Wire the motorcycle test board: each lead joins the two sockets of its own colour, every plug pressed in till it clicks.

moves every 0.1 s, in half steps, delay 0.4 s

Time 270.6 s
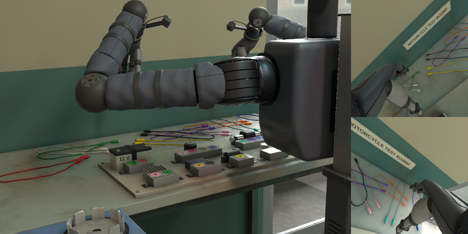C513 R558547644500600500463500593096t515488623i521606624m504606625r487607622l472604602e641531610 L464542576500600500537500407096t515512623i521394624m504394625r487393622l472396602e449540492

hold
Lm500502500
Li498500500m500519499r500511501l500502501
Li496500500m500544485r500542494l502524507
Li495500500m501555462r502564467l506554496
Lm502542456r503552448l507561468
Li498500500m502518468r502523455l504538454
Lr501503476l502512463
Lm501501494l500500483
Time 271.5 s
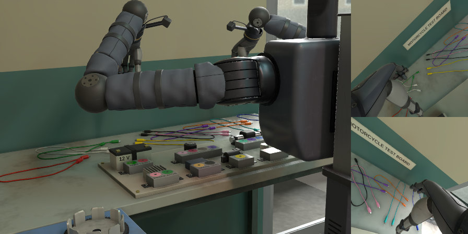C513 R558547644500600500463500593096t515488623i521606624m504606625r487607622l472604602e641531610 L464542576500600500537500407081t515512623i517394624m504438610r488436614l474422609e449540492

Lm500500496r500500497
Rm500498500 Lr500500498
Ri498500500m500481499r500489501l500498501
Ri496500500m500456485r500458494l502476507
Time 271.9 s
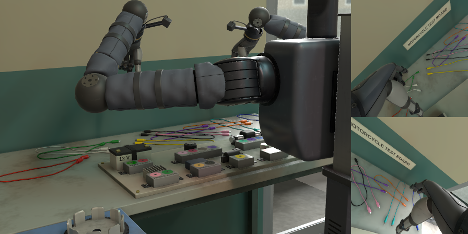C513 R558547644500600500463500593096t515488623i521606624m504606625r487607622l472604602e641531610 L464542576500600500537500407072t515512623i516395624m506456578r490460569l478461563e449540492

Ri495500500m502445462r502436467l506446496
Rm502458456r503449447l507439468
Ri498500500m502482468r502476456l504462454
Rl502488463
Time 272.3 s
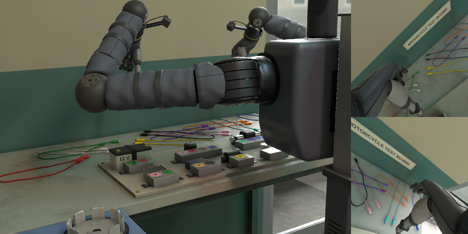C513 R558547644500600500463500593096t515488623i520606624m504595625r487600622l472602603e641531610 L464542576500600500537500407072t515512623i516395624m506456575r490460566l478461560e449540492

Rm500499494l500500483
Rm500500496r500501495l501500494
Rr500500498
Rm500500498r500500498
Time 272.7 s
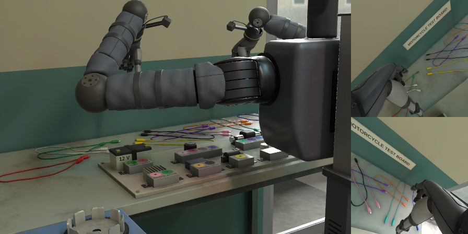C513 R558547644500600500463500593072t515488623i516605624m506544579r490540571l478539565e641531610 L464542576500600500537500407072t515512623i516395624m506456575r490460566l478461560e449540492

Rr500500498e502496500 Le499496494
Rr500500498e504494501 Le499490492
Re504492501 Le500486488
Re504492501 L502502500e500486488
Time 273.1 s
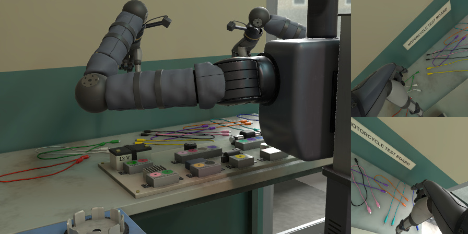C513 R558547644500600500463500593072t515488623i516605624m506544575r490540568l479539560e641531610 L464542576500600500537500407072t515512623i516395624m506456575r490460566l478461560e449540492

R500502500e506490501 Le500484486
Re506490499 Le500480484
Re506486499 Le499476480
Re506488499 Le500476482
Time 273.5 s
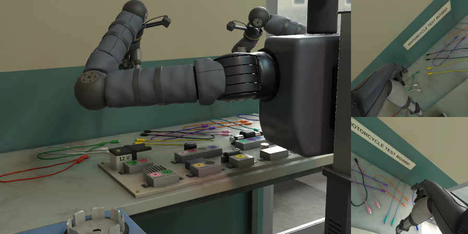C513 R558547644500600500463500593072t515488623i516605624m506544574r490540566l479539559e641529610 L464542576500600500537500407072t515512623i516394624m506456575r490460566l478461560e449537490

Re508484499 L500500498e500474482
R500500500e508482499 Le501470480
Re508484499 Le502470482
Re508482497 Le502466482
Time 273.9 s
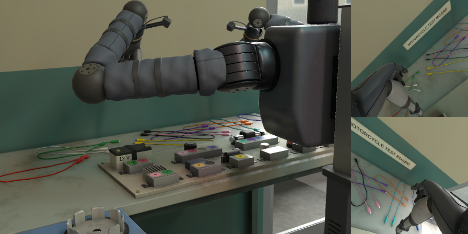C513 R558547644500600500463500593072t515488623i516605624m506544574r490540566l479539559e643527610 L464542576500600500537500407072t515512623i516394624m506456575r490460566l478461560e449533487

Re508478497 Le501460480
Re506480497 Le500464482
Re506482497 Le502466486
Re506480497 Le502464486
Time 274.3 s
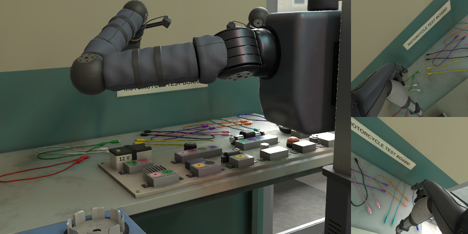C513 R558547644500600500463500593072t515488623i516605624m506544574r490540566l479539559e644523610 L464542576500600500537500407072t515512623i516394624m506456575r490460566l478461560e450526483

Re506480497 Le502462486
Re504480497 Le502464488
Re504480497 Le502464488
Re504480497 Le501466490
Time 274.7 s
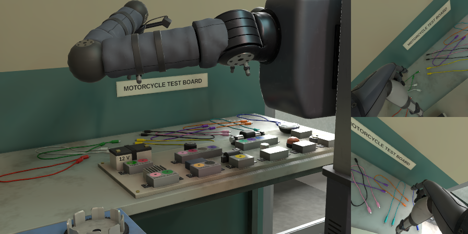C513 R558547644500600500463500593072t515488623i516605624m506544574r490540566l479539559e645518609 L464542576500600500537500407072t515512623i516394624m506456575r490460566l478461560e450518480

Re504480497 Le501468492
Re504482497 Le501470492
Re504482497 Le501470494
Re503482496 Le503472494
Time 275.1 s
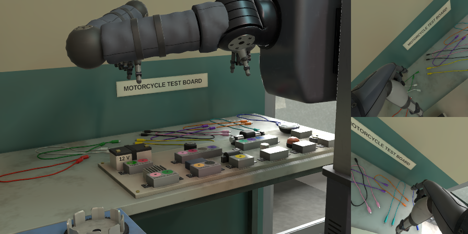C513 R558547644500600500463500593072t515488623i516605624m506544574r490540566l479539559e646514608 L464542576500600500537500407072t515512623i516394624m506456575r490460566l478461560e450510477

Re503480494 Le503468494
R500498498e503476494 Le503464496
Re503478494 Le503466496
Re503482496 Le500472498
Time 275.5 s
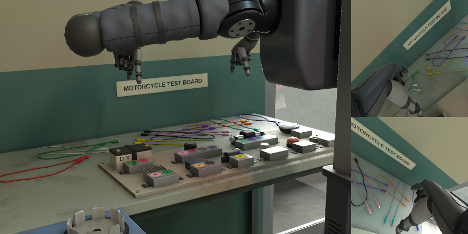C513 R558547644500600500463500593072t515488623i516605624m506544574r490540566l479539559e647510608 L464542576500600500537500407072t515512623i516394624m506456575r490460566l478461560e451504476

Re501486496 L500498500e500478498
Re501486496 Le500482498
Re500486498 Le500484500
Re500492498 Le500488500
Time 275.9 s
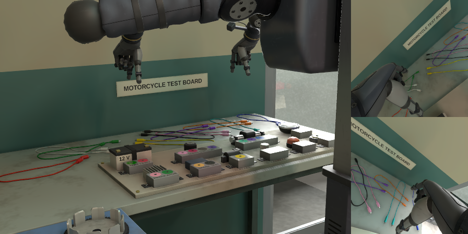C513 R558547643500600500463500593072t515488623i516605624m506544574r490540566l479539559e647505606 L464542576500600500537500407072t515512623i516394624m506456575r490460566l478461560e451497475

R502498500
Re500494498 Le500492500
hold
hold
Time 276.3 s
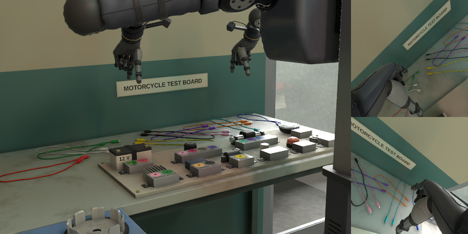C513 R558547643500600500463500593072t515488623i516605624m506544574r490540566l479539559e647503606 L464542576500600500537500407072t515512623i516394624m506456575r490460566l478461560e451494475

hold
hold
R498496500t500505501i500495501 L512506500500508500500t500495501i500505501
R500494500t500512501i500489501 L526516501500516498500t500488501i500511501
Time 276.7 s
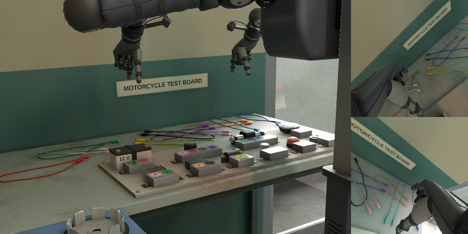C513 R558547644500600500463500593072t515488623i516605624m506544574r490540566l479539559e647502606 L464542576500600500537500407072t515512623i516394624m506456575r490460566l478461560e451493475

Rt500512501i500488501 L542528502501526496500t500488501i500512501
Rt500511499i499487494 L554536503503534496500t500489499i500514494
Rt500510493i500487487 L562542502501538496500t500490493i500513487
Rt500513485i501487483 L562544502501538496500t500487485i500513483
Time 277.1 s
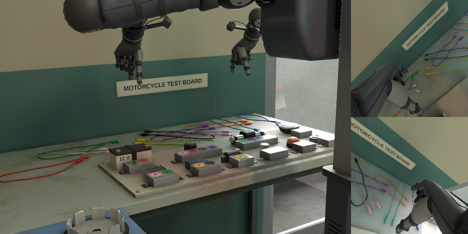C513 R558547643500600500463500593063t515493624i516600625m506544574r490540566l479539559e647502606 L467544576501600500531500405064t515507624i516400625m506456575r490460566l478461560e451493475

Rt500511484i501489488 L562544504501538494500t501489484i501510488
Rt501510489i501489495 L560544504501538494500t501490489i501510495
Rt501512495i501490499 L560542502499538494500t501488495i501510499
Ri500495500 L558540502499536496500i501505500
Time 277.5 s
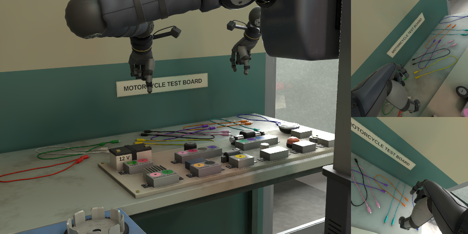C513 R558546644500600500463500593038t515509618i516581613m506544574r490540566l479539559e647502606 L479552577503600500505500400038t516491618i516419613m506456575r490460566l478461560e452497477

Rt501510499i501495500 L548532502501528496500t501490499i501505500
Rt500500499i501497499 L534522503500520498500t500499499i501503499m500500499l501499499
Rt500507496i502487494m500500498r500501498l500501498 L516510500500510498500t500493497i502513495m500500497r500500497l501499498
Rt500499500i500498500m500500501r500501500l500501500 Lt500501500i500502500m500501500r500500499l501500500
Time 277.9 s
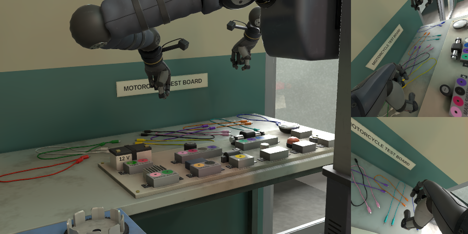C513 R558546644500600500463500593018t516523607i517569608m506544574r490540566l479539559e647502606 L492561577507600498477500403019t517477607i517431608m506456575r490460566l478461560e453503481

Rt501501501m500500501l500500501 L498500498500500500500t500499500m500500501
Rt501500501i500500502m500500501l500500501 Lt501496499i500503500m500500501l500500501
Rt501501501i500502501 Lt500499501i499498501r500500501
R498500498498500502500t500501500 Lt500500501
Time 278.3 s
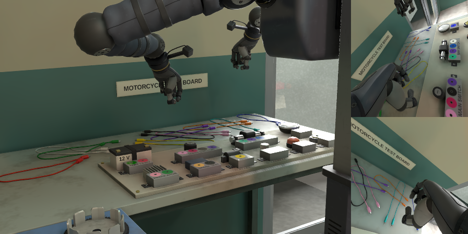C513 R558546644500600500463500593009t517528605i518561605m506544573r490540565l479539558e647502606 L497564578508600498468500405009t517472605i518439605m506456573r490460565l479461559e454506483

R497502494496500503500
R495506489491502507500 Li500499500
R494508483487504510500
R491510477482504516500e508506497
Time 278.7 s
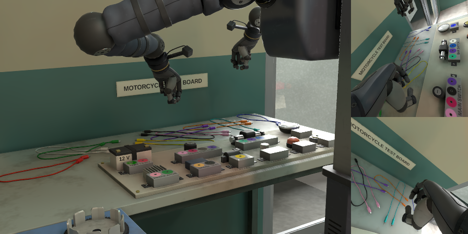C513 R558546643500600499463501593010t518529606i518564608m506543574r490541566l478539559e647502606 L497565578508600498468500405009t517470606i518436608m506456574r490460566l479461560e454505483

R488510470475506519500e510504497
R484510466471508522500e511510495
R481506461466510526500e513512494
R480502457460512529500e515514492
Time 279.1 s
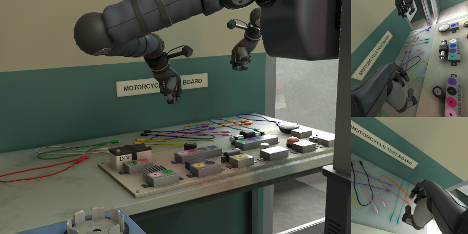C513 R556548640492599490465507593010t518529606i518565608m506543574r490541566l478539559e649503605 L496565578508600498468500405010t517471607i518435608m506456574r490460566l479461560e454505483

R480496455455514532500e517516490
R478488453451516534500e520518489
R476478454447520535500e524518487
R477468459442524539500e524518487
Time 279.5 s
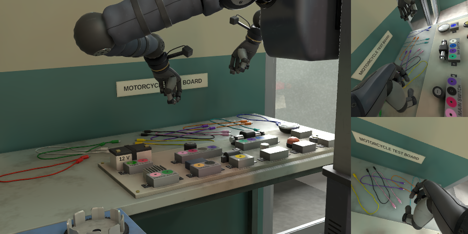C513 R552549632476593471469521593010t518529606i518565608m506543574r490541566l478539559e651505604 L496564578508600498468500405010t517471607i518435608m506456574r490460566l479461560e454505483

R479460465438526540500e526518485
R483448474434530542500e526518483
R488438486430532541500e529518482
R494432497428534541500e529518482 L502500500
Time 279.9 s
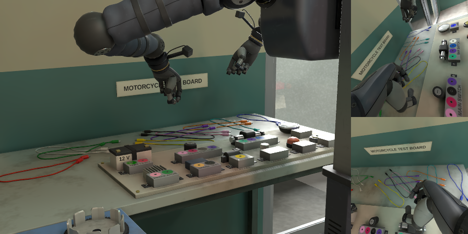C513 R545544620445562444472550582010t518529606i518565608m506543574r490541566l478539559e656509601 L496565578508600498468500405010t517471607i518435608m506456574r490460566l479461560e454505483

R502426512424536542500e531518480
R510424530418538541500e531518478
R520426545416538541500e529518478
R532432559414538541500e531516476
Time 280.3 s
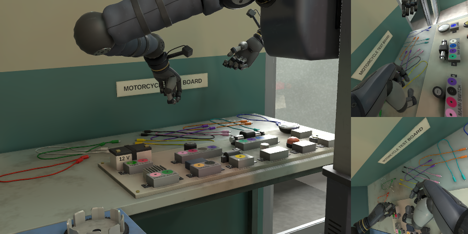C513 R541529616419510442469577556010t518529606i518565608m506543574r490541566l478539559e662513598 L497564578508600498468500405010t517471607i518435608m506456574r490460566l479461560e454505483

R545440573412538541500e531516476
R555450582410538540500e532514474
R565464587408538540500e532512474
R575480591408538540500e532510474
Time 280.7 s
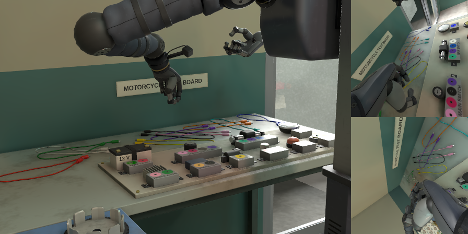C513 R545511627412457478454587514010t518529606i518565608m506543574r490541566l478539559e668516593 L497564578508600498468500405010t517471607i518435608m506456574r490460566l479461560e454505483

R577496587410536540500e530512474
R565504571408536542500e521514477
R548514551406536542500
R538532531404534538500
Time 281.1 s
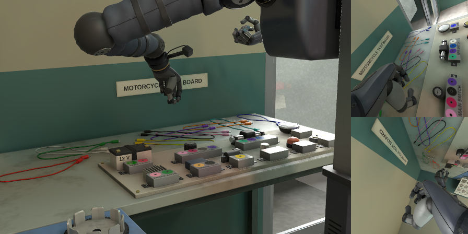C513 R557503645428438531432570480010t518529606i518565608m506543574r490541566l478539559e674518589 L497564578508600498468500405010t517471607i518435608m506456574r490460566l479461560e454505483

R536552515405532534500
R546576506403532529500e513516478
R553598499401532527500e516516474
R552608485402530523500e517510476
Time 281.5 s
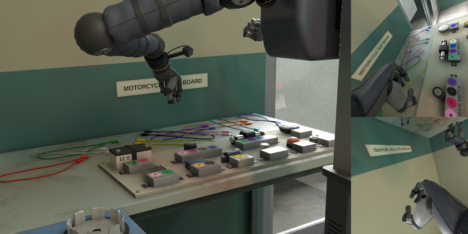C513 R572506661459462583409526467010t518529606i518565608m506543574r490541566l478539559e679520585 L497564578508600498468500405010t517471607i518435608m506456574r490460566l479461560e454506483

R547608468405528519500e517508478
R541600451409526518500e515508478
R535590438416524513500e515506480
R530578429422522510500e515504482
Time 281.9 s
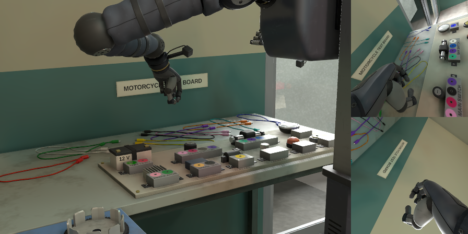C513 R584529662485532593402483490010t518529606i518565608m506543574r490541566l478539559e682523579 L497564578508600498468500405010t517471607i518435608m506456574r490460566l479461560e454505483

R528568425428520506500e514502484
R524554427435518505500e512502485
R520542428441516502500e510502487
R517532432449512501500e508500489
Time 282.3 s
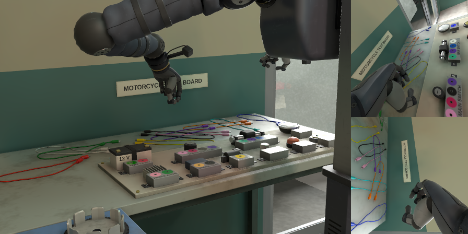C513 R591549650492577563405475518010t518529606i518565608m506543574r490541566l478539559e685525575 L497564578508600498468500405010t517471607i518435608m506456574r490460566l479461560e454505483

R515524437456510500500e507500491
R513518447462508499500e505500493
R510512457470506498500e503500494
R507510467478504497500e503500496
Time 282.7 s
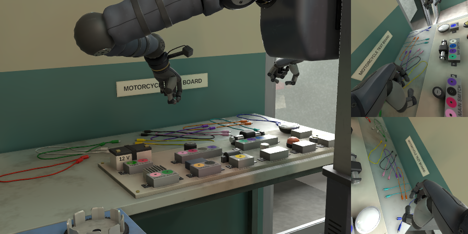C513 R597561631494598519410487541010t518529606i518565608m506543574r490541566l478539559e688525571 L497564578508600498468500405010t517471607i518435608m506456574r490460566l479461560e454505483

R505506476484502498500e502500498
R504502488
hold
hold
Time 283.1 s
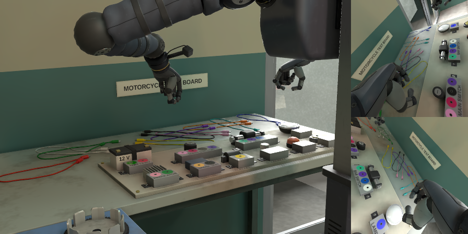C513 R599564620496600496412498547010t518529606i518565608m506543574r490541566l478539559e689525569 L497564578508600498468500405010t517471607i518435608m506456574r490460566l479461560e454505483

hold
B502500505
B506500517
B511500533
R496500501 L496502501 B517501547
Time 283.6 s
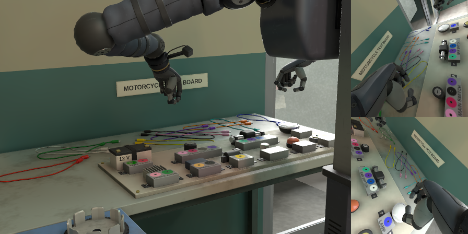C513 R599565618496600493412500547010t518529606i518565608m506543574r490541566l478539559e690525569 L497564578508600498468500405010t517471607i518435608m506456574r490460566l479461560e454505483

R494500501 L494502501 B521501559
R494500501 L494502499 B524501567
B525502571
B526502573
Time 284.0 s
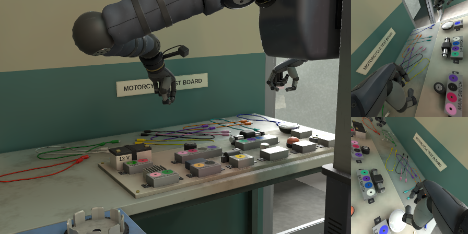C513 R587565622497600492408500540010t518529606i518565608m506543574r490541566l478539559e681525581 L488564573508600498477500403010t517471607i518435608m506456574r490460566l479461560e453505475

R498500498 B525502570
B523501563
R500500500 B520501554
B516501543
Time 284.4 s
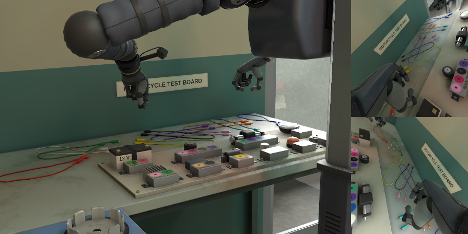C513 R554565628498600492402500520010t518529606i518565608m506543574r490541566l478539559e655525608 L468564559508600500498500400010t517471607i518435608m506456574r490460566l479461560e454505456

R506498501 B510501529
L504498501 B504500514
R506498499 B501500508
B500500517
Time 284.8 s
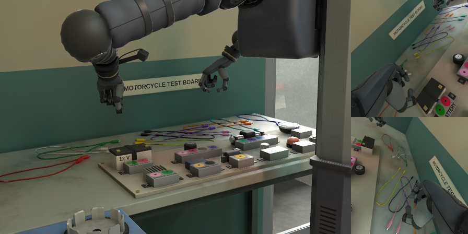C513 R529565628500600492400500504010t518529606i518565608m506543574r490541566l478539559e635526622 L455565547508600501513500401010t517471607i518435608m506456574r490460566l479461560e457505445

B500500533
B500500548
R494500497 B500500559
L499500496 B500500567
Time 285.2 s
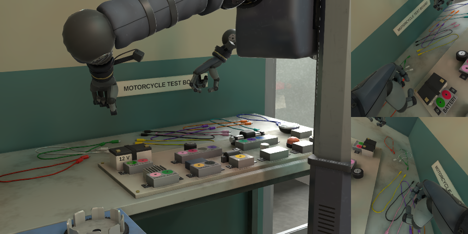C513 R522565627500600492400500499010t518529606i518565608m506543574r490541566l478539559e625525628 L452564541508600502518500402010t517471607i518435608m506456574r490460566l479461560e460505438

R500498498 B500500572
L502498498 B500500573
B500500572
B500500568
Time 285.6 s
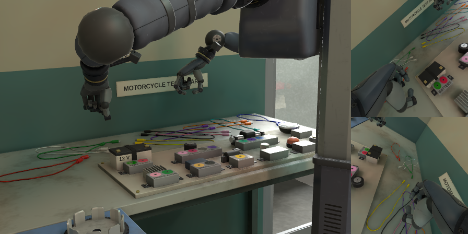C513 R503565616502600492402500482010t518529606i518565608m506543574r490541566l478539559e604525634 L448565520508600503534500406010t517471607i518435608m506456574r490460566l479461560e474505420

B500500560
B500500549
B500500536
L499500504 B500500522
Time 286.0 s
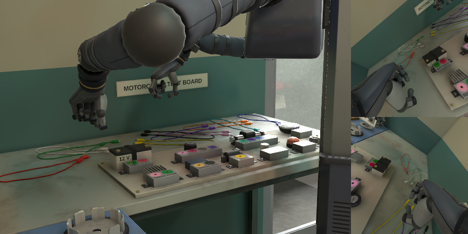C513 R482565598503600492408500462010t518529606i518565608m506543574r490541566l478539559e577525637 L449564493507600505554500416010t517471607i518435608m506456574r490460566l479461560e496505400

R502502502 L499500504
R501502504 L499500504
hold
hold
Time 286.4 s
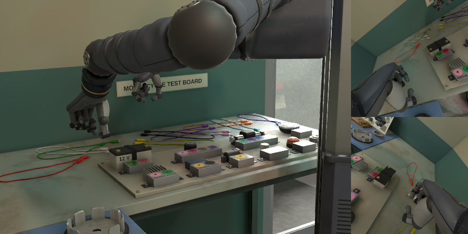C513 R473564586504600493413500451010t518529606i518565608m506543574r490541566l478539559e563525637 L452564478506600506563500422010t517471607i518435608m506456574r490460566l479461560e509505391

hold
hold
R485502494500506500500 L501500506498506502500
R465504487502512500500 L504498515495512505500
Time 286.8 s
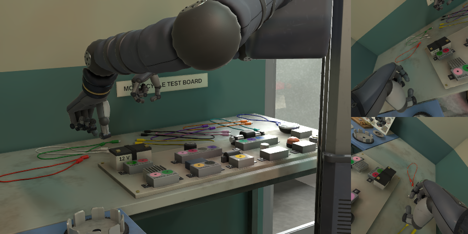C513 R473565587504600493413500451010t518529606i518565608m506543574r490541566l478539559e563525637 L452564479506600505563500422010t517471607i518435608m506456574r490460566l479461560e509505392

R438508478502522500500 L507498525493520509500
R417512469502530502500 L510498534492526511500
R406514463504534503500 L511498536492530513500
R404514463506536503500 L509496538492530513500
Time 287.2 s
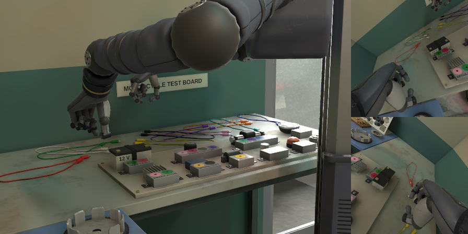C513 R471565586504600493411500454010t518529606i518565608m506543574r490541566l478539559e562526636 L452564479505600504561500421010t517471607i518435608m506456574r490460566l479461560e508506392

R406518463504536503500 L511496538492530515500
R408524463504536501500 L513496538492532515500
R412534466504536501500 L513494538494532515500
R415544468506536503500 L511496538496530516500
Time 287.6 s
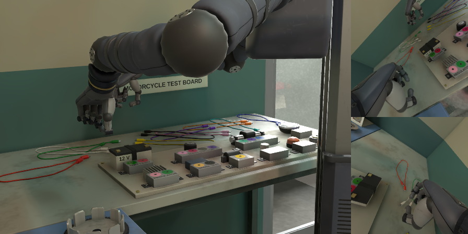C513 R451568579502600495403500477011t518529606i518565608m506543574r490541566l478539559e544536622 L454564487496600497542499409010t517471607i518435608m506456574r490460566l479461560e504509396

R423560471506536503500 L511496538496530516500
R435572475504534501500 L511496536496530516500
R450582481504534501500 L511496536498530516500
R465584487504532501500 L511496536500528516500
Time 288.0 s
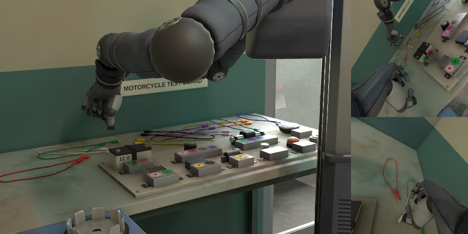C513 R432575572500600497400501504011t518529606i518565608m506543574r490541566l478539559e529540605 L456563495483598495520499402010t517471607i518435608m506456574r490460566l479461560e500511401

R481570491504522503500 L508496527500524512500
R490546497502512502500 L508498519499516508500
R498524500 L505500511499508504500
hold
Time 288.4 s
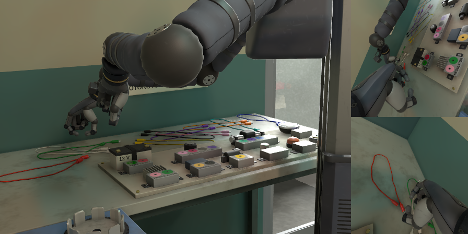C513 R421589568501600499403501525011t518529606i518565608m506543574r490541566l478539559e521541592 L458562502472596498501498400010t517471607i518435608m506456574r490460566l479461560e497513404

hold
hold
R502510500
R502520500
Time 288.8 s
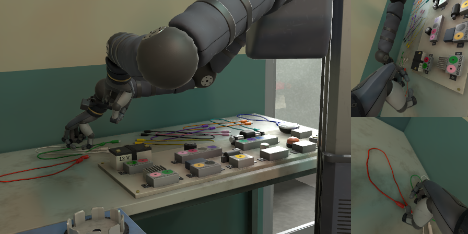C513 R419598567500600500406500533011t518529606i518565608m506543574r490541566l478539559e519541585 L459562506467594500490497401010t517471607i518435608m506456574r490460566l479461560e495514407

R502530500
R502536502502500500500
R502534500
R502526498
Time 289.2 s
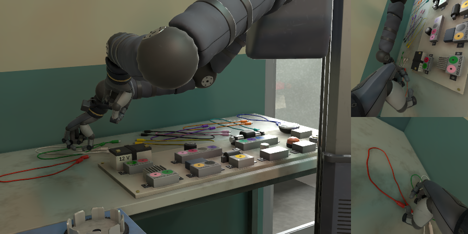C513 R419600567500600500406500533011t518529606i518565608m506543574r490541566l478539559e519541584 L459562506467594500491497400010t517471607i518435608m506456574r490460566l479461560e495514407

R500516500
R500510502
hold
R502506500
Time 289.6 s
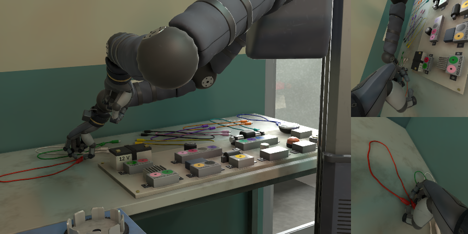C513 R420607567500600501406500533011t518529606i518565608m506543574r490541566l478539559e519542582 L459562506467594500491497400010t517471607i518435608m506456574r490460566l479461560e495514407

Ri499501501
hold
hold
hold
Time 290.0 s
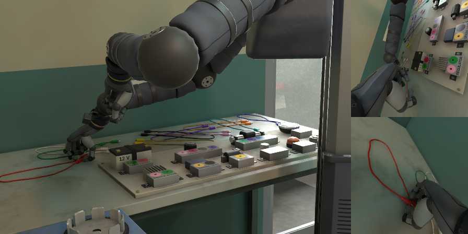C513 R419608567499600501406499533010t518529606i518564607m506543574r490541566l478539559e518542582 L459562506467594500491497400010t517471607i518435608m506456574r490460566l479461560e495514407

Rt500505500i500496501
hold
R502506502
Rt500502500i500501500
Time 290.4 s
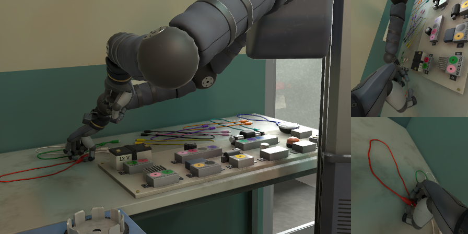C513 R419608567499600501405499533010t518529606i518565607m506543574r490541566l478539559e518542582 L459562505467594500491497400010t517471607i518435608m506456574r490460566l479461560e495514407

R504508501
Rt500502500
Rt500502500
Rt500502500
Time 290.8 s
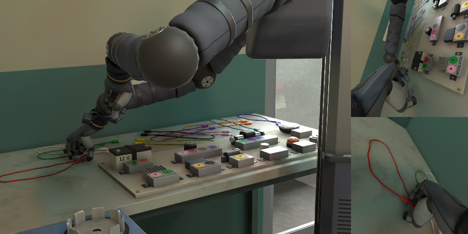C513 R419608567499600501405499533004t518534606i518563608m506543574r490541566l478539559e518541582 L459562505467594500491497400010t517471607i518435608m506456574r490460566l479461560e495514407

Rt500502500
hold
hold
Rt500501500
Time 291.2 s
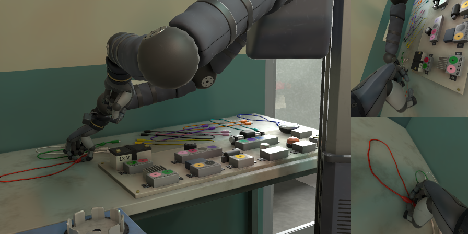C513 R419608567499600501406499533003t518535607i518564607m506543574r490541566l478539559e518541582 L459562506467594500491497400010t517471607i518435608m506456574r490460566l479461560e495514407

Rt500498499i500499500
Rt500501498i500497499m500500498r500500498l501500499
Rt501505496i501493498m500500497r500500497l501500497
Rt501507496i501492497m500500497r500500497
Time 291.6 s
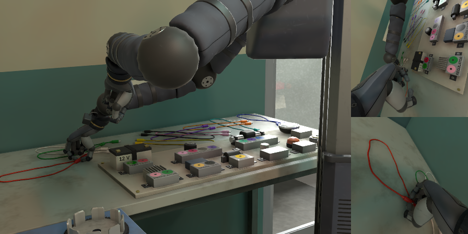C513 R419608567499600501406499533002t518537607i518564607m506543574r490541566l478539559e518541582 L459562506467594500491497400010t517471607i518435608m506456574r490460566l479461560e495514407

Ri501493498m500500497r500500497l501500497
Rm500500497r500500497l500500498
Rm500500497l500500498
Rt500505498i501494498m500500497r500500497l500500498
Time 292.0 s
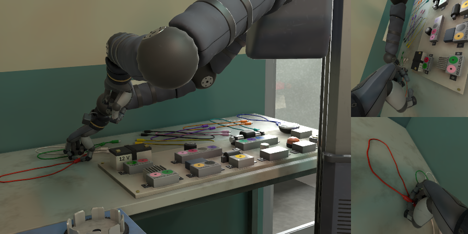C513 R419608567499600501406499533000t518539604i518561606m506543571r490540564l479540557e518541582 L459562506467594500491497400010t517471607i518435608m506456574r490460566l479461560e495514407

Ri501493498m500500497l500501498
Rm500500497r500501497l500501498
Rm500500497l500501498
Rt501506497m500501498r500501498l500501498
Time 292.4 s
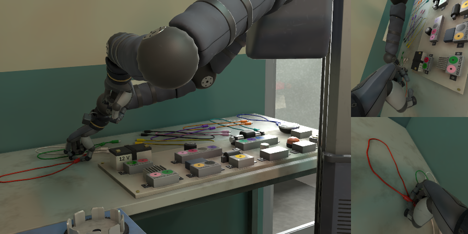C513 R419608567499600501406499533000t518539604i518561606m506543568r490540561l479540554e518541581 L459562506467594500491497400010t517471607i518435608m506456574r490460566l479461560e495514407

Rm500501498r500501498
Rm500501499l500501499
hold
Rr499501499
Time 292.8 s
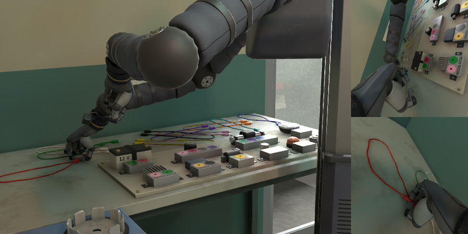C513 R419608567499600501406499533000t518539604i518561606m506544564r490541558l478541552e518541581 L459562506467594500491497400010t517471607i518435608m506456574r490460566l479461560e495514407

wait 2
R504494499
R506480497498498498500
R507454493492490499500e510500532 L500498500499506504500
R507432491488482498500i501492497r500501500 L502498500501514508500
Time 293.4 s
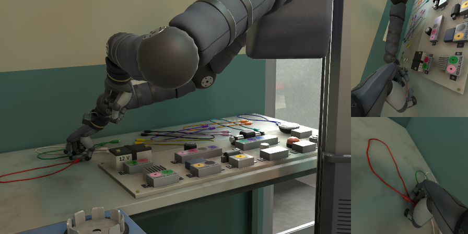C513 R419608567499600501406499533000t518539604i518561606m506545563r490542556l478542551e518541581 L459562506467594500491497400010t517471607i518435608m506456574r490460566l479461560e495514407

R510422485482476498500 L502500500502522512500
R515420478478472495500 L502500500502528514500
R520424468479470493500 L502500500502532514500
R526430459479470493500 L500500500504532517500
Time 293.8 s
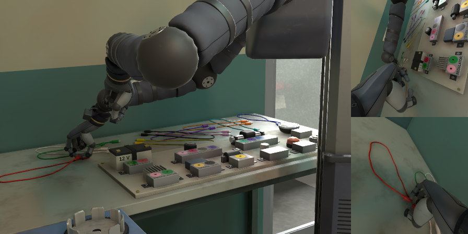C513 R420601566500600497404501528000t518539605i518560607m506545563r489542556l478542551e520542587 L459561506465594501488497401010t517471607i518435608m506456574r490460566l479461560e495513406

R533440452479472493500 L500500498506532517500
R538450443479472491500 L502500498506532517500
R541464437479472489500 L502500498506532515500
R543472433479472489500 L500500498508534515500
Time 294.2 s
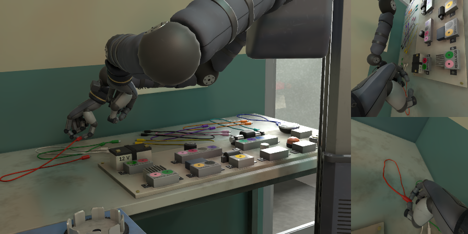C513 R424585560505598484401507508000t518538605i518560607m506545563r490543556l478542551e522540594 L459561506457590511467496406010t517471607i518435608m506456574r490460566l479461560e496511404

R546484431480474487500 L500500500510534515500
R546492430482474485500 L500500500510532513500
R548496428484472486500 L502500498510532513500
R548498428484474486500 L500502498510534513500
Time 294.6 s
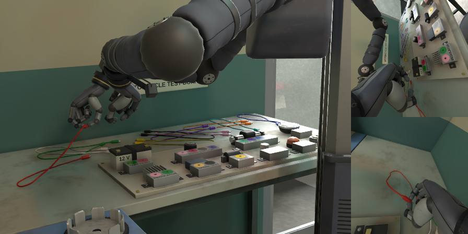C513 R433575547516594471402512486000t518538605i518560607m506545563r490543556l478542551e522540594 L459561506451583527446495416010t517471607i518435608m506456574r490460566l479461560e497510402

R548502428484474484500 L500502500510534513500
R546502428484474482500 L500500500513534512500
R546500430486476482500 L500500500513534510500
R543500433488476484500 L500500498513532510500
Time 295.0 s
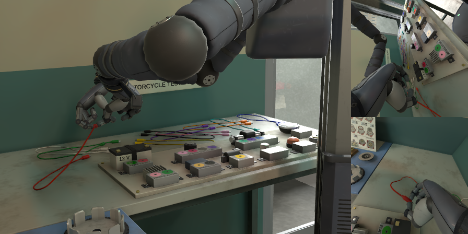C513 R443573531532588464408518465000t518538605i518560607m506545563r490543556l478542551e521542590 L459561507451575545428495431010t517471607i518435608m506456574r490460566l479461560e499511401

R536502446492480487500 L500500498511524510500e497506506
R525500461493488491500 L502500500509518505500
R515500480497494494500
hold
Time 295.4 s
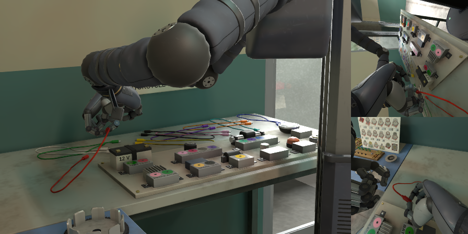C513 R454573516549579463419525446000t518538605i518560607m506545563r490543556l478542551e519542582 L459560507459566563414494450010t517471607i518435608m506456574r490460566l479461560e499514403

hold
hold
hold
hold
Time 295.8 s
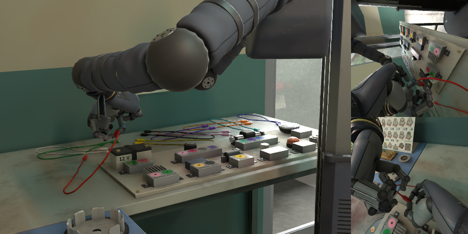C513 R459573509557574464426527439000t518538605i518560607m506545563r490543556l478542551e518542579 L460560508464561570409494459010t517471607i518435608m506456574r490460566l479461560e499514403

hold
hold
L500502498502502500500
L499518492510510499500
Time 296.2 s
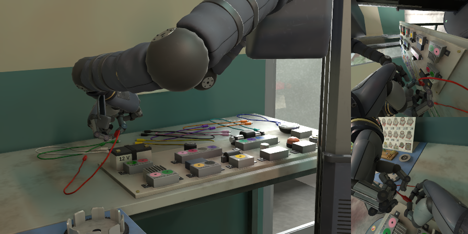C513 R459573509557574464426527439000t518538605i518560607m506545563r490543556l478542551e518542579 L460560508464562570409493459010t517471607i518435608m506456574r490460566l479461560e499514404

L498532488518516498500
L495536493516512498500
L494532503t500496500i500504500
L497524510t500495500i500505500
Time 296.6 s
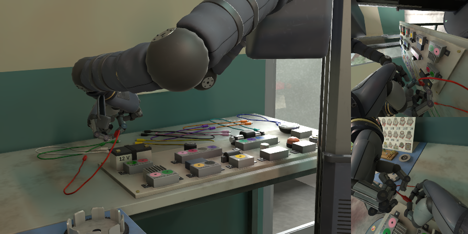C513 R459573509557574464426527439000t518538605i518560607m506545563r490543556l478542551e518542579 L459561507465561571408494460010t517471607i518435608m506456574r490460566l479461560e499516404

L499514508
L499506504i500505500
Lt500499500i500505500m500500501
Lt500498500i500505500
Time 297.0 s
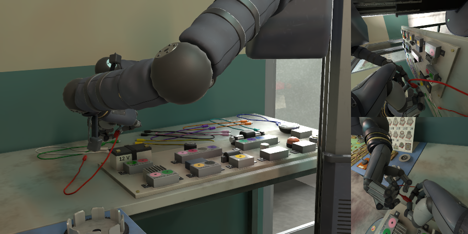C513 R459573509557574464426527439000t518538605i518560607m506545563r490543556l478542551e518542579 L459568507471554579406498466008t517469607i518437608m506456574r490460566l479461560e500521407

Lt500502499i500501499
Lt501490493i502511493m500500498r500500498l500500499
Lt503478486i505520485m500500497r500500497l500500497
Rt500508496 Lt505472480i507525479m500500497l501500497
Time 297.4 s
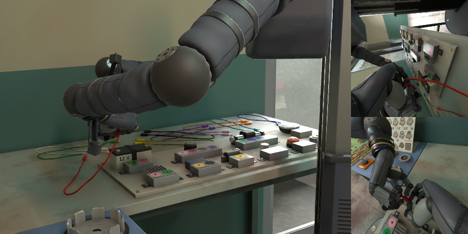C513 R459573509557574464426527439000t518538605i518559607m506545563r490543556l478542551e518542579 L459569508471554579406498466002t517466607i518442608m506457574r490460566l479461560e500521408

Lm500500497r500500497
Rt500506497i501494497 L500500500m500500497r500500497l501499498
Rt500502499i500498499 Lt504477484i506523482m500500497l501500498
R500500502t500499500i500501500 Lt503481488i505520486m500500497r500500497l500500498
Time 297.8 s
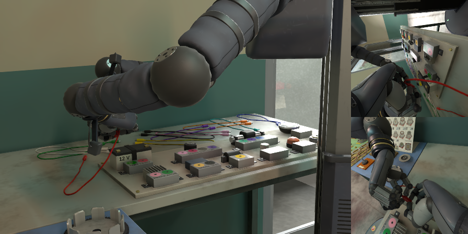C513 R459573509557574464426527439000t518538605i518559607m506545563r490543556l478542551e518542579 L458569508471554579406498466000t517465606i519443607m506456572r490460564l479461558e500521408

Rt500497500i500502500 Lt502485491i504517489m500500497l500500498
R497500504t500496500i499503500 Lt501487492i503515491m500500497r500499497l500500498
R490498511t500495500i499504500
R485494524500500502500t500495501m500500502r500499501l500499501 L500500502m500500497r500499497l500499498
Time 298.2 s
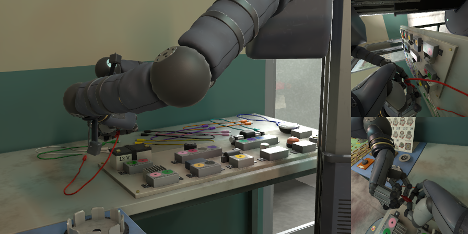C513 R459573509557574464426527439000t518538605i518560607m506545563r490543556l478542551e518542579 L458569508471554579406498466000t518464606i518443608m506456569r490460561l479460555e500521408

R483490552501504504500t500496501m500499506r500500503 L505498511498498500500
R485486579501508506500t500497501m500500506r500499504l500499504 L509496521494496497500
R501486599503512510500t500498500m500500506r501497505l501497505e532502579 L512492534485490494500t502486492m500499499r499498499l500499499
R518488605504516513500m500500505r500498506l501498506e550508592 L515492540477484489500
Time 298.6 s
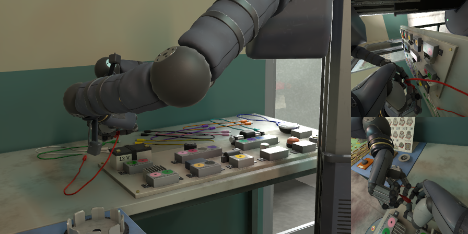C513 R457572510557574464426527439006t518534605i518564607m506545563r490543556l478542551e518541580 L458569508471554579406498466000t517464606i519443608m507456565r490459558l479460553e500521408

R530490605504518515500m500499505r500500504l501499504e565512587 L516492543474480484500e466478516
R535492600504518515500r500501503l500501503 L517494541472478482500
R539492598506518513500r500500502l501500502 L513494538472478482500t502485491i503516489
R539494598506516513500 L515498540472480480500
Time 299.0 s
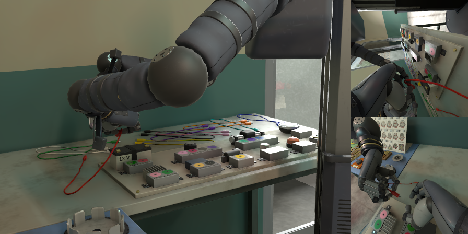C513 R456570528549578462420523445010t518530606i518565607m506544570r490541561l478539555e524542595 L460568512469561573408498462000t518464606i519443608m507456563r490458556l478459551e497520410

R541494598509516511500 L515502540475480478500
R541494598509518511500 L515504540475480476500
R543494599508520513500 L515508540475480476500
R543494599509518511500 L513512538477480477500
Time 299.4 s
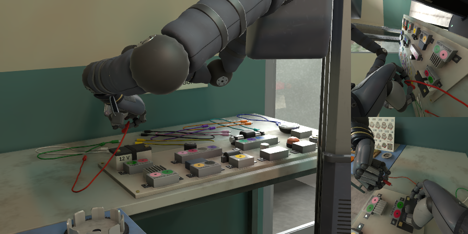C513 R463568549535584459411516457009t518530606i517565607m506543574r490541565l479539559e541543611 L463568520468578553415500448000t518465606i519443608m507455563r490457556l478458551e489516416

R541494598509518511500 L513518536477480475500
R541494596511518512500 L512522534479480475500
R541494596511520512500e588464534 L510528530479482475500
R540494592511520510500e581464525 L509534523481482473500
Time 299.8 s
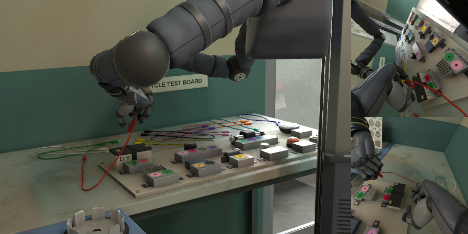C513 R470567568522589461405510469009t518530606i517565607m506543574r490541566l479539560e555541621 L466569528474590536422503437000t518465606i518443608m507455563r490457556l478458551e483515424

R532496575509514507500 L508536519481482473500
R523496554507510505500 L504542515483482474500
R510498528 L503550510489486480500e501516536
L501556506494492487500
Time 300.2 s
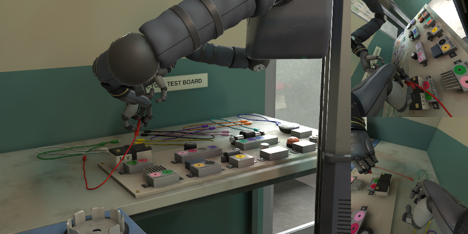C513 R480566592507594466401503485009t518530606i517565607m506543574r490541566l479539560e579531632 L469576535490598516434505425000t518465606i518443608m507455563r490457556l478458551e478517438

L501544504
L502528502
R502500498 L500510500500500502500
hold
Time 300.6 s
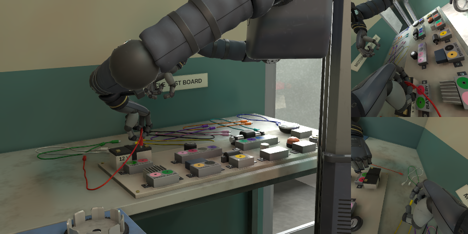C513 R484565602502595469400500492009t518530606i517565607m506543574r490541566l479539560e585528633 L471585538506600505444507417000t518465606i518443608m507455563r490457556l478458551e479521446

hold
hold
hold
hold
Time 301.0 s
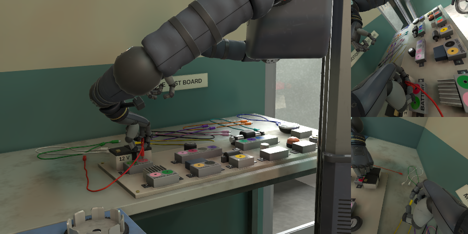C513 R484565602503595469400500492009t518530606i517565607m506543574r490541566l479539560e584528633 L471591538508600504445508417000t518465606i518443608m507455563r490457556l478458551e480523448

hold
hold
hold
hold
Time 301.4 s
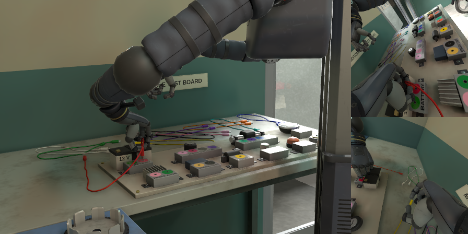C513 R484565602503595469400500492009t518530606i517565607m506543574r490541566l479539560e585528633 L471591538507600504445507417000t518465606i518443608m507455563r490457556l478458551e480523447

hold
hold
hold
L502504500500500502500
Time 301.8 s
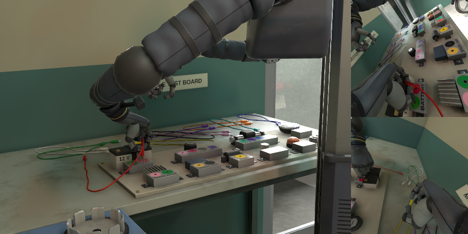C513 R484565602503595469400500492009t518530606i517565607m506543574r490541566l479539560e584528633 L471590538507600504445507417000t518465606i518443608m507455563r490457556l478458551e480523447

L502508500499500504500
L502510500
L502508500
L500508500
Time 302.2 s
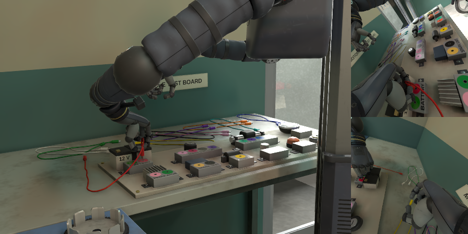C513 R484565602503595469400500492009t518530606i517565607m506543574r490541566l479539560e584528633 L471591538507600504445507417000t518465606i518443608m507455563r490457556l478458551e480523447

L500510500
Lt503482490i505519486
Lt503479488i505521484
Lt504476485i506523481
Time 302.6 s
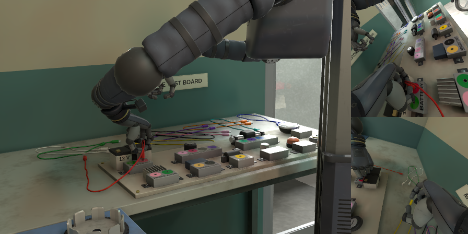C513 R484565602503595469400500492009t518530606i517565607m506543574r490541566l479539560e584528633 L471592538505600504445506417000t518465606i518443608m507455563r490457556l478458551e480523448

Lt504474482i506525478
Lt505472479i507527475
L500510498
L500514498
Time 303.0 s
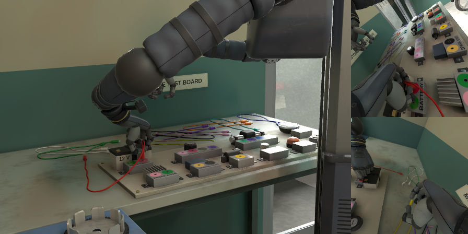C513 R484565602503595469400500492009t518530606i517565607m506543574r490541566l479539560e584528633 L471593538505600504445506417000t518465606i518443608m507455563r490457556l478458551e480524448

hold
L502514498498500500500
L500512500
L500508500
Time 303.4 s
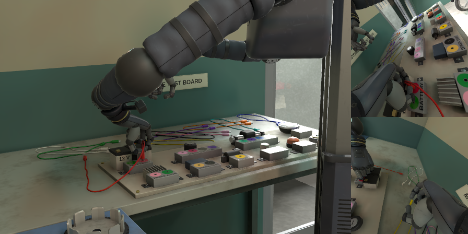C513 R484565602503595469400500492009t518530606i517565607m506543574r490541566l479539560e584528633 L471593538505600504445507417000t518464606i519443608m507455563r490457556l478458551e480524448

hold
hold
L500506500
L500504500t503478486i505523483
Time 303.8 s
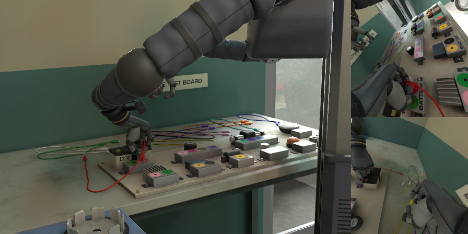C513 R484565602503595469400500492009t518530606i517565607m506543574r490541566l479539560e584528633 L471593538505600504445506417000t518464606i519443608m507455563r490457556l478458551e480524448

Lt501492496i502509495
L498502500t500501500i500499500
Lt500502500i500498500
L500498498t500504500i499496500
L504490499506500501500
L504484501510500499500
L502488500508498499500i500498500m500501505r500502503l500501501
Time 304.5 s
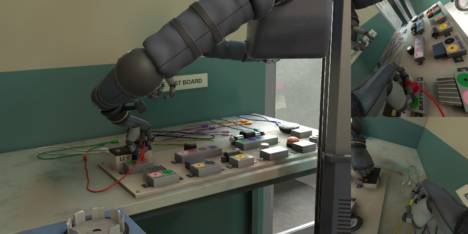C513 R484565602503595469400500492009t518530606i517565607m506543574r490541566l479539560e584528633 L471593538505600504445506417000t518464606i519443608m507455563r490457556l478458551e480524448

Lm500501506r500502506l501502505
L500500500m500500507r500502506l500501504
Lm500500506r500500503l500501503
Lm500500505r500500502l500500502
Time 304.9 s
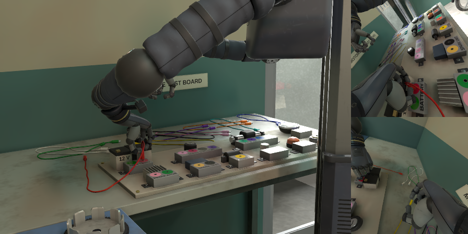C513 R484565602503595469400500492009t518530606i517565607m506543574r490541566l479539560e584528633 L472591538506600508445510417006t518468606i518439608m507455563r490458556l478458551e481524445

R500500500 Lr500500502
Lt500496501i500504500m500500502r500500504l501501504
Li500505500
Lt500496500i500505500
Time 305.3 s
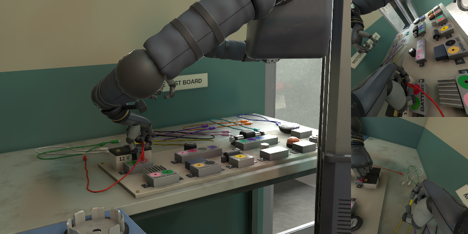C513 R484565602503595469400500492009t518530606i517565607m506543574r490541566l479539560e584528633 L472591538505599509445510417006t518468606i519437608m507456571r490460562l478460555e481524445

Li500505500
Lt500498500i501505500
Li501505500
Lt500498500i501504499
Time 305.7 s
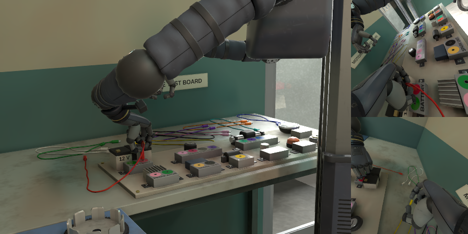C513 R484565602503595469400500492009t518530606i517565607m506543574r490541566l479539560e584528633 L472591538505599509445510417002t518466607i519440608m507457574r490460565l479461559e481524445

Lt500500499
L500500498t500498498i500504498m500500497r500500498l500499498
Lr500500497
Lm500500497l501500497
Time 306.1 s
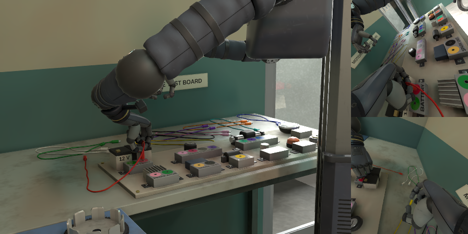C513 R484565602503595469400500492009t518530606i517565607m506543574r490541566l479539560e584528633 L472591538505599509445510417000t518464607i519446609m507457574r490460566l479461560e481524445

L500504500m500500497r500500497l501500498
L500510500
L500512498
Lm500500499r500499499l500499499
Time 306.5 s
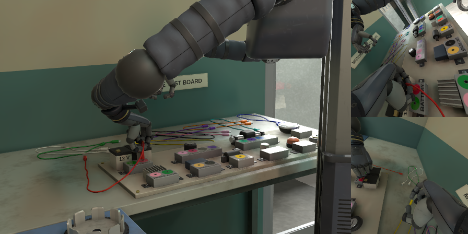C513 R484565602503595469400500492009t518530606i517565607m506543574r490541566l479539560e584528633 L472591538505599509445510417000t518464606i519447608m507456572r490460564l478461558e481524445

L500510498
hold
L502510498
hold
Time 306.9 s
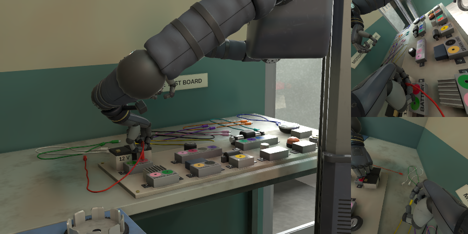C513 R484565602503595469400500492009t518530606i517565607m506543574r490541566l479539560e584528633 L472591538505599509445511417000t518465606i519447608m507456569r490460562l479461556e481524445

Lt501496499r500500499
L502512498t501494499i501505498m500500498r500499498l500500498
L502516498t501494498m500500497r500499497
L501528496l500499498
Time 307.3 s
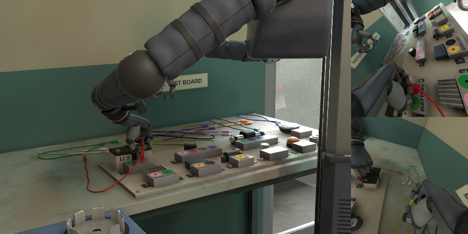C513 R484565602503595469400500492009t518530606i517565607m506543574r490541566l479539560e584528633 L472591538505599509445511417000t518465606i519447608m507456569r490459561l479460555e481524445

L501538492m500500497r500499497l500499498
L501536492
hold
L501518494m500499498l500499499
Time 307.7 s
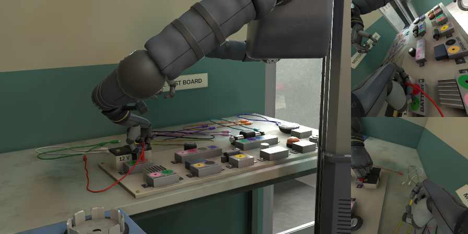C513 R484565602503595469400500492009t518530606i517565607m506543574r490541566l479539560e584528633 L472591538505599509445511417000t518465606i519447608m507456567r490458559l478460554e481525446

L501508496
L503508496
L503508496
hold
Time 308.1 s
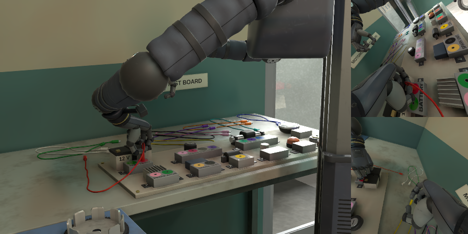C513 R484565602502595469400500492009t518530606i517565607m506543574r490541566l479539560e584528633 L472593538505599510445511417000t518464604i519446607m507456564r490457557l478459552e482526446

hold
L500504498
L500498498e494492501
Lt500497499i500502498m500500503r500501502l501501501
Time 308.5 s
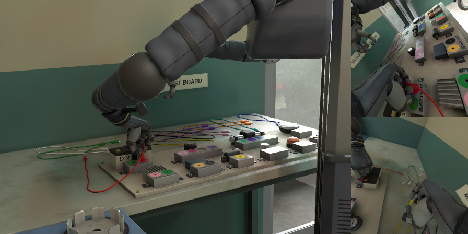C513 R484565602503595469400500492009t518530606i517565607m506543574r490541566l479539560e584528633 L472593538505599509445510417000t517464606i519446608m507455562r490457556l478458551e482525446

L500500500t500501500i499496499m500501506r500503504l501502505
L500500500t500504501i499492499m499501510r500502508
L498496500t500505501i499492500r500501507
L496492501
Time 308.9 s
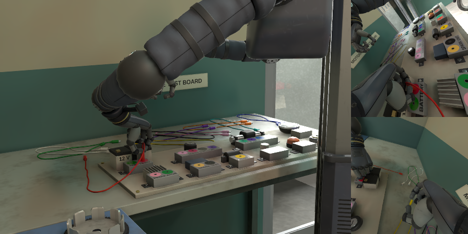C513 R484565602503595469400500492009t518530606i517565607m506543574r490541566l479539560e584528633 L472592538506599509445510417000t518464606i519446609m507455563r490457557l478458551e481524446

L491488505t500504500i499496500m500500502r500500502l500500502
L487472510m500500502r500500501
L480452515i500498500
L478438515t500501500i500499500l500500501
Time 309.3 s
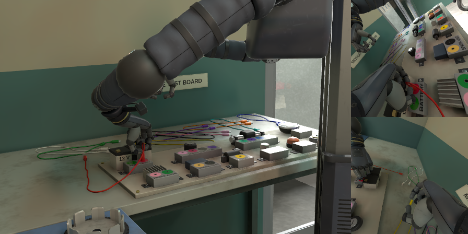C513 R484565602503595469400500492009t518530606i517565607m506543574r490541566l479539560e584528633 L471592538505599509445510417005t517467607i518439608m506456572r490460564l479460556e481524446

L482432512
L489436507
L496446503l500501501
L498470502e490482499
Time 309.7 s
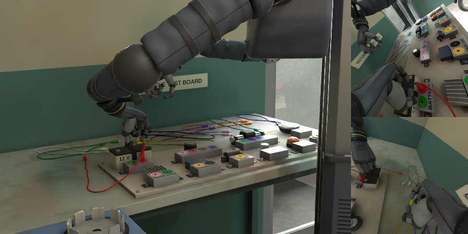C513 R484565602503595469400500492009t518530606i517565607m506543574r490541566l479539560e584528633 L467583541505599509445510417010t517471607i518435608m506456574r490460566l478460558e478520448

L500490500
Ll501500501
hold
R498500498
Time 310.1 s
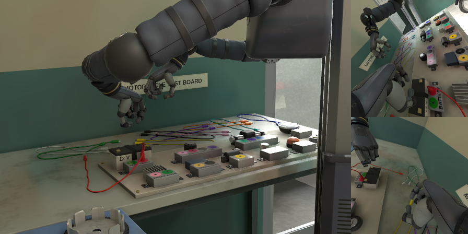C513 R484565602503595469400500492009t518530606i517565607m506543574r490541566l479539560e584528633 L466572542505599509445510417010t517471607i518435608m506456574r490460566l478461559e476515447

R487504492502500500500 L498498498503500506500
R472508486504500501500 L495496495506500513500
R447514475506498501500 L491492491509500521500
R426520466510496501500 L489488488512500528500
R415522460512494502500 L487486488514500532500
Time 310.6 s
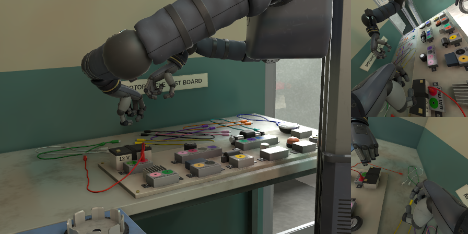C513 R483565602503595469400500492009t518530606i517565607m506543574r490541566l479539560e584528633 L466571542505599509445510417010t517471607i518435608m506456574r490460566l479461560e475515447

R415522458512494502500 L488488486514498532500
R415522458512494504500 L490486487514500532500
R415522458512496504500 L489486488516500534500e510492459
R417524458512496504500 L489486488516500534500
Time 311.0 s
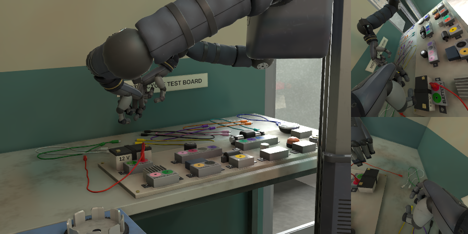C513 R473569597503596474401500490009t518530606i517565607m506543574r490541566l479539560e573534630 L464570541491598515444507418010t517471607i518435608m506456574r490460566l479461560e476514441

R417528458512494504500 L487486488514502532500
R417530460512494504500 L487486488514502532500
R419536461512496504500 L489488488516502532500
R422544463512496504500 L489488488516504532500
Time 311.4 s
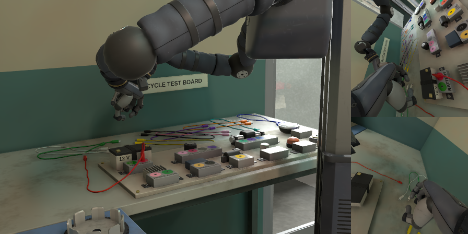C513 R452574587503598483401500485009t518530606i517565607m506543574r490541566l479539560e548541619 L460566538464589527443502418010t517471607i518435608m506456574r490460566l479461560e479513430

R428550466512496504500 L489488488514504532500
R437560471512496504500 L493490491511502526500
R451566477510496503500 L495494493508502517500
R472556486506498503500 L496496497505502509500
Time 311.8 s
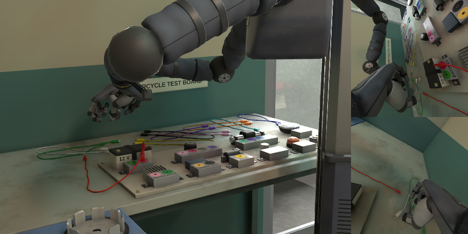C513 R434582579502600491402500481009t518530606i517565607m506543574r490541566l479539560e532541607 L457563536445575536442497419010t517471607i518435608m506456574r490460566l479461560e483514423

R487540494
R496522499502500502500
L502500500
hold
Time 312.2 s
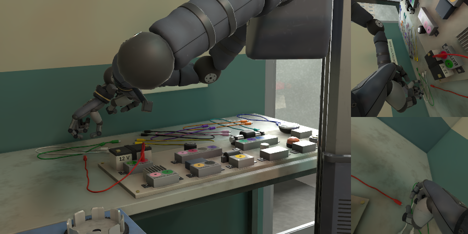C513 R422594573501600499403501478009t518530606i517565607m506543574r490541566l479539560e522540597 L454560535434562543441493419010t517471607i518435608m506456574r490460566l479461560e486516419

hold
R502508502
R502518502
R502530502
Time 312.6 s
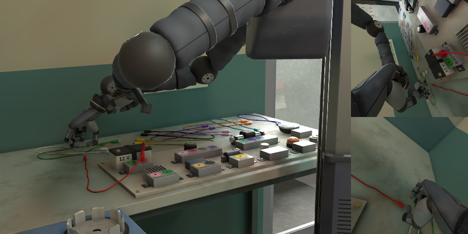C513 R421598573500600500403500477009t518530606i517565607m506543574r490541566l479539560e521540596 L455560535434561543441493420010t517471607i518435608m506456574r490460566l479461560e486516419

R502536500
R502532500502502500500
R500526500t500504500i501496500
R500516500500500500500
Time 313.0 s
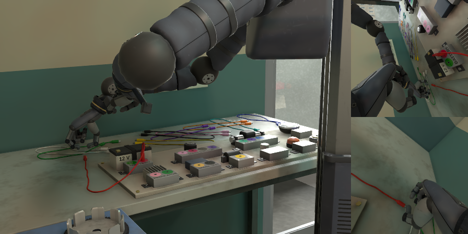C513 R421600573500600500403500477009t518530606i517565607m506543574r490541566l479539560e521540595 L455560535434562543441493420010t517471607i518435608m506456574r490460566l479461560e486516419

R500510500i501495500
Rt499502500i500495500
R500502500i500495500
Rt500502500i500495500
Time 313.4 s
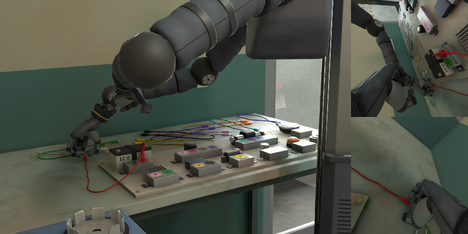C513 R421607573500600501402500478007t518531606i518563608m506543574r490541566l479539560e521541593 L455560535434562543441493420010t517471607i518435608m506456574r490460566l479461560e486516419

R502502500t500499500i500499500
Rt501502498i501497498m500500499l500500499
Rt501505497i501494496m500500497r500500497l500500497
Rt501508496i501492496
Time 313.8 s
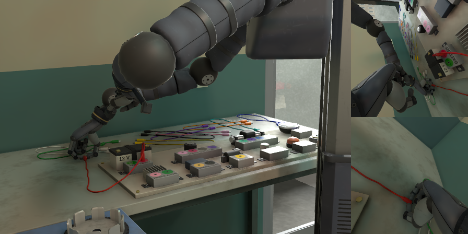C513 R421608573500600501402500478002t517534606i518559608m506543574r490541566l479539560e521540592 L455560535434562543441493420010t517471607i518435608m506456574r490460566l479461560e486516419

Rm500500497r500500497l501500497
R500498500t501508497i502492497m500500497r500500497l501501497
R500490500m500500497
R502478498500498500500t501509497m500500497r500500497l500500498
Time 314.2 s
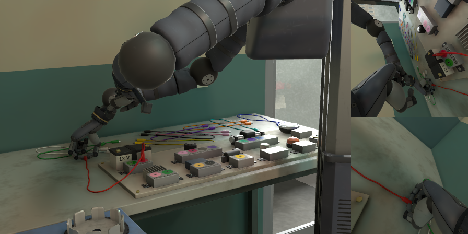C513 R421608573500600501402500478000t518535605i519556607m506543572r490541564l479539558e521541592 L455560535434562543441493420010t517471607i518435608m506456574r490460566l479461560e486516419

R505458495494492497500t501509496i501491495m500500497r500501497l500500498
R505444493489484492500
R505436491485476488500t501509496i500491495m500500497r500501497l500501498
R510436487484472486500
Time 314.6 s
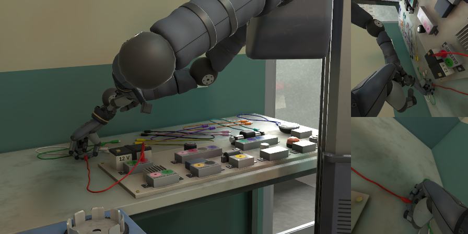C513 R421607573500600501402500478000t518535605i520556608m506543569r490541561l479540555e521541593 L455560535434562543441493420010t517471607i518435608m506456574r490460566l479461560e486516419

R513438482484472484500
R517444478486472484500m500501498r499501499l500501499
R522448473486472482500
R527450467486474482500
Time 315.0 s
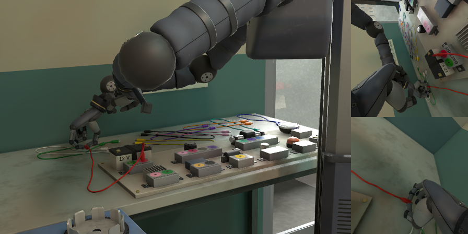C513 R423597572505600494405503468000t518536606i520556608m506543566r490541558l479540553e520538597 L455560535434562543441493420010t517471607i518435608m506456574r490460566l479461560e486516419

R529456462487474480500
R532464458489474480500
R534472454491474481500
R537478452491474479500
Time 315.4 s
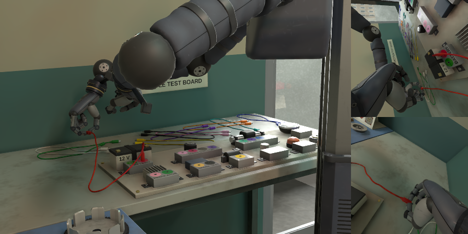C513 R428583566521597485416510446000t518536606i519556608m506544563r490542556l478541551e514532599 L455560535434562543441493420010t517471607i518435608m506456574r490460566l479461560e486516419

R539482451491474479500
R539488449493474479500
R541494447495474477500
R539496449497476477500
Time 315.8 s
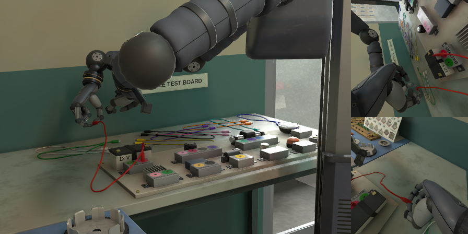C513 R435576556537591483430515430000t518536606i519556608m506544563r490542556l478541551e510529595 L455560535434562543441493420010t517471607i518435608m506456574r490460566l479461560e486516419

R539498449497476479500
R539500451499478480500 L500500500
R532500460500482484500
R522500473500488488500
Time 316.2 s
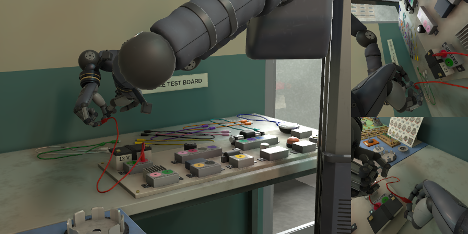C513 R445573546554583488448522417000t518536606i519556608m506544563r490542556l478541551e505527588 L455560535434562543441493420010t517471607i518435608m506456574r490460566l479461560e486516419

R512500487499494494500
R504500497
hold
hold
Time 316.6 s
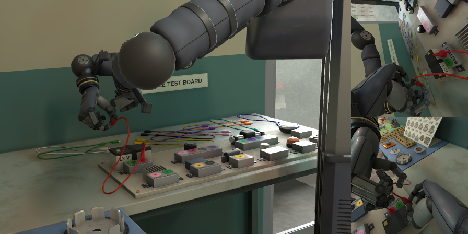C513 R452573536566575496464527410000t518536606i519556608m506544563r490542556l478541551e502525580 L454560535434562543441493420010t517471607i518435608m506456574r490460566l479461560e486516419

L500516502500498500500
L500530502498498500500
L498536502498498500500
L496532501t500496500i500504500
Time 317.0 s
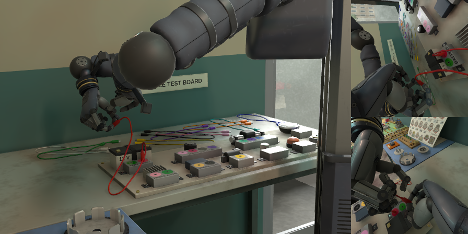C513 R453573535567574497466527410000t518536606i519556608m506544563r490542556l478541551e502525580 L455560535434562543441493420010t517471607i518435608m506456574r490460566l479461560e486516419

L496524501t500495500i500505500
L496512503
L496506501i501505500
Lt500499500i501505500
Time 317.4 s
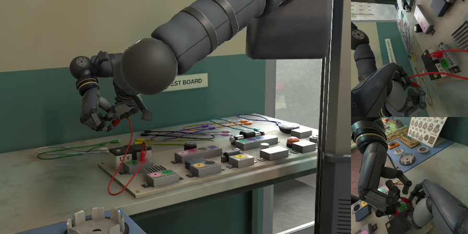C513 R453573535567574497466527410000t518536606i519556608m506544563r490542556l478541551e502525580 L454566535434562542442493419010t517471607i518435608m506456574r490460566l479461560e487518420

L500500500t500499500i501505500
Lt501497497i501505497m500500499
Lt502485490i503515489m500500497r500500498l500500498
Lt504475482i506523481r500500497
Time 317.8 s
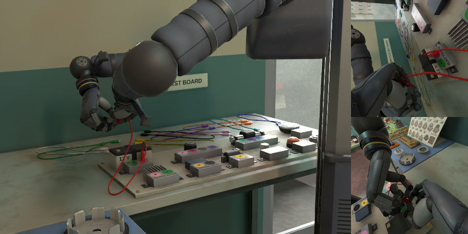C513 R453573535567574497466527410000t518536606i519556608m506544563r490542556l478541551e502525580 L453569535434562542442493419002t517466607i518441608m506456574r490460566l479461560e487519421

Lt504473480i506525478m500500497l501500497
Lt504471479i507527478m500500497r500500497
Rt501506497i501493496m500501500 Li507527477m500500497r500500497l501500498
R500500500t500502499i500497499m500501500 Lm500500497l500500498
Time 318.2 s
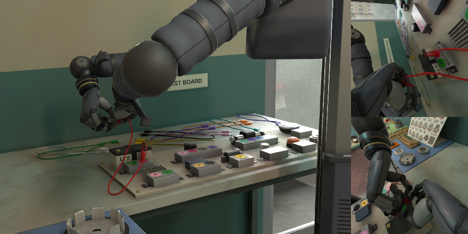C513 R453573535567574497466527410000t518536606i519556608m506544563r490542556l478541551e502525580 L453569536433562542442493419000t518465605i519443607m506456572r490460564l479461558e487519421

R498500500t500499500i500501500m500499500 Li507528476m500500497r500500497l500500498
R498502500t500498500i500502500m500499500
R496502501t500497500i500503500 Li507528475m500500497r500499497l500499498
R487498504t500495501i500504499
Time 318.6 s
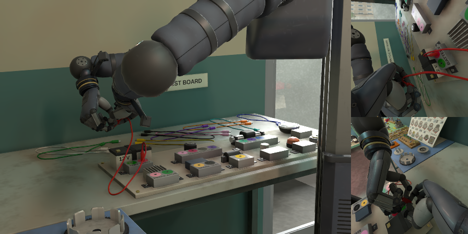C513 R453573535567574497466527410000t518535606i519556608m506545563r490542556l478541551e502525580 L453569535433562542442492419000t518463606i518442608m506456568r491460561l479461556e487519421

R478492513t500493501i499507499m500499505r500500503l500500503 Lm500500497l500499498
R471488536499504504500t500497500m500500506r500499504l500499503 Lm500499498r499499498l500499498
R471484563499512510500m500500506r500498507l501498506
R488484585496520514500m500500506
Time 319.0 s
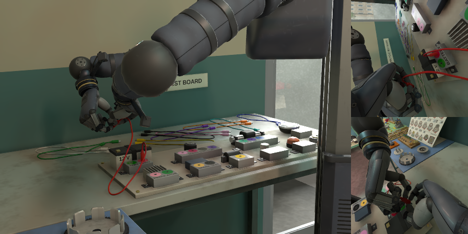C513 R452573536567574497466527410004t518532606i518559608m506544563r490542556l478541551e502524579 L453569535433562542442493419000t518463606i518442608m506456566r491459558l479460553e487519421

R511486596496526518500m500500505r500500504l500500503 L501500504r500498499
R527490599497528520500m500500504r500500502l500500502e584552608 L506498515
R532490595499530522500r500500502 L510498528498498498500
R534490591499530520500 L519500551495492489500
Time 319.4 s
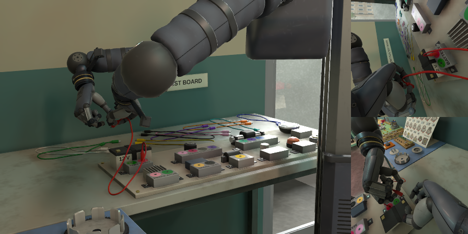C513 R446570547562578491457523413011t518528606i518565607m506543570r490540563l479539557e502523587 L453569535434562542442493419000t518463606i518442608m506455563r490458556l478459551e487519421

R536490590501530520500l501500501 L526502574492486481500
R536492592503530521500r500500501 L530500591491482477500
R538492592504530519500 L531498597489480476500
R538492590504530519500 L533498597489480474500
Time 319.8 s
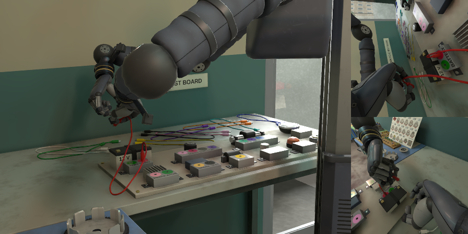C513 R451568565547586479439515423011t518529606i517565607m506543574r490540565l478539559e516531603 L454569540434563540443493418000t518463606i518442608m506455563r490457556l478459551e487521424

R537492586506528519500 L536498596491480475500
R529494569506522515500 L540498592493482475500
R520496547505516509500 L549496587496482473500
R509498523501508504500 L561494573496482473500
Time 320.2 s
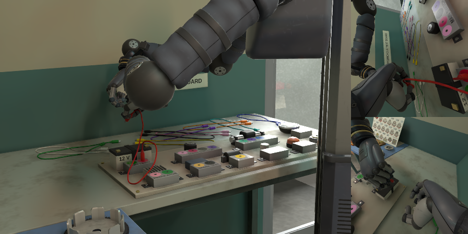C513 R459566587526593472419505441011t518529606i517565607m506543574r490540566l479539559e542536621 L462570561443578525455496411000t518463606i518442608m506455563r490457556l478459551e485531450

L574492552496482473500
R500500498500500500500 L583490511498484473500
L585488469498484473500
L579492440498482473500
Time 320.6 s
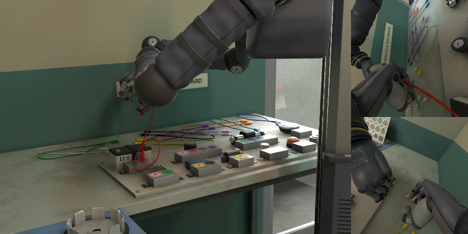C513 R463565598515595473412500452011t518529606i517565607m506543574r490540566l479539559e554535627 L473569579457589514467499406000t518463606i518442608m506455563r490457556l478459551e488534471

L572500429500482474500
L566520428500484472500
L559538433500484472500
L548562446502484472500
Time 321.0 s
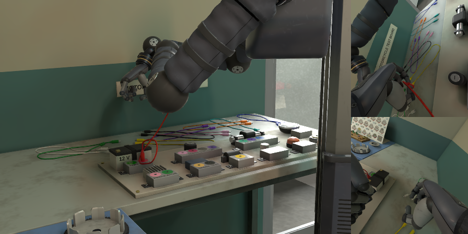C513 R464566598515595473412500452011t518529606i517565607m506543574r490540566l479539559e554535627 L489568577472596509478502403000t518463606i518442608m506455563r490457556l478459551e493538473

L536578460501486474500
L521578477500492482500
L510566489501496492500t504471477i507530475
L503548496500498498500
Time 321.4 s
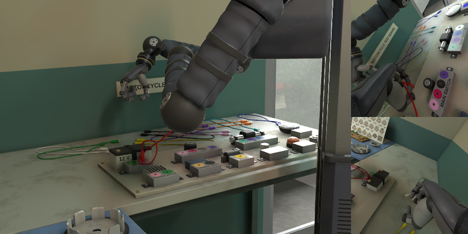C513 R463566598515595473412500452011t518529606i517565607m506543574r490540566l479539559e554535627 L504573563491599507491506401000t518463606i518442608m506455563r490457556l478459551e501546460

L502530498
L502514500
Lt505471475i508531473
hold
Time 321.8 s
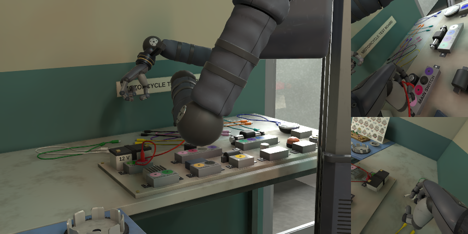C513 R463565598515595473412500452011t518529606i517565607m506543574r490540566l479539559e554535627 L508590558502600507498507400000t518463606i518442609m506455563r490457556l478459551e510551451

hold
L498504498499500496500
L499508496497500496500
L498508498496500497500
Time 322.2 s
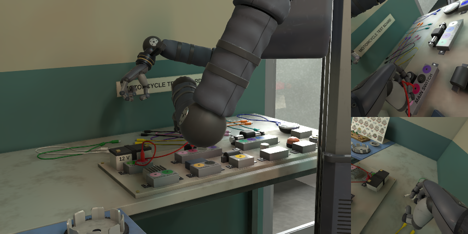C513 R464565598515595473412500452011t518529606i517565607m506543574r490540566l479539559e554535627 L508592558502600507498507400000t517462606i518442609m506455563r490457556l478459551e511551451

L500506500
L500508500
L502510498
hold
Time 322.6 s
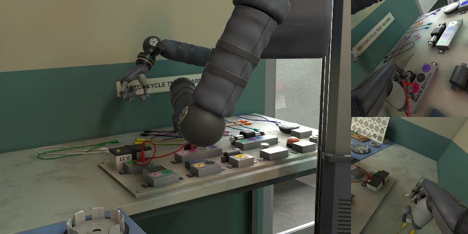C513 R463565598515595473412500452011t518529606i517565607m506543574r490540566l479539559e554535627 L508593558504600505498506400000t518462606i518441609m506455563r490457556l478459551e510551452

L500506498
hold
hold
L500508498
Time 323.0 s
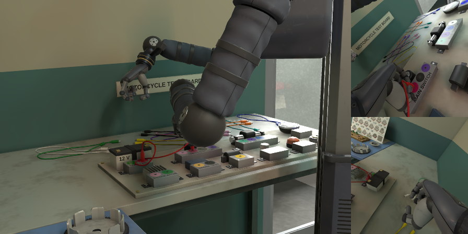C513 R464565598515595473412500452011t518529606i517565607m506543574r490540566l479539559e554535627 L508594558504600506498506400000t518462606i518441609m506455563r490457556l478459551e511551452

L500510498
L500514498
L501518496
L501518496
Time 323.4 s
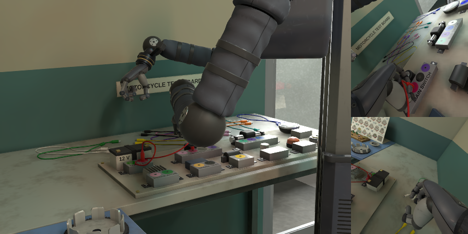C513 R464565598515595473412500452011t518529606i517565607m506543574r490540566l479539559e554535627 L508594558504600506498506400000t518462606i518441609m506455563r490457556l478459551e511551452

L500512498
L500508498
L500506498
hold
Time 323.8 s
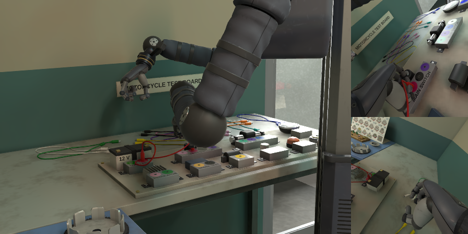C513 R464565598515595473412500452011t518529606i517565607m506543574r490540566l479539559e554535627 L508595558504600506498506400000t518462606i518441609m506455563r490457556l478459551e511551452

hold
L500510498
L500514498
hold
R498500502 Lt505472477i508532474
L500506498
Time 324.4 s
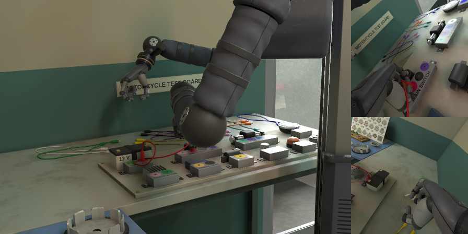C513 R464565598515595473412500452011t518529606i517565607m506543574r490540566l479539559e554535627 L508595558504600506498506400000t518462606i518441609m506455563r490457556l478459551e511551452

L498500500t503478484i506526482
L498500500t501492495i502510495
Lt500501500i500499500
L498500498t500502500i500497500
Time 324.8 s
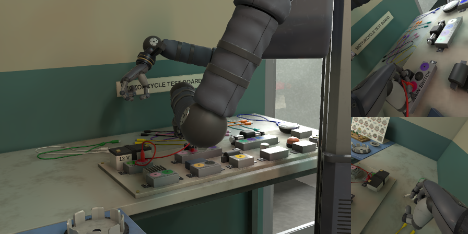C513 R463565598515595473412500452011t518529606i517565607m506543574r490540566l479539559e554535627 L508595557504600506498506400000t518462606i518440609m506455563r490457556l478459551e511551451

L498494498t500503500i499496500
L496484497t500504500i499496500
L492470499t500505500i499496500m500500501
L482458502t500506500i500497499m500501505r500501502l501502503
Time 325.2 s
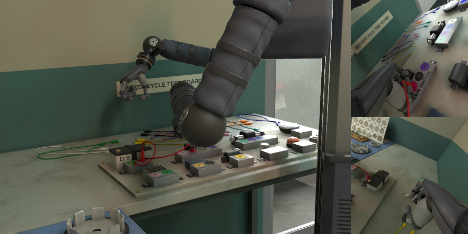C513 R463565598515595473412500452011t518529606i517565607m506543574r490540566l479539559e554535627 L508595557504600505498505400000t518463606i518440609m506455563r490457556l478459551e511551452

L473448502i500499499m500500506r500502506l500502505
L473436502m500500506r500502504l500502504
L480430501m500500506r500502506
L488434500m500501505r500501505l501500502
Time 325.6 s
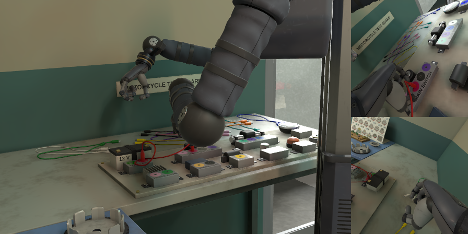C513 R463565598515595473412500452011t518529606i517565607m506543574r490540566l479539559e554535627 L507591557504600505498505400007t518468606i517435609m506455564r490457556l478459551e508550452

L494446499
L498468500
Lr500500501l500500502
Lr500500501
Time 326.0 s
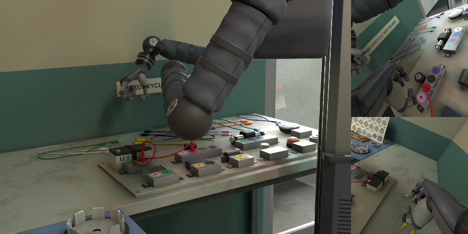C513 R463565598515595473412500452011t518529606i517565607m506543574r490540566l479539559e554535627 L502579558504600505498505400011t518471606i517434608m506456571r490459561l478461556e504547453

Ll500500502
R498502500500502500500 L498500498
R489508505502506500500 L491498495499502504500
R477516509506512503500 L478494487499506510500
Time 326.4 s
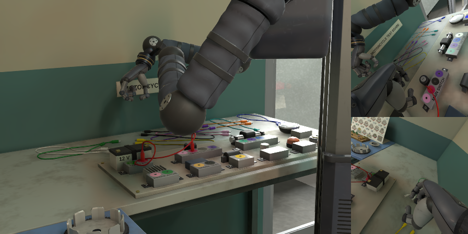C513 R463565598515595473412500452011t518529606i517565607m506543574r490540566l479539559e554535627 L501572557504600505498505400010t518471606i517434608m506457574r490460565l479461558e501545454

R460526515508520503500 L461492479500512518500
R447536521510528503500 L447488471499514524500
R440540522511532506500 L440486468500516528500
R440544522513534506500 L438486467500518530500
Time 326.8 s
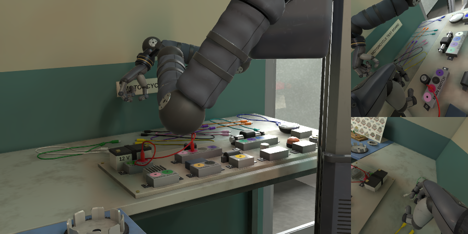C513 R461567599513596474410500456011t518529606i517565607m506543574r490540566l479539559e553536626 L499571556501600505496505400010t518471606i517434608m506457574r490460566l479461559e499544453

R440546522514534504500 L440486466500518528500
R442550523514534502500 L440486466502518529500
R445554521514534502500 L438486465504518529500
R449558519514534502500 L440488466504518529500
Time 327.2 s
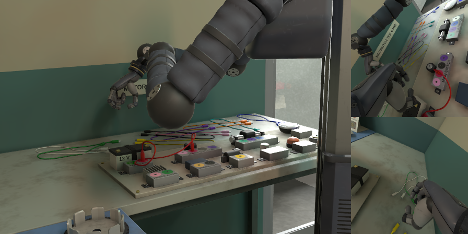C513 R449576604505598479403500477011t518529606i517565607m506543574r490540566l479539559e548538622 L486568550482598506483503401010t518471606i517434608m506457574r490460566l479461559e494539447

R453560518514534502500 L440488466504518529500
R460558515514530500500 L440486468506520529500
R472546512510520501500 L442486468506520527500
R483532508506510501500 L444488468507518525500
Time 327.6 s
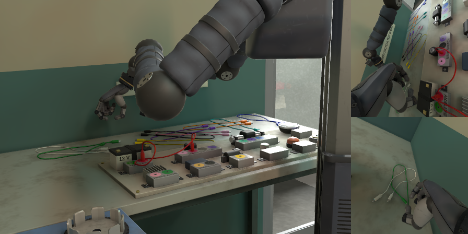C513 R438586608501599486400501499011t518529606i517565607m506543574r490540566l479539559e542540616 L474565544465593511472500404010t518471606i517434608m506457574r490460566l479461559e491534440

R493518505502504500500 L457490476508514519500
L472494484506508513500
R500500500 L485498492503504508500
hold
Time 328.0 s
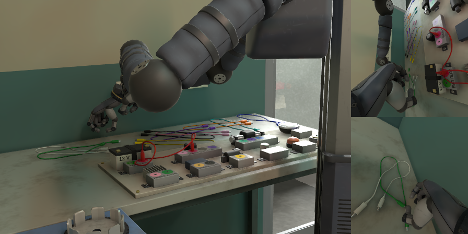C513 R430597612499600494401500517011t518529606i517565607m506543574r490540566l479539559e534542608 L459562536447582522457497410010t518471606i517434608m506457574r490460566l479461559e489526428

hold
hold
R502508500498502500500
R502518500496504501500
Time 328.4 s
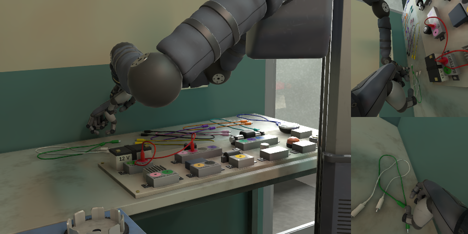C513 R430598612499600494402500517011t518529606i517565607m506543574r490540566l479539559e533542607 L454561534443577527454496412010t518471606i517434608m506457574r490460566l479461559e489524425

R502530500492506501500
R502536502492506503500
R500532502494504501500
R500526500t500504500i501496500
R500516500t500505500
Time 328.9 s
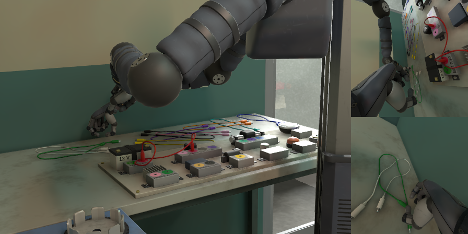C513 R430602612498600491402500520011t518529606i517565607m506543574r490540566l479539559e533542606 L454561534443577527454496412010t518471606i517434608m506457574r490460566l479461559e489524425

R502510500i501495500
R500504500i500495500
R502506498
Rt500502500i500495500
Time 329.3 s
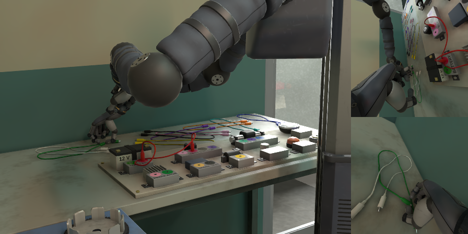C513 R430607612498599489402500522007t518531606i518563608m506543574r490540566l479539559e532543604 L454561534443577527454496412010t518471606i517434608m506457574r490460566l479461559e489525425

Rt500502500i500499500
Rt500503500i500501500
Rt500503500i500501500
hold
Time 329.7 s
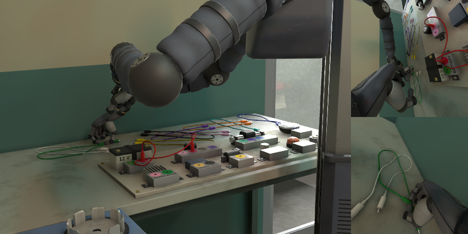C513 R429607612497599489402500522003t518534606i518560608m506543574r490540566l479539559e532543604 L454561534443577527454496412010t518471606i517434608m506457574r490460566l479461559e489525425

Rt500502500
R502504500t500502500
R502494498t500499499i500498499
R504480497t501502497i501495498m500500498r500500498l500500498
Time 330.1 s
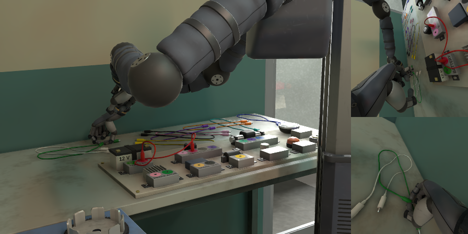C513 R430608612497599489402500522001t518537606i518561608m506543574r490540566l479539559e532543604 L455561534443577527454496412010t518471606i517434608m506457574r490460566l479461559e489525425

R503454492494490499500t501506496i502491496m500500497r500500497
R503434490490478499500t501507496m500500497l501500497
R504424482488470496500t500507497i501493497m500500497r500500497
R505426476487468494500m500500497r500500497l501501498
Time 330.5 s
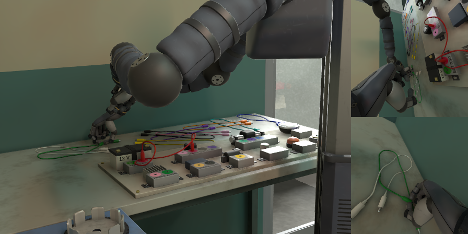C513 R430606611498599489402500522000t518537606i518560607m506543573r490540566l479539559e533543605 L454561534443577527454496412010t518471606i517434608m506457574r490460566l479461559e489525425

R509430467485466492500t501508496i501492496m500500497l500500498
R510434459485466492500t501508496m500500497r500500497l500500498
R513442449487466492500m500500497l500500498
R516450442487466490500
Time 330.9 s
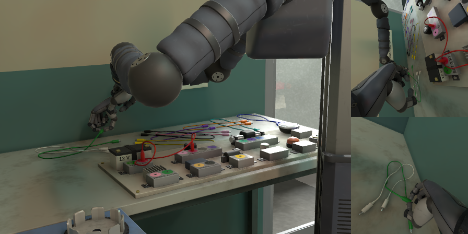C513 R431593608502598482400503505000t518538605i519559607m506543570r490540562l479539556e534540609 L455561534443577527454496412010t518471606i517434608m506457574r490460566l479461559e489525425

R519462434487466488500m500500497r500501497l500501498
R520470430489468488500
R520480428489468488500
R520486426489468488500m500501499r500501499l500501499
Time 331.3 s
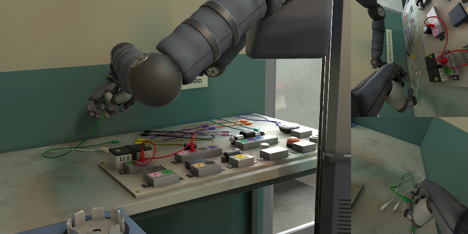C513 R434578597515595473403508477000t518538605i519559607m506544566r490540559l479540554e529535612 L454561534443577527454496412010t518471606i517434608m506457574r490460566l479461559e489525425

R520492424490468487500
R521496422492468487500
R521500422494468487500r500501499
R520500424494468485500
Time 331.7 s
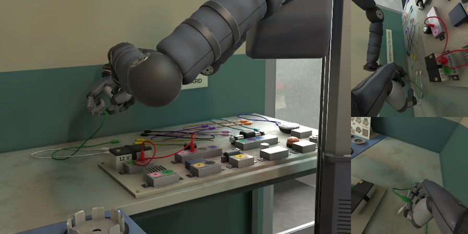C513 R439574584527592472411513456000t518538605i519559607m507544564r490541557l478541552e525534610 L454561534443577527454496411010t518471606i517434608m506457574r490460566l479461559e489525425

R520500424494468485500 L500498500500502502500
R521500422496468485500 L502498498503506506500
R523500422496470485500 L502500498506510513500
R523500422498470486500 L502502498508514519500
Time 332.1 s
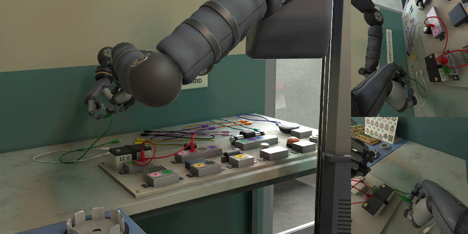C513 R444573567542587475426518436000t518538605i519559607m506544563r490542556l478542551e519533603 L454561534443577527454496412010t518471606i517434608m506457574r490460566l479461559e489525425

R520500424498470486500 L502500498507514521500
R520500428500470486500 L502500498508514519500
R516500440500476488500 L502500500508512513500
R512500457501484492500 L500500500505508509500
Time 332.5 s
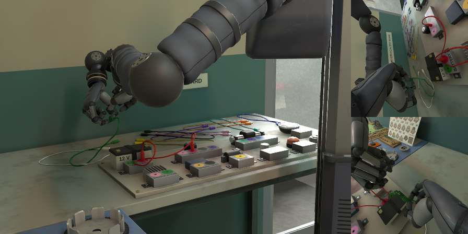C513 R449573549558580485447523418000t518538605i519559607m506544563r490542556l478542551e509530591 L455561535438571534448495415010t518471606i517434608m506457574r490460566l479461559e490524423

R507500479501492496500 L500500500
hold
hold
R500500500 L500500500502500500500
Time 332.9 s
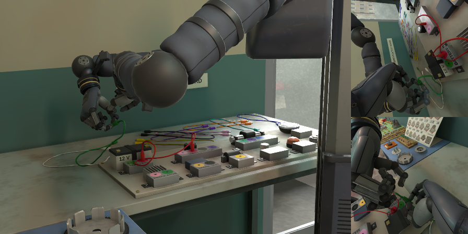C513 R453573536567574496465527410000t518538605i519559607m506544563r490542556l478542551e503526579 L455560535434562542442493419010t518471606i517434608m506457574r490460566l479461559e491524420

hold
L500500498500500500500
hold
hold
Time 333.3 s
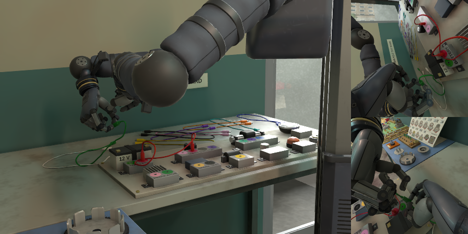C513 R453573536567574497466527410000t518538605i519559607m506544563r490542556l478542551e503525579 L455560535434562543441493419010t518471606i517434608m506457574r490460566l479461559e491523420

hold
hold
L502510498505500507500
L504520497508502515500
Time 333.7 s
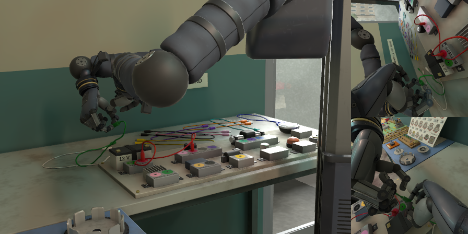C513 R453573535567574497466527410000t518538605i519559607m506544563r490542556l478542551e503525579 L455560534434562543441493419010t518471606i517434608m506457574r490460566l479461559e492523419

L507526495510502517500
L504526497510502517500
L498528500507500511500
L492528503t500496501i501504500
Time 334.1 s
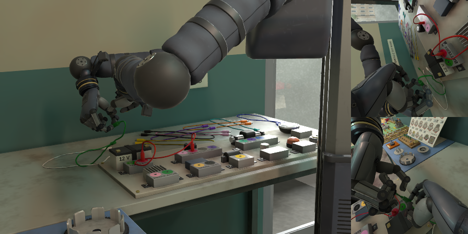C513 R453573535567574497466527410000t518538605i519559607m506544563r490542556l478542551e503525579 L455562534432558544442493419010t518471606i517434608m506457574r490460566l479461559e492524419

L491522505i501505500
L494512503t500496500i501505500
L496504501i500505500
Lt500498500i500505500
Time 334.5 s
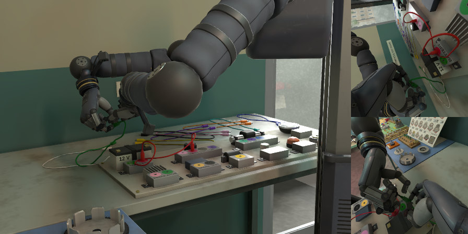C513 R453573535567574497466527410000t518538605i519559607m506544563r490542556l478542551e503525579 L454568534427549548442492419009t518470606i518435608m506457574r490460566l479461559e497528418

Li500505500
Li500501500
Lt501490494i502511493m500500499r500500499l500500499
Lt503479486i505520485m500500497r500500497l500500497
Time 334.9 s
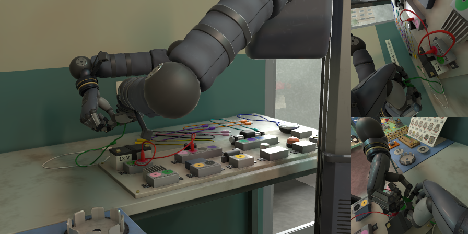C513 R453573535567574497466527410000t518538605i519559607m506544563r490542556l478542551e503525579 L453569535427549548442492419002t518466606i518441608m506457574r490460566l479461559e496528419

Lt504472479i507526477l501500497
Lm500500497r500500497
Rt500506497i501494497 Lt504472478i507528476m500500497r500500497l501499498
Rt500502499i500498499 Lt504475482i507526480m500500497l501499498
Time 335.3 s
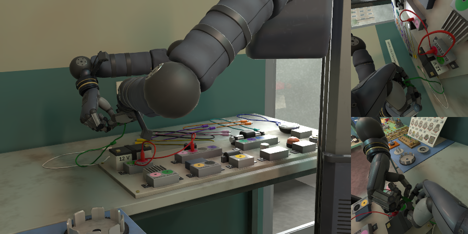C513 R453573535567574497466527410000t518538605i519559607m506544563r490542556l478542551e503525579 L453569535427549548442492419000t518465606i518443608m506457573r490460565l479461559e496528419

Rt500499500i500501500 Lt503479485i505523483m500500497r500500497l500500498
R498500502t500498500i500502500 Lt502483489i504520487m500500497r500500497l500500498
R496502501t500496500i500503500 Lt502487492i504516490m500500497l500500498
R490500503t500495502i499504500 Li503516490m500500497r500499497l500499498
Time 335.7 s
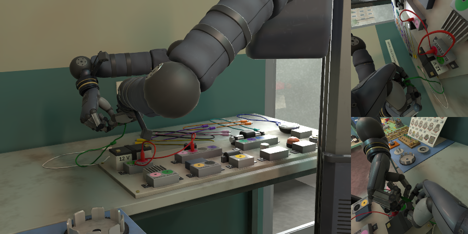C513 R453573535567574497466527410000t518538605i518559607m506544563r490542556l478542551e503525579 L453569535427549548442492419000t518464606i518442608m506457569r490460562l479460556e496528419

R479494507t500494500i499504500m500499505r500500503l500499501 L502500500
R463486517497504508500t500495500m500500506r500499504l501498505e477464507 L509498495m500499498l500499498
R454482524496508516500m500500507r500500505l500499504 L518496488499496496500t501486492r499499499
R462484529495514524500m500500506r500499504l500499503 L526496483494488487500
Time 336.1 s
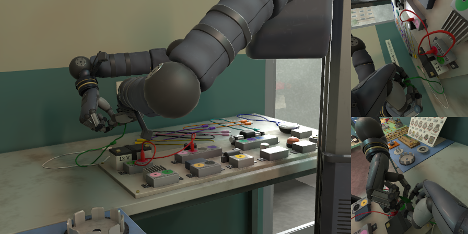C513 R452573536567574497466527410004t518534606i518562608m506544563r490542556l478542551e502524578 L453569535427549548442492419000t518464606i518443609m506457565r491460558l479460553e496528419

R474486527494518527500m500499505r500500504l500500502 L533494482491480481500
R486486528496520530500r500500502 L535492482489476476500m500499500r500498499l500499500
R490484529498522532500r500500502l501500502 L533492480489476474500
R492484529498522530500r500500502 L533494480492476473500
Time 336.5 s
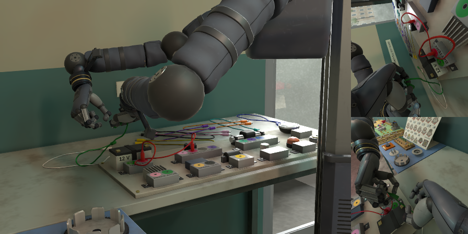C513 R444570539561579493461523411010t518529606i518565608m506544570r490542561l478540555e498519579 L456569533427551546443493418000t518465606i519443609m506456563r490459557l479459551e498529418

R494486527498520528500l500500502 L533496478494476473500
R497488522501516524500r500499501 L533498478494476473500
R500492516502512516500 L533500478494476473500
R501494510499508508500r500499501 L533502480496476471500
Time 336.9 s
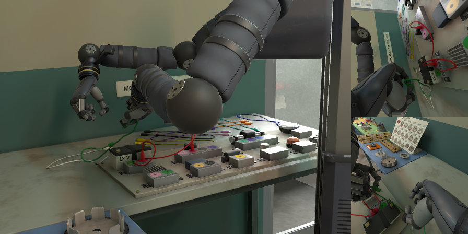C513 R440567546537591482442508419010t518529606i518565608m507543574r490541564l479540558e510529594 L464568528433569527459496409000t518465606i519443609m506455563r490457556l478458551e506536418

R499498504l501499501 L531502480498478471500t502485491i503517489
R500502500500500500500 L531506480498478471500t502484490i504517488
L531508478498478471500
L533512480500478472500t502483489i504518487
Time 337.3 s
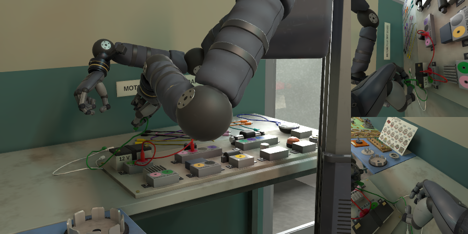C513 R439565549524595480434501424010t518529606i517565608m507543574r490541565l478540559e516533599 L471568523443581515473498404000t518465606i519443609m506455563r490457556l478458551e509538418

L531514480501478474500
L529520482502478472500
L526524483504480472500
L522528485506480473500
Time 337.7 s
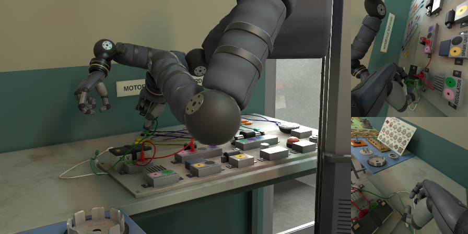C513 R439566549523595480434500425010t518529606i518565608m507543574r490540566l479539560e517534600 L479571518462592505491502400000t518465606i518443609m506455563r490457556l478458551e514540417

L520532487506478473500
L516536488508478473500
L513542492507480475500
L507548493506486483500
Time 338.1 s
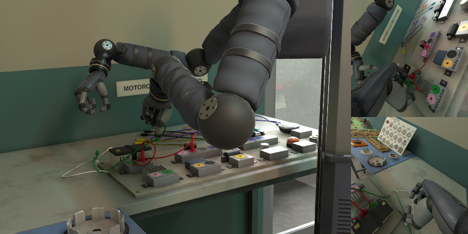C513 R439566550523595480434500425010t518529606i518565608m507543574r490540566l479539560e516533600 L485575514478598503505504400001t518465606i518443609m506455563r490457556l478458551e518541415

L506552497503492490500
L504542497
L502526498
L500512498500500500500
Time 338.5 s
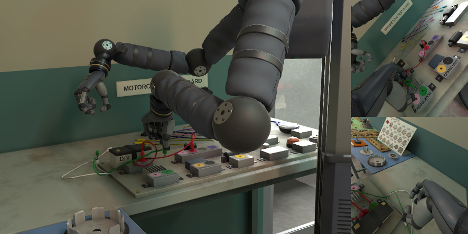C513 R439565549523595480434500425010t518529606i517565608m507543574r490540566l479539560e516533600 L489584512497600506522507403001t518465606i518443609m506455563r490457556l478458551e524542413

hold
hold
L500504502502500502500
L502508502
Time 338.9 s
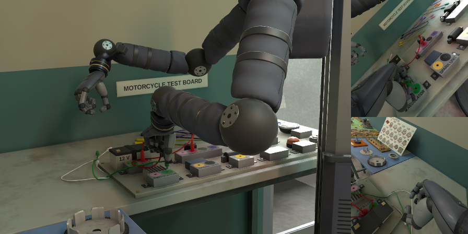C513 R439566549523595480434500425010t518529606i517565608m507543574r490540566l479539560e516533599 L489591512500600507524507403001t518465606i518443609m506455563r490457556l478458551e527543413

L502508502500500502500
L500508500
L500508500
L500510500
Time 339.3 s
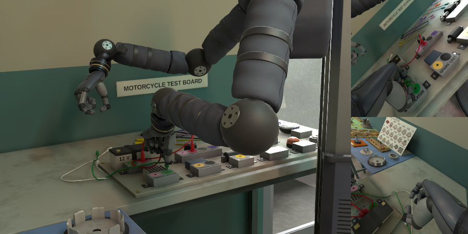C513 R439566549523595480434500425010t518529606i517565608m507543574r490540566l479539560e516533600 L489592512499600508524508403001t518465606i518443609m506455563r490457556l478458551e528543413

Lt503479487i505521485
Lt503476484i505523482
Lt504474482i506526480
Lt504471479i507527477
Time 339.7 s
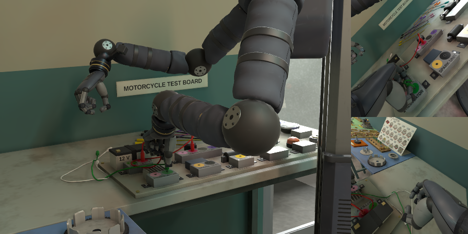C513 R439565549523595480434500425010t518529606i518565608m507543574r490540566l479539560e516533600 L489594512498600508524508403001t518465606i518443608m506455563r490457556l478458551e528544413

Lt505470477i507528475
hold
hold
hold
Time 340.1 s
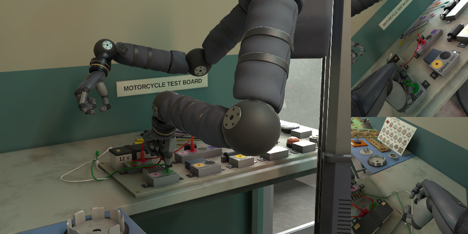C513 R439565549523595480434500425010t518529606i518565608m507543574r490540566l479539560e516533599 L489594512498600508524508403001t518465606i519443608m506455563r490457556l478458551e528544413

hold
L502508498
L502512498
L502518498
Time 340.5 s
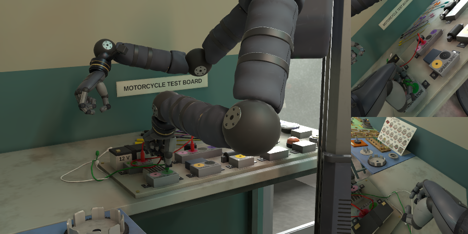C513 R439565549523595480434500425010t518529606i518565608m507543574r490540566l479539560e516533599 L489594512498600508524508403000t518464606i518443609m506455563r490457556l478458551e528544413

L502522498
R498500500
hold
Lt505473480i508531475
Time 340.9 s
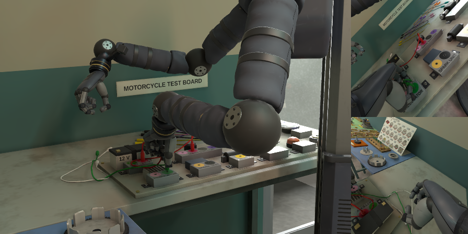C513 R439565549523595480434500425010t518529606i518565608m507543574r490540566l479539560e516533599 L489594512498600508524508403000t518463605i518442609m506455563r490457556l478458551e529544413

L502510500
hold
hold
L502506498
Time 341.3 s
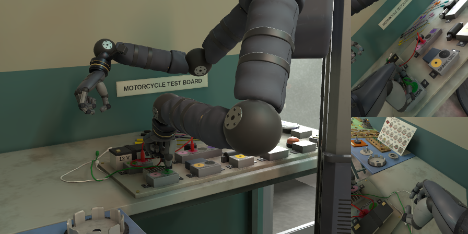C513 R439565549523595480434500425010t518529606i518565608m507543574r490540566l479539560e516533599 L489595512498600508524508403000t518462604i518441608m506455563r490457556l478458551e529544413

L503502496t504473480i507530476
L500502498t503479487i506524483m500501502r500501502l500501501
L500500498t501494496i502510493m500500506r500501504l501501503
Lt500504501i500498499m500502508r500502508l501503506
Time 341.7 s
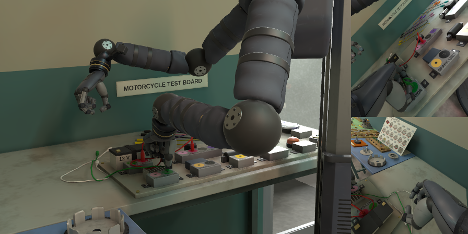C513 R439565549523595480434500425010t518529606i518565608m507543574r490540566l479539560e516533599 L489595512498600508524508403000t518462604i518441609m506455563r490457556l478458551e529544413

L502496500t500506501i500496499m500501507r500501505l501502507
L501484504504500501500t500506502i500495500m500500505
L501472506506500503500t500504501m500500502r500500502
L501480504t500501500i500499500m500500502l500500501
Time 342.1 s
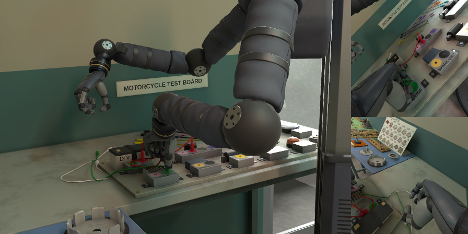C513 R439565549523595480434500425010t518529606i517565608m507543574r490540566l479539560e516533599 L489595511498600508524508403000t518464605i518442608m506456568r490458560l479460554e529544413

L502492502t500499500r500500502l500500501
Lr500500502
L500500500
Lr500501501
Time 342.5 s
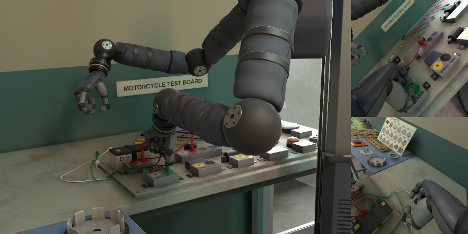C513 R439565549523595480434500425010t518529606i518565608m507543574r490540566l479539560e516533599 L490591512497599510524510403007t518469607i518437608m506457573r490459564l479461559e529543412

hold
L498502498t500497499i500504500
Lt500496499i500505500
Lt500496500i500505500
Li501505500
Li501505500
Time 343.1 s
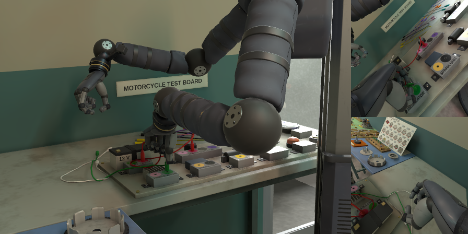C513 R439565549523595480434500425010t518529606i518565608m507543574r490540566l479539560e516533599 L490591512497599510524511403006t518468607i518437608m506457574r490460566l479461560e529543412

Lt500498500i501505500
Lt500498500i500505500
Lt500502500i500501500
Lt500498498i500503498m500500499r500500499l500500499
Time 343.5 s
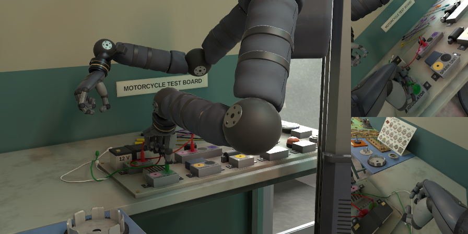C513 R439565549523595480434500425010t518529606i518565608m507543574r490540566l479539560e516533599 L489591512497599510524510403000t518464607i519444608m506457574r490460566l479461560e529543412

Li501503498m500500497r500500497l500500497
hold
Lm500500497r500500497
Lm500500497r500499498l501499498
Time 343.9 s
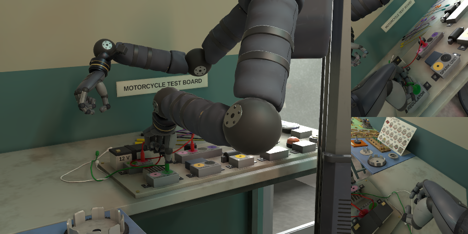C513 R439565549523595480434500425010t518529606i518565608m507543574r490540566l479539560e516533599 L489591512497599510524511403000t518464607i519447608m506457574r490460566l479461560e529543412

L502506500
L502510500
L502512500
L502510498
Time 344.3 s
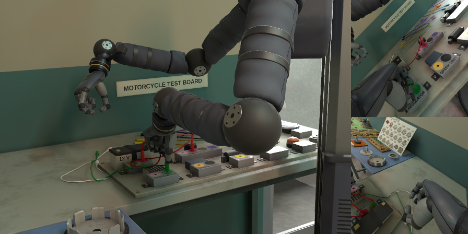C513 R439565549523595480434500425010t518529606i518565608m507543574r490540566l479539560e516533599 L489591512497599510524510403000t518464606i520447608m507457570r490460563l478461557e529543412

hold
hold
hold
L500510498t500495499i500505498m500500499r499499498l500500499
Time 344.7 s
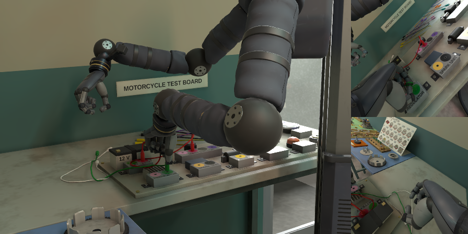C513 R439565549523595480434500425010t518529606i517565608m507543574r490540566l479539560e516533599 L490592512497599510524511404000t517464606i520446608m507457569r490459562l479460555e529543412

L500514498t501495499m500500497r500500497l500500498
L503524496i501506498
L503536492m500500497r500499497l500499498
L503536492t501495499m500499498l500499498
hold
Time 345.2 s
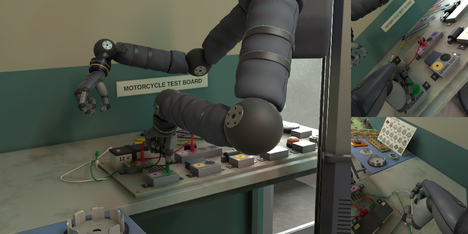C513 R439565549523595480434500425010t518529606i518565608m507543574r490540566l479539560e516533599 L490592512497599511524511404000t517464605i519446608m507456568r490459561l479460555e529543412

L503518494m500499498r500499498l500499498
L503508496
L502506498
hold
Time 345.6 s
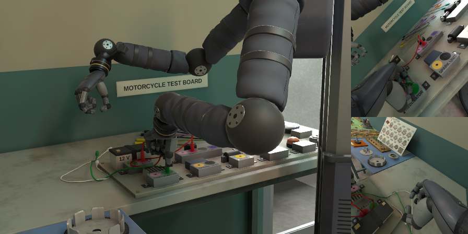C513 R439565549523595480434500425010t518529606i517565608m507543574r490540566l479539560e516533599 L490593512496599511524512404000t517464604i520446607m507456564r490458557l478459552e529543412

hold
hold
L500502498i500506497
L500498500
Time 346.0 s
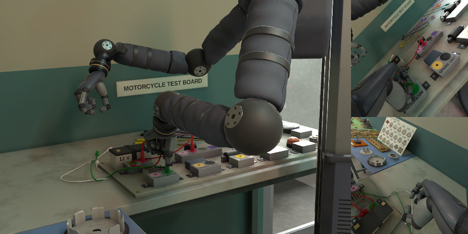C513 R439565549523595480434500425010t518529606i518565608m507543574r490540566l479539560e516534599 L490593512497599511524511404000t517464606i520446608m507455563r490457556l478458551e529543412

Lt501497499i500502498m500500502r500501502l500501501
Lt501501500i500496499m500501505r500502507l501502505
L500498500t500504501i499492500m500500507r500502506l500501506
L500496498t500502500i499494500m500501505l501502507
L498494500t500508501i499491500r500500502
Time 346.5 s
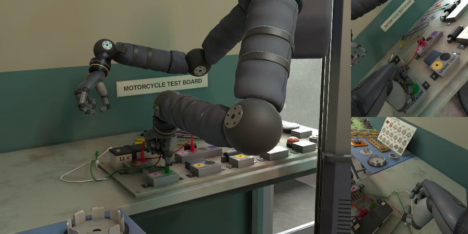C513 R439565549523595480434500425010t518529606i517565608m507543574r490540566l479539560e516533599 L490592512497599510524510403000t517464606i519447608m507455563r490457556l478458551e529543412

L496494501t500503500i499496500m500500502r500500502
L496490501t500509501i499491500m500500502l500500501
L500486500t500503499i500497500m500500504r500500502
L500484500t499509501i499491500r500500502
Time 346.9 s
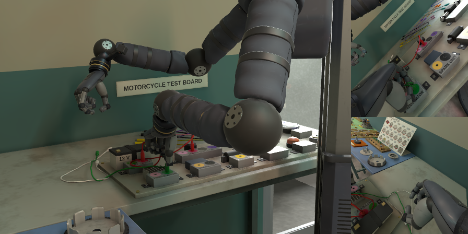C513 R439565549523595480434500425010t518529606i518565608m507543574r490540566l479539560e516533599 L490592512497599510524510403003t517466607i518440608m507456569r490459562l478460557e529543412

L499488504t499503499i499497500
L499492506t498509501i499491500
L501492506t500503499i500497500
L501492504t499508502i499492502
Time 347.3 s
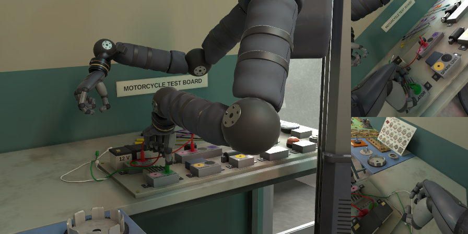C513 R439565549523595480434500425010t518529606i517565608m507543574r490540566l479539560e516533599 L489590512497599510524510403014t517474607i517432608m507456572r490460564l479461559e528543412

L501492504
L501488504t499505502i499496502
L499484504
L499488504
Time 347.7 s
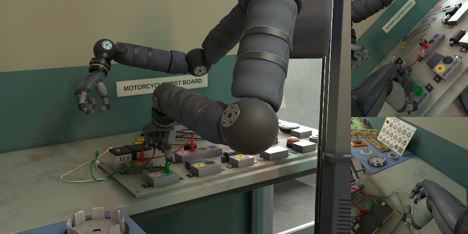C513 R439565549523595480434500425010t518529606i517565608m507543574r490540566l479539560e516533599 L489588513497599510524510403026t516481607i516425608m507456574r490460566l479461559e527543412

L500496502
hold
hold
L499476504e497502506
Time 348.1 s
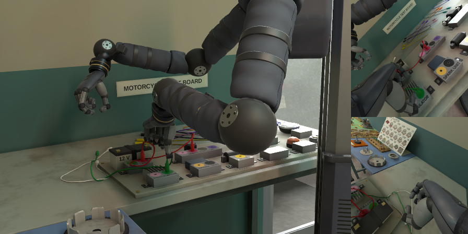C513 R439565549523595480434500425010t518529606i518565608m507543574r490540566l479539560e516533599 L489585514497599510524511403033t515487609i515420610m507456574r490460566l479461559e527543413

L499452508e489502509
L499448508e483500508
L497458506e483500508
L499466504
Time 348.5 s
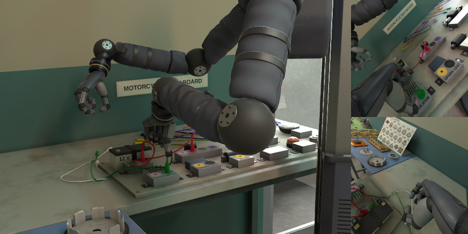C513 R439565549523595480434500425010t518529606i517565608m507543574r490540566l479539560e516533599 L489583514497599510524510403033t515487609i515420610m507456574r490460566l479461559e526543414

L499472504
L500482502
hold
hold
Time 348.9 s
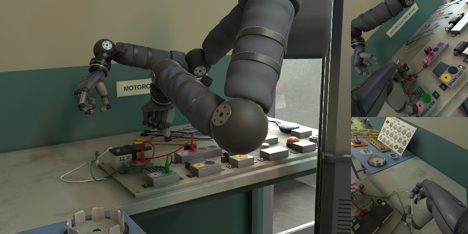C513 R439565549523595480434500425010t518529606i518565608m507543574r490540566l479539560e516534599 L489573516497599510524510403033t515487609i515420610m507456574r490460566l479461559e523543415

hold
R496504516502502502500 L491498505497504504500t501491497i501508497
R491508535503506504500 L483496510497508508500t502488497i502512497
R484518562507510507500 L472492516494514513500t502489498
R479530582511514512500 L463488521493518519500t501491499
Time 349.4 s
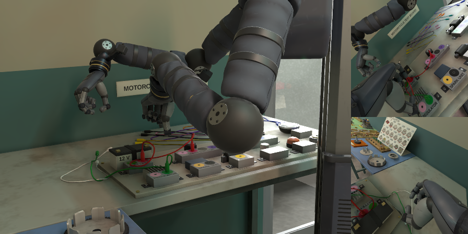C513 R439565549523595480434500425010t518529606i518565608m507543574r490540566l479539560e516534599 L489571516497599510524510403033t515487609i515420610m507456574r490460566l479461559e522543415

R476542590513516512500 L458486525493520523500i500505500
R479554584513516512500 L458486525493522525500t499505500i500502500
R480566572513516512500 L456486524495522525500t500504500i500503500
R483578564515516512500 L456486524495522524500t501500500
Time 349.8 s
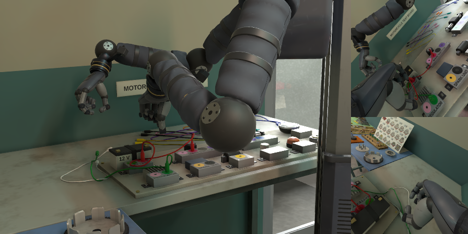C513 R436568559518597482430500429010t518529606i518565608m507543574r490540566l479539560e519533604 L484570518490599507516509402017t517475607i517431607m507456574r490460566l479461559e516543419

R487584551515516512500 L455488522497522524500t500497500
R491586539513514510500 L454488524499524526500t500496500
R493566525509510507500 L456486524499524526500t500499499i501502499
R496542514 L459486523501522524500t500498500i500500501
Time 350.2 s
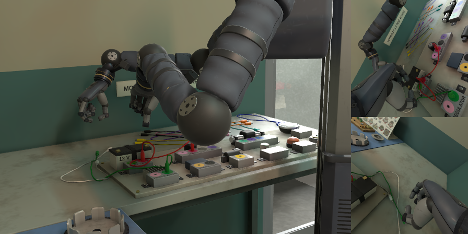C513 R432579575510599489423500436010t518529606i517565608m507543574r490540566l479539560e522534607 L475567523475597506501506400016t517476607i517434608m507456574r490460566l479461559e509542424

R499518506502502502500 L457486522503522525500t500499499i500502499
R500504500 L459488521503522523500t500496499i500504499m500500497r500500497l500500498
L470490516502518518500t500499500i500499500m499500500r500500501l501500500
L478494511500512512500t500500501l500500501
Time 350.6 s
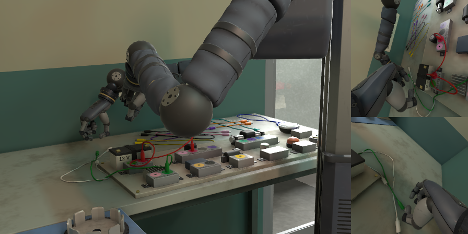C513 R429596584502600497417500444010t518529606i517565608m507543574r490540566l479539560e525538605 L465564528459591509483502402011t517472606i518435607m507456574r490460566l479461559e501538428

L489496507501506506500m500500502l500500501
hold
Lt500501500
R500500500
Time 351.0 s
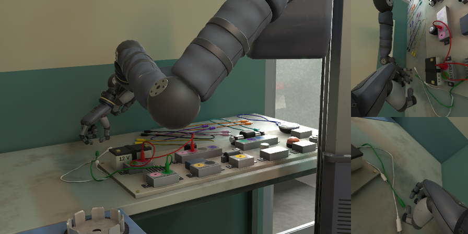C513 R429598585501600497416500445010t518529606i517565608m507543574r490540566l479539560e525538604 L456561533447583517468499405007t517470606i518438607m506457572r491460564l479461558e496535430

R500502500
R500508500
R500516500502502500500
R502528500504502503500
R502534498504502503500
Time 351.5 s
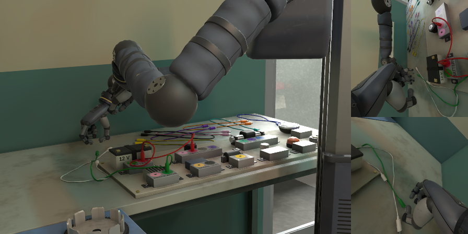C513 R429598585501600497416500445010t518529606i517565608m507543574r490540566l479539560e525538604 L454561534445581519465499406010t517471606i518435608m506457574r490460566l479461560e496535430

R502532500
R500526500502500500500t499504500i500496500
R500518500i501495500
R500510500
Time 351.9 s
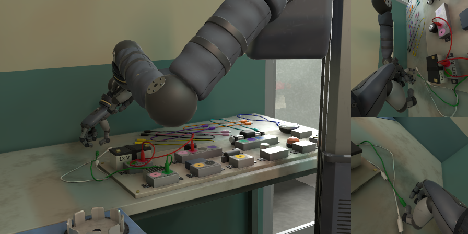C513 R429603585500600499416500446010t518529606i517565608m507543574r490540566l479539560e525539602 L454561534445582519465499406010t517471606i518435608m506457574r490460566l479461560e496535430

R502512502t501503500i501495500
R502512500i500495500
Rt501502500i500495500
Rt500498500i500500499
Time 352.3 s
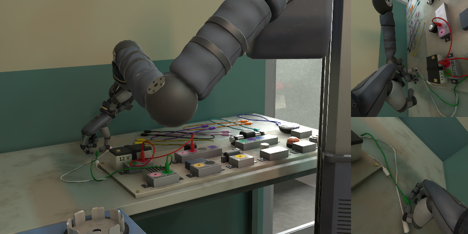C513 R429607585500600500416500446006t517531606i518562608m507543574r490540566l479539560e524539601 L455561534445582519465499406010t517471606i518435608m506457574r490460566l479461560e496535430

Rt501502499i501497498m500501499r500500499l500500499
Rt501506497i501494496m500500497r500500497l500500497
Rt501508497i501492496l501500497
R504506503m500500497r500500497
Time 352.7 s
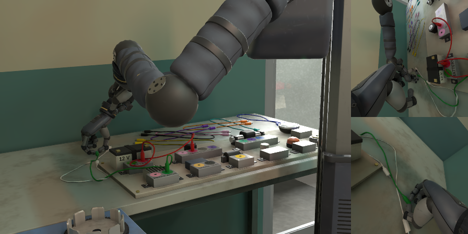C513 R429607585500600500416501446001t517534606i518557608m507543574r490540566l479539560e523539600 L455561534445582519465499406010t517471606i518435608m506457574r490460566l479461560e496535430

Rt501508496i502491496m500500497r500500497l501501497
Rm500500497
R504498503m500500497r500500497
R504488501t501508496m500500497r499500497l500500498
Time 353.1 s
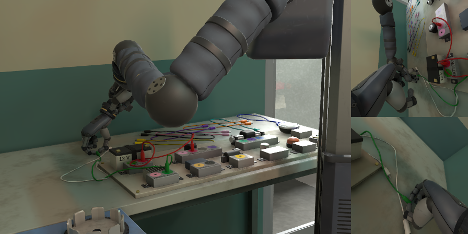C513 R429608584500600500416500446000t518535605i519557607m507543571r490540563l479539557e524539600 L455561534445582519465499406010t517471606i518435608m506457574r490460566l479461560e496535430

R503464496496496497500
R505438491491490491500m500500497r500501497l500500498
R506420483488484482500
R509416475487478478500
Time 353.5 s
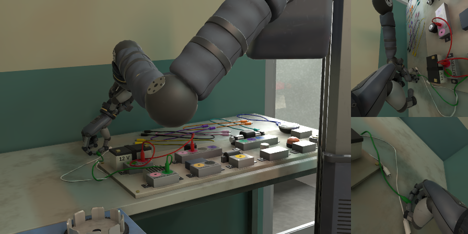C513 R429607585500600500416501446000t518535606i520556608m507543567r491540560l479540555e524539601 L454561534445582519465499406010t517471606i518435608m506457574r490460566l479461560e496535430

R513418463487476476500m500501499r499501499l500501499
R521426452487476474500
R526436441490478472500
R531448434490478472500m500501499r500501499l500501499
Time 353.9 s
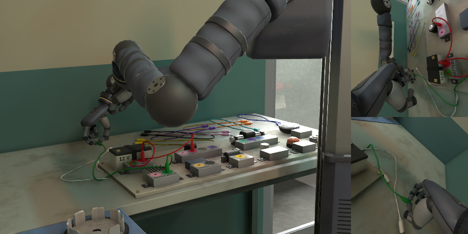C513 R430596583507600495420503441000t517535606i520556608m507543564r490541558l479540552e523537604 L455561534445582519465499406010t517471606i518435608m506457574r490460566l479461560e496535430

R533460424492478473500 L500500500501502504500
R535472420492480471500e468482465 L500500500501508508500
R538484416494480471500 L502502498502514514500
R538492416496482471500 L502500498505522521500
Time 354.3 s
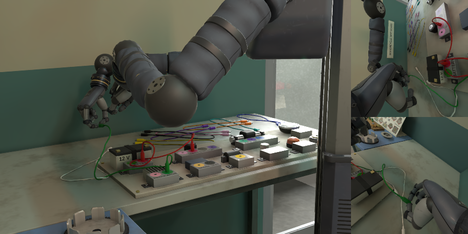C513 R436579571529595489434512426000t517535606i520556608m507544563r490542557l478541552e513529601 L454561534445582519465499406010t517471606i518435608m506457574r490460566l479461560e496535430

R538496416496482473500 L502500498507526525500
R538500416498482473500 L502500498509526525500
R532502430499484478500 L502500498509522521500
R523500449500488484500 L502500498508518515500
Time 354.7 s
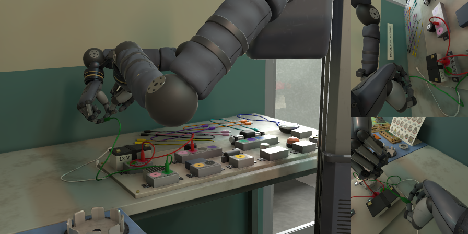C513 R443574556547588490447519417001t517535606i520556608m507545562r490542556l478542551e509527595 L454561534442578523460497408010t517471606i518435608m506457574r490460566l479461560e496534428

R514500472499494490500 L500500500505510511500
R506500489 L500500502501504504500
hold
L500500500
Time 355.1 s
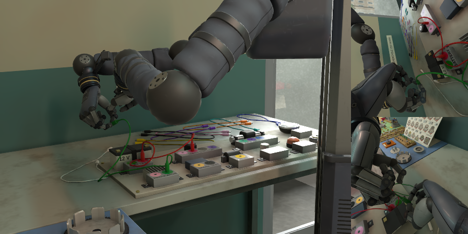C513 R452573539563577496463526411001t517535606i520556608m507545562r490542556l478542551e503525583 L455560534435565539445494417010t517471606i518435608m506457574r490460566l479461560e497532423

hold
hold
B500500498
B500500491
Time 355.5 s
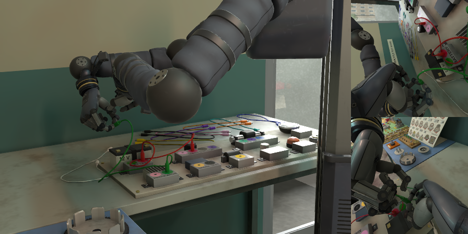C513 R453573535567574497467527410001t517535606i520556608m507545562r490542556l478542551e502525580 L455560535434561543441493419010t517471606i518435608m506457574r490460566l479461560e497531421

B500500479
R499500504 B500500466
L501500504 B500500454
R501500504 B500500444
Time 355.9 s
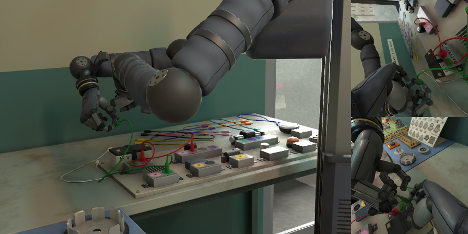C513 R453573535567574497466527410001t517535606i520556608m507545562r490542556l478542551e502525580 L454560535434561543441493419010t517471606i518435608m506457574r490460566l479461560e497531422

B500500436
L502500502 B500500430
B500500425
R502500502 B500500422
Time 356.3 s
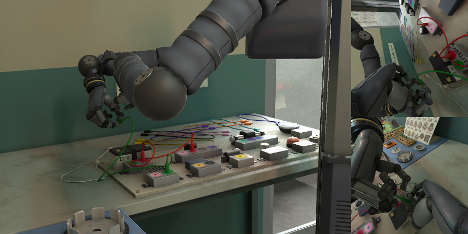C513 R456573546566574491458527413001t517535606i520556608m507545562r490542556l478542551e509525586 L457560545438561549434493425010t517471606i518435608m506457574r490460566l479461560e489531429

B500500421
B500500423
B500500427
R500498498 B500500433
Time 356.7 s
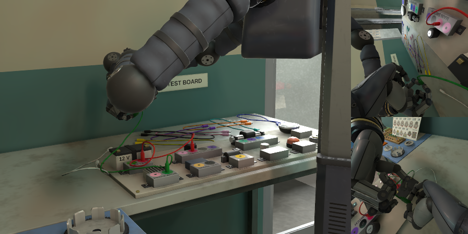C513 R466573570563574478441527424001t517535606i520556608m507545562r490542556l478542551e526525599 L467560569449561561420493440010t517471606i518435608m506457574r490460566l479461560e474531449

B500500440
Rt502509496i500492496r500501500 B500500449
B500500460
R498500498 L498498498 B500500472
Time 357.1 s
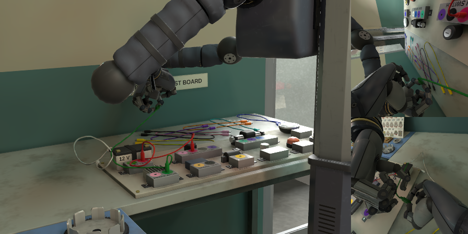C513 R483573594556574464425527439001t518535606i520556608m507545562r490542556l478542551e547525608 L483560593464562570409493460010t517471606i518435608m506457574r490460566l479461560e463531474

B500500485
R497498496 L496500497
hold
L498500498
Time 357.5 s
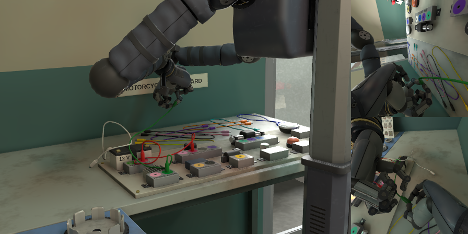C513 R498573609549574455416527452001t518535606i519556608m507545562r490543556l478542551e565525611 L498560607477562575403493475010t517471606i518435608m506457574r490460566l479461560e458531494

hold
hold
hold
hold
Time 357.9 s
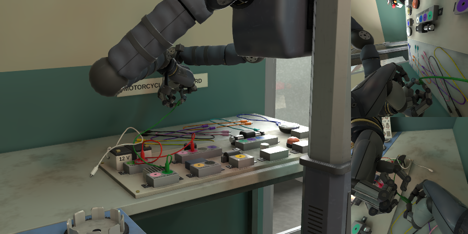C513 R499573609549574454416527454001t518535606i519556608m507545562r490543556l478542551e565525611 L499560608478561576403493477010t517471606i518435608m506457574r490460566l479461560e458531495

hold
hold
hold
hold
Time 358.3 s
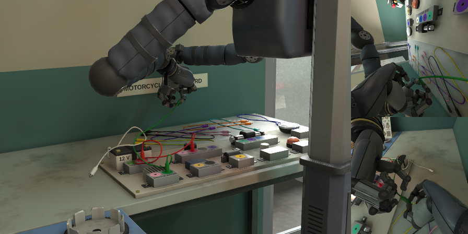C513 R499573609549574454416527453001t518535606i519556608m507545562r490543556l478542551e565525611 L499560608478561576403493477010t517471606i518435608m506457574r490460566l479461560e458531495

hold
hold
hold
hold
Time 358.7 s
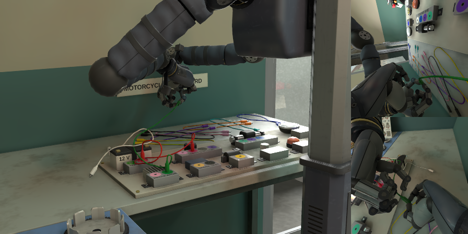C513 R499573609549574454416527453001t518535606i519556608m507545562r490543556l478542551e565525611 L499560608478561576403493477010t517471606i518435608m506457574r490460566l479461560e458531495

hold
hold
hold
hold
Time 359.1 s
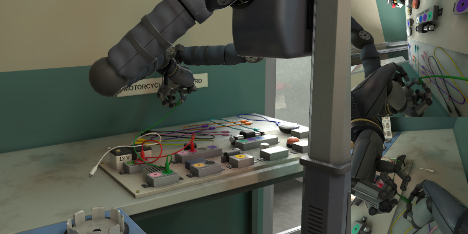C513 R499573609549574454416527453001t518535606i519556608m507545562r490543556l478542551e565525611 L499560608478561576403493477010t517471606i518435608m506457574r490460566l479461560e458531495

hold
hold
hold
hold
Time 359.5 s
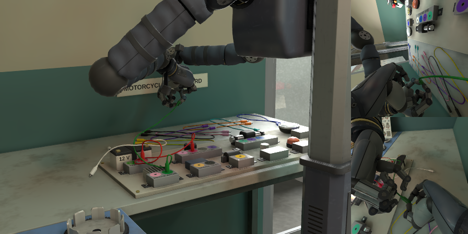C513 R499573609549574454416527453001t518535606i519556608m507545562r490543556l478542551e565525611 L499560608478561576403493477010t517471606i518435608m506457574r490460566l479461560e458531495

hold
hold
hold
Rt501509495
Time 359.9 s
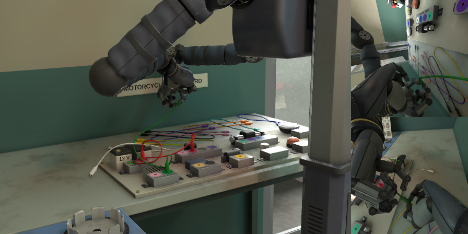C513 R499573609549574454416527453001t518535606i519556608m507545562r490543556l478542551e565525611 L499560608478561576403493477010t517471606i518435608m506457574r490460566l479461560e458531495

hold
hold
hold
hold
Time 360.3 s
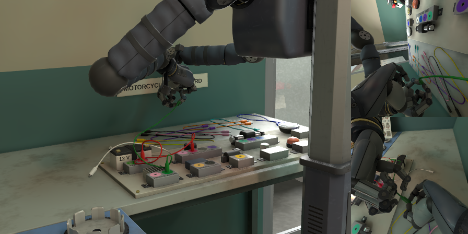C513 R499573609549574454416527453001t518535606i519556608m507545562r490543556l478542551e565525611 L499560608478561576403493477010t517471606i518435608m506457574r490460566l479461560e458531495

hold
hold
hold
L501510496508506499500
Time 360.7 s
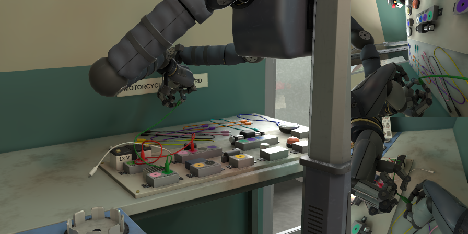C513 R499573609549574454416527453001t518535606i519556608m507545562r490543556l478542551e565525611 L499560608478561576403493477010t517471606i518435608m506457574r490460566l479461560e458531495

L501518492519512496500
L502524488523516495500
L499522490521514497500
L496526499512508498500
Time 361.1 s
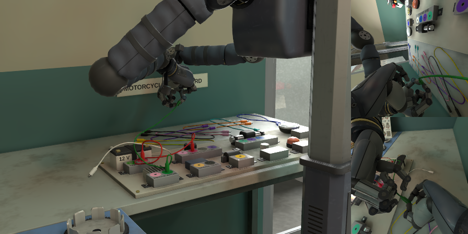C513 R499573609549574454416527453001t518535606i519556608m507545562r490543556l478542551e565525611 L499560608478561576403494477010t517471606i518435608m506457574r490460566l479461560e458531494

L497528508t500496500i500504500
L501522510t500495500i500505500
L501512508
L499504504i500505500
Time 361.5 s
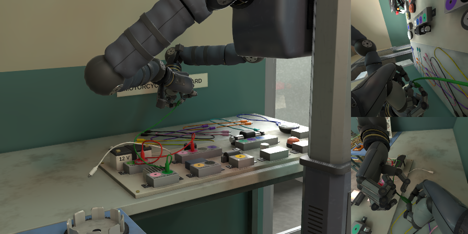C513 R499573609549574454416527453001t518535606i519556608m507545562r490543556l478542551e565525611 L500565606488549586401499487010t517471606i518435608m506457574r490460566l479461560e456529489

L500502502t500499500i500505500
Lt500499500i500505500
Lt500501500i500501500
Lt501490494i502510493m500500499r500500498l500500499
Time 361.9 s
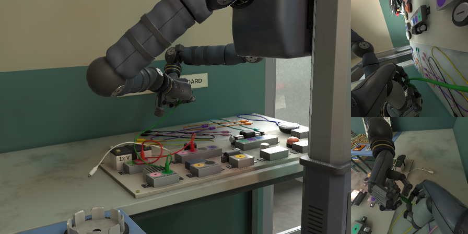C513 R499573609549574454416527453001t518535606i519556608m507545562r490543556l478542551e565525611 L499569608489549586401499487004t517467607i518439608m507457574r490460566l479461560e457531491

Lt503479486i505520485m500500497r500500497l501500497
Lt505472479i507525478
Lm500500497r500500497
Lt504474482i506525481m500500497r499500497l501500497
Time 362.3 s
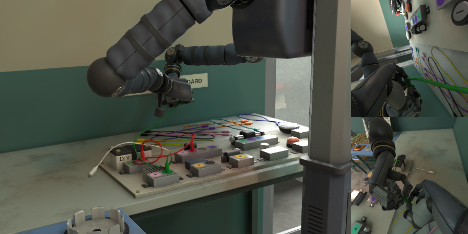C513 R499573609549574454416527453001t518535606i519556608m507545562r490543556l478542551e565525611 L499569609489549586401499487002t517467607i518442608m507457574r490460566l479461559e457531491

Lt503479486i505522485m500500497
Lt502483489i504519488m500500497r500500497
Lt502487492i503515490m500500497r500499497l500500498
Lm500500497l500500498
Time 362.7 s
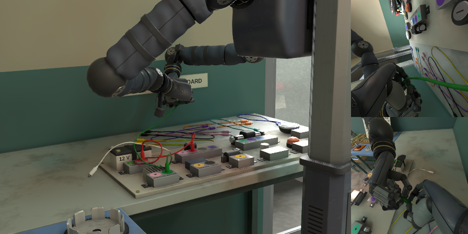C513 R499573609549574454416527453001t518535606i519556608m507545562r490543556l478542551e565525611 L499569609489549586401499487000t518464606i518443608m507456571r491460563l479461557e457531491

Rt500508496i501493496 Lm500500497r500499497l500500498
Rt500504498i501497498
R500500502t500499500i500501500 L500500500m500499498r500499498l500499499
Rt500498500i500502500
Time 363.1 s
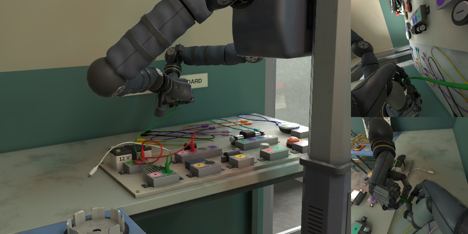C513 R499573609549574454416527453001t518535606i519556608m507545562r490543556l478542551e565525611 L499569608489549586401499487000t518464606i519443608m507456567r490459559l479461554e457531491

R500500502t500496501i499503500
R497500508t500495501i499504500 Lm500499499r499499499l500499499
R492496517t500495500i499507499m500499504r500499502l500499501
R484490530503504504500t500498500i499506500m500499506r500499504l501498505 L497498492
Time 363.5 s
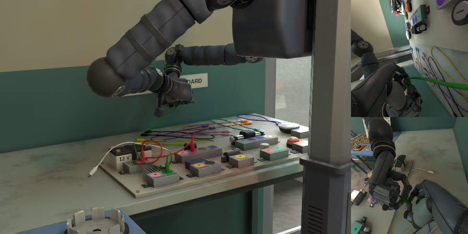C513 R499573609549574454416527453001t517535606i519557608m507545562r490543556l478542551e565525611 L499569609489549586401499487000t518465606i519443608m507456564r490459557l479461552e457531491

R480484544507508511500t500499500r500497505l500499504 L491498481498498500500
R485482548509512519500i500501500m500500506r500498506l500499503 L481496461490492499500
R494484542513516524500m500500506r500500504l500500502 L472494442480486495500
R504486533515518526500r500501504 L467494431473482492500
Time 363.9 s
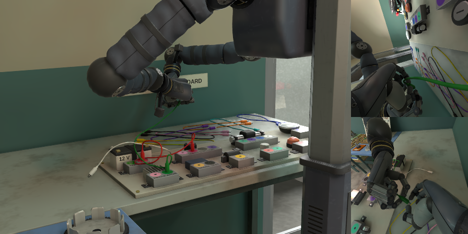C513 R498572612549574454415527454010t517529606i518563608m507544564r490542557l478541551e562521612 L499569608489549586401499487001t518465606i519443608m507455563r490458556l478459551e457530490

R510486528517520526500r500500502l501500502 L464494426471480490500
R515486526519522525500r500500502 L462492424471480490500
R515484526519522523500r500499501l500500502 L462494424469482488500
R513486522516518518500 L462494424469482488500t502484491i503517489r500499500l500499500
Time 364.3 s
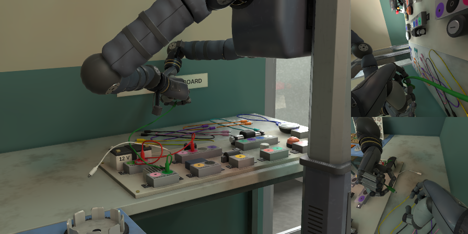C513 R494569621535582456409519462011t517529607i518565608m507544571r490540563l478540555e567522615 L495568601485555582402500482001t518465606i519443608m507455563r490458556l478459551e455527484

R512490516512514514500m500500501l500500502 L462494424472480486500t502482489i503519487
R507496507507508509500 L462494424474480486500t502485491i503517489r500499499
R502498502 L462496424474482484500t502487492i503515490
L462496424474482482500
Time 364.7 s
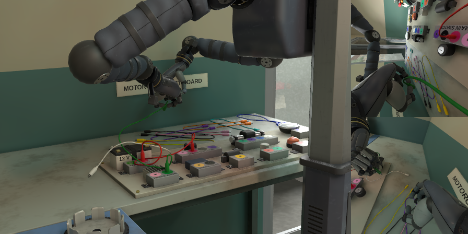C513 R496567627513593464402506479011t517529607i518565608m507544574r490541566l479540558e582531617 L487568584479573565405502468001t518465606i519443608m507455563r490458556l478459551e452519472

L460500424474482482500
L460506424474482482500
L462512426474482480500
L463522428475482478500
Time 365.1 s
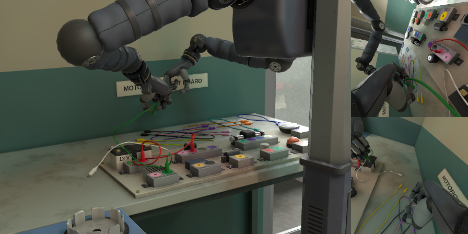C513 R497565629504595469401500486011t517529607i518565608m507544574r490540566l479540559e588534616 L478567564481588544412504453001t518465606i519443608m507455563r490457555l478458551e450505458

L465534431477482479500
L470550441479482479500
L476566454479484479500
L484570470484488484500
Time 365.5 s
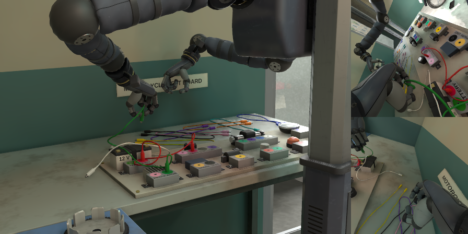C513 R497565629504595469401500486011t517529607i518565608m507544574r490540566l479540559e588534616 L470569548489596524420506440001t518465606i519444608m507455563r490457555l478458551e451495449

L492564485491492491500
L497550494t501485492
L501534496498500500500t501486492
L500518498
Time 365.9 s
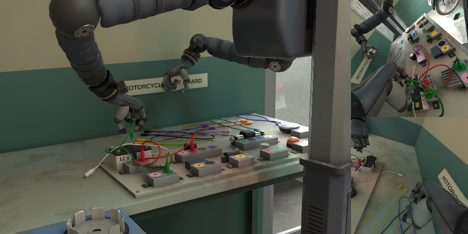C513 R497565629504595469401500486011t517529607i518565608m507544574r490540566l479540559e588534616 L464581535503600508429508430001t518465606i519444608m507455563r490457555l478458551e452497449

Lt502486493
hold
hold
hold
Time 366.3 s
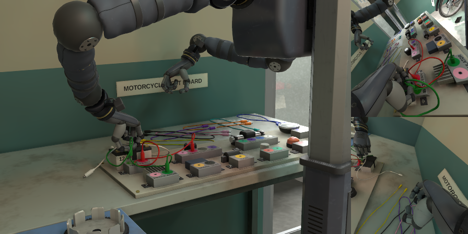C513 R497565629504595469401500486011t517529607i518565608m507544574r490540566l479540559e588534616 L464590534506600505431508428001t518465606i519444608m507455563r490457555l478458551e452502451

L508500501502500500500
L514500502504500501500
L510506501
L502508500t502485491
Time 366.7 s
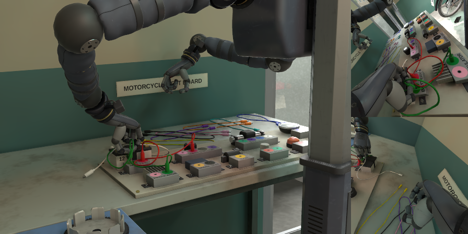C513 R497565629504595469401500486011t517529607i518565608m507544574r490540566l479540559e588534616 L463591534505600505431507428001t518465606i519444608m507455563r490457555l478458551e452502451

L492506499
L482504500
L478502499
L480500499
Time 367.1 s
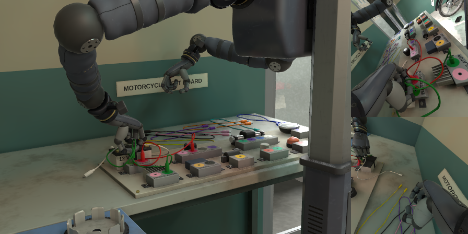C513 R497565629504595469401500486011t517529607i518565608m507544574r490540566l479540559e588534616 L465591534505600507431509428001t518465606i519444608m507455563r490457555l478458551e453502450

L498498500
L514496500
L516496500
L512496500
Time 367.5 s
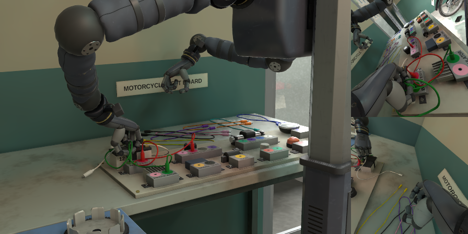C513 R497565629504595469401500486011t517529607i518565608m507544574r490540566l479540559e588534616 L462592534505600507431509428001t518465606i519444608m507455563r490457555l478458551e453503451

hold
hold
hold
L497498504
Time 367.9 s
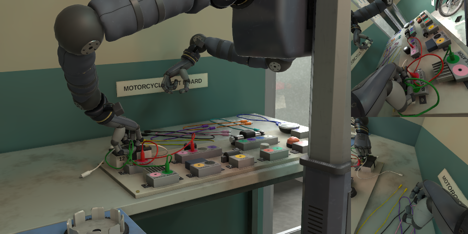C513 R497565629504595469401500486011t517529607i518565608m507544574r490540566l479540559e588534616 L463591534505600507431509428001t518465606i519444608m507455563r490457555l478458551e453502451

L493498507
L491498509498500502500
L491498507
L494504503
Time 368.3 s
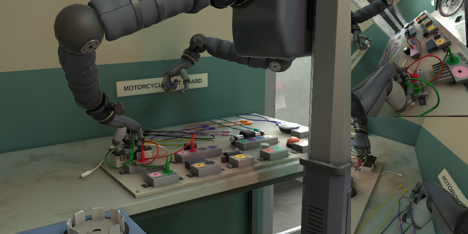C513 R497565629504595469401500486011t517529607i518565608m507544574r490540566l479540559e588534616 L464591534505600507431508428001t518465606i519444608m507455563r490457555l478458551e453502450

L500508500
L513506490
L525502481
L530500476
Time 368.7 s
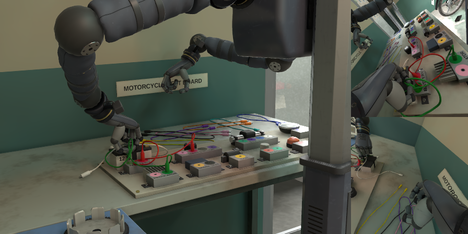C513 R497565629504595469401500486011t517529607i518565608m507544574r490540566l479540559e588534616 L462591535504600506431507428001t518465606i519444608m507455563r490457555l478458551e452503452

L527500479
L506498497t502481489i504518488e496492501
L488498513t503478487i505520486
L484496516t503476484i505523483
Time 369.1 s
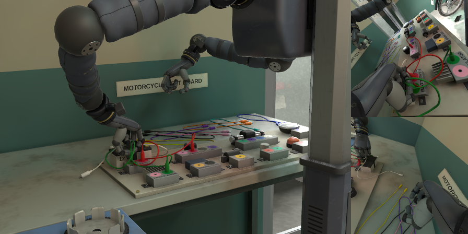C513 R497565629504595469401500486011t517529607i518565608m507544574r490540566l479540559e588534616 L465592533504600506431507428001t518465606i519444608m507455563r490457555l478458551e453502450

L488496511
Lt503480487i505520486m500500499l500500499
Lt502484491i503516490
hold
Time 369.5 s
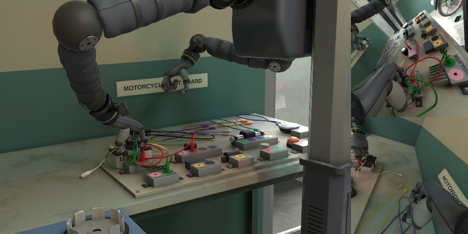C513 R497565629504595469401500486011t517529607i518565608m507544574r490540566l479540559e588534616 L465592533505600506431507428001t517465606i518444608m507455563r490457555l478458551e452502451

Ll501500501
hold
hold
L500500500500500498500
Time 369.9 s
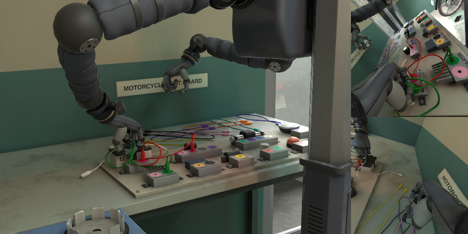C513 R497565629504595469401500486011t517529607i518565608m507544574r490540566l479540559e588534616 L464592534504600506431507428001t517465607i518444609m507455562r490457555l478458550e452502451

L500502500503500496500
L500506500
L500508500
L500508500
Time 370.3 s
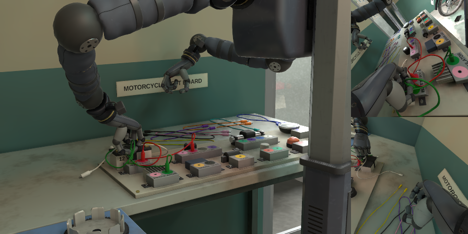C513 R497565629504595469401500486011t517529607i518565608m507544574r490540566l479540559e588534616 L464591534505600506431508428001t517465607i519444609m507455562r490457555l478458551e452502451

L500508498
L500508498
Lt503481489i504519487m500500501
Lt503478486i504521484
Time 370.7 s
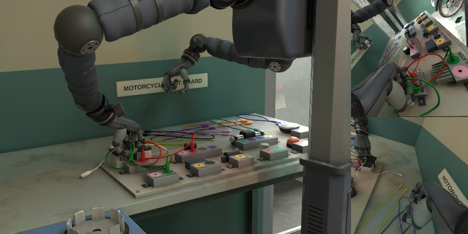C513 R497565629504595469401500486011t517529607i518565608m507544574r490540566l479540559e588534616 L464593534506600507431509428001t517465607i519444609m507455562r490457555l478458551e452503451

Lt504475483i506524481
Lt504473481i506526479
Lt505469476i507528474
L500506498
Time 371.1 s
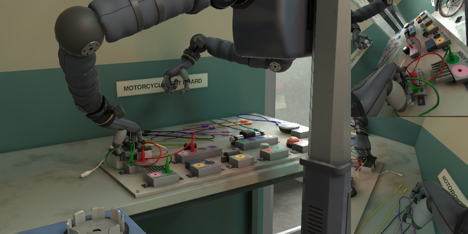C513 R497565629504595469401500486011t517529607i518565608m507544574r490540566l479540559e588534616 L464593534506600507431509428001t517465606i519444609m507455562r490457555l478458551e452503451

L500510498t505470476
L502514498
L502518498
L500516498
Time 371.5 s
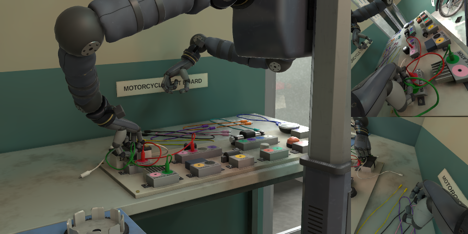C513 R497565629504595469401500486011t517529607i518565608m507544574r490540566l479540559e588534616 L464593534506600507431509428000t517464606i518443609m507455563r490457555l478458551e452503451

hold
L502508500
L502504500
hold
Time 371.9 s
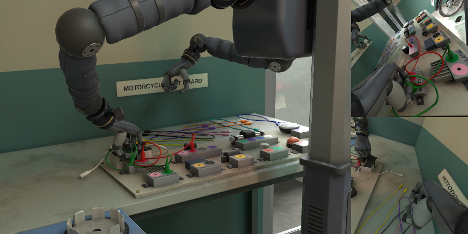C513 R497565629504595469401500486011t517529607i518565608m507544574r490540566l479540559e588534616 L464595534506600507431509428000t517463605i518442609m507455563r490457555l478458551e452504452

hold
L502508500
L502512498
hold
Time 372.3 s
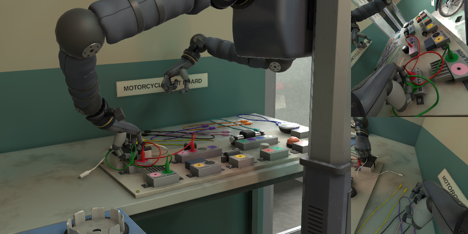C513 R497565629504595469401500486011t517529607i518565608m507544574r490540566l479540559e588534616 L464595534506600507431509428000t517463605i518441609m507455563r490457555l478458551e452504452

hold
L502506500
L502500500t505472478i507530476r500500501
Lt504479486i506524483m500501503r500502502l500501501
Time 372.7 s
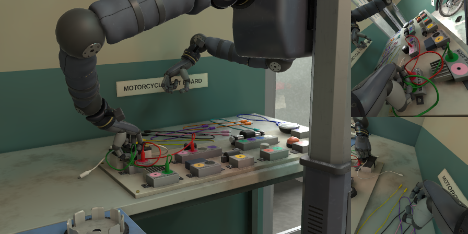C513 R497565629504595469401500486011t517529607i518565608m507544574r490540566l479540559e588534616 L464595534506600507431509428000t517462605i518441608m507455563r490457555l478458551e453504452

Lt502493497i502510494m500502507r500501503l501502505
L502500500t501505502i500498499m500500508r500504507l501501505
L500496500t500506502i499496499m500501508r500502508l501502507
L498484502t500506501i499495500
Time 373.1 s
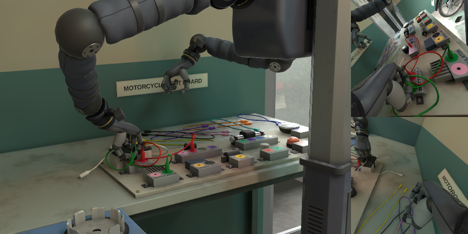C513 R497565629504595469401500486011t517529607i518565608m507544574r490540566l479540559e588534616 L464595534506600507431509428000t517463606i518442609m507455563r490457556l478458551e453504452

L493470507t500505500i499495500
L486458514t500504499r500500502l500500501
L481448520t500502499r500500501
L481438520
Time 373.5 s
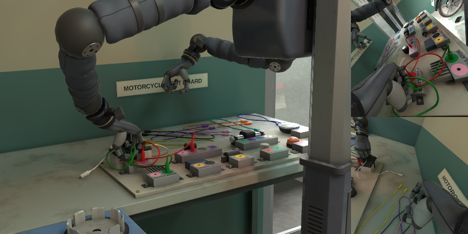C513 R497565629504595469401500486011t517529607i518565608m507544574r490540566l479540559e588534616 L464593534506600507431509428005t518468607i518439608m507457573r490460564l479461558e452503451

L486432514
L491436509
L495446505
L500470502
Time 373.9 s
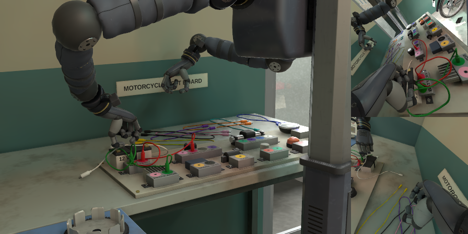C513 R497565629504595469401500486011t517529607i518565608m507544574r490540566l479540559e588534616 L461584537506600507431509428010t518471606i517435608m507457574r490460566l478461559e452501451

L500490500
hold
hold
B500500499
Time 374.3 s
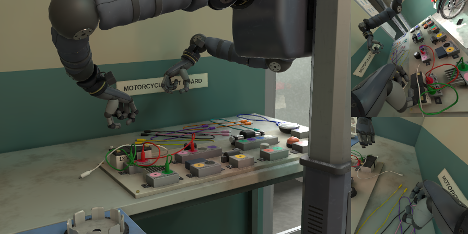C513 R497565629504595469401500486011t517529607i518565608m507544574r490540566l479540559e588534616 L459572539506600507431509428010t518471606i517435608m507457574r490460566l478461559e451495449

B500500490
B500500475
R504500503500502500500 L502500502 B500500457
B500500443
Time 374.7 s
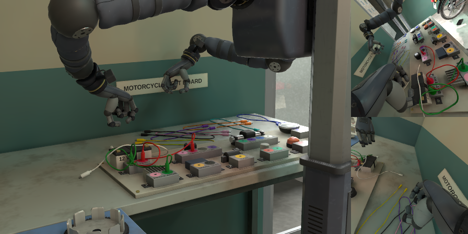C513 R497565629504595469401500486011t517529607i518565608m507544574r490540566l479540559e588534616 L459572538506600507431509428010t518471606i517435608m507457574r490460566l478461559e451495449

L503498504 B500500435
R504500503 B500500433
B500500436
L500500500 B500500444
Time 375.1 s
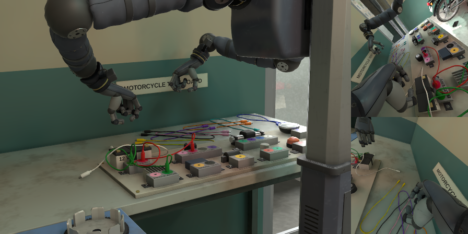C513 R508565636502595469400500495011t517529607i518565608m507544574r490540566l479540559e595534615 L462572548507600507425509435010t518471606i517435608m507457574r490460566l478461559e447495458

B500500458
R498500498 L498500498 B500500475
R496500497
R494500497 L497500496
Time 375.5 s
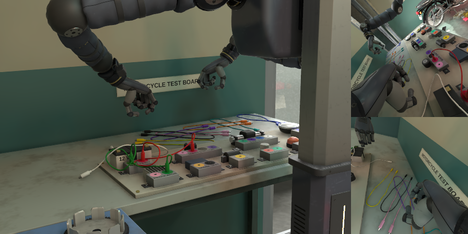C513 R537565648495595469401500517011t517529607i518565608m507544574r490540566l479540559e620534608 L473572573508600505413509452010t518471606i517435608m507457574r490460566l478461559e438495490

hold
hold
hold
hold
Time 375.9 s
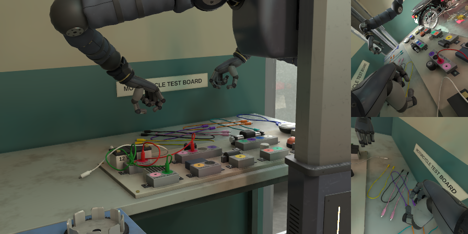C513 R543565649493595470402500521011t517529607i518565608m507544574r490540566l479540559e624534606 L476571577508600504411509456010t518471606i517435608m507457574r490460566l478461559e437495496

R493498491504496499500 L487500510502502502500
R480496481510490497500 L467500520503504504500
R468496469517484496500 L441504536505506507500
R461496460521478497500 L421510550507508507500
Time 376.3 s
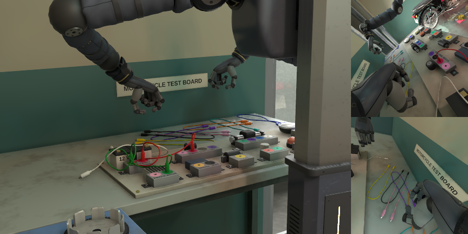C513 R542566649493595470402500521011t517529607i518565608m507544574r490540566l479540559e624534606 L475571577508600504411509456010t518471606i517435608m507457574r490460566l478461559e437495495

R456496456523476497500 L414520555509510509500
R456496456523476497500 L416534553509510511500
R456494456524476499500 L423550550509510511500
R456494454524474501500 L432566543511510510500
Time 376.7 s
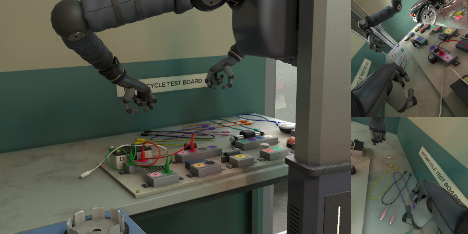C513 R538565645498598478401500512011t517529607i518565608m507544574r490540566l479540559e622535606 L466572582505600507409507459010t518471606i517435608m507457574r490460566l478461559e438497498

R456494454524474501500 L445580535511510510500
R456494454524474501500 L458584527509508511500
R456494454524476503500 L474568517505506509500
R456496454524476505500 L485546508503504504500e512518528
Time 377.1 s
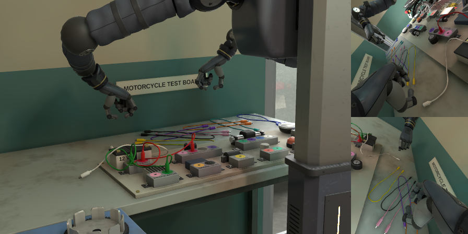C513 R527564635501600498400501492011t517529607i518565608m507544574r490540566l479540559e617536604 L447583595499599515405504468010t518471606i517435608m507457574r490460566l478461559e441510512

R458494454524474505500 L494522503
R461494456522476505500
R468494465517482506500
R477498477511488506500
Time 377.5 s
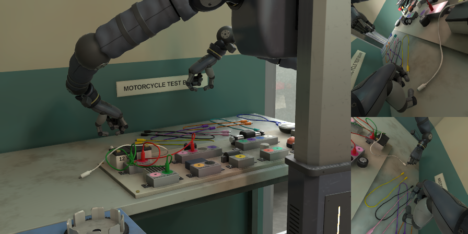C513 R517563626498599516404503474011t517529607i518565608m507544574r490540566l479540559e612536603 L440597599495598519404500472010t518471606i517435608m507457574r490460566l478461559e445518521

R489500488506494503500
hold
hold
hold
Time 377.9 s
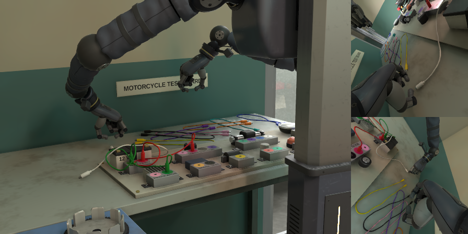C513 R510562619492596528408503461011t517529607i518565608m507544574r490540566l479540559e609537602 L440598599494598520404500472010t518471606i517435608m507457574r490460566l478461559e446518522

hold
L500508500
L498518500502498500500
R500500500 L500528500
L500534500
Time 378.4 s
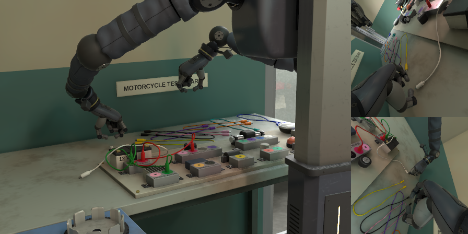C513 R509562618491595529408503460011t517529607i518565608m507544574r490540566l479540559e608537602 L440598600494598520404500472010t518471606i517435608m507457574r490460566l478461559e446518521

L500534500
L498526500
L500516500
L500508500
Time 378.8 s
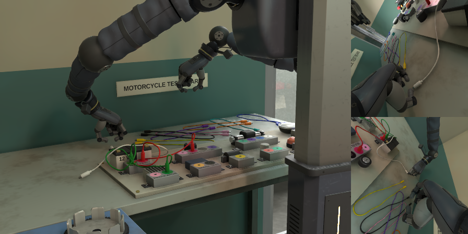C513 R509562618491595529408503460011t517529607i518565608m507544574r490540566l479540559e608537602 L439602600494598520404500472010t518471606i517435608m507457574r490460566l478461559e448521523

L502504500
L500504500
hold
Li500499501
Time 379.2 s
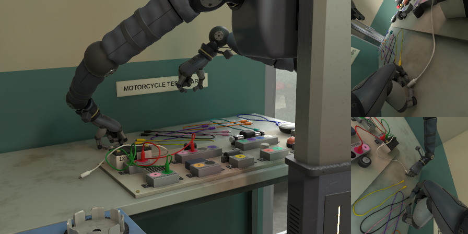C513 R509562618491595529408503460011t517529607i518565608m507544574r490540566l479540559e608537602 L439607600494598521404500472010t518471606i517435608m507457574r490460566l478461559e449523525

hold
hold
L500504498t500495500i500504501
hold
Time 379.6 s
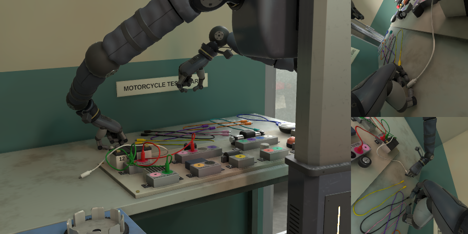C513 R509562618491595529408503460011t517529607i518565608m507544574r490540566l479540559e608537602 L439608600494598521404500472010t518471606i518436607m507457574r490460566l478461559e450523526

Li500504501
L496506497t500498500i501505501
Lt500498500
Lt500498500i501505500
Lt500497500i500505500
Lt500501500i500501500
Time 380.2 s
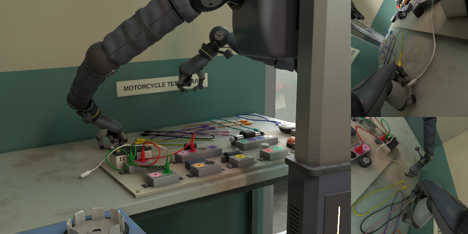C513 R510562618491595529408503460011t517529607i518565608m507544574r490540566l479540559e608537602 L440607600494598521404501472003t518467606i518439607m507457574r490460566l478461559e450523526

Lt500498498i500503499m500500499r500499499l501500499
Lt501495496i501506497m500500497r500500497l501500497
Lt501492495i501508496
Lm500500497r500500497
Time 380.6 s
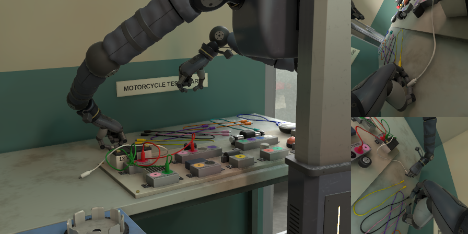C513 R510562618491595529408503460011t517529607i518565608m507544574r490540566l479540559e608537602 L440607600494598521404501472001t517465607i518442608m507457574r490460566l478461559e450523526

Lt501493497i502508497m500500497r500500497l501500498
L498502498m500500497l501499498
L500494498m500500497r500500497l500499498
R498500500500498500500 L506480499t501492497i501509496m500500497r500500497l500500498
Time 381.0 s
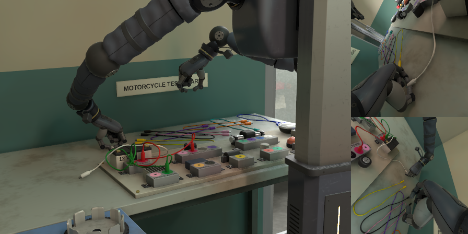C513 R509562618491595529408503460011t517529607i518565608m507544574r490540566l479540559e608537602 L440608600494598521404501472000t518464605i519443607m507457571r490460563l479461557e450523526

R500500498504494501500 L519456507494496501500t501494498i500507497m500500497l500500498
R502498498508490503500 L535436513484490502500t500497499i499504498m500500497r500499497l500499498
R504498501513486506500 L556430520478486501500m500499498r500499498
R504500501519480509500 L573434526474482500500t500497499r500499499l500499499e484466512
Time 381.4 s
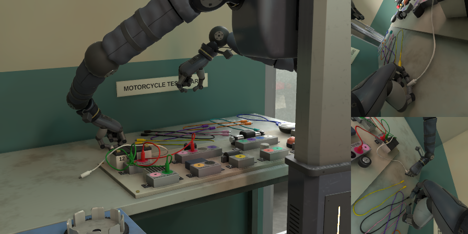C513 R509562618491595529408503460011t517529607i518565608m507544574r490540566l479540559e608537602 L440607600494598520404500471000t518464605i520443607m507457567r490460560l479460554e449523525

R502502500521476511500 L583444529470482498500m500499499r500498499l500499499e494474529
R502500500520476513500 L588454532470480498500
R502500498520476513500 L592462533470480496500
R504500499518476513500 L592466533472480496500r499499500
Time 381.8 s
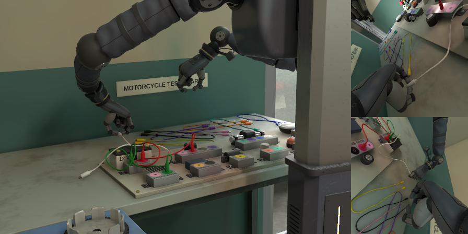C513 R509561618484592537413504451011t517529607i518565608m507544574r490540566l479540559e611537602 L451592603492600505407494463000t517465606i518443608m507456564r490459557l478459552e444515523

R502500498518474515500 L594470533472478496500
R502500500518474517500 L594472533473478494500
R504502501518476517500 L594474533473478492500e528502562
R504502501516476516500 L594474533473478492500
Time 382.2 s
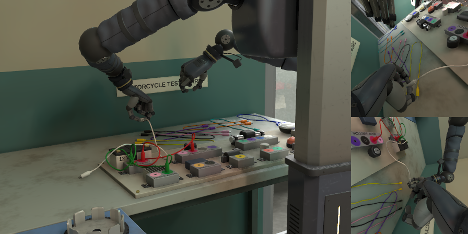C513 R509561619468583545423505436011t517529607i518565608m507544574r490540566l479540559e616537603 L470584609494598482413487452001t517465606i519443608m507455563r490458556l478458551e446514533

R502500500516476516500 L592474533473476492500
R502498500514476518500 L589476530475478493500
R502500500510482513500 L567480523481482493500
R502500500507488509500 L546486514486488496500
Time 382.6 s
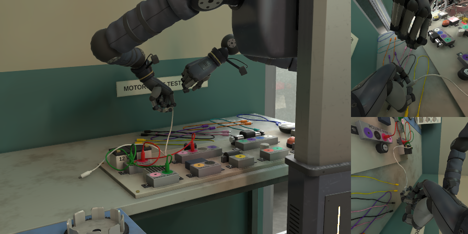C513 R509561619450572548435506424011t517529607i518565608m507544574r490540566l479540559e623537603 L491578615503593463421479442001t517465606i519443608m507455563r490457557l478458551e452515546

R500500500505494505500 L521494507
R498500498502498502500
R498500498 L500500500
hold
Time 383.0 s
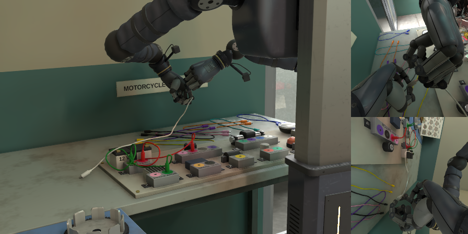C513 R509560619437562546446507416011t517529607i518565608m507544574r490540566l479540559e626537603 L506573620513586450428473436001t517465606i519443608m507455563r490457557l478458551e459516555

hold
hold
hold
hold
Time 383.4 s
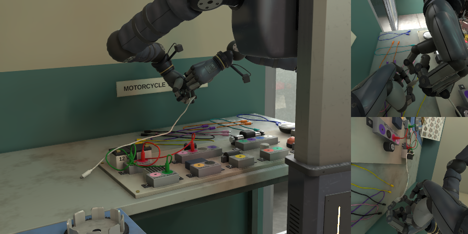C513 R508560619436561546446507416011t517529607i518565608m507544574r490540566l479540559e627537603 L507573620513585450428473436001t517465606i519443608m507455563r490457557l478458551e460516555

hold
hold
hold
hold
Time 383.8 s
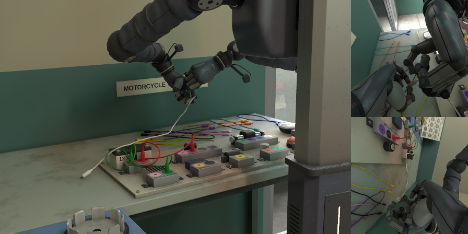C513 R509560619436561546446507416011t517529607i518565608m507544574r490540566l479540559e627537603 L507573620513585450428473436001t517465606i519443608m507455563r490457557l478458551e460516555

hold
hold
R500502500
R498520498506502503500
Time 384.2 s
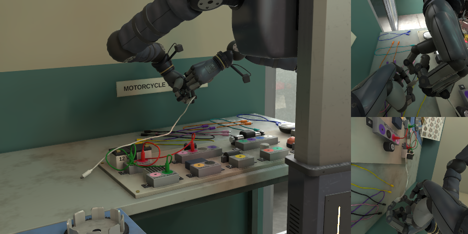C513 R509560619436561546446507416011t517529607i518565608m507544574r490540566l479540559e627537603 L507573620513585450428473436001t517465606i519443608m507455563r490457557l478458551e460516555

R497538496511506506500
R496542499510506503500
R496532503t500504500i500496500
R495522505t500505500i500495500
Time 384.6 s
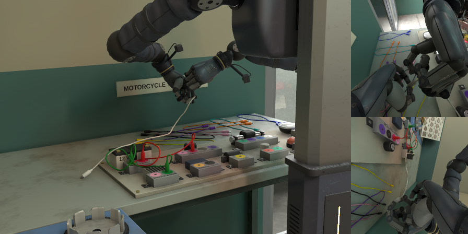C513 R508562619436560547446508416011t517529607i518565608m507544574r490540566l479540559e627538602 L507573620513585450428473436001t517465606i519443608m507455563r490457557l478458551e460516555

R497514506
R497506504i501495500
Ri501495500
Rt500498500i500495500
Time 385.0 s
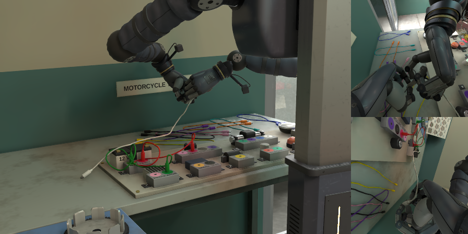C513 R507569619436557552443510418006t517532607i518562608m507544574r490540566l479540559e627541599 L507573620513585450428473436001t517465606i519443608m507455563r490457557l478458551e460516555

R500500500i500499500
Rt501512494i502489494m500500498r500500499l500500499
Rt503524485i505480484m500500497r500500497l500500497
Rt505530478i507474477m500500497l501500497
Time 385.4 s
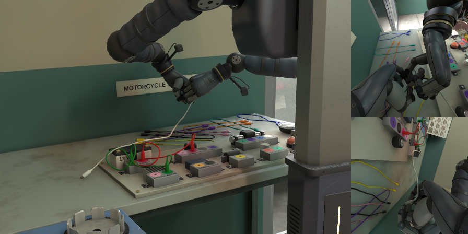C513 R507570620436557552443510418003t517533607i519557608m507544574r490540566l479540559e626541599 L507573620513585450428473436001t517465606i519443608m507455563r490457557l478458551e460516555

Rt505530478m500500497r500500497
Rt504527481i506476480m500500497r500500497l501501498
Rt503523485i505478484m500500497l501500498 Lt501497499i500503498
Rt502519488i504480487m500500497r500500497l500500498 Lt500499500i500501500
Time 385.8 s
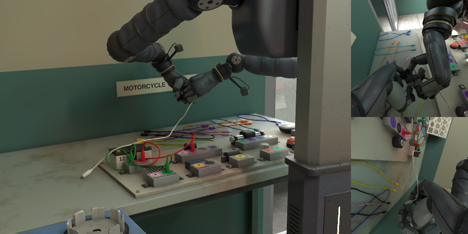C513 R507570620436557552443510418001t518535606i519556608m507544572r490540563l479540557e626541599 L507573620513585450428473436001t517465606i519443608m507455563r490457557l478458551e460516555

Rt502516491i504484490m500500497r500500497l500500498 L500500500t500501500i500499500
Rm500500497l500500498 Lt500502500i500498500
Rm500500497r500501497l500501498 L498500502t500504500i499497500
L493500507t500505501i499496500
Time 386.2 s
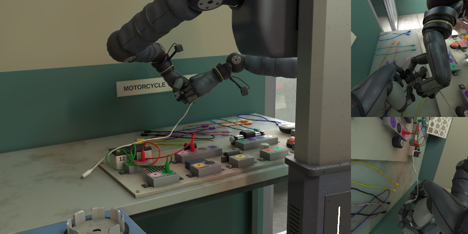C513 R507570620436557552443510418000t518535607i519557609m507544568r490540560l479540555e626541599 L507573620513585450428473436001t517465606i518443608m507455563r490457557l478458551e460516555

R502500502m500501497l500501498 L488496515t500504500i499494500m500501505r500500502l500501501
R510500513r499501499 L474490525502496498500m500500506r500502506l501502505
R525498528498502498500 L463486533506492497500m500500506l500501504
R544498548493504495500 L462484529512486498500t501500500m499500506r500501502l500501503
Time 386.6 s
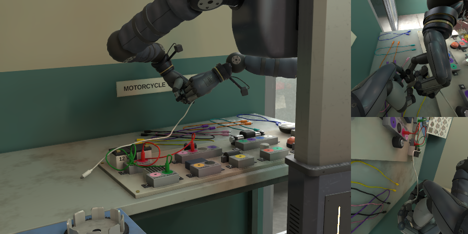C513 R507570620436557552443510418000t518535607i518556609m507544564r491540557l479541552e626541599 L506573621513585450428473436007t517469607i518440608m507455563r490457557l478458551e460516556

R558498566489508490500r500502500l500501500 L465484518521482497500m499501505r500500502l500500502
R566498578487510488500 L463484507523478497500r500500502e461496448
R568498580487510488500 L464484501523476497500m500500502e459494444
R570500580486510486500 L466484497523476497500r500500502l501500502
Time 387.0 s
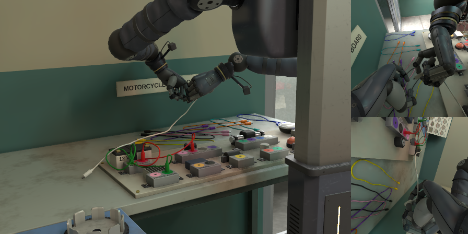C513 R512570626438559551442510419001t518535607i518556609m507545562r490541556l478541551e630539601 L500570627517587455432478431011t517471606i517435608m507456570r490459562l478460556e460514557

R570498582486510486500 L469486494522478499500r500500502
R572498582485510488500 L475488493518482500500
R572498582485510488500 L485492494512488500500l500500501
R570498582485510488500 L494496497r500501501l500501501
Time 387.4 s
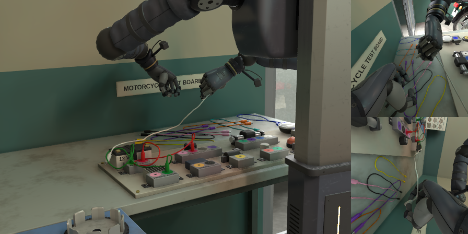C513 R527570642447569549437507423001t518535607i518557609m507545562r490543556l478542551e636533606 L493567629525593474444492417010t518471607i517435608m506457574r490459564l478460557e452514545

R572500582485510488500
R574500579485510488500
R577498569485510490500 L500500500
R586494538485508490500
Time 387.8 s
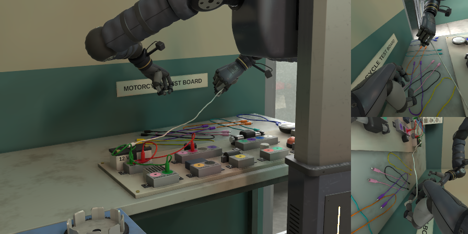C513 R541570658456578545433505426001t518535607i518556609m507545562r490543556l478542551e639529609 L489566628527595485452500412010t518471607i517435608m506457574r490459565l479460559e448513538

R587492502485508488500
R567492453484510488500
R542494415483510490500e574500472
R520494396483508490500e571500469
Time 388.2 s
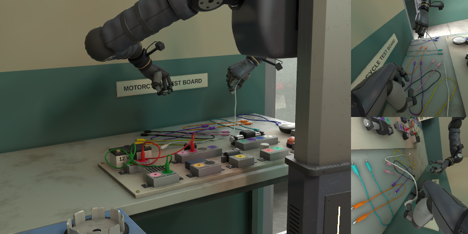C513 R560570673466586537428502431001t518535607i518556609m507545562r490543556l478542551e640522614 L489566628527595485452500412010t518471607i517435608m506457574r490460566l478461560e448513537

R510494392483508490500t502519488i504481487r500500499e558500472
R505494392483508492500t503522486i505479485e548500472
R504494394483508492500t504525483i506476482
R504496394483508492500t504527480i506474479
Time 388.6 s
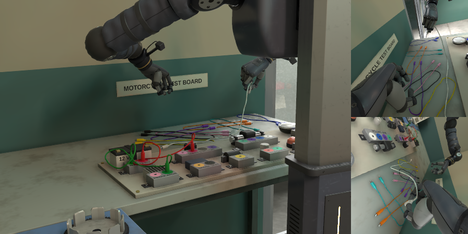C513 R571568658476593529423500436001t518535607i518556609m507545562r490543556l478542551e655521608 L489565628527595485452500412010t518471607i517435608m506457574r490460566l478461560e448513537

R506496394481508491500t504529477i507472476
R506500394481508493500
R506506394483508494500t504526481i506475480
R504518396483508494500t503522485i505478483m500501499r499501499l500500499
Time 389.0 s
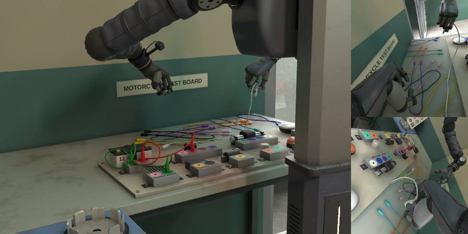C513 R572567637483596520420498440000t518535607i518556609m507545562r490543556l478542551e663521604 L489566628527595485452500412010t518471607i517435608m506457574r490460566l478461560e448513537

R505532402481508493500t502518488i504481487
R504554414481506493500t502517489i504482488m500500499
R503572432483506494500t502517490i504483489m500499500
R502578456486506496500
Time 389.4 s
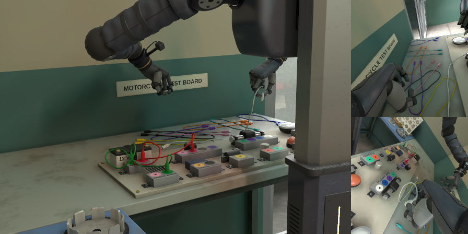C513 R573568614489599509416496446000t518536607i518557609m507545562r490543556l478542551e670521598 L489566628527595485452500412010t518471607i517435608m506457574r490460566l478461560e448513537

R501574478492504497500m500500501l501500501
R501556490
R501536496
Rt502519489i504482488r500500501
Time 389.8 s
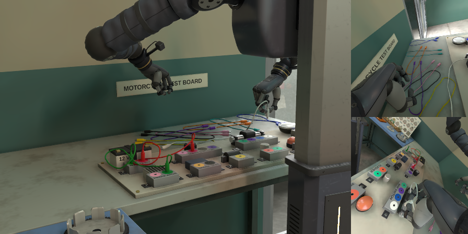C513 R574583596494600495413492451000t518535607i518556609m507545562r489543555l478542550e672527591 L489566628527595485452500412010t518471607i517435608m506457574r490460566l478461560e448513537

R500504500
hold
hold
hold
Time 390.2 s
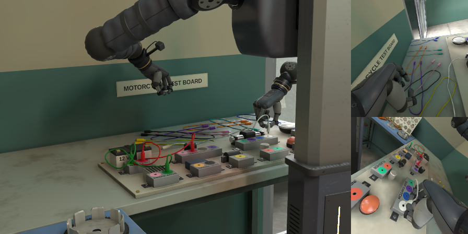C513 R574592594495600494413493452001t518535607i518556609m507545562r489544555l478542551e670530589 L489566628527595485452500412010t518471607i517435608m506457574r490460566l478461560e448513537

hold
hold
hold
hold
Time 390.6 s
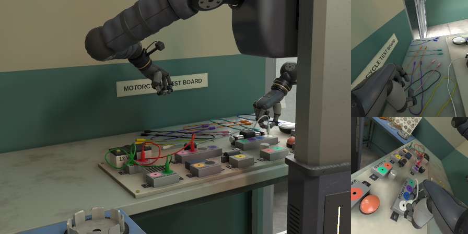C513 R574592595495600494413493452001t517535607i518556609m507545562r490543556l478542551e670530589 L489566628527595485452500412010t518471607i517435608m506457574r490460566l478461560e448513537

hold
hold
hold
hold
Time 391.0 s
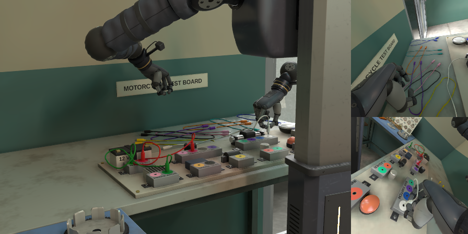C513 R574592595495600494413493452001t517535607i518556609m507545562r490543556l478542551e670530589 L489566628527595485452500412010t518471607i517435608m506457574r490460566l478461560e448513537

hold
hold
R498504500
R498510500
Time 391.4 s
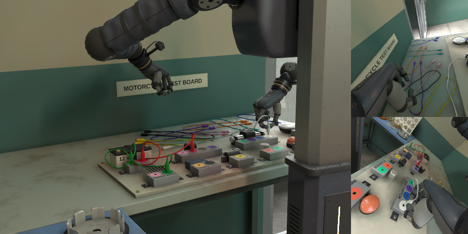C513 R574592595495600494413493452001t517535607i518556609m507545562r490543556l478542551e670530589 L489566628527595485452500412010t518471607i517435608m506457574r490460566l478461560e448513537

R498510500498500502500
R498508500
R498508500
R500510498
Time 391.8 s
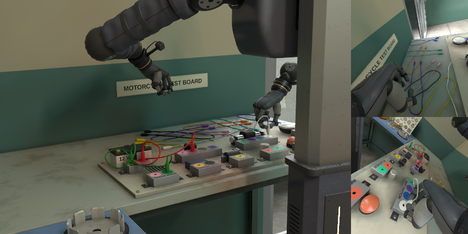C513 R574592595495600494413493452001t517535607i518556609m507545562r490543556l478542551e670531589 L489566628527595485452500412010t518471607i517435608m506457574r490460566l478461560e448513537

Rt503521486i505479485
R500508500t503524483i505477482
Rt504527481i506474479
Rt505529478i507472476
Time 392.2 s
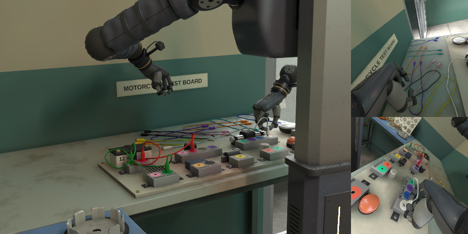C513 R574594595494600493413491452001t517535607i518556609m507545562r490543556l478542551e670531589 L489565628527595485452500412010t518471607i517435608m506457574r490460566l478461560e448513537

Rt505531475i507471473
hold
hold
hold
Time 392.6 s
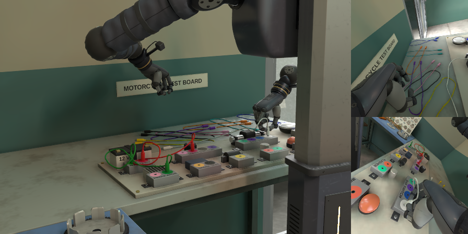C513 R574594595494600493413491452000t518535607i519557609m507545562r490543556l478542551e669532589 L489566628527595485452500412010t518471607i517435608m506457574r490460566l478461560e448513537

hold
R500506498
R503510496
R503514496
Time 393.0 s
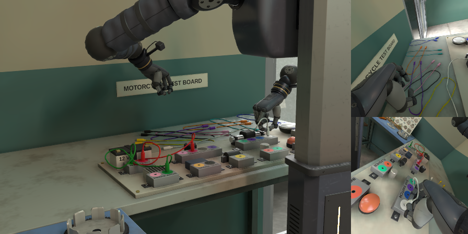C513 R574594595494600493413492452000t518536607i519557609m507545562r490543556l478542551e669532589 L489566628527595485452500412010t518471607i517435608m506457574r490460566l478461560e448513537

R503518496
hold
hold
R500506498
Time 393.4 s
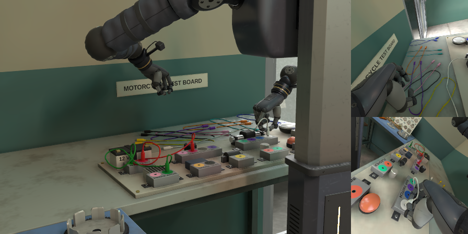C513 R574595595494600494413491452000t517537606i519558609m507545562r490543556l478542551e670532588 L489566628527595485452500412010t518471607i517435608m506457574r490460566l478461560e448513537

hold
R500504498
hold
hold
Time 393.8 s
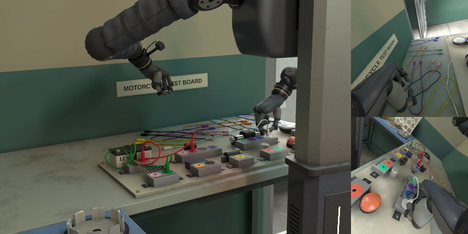C513 R574595595494600493413491452000t517537606i519558609m507545562r490543556l478542551e670532588 L489566628527595485452500412010t518471607i517435608m506457574r490460566l478461560e448513537

R500508498
R502512498
R503514496
R502512498
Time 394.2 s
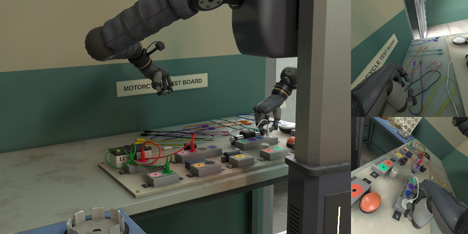C513 R574595595494600493413491452000t517537606i519558609m507545562r490543556l478542551e670532588 L489566628527595485452500412010t518471607i517435608m506457574r490460566l478461560e448513537

R500504498
R500498500t505528477i507470476
Rt503522484i505475482m500499503r500499501l500499501
R500500500t501507495i502490494m499499506r500499504l501498505
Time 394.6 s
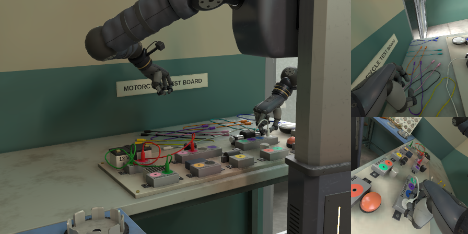C513 R575596595494600494413491452000t517537606i518559608m507545562r490543556l478542551e670532588 L489565628527595485452500412010t518471607i517435608m506457574r490460566l478461560e448513537

R502498500t500496500i500502498m499498508r500498505l501498507
R502494502t500494501i499504499m500500506r500498508l501498506
R499484504t500494501i499505500m500500506l500499504
R497470508t500494500i499505500m500499503r500499503
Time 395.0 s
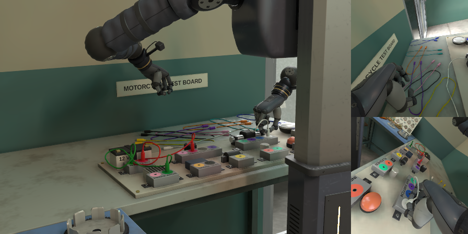C513 R575596595494600493413492452000t517537606i519558609m507545564r490543557l478542552e670532588 L489566628527595485452500412010t518471607i517435608m506457574r490460566l478461560e448513537

R492458517m500500502r500500502l500500501e497484522
R485448524m500500501
R485436522
R490430517m500500501
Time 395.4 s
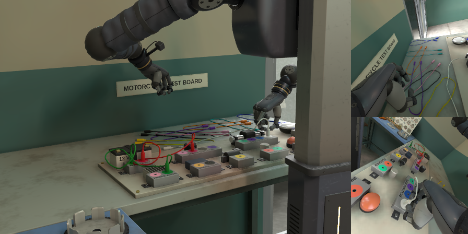C513 R574592595494600493413492452008t517531607i518563608m506544573r490540565l478539559e670531589 L489566628527595485452500412010t518471607i517435608m506457574r490460566l478461560e448513537

R494434511
R497446506
R500470502
R500490500
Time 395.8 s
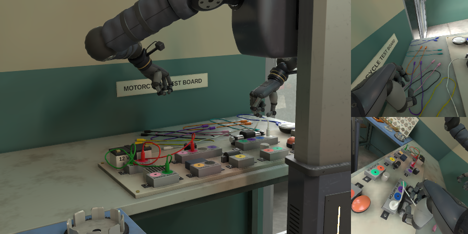C513 R572581600494600493413492452011t517529606i518565608m506544574r490540566l478539559e669528593 L489566628527595485452500412010t518471607i517435608m506457574r490460566l478461560e448513537

hold
hold
R491498507506496501500 L500502484502498502500
R482494514510490503500 L499506462503494506500
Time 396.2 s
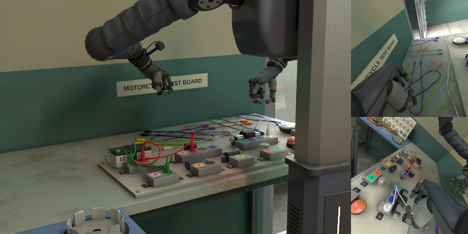C513 R571572601494600493413492452011t517529606i518565608m506543574r490540566l478539559e669525596 L489566628527595485452500412010t518471607i517435608m506457574r490460566l478461560e448513537

R471490522513484506500 L495516433505490511500
R464488529519480509500 L494526410506488513500
R457486535521478511500 L495538402508486515500
R457486537521478511500 L496550407508486515500
R456486539520478513500 L499564419506486515500
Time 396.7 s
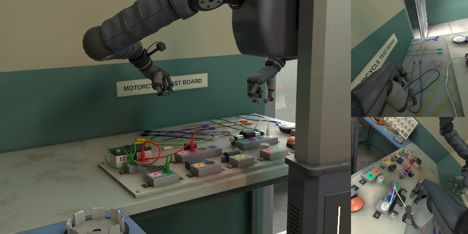C513 R569571603493600497414492449011t517529606i518565608m506543574r490540566l478539559e667525597 L489566624525596487454500411010t518471607i517435608m506457574r490460566l478461560e446513533

R456486539520478515500 L499578431504486517500
R457488537520476515500 L499586447504486517500
R457486537520476515500 L499588464504488515500
R457486537518476517500 L499570480505492511500
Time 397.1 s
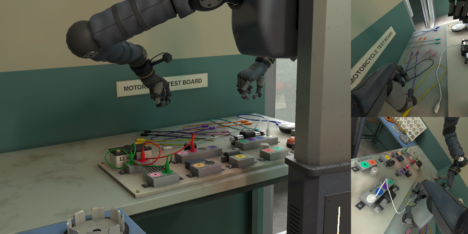C513 R559568611484598511425495434011t517529606i518565608m506543574r490540566l478539559e657526604 L487576603514599495464500407010t518471607i517435608m506457574r490460566l478461560e440509511

R457486537518476519500 L499546490
R459488537516476518500 L500522498
R461488535514478516500 L500508500500500502500
R470490528512482514500 L500500500
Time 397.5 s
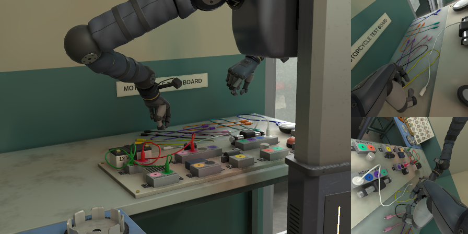C513 R549565620471593521439498421011t517529606i518565608m506543574r490540566l478539559e649527607 L486594593504600498473500404010t518471607i517435608m506457574r490460566l478461560e443515505

R479492517509488511500
R489496509
hold
R500500500500500500500
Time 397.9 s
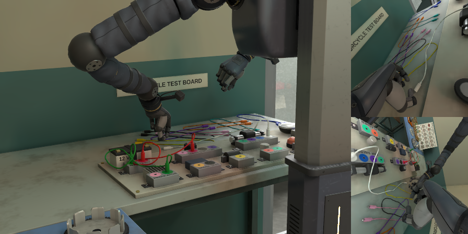C513 R541562627457587524451500413011t517529606i518565608m506543574r490540566l478539559e643527609 L486598592502600500474500403010t518471607i517435608m506457574r490460566l478461560e444517505

hold
hold
L500508500
L500518500
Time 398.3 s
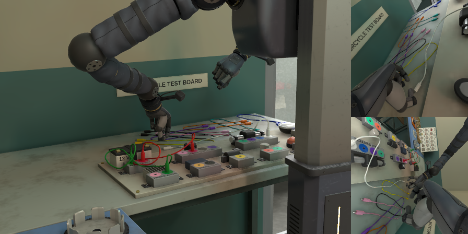C513 R538561629452584525456501410011t517529606i518565608m506543574r490540566l478539559e640527610 L486598592502600500474500403010t518471607i517435608m506457574r490460566l478461560e444517505

L500530498498500498500
L500536500
L498532500
L500526500t500496500i501505500
L500516500t500495500
L500510500i501505500
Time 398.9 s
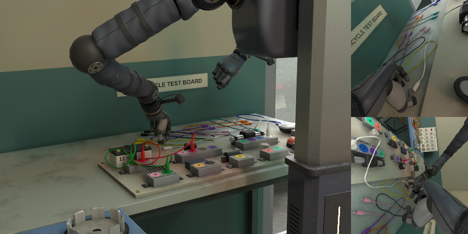C513 R538561629452584525456501410011t517529606i518565608m506543574r490540566l478539559e640527610 L486603592503600499474500403010t518471607i517435608m506457574r490460566l478461560e446519506

Li501506500
Lt500498500
L500504498t500503500i500501500
Lt500499498i500502498m500500499r500500499l501500499
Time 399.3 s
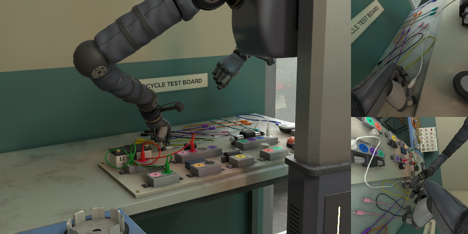C513 R538561629452584525456501410011t517529606i518565608m506543574r490540566l478539559e640527610 L486608592503600499474500403005t518468607i518439608m506457574r490460566l478461560e447521506

Lt501494496i501505496m500500497r500500497l501500497
Lt501492496i501508496
Lm500500497r500500497l501500497
Lt501493498i501508497m500500497r500500497l501499497
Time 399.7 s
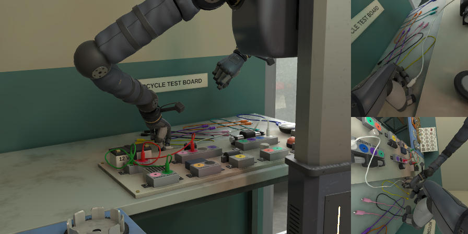C513 R538561629452584525456501410011t517529606i518565608m506543574r490540566l478539559e640527610 L486608592503600499474500403004t518468607i519442608m506457574r490460566l478461560e447521506

L500498500m500500497
L502490500t501492497i502508497m500500497r500500497l500500498
L504476503i502509496m500500497r500499497l500500498
L505450507497502494500t501491496m500500497l500500498
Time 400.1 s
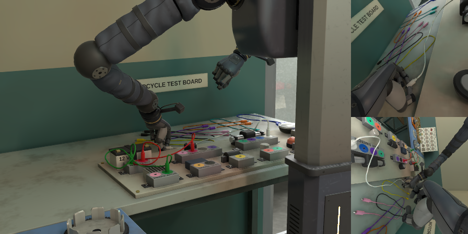C513 R538561629452584525456501410011t517529606i518565608m506543574r490540566l478539559e640527610 L486608592503600499474500403000t518466605i519444606m506457571r490460563l479461557e447522506

L509426509491502489500
L518414517486502484500m500500497r500499498l500499499
L529410524483504479500
L542416534483504478500e490476547
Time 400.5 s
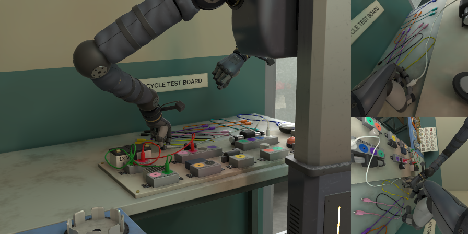C513 R538561629452584525456501410011t517529606i518565608m506543574r490540566l478539559e640527610 L487605592504600498474499403000t517465606i520445607m506456567r490460559l479461553e445519506

L555426544483504478500m500499499r500499499l500499499e500496557
R502500500503496504500 L563442553483502479500e513516568
R502500500505490509500 L571456558481502479500e524526578
R502500500508484513500 L577472561481502479500r499499499e535530585
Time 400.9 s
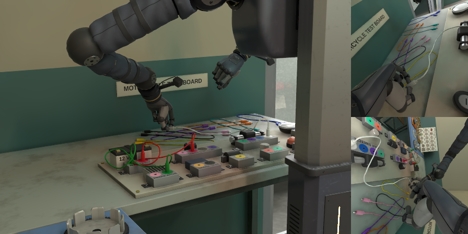C513 R538561629452584525456501410011t517529606i518565608m506543574r490540566l478539559e640527610 L491589595514598490472494404000t517465606i520445608m506456564r490459557l479460552e442513510

R502500500510478517500 L580484563483500479500e543530587
R502500500511476520500 L580494563483498479500
R502500500511476522500 L580498563482498481500
R502500500509476521500 L578500563482500481500
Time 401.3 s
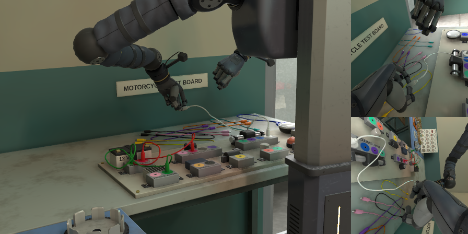C513 R538561629447581524461502408011t517529606i518565608m506543574r490540566l478539559e641527609 L506574607531592475468485406000t517465606i520445608m506456563r490458557l478459551e446516529

R502500498507476521500 L575500561484500482500
R500500498506480517500 L560502546488498486500
R498500500503486510500 L540500532493498491500t503491496i500509495
R498500498501494504500 L518500515
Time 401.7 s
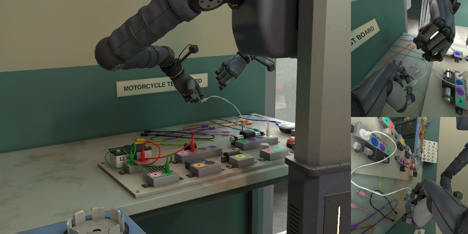C513 R538561629432570520477505403011t517529606i518565608m506543574r490540566l478539559e642529607 L524573620544582463465477409000t517465606i520445608m506456563r490457556l478459551e459522548

hold
hold
R500498500500500500500
hold
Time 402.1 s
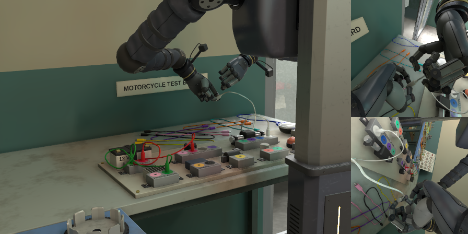C513 R537560629423562513488506401011t517529606i518565608m506543574r490540566l478539559e641531607 L535573628551575457463473411000t517465606i520445608m506456563r490457556l478459551e467524556

R500502502500498502500
R499518504493488507500
R499534506486480512500 L498500500498500500500
R495538505490484511500
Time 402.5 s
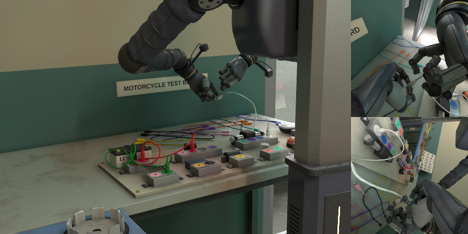C513 R537560628422562513489507401011t517529606i518565608m506543574r490540566l478539559e641531606 L536573629551574457464474411000t518465606i519445608m506456563r490457556l478459551e467525556

R492534503t500504500i500496500
R492524501500500500500t500505500i500495500
R494514499 L502498498
Ri501495500
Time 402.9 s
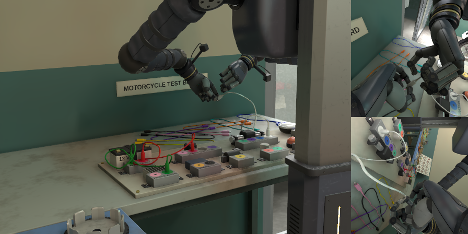C513 R537565629418557502498500400011t517529606i518565608m506543574r490540566l478539559e636533606 L536573629551574457464473411000t518465606i519445608m506456563r490457556l478459551e467525556

Ri501495500
Rt500501500i501495500
Ri500497500
R500500500t501510495i502490494m500500499r500500498l501500499
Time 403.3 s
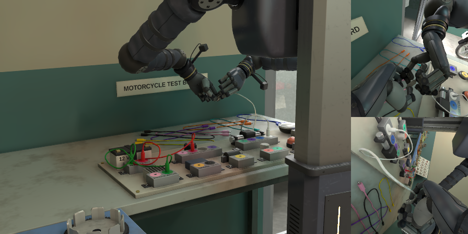C513 R535569629417556501499500400004t518533606i518561608m506543574r490540566l478539559e633534606 L536573629551574456464473411000t518465606i519445608m506456563r490457556l478459551e467525556

Rt503521486i504481485m500500497r500500497l501500497
Rt504528479i506475477
Rm500500497r500500497
Rt505529478i507473476m500500497r500500497l501501498
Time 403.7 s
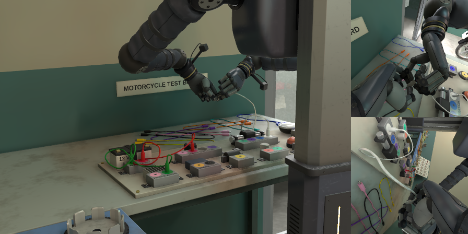C513 R535569629417556501499500400002t517534606i519557608m506543574r490540566l478539559e634534606 L536573629551574456464473411000t518465606i519445608m506456563r490457556l478459551e467525556

Ri507472476m500500497l501501498 Lt501493497i501507496
Rm500500497r500500497l500500498 L498500500t500498499i500502499
Rm500500497l500500498 Lt500501500i500499500
Rm500500497r500501497l500500498 L498502500t500502500i500498500
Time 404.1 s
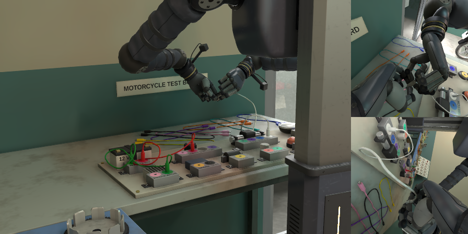C513 R535569629418557501499500400000t517536606i519557608m506544571r490540563l479539556e634534606 L536573629551574456464473411000t518465606i519445608m506456563r490457556l478459551e467525556

L496502501t501504500i500497500
Ri507471475m500500497r500501498l500501498 L492500503t500505500i499496499
R502500500 L485496506502500500500t500506500i499493499m500501505r500501502l500500503
R513500506500500498500 L466490514504500503500t499502500i499494500m500500506r500502506l500501503
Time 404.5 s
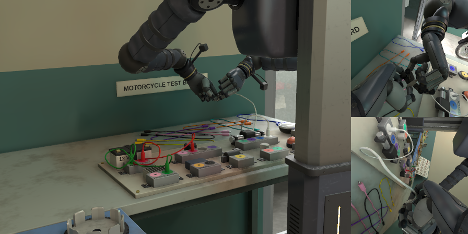C513 R535569629418557501499500400000t518536606i518558609m506544567r490540560l479540554e633534606 L536573629551574456464473411001t518466606i518443608m506456563r490457556l478459551e467525556

R528500514499502496500t504527478m500501499r500501499l500501499e521490507 L451486518509500505500m500499507r500501504l501502506
R551498525498506488500e537482509 L449482515517502510500m500500506r500501503l500501504
R574498534498510482500e547478508 L455482508524502515500t500499500m500501505r500500502
R590496536497512477500i507471474r499501499e558474504 L457482502528502518500l500500502
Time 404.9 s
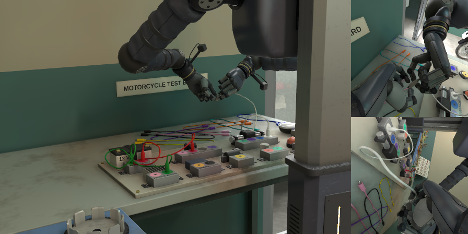C513 R536569629418557501499500400000t518537606i519558609m506544564r490541557l478541552e634533606 L533572630551574457464474411010t518472606i518437607m506456565r490458557l478459552e467524556

R599496530495514475500e563472500 L460484499528502520500m500500502r500500502
R601496516495514475500e570474493 L462484495528500520500r500500502
R603496502495512475500e574474488 L465484493526498518500r500500502l501500501
R601496483493512475500 L473488492520498513500r500500502l501500501e474486470
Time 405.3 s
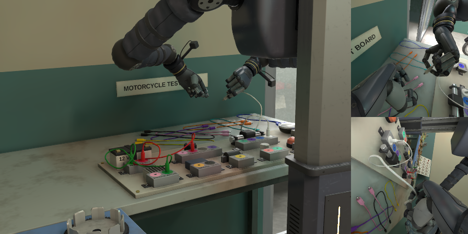C513 R546570635423563504494499400000t518537606i519558609m506545563r490542557l478542551e641530607 L523570633545582465465481408011t517472606i517435608m506456572r490459562l478460557e462521554

R595494466493514475500 L480490495513500508500
R588494449493514475500 L490496497507500505500
R581494438491512475500 Lr500500501
R574492427489512474500 L500500500
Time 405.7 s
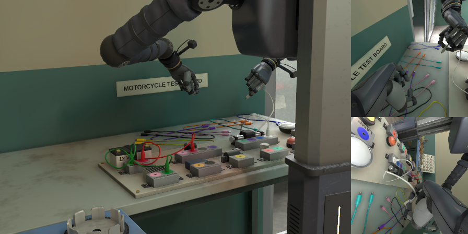C513 R568569638436576509484498401000t518537606i519558609m506545563r489543556l478542551e655525606 L515567633533593483466495406011t517471606i517435608m506456574r490459564l478461558e455519546

R567492420489512476500
R562494418489512476500
R562496418489512476500
R562500416487512476500
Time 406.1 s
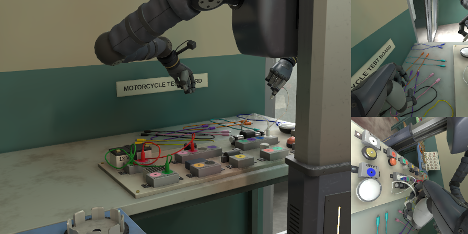C513 R590568627454588510473497404000t518537606i519558609m506545563r489543556l478542551e676516596 L512566633529595490466500406010t517471606i517435608m506456574r490459566l479461559e453517544

R562508418487512478500
R559520419487512478500
R557534423487512478500
R549556436485512478500
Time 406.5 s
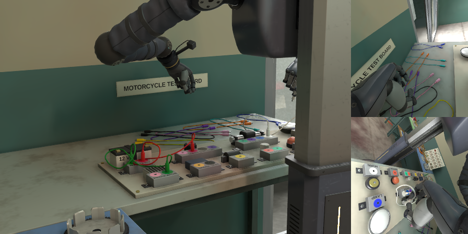C513 R603567611470595507464496407000t518537606i519558609m506545563r489543556l478542551e686509590 L512566633529595490467500406010t517471606i517435608m506456574r490459566l479461559e453517544

R539574451487510480500
R522578469490508487500
R510568485495504491500e487532504
R505550495499502496500t504529477i507470475
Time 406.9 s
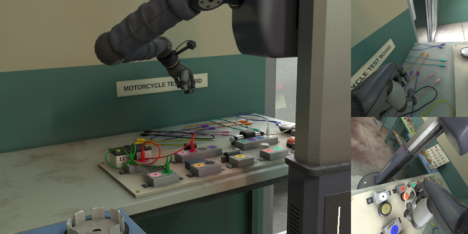C513 R618573592488599499454494412000t518537606i519558609m506545563r489543556l478542551e695499581 L512566633529595490467500406010t517471606i517435608m506456574r490459566l479461559e453517544

R502530498
R500514498
hold
hold
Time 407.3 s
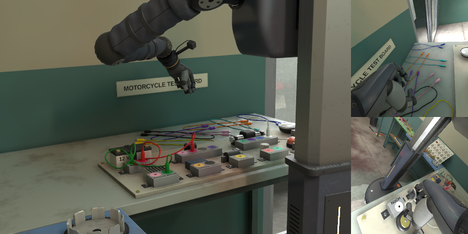C513 R622589586497600493449493414000t518537606i519558609m506545563r489543556l478542551e693505581 L512566633529595490467500406010t517471606i517435608m506456574r490459566l479461559e453517544

hold
R500504500498500502500
R500508500
R500510500
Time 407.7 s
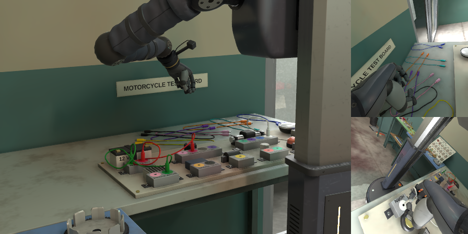C513 R622591585497600493448493415000t518537606i518558609m506545563r489543556l478542551e693506581 L512566633529595490467500406010t517471606i517435608m506456574r490459566l479461559e453517544

R500508500
R500508500i508470473
R500510500
hold
hold
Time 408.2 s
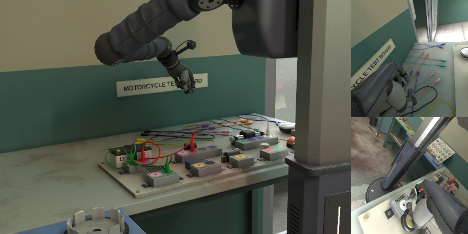C513 R622593585497600492449491415000t518537606i518558609m506545563r489543556l478542551e693507581 L512566633529595490467500406010t517471606i517435608m506456574r490459566l479461559e453517544

hold
R500508498
R500512500
R500516500
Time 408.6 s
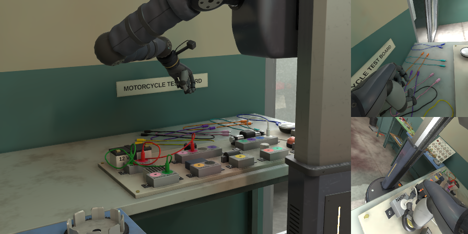C513 R622594586497600492448492415000t518537606i518558609m506545563r489543556l478542551e692508581 L512566633529595490467500406010t517471606i517435608m506456574r490459566l479461559e453517544

R502520500
hold
Rt504526481i508468475
R502508498
R502504498
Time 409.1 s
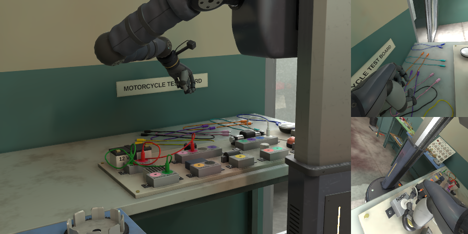C513 R622595586497600492449492415000t518538605i518559608m506545563r489543556l478542551e692509581 L512566633529595490467500406010t517471606i517435608m506456574r490459566l479461559e453517544

hold
hold
R502508498
R504514499
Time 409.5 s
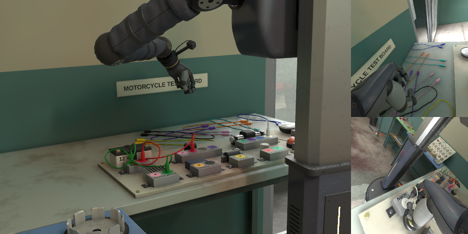C513 R622596586497600492449491415000t518538605i518560608m506545563r489543556l478542551e692509581 L512566633529595490467500406010t517471606i517435608m506456574r490459566l479461559e453517544

hold
Rt505527479
R502506500
R502500500t503521486i506474483
Rt501508496i502490496
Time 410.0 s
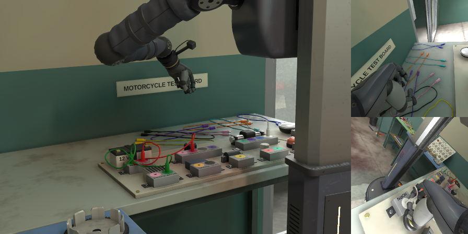C513 R622596586496600492448491415000t518538604i518560608m506545563r489543556l478542551e692509581 L512566633529595490467500406010t517471606i517435608m506456574r490459566l479461559e453517544

Rt500499500i500501500
R502500502t500498499i500503499
R502496502t500497500i499504500
R497484504t500497500
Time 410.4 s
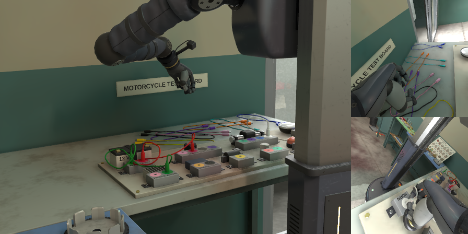C513 R622596586497600492449491415000t518538606i518559609m506545563r489543556l478542551e692509581 L512566633529595490467500406010t517471606i517435608m506456574r490459566l479461559e453517544

R493472505t500496500i499503500m500500501r500500501
R483458510t500495501m500499505r501498503l500499501
R474446513m500500506r500498506l501498505
R476436513t500497501m500500506r500499504l500498504
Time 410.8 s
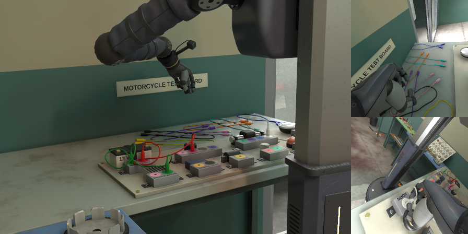C513 R622594586497600492449492415004t518535605i518563608m506545563r489543556l478542551e692508581 L512566633529595490467500406010t517471606i517435608m506456574r490459566l479461559e453517544

R483430510i500500499m500500506r500500503l501499506
R489434507m500499505r500500502
R496446501t500499500r500500502l501500504
R498468500m500500502r500500502l500500502
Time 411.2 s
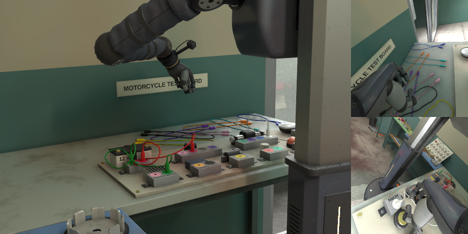C513 R618583588497600492449492415009t518530606i517565608m506544569r490541561l478540555e692506582 L512566633529595490467500406010t517471606i517435608m506456574r490459566l479461559e453517544

Rr500500502
Rr500500502
hold
Rr500500501 B500500501
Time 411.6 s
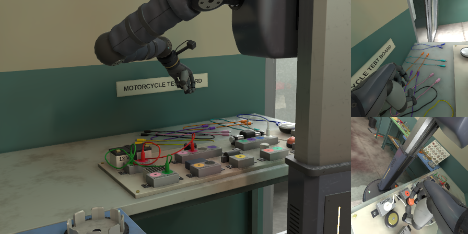C513 R617572589497600492449492415010t518529606i517565608m506543574r490541563l479539559e694501583 L512566633529595490467500406010t517471606i517435608m506456574r490459566l479461559e453517544

R500500500 B500500511
B500500528
L496500499 B500500546
B500500553
L494500497 B500500550
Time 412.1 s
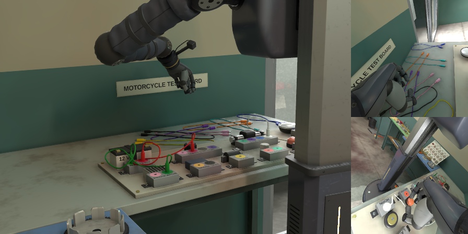C513 R616572589497600492449491415010t518529606i517565608m506543574r490541565l478539559e694501583 L512566633529595490467500406010t517471606i517435608m506456574r490459566l479461559e453517544

R498500500 B500500537
B500500517
R506500501 L508498503
hold
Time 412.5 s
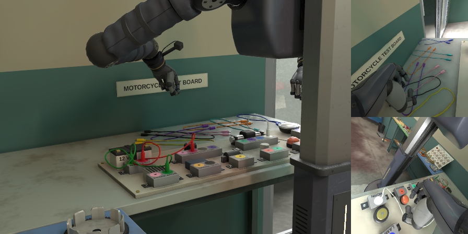C513 R604572595498600492462491408010t518529606i517565608m506543574r490541565l478539559e681501600 L494566621530595494481500402010t517471606i517435608m506456574r490459566l479461559e449517525

hold
hold
hold
hold
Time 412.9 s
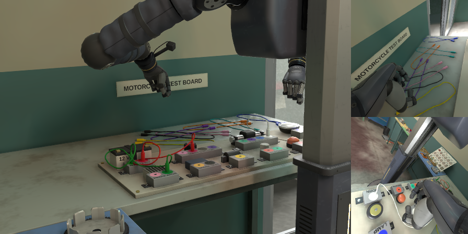C513 R602572595498600492465492407010t518529606i517565608m506543574r490541565l478539559e678501603 L491565619530595495484500401010t517471606i517435608m506456574r490459566l479461559e449517520

hold
hold
R485498508503500504500 L491508507500500502500
R467494518507502511500 L476518517501502506500
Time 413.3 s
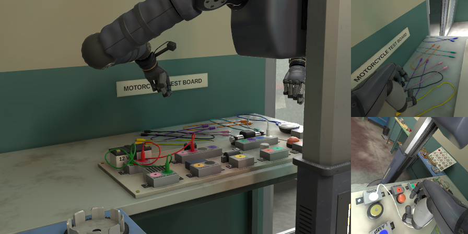C513 R602572595498600492465492407010t518529606i517565608m506543574r490541565l478539559e679501603 L491566619530595495484500401010t517471606i517435608m506456574r490459566l479461559e449517521

R441490530511504520500 L458532531503502510500
R424488542515504526500 L446544541502502514500
R415488547516504528500 L439554546502504518500
R413486549518504529500 L439560546504504519500
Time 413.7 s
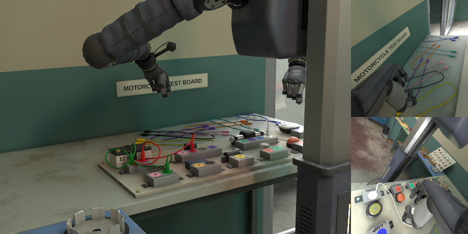C513 R599571597494600494465492407010t518529606i517565608m506543574r490541565l478539559e678502603 L489567621528596495484500401010t517471606i517435608m506456574r490459566l479461559e449517522

R411486547518504531500 L440564544506502519500
R411484547518502531500 L442568541506502519500
R411484547518502531500 L451572536504504519500
R413486549520502529500 L460572531504504517500
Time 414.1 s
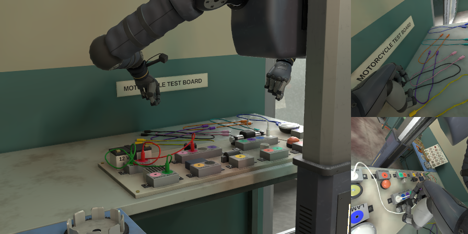C513 R583569606477597504463495407010t518529606i517565608m506543574r490541565l478539559e674507606 L478577629518598496481499402010t517471606i517435608m506456574r490459566l479461559e452519528

R413486549520502529500 L471556522502502512500
R413486547518502531500 L482534512
R413488545518502531500e452530512 L493514505
R420488542519502527500
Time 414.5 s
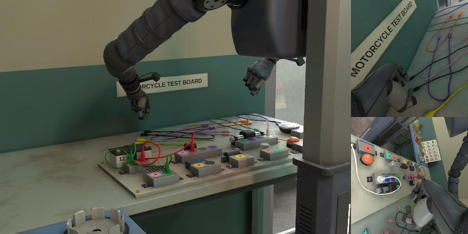C513 R560565618455587519462500408010t518529606i517565608m506543574r490541565l478539559e663517610 L465593638505600499479500402010t517471606i517435608m506456574r490459566l479461559e462523540

R439490532513500520500
R461492521508500513500
R483496510505500507500
L500500498
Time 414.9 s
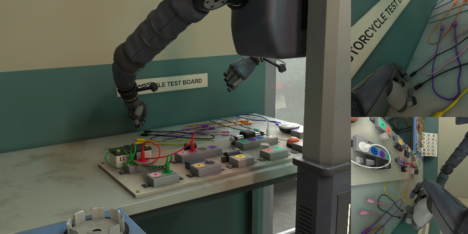C513 R541562629438572530460504408010t518529606i517565608m506543574r490541565l478539559e652524612 L462598640502600499479499402010t517471606i517435608m506456574r490459566l479461559e466524543

hold
L500500500
R500500500
hold
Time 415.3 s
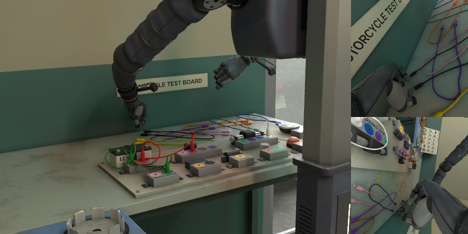C513 R536560632434567533460506408010t518529606i517565608m506543574r490541565l478539559e649526613 L462598640502600499479499402010t517471606i517435608m506456574r490459566l479461559e466524543

L500508500
L500518500
L502530500
L502536500
L500534500
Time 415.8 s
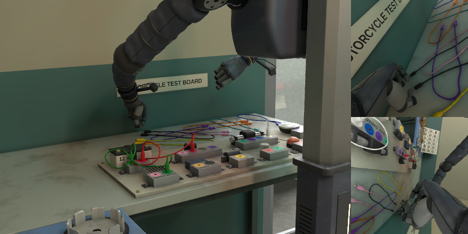C513 R536561632434567533460506408010t518529606i517565608m506543574r490541565l478539559e649526612 L462598640502600499479500402010t517471606i517435608m506456574r490459566l479461559e466524544

L498524500t500496500i500504500
L500514500t500495500i500505500
L500510500i500505500
Li501505500
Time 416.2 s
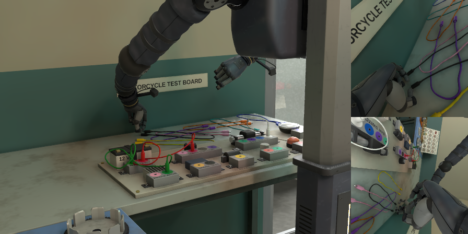C513 R536560632434567533460506408010t518529606i517565608m506543574r490541565l478539559e649526613 L462605640502600499479499402010t517471606i517435608m506456574r490459566l479461559e471526547

L500504498i500505500
Lt500499500i500505500
Lt500498500i500505500
Lt500500499i500502499
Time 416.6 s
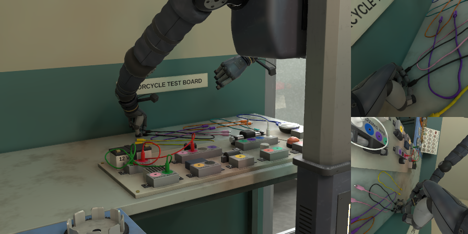C513 R536560632434567533460506408010t518529606i517565608m506543574r490541565l478539559e649526613 L462608640502600499479500402004t517467606i518439608m506456574r490459566l479461559e473527548

Lt501496497i501505497m500500497r500500498l500500498
Lt502492495i502507495r500500497
L498504498500500500500m500500497l501500497
Lt501492497i501508497m500500497r500500497
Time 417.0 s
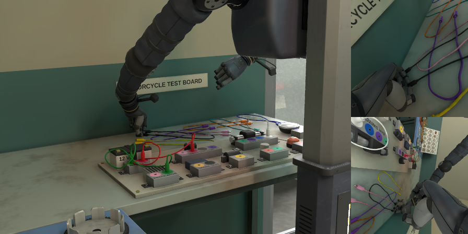C513 R536560632434567533460506408010t518529606i517565608m506543574r490541565l478539559e649526612 L462608641502600500479500402001t517466607i518443608m506456574r490459566l479461559e473527549

Lm500500497r500500497l501499498
L500500498m500500497l500500498
L501492496m500500497r500500497l500500498
R496500499 L503480494498500498500i502508496m500500497l500500498
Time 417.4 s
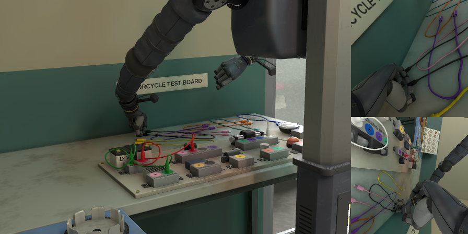C513 R536561632434567533460506408010t518529606i517565608m506543574r490541565l478539559e649526612 L462608640502600500479500402000t518465605i519444606m506456571r490459563l479461557e473527548

R485500492500498502500 L510456485493502489500e461484475
R470500480502492502500 L520436474488502482500t501492496m500500497r500499497l500499498e450476469
R444500466502484502500 L527428461483500476500
R421500455502480502500 L537430451480500469500
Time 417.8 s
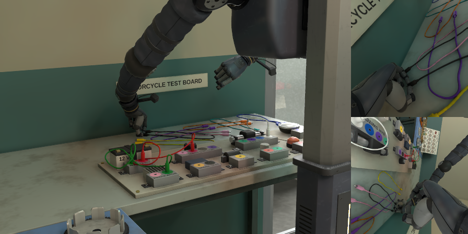C513 R536561632434567533460506408010t518529606i517565608m506543574r490541565l478539559e649526613 L463607640502600499479500402000t518465606i519444608m506456567r490460560l479460554e471527546

R410498451501478504500 L540436443478500467500m500499499r500499499l500499499
R410500449501476504500 L545442439476500467500
R410500448501476504500 L547448436476498469500
R410498448501476504500 L551450434476498469500r500499499
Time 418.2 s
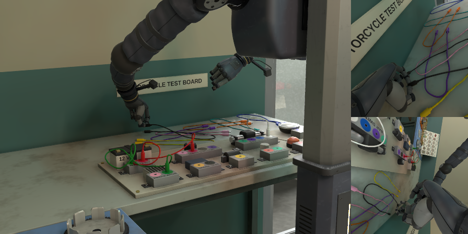C513 R530561628431566529466506406010t518529606i517565608m506543574r490541565l478539559e643529614 L467596634513599492478495403000t518465605i520444608m506456564r490459557l478459552e463523541

R412498450501476504500 L552454432476498469500e477492461
R418500453502478502500 L549460436478496469500
R438500463502484502500 L537470449481496475500
R463498477502490502500 L527478465486498484500
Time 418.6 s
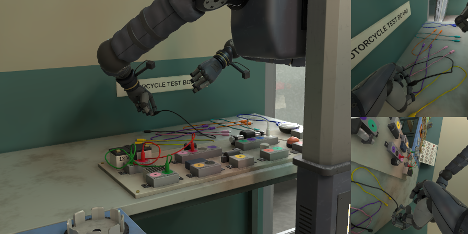C513 R510561616425564517482506402010t518529606i517565608m506543574r490541565l478539559e623533615 L477583621535591477476484404000t518465605i520444608m506455563r490458556l478458551e456521532

R485500490 L514486484493498491500
hold
L502500500
hold
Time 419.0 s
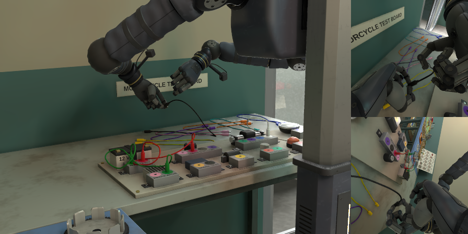C513 R492560606422562506498507400010t518529606i517565608m506543574r490541565l478539559e605533614 L487574607553577465474475407000t518465605i520444608m506455563r490457556l478458551e452520524

hold
hold
hold
hold
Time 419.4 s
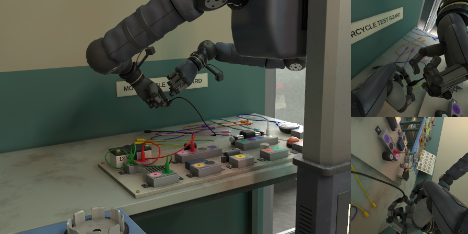C513 R491560605421562505500507400010t518529606i517565608m506543574r490541565l478539559e602533613 L489573605556574463474473407000t518465605i520444608m506455563r490457556l478458551e451520522

hold
hold
hold
hold
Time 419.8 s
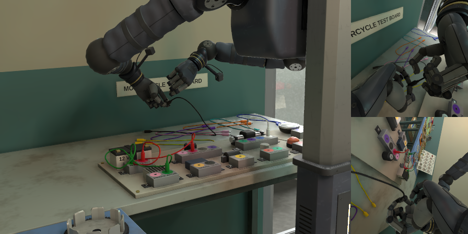C513 R490560605421562505499507400010t518529606i517565608m506543574r490541565l478539559e602533613 L489573605556574463474473407000t518465605i520444608m506455563r490457556l478458551e451520522

hold
hold
Lt502492497i500508495
hold
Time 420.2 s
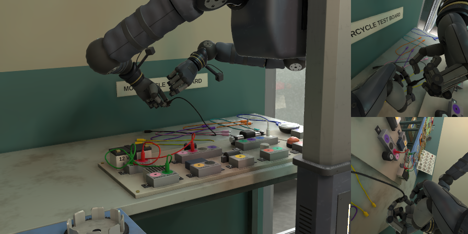C513 R490560605421562505499507400010t518529606i517565608m506543574r490541565l478539559e602533613 L489573605556574463474473407000t518465605i520444608m506455563r490457556l478458551e451520522

R500504500
R498516498504504499500
R497530496506508497500e504504497
R494534497e501504496
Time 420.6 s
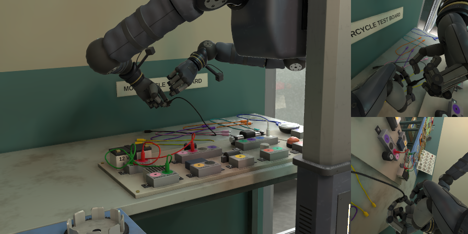C513 R490560605421562505499507400010t518529606i517565608m506543574r490541565l478539559e602533613 L489573605556574463474473407000t518465606i519444608m506455563r490457556l478458551e451520522

R496530501t500505500i501495500
R496522503
R496512503
R496504501i500495500
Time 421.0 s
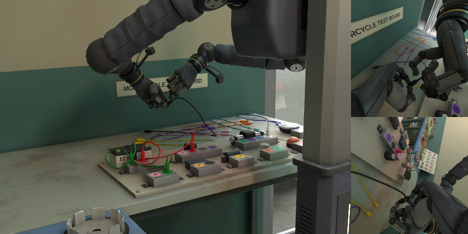C513 R490565605423563509496510401010t518529606i517565608m506543574r490541565l478539559e603534613 L489573605556574463474473407000t518465606i519444607m506455563r490457556l478458551e451520522

Rt500496500i500495500
Rt500496500i500495500
Rt500499500i500499500
Rt501514494i502489493m500500498r500500499l501500499
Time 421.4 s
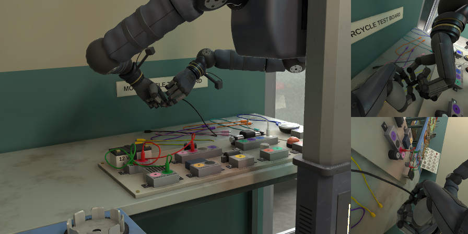C513 R489569605423563509496510401004t518533606i518560608m506543574r490541565l478539559e601534612 L489573605556574463474473407000t518465606i519444607m506455563r490457556l478458551e451520522

Rt503526486i505480484m500500497r500500497l501500497
Rt504529480i506476478m500500497
Rm500500497r500500497
Rt504529479i507473476m500500497r500500497l501500498 Lt501495497i501505497
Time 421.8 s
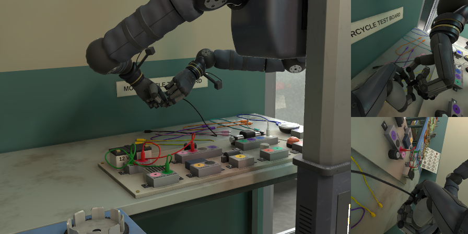C513 R489569605423563509496510401004t518531606i519556608m507543574r490541565l478539559e601534612 L489573605556574463474473407000t519465606i519444607m506455563r490457556l478458551e451520522

Rt504528479m500500497l501500498 Lt500499499i500501499
Ri507472475m500500497r500500497l500500498 L498500500t500501500i500499500
Rm500500497l500500498 L498502500t501502500i500498500
Rm500500497r500501497l500500498 L496502501t501504501i500497499
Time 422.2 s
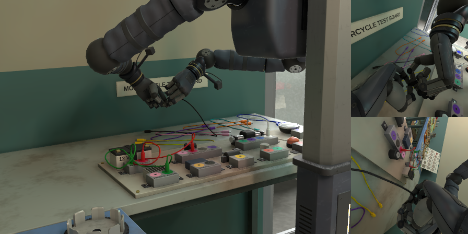C513 R489569605423563509496510401000t518535606i519557608m507544571r490541562l479540557e601534612 L489573605556574463474473407000t518465606i519444608m506455563r490457556l478458551e451520522

L490498503t500505501i499494500m500500501r500500501l500500501
R503500496500502500500i508471474m500500497r500501498l500501498 L479494507502500502500t499506501i499493500m500501505r500500503l501502503
R506500487500502498500 L460488509505500505500t499502500m500502507r500501504l500501503
R512498469499504494500 L448484509511498508500i500498500m500501507r500502507l501502505
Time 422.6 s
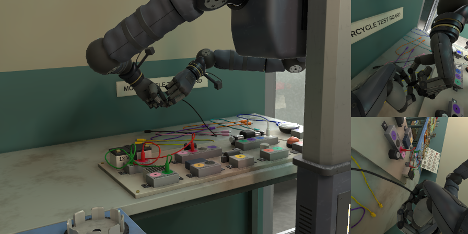C513 R489569605423563509496510401000t518536606i518557609m507544566r490540559l479540554e601534612 L489573605556574463474473407003t519467606i518442608m506455563r490457556l478458551e451520522

R520496444496510485500m500501499r499501499l500501499 L451482503518496515500m500500506r500501504l500501503
R527494423493514477500 L458484496522494519500r500499504l500500502
R532492410492518471500 L463484491523494521500m500500503r500500502l500500502
R533494408490518468500 L463484487525492524500
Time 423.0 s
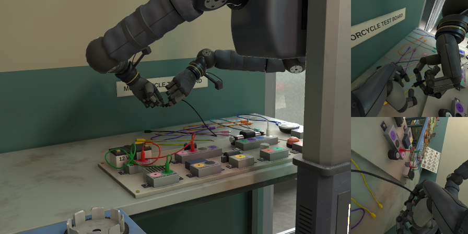C513 R489569603423563510495510401000t518537606i518557609m507544563r490541557l478541552e603535612 L482571607555576465475475406011t518472607i518435608m506457569r490458559l478460554e450519522

R533494408488518470500 L466484483523490523500r500501501
R533494408488518470500 L470484484519490521500r500501501l501500501
R533492406486518470500 L480488487516494516500r500501501l501500501e487480460
R533494408486518470500 L487492490511496512500
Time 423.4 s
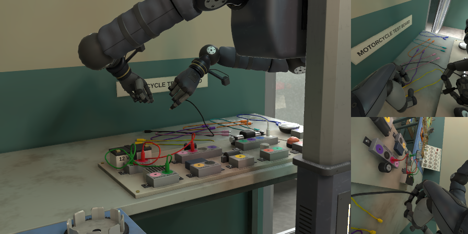C513 R496568587437576515486507401000t518537606i518557609m507545562r490542556l478541551e604536611 L473568607544588480482487403010t518471607i518435608m506457574r490459564l478460557e446516512

R534496410486518470500
R534500410484516472500
R532504410482516471500
R532514410482516471500
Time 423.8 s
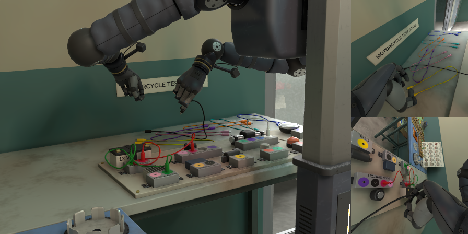C513 R503567569455588514475503403000t518537606i518557609m507545562r490542556l478541551e601538608 L467566604533594494488498401010t518471607i518435608m506457574r490460565l479461559e444513504

R532526413481516473500
R529542421481516473500
R523562434481514475500
R516574454483512479500t505529477i508470474r500501500
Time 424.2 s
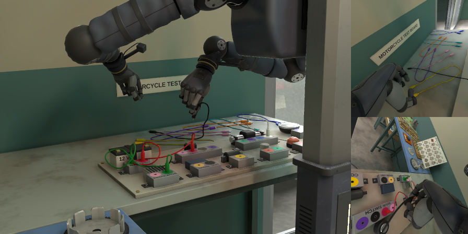C513 R510568550476597508464498407000t518537606i518557609m507545562r490542556l478541551e597542601 L466566604531595496489500401010t518471607i518435608m506457574r490460566l479461559e443512503

R512574473488508486500
R506562489495506493500
R503542496498502498500
R502526498
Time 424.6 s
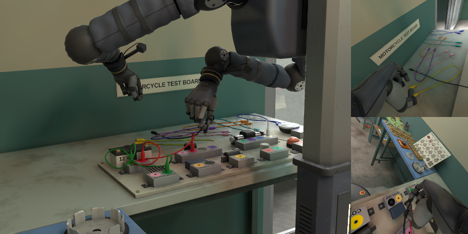C513 R517577532496600496453494412000t518537606i518557609m507545562r490542556l478541551e596548591 L466565604531595496489500401010t518471607i518435608m506457574r490460566l479461559e443512503

hold
R500502500
hold
hold
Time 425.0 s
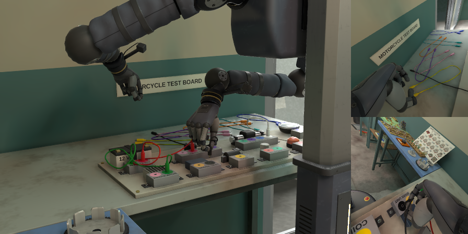C513 R519591528503599490448493415000t518537606i518558609m507545562r490543556l478541551e600552586 L466566604531595496489500401010t518471607i518435608m506457574r490460566l479461559e443512503

hold
hold
R500500500
hold
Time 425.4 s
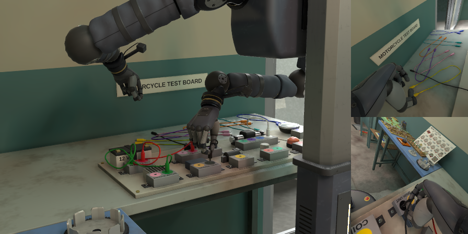C513 R519592528502599490449493415000t518537606i518558609m507545562r490543556l478541551e600552586 L466566604531595496489500401010t518471607i518435608m506457574r490460566l479461559e443512503

R500504500
R500508500502500502500
R500508498
R500508500
R500508500
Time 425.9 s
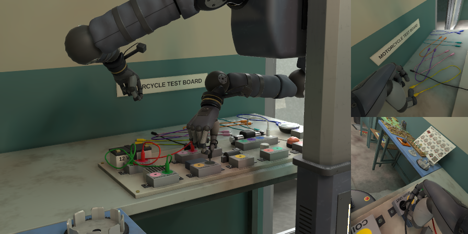C513 R519592528502599490449493415000t518537606i518558609m507545562r490543556l478541551e600552586 L466566604531595496489500401010t518471607i518435608m506457574r490460566l479461559e443512503

R500510500
hold
hold
R502506502
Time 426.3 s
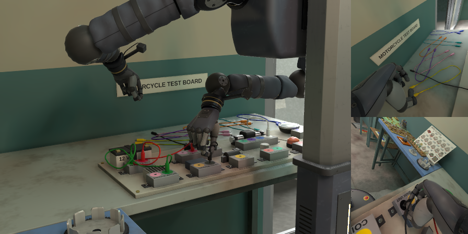C513 R519593528501600491449493414000t518537606i518558609m507545562r490543556l478541551e600552586 L466566604531595496489500401010t518471607i518435608m506457574r490460566l479461559e443512503

hold
hold
R504508503
hold
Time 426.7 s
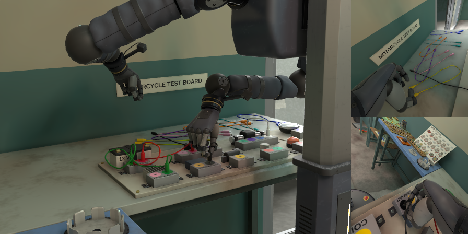C513 R519593528501600491449492415000t518537606i518558609m507545562r490543556l478541551e600552586 L466566604531595496489500401010t518471607i518435608m506457574r490460566l479461559e443512503

R502508502
R502508502
hold
hold
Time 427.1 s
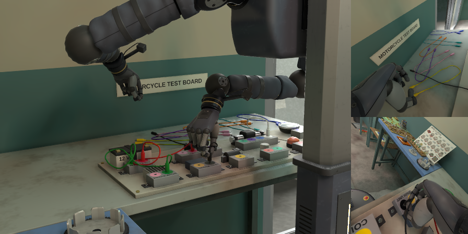C513 R519593528501600491449492415000t519537606i518558609m507545562r490543556l478541551e600552586 L466566604531595496489500401010t518471607i518435608m506457574r490460566l479461559e443512503

R502512502
R501514504
R503514504
Re507506493
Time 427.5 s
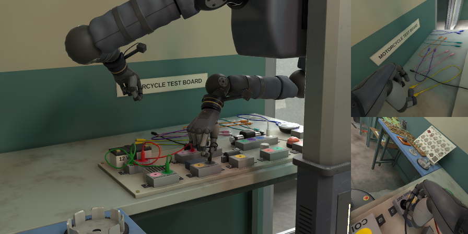C513 R519594528501600490449492415000t519538606i518558609m507545562r490543556l478541551e600552586 L466566604531595496489500401010t518471607i518435608m506457574r490460566l479461559e443512503

R502510502
R502506500
hold
hold
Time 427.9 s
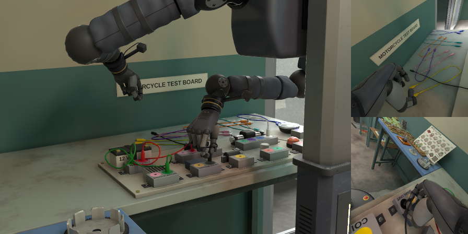C513 R519594529501600490449492415000t519538605i518559609m507545562r490543556l478541551e600552586 L466565604531595496489500401010t518471607i518435608m506457574r490460566l479461559e443512503

R502504500
Rt504527478i508470475
R502502502t502521485i506475481m500500503r500499502l500499501
Rt500506496i502490493m500499506r500498506l501499503
Rt499495501i500502498m499501508l501498507
Rt499493502i500504499m500500506r500499507l501499505
R500500500t499493502i500505500m500501504
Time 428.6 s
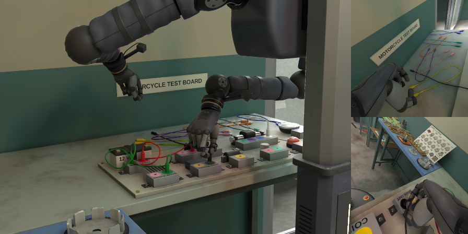C513 R519594529501600491449492415000t519538606i518559609m507545562r490543556l478541551e601553585 L466565604531595496489500401010t518471607i518435608m506457574r490460566l479461559e443512503

Rt499496500r500499503l500500502
Rt500499499i500501500m500500502r500500502
Rt500501499m500499503r500500501l500500502
R500498500
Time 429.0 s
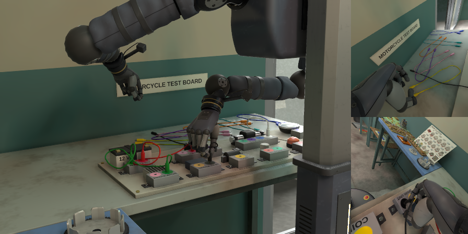C513 R519594529501600491449493415005t518533607i518561607m506544571r490541564l479539557e601553585 L466565604531595496489500401010t518471607i518435608m506457574r490460566l479461559e443512503

R500494498i500499500
R503484494499502508500
R505478491500502514500
R505484493
R503492496501500504500
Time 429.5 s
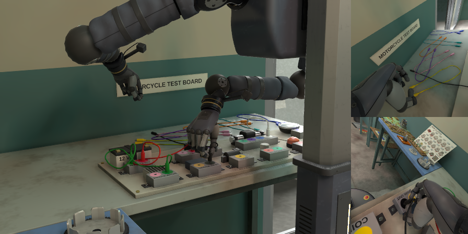C513 R519594529501600491449493415007t517531606i518563608m506544574r490540566l478539559e601553585 L466565604531595496489500401010t518471607i518435608m506457574r490460566l479461559e443512503

R500500500
hold
hold
hold
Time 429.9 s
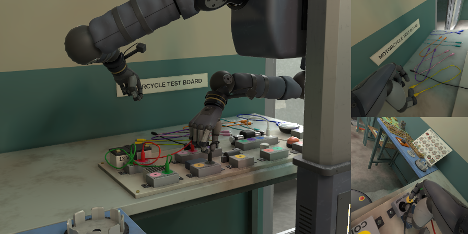C513 R519591527495599491448490415007t517531606i518562608m507544574r490540566l478539559e603553585 L466565604531595496489500401010t518471607i518435608m506457574r490460566l479461559e443512503

hold
R502498502
R501498504t500504500i500496500
Ri500495500
Rt500504500i500495500
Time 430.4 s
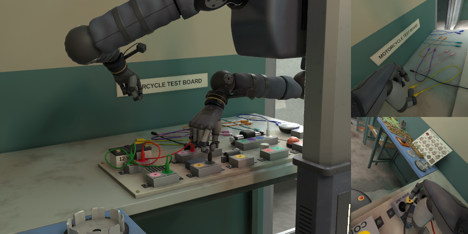C513 R519591528494599491448490415007t517531606i518562608m507544574r490540566l478539559e603553585 L466565604531595496489500401010t518471607i518435608m506457574r490460566l479461559e443512503

Ri501495500
Rt500502500i501495500
Rt500502500i501495500
Rt500502500i500495499
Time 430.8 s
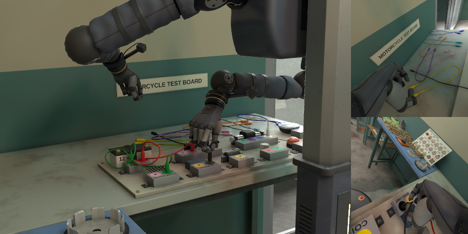C513 R519590528495599491448490415001t517535606i518558608m507544574r490540566l478539559e604553586 L466566604531595496489500401010t518471607i518435608m506457574r490460566l479461559e443512503

Rt500499500i500499500
Rt500502498i500497498m500500498r500500498l501500499
Rm500500497r500500497l501500498
Ri501497498m500500497
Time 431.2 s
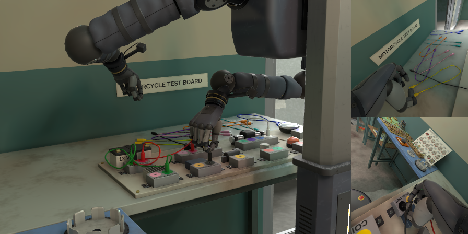C513 R519590528494599491448490415000t517537607i519553609m507544574r490540566l478539559e604553586 L466566604531595496489500401010t518471607i518435608m506457574r490460566l479461559e443512503

Rm500500497r500500497l500500497
R500502500m500500497
R500506500r500501498l500501498
R502510500m500500498
R502512500
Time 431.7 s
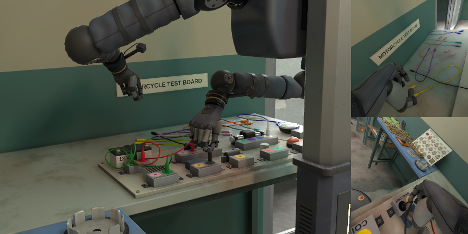C513 R519590528494599491448490415000t517536606i519553608m507544572r490540563l479539557e604553586 L466566604531595496489500401010t518471607i518435608m506457574r490460566l479461559e443512503

hold
R500508498
hold
R502508498
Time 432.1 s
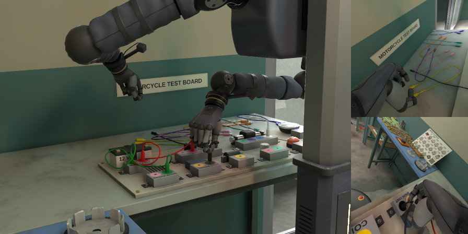C513 R519591528494599491448489415000t517536606i519553608m507544568r490541561l479540555e604553585 L466565604531595496489500401010t518471607i518435608m506457574r490460566l479461559e443512503

hold
hold
hold
R500508500t501505499i500495498m500500499r500500499l500500499
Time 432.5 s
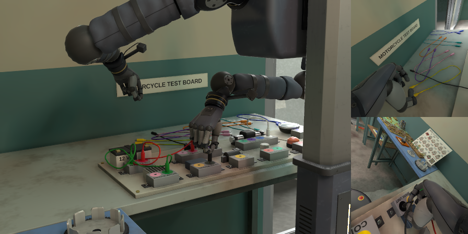C513 R519591528494599491448489415000t517535605i520553608m507544568r490541561l479540555e604553585 L466566604531595496489500401010t518471607i518435608m506457574r490460566l479461559e443512503

R500512500i500494498m500500497r500501497l500500498
R502526502
R505538505m500500497r500501497l500501498
R507538507i501494498m500501498r500501498l500501498
R505528505
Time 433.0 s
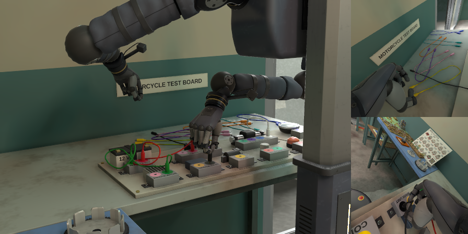C513 R519591527494599491448489415000t517536605i519553608m507544568r490541561l479541555e604553585 L466566604531595496489500401010t518471607i518435608m506457574r490460566l479461559e443512503

R504518503
R504508501
R504506501
Rm500500499r500501499
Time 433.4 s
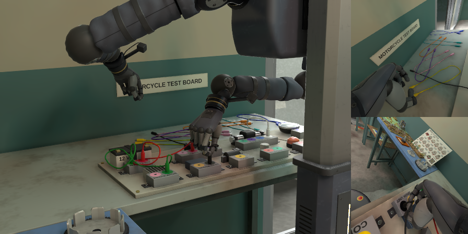C513 R519593528493599491449488415000t517536604i519554607m507545564r490542557l478541552e604553585 L466565604530595496489500401010t518471607i518435608m506457574r490460566l479461559e443512503

hold
hold
R502502500
R500498500
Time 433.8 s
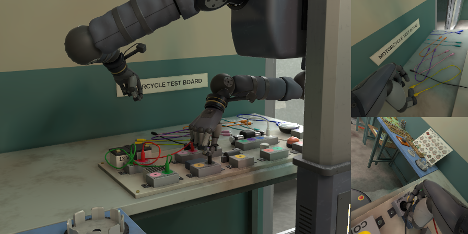C513 R519593527494599491448490415000t517536606i519554608m507545564r490543557l478541552e604553585 L466566604531595496489500401010t518471607i518435608m506457574r490460566l479461559e443512503

R500498500t501503499i500498498m500500502r500499501l500499501
Rt501499500i500504499m500500504r500499504l501498503
R502498500t501496500i499508499m500497508r500498505l501498507
R502496500t501495501i499509500m499499509r500498508
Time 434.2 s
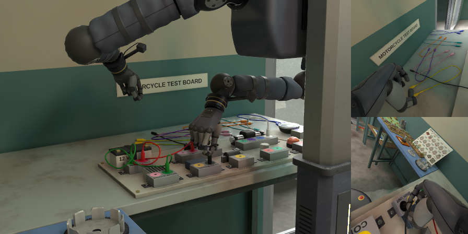C513 R519593527495599491448490415000t517536606i519553608m507545563r490543556l478541551e603553585 L466566604531595496489500401010t518471607i518435608m506457574r490460566l479461559e443512503

R498494502t500496500
R491488505t500496500i499504500r500499503l500500502
R483470510t500495500i500503500m500500502r500500502
R476452513t500497500m500500501l500500501
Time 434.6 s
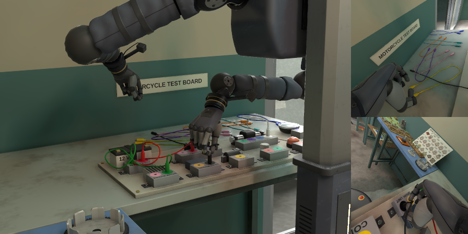C513 R519592528494599491448490415002t518534606i518559607m507543569r490542561l479539556e604553585 L466565604531595496489500401010t518471607i518435608m506457574r490460566l479461559e443512503

R476438513t500499500i500501500
R483434510t500501500
R489438507
R496448503
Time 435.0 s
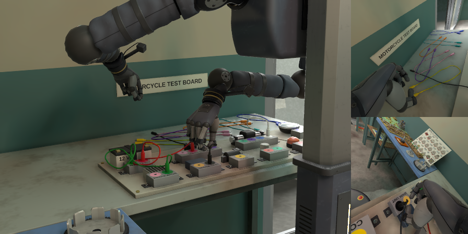C513 R516586529494599491448490415011t518528606i518565608m506543574r490540566l479539559e600552587 L466565604531595496489500401010t518471607i518435608m506457574r490460566l479461559e443512503

R500468502
R500488500
hold
hold
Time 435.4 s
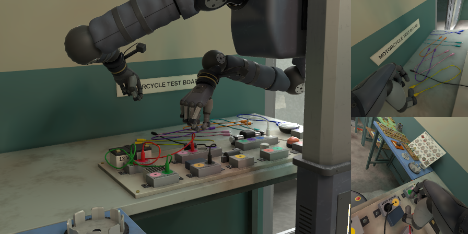C513 R513573531494599491448490415010t518529606i518565608m506543574r490540566l479539560e594549589 L466566604531595496489500401010t518471607i518435608m506457574r490460566l479461559e443512503

B500500504
B500500516
B500500534
L497500496 B500500551
R499500496 B500500562
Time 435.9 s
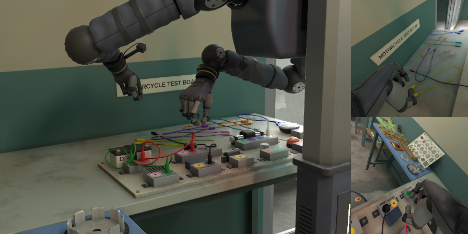C513 R513572531494599491448490415010t518529606i518565608m506543574r490540566l479539560e594549590 L466566604531595496489500401010t518471607i518435608m506457574r490460566l479461559e443512503

R499500496 B500500567
B500500566
L502498500 B500500559
B500500548
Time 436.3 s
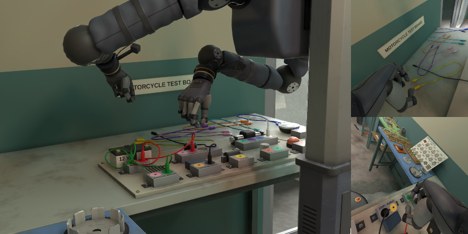C513 R511572524495599491458490410010t518529606i518565608m506543574r490540566l479539560e583549591 L456566591531595499500499400010t518471607i518435608m506457574r490460566l479461559e445512485

L502500502 B500500533
L501500504 B500500516
L501500506
R501500504
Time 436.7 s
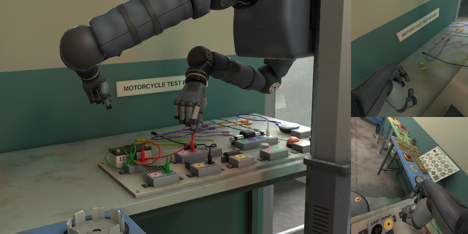C513 R510572512497599490474490404010t518529606i518565608m506543574r490540566l479539560e571549591 L444566569531595505517500401010t518471607i518435608m506457574r490460566l479461559e451512466

L502500502
hold
hold
R496500518500504500500 L506498501499506506500
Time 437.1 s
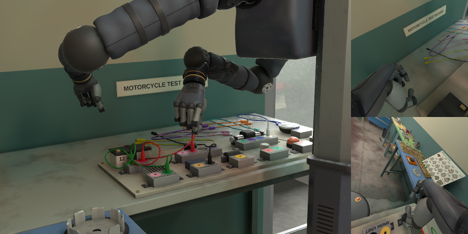C513 R510572508498599490480490403010t518529606i518565608m506543574r490540566l479539560e566549591 L441565561530595507523500403010t518471607i518435608m506457574r490460566l479461559e454512459

R488500541502508502500 L512498504496512512500
R482500570502514502500 L517498508495518520500
R478500590502518502500 L521496509495524524500
R472500599504518503500 L523496507497526526500
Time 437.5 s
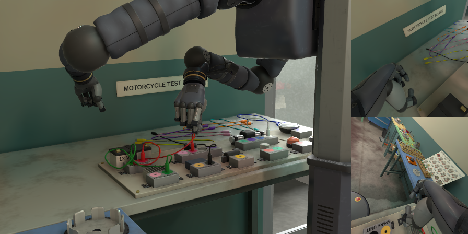C513 R510572509498599490480490403010t518529606i518565608m506543574r490540566l479539560e567549592 L441565562530595507523500403010t518471607i518435608m506457574r490460566l479461559e453512459

R472498599504518503500 L525496507496528528500
R473498597504520503500 L525496507498528528500
R473500597504520503500 L523496507500526526500
R472500599504520503500 L524496505502526527500
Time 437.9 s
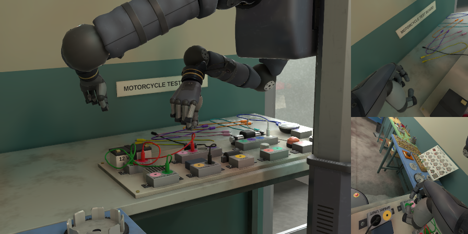C513 R506572522496600491471491405010t518529606i518565608m506543574r490540566l479539560e571547599 L444565563518598501511499401010t518471607i518435608m506457574r490460566l479461559e453512460

R472500599504520503500 L523496507502528527500
R472500599504520503500 L523496507504528527500
R473500597504520503500 L525498505504526527500
R473500597504520503500 L525498505506526527500
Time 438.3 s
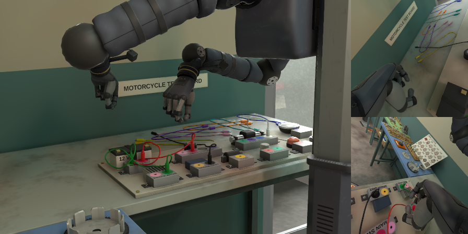C513 R500572543493600495458492410010t518529606i518565608m506543574r490540566l479539560e577544609 L448564564498600498491498400010t518471607i518435608m506457574r490460566l479461559e452511462

R473500597504520501500 L524496505509528525500
R474500599504520501500 L524496505509528525500
R472500599506518503500 L524498505509526523500
R472500599506518503500 L524498505511526524500
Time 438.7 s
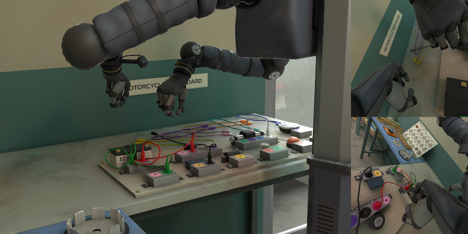C513 R494572565490600498445493417010t518529606i518565608m506543574r490540566l479539560e581540616 L452564565477597503472497404010t518471607i518435608m506457574r490460566l479461559e452511462

R472500599504520501500 L524498505513528524500
R473500597504520501500 L524498503515528524500
R473502597506520501500 L522498503515528522500
R473506597506520501500 L524498505515528520500
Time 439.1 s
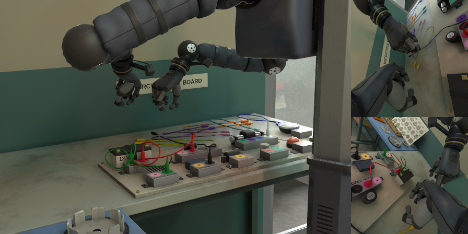C513 R488572589489599503432495426010t518529606i518565608m506543574r490540566l479539560e584535622 L457563567460590518452495413010t518471607i518435608m506457574r490460566l479461559e453512460

R475514597504520501500 L524498505517528521500
R475524596504518501500 L524496505517528521500
R476534592506520501500 L522498503518526519500
R475548583506520501500 L518498502516522514500
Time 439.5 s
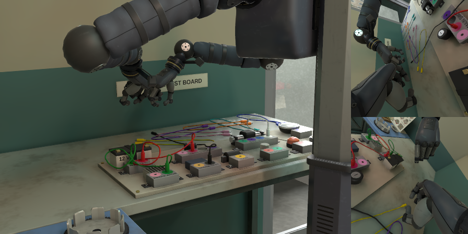C513 R482572611490599508422497437010t518529606i518565608m506543574r490540566l479539560e582531625 L462562569451579536435494424010t518471607i518435608m506457574r490460566l479461559e454512457

R478562574506520501500 L514500502513516510500
R482574562506518501500 L506498503507510505500
R487578551506518501500
R491566533504512501500 L500500500
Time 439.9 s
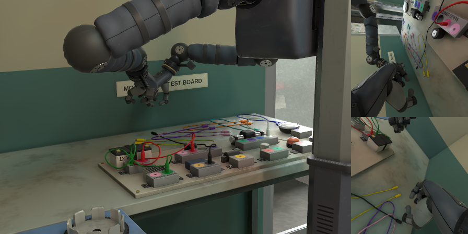C513 R477578631491599512414499449010t518529606i518565608m506543574r490540566l479539560e576530624 L467561571449566556422493437010t518471607i518435608m506457574r490460566l479461559e455512454

R494546517502506500500
R497522506
R500508500
hold
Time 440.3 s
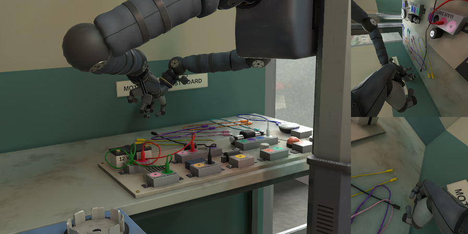C513 R473593644493599516408500461010t518529606i518565608m506543574r490540566l479539560e569531620 L468560572451561562419493442010t518471607i518435608m506457574r490460566l479461559e455511453

hold
R500508500
R500518500500502500500
R500530500498502500500
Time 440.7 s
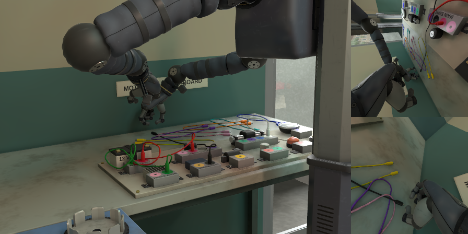C513 R473598645493598516407500462010t518529606i518565608m506543574r490540566l479539560e567531619 L468560571451561562419493442010t518471607i518435608m506457574r490460566l479461559e455511453

R500536500
R498532500498500500500
R500526500t500504500i500496500
R500516500t500505500i500495500
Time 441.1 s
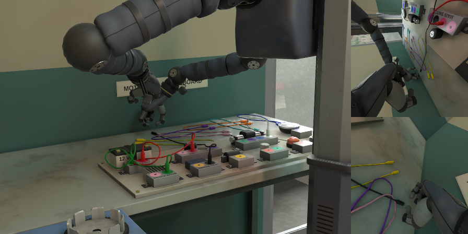C513 R473601645494598516407500463010t518529606i518565608m506543574r490540566l479539560e565531617 L468560571451561562419493442010t518471607i518435608m506457574r490460566l479461559e455511453

R502510500
R500504500i501495500
Ri501495500
Rt500502500
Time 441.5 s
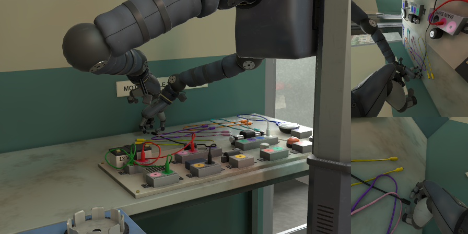C513 R473607645494599515407500463008t518531607i518563608m506543574r490540566l479539560e561531615 L468560571451561562419493442010t518471607i518435608m506457574r490460566l479461559e455511453

R502504500t500498500i500499500
Rt500502498i500497498m500500499r500500499l500500499
Rt501506496i501494496m500500497r500500497l500500497
Rt501509495i501493496l501500497
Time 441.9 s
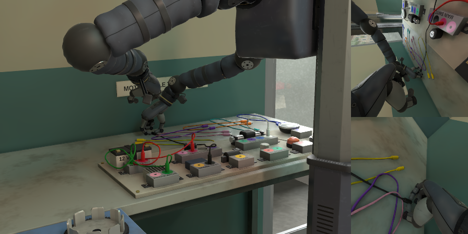C513 R472608645494599515407500463002t518534607i519558608m506543574r490540566l479539560e561531614 L468560571451561562419493442010t518471607i518435608m506457574r490460566l479461559e455511453

Rt501507497m500500497r500500497
Rt501507497i502492497m500500497r500500497l501501498
Rm500500497l500500498
R502496498m500500497r499500497l500500498
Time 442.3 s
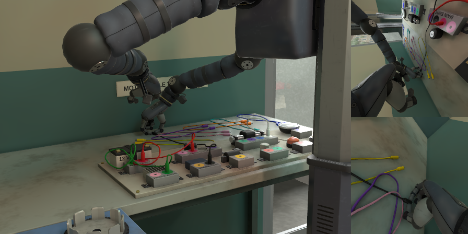C513 R472608645494599515407500463001t518535605i519557607m506543572r491540564l479539558e561531614 L468560571451561562419493442010t518471607i518435608m506457574r490460566l479461559e455511453

R503488494t500508497i500491496m500500497r499500497l500500498
R502468486497498496500
R503446478491494491500i501491495m500500497r500501497l500501498
R505434462486492486500
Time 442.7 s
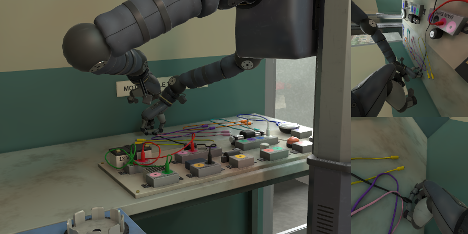C513 R472608645494599515407500463000t518536605i520557607m506543569r491540562l479540555e561531614 L468560571451561562419493442010t518471607i518435608m506457574r490460566l479461559e455511453

R509434447481490479500
R511438433479488475500m500501498r500501499l500501499
R510442427479488475500
R511450421479490475500 L505500509500502500500
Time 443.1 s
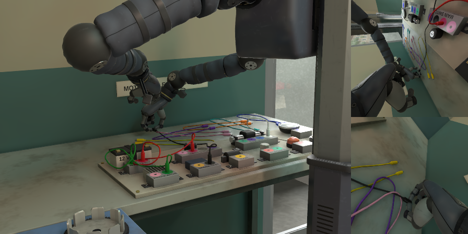C513 R473602642497599512408502461000t518536605i518557608m506543566r490540559l479540553e564531617 L468560571451561562419493442010t518471607i518435608m506457574r490460566l479461559e455511453

R511454417479490473500m500501499r500501499 L513500520500506500500
R513458415479490473500 L529500540500512500500
R513462415481490473500e475488491 L542498560500516500500
R513466417481492473500 L551500573500520500500
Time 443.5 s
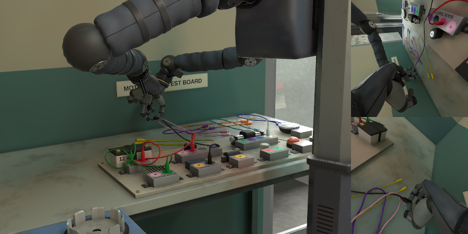C513 R476587627515599497413512452000t518536605i518557608m506544563r490542557l478541552e563527619 L468560571451561562419493442010t518471607i518435608m506457574r490460566l479461559e455511454

R513468419483494474500 L550500575500522500500
R511474433487496478500 L541498558500518500500
R506482452492496485500 L527498536500510500500
R503490474495498491500 L514500516500506500500
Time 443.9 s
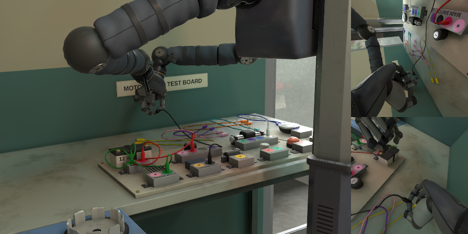C513 R480578608534593486420521444000t518536605i518557608m506545562r490542556l478541551e558525617 L475560582457561566414493450010t518471607i518435608m506457574r490460566l479461559e452514467

hold
L500498500500500500500
hold
hold
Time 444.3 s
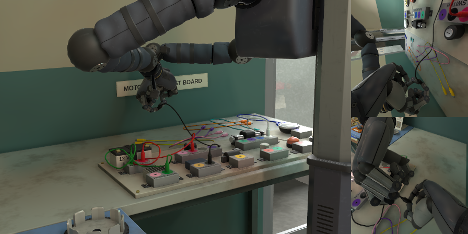C513 R482573596546586480425526440000t518536605i518557608m506545562r490542556l478541551e555525615 L483560592464561570409493459010t518471607i518435608m506457574r490460566l479461559e451514477

hold
hold
Rt501507498i502490494l500500499 L502500500
hold
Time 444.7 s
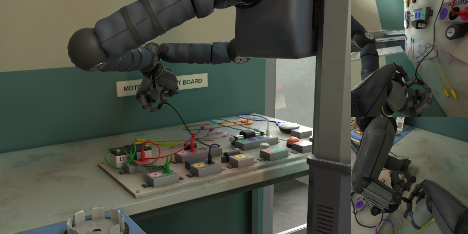C513 R482573595548585479425527439000t518536605i518557608m506545562r490542556l478541551e554525614 L483560593465561571408493460010t518471607i518435608m506457574r490460566l479461559e451514478

hold
L500500500
hold
L500504500
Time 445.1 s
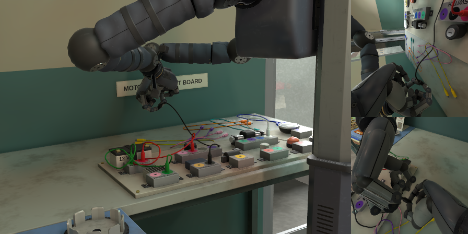C513 R482573595548585479425527439000t518535606i518556608m506545562r490542556l478542551e554525614 L483560593465561571408493460010t518471607i518435608m506457574r490460566l479461559e451514478

L500518502499502496500
L499532504497504494500
L497536506
L495532505t499495500i500505500
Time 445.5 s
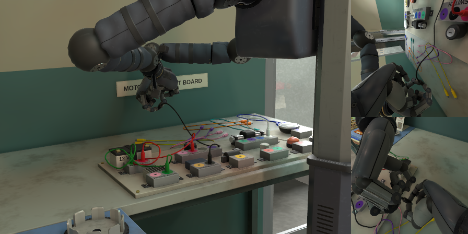C513 R482573595548585479425527439001t518535606i519556608m506545562r490543556l478541551e554525614 L483560593465561571408493460010t518471607i518435608m506457574r490460566l479461559e451514478

L497522504
L497512504t500496500i501505500
Li501505500
L500502502t501499500i501505500
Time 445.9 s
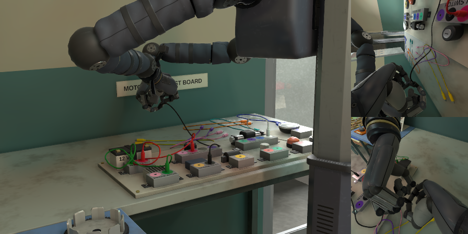C513 R482573595548585479425527439001t518535606i519556608m506545562r490543556l478541551e554525614 L483567594468563570408495462010t518471607i518435608m506457574r490460566l479461559e451514480

Lt500498500i499500500
Lt500500499i500501500
Lt501489494i502512493m500500498r500499499l500500499
Lt503479486i505522484m500500497r500500497l500500497
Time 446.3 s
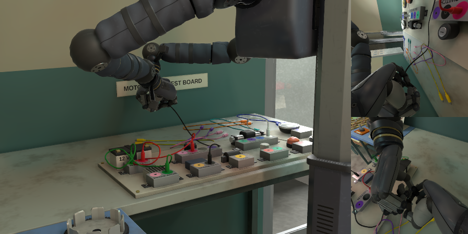C513 R482573595548585479425527439000t518535606i519556608m506545562r490543556l478541551e554525614 L483569595468563570408495462002t518466607i519441608m507457574r490460566l479461559e451514481

Lt504472479i507526477m500500497
Lt504474481i506524480m500500497r500500497
Rt499505498i501493496 Lt503476484i505523483m500500497r500500497l501499498
Rt500502499i501498499 Lt503481488i505520487m500500497l501499498
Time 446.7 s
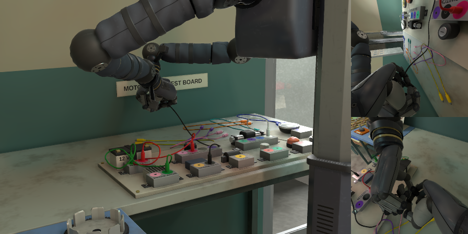C513 R482573595548585479425527439000t519535606i519556608m506545562r490543556l478541551e554525614 L483569595468563570408495462000t518465606i518443608m507457573r490460565l479461559e451514481

R500500500t500499500i500501500 Lt502485491i504517490m500500497r500500497l500499498
Rt500498500i500502500 Lt501487492i503515491m500500497r500500497l500500498
R498502502t500496501i499503500
R493500507t500495501i499505499m500500501 Lm500500497r499499497l500499498
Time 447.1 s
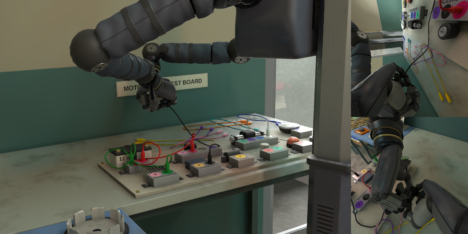C513 R482573595548585479425527439001t519535606i518556608m506545562r490543556l478541551e554525614 L483569595468563570408495462000t518464607i519443608m507457569r491460561l479460555e451514481

R488496516t499494500i499507499m500499505r500498503l500499501 L502498498
R478488531499504504500t499498499m500499506r500498506l501498505 L509498491498500500500
R472484543499508508500m500500506r500499505l501499504 L518498484494496497500m500499498r500498499l500499499
R480484544500516516500m500500506r500500503l501499506 L527496477489488492500
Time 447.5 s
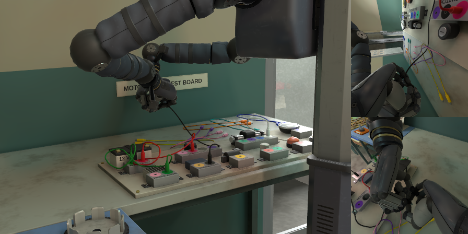C513 R482573595548585479425527439005t519532607i518559608m506545562r490543556l478541551e554525614 L483569595468563570408495462000t517465607i519444608m507457566r491460558l479460553e451514481

R491484537499522520500m500499505r500500502 L534494470482480487500
R501486534501524522500m500499504r500500502l500499504 L537492469478476485500
R505484535501524524500i500499500m500500502r500500502l500500502 L537492469478476483500
R510484534501524522500r500500502 L535494468478476481500
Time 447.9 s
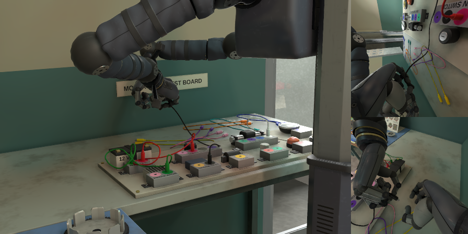C513 R476570603541588476420522444011t518529606i517566607m506544570r490541561l479540555e552521615 L486569592467567566409496459000t517465607i519444608m507456563r490458556l478458551e453518479

R510486528501522520500m500500501r500500502 L533496468478476481500
R509490519502518516500 L535498468478476481500
R508492513503512510500r500500501 L535502468481476479500
R503494506501506506500 L535504468483476479500
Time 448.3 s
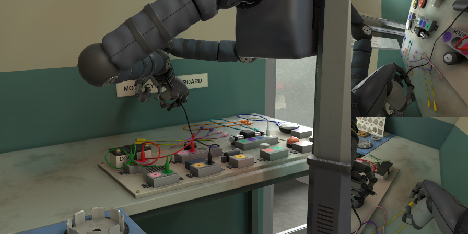C513 R476567610521593471409508460011t518529606i517565607m506544574r490541564l478539559e564527621 L494568584466581548417499444000t517465607i519444608m507456563r490458556l478458551e457523477

L535506466483478478500
L535508468483478478500
L533514468483478476500
R500500500 L532520470485478476500
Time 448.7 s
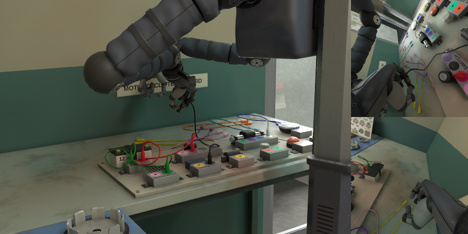C513 R478565614510595471405500469010t518529606i518565607m506543574r490541565l478539559e572530622 L501569576472591530429501430000t517465607i519444608m507456563r490458556l478458551e460528476

L530524472487478476500
L528530475489478474500
L521538479489478474500
L517544482489478474500
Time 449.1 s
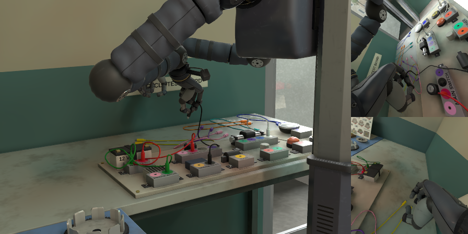C513 R477565614509595471405500469010t518529606i518565607m506543574r490541565l478539559e572530622 L508571570483597516440503420000t517465607i519444608m507456563r490458556l478458551e462531474

L514546486491480475500
L509552491494486483500
L505554495497492492500
L504542497501496496500t502485491i503516490m500499500
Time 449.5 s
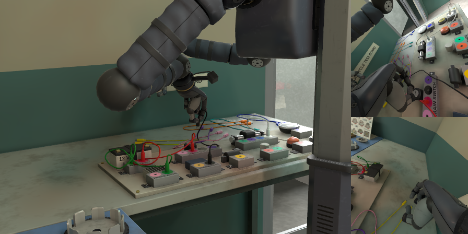C513 R477565614509595471405500469010t518529606i518565607m506543574r490541565l478539559e572530622 L514580564503600506457506410000t517465607i519444608m507456563r490458556l478458551e468536468

L502526498
L500512500
hold
hold
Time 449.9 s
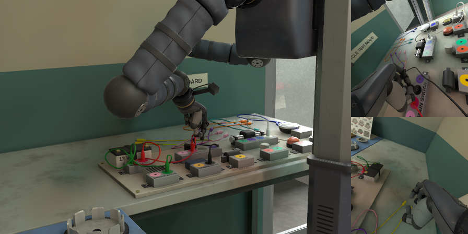C513 R477565614509595471405500469010t518529606i518565607m506543574r490541565l478539559e572530622 L516590562511599503465507407000t517465607i519444608m507456562r490458556l478458551e472539465

hold
hold
hold
hold
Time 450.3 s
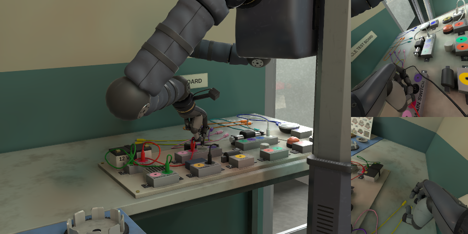C513 R477565614509595471405500469010t518529606i518565607m506543574r490541565l478539559e572530622 L516591562511599504465508407001t518465607i519444608m507455563r490458556l478458551e472539464

hold
L500506502
L500510502500500498500
L500510502
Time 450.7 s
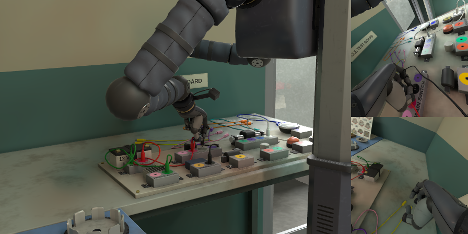C513 R477565614509595471405500469010t518529606i518565607m506543574r490541565l478539559e572530622 L516591562511599504465508407001t518465607i519444608m507455563r490458556l478458551e472539464

L500510500
L500510500t502481489i503518488
L500510500t503478486i505521485
L500508500t503476483i505523482
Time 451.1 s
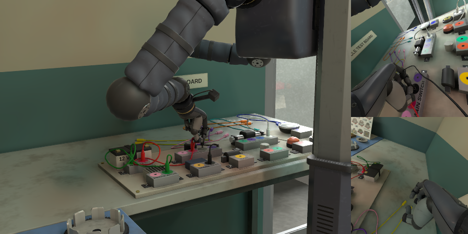C513 R477565614509595471405500469010t518529606i518565607m506543574r490541565l478539559e572530622 L516593563512599504465508407001t518465607i519444608m507455563r490458556l478458551e472539465

Lt504473480i506525479
Lt505471478i507527477
Lt505470476i507528475
L498506500
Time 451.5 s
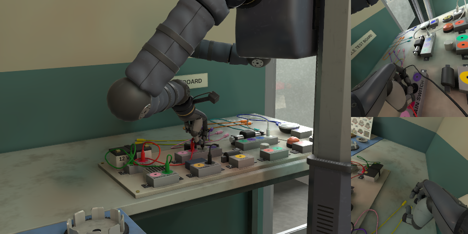C513 R477565614509595471405500469010t518529606i518565607m506543574r490541565l478539559e572530622 L516594563512599504465508407001t518465607i518444608m507455563r490458556l478458551e473540465

L498510500
L498512500
hold
hold
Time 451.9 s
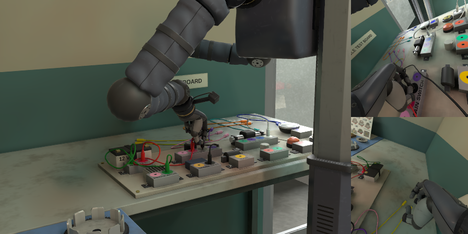C513 R477565614509595471405500469010t518529606i518565607m506543574r490541565l478539559e572530622 L516594563512599504465508407000t518464606i518443608m507455563r490458556l478458551e473540465

L500508500
L500504500
hold
hold
hold
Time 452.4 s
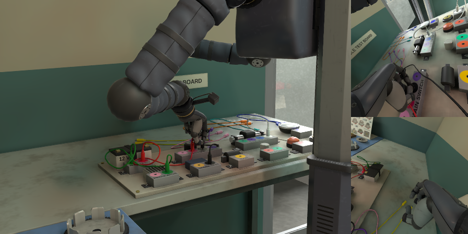C513 R477565613509595471405500469010t518529606i518565607m506543574r490541565l478539559e572530622 L516595563512599504465508407000t518464606i519443608m507455563r490458556l478458551e473540465

L500502498
Lt503477484i505523483m500501503r500500502l501501501
Lt501492494i502508494m500502507r500502506l501503503
L500500500t500503500i500496499m500501507l500502505
L500496500500500502500t499505500i499494499m500500506r500501507l500501504
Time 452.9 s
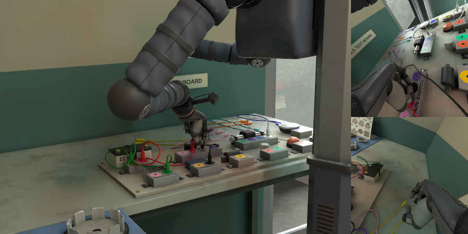C513 R477565614509595471405500469010t518529606i518565607m506543574r490541565l478539559e572530622 L516595563512599504465508407000t518464606i519443608m507455563r490458556l478458551e473540464

L504484501507500509500i498494500m499500506l500501503
L506476501512500516500t499504500r500500504l500500502
L504482499509500511500i500499500m500500502l500500502
L502492500503500504500t500501500i500501500m500500501
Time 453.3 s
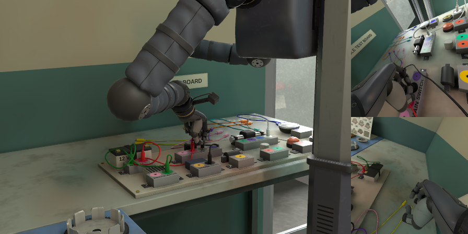C513 R477565614509595471405500469010t518529606i518565607m506543574r490541565l478539559e572530622 L516595562512599504465508407000t518464606i519442608m507457568r490459561l479460554e473540464

L500500500t500499500l500500502
hold
Ll501500501
hold
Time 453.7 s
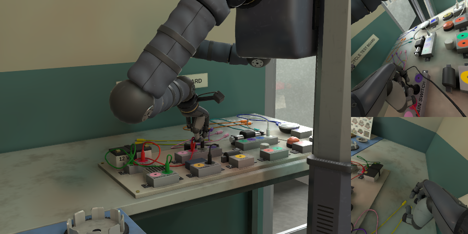C513 R477565614509595471405500469010t518529606i518565607m506543574r490541565l478539559e572530622 L517591563504599509464510407008t517470606i518437608m506457574r490460566l478460558e474540463

L502500498t500497500i500504500
Lt500496500i500505500
Lt500496500
Li500505500
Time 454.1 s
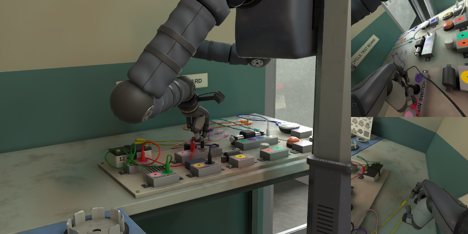C513 R477565614509595471405500469010t518529606i518565607m506543574r490541565l478539559e572530622 L517591563504599510464510407006t517469606i518437608m506457574r490460566l479460559e475541462

Lt500498500i500505500
Lt500498500i500505500
Li501505499
Lt501502500i501505499
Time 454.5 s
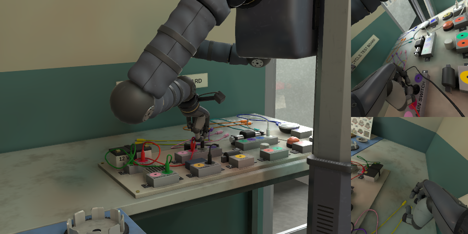C513 R477565614509595471405500469010t518529606i518565607m506543574r490541565l478539559e572530622 L517591563504599510464510407000t517465606i518442608m506457574r490460566l479460559e475541462

Lt501500499i501502499r500500499
Lt500498498i500503498m500500497r500500497l500500498
Lt500497499
Lm500500497r500500497l500500497
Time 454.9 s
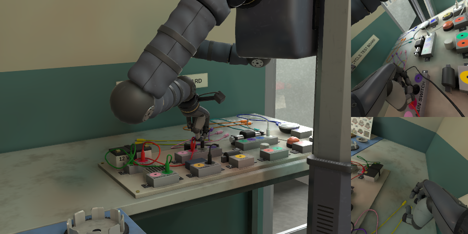C513 R477565614509595471405500469010t518529606i518565607m506543574r490541565l478539559e572530622 L517591563504599510464510407000t517464607i519447608m506457574r490460566l479460559e475541462

Lm500500497r500500497
L500504500l500500498
L500510500m500500498r500499498
L500512500
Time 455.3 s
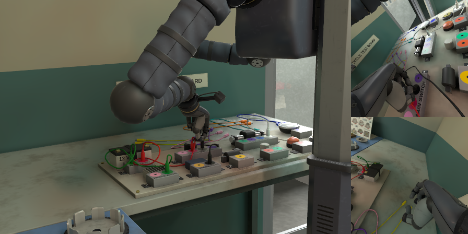C513 R477565614509595471405500469010t518529606i518565607m506543574r490541565l478539559e572530622 L517591563504599510464510407000t518465606i519447608m506457571r490460563l479460557e475541462

L500510498
hold
L498510498
hold
hold
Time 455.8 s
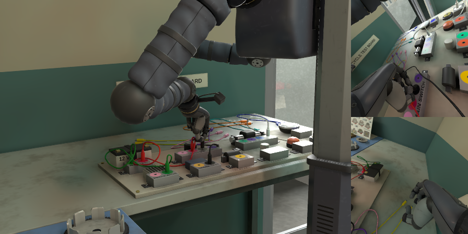C513 R477565614509595471405500469010t518529606i518565607m506543574r490541565l478539559e572530622 L517592563504599510464511407000t517464606i519447608m506457569r490459561l479460555e475541462

L498510498t501496499i501505498m500499498r500500499l500499499
L496514497t501495499m500500497r499499498l500499498
L497524496m500500497r500500497
L497534494m500500497r500499497l500499498
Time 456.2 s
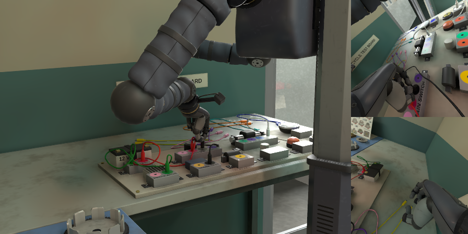C513 R477565614509595471405500469010t518529606i518565607m506543574r490541565l478539559e572530622 L517592563504599510464511407000t517464605i519446608m506457569r490459561l479460555e475541462

L497530494i501506498l500499498
hold
L499518496m500499498r499499499l500500499
L499508496
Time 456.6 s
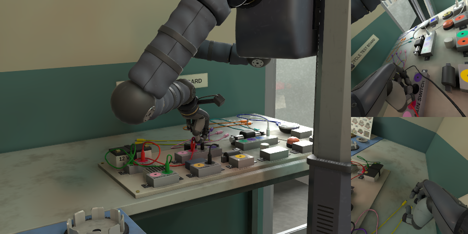C513 R478565613509595471405500469010t518529606i518565607m506543574r490541565l478539559e572530622 L517593563504599511464512407000t518464605i519446607m506456566r490458558l478459553e475541462

L499506496
hold
hold
L500502498e496498503
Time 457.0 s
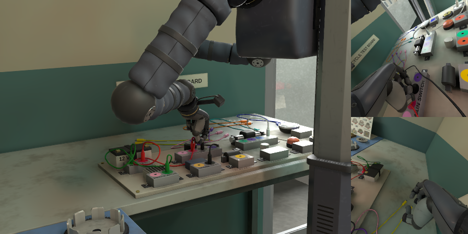C513 R478566614509595471405500469010t518529606i518565607m506543574r490541565l478539559e572530622 L516593563504599510464511407000t518464605i519446607m506455563r490457557l478459552e475541462

L500498500r500500499e496498503
Lt500498499i500502498m500501502r500501501l501500501e498498502
L500500500t500501500i499496499m500501506r500500504l501501504
Lt500504500i499492499m500503509r500502505l501502507
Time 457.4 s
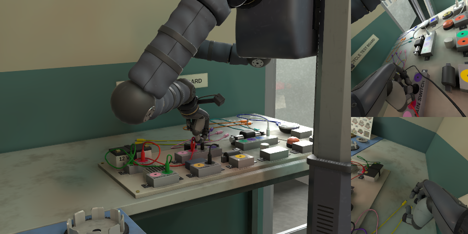C513 R478565614509595471405500469010t518529606i518565607m506543574r490541565l478539559e572530622 L517593563504599510464511407000t518464606i519446608m506455563r489457556l478459551e475541462

L498496500t500505501i499491500m500500505r500502508l500501504
L496492501t500504500i499495500m500500502
L492488503t500504500i499496500m500500502r500501503l500500502
L483472508i500497500m500500502r500500502
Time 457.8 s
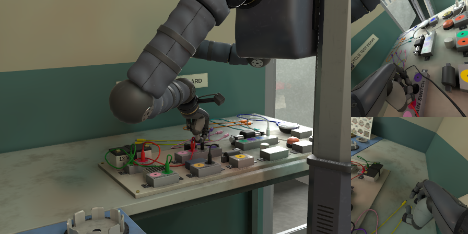C513 R477565614509595471405500469010t518529606i518565607m506543574r490541565l478539559e572530622 L516592563504599510464510407000t518465606i518443607m506457568r490458560l478460555e474540463

L474452511t500503500m500500502
L474438511i500499500m500499502
L481434508
L489436505l501501501
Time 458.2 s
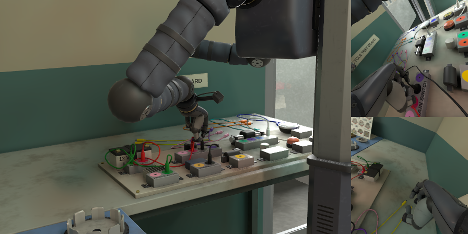C513 R477565614509595471405500469010t518529606i518565607m506543574r490541565l478539559e572530622 L515589563504599510464510407008t518470606i518436608m506457572r490460565l478460558e473539463

L496446501t500499500m500500501
L498468500
hold
L500500500
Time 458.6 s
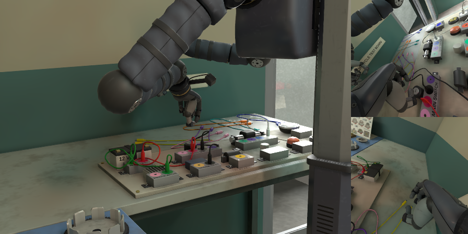C513 R477565614509595471405500469010t518529606i518565607m506543574r490541565l478539559e572530622 L510576565504599510464511407011t518472606i518435608m506456574r490460566l478461559e467535465

hold
B500500499
B500500489
B500500471
R504500503 B500500454
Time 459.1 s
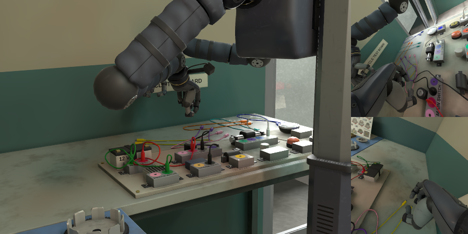C513 R477565614509595471405500469010t518529606i518565607m506543574r490541565l478539559e572530622 L510572565504599510464510407010t518471606i518435608m506457574r490460567l479461560e466533466

L503500504 B500500448
B500500453
R500500500 B500500468
hold
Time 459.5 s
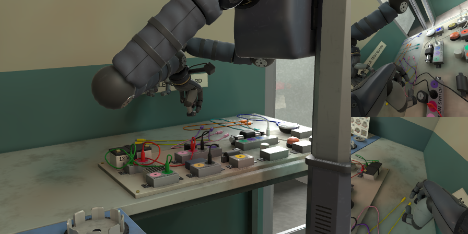C513 R485565620507595470403500476010t518529606i518565607m506543574r490541565l478539559e580530622 L514572570505599510457511410010t518471606i518435608m506457574r490460567l479461560e463533474

R495500495 L495500495
R495500495
hold
hold
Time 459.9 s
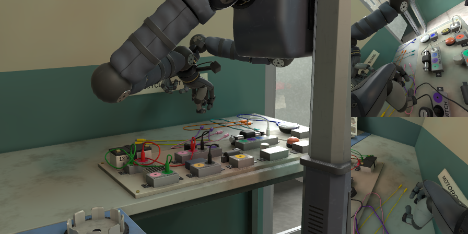C513 R498566630504595469401499486010t518529606i518565607m506543574r490541565l478539559e591530621 L521572576505599509448510415010t518471606i518435608m506457574r490460567l479461560e460534486

hold
hold
hold
L500500498
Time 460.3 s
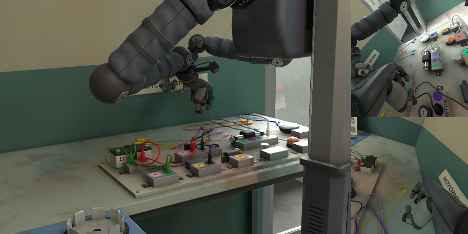C513 R496566629504595469401500485010t518529606i518565607m506543574r490541565l478539559e590530621 L520572576505599509449510415010t518471606i518435608m506457574r490460567l479461560e460533485

hold
R504502503 L499498504500502502500
R511506512502504500500 L492496513503506506500
R519514525506508501500 L485492522506510513500
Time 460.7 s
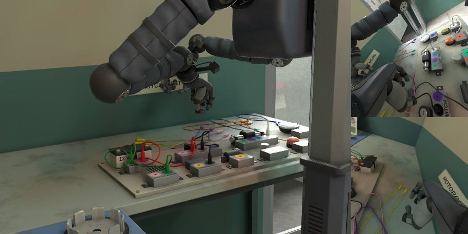C513 R496566629504595469401500485010t518529606i518565607m506543574r490541565l478539559e591530621 L520572576505599509449510415010t518471606i518435608m506457574r490460567l479461560e460533485

R533526543510514501500 L477488533509516519500
R545536557512518502500 L472486543511520524500
R550542563514520500500 L469484548513522526500
R550546565514520500500 L467484548515524526500
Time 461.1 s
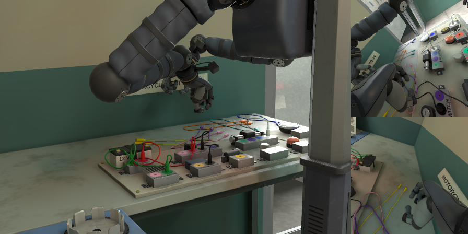C513 R498566631503595470401500487010t518529606i518565607m506543574r490541565l478539559e591530621 L519571577502599510446510416010t518471606i518435608m506457574r490460567l479461560e460533487

R548548563514520500500 L468484546517524524500
R546552561516522498500 L466484544517524524500
R545558558516522498500 L468484544519524523500
R543560554514520498500 L470484546521524521500
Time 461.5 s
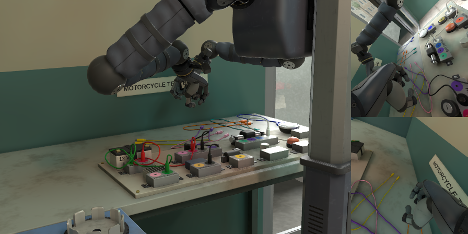C513 R508576645499598480400500502010t518529606i518565607m506543574r490541565l478539559e603533621 L511568588485597521431505428010t518471606i518435608m506457574r490460567l479461560e456529496

R538564548514520498500 L468484546521524521500
R531560539512516498500 L468486542520524519500
R519544525508510497500 L476488531516518514500
R510526513 L483492520511512510500
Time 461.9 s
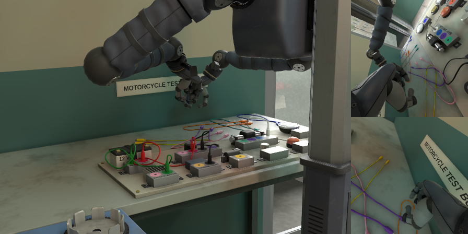C513 R518588658498600491402500518010t518529606i518565607m506543574r490541565l478539559e610535620 L504564599475589538418502442010t518471606i518435608m506457574r490460567l479461560e454524501

R503512504 L493496509505506505500
hold
hold
L500500500
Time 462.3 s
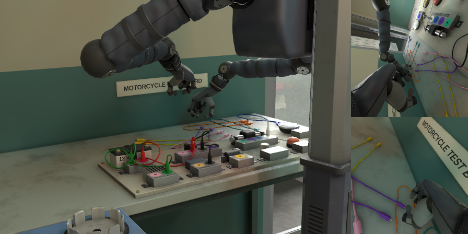C513 R522598664500600497403500526010t518529606i518565607m506543574r490541565l478539559e611537618 L498561607471580552411498454010t518471606i518435608m506457574r490460567l479461560e452520503

hold
R500502500
R500510500
R500520500
R500530500502502500500
R498534500
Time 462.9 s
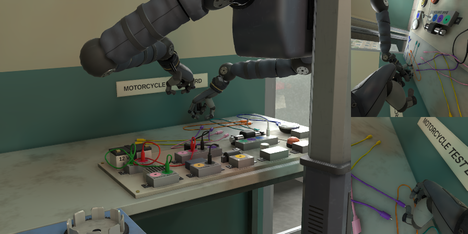C513 R523598664500600498403500526010t518529606i518565607m506543574r490541565l478539559e611537618 L498561607471580553411498455010t518471606i518435608m506457574r490460567l479461560e451520503

R498530500
R500524500t500505500i501496500
R500516500
R500508500i501495500
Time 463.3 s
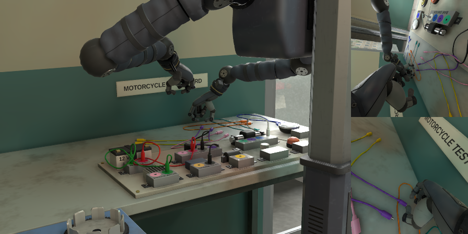C513 R523603664500600498404500526010t518529606i518565607m506543574r490541565l478539559e609538616 L498561607471580553411498455010t518471606i518435608m506457574r490460567l479461560e451520503

R500504500i500495500
R500502500t500501500
Rt500501500i500496500
Rt500498500i500499500
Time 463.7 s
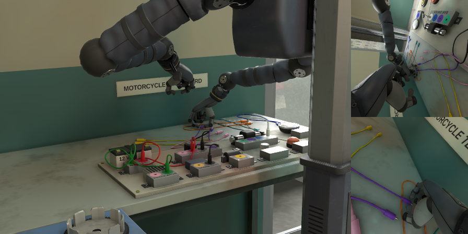C513 R522608664500600498404500526005t518533606i518562607m506543574r490541565l478539559e608539615 L498561607471580553411498455010t518471606i518435608m506457574r490460567l479461560e451520503

Rt500502498i500497498m500500499r500500499
Rt501506497i501494497m500500497r500500497l501500497
Rt501508496i502492496
Rm500500497r500500497
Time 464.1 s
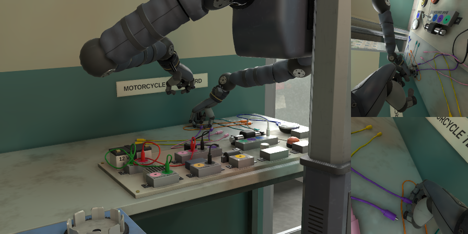C513 R522608664499600499404500527002t518534606i518558608m506543574r490541565l478539559e607539615 L498561607471580553411498455010t518471606i518435608m506457574r490460567l479461560e451520503

R500496498t500508497i501492497m500500497r500500497l501500498
R499486496t501508497m500500497l500500498
R495470491498498500500i501492496m500500497r500500497l500500498
R491452481490488499500i502491495m500500497l500500498
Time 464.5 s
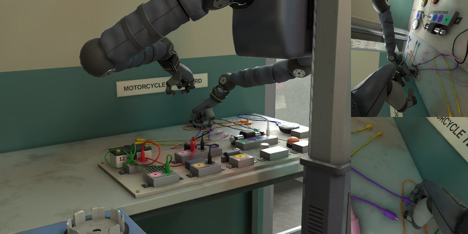C513 R522608665500600498404500527000t518535605i519556607m506543571r490541563l479539557e607539615 L498561607471580553411498455010t518471606i518435608m506457574r490460567l479461560e451520503

R482438467480480497500t501509496m500500497r500501497l500501498
R476436454476476495500
R471442444475474493500m500500497l500501498 L500500500
R468450435473472492500m500501498r499501498
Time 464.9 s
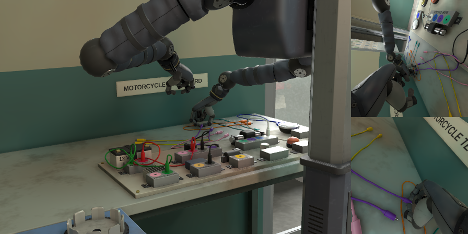C513 R522604663500600497403501525000t518535606i519556607m506543568r490540560l479539554e609538617 L498561607471580553411498455010t518471606i518435608m506457574r490460567l479461560e451520503

R467456433473472490500
R467462429475474489500
R465464429476474487500m500501499r500501499l500501499 L500500500502502500500
R465470427476476487500 L500500500504506503500
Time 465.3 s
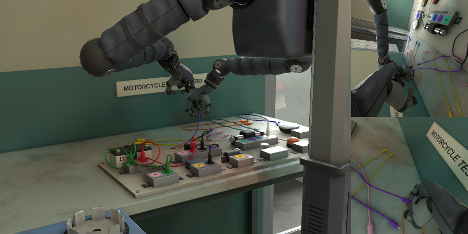C513 R517591652506598481400507506000t518535606i519556608m506544564r491541557l479540552e603534620 L498561607471580553411498455010t518471606i518435608m506457574r490460567l479461560e451520503

R464472426478476485500 L500500498509510507500
R464474424478476483500 L500500498515514510500
R462472424480476483500 L502500498518520513500
R464472426480476483500 L502500500520524513500
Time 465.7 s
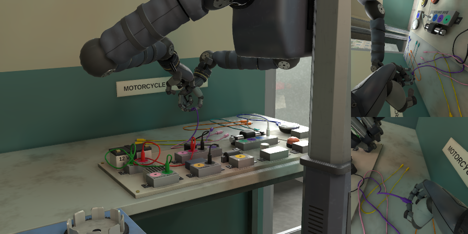C513 R510583636519592465402515485000t518535606i519556608m506545563r490542556l478541551e591531621 L498561607472579554410498456010t518471606i518435608m506457574r490460567l479461560e451520503

R467476431482478483500 L500500500521522511500
R475482446488484486500 L500500500517516508500
R483486461491490489500 L500500500511510506500
R492492483
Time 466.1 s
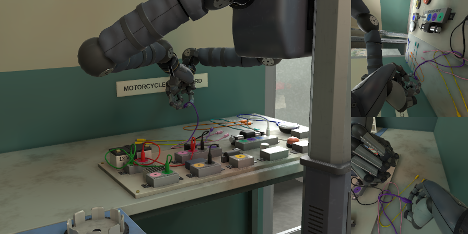C513 R504577622535584457408521467000t518535606i519556608m506545563r490543555l478542550e579528618 L499561607472572563407496464010t518471606i518435608m506457574r490460567l479461560e451519501

hold
L502500500
hold
hold
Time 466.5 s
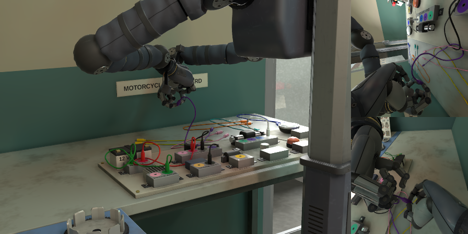C513 R498573609549574454416527453000t518535606i519556608m506545563r490543555l478542550e565523613 L499560608477561575403493476010t518471606i518435608m506457574r490460567l479461560e449517498

hold
hold
hold
hold
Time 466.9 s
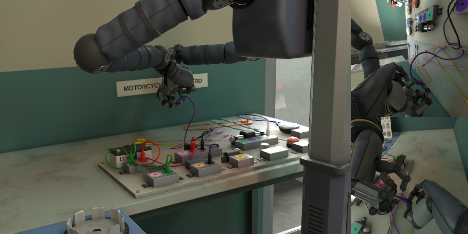C513 R498573609549574454416527453000t518535606i519556608m506545563r490543555l478542550e565523614 L499560608477562575403493476010t518471606i518435608m506457574r490460567l479461560e449517498

hold
hold
hold
hold
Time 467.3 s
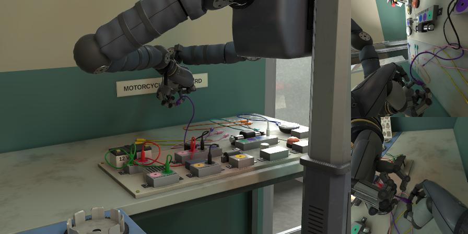C513 R498573609549574454416527453000t518535606i519556608m506545563r490543555l478542550e565523614 L499560608477562575403493476010t518471606i518435608m506457574r490460567l479461560e449517498

hold
L503514504494496503500
L505528509487490504500
L503534508490492503500
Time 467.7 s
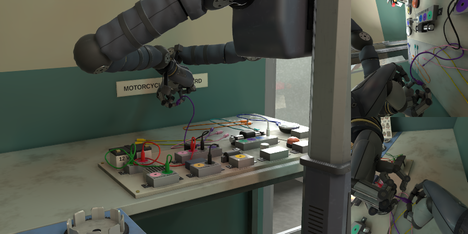C513 R498573609549574454416527453000t518535606i519556608m506545563r490543555l478542550e565523614 L499560608477562575403493476010t518471606i518435608m506457574r490460567l479461560e449517498

Rt502508496 L499532504t499496500i500504500
L496524501t500495500i501505500
L496514501t500496500
L498506502i500505500
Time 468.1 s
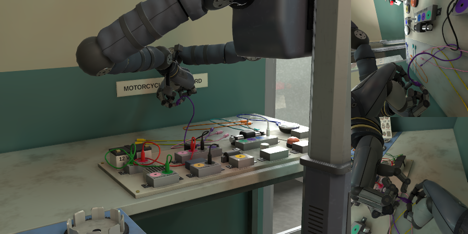C513 R498573609549574454416527453000t518535606i519556608m506545563r490543555l478542550e565523614 L499564609473565571404490472010t518471606i518435608m506457574r490460567l479461560e451520501

L500502502t500499500i500505500
Li500505500
Lt500501500i500501500
Lt501489494i502510494m500500498r500500498l500499498
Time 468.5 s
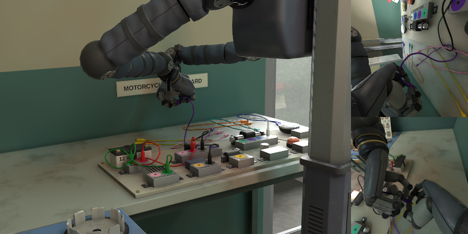C513 R498573609549574454416527453000t518535606i519556607m506545563r490543555l478542550e565523614 L498569609472566570405489472003t518467607i519440608m506457574r490460567l479461560e452521502

Lt503478486i505520485m500500497r500500497l501500497
Lt504471479i506525478m500500497l501500497
Lm500500497r500500497l501500497
Rt501506497i501493496 Lt504471478i507527476m500500497r500500497
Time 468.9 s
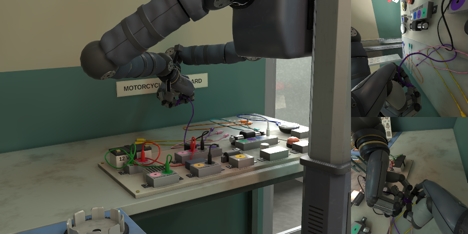C513 R498573609549574454416527453000t518535606i519556607m506545563r490543555l478542550e565523614 L498569610472566570405489472002t518467607i518443608m506457574r490460567l479461560e452521502

Rt500502499i500498499 Li507528476m500500497r500500497l500500498
R500500500t500499500i500501500 Lm500500497r500500497l500500498
R500502500t500498500i500502500
R498502502t501496501i500503500 Li507528475m500500497r500499497l500499498
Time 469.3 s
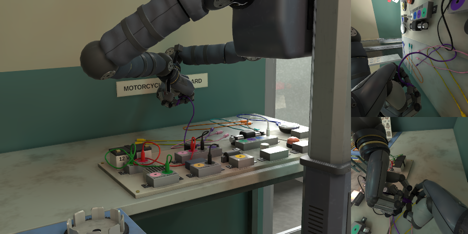C513 R498573609549574454416527453000t518535606i519556608m506545563r490543555l478542550e565523614 L498569610472566570405489472000t518464606i519443608m507457570r490460563l479461556e452521502

R493500509t501496501i500504500
R487494520t500494500i499507500m500499505r500500503l500499503 L502498498m500500497r500499498l500499498
R483486536503504506500t499498500m500498507r500499504 L507498491498498500500
R481484548508508513500i499503500m500499508r500498507l501498506 L513498480496494497500m500499498r500499498l500499499
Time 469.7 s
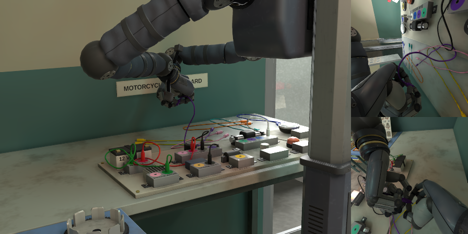C513 R498573609549574454416527453003t518533606i519558608m506545563r490543555l478542550e565523613 L498569609472566570405489472000t518464606i518442609m507457567r490460560l479461554e452521502

R488484547511514520500i499501500m500500506r500499503l501499503 L520496468491486495500
R497484538515518526500m500500504r500500502l500500502e566526531 L527494461483478490500
R508486531517520526500m500500503r500500502l500500502 L528494459480472487500i507529474m500499500r500498499
R512486528517520526500 L528494457480472485500
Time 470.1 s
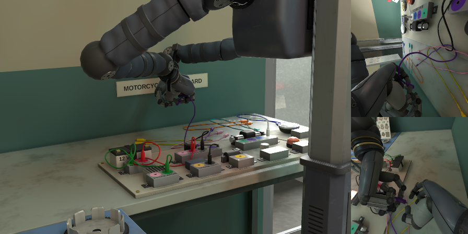C513 R495571615546576454414525455011t518528606i518565608m506543568r490542559l478541553e562518614 L499569608472566569405489471000t518464606i518442609m507456564r490459558l478459552e452523500

R513484526517522524500r500500502 L526494457480472483500
R515484524519520523500r500500502l500500502 L526496457482472483500
R514488518516518518500r500500502 L526498455482472483500
R510492513511512512500 L528498455482472481500
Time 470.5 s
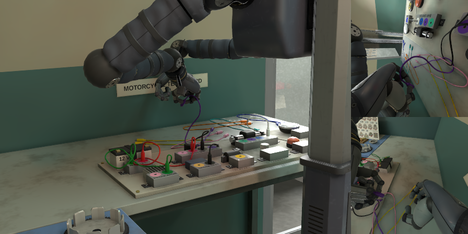C513 R494569623526588459406513469010t518529607i518565608m506543573r490541563l478540557e577524620 L504568600467576555410493457000t518464606i519442609m507455563r490458556l478459551e456528497

R505496507505506507500r500499501l501500501 L528502457483474479500
R502498502502502502500 L526506457485474480500
L524510457487474480500
L526512457487474478500
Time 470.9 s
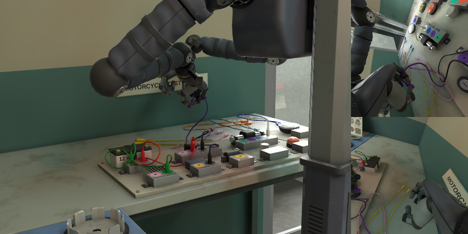C513 R496566628508594467402502483010t518529607i518565608m506543574r490541565l478539559e588529621 L509568591467586540419496442000t518464606i519442609m507455563r490457556l478459551e459532495

L526518459487474478500
L523524461489474478500
L521530464491476479500
L518538468491476477500
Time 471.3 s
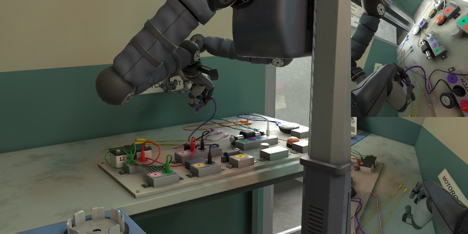C513 R496565629504595469401500486010t518529607i518565608m506543574r490540566l479539560e591530621 L515569581475594524432500427000t518464606i519442609m507455563r490457556l478459551e463536490

L513544476493476477500
L509548481495476477500
L508554487496482483500
L505556491497490490500
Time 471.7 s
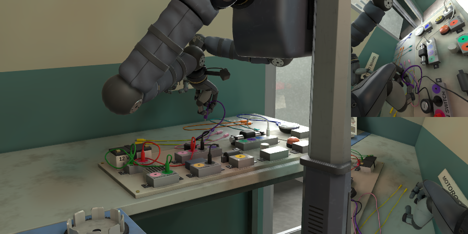C513 R497565629504595469401500485010t518529607i518565608m506543574r490540566l479539560e591530621 L521575571490599511449504414000t518464606i519442609m507455563r490457556l478459551e469541480

L503544496
L500528498t505471476
L500514498
hold
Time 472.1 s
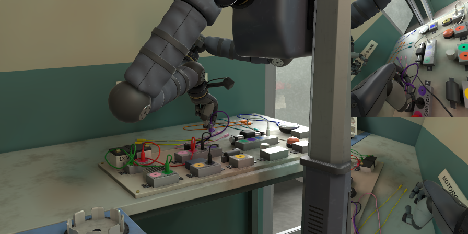C513 R496565629505595469401500485010t518529607i518565608m506543574r490540566l479539560e591530621 L524585567502600506462507408000t518464606i519442609m507455563r490457556l478459551e473543473

L500500500
hold
hold
hold
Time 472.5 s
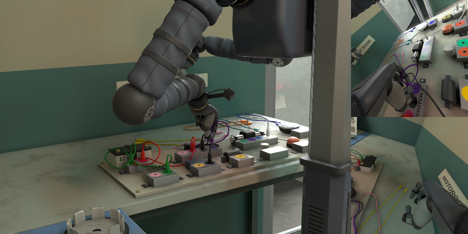C513 R496565629505595469401500485010t518529607i518565608m506543574r490540566l479539560e591530621 L524592567504600506464507407000t518463606i519442609m507455563r490457556l478459551e474544471

hold
hold
hold
hold
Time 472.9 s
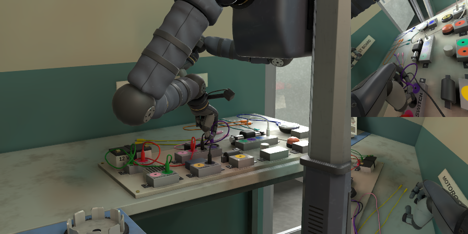C513 R496565629505595469401500485010t518529607i518565608m506543574r490540566l479539560e591530621 L524591567504600506464507407000t518463606i519442609m507455563r490457556l478459551e474544471

hold
hold
hold
hold
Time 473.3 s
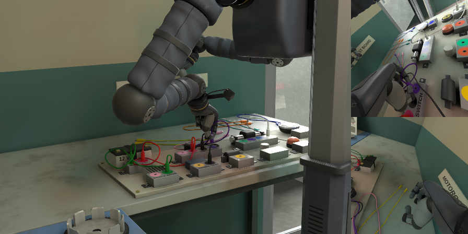C513 R496565629505595469401500485010t518529607i518565608m506543574r490540566l479539560e591530621 L524591567504600506464507407000t518463606i519442609m507455563r490457556l478459551e474544471

hold
hold
hold
hold
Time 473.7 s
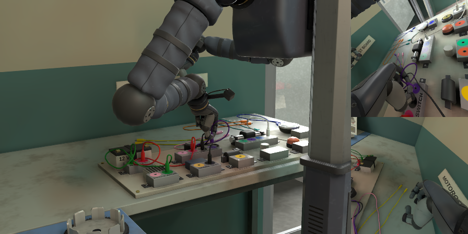C513 R496565629505595469401500485010t518529607i518565608m506543574r490540566l479539560e591530621 L524591567504600506464507407000t518463606i519442609m507455563r490457556l478459551e474544471

hold
L500504498502500500500
L500510498
L500510498502500502500
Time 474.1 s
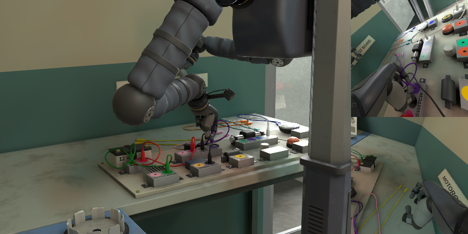C513 R496565629505595469401500485010t518529607i518565608m506543574r490540566l479539560e591530621 L524591567504600506464507407000t518463606i519442609m507455563r490457556l478459551e474544471

L500508500
L500508500
L500510500
hold
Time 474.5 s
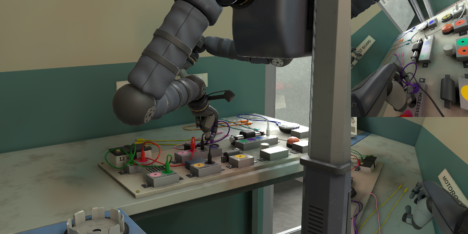C513 R496565629505595469401500485010t518529607i518565608m506543574r490540566l479539560e591530621 L524592566504600507464508407000t518463606i519442609m507455563r490457556l478459551e475544471

hold
hold
hold
hold
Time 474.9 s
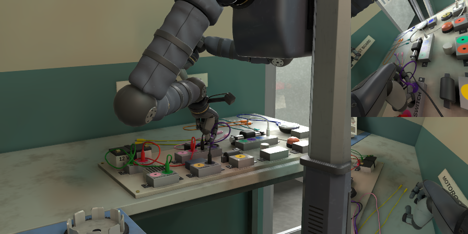C513 R497565629504595469401500485010t518529607i518565608m506543574r490540566l479539560e591530621 L524594567503600508464508407000t518463606i518441609m507455563r490457556l478459551e475544470

hold
hold
hold
hold
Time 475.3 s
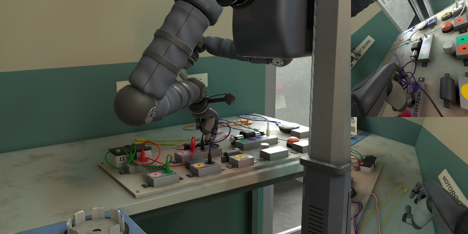C513 R497565629505595469401500485010t518529607i518565608m506543574r490540566l479539560e591530621 L524594567503600508464508407000t518463606i518441609m507455563r490457556l478459551e475544470

hold
L500508498
L500512498
L500518498
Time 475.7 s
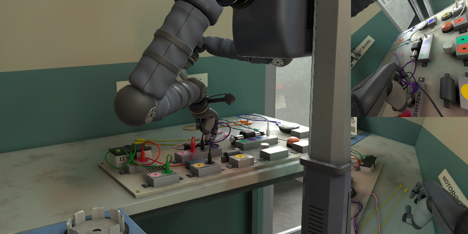C513 R497565629505595469401500485010t518529607i518565608m506543574r490540566l479539560e591530621 L524594567503600508464508407000t518463606i518441609m507455563r490457556l478459551e475544470

L501522496
Lt504473478i507531474
L500516498
L500512498
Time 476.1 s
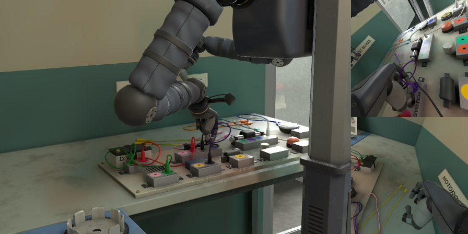C513 R497565629505595469401500485010t518529607i518565608m506543574r490540566l479539560e591530621 L524594567503600508464509407000t518462606i518441609m507455563r490457556l478459551e475544470

L500510498
hold
hold
L498506498
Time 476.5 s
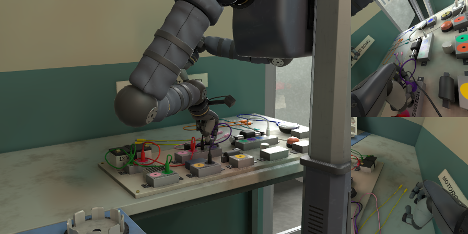C513 R497565629504595469401500485010t518529607i518565608m506543574r490540566l479539560e591530621 L524595566503600508464509407000t518461604i518440608m507455563r490457556l478459551e476544470

L499502496t504474481i507531477
Lt503480488i506526483m500501502r500501502l500500501
L500502498t501495498i502511494m500500506r500501503l501502505
L498500498t500506503i500499499m500502508r500502508
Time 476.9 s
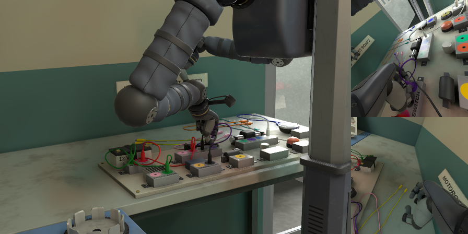C513 R497565629505595469401500485010t518529607i518565608m506543574r490540566l479539560e591530621 L524595566503600508464509407000t518461604i518440608m507455563r490457556l478459551e475544470

L500498500t500507502i500497499m500501508r500501505l501502506
L502484502502500498500t499507501i499496499m500501506
L505472507504500499500t499504500i499497500m500500502r500500502l500500503
L503478504t500500499i500499500m500500502
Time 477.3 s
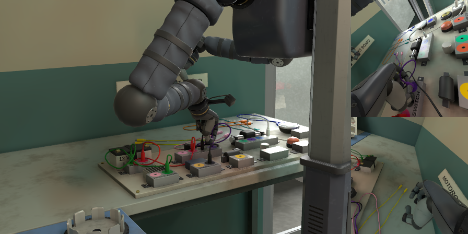C513 R497565629504595469401500485010t518529607i518565608m506543574r490540566l479539560e591530621 L524595566503600508464508407000t518463606i518441608m507455567r490458558l478460554e475544470

Lr500500502
Li500501500r500500502
hold
Lr500501501
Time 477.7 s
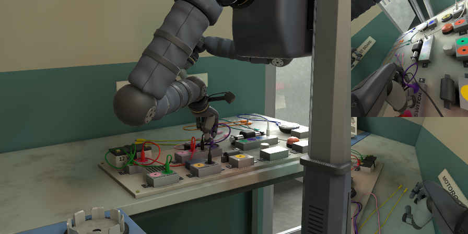C513 R496565629505595469401500485010t518529607i518565608m506543574r490540566l479539560e591530621 L525591567503600509464510407008t517470607i518437607m507457573r490459564l479461559e475544470

L498502498
L499502496t500497500i501504500
Lt500496500i501505500
Lt500496500
Lt500497500i500505500
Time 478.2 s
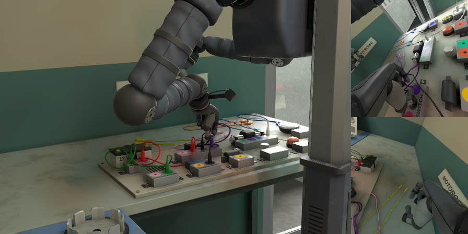C513 R496565629505595469401500485010t518529607i518565608m506543574r490540566l479539560e591530621 L525591567503600509464510407006t518468606i518438608m507457575r490460566l479461560e475544470

Li500505500
Li500505500
Lt500498500i501505500
Lt500501500i500501500
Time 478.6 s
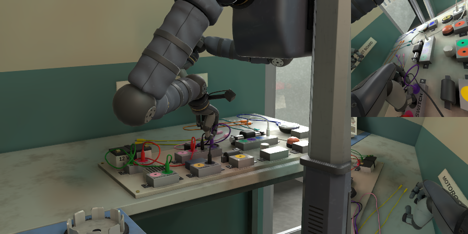C513 R496565629505595469401500485010t518529607i518565608m506543574r490540566l479539560e591530621 L524591566503600509464510407000t518465606i519442608m507457575r490460566l479461560e475543470

Lt500498498i501503498m500500498r500500498l500500499
Lt500497498m500500497r500500497l500500497
Lt500497499m500500497
Lm500500497r500500497
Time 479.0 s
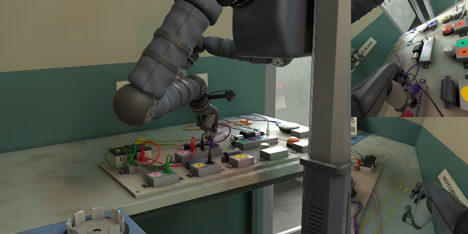C513 R497565629505595469401500485010t518529607i518565608m506543574r490540566l479539560e591530621 L524591566503600509464510407000t518464607i519447609m507457575r490460566l479461560e475543470

L500502500m500500497r499499498l501499498
L500506500
L500512500
hold
L500510500500500500500
hold
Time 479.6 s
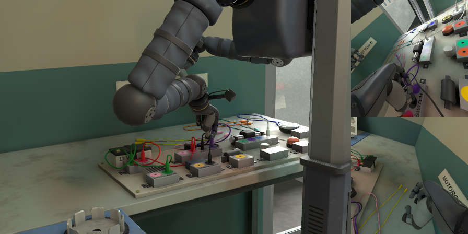C513 R497565629505595469401500485010t518529607i518565608m506543574r490540566l479539560e591530621 L524591566503600509464510407000t518464606i519447608m507457570r490460562l479460556e475543470

L500510500
hold
hold
L500510500t500496499i500505498m500499499r500499499
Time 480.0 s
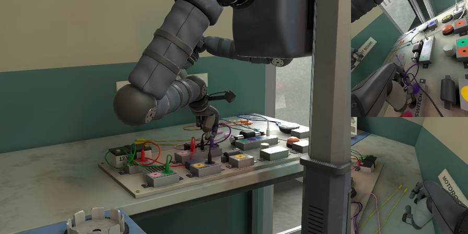C513 R497565629504595469401500485010t518529607i518565608m506543574r490540566l479539560e591530621 L524592567503599510464510407000t518464606i519446608m507457569r490459561l479460555e475544470

L500514500t500495499i500506498m500500498r500499498l500499498
L498526498m500500497r500499497
L497536494t501495499m500500497l500500498
L497532494m500500497r500499497l500499498
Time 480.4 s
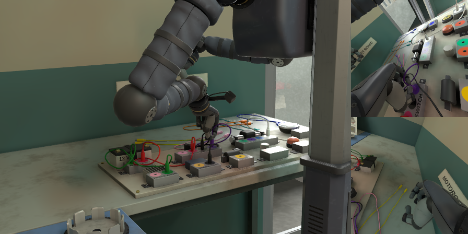C513 R497565629504595469401500485010t518529607i518565608m506543574r490540566l479539560e591530621 L525592567504599510464511407000t518464606i519446608m507457569r490459561l479460555e475544470

L499528494
L499518496m500499498r500499498l500499498
L498508498
L500506498
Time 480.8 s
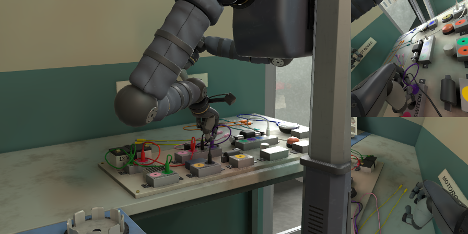C513 R497565629504595469401500485010t518529607i518565608m506543574r490540566l479539560e591530621 L525593567504599511464512408000t517464605i519446607m507456566r490458559l478459553e476544469

hold
hold
Li501506497m500500499
L498508498
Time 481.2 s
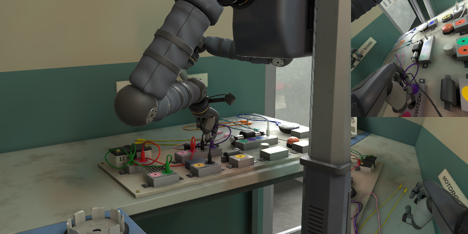C513 R497566629505595469401500485010t518529607i518565608m506543574r490540566l479539560e591530621 L525593567504599510464511407000t517464605i519446608m507455563r490457556l478458551e475544470

L500502500
L500496500
Lt501497499i501503498m500500503r500501502l500501501
Lt501501499i500496499m500501506r500503504l501501502
Lt500504500i499492499m500503509r500502508l501502507
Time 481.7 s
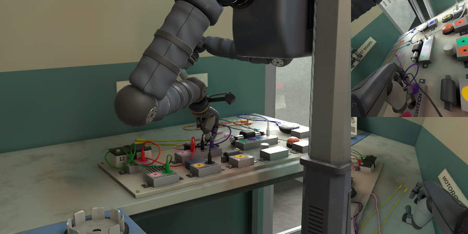C513 R497565629504595469401500485010t518529607i518565608m506543574r490540566l479539560e591530621 L525593567503599510464510407000t517464606i519446608m507455562r490457556l478458551e475544470

L500496500t500505500i499491500m499501508r500501507l501502505
L496494499i499495501m499500506l500501503
L492488503t500504500i499496500r500500502l500500502
L483472508r500500502l500500502
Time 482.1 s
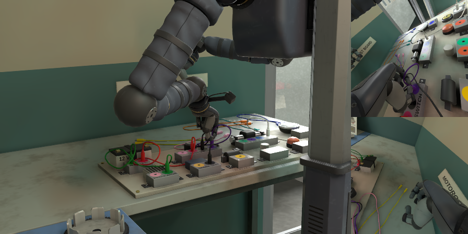C513 R496565629505595469401500485010t518529607i518565608m506543574r490540566l479539560e591530621 L525592567503599509464510407000t518465606i519443607m507457568r490460560l479460554e475544470

L474452511
L474438511i500499500l500500501
L481434509
L489438505
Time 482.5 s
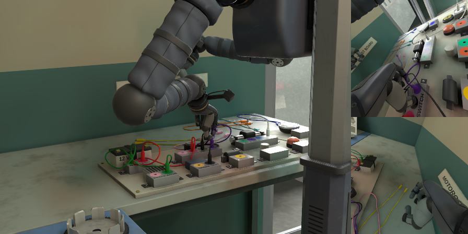C513 R497565629505595469401500485010t518529607i518565608m506543574r490540566l479539560e591530621 L523590567504599510464510407008t518470606i518437608m506457574r490460565l478461558e475543470

L496448501e478486515
L498468502
hold
hold
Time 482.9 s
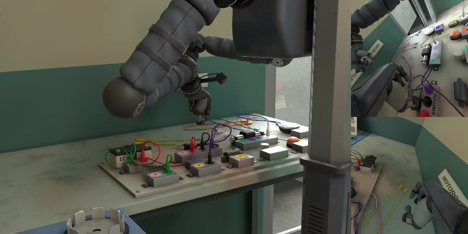C513 R496565629505595469401500485010t518529607i518565608m506543574r490540566l479539560e591530621 L518576569503599510464510407010t518471606i518435608m506457574r490460566l478461559e468539473

R500500500
R502502500 L500500500
R511506506502502500500 L497498508501504504500
R524512513506506501500 L491494519503508508500
R545524526510510501500 L483490534504514515500
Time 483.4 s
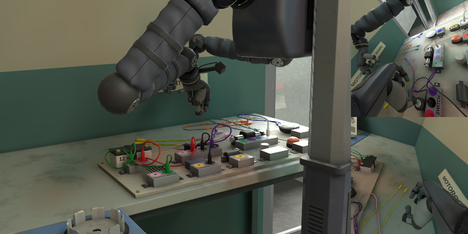C513 R496565629505595469401500485010t518529607i518565608m506543574r490540566l479539560e591530621 L518572570503599509464510407010t518471606i518435608m506457574r490460566l478461559e466538475

R564536537512512502500 L480488544504520519500
R573542540514514502500 L477488549505522521500
R573544542516514500500 L477486549509522521500
R571546540516514500500 L475486547509522521500
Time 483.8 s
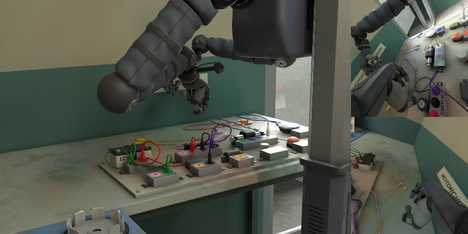C513 R500567631503596472401500488010t518529607i518565608m506543574r490540566l479539560e594531621 L516571572500599511460510409010t518471606i518435608m506457574r490460566l478461559e465538477

R570550538514514500500 L473486549511524522500
R568556537514516500500 L473486549511524522500
R564560537516516500500 L475486549511524522500
R558564532516514498500 L475486549513524520500
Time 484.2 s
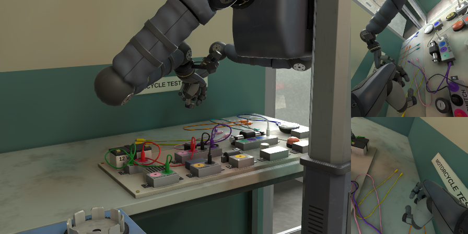C513 R517578642500599484400500500010t518529607i518565608m506543574r490540566l479539560e613534620 L510568584485597518442506419010t518471606i518435608m506457574r490460566l478461559e461535490

R549562525514512498500 L475486549516524518500
R532548516508508499500 L473486547516524518500
R517532510504504499500 L474486545514522516500
R507516505 L481490536511518512500
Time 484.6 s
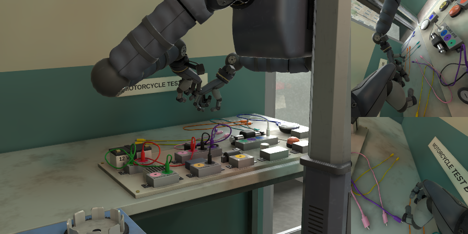C513 R531590650499600495401500511010t518529607i518565608m506543574r490540566l479539560e625536616 L504564596474592530428502431010t518471606i518435608m506457574r490460566l478461559e458530498

L487494524509512509500
L494496511505506505500
hold
hold
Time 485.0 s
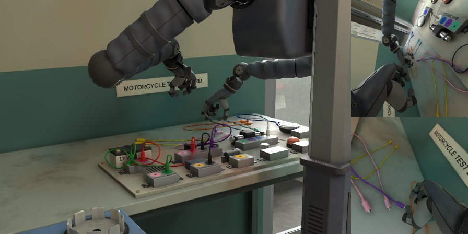C513 R535598652500600499401500515010t518529607i518565608m506543574r490540566l479539560e628538614 L499562606470585543418500443010t518471606i518435608m506457574r490460566l478461559e455526503

hold
R498508502
R500518502
R500528500
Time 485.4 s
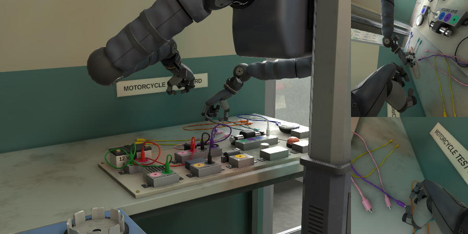C513 R536598652500600500401500515010t518529607i518565608m506543574r490540566l479539560e628538614 L498561607469583546416499446010t518471606i518435608m506457574r490460566l478461559e455526504

R500534500
R498532498
R500526500t500504500i500496500
R500518500t500505500i500495500
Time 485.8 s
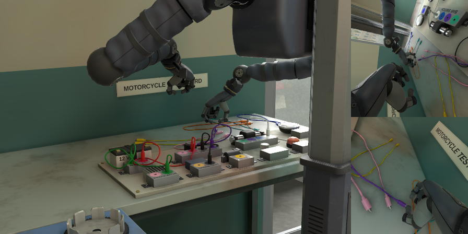C513 R536601653500600499401500515010t518529607i518565608m506543574r490540566l479539560e627538613 L498561607469583546416499446010t518471606i518435608m506457574r490460566l478461559e455526504

R500510500
R500504500i501495500
R500502500i501495500
Rt500501500i501495500
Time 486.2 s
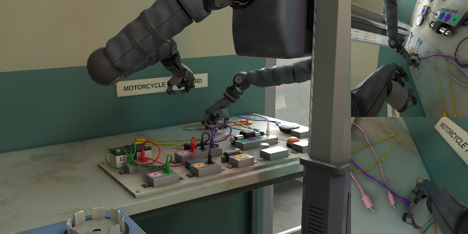C513 R535607653500600499401500515006t518532607i518562608m506543574r490540566l479539560e625540612 L498561607469583546416499445010t518471606i518435608m506457574r490460566l478461559e455526504

Rt500499500i500499500
Rt500502498i500497498m500500499r500500499l500500499
Rt501506496i501494496m500500497r500500497l500500497
Rt501509495i501492495
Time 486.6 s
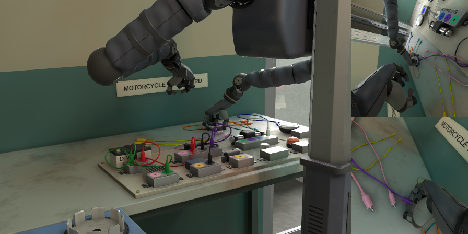C513 R535608653500600500401500515002t518534607i519558608m506543574r490540566l479539560e625540612 L498561607469583546416499445010t518471606i518435608m506457574r490460566l478461559e455526504

Rt501507496i501493496m500500497r500500497
Rt501508497i502492497m500500497r500500497l501501498
Rm500500497l501501498
R498490498m500500497r500500497l501501498
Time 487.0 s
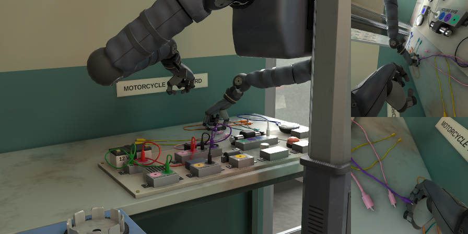C513 R535608653500600499401500515000t518535605i519556607m506544572r490540564l479540558e625540612 L498561607469583546416499445010t518471606i518435608m506457574r490460566l478461559e455526504

R495478493t501508496m500500497r500500497l500500498
R488458486492494499500
R479440477484486496500i500492495m500500497r500501498l500500498
R468436467479480493500
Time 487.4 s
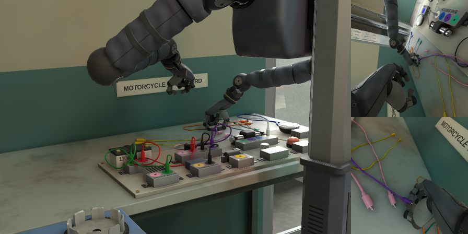C513 R535607652500600499401500515000t518535606i520556608m506544568r490540561l479540555e625540612 L498561607469583546416499445010t518471606i518435608m506457574r490460566l478461559e455526504

R459440458475478491500
R454448451473476488500m500501498r499501499l500501498
R450454449473476488500
R449460445473478488500 L500500500504504503500
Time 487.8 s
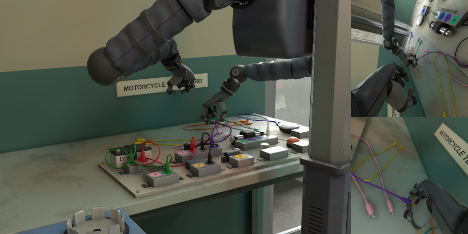C513 R532598649502600492400503508000t518535605i520556608m507544565r491540558l479540553e624538614 L498561607469583546416499445010t518471606i518435608m506457574r490460566l478461559e455526504

R447462444476478487500r500501499 L500500500507510507500
R447468442478478485500 L500500498511516510500
R445470442478480483500 L500500498515520512500
R446472440478480483500 L500500498516524512500
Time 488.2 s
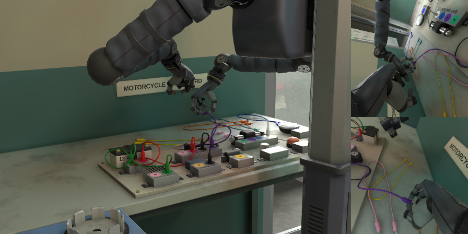C513 R521586636514595473401511488000t518535605i519556607m507545563r490541557l478541551e608535620 L498561607469582547416499446010t518471606i518435608m506457574r490460566l478461559e455526503

R444472440478480483500 L500500498518526513500
R445474442480482481500 L500500498520524513500
R449474445482482481500 L500500498519524511500
R460478454486486486500 L500500498515518508500
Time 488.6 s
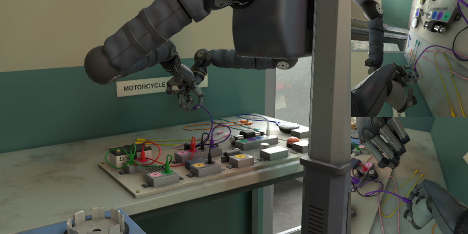C513 R510579623531587461407519470000t518535605i519556607m507545563r490542556l478541551e589531620 L499561607470575560409496459010t518471606i518435608m506457574r490460566l478461559e453524501

R472486468491492489500 L500500500509512505500
R486494484497496494500 L502500500
L502500500502502500500
hold
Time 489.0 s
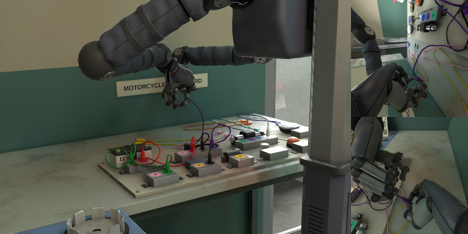C513 R500573611546576455414525455000t518535605i519556607m507545563r490542556l478542551e569524615 L498560608475563573404493473010t518471606i518435608m506457574r490460566l478461559e451521498

hold
L502516500498498502500
L502532502496496501500
L499536504496498501500
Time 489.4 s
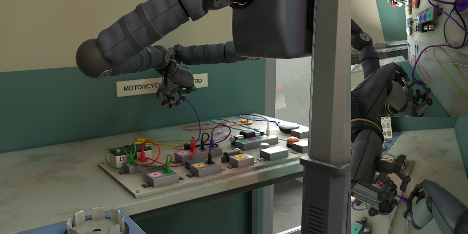C513 R498573609550574454416527453000t518535605i519556607m507545563r490542556l478542551e565523614 L499560608477561576403493476010t518471606i518435608m506457574r490460566l478461559e451520497

L497530506t500496500i500504500
L497524506t500495500i501505500
L497516504
Li501505500
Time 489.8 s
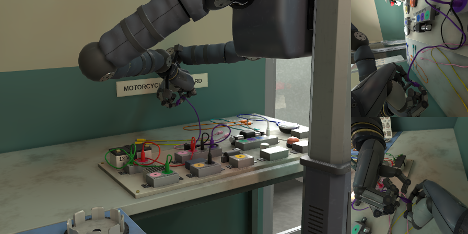C513 R498573609549574454416527453000t518535605i519556607m507545563r490542556l478542551e566523614 L499565608475563574404492475010t518471606i518435608m506457574r490460566l478461559e452522498

Li500505500
Lt500499500i500505500
Lt500497498i500505497r500500499
Lt502486492i503513491m500500498r500500497l501500498
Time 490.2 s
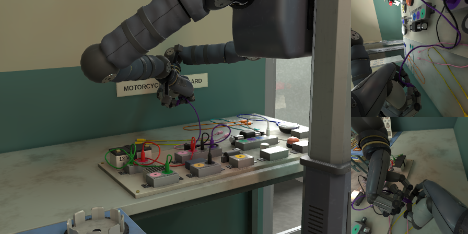C513 R498573609549574454416527453000t518535605i519556607m507545563r490542556l478542551e566523614 L498569609475563574404491475003t518466606i519440608m506457574r490460566l478461559e453523499

L500500500t503478485i505521484m500500497
Lt504475483i506523481m500500497r500500497l501499497
Lt503477485i505522484m500500497r500500497
Rt501506498i501494496r500501500 Lt502481489i504519487m500500497r500500497l501500498
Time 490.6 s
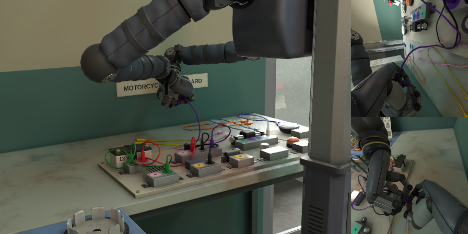C513 R498573609549574454416527453000t518535605i519556607m507545563r490542556l478541551e566523614 L498569609475563574404491475000t518465606i518443608m506457574r490460565l478461559e453523499

R500500502t500502500i500498499 Lt501486492i503516490m500500497r500500497l500500498
Rt500499500i500501500r500499500 Li503515490m500500497r500500497l500500498
R500502502t500498500i500502500r500499500 Lm500500497l500500498
R499502504t500496501i500503500 Lm500500497r500499497l500499498
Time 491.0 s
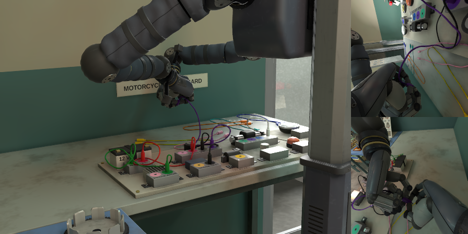C513 R498573609549574454416527453000t518535605i519556607m507545563r490542556l478542551e566523614 L498569609475563574404491475000t518464606i519443608m506457570r490460562l479460556e453523499

R494498511t500495501i500504500
R487494518500500502500t500495500i499507499m500499505r500500503l500500503 L502500498m500499498l500499498
R481488534503504506500t500498500i499505500m500498507r500499504l500499503 L513498496498498498500
R480484546506508513500m500498508r500499507l501498506 L527498492496496497500m500499498r499499499l500499499
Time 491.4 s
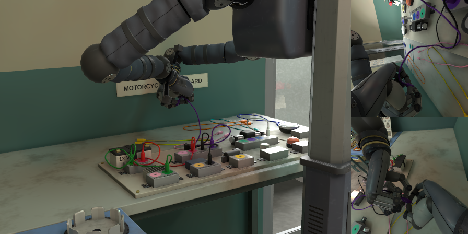C513 R498573609549574454416527453004t518533606i518559608m507545563r490542556l478541551e565522614 L498569609475563574404491475000t518465606i519443608m506457566r490460559l479460553e453523499

R490484547511514520500m500500506l500499503 L551496485487490494500
R499484538515518526500m500501504r500499504e570528534 L570492477477484489500
R508484531517520526500m500501503r500500502l500500502 L582490475474480484500m500499500r500498499
R512484530517520526500r500500502 L584492473472480484500
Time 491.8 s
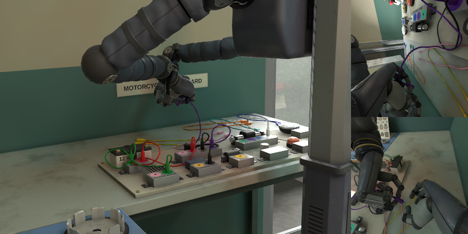C513 R495571616545577455413524456010t518529606i518565608m507543569r490541561l478540554e561517615 L501569608475564573404492474000t518465606i519443608m506456564r490459557l478459551e454525499

R512486528519522525500 L583492471472480482500
R513486524519522523500l500500502 L581492471472480482500
R514488518514518518500 L580494473474480480500
R513492512510512513500 L582498473474482480500
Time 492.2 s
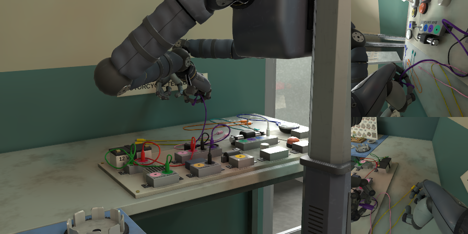C513 R494568624523589460405511471010t518529607i518565608m507543574r490540565l478540558e577524621 L517568602474579556407496462001t518465606i519443608m506455563r490457556l478458551e462534503

R505496507l501499501 L582506473475482478500
R500498502502502502500 L580514473477482479500
L574526472477482477500
L570538473477482475500
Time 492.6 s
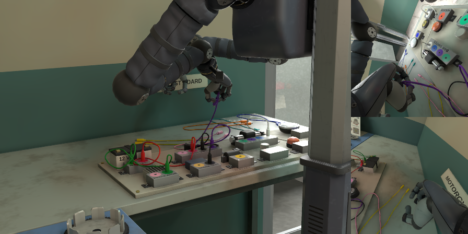C513 R497566629505595469401501485010t518529607i518565608m507543574r490540566l478540559e591529622 L535567595479591536414500450001t518465606i519443608m506455563r490457556l478458551e472541510

L560554478479482475500
L547566484481484477500
L528572490486490482500
L513566496493494489500
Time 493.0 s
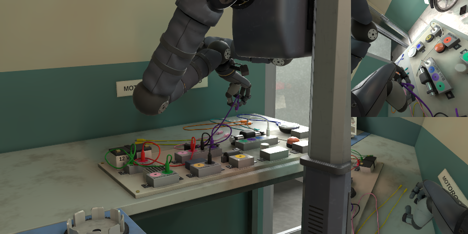C513 R496566629504595469401500486010t518529607i518565608m507543574r490540566l479539560e591529622 L550572590490598519420504440001t518465606i519443608m506455563r490457556l478458551e481547512

L504548497t502484491i504517489
L502530498t501485492i503516490
L502514500
L500504500
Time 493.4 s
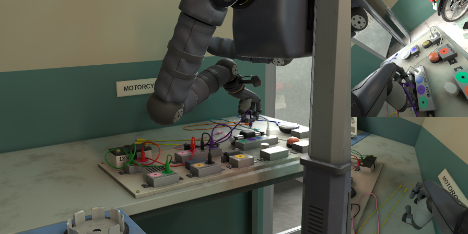C513 R497566629504595469401500486010t518529607i518565608m507543574r490540566l479539560e591529622 L559586586503600506428507431001t518465606i519443608m506455563r490457556l478458551e490553507

hold
hold
L500504500502500500500
L500508498504500503500
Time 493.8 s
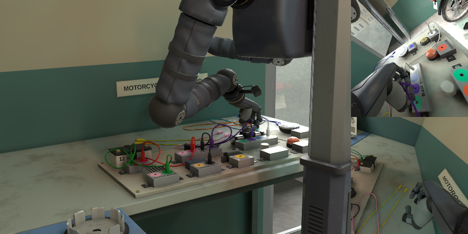C513 R497566629504595469401500486010t518529607i518565608m507543574r490540566l479539560e591529622 L559592586504600506428507431001t518465606i519443609m506455563r490457556l478458551e491554504

L500508498
L500506500
L500508500
L502510500
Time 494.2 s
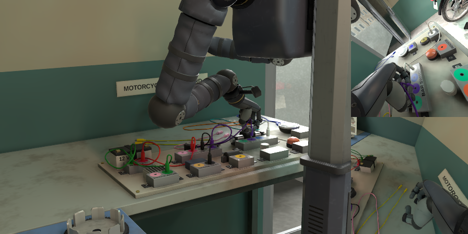C513 R496566629504595469401500486010t518529607i518565608m507543574r490540566l479539560e591529622 L559592586503600508428508431001t518465606i519443609m506455563r490457556l478458551e491554504

Lt502483490i503517488
Lt503480488i504520486
Lt503478485i504522483
Lt504475482i506525480
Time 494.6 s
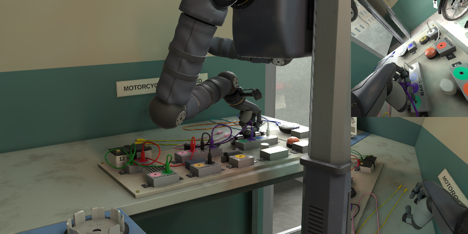C513 R496566629504595469401500486010t518529607i518565608m507543574r490540566l479539560e591529622 L559594586503600508428508431001t518465606i519443609m506455563r490457556l478458551e492554503

L498506500t505471478i507528476
L498508500t505470477i507528474
L498510498
L498516498
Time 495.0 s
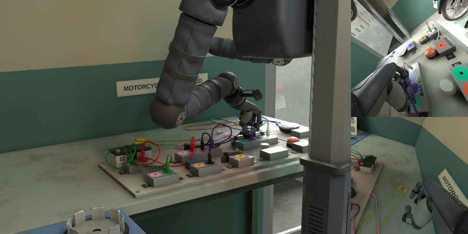C513 R496566629504595469401500486010t518529607i518565608m507543574r490540566l479539560e591529622 L559594586503600508428508431001t518465606i519443609m506455563r490457556l478458551e492554503

L498520498
hold
hold
L500510500
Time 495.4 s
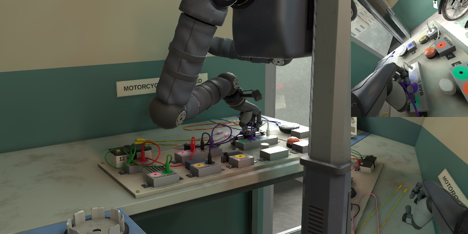C513 R496566629504595469401500486010t518529607i518565608m507543574r490540566l479539560e591529622 L559594586503600509428508431000t518463606i518442609m506455563r490457556l478458551e492554503

L500506500
hold
hold
L500510498
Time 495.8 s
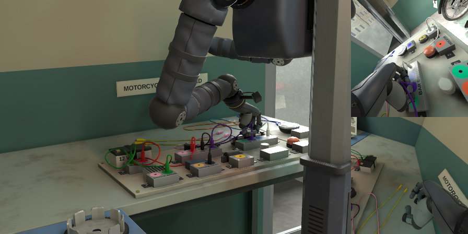C513 R496566629504595469401500486010t518529607i518565608m507543574r490540566l479539560e591529622 L559595586503600509428508431000t518463605i518441609m506455563r490457556l478458551e492554503

L498514498
L498514498
hold
L498506498
L500500498t504472478i507530476
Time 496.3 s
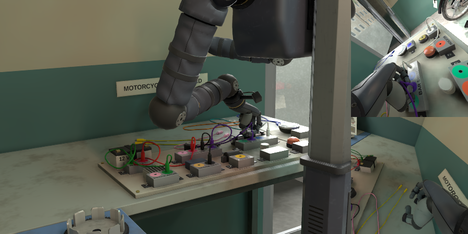C513 R496566629504595469401500486010t518529607i518565608m507543574r490540566l479539560e591529622 L559595586503600508428508431000t518463606i518441609m506455563r490457556l478458551e492554503

L500500500t503479486i506524483m500501502r500501502l500501501
Lt501493495i502510493m500500506r500503506l501502505
L498498498t500504500i500498498m500502508r500503508
L498496498t500506501i500496499m500501506r500502507l500501504
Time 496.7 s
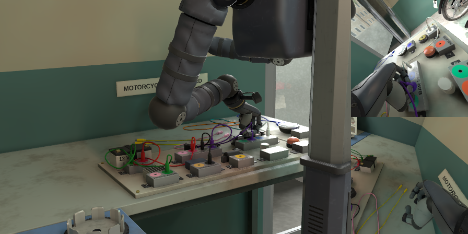C513 R496566629504595469401500486010t518529607i518565608m507543574r490540566l479539560e591529622 L559595585503600509428508431000t518462606i518441608m506455563r490457556l478458551e492554502

L496482501t499507502m500500503
L493470507t499506501i499495500m500500502r500500502l500500502
L488458515i499495500m500500502r500500502
L483448520i499497500m500500502l500500502
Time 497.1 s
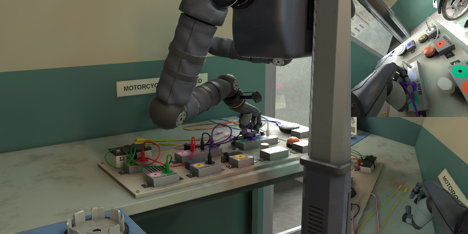C513 R497566629504595469401500486010t518529607i518565608m507543574r490540566l479539560e591529622 L559595585503600508428508431000t518463605i518441608m506456568r490460561l479460555e492554503

L481436520m500500502
L486430516i500501500
L493434509l501501501
L495446505
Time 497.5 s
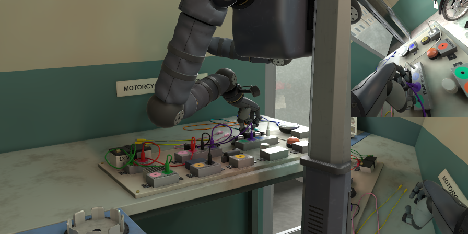C513 R496565629504595469401500486010t518529607i518565608m507543574r490540566l479539560e591529622 L557590587503600508428508431010t517471607i518435607m506457572r490460565l478460557e490553505

L498468502
hold
hold
hold
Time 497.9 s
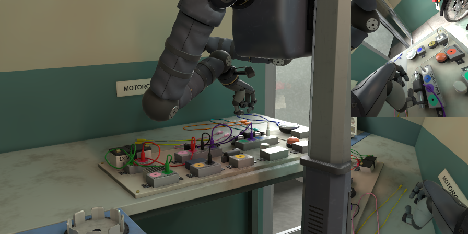C513 R496566629504595469401500486010t518529607i518565608m507543574r490540566l479539560e591529622 L554576590503600508428508431011t517471607i517434608m506457574r490460566l478460559e487550511

R514504502502508500500 L487498504503502504500
R531512508506516501500 L471494508507506509500
R551520513510526499500 L452490514514512516500
R562526516512532500500 L437488518517516521500
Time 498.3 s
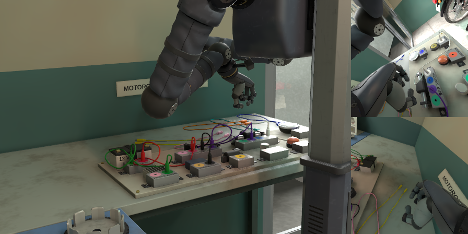C513 R496566629504595469401500486010t518529607i518565608m507543574r490540566l479539560e591529622 L554572590503600508428508431011t517471607i517435608m506457574r490460566l479461559e487549512

R568530517512536500500 L429488519519516523500
R568532517512536500500 L427486520521516523500
R567532515514536498500 L427486520523518523500
R567534515515536496500 L425486520523518521500
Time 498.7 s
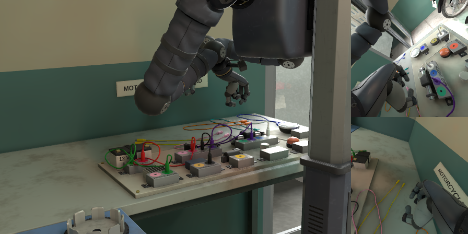C513 R506570632499597475400500503010t518529607i518565608m507543574r490540566l479539560e605533621 L544570594493598517422506437011t517471607i517435608m506457574r490460566l479461559e480546513

R565538515513536496500 L425486518524518519500
R562542516511536495500 L427486518526518520500
R559546514511536493500 L427488520526518520500
R555550513513538494500 L425488520526520518500
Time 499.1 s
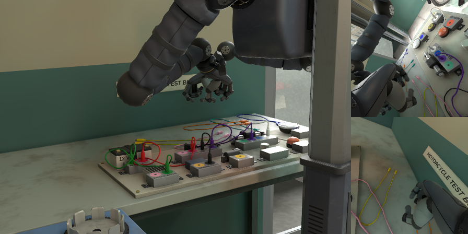C513 R520577636496599486405500530010t518529607i518565608m507543574r490540566l479539560e623536617 L528567599481592535414501449011t517471607i517435608m506457574r490460566l479461559e469539510

R547556510511538491500 L425488518526520516500
R539558509511534491500 L429488517524518515500
R525552507507524493500 L446490515520514513500
R516540504504512497500 L462494511515510508500
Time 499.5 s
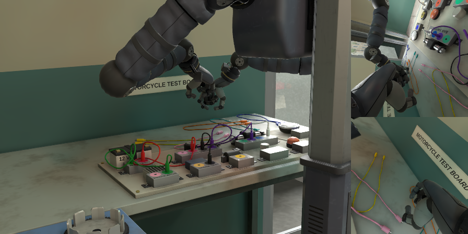C513 R532585639497600494414500552010t518529607i518565608m507543574r490540566l479539560e632538612 L514564603475582552409498459011t517471607i517435608m506457574r490460566l479461559e462533505

R508522503 L481498506508506503500
hold
hold
hold
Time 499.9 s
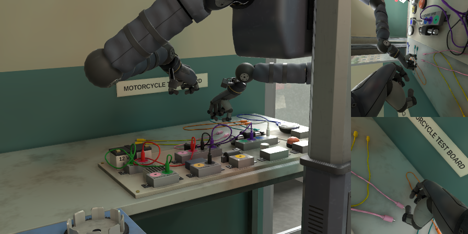C513 R540597641501600501428500569010t518529607i518565608m507543574r490540566l479539560e635544602 L500561607475569568405494471011t517471607i517435608m506457574r490460566l479461559e454525498

hold
R498508498
R498518498500502500500
R500530498498502500500
R500536500498502502500
R500532500
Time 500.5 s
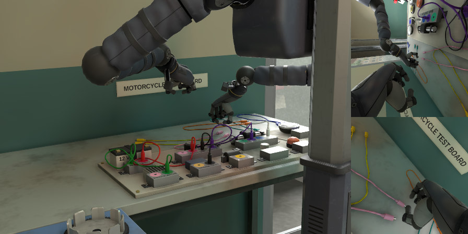C513 R540598642501600502428500569010t518529607i518565608m507543574r490540566l479539560e635544602 L499561608476568569404494472011t517471607i517435608m506457574r490460566l479461559e453525498

R500524500t500504500i501496500
R500516500t500505500i501495500
R500510500i501495500
R500506500i500495500
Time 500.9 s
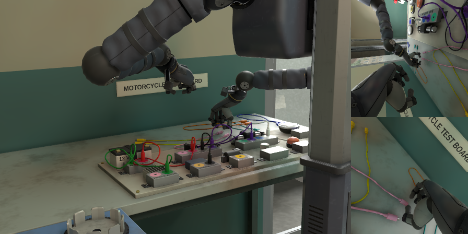C513 R540605641501600500429500570010t518529607i518565608m507543574r490540566l479539560e633546600 L499561608476568569404494472011t517471607i517435608m506457574r490460566l479461559e453525498

Rt500501500i500495500
Rt500501500i500495500
Rt500499499i500499499
Rt501503497i501497497m500500498r500500499l500501498
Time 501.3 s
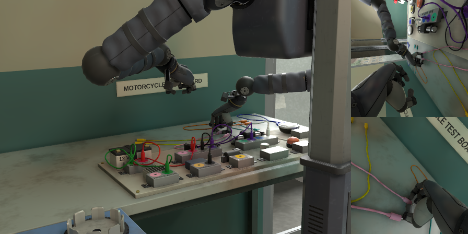C513 R540608641500600500429500570003t518533607i519560608m507543574r490540566l479539560e633547599 L499561608476568569404495472011t517471607i517435608m506457574r490460566l479461559e453525498

Rt501507496i502494496m500500497r500500497l500500497
Rt501508496i502493496m500500497l501500497
Rt500508497i501492497m500500497r500500497l501500497
Rm500500497r500500497
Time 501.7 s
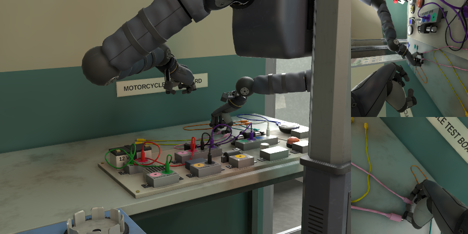C513 R540608641500600501429500570002t518533606i518557608m507543574r490540566l479539560e633547599 L499561608476568569404495472011t517471607i517435608m506457574r490460566l479461559e453525498

R498498500m500500497l500500498
R498490498t501508496i501492496m500500497r500500497l500500498
R495478495498498500500m500500497l500500498
R489462492494488503500t502509496i502491496m500500497r500501497l500501498
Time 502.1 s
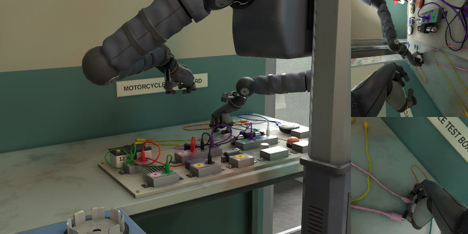C513 R540608641500600500429500570000t518535605i519556607m507544570r490540562l479539556e633547599 L499561608476568569404495472011t517471607i517435608m506457574r490460566l479461559e453525498

R481452489489478505500
R478450485483472504500t501509496m500501497l500501498
R472456480481468504500r499501498
R468460480479468503500
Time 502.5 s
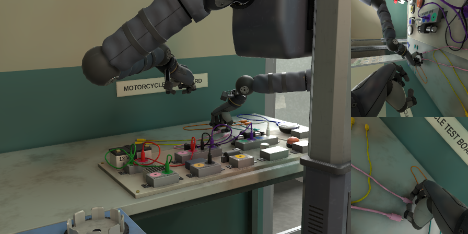C513 R539606641500600500428500570000t517535605i519556607m507544567r491540559l479539554e633546600 L499561608476568569404494472011t517471607i517435608m506457574r490460566l479461559e453525498

R465464477479468503500
R463468475480468501500r500502499l500501499
R463470473480468501500
R461470473480468499500
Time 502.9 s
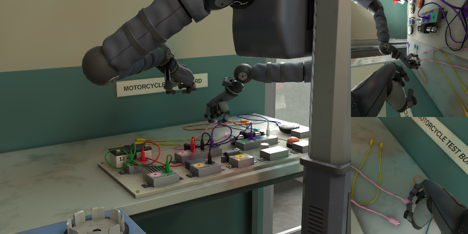C513 R534595636499599488415505552000t517535606i520556608m507545563r490541557l479541552e632540610 L499561608475568569404494472011t517471607i517435608m506457574r490460566l479461559e453525498

R459472472480468497500
R459476472480470497500
R460478470480470495500
R458478470481470493500
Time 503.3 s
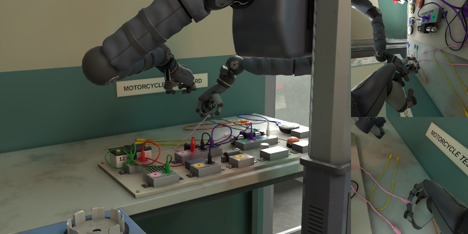C513 R527589631502597475406510532000t517535606i520556608m507545563r490543556l478541551e626537615 L499561608475568569404494472011t517471607i517435608m506457574r490460566l479461559e453525498

R458478470483470494500
R458480470483470492500
R458480470483470490500 L500500500502502500500
R456480470483470490500t503509496i501491494 L500500500506504503500
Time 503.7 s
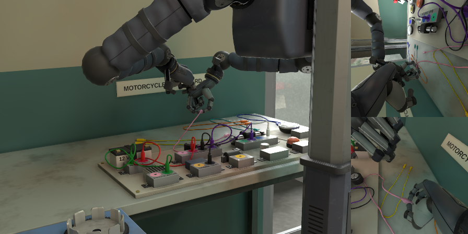C513 R517583624513591461401516505000t517535606i520556608m507545563r490543556l478542551e608535619 L499561608475568569404494472011t517471607i517435608m506457574r490460566l479461559e453525498

R458480470485470490500 L500500498508504503500
R458480470485472488500 L500500498508506503500
R460482470487474488500 L500500498508506503500
R467486475491478489500 L500500500506504503500
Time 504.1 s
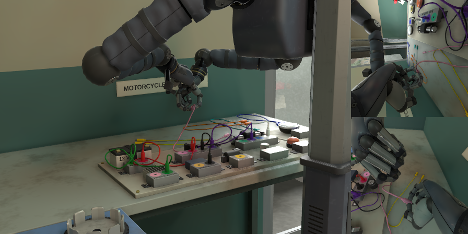C513 R509578617528584454404521480000t517535606i520556608m507545563r490543556l478542551e590531620 L499561608476567570404494472011t517471607i517435608m506457574r490460566l479461559e453524498

R476488483493484491500 L500500500504502503500
R487492490497490496500
hold
hold
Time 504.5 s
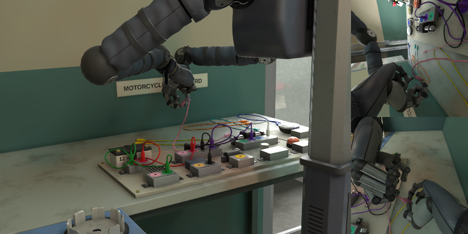C513 R501574611543577453411525461000t518535606i522555608m507545563r490543556l478542551e575526618 L499560608477563574403494475011t517471607i517435608m506457574r490460566l479461559e453524496

hold
hold
hold
hold
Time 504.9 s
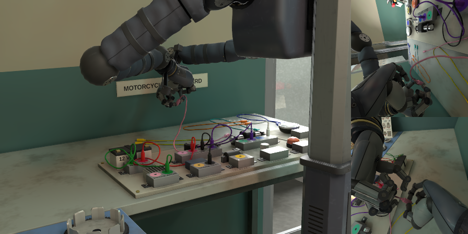C513 R498573609550574455416527452000t518535606i522555608m507545563r490543556l478542551e566522615 L499560608477561576403493476011t517471607i517435608m506457574r490460566l479461559e453524496

hold
hold
hold
hold
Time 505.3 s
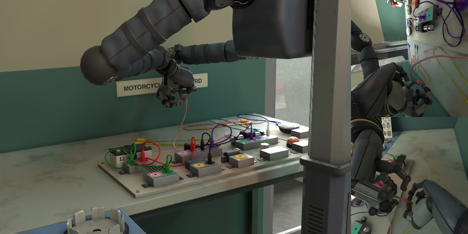C513 R498573609550574455416527453000t518535606i522555608m507545563r490543556l478542551e566522615 L499560608477561575403493476011t517471607i517435608m506457574r490460566l479461559e453524496

R500500500t503509497i499491494 L502506502492496501500
L503514504486492502500
L505516509484490502500
L505518507484490500500
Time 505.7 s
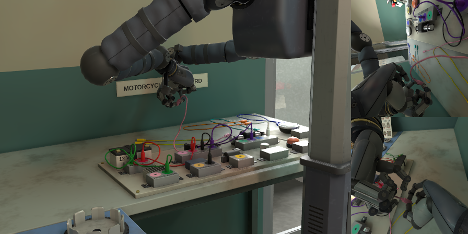C513 R499573609549574455416527453000t518535606i522555608m507545563r490543556l478542551e566522615 L499560608477561575403493476011t517471607i517435608m506457574r490460566l479461559e453524496

L499522504490494501500
L496528501t500496500i500504500
L496524501t501495500i501505500
L498514502i501505500
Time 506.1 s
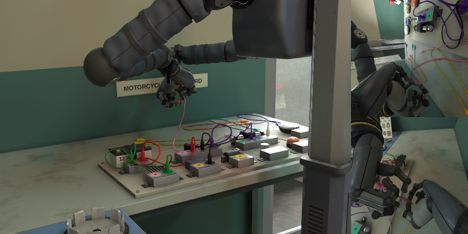C513 R498573609549574455416527453000t520535607i521555608m507545563r490543556l478542551e566522615 L499563609473567569404490472011t517471607i517435608m506457574r490460566l479461559e455526500

L498506502i500505500
L500502502t500503499i500505500
Li501505500
Lt500503500i501505500
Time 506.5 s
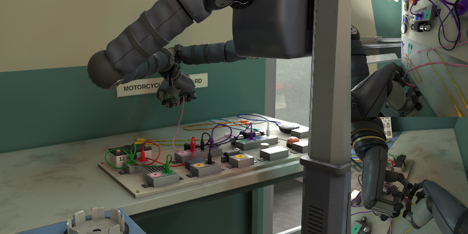C513 R498573609549574455416527453000t520535607i521555607m507545563r490543556l478542551e566522615 L499568609471570565405488470005t517468607i518438608m506457574r490460566l479461559e456527501

L500500500i500503500
Lt501489496i502510494m500500499r500499498l500500499
Lt502477487i504519485m500500497r500500497l500500497
Lt504470480i506525477l501500497
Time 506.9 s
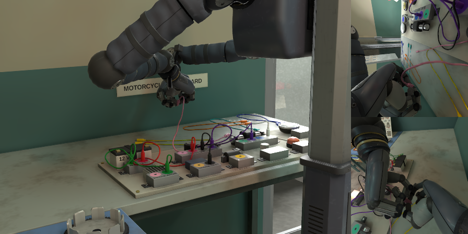C513 R498573609549574455416527453000t520535607i521555608m507545563r490543556l478542551e566522615 L499569610471570565405488470004t518470606i519443608m506457574r490460566l479461559e456527502

Lt504473481i505525476m500500497r500500497
Lt504474483i506525479m500500497r500500497l501499498
Lt503479486i505523482m500500497r500500497l500500498
Lt502483490i505520486m500500497r500500497l500500498
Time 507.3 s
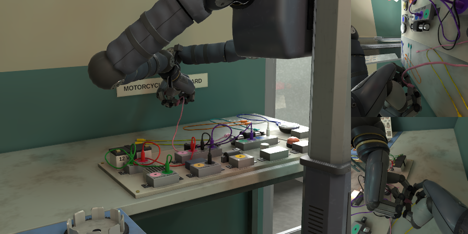C513 R498573609549574455416527453000t520535607i521555607m507545563r490543556l478542551e566522615 L499569610471570565405488470001t518466606i520445608m506457572r490460564l479461557e456528502

Lt501486491i504518487m500500497r500500497l500500498
Lt502483489i505520485m500500497l500499498
Rt503509495 Lt502480486i505522482m500500497r500499497l500499498
Lt503477484i506525479m500500497l500499498
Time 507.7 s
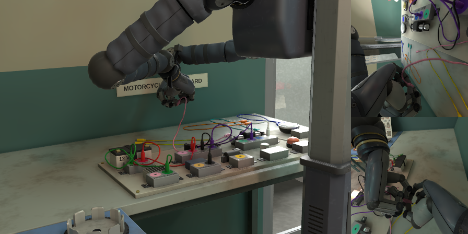C513 R498573609550574455416527453000t519535607i521556607m507545563r490543556l478542551e566522615 L499569610471570565405489470000t518465606i519444609m506457568r490460561l479461555e456528502

Rt501505497i499494497 Lt504473480i507527475m500499498
Rt500501500i500499500 Lt504472479i507528473r499499499l500499499
R500502502t500499500i500501500 Lt504473480i507528474m500499499
Rt501497500i501503500 Lt503477484i506526478m500499498r500499499l500499499
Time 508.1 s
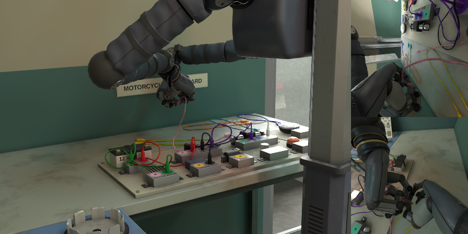C513 R498573609550574455416527453000t519535607i521556607m507545563r490543556l478542551e566522615 L499569610471570565405489470000t518465606i519444609m506456565r490460558l479460552e456528502

R497500506t501496500i501503499 Lt502481487i505523482r500499498l500499498
R492498513t500493501i500507500m500499502r500499502l500499501 Lt501485491i504519486m500499498
R486492526501502504500t499497500i499508500m500499506r500498504l500499503 L501498494498500500500t501488493i503517488r500499499
R480484542505506511500i498505500m500498507r500497505l501498506 L500498484498498500500m500500501r500498500l500500501
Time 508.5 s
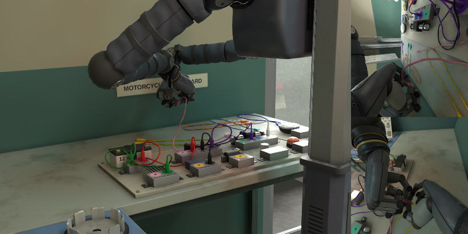C513 R498573609550574455416527453002t519534607i521557608m507545563r490543556l478542551e565521615 L499569610471570565405488470000t518465606i519444609m506455563r490459557l478459551e456528502

R481482548508512517500t499501499i498502500m500499507r500499506 L500496470495492495500
R492484543511516522500i498500500m500500505l500499502 L502496454487482490500
R501486534515518524500t499500500i498499500m500501504r500500503l500500502e574526532 L505494446482476487500
R508484529517520526500r500500502 L504494444478474487500
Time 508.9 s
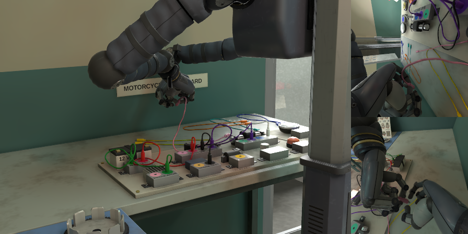C513 R496572613548575454415526454011t519528607i521565608m507543567r490542558l478541553e562517615 L498569609471571565405488470001t518465606i519444609m506454561r490458555l478458549e456527501

R512484528519522525500r500500502 L502494444478474485500
R515486526519522525500r500500502l500500502 L500496443480474483500
R515486522517520522500 L502496444482474481500
R512490516514516516500 L502496444482474481500
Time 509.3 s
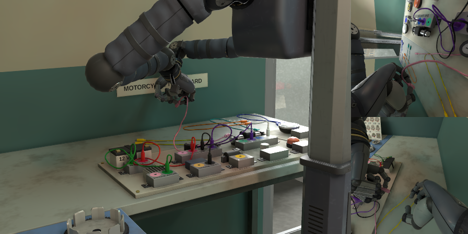C513 R494569622532584457408517464010t518529606i518565608m507543573r490541563l478539556e570520620 L499568600469577555408491461001t518466606i520445609m506455562r490456555l478458550e456528495

R509492509509510509500l501500501 L502498444482474481500
R503496504 L500502441483474479500
L500506443485474478500
R498500500500500500500 L500508443487476478500
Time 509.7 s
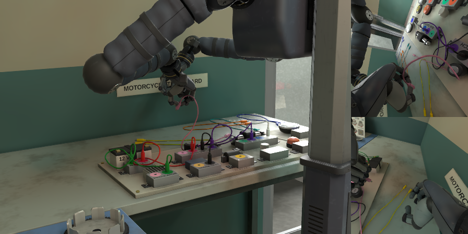C513 R496566628508594467402502482010t518529607i518565608m507543574r490541566l478539559e590527624 L499568586471589535418496443001t518466606i520445609m506455562r490456555l478458550e456528486

L499512445487476478500
L501518446487476478500
L501526450489476478500
L500534454491476477500
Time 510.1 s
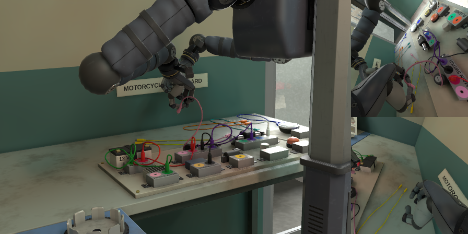C513 R497566629505595469401500485010t518529607i518565608m507543574r490541566l479539560e592527624 L499569573480596519430500428001t518466606i520445609m506455562r490456555l478458550e455526476

L499542460491476475500
L500548468491478475500
L499554478495482479500
L500560486498488488500
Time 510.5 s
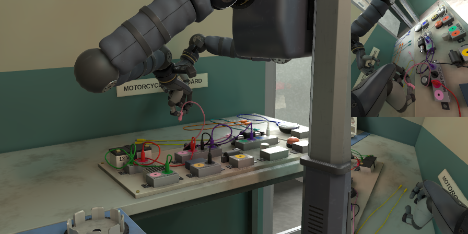C513 R497565629504595469401500486010t518529607i518565608m507543574r490541566l479539560e592527624 L500573561494599508444503417001t518466606i520445609m506455562r490456555l478458550e457523464

L501554490499494494500
L503538496
L500520500
L500508500
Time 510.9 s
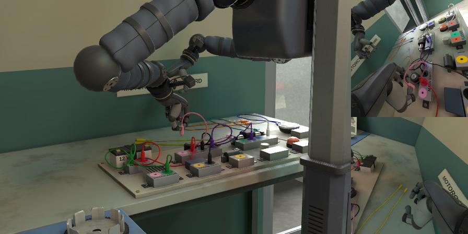C513 R496565629504595469401500486010t518529607i518565608m507543574r490541566l479539560e592527624 L500582555509600504457507410001t518466606i520445609m506455562r490456555l478458550e458522459

hold
hold
hold
hold
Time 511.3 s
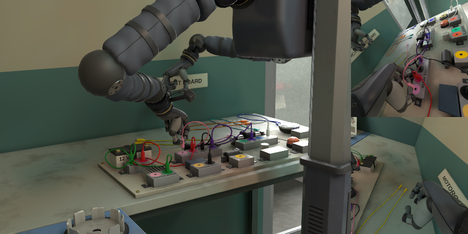C513 R496565629504595469401500486010t518529607i518565608m507543574r490541566l479539560e592527624 L501591554512599503460508409001t518466606i520445609m506455562r490456555l478458550e460525458

hold
hold
hold
hold
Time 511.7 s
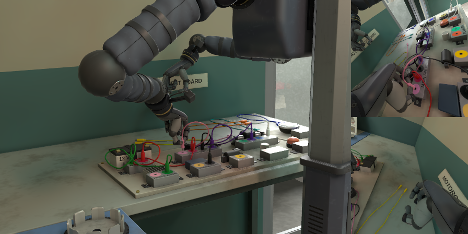C513 R496565629504595469401500486010t518529607i518565608m507543574r490541566l479539560e592527624 L501591554511599503460508409001t518466606i520445609m506455562r490456555l478458550e461525458

Lt502488494i503517487
hold
hold
hold
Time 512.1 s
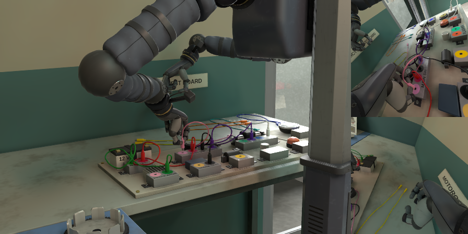C513 R496565629504595469401500486010t518529607i518565608m507543574r490541566l479539560e592527624 L501591554511599503460508409001t518466606i520445609m506455562r490456555l478458550e461525458

hold
hold
hold
hold
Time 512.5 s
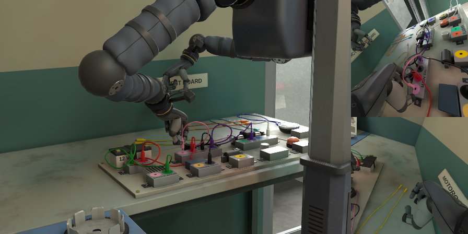C513 R496565629504595469401500486010t518529607i518565608m507543574r490541566l479539560e592527624 L501591554511599503460508409001t518466606i519445609m506455562r490456555l478458550e461525458

L500504500502498502500
L502510502501498504500
L502510502502500502500
L500508500
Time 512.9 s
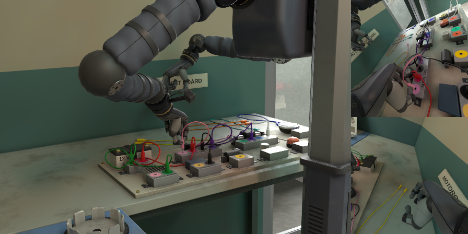C513 R496565629504595469401500486010t518529607i518565608m507543574r490541566l479539560e592527624 L501591554511599503460508409001t518466606i519445609m506455562r490456555l478458550e461525458

L500508500
L500508500
L500508500t502486493i504518486
Lt503483491i505520484
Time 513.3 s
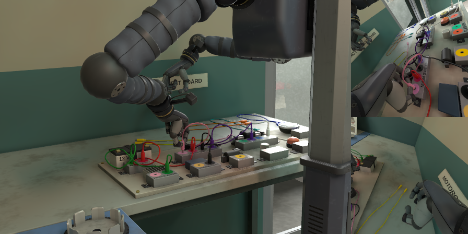C513 R497565629504595469401500486010t518529607i518565608m507543574r490541566l479539560e592527624 L501593554510599504460508409001t518466606i519445609m506455562r490456555l478458550e461526458

Lt503479488i506522481
Lt503477486i506524478
Lt503474483i507526475
Lt504472480i508528472
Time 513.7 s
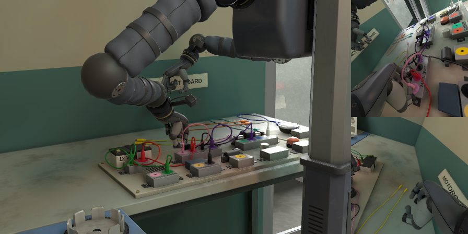C513 R497565629504595469401500486010t518529607i518565608m507543574r490541566l479539560e592527624 L501594554510599505460508409001t518466606i519445608m506455562r490456555l478458550e462526458

L500506500
L500508500
L500512498t504472481
L502516498
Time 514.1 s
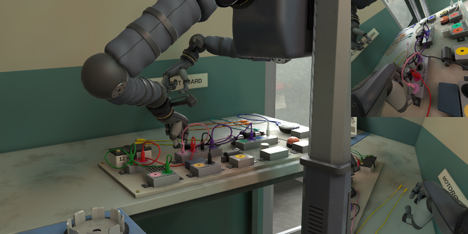C513 R497565629504595469401500486010t518529607i518565608m507543574r490541566l479539560e592527624 L501594554510599505460508409001t518466606i519445608m506455562r490456555l478458550e462526458

hold
hold
L500510500
L500508500
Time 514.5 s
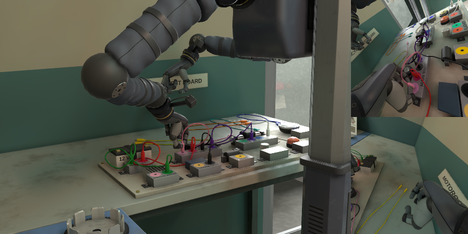C513 R497565629504595469401500485010t518529607i518565608m507543574r490541566l479539560e592527624 L500594554510599505460508409001t519465606i518444608m506455562r490456555l478458550e462526458

hold
hold
L500504500
L500502500t502479487i506524480
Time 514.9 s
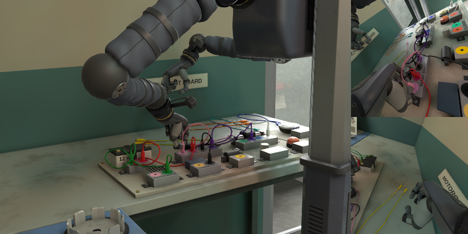C513 R497565629504595470401500485010t518529607i518565608m507543574r490541566l479539560e592527624 L500595554510599505460508409001t519465606i518444608m506455562r490456555l478458550e462526458

L500502500t501492497i502510495
L500500500t500501500i500499500
Lt500502500i500498500
L500496500502500502500t500504501i499496500
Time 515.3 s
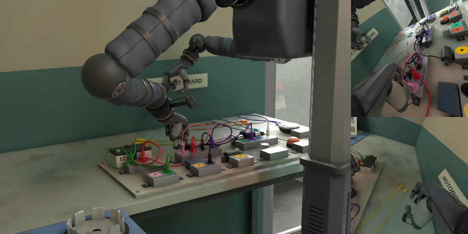C513 R497565629504595469401500486010t518529607i518565608m507543574r490541566l479539560e592527624 L500594554510599505460508409001t519465606i519444608m506455562r490456555l478458550e462526458

L504484499505500507500t500504501i499497500
L506474497509498509500t500503500
L504480497507498507500t500499499i500497499m500501505r500502504l500500503
L502492498503500504500t499498499m500501506r500504505l500501504
Lm500500506r500502505l501503506
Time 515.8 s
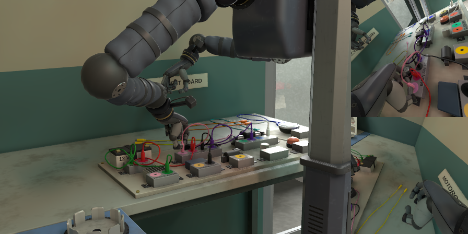C513 R497565629504595469401500486010t518529607i518565608m507543574r490541566l479539560e592527624 L500594554509599505460508409004t519467606i518442608m506455562r490456555l478458550e462526458

R500502500 L500502502t499500500m500500506r500502504l501501503
Lm500500505r500502503l501502504
L500502500m500501505r500501503
L500502500t500496500i500504500r500499504l501501503
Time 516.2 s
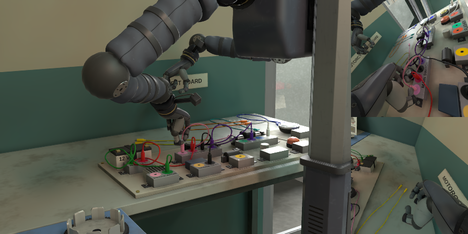C513 R497565629504595469401500486010t518529607i518565608m507543574r490541566l479539560e592527624 L501590554504599510460510409006t518468606i518438608m506456567r490459559l478458554e463526455

Li500505500
Lt500496500
Li501505500
Li501505500
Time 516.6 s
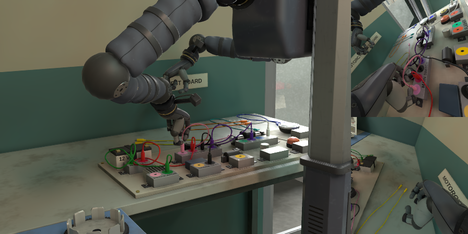C513 R497566629504595469401500485010t518529607i518565608m507543574r490541566l479539560e592527624 L501591554504599509460510409007t518469606i518437608m506456573r490461563l478461558e463526455

Lt500498500i501505500
Li500505500
Lt500500501i500505499
Lt500500499i500502499
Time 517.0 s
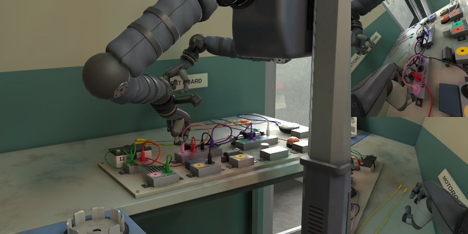C513 R497566629504595469401500486010t518529607i518565608m507543574r490541566l479539560e592527624 L501591554504599509460510409000t518464606i519443608m506457574r490460566l479461559e463526455

Lt500497498i500503498m500500498r500500498l500500498
Lm500500497r500500497
Lm500500497l500500497
L500502500m500500497r500500497
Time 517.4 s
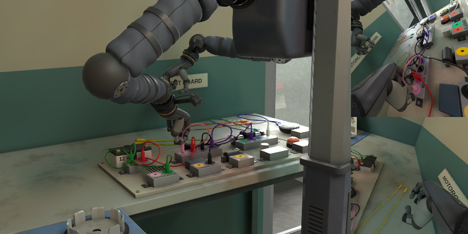C513 R497566629504595469401500486010t518529607i518565608m507543574r490541566l479539560e592527624 L501591554504599510460510409000t517464607i519447608m506457574r490460566l479461559e463526455

L500506500m500500497l500499498
L500510500r500499498
L500512498
L500510498
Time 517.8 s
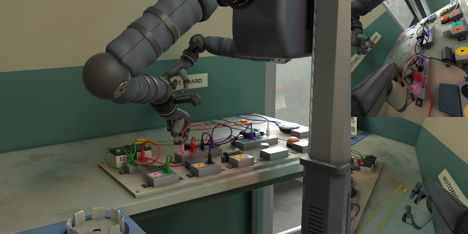C513 R497566629504595469401500486010t518529607i518565608m507543574r490541566l479539560e592527624 L501591554504599510460510409000t517464606i519447608m507456571r490460563l479461556e463526455

L501510496
hold
hold
hold
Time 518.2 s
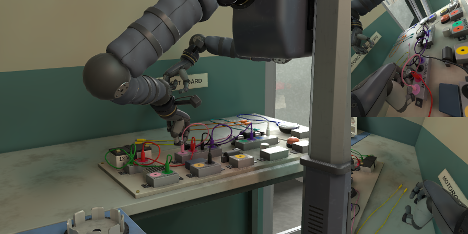C513 R497565629504595469401500486010t518529607i518565608m507543574r490541566l479539560e592527624 L501592554504599510460511409000t517464606i519446608m507456569r490459561l479460555e463526455

L500512498t501495499i501505498m500500499r499500499l500500499
L500514498i501506498m500500497r499499497l500499498
L499526494t501494499
L497536492m500500497r500499497l500499498
L499532494m500499497l500499498
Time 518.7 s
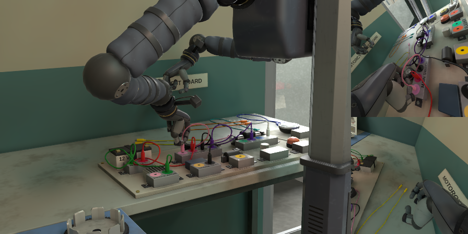C513 R497566629504595469401500486010t518529607i518565608m507543574r490541566l479539560e592527624 L501592554504599510460511409000t517464606i519446608m507456569r490459561l479460555e463526455

L499528492
L499518494r500499498
L499510496
L501508496
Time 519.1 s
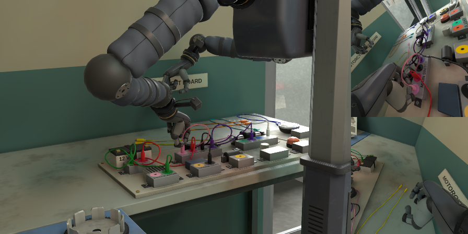C513 R497565629504595470401500485010t518529607i518565608m507543574r490541566l479539560e592527624 L501593554504599511460512409000t517464605i519446607m507456565r490458558l478459553e463526455

hold
hold
hold
L500504498
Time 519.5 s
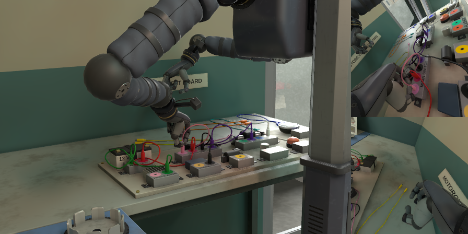C513 R497566629504595469401500486010t518529607i518565608m507543574r490541566l479539560e592527624 L501593554504599510460511409000t517464606i519446608m507455563r490457556l478458551e463526455

L500498500t501495498
Lt501497499i501503498m500500502r500501502l501501501
Lt501501499i500496498m500501507r500501504l501501503
Lt500504500i499492499m500501509r500503507l501502505
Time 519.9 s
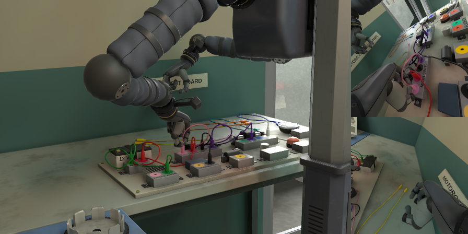C513 R497565629504595469401500486010t518529607i518565608m507543574r490541566l479539560e592527624 L501593554504599510460511409000t517464606i519446608m507455563r490457556l478458551e463526455

L498496498t500505501i498492500m500500506r500502508l500501503
L496494499t500504500l500501502
L492488503t500504500i499496500m499500502l500500502
L483472510i500497500
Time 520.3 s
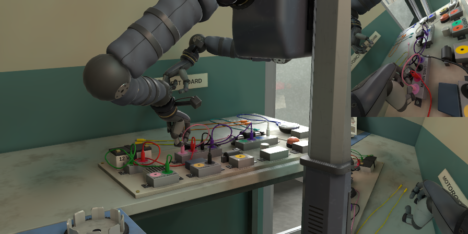C513 R497566629504595469401500486010t518529607i518565608m507543574r490541566l479539560e592527624 L501592554504599509460510409000t518464606i519445607m507456568r490458559l478459553e463526455

L476452513l500500502
L478438513t500501500i500499500m500500501
L481432508
L489436505l501500501
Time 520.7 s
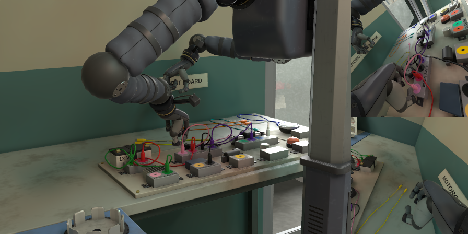C513 R497565629504595469401500486010t518529607i518565608m507543574r490541566l479539560e592527624 L500590554504599509460510409008t517469606i518437608m506456573r490460566l478460557e463525455

L494446503
L498470502l500501501
L500490500l500501501
hold
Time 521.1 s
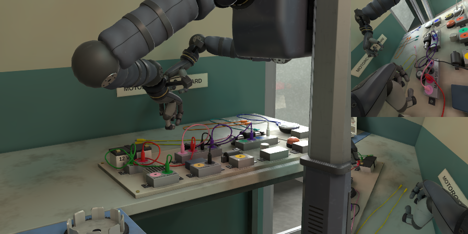C513 R497566629504595469401500486010t518529607i518565608m507543574r490541566l479539560e592527624 L495577557504599510460510409010t517471606i518435608m506456574r490460566l478460558e458520456

hold
R518502498502504500500 L500498512501504504500
R541504497506510501500 L502494527503508508500
R573510500510516501500 L506490545504514515500
R597514497512520502500 L508488558506518519500
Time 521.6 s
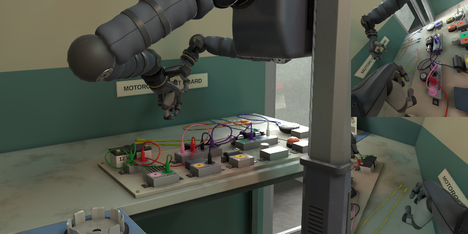C513 R497566629504595469401500486010t518529607i518565608m507543574r490541566l479539560e592527624 L495572557504599509460510409010t517471606i518435608m506456574r490460566l479461560e456517456

R607520496514524500500 L509486566507522523500
R606524494516524500500 L509486568509522523500
R602532494516524500500 L507486568511522522500
R598542495514524498500 L505486565511524522500
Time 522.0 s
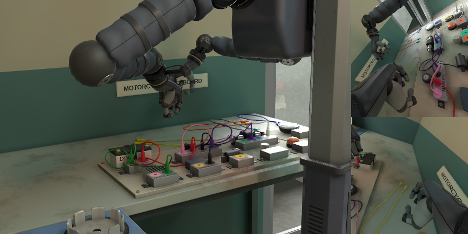C513 R507567629501597474400500494010t518529607i518565608m507543574r490541566l479539560e610531624 L495570564497599512453509412010t517471606i518435608m506456574r490460566l479461560e456523465

R589558496515524496500 L507486566513524522500
R577572496515524496500 L507486568513524520500
R561584496515524496500 L507486568513524520500
R543588496513522496500 L505486567515522520500
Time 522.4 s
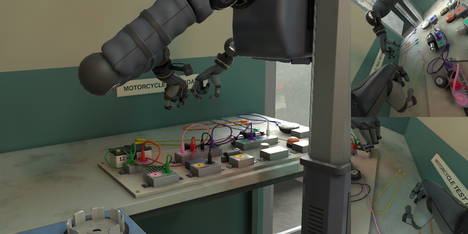C513 R530573628498599486401499513010t518529607i518565608m507543574r490541566l479539560e636530618 L496567579483596520438506422010t517471606i518435608m506456574r490460566l479461560e456528481

R523572497508516497500 L505488565516522518500
R510548499506508499500 L506488559516522516500
R504524501 L504490547513518512500
L504494533509512507500
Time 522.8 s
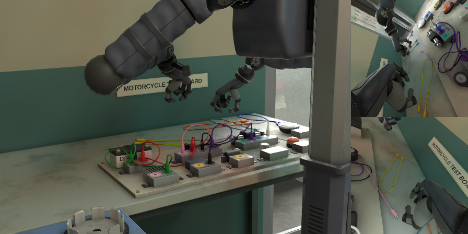C513 R545589628499600497405500530010t518529607i518565608m507543574r490541566l479539560e648532609 L497564594473590533424501435010t517471606i518435608m506456574r490460566l479461560e457529494

R500500500 L502496516506506503500
hold
hold
L500500498500500500500
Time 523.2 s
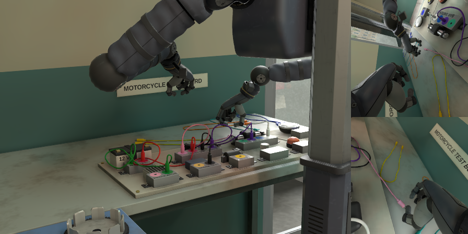C513 R548598628500600501406499535010t518529607i518565608m507543574r490541566l479539560e648535606 L498561606470583546415499447010t517471606i518435608m506456574r490460566l479461560e457529502

R500502500
R500508500
R500518500
R500528500
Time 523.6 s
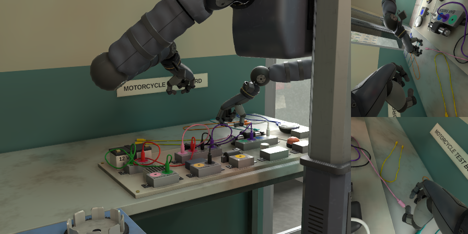C513 R548598628500600501406500535010t518529607i518565608m507543574r490541566l479539560e648535606 L498561607470582548415499448010t517471606i518435608m506456574r490460566l479461560e457529503

R500536500
R500534500
R500526500t500504499i500496500
R500516500t500505499
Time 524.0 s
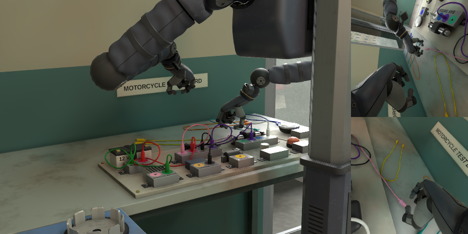C513 R548602628500600501406500535010t518529607i518565608m507543574r490541566l479539560e647536605 L499561607470582548415499448010t517471606i518435608m506456574r490460566l479461560e457529503

R500510500t500505500i501495500
Ri501495500
R500502500i501495500
Ri500495500
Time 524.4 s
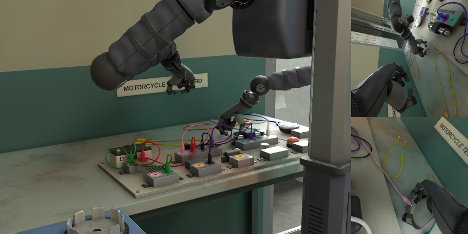C513 R547607628500600501406500535006t518532606i518562608m507543574r490541566l479539560e646538604 L499561607470582548415499448010t517471606i518435608m506456574r490460566l479461560e457529503

Rt500500498i500498498l500500499
Rt501504497i501496497m500500497r500500497l500500497
Rt501508495i501494496
Rm500500497r500500497
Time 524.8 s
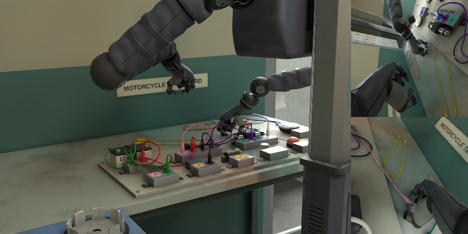C513 R547608628500600501406499535002t518534607i519558608m507543574r490541566l479539560e645538603 L498561607470582548415499448010t517471606i518435608m506456574r490460566l479461560e457529503

Rt501508497i501493497m500500497r500500497l501501498
Rm500500497l501501498
R498490500t501508497i502492497m500500497r500500497l501501498
R498476498498498500500m500500497r500500497l500500498
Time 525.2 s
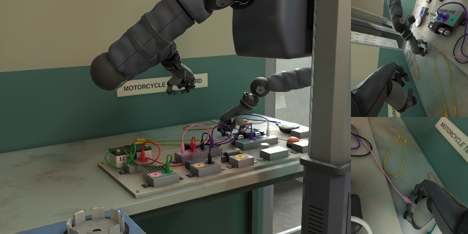C513 R547608628500600501406500535000t518535605i519557606m507544571r490541563l479539557e645538603 L499561607470582548415499448010t517471606i518435608m506456574r490460566l479461560e457529503

R494454499492492499500
R488436496486484498500t501509496i500492496m500500497r500501497l500500498
R482426496480476497500
R477428493476474497500
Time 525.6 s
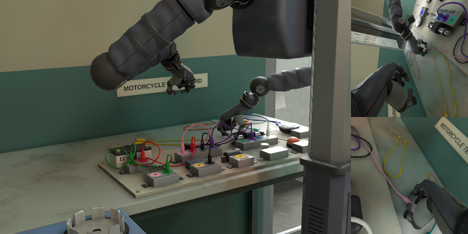C513 R547606628500600500406500535000t518535606i520556607m507544567r490541560l479540554e646537604 L498561607470582548415499448010t517471606i518435608m506456574r490460566l479461560e457529503

R467430491475472495500m500501498r499501499l500501499
R457434486475472495500
R448442483475474493500
R442452480475474491500r500501499l500501499
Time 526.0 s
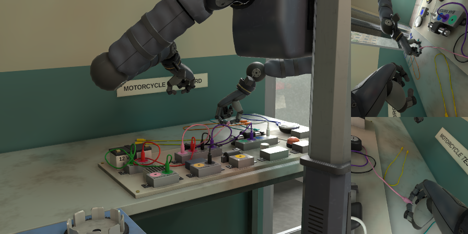C513 R545593627502599490403504522000t517535606i519556607m507544565r491541557l479540552e645531612 L499561607470582548415499448010t517471606i518435608m506456574r490460566l479461560e457529503

R436460479477474491500 L498500500502504502500
R431468476477474489500 L498500500505508505500
R427478474480476487500 L500500498511514510500
R425486474480476487500 L502500498515520512500
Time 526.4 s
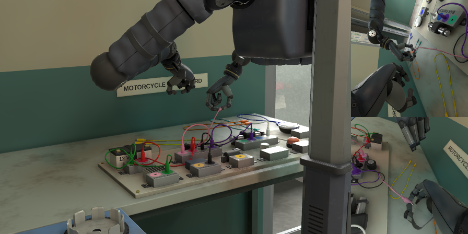C513 R535580623510596473401511501000t517535606i519556607m507545563r490542557l478541552e634528620 L499561607470582548415499448010t517471606i518435608m506456574r490460566l479461560e457529503

R425492474480476487500 L500500498518522513500
R425496476482478485500 L500500498520522513500
R425500476484478484500 L502502498519524511500
R429502476486478484500 L500500498517522510500
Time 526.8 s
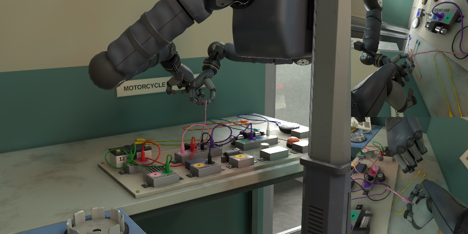C513 R521574618525589461404518480000t517535606i519556607m507545563r490543556l478542551e612529624 L499561607470578555411497455010t517471606i518435608m506456574r490460566l479461560e456528501

R442500480489482488500 L498500500513516508500
R460500484493488491500 L500498500510512503500
R483500494 L502500500506506503500
R496500499498500498500
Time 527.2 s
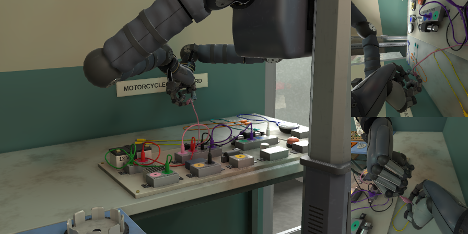C513 R504573611544578455412525459000t517535606i519556607m507545563r490543556l478542551e577524620 L499561608474565571404494471010t517471606i518435608m506456574r490460566l479461560e454525497

L504500501500500500500
hold
Le504506499
Le517526492
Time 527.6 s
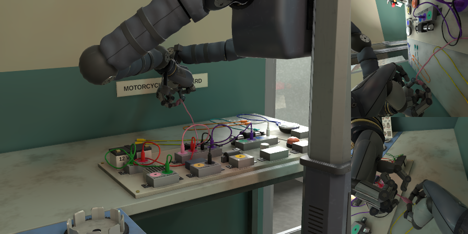C513 R498573609550574454416527453000t517535606i519556607m507545563r490543556l478542551e566520616 L499560608477561576403493476010t517471606i518435608m506456574r490460566l479461560e453524496

Le532546488
Le544556488
R502500500 Le550558489
Le556558491
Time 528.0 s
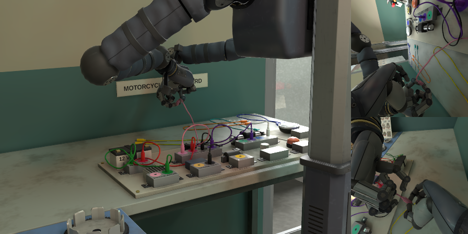C513 R498573609549574454416527453000t517535606i519556607m507545563r490543556l478542551e566520616 L499560608477561576403493476010t517471606i518435608m506456574r490460566l479461560e453524496

L500500500500500500500e561556494
Le567554499
Le570552501
Le576550506
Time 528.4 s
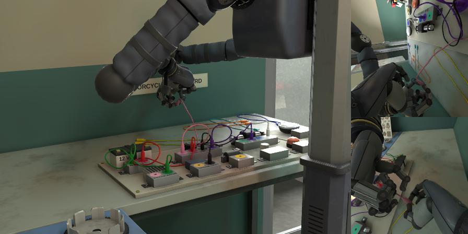C513 R499573609549574454416527453000t517535606i519556607m507545563r490543556l478542551e566520616 L499560608477562575403493476010t517471606i518435608m506456574r490460566l479461560e464538493

Le577544510
Le551528509
L500500500
hold
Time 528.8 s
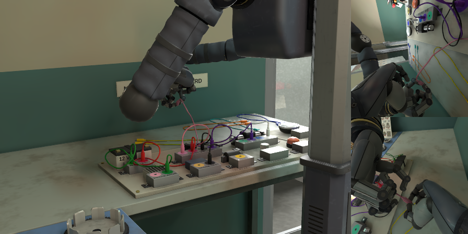C513 R498573609549574454416527453000t517535606i519556607m507545563r490543556l478542551e566520616 L499560608478561576403493477010t517471606i518435608m506456574r490460566l479461560e479549493

hold
hold
L500516500504506497500
L500534502509512495500
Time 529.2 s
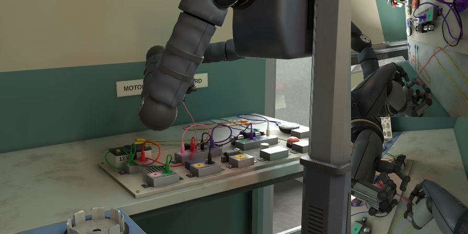C513 R499573609549574454416527453000t517535606i519556607m507545563r490543556l478542551e566521616 L499560608477561576403493476010t517471606i518435608m506456574r490460566l479461560e486553494

L496538503508508497500
L495532505t500496500i500504500
L497524506t500495500i500505500
L501514506i500505500
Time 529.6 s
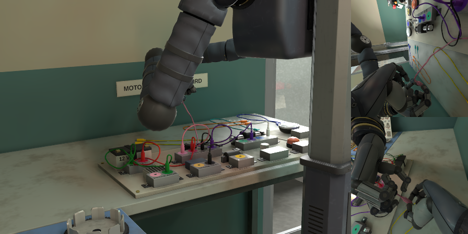C513 R499573609549574454416527453000t517535606i519556607m507545563r490543556l478542551e566521616 L499564608482560578402496480010t517471606i518435608m506456574r490460566l479461560e485553493

Li501505500
L500502502t500499500i501505500
Rt503509496 Lt500499500i501506500
L500500500t501497498i501505497l500500499
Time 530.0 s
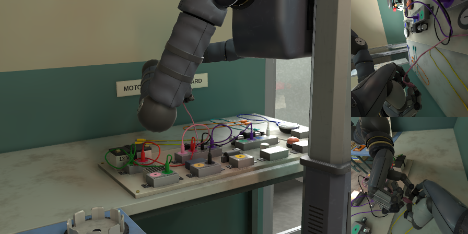C513 R498573609549574454416527453000t517535606i519556607m507545563r490543556l478542551e566520616 L498569609483558580402496481004t517466606i518439608m506456574r490460566l479461560e486553492

Lt502485491i503515489m500500498r500499498l500500498
Lt504475482i506523480m500500497r500500497l501500497
Lt504473480i506525478m500500497r500500497
Lt505471478i507527477m500500497r500500497l501499497
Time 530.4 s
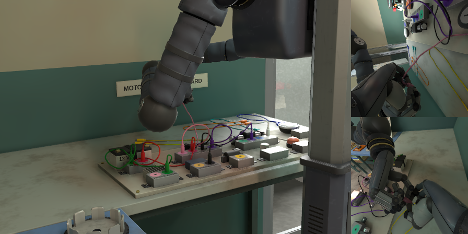C513 R498573609549574454416527453000t518535606i519556607m507545563r490543556l478542551e566520616 L498569610483558580402496481001t517466607i519443609m506456574r490460566l479461560e486553492

Rt501506497i501494496 Lt503474482i506525480m500500497r500500497
R500500500t500502499i500498499 Lt502478485i505523483m500500497r500500497l501499498
Rt500499500i500501500 Lt502482489i504519487m500500497r500500497l500500498
R500500502t501498500i500502500 Lt501487492i503516490m500500497l500500498
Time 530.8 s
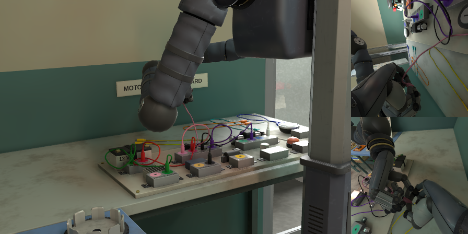C513 R498573609549574454416527453000t518535606i519556607m507545563r490543556l478542551e566520616 L498569610483558580402496481000t518464606i518443608m506456571r490460563l479461557e486553492

R499502504t501497500i500503500 Lm500500497r500499497l500500498
R495500509t500495501i499504499
R487494518502500502500t500495501i499507500m500499505r500500503l501498502 L498500498m500500497l500499498
R481488536503504506500t499497500i499505500m500498507r500499504l500499503 L489500492498500500500
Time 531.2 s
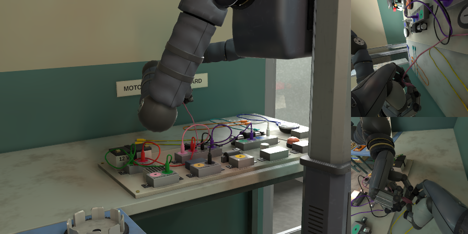C513 R498573609549574454416527453002t517534606i518557608m507545563r490543556l478542551e566520616 L498569610483558580402496481000t518464606i519443609m506456567r490460559l479460554e486553492

R479484548506508513500m500498507r500498507l501498506 L474500484496496497500m500499498r499499499e495496489
R488484545511514520500m499500506r500499504l500499503 L449498471490488497500e489494478
R497484538515518524500m499501504r500501504l501498503 L431498460485480494500e480490471
R508486533517520526500m500501503r500500502l500499503 L420496451481476491500r500498499l500499500e474486468
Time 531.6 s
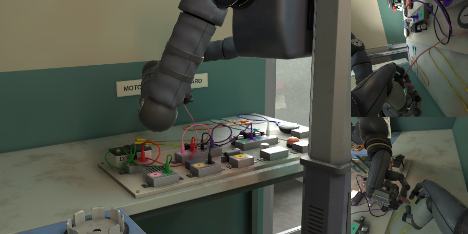C513 R496572614547575454415526454010t518529607i518564607m507543567r490542558l479541553e562517616 L497569609483559579402496481000t518465606i519443609m506456563r490459557l479459551e486553492

R510484530517520526500r500500502e589524530 L416498446479474491500
R515484526519522525500m500500501 L419498439479472489500
R515484522519522523500r500499501l500500501 L427498430479472489500
R514488518516518518500r500499501 L438496421480474487500
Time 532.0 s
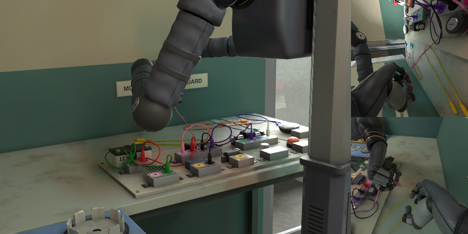C513 R494569622532585457408517465011t517529606i517565608m506543573r490542563l479539557e569518620 L486569602477565572404498471000t518465606i519443609m506455562r490458556l478459551e483552488

R510490513510512513500r500499501 L449494412482474487500
R505496507505506507500 L466496405482474485500e500482427
L483496401482474483500e510482423
L499494401484474484500t502483490i503518487e517478420
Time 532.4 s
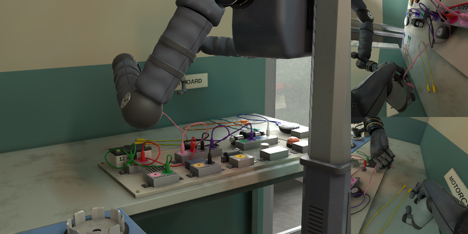C513 R496566628508594467402502483011t517529606i517565608m506543574r490540565l478539559e590524626 L468569586470579554413500451000t518465606i519443609m506455562r490457556l478458551e477547476

L511494401484474484500t503480487i504520484e521474416
L523494402484474484500t503477485i505523482e529472417
L531492403484474482500t504475482i506525479e539470419
L533494404487474480500t504473479i507527476e549468420
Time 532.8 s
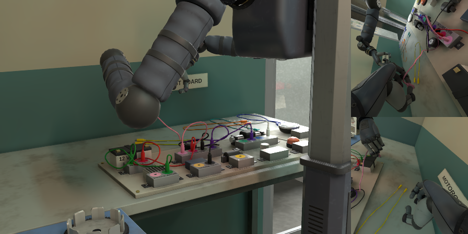C513 R496565629504595470401500486011t517529606i517565608m506543574r490540566l478539559e593525626 L463568564471588537424502435000t518465606i519443609m506455562r490457556l478458551e478542459

L533496404487476480500t504472478i507527475e559468421
L535502406489476480500
L535510406489474478500
L533524408491474479500
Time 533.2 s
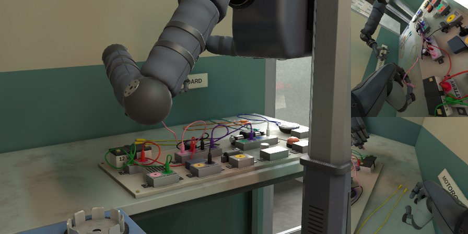C513 R497565629504595469401500485011t517529606i517565608m506543574r490540566l478539559e593524626 L469567542477595523439504421000t518464606i518443609m506455562r490457556l478458551e487536441

L530538411491476479500
L526558427491476479500t504474480i507527476
L520574442493478479500t503477484i506525480m500499499r500500499l500499499e568498489
L511578465496484485500t502481488i505522484m500499498r500499498l500499498
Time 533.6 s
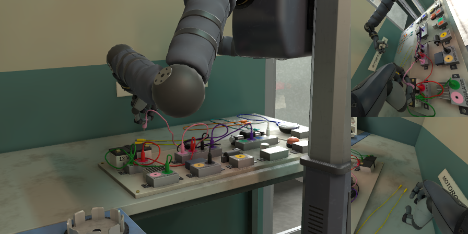C513 R497565629504595469401500485011t517529606i517565608m506543574r490540566l478539559e593524626 L477569522489599512455506411000t518464606i518443609m506455562r490457556l478458551e504528426

L506568483497490492500t502485491i504518487
R500500500 L503548494t502486491i504517488
L500530498500500500500m500500501r499500500l500501501
L500514500t501487492i503515489r500500501
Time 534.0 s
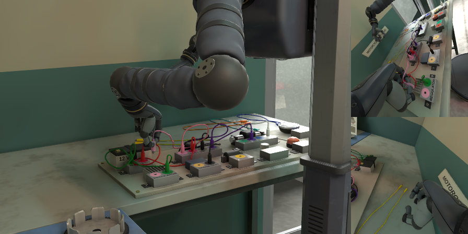C513 R497565629504595469401500485011t517529606i517565608m506543574r490540566l478539559e593525626 L481582509501600507470507405000t518464606i518443609m506455562r490457555l478458550e517526422

Ll501501501
L500500500m500500501
Lt501485492i502516490
hold
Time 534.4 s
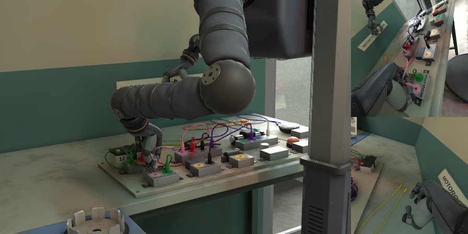C513 R497565629504595469401500485011t517529606i517565608m506543574r490540566l478539559e593525626 L482591508504600507472508404001t518465606i519443609m506454561r490456554l477458550e520529424

L500506500500500502500
L500510500499500504500
L500510500499500504500
L500508500
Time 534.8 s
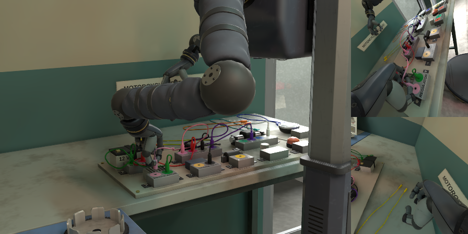C513 R497566629504595469401500485011t517529606i517565608m506543574r490540566l478539559e593525626 L482591508503600507472507404001t518465606i520443609m506454562r490456555l478458550e520529424

L500508500t502484491i502517489r500501500
L500510500t502483490
Lt503480488i503520486
Lt503477485i504522483
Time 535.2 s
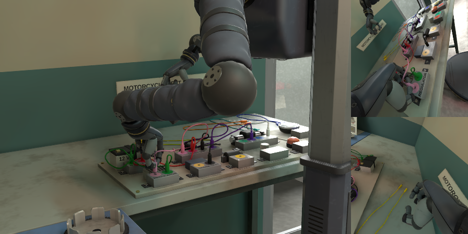C513 R497565629504595469401500485011t517529606i517565608m506543574r490540566l478539559e593525626 L482593508501600506472507404001t517465606i520444609m506454562r490456555l478458550e521529424

Lt504475483i505525480
Lt505473480i506527477
Lt505470477i507529474
L500508498
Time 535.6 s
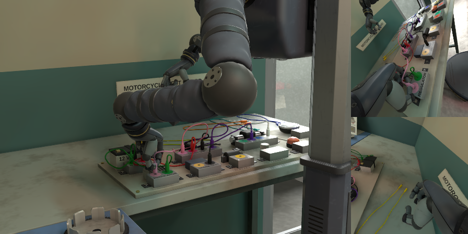C513 R497565629504595469401500485011t517529606i517565608m506543574r490540566l478539559e593525626 L482594508501600507472507404001t517465606i519443609m506454562r490457555l478458550e521529424

L500512498
L501516496
L501520496
hold
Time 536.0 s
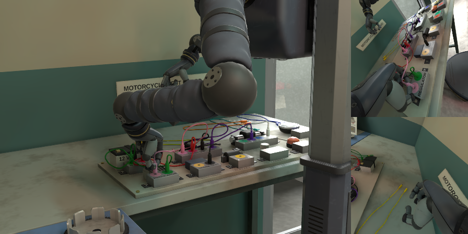C513 R497565629504595469401500485011t517529606i517565608m506543574r490540566l478539559e593525626 L482594508501600507472507404000t517464606i519442609m506454562r490457555l478458550e521529424

hold
L500508498
L500506498
hold
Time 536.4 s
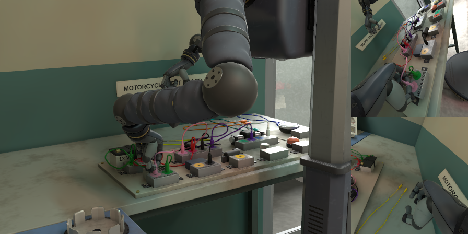C513 R497565629504595469401500485011t517529606i517565608m506543574r490540566l478539559e593525626 L482596508501600507472507404000t517462605i518441609m506454562r490457555l478458550e521530425

hold
L500510498
L503514496
hold
L501512496
L500506498
L500500498t505473479i507530476l500500501
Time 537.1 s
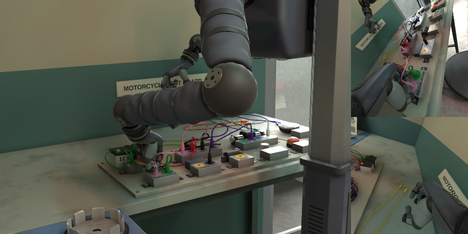C513 R497565629504595469401500485011t517529606i517565608m506543574r490540566l478539559e593525626 L482596508501600507472507404000t517462605i518441609m506454562r490457555l478458550e521530425

Lt504480486i506525482m500501503r500501502
Lt502494497i502510494m500502507r500501504l501502505
L500500498t501505502i500498499m500503509r500502508l501502508
L499496496t501507502i500496499m500501509r500501505
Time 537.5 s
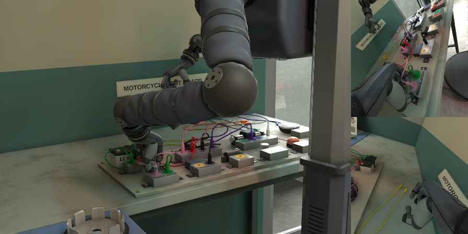C513 R497566629504595469401500485011t517529606i517565608m506543574r490540566l478539559e593525626 L482596507501600507472507404000t517462605i518441609m506454562r490457555l478458550e521530424

L494484497t500507502l500501504
L490470503t499505500i499496499m500500502r500500502l500500502
L483458508t499503499i499496499m500499501
L477448509i500498500
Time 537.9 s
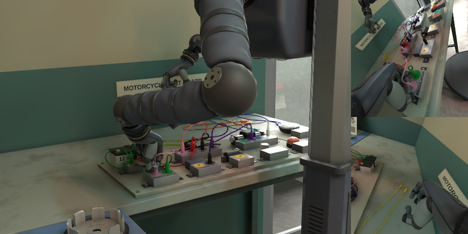C513 R497565629504595469401500485011t517529606i517565608m506543574r490540566l478539559e593525626 L482596507501600507472507404000t518463606i518441608m506457568r490459560l479460555e521530424

L475436509t500501500r500500502e474492497
L481428508
L487432504
L494444501
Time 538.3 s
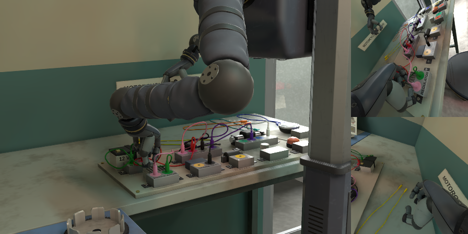C513 R497565629504595469401500485011t517529606i517565608m506543574r490540566l478539559e593525626 L479588508501600506472506404010t517471606i518435607m506457574r490459564l478461559e517528423

L498468500
hold
hold
hold
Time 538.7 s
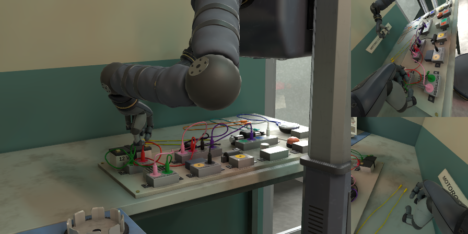C513 R497566629504595469401500485011t517529606i517565608m506543574r490540566l478539559e593525626 L475574509501600506472506404011t517471607i518435608m506456574r490459566l478461560e512525422

R501498496506494501500 L497500522
R501498492512488502500 L494500546500502500500
R502498486516482502500 L490500573498504500500
R502498482520476503500 L485500593498506500500
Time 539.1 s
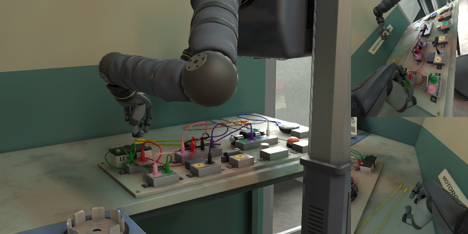C513 R497565629504595469401500485011t517529606i517565608m506543574r490540566l478539559e593525626 L475572509501600506472506404011t517471607i518435608m506456574r490459566l478461560e512524421

R502496482524474505500 L484500603e411542575
R502496482523474507500 L486500605500504502500e422546584
R505496480523474509500 L488498607500506502500e431544594
R507496481523472509500 L488498605500506500500e440540601
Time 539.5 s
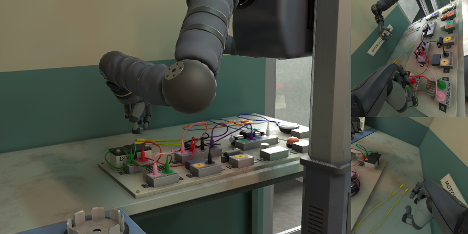C513 R497565627506598481404501473011t517529606i517565608m506543574r490540566l478539559e593524626 L473572523501600505469505405011t517471607i518435608m506456574r490459566l478461560e498530429

R505496478523472509500 L488500607500506500500e451536606
R503496478521474511500 L488500607500506500500e461532610
R503496478520474513500 L486498607500506500500e469526613
R507498481520472513500 L486498605500504502500e475520612
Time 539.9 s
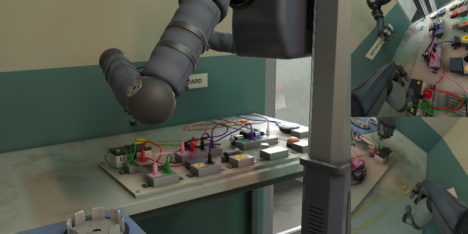C513 R498564623502600500411501455011t517529606i517565608m506543574r490540566l478539559e595524627 L470572546501600504466504406011t517471607i518435608m506456574r490459566l478461560e483539449

R507496481520472515500 L488498605500504502500
R505498480518472515500 L488500605500506500500
R505498478518472517500 L486506607500506500500
R505498478516472516500 L486512605500506502500
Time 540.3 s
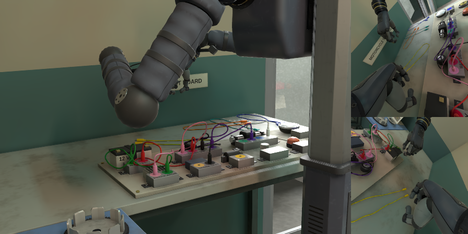C513 R498563620491598515422503438011t517529606i517565608m506543574r490540566l478539559e597524627 L467572569501600503462503408011t517471607i518435608m506456574r490459566l478461560e475545473

R505496480516474518500 L486522601500504502500
R505496480516474518500 L489532599500504502500
R507496481515472520500 L489548593500506502500
R505496480513472520500 L489560583
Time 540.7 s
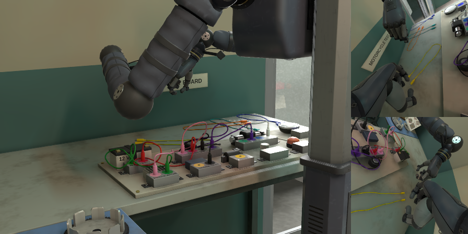C513 R498563616477594525434504425011t517529606i517565608m506543574r490540566l478539559e600525627 L464573589501600501458502409011t517471607i518435608m506456574r490459566l478461560e472545491

R505498480511472520500 L491576567502504500500
R505498480509474519500 L493582554502506502500
R504498484508478517500 L495572534500504502500
R504498488506484513500 L498550518
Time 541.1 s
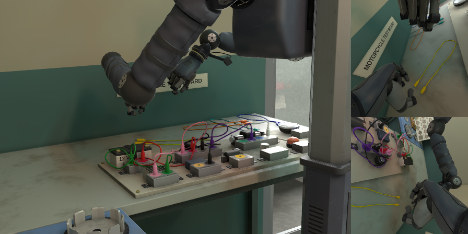C513 R499561612457585529452505413011t517529606i517565608m506543574r490540566l478539559e606526627 L462583612500600500454500411011t517471607i518435608m506456574r490459566l478461560e474539518

R503498492503492508500 L499526506
L498508502
hold
hold
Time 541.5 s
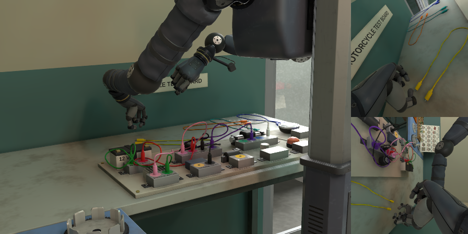C513 R499561609443578526465506407011t517529606i517565608m506543574r490540566l478539559e610527626 L461596620500600499451499413011t517471607i518435608m506456574r490459566l478461560e477536528

L500510498
L500520498
R500500500 L502530498500502498500
L500534500500502498500
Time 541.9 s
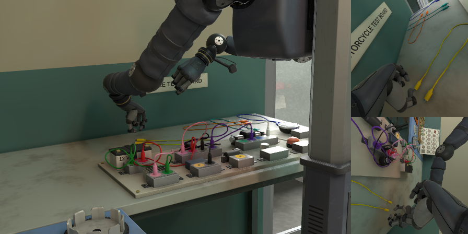C513 R499561608441576526467506406011t517529606i517565608m506543574r490540566l478539559e611527626 L460598620500600500452500412011t517471607i518435608m506456574r490459566l478461560e478535531

L500534500
L500526502t500496500i500504500
L500516500t500495500i500505500
L500510500i500505500
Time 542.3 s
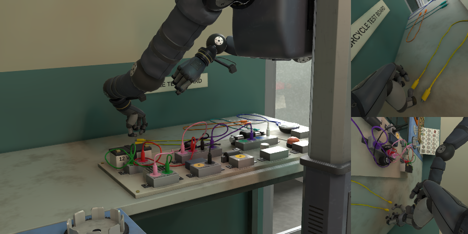C513 R499561608441576526467506406011t517529606i517565608m506543574r490540566l478539559e611527626 L461604620501600500451500413011t517471607i518435608m506456574r490459566l478461560e479534533

Li500505500
L500504498i500505501
Lt500503500i500501500
L499506496498500500500t501499498i501502498m500500499r500500499l500500499
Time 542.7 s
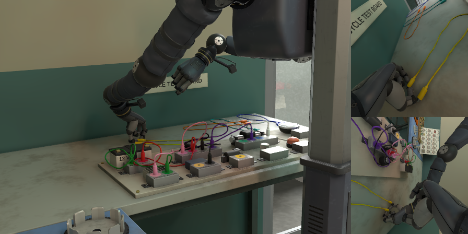C513 R499561608441576526467506406011t517529606i517565608m506543574r490540566l478539559e611527626 L461608621501600500451500413004t517467607i518439607m506456574r490459566l478461560e480532536

L499506496t501494496i501505496m500500497r500500497l501500497
Lt501492496i501508496
Li501506497m500500497r500500497
Lt501493498i501507498m500500497r499500497l500500498
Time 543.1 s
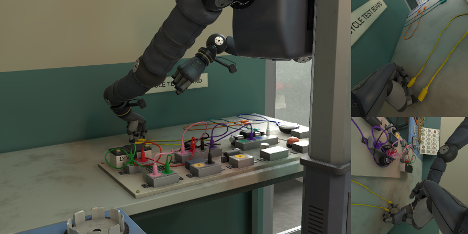C513 R499561608441576526467506406011t517529606i517565608m506543574r490540566l478539559e611527626 L461608621501600500451500413004t517468606i518441607m506456574r490459566l478461559e480532536

Lm500500497l500500498
Li501507498m500500497r500500497l500500498
L500494498t501492497i501508497m500500497r500499497l501499498
L504484497498500500500m500500497l501499498
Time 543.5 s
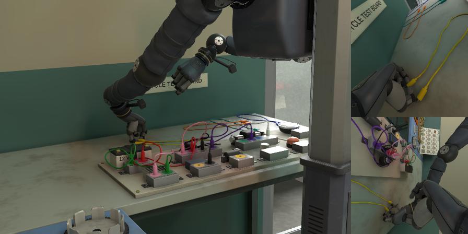C513 R499561608441576525467506406011t517529606i517565608m506543574r490540566l478539559e611527626 L461608621501600500451500413001t517465605i519443606m506456571r491459562l479461557e480532537

L513464496495498495500
L521446493487496488500t502491496i502508496m500500497r500499498l500500498
L530438490482494483500
L540440489476494481500
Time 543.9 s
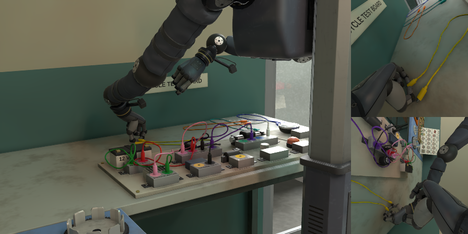C513 R499561608441576525467505406011t517529606i517565608m506543574r490540566l478539559e611527626 L461607620501600499451500413000t517465606i519444607m506456567r490459559l479460554e480532536

L546446486475494478500m500499499r499499499l500499499
L550448487475492478500
R500500500502496502500 L555452483475490476500
R500500498503490506500 L557454481475490476500
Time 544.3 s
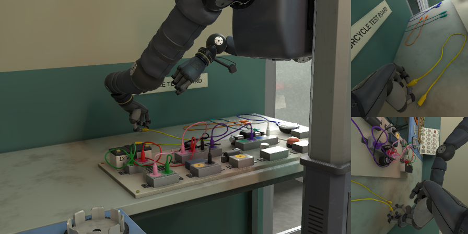C513 R499561608441576525467506406011t517529606i517565608m506543574r490540566l478539559e611527626 L466596618510599489454495411000t517465606i520444607m506456564r490458557l479460552e478534532

R502500498504484513500 L559456482475490476500
R502500500506480517500 L561460482477488477500
R502500502506478519500 L561464482477488477500
R502500500504478519500 L555468481479488479500e507510495
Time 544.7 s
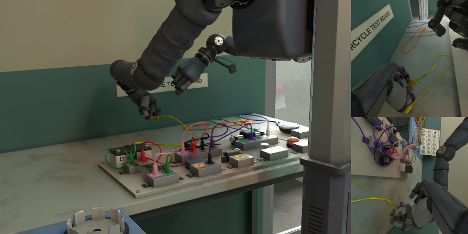C513 R499561608438575524470506405011t517529606i517565608m506543574r490540566l478539559e611527626 L480584613529591471458484410000t517465606i520444607m506455563r489457556l478459551e479534533

R500500500502482514500 L544472486484490484500e495504491
R500500498503488510500 L530482490487494488500e489498490
L515492494e492496497
hold
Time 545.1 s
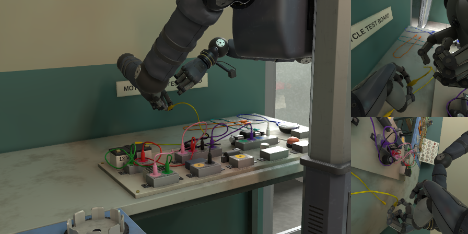C513 R499560608426565516484506401011t517529606i517565608m506543574r490540566l478539559e614528625 L493575609546579460463476410000t517465606i520444607m506455563r489457556l478459551e482537532

L500500500500500498500
L500500500
hold
R498500500
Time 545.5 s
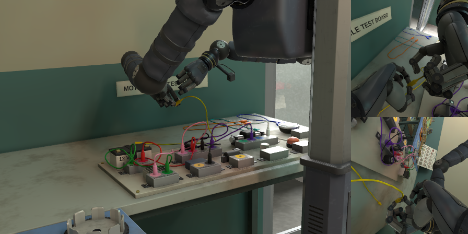C513 R499560607422561513489507401011t517529606i517565608m506543574r490540566l478539559e615529624 L497573608551575457464473411000t517465606i520444607m506455563r489457556l478459551e480536531

hold
R500500500
hold
hold
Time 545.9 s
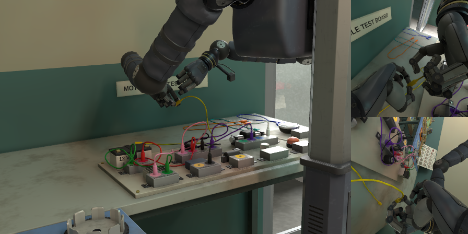C513 R499560607422561513489507401011t517529606i517565608m506543574r490540566l478539559e615529624 L497573608551574457464473411000t517465606i520444607m506455563r489457556l478459551e480536531

R500502500
R500518500496494501500
R498532502494490503500
R496538503496492503500
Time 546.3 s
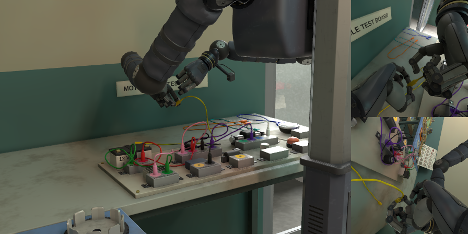C513 R499560607422562513489507401011t517529606i517565608m506543574r490540566l478539559e615529624 L497573608551574457464473411000t517465606i520444607m506455563r489457556l478459551e480536531

R494534503t500504500i500496500
R494522501t500505500i500495500
R494512501 Lt503491496
R496506499i500495500
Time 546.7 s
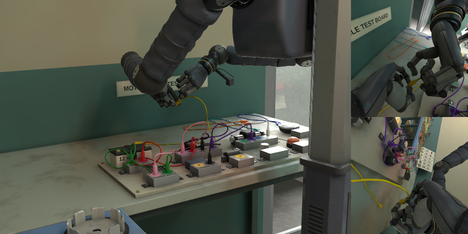C513 R498566608421561507494504400011t517529606i517565608m506543574r490540566l478539559e613532622 L497573608551574457464473411000t517465606i520444607m506455563r489457556l478459551e480536531

Ri500495500
Rt500497500i500495500
R500500500i500495500
Rt501505498i501495497
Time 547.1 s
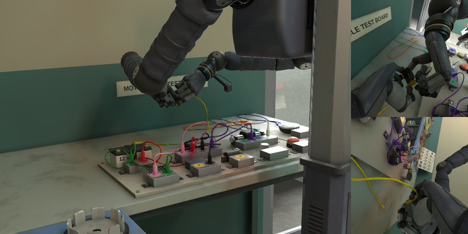C513 R497569608421560507494504400004t517533606i518561608m506543574r490540566l478539559e612533621 L497573608551574457464473411000t517465606i520444607m506455563r489457556l478459551e480536531

Rt502518491i503485489m500500498r500501498l501501498
Rt504528482i506478480m500500497r500500497
Rt504529480i506475477m500500497l501501497
Rt504529479i506473476m500500497r500500497 Lt502493497i500507497
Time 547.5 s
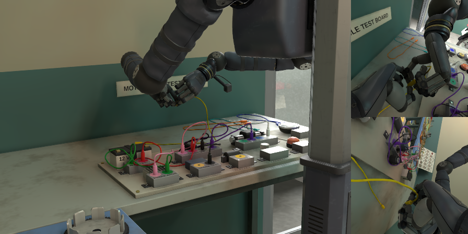C513 R497569608421560507494504400004t517531606i518556608m506543574r490540566l478539559e612533621 L497573608551574457464473411000t518465606i520444607m506455563r489457556l478459551e480536531

Rm500500497r500500497l500500498 L500500500t501498499i500502499
Ri507472475m500500497r500500497l500500498 Lt500501500i500499500
Ri507472474m500500497r500500497l500500498 Lt500502500i500498500
L500500500t500503500i500497500
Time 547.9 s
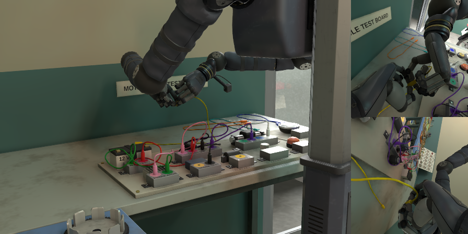C513 R497569608421560507494504400000t517535606i519557608m506543570r490540563l479540556e612533621 L497573608551574457464473411000t518465606i520444607m506455563r489457556l478459551e480536531

Rm500500497r500501497l500501498 Lt500505501i500496500
Lt500506500i499493500m500501505r500501502l500501501
Lt500503500m500500506r500502506l501502505
Rm500501498r499501499l500501498 Li498497500m500500506r500501504l500501504
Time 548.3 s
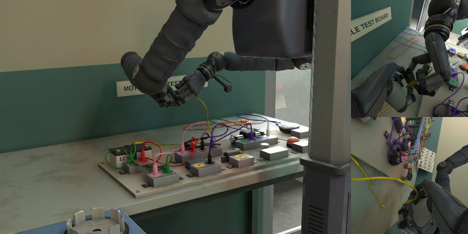C513 R497569608421560507494504400000t517536606i519557609m506543567r490540559l479540554e612533621 L497573608551574457464473411004t518467606i520442608m506455563r489457556l478459551e480536531

Lt500499500m500500506r500501503l500501503
Li499500500m500501505r500500502l500500502
Rm500501499r500501499 L498502500m500501504
Lr500500502l501500502
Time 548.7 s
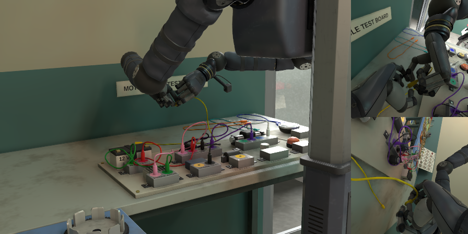C513 R497569608421560507494504400000t517536606i519557609m506544564r490541557l479541552e612533621 L497573608551574457464473411012t518472607i519435608m506455569r490459561l478460555e480536531

L492498503r500500502
R500500498 L481494508r500500502l501500502
R502500488498500498500 L464488513504498503500r500500502
R504498472499502496500 L449484515511496508500
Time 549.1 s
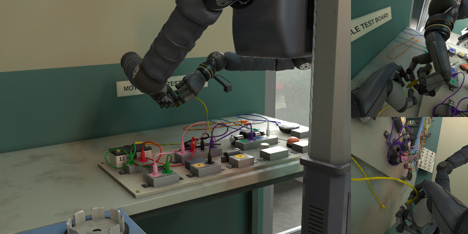C513 R497569608421560507494504400000t517536606i519557609m506545563r490542556l478542551e612533621 L497573608551574457464473411011t518471607i518435608m506457574r490459562l478460557e480536531

R507496445498504488500 L450484509518494513500l500500501
R511494421497504479500 L457484502524492517500r500501501
R513490405496504473500e481490509 L462484495526490520500
R514490399494506469500 L463484491526490520500
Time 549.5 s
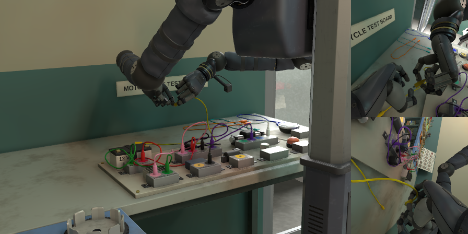C513 R497569605422562507493503400000t517536606i519557609m506545563r490542556l478542551e612533621 L490571610550577460466475409010t518471607i518435608m506457574r490459565l479461559e478533533

R514492399492506469500 L465484487526488520500
R514494399492506469500 L470486486524488519500
R516492397492506469500 L478488487518490517500
R516492397492506471500 L485490490511494512500
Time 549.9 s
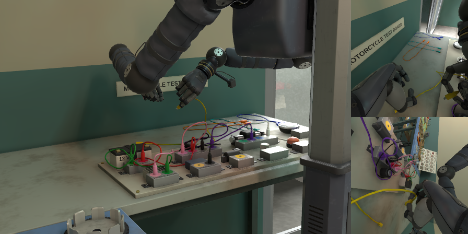C513 R500568586434575508490502400000t517536606i519557609m506545563r490542556l478542551e608532622 L481568611541589479474489404010t518471607i518435608m506457574r490460566l478461560e474536524

R516494399492506471500 L493494495505498505500
R514496399490506470500
R514502399490506470500 L500502502500500500500
R514510399490506468500
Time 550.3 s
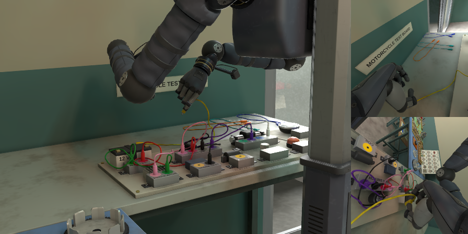C513 R504567564453588505486499401000t517536606i519557609m506545563r490542556l478542551e598534619 L475566609531595494482499402010t518471607i518435608m506457574r490460566l478461560e473540514

R513524403490504468500
R512538409490504470500 L500498498
R510560425490504472500
R509574445491504475500
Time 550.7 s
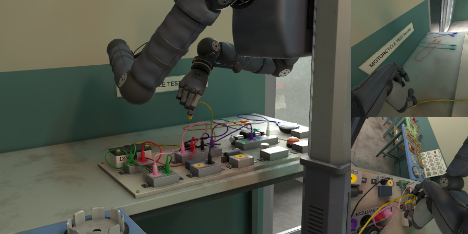C513 R508568542474597501481496402000t517536606i519557609m506545563r490542556l478542551e585539610 L475566609530595495482500402010t518471607i518435608m506457574r490460566l478461560e473540514

R507574467494502483500
R502564484495502491500
R501546494
R502530498
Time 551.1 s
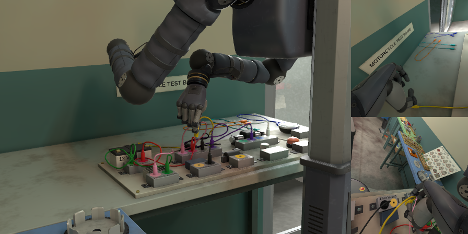C513 R511580526495600494477493403000t517536606i519557609m506545563r490542556l478542551e579544599 L475565609530595495482500402010t518471607i518435608m506457574r490460566l478461560e473540514

R500514500
hold
hold
hold
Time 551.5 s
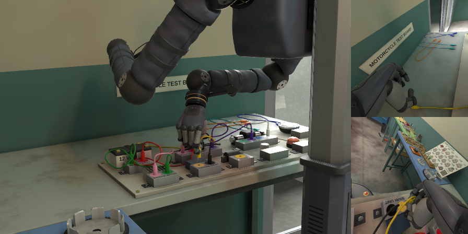C513 R511591523499600492476492403000t517536606i519557609m506545563r490542556l478542551e580547595 L475565609530595495482500402010t518471607i518435608m506457574r490460566l478461560e473540514

hold
hold
hold
hold
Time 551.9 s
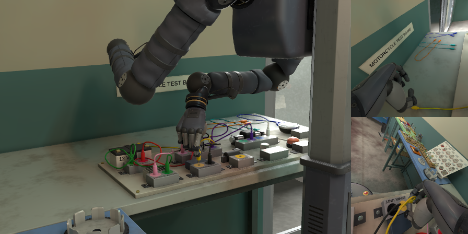C513 R511592523499600492476492403000t517536606i519557609m506545563r490542556l478542551e580547595 L475565609530595495482500402010t518471607i518435608m506457574r490460566l478461560e473540514

hold
hold
hold
hold
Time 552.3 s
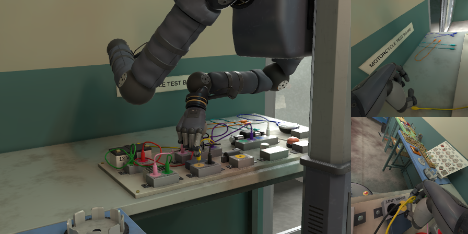C513 R511592523499600492476492403000t517536606i519557609m506545563r490542556l478542551e580547595 L475565609530595495482500402010t518471607i518435608m506457574r490460566l478461560e473540514

hold
R500504500501500496500
R500508500499500494500
R500508500499500494500i508471473r500501500
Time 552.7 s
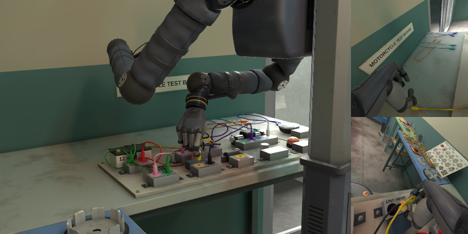C513 R511591523499600492476492403000t517536606i519557609m506545563r490542556l478542551e580547595 L475565609530595495482500402010t518471607i518435608m506457574r490460566l478461560e473540514

R500508502
R500510500
R502510500
hold
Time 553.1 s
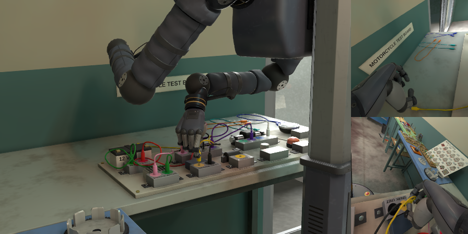C513 R511593523502600492476493403000t517536606i518557609m506545563r490543556l478542551e579547594 L475565609530595495482500402010t518471607i518435608m506457574r490460566l478461560e473540514

hold
R500504500
hold
hold
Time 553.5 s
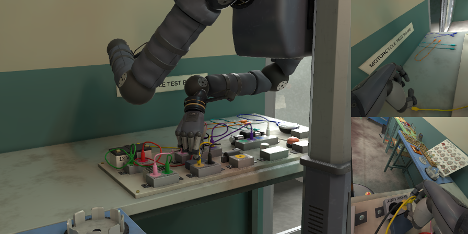C513 R511594524502600492476493403000t517536606i518557609m506545563r490543556l478542551e579547594 L475565609530595495482500402010t518471607i518435608m506457574r490460566l478461560e473540514

L500500500
hold
Rt505527480
hold
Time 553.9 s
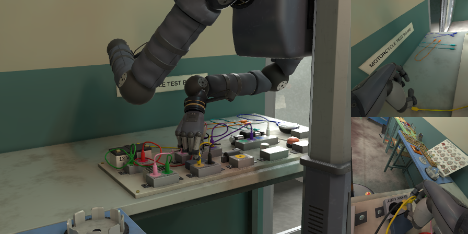C513 R511594524502600492476493403000t517536606i518557609m506545563r490543556l478542551e579547594 L475565609530595495482500402010t518471607i518435608m506457574r490460566l478461560e473540514

hold
hold
R502508500
R502512500
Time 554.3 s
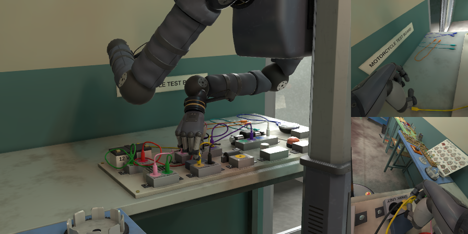C513 R511594524502600492476493403000t517536606i518557609m506545563r490543556l478542551e579547594 L475565609530595495482500402010t518471607i518435608m506457574r490460566l478461560e473540514

R502518502
R502518502
hold
R502508500
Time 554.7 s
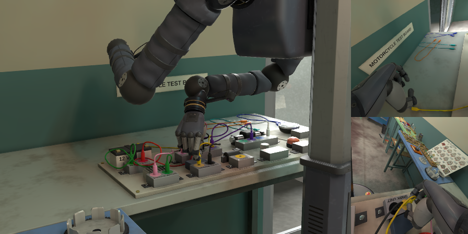C513 R511595524502600492476492403000t517536606i518557609m506545563r490543556l478542551e579547594 L475565609530595495482500402010t518471607i518435608m506457574r490460566l478461560e473540514

R502504500
hold
hold
hold
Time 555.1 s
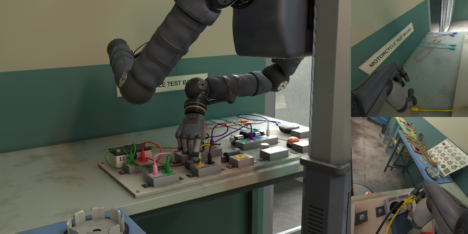C513 R511596524502600492476492403000t517536606i518558608m506545563r490543556l478542551e580547593 L475565609530595495482500402010t518471607i518435608m506457574r490460566l478461560e473540514

R502508502
R502512502
hold
hold
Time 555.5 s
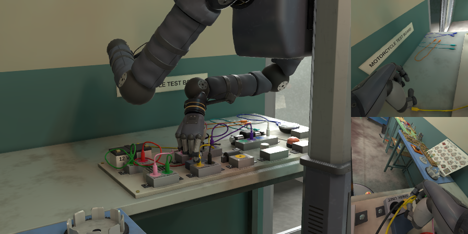C513 R511596524502600492476493403000t517536606i518558608m506545563r490543556l478542551e580547593 L475565609530595495482500402010t518471607i518435608m506457574r490460566l478461560e473540514

R502504500
R500498500t504521487i506476481
Rt501508496i502490495
Rt500499500i500501500
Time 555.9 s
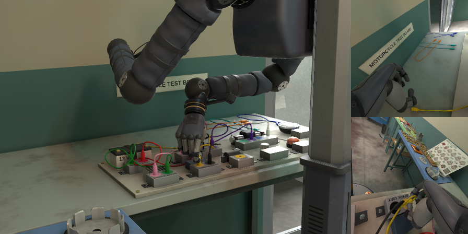C513 R511596524502600491476492403000t517537605i518558608m506545563r490543556l478542551e580547593 L475565609530595495482500402010t518471607i518435608m506457574r490460566l478461560e473540514

R502498502t500498500i500502500
R500494502t500496500i499504500
R496484503
R492470503t500496500i500503499
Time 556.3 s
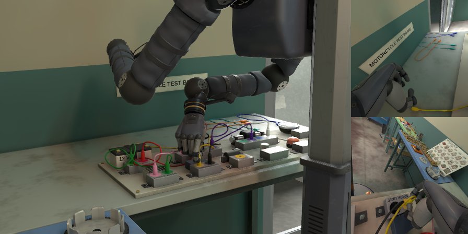C513 R511596524503600492476493403000t517536606i518557608m506545563r490543556l478542551e579547593 L475566609530595495482500402010t518471607i518435608m506457574r490460566l478461560e473540514

R481458504t500496500i499504499m500499505r500498503l500499504
R473446504m500498507r500499503l500499503
R475434503i500502500m500499508r500498507l501498506
R481430504m500500506r500500504l500499503
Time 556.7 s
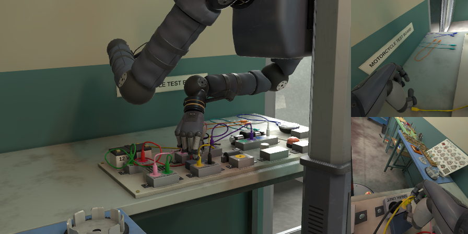C513 R510592524503600492476493403007t517532606i518562608m506545563r490543556l478542551e578547594 L475565609530595495482500402010t518471607i518435608m506457574r490460566l478461560e473540514

R488434502t500500501m500500505r500500504l500500503
R494446503r500500502l500500502
R498468502r500500502
hold
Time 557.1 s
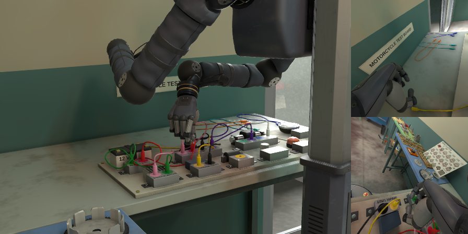C513 R505579525502600492476493403010t517529606i518565608m506544571r490541562l478540556e572543596 L475565609530595495482500402010t518471607i518435608m506457574r490460566l478461560e473540514

Rr500499501l501500501
Rr500499501
R500500502502500502500 L500502500
R500498514503498504500r500500501 L494510499501504504500
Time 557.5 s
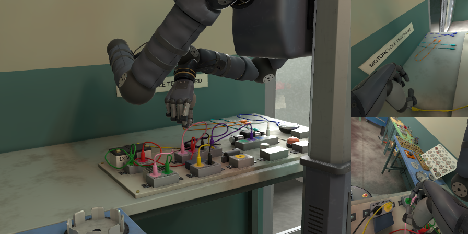C513 R504571525502600492476493403010t517529607i518565608m506543574r490541564l478540558e570540597 L475565609530595495482500402010t518471607i518435608m506457574r490460566l478461560e473540514

R499496534503498508500r500500501 L488522496501510506500
R498492562506498517500 L481536493503516510500
R496490586509498525500 L475550493504522515500
R497488596510498528500 L473560492506526519500
R497488598510498528500 L473562492506528519500
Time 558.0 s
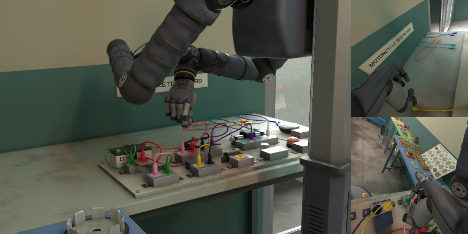C513 R504571527500600493477494403010t517529607i518565608m506543574r490541566l479540559e571540599 L474567609528596495480500402010t518471607i518435608m506457574r490460566l478461560e472540514

R497488598510496528500 L475564493508528517500
R497488598510496528500 L479566493510528517500
R497488598510496528500 L483566494510528517500
R497490598510496528500 L487560494508524515500
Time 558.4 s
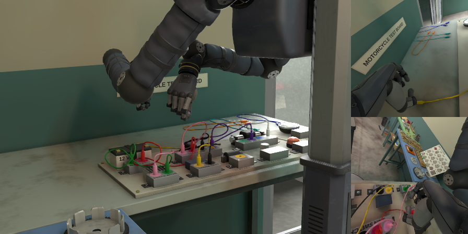C513 R503569546482598499479496402010t517529607i518565608m506543574r490540566l479540559e581537611 L468578607517598494464500407010t518471607i518435608m506457574r490460566l478461560e472539514

R497488598510496528500 L490546497505516509500
R497488598508496529500 L494532497503508504500
R497488598508496529500 L496514497
R497490598508496527500 L500504498
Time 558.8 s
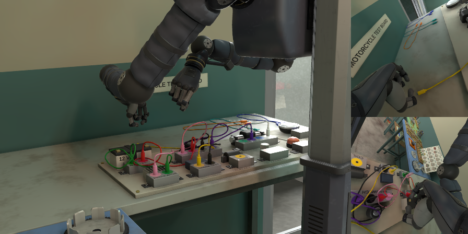C513 R501566567462592506482499402010t517529607i518565608m506543574r490540566l479540559e594533619 L463592606503600498446500416010t518471607i518435608m506457574r490460566l478461560e472540515

R497490596510496528500
R496490588508494527500
R497492566505496521500 L500500500
R498496544504498513500
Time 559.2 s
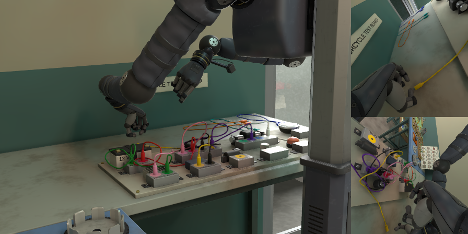C513 R500563586445583510485502401010t517529607i518565608m506543574r490540566l479540559e603530623 L462598605500600500441500419010t518471607i518435608m506457574r490460566l478461560e473540515

R499498522
hold
hold
hold
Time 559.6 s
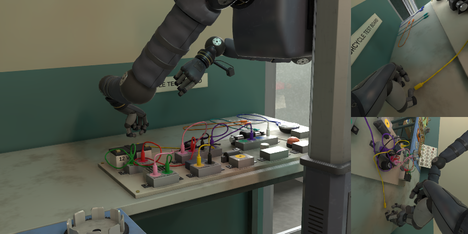C513 R499561605431571512487504401010t517529607i518565608m506543574r490540566l479540559e611529625 L462598605500600500441500419010t518471607i518435608m506457574r490460566l478461560e473540515

hold
L500508500
L500518500
L502530500
L502536500
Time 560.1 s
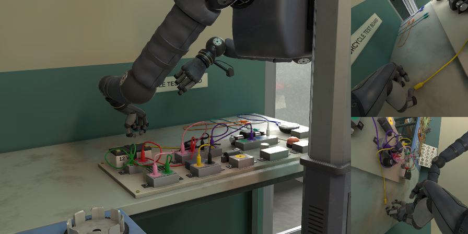C513 R499560608429569513487505401010t517529607i518565608m506543574r490540566l479540559e611528625 L462598605500600500441500419010t518471607i518435608m506457574r490460566l478461560e473540515

L500534500
L500526500t500496500i501504500
L500516500t500495500i501505500
L500508500
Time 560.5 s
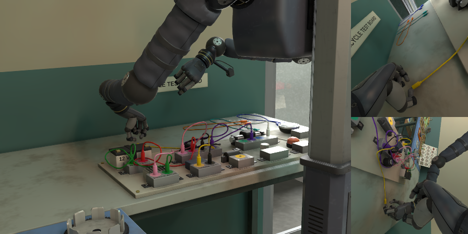C513 R499560607429569513487505401010t517529607i518565608m506543574r490540566l479540559e611528625 L462603605500600500441500419010t518471607i518435608m506457574r490460566l478461560e474540516

L500504500t500497500i500505500
L500504500i500505500
Lt500498500
Lt500502499i500501500
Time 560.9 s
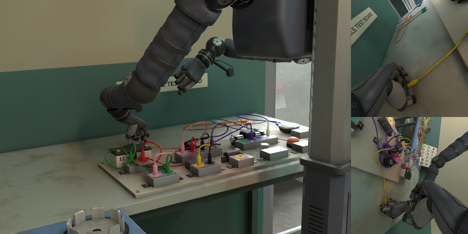C513 R499560607429569513487505401010t517529607i518565608m506543574r490540566l479540559e611528625 L462608606500600500441500419004t518467607i519439608m506457574r490460566l478461560e476540518

Lt500498498i500503498m500500499r500500499l500500499
Lt500494496i501506496m500500497r500500497l501500497
Lt501491496i502507496
Lt501493497i501507497m500500497r500500497
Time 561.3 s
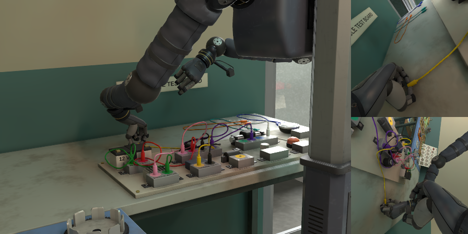C513 R499560607429569513487505401010t517529607i518565608m506543574r490540566l479540559e611528625 L462608606500600500441500419002t518466607i518442608m507457574r490460566l478461560e476540519

L500500498t501493497i501508497m500500497r500500497l501500498
L502492498m500500497l501500498
L506482499498498500500t501492497m500500497r500500497l500500498
L514462502493496495500m500500497r500499497l500500498
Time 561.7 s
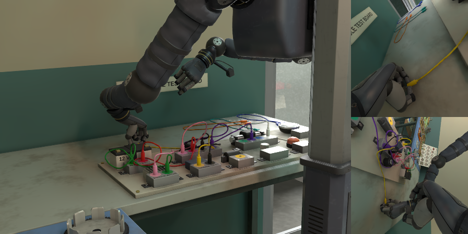C513 R499560607429569513487505401010t517529607i518565608m506543574r490540566l479540559e611528625 L462608606500600500441500419000t518465605i519443606m507457571r490460563l479461557e476540519

L522446503485494490500
L529438506480490485500t501492496i502508496m500500497r500499497l500499498
L538442505474488482500
L543446508474488480500
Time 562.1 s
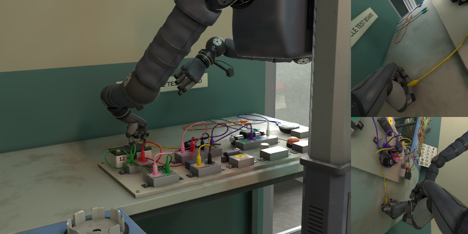C513 R499561607429569513487505401010t517529607i518565608m506543574r490540566l479540559e611528625 L463605605501600499442499418000t518465606i519444607m507456568r490460560l479460555e476541517

L547450508474488480500m500499498r500499499l500499499
R500500500500500502500 L550452507475486478500
R500500498501498504500 L554454505475486478500
R500500498503498506500 L556458506475484478500r500499499l500499499
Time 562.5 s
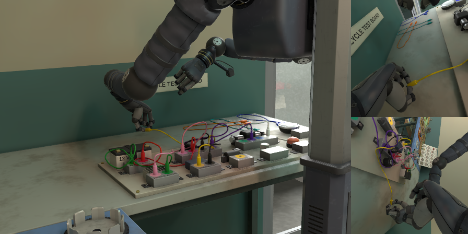C513 R499560607429569513487505401010t517529607i518565608m506543574r490540566l479540559e611528625 L472592606514597481449491415000t518465606i520444607m507456564r490459557l478460552e474538521

R502500500503498508500 L555460507475484478500
R502500500501498510500 L555464507477484479500
R502500500503498510500 L554466507479484479500
L544474504482486481500
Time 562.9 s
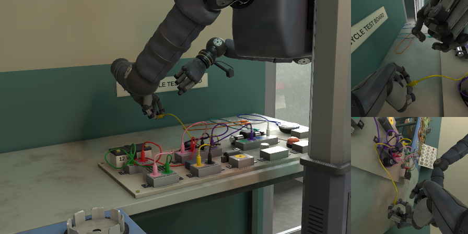C513 R499560607427567513488506401010t517529607i518565608m506543574r490540566l479540559e612529625 L483581607532589466456482412000t518465606i520444607m507455563r490458557l478458551e476536527

R500500498501500504500 L532480502488490486500
L516490500
hold
hold
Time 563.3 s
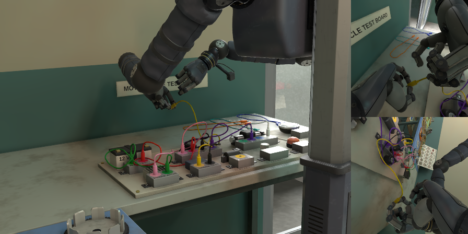C513 R499560608423562513489507401010t517529607i518565608m506543574r490540566l479540559e614530624 L494575608547578458462475411000t518465606i520444607m507455563r490458556l478458551e479536530

hold
R498516498504506497500
R495530495509512495500
R492534497508510497500
R494532503t500504500i500496500
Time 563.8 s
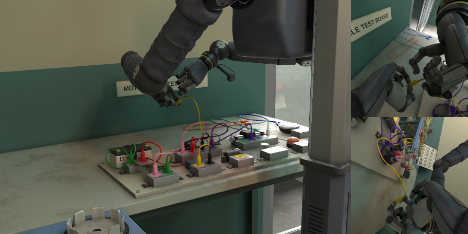C513 R499560607422561513489507401010t517529607i518565608m506543574r490540566l479540559e615530623 L497573608551574457464473411000t518465606i520444607m507455563r490458556l478458551e480536531

R495524505t500505500i500495500
R496514503i500495500
Ri501495500
Ri501495500
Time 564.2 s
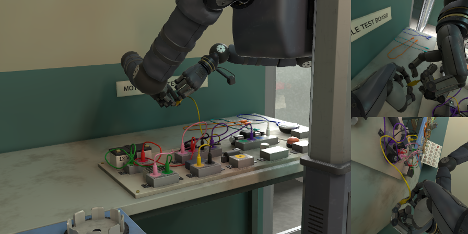C513 R498566607425562521483512402010t517529607i518565608m506543574r490540566l479540559e614532622 L497573608551574457464473411000t518465606i520444607m507455563r490458556l478458551e480536531

Rt501501500i501495500 Lt502492496r499499500
R500500500t501498499i500499499
Rt502511494i502489493m500500499r500500498l500500499
Rt503522485i505480484m500500497r500500497l500500497
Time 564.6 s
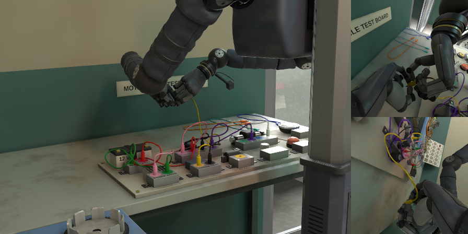C513 R497569608425562521483512402003t517534607i518560608m506543574r490540566l479540559e613533621 L497573608551574457464473411000t518465606i520444607m507455563r490458556l478458551e480536531

Rt504529479i506475478
Rt504527480m500500497r500500497
Rt504528479i507473477m500500497r500500497l501501498
Rm500500497l501501498 Lt501494497i500507496
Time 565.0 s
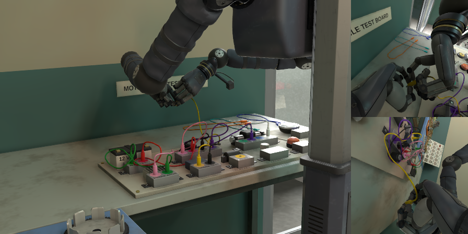C513 R497569608425562521483512402000t518535606i519557607m506543574r490540565l479540559e613533621 L497573608551574457464473411000t519465606i520444607m507455563r489457556l478458551e480536531

Ri507472476m500500497r500500497l500501498 L500500500t501498499i500502499
Lt500501500i500499500
Ri507472475m500500497r500500497l500500498 L498502500t500502500i500498500
L498502502t500503500i500497500
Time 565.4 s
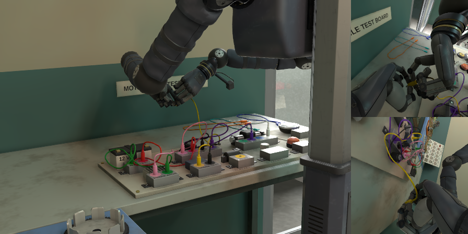C513 R497569608425562521483512402000t518536606i518558608m506543569r490540561l479540555e613533621 L497573608551574457464473411000t518465606i520444607m507455563r489457556l478458551e480536531

Rm500500497r499501498l500501498 L491500505t500505502i500496500
R502500498 L483494508t499506501i499493500m500501505r500502503l501502503
R508498489498502498500 L464488513504498503500t500503500m500502507r500502506l501503504
R518498474499504494500m500501499r500501499l500500499 L449484515511496508500m500501509r500501504l500501504
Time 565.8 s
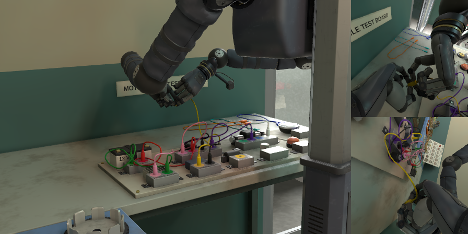C513 R497569608425562521483512402000t518537606i518558608m506543567r491540559l479541554e613533621 L497573608551574457464473411002t518466606i520442608m507455563r489457556l478458551e480536531

R531496450494508485500 L448484509518494513500t500499500i499499500r500500503l500501502
R546494428489512478500 L457484502524492515500m500499504r500500502l500500502
R554492414488514472500m500501499r500502499 L465484493526490520500
R559492409486516470500 L465482489526490520500m500500502r500500502l501500502
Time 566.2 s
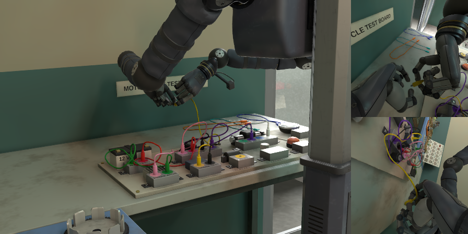C513 R498569607426563521482512402000t518537606i518558608m506544564r490541557l478542552e615533621 L491571610551576459465474410011t518472607i519435608m507457568r490459560l478460554e478533533

R559492409484516470500 L465484487526488520500r500500502
R558492411482516469500 L467486488524488519500r500500502l501500502
R556494411482516469500 L475488489518490517500r500500502
R559494409482516471500 L485490492511494512500l500500502
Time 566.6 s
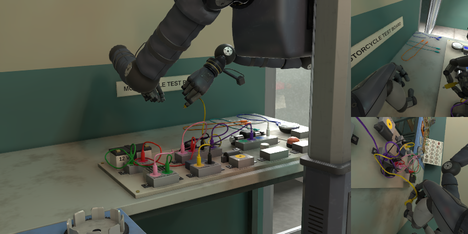C513 R507568594437574522476509403000t518537606i518558608m506545563r490542556l478542551e617533621 L483569611544586474472485405011t518471607i518435608m507457573r490459562l478460556e475535527

R559498409480514471500 L495496495505498507500
R558506411480514471500e499534462 Lr500501501
R556520415479514473500e508536455 L500500500500500500500
R553534418479512473500e517534452
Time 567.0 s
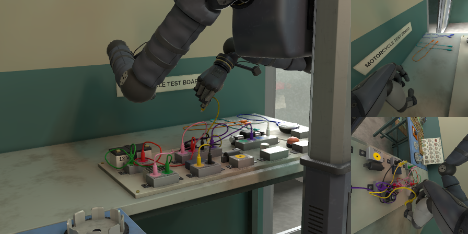C513 R522567571460590517465503406000t518537606i518558608m506545562r490543556l478542551e618538615 L475566609532595493482499402010t518471607i518435608m507457574r490459565l479461559e473540515

R546556430477512473500
R536574444479510475500 L500500500
R523580465484508482500
R510570483491504491500t504529477i507470475
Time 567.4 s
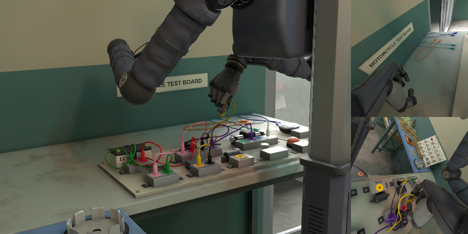C513 R533569554478597508457498410000t518537606i518558608m506545562r490543556l478542551e618544609 L475566609530595495482500402010t518471607i518435608m507457574r490460566l478461560e473540514

R505552495496502497500
R502532498
R502516500t505529476i508469473
hold
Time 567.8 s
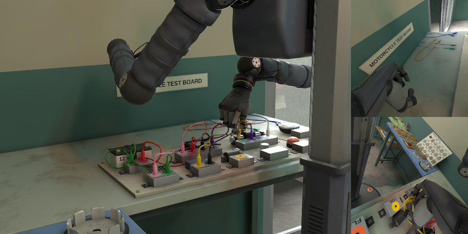C513 R542583542495600495449493414000t518537606i518558608m506545562r490543556l478542551e624548600 L475565609530595495482500402010t518471607i518435608m507457574r490460566l478461560e473540514

R500500500
hold
Rt504526480i507471477
Rt503522484i506474481m500501498r500501498l500501499
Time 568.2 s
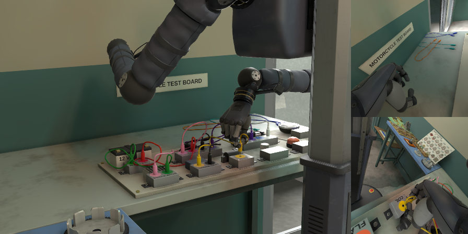C513 R542592541497600493448492415000t518537606i518558609m506545562r490543556l478542551e626549599 L475565609530595495482500402010t518471607i518435608m507457574r490460566l478461560e473540514

R500502500498500498500t502519487i505477485l500501498
R500506502495500493500t502515491i504481489l500501499
R497510504495500493500m500499500r499500500
R498508502
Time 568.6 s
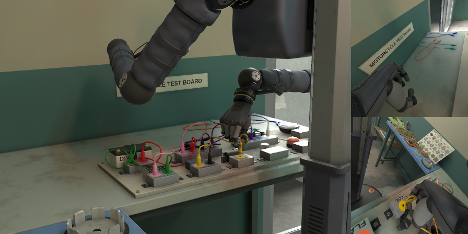C513 R542591541497600493448492415000t518537606i518558609m506545562r490543556l478542551e626549599 L475565609530595495482500402010t518471607i518435608m507457574r490460566l478461560e473540514

R500508500
R502510500m500500501r500500501l501499501
R502510500
Rt503519488i505479486m500500501
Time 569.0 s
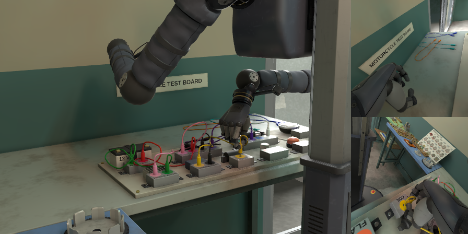C513 R542593541500600490448492415000t518536607i518557610m506546561r490544554l478543549e624549599 L475565609530595495482500402010t518471607i518435608m507457574r490460566l478461560e473540514

Rt503522485i506477483m500500501
Rt503525483i506475480
Rt504527480i507473477
Rt505531475i508470472
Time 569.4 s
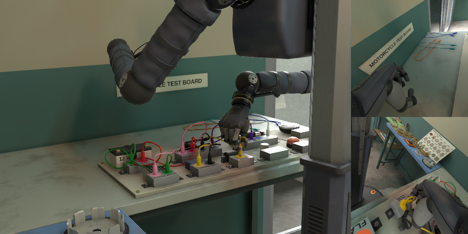C513 R542594541500600490448492415000t518536607i518557610m506545562r490544555l478542550e625549599 L475565609530595495482500402010t518471607i518435608m507457574r490460566l478461560e473540514

R502508500
R502510500
R502514498
R502514498
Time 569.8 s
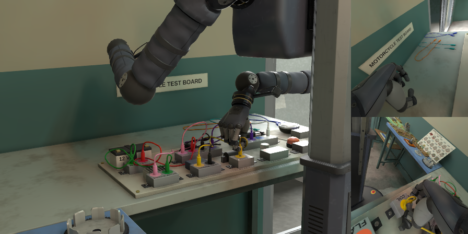C513 R542594541500600490448492415000t518536607i518557610m506545562r490544556l478542550e625549599 L475566609530595495482500402010t518471607i518435608m507457574r490460566l478461560e473540514

hold
Rt505528477i508468473
R500508498
R500506498
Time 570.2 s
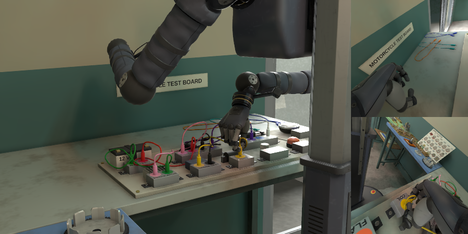C513 R542595541500600490448492415000t518538606i518559609m506545562r490544556l478542550e625549599 L475565609530595495482500402010t518471607i518435608m507457574r490460566l478461560e473540514

hold
hold
R502510498
R504514501
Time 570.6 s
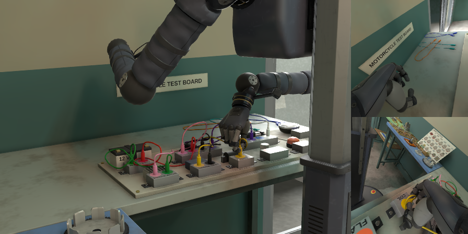C513 R542595541500600490448492415000t518538605i518559609m506545562r490544556l478542550e625549599 L475566609530595495482500402010t518471607i518435608m507457574r490460566l478461560e473540514

hold
hold
R502506498
hold
R502504498
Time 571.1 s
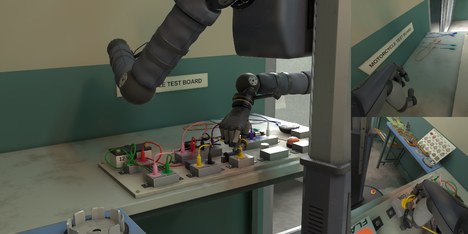C513 R542596541500600490448492415000t518538606i518559609m506545562r490544556l478542550e625549599 L475565609530595495482500402010t518471607i518435608m507457574r490460566l478461560e473540514

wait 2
R502510498
R502512500
R502514500
R502512498
R500504498
R500498498t504528478i507469476r500499500
Rt503521485i506474482m500499503r500498502l500499501
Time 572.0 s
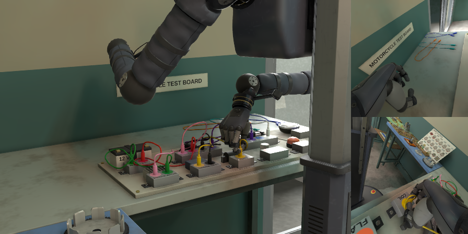C513 R542596541500600490448491415000t518538605i518559609m506545562r490544556l478542550e625549599 L475565609530595495482500402010t518471607i518435608m507457574r490460566l478461560e473540514

Rt501507496i502489493m500498507r500499504l501499503
R500498500t500495501i500502498m500499507r500498508l501498507
R500496502t499496500i500502498m500499506r500499505l501499505
R498486502t499489501i499509499m500500503
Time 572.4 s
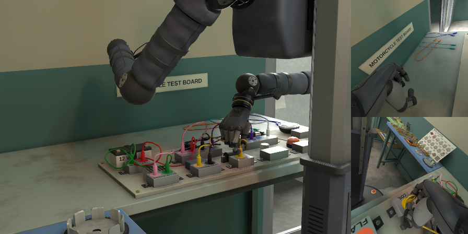C513 R542596541500600491448492415000t518538606i518559609m506545563r490543556l478542551e625549599 L475566609530595494482500402010t518471607i518435608m507457574r490460566l478461560e473540514

R498476502t499494500i499506500m500500502r500500502l500500502
R498476500t500490501i499509500m500500502
R498480500t500497499i500504500m500500503r500500502
R498486500t499492501i499507500r500500502l500500501
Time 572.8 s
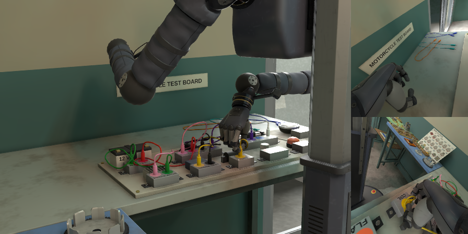C513 R542595541500600491448492415003t518534606i518560607m506543571r490541563l479540557e625549599 L475565609530595495482500402010t518471607i518435608m507457574r490460566l478461560e473540514

R498488498t499496499i499503500l500500501
R499490496t498492500i499508500r500499501
R499492494t500497499i500503500
R499494494t499493503i499507503
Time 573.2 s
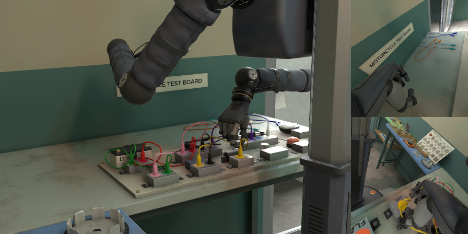C513 R542590541500600491448492415018t517524607i517570608m506543574r490541565l478540558e624549600 L475565609530595495482500402010t518471607i518435608m507457574r490460566l478461560e473540514

R501492494
R499488494
R499484496
hold
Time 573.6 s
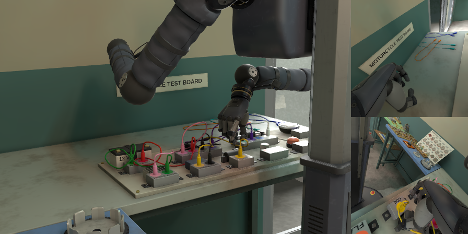C513 R542588540500600491448492415028t516517607i516577608m506543574r490540566l478540559e623549600 L475565609530595495482500402010t518471607i518435608m507457574r490460566l478461560e473540514

R500496500
hold
hold
R499472496
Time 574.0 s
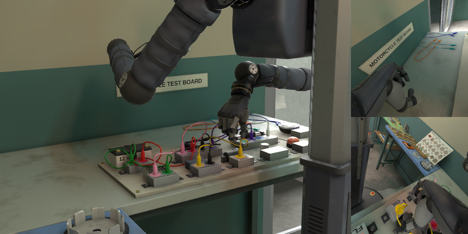C513 R541586540500600491448492415033t515513609i515580611m506543574r490540566l478540559e622549600 L475565609530595495482500402010t518471607i518435608m507457574r490460566l478461560e473540514

R495446493
R495444493
R497458494
R499466494
R498472498
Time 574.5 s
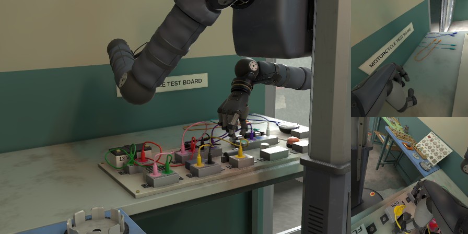C513 R541580539500600490448492415033t515513609i515580611m506543574r490540566l478540559e620549600 L475565609530595495482500402010t518471607i518435608m507457574r490460566l478461560e473540514

R500484500
R500496500
hold
hold
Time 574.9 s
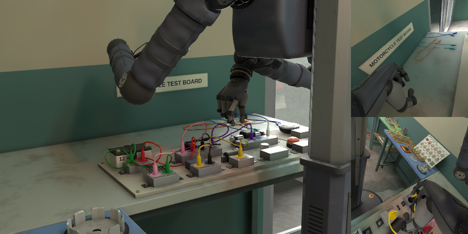C513 R540572538500600491448492415033t515513609i515580611m506543574r490540566l478540559e617549601 L475565609530595495482500402010t518471607i518435608m507457574r490460566l478461560e473540514

B500500504
B500500516
B500500534
L496500497 B500500550
L495500495 B500500561
L497500496 B500500566
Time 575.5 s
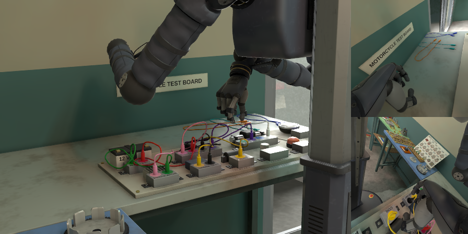C513 R540571538500600490449492415033t515513609i515580611m506543574r490540566l478540559e614549602 L474565608530595495483500401010t518471607i518435608m507457574r490460566l478461560e473540513

R500500498 L500500498500498500500 B500500567
B500500562
L502498500500500500500 B500500552
B500500537
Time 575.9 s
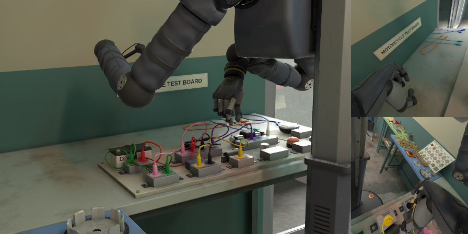C513 R536571532502600491462492408033t515513609i515580611m506543574r490540566l478540559e599549607 L460566591531595499498500400010t518471607i518435608m507457574r490460566l478461560e474540495

L502500502 B500500520
hold
L503500504
hold
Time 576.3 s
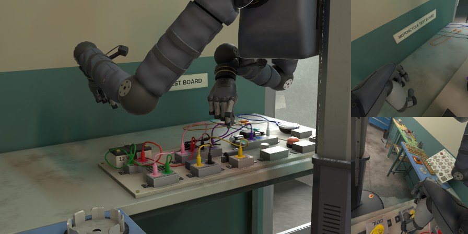C513 R533571524503600491479492403033t515513609i515580611m506543574r490540566l478540559e583549609 L448565570530595505516500401010t518471607i518435608m507457574r490460566l478461560e478540479

hold
hold
R488500502500508500500t501504497i501496497 L502498482499504506500
R473500506502516500500t502512497i502488497 L505498462496510514500
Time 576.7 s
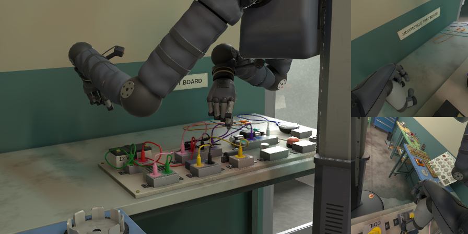C513 R533571524503600491481492402033t515513609i515580611m506543574r490540566l478540559e582549609 L447565568530595505518500402010t518471607i518435608m507457574r490460566l478461560e478540478

R456500510502524500500 L508498441495516522500
R444500511502532500500t501511499i501489499 L510496425496520528500
R436500512504536501500i500495500 L512494415496522530500
R436500514504536501500t499498499i500497499 L512494413496522530500
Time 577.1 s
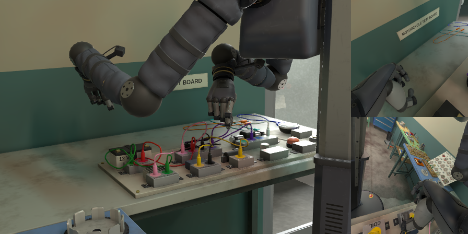C513 R531571524503600491477492403030t516515608i516578609m506543574r490540566l478540559e582549609 L447565565527596504516500401010t518471607i518435608m507457574r490460566l478461560e478541475

R435500515504536503500t500507496i502489494m500500498r500501498l501500499 L512494415498524530500
R435500515504538503500t501500500i500499500m499500500r500500501l501499501 L511496417500524530500
R436500514504538501500t501501501m500500501r500500501 L510496415502522531500
R438500514502536500500t501503500i500498501m500501500r500499500l500499500 L510496413502522531500
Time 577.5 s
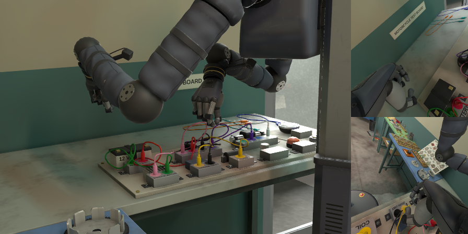C513 R519571527501600493455494411012t517528606i517566608m506543574r490540566l478540559e579551606 L449564549507600499502499400010t518471607i518435608m507457574r490460566l478461560e480541457

R436498514502536500500t500500501i500502501m500500501r500501500l500501500 L512496413504524531500
R436500514504538501500r500501500l500501500 L512496415504524531500e544458397
R436500514504538501500m500500501 L512496415506522531500
R438500514504536501500 L512496415506522529500
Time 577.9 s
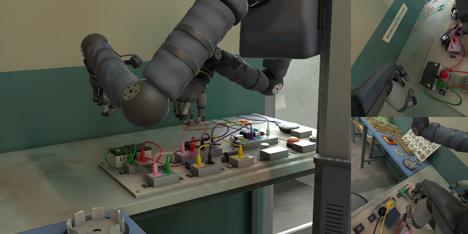C513 R505572530500600495432496426010t518529606i518564607m506543574r490540566l479539560e575553600 L450563530483599500485498401010t518471607i518435608m507457574r490460566l478461560e485536436

R440498514504534501500r500499500 L511496419508522527500
R442498514502534498500 L510498425509522525500e565436424
R440500514502534498500 L511498437507518521500e567462449
R440500514502534500500 L508500453504514517500
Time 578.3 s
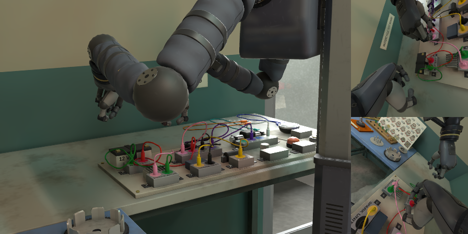C513 R493572533499600497417498445009t518529607i518564608m506543575r490541566l479540560e571554594 L451562514464593507471497404010t518471607i518435608m507457574r490460566l478461560e493528419

R448500511502526500500 L504500472503508510500
R460500509502514500500
R477500505502506500500
R492500503
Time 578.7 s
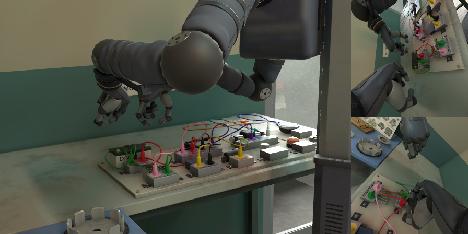C513 R480572536500600499405500468010t518529607i518565608m506544575r490540566l479540560e563554587 L453561499449584520458496410010t518471607i518435608m507457574r490460566l478461560e506515402

L500500500
hold
hold
hold
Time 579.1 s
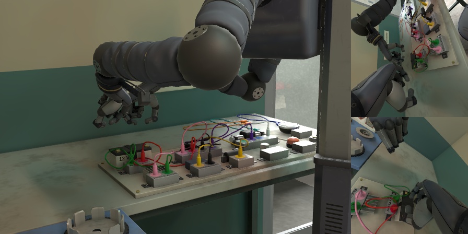C513 R471572538500600500402500481010t518529607i518565608m506544575r490540566l479540560e558553583 L453561496446581523455495411010t518471607i518435608m507457574r490460566l478461560e510514400

R497528522496500512500
R495556540495500522500
R500562532498500516500
R503552508
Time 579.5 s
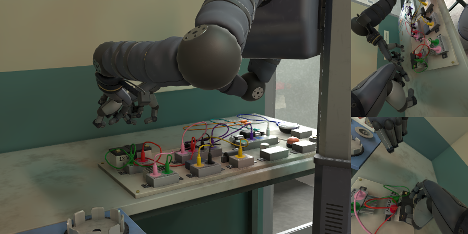C513 R471572538500600500402500480010t518529607i518565608m506544575r490540566l479540560e558553583 L453561495446581523455495411010t518471607i518435608m507457574r490460566l478461560e510514400

R502546488
R503542480
R503534476
R505526478t500503500i500497500
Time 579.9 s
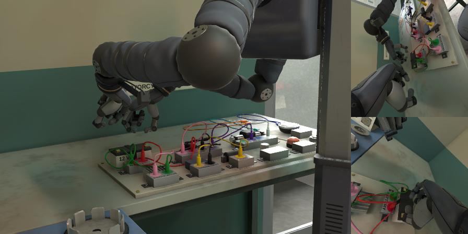C513 R470580543490600499402490480010t518529607i518565608m506544575r490540566l479540560e566555587 L453561496446581523455495411010t518471607i518435608m507457574r490460566l478461560e510514400

R504516486t500506498i500495498m500500499r500500499l500500499
R503508490t500502500i500498500r500501500l500499500
Rt501506497i501494497m500500498r500501499l500500499
Rt500499501i500501501m500500501r500500501l500500501
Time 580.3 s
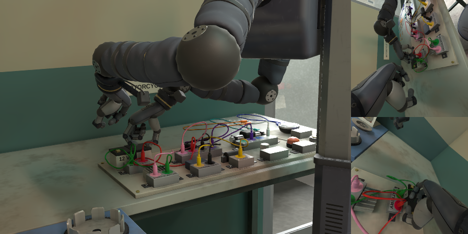C513 R471589540490600499402490480010t518529607i518565608m506544575r490540566l479540560e569556584 L453561495446581523455495411010t518471607i518435608m507457574r490460566l478461560e510514400

Rt500503499i500496499m500500499r500500499l500500499
Rt499497502i499503502m500500501r500500501l500500501
hold
Rt500497501
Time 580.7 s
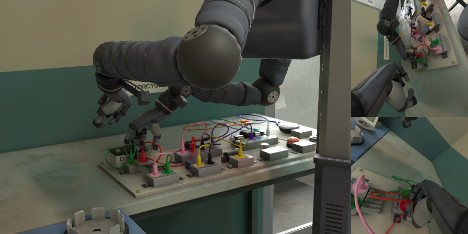C513 R471592537490599499402490480002t518535605i518559606m506544573r490541566l478539559e569557582 L453561495446581523455495411010t518471607i518435608m507457574r490460566l478461560e510514400

R500500498t500504500i500496500
hold
Ri501495500
Rt500502500i501495500
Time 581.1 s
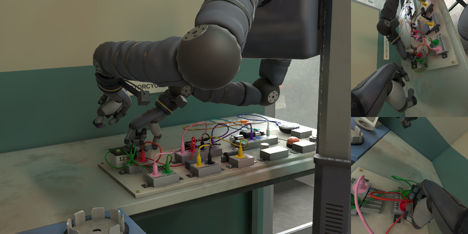C513 R471592537490599499402490480005t517533607i518562608m506543574r490540566l478539560e569557582 L453561496446581523455495411010t518471607i518435608m507457574r490460566l478461560e510514400

Rt500497500i500495500
Ri500495500
Ri500495500
Rt500502499i500498499r500500499l501500499
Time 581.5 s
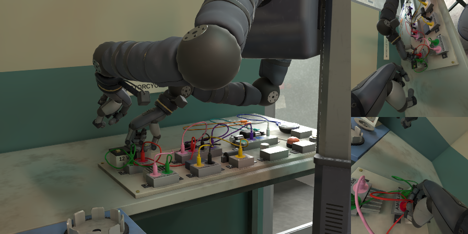C513 R471592537490599499402490480000t517537607i519556608m506543574r490541567l478539560e569557582 L453561496446581523455495411010t518471607i518435608m507457574r490460566l478461560e510514400

Rt500504499i500498498m500500498r500500497l501500498
Rm500500497l501500497
Rm500500497r500500497
R500504500m500500497r500500497l500500498
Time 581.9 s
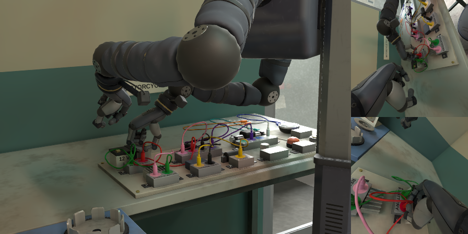C513 R471592537490599499402490480000t517534606i519552609m506543574r490541566l478539560e569557582 L453561495446581523455495411010t518471607i518435608m507457574r490460566l478461560e510514400

R500510500m500500497l500500498
Rr500501498l500501498
R502510500t501503499
R502508502
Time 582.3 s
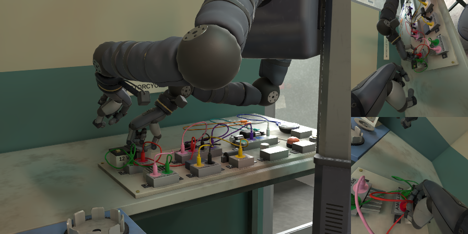C513 R471592537490599499402490480000t517536606i519553608m507544571r490540563l479539557e569557582 L453561496446581523455495411010t518471607i518435608m507457574r490460566l478461560e510514400

hold
hold
R499508504t501504499i501496498
R499510504t501505498i501494497m500501498r500501498l500500499
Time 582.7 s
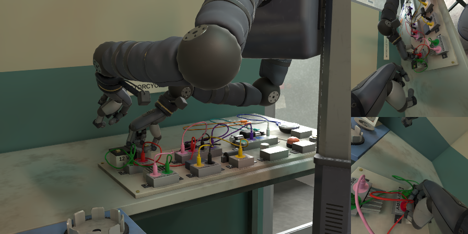C513 R471593537490599498402490480000t517536606i519554608m507544568r490541561l479540555e569557582 L453561495446581523455495411010t518471607i518435608m507457574r490460566l478461560e510514400

R501520504500500500500m500500497r500500497l500500498
R504528503m500500497r500500497
R506528503m500500497r499501497l500501498
Ri501494498l500501498
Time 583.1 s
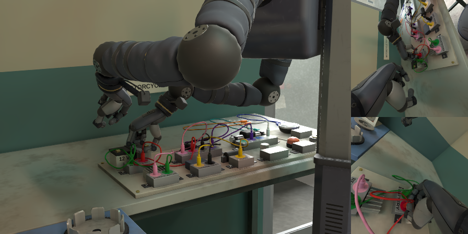C513 R471593537490599498403489480000t517536606i519554608m507544568r490541560l479540555e569557582 L453561495446581523455495411010t518471607i518435608m507457574r490460566l478461560e510514400

R502516502
R502508502m500501499r500501499
R500506502
R502506502
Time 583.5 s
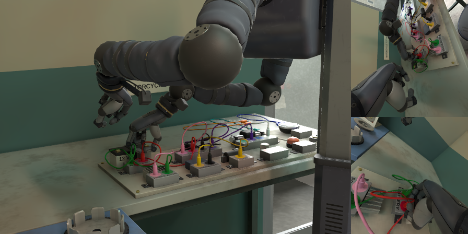C513 R471593537488599498403488480000t517536604i519554607m507544564r490542557l478541552e570557582 L453561495446581523455495411010t518471607i518435608m507457574r490460566l478461560e510514400

hold
hold
R500502500m500500499
R500496500
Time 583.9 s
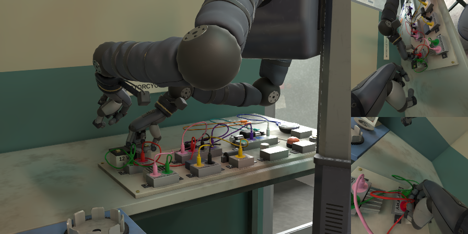C513 R471593537489599498403489480000t517536605i519554608m507545563r490543556l478541551e570557582 L453561495446581523455495411010t518471607i518435608m507457574r490460566l478461560e510514400

Rt501503499i501497498m500500502r500499502l500500501
R500498500t500499500i499504499m500499506r500496504l501498503
R502498500t500496501i499508500m499499510r500498508l501498507
R502496500i499509500r500499507
R501494504t500497500i499505500m500500505r500500505
R499488510t500497500i499504500m500500502l500500502
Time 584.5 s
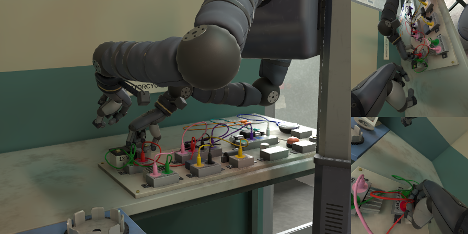C513 R471593538490599498402490480000t518536606i519554608m507545563r490543556l478541551e569557582 L453561496446581523455495411010t518471607i518435608m507457574r490460566l478461560e510514400

R495472520t500497500m500500502r500500501
R492452527t500497500i500502500r500500501
R495438525i500501500
R495432520
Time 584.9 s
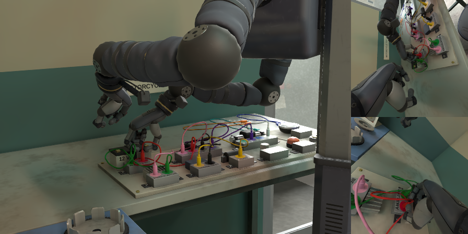C513 R471592538490599498402490480006t517532606i518562608m506544573r490540565l479539558e569557583 L453561495446581523455495411010t518471607i518435608m507457574r490460566l478461560e510514400

R498436512
R499446506
R500468502
R500488502
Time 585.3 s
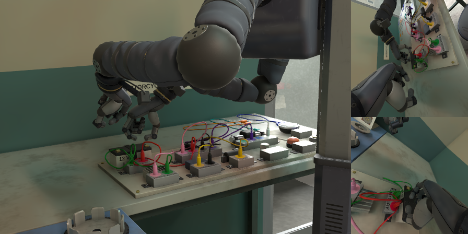C513 R470581543489599498403489480010t517529606i518565608m506544574r490540566l479539559e566555586 L453561496446581523455495411010t518471607i518435608m507457574r490460566l478461560e510514400

hold
hold
hold
B500500495
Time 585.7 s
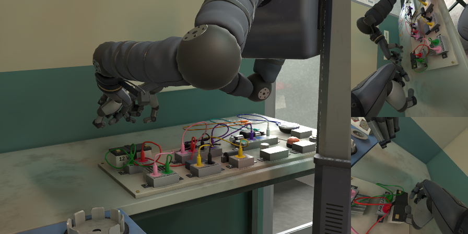C513 R470572544490599498403489480010t517529606i518565608m506544574r490540566l479539559e564554587 L453561495446581523455495411010t518471607i518435608m507457574r490460566l478461560e510514400

B500500485
R500500500 B500500473
R500500502 B500500462
L501500504 B500500452
R502500502 B500500443
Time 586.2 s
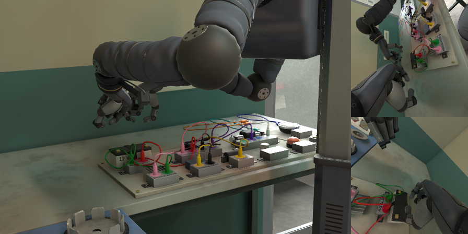C513 R470572545490599499402490481010t517529606i518565608m506544574r490540566l479539559e565554587 L453561496447581523454495411010t518471607i518435608m507457574r490460566l478461560e509514401

R502500502 B500500436
B500500430
L500500502 B500500426
B500500422
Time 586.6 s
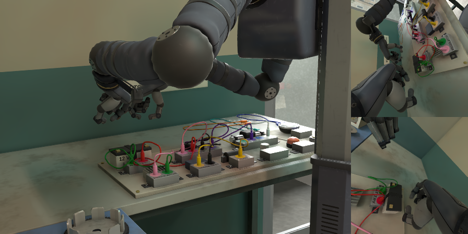C513 R475572558490599500401490493010t517529606i518565608m506544574r490540566l479539559e575554588 L452561512450581530444495418010t518471607i518435608m507457574r490460566l478461560e494514411

B500500420
R502500500 B500500419
B500500421
B500500424
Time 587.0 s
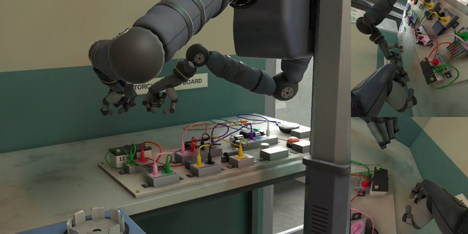C513 R487572578490599502402490514010t517529606i518565608m506544574r490540566l479539559e592554587 L455561538457581539427495431010t518471607i518435608m507457574r490460566l478461560e474514432

B500500429
B500500434
B500500441
B500500450
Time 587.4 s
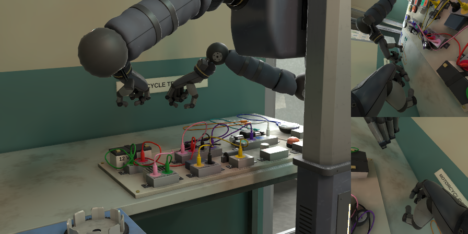C513 R503572595490599504407490535010t517529606i518565608m506544574r490540566l479539559e606554583 L463561563466581547415495448010t518471607i518435608m507457574r490460566l478461560e462514451

L500498498 B500500460
R498500500 B500500470
L498500498 B500500481
B500500492
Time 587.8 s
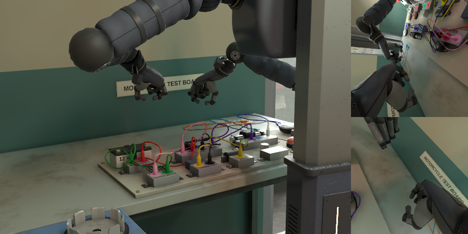C513 R524572609491599506416490554010t517529606i518565608m506544574r490540566l479539559e622554574 L477561586477581554405495468010t518471607i518435608m507457574r490460566l478461560e451514480

R498498498 L498500498
hold
hold
hold
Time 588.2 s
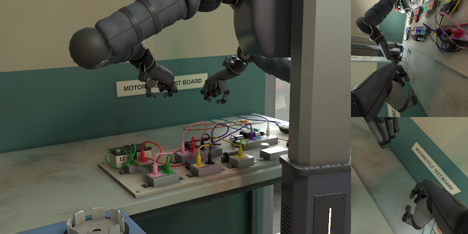C513 R531572613492599507421490560010t517529606i518565608m506544574r490540566l479539559e626554570 L484561593482581555403495475010t518471607i518435608m507457574r490460566l478461560e449514488

hold
R515500510500506500500 L513500512502506500500
R532500520500514500500 L529500526504514501500
R554500536498524500500e540492516 L549500543506526501500
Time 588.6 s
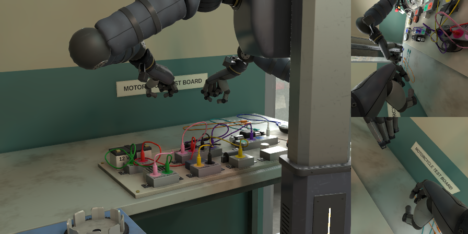C513 R531571613492599507421490560010t517529606i518565608m506544574r490540566l479539559e625554571 L483561593482581555403495475010t518471607i518435608m507457574r490460566l478461560e450514487

R572500548498532498500e548490521 L563500557506532501500e493534580
R581502557496536497500e548490517 L570500564508536501500e511556586
R581502555496536499500e543494508 L572500564508536501500e522566588
R580498553498536500500 L570498562510538499500
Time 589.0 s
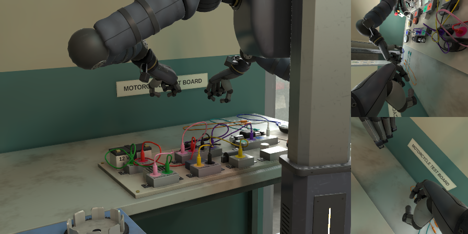C513 R537571617493599507427490568010t517529606i518565608m506544574r490540566l479539559e630554571 L489561598487580559401495485010t518471607i518435608m507457574r490460566l478461560e447514495

R580500551498536498500 L570498562510538499500
R580500553498536498500 L570498562508536499500
R581500555498536498500 L572498564508536497500
R581500555496536499500 L572500564508538497500
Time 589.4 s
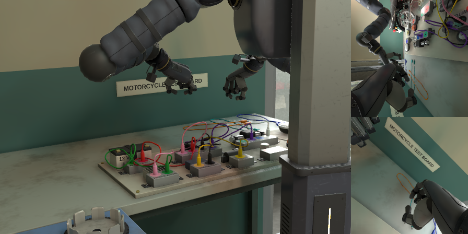C513 R553572627495600506445492583010t517529606i518565608m506544574r490540566l479539559e637552573 L503561610501577564400494508010t518471607i518435608m507457574r490460566l478461560e449524509

R580502553496536499500 L570500564508538497500
R580502553498536500500 L570500564508536497500
R580504553498536500500e517492508 L570500562507536495500
R580508553498536500500e515490510 L568500562507536495500
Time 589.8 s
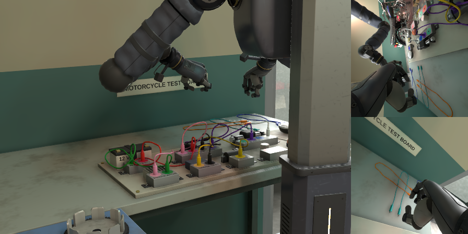C513 R570571639498600506469494595010t517529606i518565608m506544574r490540566l479539559e643552572 L519561624520572566407494535010t518471607i518435608m507457574r490460566l478461560e458534529

R580514553498536500500e511492510 L568498564507536495500
R576524551498536500500 L570500564507536495500
R572534550498536500500 L567500559507534495500
R565548545498536500500 L550500545504526497500
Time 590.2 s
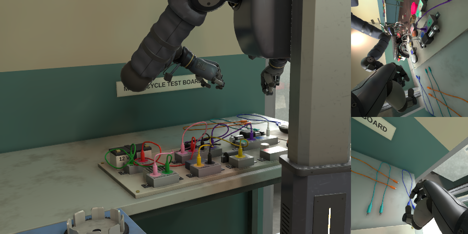C513 R587572650498600504495496600010t517529606i518565608m506544574r490540566l479539559e647551573 L535561637540567562420494559010t518471607i518435608m507457574r490460566l478461560e469537550

R555562538498536500500 L532500531502516498500
R541574528498536500500 L514500514502508498500
R528578518500534500500
R515564510500524500500
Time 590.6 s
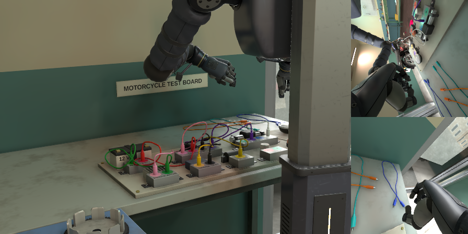C513 R605580662499600502526499597010t517529606i518565608m506544574r490540566l479539559e648550575 L551560651559563551439493579010t518471607i518435608m507457574r490460566l478461560e487532573

R508544503500512500500
R504520503
hold
hold
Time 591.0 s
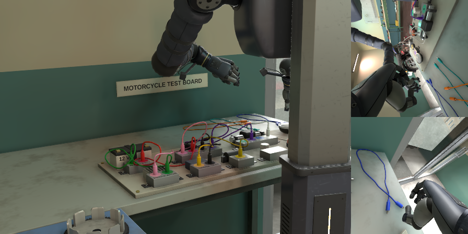C513 R612596667499600500547500588010t517529606i518565608m506544574r490540566l479539559e642551574 L553560653561562549442493581010t518471607i518435608m507457574r490460566l478461560e490530576

hold
R498508498500502498500 L500500500
R500518498
R500530498498504498500
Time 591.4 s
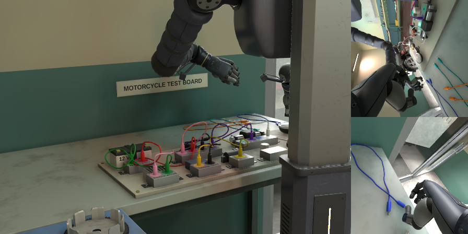C513 R613598667499600501549500587010t517529606i518565608m506544574r490540566l479539559e642551574 L553560653561562550442493581010t518471607i518435608m507457574r490460566l478461560e490530576

R500534498497504496500
R498532500e491496507
R498524500500502498500t500504500i500496500e497496506
R502516498500502500500t500505500i500495500e498500502
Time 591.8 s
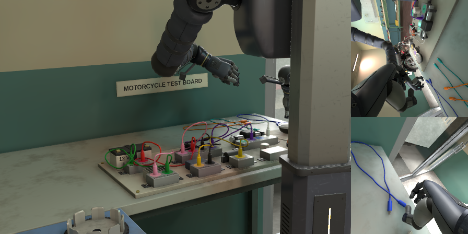C513 R613602667500600500550500586010t517529606i518565608m506544574r490540566l479539559e640552574 L553560653561562550441493581010t518471607i518435608m507457574r490460566l478461560e490530576

R500510498i501495500e498502500
R500506500i501495500
Ri501495500
R500502500t500502500i500495500
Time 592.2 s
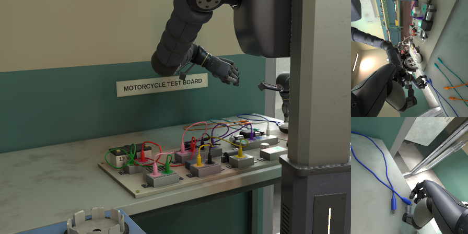C513 R612607666502600499552500586008t517531606i518563608m506544574r490540566l479539559e639551575 L553560653561562550441493581010t518471607i518435608m507457574r490460566l478461560e490530576

Rt500499499i500499499
Rt501503497i501496497m500500498r500500498l500500499
Rt501507496i501493496m500500497r500500497l501500497
Rt501508496i501492496m500500497
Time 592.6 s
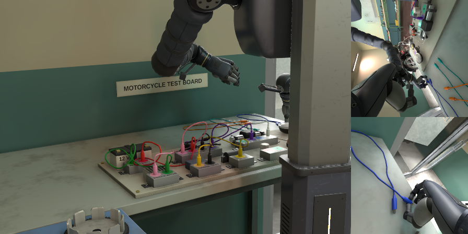C513 R613608667501600499552500586002t517534607i519557608m506544574r490540566l479539559e639551575 L554560653561562550441493581010t518471607i518435608m507457574r490460566l478461560e490530576

Rt500508497i501492497m500500497r500500497
R500498500t501508497i502492496m500500497r500500497l500500498
R496488499m500500497l500500498
R492476499500498500500t501509496i501491495m500500497r500500497l500500498
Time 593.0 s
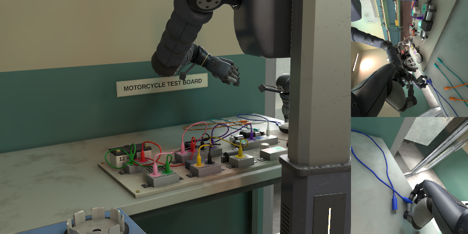C513 R613608667501600499552500586000t518535605i519556607m506544572r490540563l479539557e639551575 L553560653561562550441493581010t518471607i518435608m507457574r490460566l478461560e490530576

R486460496501488506500m500500497l501501498
R478452495500476512500m500500497r500501497l500501498
R471452494500470516500
R465456493500468518500m500500497r500501498l500501498
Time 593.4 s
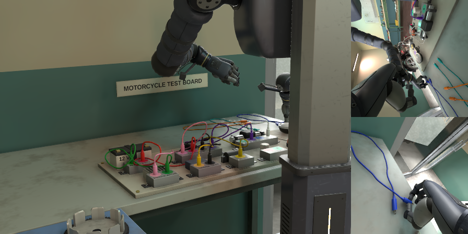C513 R612606666501600499551500586000t518535606i519556607m506544568r490540560l479539555e639551575 L553560653561562550441493581010t518471607i518435608m507457574r490460566l478461560e490530576

R461460493500466518500
R457464492500466518500
R455468492498466518500m500501499r499501499l500501499
R453472492496466518500
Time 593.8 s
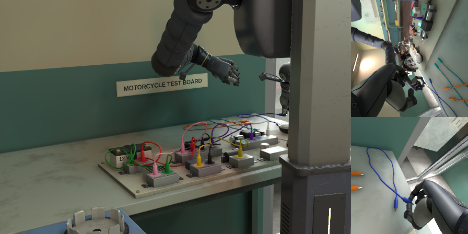C513 R607597665493600499536504593000t517535605i519556608m506544565r490541558l479540553e643551574 L554560653561562550441493581010t518471607i518435608m507457574r490460566l478461560e490530576

R451474491494466517500
R451476491494468517500r500502499
R449478491492468517500
R449478491490468517500
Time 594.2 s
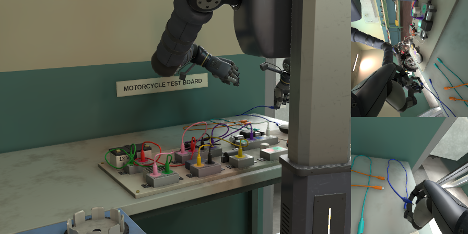C513 R595589663479598493507509599000t517535605i519556608m506545563r490541556l478542551e648550575 L553560653561562550441493581010t518471607i518435608m507457574r490460566l478461560e490530576

R447480491490468517500
R447482491490468515500
R447484491488468515500
R447484491488468513500
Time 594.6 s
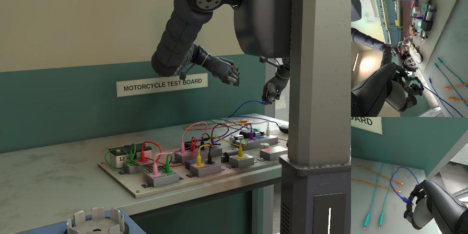C513 R584584661470594481482514597000t517535605i519556608m506545563r490543556l478542551e647547580 L553560653561562550441493581010t518471607i518435608m507457574r490460566l478461560e490530576

R447482491486468512500 L498500500
R447482491486468512500 L496500499
R445484491485470510500 L492500499500498500500
R445484489485470508500 L488500498
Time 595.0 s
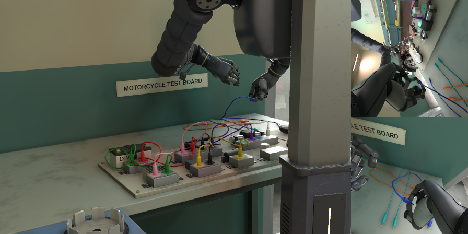C513 R572580658467588466458518589000t517535605i519556608m506545563r490543556l478542551e641544586 L554560653561562550441493581010t518471607i518435608m507457574r490460566l478461560e490530576

R447484491485470508500 L488498496500498500500
R449484491485472508500 L488498496500498500500
R457486492487476504500 L492500499
R469488494492482503500 L494500499500498500500
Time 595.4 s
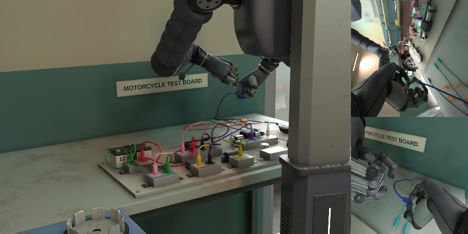C513 R562577656470582451439523576000t517535605i519556608m506545563r490543556l478542551e634540593 L552560653561562550441493580010t518471607i518435608m507457574r490460566l478461560e490530576

R484494496496490501500
hold
hold
hold
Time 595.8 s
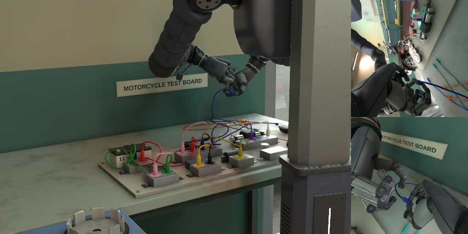C513 R551573654478575437424527559000t517535605i519556608m506545563r490543556l478542551e621530602 L550560653560562551440493579010t518471607i518435608m507457574r490460566l478461560e488531574

hold
hold
hold
L504516501
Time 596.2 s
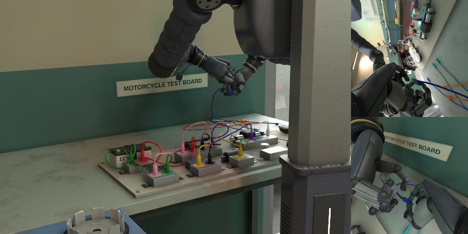C513 R551573653478574436423527558000t517535605i519556608m506545563r490543556l478542551e620530602 L550560652560562551439493579010t518471607i518435608m507457574r490460566l478461560e488531574

L508532501
L508538503498502500500
L503532504t500496499i500504500
L503522504500500500500t500495499i500505500
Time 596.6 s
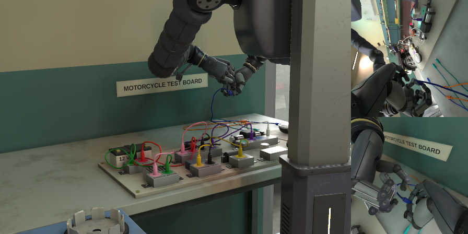C513 R551573653478574437423527558000t517535605i519556608m506545563r490543556l478542551e620530602 L550561653560562551439493579010t518471607i518435608m507457574r490460566l478461560e488531574

L503514504i500505500
Li501505500
Lt500499500i501505500
Lt500499500i501505500
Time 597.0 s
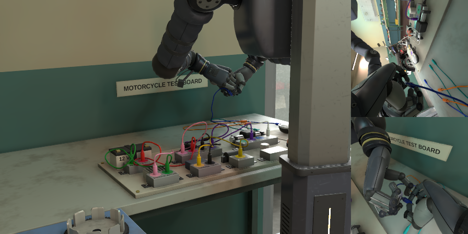C513 R551573653478574437423527558000t517535605i519556608m506545563r490543556l478542551e620530602 L551568653560562550440494580006t518468606i518438608m507457574r490460566l478461560e491532575

L500500500t500502500i500501499
Lt501490494i502510493m500500498r500500498l501500499
Lt503478487i505520485m500500497r500500497l501500497
Lt504472480i506525479m500500497
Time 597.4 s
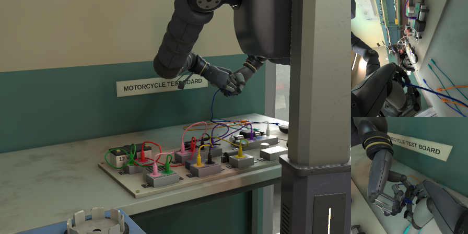C513 R551573653478574437423527558000t517535605i519556608m506545563r490543556l478542551e620530602 L552569654560562550440494580002t518466606i519443608m507457574r490460566l478461560e492532575

Lm500500497r500500497l501500497
Lt504471478i507527477m500500497r500500497l501500498
Rt501506498i502493496 Lm500500497l501500498
R500500500t500502499i500497499 Li507528476m500500497r500500497l500500498
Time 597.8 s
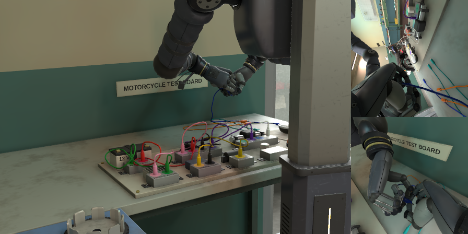C513 R551573653478574437423527558000t517535605i519556608m506545563r490543556l478542551e620530602 L552569654560562550440494580000t518465606i519443608m507457572r490460563l479460557e492532575

Rt500499500i500501500
R502500502t500498500i499502500 Lm500500497r500499497l500500498
Rt500496500i500503499
R507498511t500495501i499504499 Lm500500497r500499498l500499498
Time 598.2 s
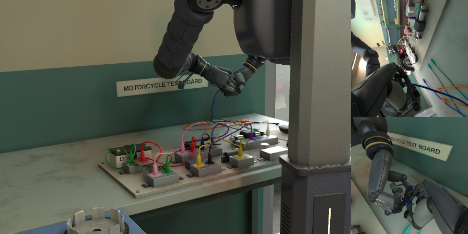C513 R551573653478574436423527558000t517535606i519556608m506545563r490543556l478542551e620530602 L551569654560562550440494580000t518464606i518442608m507457568r490460560l479460555e492532575

R515496520t500494501i499507500m500499505r500498504l500498504 L502500498
R540490532506502501500t500498500m500499506r500499504l500499503 L511498493500498502500
R565484539512504500500m500500506r500498507l501498506 L522498485497494504500m500499499r500499499l500499499
R588482536520508499500t500501500m500500506r500499504l500500503 L538496475491484507500
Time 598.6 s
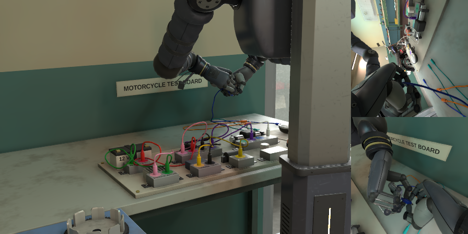C513 R552573654478574437423527558006t517531606i518559607m506545563r490543556l478542551e620529603 L552569654560562550440494580000t518464606i518442608m507457565r490459558l479460553e492532575

R597482527529510498500m500500505r500500504l500500503 L551494467487474510500
R603482516533512496500m500499504r500500502l500500502 L558494461484470512500t504473478i507529475m500499499r499498499
R603482512533512496500m500500502r500500502 L558494461482470512500
R602486508531512496500r500500502e595520456 L556494461480470511500
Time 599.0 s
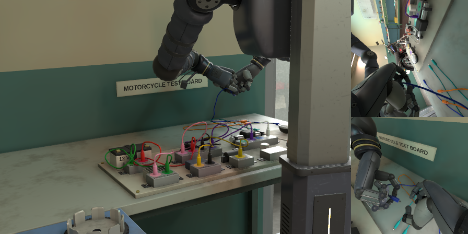C513 R564570662477579444425522562011t517529606i517565608m506544570r490541562l478540556e627529604 L556569651556565552436494576000t518464606i518442608m507456563r490459556l478459551e491534573

R598488507529512496500r500500502l500500501 L555494463479468509500
R578490504523510495500r500499501 L555494463479468507500
R552492501515508496500 L557494463479470507500
R524496499508504497500l501499501 L555494463479470507500
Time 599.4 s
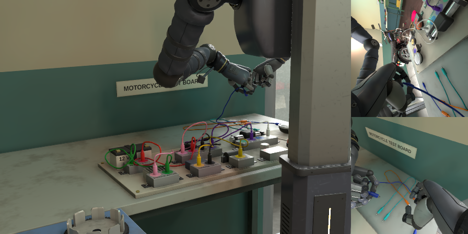C513 R583567666475590464431509571011t517529606i517565608m506543574r490541564l478540558e642534597 L566568644540575553422496563000t518464606i518442608m507455562r490457556l478459551e492538569

R508500501 L553496463477470505500
R500500502500500500500 L555498463477470503500
L555500463477470503500
L555504463478470501500
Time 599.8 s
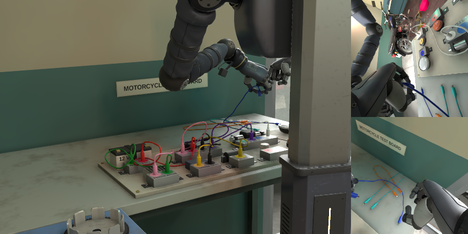C513 R599566667476595480436500577011t517529606i517565608m506544574r490540566l478540559e658537588 L579567635521586547409499542000t518464606i519442608m507455562r489457556l478459551e498541568

L555506463478470501500
L553514463478470499500
R498500500 L551520465478472499500
L547530468478472497500e528510490
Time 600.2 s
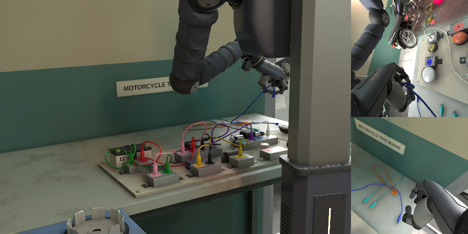C513 R599566667476595480436500577011t517529606i517565608m506544574r490540566l479539560e658536588 L589568628511592537403502523000t518464606i519442608m507455562r489457556l478459551e504543567

L542538471478470495500e510502499
L533548476479470493500e504504497
L527556481481474493500e503504492
L518562486487480494500e499504492
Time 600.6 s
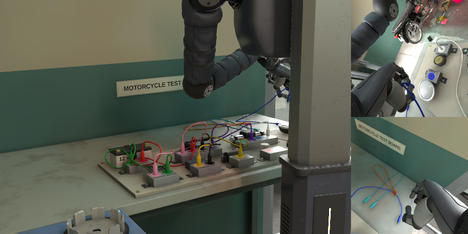C513 R599566667476595480436500577011t517529606i517565608m506544574r490540566l479539560e658537589 L601572618504598521400505498000t518464606i519442608m507455562r489457556l478459551e515547564

L509560491492488497500e499506490
L503548496496494497500
L502530498
hold
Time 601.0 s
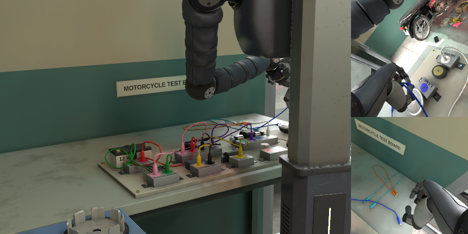C513 R598566667476595480436500577011t517529606i517565608m506544574r490540566l479539560e658537589 L607582614505599509402507480000t518464606i519442608m507455562r489457556l478459551e516547563

L500504498
hold
hold
L500502500494500501500
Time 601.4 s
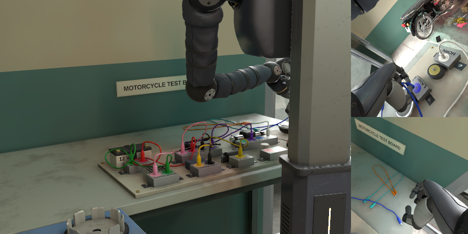C513 R599566667476595480436500577011t517529606i517565608m506544574r490540566l479539560e658537589 L608591613506600507403508476000t518464606i519442608m507455562r489457556l478459551e516549561

L500506500490500501500e500490518
L500508500492500501500
L498508500e492490513
L500508498
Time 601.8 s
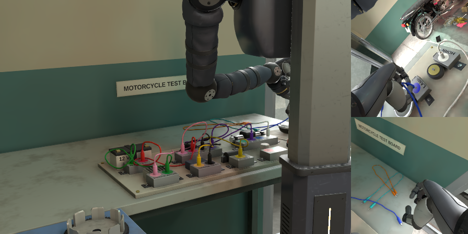C513 R599566667476595480436500577011t517529606i517565608m506544574r490540566l479539560e658537589 L608592613506600505403507476000t518463606i519442608m507455562r489457556l478459551e517548561

L498508500
L500508498
hold
hold
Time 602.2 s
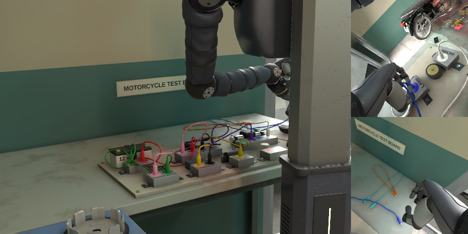C513 R599566667476595480436500577011t517529606i517565608m506544574r490540566l479539560e658536589 L608593613505600502403506476000t518463606i518442608m507455562r489457556l478459551e516546564

L498510498
L498512498
L496518497
L496522497t504473480i508529474
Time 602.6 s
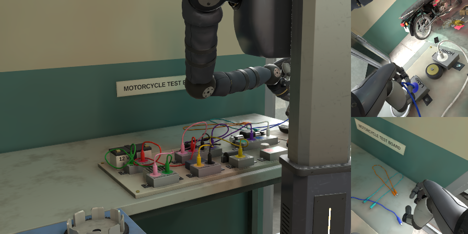C513 R598566667476595480436500577011t517529606i517565608m506544574r490540566l479539560e658536589 L608594613506600502403506476000t518463606i518442608m507455562r489457556l478459551e516546564

L496522497
hold
L498514498
L498512498
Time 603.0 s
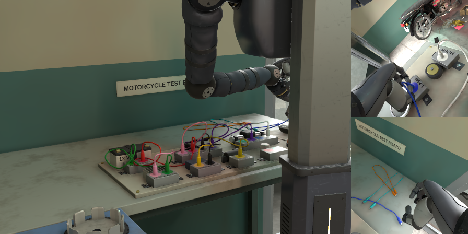C513 R598565667476595481436500577011t517529606i517565608m506544574r490540566l479539560e658536589 L608594613506600502403506475000t518463605i518442608m507455562r489457556l478459551e516547564

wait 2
L498508500t504474482
L498504502t503480487i506524482
L498502502t501493496i502510495
L498502500t500501500i500499500
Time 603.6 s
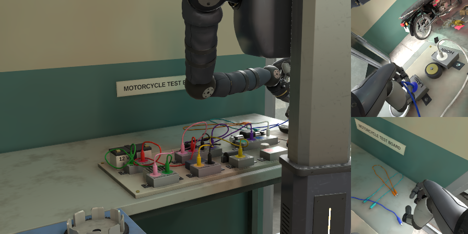C513 R598566667476595480436500577011t517529606i517565608m506544574r490540566l479539560e658537589 L608595613506600502403506475000t518463605i518441608m507455562r489457556l478459551e516547564

Lt500502500i500497500
Lt500503500i500496500
hold
Li499498500
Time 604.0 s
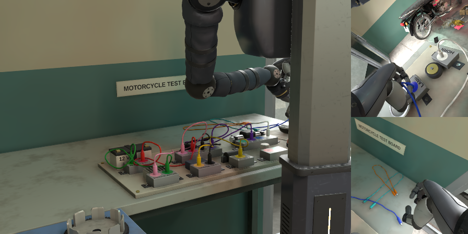C513 R599566667476595480436500577011t517529606i517565608m506544574r490540566l479539560e658537589 L608594613506600502403506476000t518464605i518442608m507455562r489457556l478459551e516547564

Lt500501500m500501504r500502504l500501503
Lt500501501m500502507r500501504
L500498500m500502508r500502507l501502506
L500494500m499500507
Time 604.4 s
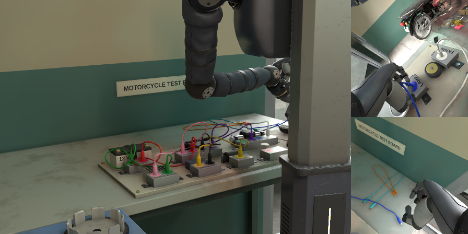C513 R599566667476595480436500577011t517529606i517565608m506544574r490540566l479539560e658536589 L608595613505600502403506475005t518467605i518438608m507455562r489457556l478459551e516547564

L502482500501500494500m499500505r500500504l500500503
L504474499501500490500m500500502r500500502l500500502
L502482498i500501500m500500502r500500502
hold
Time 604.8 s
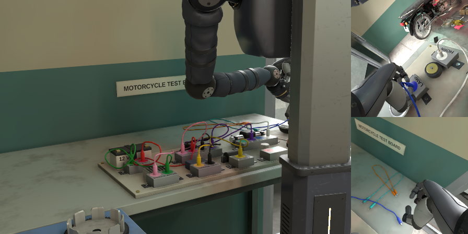C513 R599566667476595480436500577011t517529606i517565608m506544574r490540566l479539560e658536589 L608595613505600502403506475005t518467606i518437608m507457570r490459561l478460556e516547564

L500498500l501500501
Lr500501501
hold
L500500500
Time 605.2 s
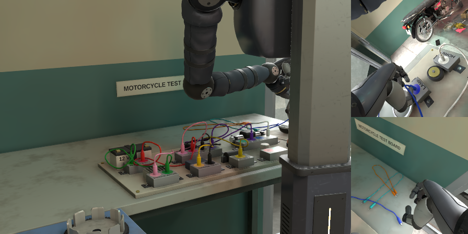C513 R599566667476595480436500577011t517529606i517565608m506544574r490540566l479539560e658536589 L608591613510599502404510476005t518468606i518438608m506457574r490459565l478461559e514547564

L500502502t500496500i501505500
hold
L500500500i501505500
Lt499498500i500506499
Li500505500
Lt500498500i501505500
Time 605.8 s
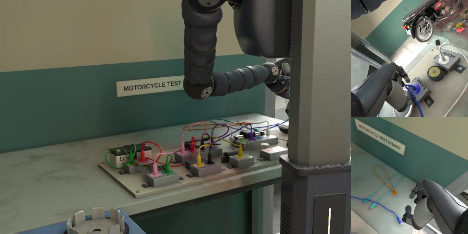C513 R599566667476595480436500577011t517529606i517565608m506544574r490540566l479539560e658536589 L608591613510600502404510476002t518466606i518440608m506457574r490460566l479461559e515547564

Lt500502500i500501500
Lt500499499i500503498m500500499r500499499l500500499
Lt500498499i500503498m500500497r500500497l500500498
hold
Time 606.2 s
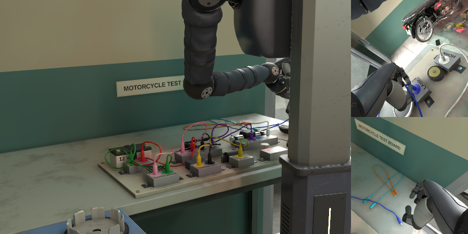C513 R599566667476595480436500577011t517529606i517565608m506544574r490540566l479539560e658536589 L609591613510599502404510476000t517463606i519446609m506457574r490460566l479461559e515547564

Lm500500497r500500497l501500497
L500506500m500500497l501499498
L500510500r500499498
L500512498m500499498
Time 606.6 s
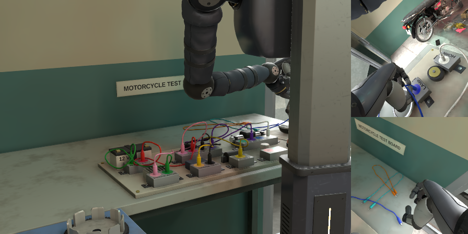C513 R599566667476595480436500577011t517529606i517565608m506544574r490540566l479539560e658536589 L609591613510600502404510476000t517464606i519447608m506457572r490460564l478461558e515547564

L499512496
hold
hold
hold
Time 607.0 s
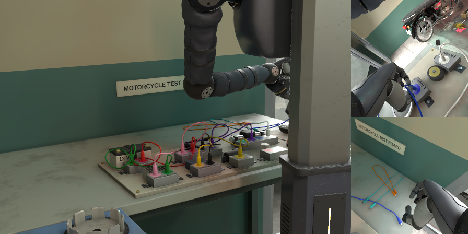C513 R598566667476595480436500577011t517529606i517565608m506544574r490540566l479539560e658536589 L609591613510599502404510476000t517464606i519446608m506457569r490459561l479460556e515547564

L498512500t501496499i501505498m500500499r500499498l500500499
L498516500t501495499m500500497r500499497l500500498
L496526499i501506498
L494536497t501495499m500500497r500499497l500499498
L492536497m500499498l500499498
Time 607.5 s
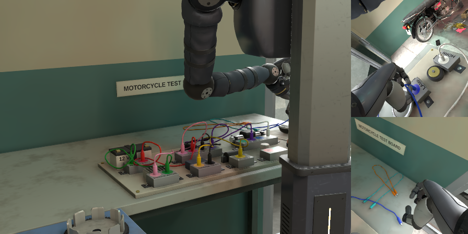C513 R598566667476595480436500577011t517529606i517565608m506544574r490540566l479539560e658536589 L609591613510599502404511476000t517464606i519446608m506456568r490459561l479460555e515547563

hold
L496518499
L498508500m500500499r500499499l500500499
L498506500500500502500
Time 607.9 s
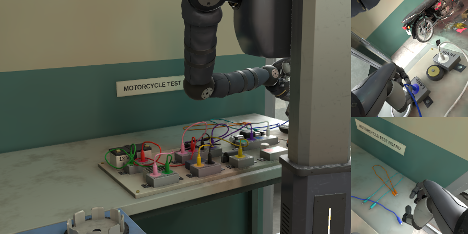C513 R598565667476595481436500577011t517529606i517565608m506544574r490540566l479539560e658536589 L609593613511599503404511476000t517464605i519446607m506456564r490458557l478459553e515547563

hold
hold
L498502500
L500498500t501495498i501505497
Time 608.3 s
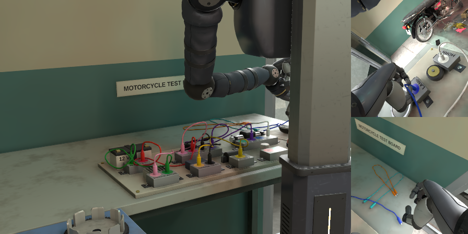C513 R599566667476595480436500577011t517529606i517565608m506544574r490540566l479539560e658537588 L609593613510599502404510476000t517464606i519447608m506455563r490457557l478459552e515547563

Lt501497499i501502498m500500502r500501502l501500501
Lt501501499i500496499m500501507r500504504l501503503
L500496500t500504500i499492499m500501506r500502508l501502507
L500494500t500505501i498491500m500502508r500501507
L497492504t500504501m500500502r500500505l500500504
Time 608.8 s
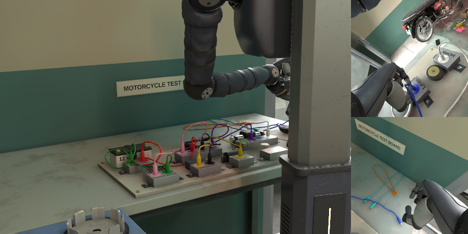C513 R599566667476595480436500577011t517529606i517565608m506544574r490540566l479539560e658537589 L609592613510599503404510476000t517464606i519447608m506455563r490457556l478459551e515547563

L497490510t500504500i499496500m500500502l500500502
L495472520i500497500m500500502r500500501
L497452526m500500502
L497440526i500499500m500500502
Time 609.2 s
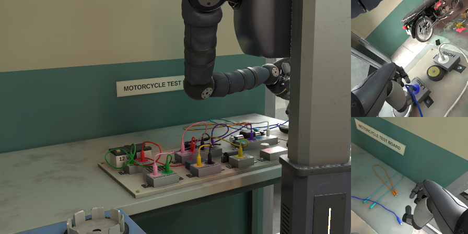C513 R599566667476595480436500577011t517529606i517565608m506544574r490540566l479539560e658536589 L609592613510599503404510476005t517468607i518438608m506457571r490460564l479461558e515547564

L495436520
L496438512
L497448506
L499468504
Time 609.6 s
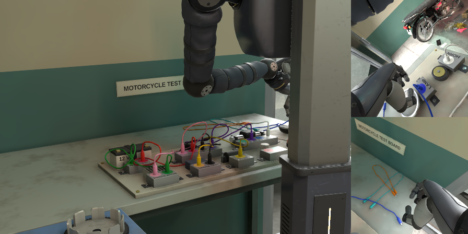C513 R599566667476595480436500577011t517529606i517565608m506544574r490540566l479539560e658536589 L608586617510599503404510476010t517471606i518435608m506457573r490460566l479461559e514545566

hold
hold
hold
L488498502504502503500
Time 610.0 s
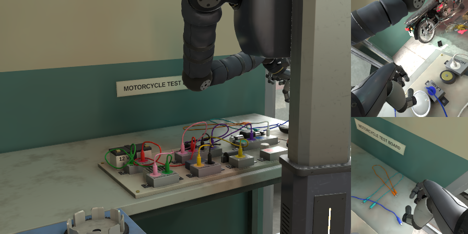C513 R599566667476595480436500577011t517529606i517565608m506544574r490540566l479539560e658536589 L607572620510599503404510476010t517471606i518435608m507457574r490460566l479461559e514541572

L471494504512506504500
L451490507519510507500
R500502500 L436488512523512509500
R502512498503506496500 L429486515527514512500
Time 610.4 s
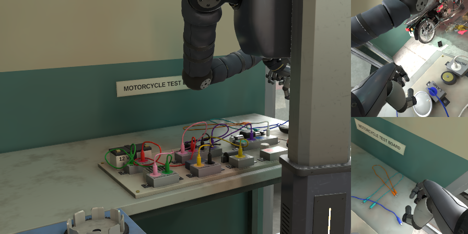C513 R599566667476595480436500577011t517529606i517565608m506544574r490540566l479539560e658536589 L606572620509600503403510476010t517471606i518435608m507457574r490460566l479461559e513541572

R504524499505512495500 L427486514527514510500
R508540497507520491500 L428486512529514508500
R511552495508528487500 L425486514529516508500
R511560493510532483500 L425486514529516508500
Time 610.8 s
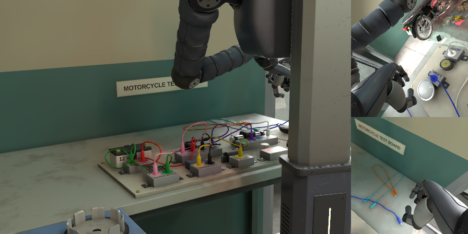C513 R599567667477595481437500578011t517529606i517565608m506544574r490540566l479539560e658537588 L594569623504598520401507486010t517471606i518435608m507457574r490460566l479461559e502539571

R511562495511532481500 L425486514529516506500
R511562495509532481500 L428488512529516506500
R513560496506532483500 L427488514529516506500
R513562496506530483500 L427488514528516504500
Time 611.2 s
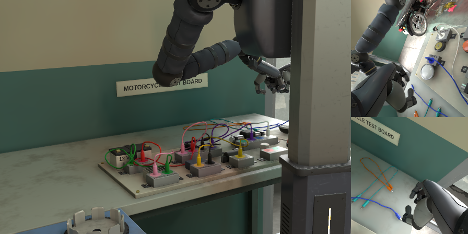C513 R601577667483598491453500588011t517529606i517565608m506544574r490540566l479539560e659542581 L578566627502592540400503498010t517471606i518435608m507457574r490460566l479461559e487536568

R512558498507528481500 L432488513526516501500
R508546497504520486500 L446490509522512501500
R506534499501510494500 L465494507514508502500
R506520499 L483498504508504501500
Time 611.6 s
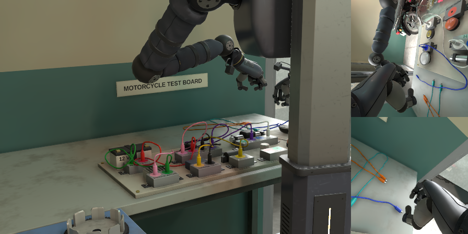C513 R604590667495600498475500597011t517529606i517565608m506544574r490540566l479539560e654547575 L562563631505581559401498511010t517471606i518435608m507457574r490460566l479461559e473532562

hold
R502500500500500498500
hold
R498498500
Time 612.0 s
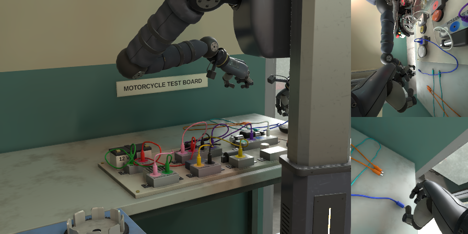C513 R606598666501600500484500599011t517529606i517565608m506544574r490540566l479539560e651550573 L554561633509573567402496517010t517471606i518435608m507457574r490460566l479461559e465528558

hold
hold
R500508500
R500518500
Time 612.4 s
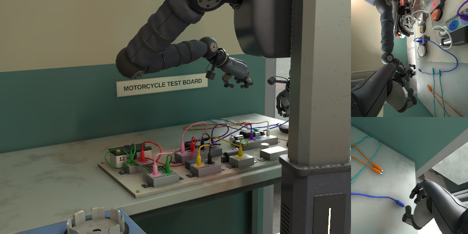C513 R606598666502600500484500599011t517529606i517565608m506544574r490540566l479539560e651550573 L554561633508573568402496517010t517471606i518435608m507457574r490460566l479461559e465528557

R498528498
R500534498
R500532498
R500526500t500504500i500496500
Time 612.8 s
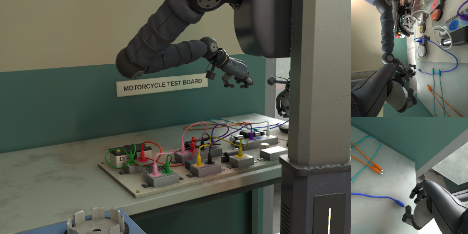C513 R606600666502600500484500599011t517529606i517565608m506544574r490540566l479539560e650550573 L554561633508573568402496517010t517471606i518435608m507457574r490460566l479461559e465528557

R500518500t501505500i501495500
R500510500i501495500
Rt500502500i501495500
R500502500t500501500i501495500
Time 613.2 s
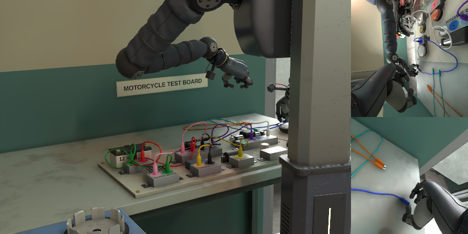C513 R606607666502600500484500599010t517529606i517565608m506544574r490540566l479539560e649551572 L554561633508573568402496517010t517471606i518435608m507457574r490460566l479461559e465528557

R500502500t499501500i500495500
Rt500500499i500499500
Rt500502498i500497498l500500499
Rt501506496i501494496m500500497r500500497l500500497
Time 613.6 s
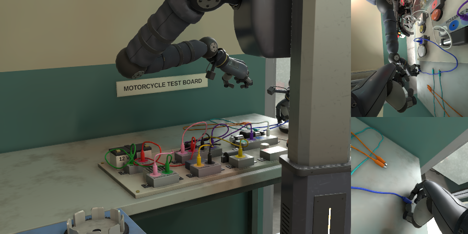C513 R606608666502600500484500599002t518534607i519558608m506544574r490540566l479539560e648551572 L554561633508573568402496517010t517471606i518435608m507457574r490460566l479461559e465528557

Rt501508496i501492495l501500497
Rm500500497r500500497
R500498500t501508497i502492496m500500497r500500497l501501497
R498490498m500500497
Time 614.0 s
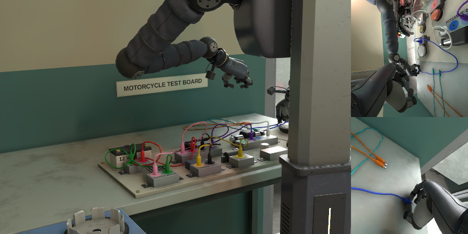C513 R606608666502600500484500599001t517534605i519557607m506544573r490540565l479539559e648551572 L554561633508573568402496517010t517471606i518435608m507457574r490460566l479461559e465528557

R495476495500500502500i502491496m500500497r500500497
R487462492497490506500m500500497r500500497l500500498
R479452489495478509500
R476450487490470513500m500500497r500501497l500500498
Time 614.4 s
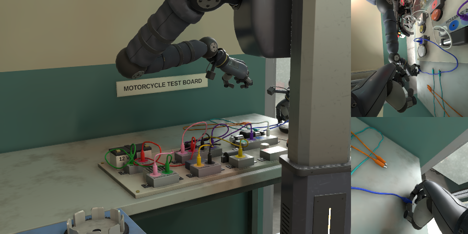C513 R606608666502600500484500599000t518535605i519556607m506544570r490540562l479540555e648551572 L554561633508573568402496517010t517471606i518435608m507457574r490460566l479461559e465528557

R470456484488468515500
R466462481488466515500
R462464481486466512500m500501498r499501499l500501499
R461468479484466512500
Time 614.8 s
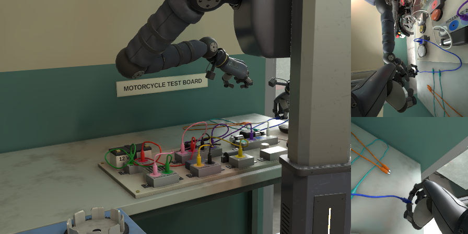C513 R602598663496600496471503596000t518535605i520556608m506544566r490540558l479540553e653549574 L554561633508573568402496517010t517471606i518435608m507457574r490460566l479461559e465528557

R459472476484468512500
R459474476485468510500r500502499l500501499
R457474476485468510500
R455476476483468508500
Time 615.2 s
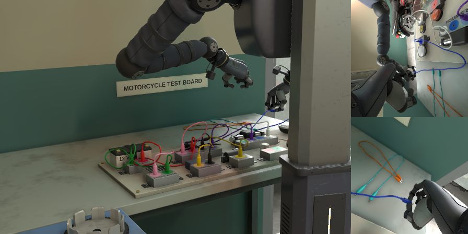C513 R594590659489598484448508585000t517535606i520556608m506545563r490541557l478541551e655545579 L554561633508573568402496517010t517471606i518435608m507457574r490460566l479461559e465528557

R455480476483468506500
R455480476483470506500
R453482473481470506500
R453482473481468504500
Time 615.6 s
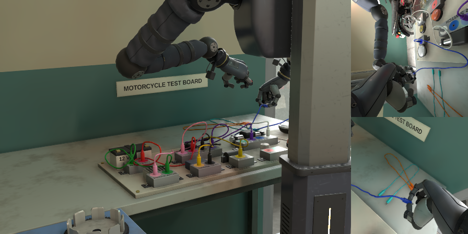C513 R584585653488595470429512569000t517535606i520556608m506545563r490543556l478542551e651542585 L554561633508573568402496517010t517471606i518435608m507457574r490460566l479461559e465528557

R455482474484468502500
R453484473484470502500 L500498500502502500500
R453484473482470500500 L500498500504504499500
R453482473482470498500 L500500498510506499500
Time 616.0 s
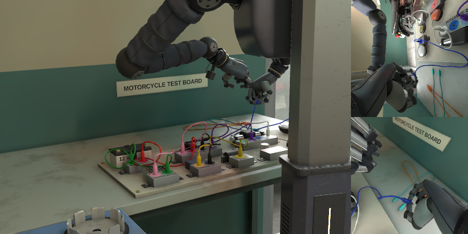C513 R574581647493589456414517548000t517535606i520556608m506545563r490543556l478542551e642539592 L554561633508573568402496517010t517471606i518435608m507457574r490460566l479461559e465528557

R453482473482470498500 L498502498514508500500
R453484473482470498500t502508497 L498500498516508500500
R455484476484472496500 L498500500514508500500
R463486479489478494500 L500500500512508500500
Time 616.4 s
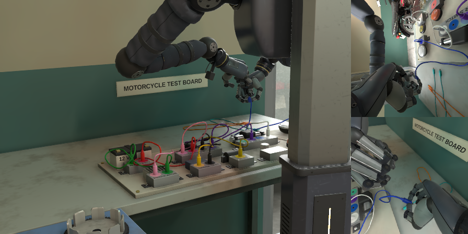C513 R565577641504583444406522525000t517535606i520556608m506545563r490543556l478542551e631534599 L554561633510571570402495519010t517471606i518435608m507457574r490460566l479461559e464528557

R474490484490484497500 L502500500508506499500
R487494492494490499500
R496498497
hold
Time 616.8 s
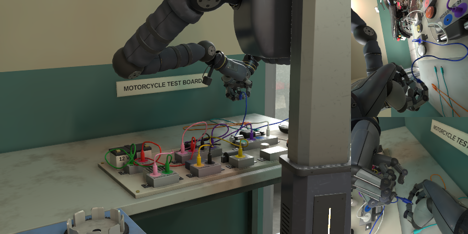C513 R556573635519576437404526503000t518535606i520556608m506545563r490543556l478542551e617527604 L554560633515563576403493524010t517471606i518435608m507457574r490460566l479461559e463528555

hold
hold
Le488478513
Le480456526
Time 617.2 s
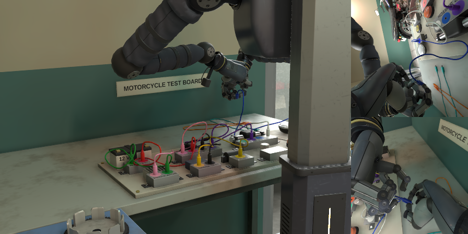C513 R554573634522574436404527498000t518535606i520556608m506545563r490543556l478542551e613524605 L554560633516562577404493525010t517471606i518435608m507457574r490460566l479461559e463528554

Le478444531
Le482446530
Le486448528
Le490448529
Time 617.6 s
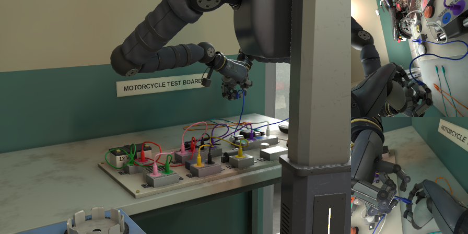C513 R554573634522574436404527498000t518535606i520556608m506545563r490543556l478542551e613525605 L554560633516562577403493525010t517471606i518435608m507457574r490460566l479461559e461523557

Le492450527
Le497454526
hold
hold
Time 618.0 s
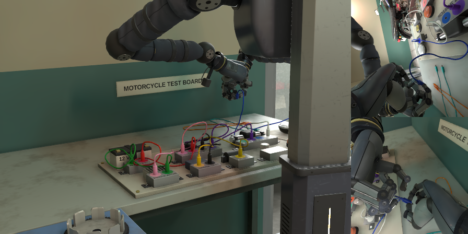C513 R554573634522574436404527498000t518535606i520556608m506545563r490543556l478542551e613525605 L554560633516562577403493525010t517471606i518435608m507457574r490460566l479461559e458515562

hold
Rt503508497
hold
L500502500
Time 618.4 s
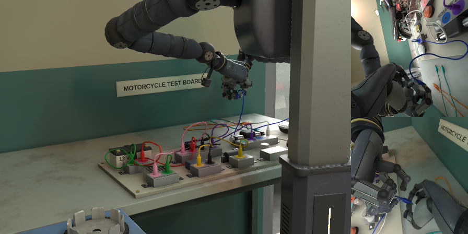C513 R554573634522574436404527498000t518535606i520556608m506545563r490543556l478542551e613525605 L554560633516562577403493525010t517471606i518435608m507457574r490460566l479461559e457506566

L504514503495494505500e511510508
L508528503490488511500
L505534505
L501532506t500496500i500504500
L497524506t500495500i500505500
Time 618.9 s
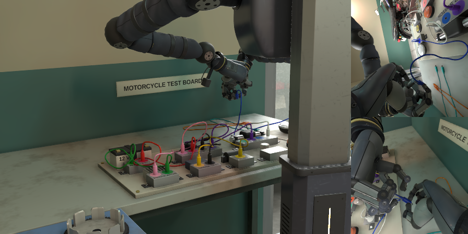C513 R554573634522574436404527498000t520535606i520556608m506545563r490543556l478542551e613525605 L554561633515562577403493525010t517471606i518435608m507457574r490460566l479461559e458507567

L497514504500500500500
Li501505500
L502502500t500503500i500505500
Lt500504500i500505500
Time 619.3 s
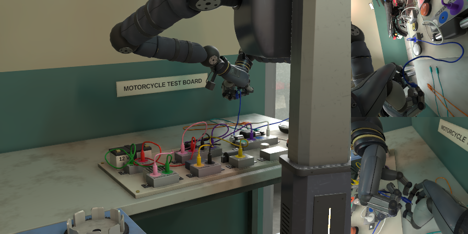C513 R555573634522574436404527498000t520535606i520556608m506545563r490543556l478542551e613525605 L555568634509566575403490520007t517469606i518437608m507457574r490460566l479461559e461511568

Li500505500
Lt500501500i500501500
Lt501488495i502510494m500500499r500500499l500500499
Lt503477487i505519485m500500497r500500497l501500497
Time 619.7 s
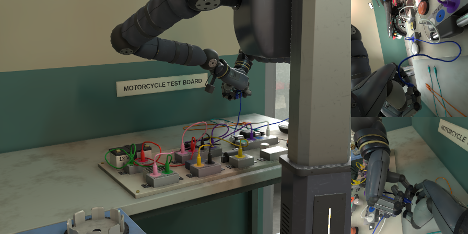C513 R554573634522574436404527498000t520535606i520556608m506545563r490543556l478542551e613525605 L555569635509566575403490520003t517468606i518442608m507457574r490460566l479461559e461511568

Lt503478488
Lt503479488i505521484m500500497r500500497
Lm500500497r500500497l501499498
Lm500500497l500500498
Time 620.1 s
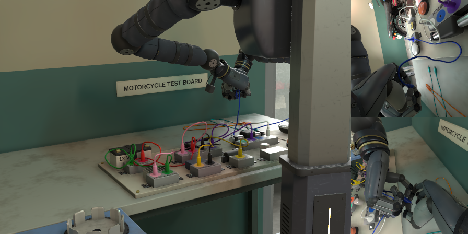C513 R554573634522574436404527498000t520535606i520556608m506545563r490543556l478542551e613525605 L555569635509566575403490520002t517468606i519445608m507457574r490460566l479461559e461512568

Li506522482m500500497r500500497l500500498
Lm500500497r500500497l500500498
hold
Lm500500497r500499498l500499498
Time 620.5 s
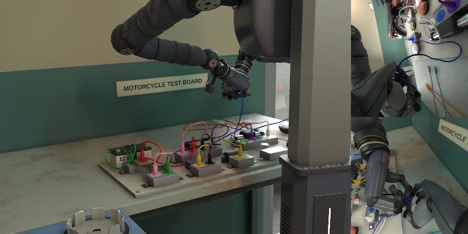C513 R554573634522574436404527498000t519535606i520556608m506545563r490543556l478542551e613525605 L555569635509566575403490521000t518465606i518444609m507457569r490460561l479460555e461511568

Rt501504498i500495497 Lt502484491i505519486m500500497r500499498l500499498
Rt501500500i500499500 Lt502488493i504516488
R500500500t500498500i500501500 Lm500499498r499499498l500499499
R502502502t500497500i500503500
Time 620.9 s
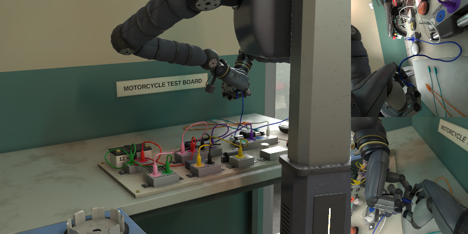C513 R554573634522574436404527498000t519535606i520556608m506545563r490543556l478542551e613525605 L555569635509566575403490521000t518465606i518444609m507457566r491460558l479460553e461511568

R501500508t500496501i500504499
R500498516t499494500i499508499m500499503r500499502l500499501 Lt501488494m500499500r500498500l500499500
R500492530504502503500t499497500i498507500m500499507r500497503l501498505 L501498494
R504486547509506505500i498504500m500498507r500498506l500499504 L504498484498498500500
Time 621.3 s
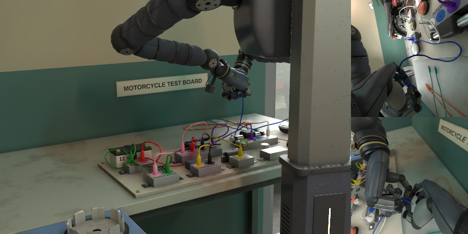C513 R554573634522574436404527498003t519533606i520558608m506545563r490543556l478542551e613524605 L555569635509566575403490520000t518465606i518444609m507456563r490459556l478459551e461511568

R507482551517512510500m500500506r500499504l501498504 L509498475492490501500
R513484540522516513500t499500500m500500505l500499504 L512496467486478500500
R520486529526520516500t499500500r500501504l501499504 L513494465482470498500
R523484523528522516500 L513494465482468498500
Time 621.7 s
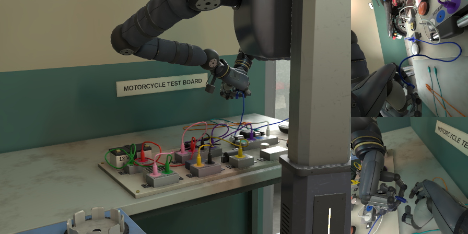C513 R555572641519576438403525501011t518528606i518565608m506543569r490540559l478540554e610519607 L555569633508566575403490520001t518465606i518444609m507455563r490457556l478458551e461512567

R524484519526522514500r500500502 L510494467480468497500
R524484515527520512500r500500502l500500501 L510496467480468495500
R522488513525518509500 L510496467483468494500
R519490509519516507500r500499501 L509498467483468494500
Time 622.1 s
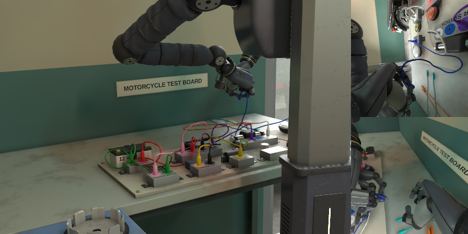C513 R557568649503588452402513518011t517529606i518565608m506543574r490541564l479539559e623526605 L557568626495575566400492502001t518465606i518444609m507455563r490457556l478458551e463520564

R512492504511510506500 L511498465481468493500
R504496501506504503500 L511500465481468491500
R500502500 L510500467483468490500
L509502467483470490500
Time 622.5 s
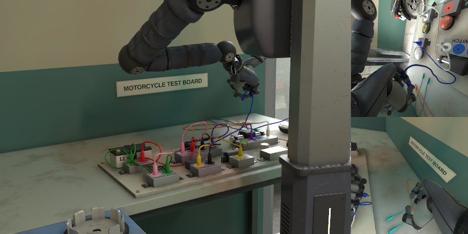C513 R562566653491595469405502532011t517529606i518565608m506543574r490541566l478539560e635533599 L558568619485583553402495479001t518465606i518444609m507455563r490457556l478458551e468527562

R500500500 L511504465485470488500
L511506465485470488500
L510508467485470488500
L509510467486470486500
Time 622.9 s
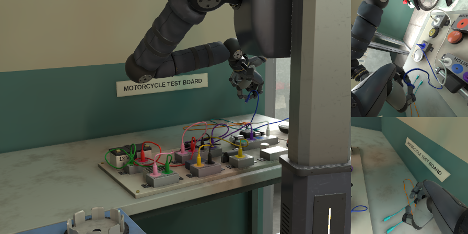C513 R562566653489595471406500534011t517529606i518565608m506543574r490540566l478539560e636534598 L560568611480591537409498458001t518465606i518444609m507455563r490457556l478458551e472534559

L508514469488470484500
L508516469490470485500
L508518469490470485500e513524465
L508522473490470485500t500488494i504517487
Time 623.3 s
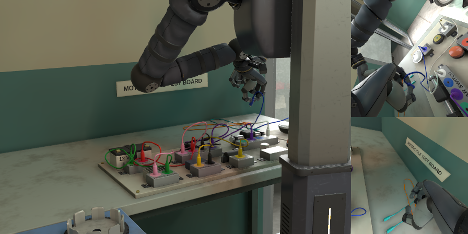C513 R562566653489595471406500534011t517529606i518565608m506543574r490540566l478539560e636534598 L562570604482595524419500441001t518465606i518444609m507455563r490457556l478458551e476539555

L507526477490472483500
L505528478492472483500
L503532480494470481500
L502536484494470481500
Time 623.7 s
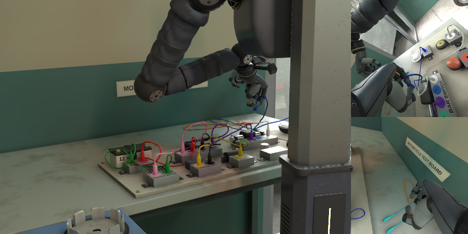C513 R562566653489595471406500534011t517529606i518565608m506543574r490540566l478539560e636534598 L565574596491599512437503422001t518465606i518444609m507455563r490457556l478458551e479546546

L502542488496476483500
L503550490497484490500
L501548492499490494500
L501534496
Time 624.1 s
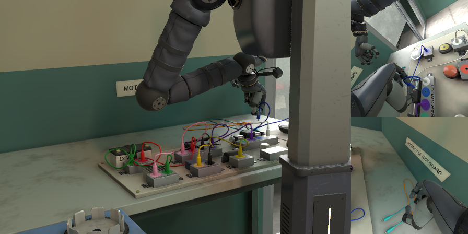C513 R562566653489595471406500534011t517529606i518565608m506543574r490540566l478539560e636534598 L566581592503600506456506410001t518465606i519444609m507455563r490457556l478458551e481550534

L500520498t502485492i504516489
hold
hold
hold
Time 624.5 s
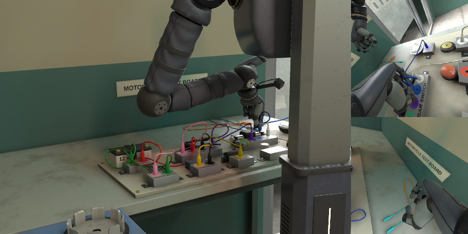C513 R562566653489595471406500534011t517529606i518565608m506543574r490540566l478539560e636534598 L566591590508600505465508407001t517465606i519444609m507455563r490457556l478458551e482552528

L500504502496500501500
L502510502492500503500
L502510502
L500508500
L500510500
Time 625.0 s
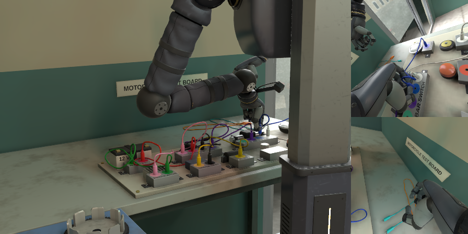C513 R562566653489595471406500534011t517529606i518565608m506543574r490540566l478539560e636534598 L567592590508600505465507407001t518465606i518444609m507455563r490457556l478458551e482552528

L498510500
L498508500t502484491i504518488
Lt503481489i505520486
Lt503478487i505523483
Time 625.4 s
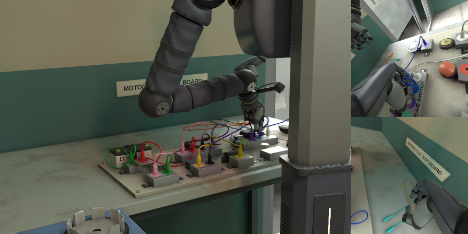C513 R562566653489595471406500534011t517529606i518565608m506543574r490540566l478539560e636534598 L567594590507600501465504407001t518465606i518444609m507455563r490457556l478458551e483552528

Lt503475484i506525480
Lt504472479i507528475
L500506498t505470478i508529473
L500508498
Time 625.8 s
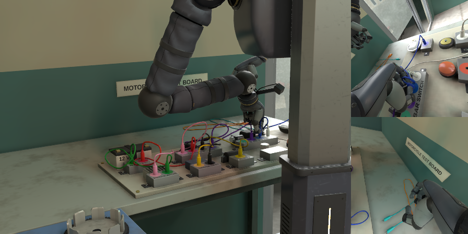C513 R562566653489595471406500534011t517529606i518565608m506543574r490540566l478539560e636534598 L567594590507600502464504407001t518465606i518444609m507455563r490457556l478458551e483552528

L498512498
L498516498
Le497498504
hold
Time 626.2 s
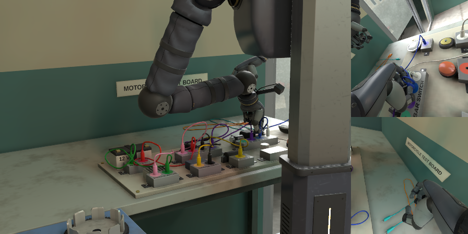C513 R562566653489595471406500534011t517529606i518565608m506543574r490540566l478539560e636534598 L567594590507600502465504407000t517465606i518444609m507455563r490457556l478458551e483552528

L500508500
L500506500
L500504500
hold
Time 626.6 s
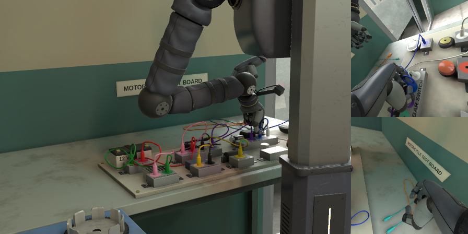C513 R562566653489595471406500534011t517529606i518565608m506543574r490540566l478539560e636534598 L567595590507600502464504407000t518464606i518443609m507455563r490457556l478458551e483552528

hold
L498510500
L498514498
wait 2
L498504498
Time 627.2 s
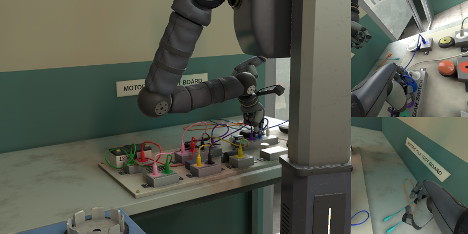C513 R562566653489595471406500534011t517529606i518565608m506543574r490540566l478539560e636534598 L567595590507600502464504407000t518464606i518443609m507455563r490457556l478458551e482552529

L498498498i508530475
Lt503479485i506525481m500501503r500501502l500501501
L500500500t501493495i502510493m500502507r500504504l501503503
L500498500t500504500i500497498m500501507r500502508l501502505
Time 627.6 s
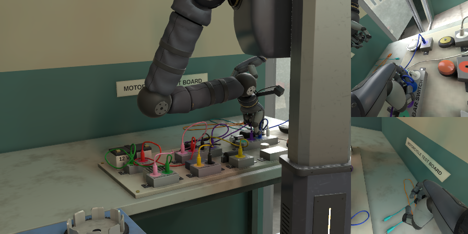C513 R562566653489595471406500534011t517529606i518565608m506543574r490540566l478539560e636534598 L567596590507600502464504407000t518463605i518442609m507455563r490457556l478458551e482552528

L498494498t500505501i500495499m500500506r500501507
L496482499t500506502i500494499m499499504r500500505l500500503
L492470503t500505501i500494500
L483458508t500504500i499496500m500500503r500500502l500500502
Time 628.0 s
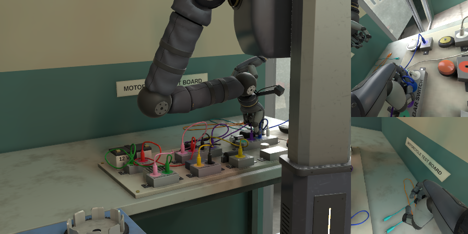C513 R562566653489595471406500534011t517529606i518565608m506543574r490540566l478539560e636534598 L566595590507600501464504407000t518464605i518442608m507457568r490460560l479460554e482552528

L474448511i499498500m500500502r500500501
L476436511m500501502l500500502
L481432508i500501500
L489436507e490490529
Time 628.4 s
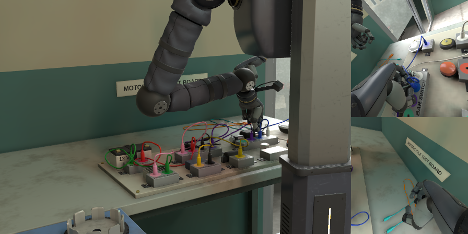C513 R562566653489595471406500534011t517529606i518565608m506543574r490540566l478539560e636534598 L565591590507600501465504407009t518470607i518435608m506456572r490460565l478460557e481552529

L494446503
L498468502
hold
hold
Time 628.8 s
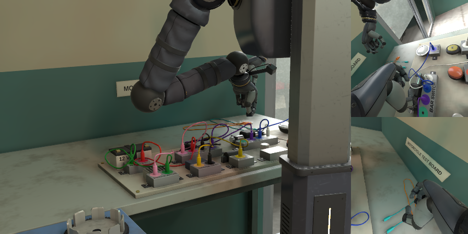C513 R562566653489595471406500534011t517529606i518565608m506543574r490540566l478539560e636534598 L560576592507600501465504407011t518471607i517435608m506457575r490460566l478460559e477549534

hold
R501506506500508498500 L490498503501506504500
R504512513503516494500 L477496509503512508500
R505518521503524492500e511502495 L462492515504520513500
R507524525503532490500 L451490518506526517500
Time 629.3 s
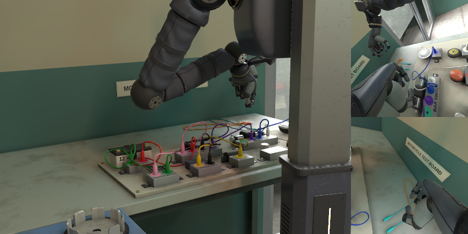C513 R562566653489595471406500534011t517529606i518565608m506543574r490540566l478539560e636534598 L560572592507600501464504407010t518471607i518435608m506457575r490460566l478460559e477548536

R508526527504536486500 L445490519508528519500
R508528527504536486500 L443490519509528519500
R508528527504536488500 L443488519510530517500
R509530525502536488500 L445488519510530517500
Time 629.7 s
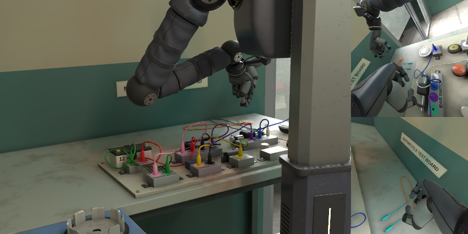C513 R563569656490596474412503547011t517529606i518565608m506543574r490540566l478539560e638535597 L554571595500600504454503411010t518471607i518435608m506457575r490460566l478460559e470542539

R509528525502534486500 L445490519512530516500
R507528525502534486500 L443490519512530516500
R507530525500534486500 L443490519514528516500
R507530523498536488500 L443490519514528514500
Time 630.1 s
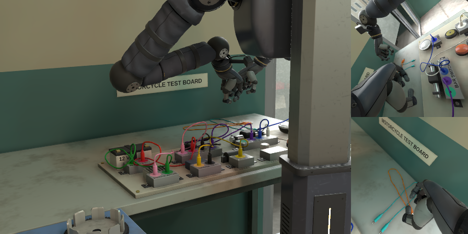C513 R565574662492597478426509566011t517529606i518565608m506543574r490540566l478539560e637536596 L543569599489599511438501422010t518471607i518435608m506457575r490460566l478460559e461535540

R507532523498536488500 L443490519516530512500
R507534521498534488500 L443490519516530512500
R506534519496532487500 L445488519516530512500
R506534519496534487500 L445490517517530510500
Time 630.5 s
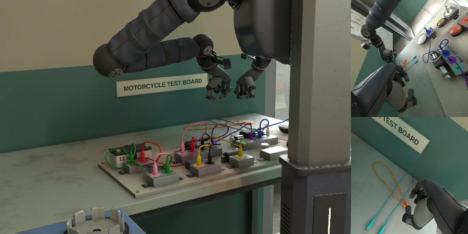C513 R567581668497598479449517584011t517529606i518565608m506543574r490540566l478539560e632536597 L529566604480595525421499439010t518471607i518435608m506457575r490460566l478460559e449521536

R506534519496534487500 L445490517517530510500
R506534517495532489500 L445490517517528508500
R504530515497522494500 L456492514515524506500
R503526508497512496500 L468496510512516504500
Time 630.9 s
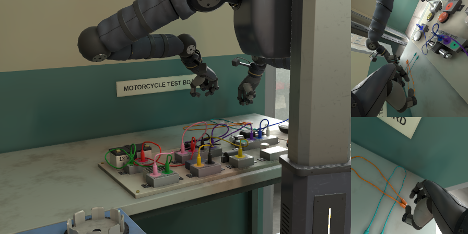C513 R569588672500597476474523594011t517529606i518565608m506543574r490540566l478539560e624535598 L517563609479589541409498458010t518471607i518435608m506457575r490460566l478460559e442509530

R501514506 L485498506506508503500
R502506502
hold
hold
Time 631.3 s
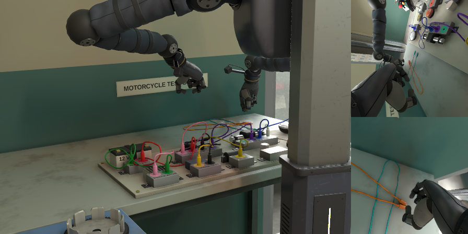C513 R570596675501596473494528596011t517529606i518565608m506543574r490540566l478539560e617532600 L506561612484582555403497476010t518471607i518435608m506457575r490460566l478460559e438500525

R500506500
R500516500
R500528500
R500536500
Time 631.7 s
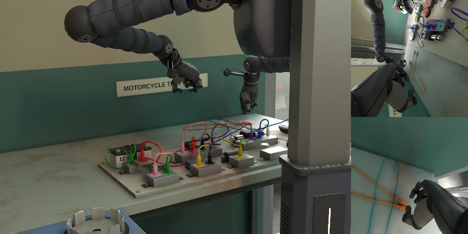C513 R570597676502596472495528596011t517529606i518565608m506543574r490540566l478539560e616531600 L505561613484581556403496478010t518471607i518435608m506457575r490460566l478460559e438500525

R500534500
R500526500
R500516500
R500510500
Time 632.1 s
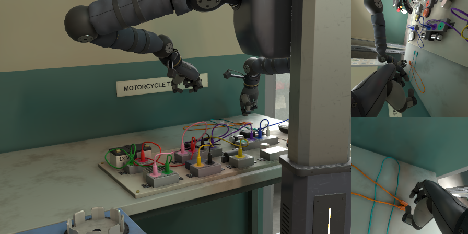C513 R570601676502596472495528596011t517529606i518565608m506543574r490540566l478539560e614531600 L505561613484581556403496478010t518471607i518435608m506457575r490460566l478460559e438500525

R500506502
R499504504
R499502508e494484511 L500500500
R498502512i499501501e490476515
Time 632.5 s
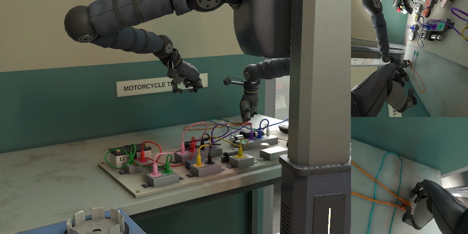C513 R570606676502596472495528596011t517529606i518565608m506543574r490540566l478539560e612530600 L505561613484581556403496478010t518471607i518435608m506457575r490460566l478460559e438500525

R500504518e474464515
R500502518i499502501e459456517
R502502512e464462511
R503502506500500500500i499503502e477476507
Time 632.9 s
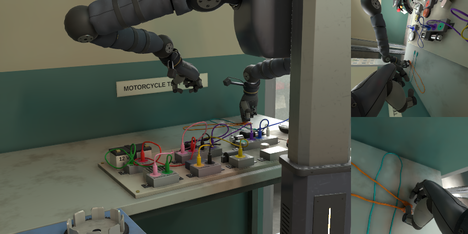C513 R569607677502596473495528596010t517529606i518564607m506543574r490540566l478539560e610527603 L505561613484581556403496478010t518471607i518435608m506457575r490460566l478460559e438500525

R502502502i499503501e488488502
Re496496501
Ri499503501
Ri499503501
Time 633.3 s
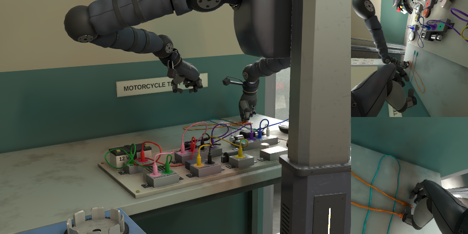C513 R569607680501596472495528596010t517529606i518564607m507543574r490540566l478539560e604520605 L505561613484581556403496478010t518471607i518435608m506457575r490460566l478460559e438500525

hold
hold
hold
hold
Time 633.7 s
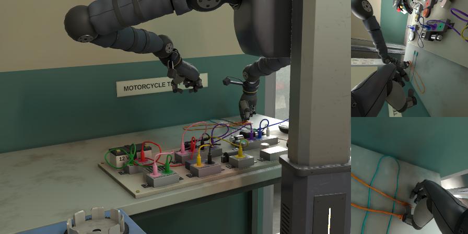C513 R569607680501596473495527596010t517529606i518564608m507543574r490540566l478539560e603519605 L505561613484581556403496478010t518471607i518435608m506457575r490460566l478460559e438500525

R502500500502494500500 L515500506502506500500
R502496500506488501500 L534500515506510503500
R504494499510478501500 L561500526510518503500
R503490496512472504500i500499500e568538489 L584500534514524504500
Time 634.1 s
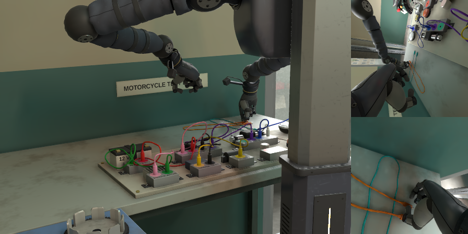C513 R569607681501596473495527596011t517529606i517565608m507543574r490540566l478539560e603519605 L505561613484581556403496478010t518471607i518435608m506457575r490460566l478460559e438500525

R503488494513468506500i500498499e566532491 L596500537516528504500e531544569
R501486496515466506500 L598500537516528502500
R501486496515466508500 L596498537516528500500
R503486496513468508500 L596500537516528500500
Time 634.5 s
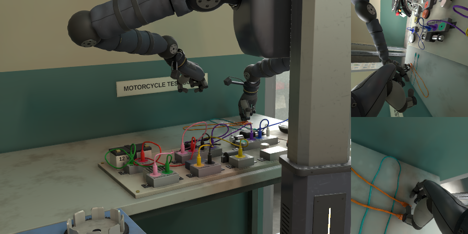C513 R570606681504598479484522596012t517529606i517567609m507543574r490540566l478539560e615527603 L515561617489578562401496487010t518471607i518435608m506457575r490460566l478460559e442507534

R504486499513468508500 L594500537518528500500
R502486498513470510500 L588500534516528498500
R502484498507480507500 L565500525510520497500
R503482496504490503500 L540498518506512499500
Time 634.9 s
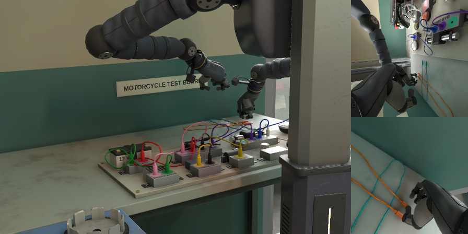C513 R570603680503600490460510591011t517529606i517565608m507543574r490540566l478539560e626532601 L536561625501570571400494508010t518471607i518435608m506457575r490460566l478460559e450515549

R500486498 L517500506504506501500
hold
hold
hold
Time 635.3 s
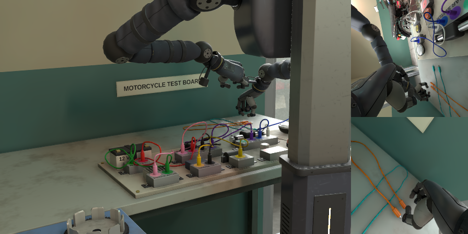C513 R571600680499600498444501583011t517529606i517565608m507543574r490540566l478539560e631533600 L552561632514563576403493523010t518471607i518435608m506457575r490460566l478460559e457517558

R502510500
R502518500
R500528498
R500534498502500498500
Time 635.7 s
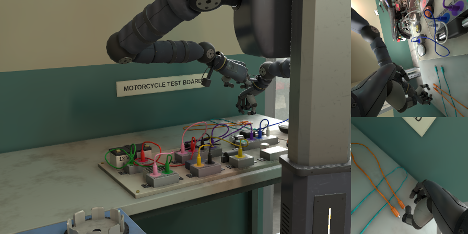C513 R571598680499600499443501582011t517529606i517565608m507543574r490540566l478539560e633533600 L554560633515562577404493525010t518471607i518435608m506457575r490460566l478460559e458517560

R500534498
R500526500t500504500i500496500
R500516500i500495500
R500510500i501495500
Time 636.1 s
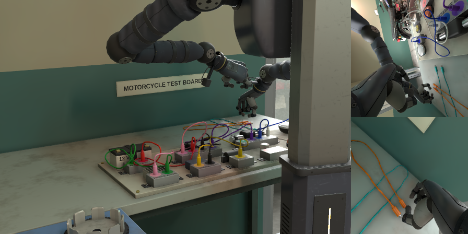C513 R571603680499600498443501582011t517529606i517565608m507543574r490540566l478539560e630534599 L554560633515562577404493525010t518471607i518435608m506457575r490460566l478460559e458517560

Rt501502500i501495500
R498506498t501502500i501495500
Rt501502500i500495500
Rt501500499i500498499
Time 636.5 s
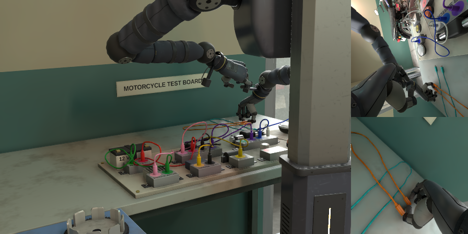C513 R571607680500600499443500582006t516532606i518562608m507543574r490540566l478539560e628534599 L554560633515562577403493525010t518471607i518435608m506457575r490460566l478460559e458517560

Rt501504497i500496497m500500498r500501498l500501498
Rt502507496i502493495m500500497r500500497l501500497
Rt502508496m500500497r500500497l501501497
Rt501506498i501493498m500500497r500500497l501501497
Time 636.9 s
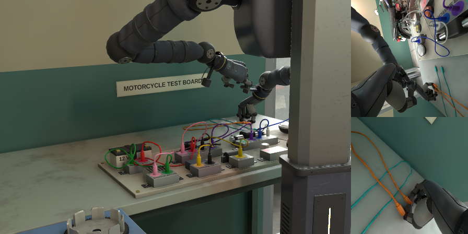C513 R571608680500600500443500582003t517533607i518558608m507543574r490540566l478539560e628534599 L554560633515562577403493525010t518471607i518435608m506457575r490460566l478460559e458517560

Ri500494499m500500497r500500497
R500500500t501506498i501493498m500500497r500500497l500500498
R500494498t502508497i502492496m500500497r500500497l500500498
R499482496m500500497l500500498
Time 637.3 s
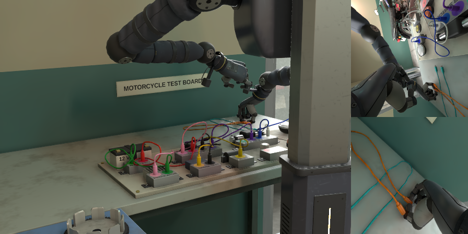C513 R571608680500600499443500582000t517535605i519556606m507543571r490540563l479540557e628534599 L554561633515562577403493525010t518471607i518435608m506457575r490460566l478460559e458517560

R495464489496492503500i501492496m500500497r500501497l500501498
R492450481489484507500t501505498i499495498m500500497l500501498
R491448475485478508500m500501498
R488452470481474509500t501506498r499501499l500501499
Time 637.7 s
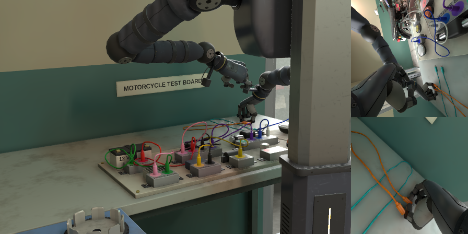C513 R571608680500600499443500582000t517535606i519556608m507544567r490540560l479540554e628534598 L554560633515562577403493525010t518471607i518435608m506457575r490460566l478460559e458517560

R486458466479472509500t501507497i501493496m500501499
R485462462479472509500t502508496r499502499
R483464459479472507500t502509496i502491495
R484464457479472505500
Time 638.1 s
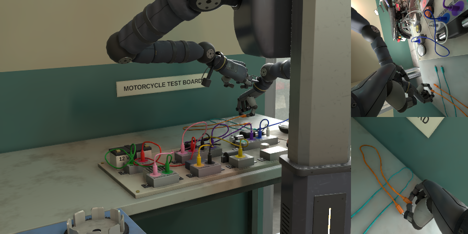C513 R569598675496600491433504574000t517535606i518556608m507544564r490541557l478541552e634533600 L554560633515562577403493525010t518471607i518435608m506457575r490460566l478460559e458517560

R482468455477472505500t502509496i502491495
R482472455477474503500
R482472455477474503500
R482474453478474501500t502508496i501492495
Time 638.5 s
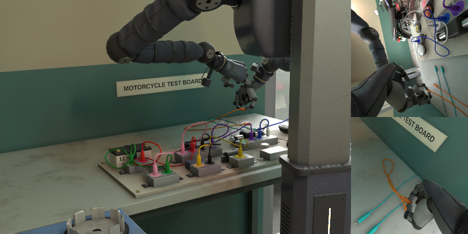C513 R566590667494597477421509560000t517535606i519556608m507545563r490543556l478542551e634531602 L554561633515562577403493525010t518471607i518435608m506457575r490460566l478460559e458517560

R480474451478474499500t501505498i500495497
R482476451476476497500t502504499i500496498
R482478451476476497500
R480478451478476497500
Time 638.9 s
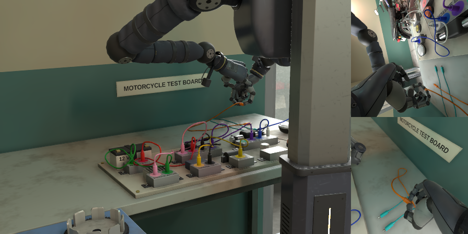C513 R562584657497592461410515541000t517535606i519555608m507545563r490543556l478542551e631528604 L554561633515562577403493525010t518471607i518435608m506457575r490460566l478460559e458517560

R480478451480476495500t501505498m500500501
R482478455481478493500 L502498502
R485484462485482494500
R490488472488486496500 L500500500
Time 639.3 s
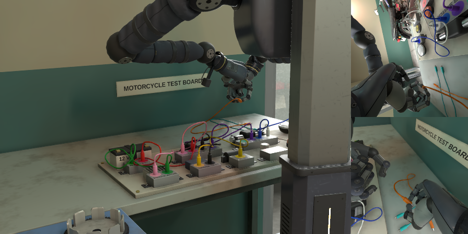C513 R558578645508583445404522518001t517534607i519556608m507545563r490543556l478542551e623525606 L554560633515562577403493525010t518471607i518435608m506457575r490460566l478460559e458517560

R496494487
R499496496498498500500
hold
hold
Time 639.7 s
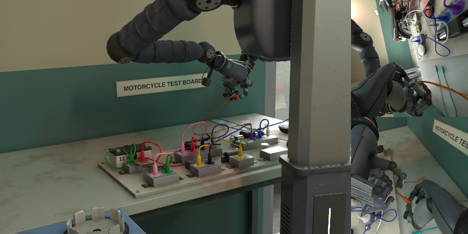C513 R555573635520575437404527501001t517534607i519556608m507545564r490543556l478542551e616523607 L554560633515562577404493525010t518471607i518435608m506457575r490460566l478460559e459517561

hold
hold
hold
hold
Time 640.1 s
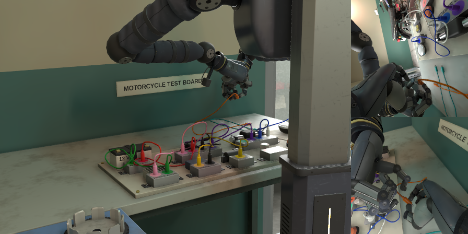C513 R555573634522574436404527498001t517534607i519556608m507545564r490543556l478542551e616522607 L554560633515562577403493525010t518471607i518435608m506457575r490460566l478460559e459517560

hold
hold
hold
hold
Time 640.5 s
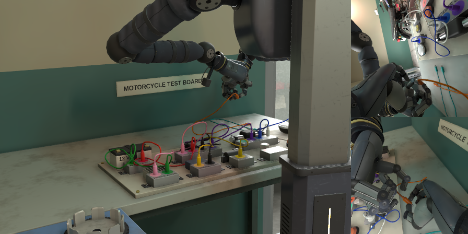C513 R555573634522574436404527498001t517534607i519556608m507545564r490543556l478542551e616522607 L554560633515562577403493525010t518471607i518435608m506457575r490460566l478460559e459517560

hold
hold
hold
hold
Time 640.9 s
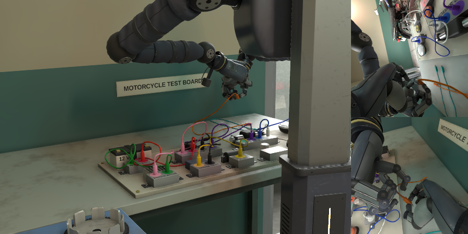C513 R555573634522574436404527498001t517534607i519556608m507545564r490543556l478542551e616522607 L554560633515562577403493525010t518471607i518435608m506457575r490460566l478460559e459517560

hold
hold
hold
hold
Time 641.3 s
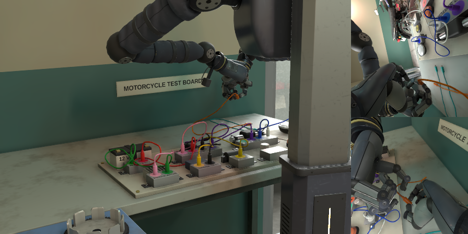C513 R555573634522574436404527498001t517534607i519556608m507545564r490543556l478542551e616522607 L554560633515562577403493525010t518471607i518435608m506457575r490460566l478460559e459517560

L500510498503510492500
L498518498506518485500
L494518501506518485500e486462512
L493518505506514489500e496490501
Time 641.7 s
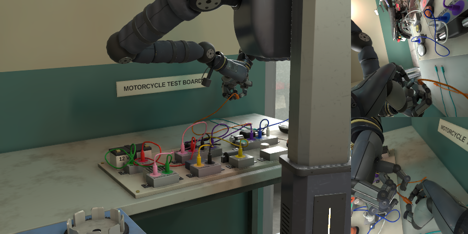C513 R555573634522574436404527498001t517534607i519556608m507545564r490543556l478542551e616522607 L554560633515562577403493525010t518471607i518435608m506457575r490460566l478460559e459517560

L495518505505512491500e504520488
L501522504e510532487
L503524504t500495500i501505500e513530494
L505520507500500498500e510520497
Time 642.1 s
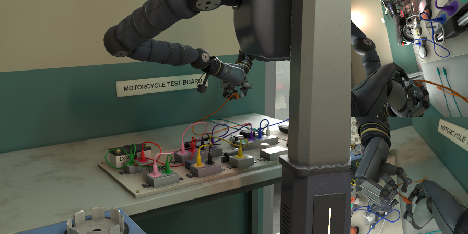C513 R555573634522574436404527498001t517534607i519556608m507545564r490543556l478542551e616522607 L554563633529557577406500535010t518471607i518435608m506457575r490460566l478460559e456512562

L503512506i501505500
Lt500498500i500505500
Rt500506497i501495497 L502502500i500505500
Rt500507496i501494496m500500499 Lt500498500i499500500
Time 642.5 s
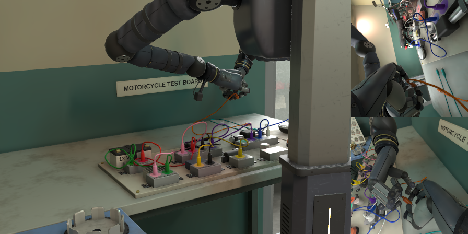C513 R555573634522574436404527498001t517534607i519556608m507545564r490543556l478542551e616522607 L554568634534555577408503539007t518469607i518437608m506457575r490460566l478460559e458518560

Rt500508496i501493496 Lt500497500
Rt501509496i502492496 Lt500496500
Rt502509495i502492495 Lt500496500
Rt502510495i502491495
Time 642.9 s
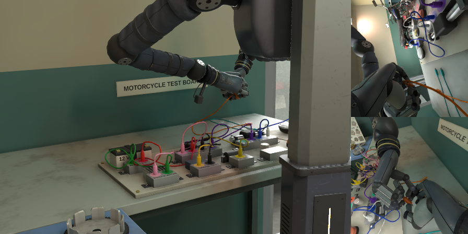C513 R555573634522574436404527498001t517534607i519556608m507545564r490543556l478542551e616522607 L555569635534554577408503539002t517467607i518442608m506457575r490460566l478460559e459518560

Li500501499
Lt502493495i502510494m500500499r500500499
Lt503482487i504520486m500500497r500500497l501500498
Lt505473478i507527478
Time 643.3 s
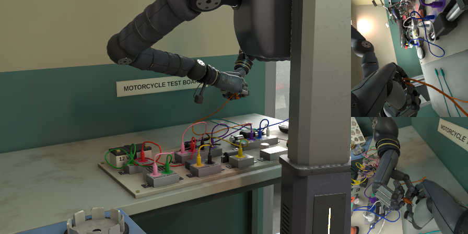C513 R555573634522574436404527498000t517535606i519555608m507545563r490543556l478542551e616522607 L555569635534554577408503539001t517464607i518440609m506457575r490460566l478460559e459518560

Lm500500497r500500497l501499497
Rt501508496i501493496 Lt505472478m500500497r500500497
R500500500t500504498i500497498 Li506527479m500500497r500500497l500500498
Rt500499500i500501500 Lm500500497r500500497l500500498
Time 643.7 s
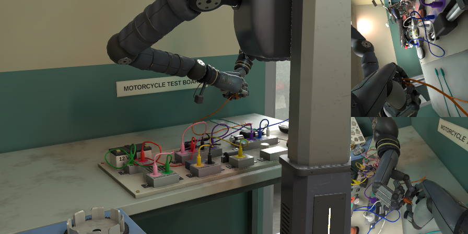C513 R555573634522574436404527499000t517535606i520555608m507545563r490543556l478542551e616522607 L555569635534554577408503539000t517463606i519441607m506457573r490460564l479460558e459518560

R500500502t500498500i500502500
Rt500497500i500503500 Li506527478m500500497r500499497l500499498
R499500510t500496501i500504500
R497496520t500493501i499509500m500499504r500499504l501498502 Lm500500497r500499498l500499498
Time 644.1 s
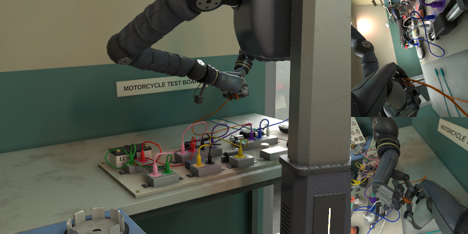C513 R555573634522574436404527498001t517534606i519556608m507545563r490543556l478542551e616522607 L555569635534554577408503539000t517462606i518441608m506457569r490460561l479460555e459518560

R501490536504504503500t500496500m500498507l500499503 L505498493
R505484549511508508500t500500499i498504499m500499509r500498507l501498505 L512498484498498502500m500499498r499499498l500499498
R509488542513508508500l500499504 L517498478496496503500
R509492523511508506500m500501504r500501503 L517496478494496503500e498454532
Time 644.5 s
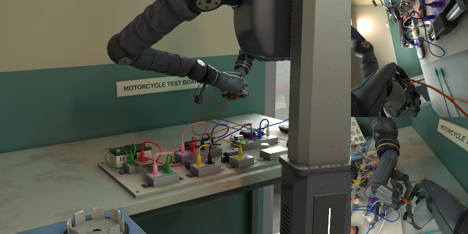C513 R555573636522574436404527498007t517530607i519560608m507545563r490543556l478542551e613520608 L555569635534554577408503539000t517462606i519441608m506457566r490459558l479459553e459518560

R507496511507506505500r500500502l500500502 L517496476492496503500m500499499r500498499e501470522
R505496507507506505500m500500502r500500502 L515498476490496503500e502486512
R503496506507506505500r500499502l501500502 L515498478490494501500e504504503
R503496506509506505500 L517498480492494501500e505524491
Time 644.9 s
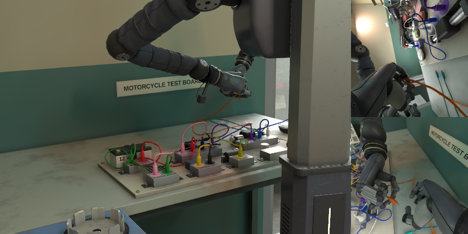C513 R555570644515579440403522505011t517528607i517565607m507543572r490541563l478540557e615517609 L557569631532556576407503537000t517462606i519441608m506456564r490458556l478458551e458511565

R509494511511508506500 L524496471488492502500e510552473
R516490516519514511500r500500501 L537494451479486505500
R522486517524520513500 L549492434473482508500
R528484516527522512500 L554492429471480508500
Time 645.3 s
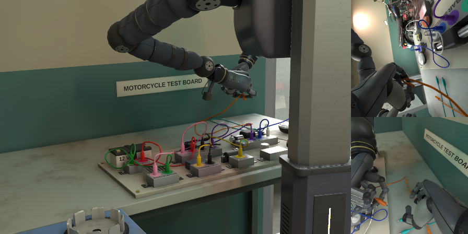C513 R556570646510582444402519510010t517529606i517565607m507543574r490541565l478540558e619520609 L560569627529561574406503534000t517462606i519441608m506455563r490457555l478458551e459510566

R526484514525520509500 L554492429469478506500
R521490511521516509500 L552492428467478504500
R511494506513510506500 L552494428467480502500
L552496428469480502500
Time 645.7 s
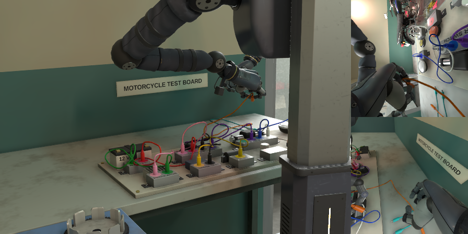C513 R558568650500589455403510521010t517529606i517565607m507543574r490541566l479540559e630525606 L567568617521572566403504525000t517462606i519441608m506455563r490457555l478458551e463524560

R500498500502502500500 L554500429470480500500
L554506427468482498500
L552516428468482498500
L550530432468482498500
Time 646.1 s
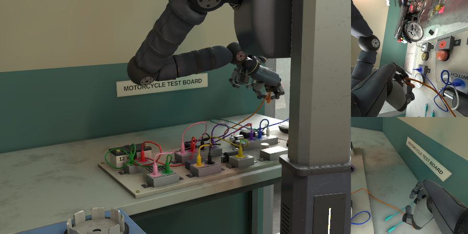C513 R563566653489595470406500534010t517529606i517565607m507543574r490541566l479540559e641530601 L580567599508588548400505507000t517462606i519441608m506455563r490457555l478458551e478538559

L545546439468480496500
L535562450469480494500
L525570463473484492500
L513570480485490494500
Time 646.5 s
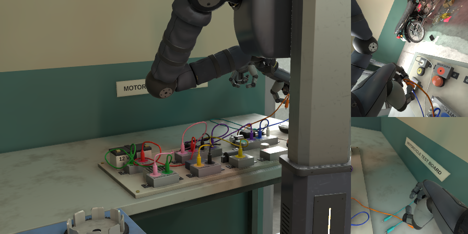C513 R563566653489595471406500535010t517529606i517565607m507543574r490541566l479540559e641530601 L591570583504596527401506491000t517462606i519441608m506455563r490457555l478458551e491547555

L505558491492496497500
L503540496
L500524498
hold
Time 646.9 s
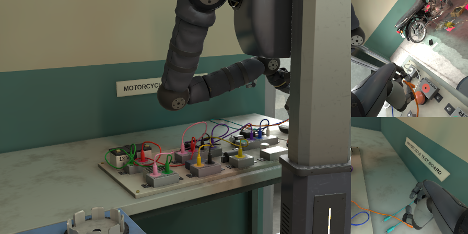C513 R563566653489595471406500535010t517529606i517565607m507543574r490541566l479540559e641530601 L598583573506600507403507477000t517462606i519441608m506455563r490457555l478458551e495553545

hold
L500500500
hold
hold
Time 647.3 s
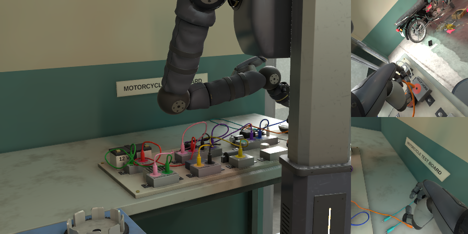C513 R562566653489595471406500535010t517529606i517565607m507543574r490541566l479540559e641530601 L598591572506600505403507476000t517462606i519441608m506455563r490457555l478458551e495554543

hold
hold
hold
hold
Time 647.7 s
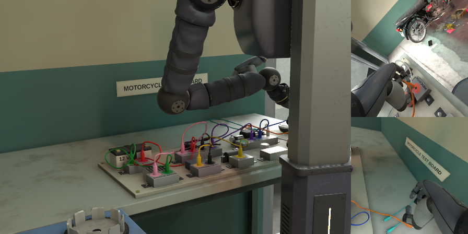C513 R562566653489595471406500535010t517529606i517565607m507543574r490541566l479540559e641530601 L598591572506600505403507476000t517462606i519441608m506455563r490457555l478458551e495554543

hold
hold
L498504500
L498508500502500498500
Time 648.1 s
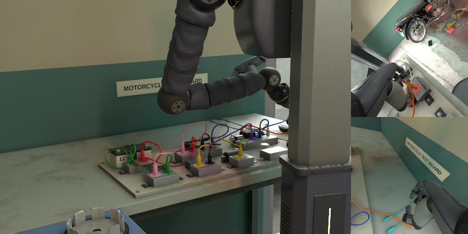C513 R562566653489595471406500535010t517529606i517565607m507543574r490541566l479540559e641530601 L598591572506600505403507476000t517462606i519441608m506455563r490457555l478458551e495554543

L498510500
L500508500
L500508500
L500510500
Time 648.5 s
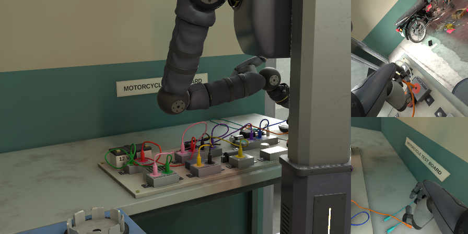C513 R562566653489595471406500535010t517529606i517565607m507543574r490541566l479540559e641530601 L598592572507600505403508476000t517462606i519441608m506455563r490457555l478458551e495554543

hold
hold
hold
hold
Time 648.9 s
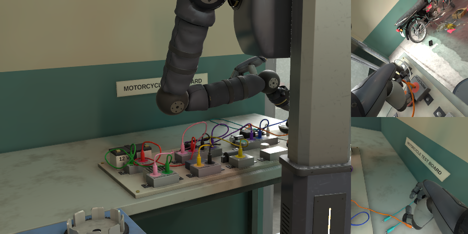C513 R562566653489595471406500535010t517529606i517565607m507543574r490541566l479540559e641530601 L598593572508600506403509476000t517462606i519441608m506455563r490457555l478458551e495554542

hold
hold
R502500500
Re504496503
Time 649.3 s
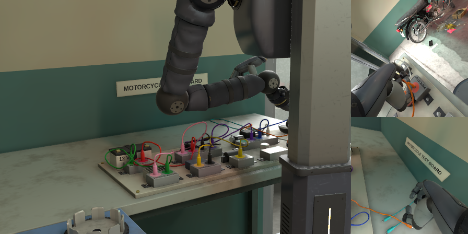C513 R562566653489595471406500535010t517529606i517565607m507543574r490541566l479540559e641530601 L598593572508600506403509476000t517462606i519441608m506455563r490457555l478458551e495554542

hold
L498506498
L499506496
L499506496
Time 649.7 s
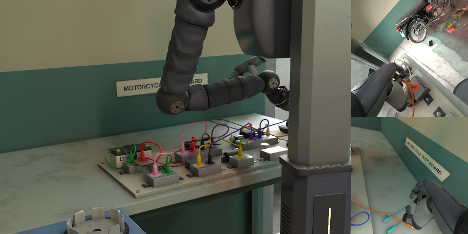C513 R562566653489595471406500535010t517529606i517565607m507543574r490541566l479540559e642530601 L598593572508600506403509476000t517462606i519441608m506455563r490457555l478458551e494554542

L498506498
hold
hold
hold
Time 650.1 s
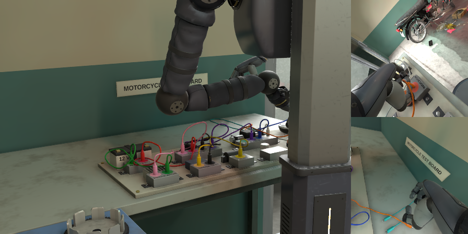C513 R563566653489595471406500535010t517529606i517565607m507543574r490541566l479540559e642530601 L598594571507600506403509476000t517462606i519441608m506455563r490457555l478458551e494554542

hold
L500508500
L500512500
L498516500
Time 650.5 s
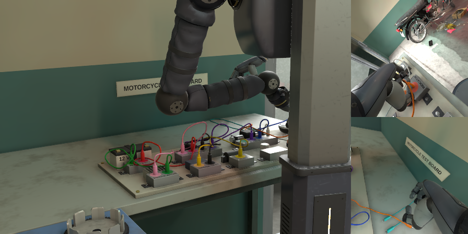C513 R563566653489595471406500535010t517529606i517565607m507543574r490541566l479540559e642530601 L598594571508600506403509476000t517462606i519441608m506455563r490457555l478458551e494554542

L498518500
L498516500
hold
hold
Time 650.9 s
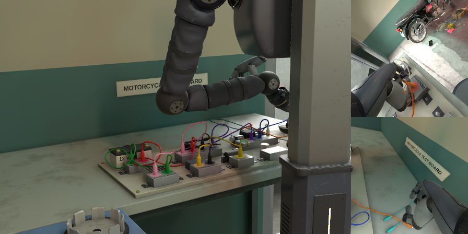C513 R563566653489595471406500535010t517529606i517565607m507543574r490541566l479540559e642530601 L598594571508600506403509476000t517462606i519440608m506455563r490457555l478458551e494554542

L498506500
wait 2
L498510498
L498514498
hold
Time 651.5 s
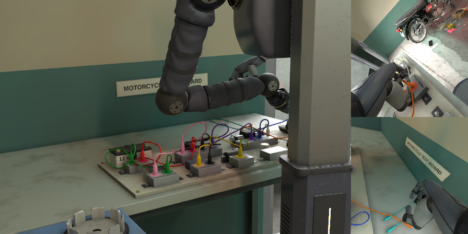C513 R563566653489595471406500535010t517529606i517565607m507543574r490541566l479540559e642530601 L598595572508600506403509476000t517462606i519441608m506455563r490457555l478458551e494554541

hold
L500506500
L500500500t504479484i504522485
Lt501492495i501509496
Lt500501500i500499500
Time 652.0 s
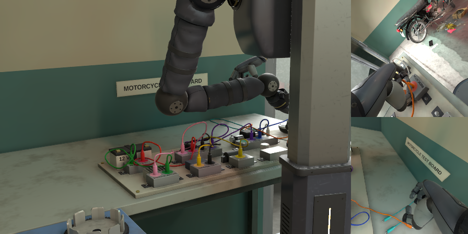C513 R562566653489595471406500535010t517529606i517565607m507543574r490541566l479540559e642530601 L598595572508599506403509476000t517462606i519440608m506455563r490457555l478458551e494554541

L500500500t500502500i500498500
L498494500t500504500i500496500
L497484504
L497472510t500504500i499496500m500500501
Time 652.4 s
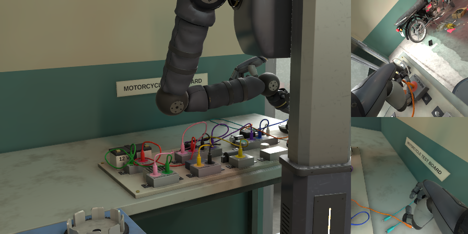C513 R563566653489595471406500535010t517529606i517565607m507543574r490541566l479540559e642530601 L598595572507600506403508476000t517462606i518441608m506455563r490457555l478458551e494554542

L497458520t500505501m500501505r500501502l500501501
L497446526i499499500m500502507r500502506l501502505
L495436525m500502508r500502505l501502507
L495432520t501502500m500500506r500502507l501502505
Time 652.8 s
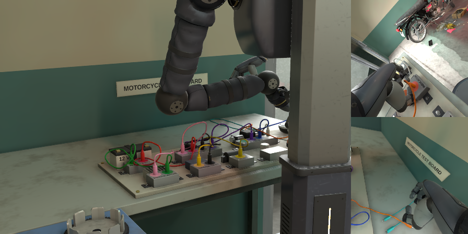C513 R563566653489595471406500535010t517529606i517565607m507543574r490541566l479540559e642530601 L597592572507600506403508476006t517466606i518436608m506455563r490457555l478458551e494553543

L498436514l500500503
L499448506r500501504l500500502
L500468502m500500501l500500502
Lm500500501
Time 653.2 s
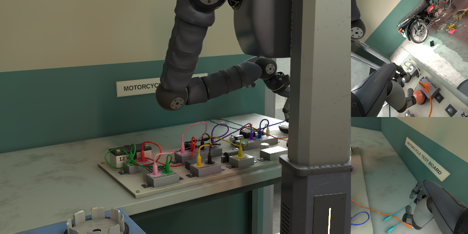C513 R563566653489595471406500535010t517529606i517565607m507543574r490541566l479540559e642530601 L596579577507600506403509476009t517470607i517435608m506457572r490459562l479460557e494551549

Lm500500501
hold
R500502500 L498500500
R505510507502500498500 L490498511504502503500
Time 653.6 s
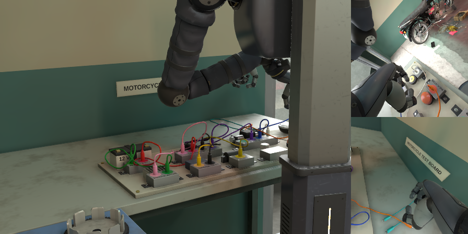C513 R563566653489595471406500535010t517529606i517565607m507543574r490541566l479540559e642530601 L596572578507600506403508476010t518471606i517435608m506457573r490460566l478461559e495550553

R510524513508500497500 L480496526510504503500
R519546527515502494500 L464492546517510506500
R527568536519504492500 L449488562525514509500
R529580538523504491500 L442486571529514510500
R528586534526506489500 L442486573529514510500
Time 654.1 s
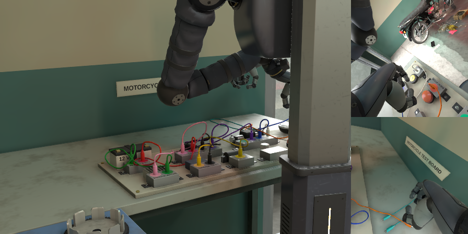C513 R563567654490595472406500535010t517529606i517565607m507543574r490541566l479540559e642530601 L595571580506600508403508478010t518471606i517435608m506457574r490460566l478461559e495549553

R523586527526506489500 L442486573529516508500
R519580523521504491500 L440486573529516508500
R512560516515502494500 L440486573529516506500
R507538509 L440486573529518506500
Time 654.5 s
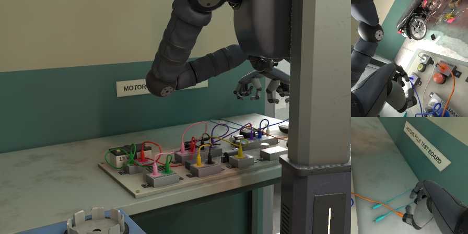C513 R570584663496599489407501538010t517529606i517565607m507543574r490541566l479540559e642533598 L582568596501596528401504489010t518471606i517435608m506457574r490460566l479461559e484541560

L440486573530518504500
R500504500 L440486573530518504500
L442488571530516502500
L447488565528516502500
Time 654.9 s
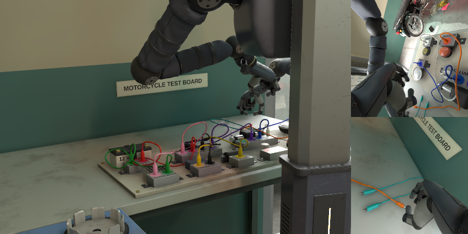C513 R573598667501600500408501540010t517529606i517565607m507543574r490541566l479540559e640536596 L570565613501588548400500503010t518471606i517435608m506457574r490460566l478461559e472532562

L459492549522512501500
L474494531514508500500
L488498515
L497498504502502500500
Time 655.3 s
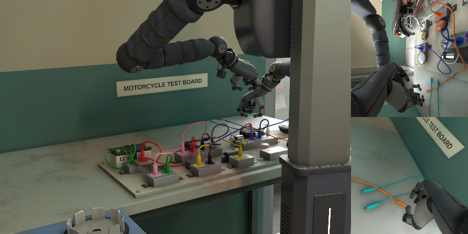C513 R573598667501600500408501540010t517529606i517565607m507543574r490541566l479540559e640536596 L557562628507575565401496515010t518471606i517435608m506457574r490460566l479461559e463523561

hold
hold
R500508500 L500500500
R500518500
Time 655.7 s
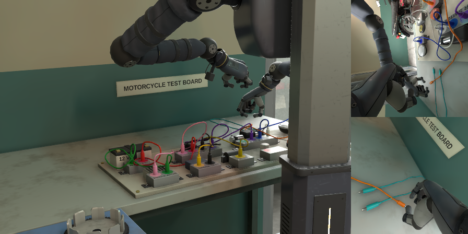C513 R573598667501600500408501540010t517529606i517565607m507543574r490541566l479540559e640536596 L554561633510571570402495518010t518471606i517435608m506457574r490460566l479461559e461520561

R500528500
R500534500
R500532500
R498524500t500504500i500496500
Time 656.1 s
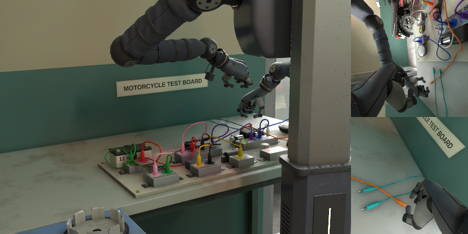C513 R573600667501600500408501540010t517529606i517565607m507543574r490541566l479540559e639536596 L554561633510571570402495519010t518471606i517435608m506457574r490460566l479461559e461520561

R500516500t501505500
R500510500i501495500
R500504500i500495500
R500502500t500501500i501495500
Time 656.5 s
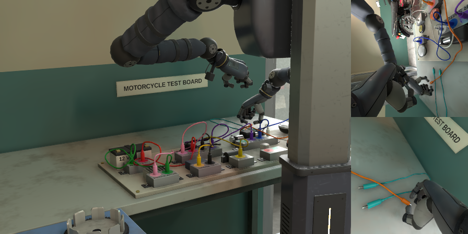C513 R573607667500600500408501540009t517530606i518565607m507543574r490541566l479540559e636537595 L554561633510571570402495519010t518471606i517435608m506457574r490460566l479461559e461520561

Rt500501500i501495500
Rt500498500i500499500
Rt500502498i500498498m500500499r500500499
Rt501506496i501495497m500500497r500500497l500500497
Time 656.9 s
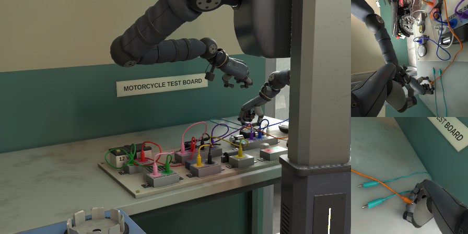C513 R573608667500600500408500540002t518534606i518559608m507543574r490541566l479540559e635537595 L554561633510571570402495519010t518471606i517435608m506457574r490460566l479461559e461520561

Rt501509495i502493496
Rm500500497r500500497
Rt501508497i501492497m500500497r500500497l501501498
R499490496m500500497l501501498
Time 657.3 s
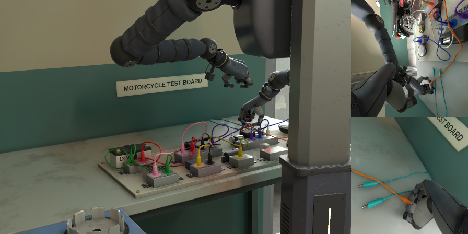C513 R573608667501600500408501540001t518534606i519557607m507543573r490541565l479540559e635537595 L554561633510571570402495519010t518471606i517435608m506457574r490460566l478461559e461520561

R497478494498500502500m500500497r500500497l501501498
R494460487490494501500i501492496m500500497l500500498
R489446480480490499500m500500497r500501497l500500498
R481440475474486499500
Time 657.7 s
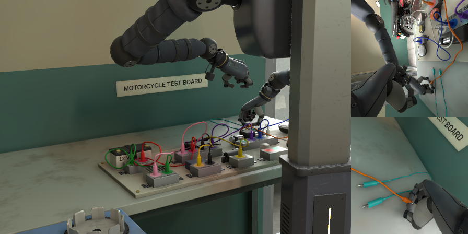C513 R573607667501600500408501540000t518535605i519556607m507543569r490540561l479540555e636537595 L554561633510571570402495519010t518471606i517435608m506457574r490460566l479461559e461520561

R476442467470484500500m500500497r500501497l500501498
R475446462466484497500
R473450458466484495500
R470452454466484495500m500501499r500501499 L500500500502500500500
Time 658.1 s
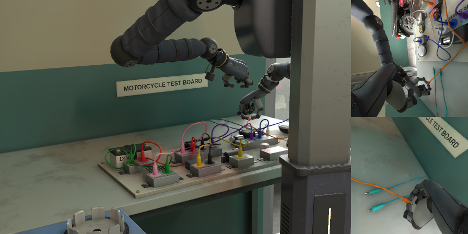C513 R570597662501599488406505533000t518535606i519556607m507544566r490541558l479541553e636534598 L554561633510571570402495519010t518471606i517435608m506457574r490460566l479461559e461520561

R470456452469486494500 L500500498504502501500
R468458451469486494500e463474519 L500500498508506499500
R468462451469488492500 L500500500512508500500
R469464449469488490500 L498500500512508500500
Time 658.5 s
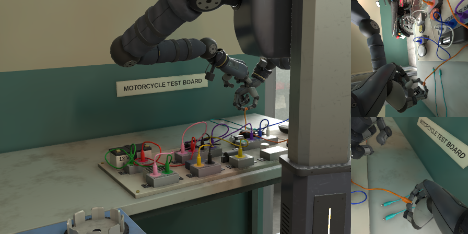C513 R566587654505594467403513521000t518535606i519556607m507544564r490541557l478542551e632530602 L554561633510571570402495518010t518471606i517435608m506457574r490460566l478461559e461520561

R469468449471488490500 L500500498512506500500
R475474460477492493500 L500500498508506499500
R484482472483494494500 L500500500506504499500
R492490487
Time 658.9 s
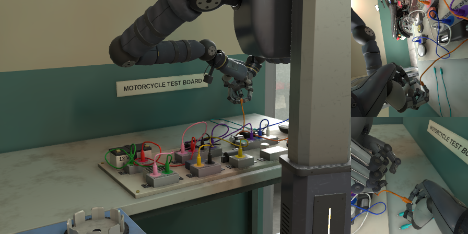C513 R558577641515582445403522506000t518535606i519556607m507544563r490542556l478542551e622524606 L554561633513565574403494523010t518471606i517435608m506457574r490460566l478461559e460520560

R497496496
hold
R502500500
hold
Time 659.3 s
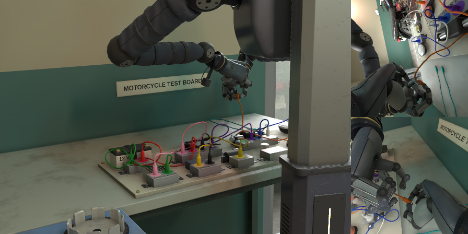C513 R555573634522574437404527498000t518535606i519556607m507544563r490542556l478542551e616523607 L554560633516562577403493525010t518471606i517435608m506457574r490460566l478461559e459520559

hold
L502516498500502500500
L502530500502504498500
L502536502
L501532506t500496500i501504500
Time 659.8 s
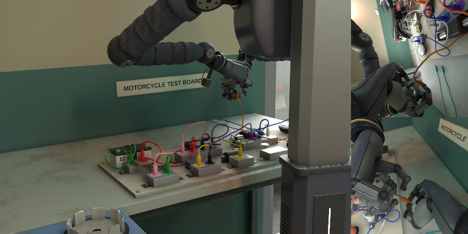C513 R555573634522574436404527498000t518535606i519556607m507544563r490542556l478542551e616522607 L554560633516562577403493525010t518471606i517435608m506457574r490460566l478461559e459520559

R500500500498500500500 L501524506t500495500i501505500
L501514504i501505500
Li501505500
L500502502i500505500
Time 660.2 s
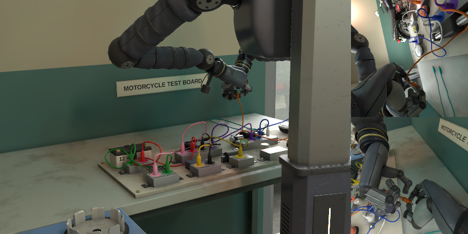C513 R555573634522574436404527498000t518535606i519556607m507544563r490542556l478542551e616522607 L554566634518561578404494527010t518471606i517435608m506457574r490460566l479461559e460521559

Lt500498500i500505500
Lt500502499i500501499
Lt501490494i502511493m500500499r500499499l500500499
Lt503478486i505520484m500500497r500500497l500500497
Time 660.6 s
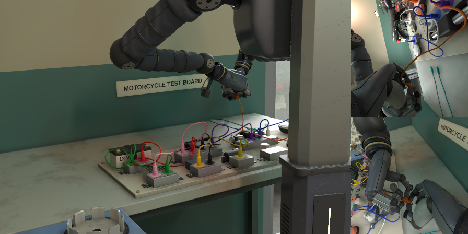C513 R555573634522573436404527498000t518535606i519556607m507544563r490542556l478542551e615522607 L555569634518561577404494527002t518466606i519442608m506457574r490460566l479461559e461522559

Lt504471480i506525478l501500497
Lt504474482i506524480m500500497r500500497
Rt500506498i501494496 Lt503476484i506524482m500500497r500500497l501499498
Rt500502499i500498499 Lt502481487i504521485m500500497l501499498
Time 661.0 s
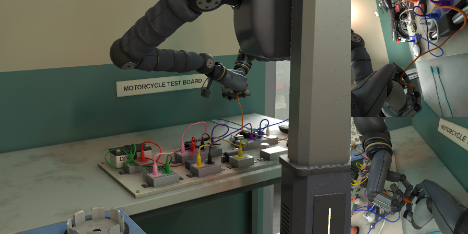C513 R554573634522573436404527498000t518535606i519556607m507544563r490542556l478542551e615522607 L555569635518561577404494527001t518466605i519443608m506457573r490460564l478460558e461522559

R500500500t500499500i500501500 Lt502485491i504517489m500500497r500500497l500500498
Rt501498500i500502500 Lt501485492i503517490m500500497l500500498
Rt501496501i500503500 Lm500500497r500499497l500500498
Rt500495500i499504499
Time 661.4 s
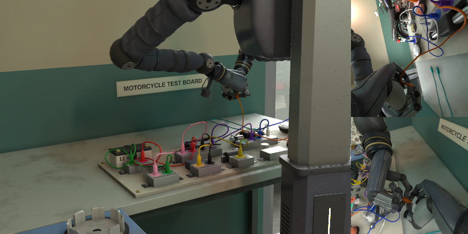C513 R555573634522573436404527498000t518535606i519556607m507544563r490542556l478542551e615522607 L555569635518561577404494527000t518464606i518443608m506456569r490460561l479460555e461522559

Rt500495501i499507500m500499505r500500503l500499501 Lt502484491m500500497r500499498l500499498
Rt499498500i499505500m500499506r500499504l501498506
Rm499501507r500498507l500499504
Rm499500506l500499503 Li503517489m500499499r499499499l500499499
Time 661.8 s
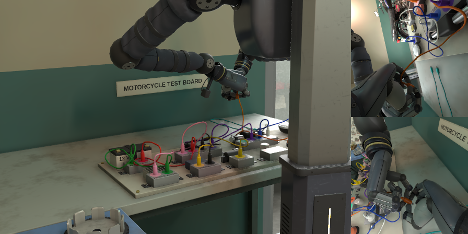C513 R555573634522573436404527498006t518531606i518560608m507544563r490542556l478542551e615522607 L555569635518561578404494527000t518465607i519444609m506456565r490459558l479460553e461522559

Rm500500505r500500503l500500502
Rm500500502r500500502
R499502504m500500502r500500502 Lr500498499
R500500512l500500502
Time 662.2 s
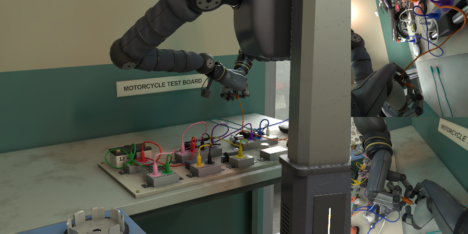C513 R555573634522573436404527498011t517529606i517565608m506544570r490541562l478540556e615522607 L555569635518561578404494527000t518465607i519444609m506456563r490459557l478459551e461522559

R499494522502502500500r500500502 L501500496
R501488538507504505500 L502498486498500500500
R505484551513508510500 L504496470494500499500
R512484546518514513500l501499501 L510494441486504502500
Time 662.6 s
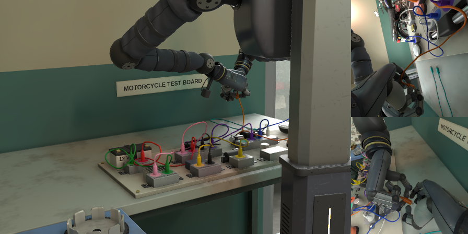C513 R555573635522573436404527498010t517529606i517565608m506543574r490540565l478540558e614521607 L555569635518561578404494527000t518465607i518444609m506455563r490457556l478458551e461522559

R518484535524518513500 L515494415475506505500
R521486525526520516500 L519494402469508506500
R523484521528522516500 L520492396467510506500t502481488i504519486
R526484518529522512500 L518492395467510506500t503478485i505522483
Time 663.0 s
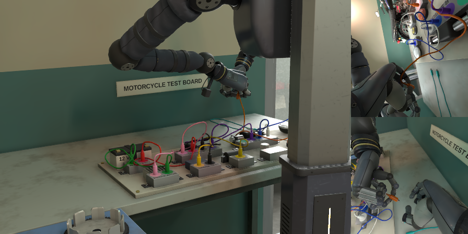C513 R555570645514580441402521506010t517529606i517565608m506543574r490540566l478539559e615518609 L556569628518565574404495528000t518465607i518444609m506455563r490457555l478458551e460522557

R524486513527520510500 L516492395467510506500t503475483i506524481
R519488511521516509500e559518480 L518494394467510508500t504473480i506526477
R515492506515512506500e542510486 L518494394467510508500t504470477i507528474
R508496503508508503500 L518498395466510510500t505469476i508529473
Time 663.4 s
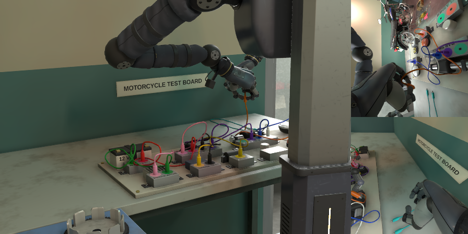C513 R560567651497591458403508525010t517529606i517565608m506543574r490540566l479539560e632526605 L560568605519581556406498535000t518465607i519444609m506455563r490457555l478458551e457521555

R502498500 L518506395468512510500
L518520397468512510500t504473479i507528476m500499499
L517536403466512510500t503477483i506525480m500499498r500499498l500499499
R500500500 L515558417468512512500t502481487i505522484l500499498
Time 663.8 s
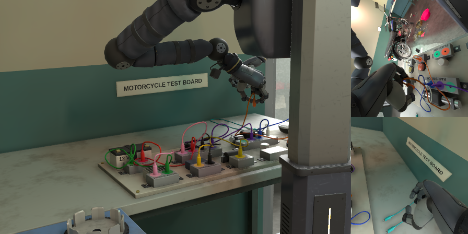C513 R563566653490595470406500534010t517529606i517565608m506543574r490540566l479539560e642529602 L563567582517593534409502542000t518464607i518443610m506455563r490457555l478458551e458522556

L513574435470510512500t502485490i504518487l500500499
L507578461479508507500t502484490i504519488r499500500
L503570480487504504500m500500501r499500501l500501501
L499552492t502481488i504521486
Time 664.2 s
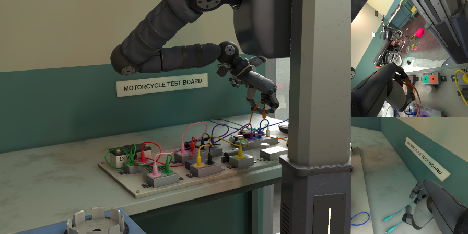C513 R562566653489595470406500535010t517529606i517565608m506543574r490540566l479539560e642529602 L566573562513598513412505548000t518464607i518443610m506454561r490456555l478457550e462526556

L500530498t502483490i504518488r500500501
L500514498m500500501l501500501
hold
hold
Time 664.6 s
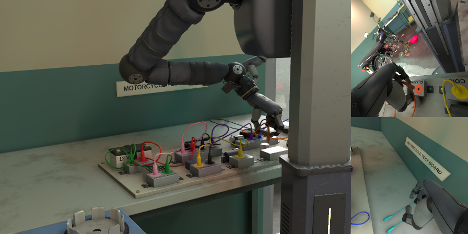C513 R562566653489595470406500535010t517529606i517565608m506543574r490540566l479539560e642529602 L567590554507600498414507551000t518465607i518444610m506454561r489456555l477458550e468533555

hold
L502504500
L502508500
L502508500
L502506500
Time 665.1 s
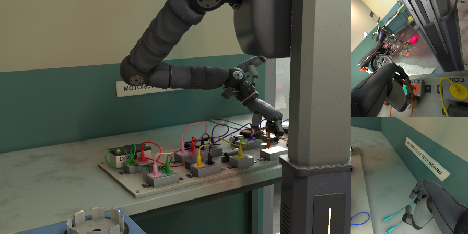C513 R562566653489595470406500535010t517529606i517565608m506543574r490540566l479539560e642529602 L567592554508600499414507551001t518465607i518444610m506454562r490456555l478458551e468534554

L500508500
L500510500t502482489i504519487
L498510500t503479486i505522484
Lt503476484i506524481
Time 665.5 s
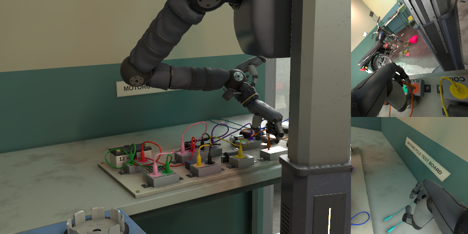C513 R562566653489595470406500534010t517529606i517565608m506543574r490540566l479539560e642529602 L567593554508600499414507551001t518465607i518444610m506454562r490456555l478458551e469534554

Lt504473481i506526478
Lt504471478i507528475
Lt505469475i508530472
L500508500
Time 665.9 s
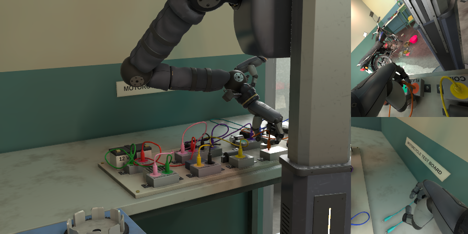C513 R562566653489595470406500534010t517529606i517565608m506543574r490540566l479539560e642529602 L568593554508600499414507551001t518465607i519444610m506454562r490456555l478458551e469534554

L500512500
L498516500
L498520498
L498520498
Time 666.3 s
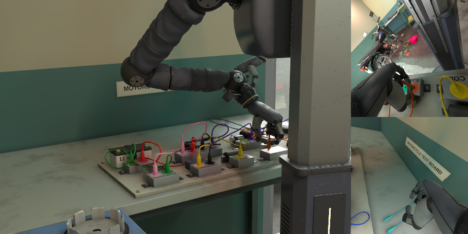C513 R562566653489595470406500535010t517529606i517565608m506543574r490540566l479539560e642529602 L567594554508600499414507551000t517464607i518443610m506454562r490456555l478458551e469534554

hold
L500512498t505472479
L500510498
hold
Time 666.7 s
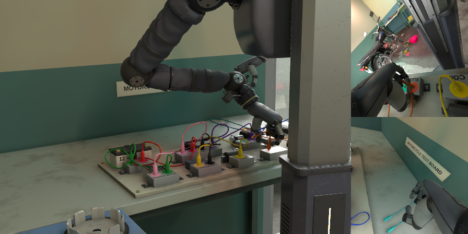C513 R562566653489595470406500534010t517529606i517565608m506543574r490540566l479539560e642529602 L567595554508600499414507551000t517462605i518441609m506454562r490456555l478458551e469534554

hold
L500506500
L498504502i507531475
L500502502t504479486i506526482m500501503r500502502l500501501
L500502502t501494496i502511493m500501506r500501503l501502505
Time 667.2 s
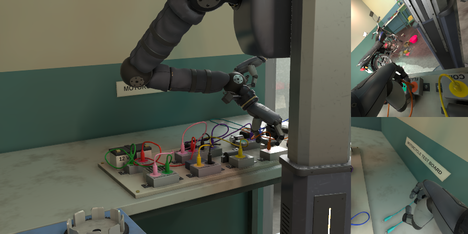C513 R562566653489595470406500534010t517529606i517565608m506543574r490540566l479539560e642529602 L567595554508600499414507551000t517462605i518441609m506454562r490456555l478458551e469534554

L500500502t501505500i500499498m500502508r500504507l501503506
L500496500498500500500t500506501i499496499m500499508r500502508l501502507
L500484498496502499500t500506501m500500508
L503474496492502497500i500497500m500501506l500500502
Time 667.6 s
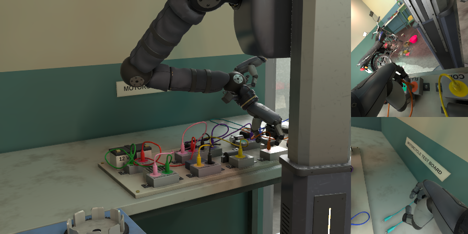C513 R562566653489595470406500535010t517529606i517565608m506543574r490540566l479539560e642529602 L567595554508600499414507551000t517462606i518441609m506455564r490457557l478459551e469534554

L503480496t500501500i500499500m500501502r500500502l500500501
L500492498i500501500
Li500501500
hold
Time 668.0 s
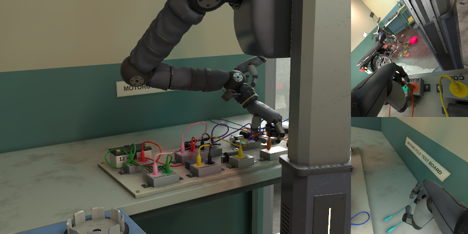C513 R562566653489595470406500535010t517529606i517565608m506543574r490540566l479539560e642529602 L567593554508600497415509552006t518468606i518437608m506456574r490460565l479461559e469534554

hold
L500502500
Lt500496500i501504500
Lt500495500i501505500
Li500505500
Li500505500
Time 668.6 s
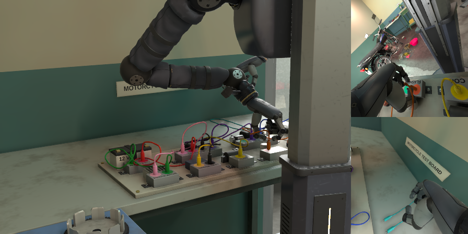C513 R562566653489595470406500535010t517529606i517565608m506543574r490540566l479539560e642529602 L568591554509599495415510552006t518469606i518438608m506457575r490460566l478461559e468533555

Li500505500
Lt500499500i501505500
Lt500498500i501504499
Lt500497500i500501499
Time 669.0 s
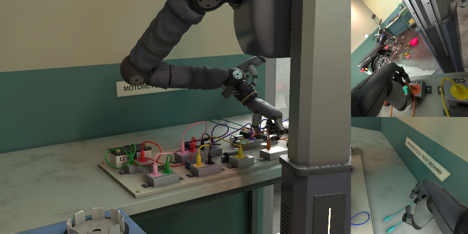C513 R562566653489595470406500535010t517529606i517565608m506543574r490540566l479539560e642529602 L567591554509599495415510552000t518464606i519442608m506457575r490460566l478461559e468533555

Lt500499499i500503498m500500499r500500499
Lt500498498i500504498m500500497r500500497l501499498
Li501504498
Lm500500497r500500497l501500497
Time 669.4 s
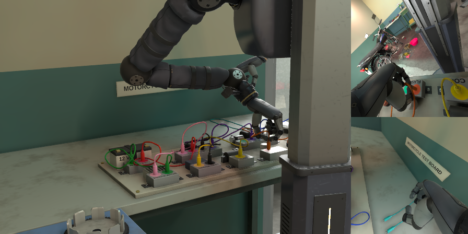C513 R562566653489595470406500535010t517529606i517565608m506543574r490540566l479539560e642529602 L568591554509599495415510552000t518463607i519446609m506457575r490460566l478461559e468533555

L500502500m500500497r500499498l500500498
L500506500
L500510500
L498512500
L498510500m500500499r500500499l500499499
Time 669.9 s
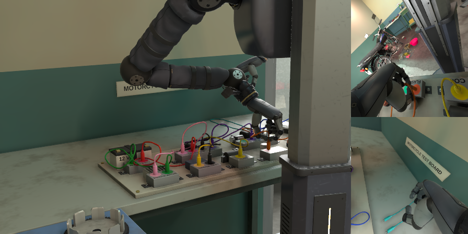C513 R562566653489595470406500535010t517529606i517565608m506543574r490540566l479539560e642529602 L568591554509599495415510552000t517464606i519447608m507457571r490460563l479461557e468533555

L496508499
hold
hold
hold
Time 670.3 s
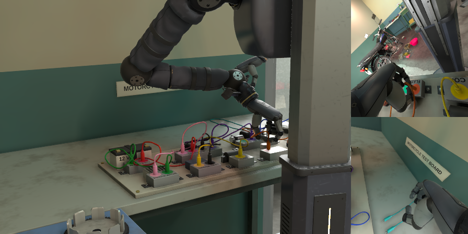C513 R562566653489595470406500535010t517529606i517565608m506543574r490540566l479539560e642529602 L568592554509599495415510552000t517464606i519447608m507457569r490459562l478460556e469534554

hold
hold
hold
L500506500
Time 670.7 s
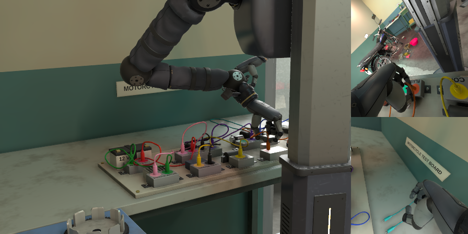C513 R562566653489595470406500535010t517529606i517565608m506543574r490540566l479539560e642529602 L567592554509599495415510552000t517464606i519447608m507457569r490459561l478459555e468534554

L500510500t501495499i501505498m500499499r500499499l501500499
L498520500i501506498m500500497r500499498l501500498
L496530499r500499497
L494530501t501495499m500500497l500499498
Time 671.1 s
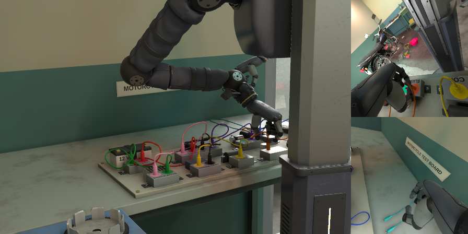C513 R562566653489595470406500535010t517529606i517565608m506543574r490540566l479539560e642529602 L567592554509599495415510552000t517464606i519447608m507457569r490459561l478459555e468534554

L494526501m500499498r500499497l500499498
L496516499
L498508500m500499498
L498506500
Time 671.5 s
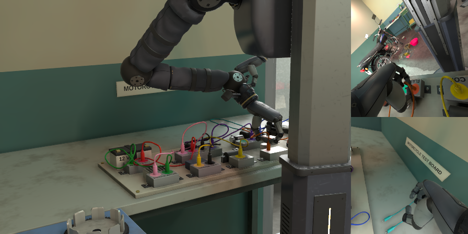C513 R562565653489595470406500535010t517529606i517565608m506543574r490540566l479539560e642529602 L568593554510599495415511552000t517464604i520446607m507456566r490458559l479459553e469534554

hold
hold
Ll500500499
L498508500
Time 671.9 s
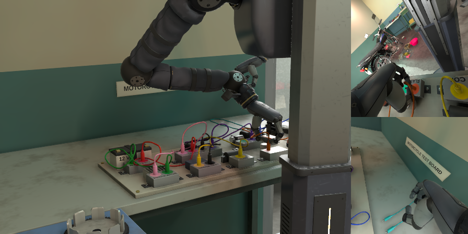C513 R563566653489595470406500535010t517529606i517565608m506543574r490540566l479539560e642529602 L568593554509599495415510552000t517464605i520446607m507455564r490458557l478458552e469534554

L498502500r499499499
L500498500
Lt501497499i500502498m500501502r500500502l500501501
Lt501501500i499496499m500501506r500501504l501502505
L498498502t500504500i498491499m500501510r501504507l501502508
L500496502t500504501i498491500m500500509r500502507
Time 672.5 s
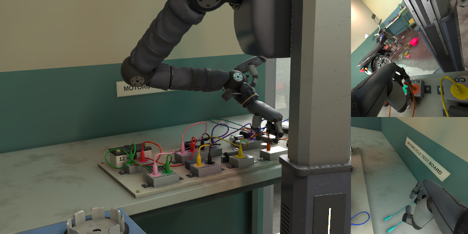C513 R562566653489595470406500534010t517529606i517565608m506543574r490540566l479539560e642529602 L568593554509599495415510552000t517464606i520447608m507455563r490457556l478458551e469534554

L501494504t500503500r500501505
L505488507t500503500i499496500r500499503l500500502
L510470515t500503500i500497500r500500502
L515452522
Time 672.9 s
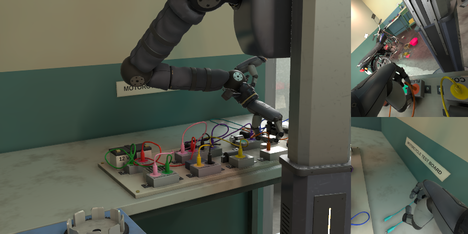C513 R562566653489595470406500534010t517529606i517565608m506543574r490540566l479539560e642529602 L567592554509599495415510552002t518466606i518441607m507457571r490460561l479461557e469534554

L515440522i500499500e507480535
L512434518
L509438511
L503448504
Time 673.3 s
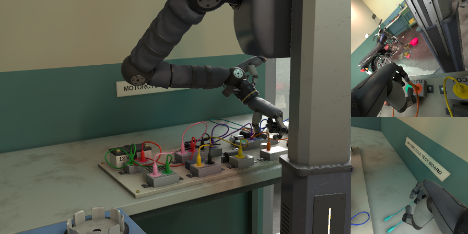C513 R562566653489595470406500535010t517529606i517565608m506543574r490540566l479539560e642529602 L569589556509599495415510552008t517470606i518436608m507456574r490460565l478461559e469533556

L502468500
hold
L500500500
hold
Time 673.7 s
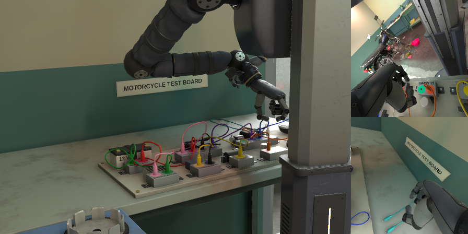C513 R563566653489595470406500535010t517529606i517565608m506543574r490540566l479539560e642529602 L571576560509599495415510552010t517471607i518435608m507456574r490460566l478461560e470529563

L498500502500498500500
R504502497502508500500 L488498511504494499500
R509506493504518499500 L473496521511490495500
R516510488504528497500 L453494534517484494500
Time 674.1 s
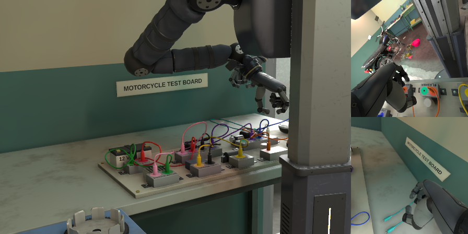C513 R562566653489595470406500535010t517529606i517565608m506543574r490540566l479539560e642529602 L571572560509599495415510552010t517471607i518435608m507456574r490460566l478461560e470528564

R518510486504536497500 L440490544523480493500
R518512484506538497500 L433490549527478494500
R516514486506538497500 L433490551529478496500
R516518488504538497500 L432490553529478496500
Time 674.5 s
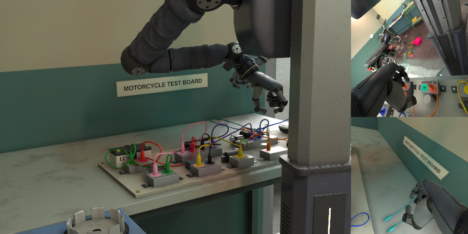C513 R564567652488595473410500543010t517529606i517565608m506543574r490540566l479539560e646532598 L567571563511599500413510547010t517471607i518435608m507456574r490460566l478461560e463525559

R515520490504540497500 L434488554527478496500
R513520490505540495500 L432490553527476498500
R513520490505538495500 L432490553528478500500
R512522489503538494500 L433490551530478500500
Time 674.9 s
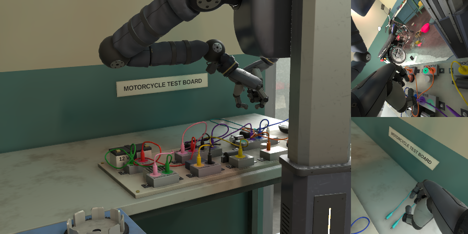C513 R567569649484597481425500566010t517529606i517565608m506543574r490540566l479539560e654537591 L553569575513597522406505534010t517471607i518435608m507456574r490460566l478461560e450516546

R509524491503540494500 L433490551528478502500
R509524493503540492500 L432490553528478504500
R509524493503538492500 L432490553528478504500
R507524493503538492500 L434490554530480504500
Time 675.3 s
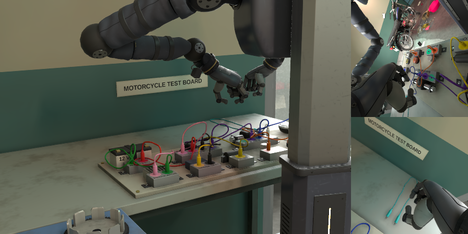C513 R570574648483598489447500585010t517529606i517565608m506543574r490540566l479539560e655542584 L539566587510590543402502519010t517471607i518435608m507456574r490460566l478461560e442508534

R507524493501538492500 L434490552527480506500
R507524493501538492500 L434490552527480508500
R507526495501540494500 L437490548525480507500
R507526495501540494500 L451494538521484507500
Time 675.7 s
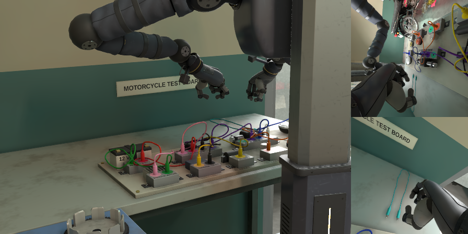C513 R573579646485599496474500597010t517529606i517565608m506543574r490540566l479539560e650547578 L524563600500579561400498502010t517471607i518435608m507456574r490460566l478461560e439503525

R505526495499538492500 L466496526516490504500
R505524495499538492500 L484498514
R504524497499538492500
R504526497497538494500e458506498
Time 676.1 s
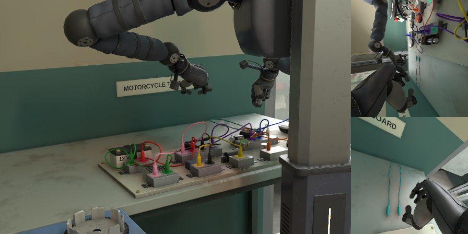C513 R574585645489599500503500600010t517529606i517565608m506543574r490540566l479539560e643552573 L510561611486566574401494487010t517471607i518435608m507456574r490460566l478461560e439503520

R503526496497538494500e458502500
R503526496497538494500e454502500
R503524496497536494500e454500498
R503524496499526496500e468500498 L500500500
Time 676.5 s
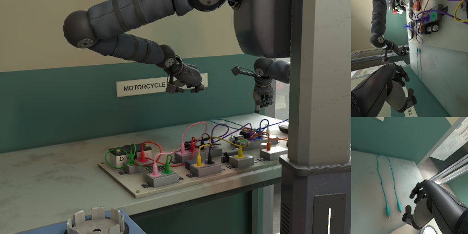C513 R575589644494600501528500596010t517529606i517565608m506543574r490540566l479539560e635554571 L506560613483562577402493484010t517471607i518435608m507456574r490460566l478461560e439503519

R502524498500514498500
R502516498500506498500
hold
hold
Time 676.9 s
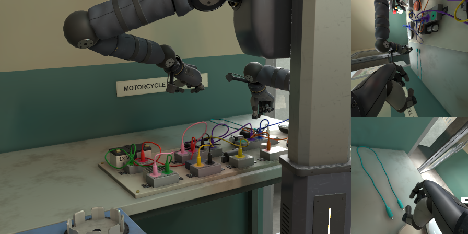C513 R576595643499600500555501583010t517529606i517565608m506543574r490540566l479539560e625554571 L507560613483562577402493484010t517471607i518435608m507456574r490460566l478461560e439503519

hold
R500508500
R502518500
R502530500500498502500
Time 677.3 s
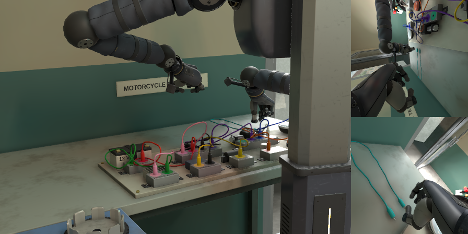C513 R576598643500600500559500581010t517529606i517565608m506543574r490540566l479539560e624554570 L507560613483562577402493484010t517471607i518435608m507456574r490460566l478461560e439503519

R500536500502498502500
R500534500
R500526498t500504500i500496500
R500516498t500505500i500495500
R500510500
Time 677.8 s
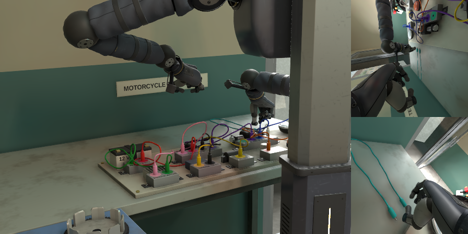C513 R577603643499600500558501581010t517529606i517565608m506543574r490540566l479539560e624554569 L507560613483562577402493484010t517471607i518435608m507456574r490460566l478461560e439503519

Ri501495500
R500502500i501495500
R500502500t500497500i500499500
Rt500501498i500498498m500500499r500500498l500500499
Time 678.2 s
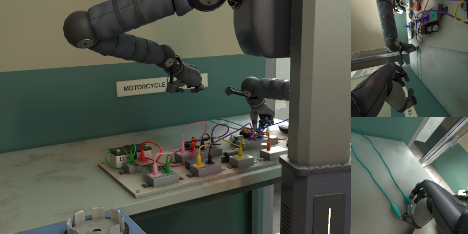C513 R576608643499600500558500581005t517533606i518562608m506543574r490540566l479539560e623555569 L507560613483562577402493484010t517471607i518435608m507456574r490460566l478461560e439503519

Rt501505497i501495497m500500497r500500497l500500497
Rt501508496i501493495l501500497
Ri501493496m500500497r500500497
Rt501507498i501492497m500500497r500500497l501501497
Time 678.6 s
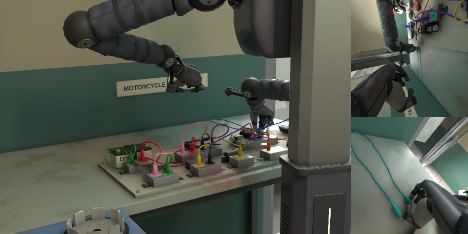C513 R576608643499600501558500581004t517532606i518559608m506543574r490540566l479539560e623555569 L507560613483562577402493484010t517471607i518435608m507456574r490460566l478461560e439503519

Ri501493498m500500497
R500498500t501507498m500500497r500500497l500500498
R500490500t501508497i501492497m500500497r500500497l500500498
R498480500500498502500t501509496m500500497l500500498
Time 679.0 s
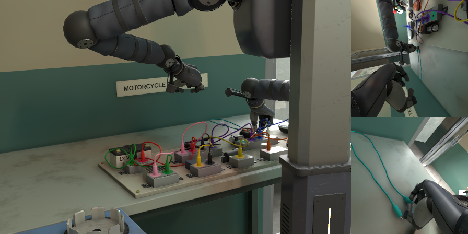C513 R576608643499600500558500581000t517535604i519557606m506543571r491540563l479539557e623555569 L507560613483562577402493484010t517471607i518435608m507456574r490460566l478461560e439503519

R498470500499488504500i502491496m500500497r499501497l500501498
R496466497501476508500
R496468497503468510500t502510496m500501498l500501499e550500501
R498474498500466512500
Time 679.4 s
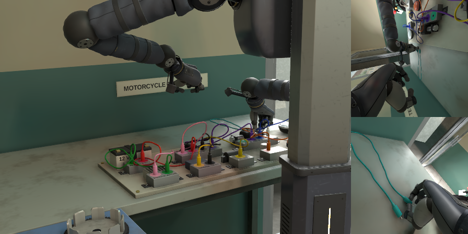C513 R576607643499600501558500581000t517535606i519556607m506544567r491540559l479539554e624555569 L507560613483562577402493484010t517471607i518435608m507456574r490460566l478461560e439503519

R498476500498464512500r500501499l500501499
R496476499498464512500
R496478499498464514500
R496478499498464514500m500501499r500502499
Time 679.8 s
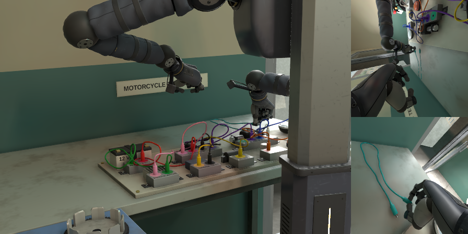C513 R575600643493600501542502591000t517535606i520556608m506544564r490541557l479541552e633555569 L507560613483562577402493484010t517471607i518435608m507456574r490460566l478461560e439503519

R496476499496466512500
R496476499496466512500
R494476501494464511500
R494476501494464511500
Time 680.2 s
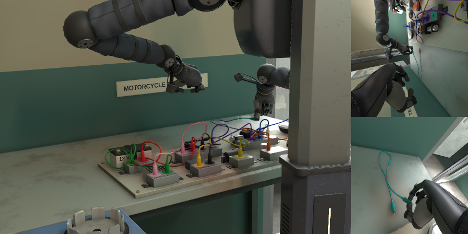C513 R574595643484599496516506598000t517535606i520556608m506545563r490542556l478541551e642553569 L507560613483562577402493484010t517471607i518435608m507456574r490460566l478461560e439503519

R494476499494466511500
R494478497492466511500
R492478499490466511500
R490478499491466509500
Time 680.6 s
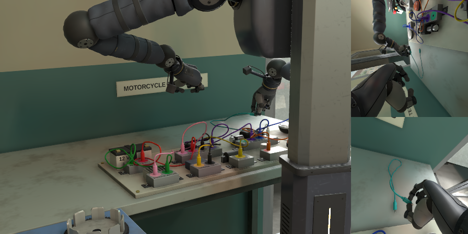C513 R572590642478597488489510599000t517535606i520556608m506546562r490543556l478541551e649550573 L507560613483562577402493484010t517471607i518435608m507456574r490460566l478461560e439503519

R490478497491466509500
R490478497491464509500
R488480496491464507500
R488480498489466507500
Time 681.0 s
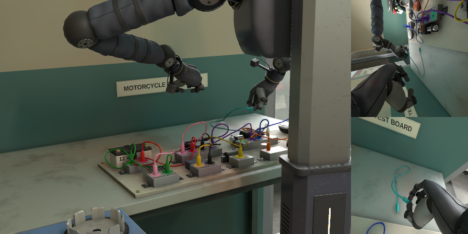C513 R571585641475594477464513592000t517535606i520556608m506546562r490543556l478541551e653545579 L507560613483562577402493484010t517471607i518435608m507456574r490460566l478461560e439503519

R486480496489466507500
R484482496489466505500t503509495 L502500500
R483484494489466505500 L513500506500504500500
R480484495487466504500 L530500514500508500500
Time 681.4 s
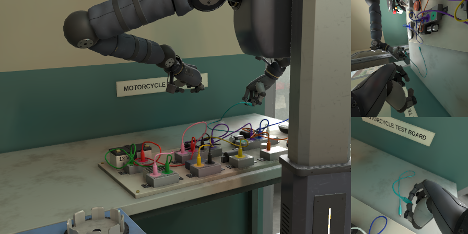C513 R569581640478591465441516579000t517535606i520556608m506546562r490543556l478541551e653541586 L507560613483562577402493484010t517471607i518435608m507456574r490460566l478461560e439503519

R480484495488466502500 L557500526500514500500
R480486495488468500500 L580500533500520500500
R479490493488468500500 L592500539500524500500
R479492493488466500500 L596500539500524500500
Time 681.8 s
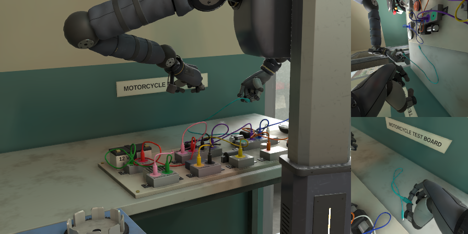C513 R566577639484587454424519562000t517535606i520556608m506546562r490543556l478541551e649538591 L508560614484562577401493485010t517471607i518435608m507456574r490460566l478461560e439504520

R477494493490466501500 L596500539500524500500
R475496493490466499500 L594500539500526500500
R475498491488468498500 L590498538500524500500
R477498493488468496500 L584498536500522500500
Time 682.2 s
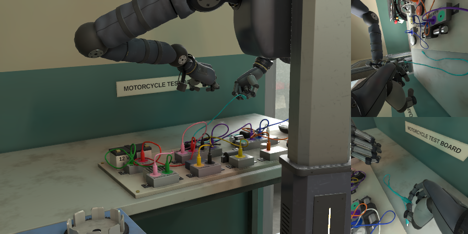C513 R561574637497582442410523537000t518535606i520556608m506546562r490543556l478541551e636533600 L526561622496561579400493501010t517471607i518435608m507456574r490460566l478461560e445513538

R483500494492474497500 L563500525500516500500
R487498494494480497500 L540498516500510500500
R493498495 L519498507500506498500
R496498497500496500500
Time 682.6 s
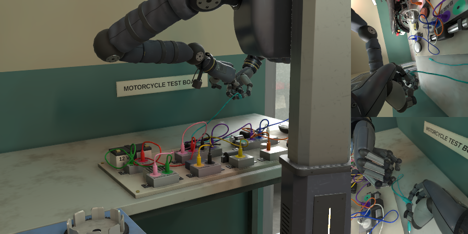C513 R557573635511577437404525515000t518535606i520556608m506546562r490543556l478541551e626528604 L544560629509561578402493516010t517471607i518435608m507456574r490460566l478461560e452515552

L500500498500500500500
R500500500500500500500
L500500500
Rt503509496
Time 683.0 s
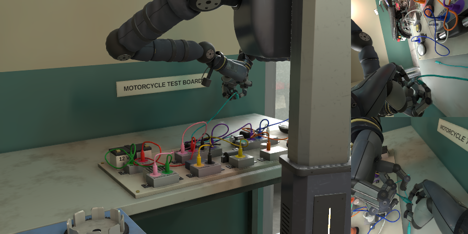C513 R554573634522574436404527499000t518535606i520556608m506546562r490543556l478541551e616523607 L554560633516561577404493525010t517471607i518435608m507456574r490460566l478461560e458515562

L498502500500502498500
L500518498503508494500
L500532500503512490500
L497538504503508492500
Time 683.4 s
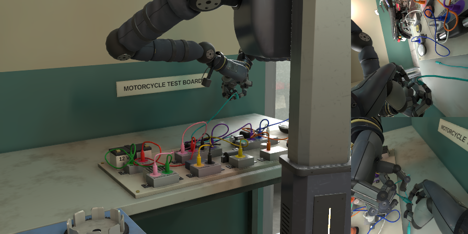C513 R554573634522574436404527498000t518535606i520556608m506546562r490543556l478541551e616523607 L554560633516562577403493525010t517471607i518435608m507456574r490460566l478461560e458515562

L497532510t500496500i500504500
L501522506t500495500i500505500
L501512506
L502506502i501505500
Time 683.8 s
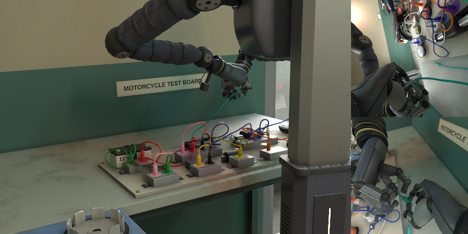C513 R554573634522574436404527498000t519535606i520556608m506546562r490543556l478541551e616523607 L554565633523559577405497531010t517471607i518435608m507456574r490460566l478461560e457512563

Li501505500
Lt500499500i501505500
Lt501497497i501505497
Lt502485490i503515489m500500497r500500497l501500498
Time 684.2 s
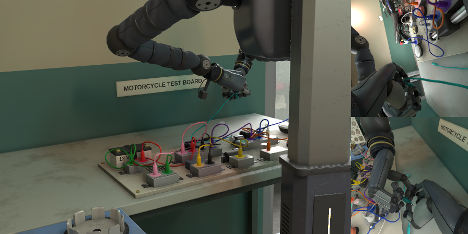C513 R554573634522574436404527498000t519535606i520556608m506546562r490543556l478541551e616523607 L554569634524559577405497531004t517467607i518439608m507456574r490460566l478461560e458512565

Lt504475482i505523481
R502500500 Lt504473481i506525479m500500497r500500497l501500497
Lt504472480i506527478m500500497r500500497l501500497
Rt502507497i501493496 Lt505471479i507527477m500500497r500500497
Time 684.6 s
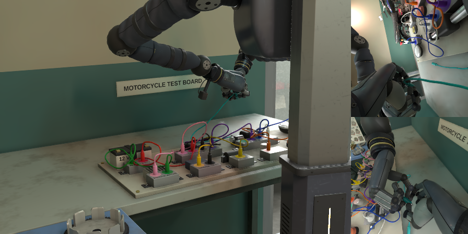C513 R554573634522574436404527499000t519535606i520556608m506546562r490543556l478541551e616523607 L554569635523559577405497531001t517466606i519443608m507456574r490460566l478461560e459512565

Rt501502499i500498499 Li507528476m500500497r500500497l500500498
R500502502t500499500i500501500 L500500500m500500497r500500497l500500498
Rt500498500i500502500
R499502504t500497500i500503500 Lt505473478i508529474m500500497r500499497l500499498
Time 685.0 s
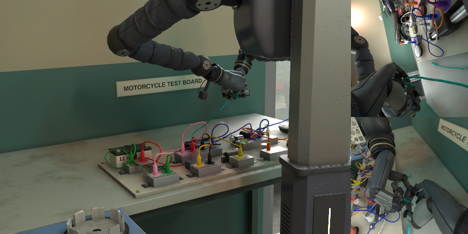C513 R554573634522574436404527498000t519535606i520556608m506546562r490543556l478541551e616523607 L555569635523559577405497531000t517464606i519443608m507456570r490460562l479461557e459512565

R500498512t500495501i500504500
R499494522t499493501i498507499m500499505r500498504l500500503 L500498498m500500497l500499498
R501488536505504505500t499497500m500499506r500499503l500499503 L500498488498498500500
R505484551513510510500m500500506r500498507l501498506 L499498476496494501500m500499498r499499499l500499499
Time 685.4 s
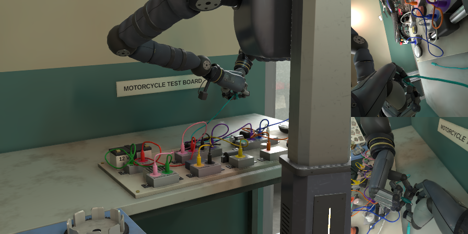C513 R555573635522574436404527498003t519534606i520558608m506546562r490543556l478541551e615522607 L554570635523559577405497531000t517463606i518442609m507456566r491460559l479461554e459512565

R512484546520514513500i499501500m500500506r500499504 L501498466490484503500
R516484534524518513500m500499505r500500504l500500503 L501496462484474502500
R521486523526520514500m500499504r500500502l500500502e586536487 L499494460480468501500r500498499
R523484521528520516500r500500502l500500502 L499492462480468501500
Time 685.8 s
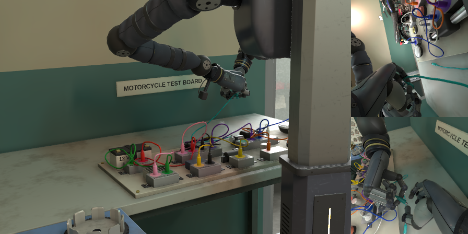C513 R555572641519576438403525501012t518528607i519564607m506544567r490542559l478541554e613517609 L554569633523560577405498530000t517463606i518442609m507456563r491459557l479459552e458515562

R526486518526520514500m500500501 L499494462480468499500
R524486515527522512500m500500501r500500502 L499496462480468499500
R521488511523518509500r500499501 L497496459480468497500
R515490506515512506500r500499501 L499494460480468495500
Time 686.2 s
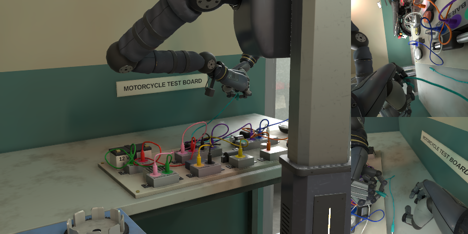C513 R557569649503587451403514518011t518528607i518565608m506544573r490541564l478540558e629524607 L554569625508569572401499512000t517463606i518442609m507455562r490458556l478459551e460527551

R508494503508506503500 L499496460478468495500
L497498461479468493500
L497500461481468491500
L497502459481468491500
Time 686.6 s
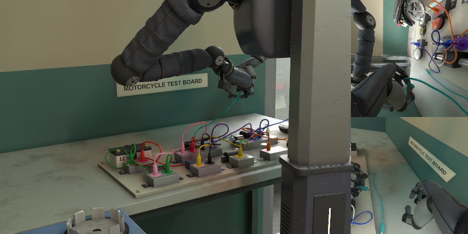C513 R562566653491594468405501532011t518528607i518565608m506544574r490541566l478539559e641529602 L553568616493579561401501488000t517463606i518442609m507455562r490457556l478459551e464535545

L500502458481470491500
L499504460483470490500
L497506459483470490500
L497510461484468488500
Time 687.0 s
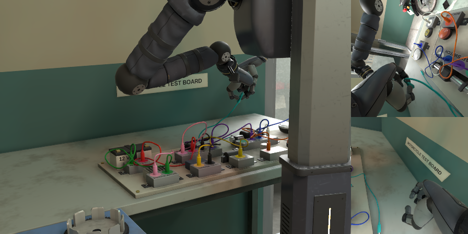C513 R562566653489595470406500534011t518528607i518565608m506544574r490540566l479539559e642529602 L552568607485588545406503465000t517463606i518442609m507455562r490457556l478459551e468540540

L497512461484468486500
L497516461486470486500
L499520464488470486500t505473479
L498524467488470484500
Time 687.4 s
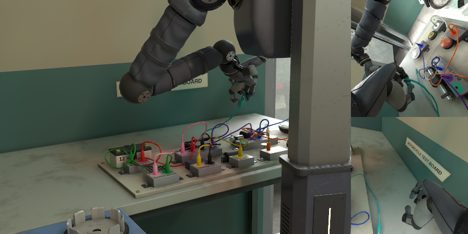C513 R562566653489595470406500534011t518528607i518565608m506544574r490540566l479539559e642529602 L551569597484594530417504444000t517463606i518442609m507455562r490457556l478459551e471545532

L498528471488470482500
L498534473488470482500
L497538479490470483500
L498540484492472483500
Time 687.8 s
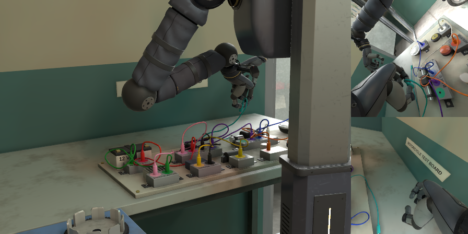C513 R562566653489595470406500534011t518528607i518565608m506544574r490540566l479539559e642529602 L551573590489598518431505428000t517463606i518442609m507455562r490457556l478459551e473547524

L500548488496478487500
L499554490497486492500
L499544494e498496484
L498528498500498498500
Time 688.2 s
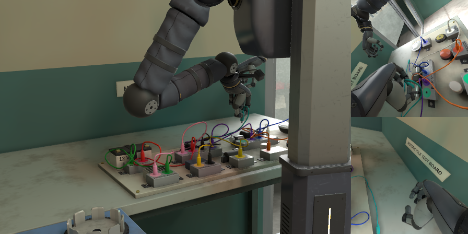C513 R562566653489595470406500534011t518528607i518565608m506544574r490540566l479539559e642529602 L551581584500600507452507413000t517463606i518442609m507455562r490457556l478459551e476549510

L500512500t505472477
hold
hold
hold
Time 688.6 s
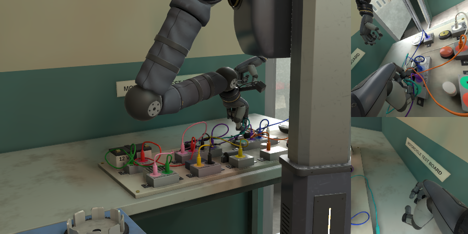C513 R562566653489595470406500534011t518528607i518565608m506544574r490540566l479539559e642529602 L551590582505600505460507409000t517463606i518442609m507455562r490457556l478459551e476549505

hold
L500500500
hold
hold
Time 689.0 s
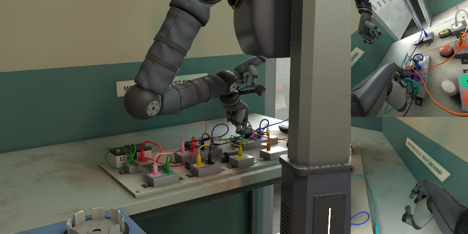C513 R562566653489595470406500534011t518528607i518565608m506544574r490540566l479539559e642529602 L551591582506600506460507409000t517463606i518442609m507455562r490457556l478459551e476548505

hold
hold
hold
hold
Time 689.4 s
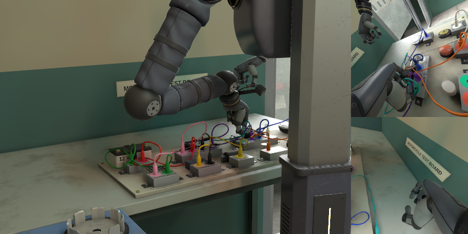C513 R562566653489595470406500534011t518528607i518565608m506544574r490540566l479539559e642529602 L551591582506600506460507409000t517463606i518442609m507455562r490457556l478459551e476548505

hold
hold
hold
hold
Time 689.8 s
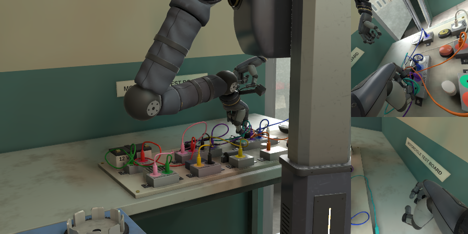C513 R562566653489595470406500534011t518528607i518565608m506544574r490540566l479539559e642529602 L551591582506600506460507409000t517463606i518442609m507455562r490457556l478459551e476548505

hold
hold
L500504498498500498500
L500508498494500497500
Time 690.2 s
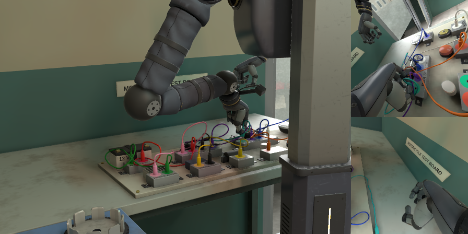C513 R562566653489595470406500534011t518528607i518565608m506544574r490540566l479539559e642529602 L551591582506600506460507409000t517463606i518442609m507455562r490457556l478459551e476548505

L498510498
L500508500
L500510498
L500510498
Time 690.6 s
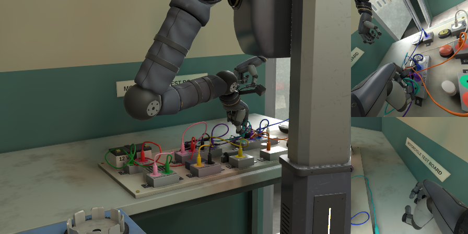C513 R562566653489595470406500534011t518528607i518565608m506544574r490540566l479539559e642529602 L551592581507600505460507408000t517463606i518442609m507455562r490457556l478459551e476548505

hold
hold
hold
hold
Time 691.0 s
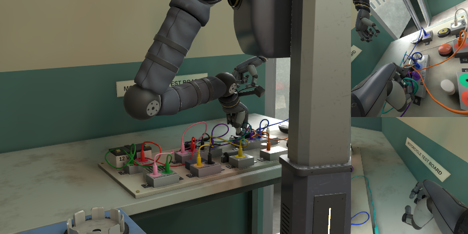C513 R562566653489595470406500534011t518528607i518565608m506544574r490540566l479539559e642529602 L551594581507600503460506408000t517462606i518442609m507455562r490457556l478459551e476548505

hold
hold
hold
hold
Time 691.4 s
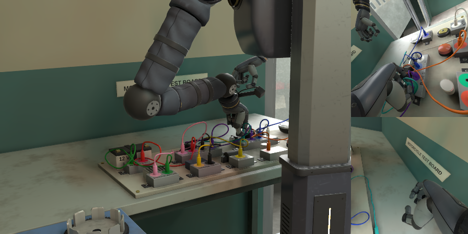C513 R562566653489595470406500534011t518528607i518565608m506544574r490540566l479539559e642529602 L551594581507600503460506408000t517462606i518441609m507455562r490457556l478459551e476548505

hold
hold
hold
L498510498
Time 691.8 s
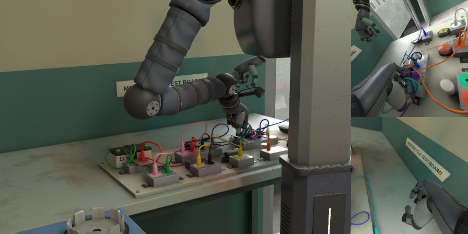C513 R562566653489595470406500534011t518528607i518565608m506544574r490540566l479539559e642529602 L551594581507600503460506408000t517462606i518441609m507455562r490457556l478459551e476548505

L498512498
L498516498
L499522496
hold
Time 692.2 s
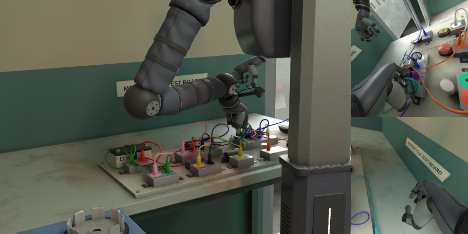C513 R562566653489595470406500534011t518528607i518565608m506544574r490540566l479539559e642529602 L551594581507600504460506408000t517462606i518441609m507455562r490457556l478459551e476548505

Lt505474480i508532475
L498514498
L498512498
hold
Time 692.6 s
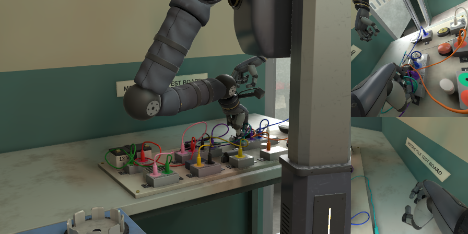C513 R562565653489595471406500534011t518528607i518565608m506544574r490540566l479539559e642529602 L551595581508600504460507408000t517461603i518440608m507455562r490457556l478459551e476548504

hold
L498506498
L498504498t505475482i507530478
L498502498t504481488i506526483m500501503r500501502l500500501
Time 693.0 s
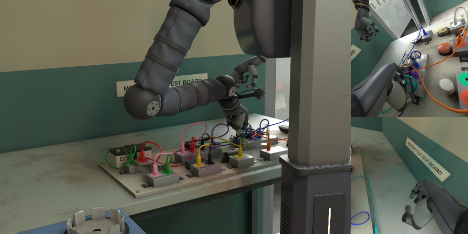C513 R562566653489595470406500534011t518528607i518565608m506544574r490540566l479539559e642529602 L551595581508600504460507408000t517461603i518439608m507455562r490457556l478459551e476548504

R500500500 L498502498t501495498i502512494m500502507r500502506l501502505
L498502498t500506503i500500499m499500508r500501506
L500498498500500500500t500507502i500497499m499500509r500502508l501502506
L504484503508500503500t500507502i499496500m500500502r500501505
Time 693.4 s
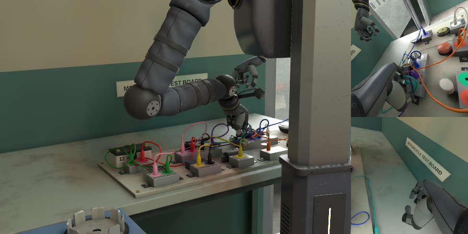C513 R562566653489595470406500534011t518528607i518565608m506544574r490540566l479539559e642529602 L551595581507600503460506408000t517461604i518439608m507455562r490457556l478459551e476548504

L505472505513500506500t500505500i499497500m500500502r500501503
L506478503509500505500t500501500i500499500m500500502r500500501l500500501
Lm500500502l500500501
Li500501500m500500502
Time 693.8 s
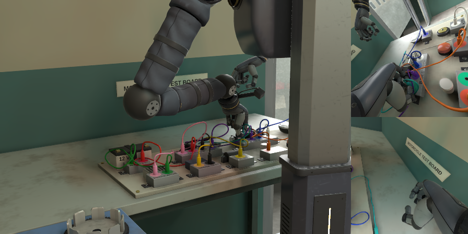C513 R562566653489595470406500534011t518528607i518565608m506544574r490540566l479539559e642529602 L551594581507600504460506408004t517467607i518439607m506456572r490460564l479461557e476548504

hold
hold
L500502498
L501502496t500496499i500504500
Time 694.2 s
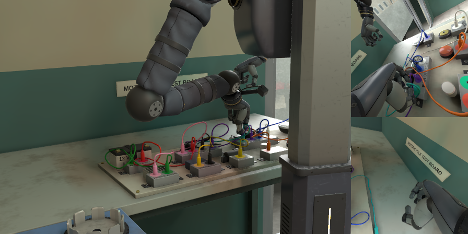C513 R562566653489595470406500534011t518528607i518565608m506544574r490540566l479539559e642529602 L552590582504599509460510409007t517469607i518437608m506456574r490460566l479461559e478549503

L501502496i500505500
Lt500496500
Li500505500
Lt500498500i500505500
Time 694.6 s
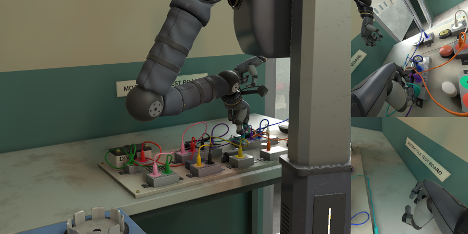C513 R562566653489595470406500534011t518528607i518565608m506544574r490540566l479539559e642529602 L552591582504599509460510409007t517469607i518438608m506456574r490460566l479461559e478549503

Lt500498500i501505500
Lt500498500i501505500
Lt500502500i500501500
Lt500499498i500503498m500500499r500500499l500500499
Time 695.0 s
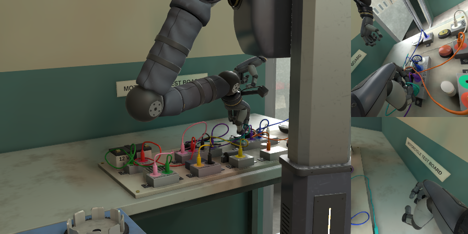C513 R562566653489595470406500534011t518528607i518565608m506544574r490540566l479539559e642529602 L552591581504599509460510409000t517465607i518443608m506456574r490460566l479461559e478549503

Lt500497498i500504497m500500497r500500497l500499498
Li501503498l501500497
Lm500500497r500500497l501500497
Lm500500497r500499498l500499498
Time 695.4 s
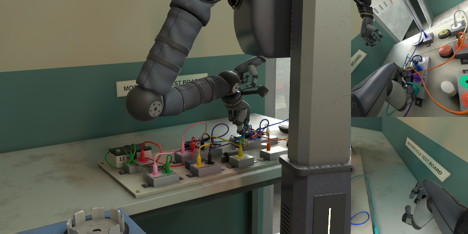C513 R562566653489595470406500534011t518528607i518565608m506544574r490540566l479539559e642529602 L552591581504599509460510409000t517464607i519446609m506456574r490460566l479461559e478549503

L500506500m500500497
L500510500r500499499l500499499
L500510500
hold
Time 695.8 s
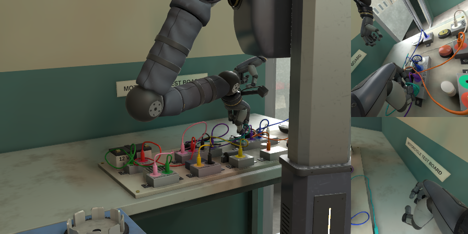C513 R562566653489595470406500534011t518528607i518565608m506544574r490540566l479539559e642529602 L552591581504599509460510409000t517464606i519447608m506456571r490460563l479461557e478549503

L498510500
L498510502
hold
hold
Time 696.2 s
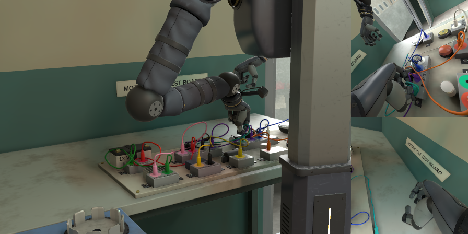C513 R562566653489595471406500534011t518528607i518565608m506544574r490540566l479539559e642529602 L552591581504599510460511409000t517464606i519446608m506456569r490459561l479460555e478549503

hold
L498510502t501496499i501506498m500500499r499500499l500500499
L496514501t501495499m500500497r499499497l500499498
L496526499
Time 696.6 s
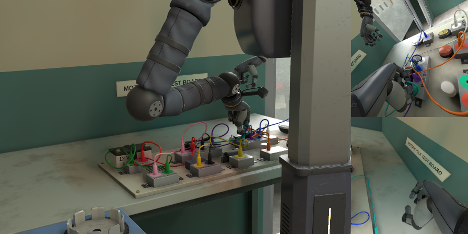C513 R562566653489595471406500534011t518528607i518565608m506544574r490540566l479539559e642529602 L552591582505599510460511409000t517464605i519446608m506456569r490459561l479460555e478549503

L495538495m500500497r500499497l500499498
L495538493m500499497l500500498
L495528493
L496518497r500499498l500500499
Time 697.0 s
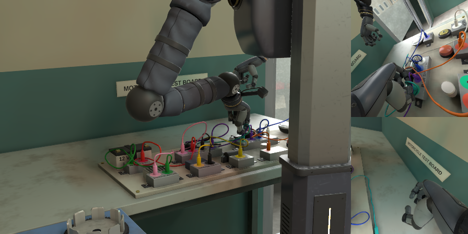C513 R562566653489595470406500534011t518528607i518565608m506544574r490540566l479539559e642529602 L552592582505599510460511409000t517464605i520446608m506456567r490458559l478459554e478549503

L496508499
L498506500
hold
hold
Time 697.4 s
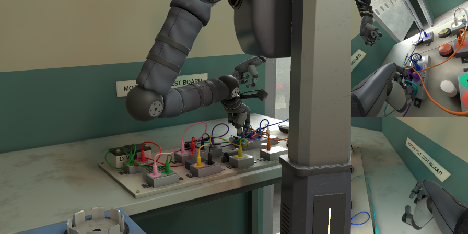C513 R562565653489595471406500534011t518528607i518565608m506544574r490540566l479539559e642529602 L552593582505599511460512409000t517464604i520445607m506455564r490458557l478459552e478549502

L498502500
L500498500i500506497
Lt501497499i500503498m500500502r500501502l501500501
Lt500501500i499496499m500501507r500501503l501503503
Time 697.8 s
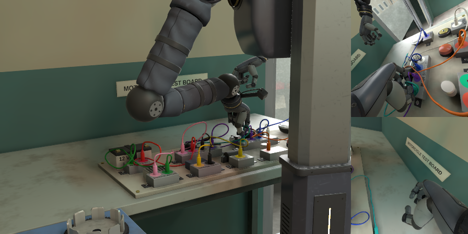C513 R562566653489595470406500534011t518528607i518565608m506544574r490540566l479539559e642529602 L552593582505599510460511409000t517464606i520446608m506455563r490457556l478458551e478549503

L500498500t501504500i499492499m500500508r500502508l501502507
L500496500t500502500i499494500m500500506r500501505
L498496502t500508500i498490500m500500505
L497494504t500504500i499496500r500500502l500500502
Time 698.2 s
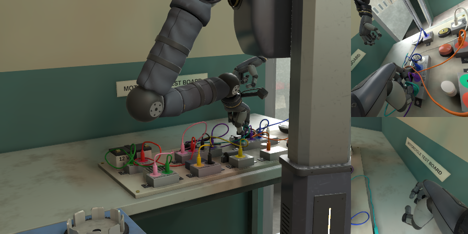C513 R562566653489595470406500534011t518528607i518565608m506544574r490540566l479539559e642529602 L551592582504599509460510409000t517464606i520446608m506455564r490458557l478459552e478549503

L498490502t499509500i498491500r500500502
L500486500t500504500i500497500r500500502
L500486502t499509502i499491500r500500502
L501488504t500504500i500497500
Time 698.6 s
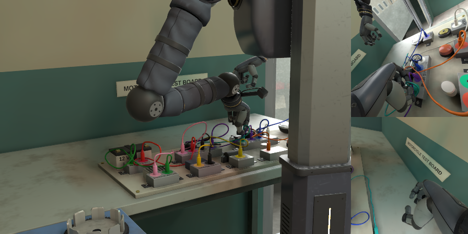C513 R562566653489595470406500534011t518528607i518565608m506544574r490540566l479539559e642529602 L551592582504599509460510409008t518469606i518437608m506456573r490459563l479461558e478549503

L503490504t498509500i499491500
L504492503t499503499i499497500
L504492503t498507503i498492503
L504492503t499505503
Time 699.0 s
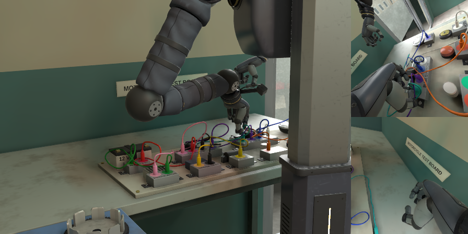C513 R562566653489595470406500534011t518528607i518565608m506544574r490540566l479539559e642529602 L551589582504599509460510409017t517475607i517431608m506456574r490459565l478461559e477549504

L503488504i499496502
L503484504
L502488502
hold
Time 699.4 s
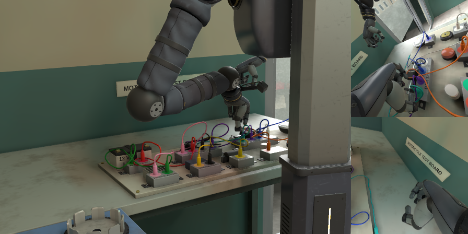C513 R562566653489595470406500534011t518528607i518565608m506544574r490540566l479539559e642529602 L552587583504599509460510409030t515484608i516422610m506456574r490459566l478461559e478550505

hold
hold
L501476504
L503452506e501504524
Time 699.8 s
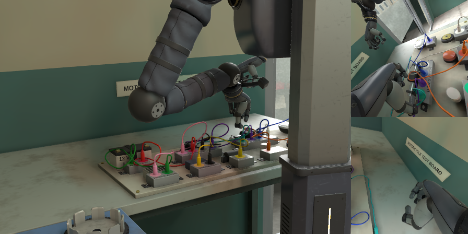C513 R562566653489595470406500534011t518528607i518565608m506544574r490540566l479539559e642529602 L552585584504599509460510409034t515487610i515420611m506456574r490459566l478461559e479550506

L503448508
L503458506
L503466504
L502472502
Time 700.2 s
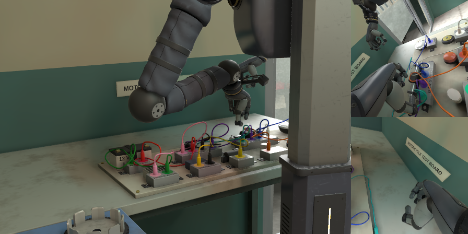C513 R562566653489595470406500534011t518528607i518565608m506544574r490540566l479539559e642529602 L553580584504599510460510409034t515487610i515420611m506456574r490459566l478461559e479550508

L500484500
L500494500
hold
hold
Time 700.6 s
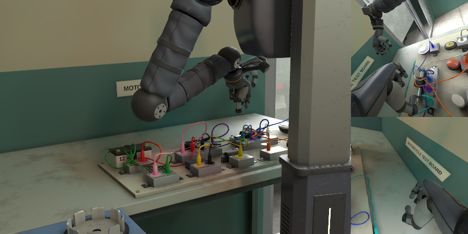C513 R562566653489595470406500534011t518528607i518565608m506544574r490540566l479539559e642529602 L553572585504599509460510409034t515487610i515420611m506456574r490459566l478461559e480552512

R505504491501506496500 L489498507501504504500t501496497i501504497
R513508482503512492500 L474496515503510508500t502488497i502512497
R520512470505520491500 L457492522502516512500t502488497
R523516463506526487500 L446488529504522515500t501491499i501510499
R526524457506528485500 L439486534508526517500t501494500
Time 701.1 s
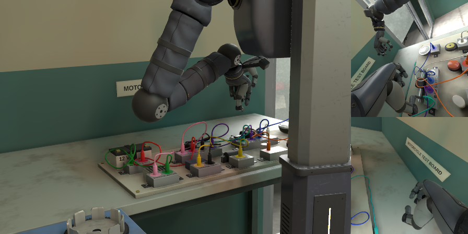C513 R562566653489595471406500534011t518528607i518565608m506544574r490540566l479539559e643529601 L553571586504599509460510409034t515487610i515420611m506456574r490459566l478461559e480551513

R526530459504528482500 L435486536508528517500t499504500i500501500
R523536463504528482500 L432486537508528517500t500503499i501503499m500500498r500500498l501500498
R521540466502528484500 L434486538510526517500t500500499i500502500m499500500r500501500l501500501
R518546470500528484500 L435486536510526515500t501497500m500500501
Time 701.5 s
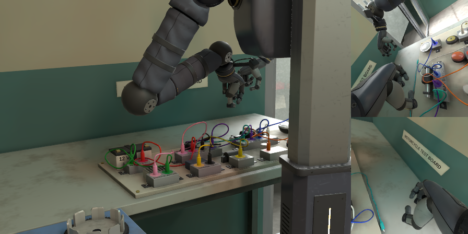C513 R567569646494597476413507549011t518528607i518565608m506544574r490540566l479539559e652533595 L543569591496599513447508416015t517475607i517432608m506456574r490459566l478461559e468544519

R516548474500528482500 L435486534512528516500t501496500r500500501
R513550478500526482500 L435488536512528516500t500499500i500501500
R511552481500526482500 L435488536512528514500t500497499i501504499m500500498r500499498l500500498
R508554487498526482500 L435488534513528512500t499500500i500501500m499500500r499500500l500500499
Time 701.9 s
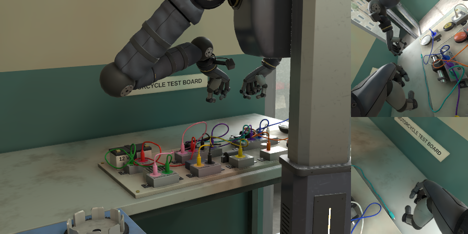C513 R572576639500598479425514564011t518528607i518565608m506544574r490540566l479539559e656536590 L530567598487597520432506427015t517476606i518435607m506456573r490459565l479461558e458535523

R506550489498524484500 L439488530513526512500t500499500i500499500r500500501
R505542491499516490500 L452490524511520510500m500500501l500500501
R505530495 L470494516509514505500
R502516498500502498500 L487498508
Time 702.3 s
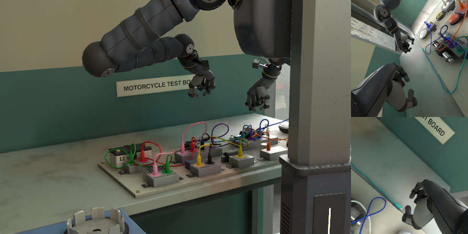C513 R575588634509597477444524579011t518528607i518565608m506544574r490540566l479539559e653542585 L514563607481593533416503445010t517472606i518437607m506456573r490459565l479461559e445517523

hold
hold
hold
R502508500
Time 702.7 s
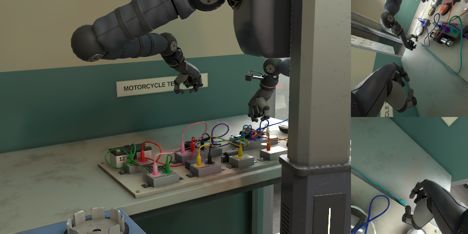C513 R576596633513596476454528584011t518528607i518565608m506544574r490540566l479539559e651544583 L505561612481589542410502457011t517471606i518435608m506456574r490460566l479461560e442511522

R502516500
R500528500
R498536500
R500534498
R500526500
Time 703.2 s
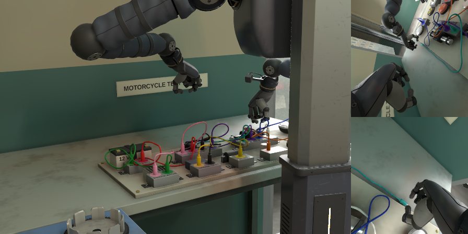C513 R577597632514596475454528584011t518528607i518565608m506544574r490540566l479539559e651544582 L505561613481589542410502457011t517471606i518435608m506456574r490460566l479461560e442511522

R500518500
R500510500
R497506504
R495504507
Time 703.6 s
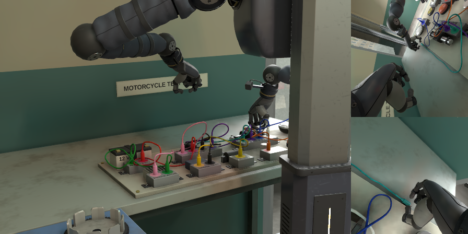C513 R576604632514596475454528584011t518528607i518565608m506544574r490540566l479539559e650545581 L505561613481589542410502457011t517471606i518435608m506456574r490460566l479461560e442511522

R494506511
R494506515
R489504521t499500500
R486504526i499502501
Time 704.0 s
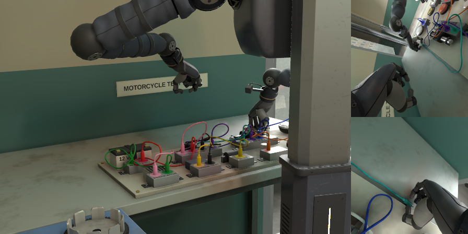C513 R576606633513596476454528584011t518529606i518565608m506544574r490540566l479539559e648546581 L505561612481589543410502457011t517471606i518435608m506456574r490460566l479461560e442511522

R484504532
R483504536t500501501i499502501e474488525 L498500502
R483504534
R486504528
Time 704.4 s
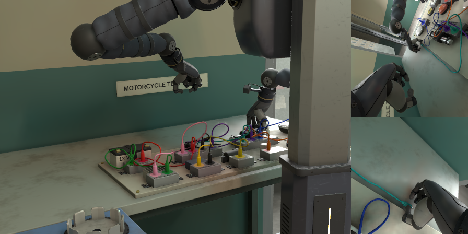C513 R574606636513596476454528584010t517528606i518563607m506544574r490540566l479539559e645545583 L505561612481589543410502457011t517471606i518435608m506456574r490460566l479461560e442511522

hold
R500500502
R503492496i499504502
R502478498
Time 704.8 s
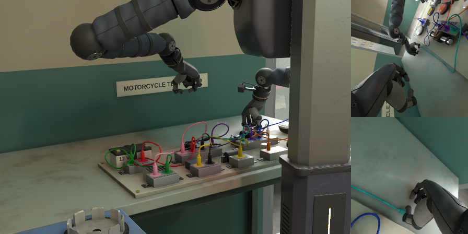C513 R570607643513596476454528584009t517529607i518563607m506544574r490540566l479539559e640543588 L505561612481589542410502457011t517471606i518435608m506456574r490460566l479461560e442511522

R502458500i500501500
R500444500i500499499
R500462500
R500486500
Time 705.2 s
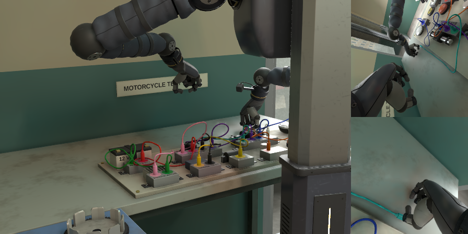C513 R570605644513596476454528584010t517530607i517566608m506544574r490540566l479539559e640543588 L505561612481589542410502457011t517471606i518435608m506456574r490460566l479461560e442511522

Ri500499500
hold
hold
hold
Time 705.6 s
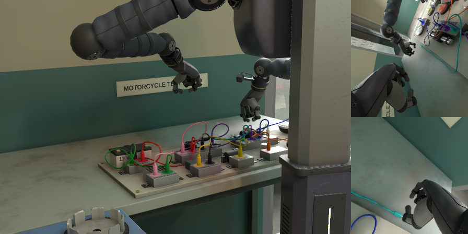C513 R570597644513596476454528584010t517529607i517566608m506544574r490540566l479539559e642541590 L505561612481589543410502457011t517471606i518435608m506456574r490460566l479461560e442511522

hold
hold
hold
hold
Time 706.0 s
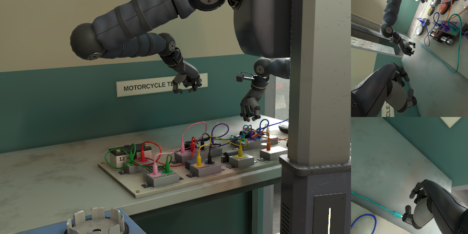C513 R570597644513596476454528584010t517529607i517565608m506544574r490540566l479539559e642541590 L505561613481589542410502457011t517471606i518435608m506456574r490460566l479461560e442511522

hold
hold
hold
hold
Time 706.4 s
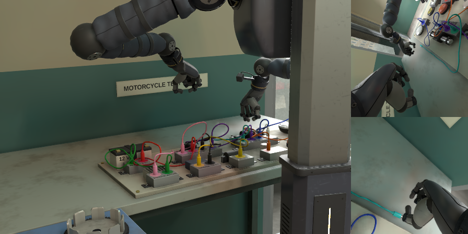C513 R570597644513596476454528584010t517529607i517565608m506544574r490540566l479539559e641541590 L505561612481589542410502457011t517471606i518435608m506456574r490460566l479461560e442511522

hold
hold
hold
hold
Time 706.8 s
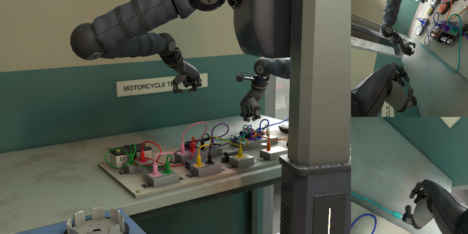C513 R570597644513596476454528584010t517529607i517565608m506544574r490540566l479539559e641541590 L505561612481589542410502457011t517471606i518435608m506456574r490460566l479461560e442511522

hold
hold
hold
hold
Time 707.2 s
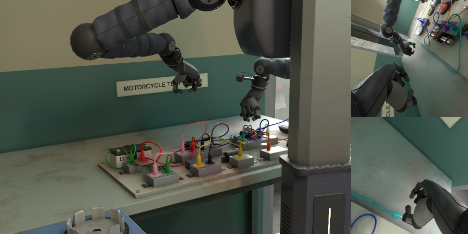C513 R570597644513596476454528584010t517529607i517565608m506544574r490540566l479539559e641541590 L505561612481589542410502457011t517471606i518435608m506456574r490460566l479461560e442511522

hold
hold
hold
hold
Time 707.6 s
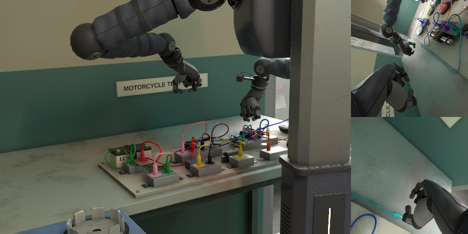C513 R570597644513596476454528584010t517529607i517565608m506544574r490540566l479539559e641541590 L505561612481589542410502457011t517471606i518435608m506456574r490460566l479461560e442511522

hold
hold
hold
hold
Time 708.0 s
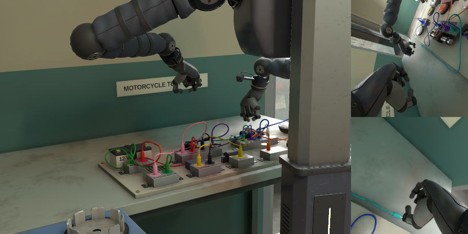C513 R570597644513596476454528584010t517529607i517565608m506544574r490540566l479539559e641541590 L505561612481589542410502457011t517471606i518435608m506456574r490460566l479461560e442511522

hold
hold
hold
R505500493 L502500500504506503500
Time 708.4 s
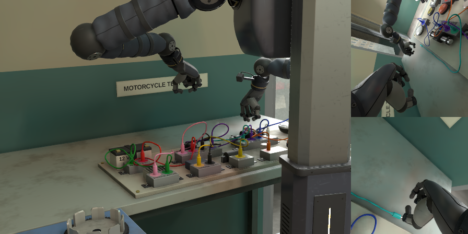C513 R570597644513596476454528584010t517529607i517565608m506544574r490540566l479539559e641541590 L505561612481589542410502457011t517471606i518435608m506456574r490460566l479461560e442511522

R511500481 L502500500507512505500
R519500466 L500500498511518508500
R522498457 L500500498513524510500
R519498462 L500500498517528510500
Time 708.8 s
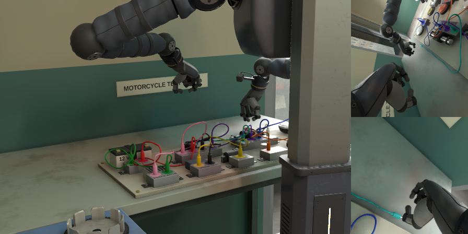C513 R570597644513596476454528584010t517529607i517565608m506544574r490540566l479539559e642542589 L505561613481588543410502457011t517471606i518435608m506456574r490460566l479461560e442511522

R513500476 L500500498519530509500
L500500498517530506500
R500500498 L500500500517530506500
L500500500520530505500
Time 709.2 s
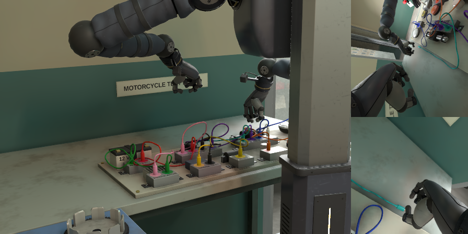C513 R573597638513596476454528584010t517529607i517565608m506544574r490540566l479539559e647543586 L505561613483584551405499469011t517471606i518435608m506456574r490460566l479461560e441509521

L500502498520530505500
L498500498520530505500
L500500498518530502500
L500500500514524502500
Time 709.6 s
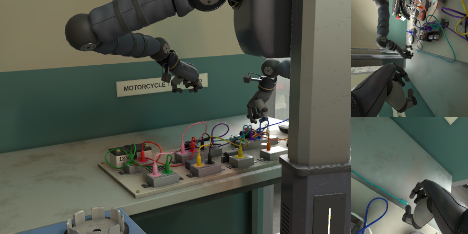C513 R575597634513596476454528584010t517529607i517565608m506544574r490540566l479539559e649543584 L506561613491576565401497490011t517471606i518435608m506456574r490460566l479461560e439504520

L500500500510516499500
L500500500506508499500
hold
hold
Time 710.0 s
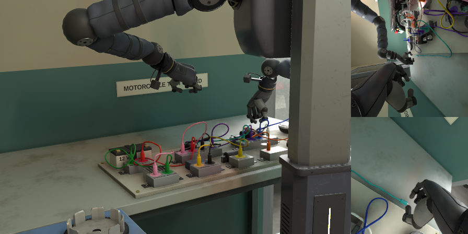C513 R575597634513596476454528584010t517529607i517565608m506544574r490540566l479539559e649543584 L506561613505566575401494511011t517471606i518435608m506456574r490460566l479461560e438502519

R500508500
R500518500
R500530498
R502536500
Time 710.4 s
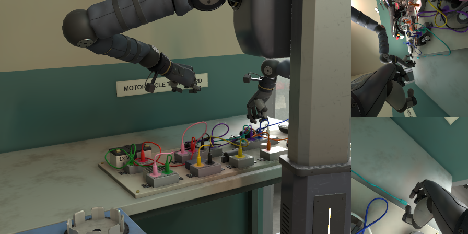C513 R575597634513596476454528584010t517529607i517565608m506544574r490540566l479539559e649543584 L506560613511562578402494518011t517471606i518435608m506456574r490460566l479461560e439502518

R502534500
R500528498
R500518498
R500510500
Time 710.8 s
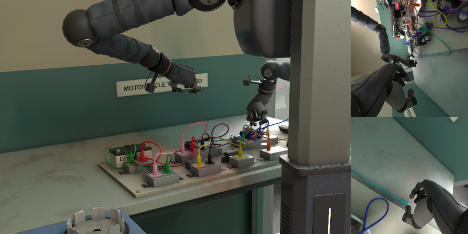C513 R575600634513596475454528584010t517529607i517565608m506544574r490540566l479539559e649544583 L506560613511562578402493518011t517471606i518435608m506456574r490460566l479461560e439502518

R499504504
R497504506
R495504509
R494504513i500503501
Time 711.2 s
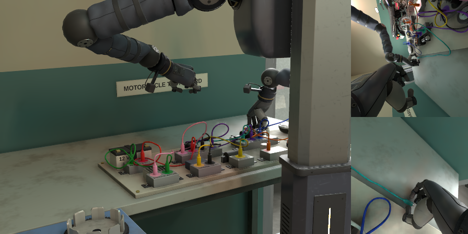C513 R575606634513596475454528584010t517529607i517565608m506544574r490540566l479539559e648545582 L506560613511562578402493518011t517471606i518435608m506456574r490460566l479461560e439502518

R492502517
R489502523498500500500t500499499i499504501
R486504526
R484504530i499504502
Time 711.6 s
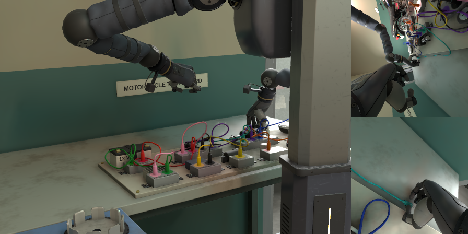C513 R575607635513596476454527584009t517529607i518563607m506544574r490540566l479539559e647545583 L506560613510562578402493518011t517471606i518435608m506456574r490460566l479461560e439502518

R484502528
R489502525i499505502
hold
R502502500
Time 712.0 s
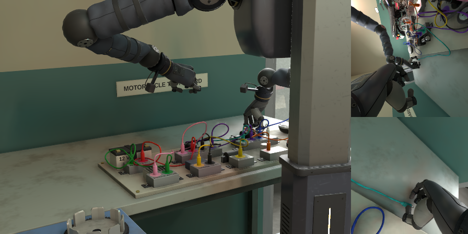C513 R572607640513596476454528584010t517529606i518563607m506544574r490540566l479539559e641544586 L506560613510562578402493518011t517471606i518435608m506456574r490460566l479461560e439502518

R503492496
R502478498
R500458502i500499500e512488514
R500446502i500498499
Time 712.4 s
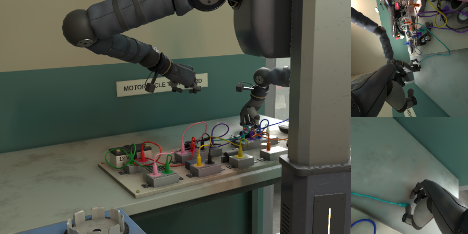C513 R570606644513596476454528584010t517529606i518565608m506544574r490540566l479539559e639543587 L506560613511562578402493518011t517471606i518435608m506456574r490460566l479461560e439502518

R500462500i500497499
hold
R502498500i500499500
hold
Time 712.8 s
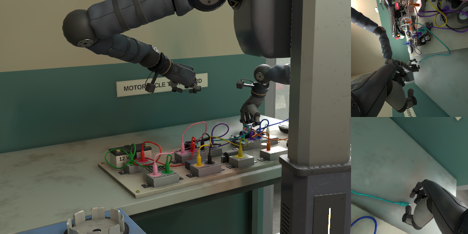C513 R570600644513596475454528584012t517528606i517567609m506544574r490540566l479539559e641542590 L506560613511562578402494518011t517471606i518435608m506456574r490460566l479461560e438502518

hold
hold
hold
hold
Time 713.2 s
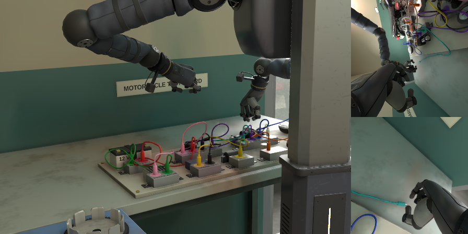C513 R570597644513596475454528584011t517528606i517565608m506544574r490540566l479539559e642541590 L506560613510562578402493518011t517471606i518435608m506456574r490460566l479461560e438502518

hold
hold
R500500498504496503500 L508500501500506500500
R500500498507490505500 L518500504500512500500
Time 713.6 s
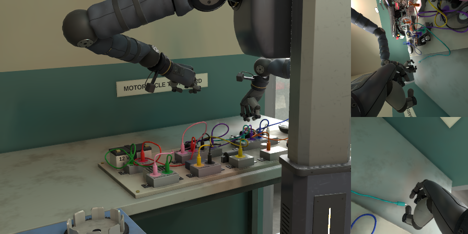C513 R570597644513596475454528584011t517529606i517565608m506544574r490540566l479539559e642541590 L506560613510562578402493518011t517471606i518435608m506456574r490460566l479461560e438502518

R502502498511482508500 L529500508500522500500
R502502498515476510500 L539500511500528500500
R503502496517474510500 L545500512500532500500
R503502496516474512500 L547498512500534500500
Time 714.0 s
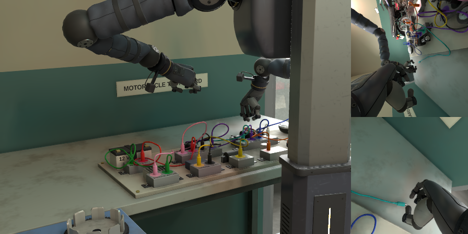C513 R570597644513597477452526584011t517529606i517565608m506544574r490540566l479539559e643542589 L507560613513562578403494521011t517471606i518435608m506456574r490460566l479461560e439504519

R504502499516476514500 L547498512500534500500
R504502499514478514500 L545500512500534500500e523526554
R504502497509482511500 L545500512500534500500
R504504497505490507500 L543500512500530500500
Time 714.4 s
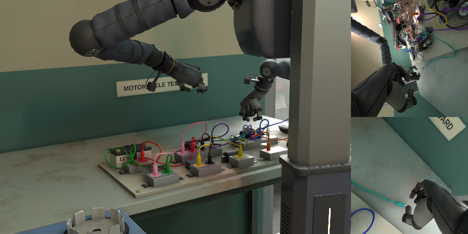C513 R570597644509599490436513576011t517529606i517565608m506544574r490540566l479539559e650542586 L516561615529562573409493541011t517471606i518435608m506456574r490460566l479461560e443512527

R503504496502496502500 L533500509500524500500
L522500505500516502500
L510500501500508500500
L502500500500502500500
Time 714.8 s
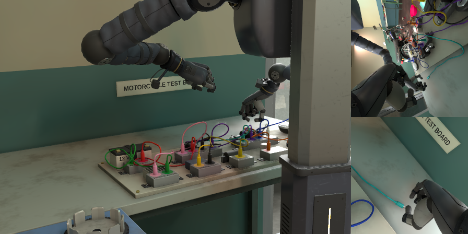C513 R571598644501600499425501566011t517529606i517565608m506544574r490540566l479539559e655541584 L527560618546561564422493563011t517471606i518435608m506456574r490460566l479461560e448518538

hold
hold
R502508500
R500518500
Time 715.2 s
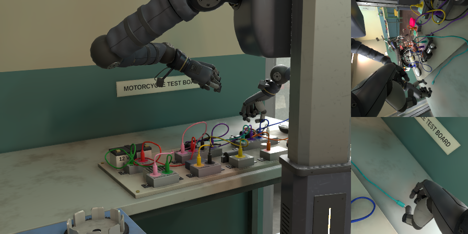C513 R571598643500600500425500566011t517529606i517565608m506544574r490540566l479539559e656541584 L531560618553561559429493570011t517471606i518435608m506456574r490460566l479461560e450519542

R500530498
R500536498
R500534498
R500526500t500504501i501496500
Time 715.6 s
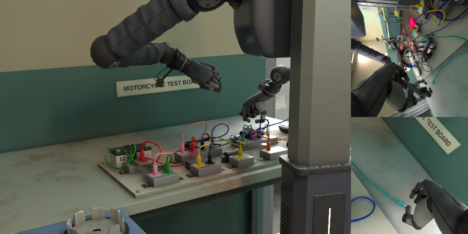C513 R571600644501600500425501566011t517529606i517565608m506544574r490540566l479539559e655541584 L531560618552562559429493570011t517471606i518435608m506456574r490460566l479461560e450519542

R500516500i501495500
R500510500t500504500i501495500
Rt500503500i500495500
R502504498i500495500
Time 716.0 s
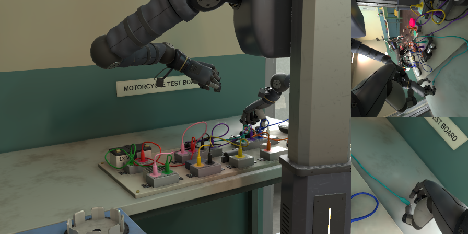C513 R571606643500600500425501566011t517529606i517565608m506544574r490540566l479539559e654543583 L531560618552562559429493570011t517471606i518435608m506456574r490460566l479461560e450519542

R502504498t500502500i500495500
Rt500499500i500497500
Rt501501498i501497498m500500499r500500499
Rt501505496i501494496m500500497r500500497l500500498
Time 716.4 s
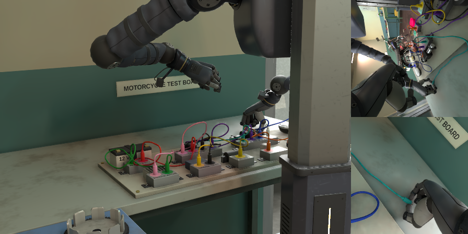C513 R571608643500600500425500566002t517534607i518559608m506544574r490540566l479539559e653543582 L531560618552562559429493570011t517471606i518435608m506456574r490460566l479461560e450519542

Rt501509495i502492495l501500497
Ri501493497m500500497r500500497
R500500500i501492497m500500497r500500497l501501498
R500492500m500500497r500500497l500500498
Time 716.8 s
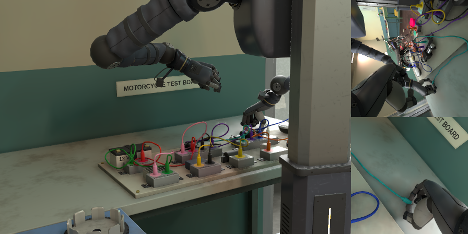C513 R571608643500600500425500566002t518533606i519557607m506544574r490540565l479539559e653543582 L531560618552562559429493570011t517471606i518435608m506456574r490460566l479461560e450519542

R498480500t501508497m500500497r500500497l500500498
R494456497494498503500m500500497r500500497l500500498
R491434495485496506500
R481418491475494509500m500500497r500501498l500501498
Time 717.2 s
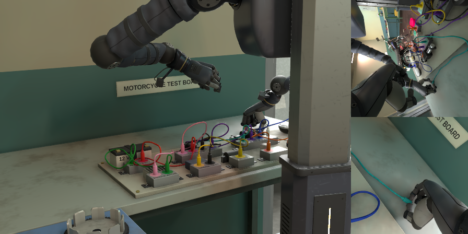C513 R571608643501600500425501566000t518535605i519556607m506544569r490540561l479540555e653543582 L531560618552562559429493570011t517471606i518435608m506456574r490460566l479461560e450519542

R471414488468492510500
R460416482466492510500
R449424473466492510500m500501498r499501499l500501498
R438438465467494508500
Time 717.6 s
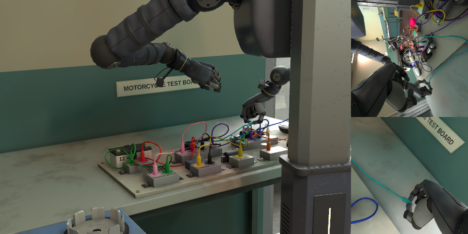C513 R569595642497599489423504564000t518535606i519556607m507544566r490540558l479540553e655539587 L531560618552562559429493570011t517471606i518435608m506456574r490460566l479461560e450519542

R431452460467496508500
R423466457467496508500r500501499
R419478457467496508500
R419488455467498506500
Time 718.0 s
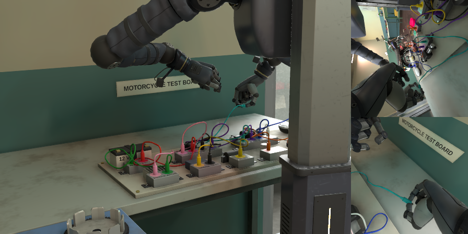C513 R558579635492593466419514557000t518535606i519556608m507545563r490541557l478542551e648536594 L531560618552562559429493570011t517471606i518435608m506456574r490460566l479461560e450519542

R423496455469498504500
R440498466477498503500
R463498479486500502500
R483500490 L502500500
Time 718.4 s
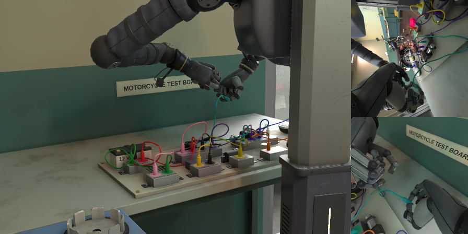C513 R543573626488583446417521551000t518535606i519556607m507545563r490542556l478542551e637536596 L531560618552562559429493570011t517471606i518435608m506456574r490460566l479461560e450519542

R496500497498500502500
hold
hold
L500516498500500498500
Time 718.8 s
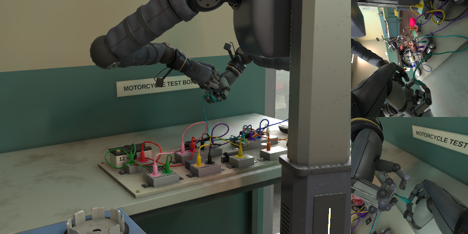C513 R532573619487574434416528547000t518535606i519556607m507545563r490542556l478542551e625536597 L531560618552562559429493570011t517471606i518435608m506456574r490460566l479461560e450519542

L503532496503502496500
L504536501
R500500500 L505532507t500496500i500504500
L505524507t500495500i500505500
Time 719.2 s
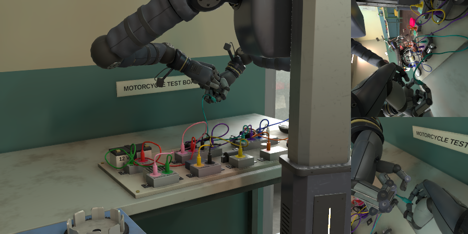C513 R532573619487573433416527547000t518535606i519556607m507545563r490542556l478542551e625536596 L531561619552561559429493570011t517471606i518435608m506456574r490460566l479461560e450519542

L503514504
Ri502492495r500501500 Li500505500
L500502502t500498500i500505500
Lt500501500i500505500
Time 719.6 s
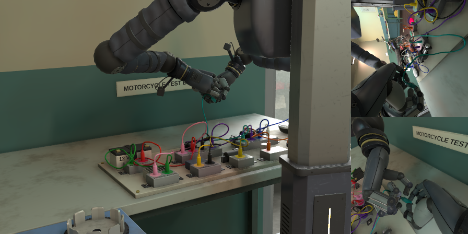C513 R532573619487573433416527547000t518535606i519556607m507545563r490542556l478542551e625536596 L532568619554560559430493571006t517469606i518438608m506456574r490460566l479461560e453523542

Li500501500
Lt501490494i502510493m500500498r500500498l500500499
Lt503478487i505520485m500500497r500500497l500500497
Lt505472480i507525478m500500497l501500497
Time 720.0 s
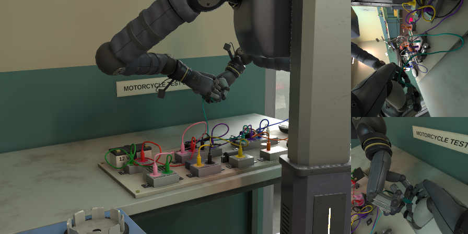C513 R532573619487574433416527547000t518535606i520556607m507545563r490543556l478542551e625536596 L532569620554560559430493571002t517466606i518442608m506456574r490460566l479461560e453524543

Lt504474482i506524479m500500497r500500497
Rt500506497i500493496 Lt504476484i506524482m500500497r500500497l501499497
Rt500502499i500498499 Lt503480488i505521486m500500497
R502502500t500499500i500501500 Lt502484490i504518489m500500497r500500497
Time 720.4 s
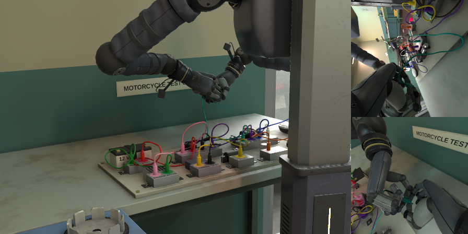C513 R532573619487574433416527547000t518535606i520556607m507545563r490543556l478542551e625536596 L532569620554560559430493571000t518465605i518443608m506456571r490460564l479461557e453524543

R502502502t501498500i501502500 Lt502485491i504516490m500500497r500500497l500500498
R502502502t500496501i500503500
R505498507t500495500i500504500 Lm500500497r500499497l500500498
R510496515502500500500t499495501i499507500m500499505r500499502l500499504 L503498496
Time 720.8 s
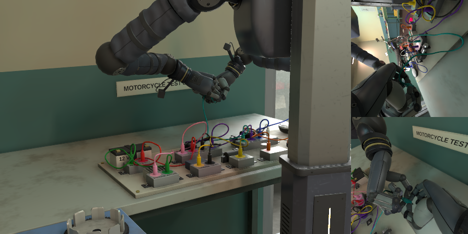C513 R532573620487574433416527547001t518535606i519557608m507545563r490543556l478542551e625536596 L532569620554560559430493571000t518465606i518443609m506456568r490460561l479460554e453524543

R518490533506500501500t500498500m500498507r500498506l500499503e512484516 L510498487498498502500
R526486544510500501500i499503500m500498508r500499504l501498506 L519498476496496503500m500499498r499499499l500499499
R530484544520498503500i499501500m500500506l500500503 L534496454487492508500
R530484534528498504500m500501504r500500502l500500503 L551494434478486513500e486482498
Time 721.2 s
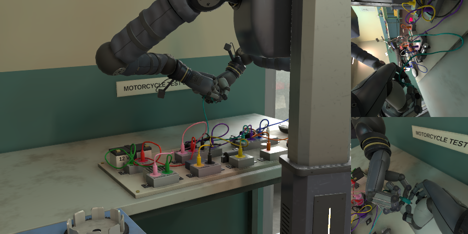C513 R533573621487574434416527547008t518530606i519561608m507545563r490543556l478542551e625536597 L532569620554560559430493571000t518465606i518443609m506456565r490459558l479460552e453524543

R530482528534498505500m500501503l500500502 L559490423474484517500r500499499l500499499
R531482524534498503500r500500502 L561490419471482518500
R532484520532500502500r500500502 L561492419470482516500
R530486518530500502500r500500502l500500501 L561492419468482516500
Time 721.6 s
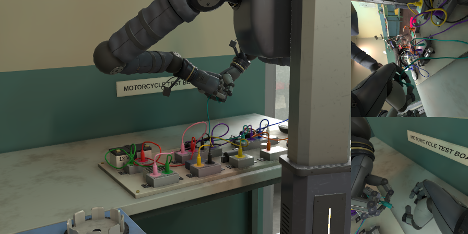C513 R539570631486582444415519549010t518529606i518565608m507543573r490542561l478540556e631533600 L539569610546569556426495567000t518465606i518443609m506455563r490458557l478459551e451522541

R524488513524502503500r500500502 L561492419468482516500
R517490508516502502500 L561494419468482514500t502483490i504518488r500499500
R510496503508500501500r500499501 L561502419466482512500t502485492i504516490
Rr500499501l501499501 L559508419466484512500t502485491
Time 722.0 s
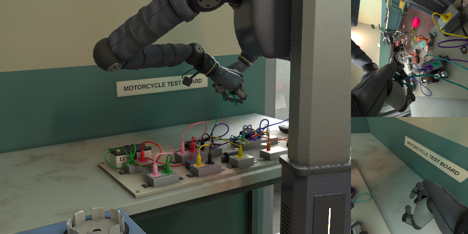C513 R545567636485593466415505552010t518529606i518565608m507544574r490541564l478540558e640533599 L551568593530584545418499557000t518465606i518443609m506455562r490458556l478458551e453522545

L559520423466484510500
L554536429466484510500
L547558438464484509500
L537572451467486508500
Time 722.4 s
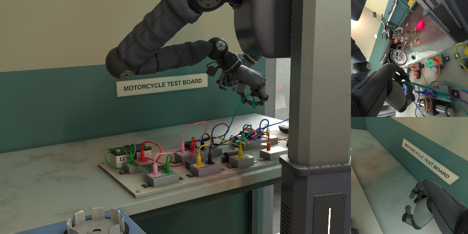C513 R548566638484595473415500552010t518529606i518565608m507544574r490541565l478540559e643533598 L564568575516595526412503547001t517465606i518444609m506455562r490457556l478458550e462530550

L522576469477490505500
L510570485488494502500t502481489i504519487
L503550494t503478486i505521484
L501532496
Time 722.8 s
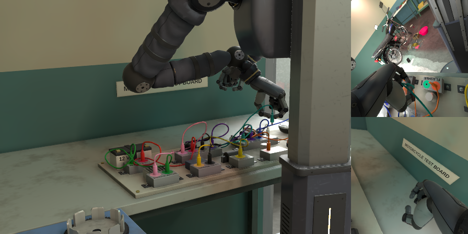C513 R548566638484595473415500552010t518529606i518565608m507544574r490540566l479539560e643533598 L573578562509599506407506536001t517465606i518444609m506455562r490457556l478458550e470538550

L500514500t503481489i504519487r500500499
Lt502484491i503516489
hold
L500500500
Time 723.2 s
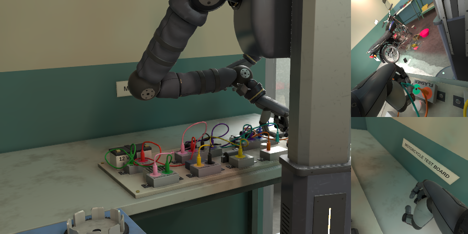C513 R547566638484595473415500552010t518529606i518565608m507544574r490540566l479539560e643533598 L575591558507600497406507532000t517465606i519444609m506455562r490457556l478458550e475543546

hold
hold
L500504500504500499500
L500506500507500495500
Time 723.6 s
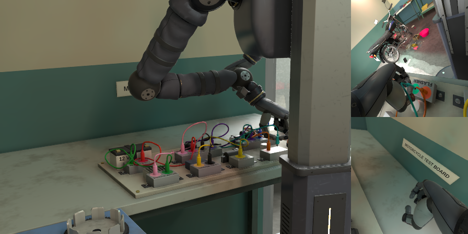C513 R548566638484595473415500552010t518529606i518565608m507544574r490540566l479539560e643533598 L575592558507600498406507532000t517465606i519444609m506455562r490457555l478458550e475543546

L500508500
L500508500
L502508500
L502508500
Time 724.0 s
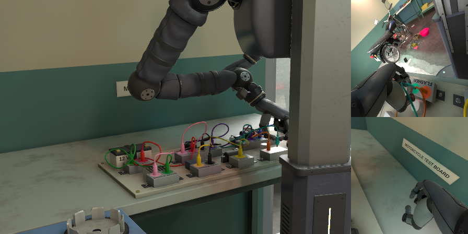C513 R548566638484595473415500552010t518529606i518565608m507544574r490540566l479539560e643533598 L575592558509600500406508532000t517465606i519444609m506455562r490457555l478458550e474543544

L500508500t503483490i503518488
Lt503480488i503520486
Lt504477485i505523483
Lt504474482i505525480
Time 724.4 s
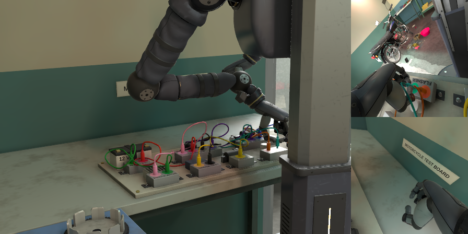C513 R547566638484595473415500552010t518529606i518565608m507544574r490540566l479539560e643533598 L575594558509600501406509532000t517465606i519444609m506455562r490457555l478458550e474543544

Lt505471478i507528476
L500506500t505470476i507529474
L498510500
L498516500
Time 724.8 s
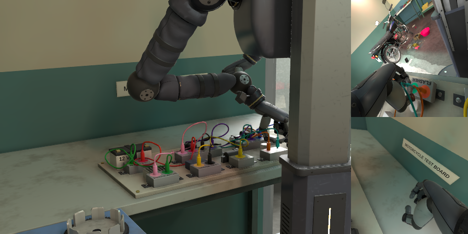C513 R547566638484595473415500552010t518529606i518565608m507544574r490540566l479539560e643533598 L575594558509600501406509532000t517465606i519443609m506455562r490457555l478458550e474544544

L498520500
hold
hold
L500508498
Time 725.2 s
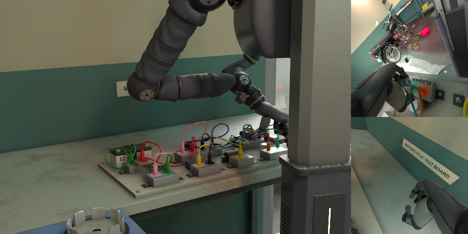C513 R547566638484595473415500552010t518529606i518565608m507544574r490540566l479539560e643533598 L575594558510600501406509532000t517464606i519442609m506455562r490457555l478458550e474544544

L500506498
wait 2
L500508500
L500510500
L500514500
L498518500
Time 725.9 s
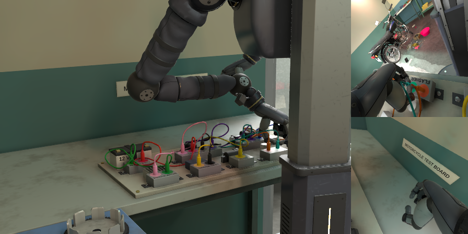C513 R547566638484595473415500552010t518529606i518565608m507544574r490540566l479539560e643533598 L575596558510600501406509532000t517463605i518442609m506455562r490457555l478458550e474544543

hold
hold
L500514498t505472479
L500512498
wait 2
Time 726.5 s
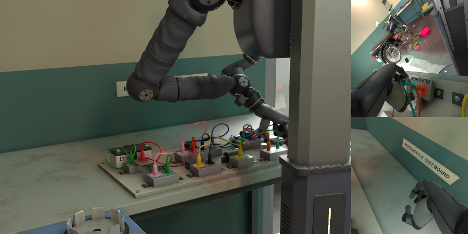C513 R547566637484595473415500552010t518529606i518565608m507544574r490540566l479539560e643533598 L575596558510599501406509532000t517462605i518441608m506455562r490457555l478458550e474544543

L500516498
L498520498
hold
L498518498
L498508500
L498500500t505473480i507530477r500500501
L500500500t504480487i506525483m500500503r500501502l500501501
Lt502494496i502511493m500501506r500501504l501501503
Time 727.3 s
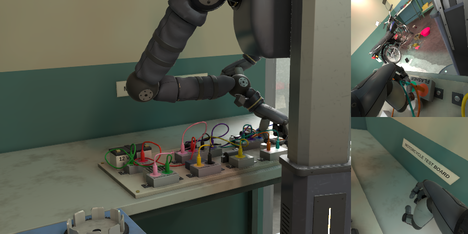C513 R547566637484595473415500552010t518529606i518565608m507544574r490540566l479539560e643533598 L575596558510599501406510532000t517462604i518441608m506455562r490457555l478458550e474544543

L500500500t501505501i500499498m500501510r500502508l501502505
L498496502i500498499m500501509r500501505l501502507
L500486502t500511501i499491499
L501476504t500507501i499494500m500500503r500500502l500501504
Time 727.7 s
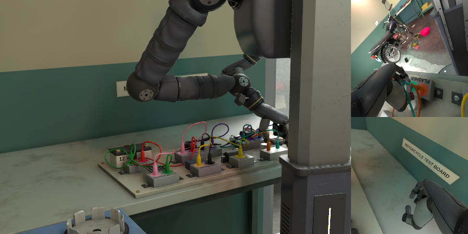C513 R548566638484595473415500552010t518529606i518565608m507544574r490540566l479539560e643533598 L575596558509600500406509532000t517462605i518441609m506455564r490458557l478459551e474544543

L502476502t499509501i499491500
L502480500t499504500i499496500r500500502
L502486498t499508501i499493500r500500502
L504488499t500504500i500497500
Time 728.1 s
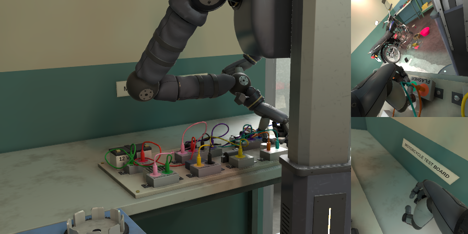C513 R548566638484595473415500552010t518529606i518565608m507544574r490540566l479539560e643533598 L575595559509600501406509532005t518468606i518438608m507457573r490459563l479461558e474543544

L504490497t498508500i499493500r500501501
L504492497t499503499i499497500
L503494496t499507503i499493503
L504492497
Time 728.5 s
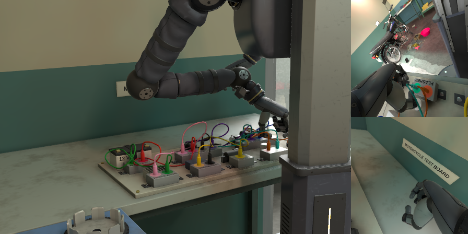C513 R548566638484595473415500552010t518529606i518565608m507544574r490540566l479539560e643533598 L575590559509600501406509532020t517478607i517428608m507457575r490459565l479461559e474543545

L504488497
L504484499t500501500
hold
hold
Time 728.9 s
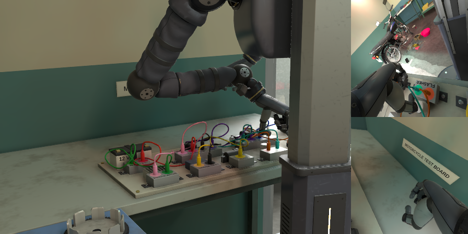C513 R548566638484595473415500552010t518529606i518565608m507544574r490540566l479539560e643533598 L576588558509600501406509532030t516484608i516422609m507457575r490460566l479461559e474543545

L500500498
hold
L500494498
L504472499
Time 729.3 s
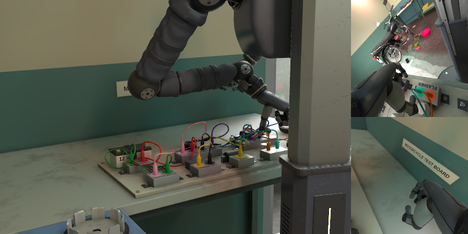C513 R548566638484595473415500552010t518529606i518565608m507544574r490540566l479539560e643533598 L576586558509600501406509532033t516487609i516420611m507457575r490460566l479461559e474543546

L508448499
L508446499
L506456497
L504466499
L502472498
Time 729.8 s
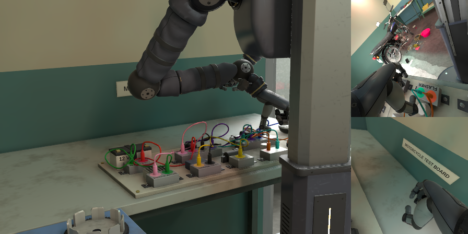C513 R547566638484595473415500552010t518529606i518565608m507544574r490540566l479539560e643533598 L577582558509600501406509532033t516487609i516420611m507457575r490460566l479461559e475542548

L502484498
hold
hold
hold
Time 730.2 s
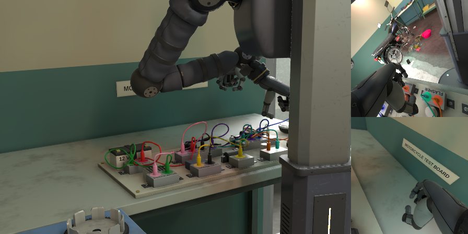C513 R548566638484595473415500552010t518529606i518565608m507544574r490540566l479539560e643533598 L578573557509600501406509532033t516487609i516420611m507457575r490460566l479461559e476542551

R516500498502502498500t499492501i499508500 L484498512500492500500t499505508i499492512
R537500497504502499500t497484505i497516505 L469498524500484502500t500512514i500485515
R563498496506504497500t497482512i498522516 L451496538500474502500t500521513i500479510
R587496496507506495500t498478516i498526516 L437494546497468504500t500520506i501485502
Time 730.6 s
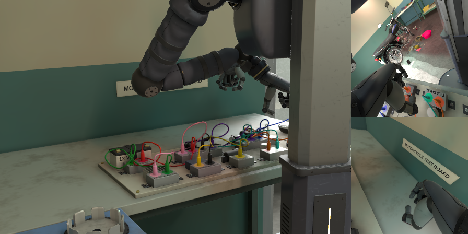C513 R548566638484595473415500552010t518529606i518565608m507544574r490540566l479539560e643533598 L578571557509600501406509532033t516487609i516420611m507457575r490460566l479461559e477542551

R600496493507506493500t502474512i500523509 L428494553496464503500t500512501i500491499
R602498492509506493500t501479505i501513502 L428494555496462501500t500506499
R602498494509506493500t500488500i501507499 L428494555498462502500
R602498494509506493500 L428494553497462504500
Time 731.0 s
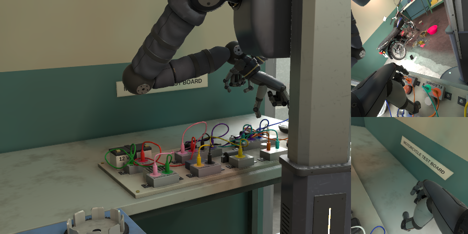C513 R560565637485596477416500555043t515509619i515590623m507544574r490540566l479539560e655533594 L568570565507600501401507515064t515506624i515398624m507457575r490460566l479461559e467537547

R602498494507506495500 L426494555497462504500
R602498494507506495500t499499500 L426494555496464501500
R600498493507508493500 L428494555496464501500
R594498494507506493500 L428492555498462502500
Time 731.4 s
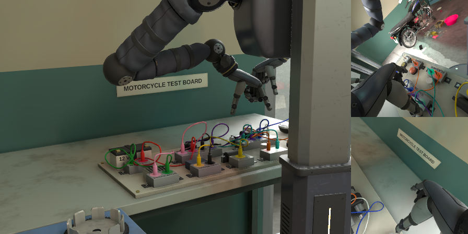C513 R580565636489598484419500558070t516489623i515604624m507544574r490540566l479539560e669530588 L555569575506600500401506491071t515512623i515394624m507457575r490460566l479461559e458531541

R569498495505504495500 L426494553498462502500
R543498496504502497500 L426494553496464501500
R520500499 L426494555496464499500
L426494555496462499500
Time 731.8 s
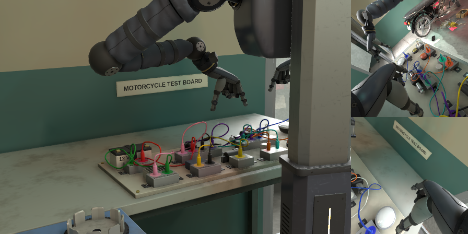C513 R604564635493599491422500563072t515487623i515606624m507544574r490540566l479539560e689520575 L537568588505600499408504460072t515512623i515394624m507457575r490460566l479461559e449521533

L426494553496462501500
L428492553496462501500
L428492553496464499500
L433494551498466500500
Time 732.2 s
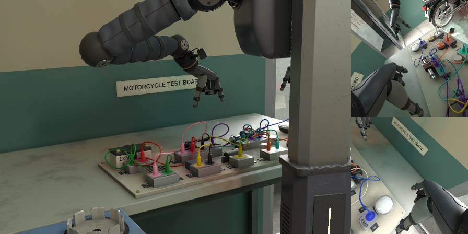C513 R610564634494600493423500564072t515488623i515606624m507544574r490540566l479539560e693516572 L521566600506600497423502436072t515512623i515394624m507457575r490460566l479461559e445515529

L446496541498472500500
L462498527498480500500
L480498513500490500500
hold
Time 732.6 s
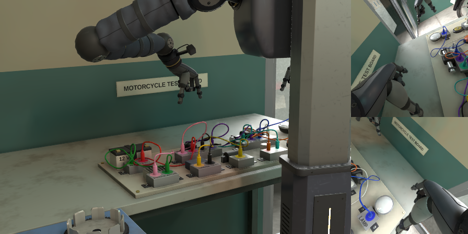C513 R610564634494600493423500564072t515488623i515606624m507544574r490540566l479539560e693516572 L506565611507600496443500418072t515512623i515394624m507457575r490460566l479461559e443512528

hold
hold
hold
hold
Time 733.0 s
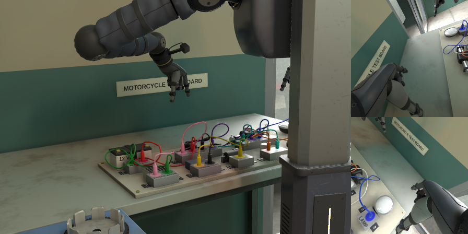C513 R610564634494600493423500564072t515488623i515606624m507544574r490540566l479539560e693516572 L501564615508600495451500413072t515512623i515394624m507457575r490460566l479461559e443512528

hold
hold
hold
hold
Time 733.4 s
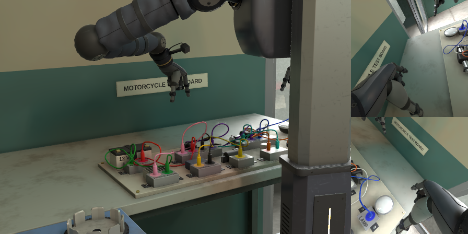C513 R610564634494600493423500564072t515488623i515606624m507544574r490540566l479539560e693516572 L501564615508600496450500413072t515512623i515394624m507457575r490460566l479461559e443512528

hold
hold
hold
hold
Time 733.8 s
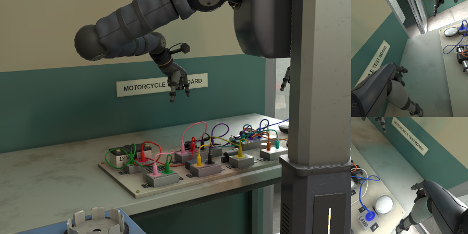C513 R610564634494600493423500564072t515488623i515606624m507544574r490540566l479539560e693516572 L501564615508600496450500413072t515512623i515394624m507457575r490460566l479461559e443512528

done
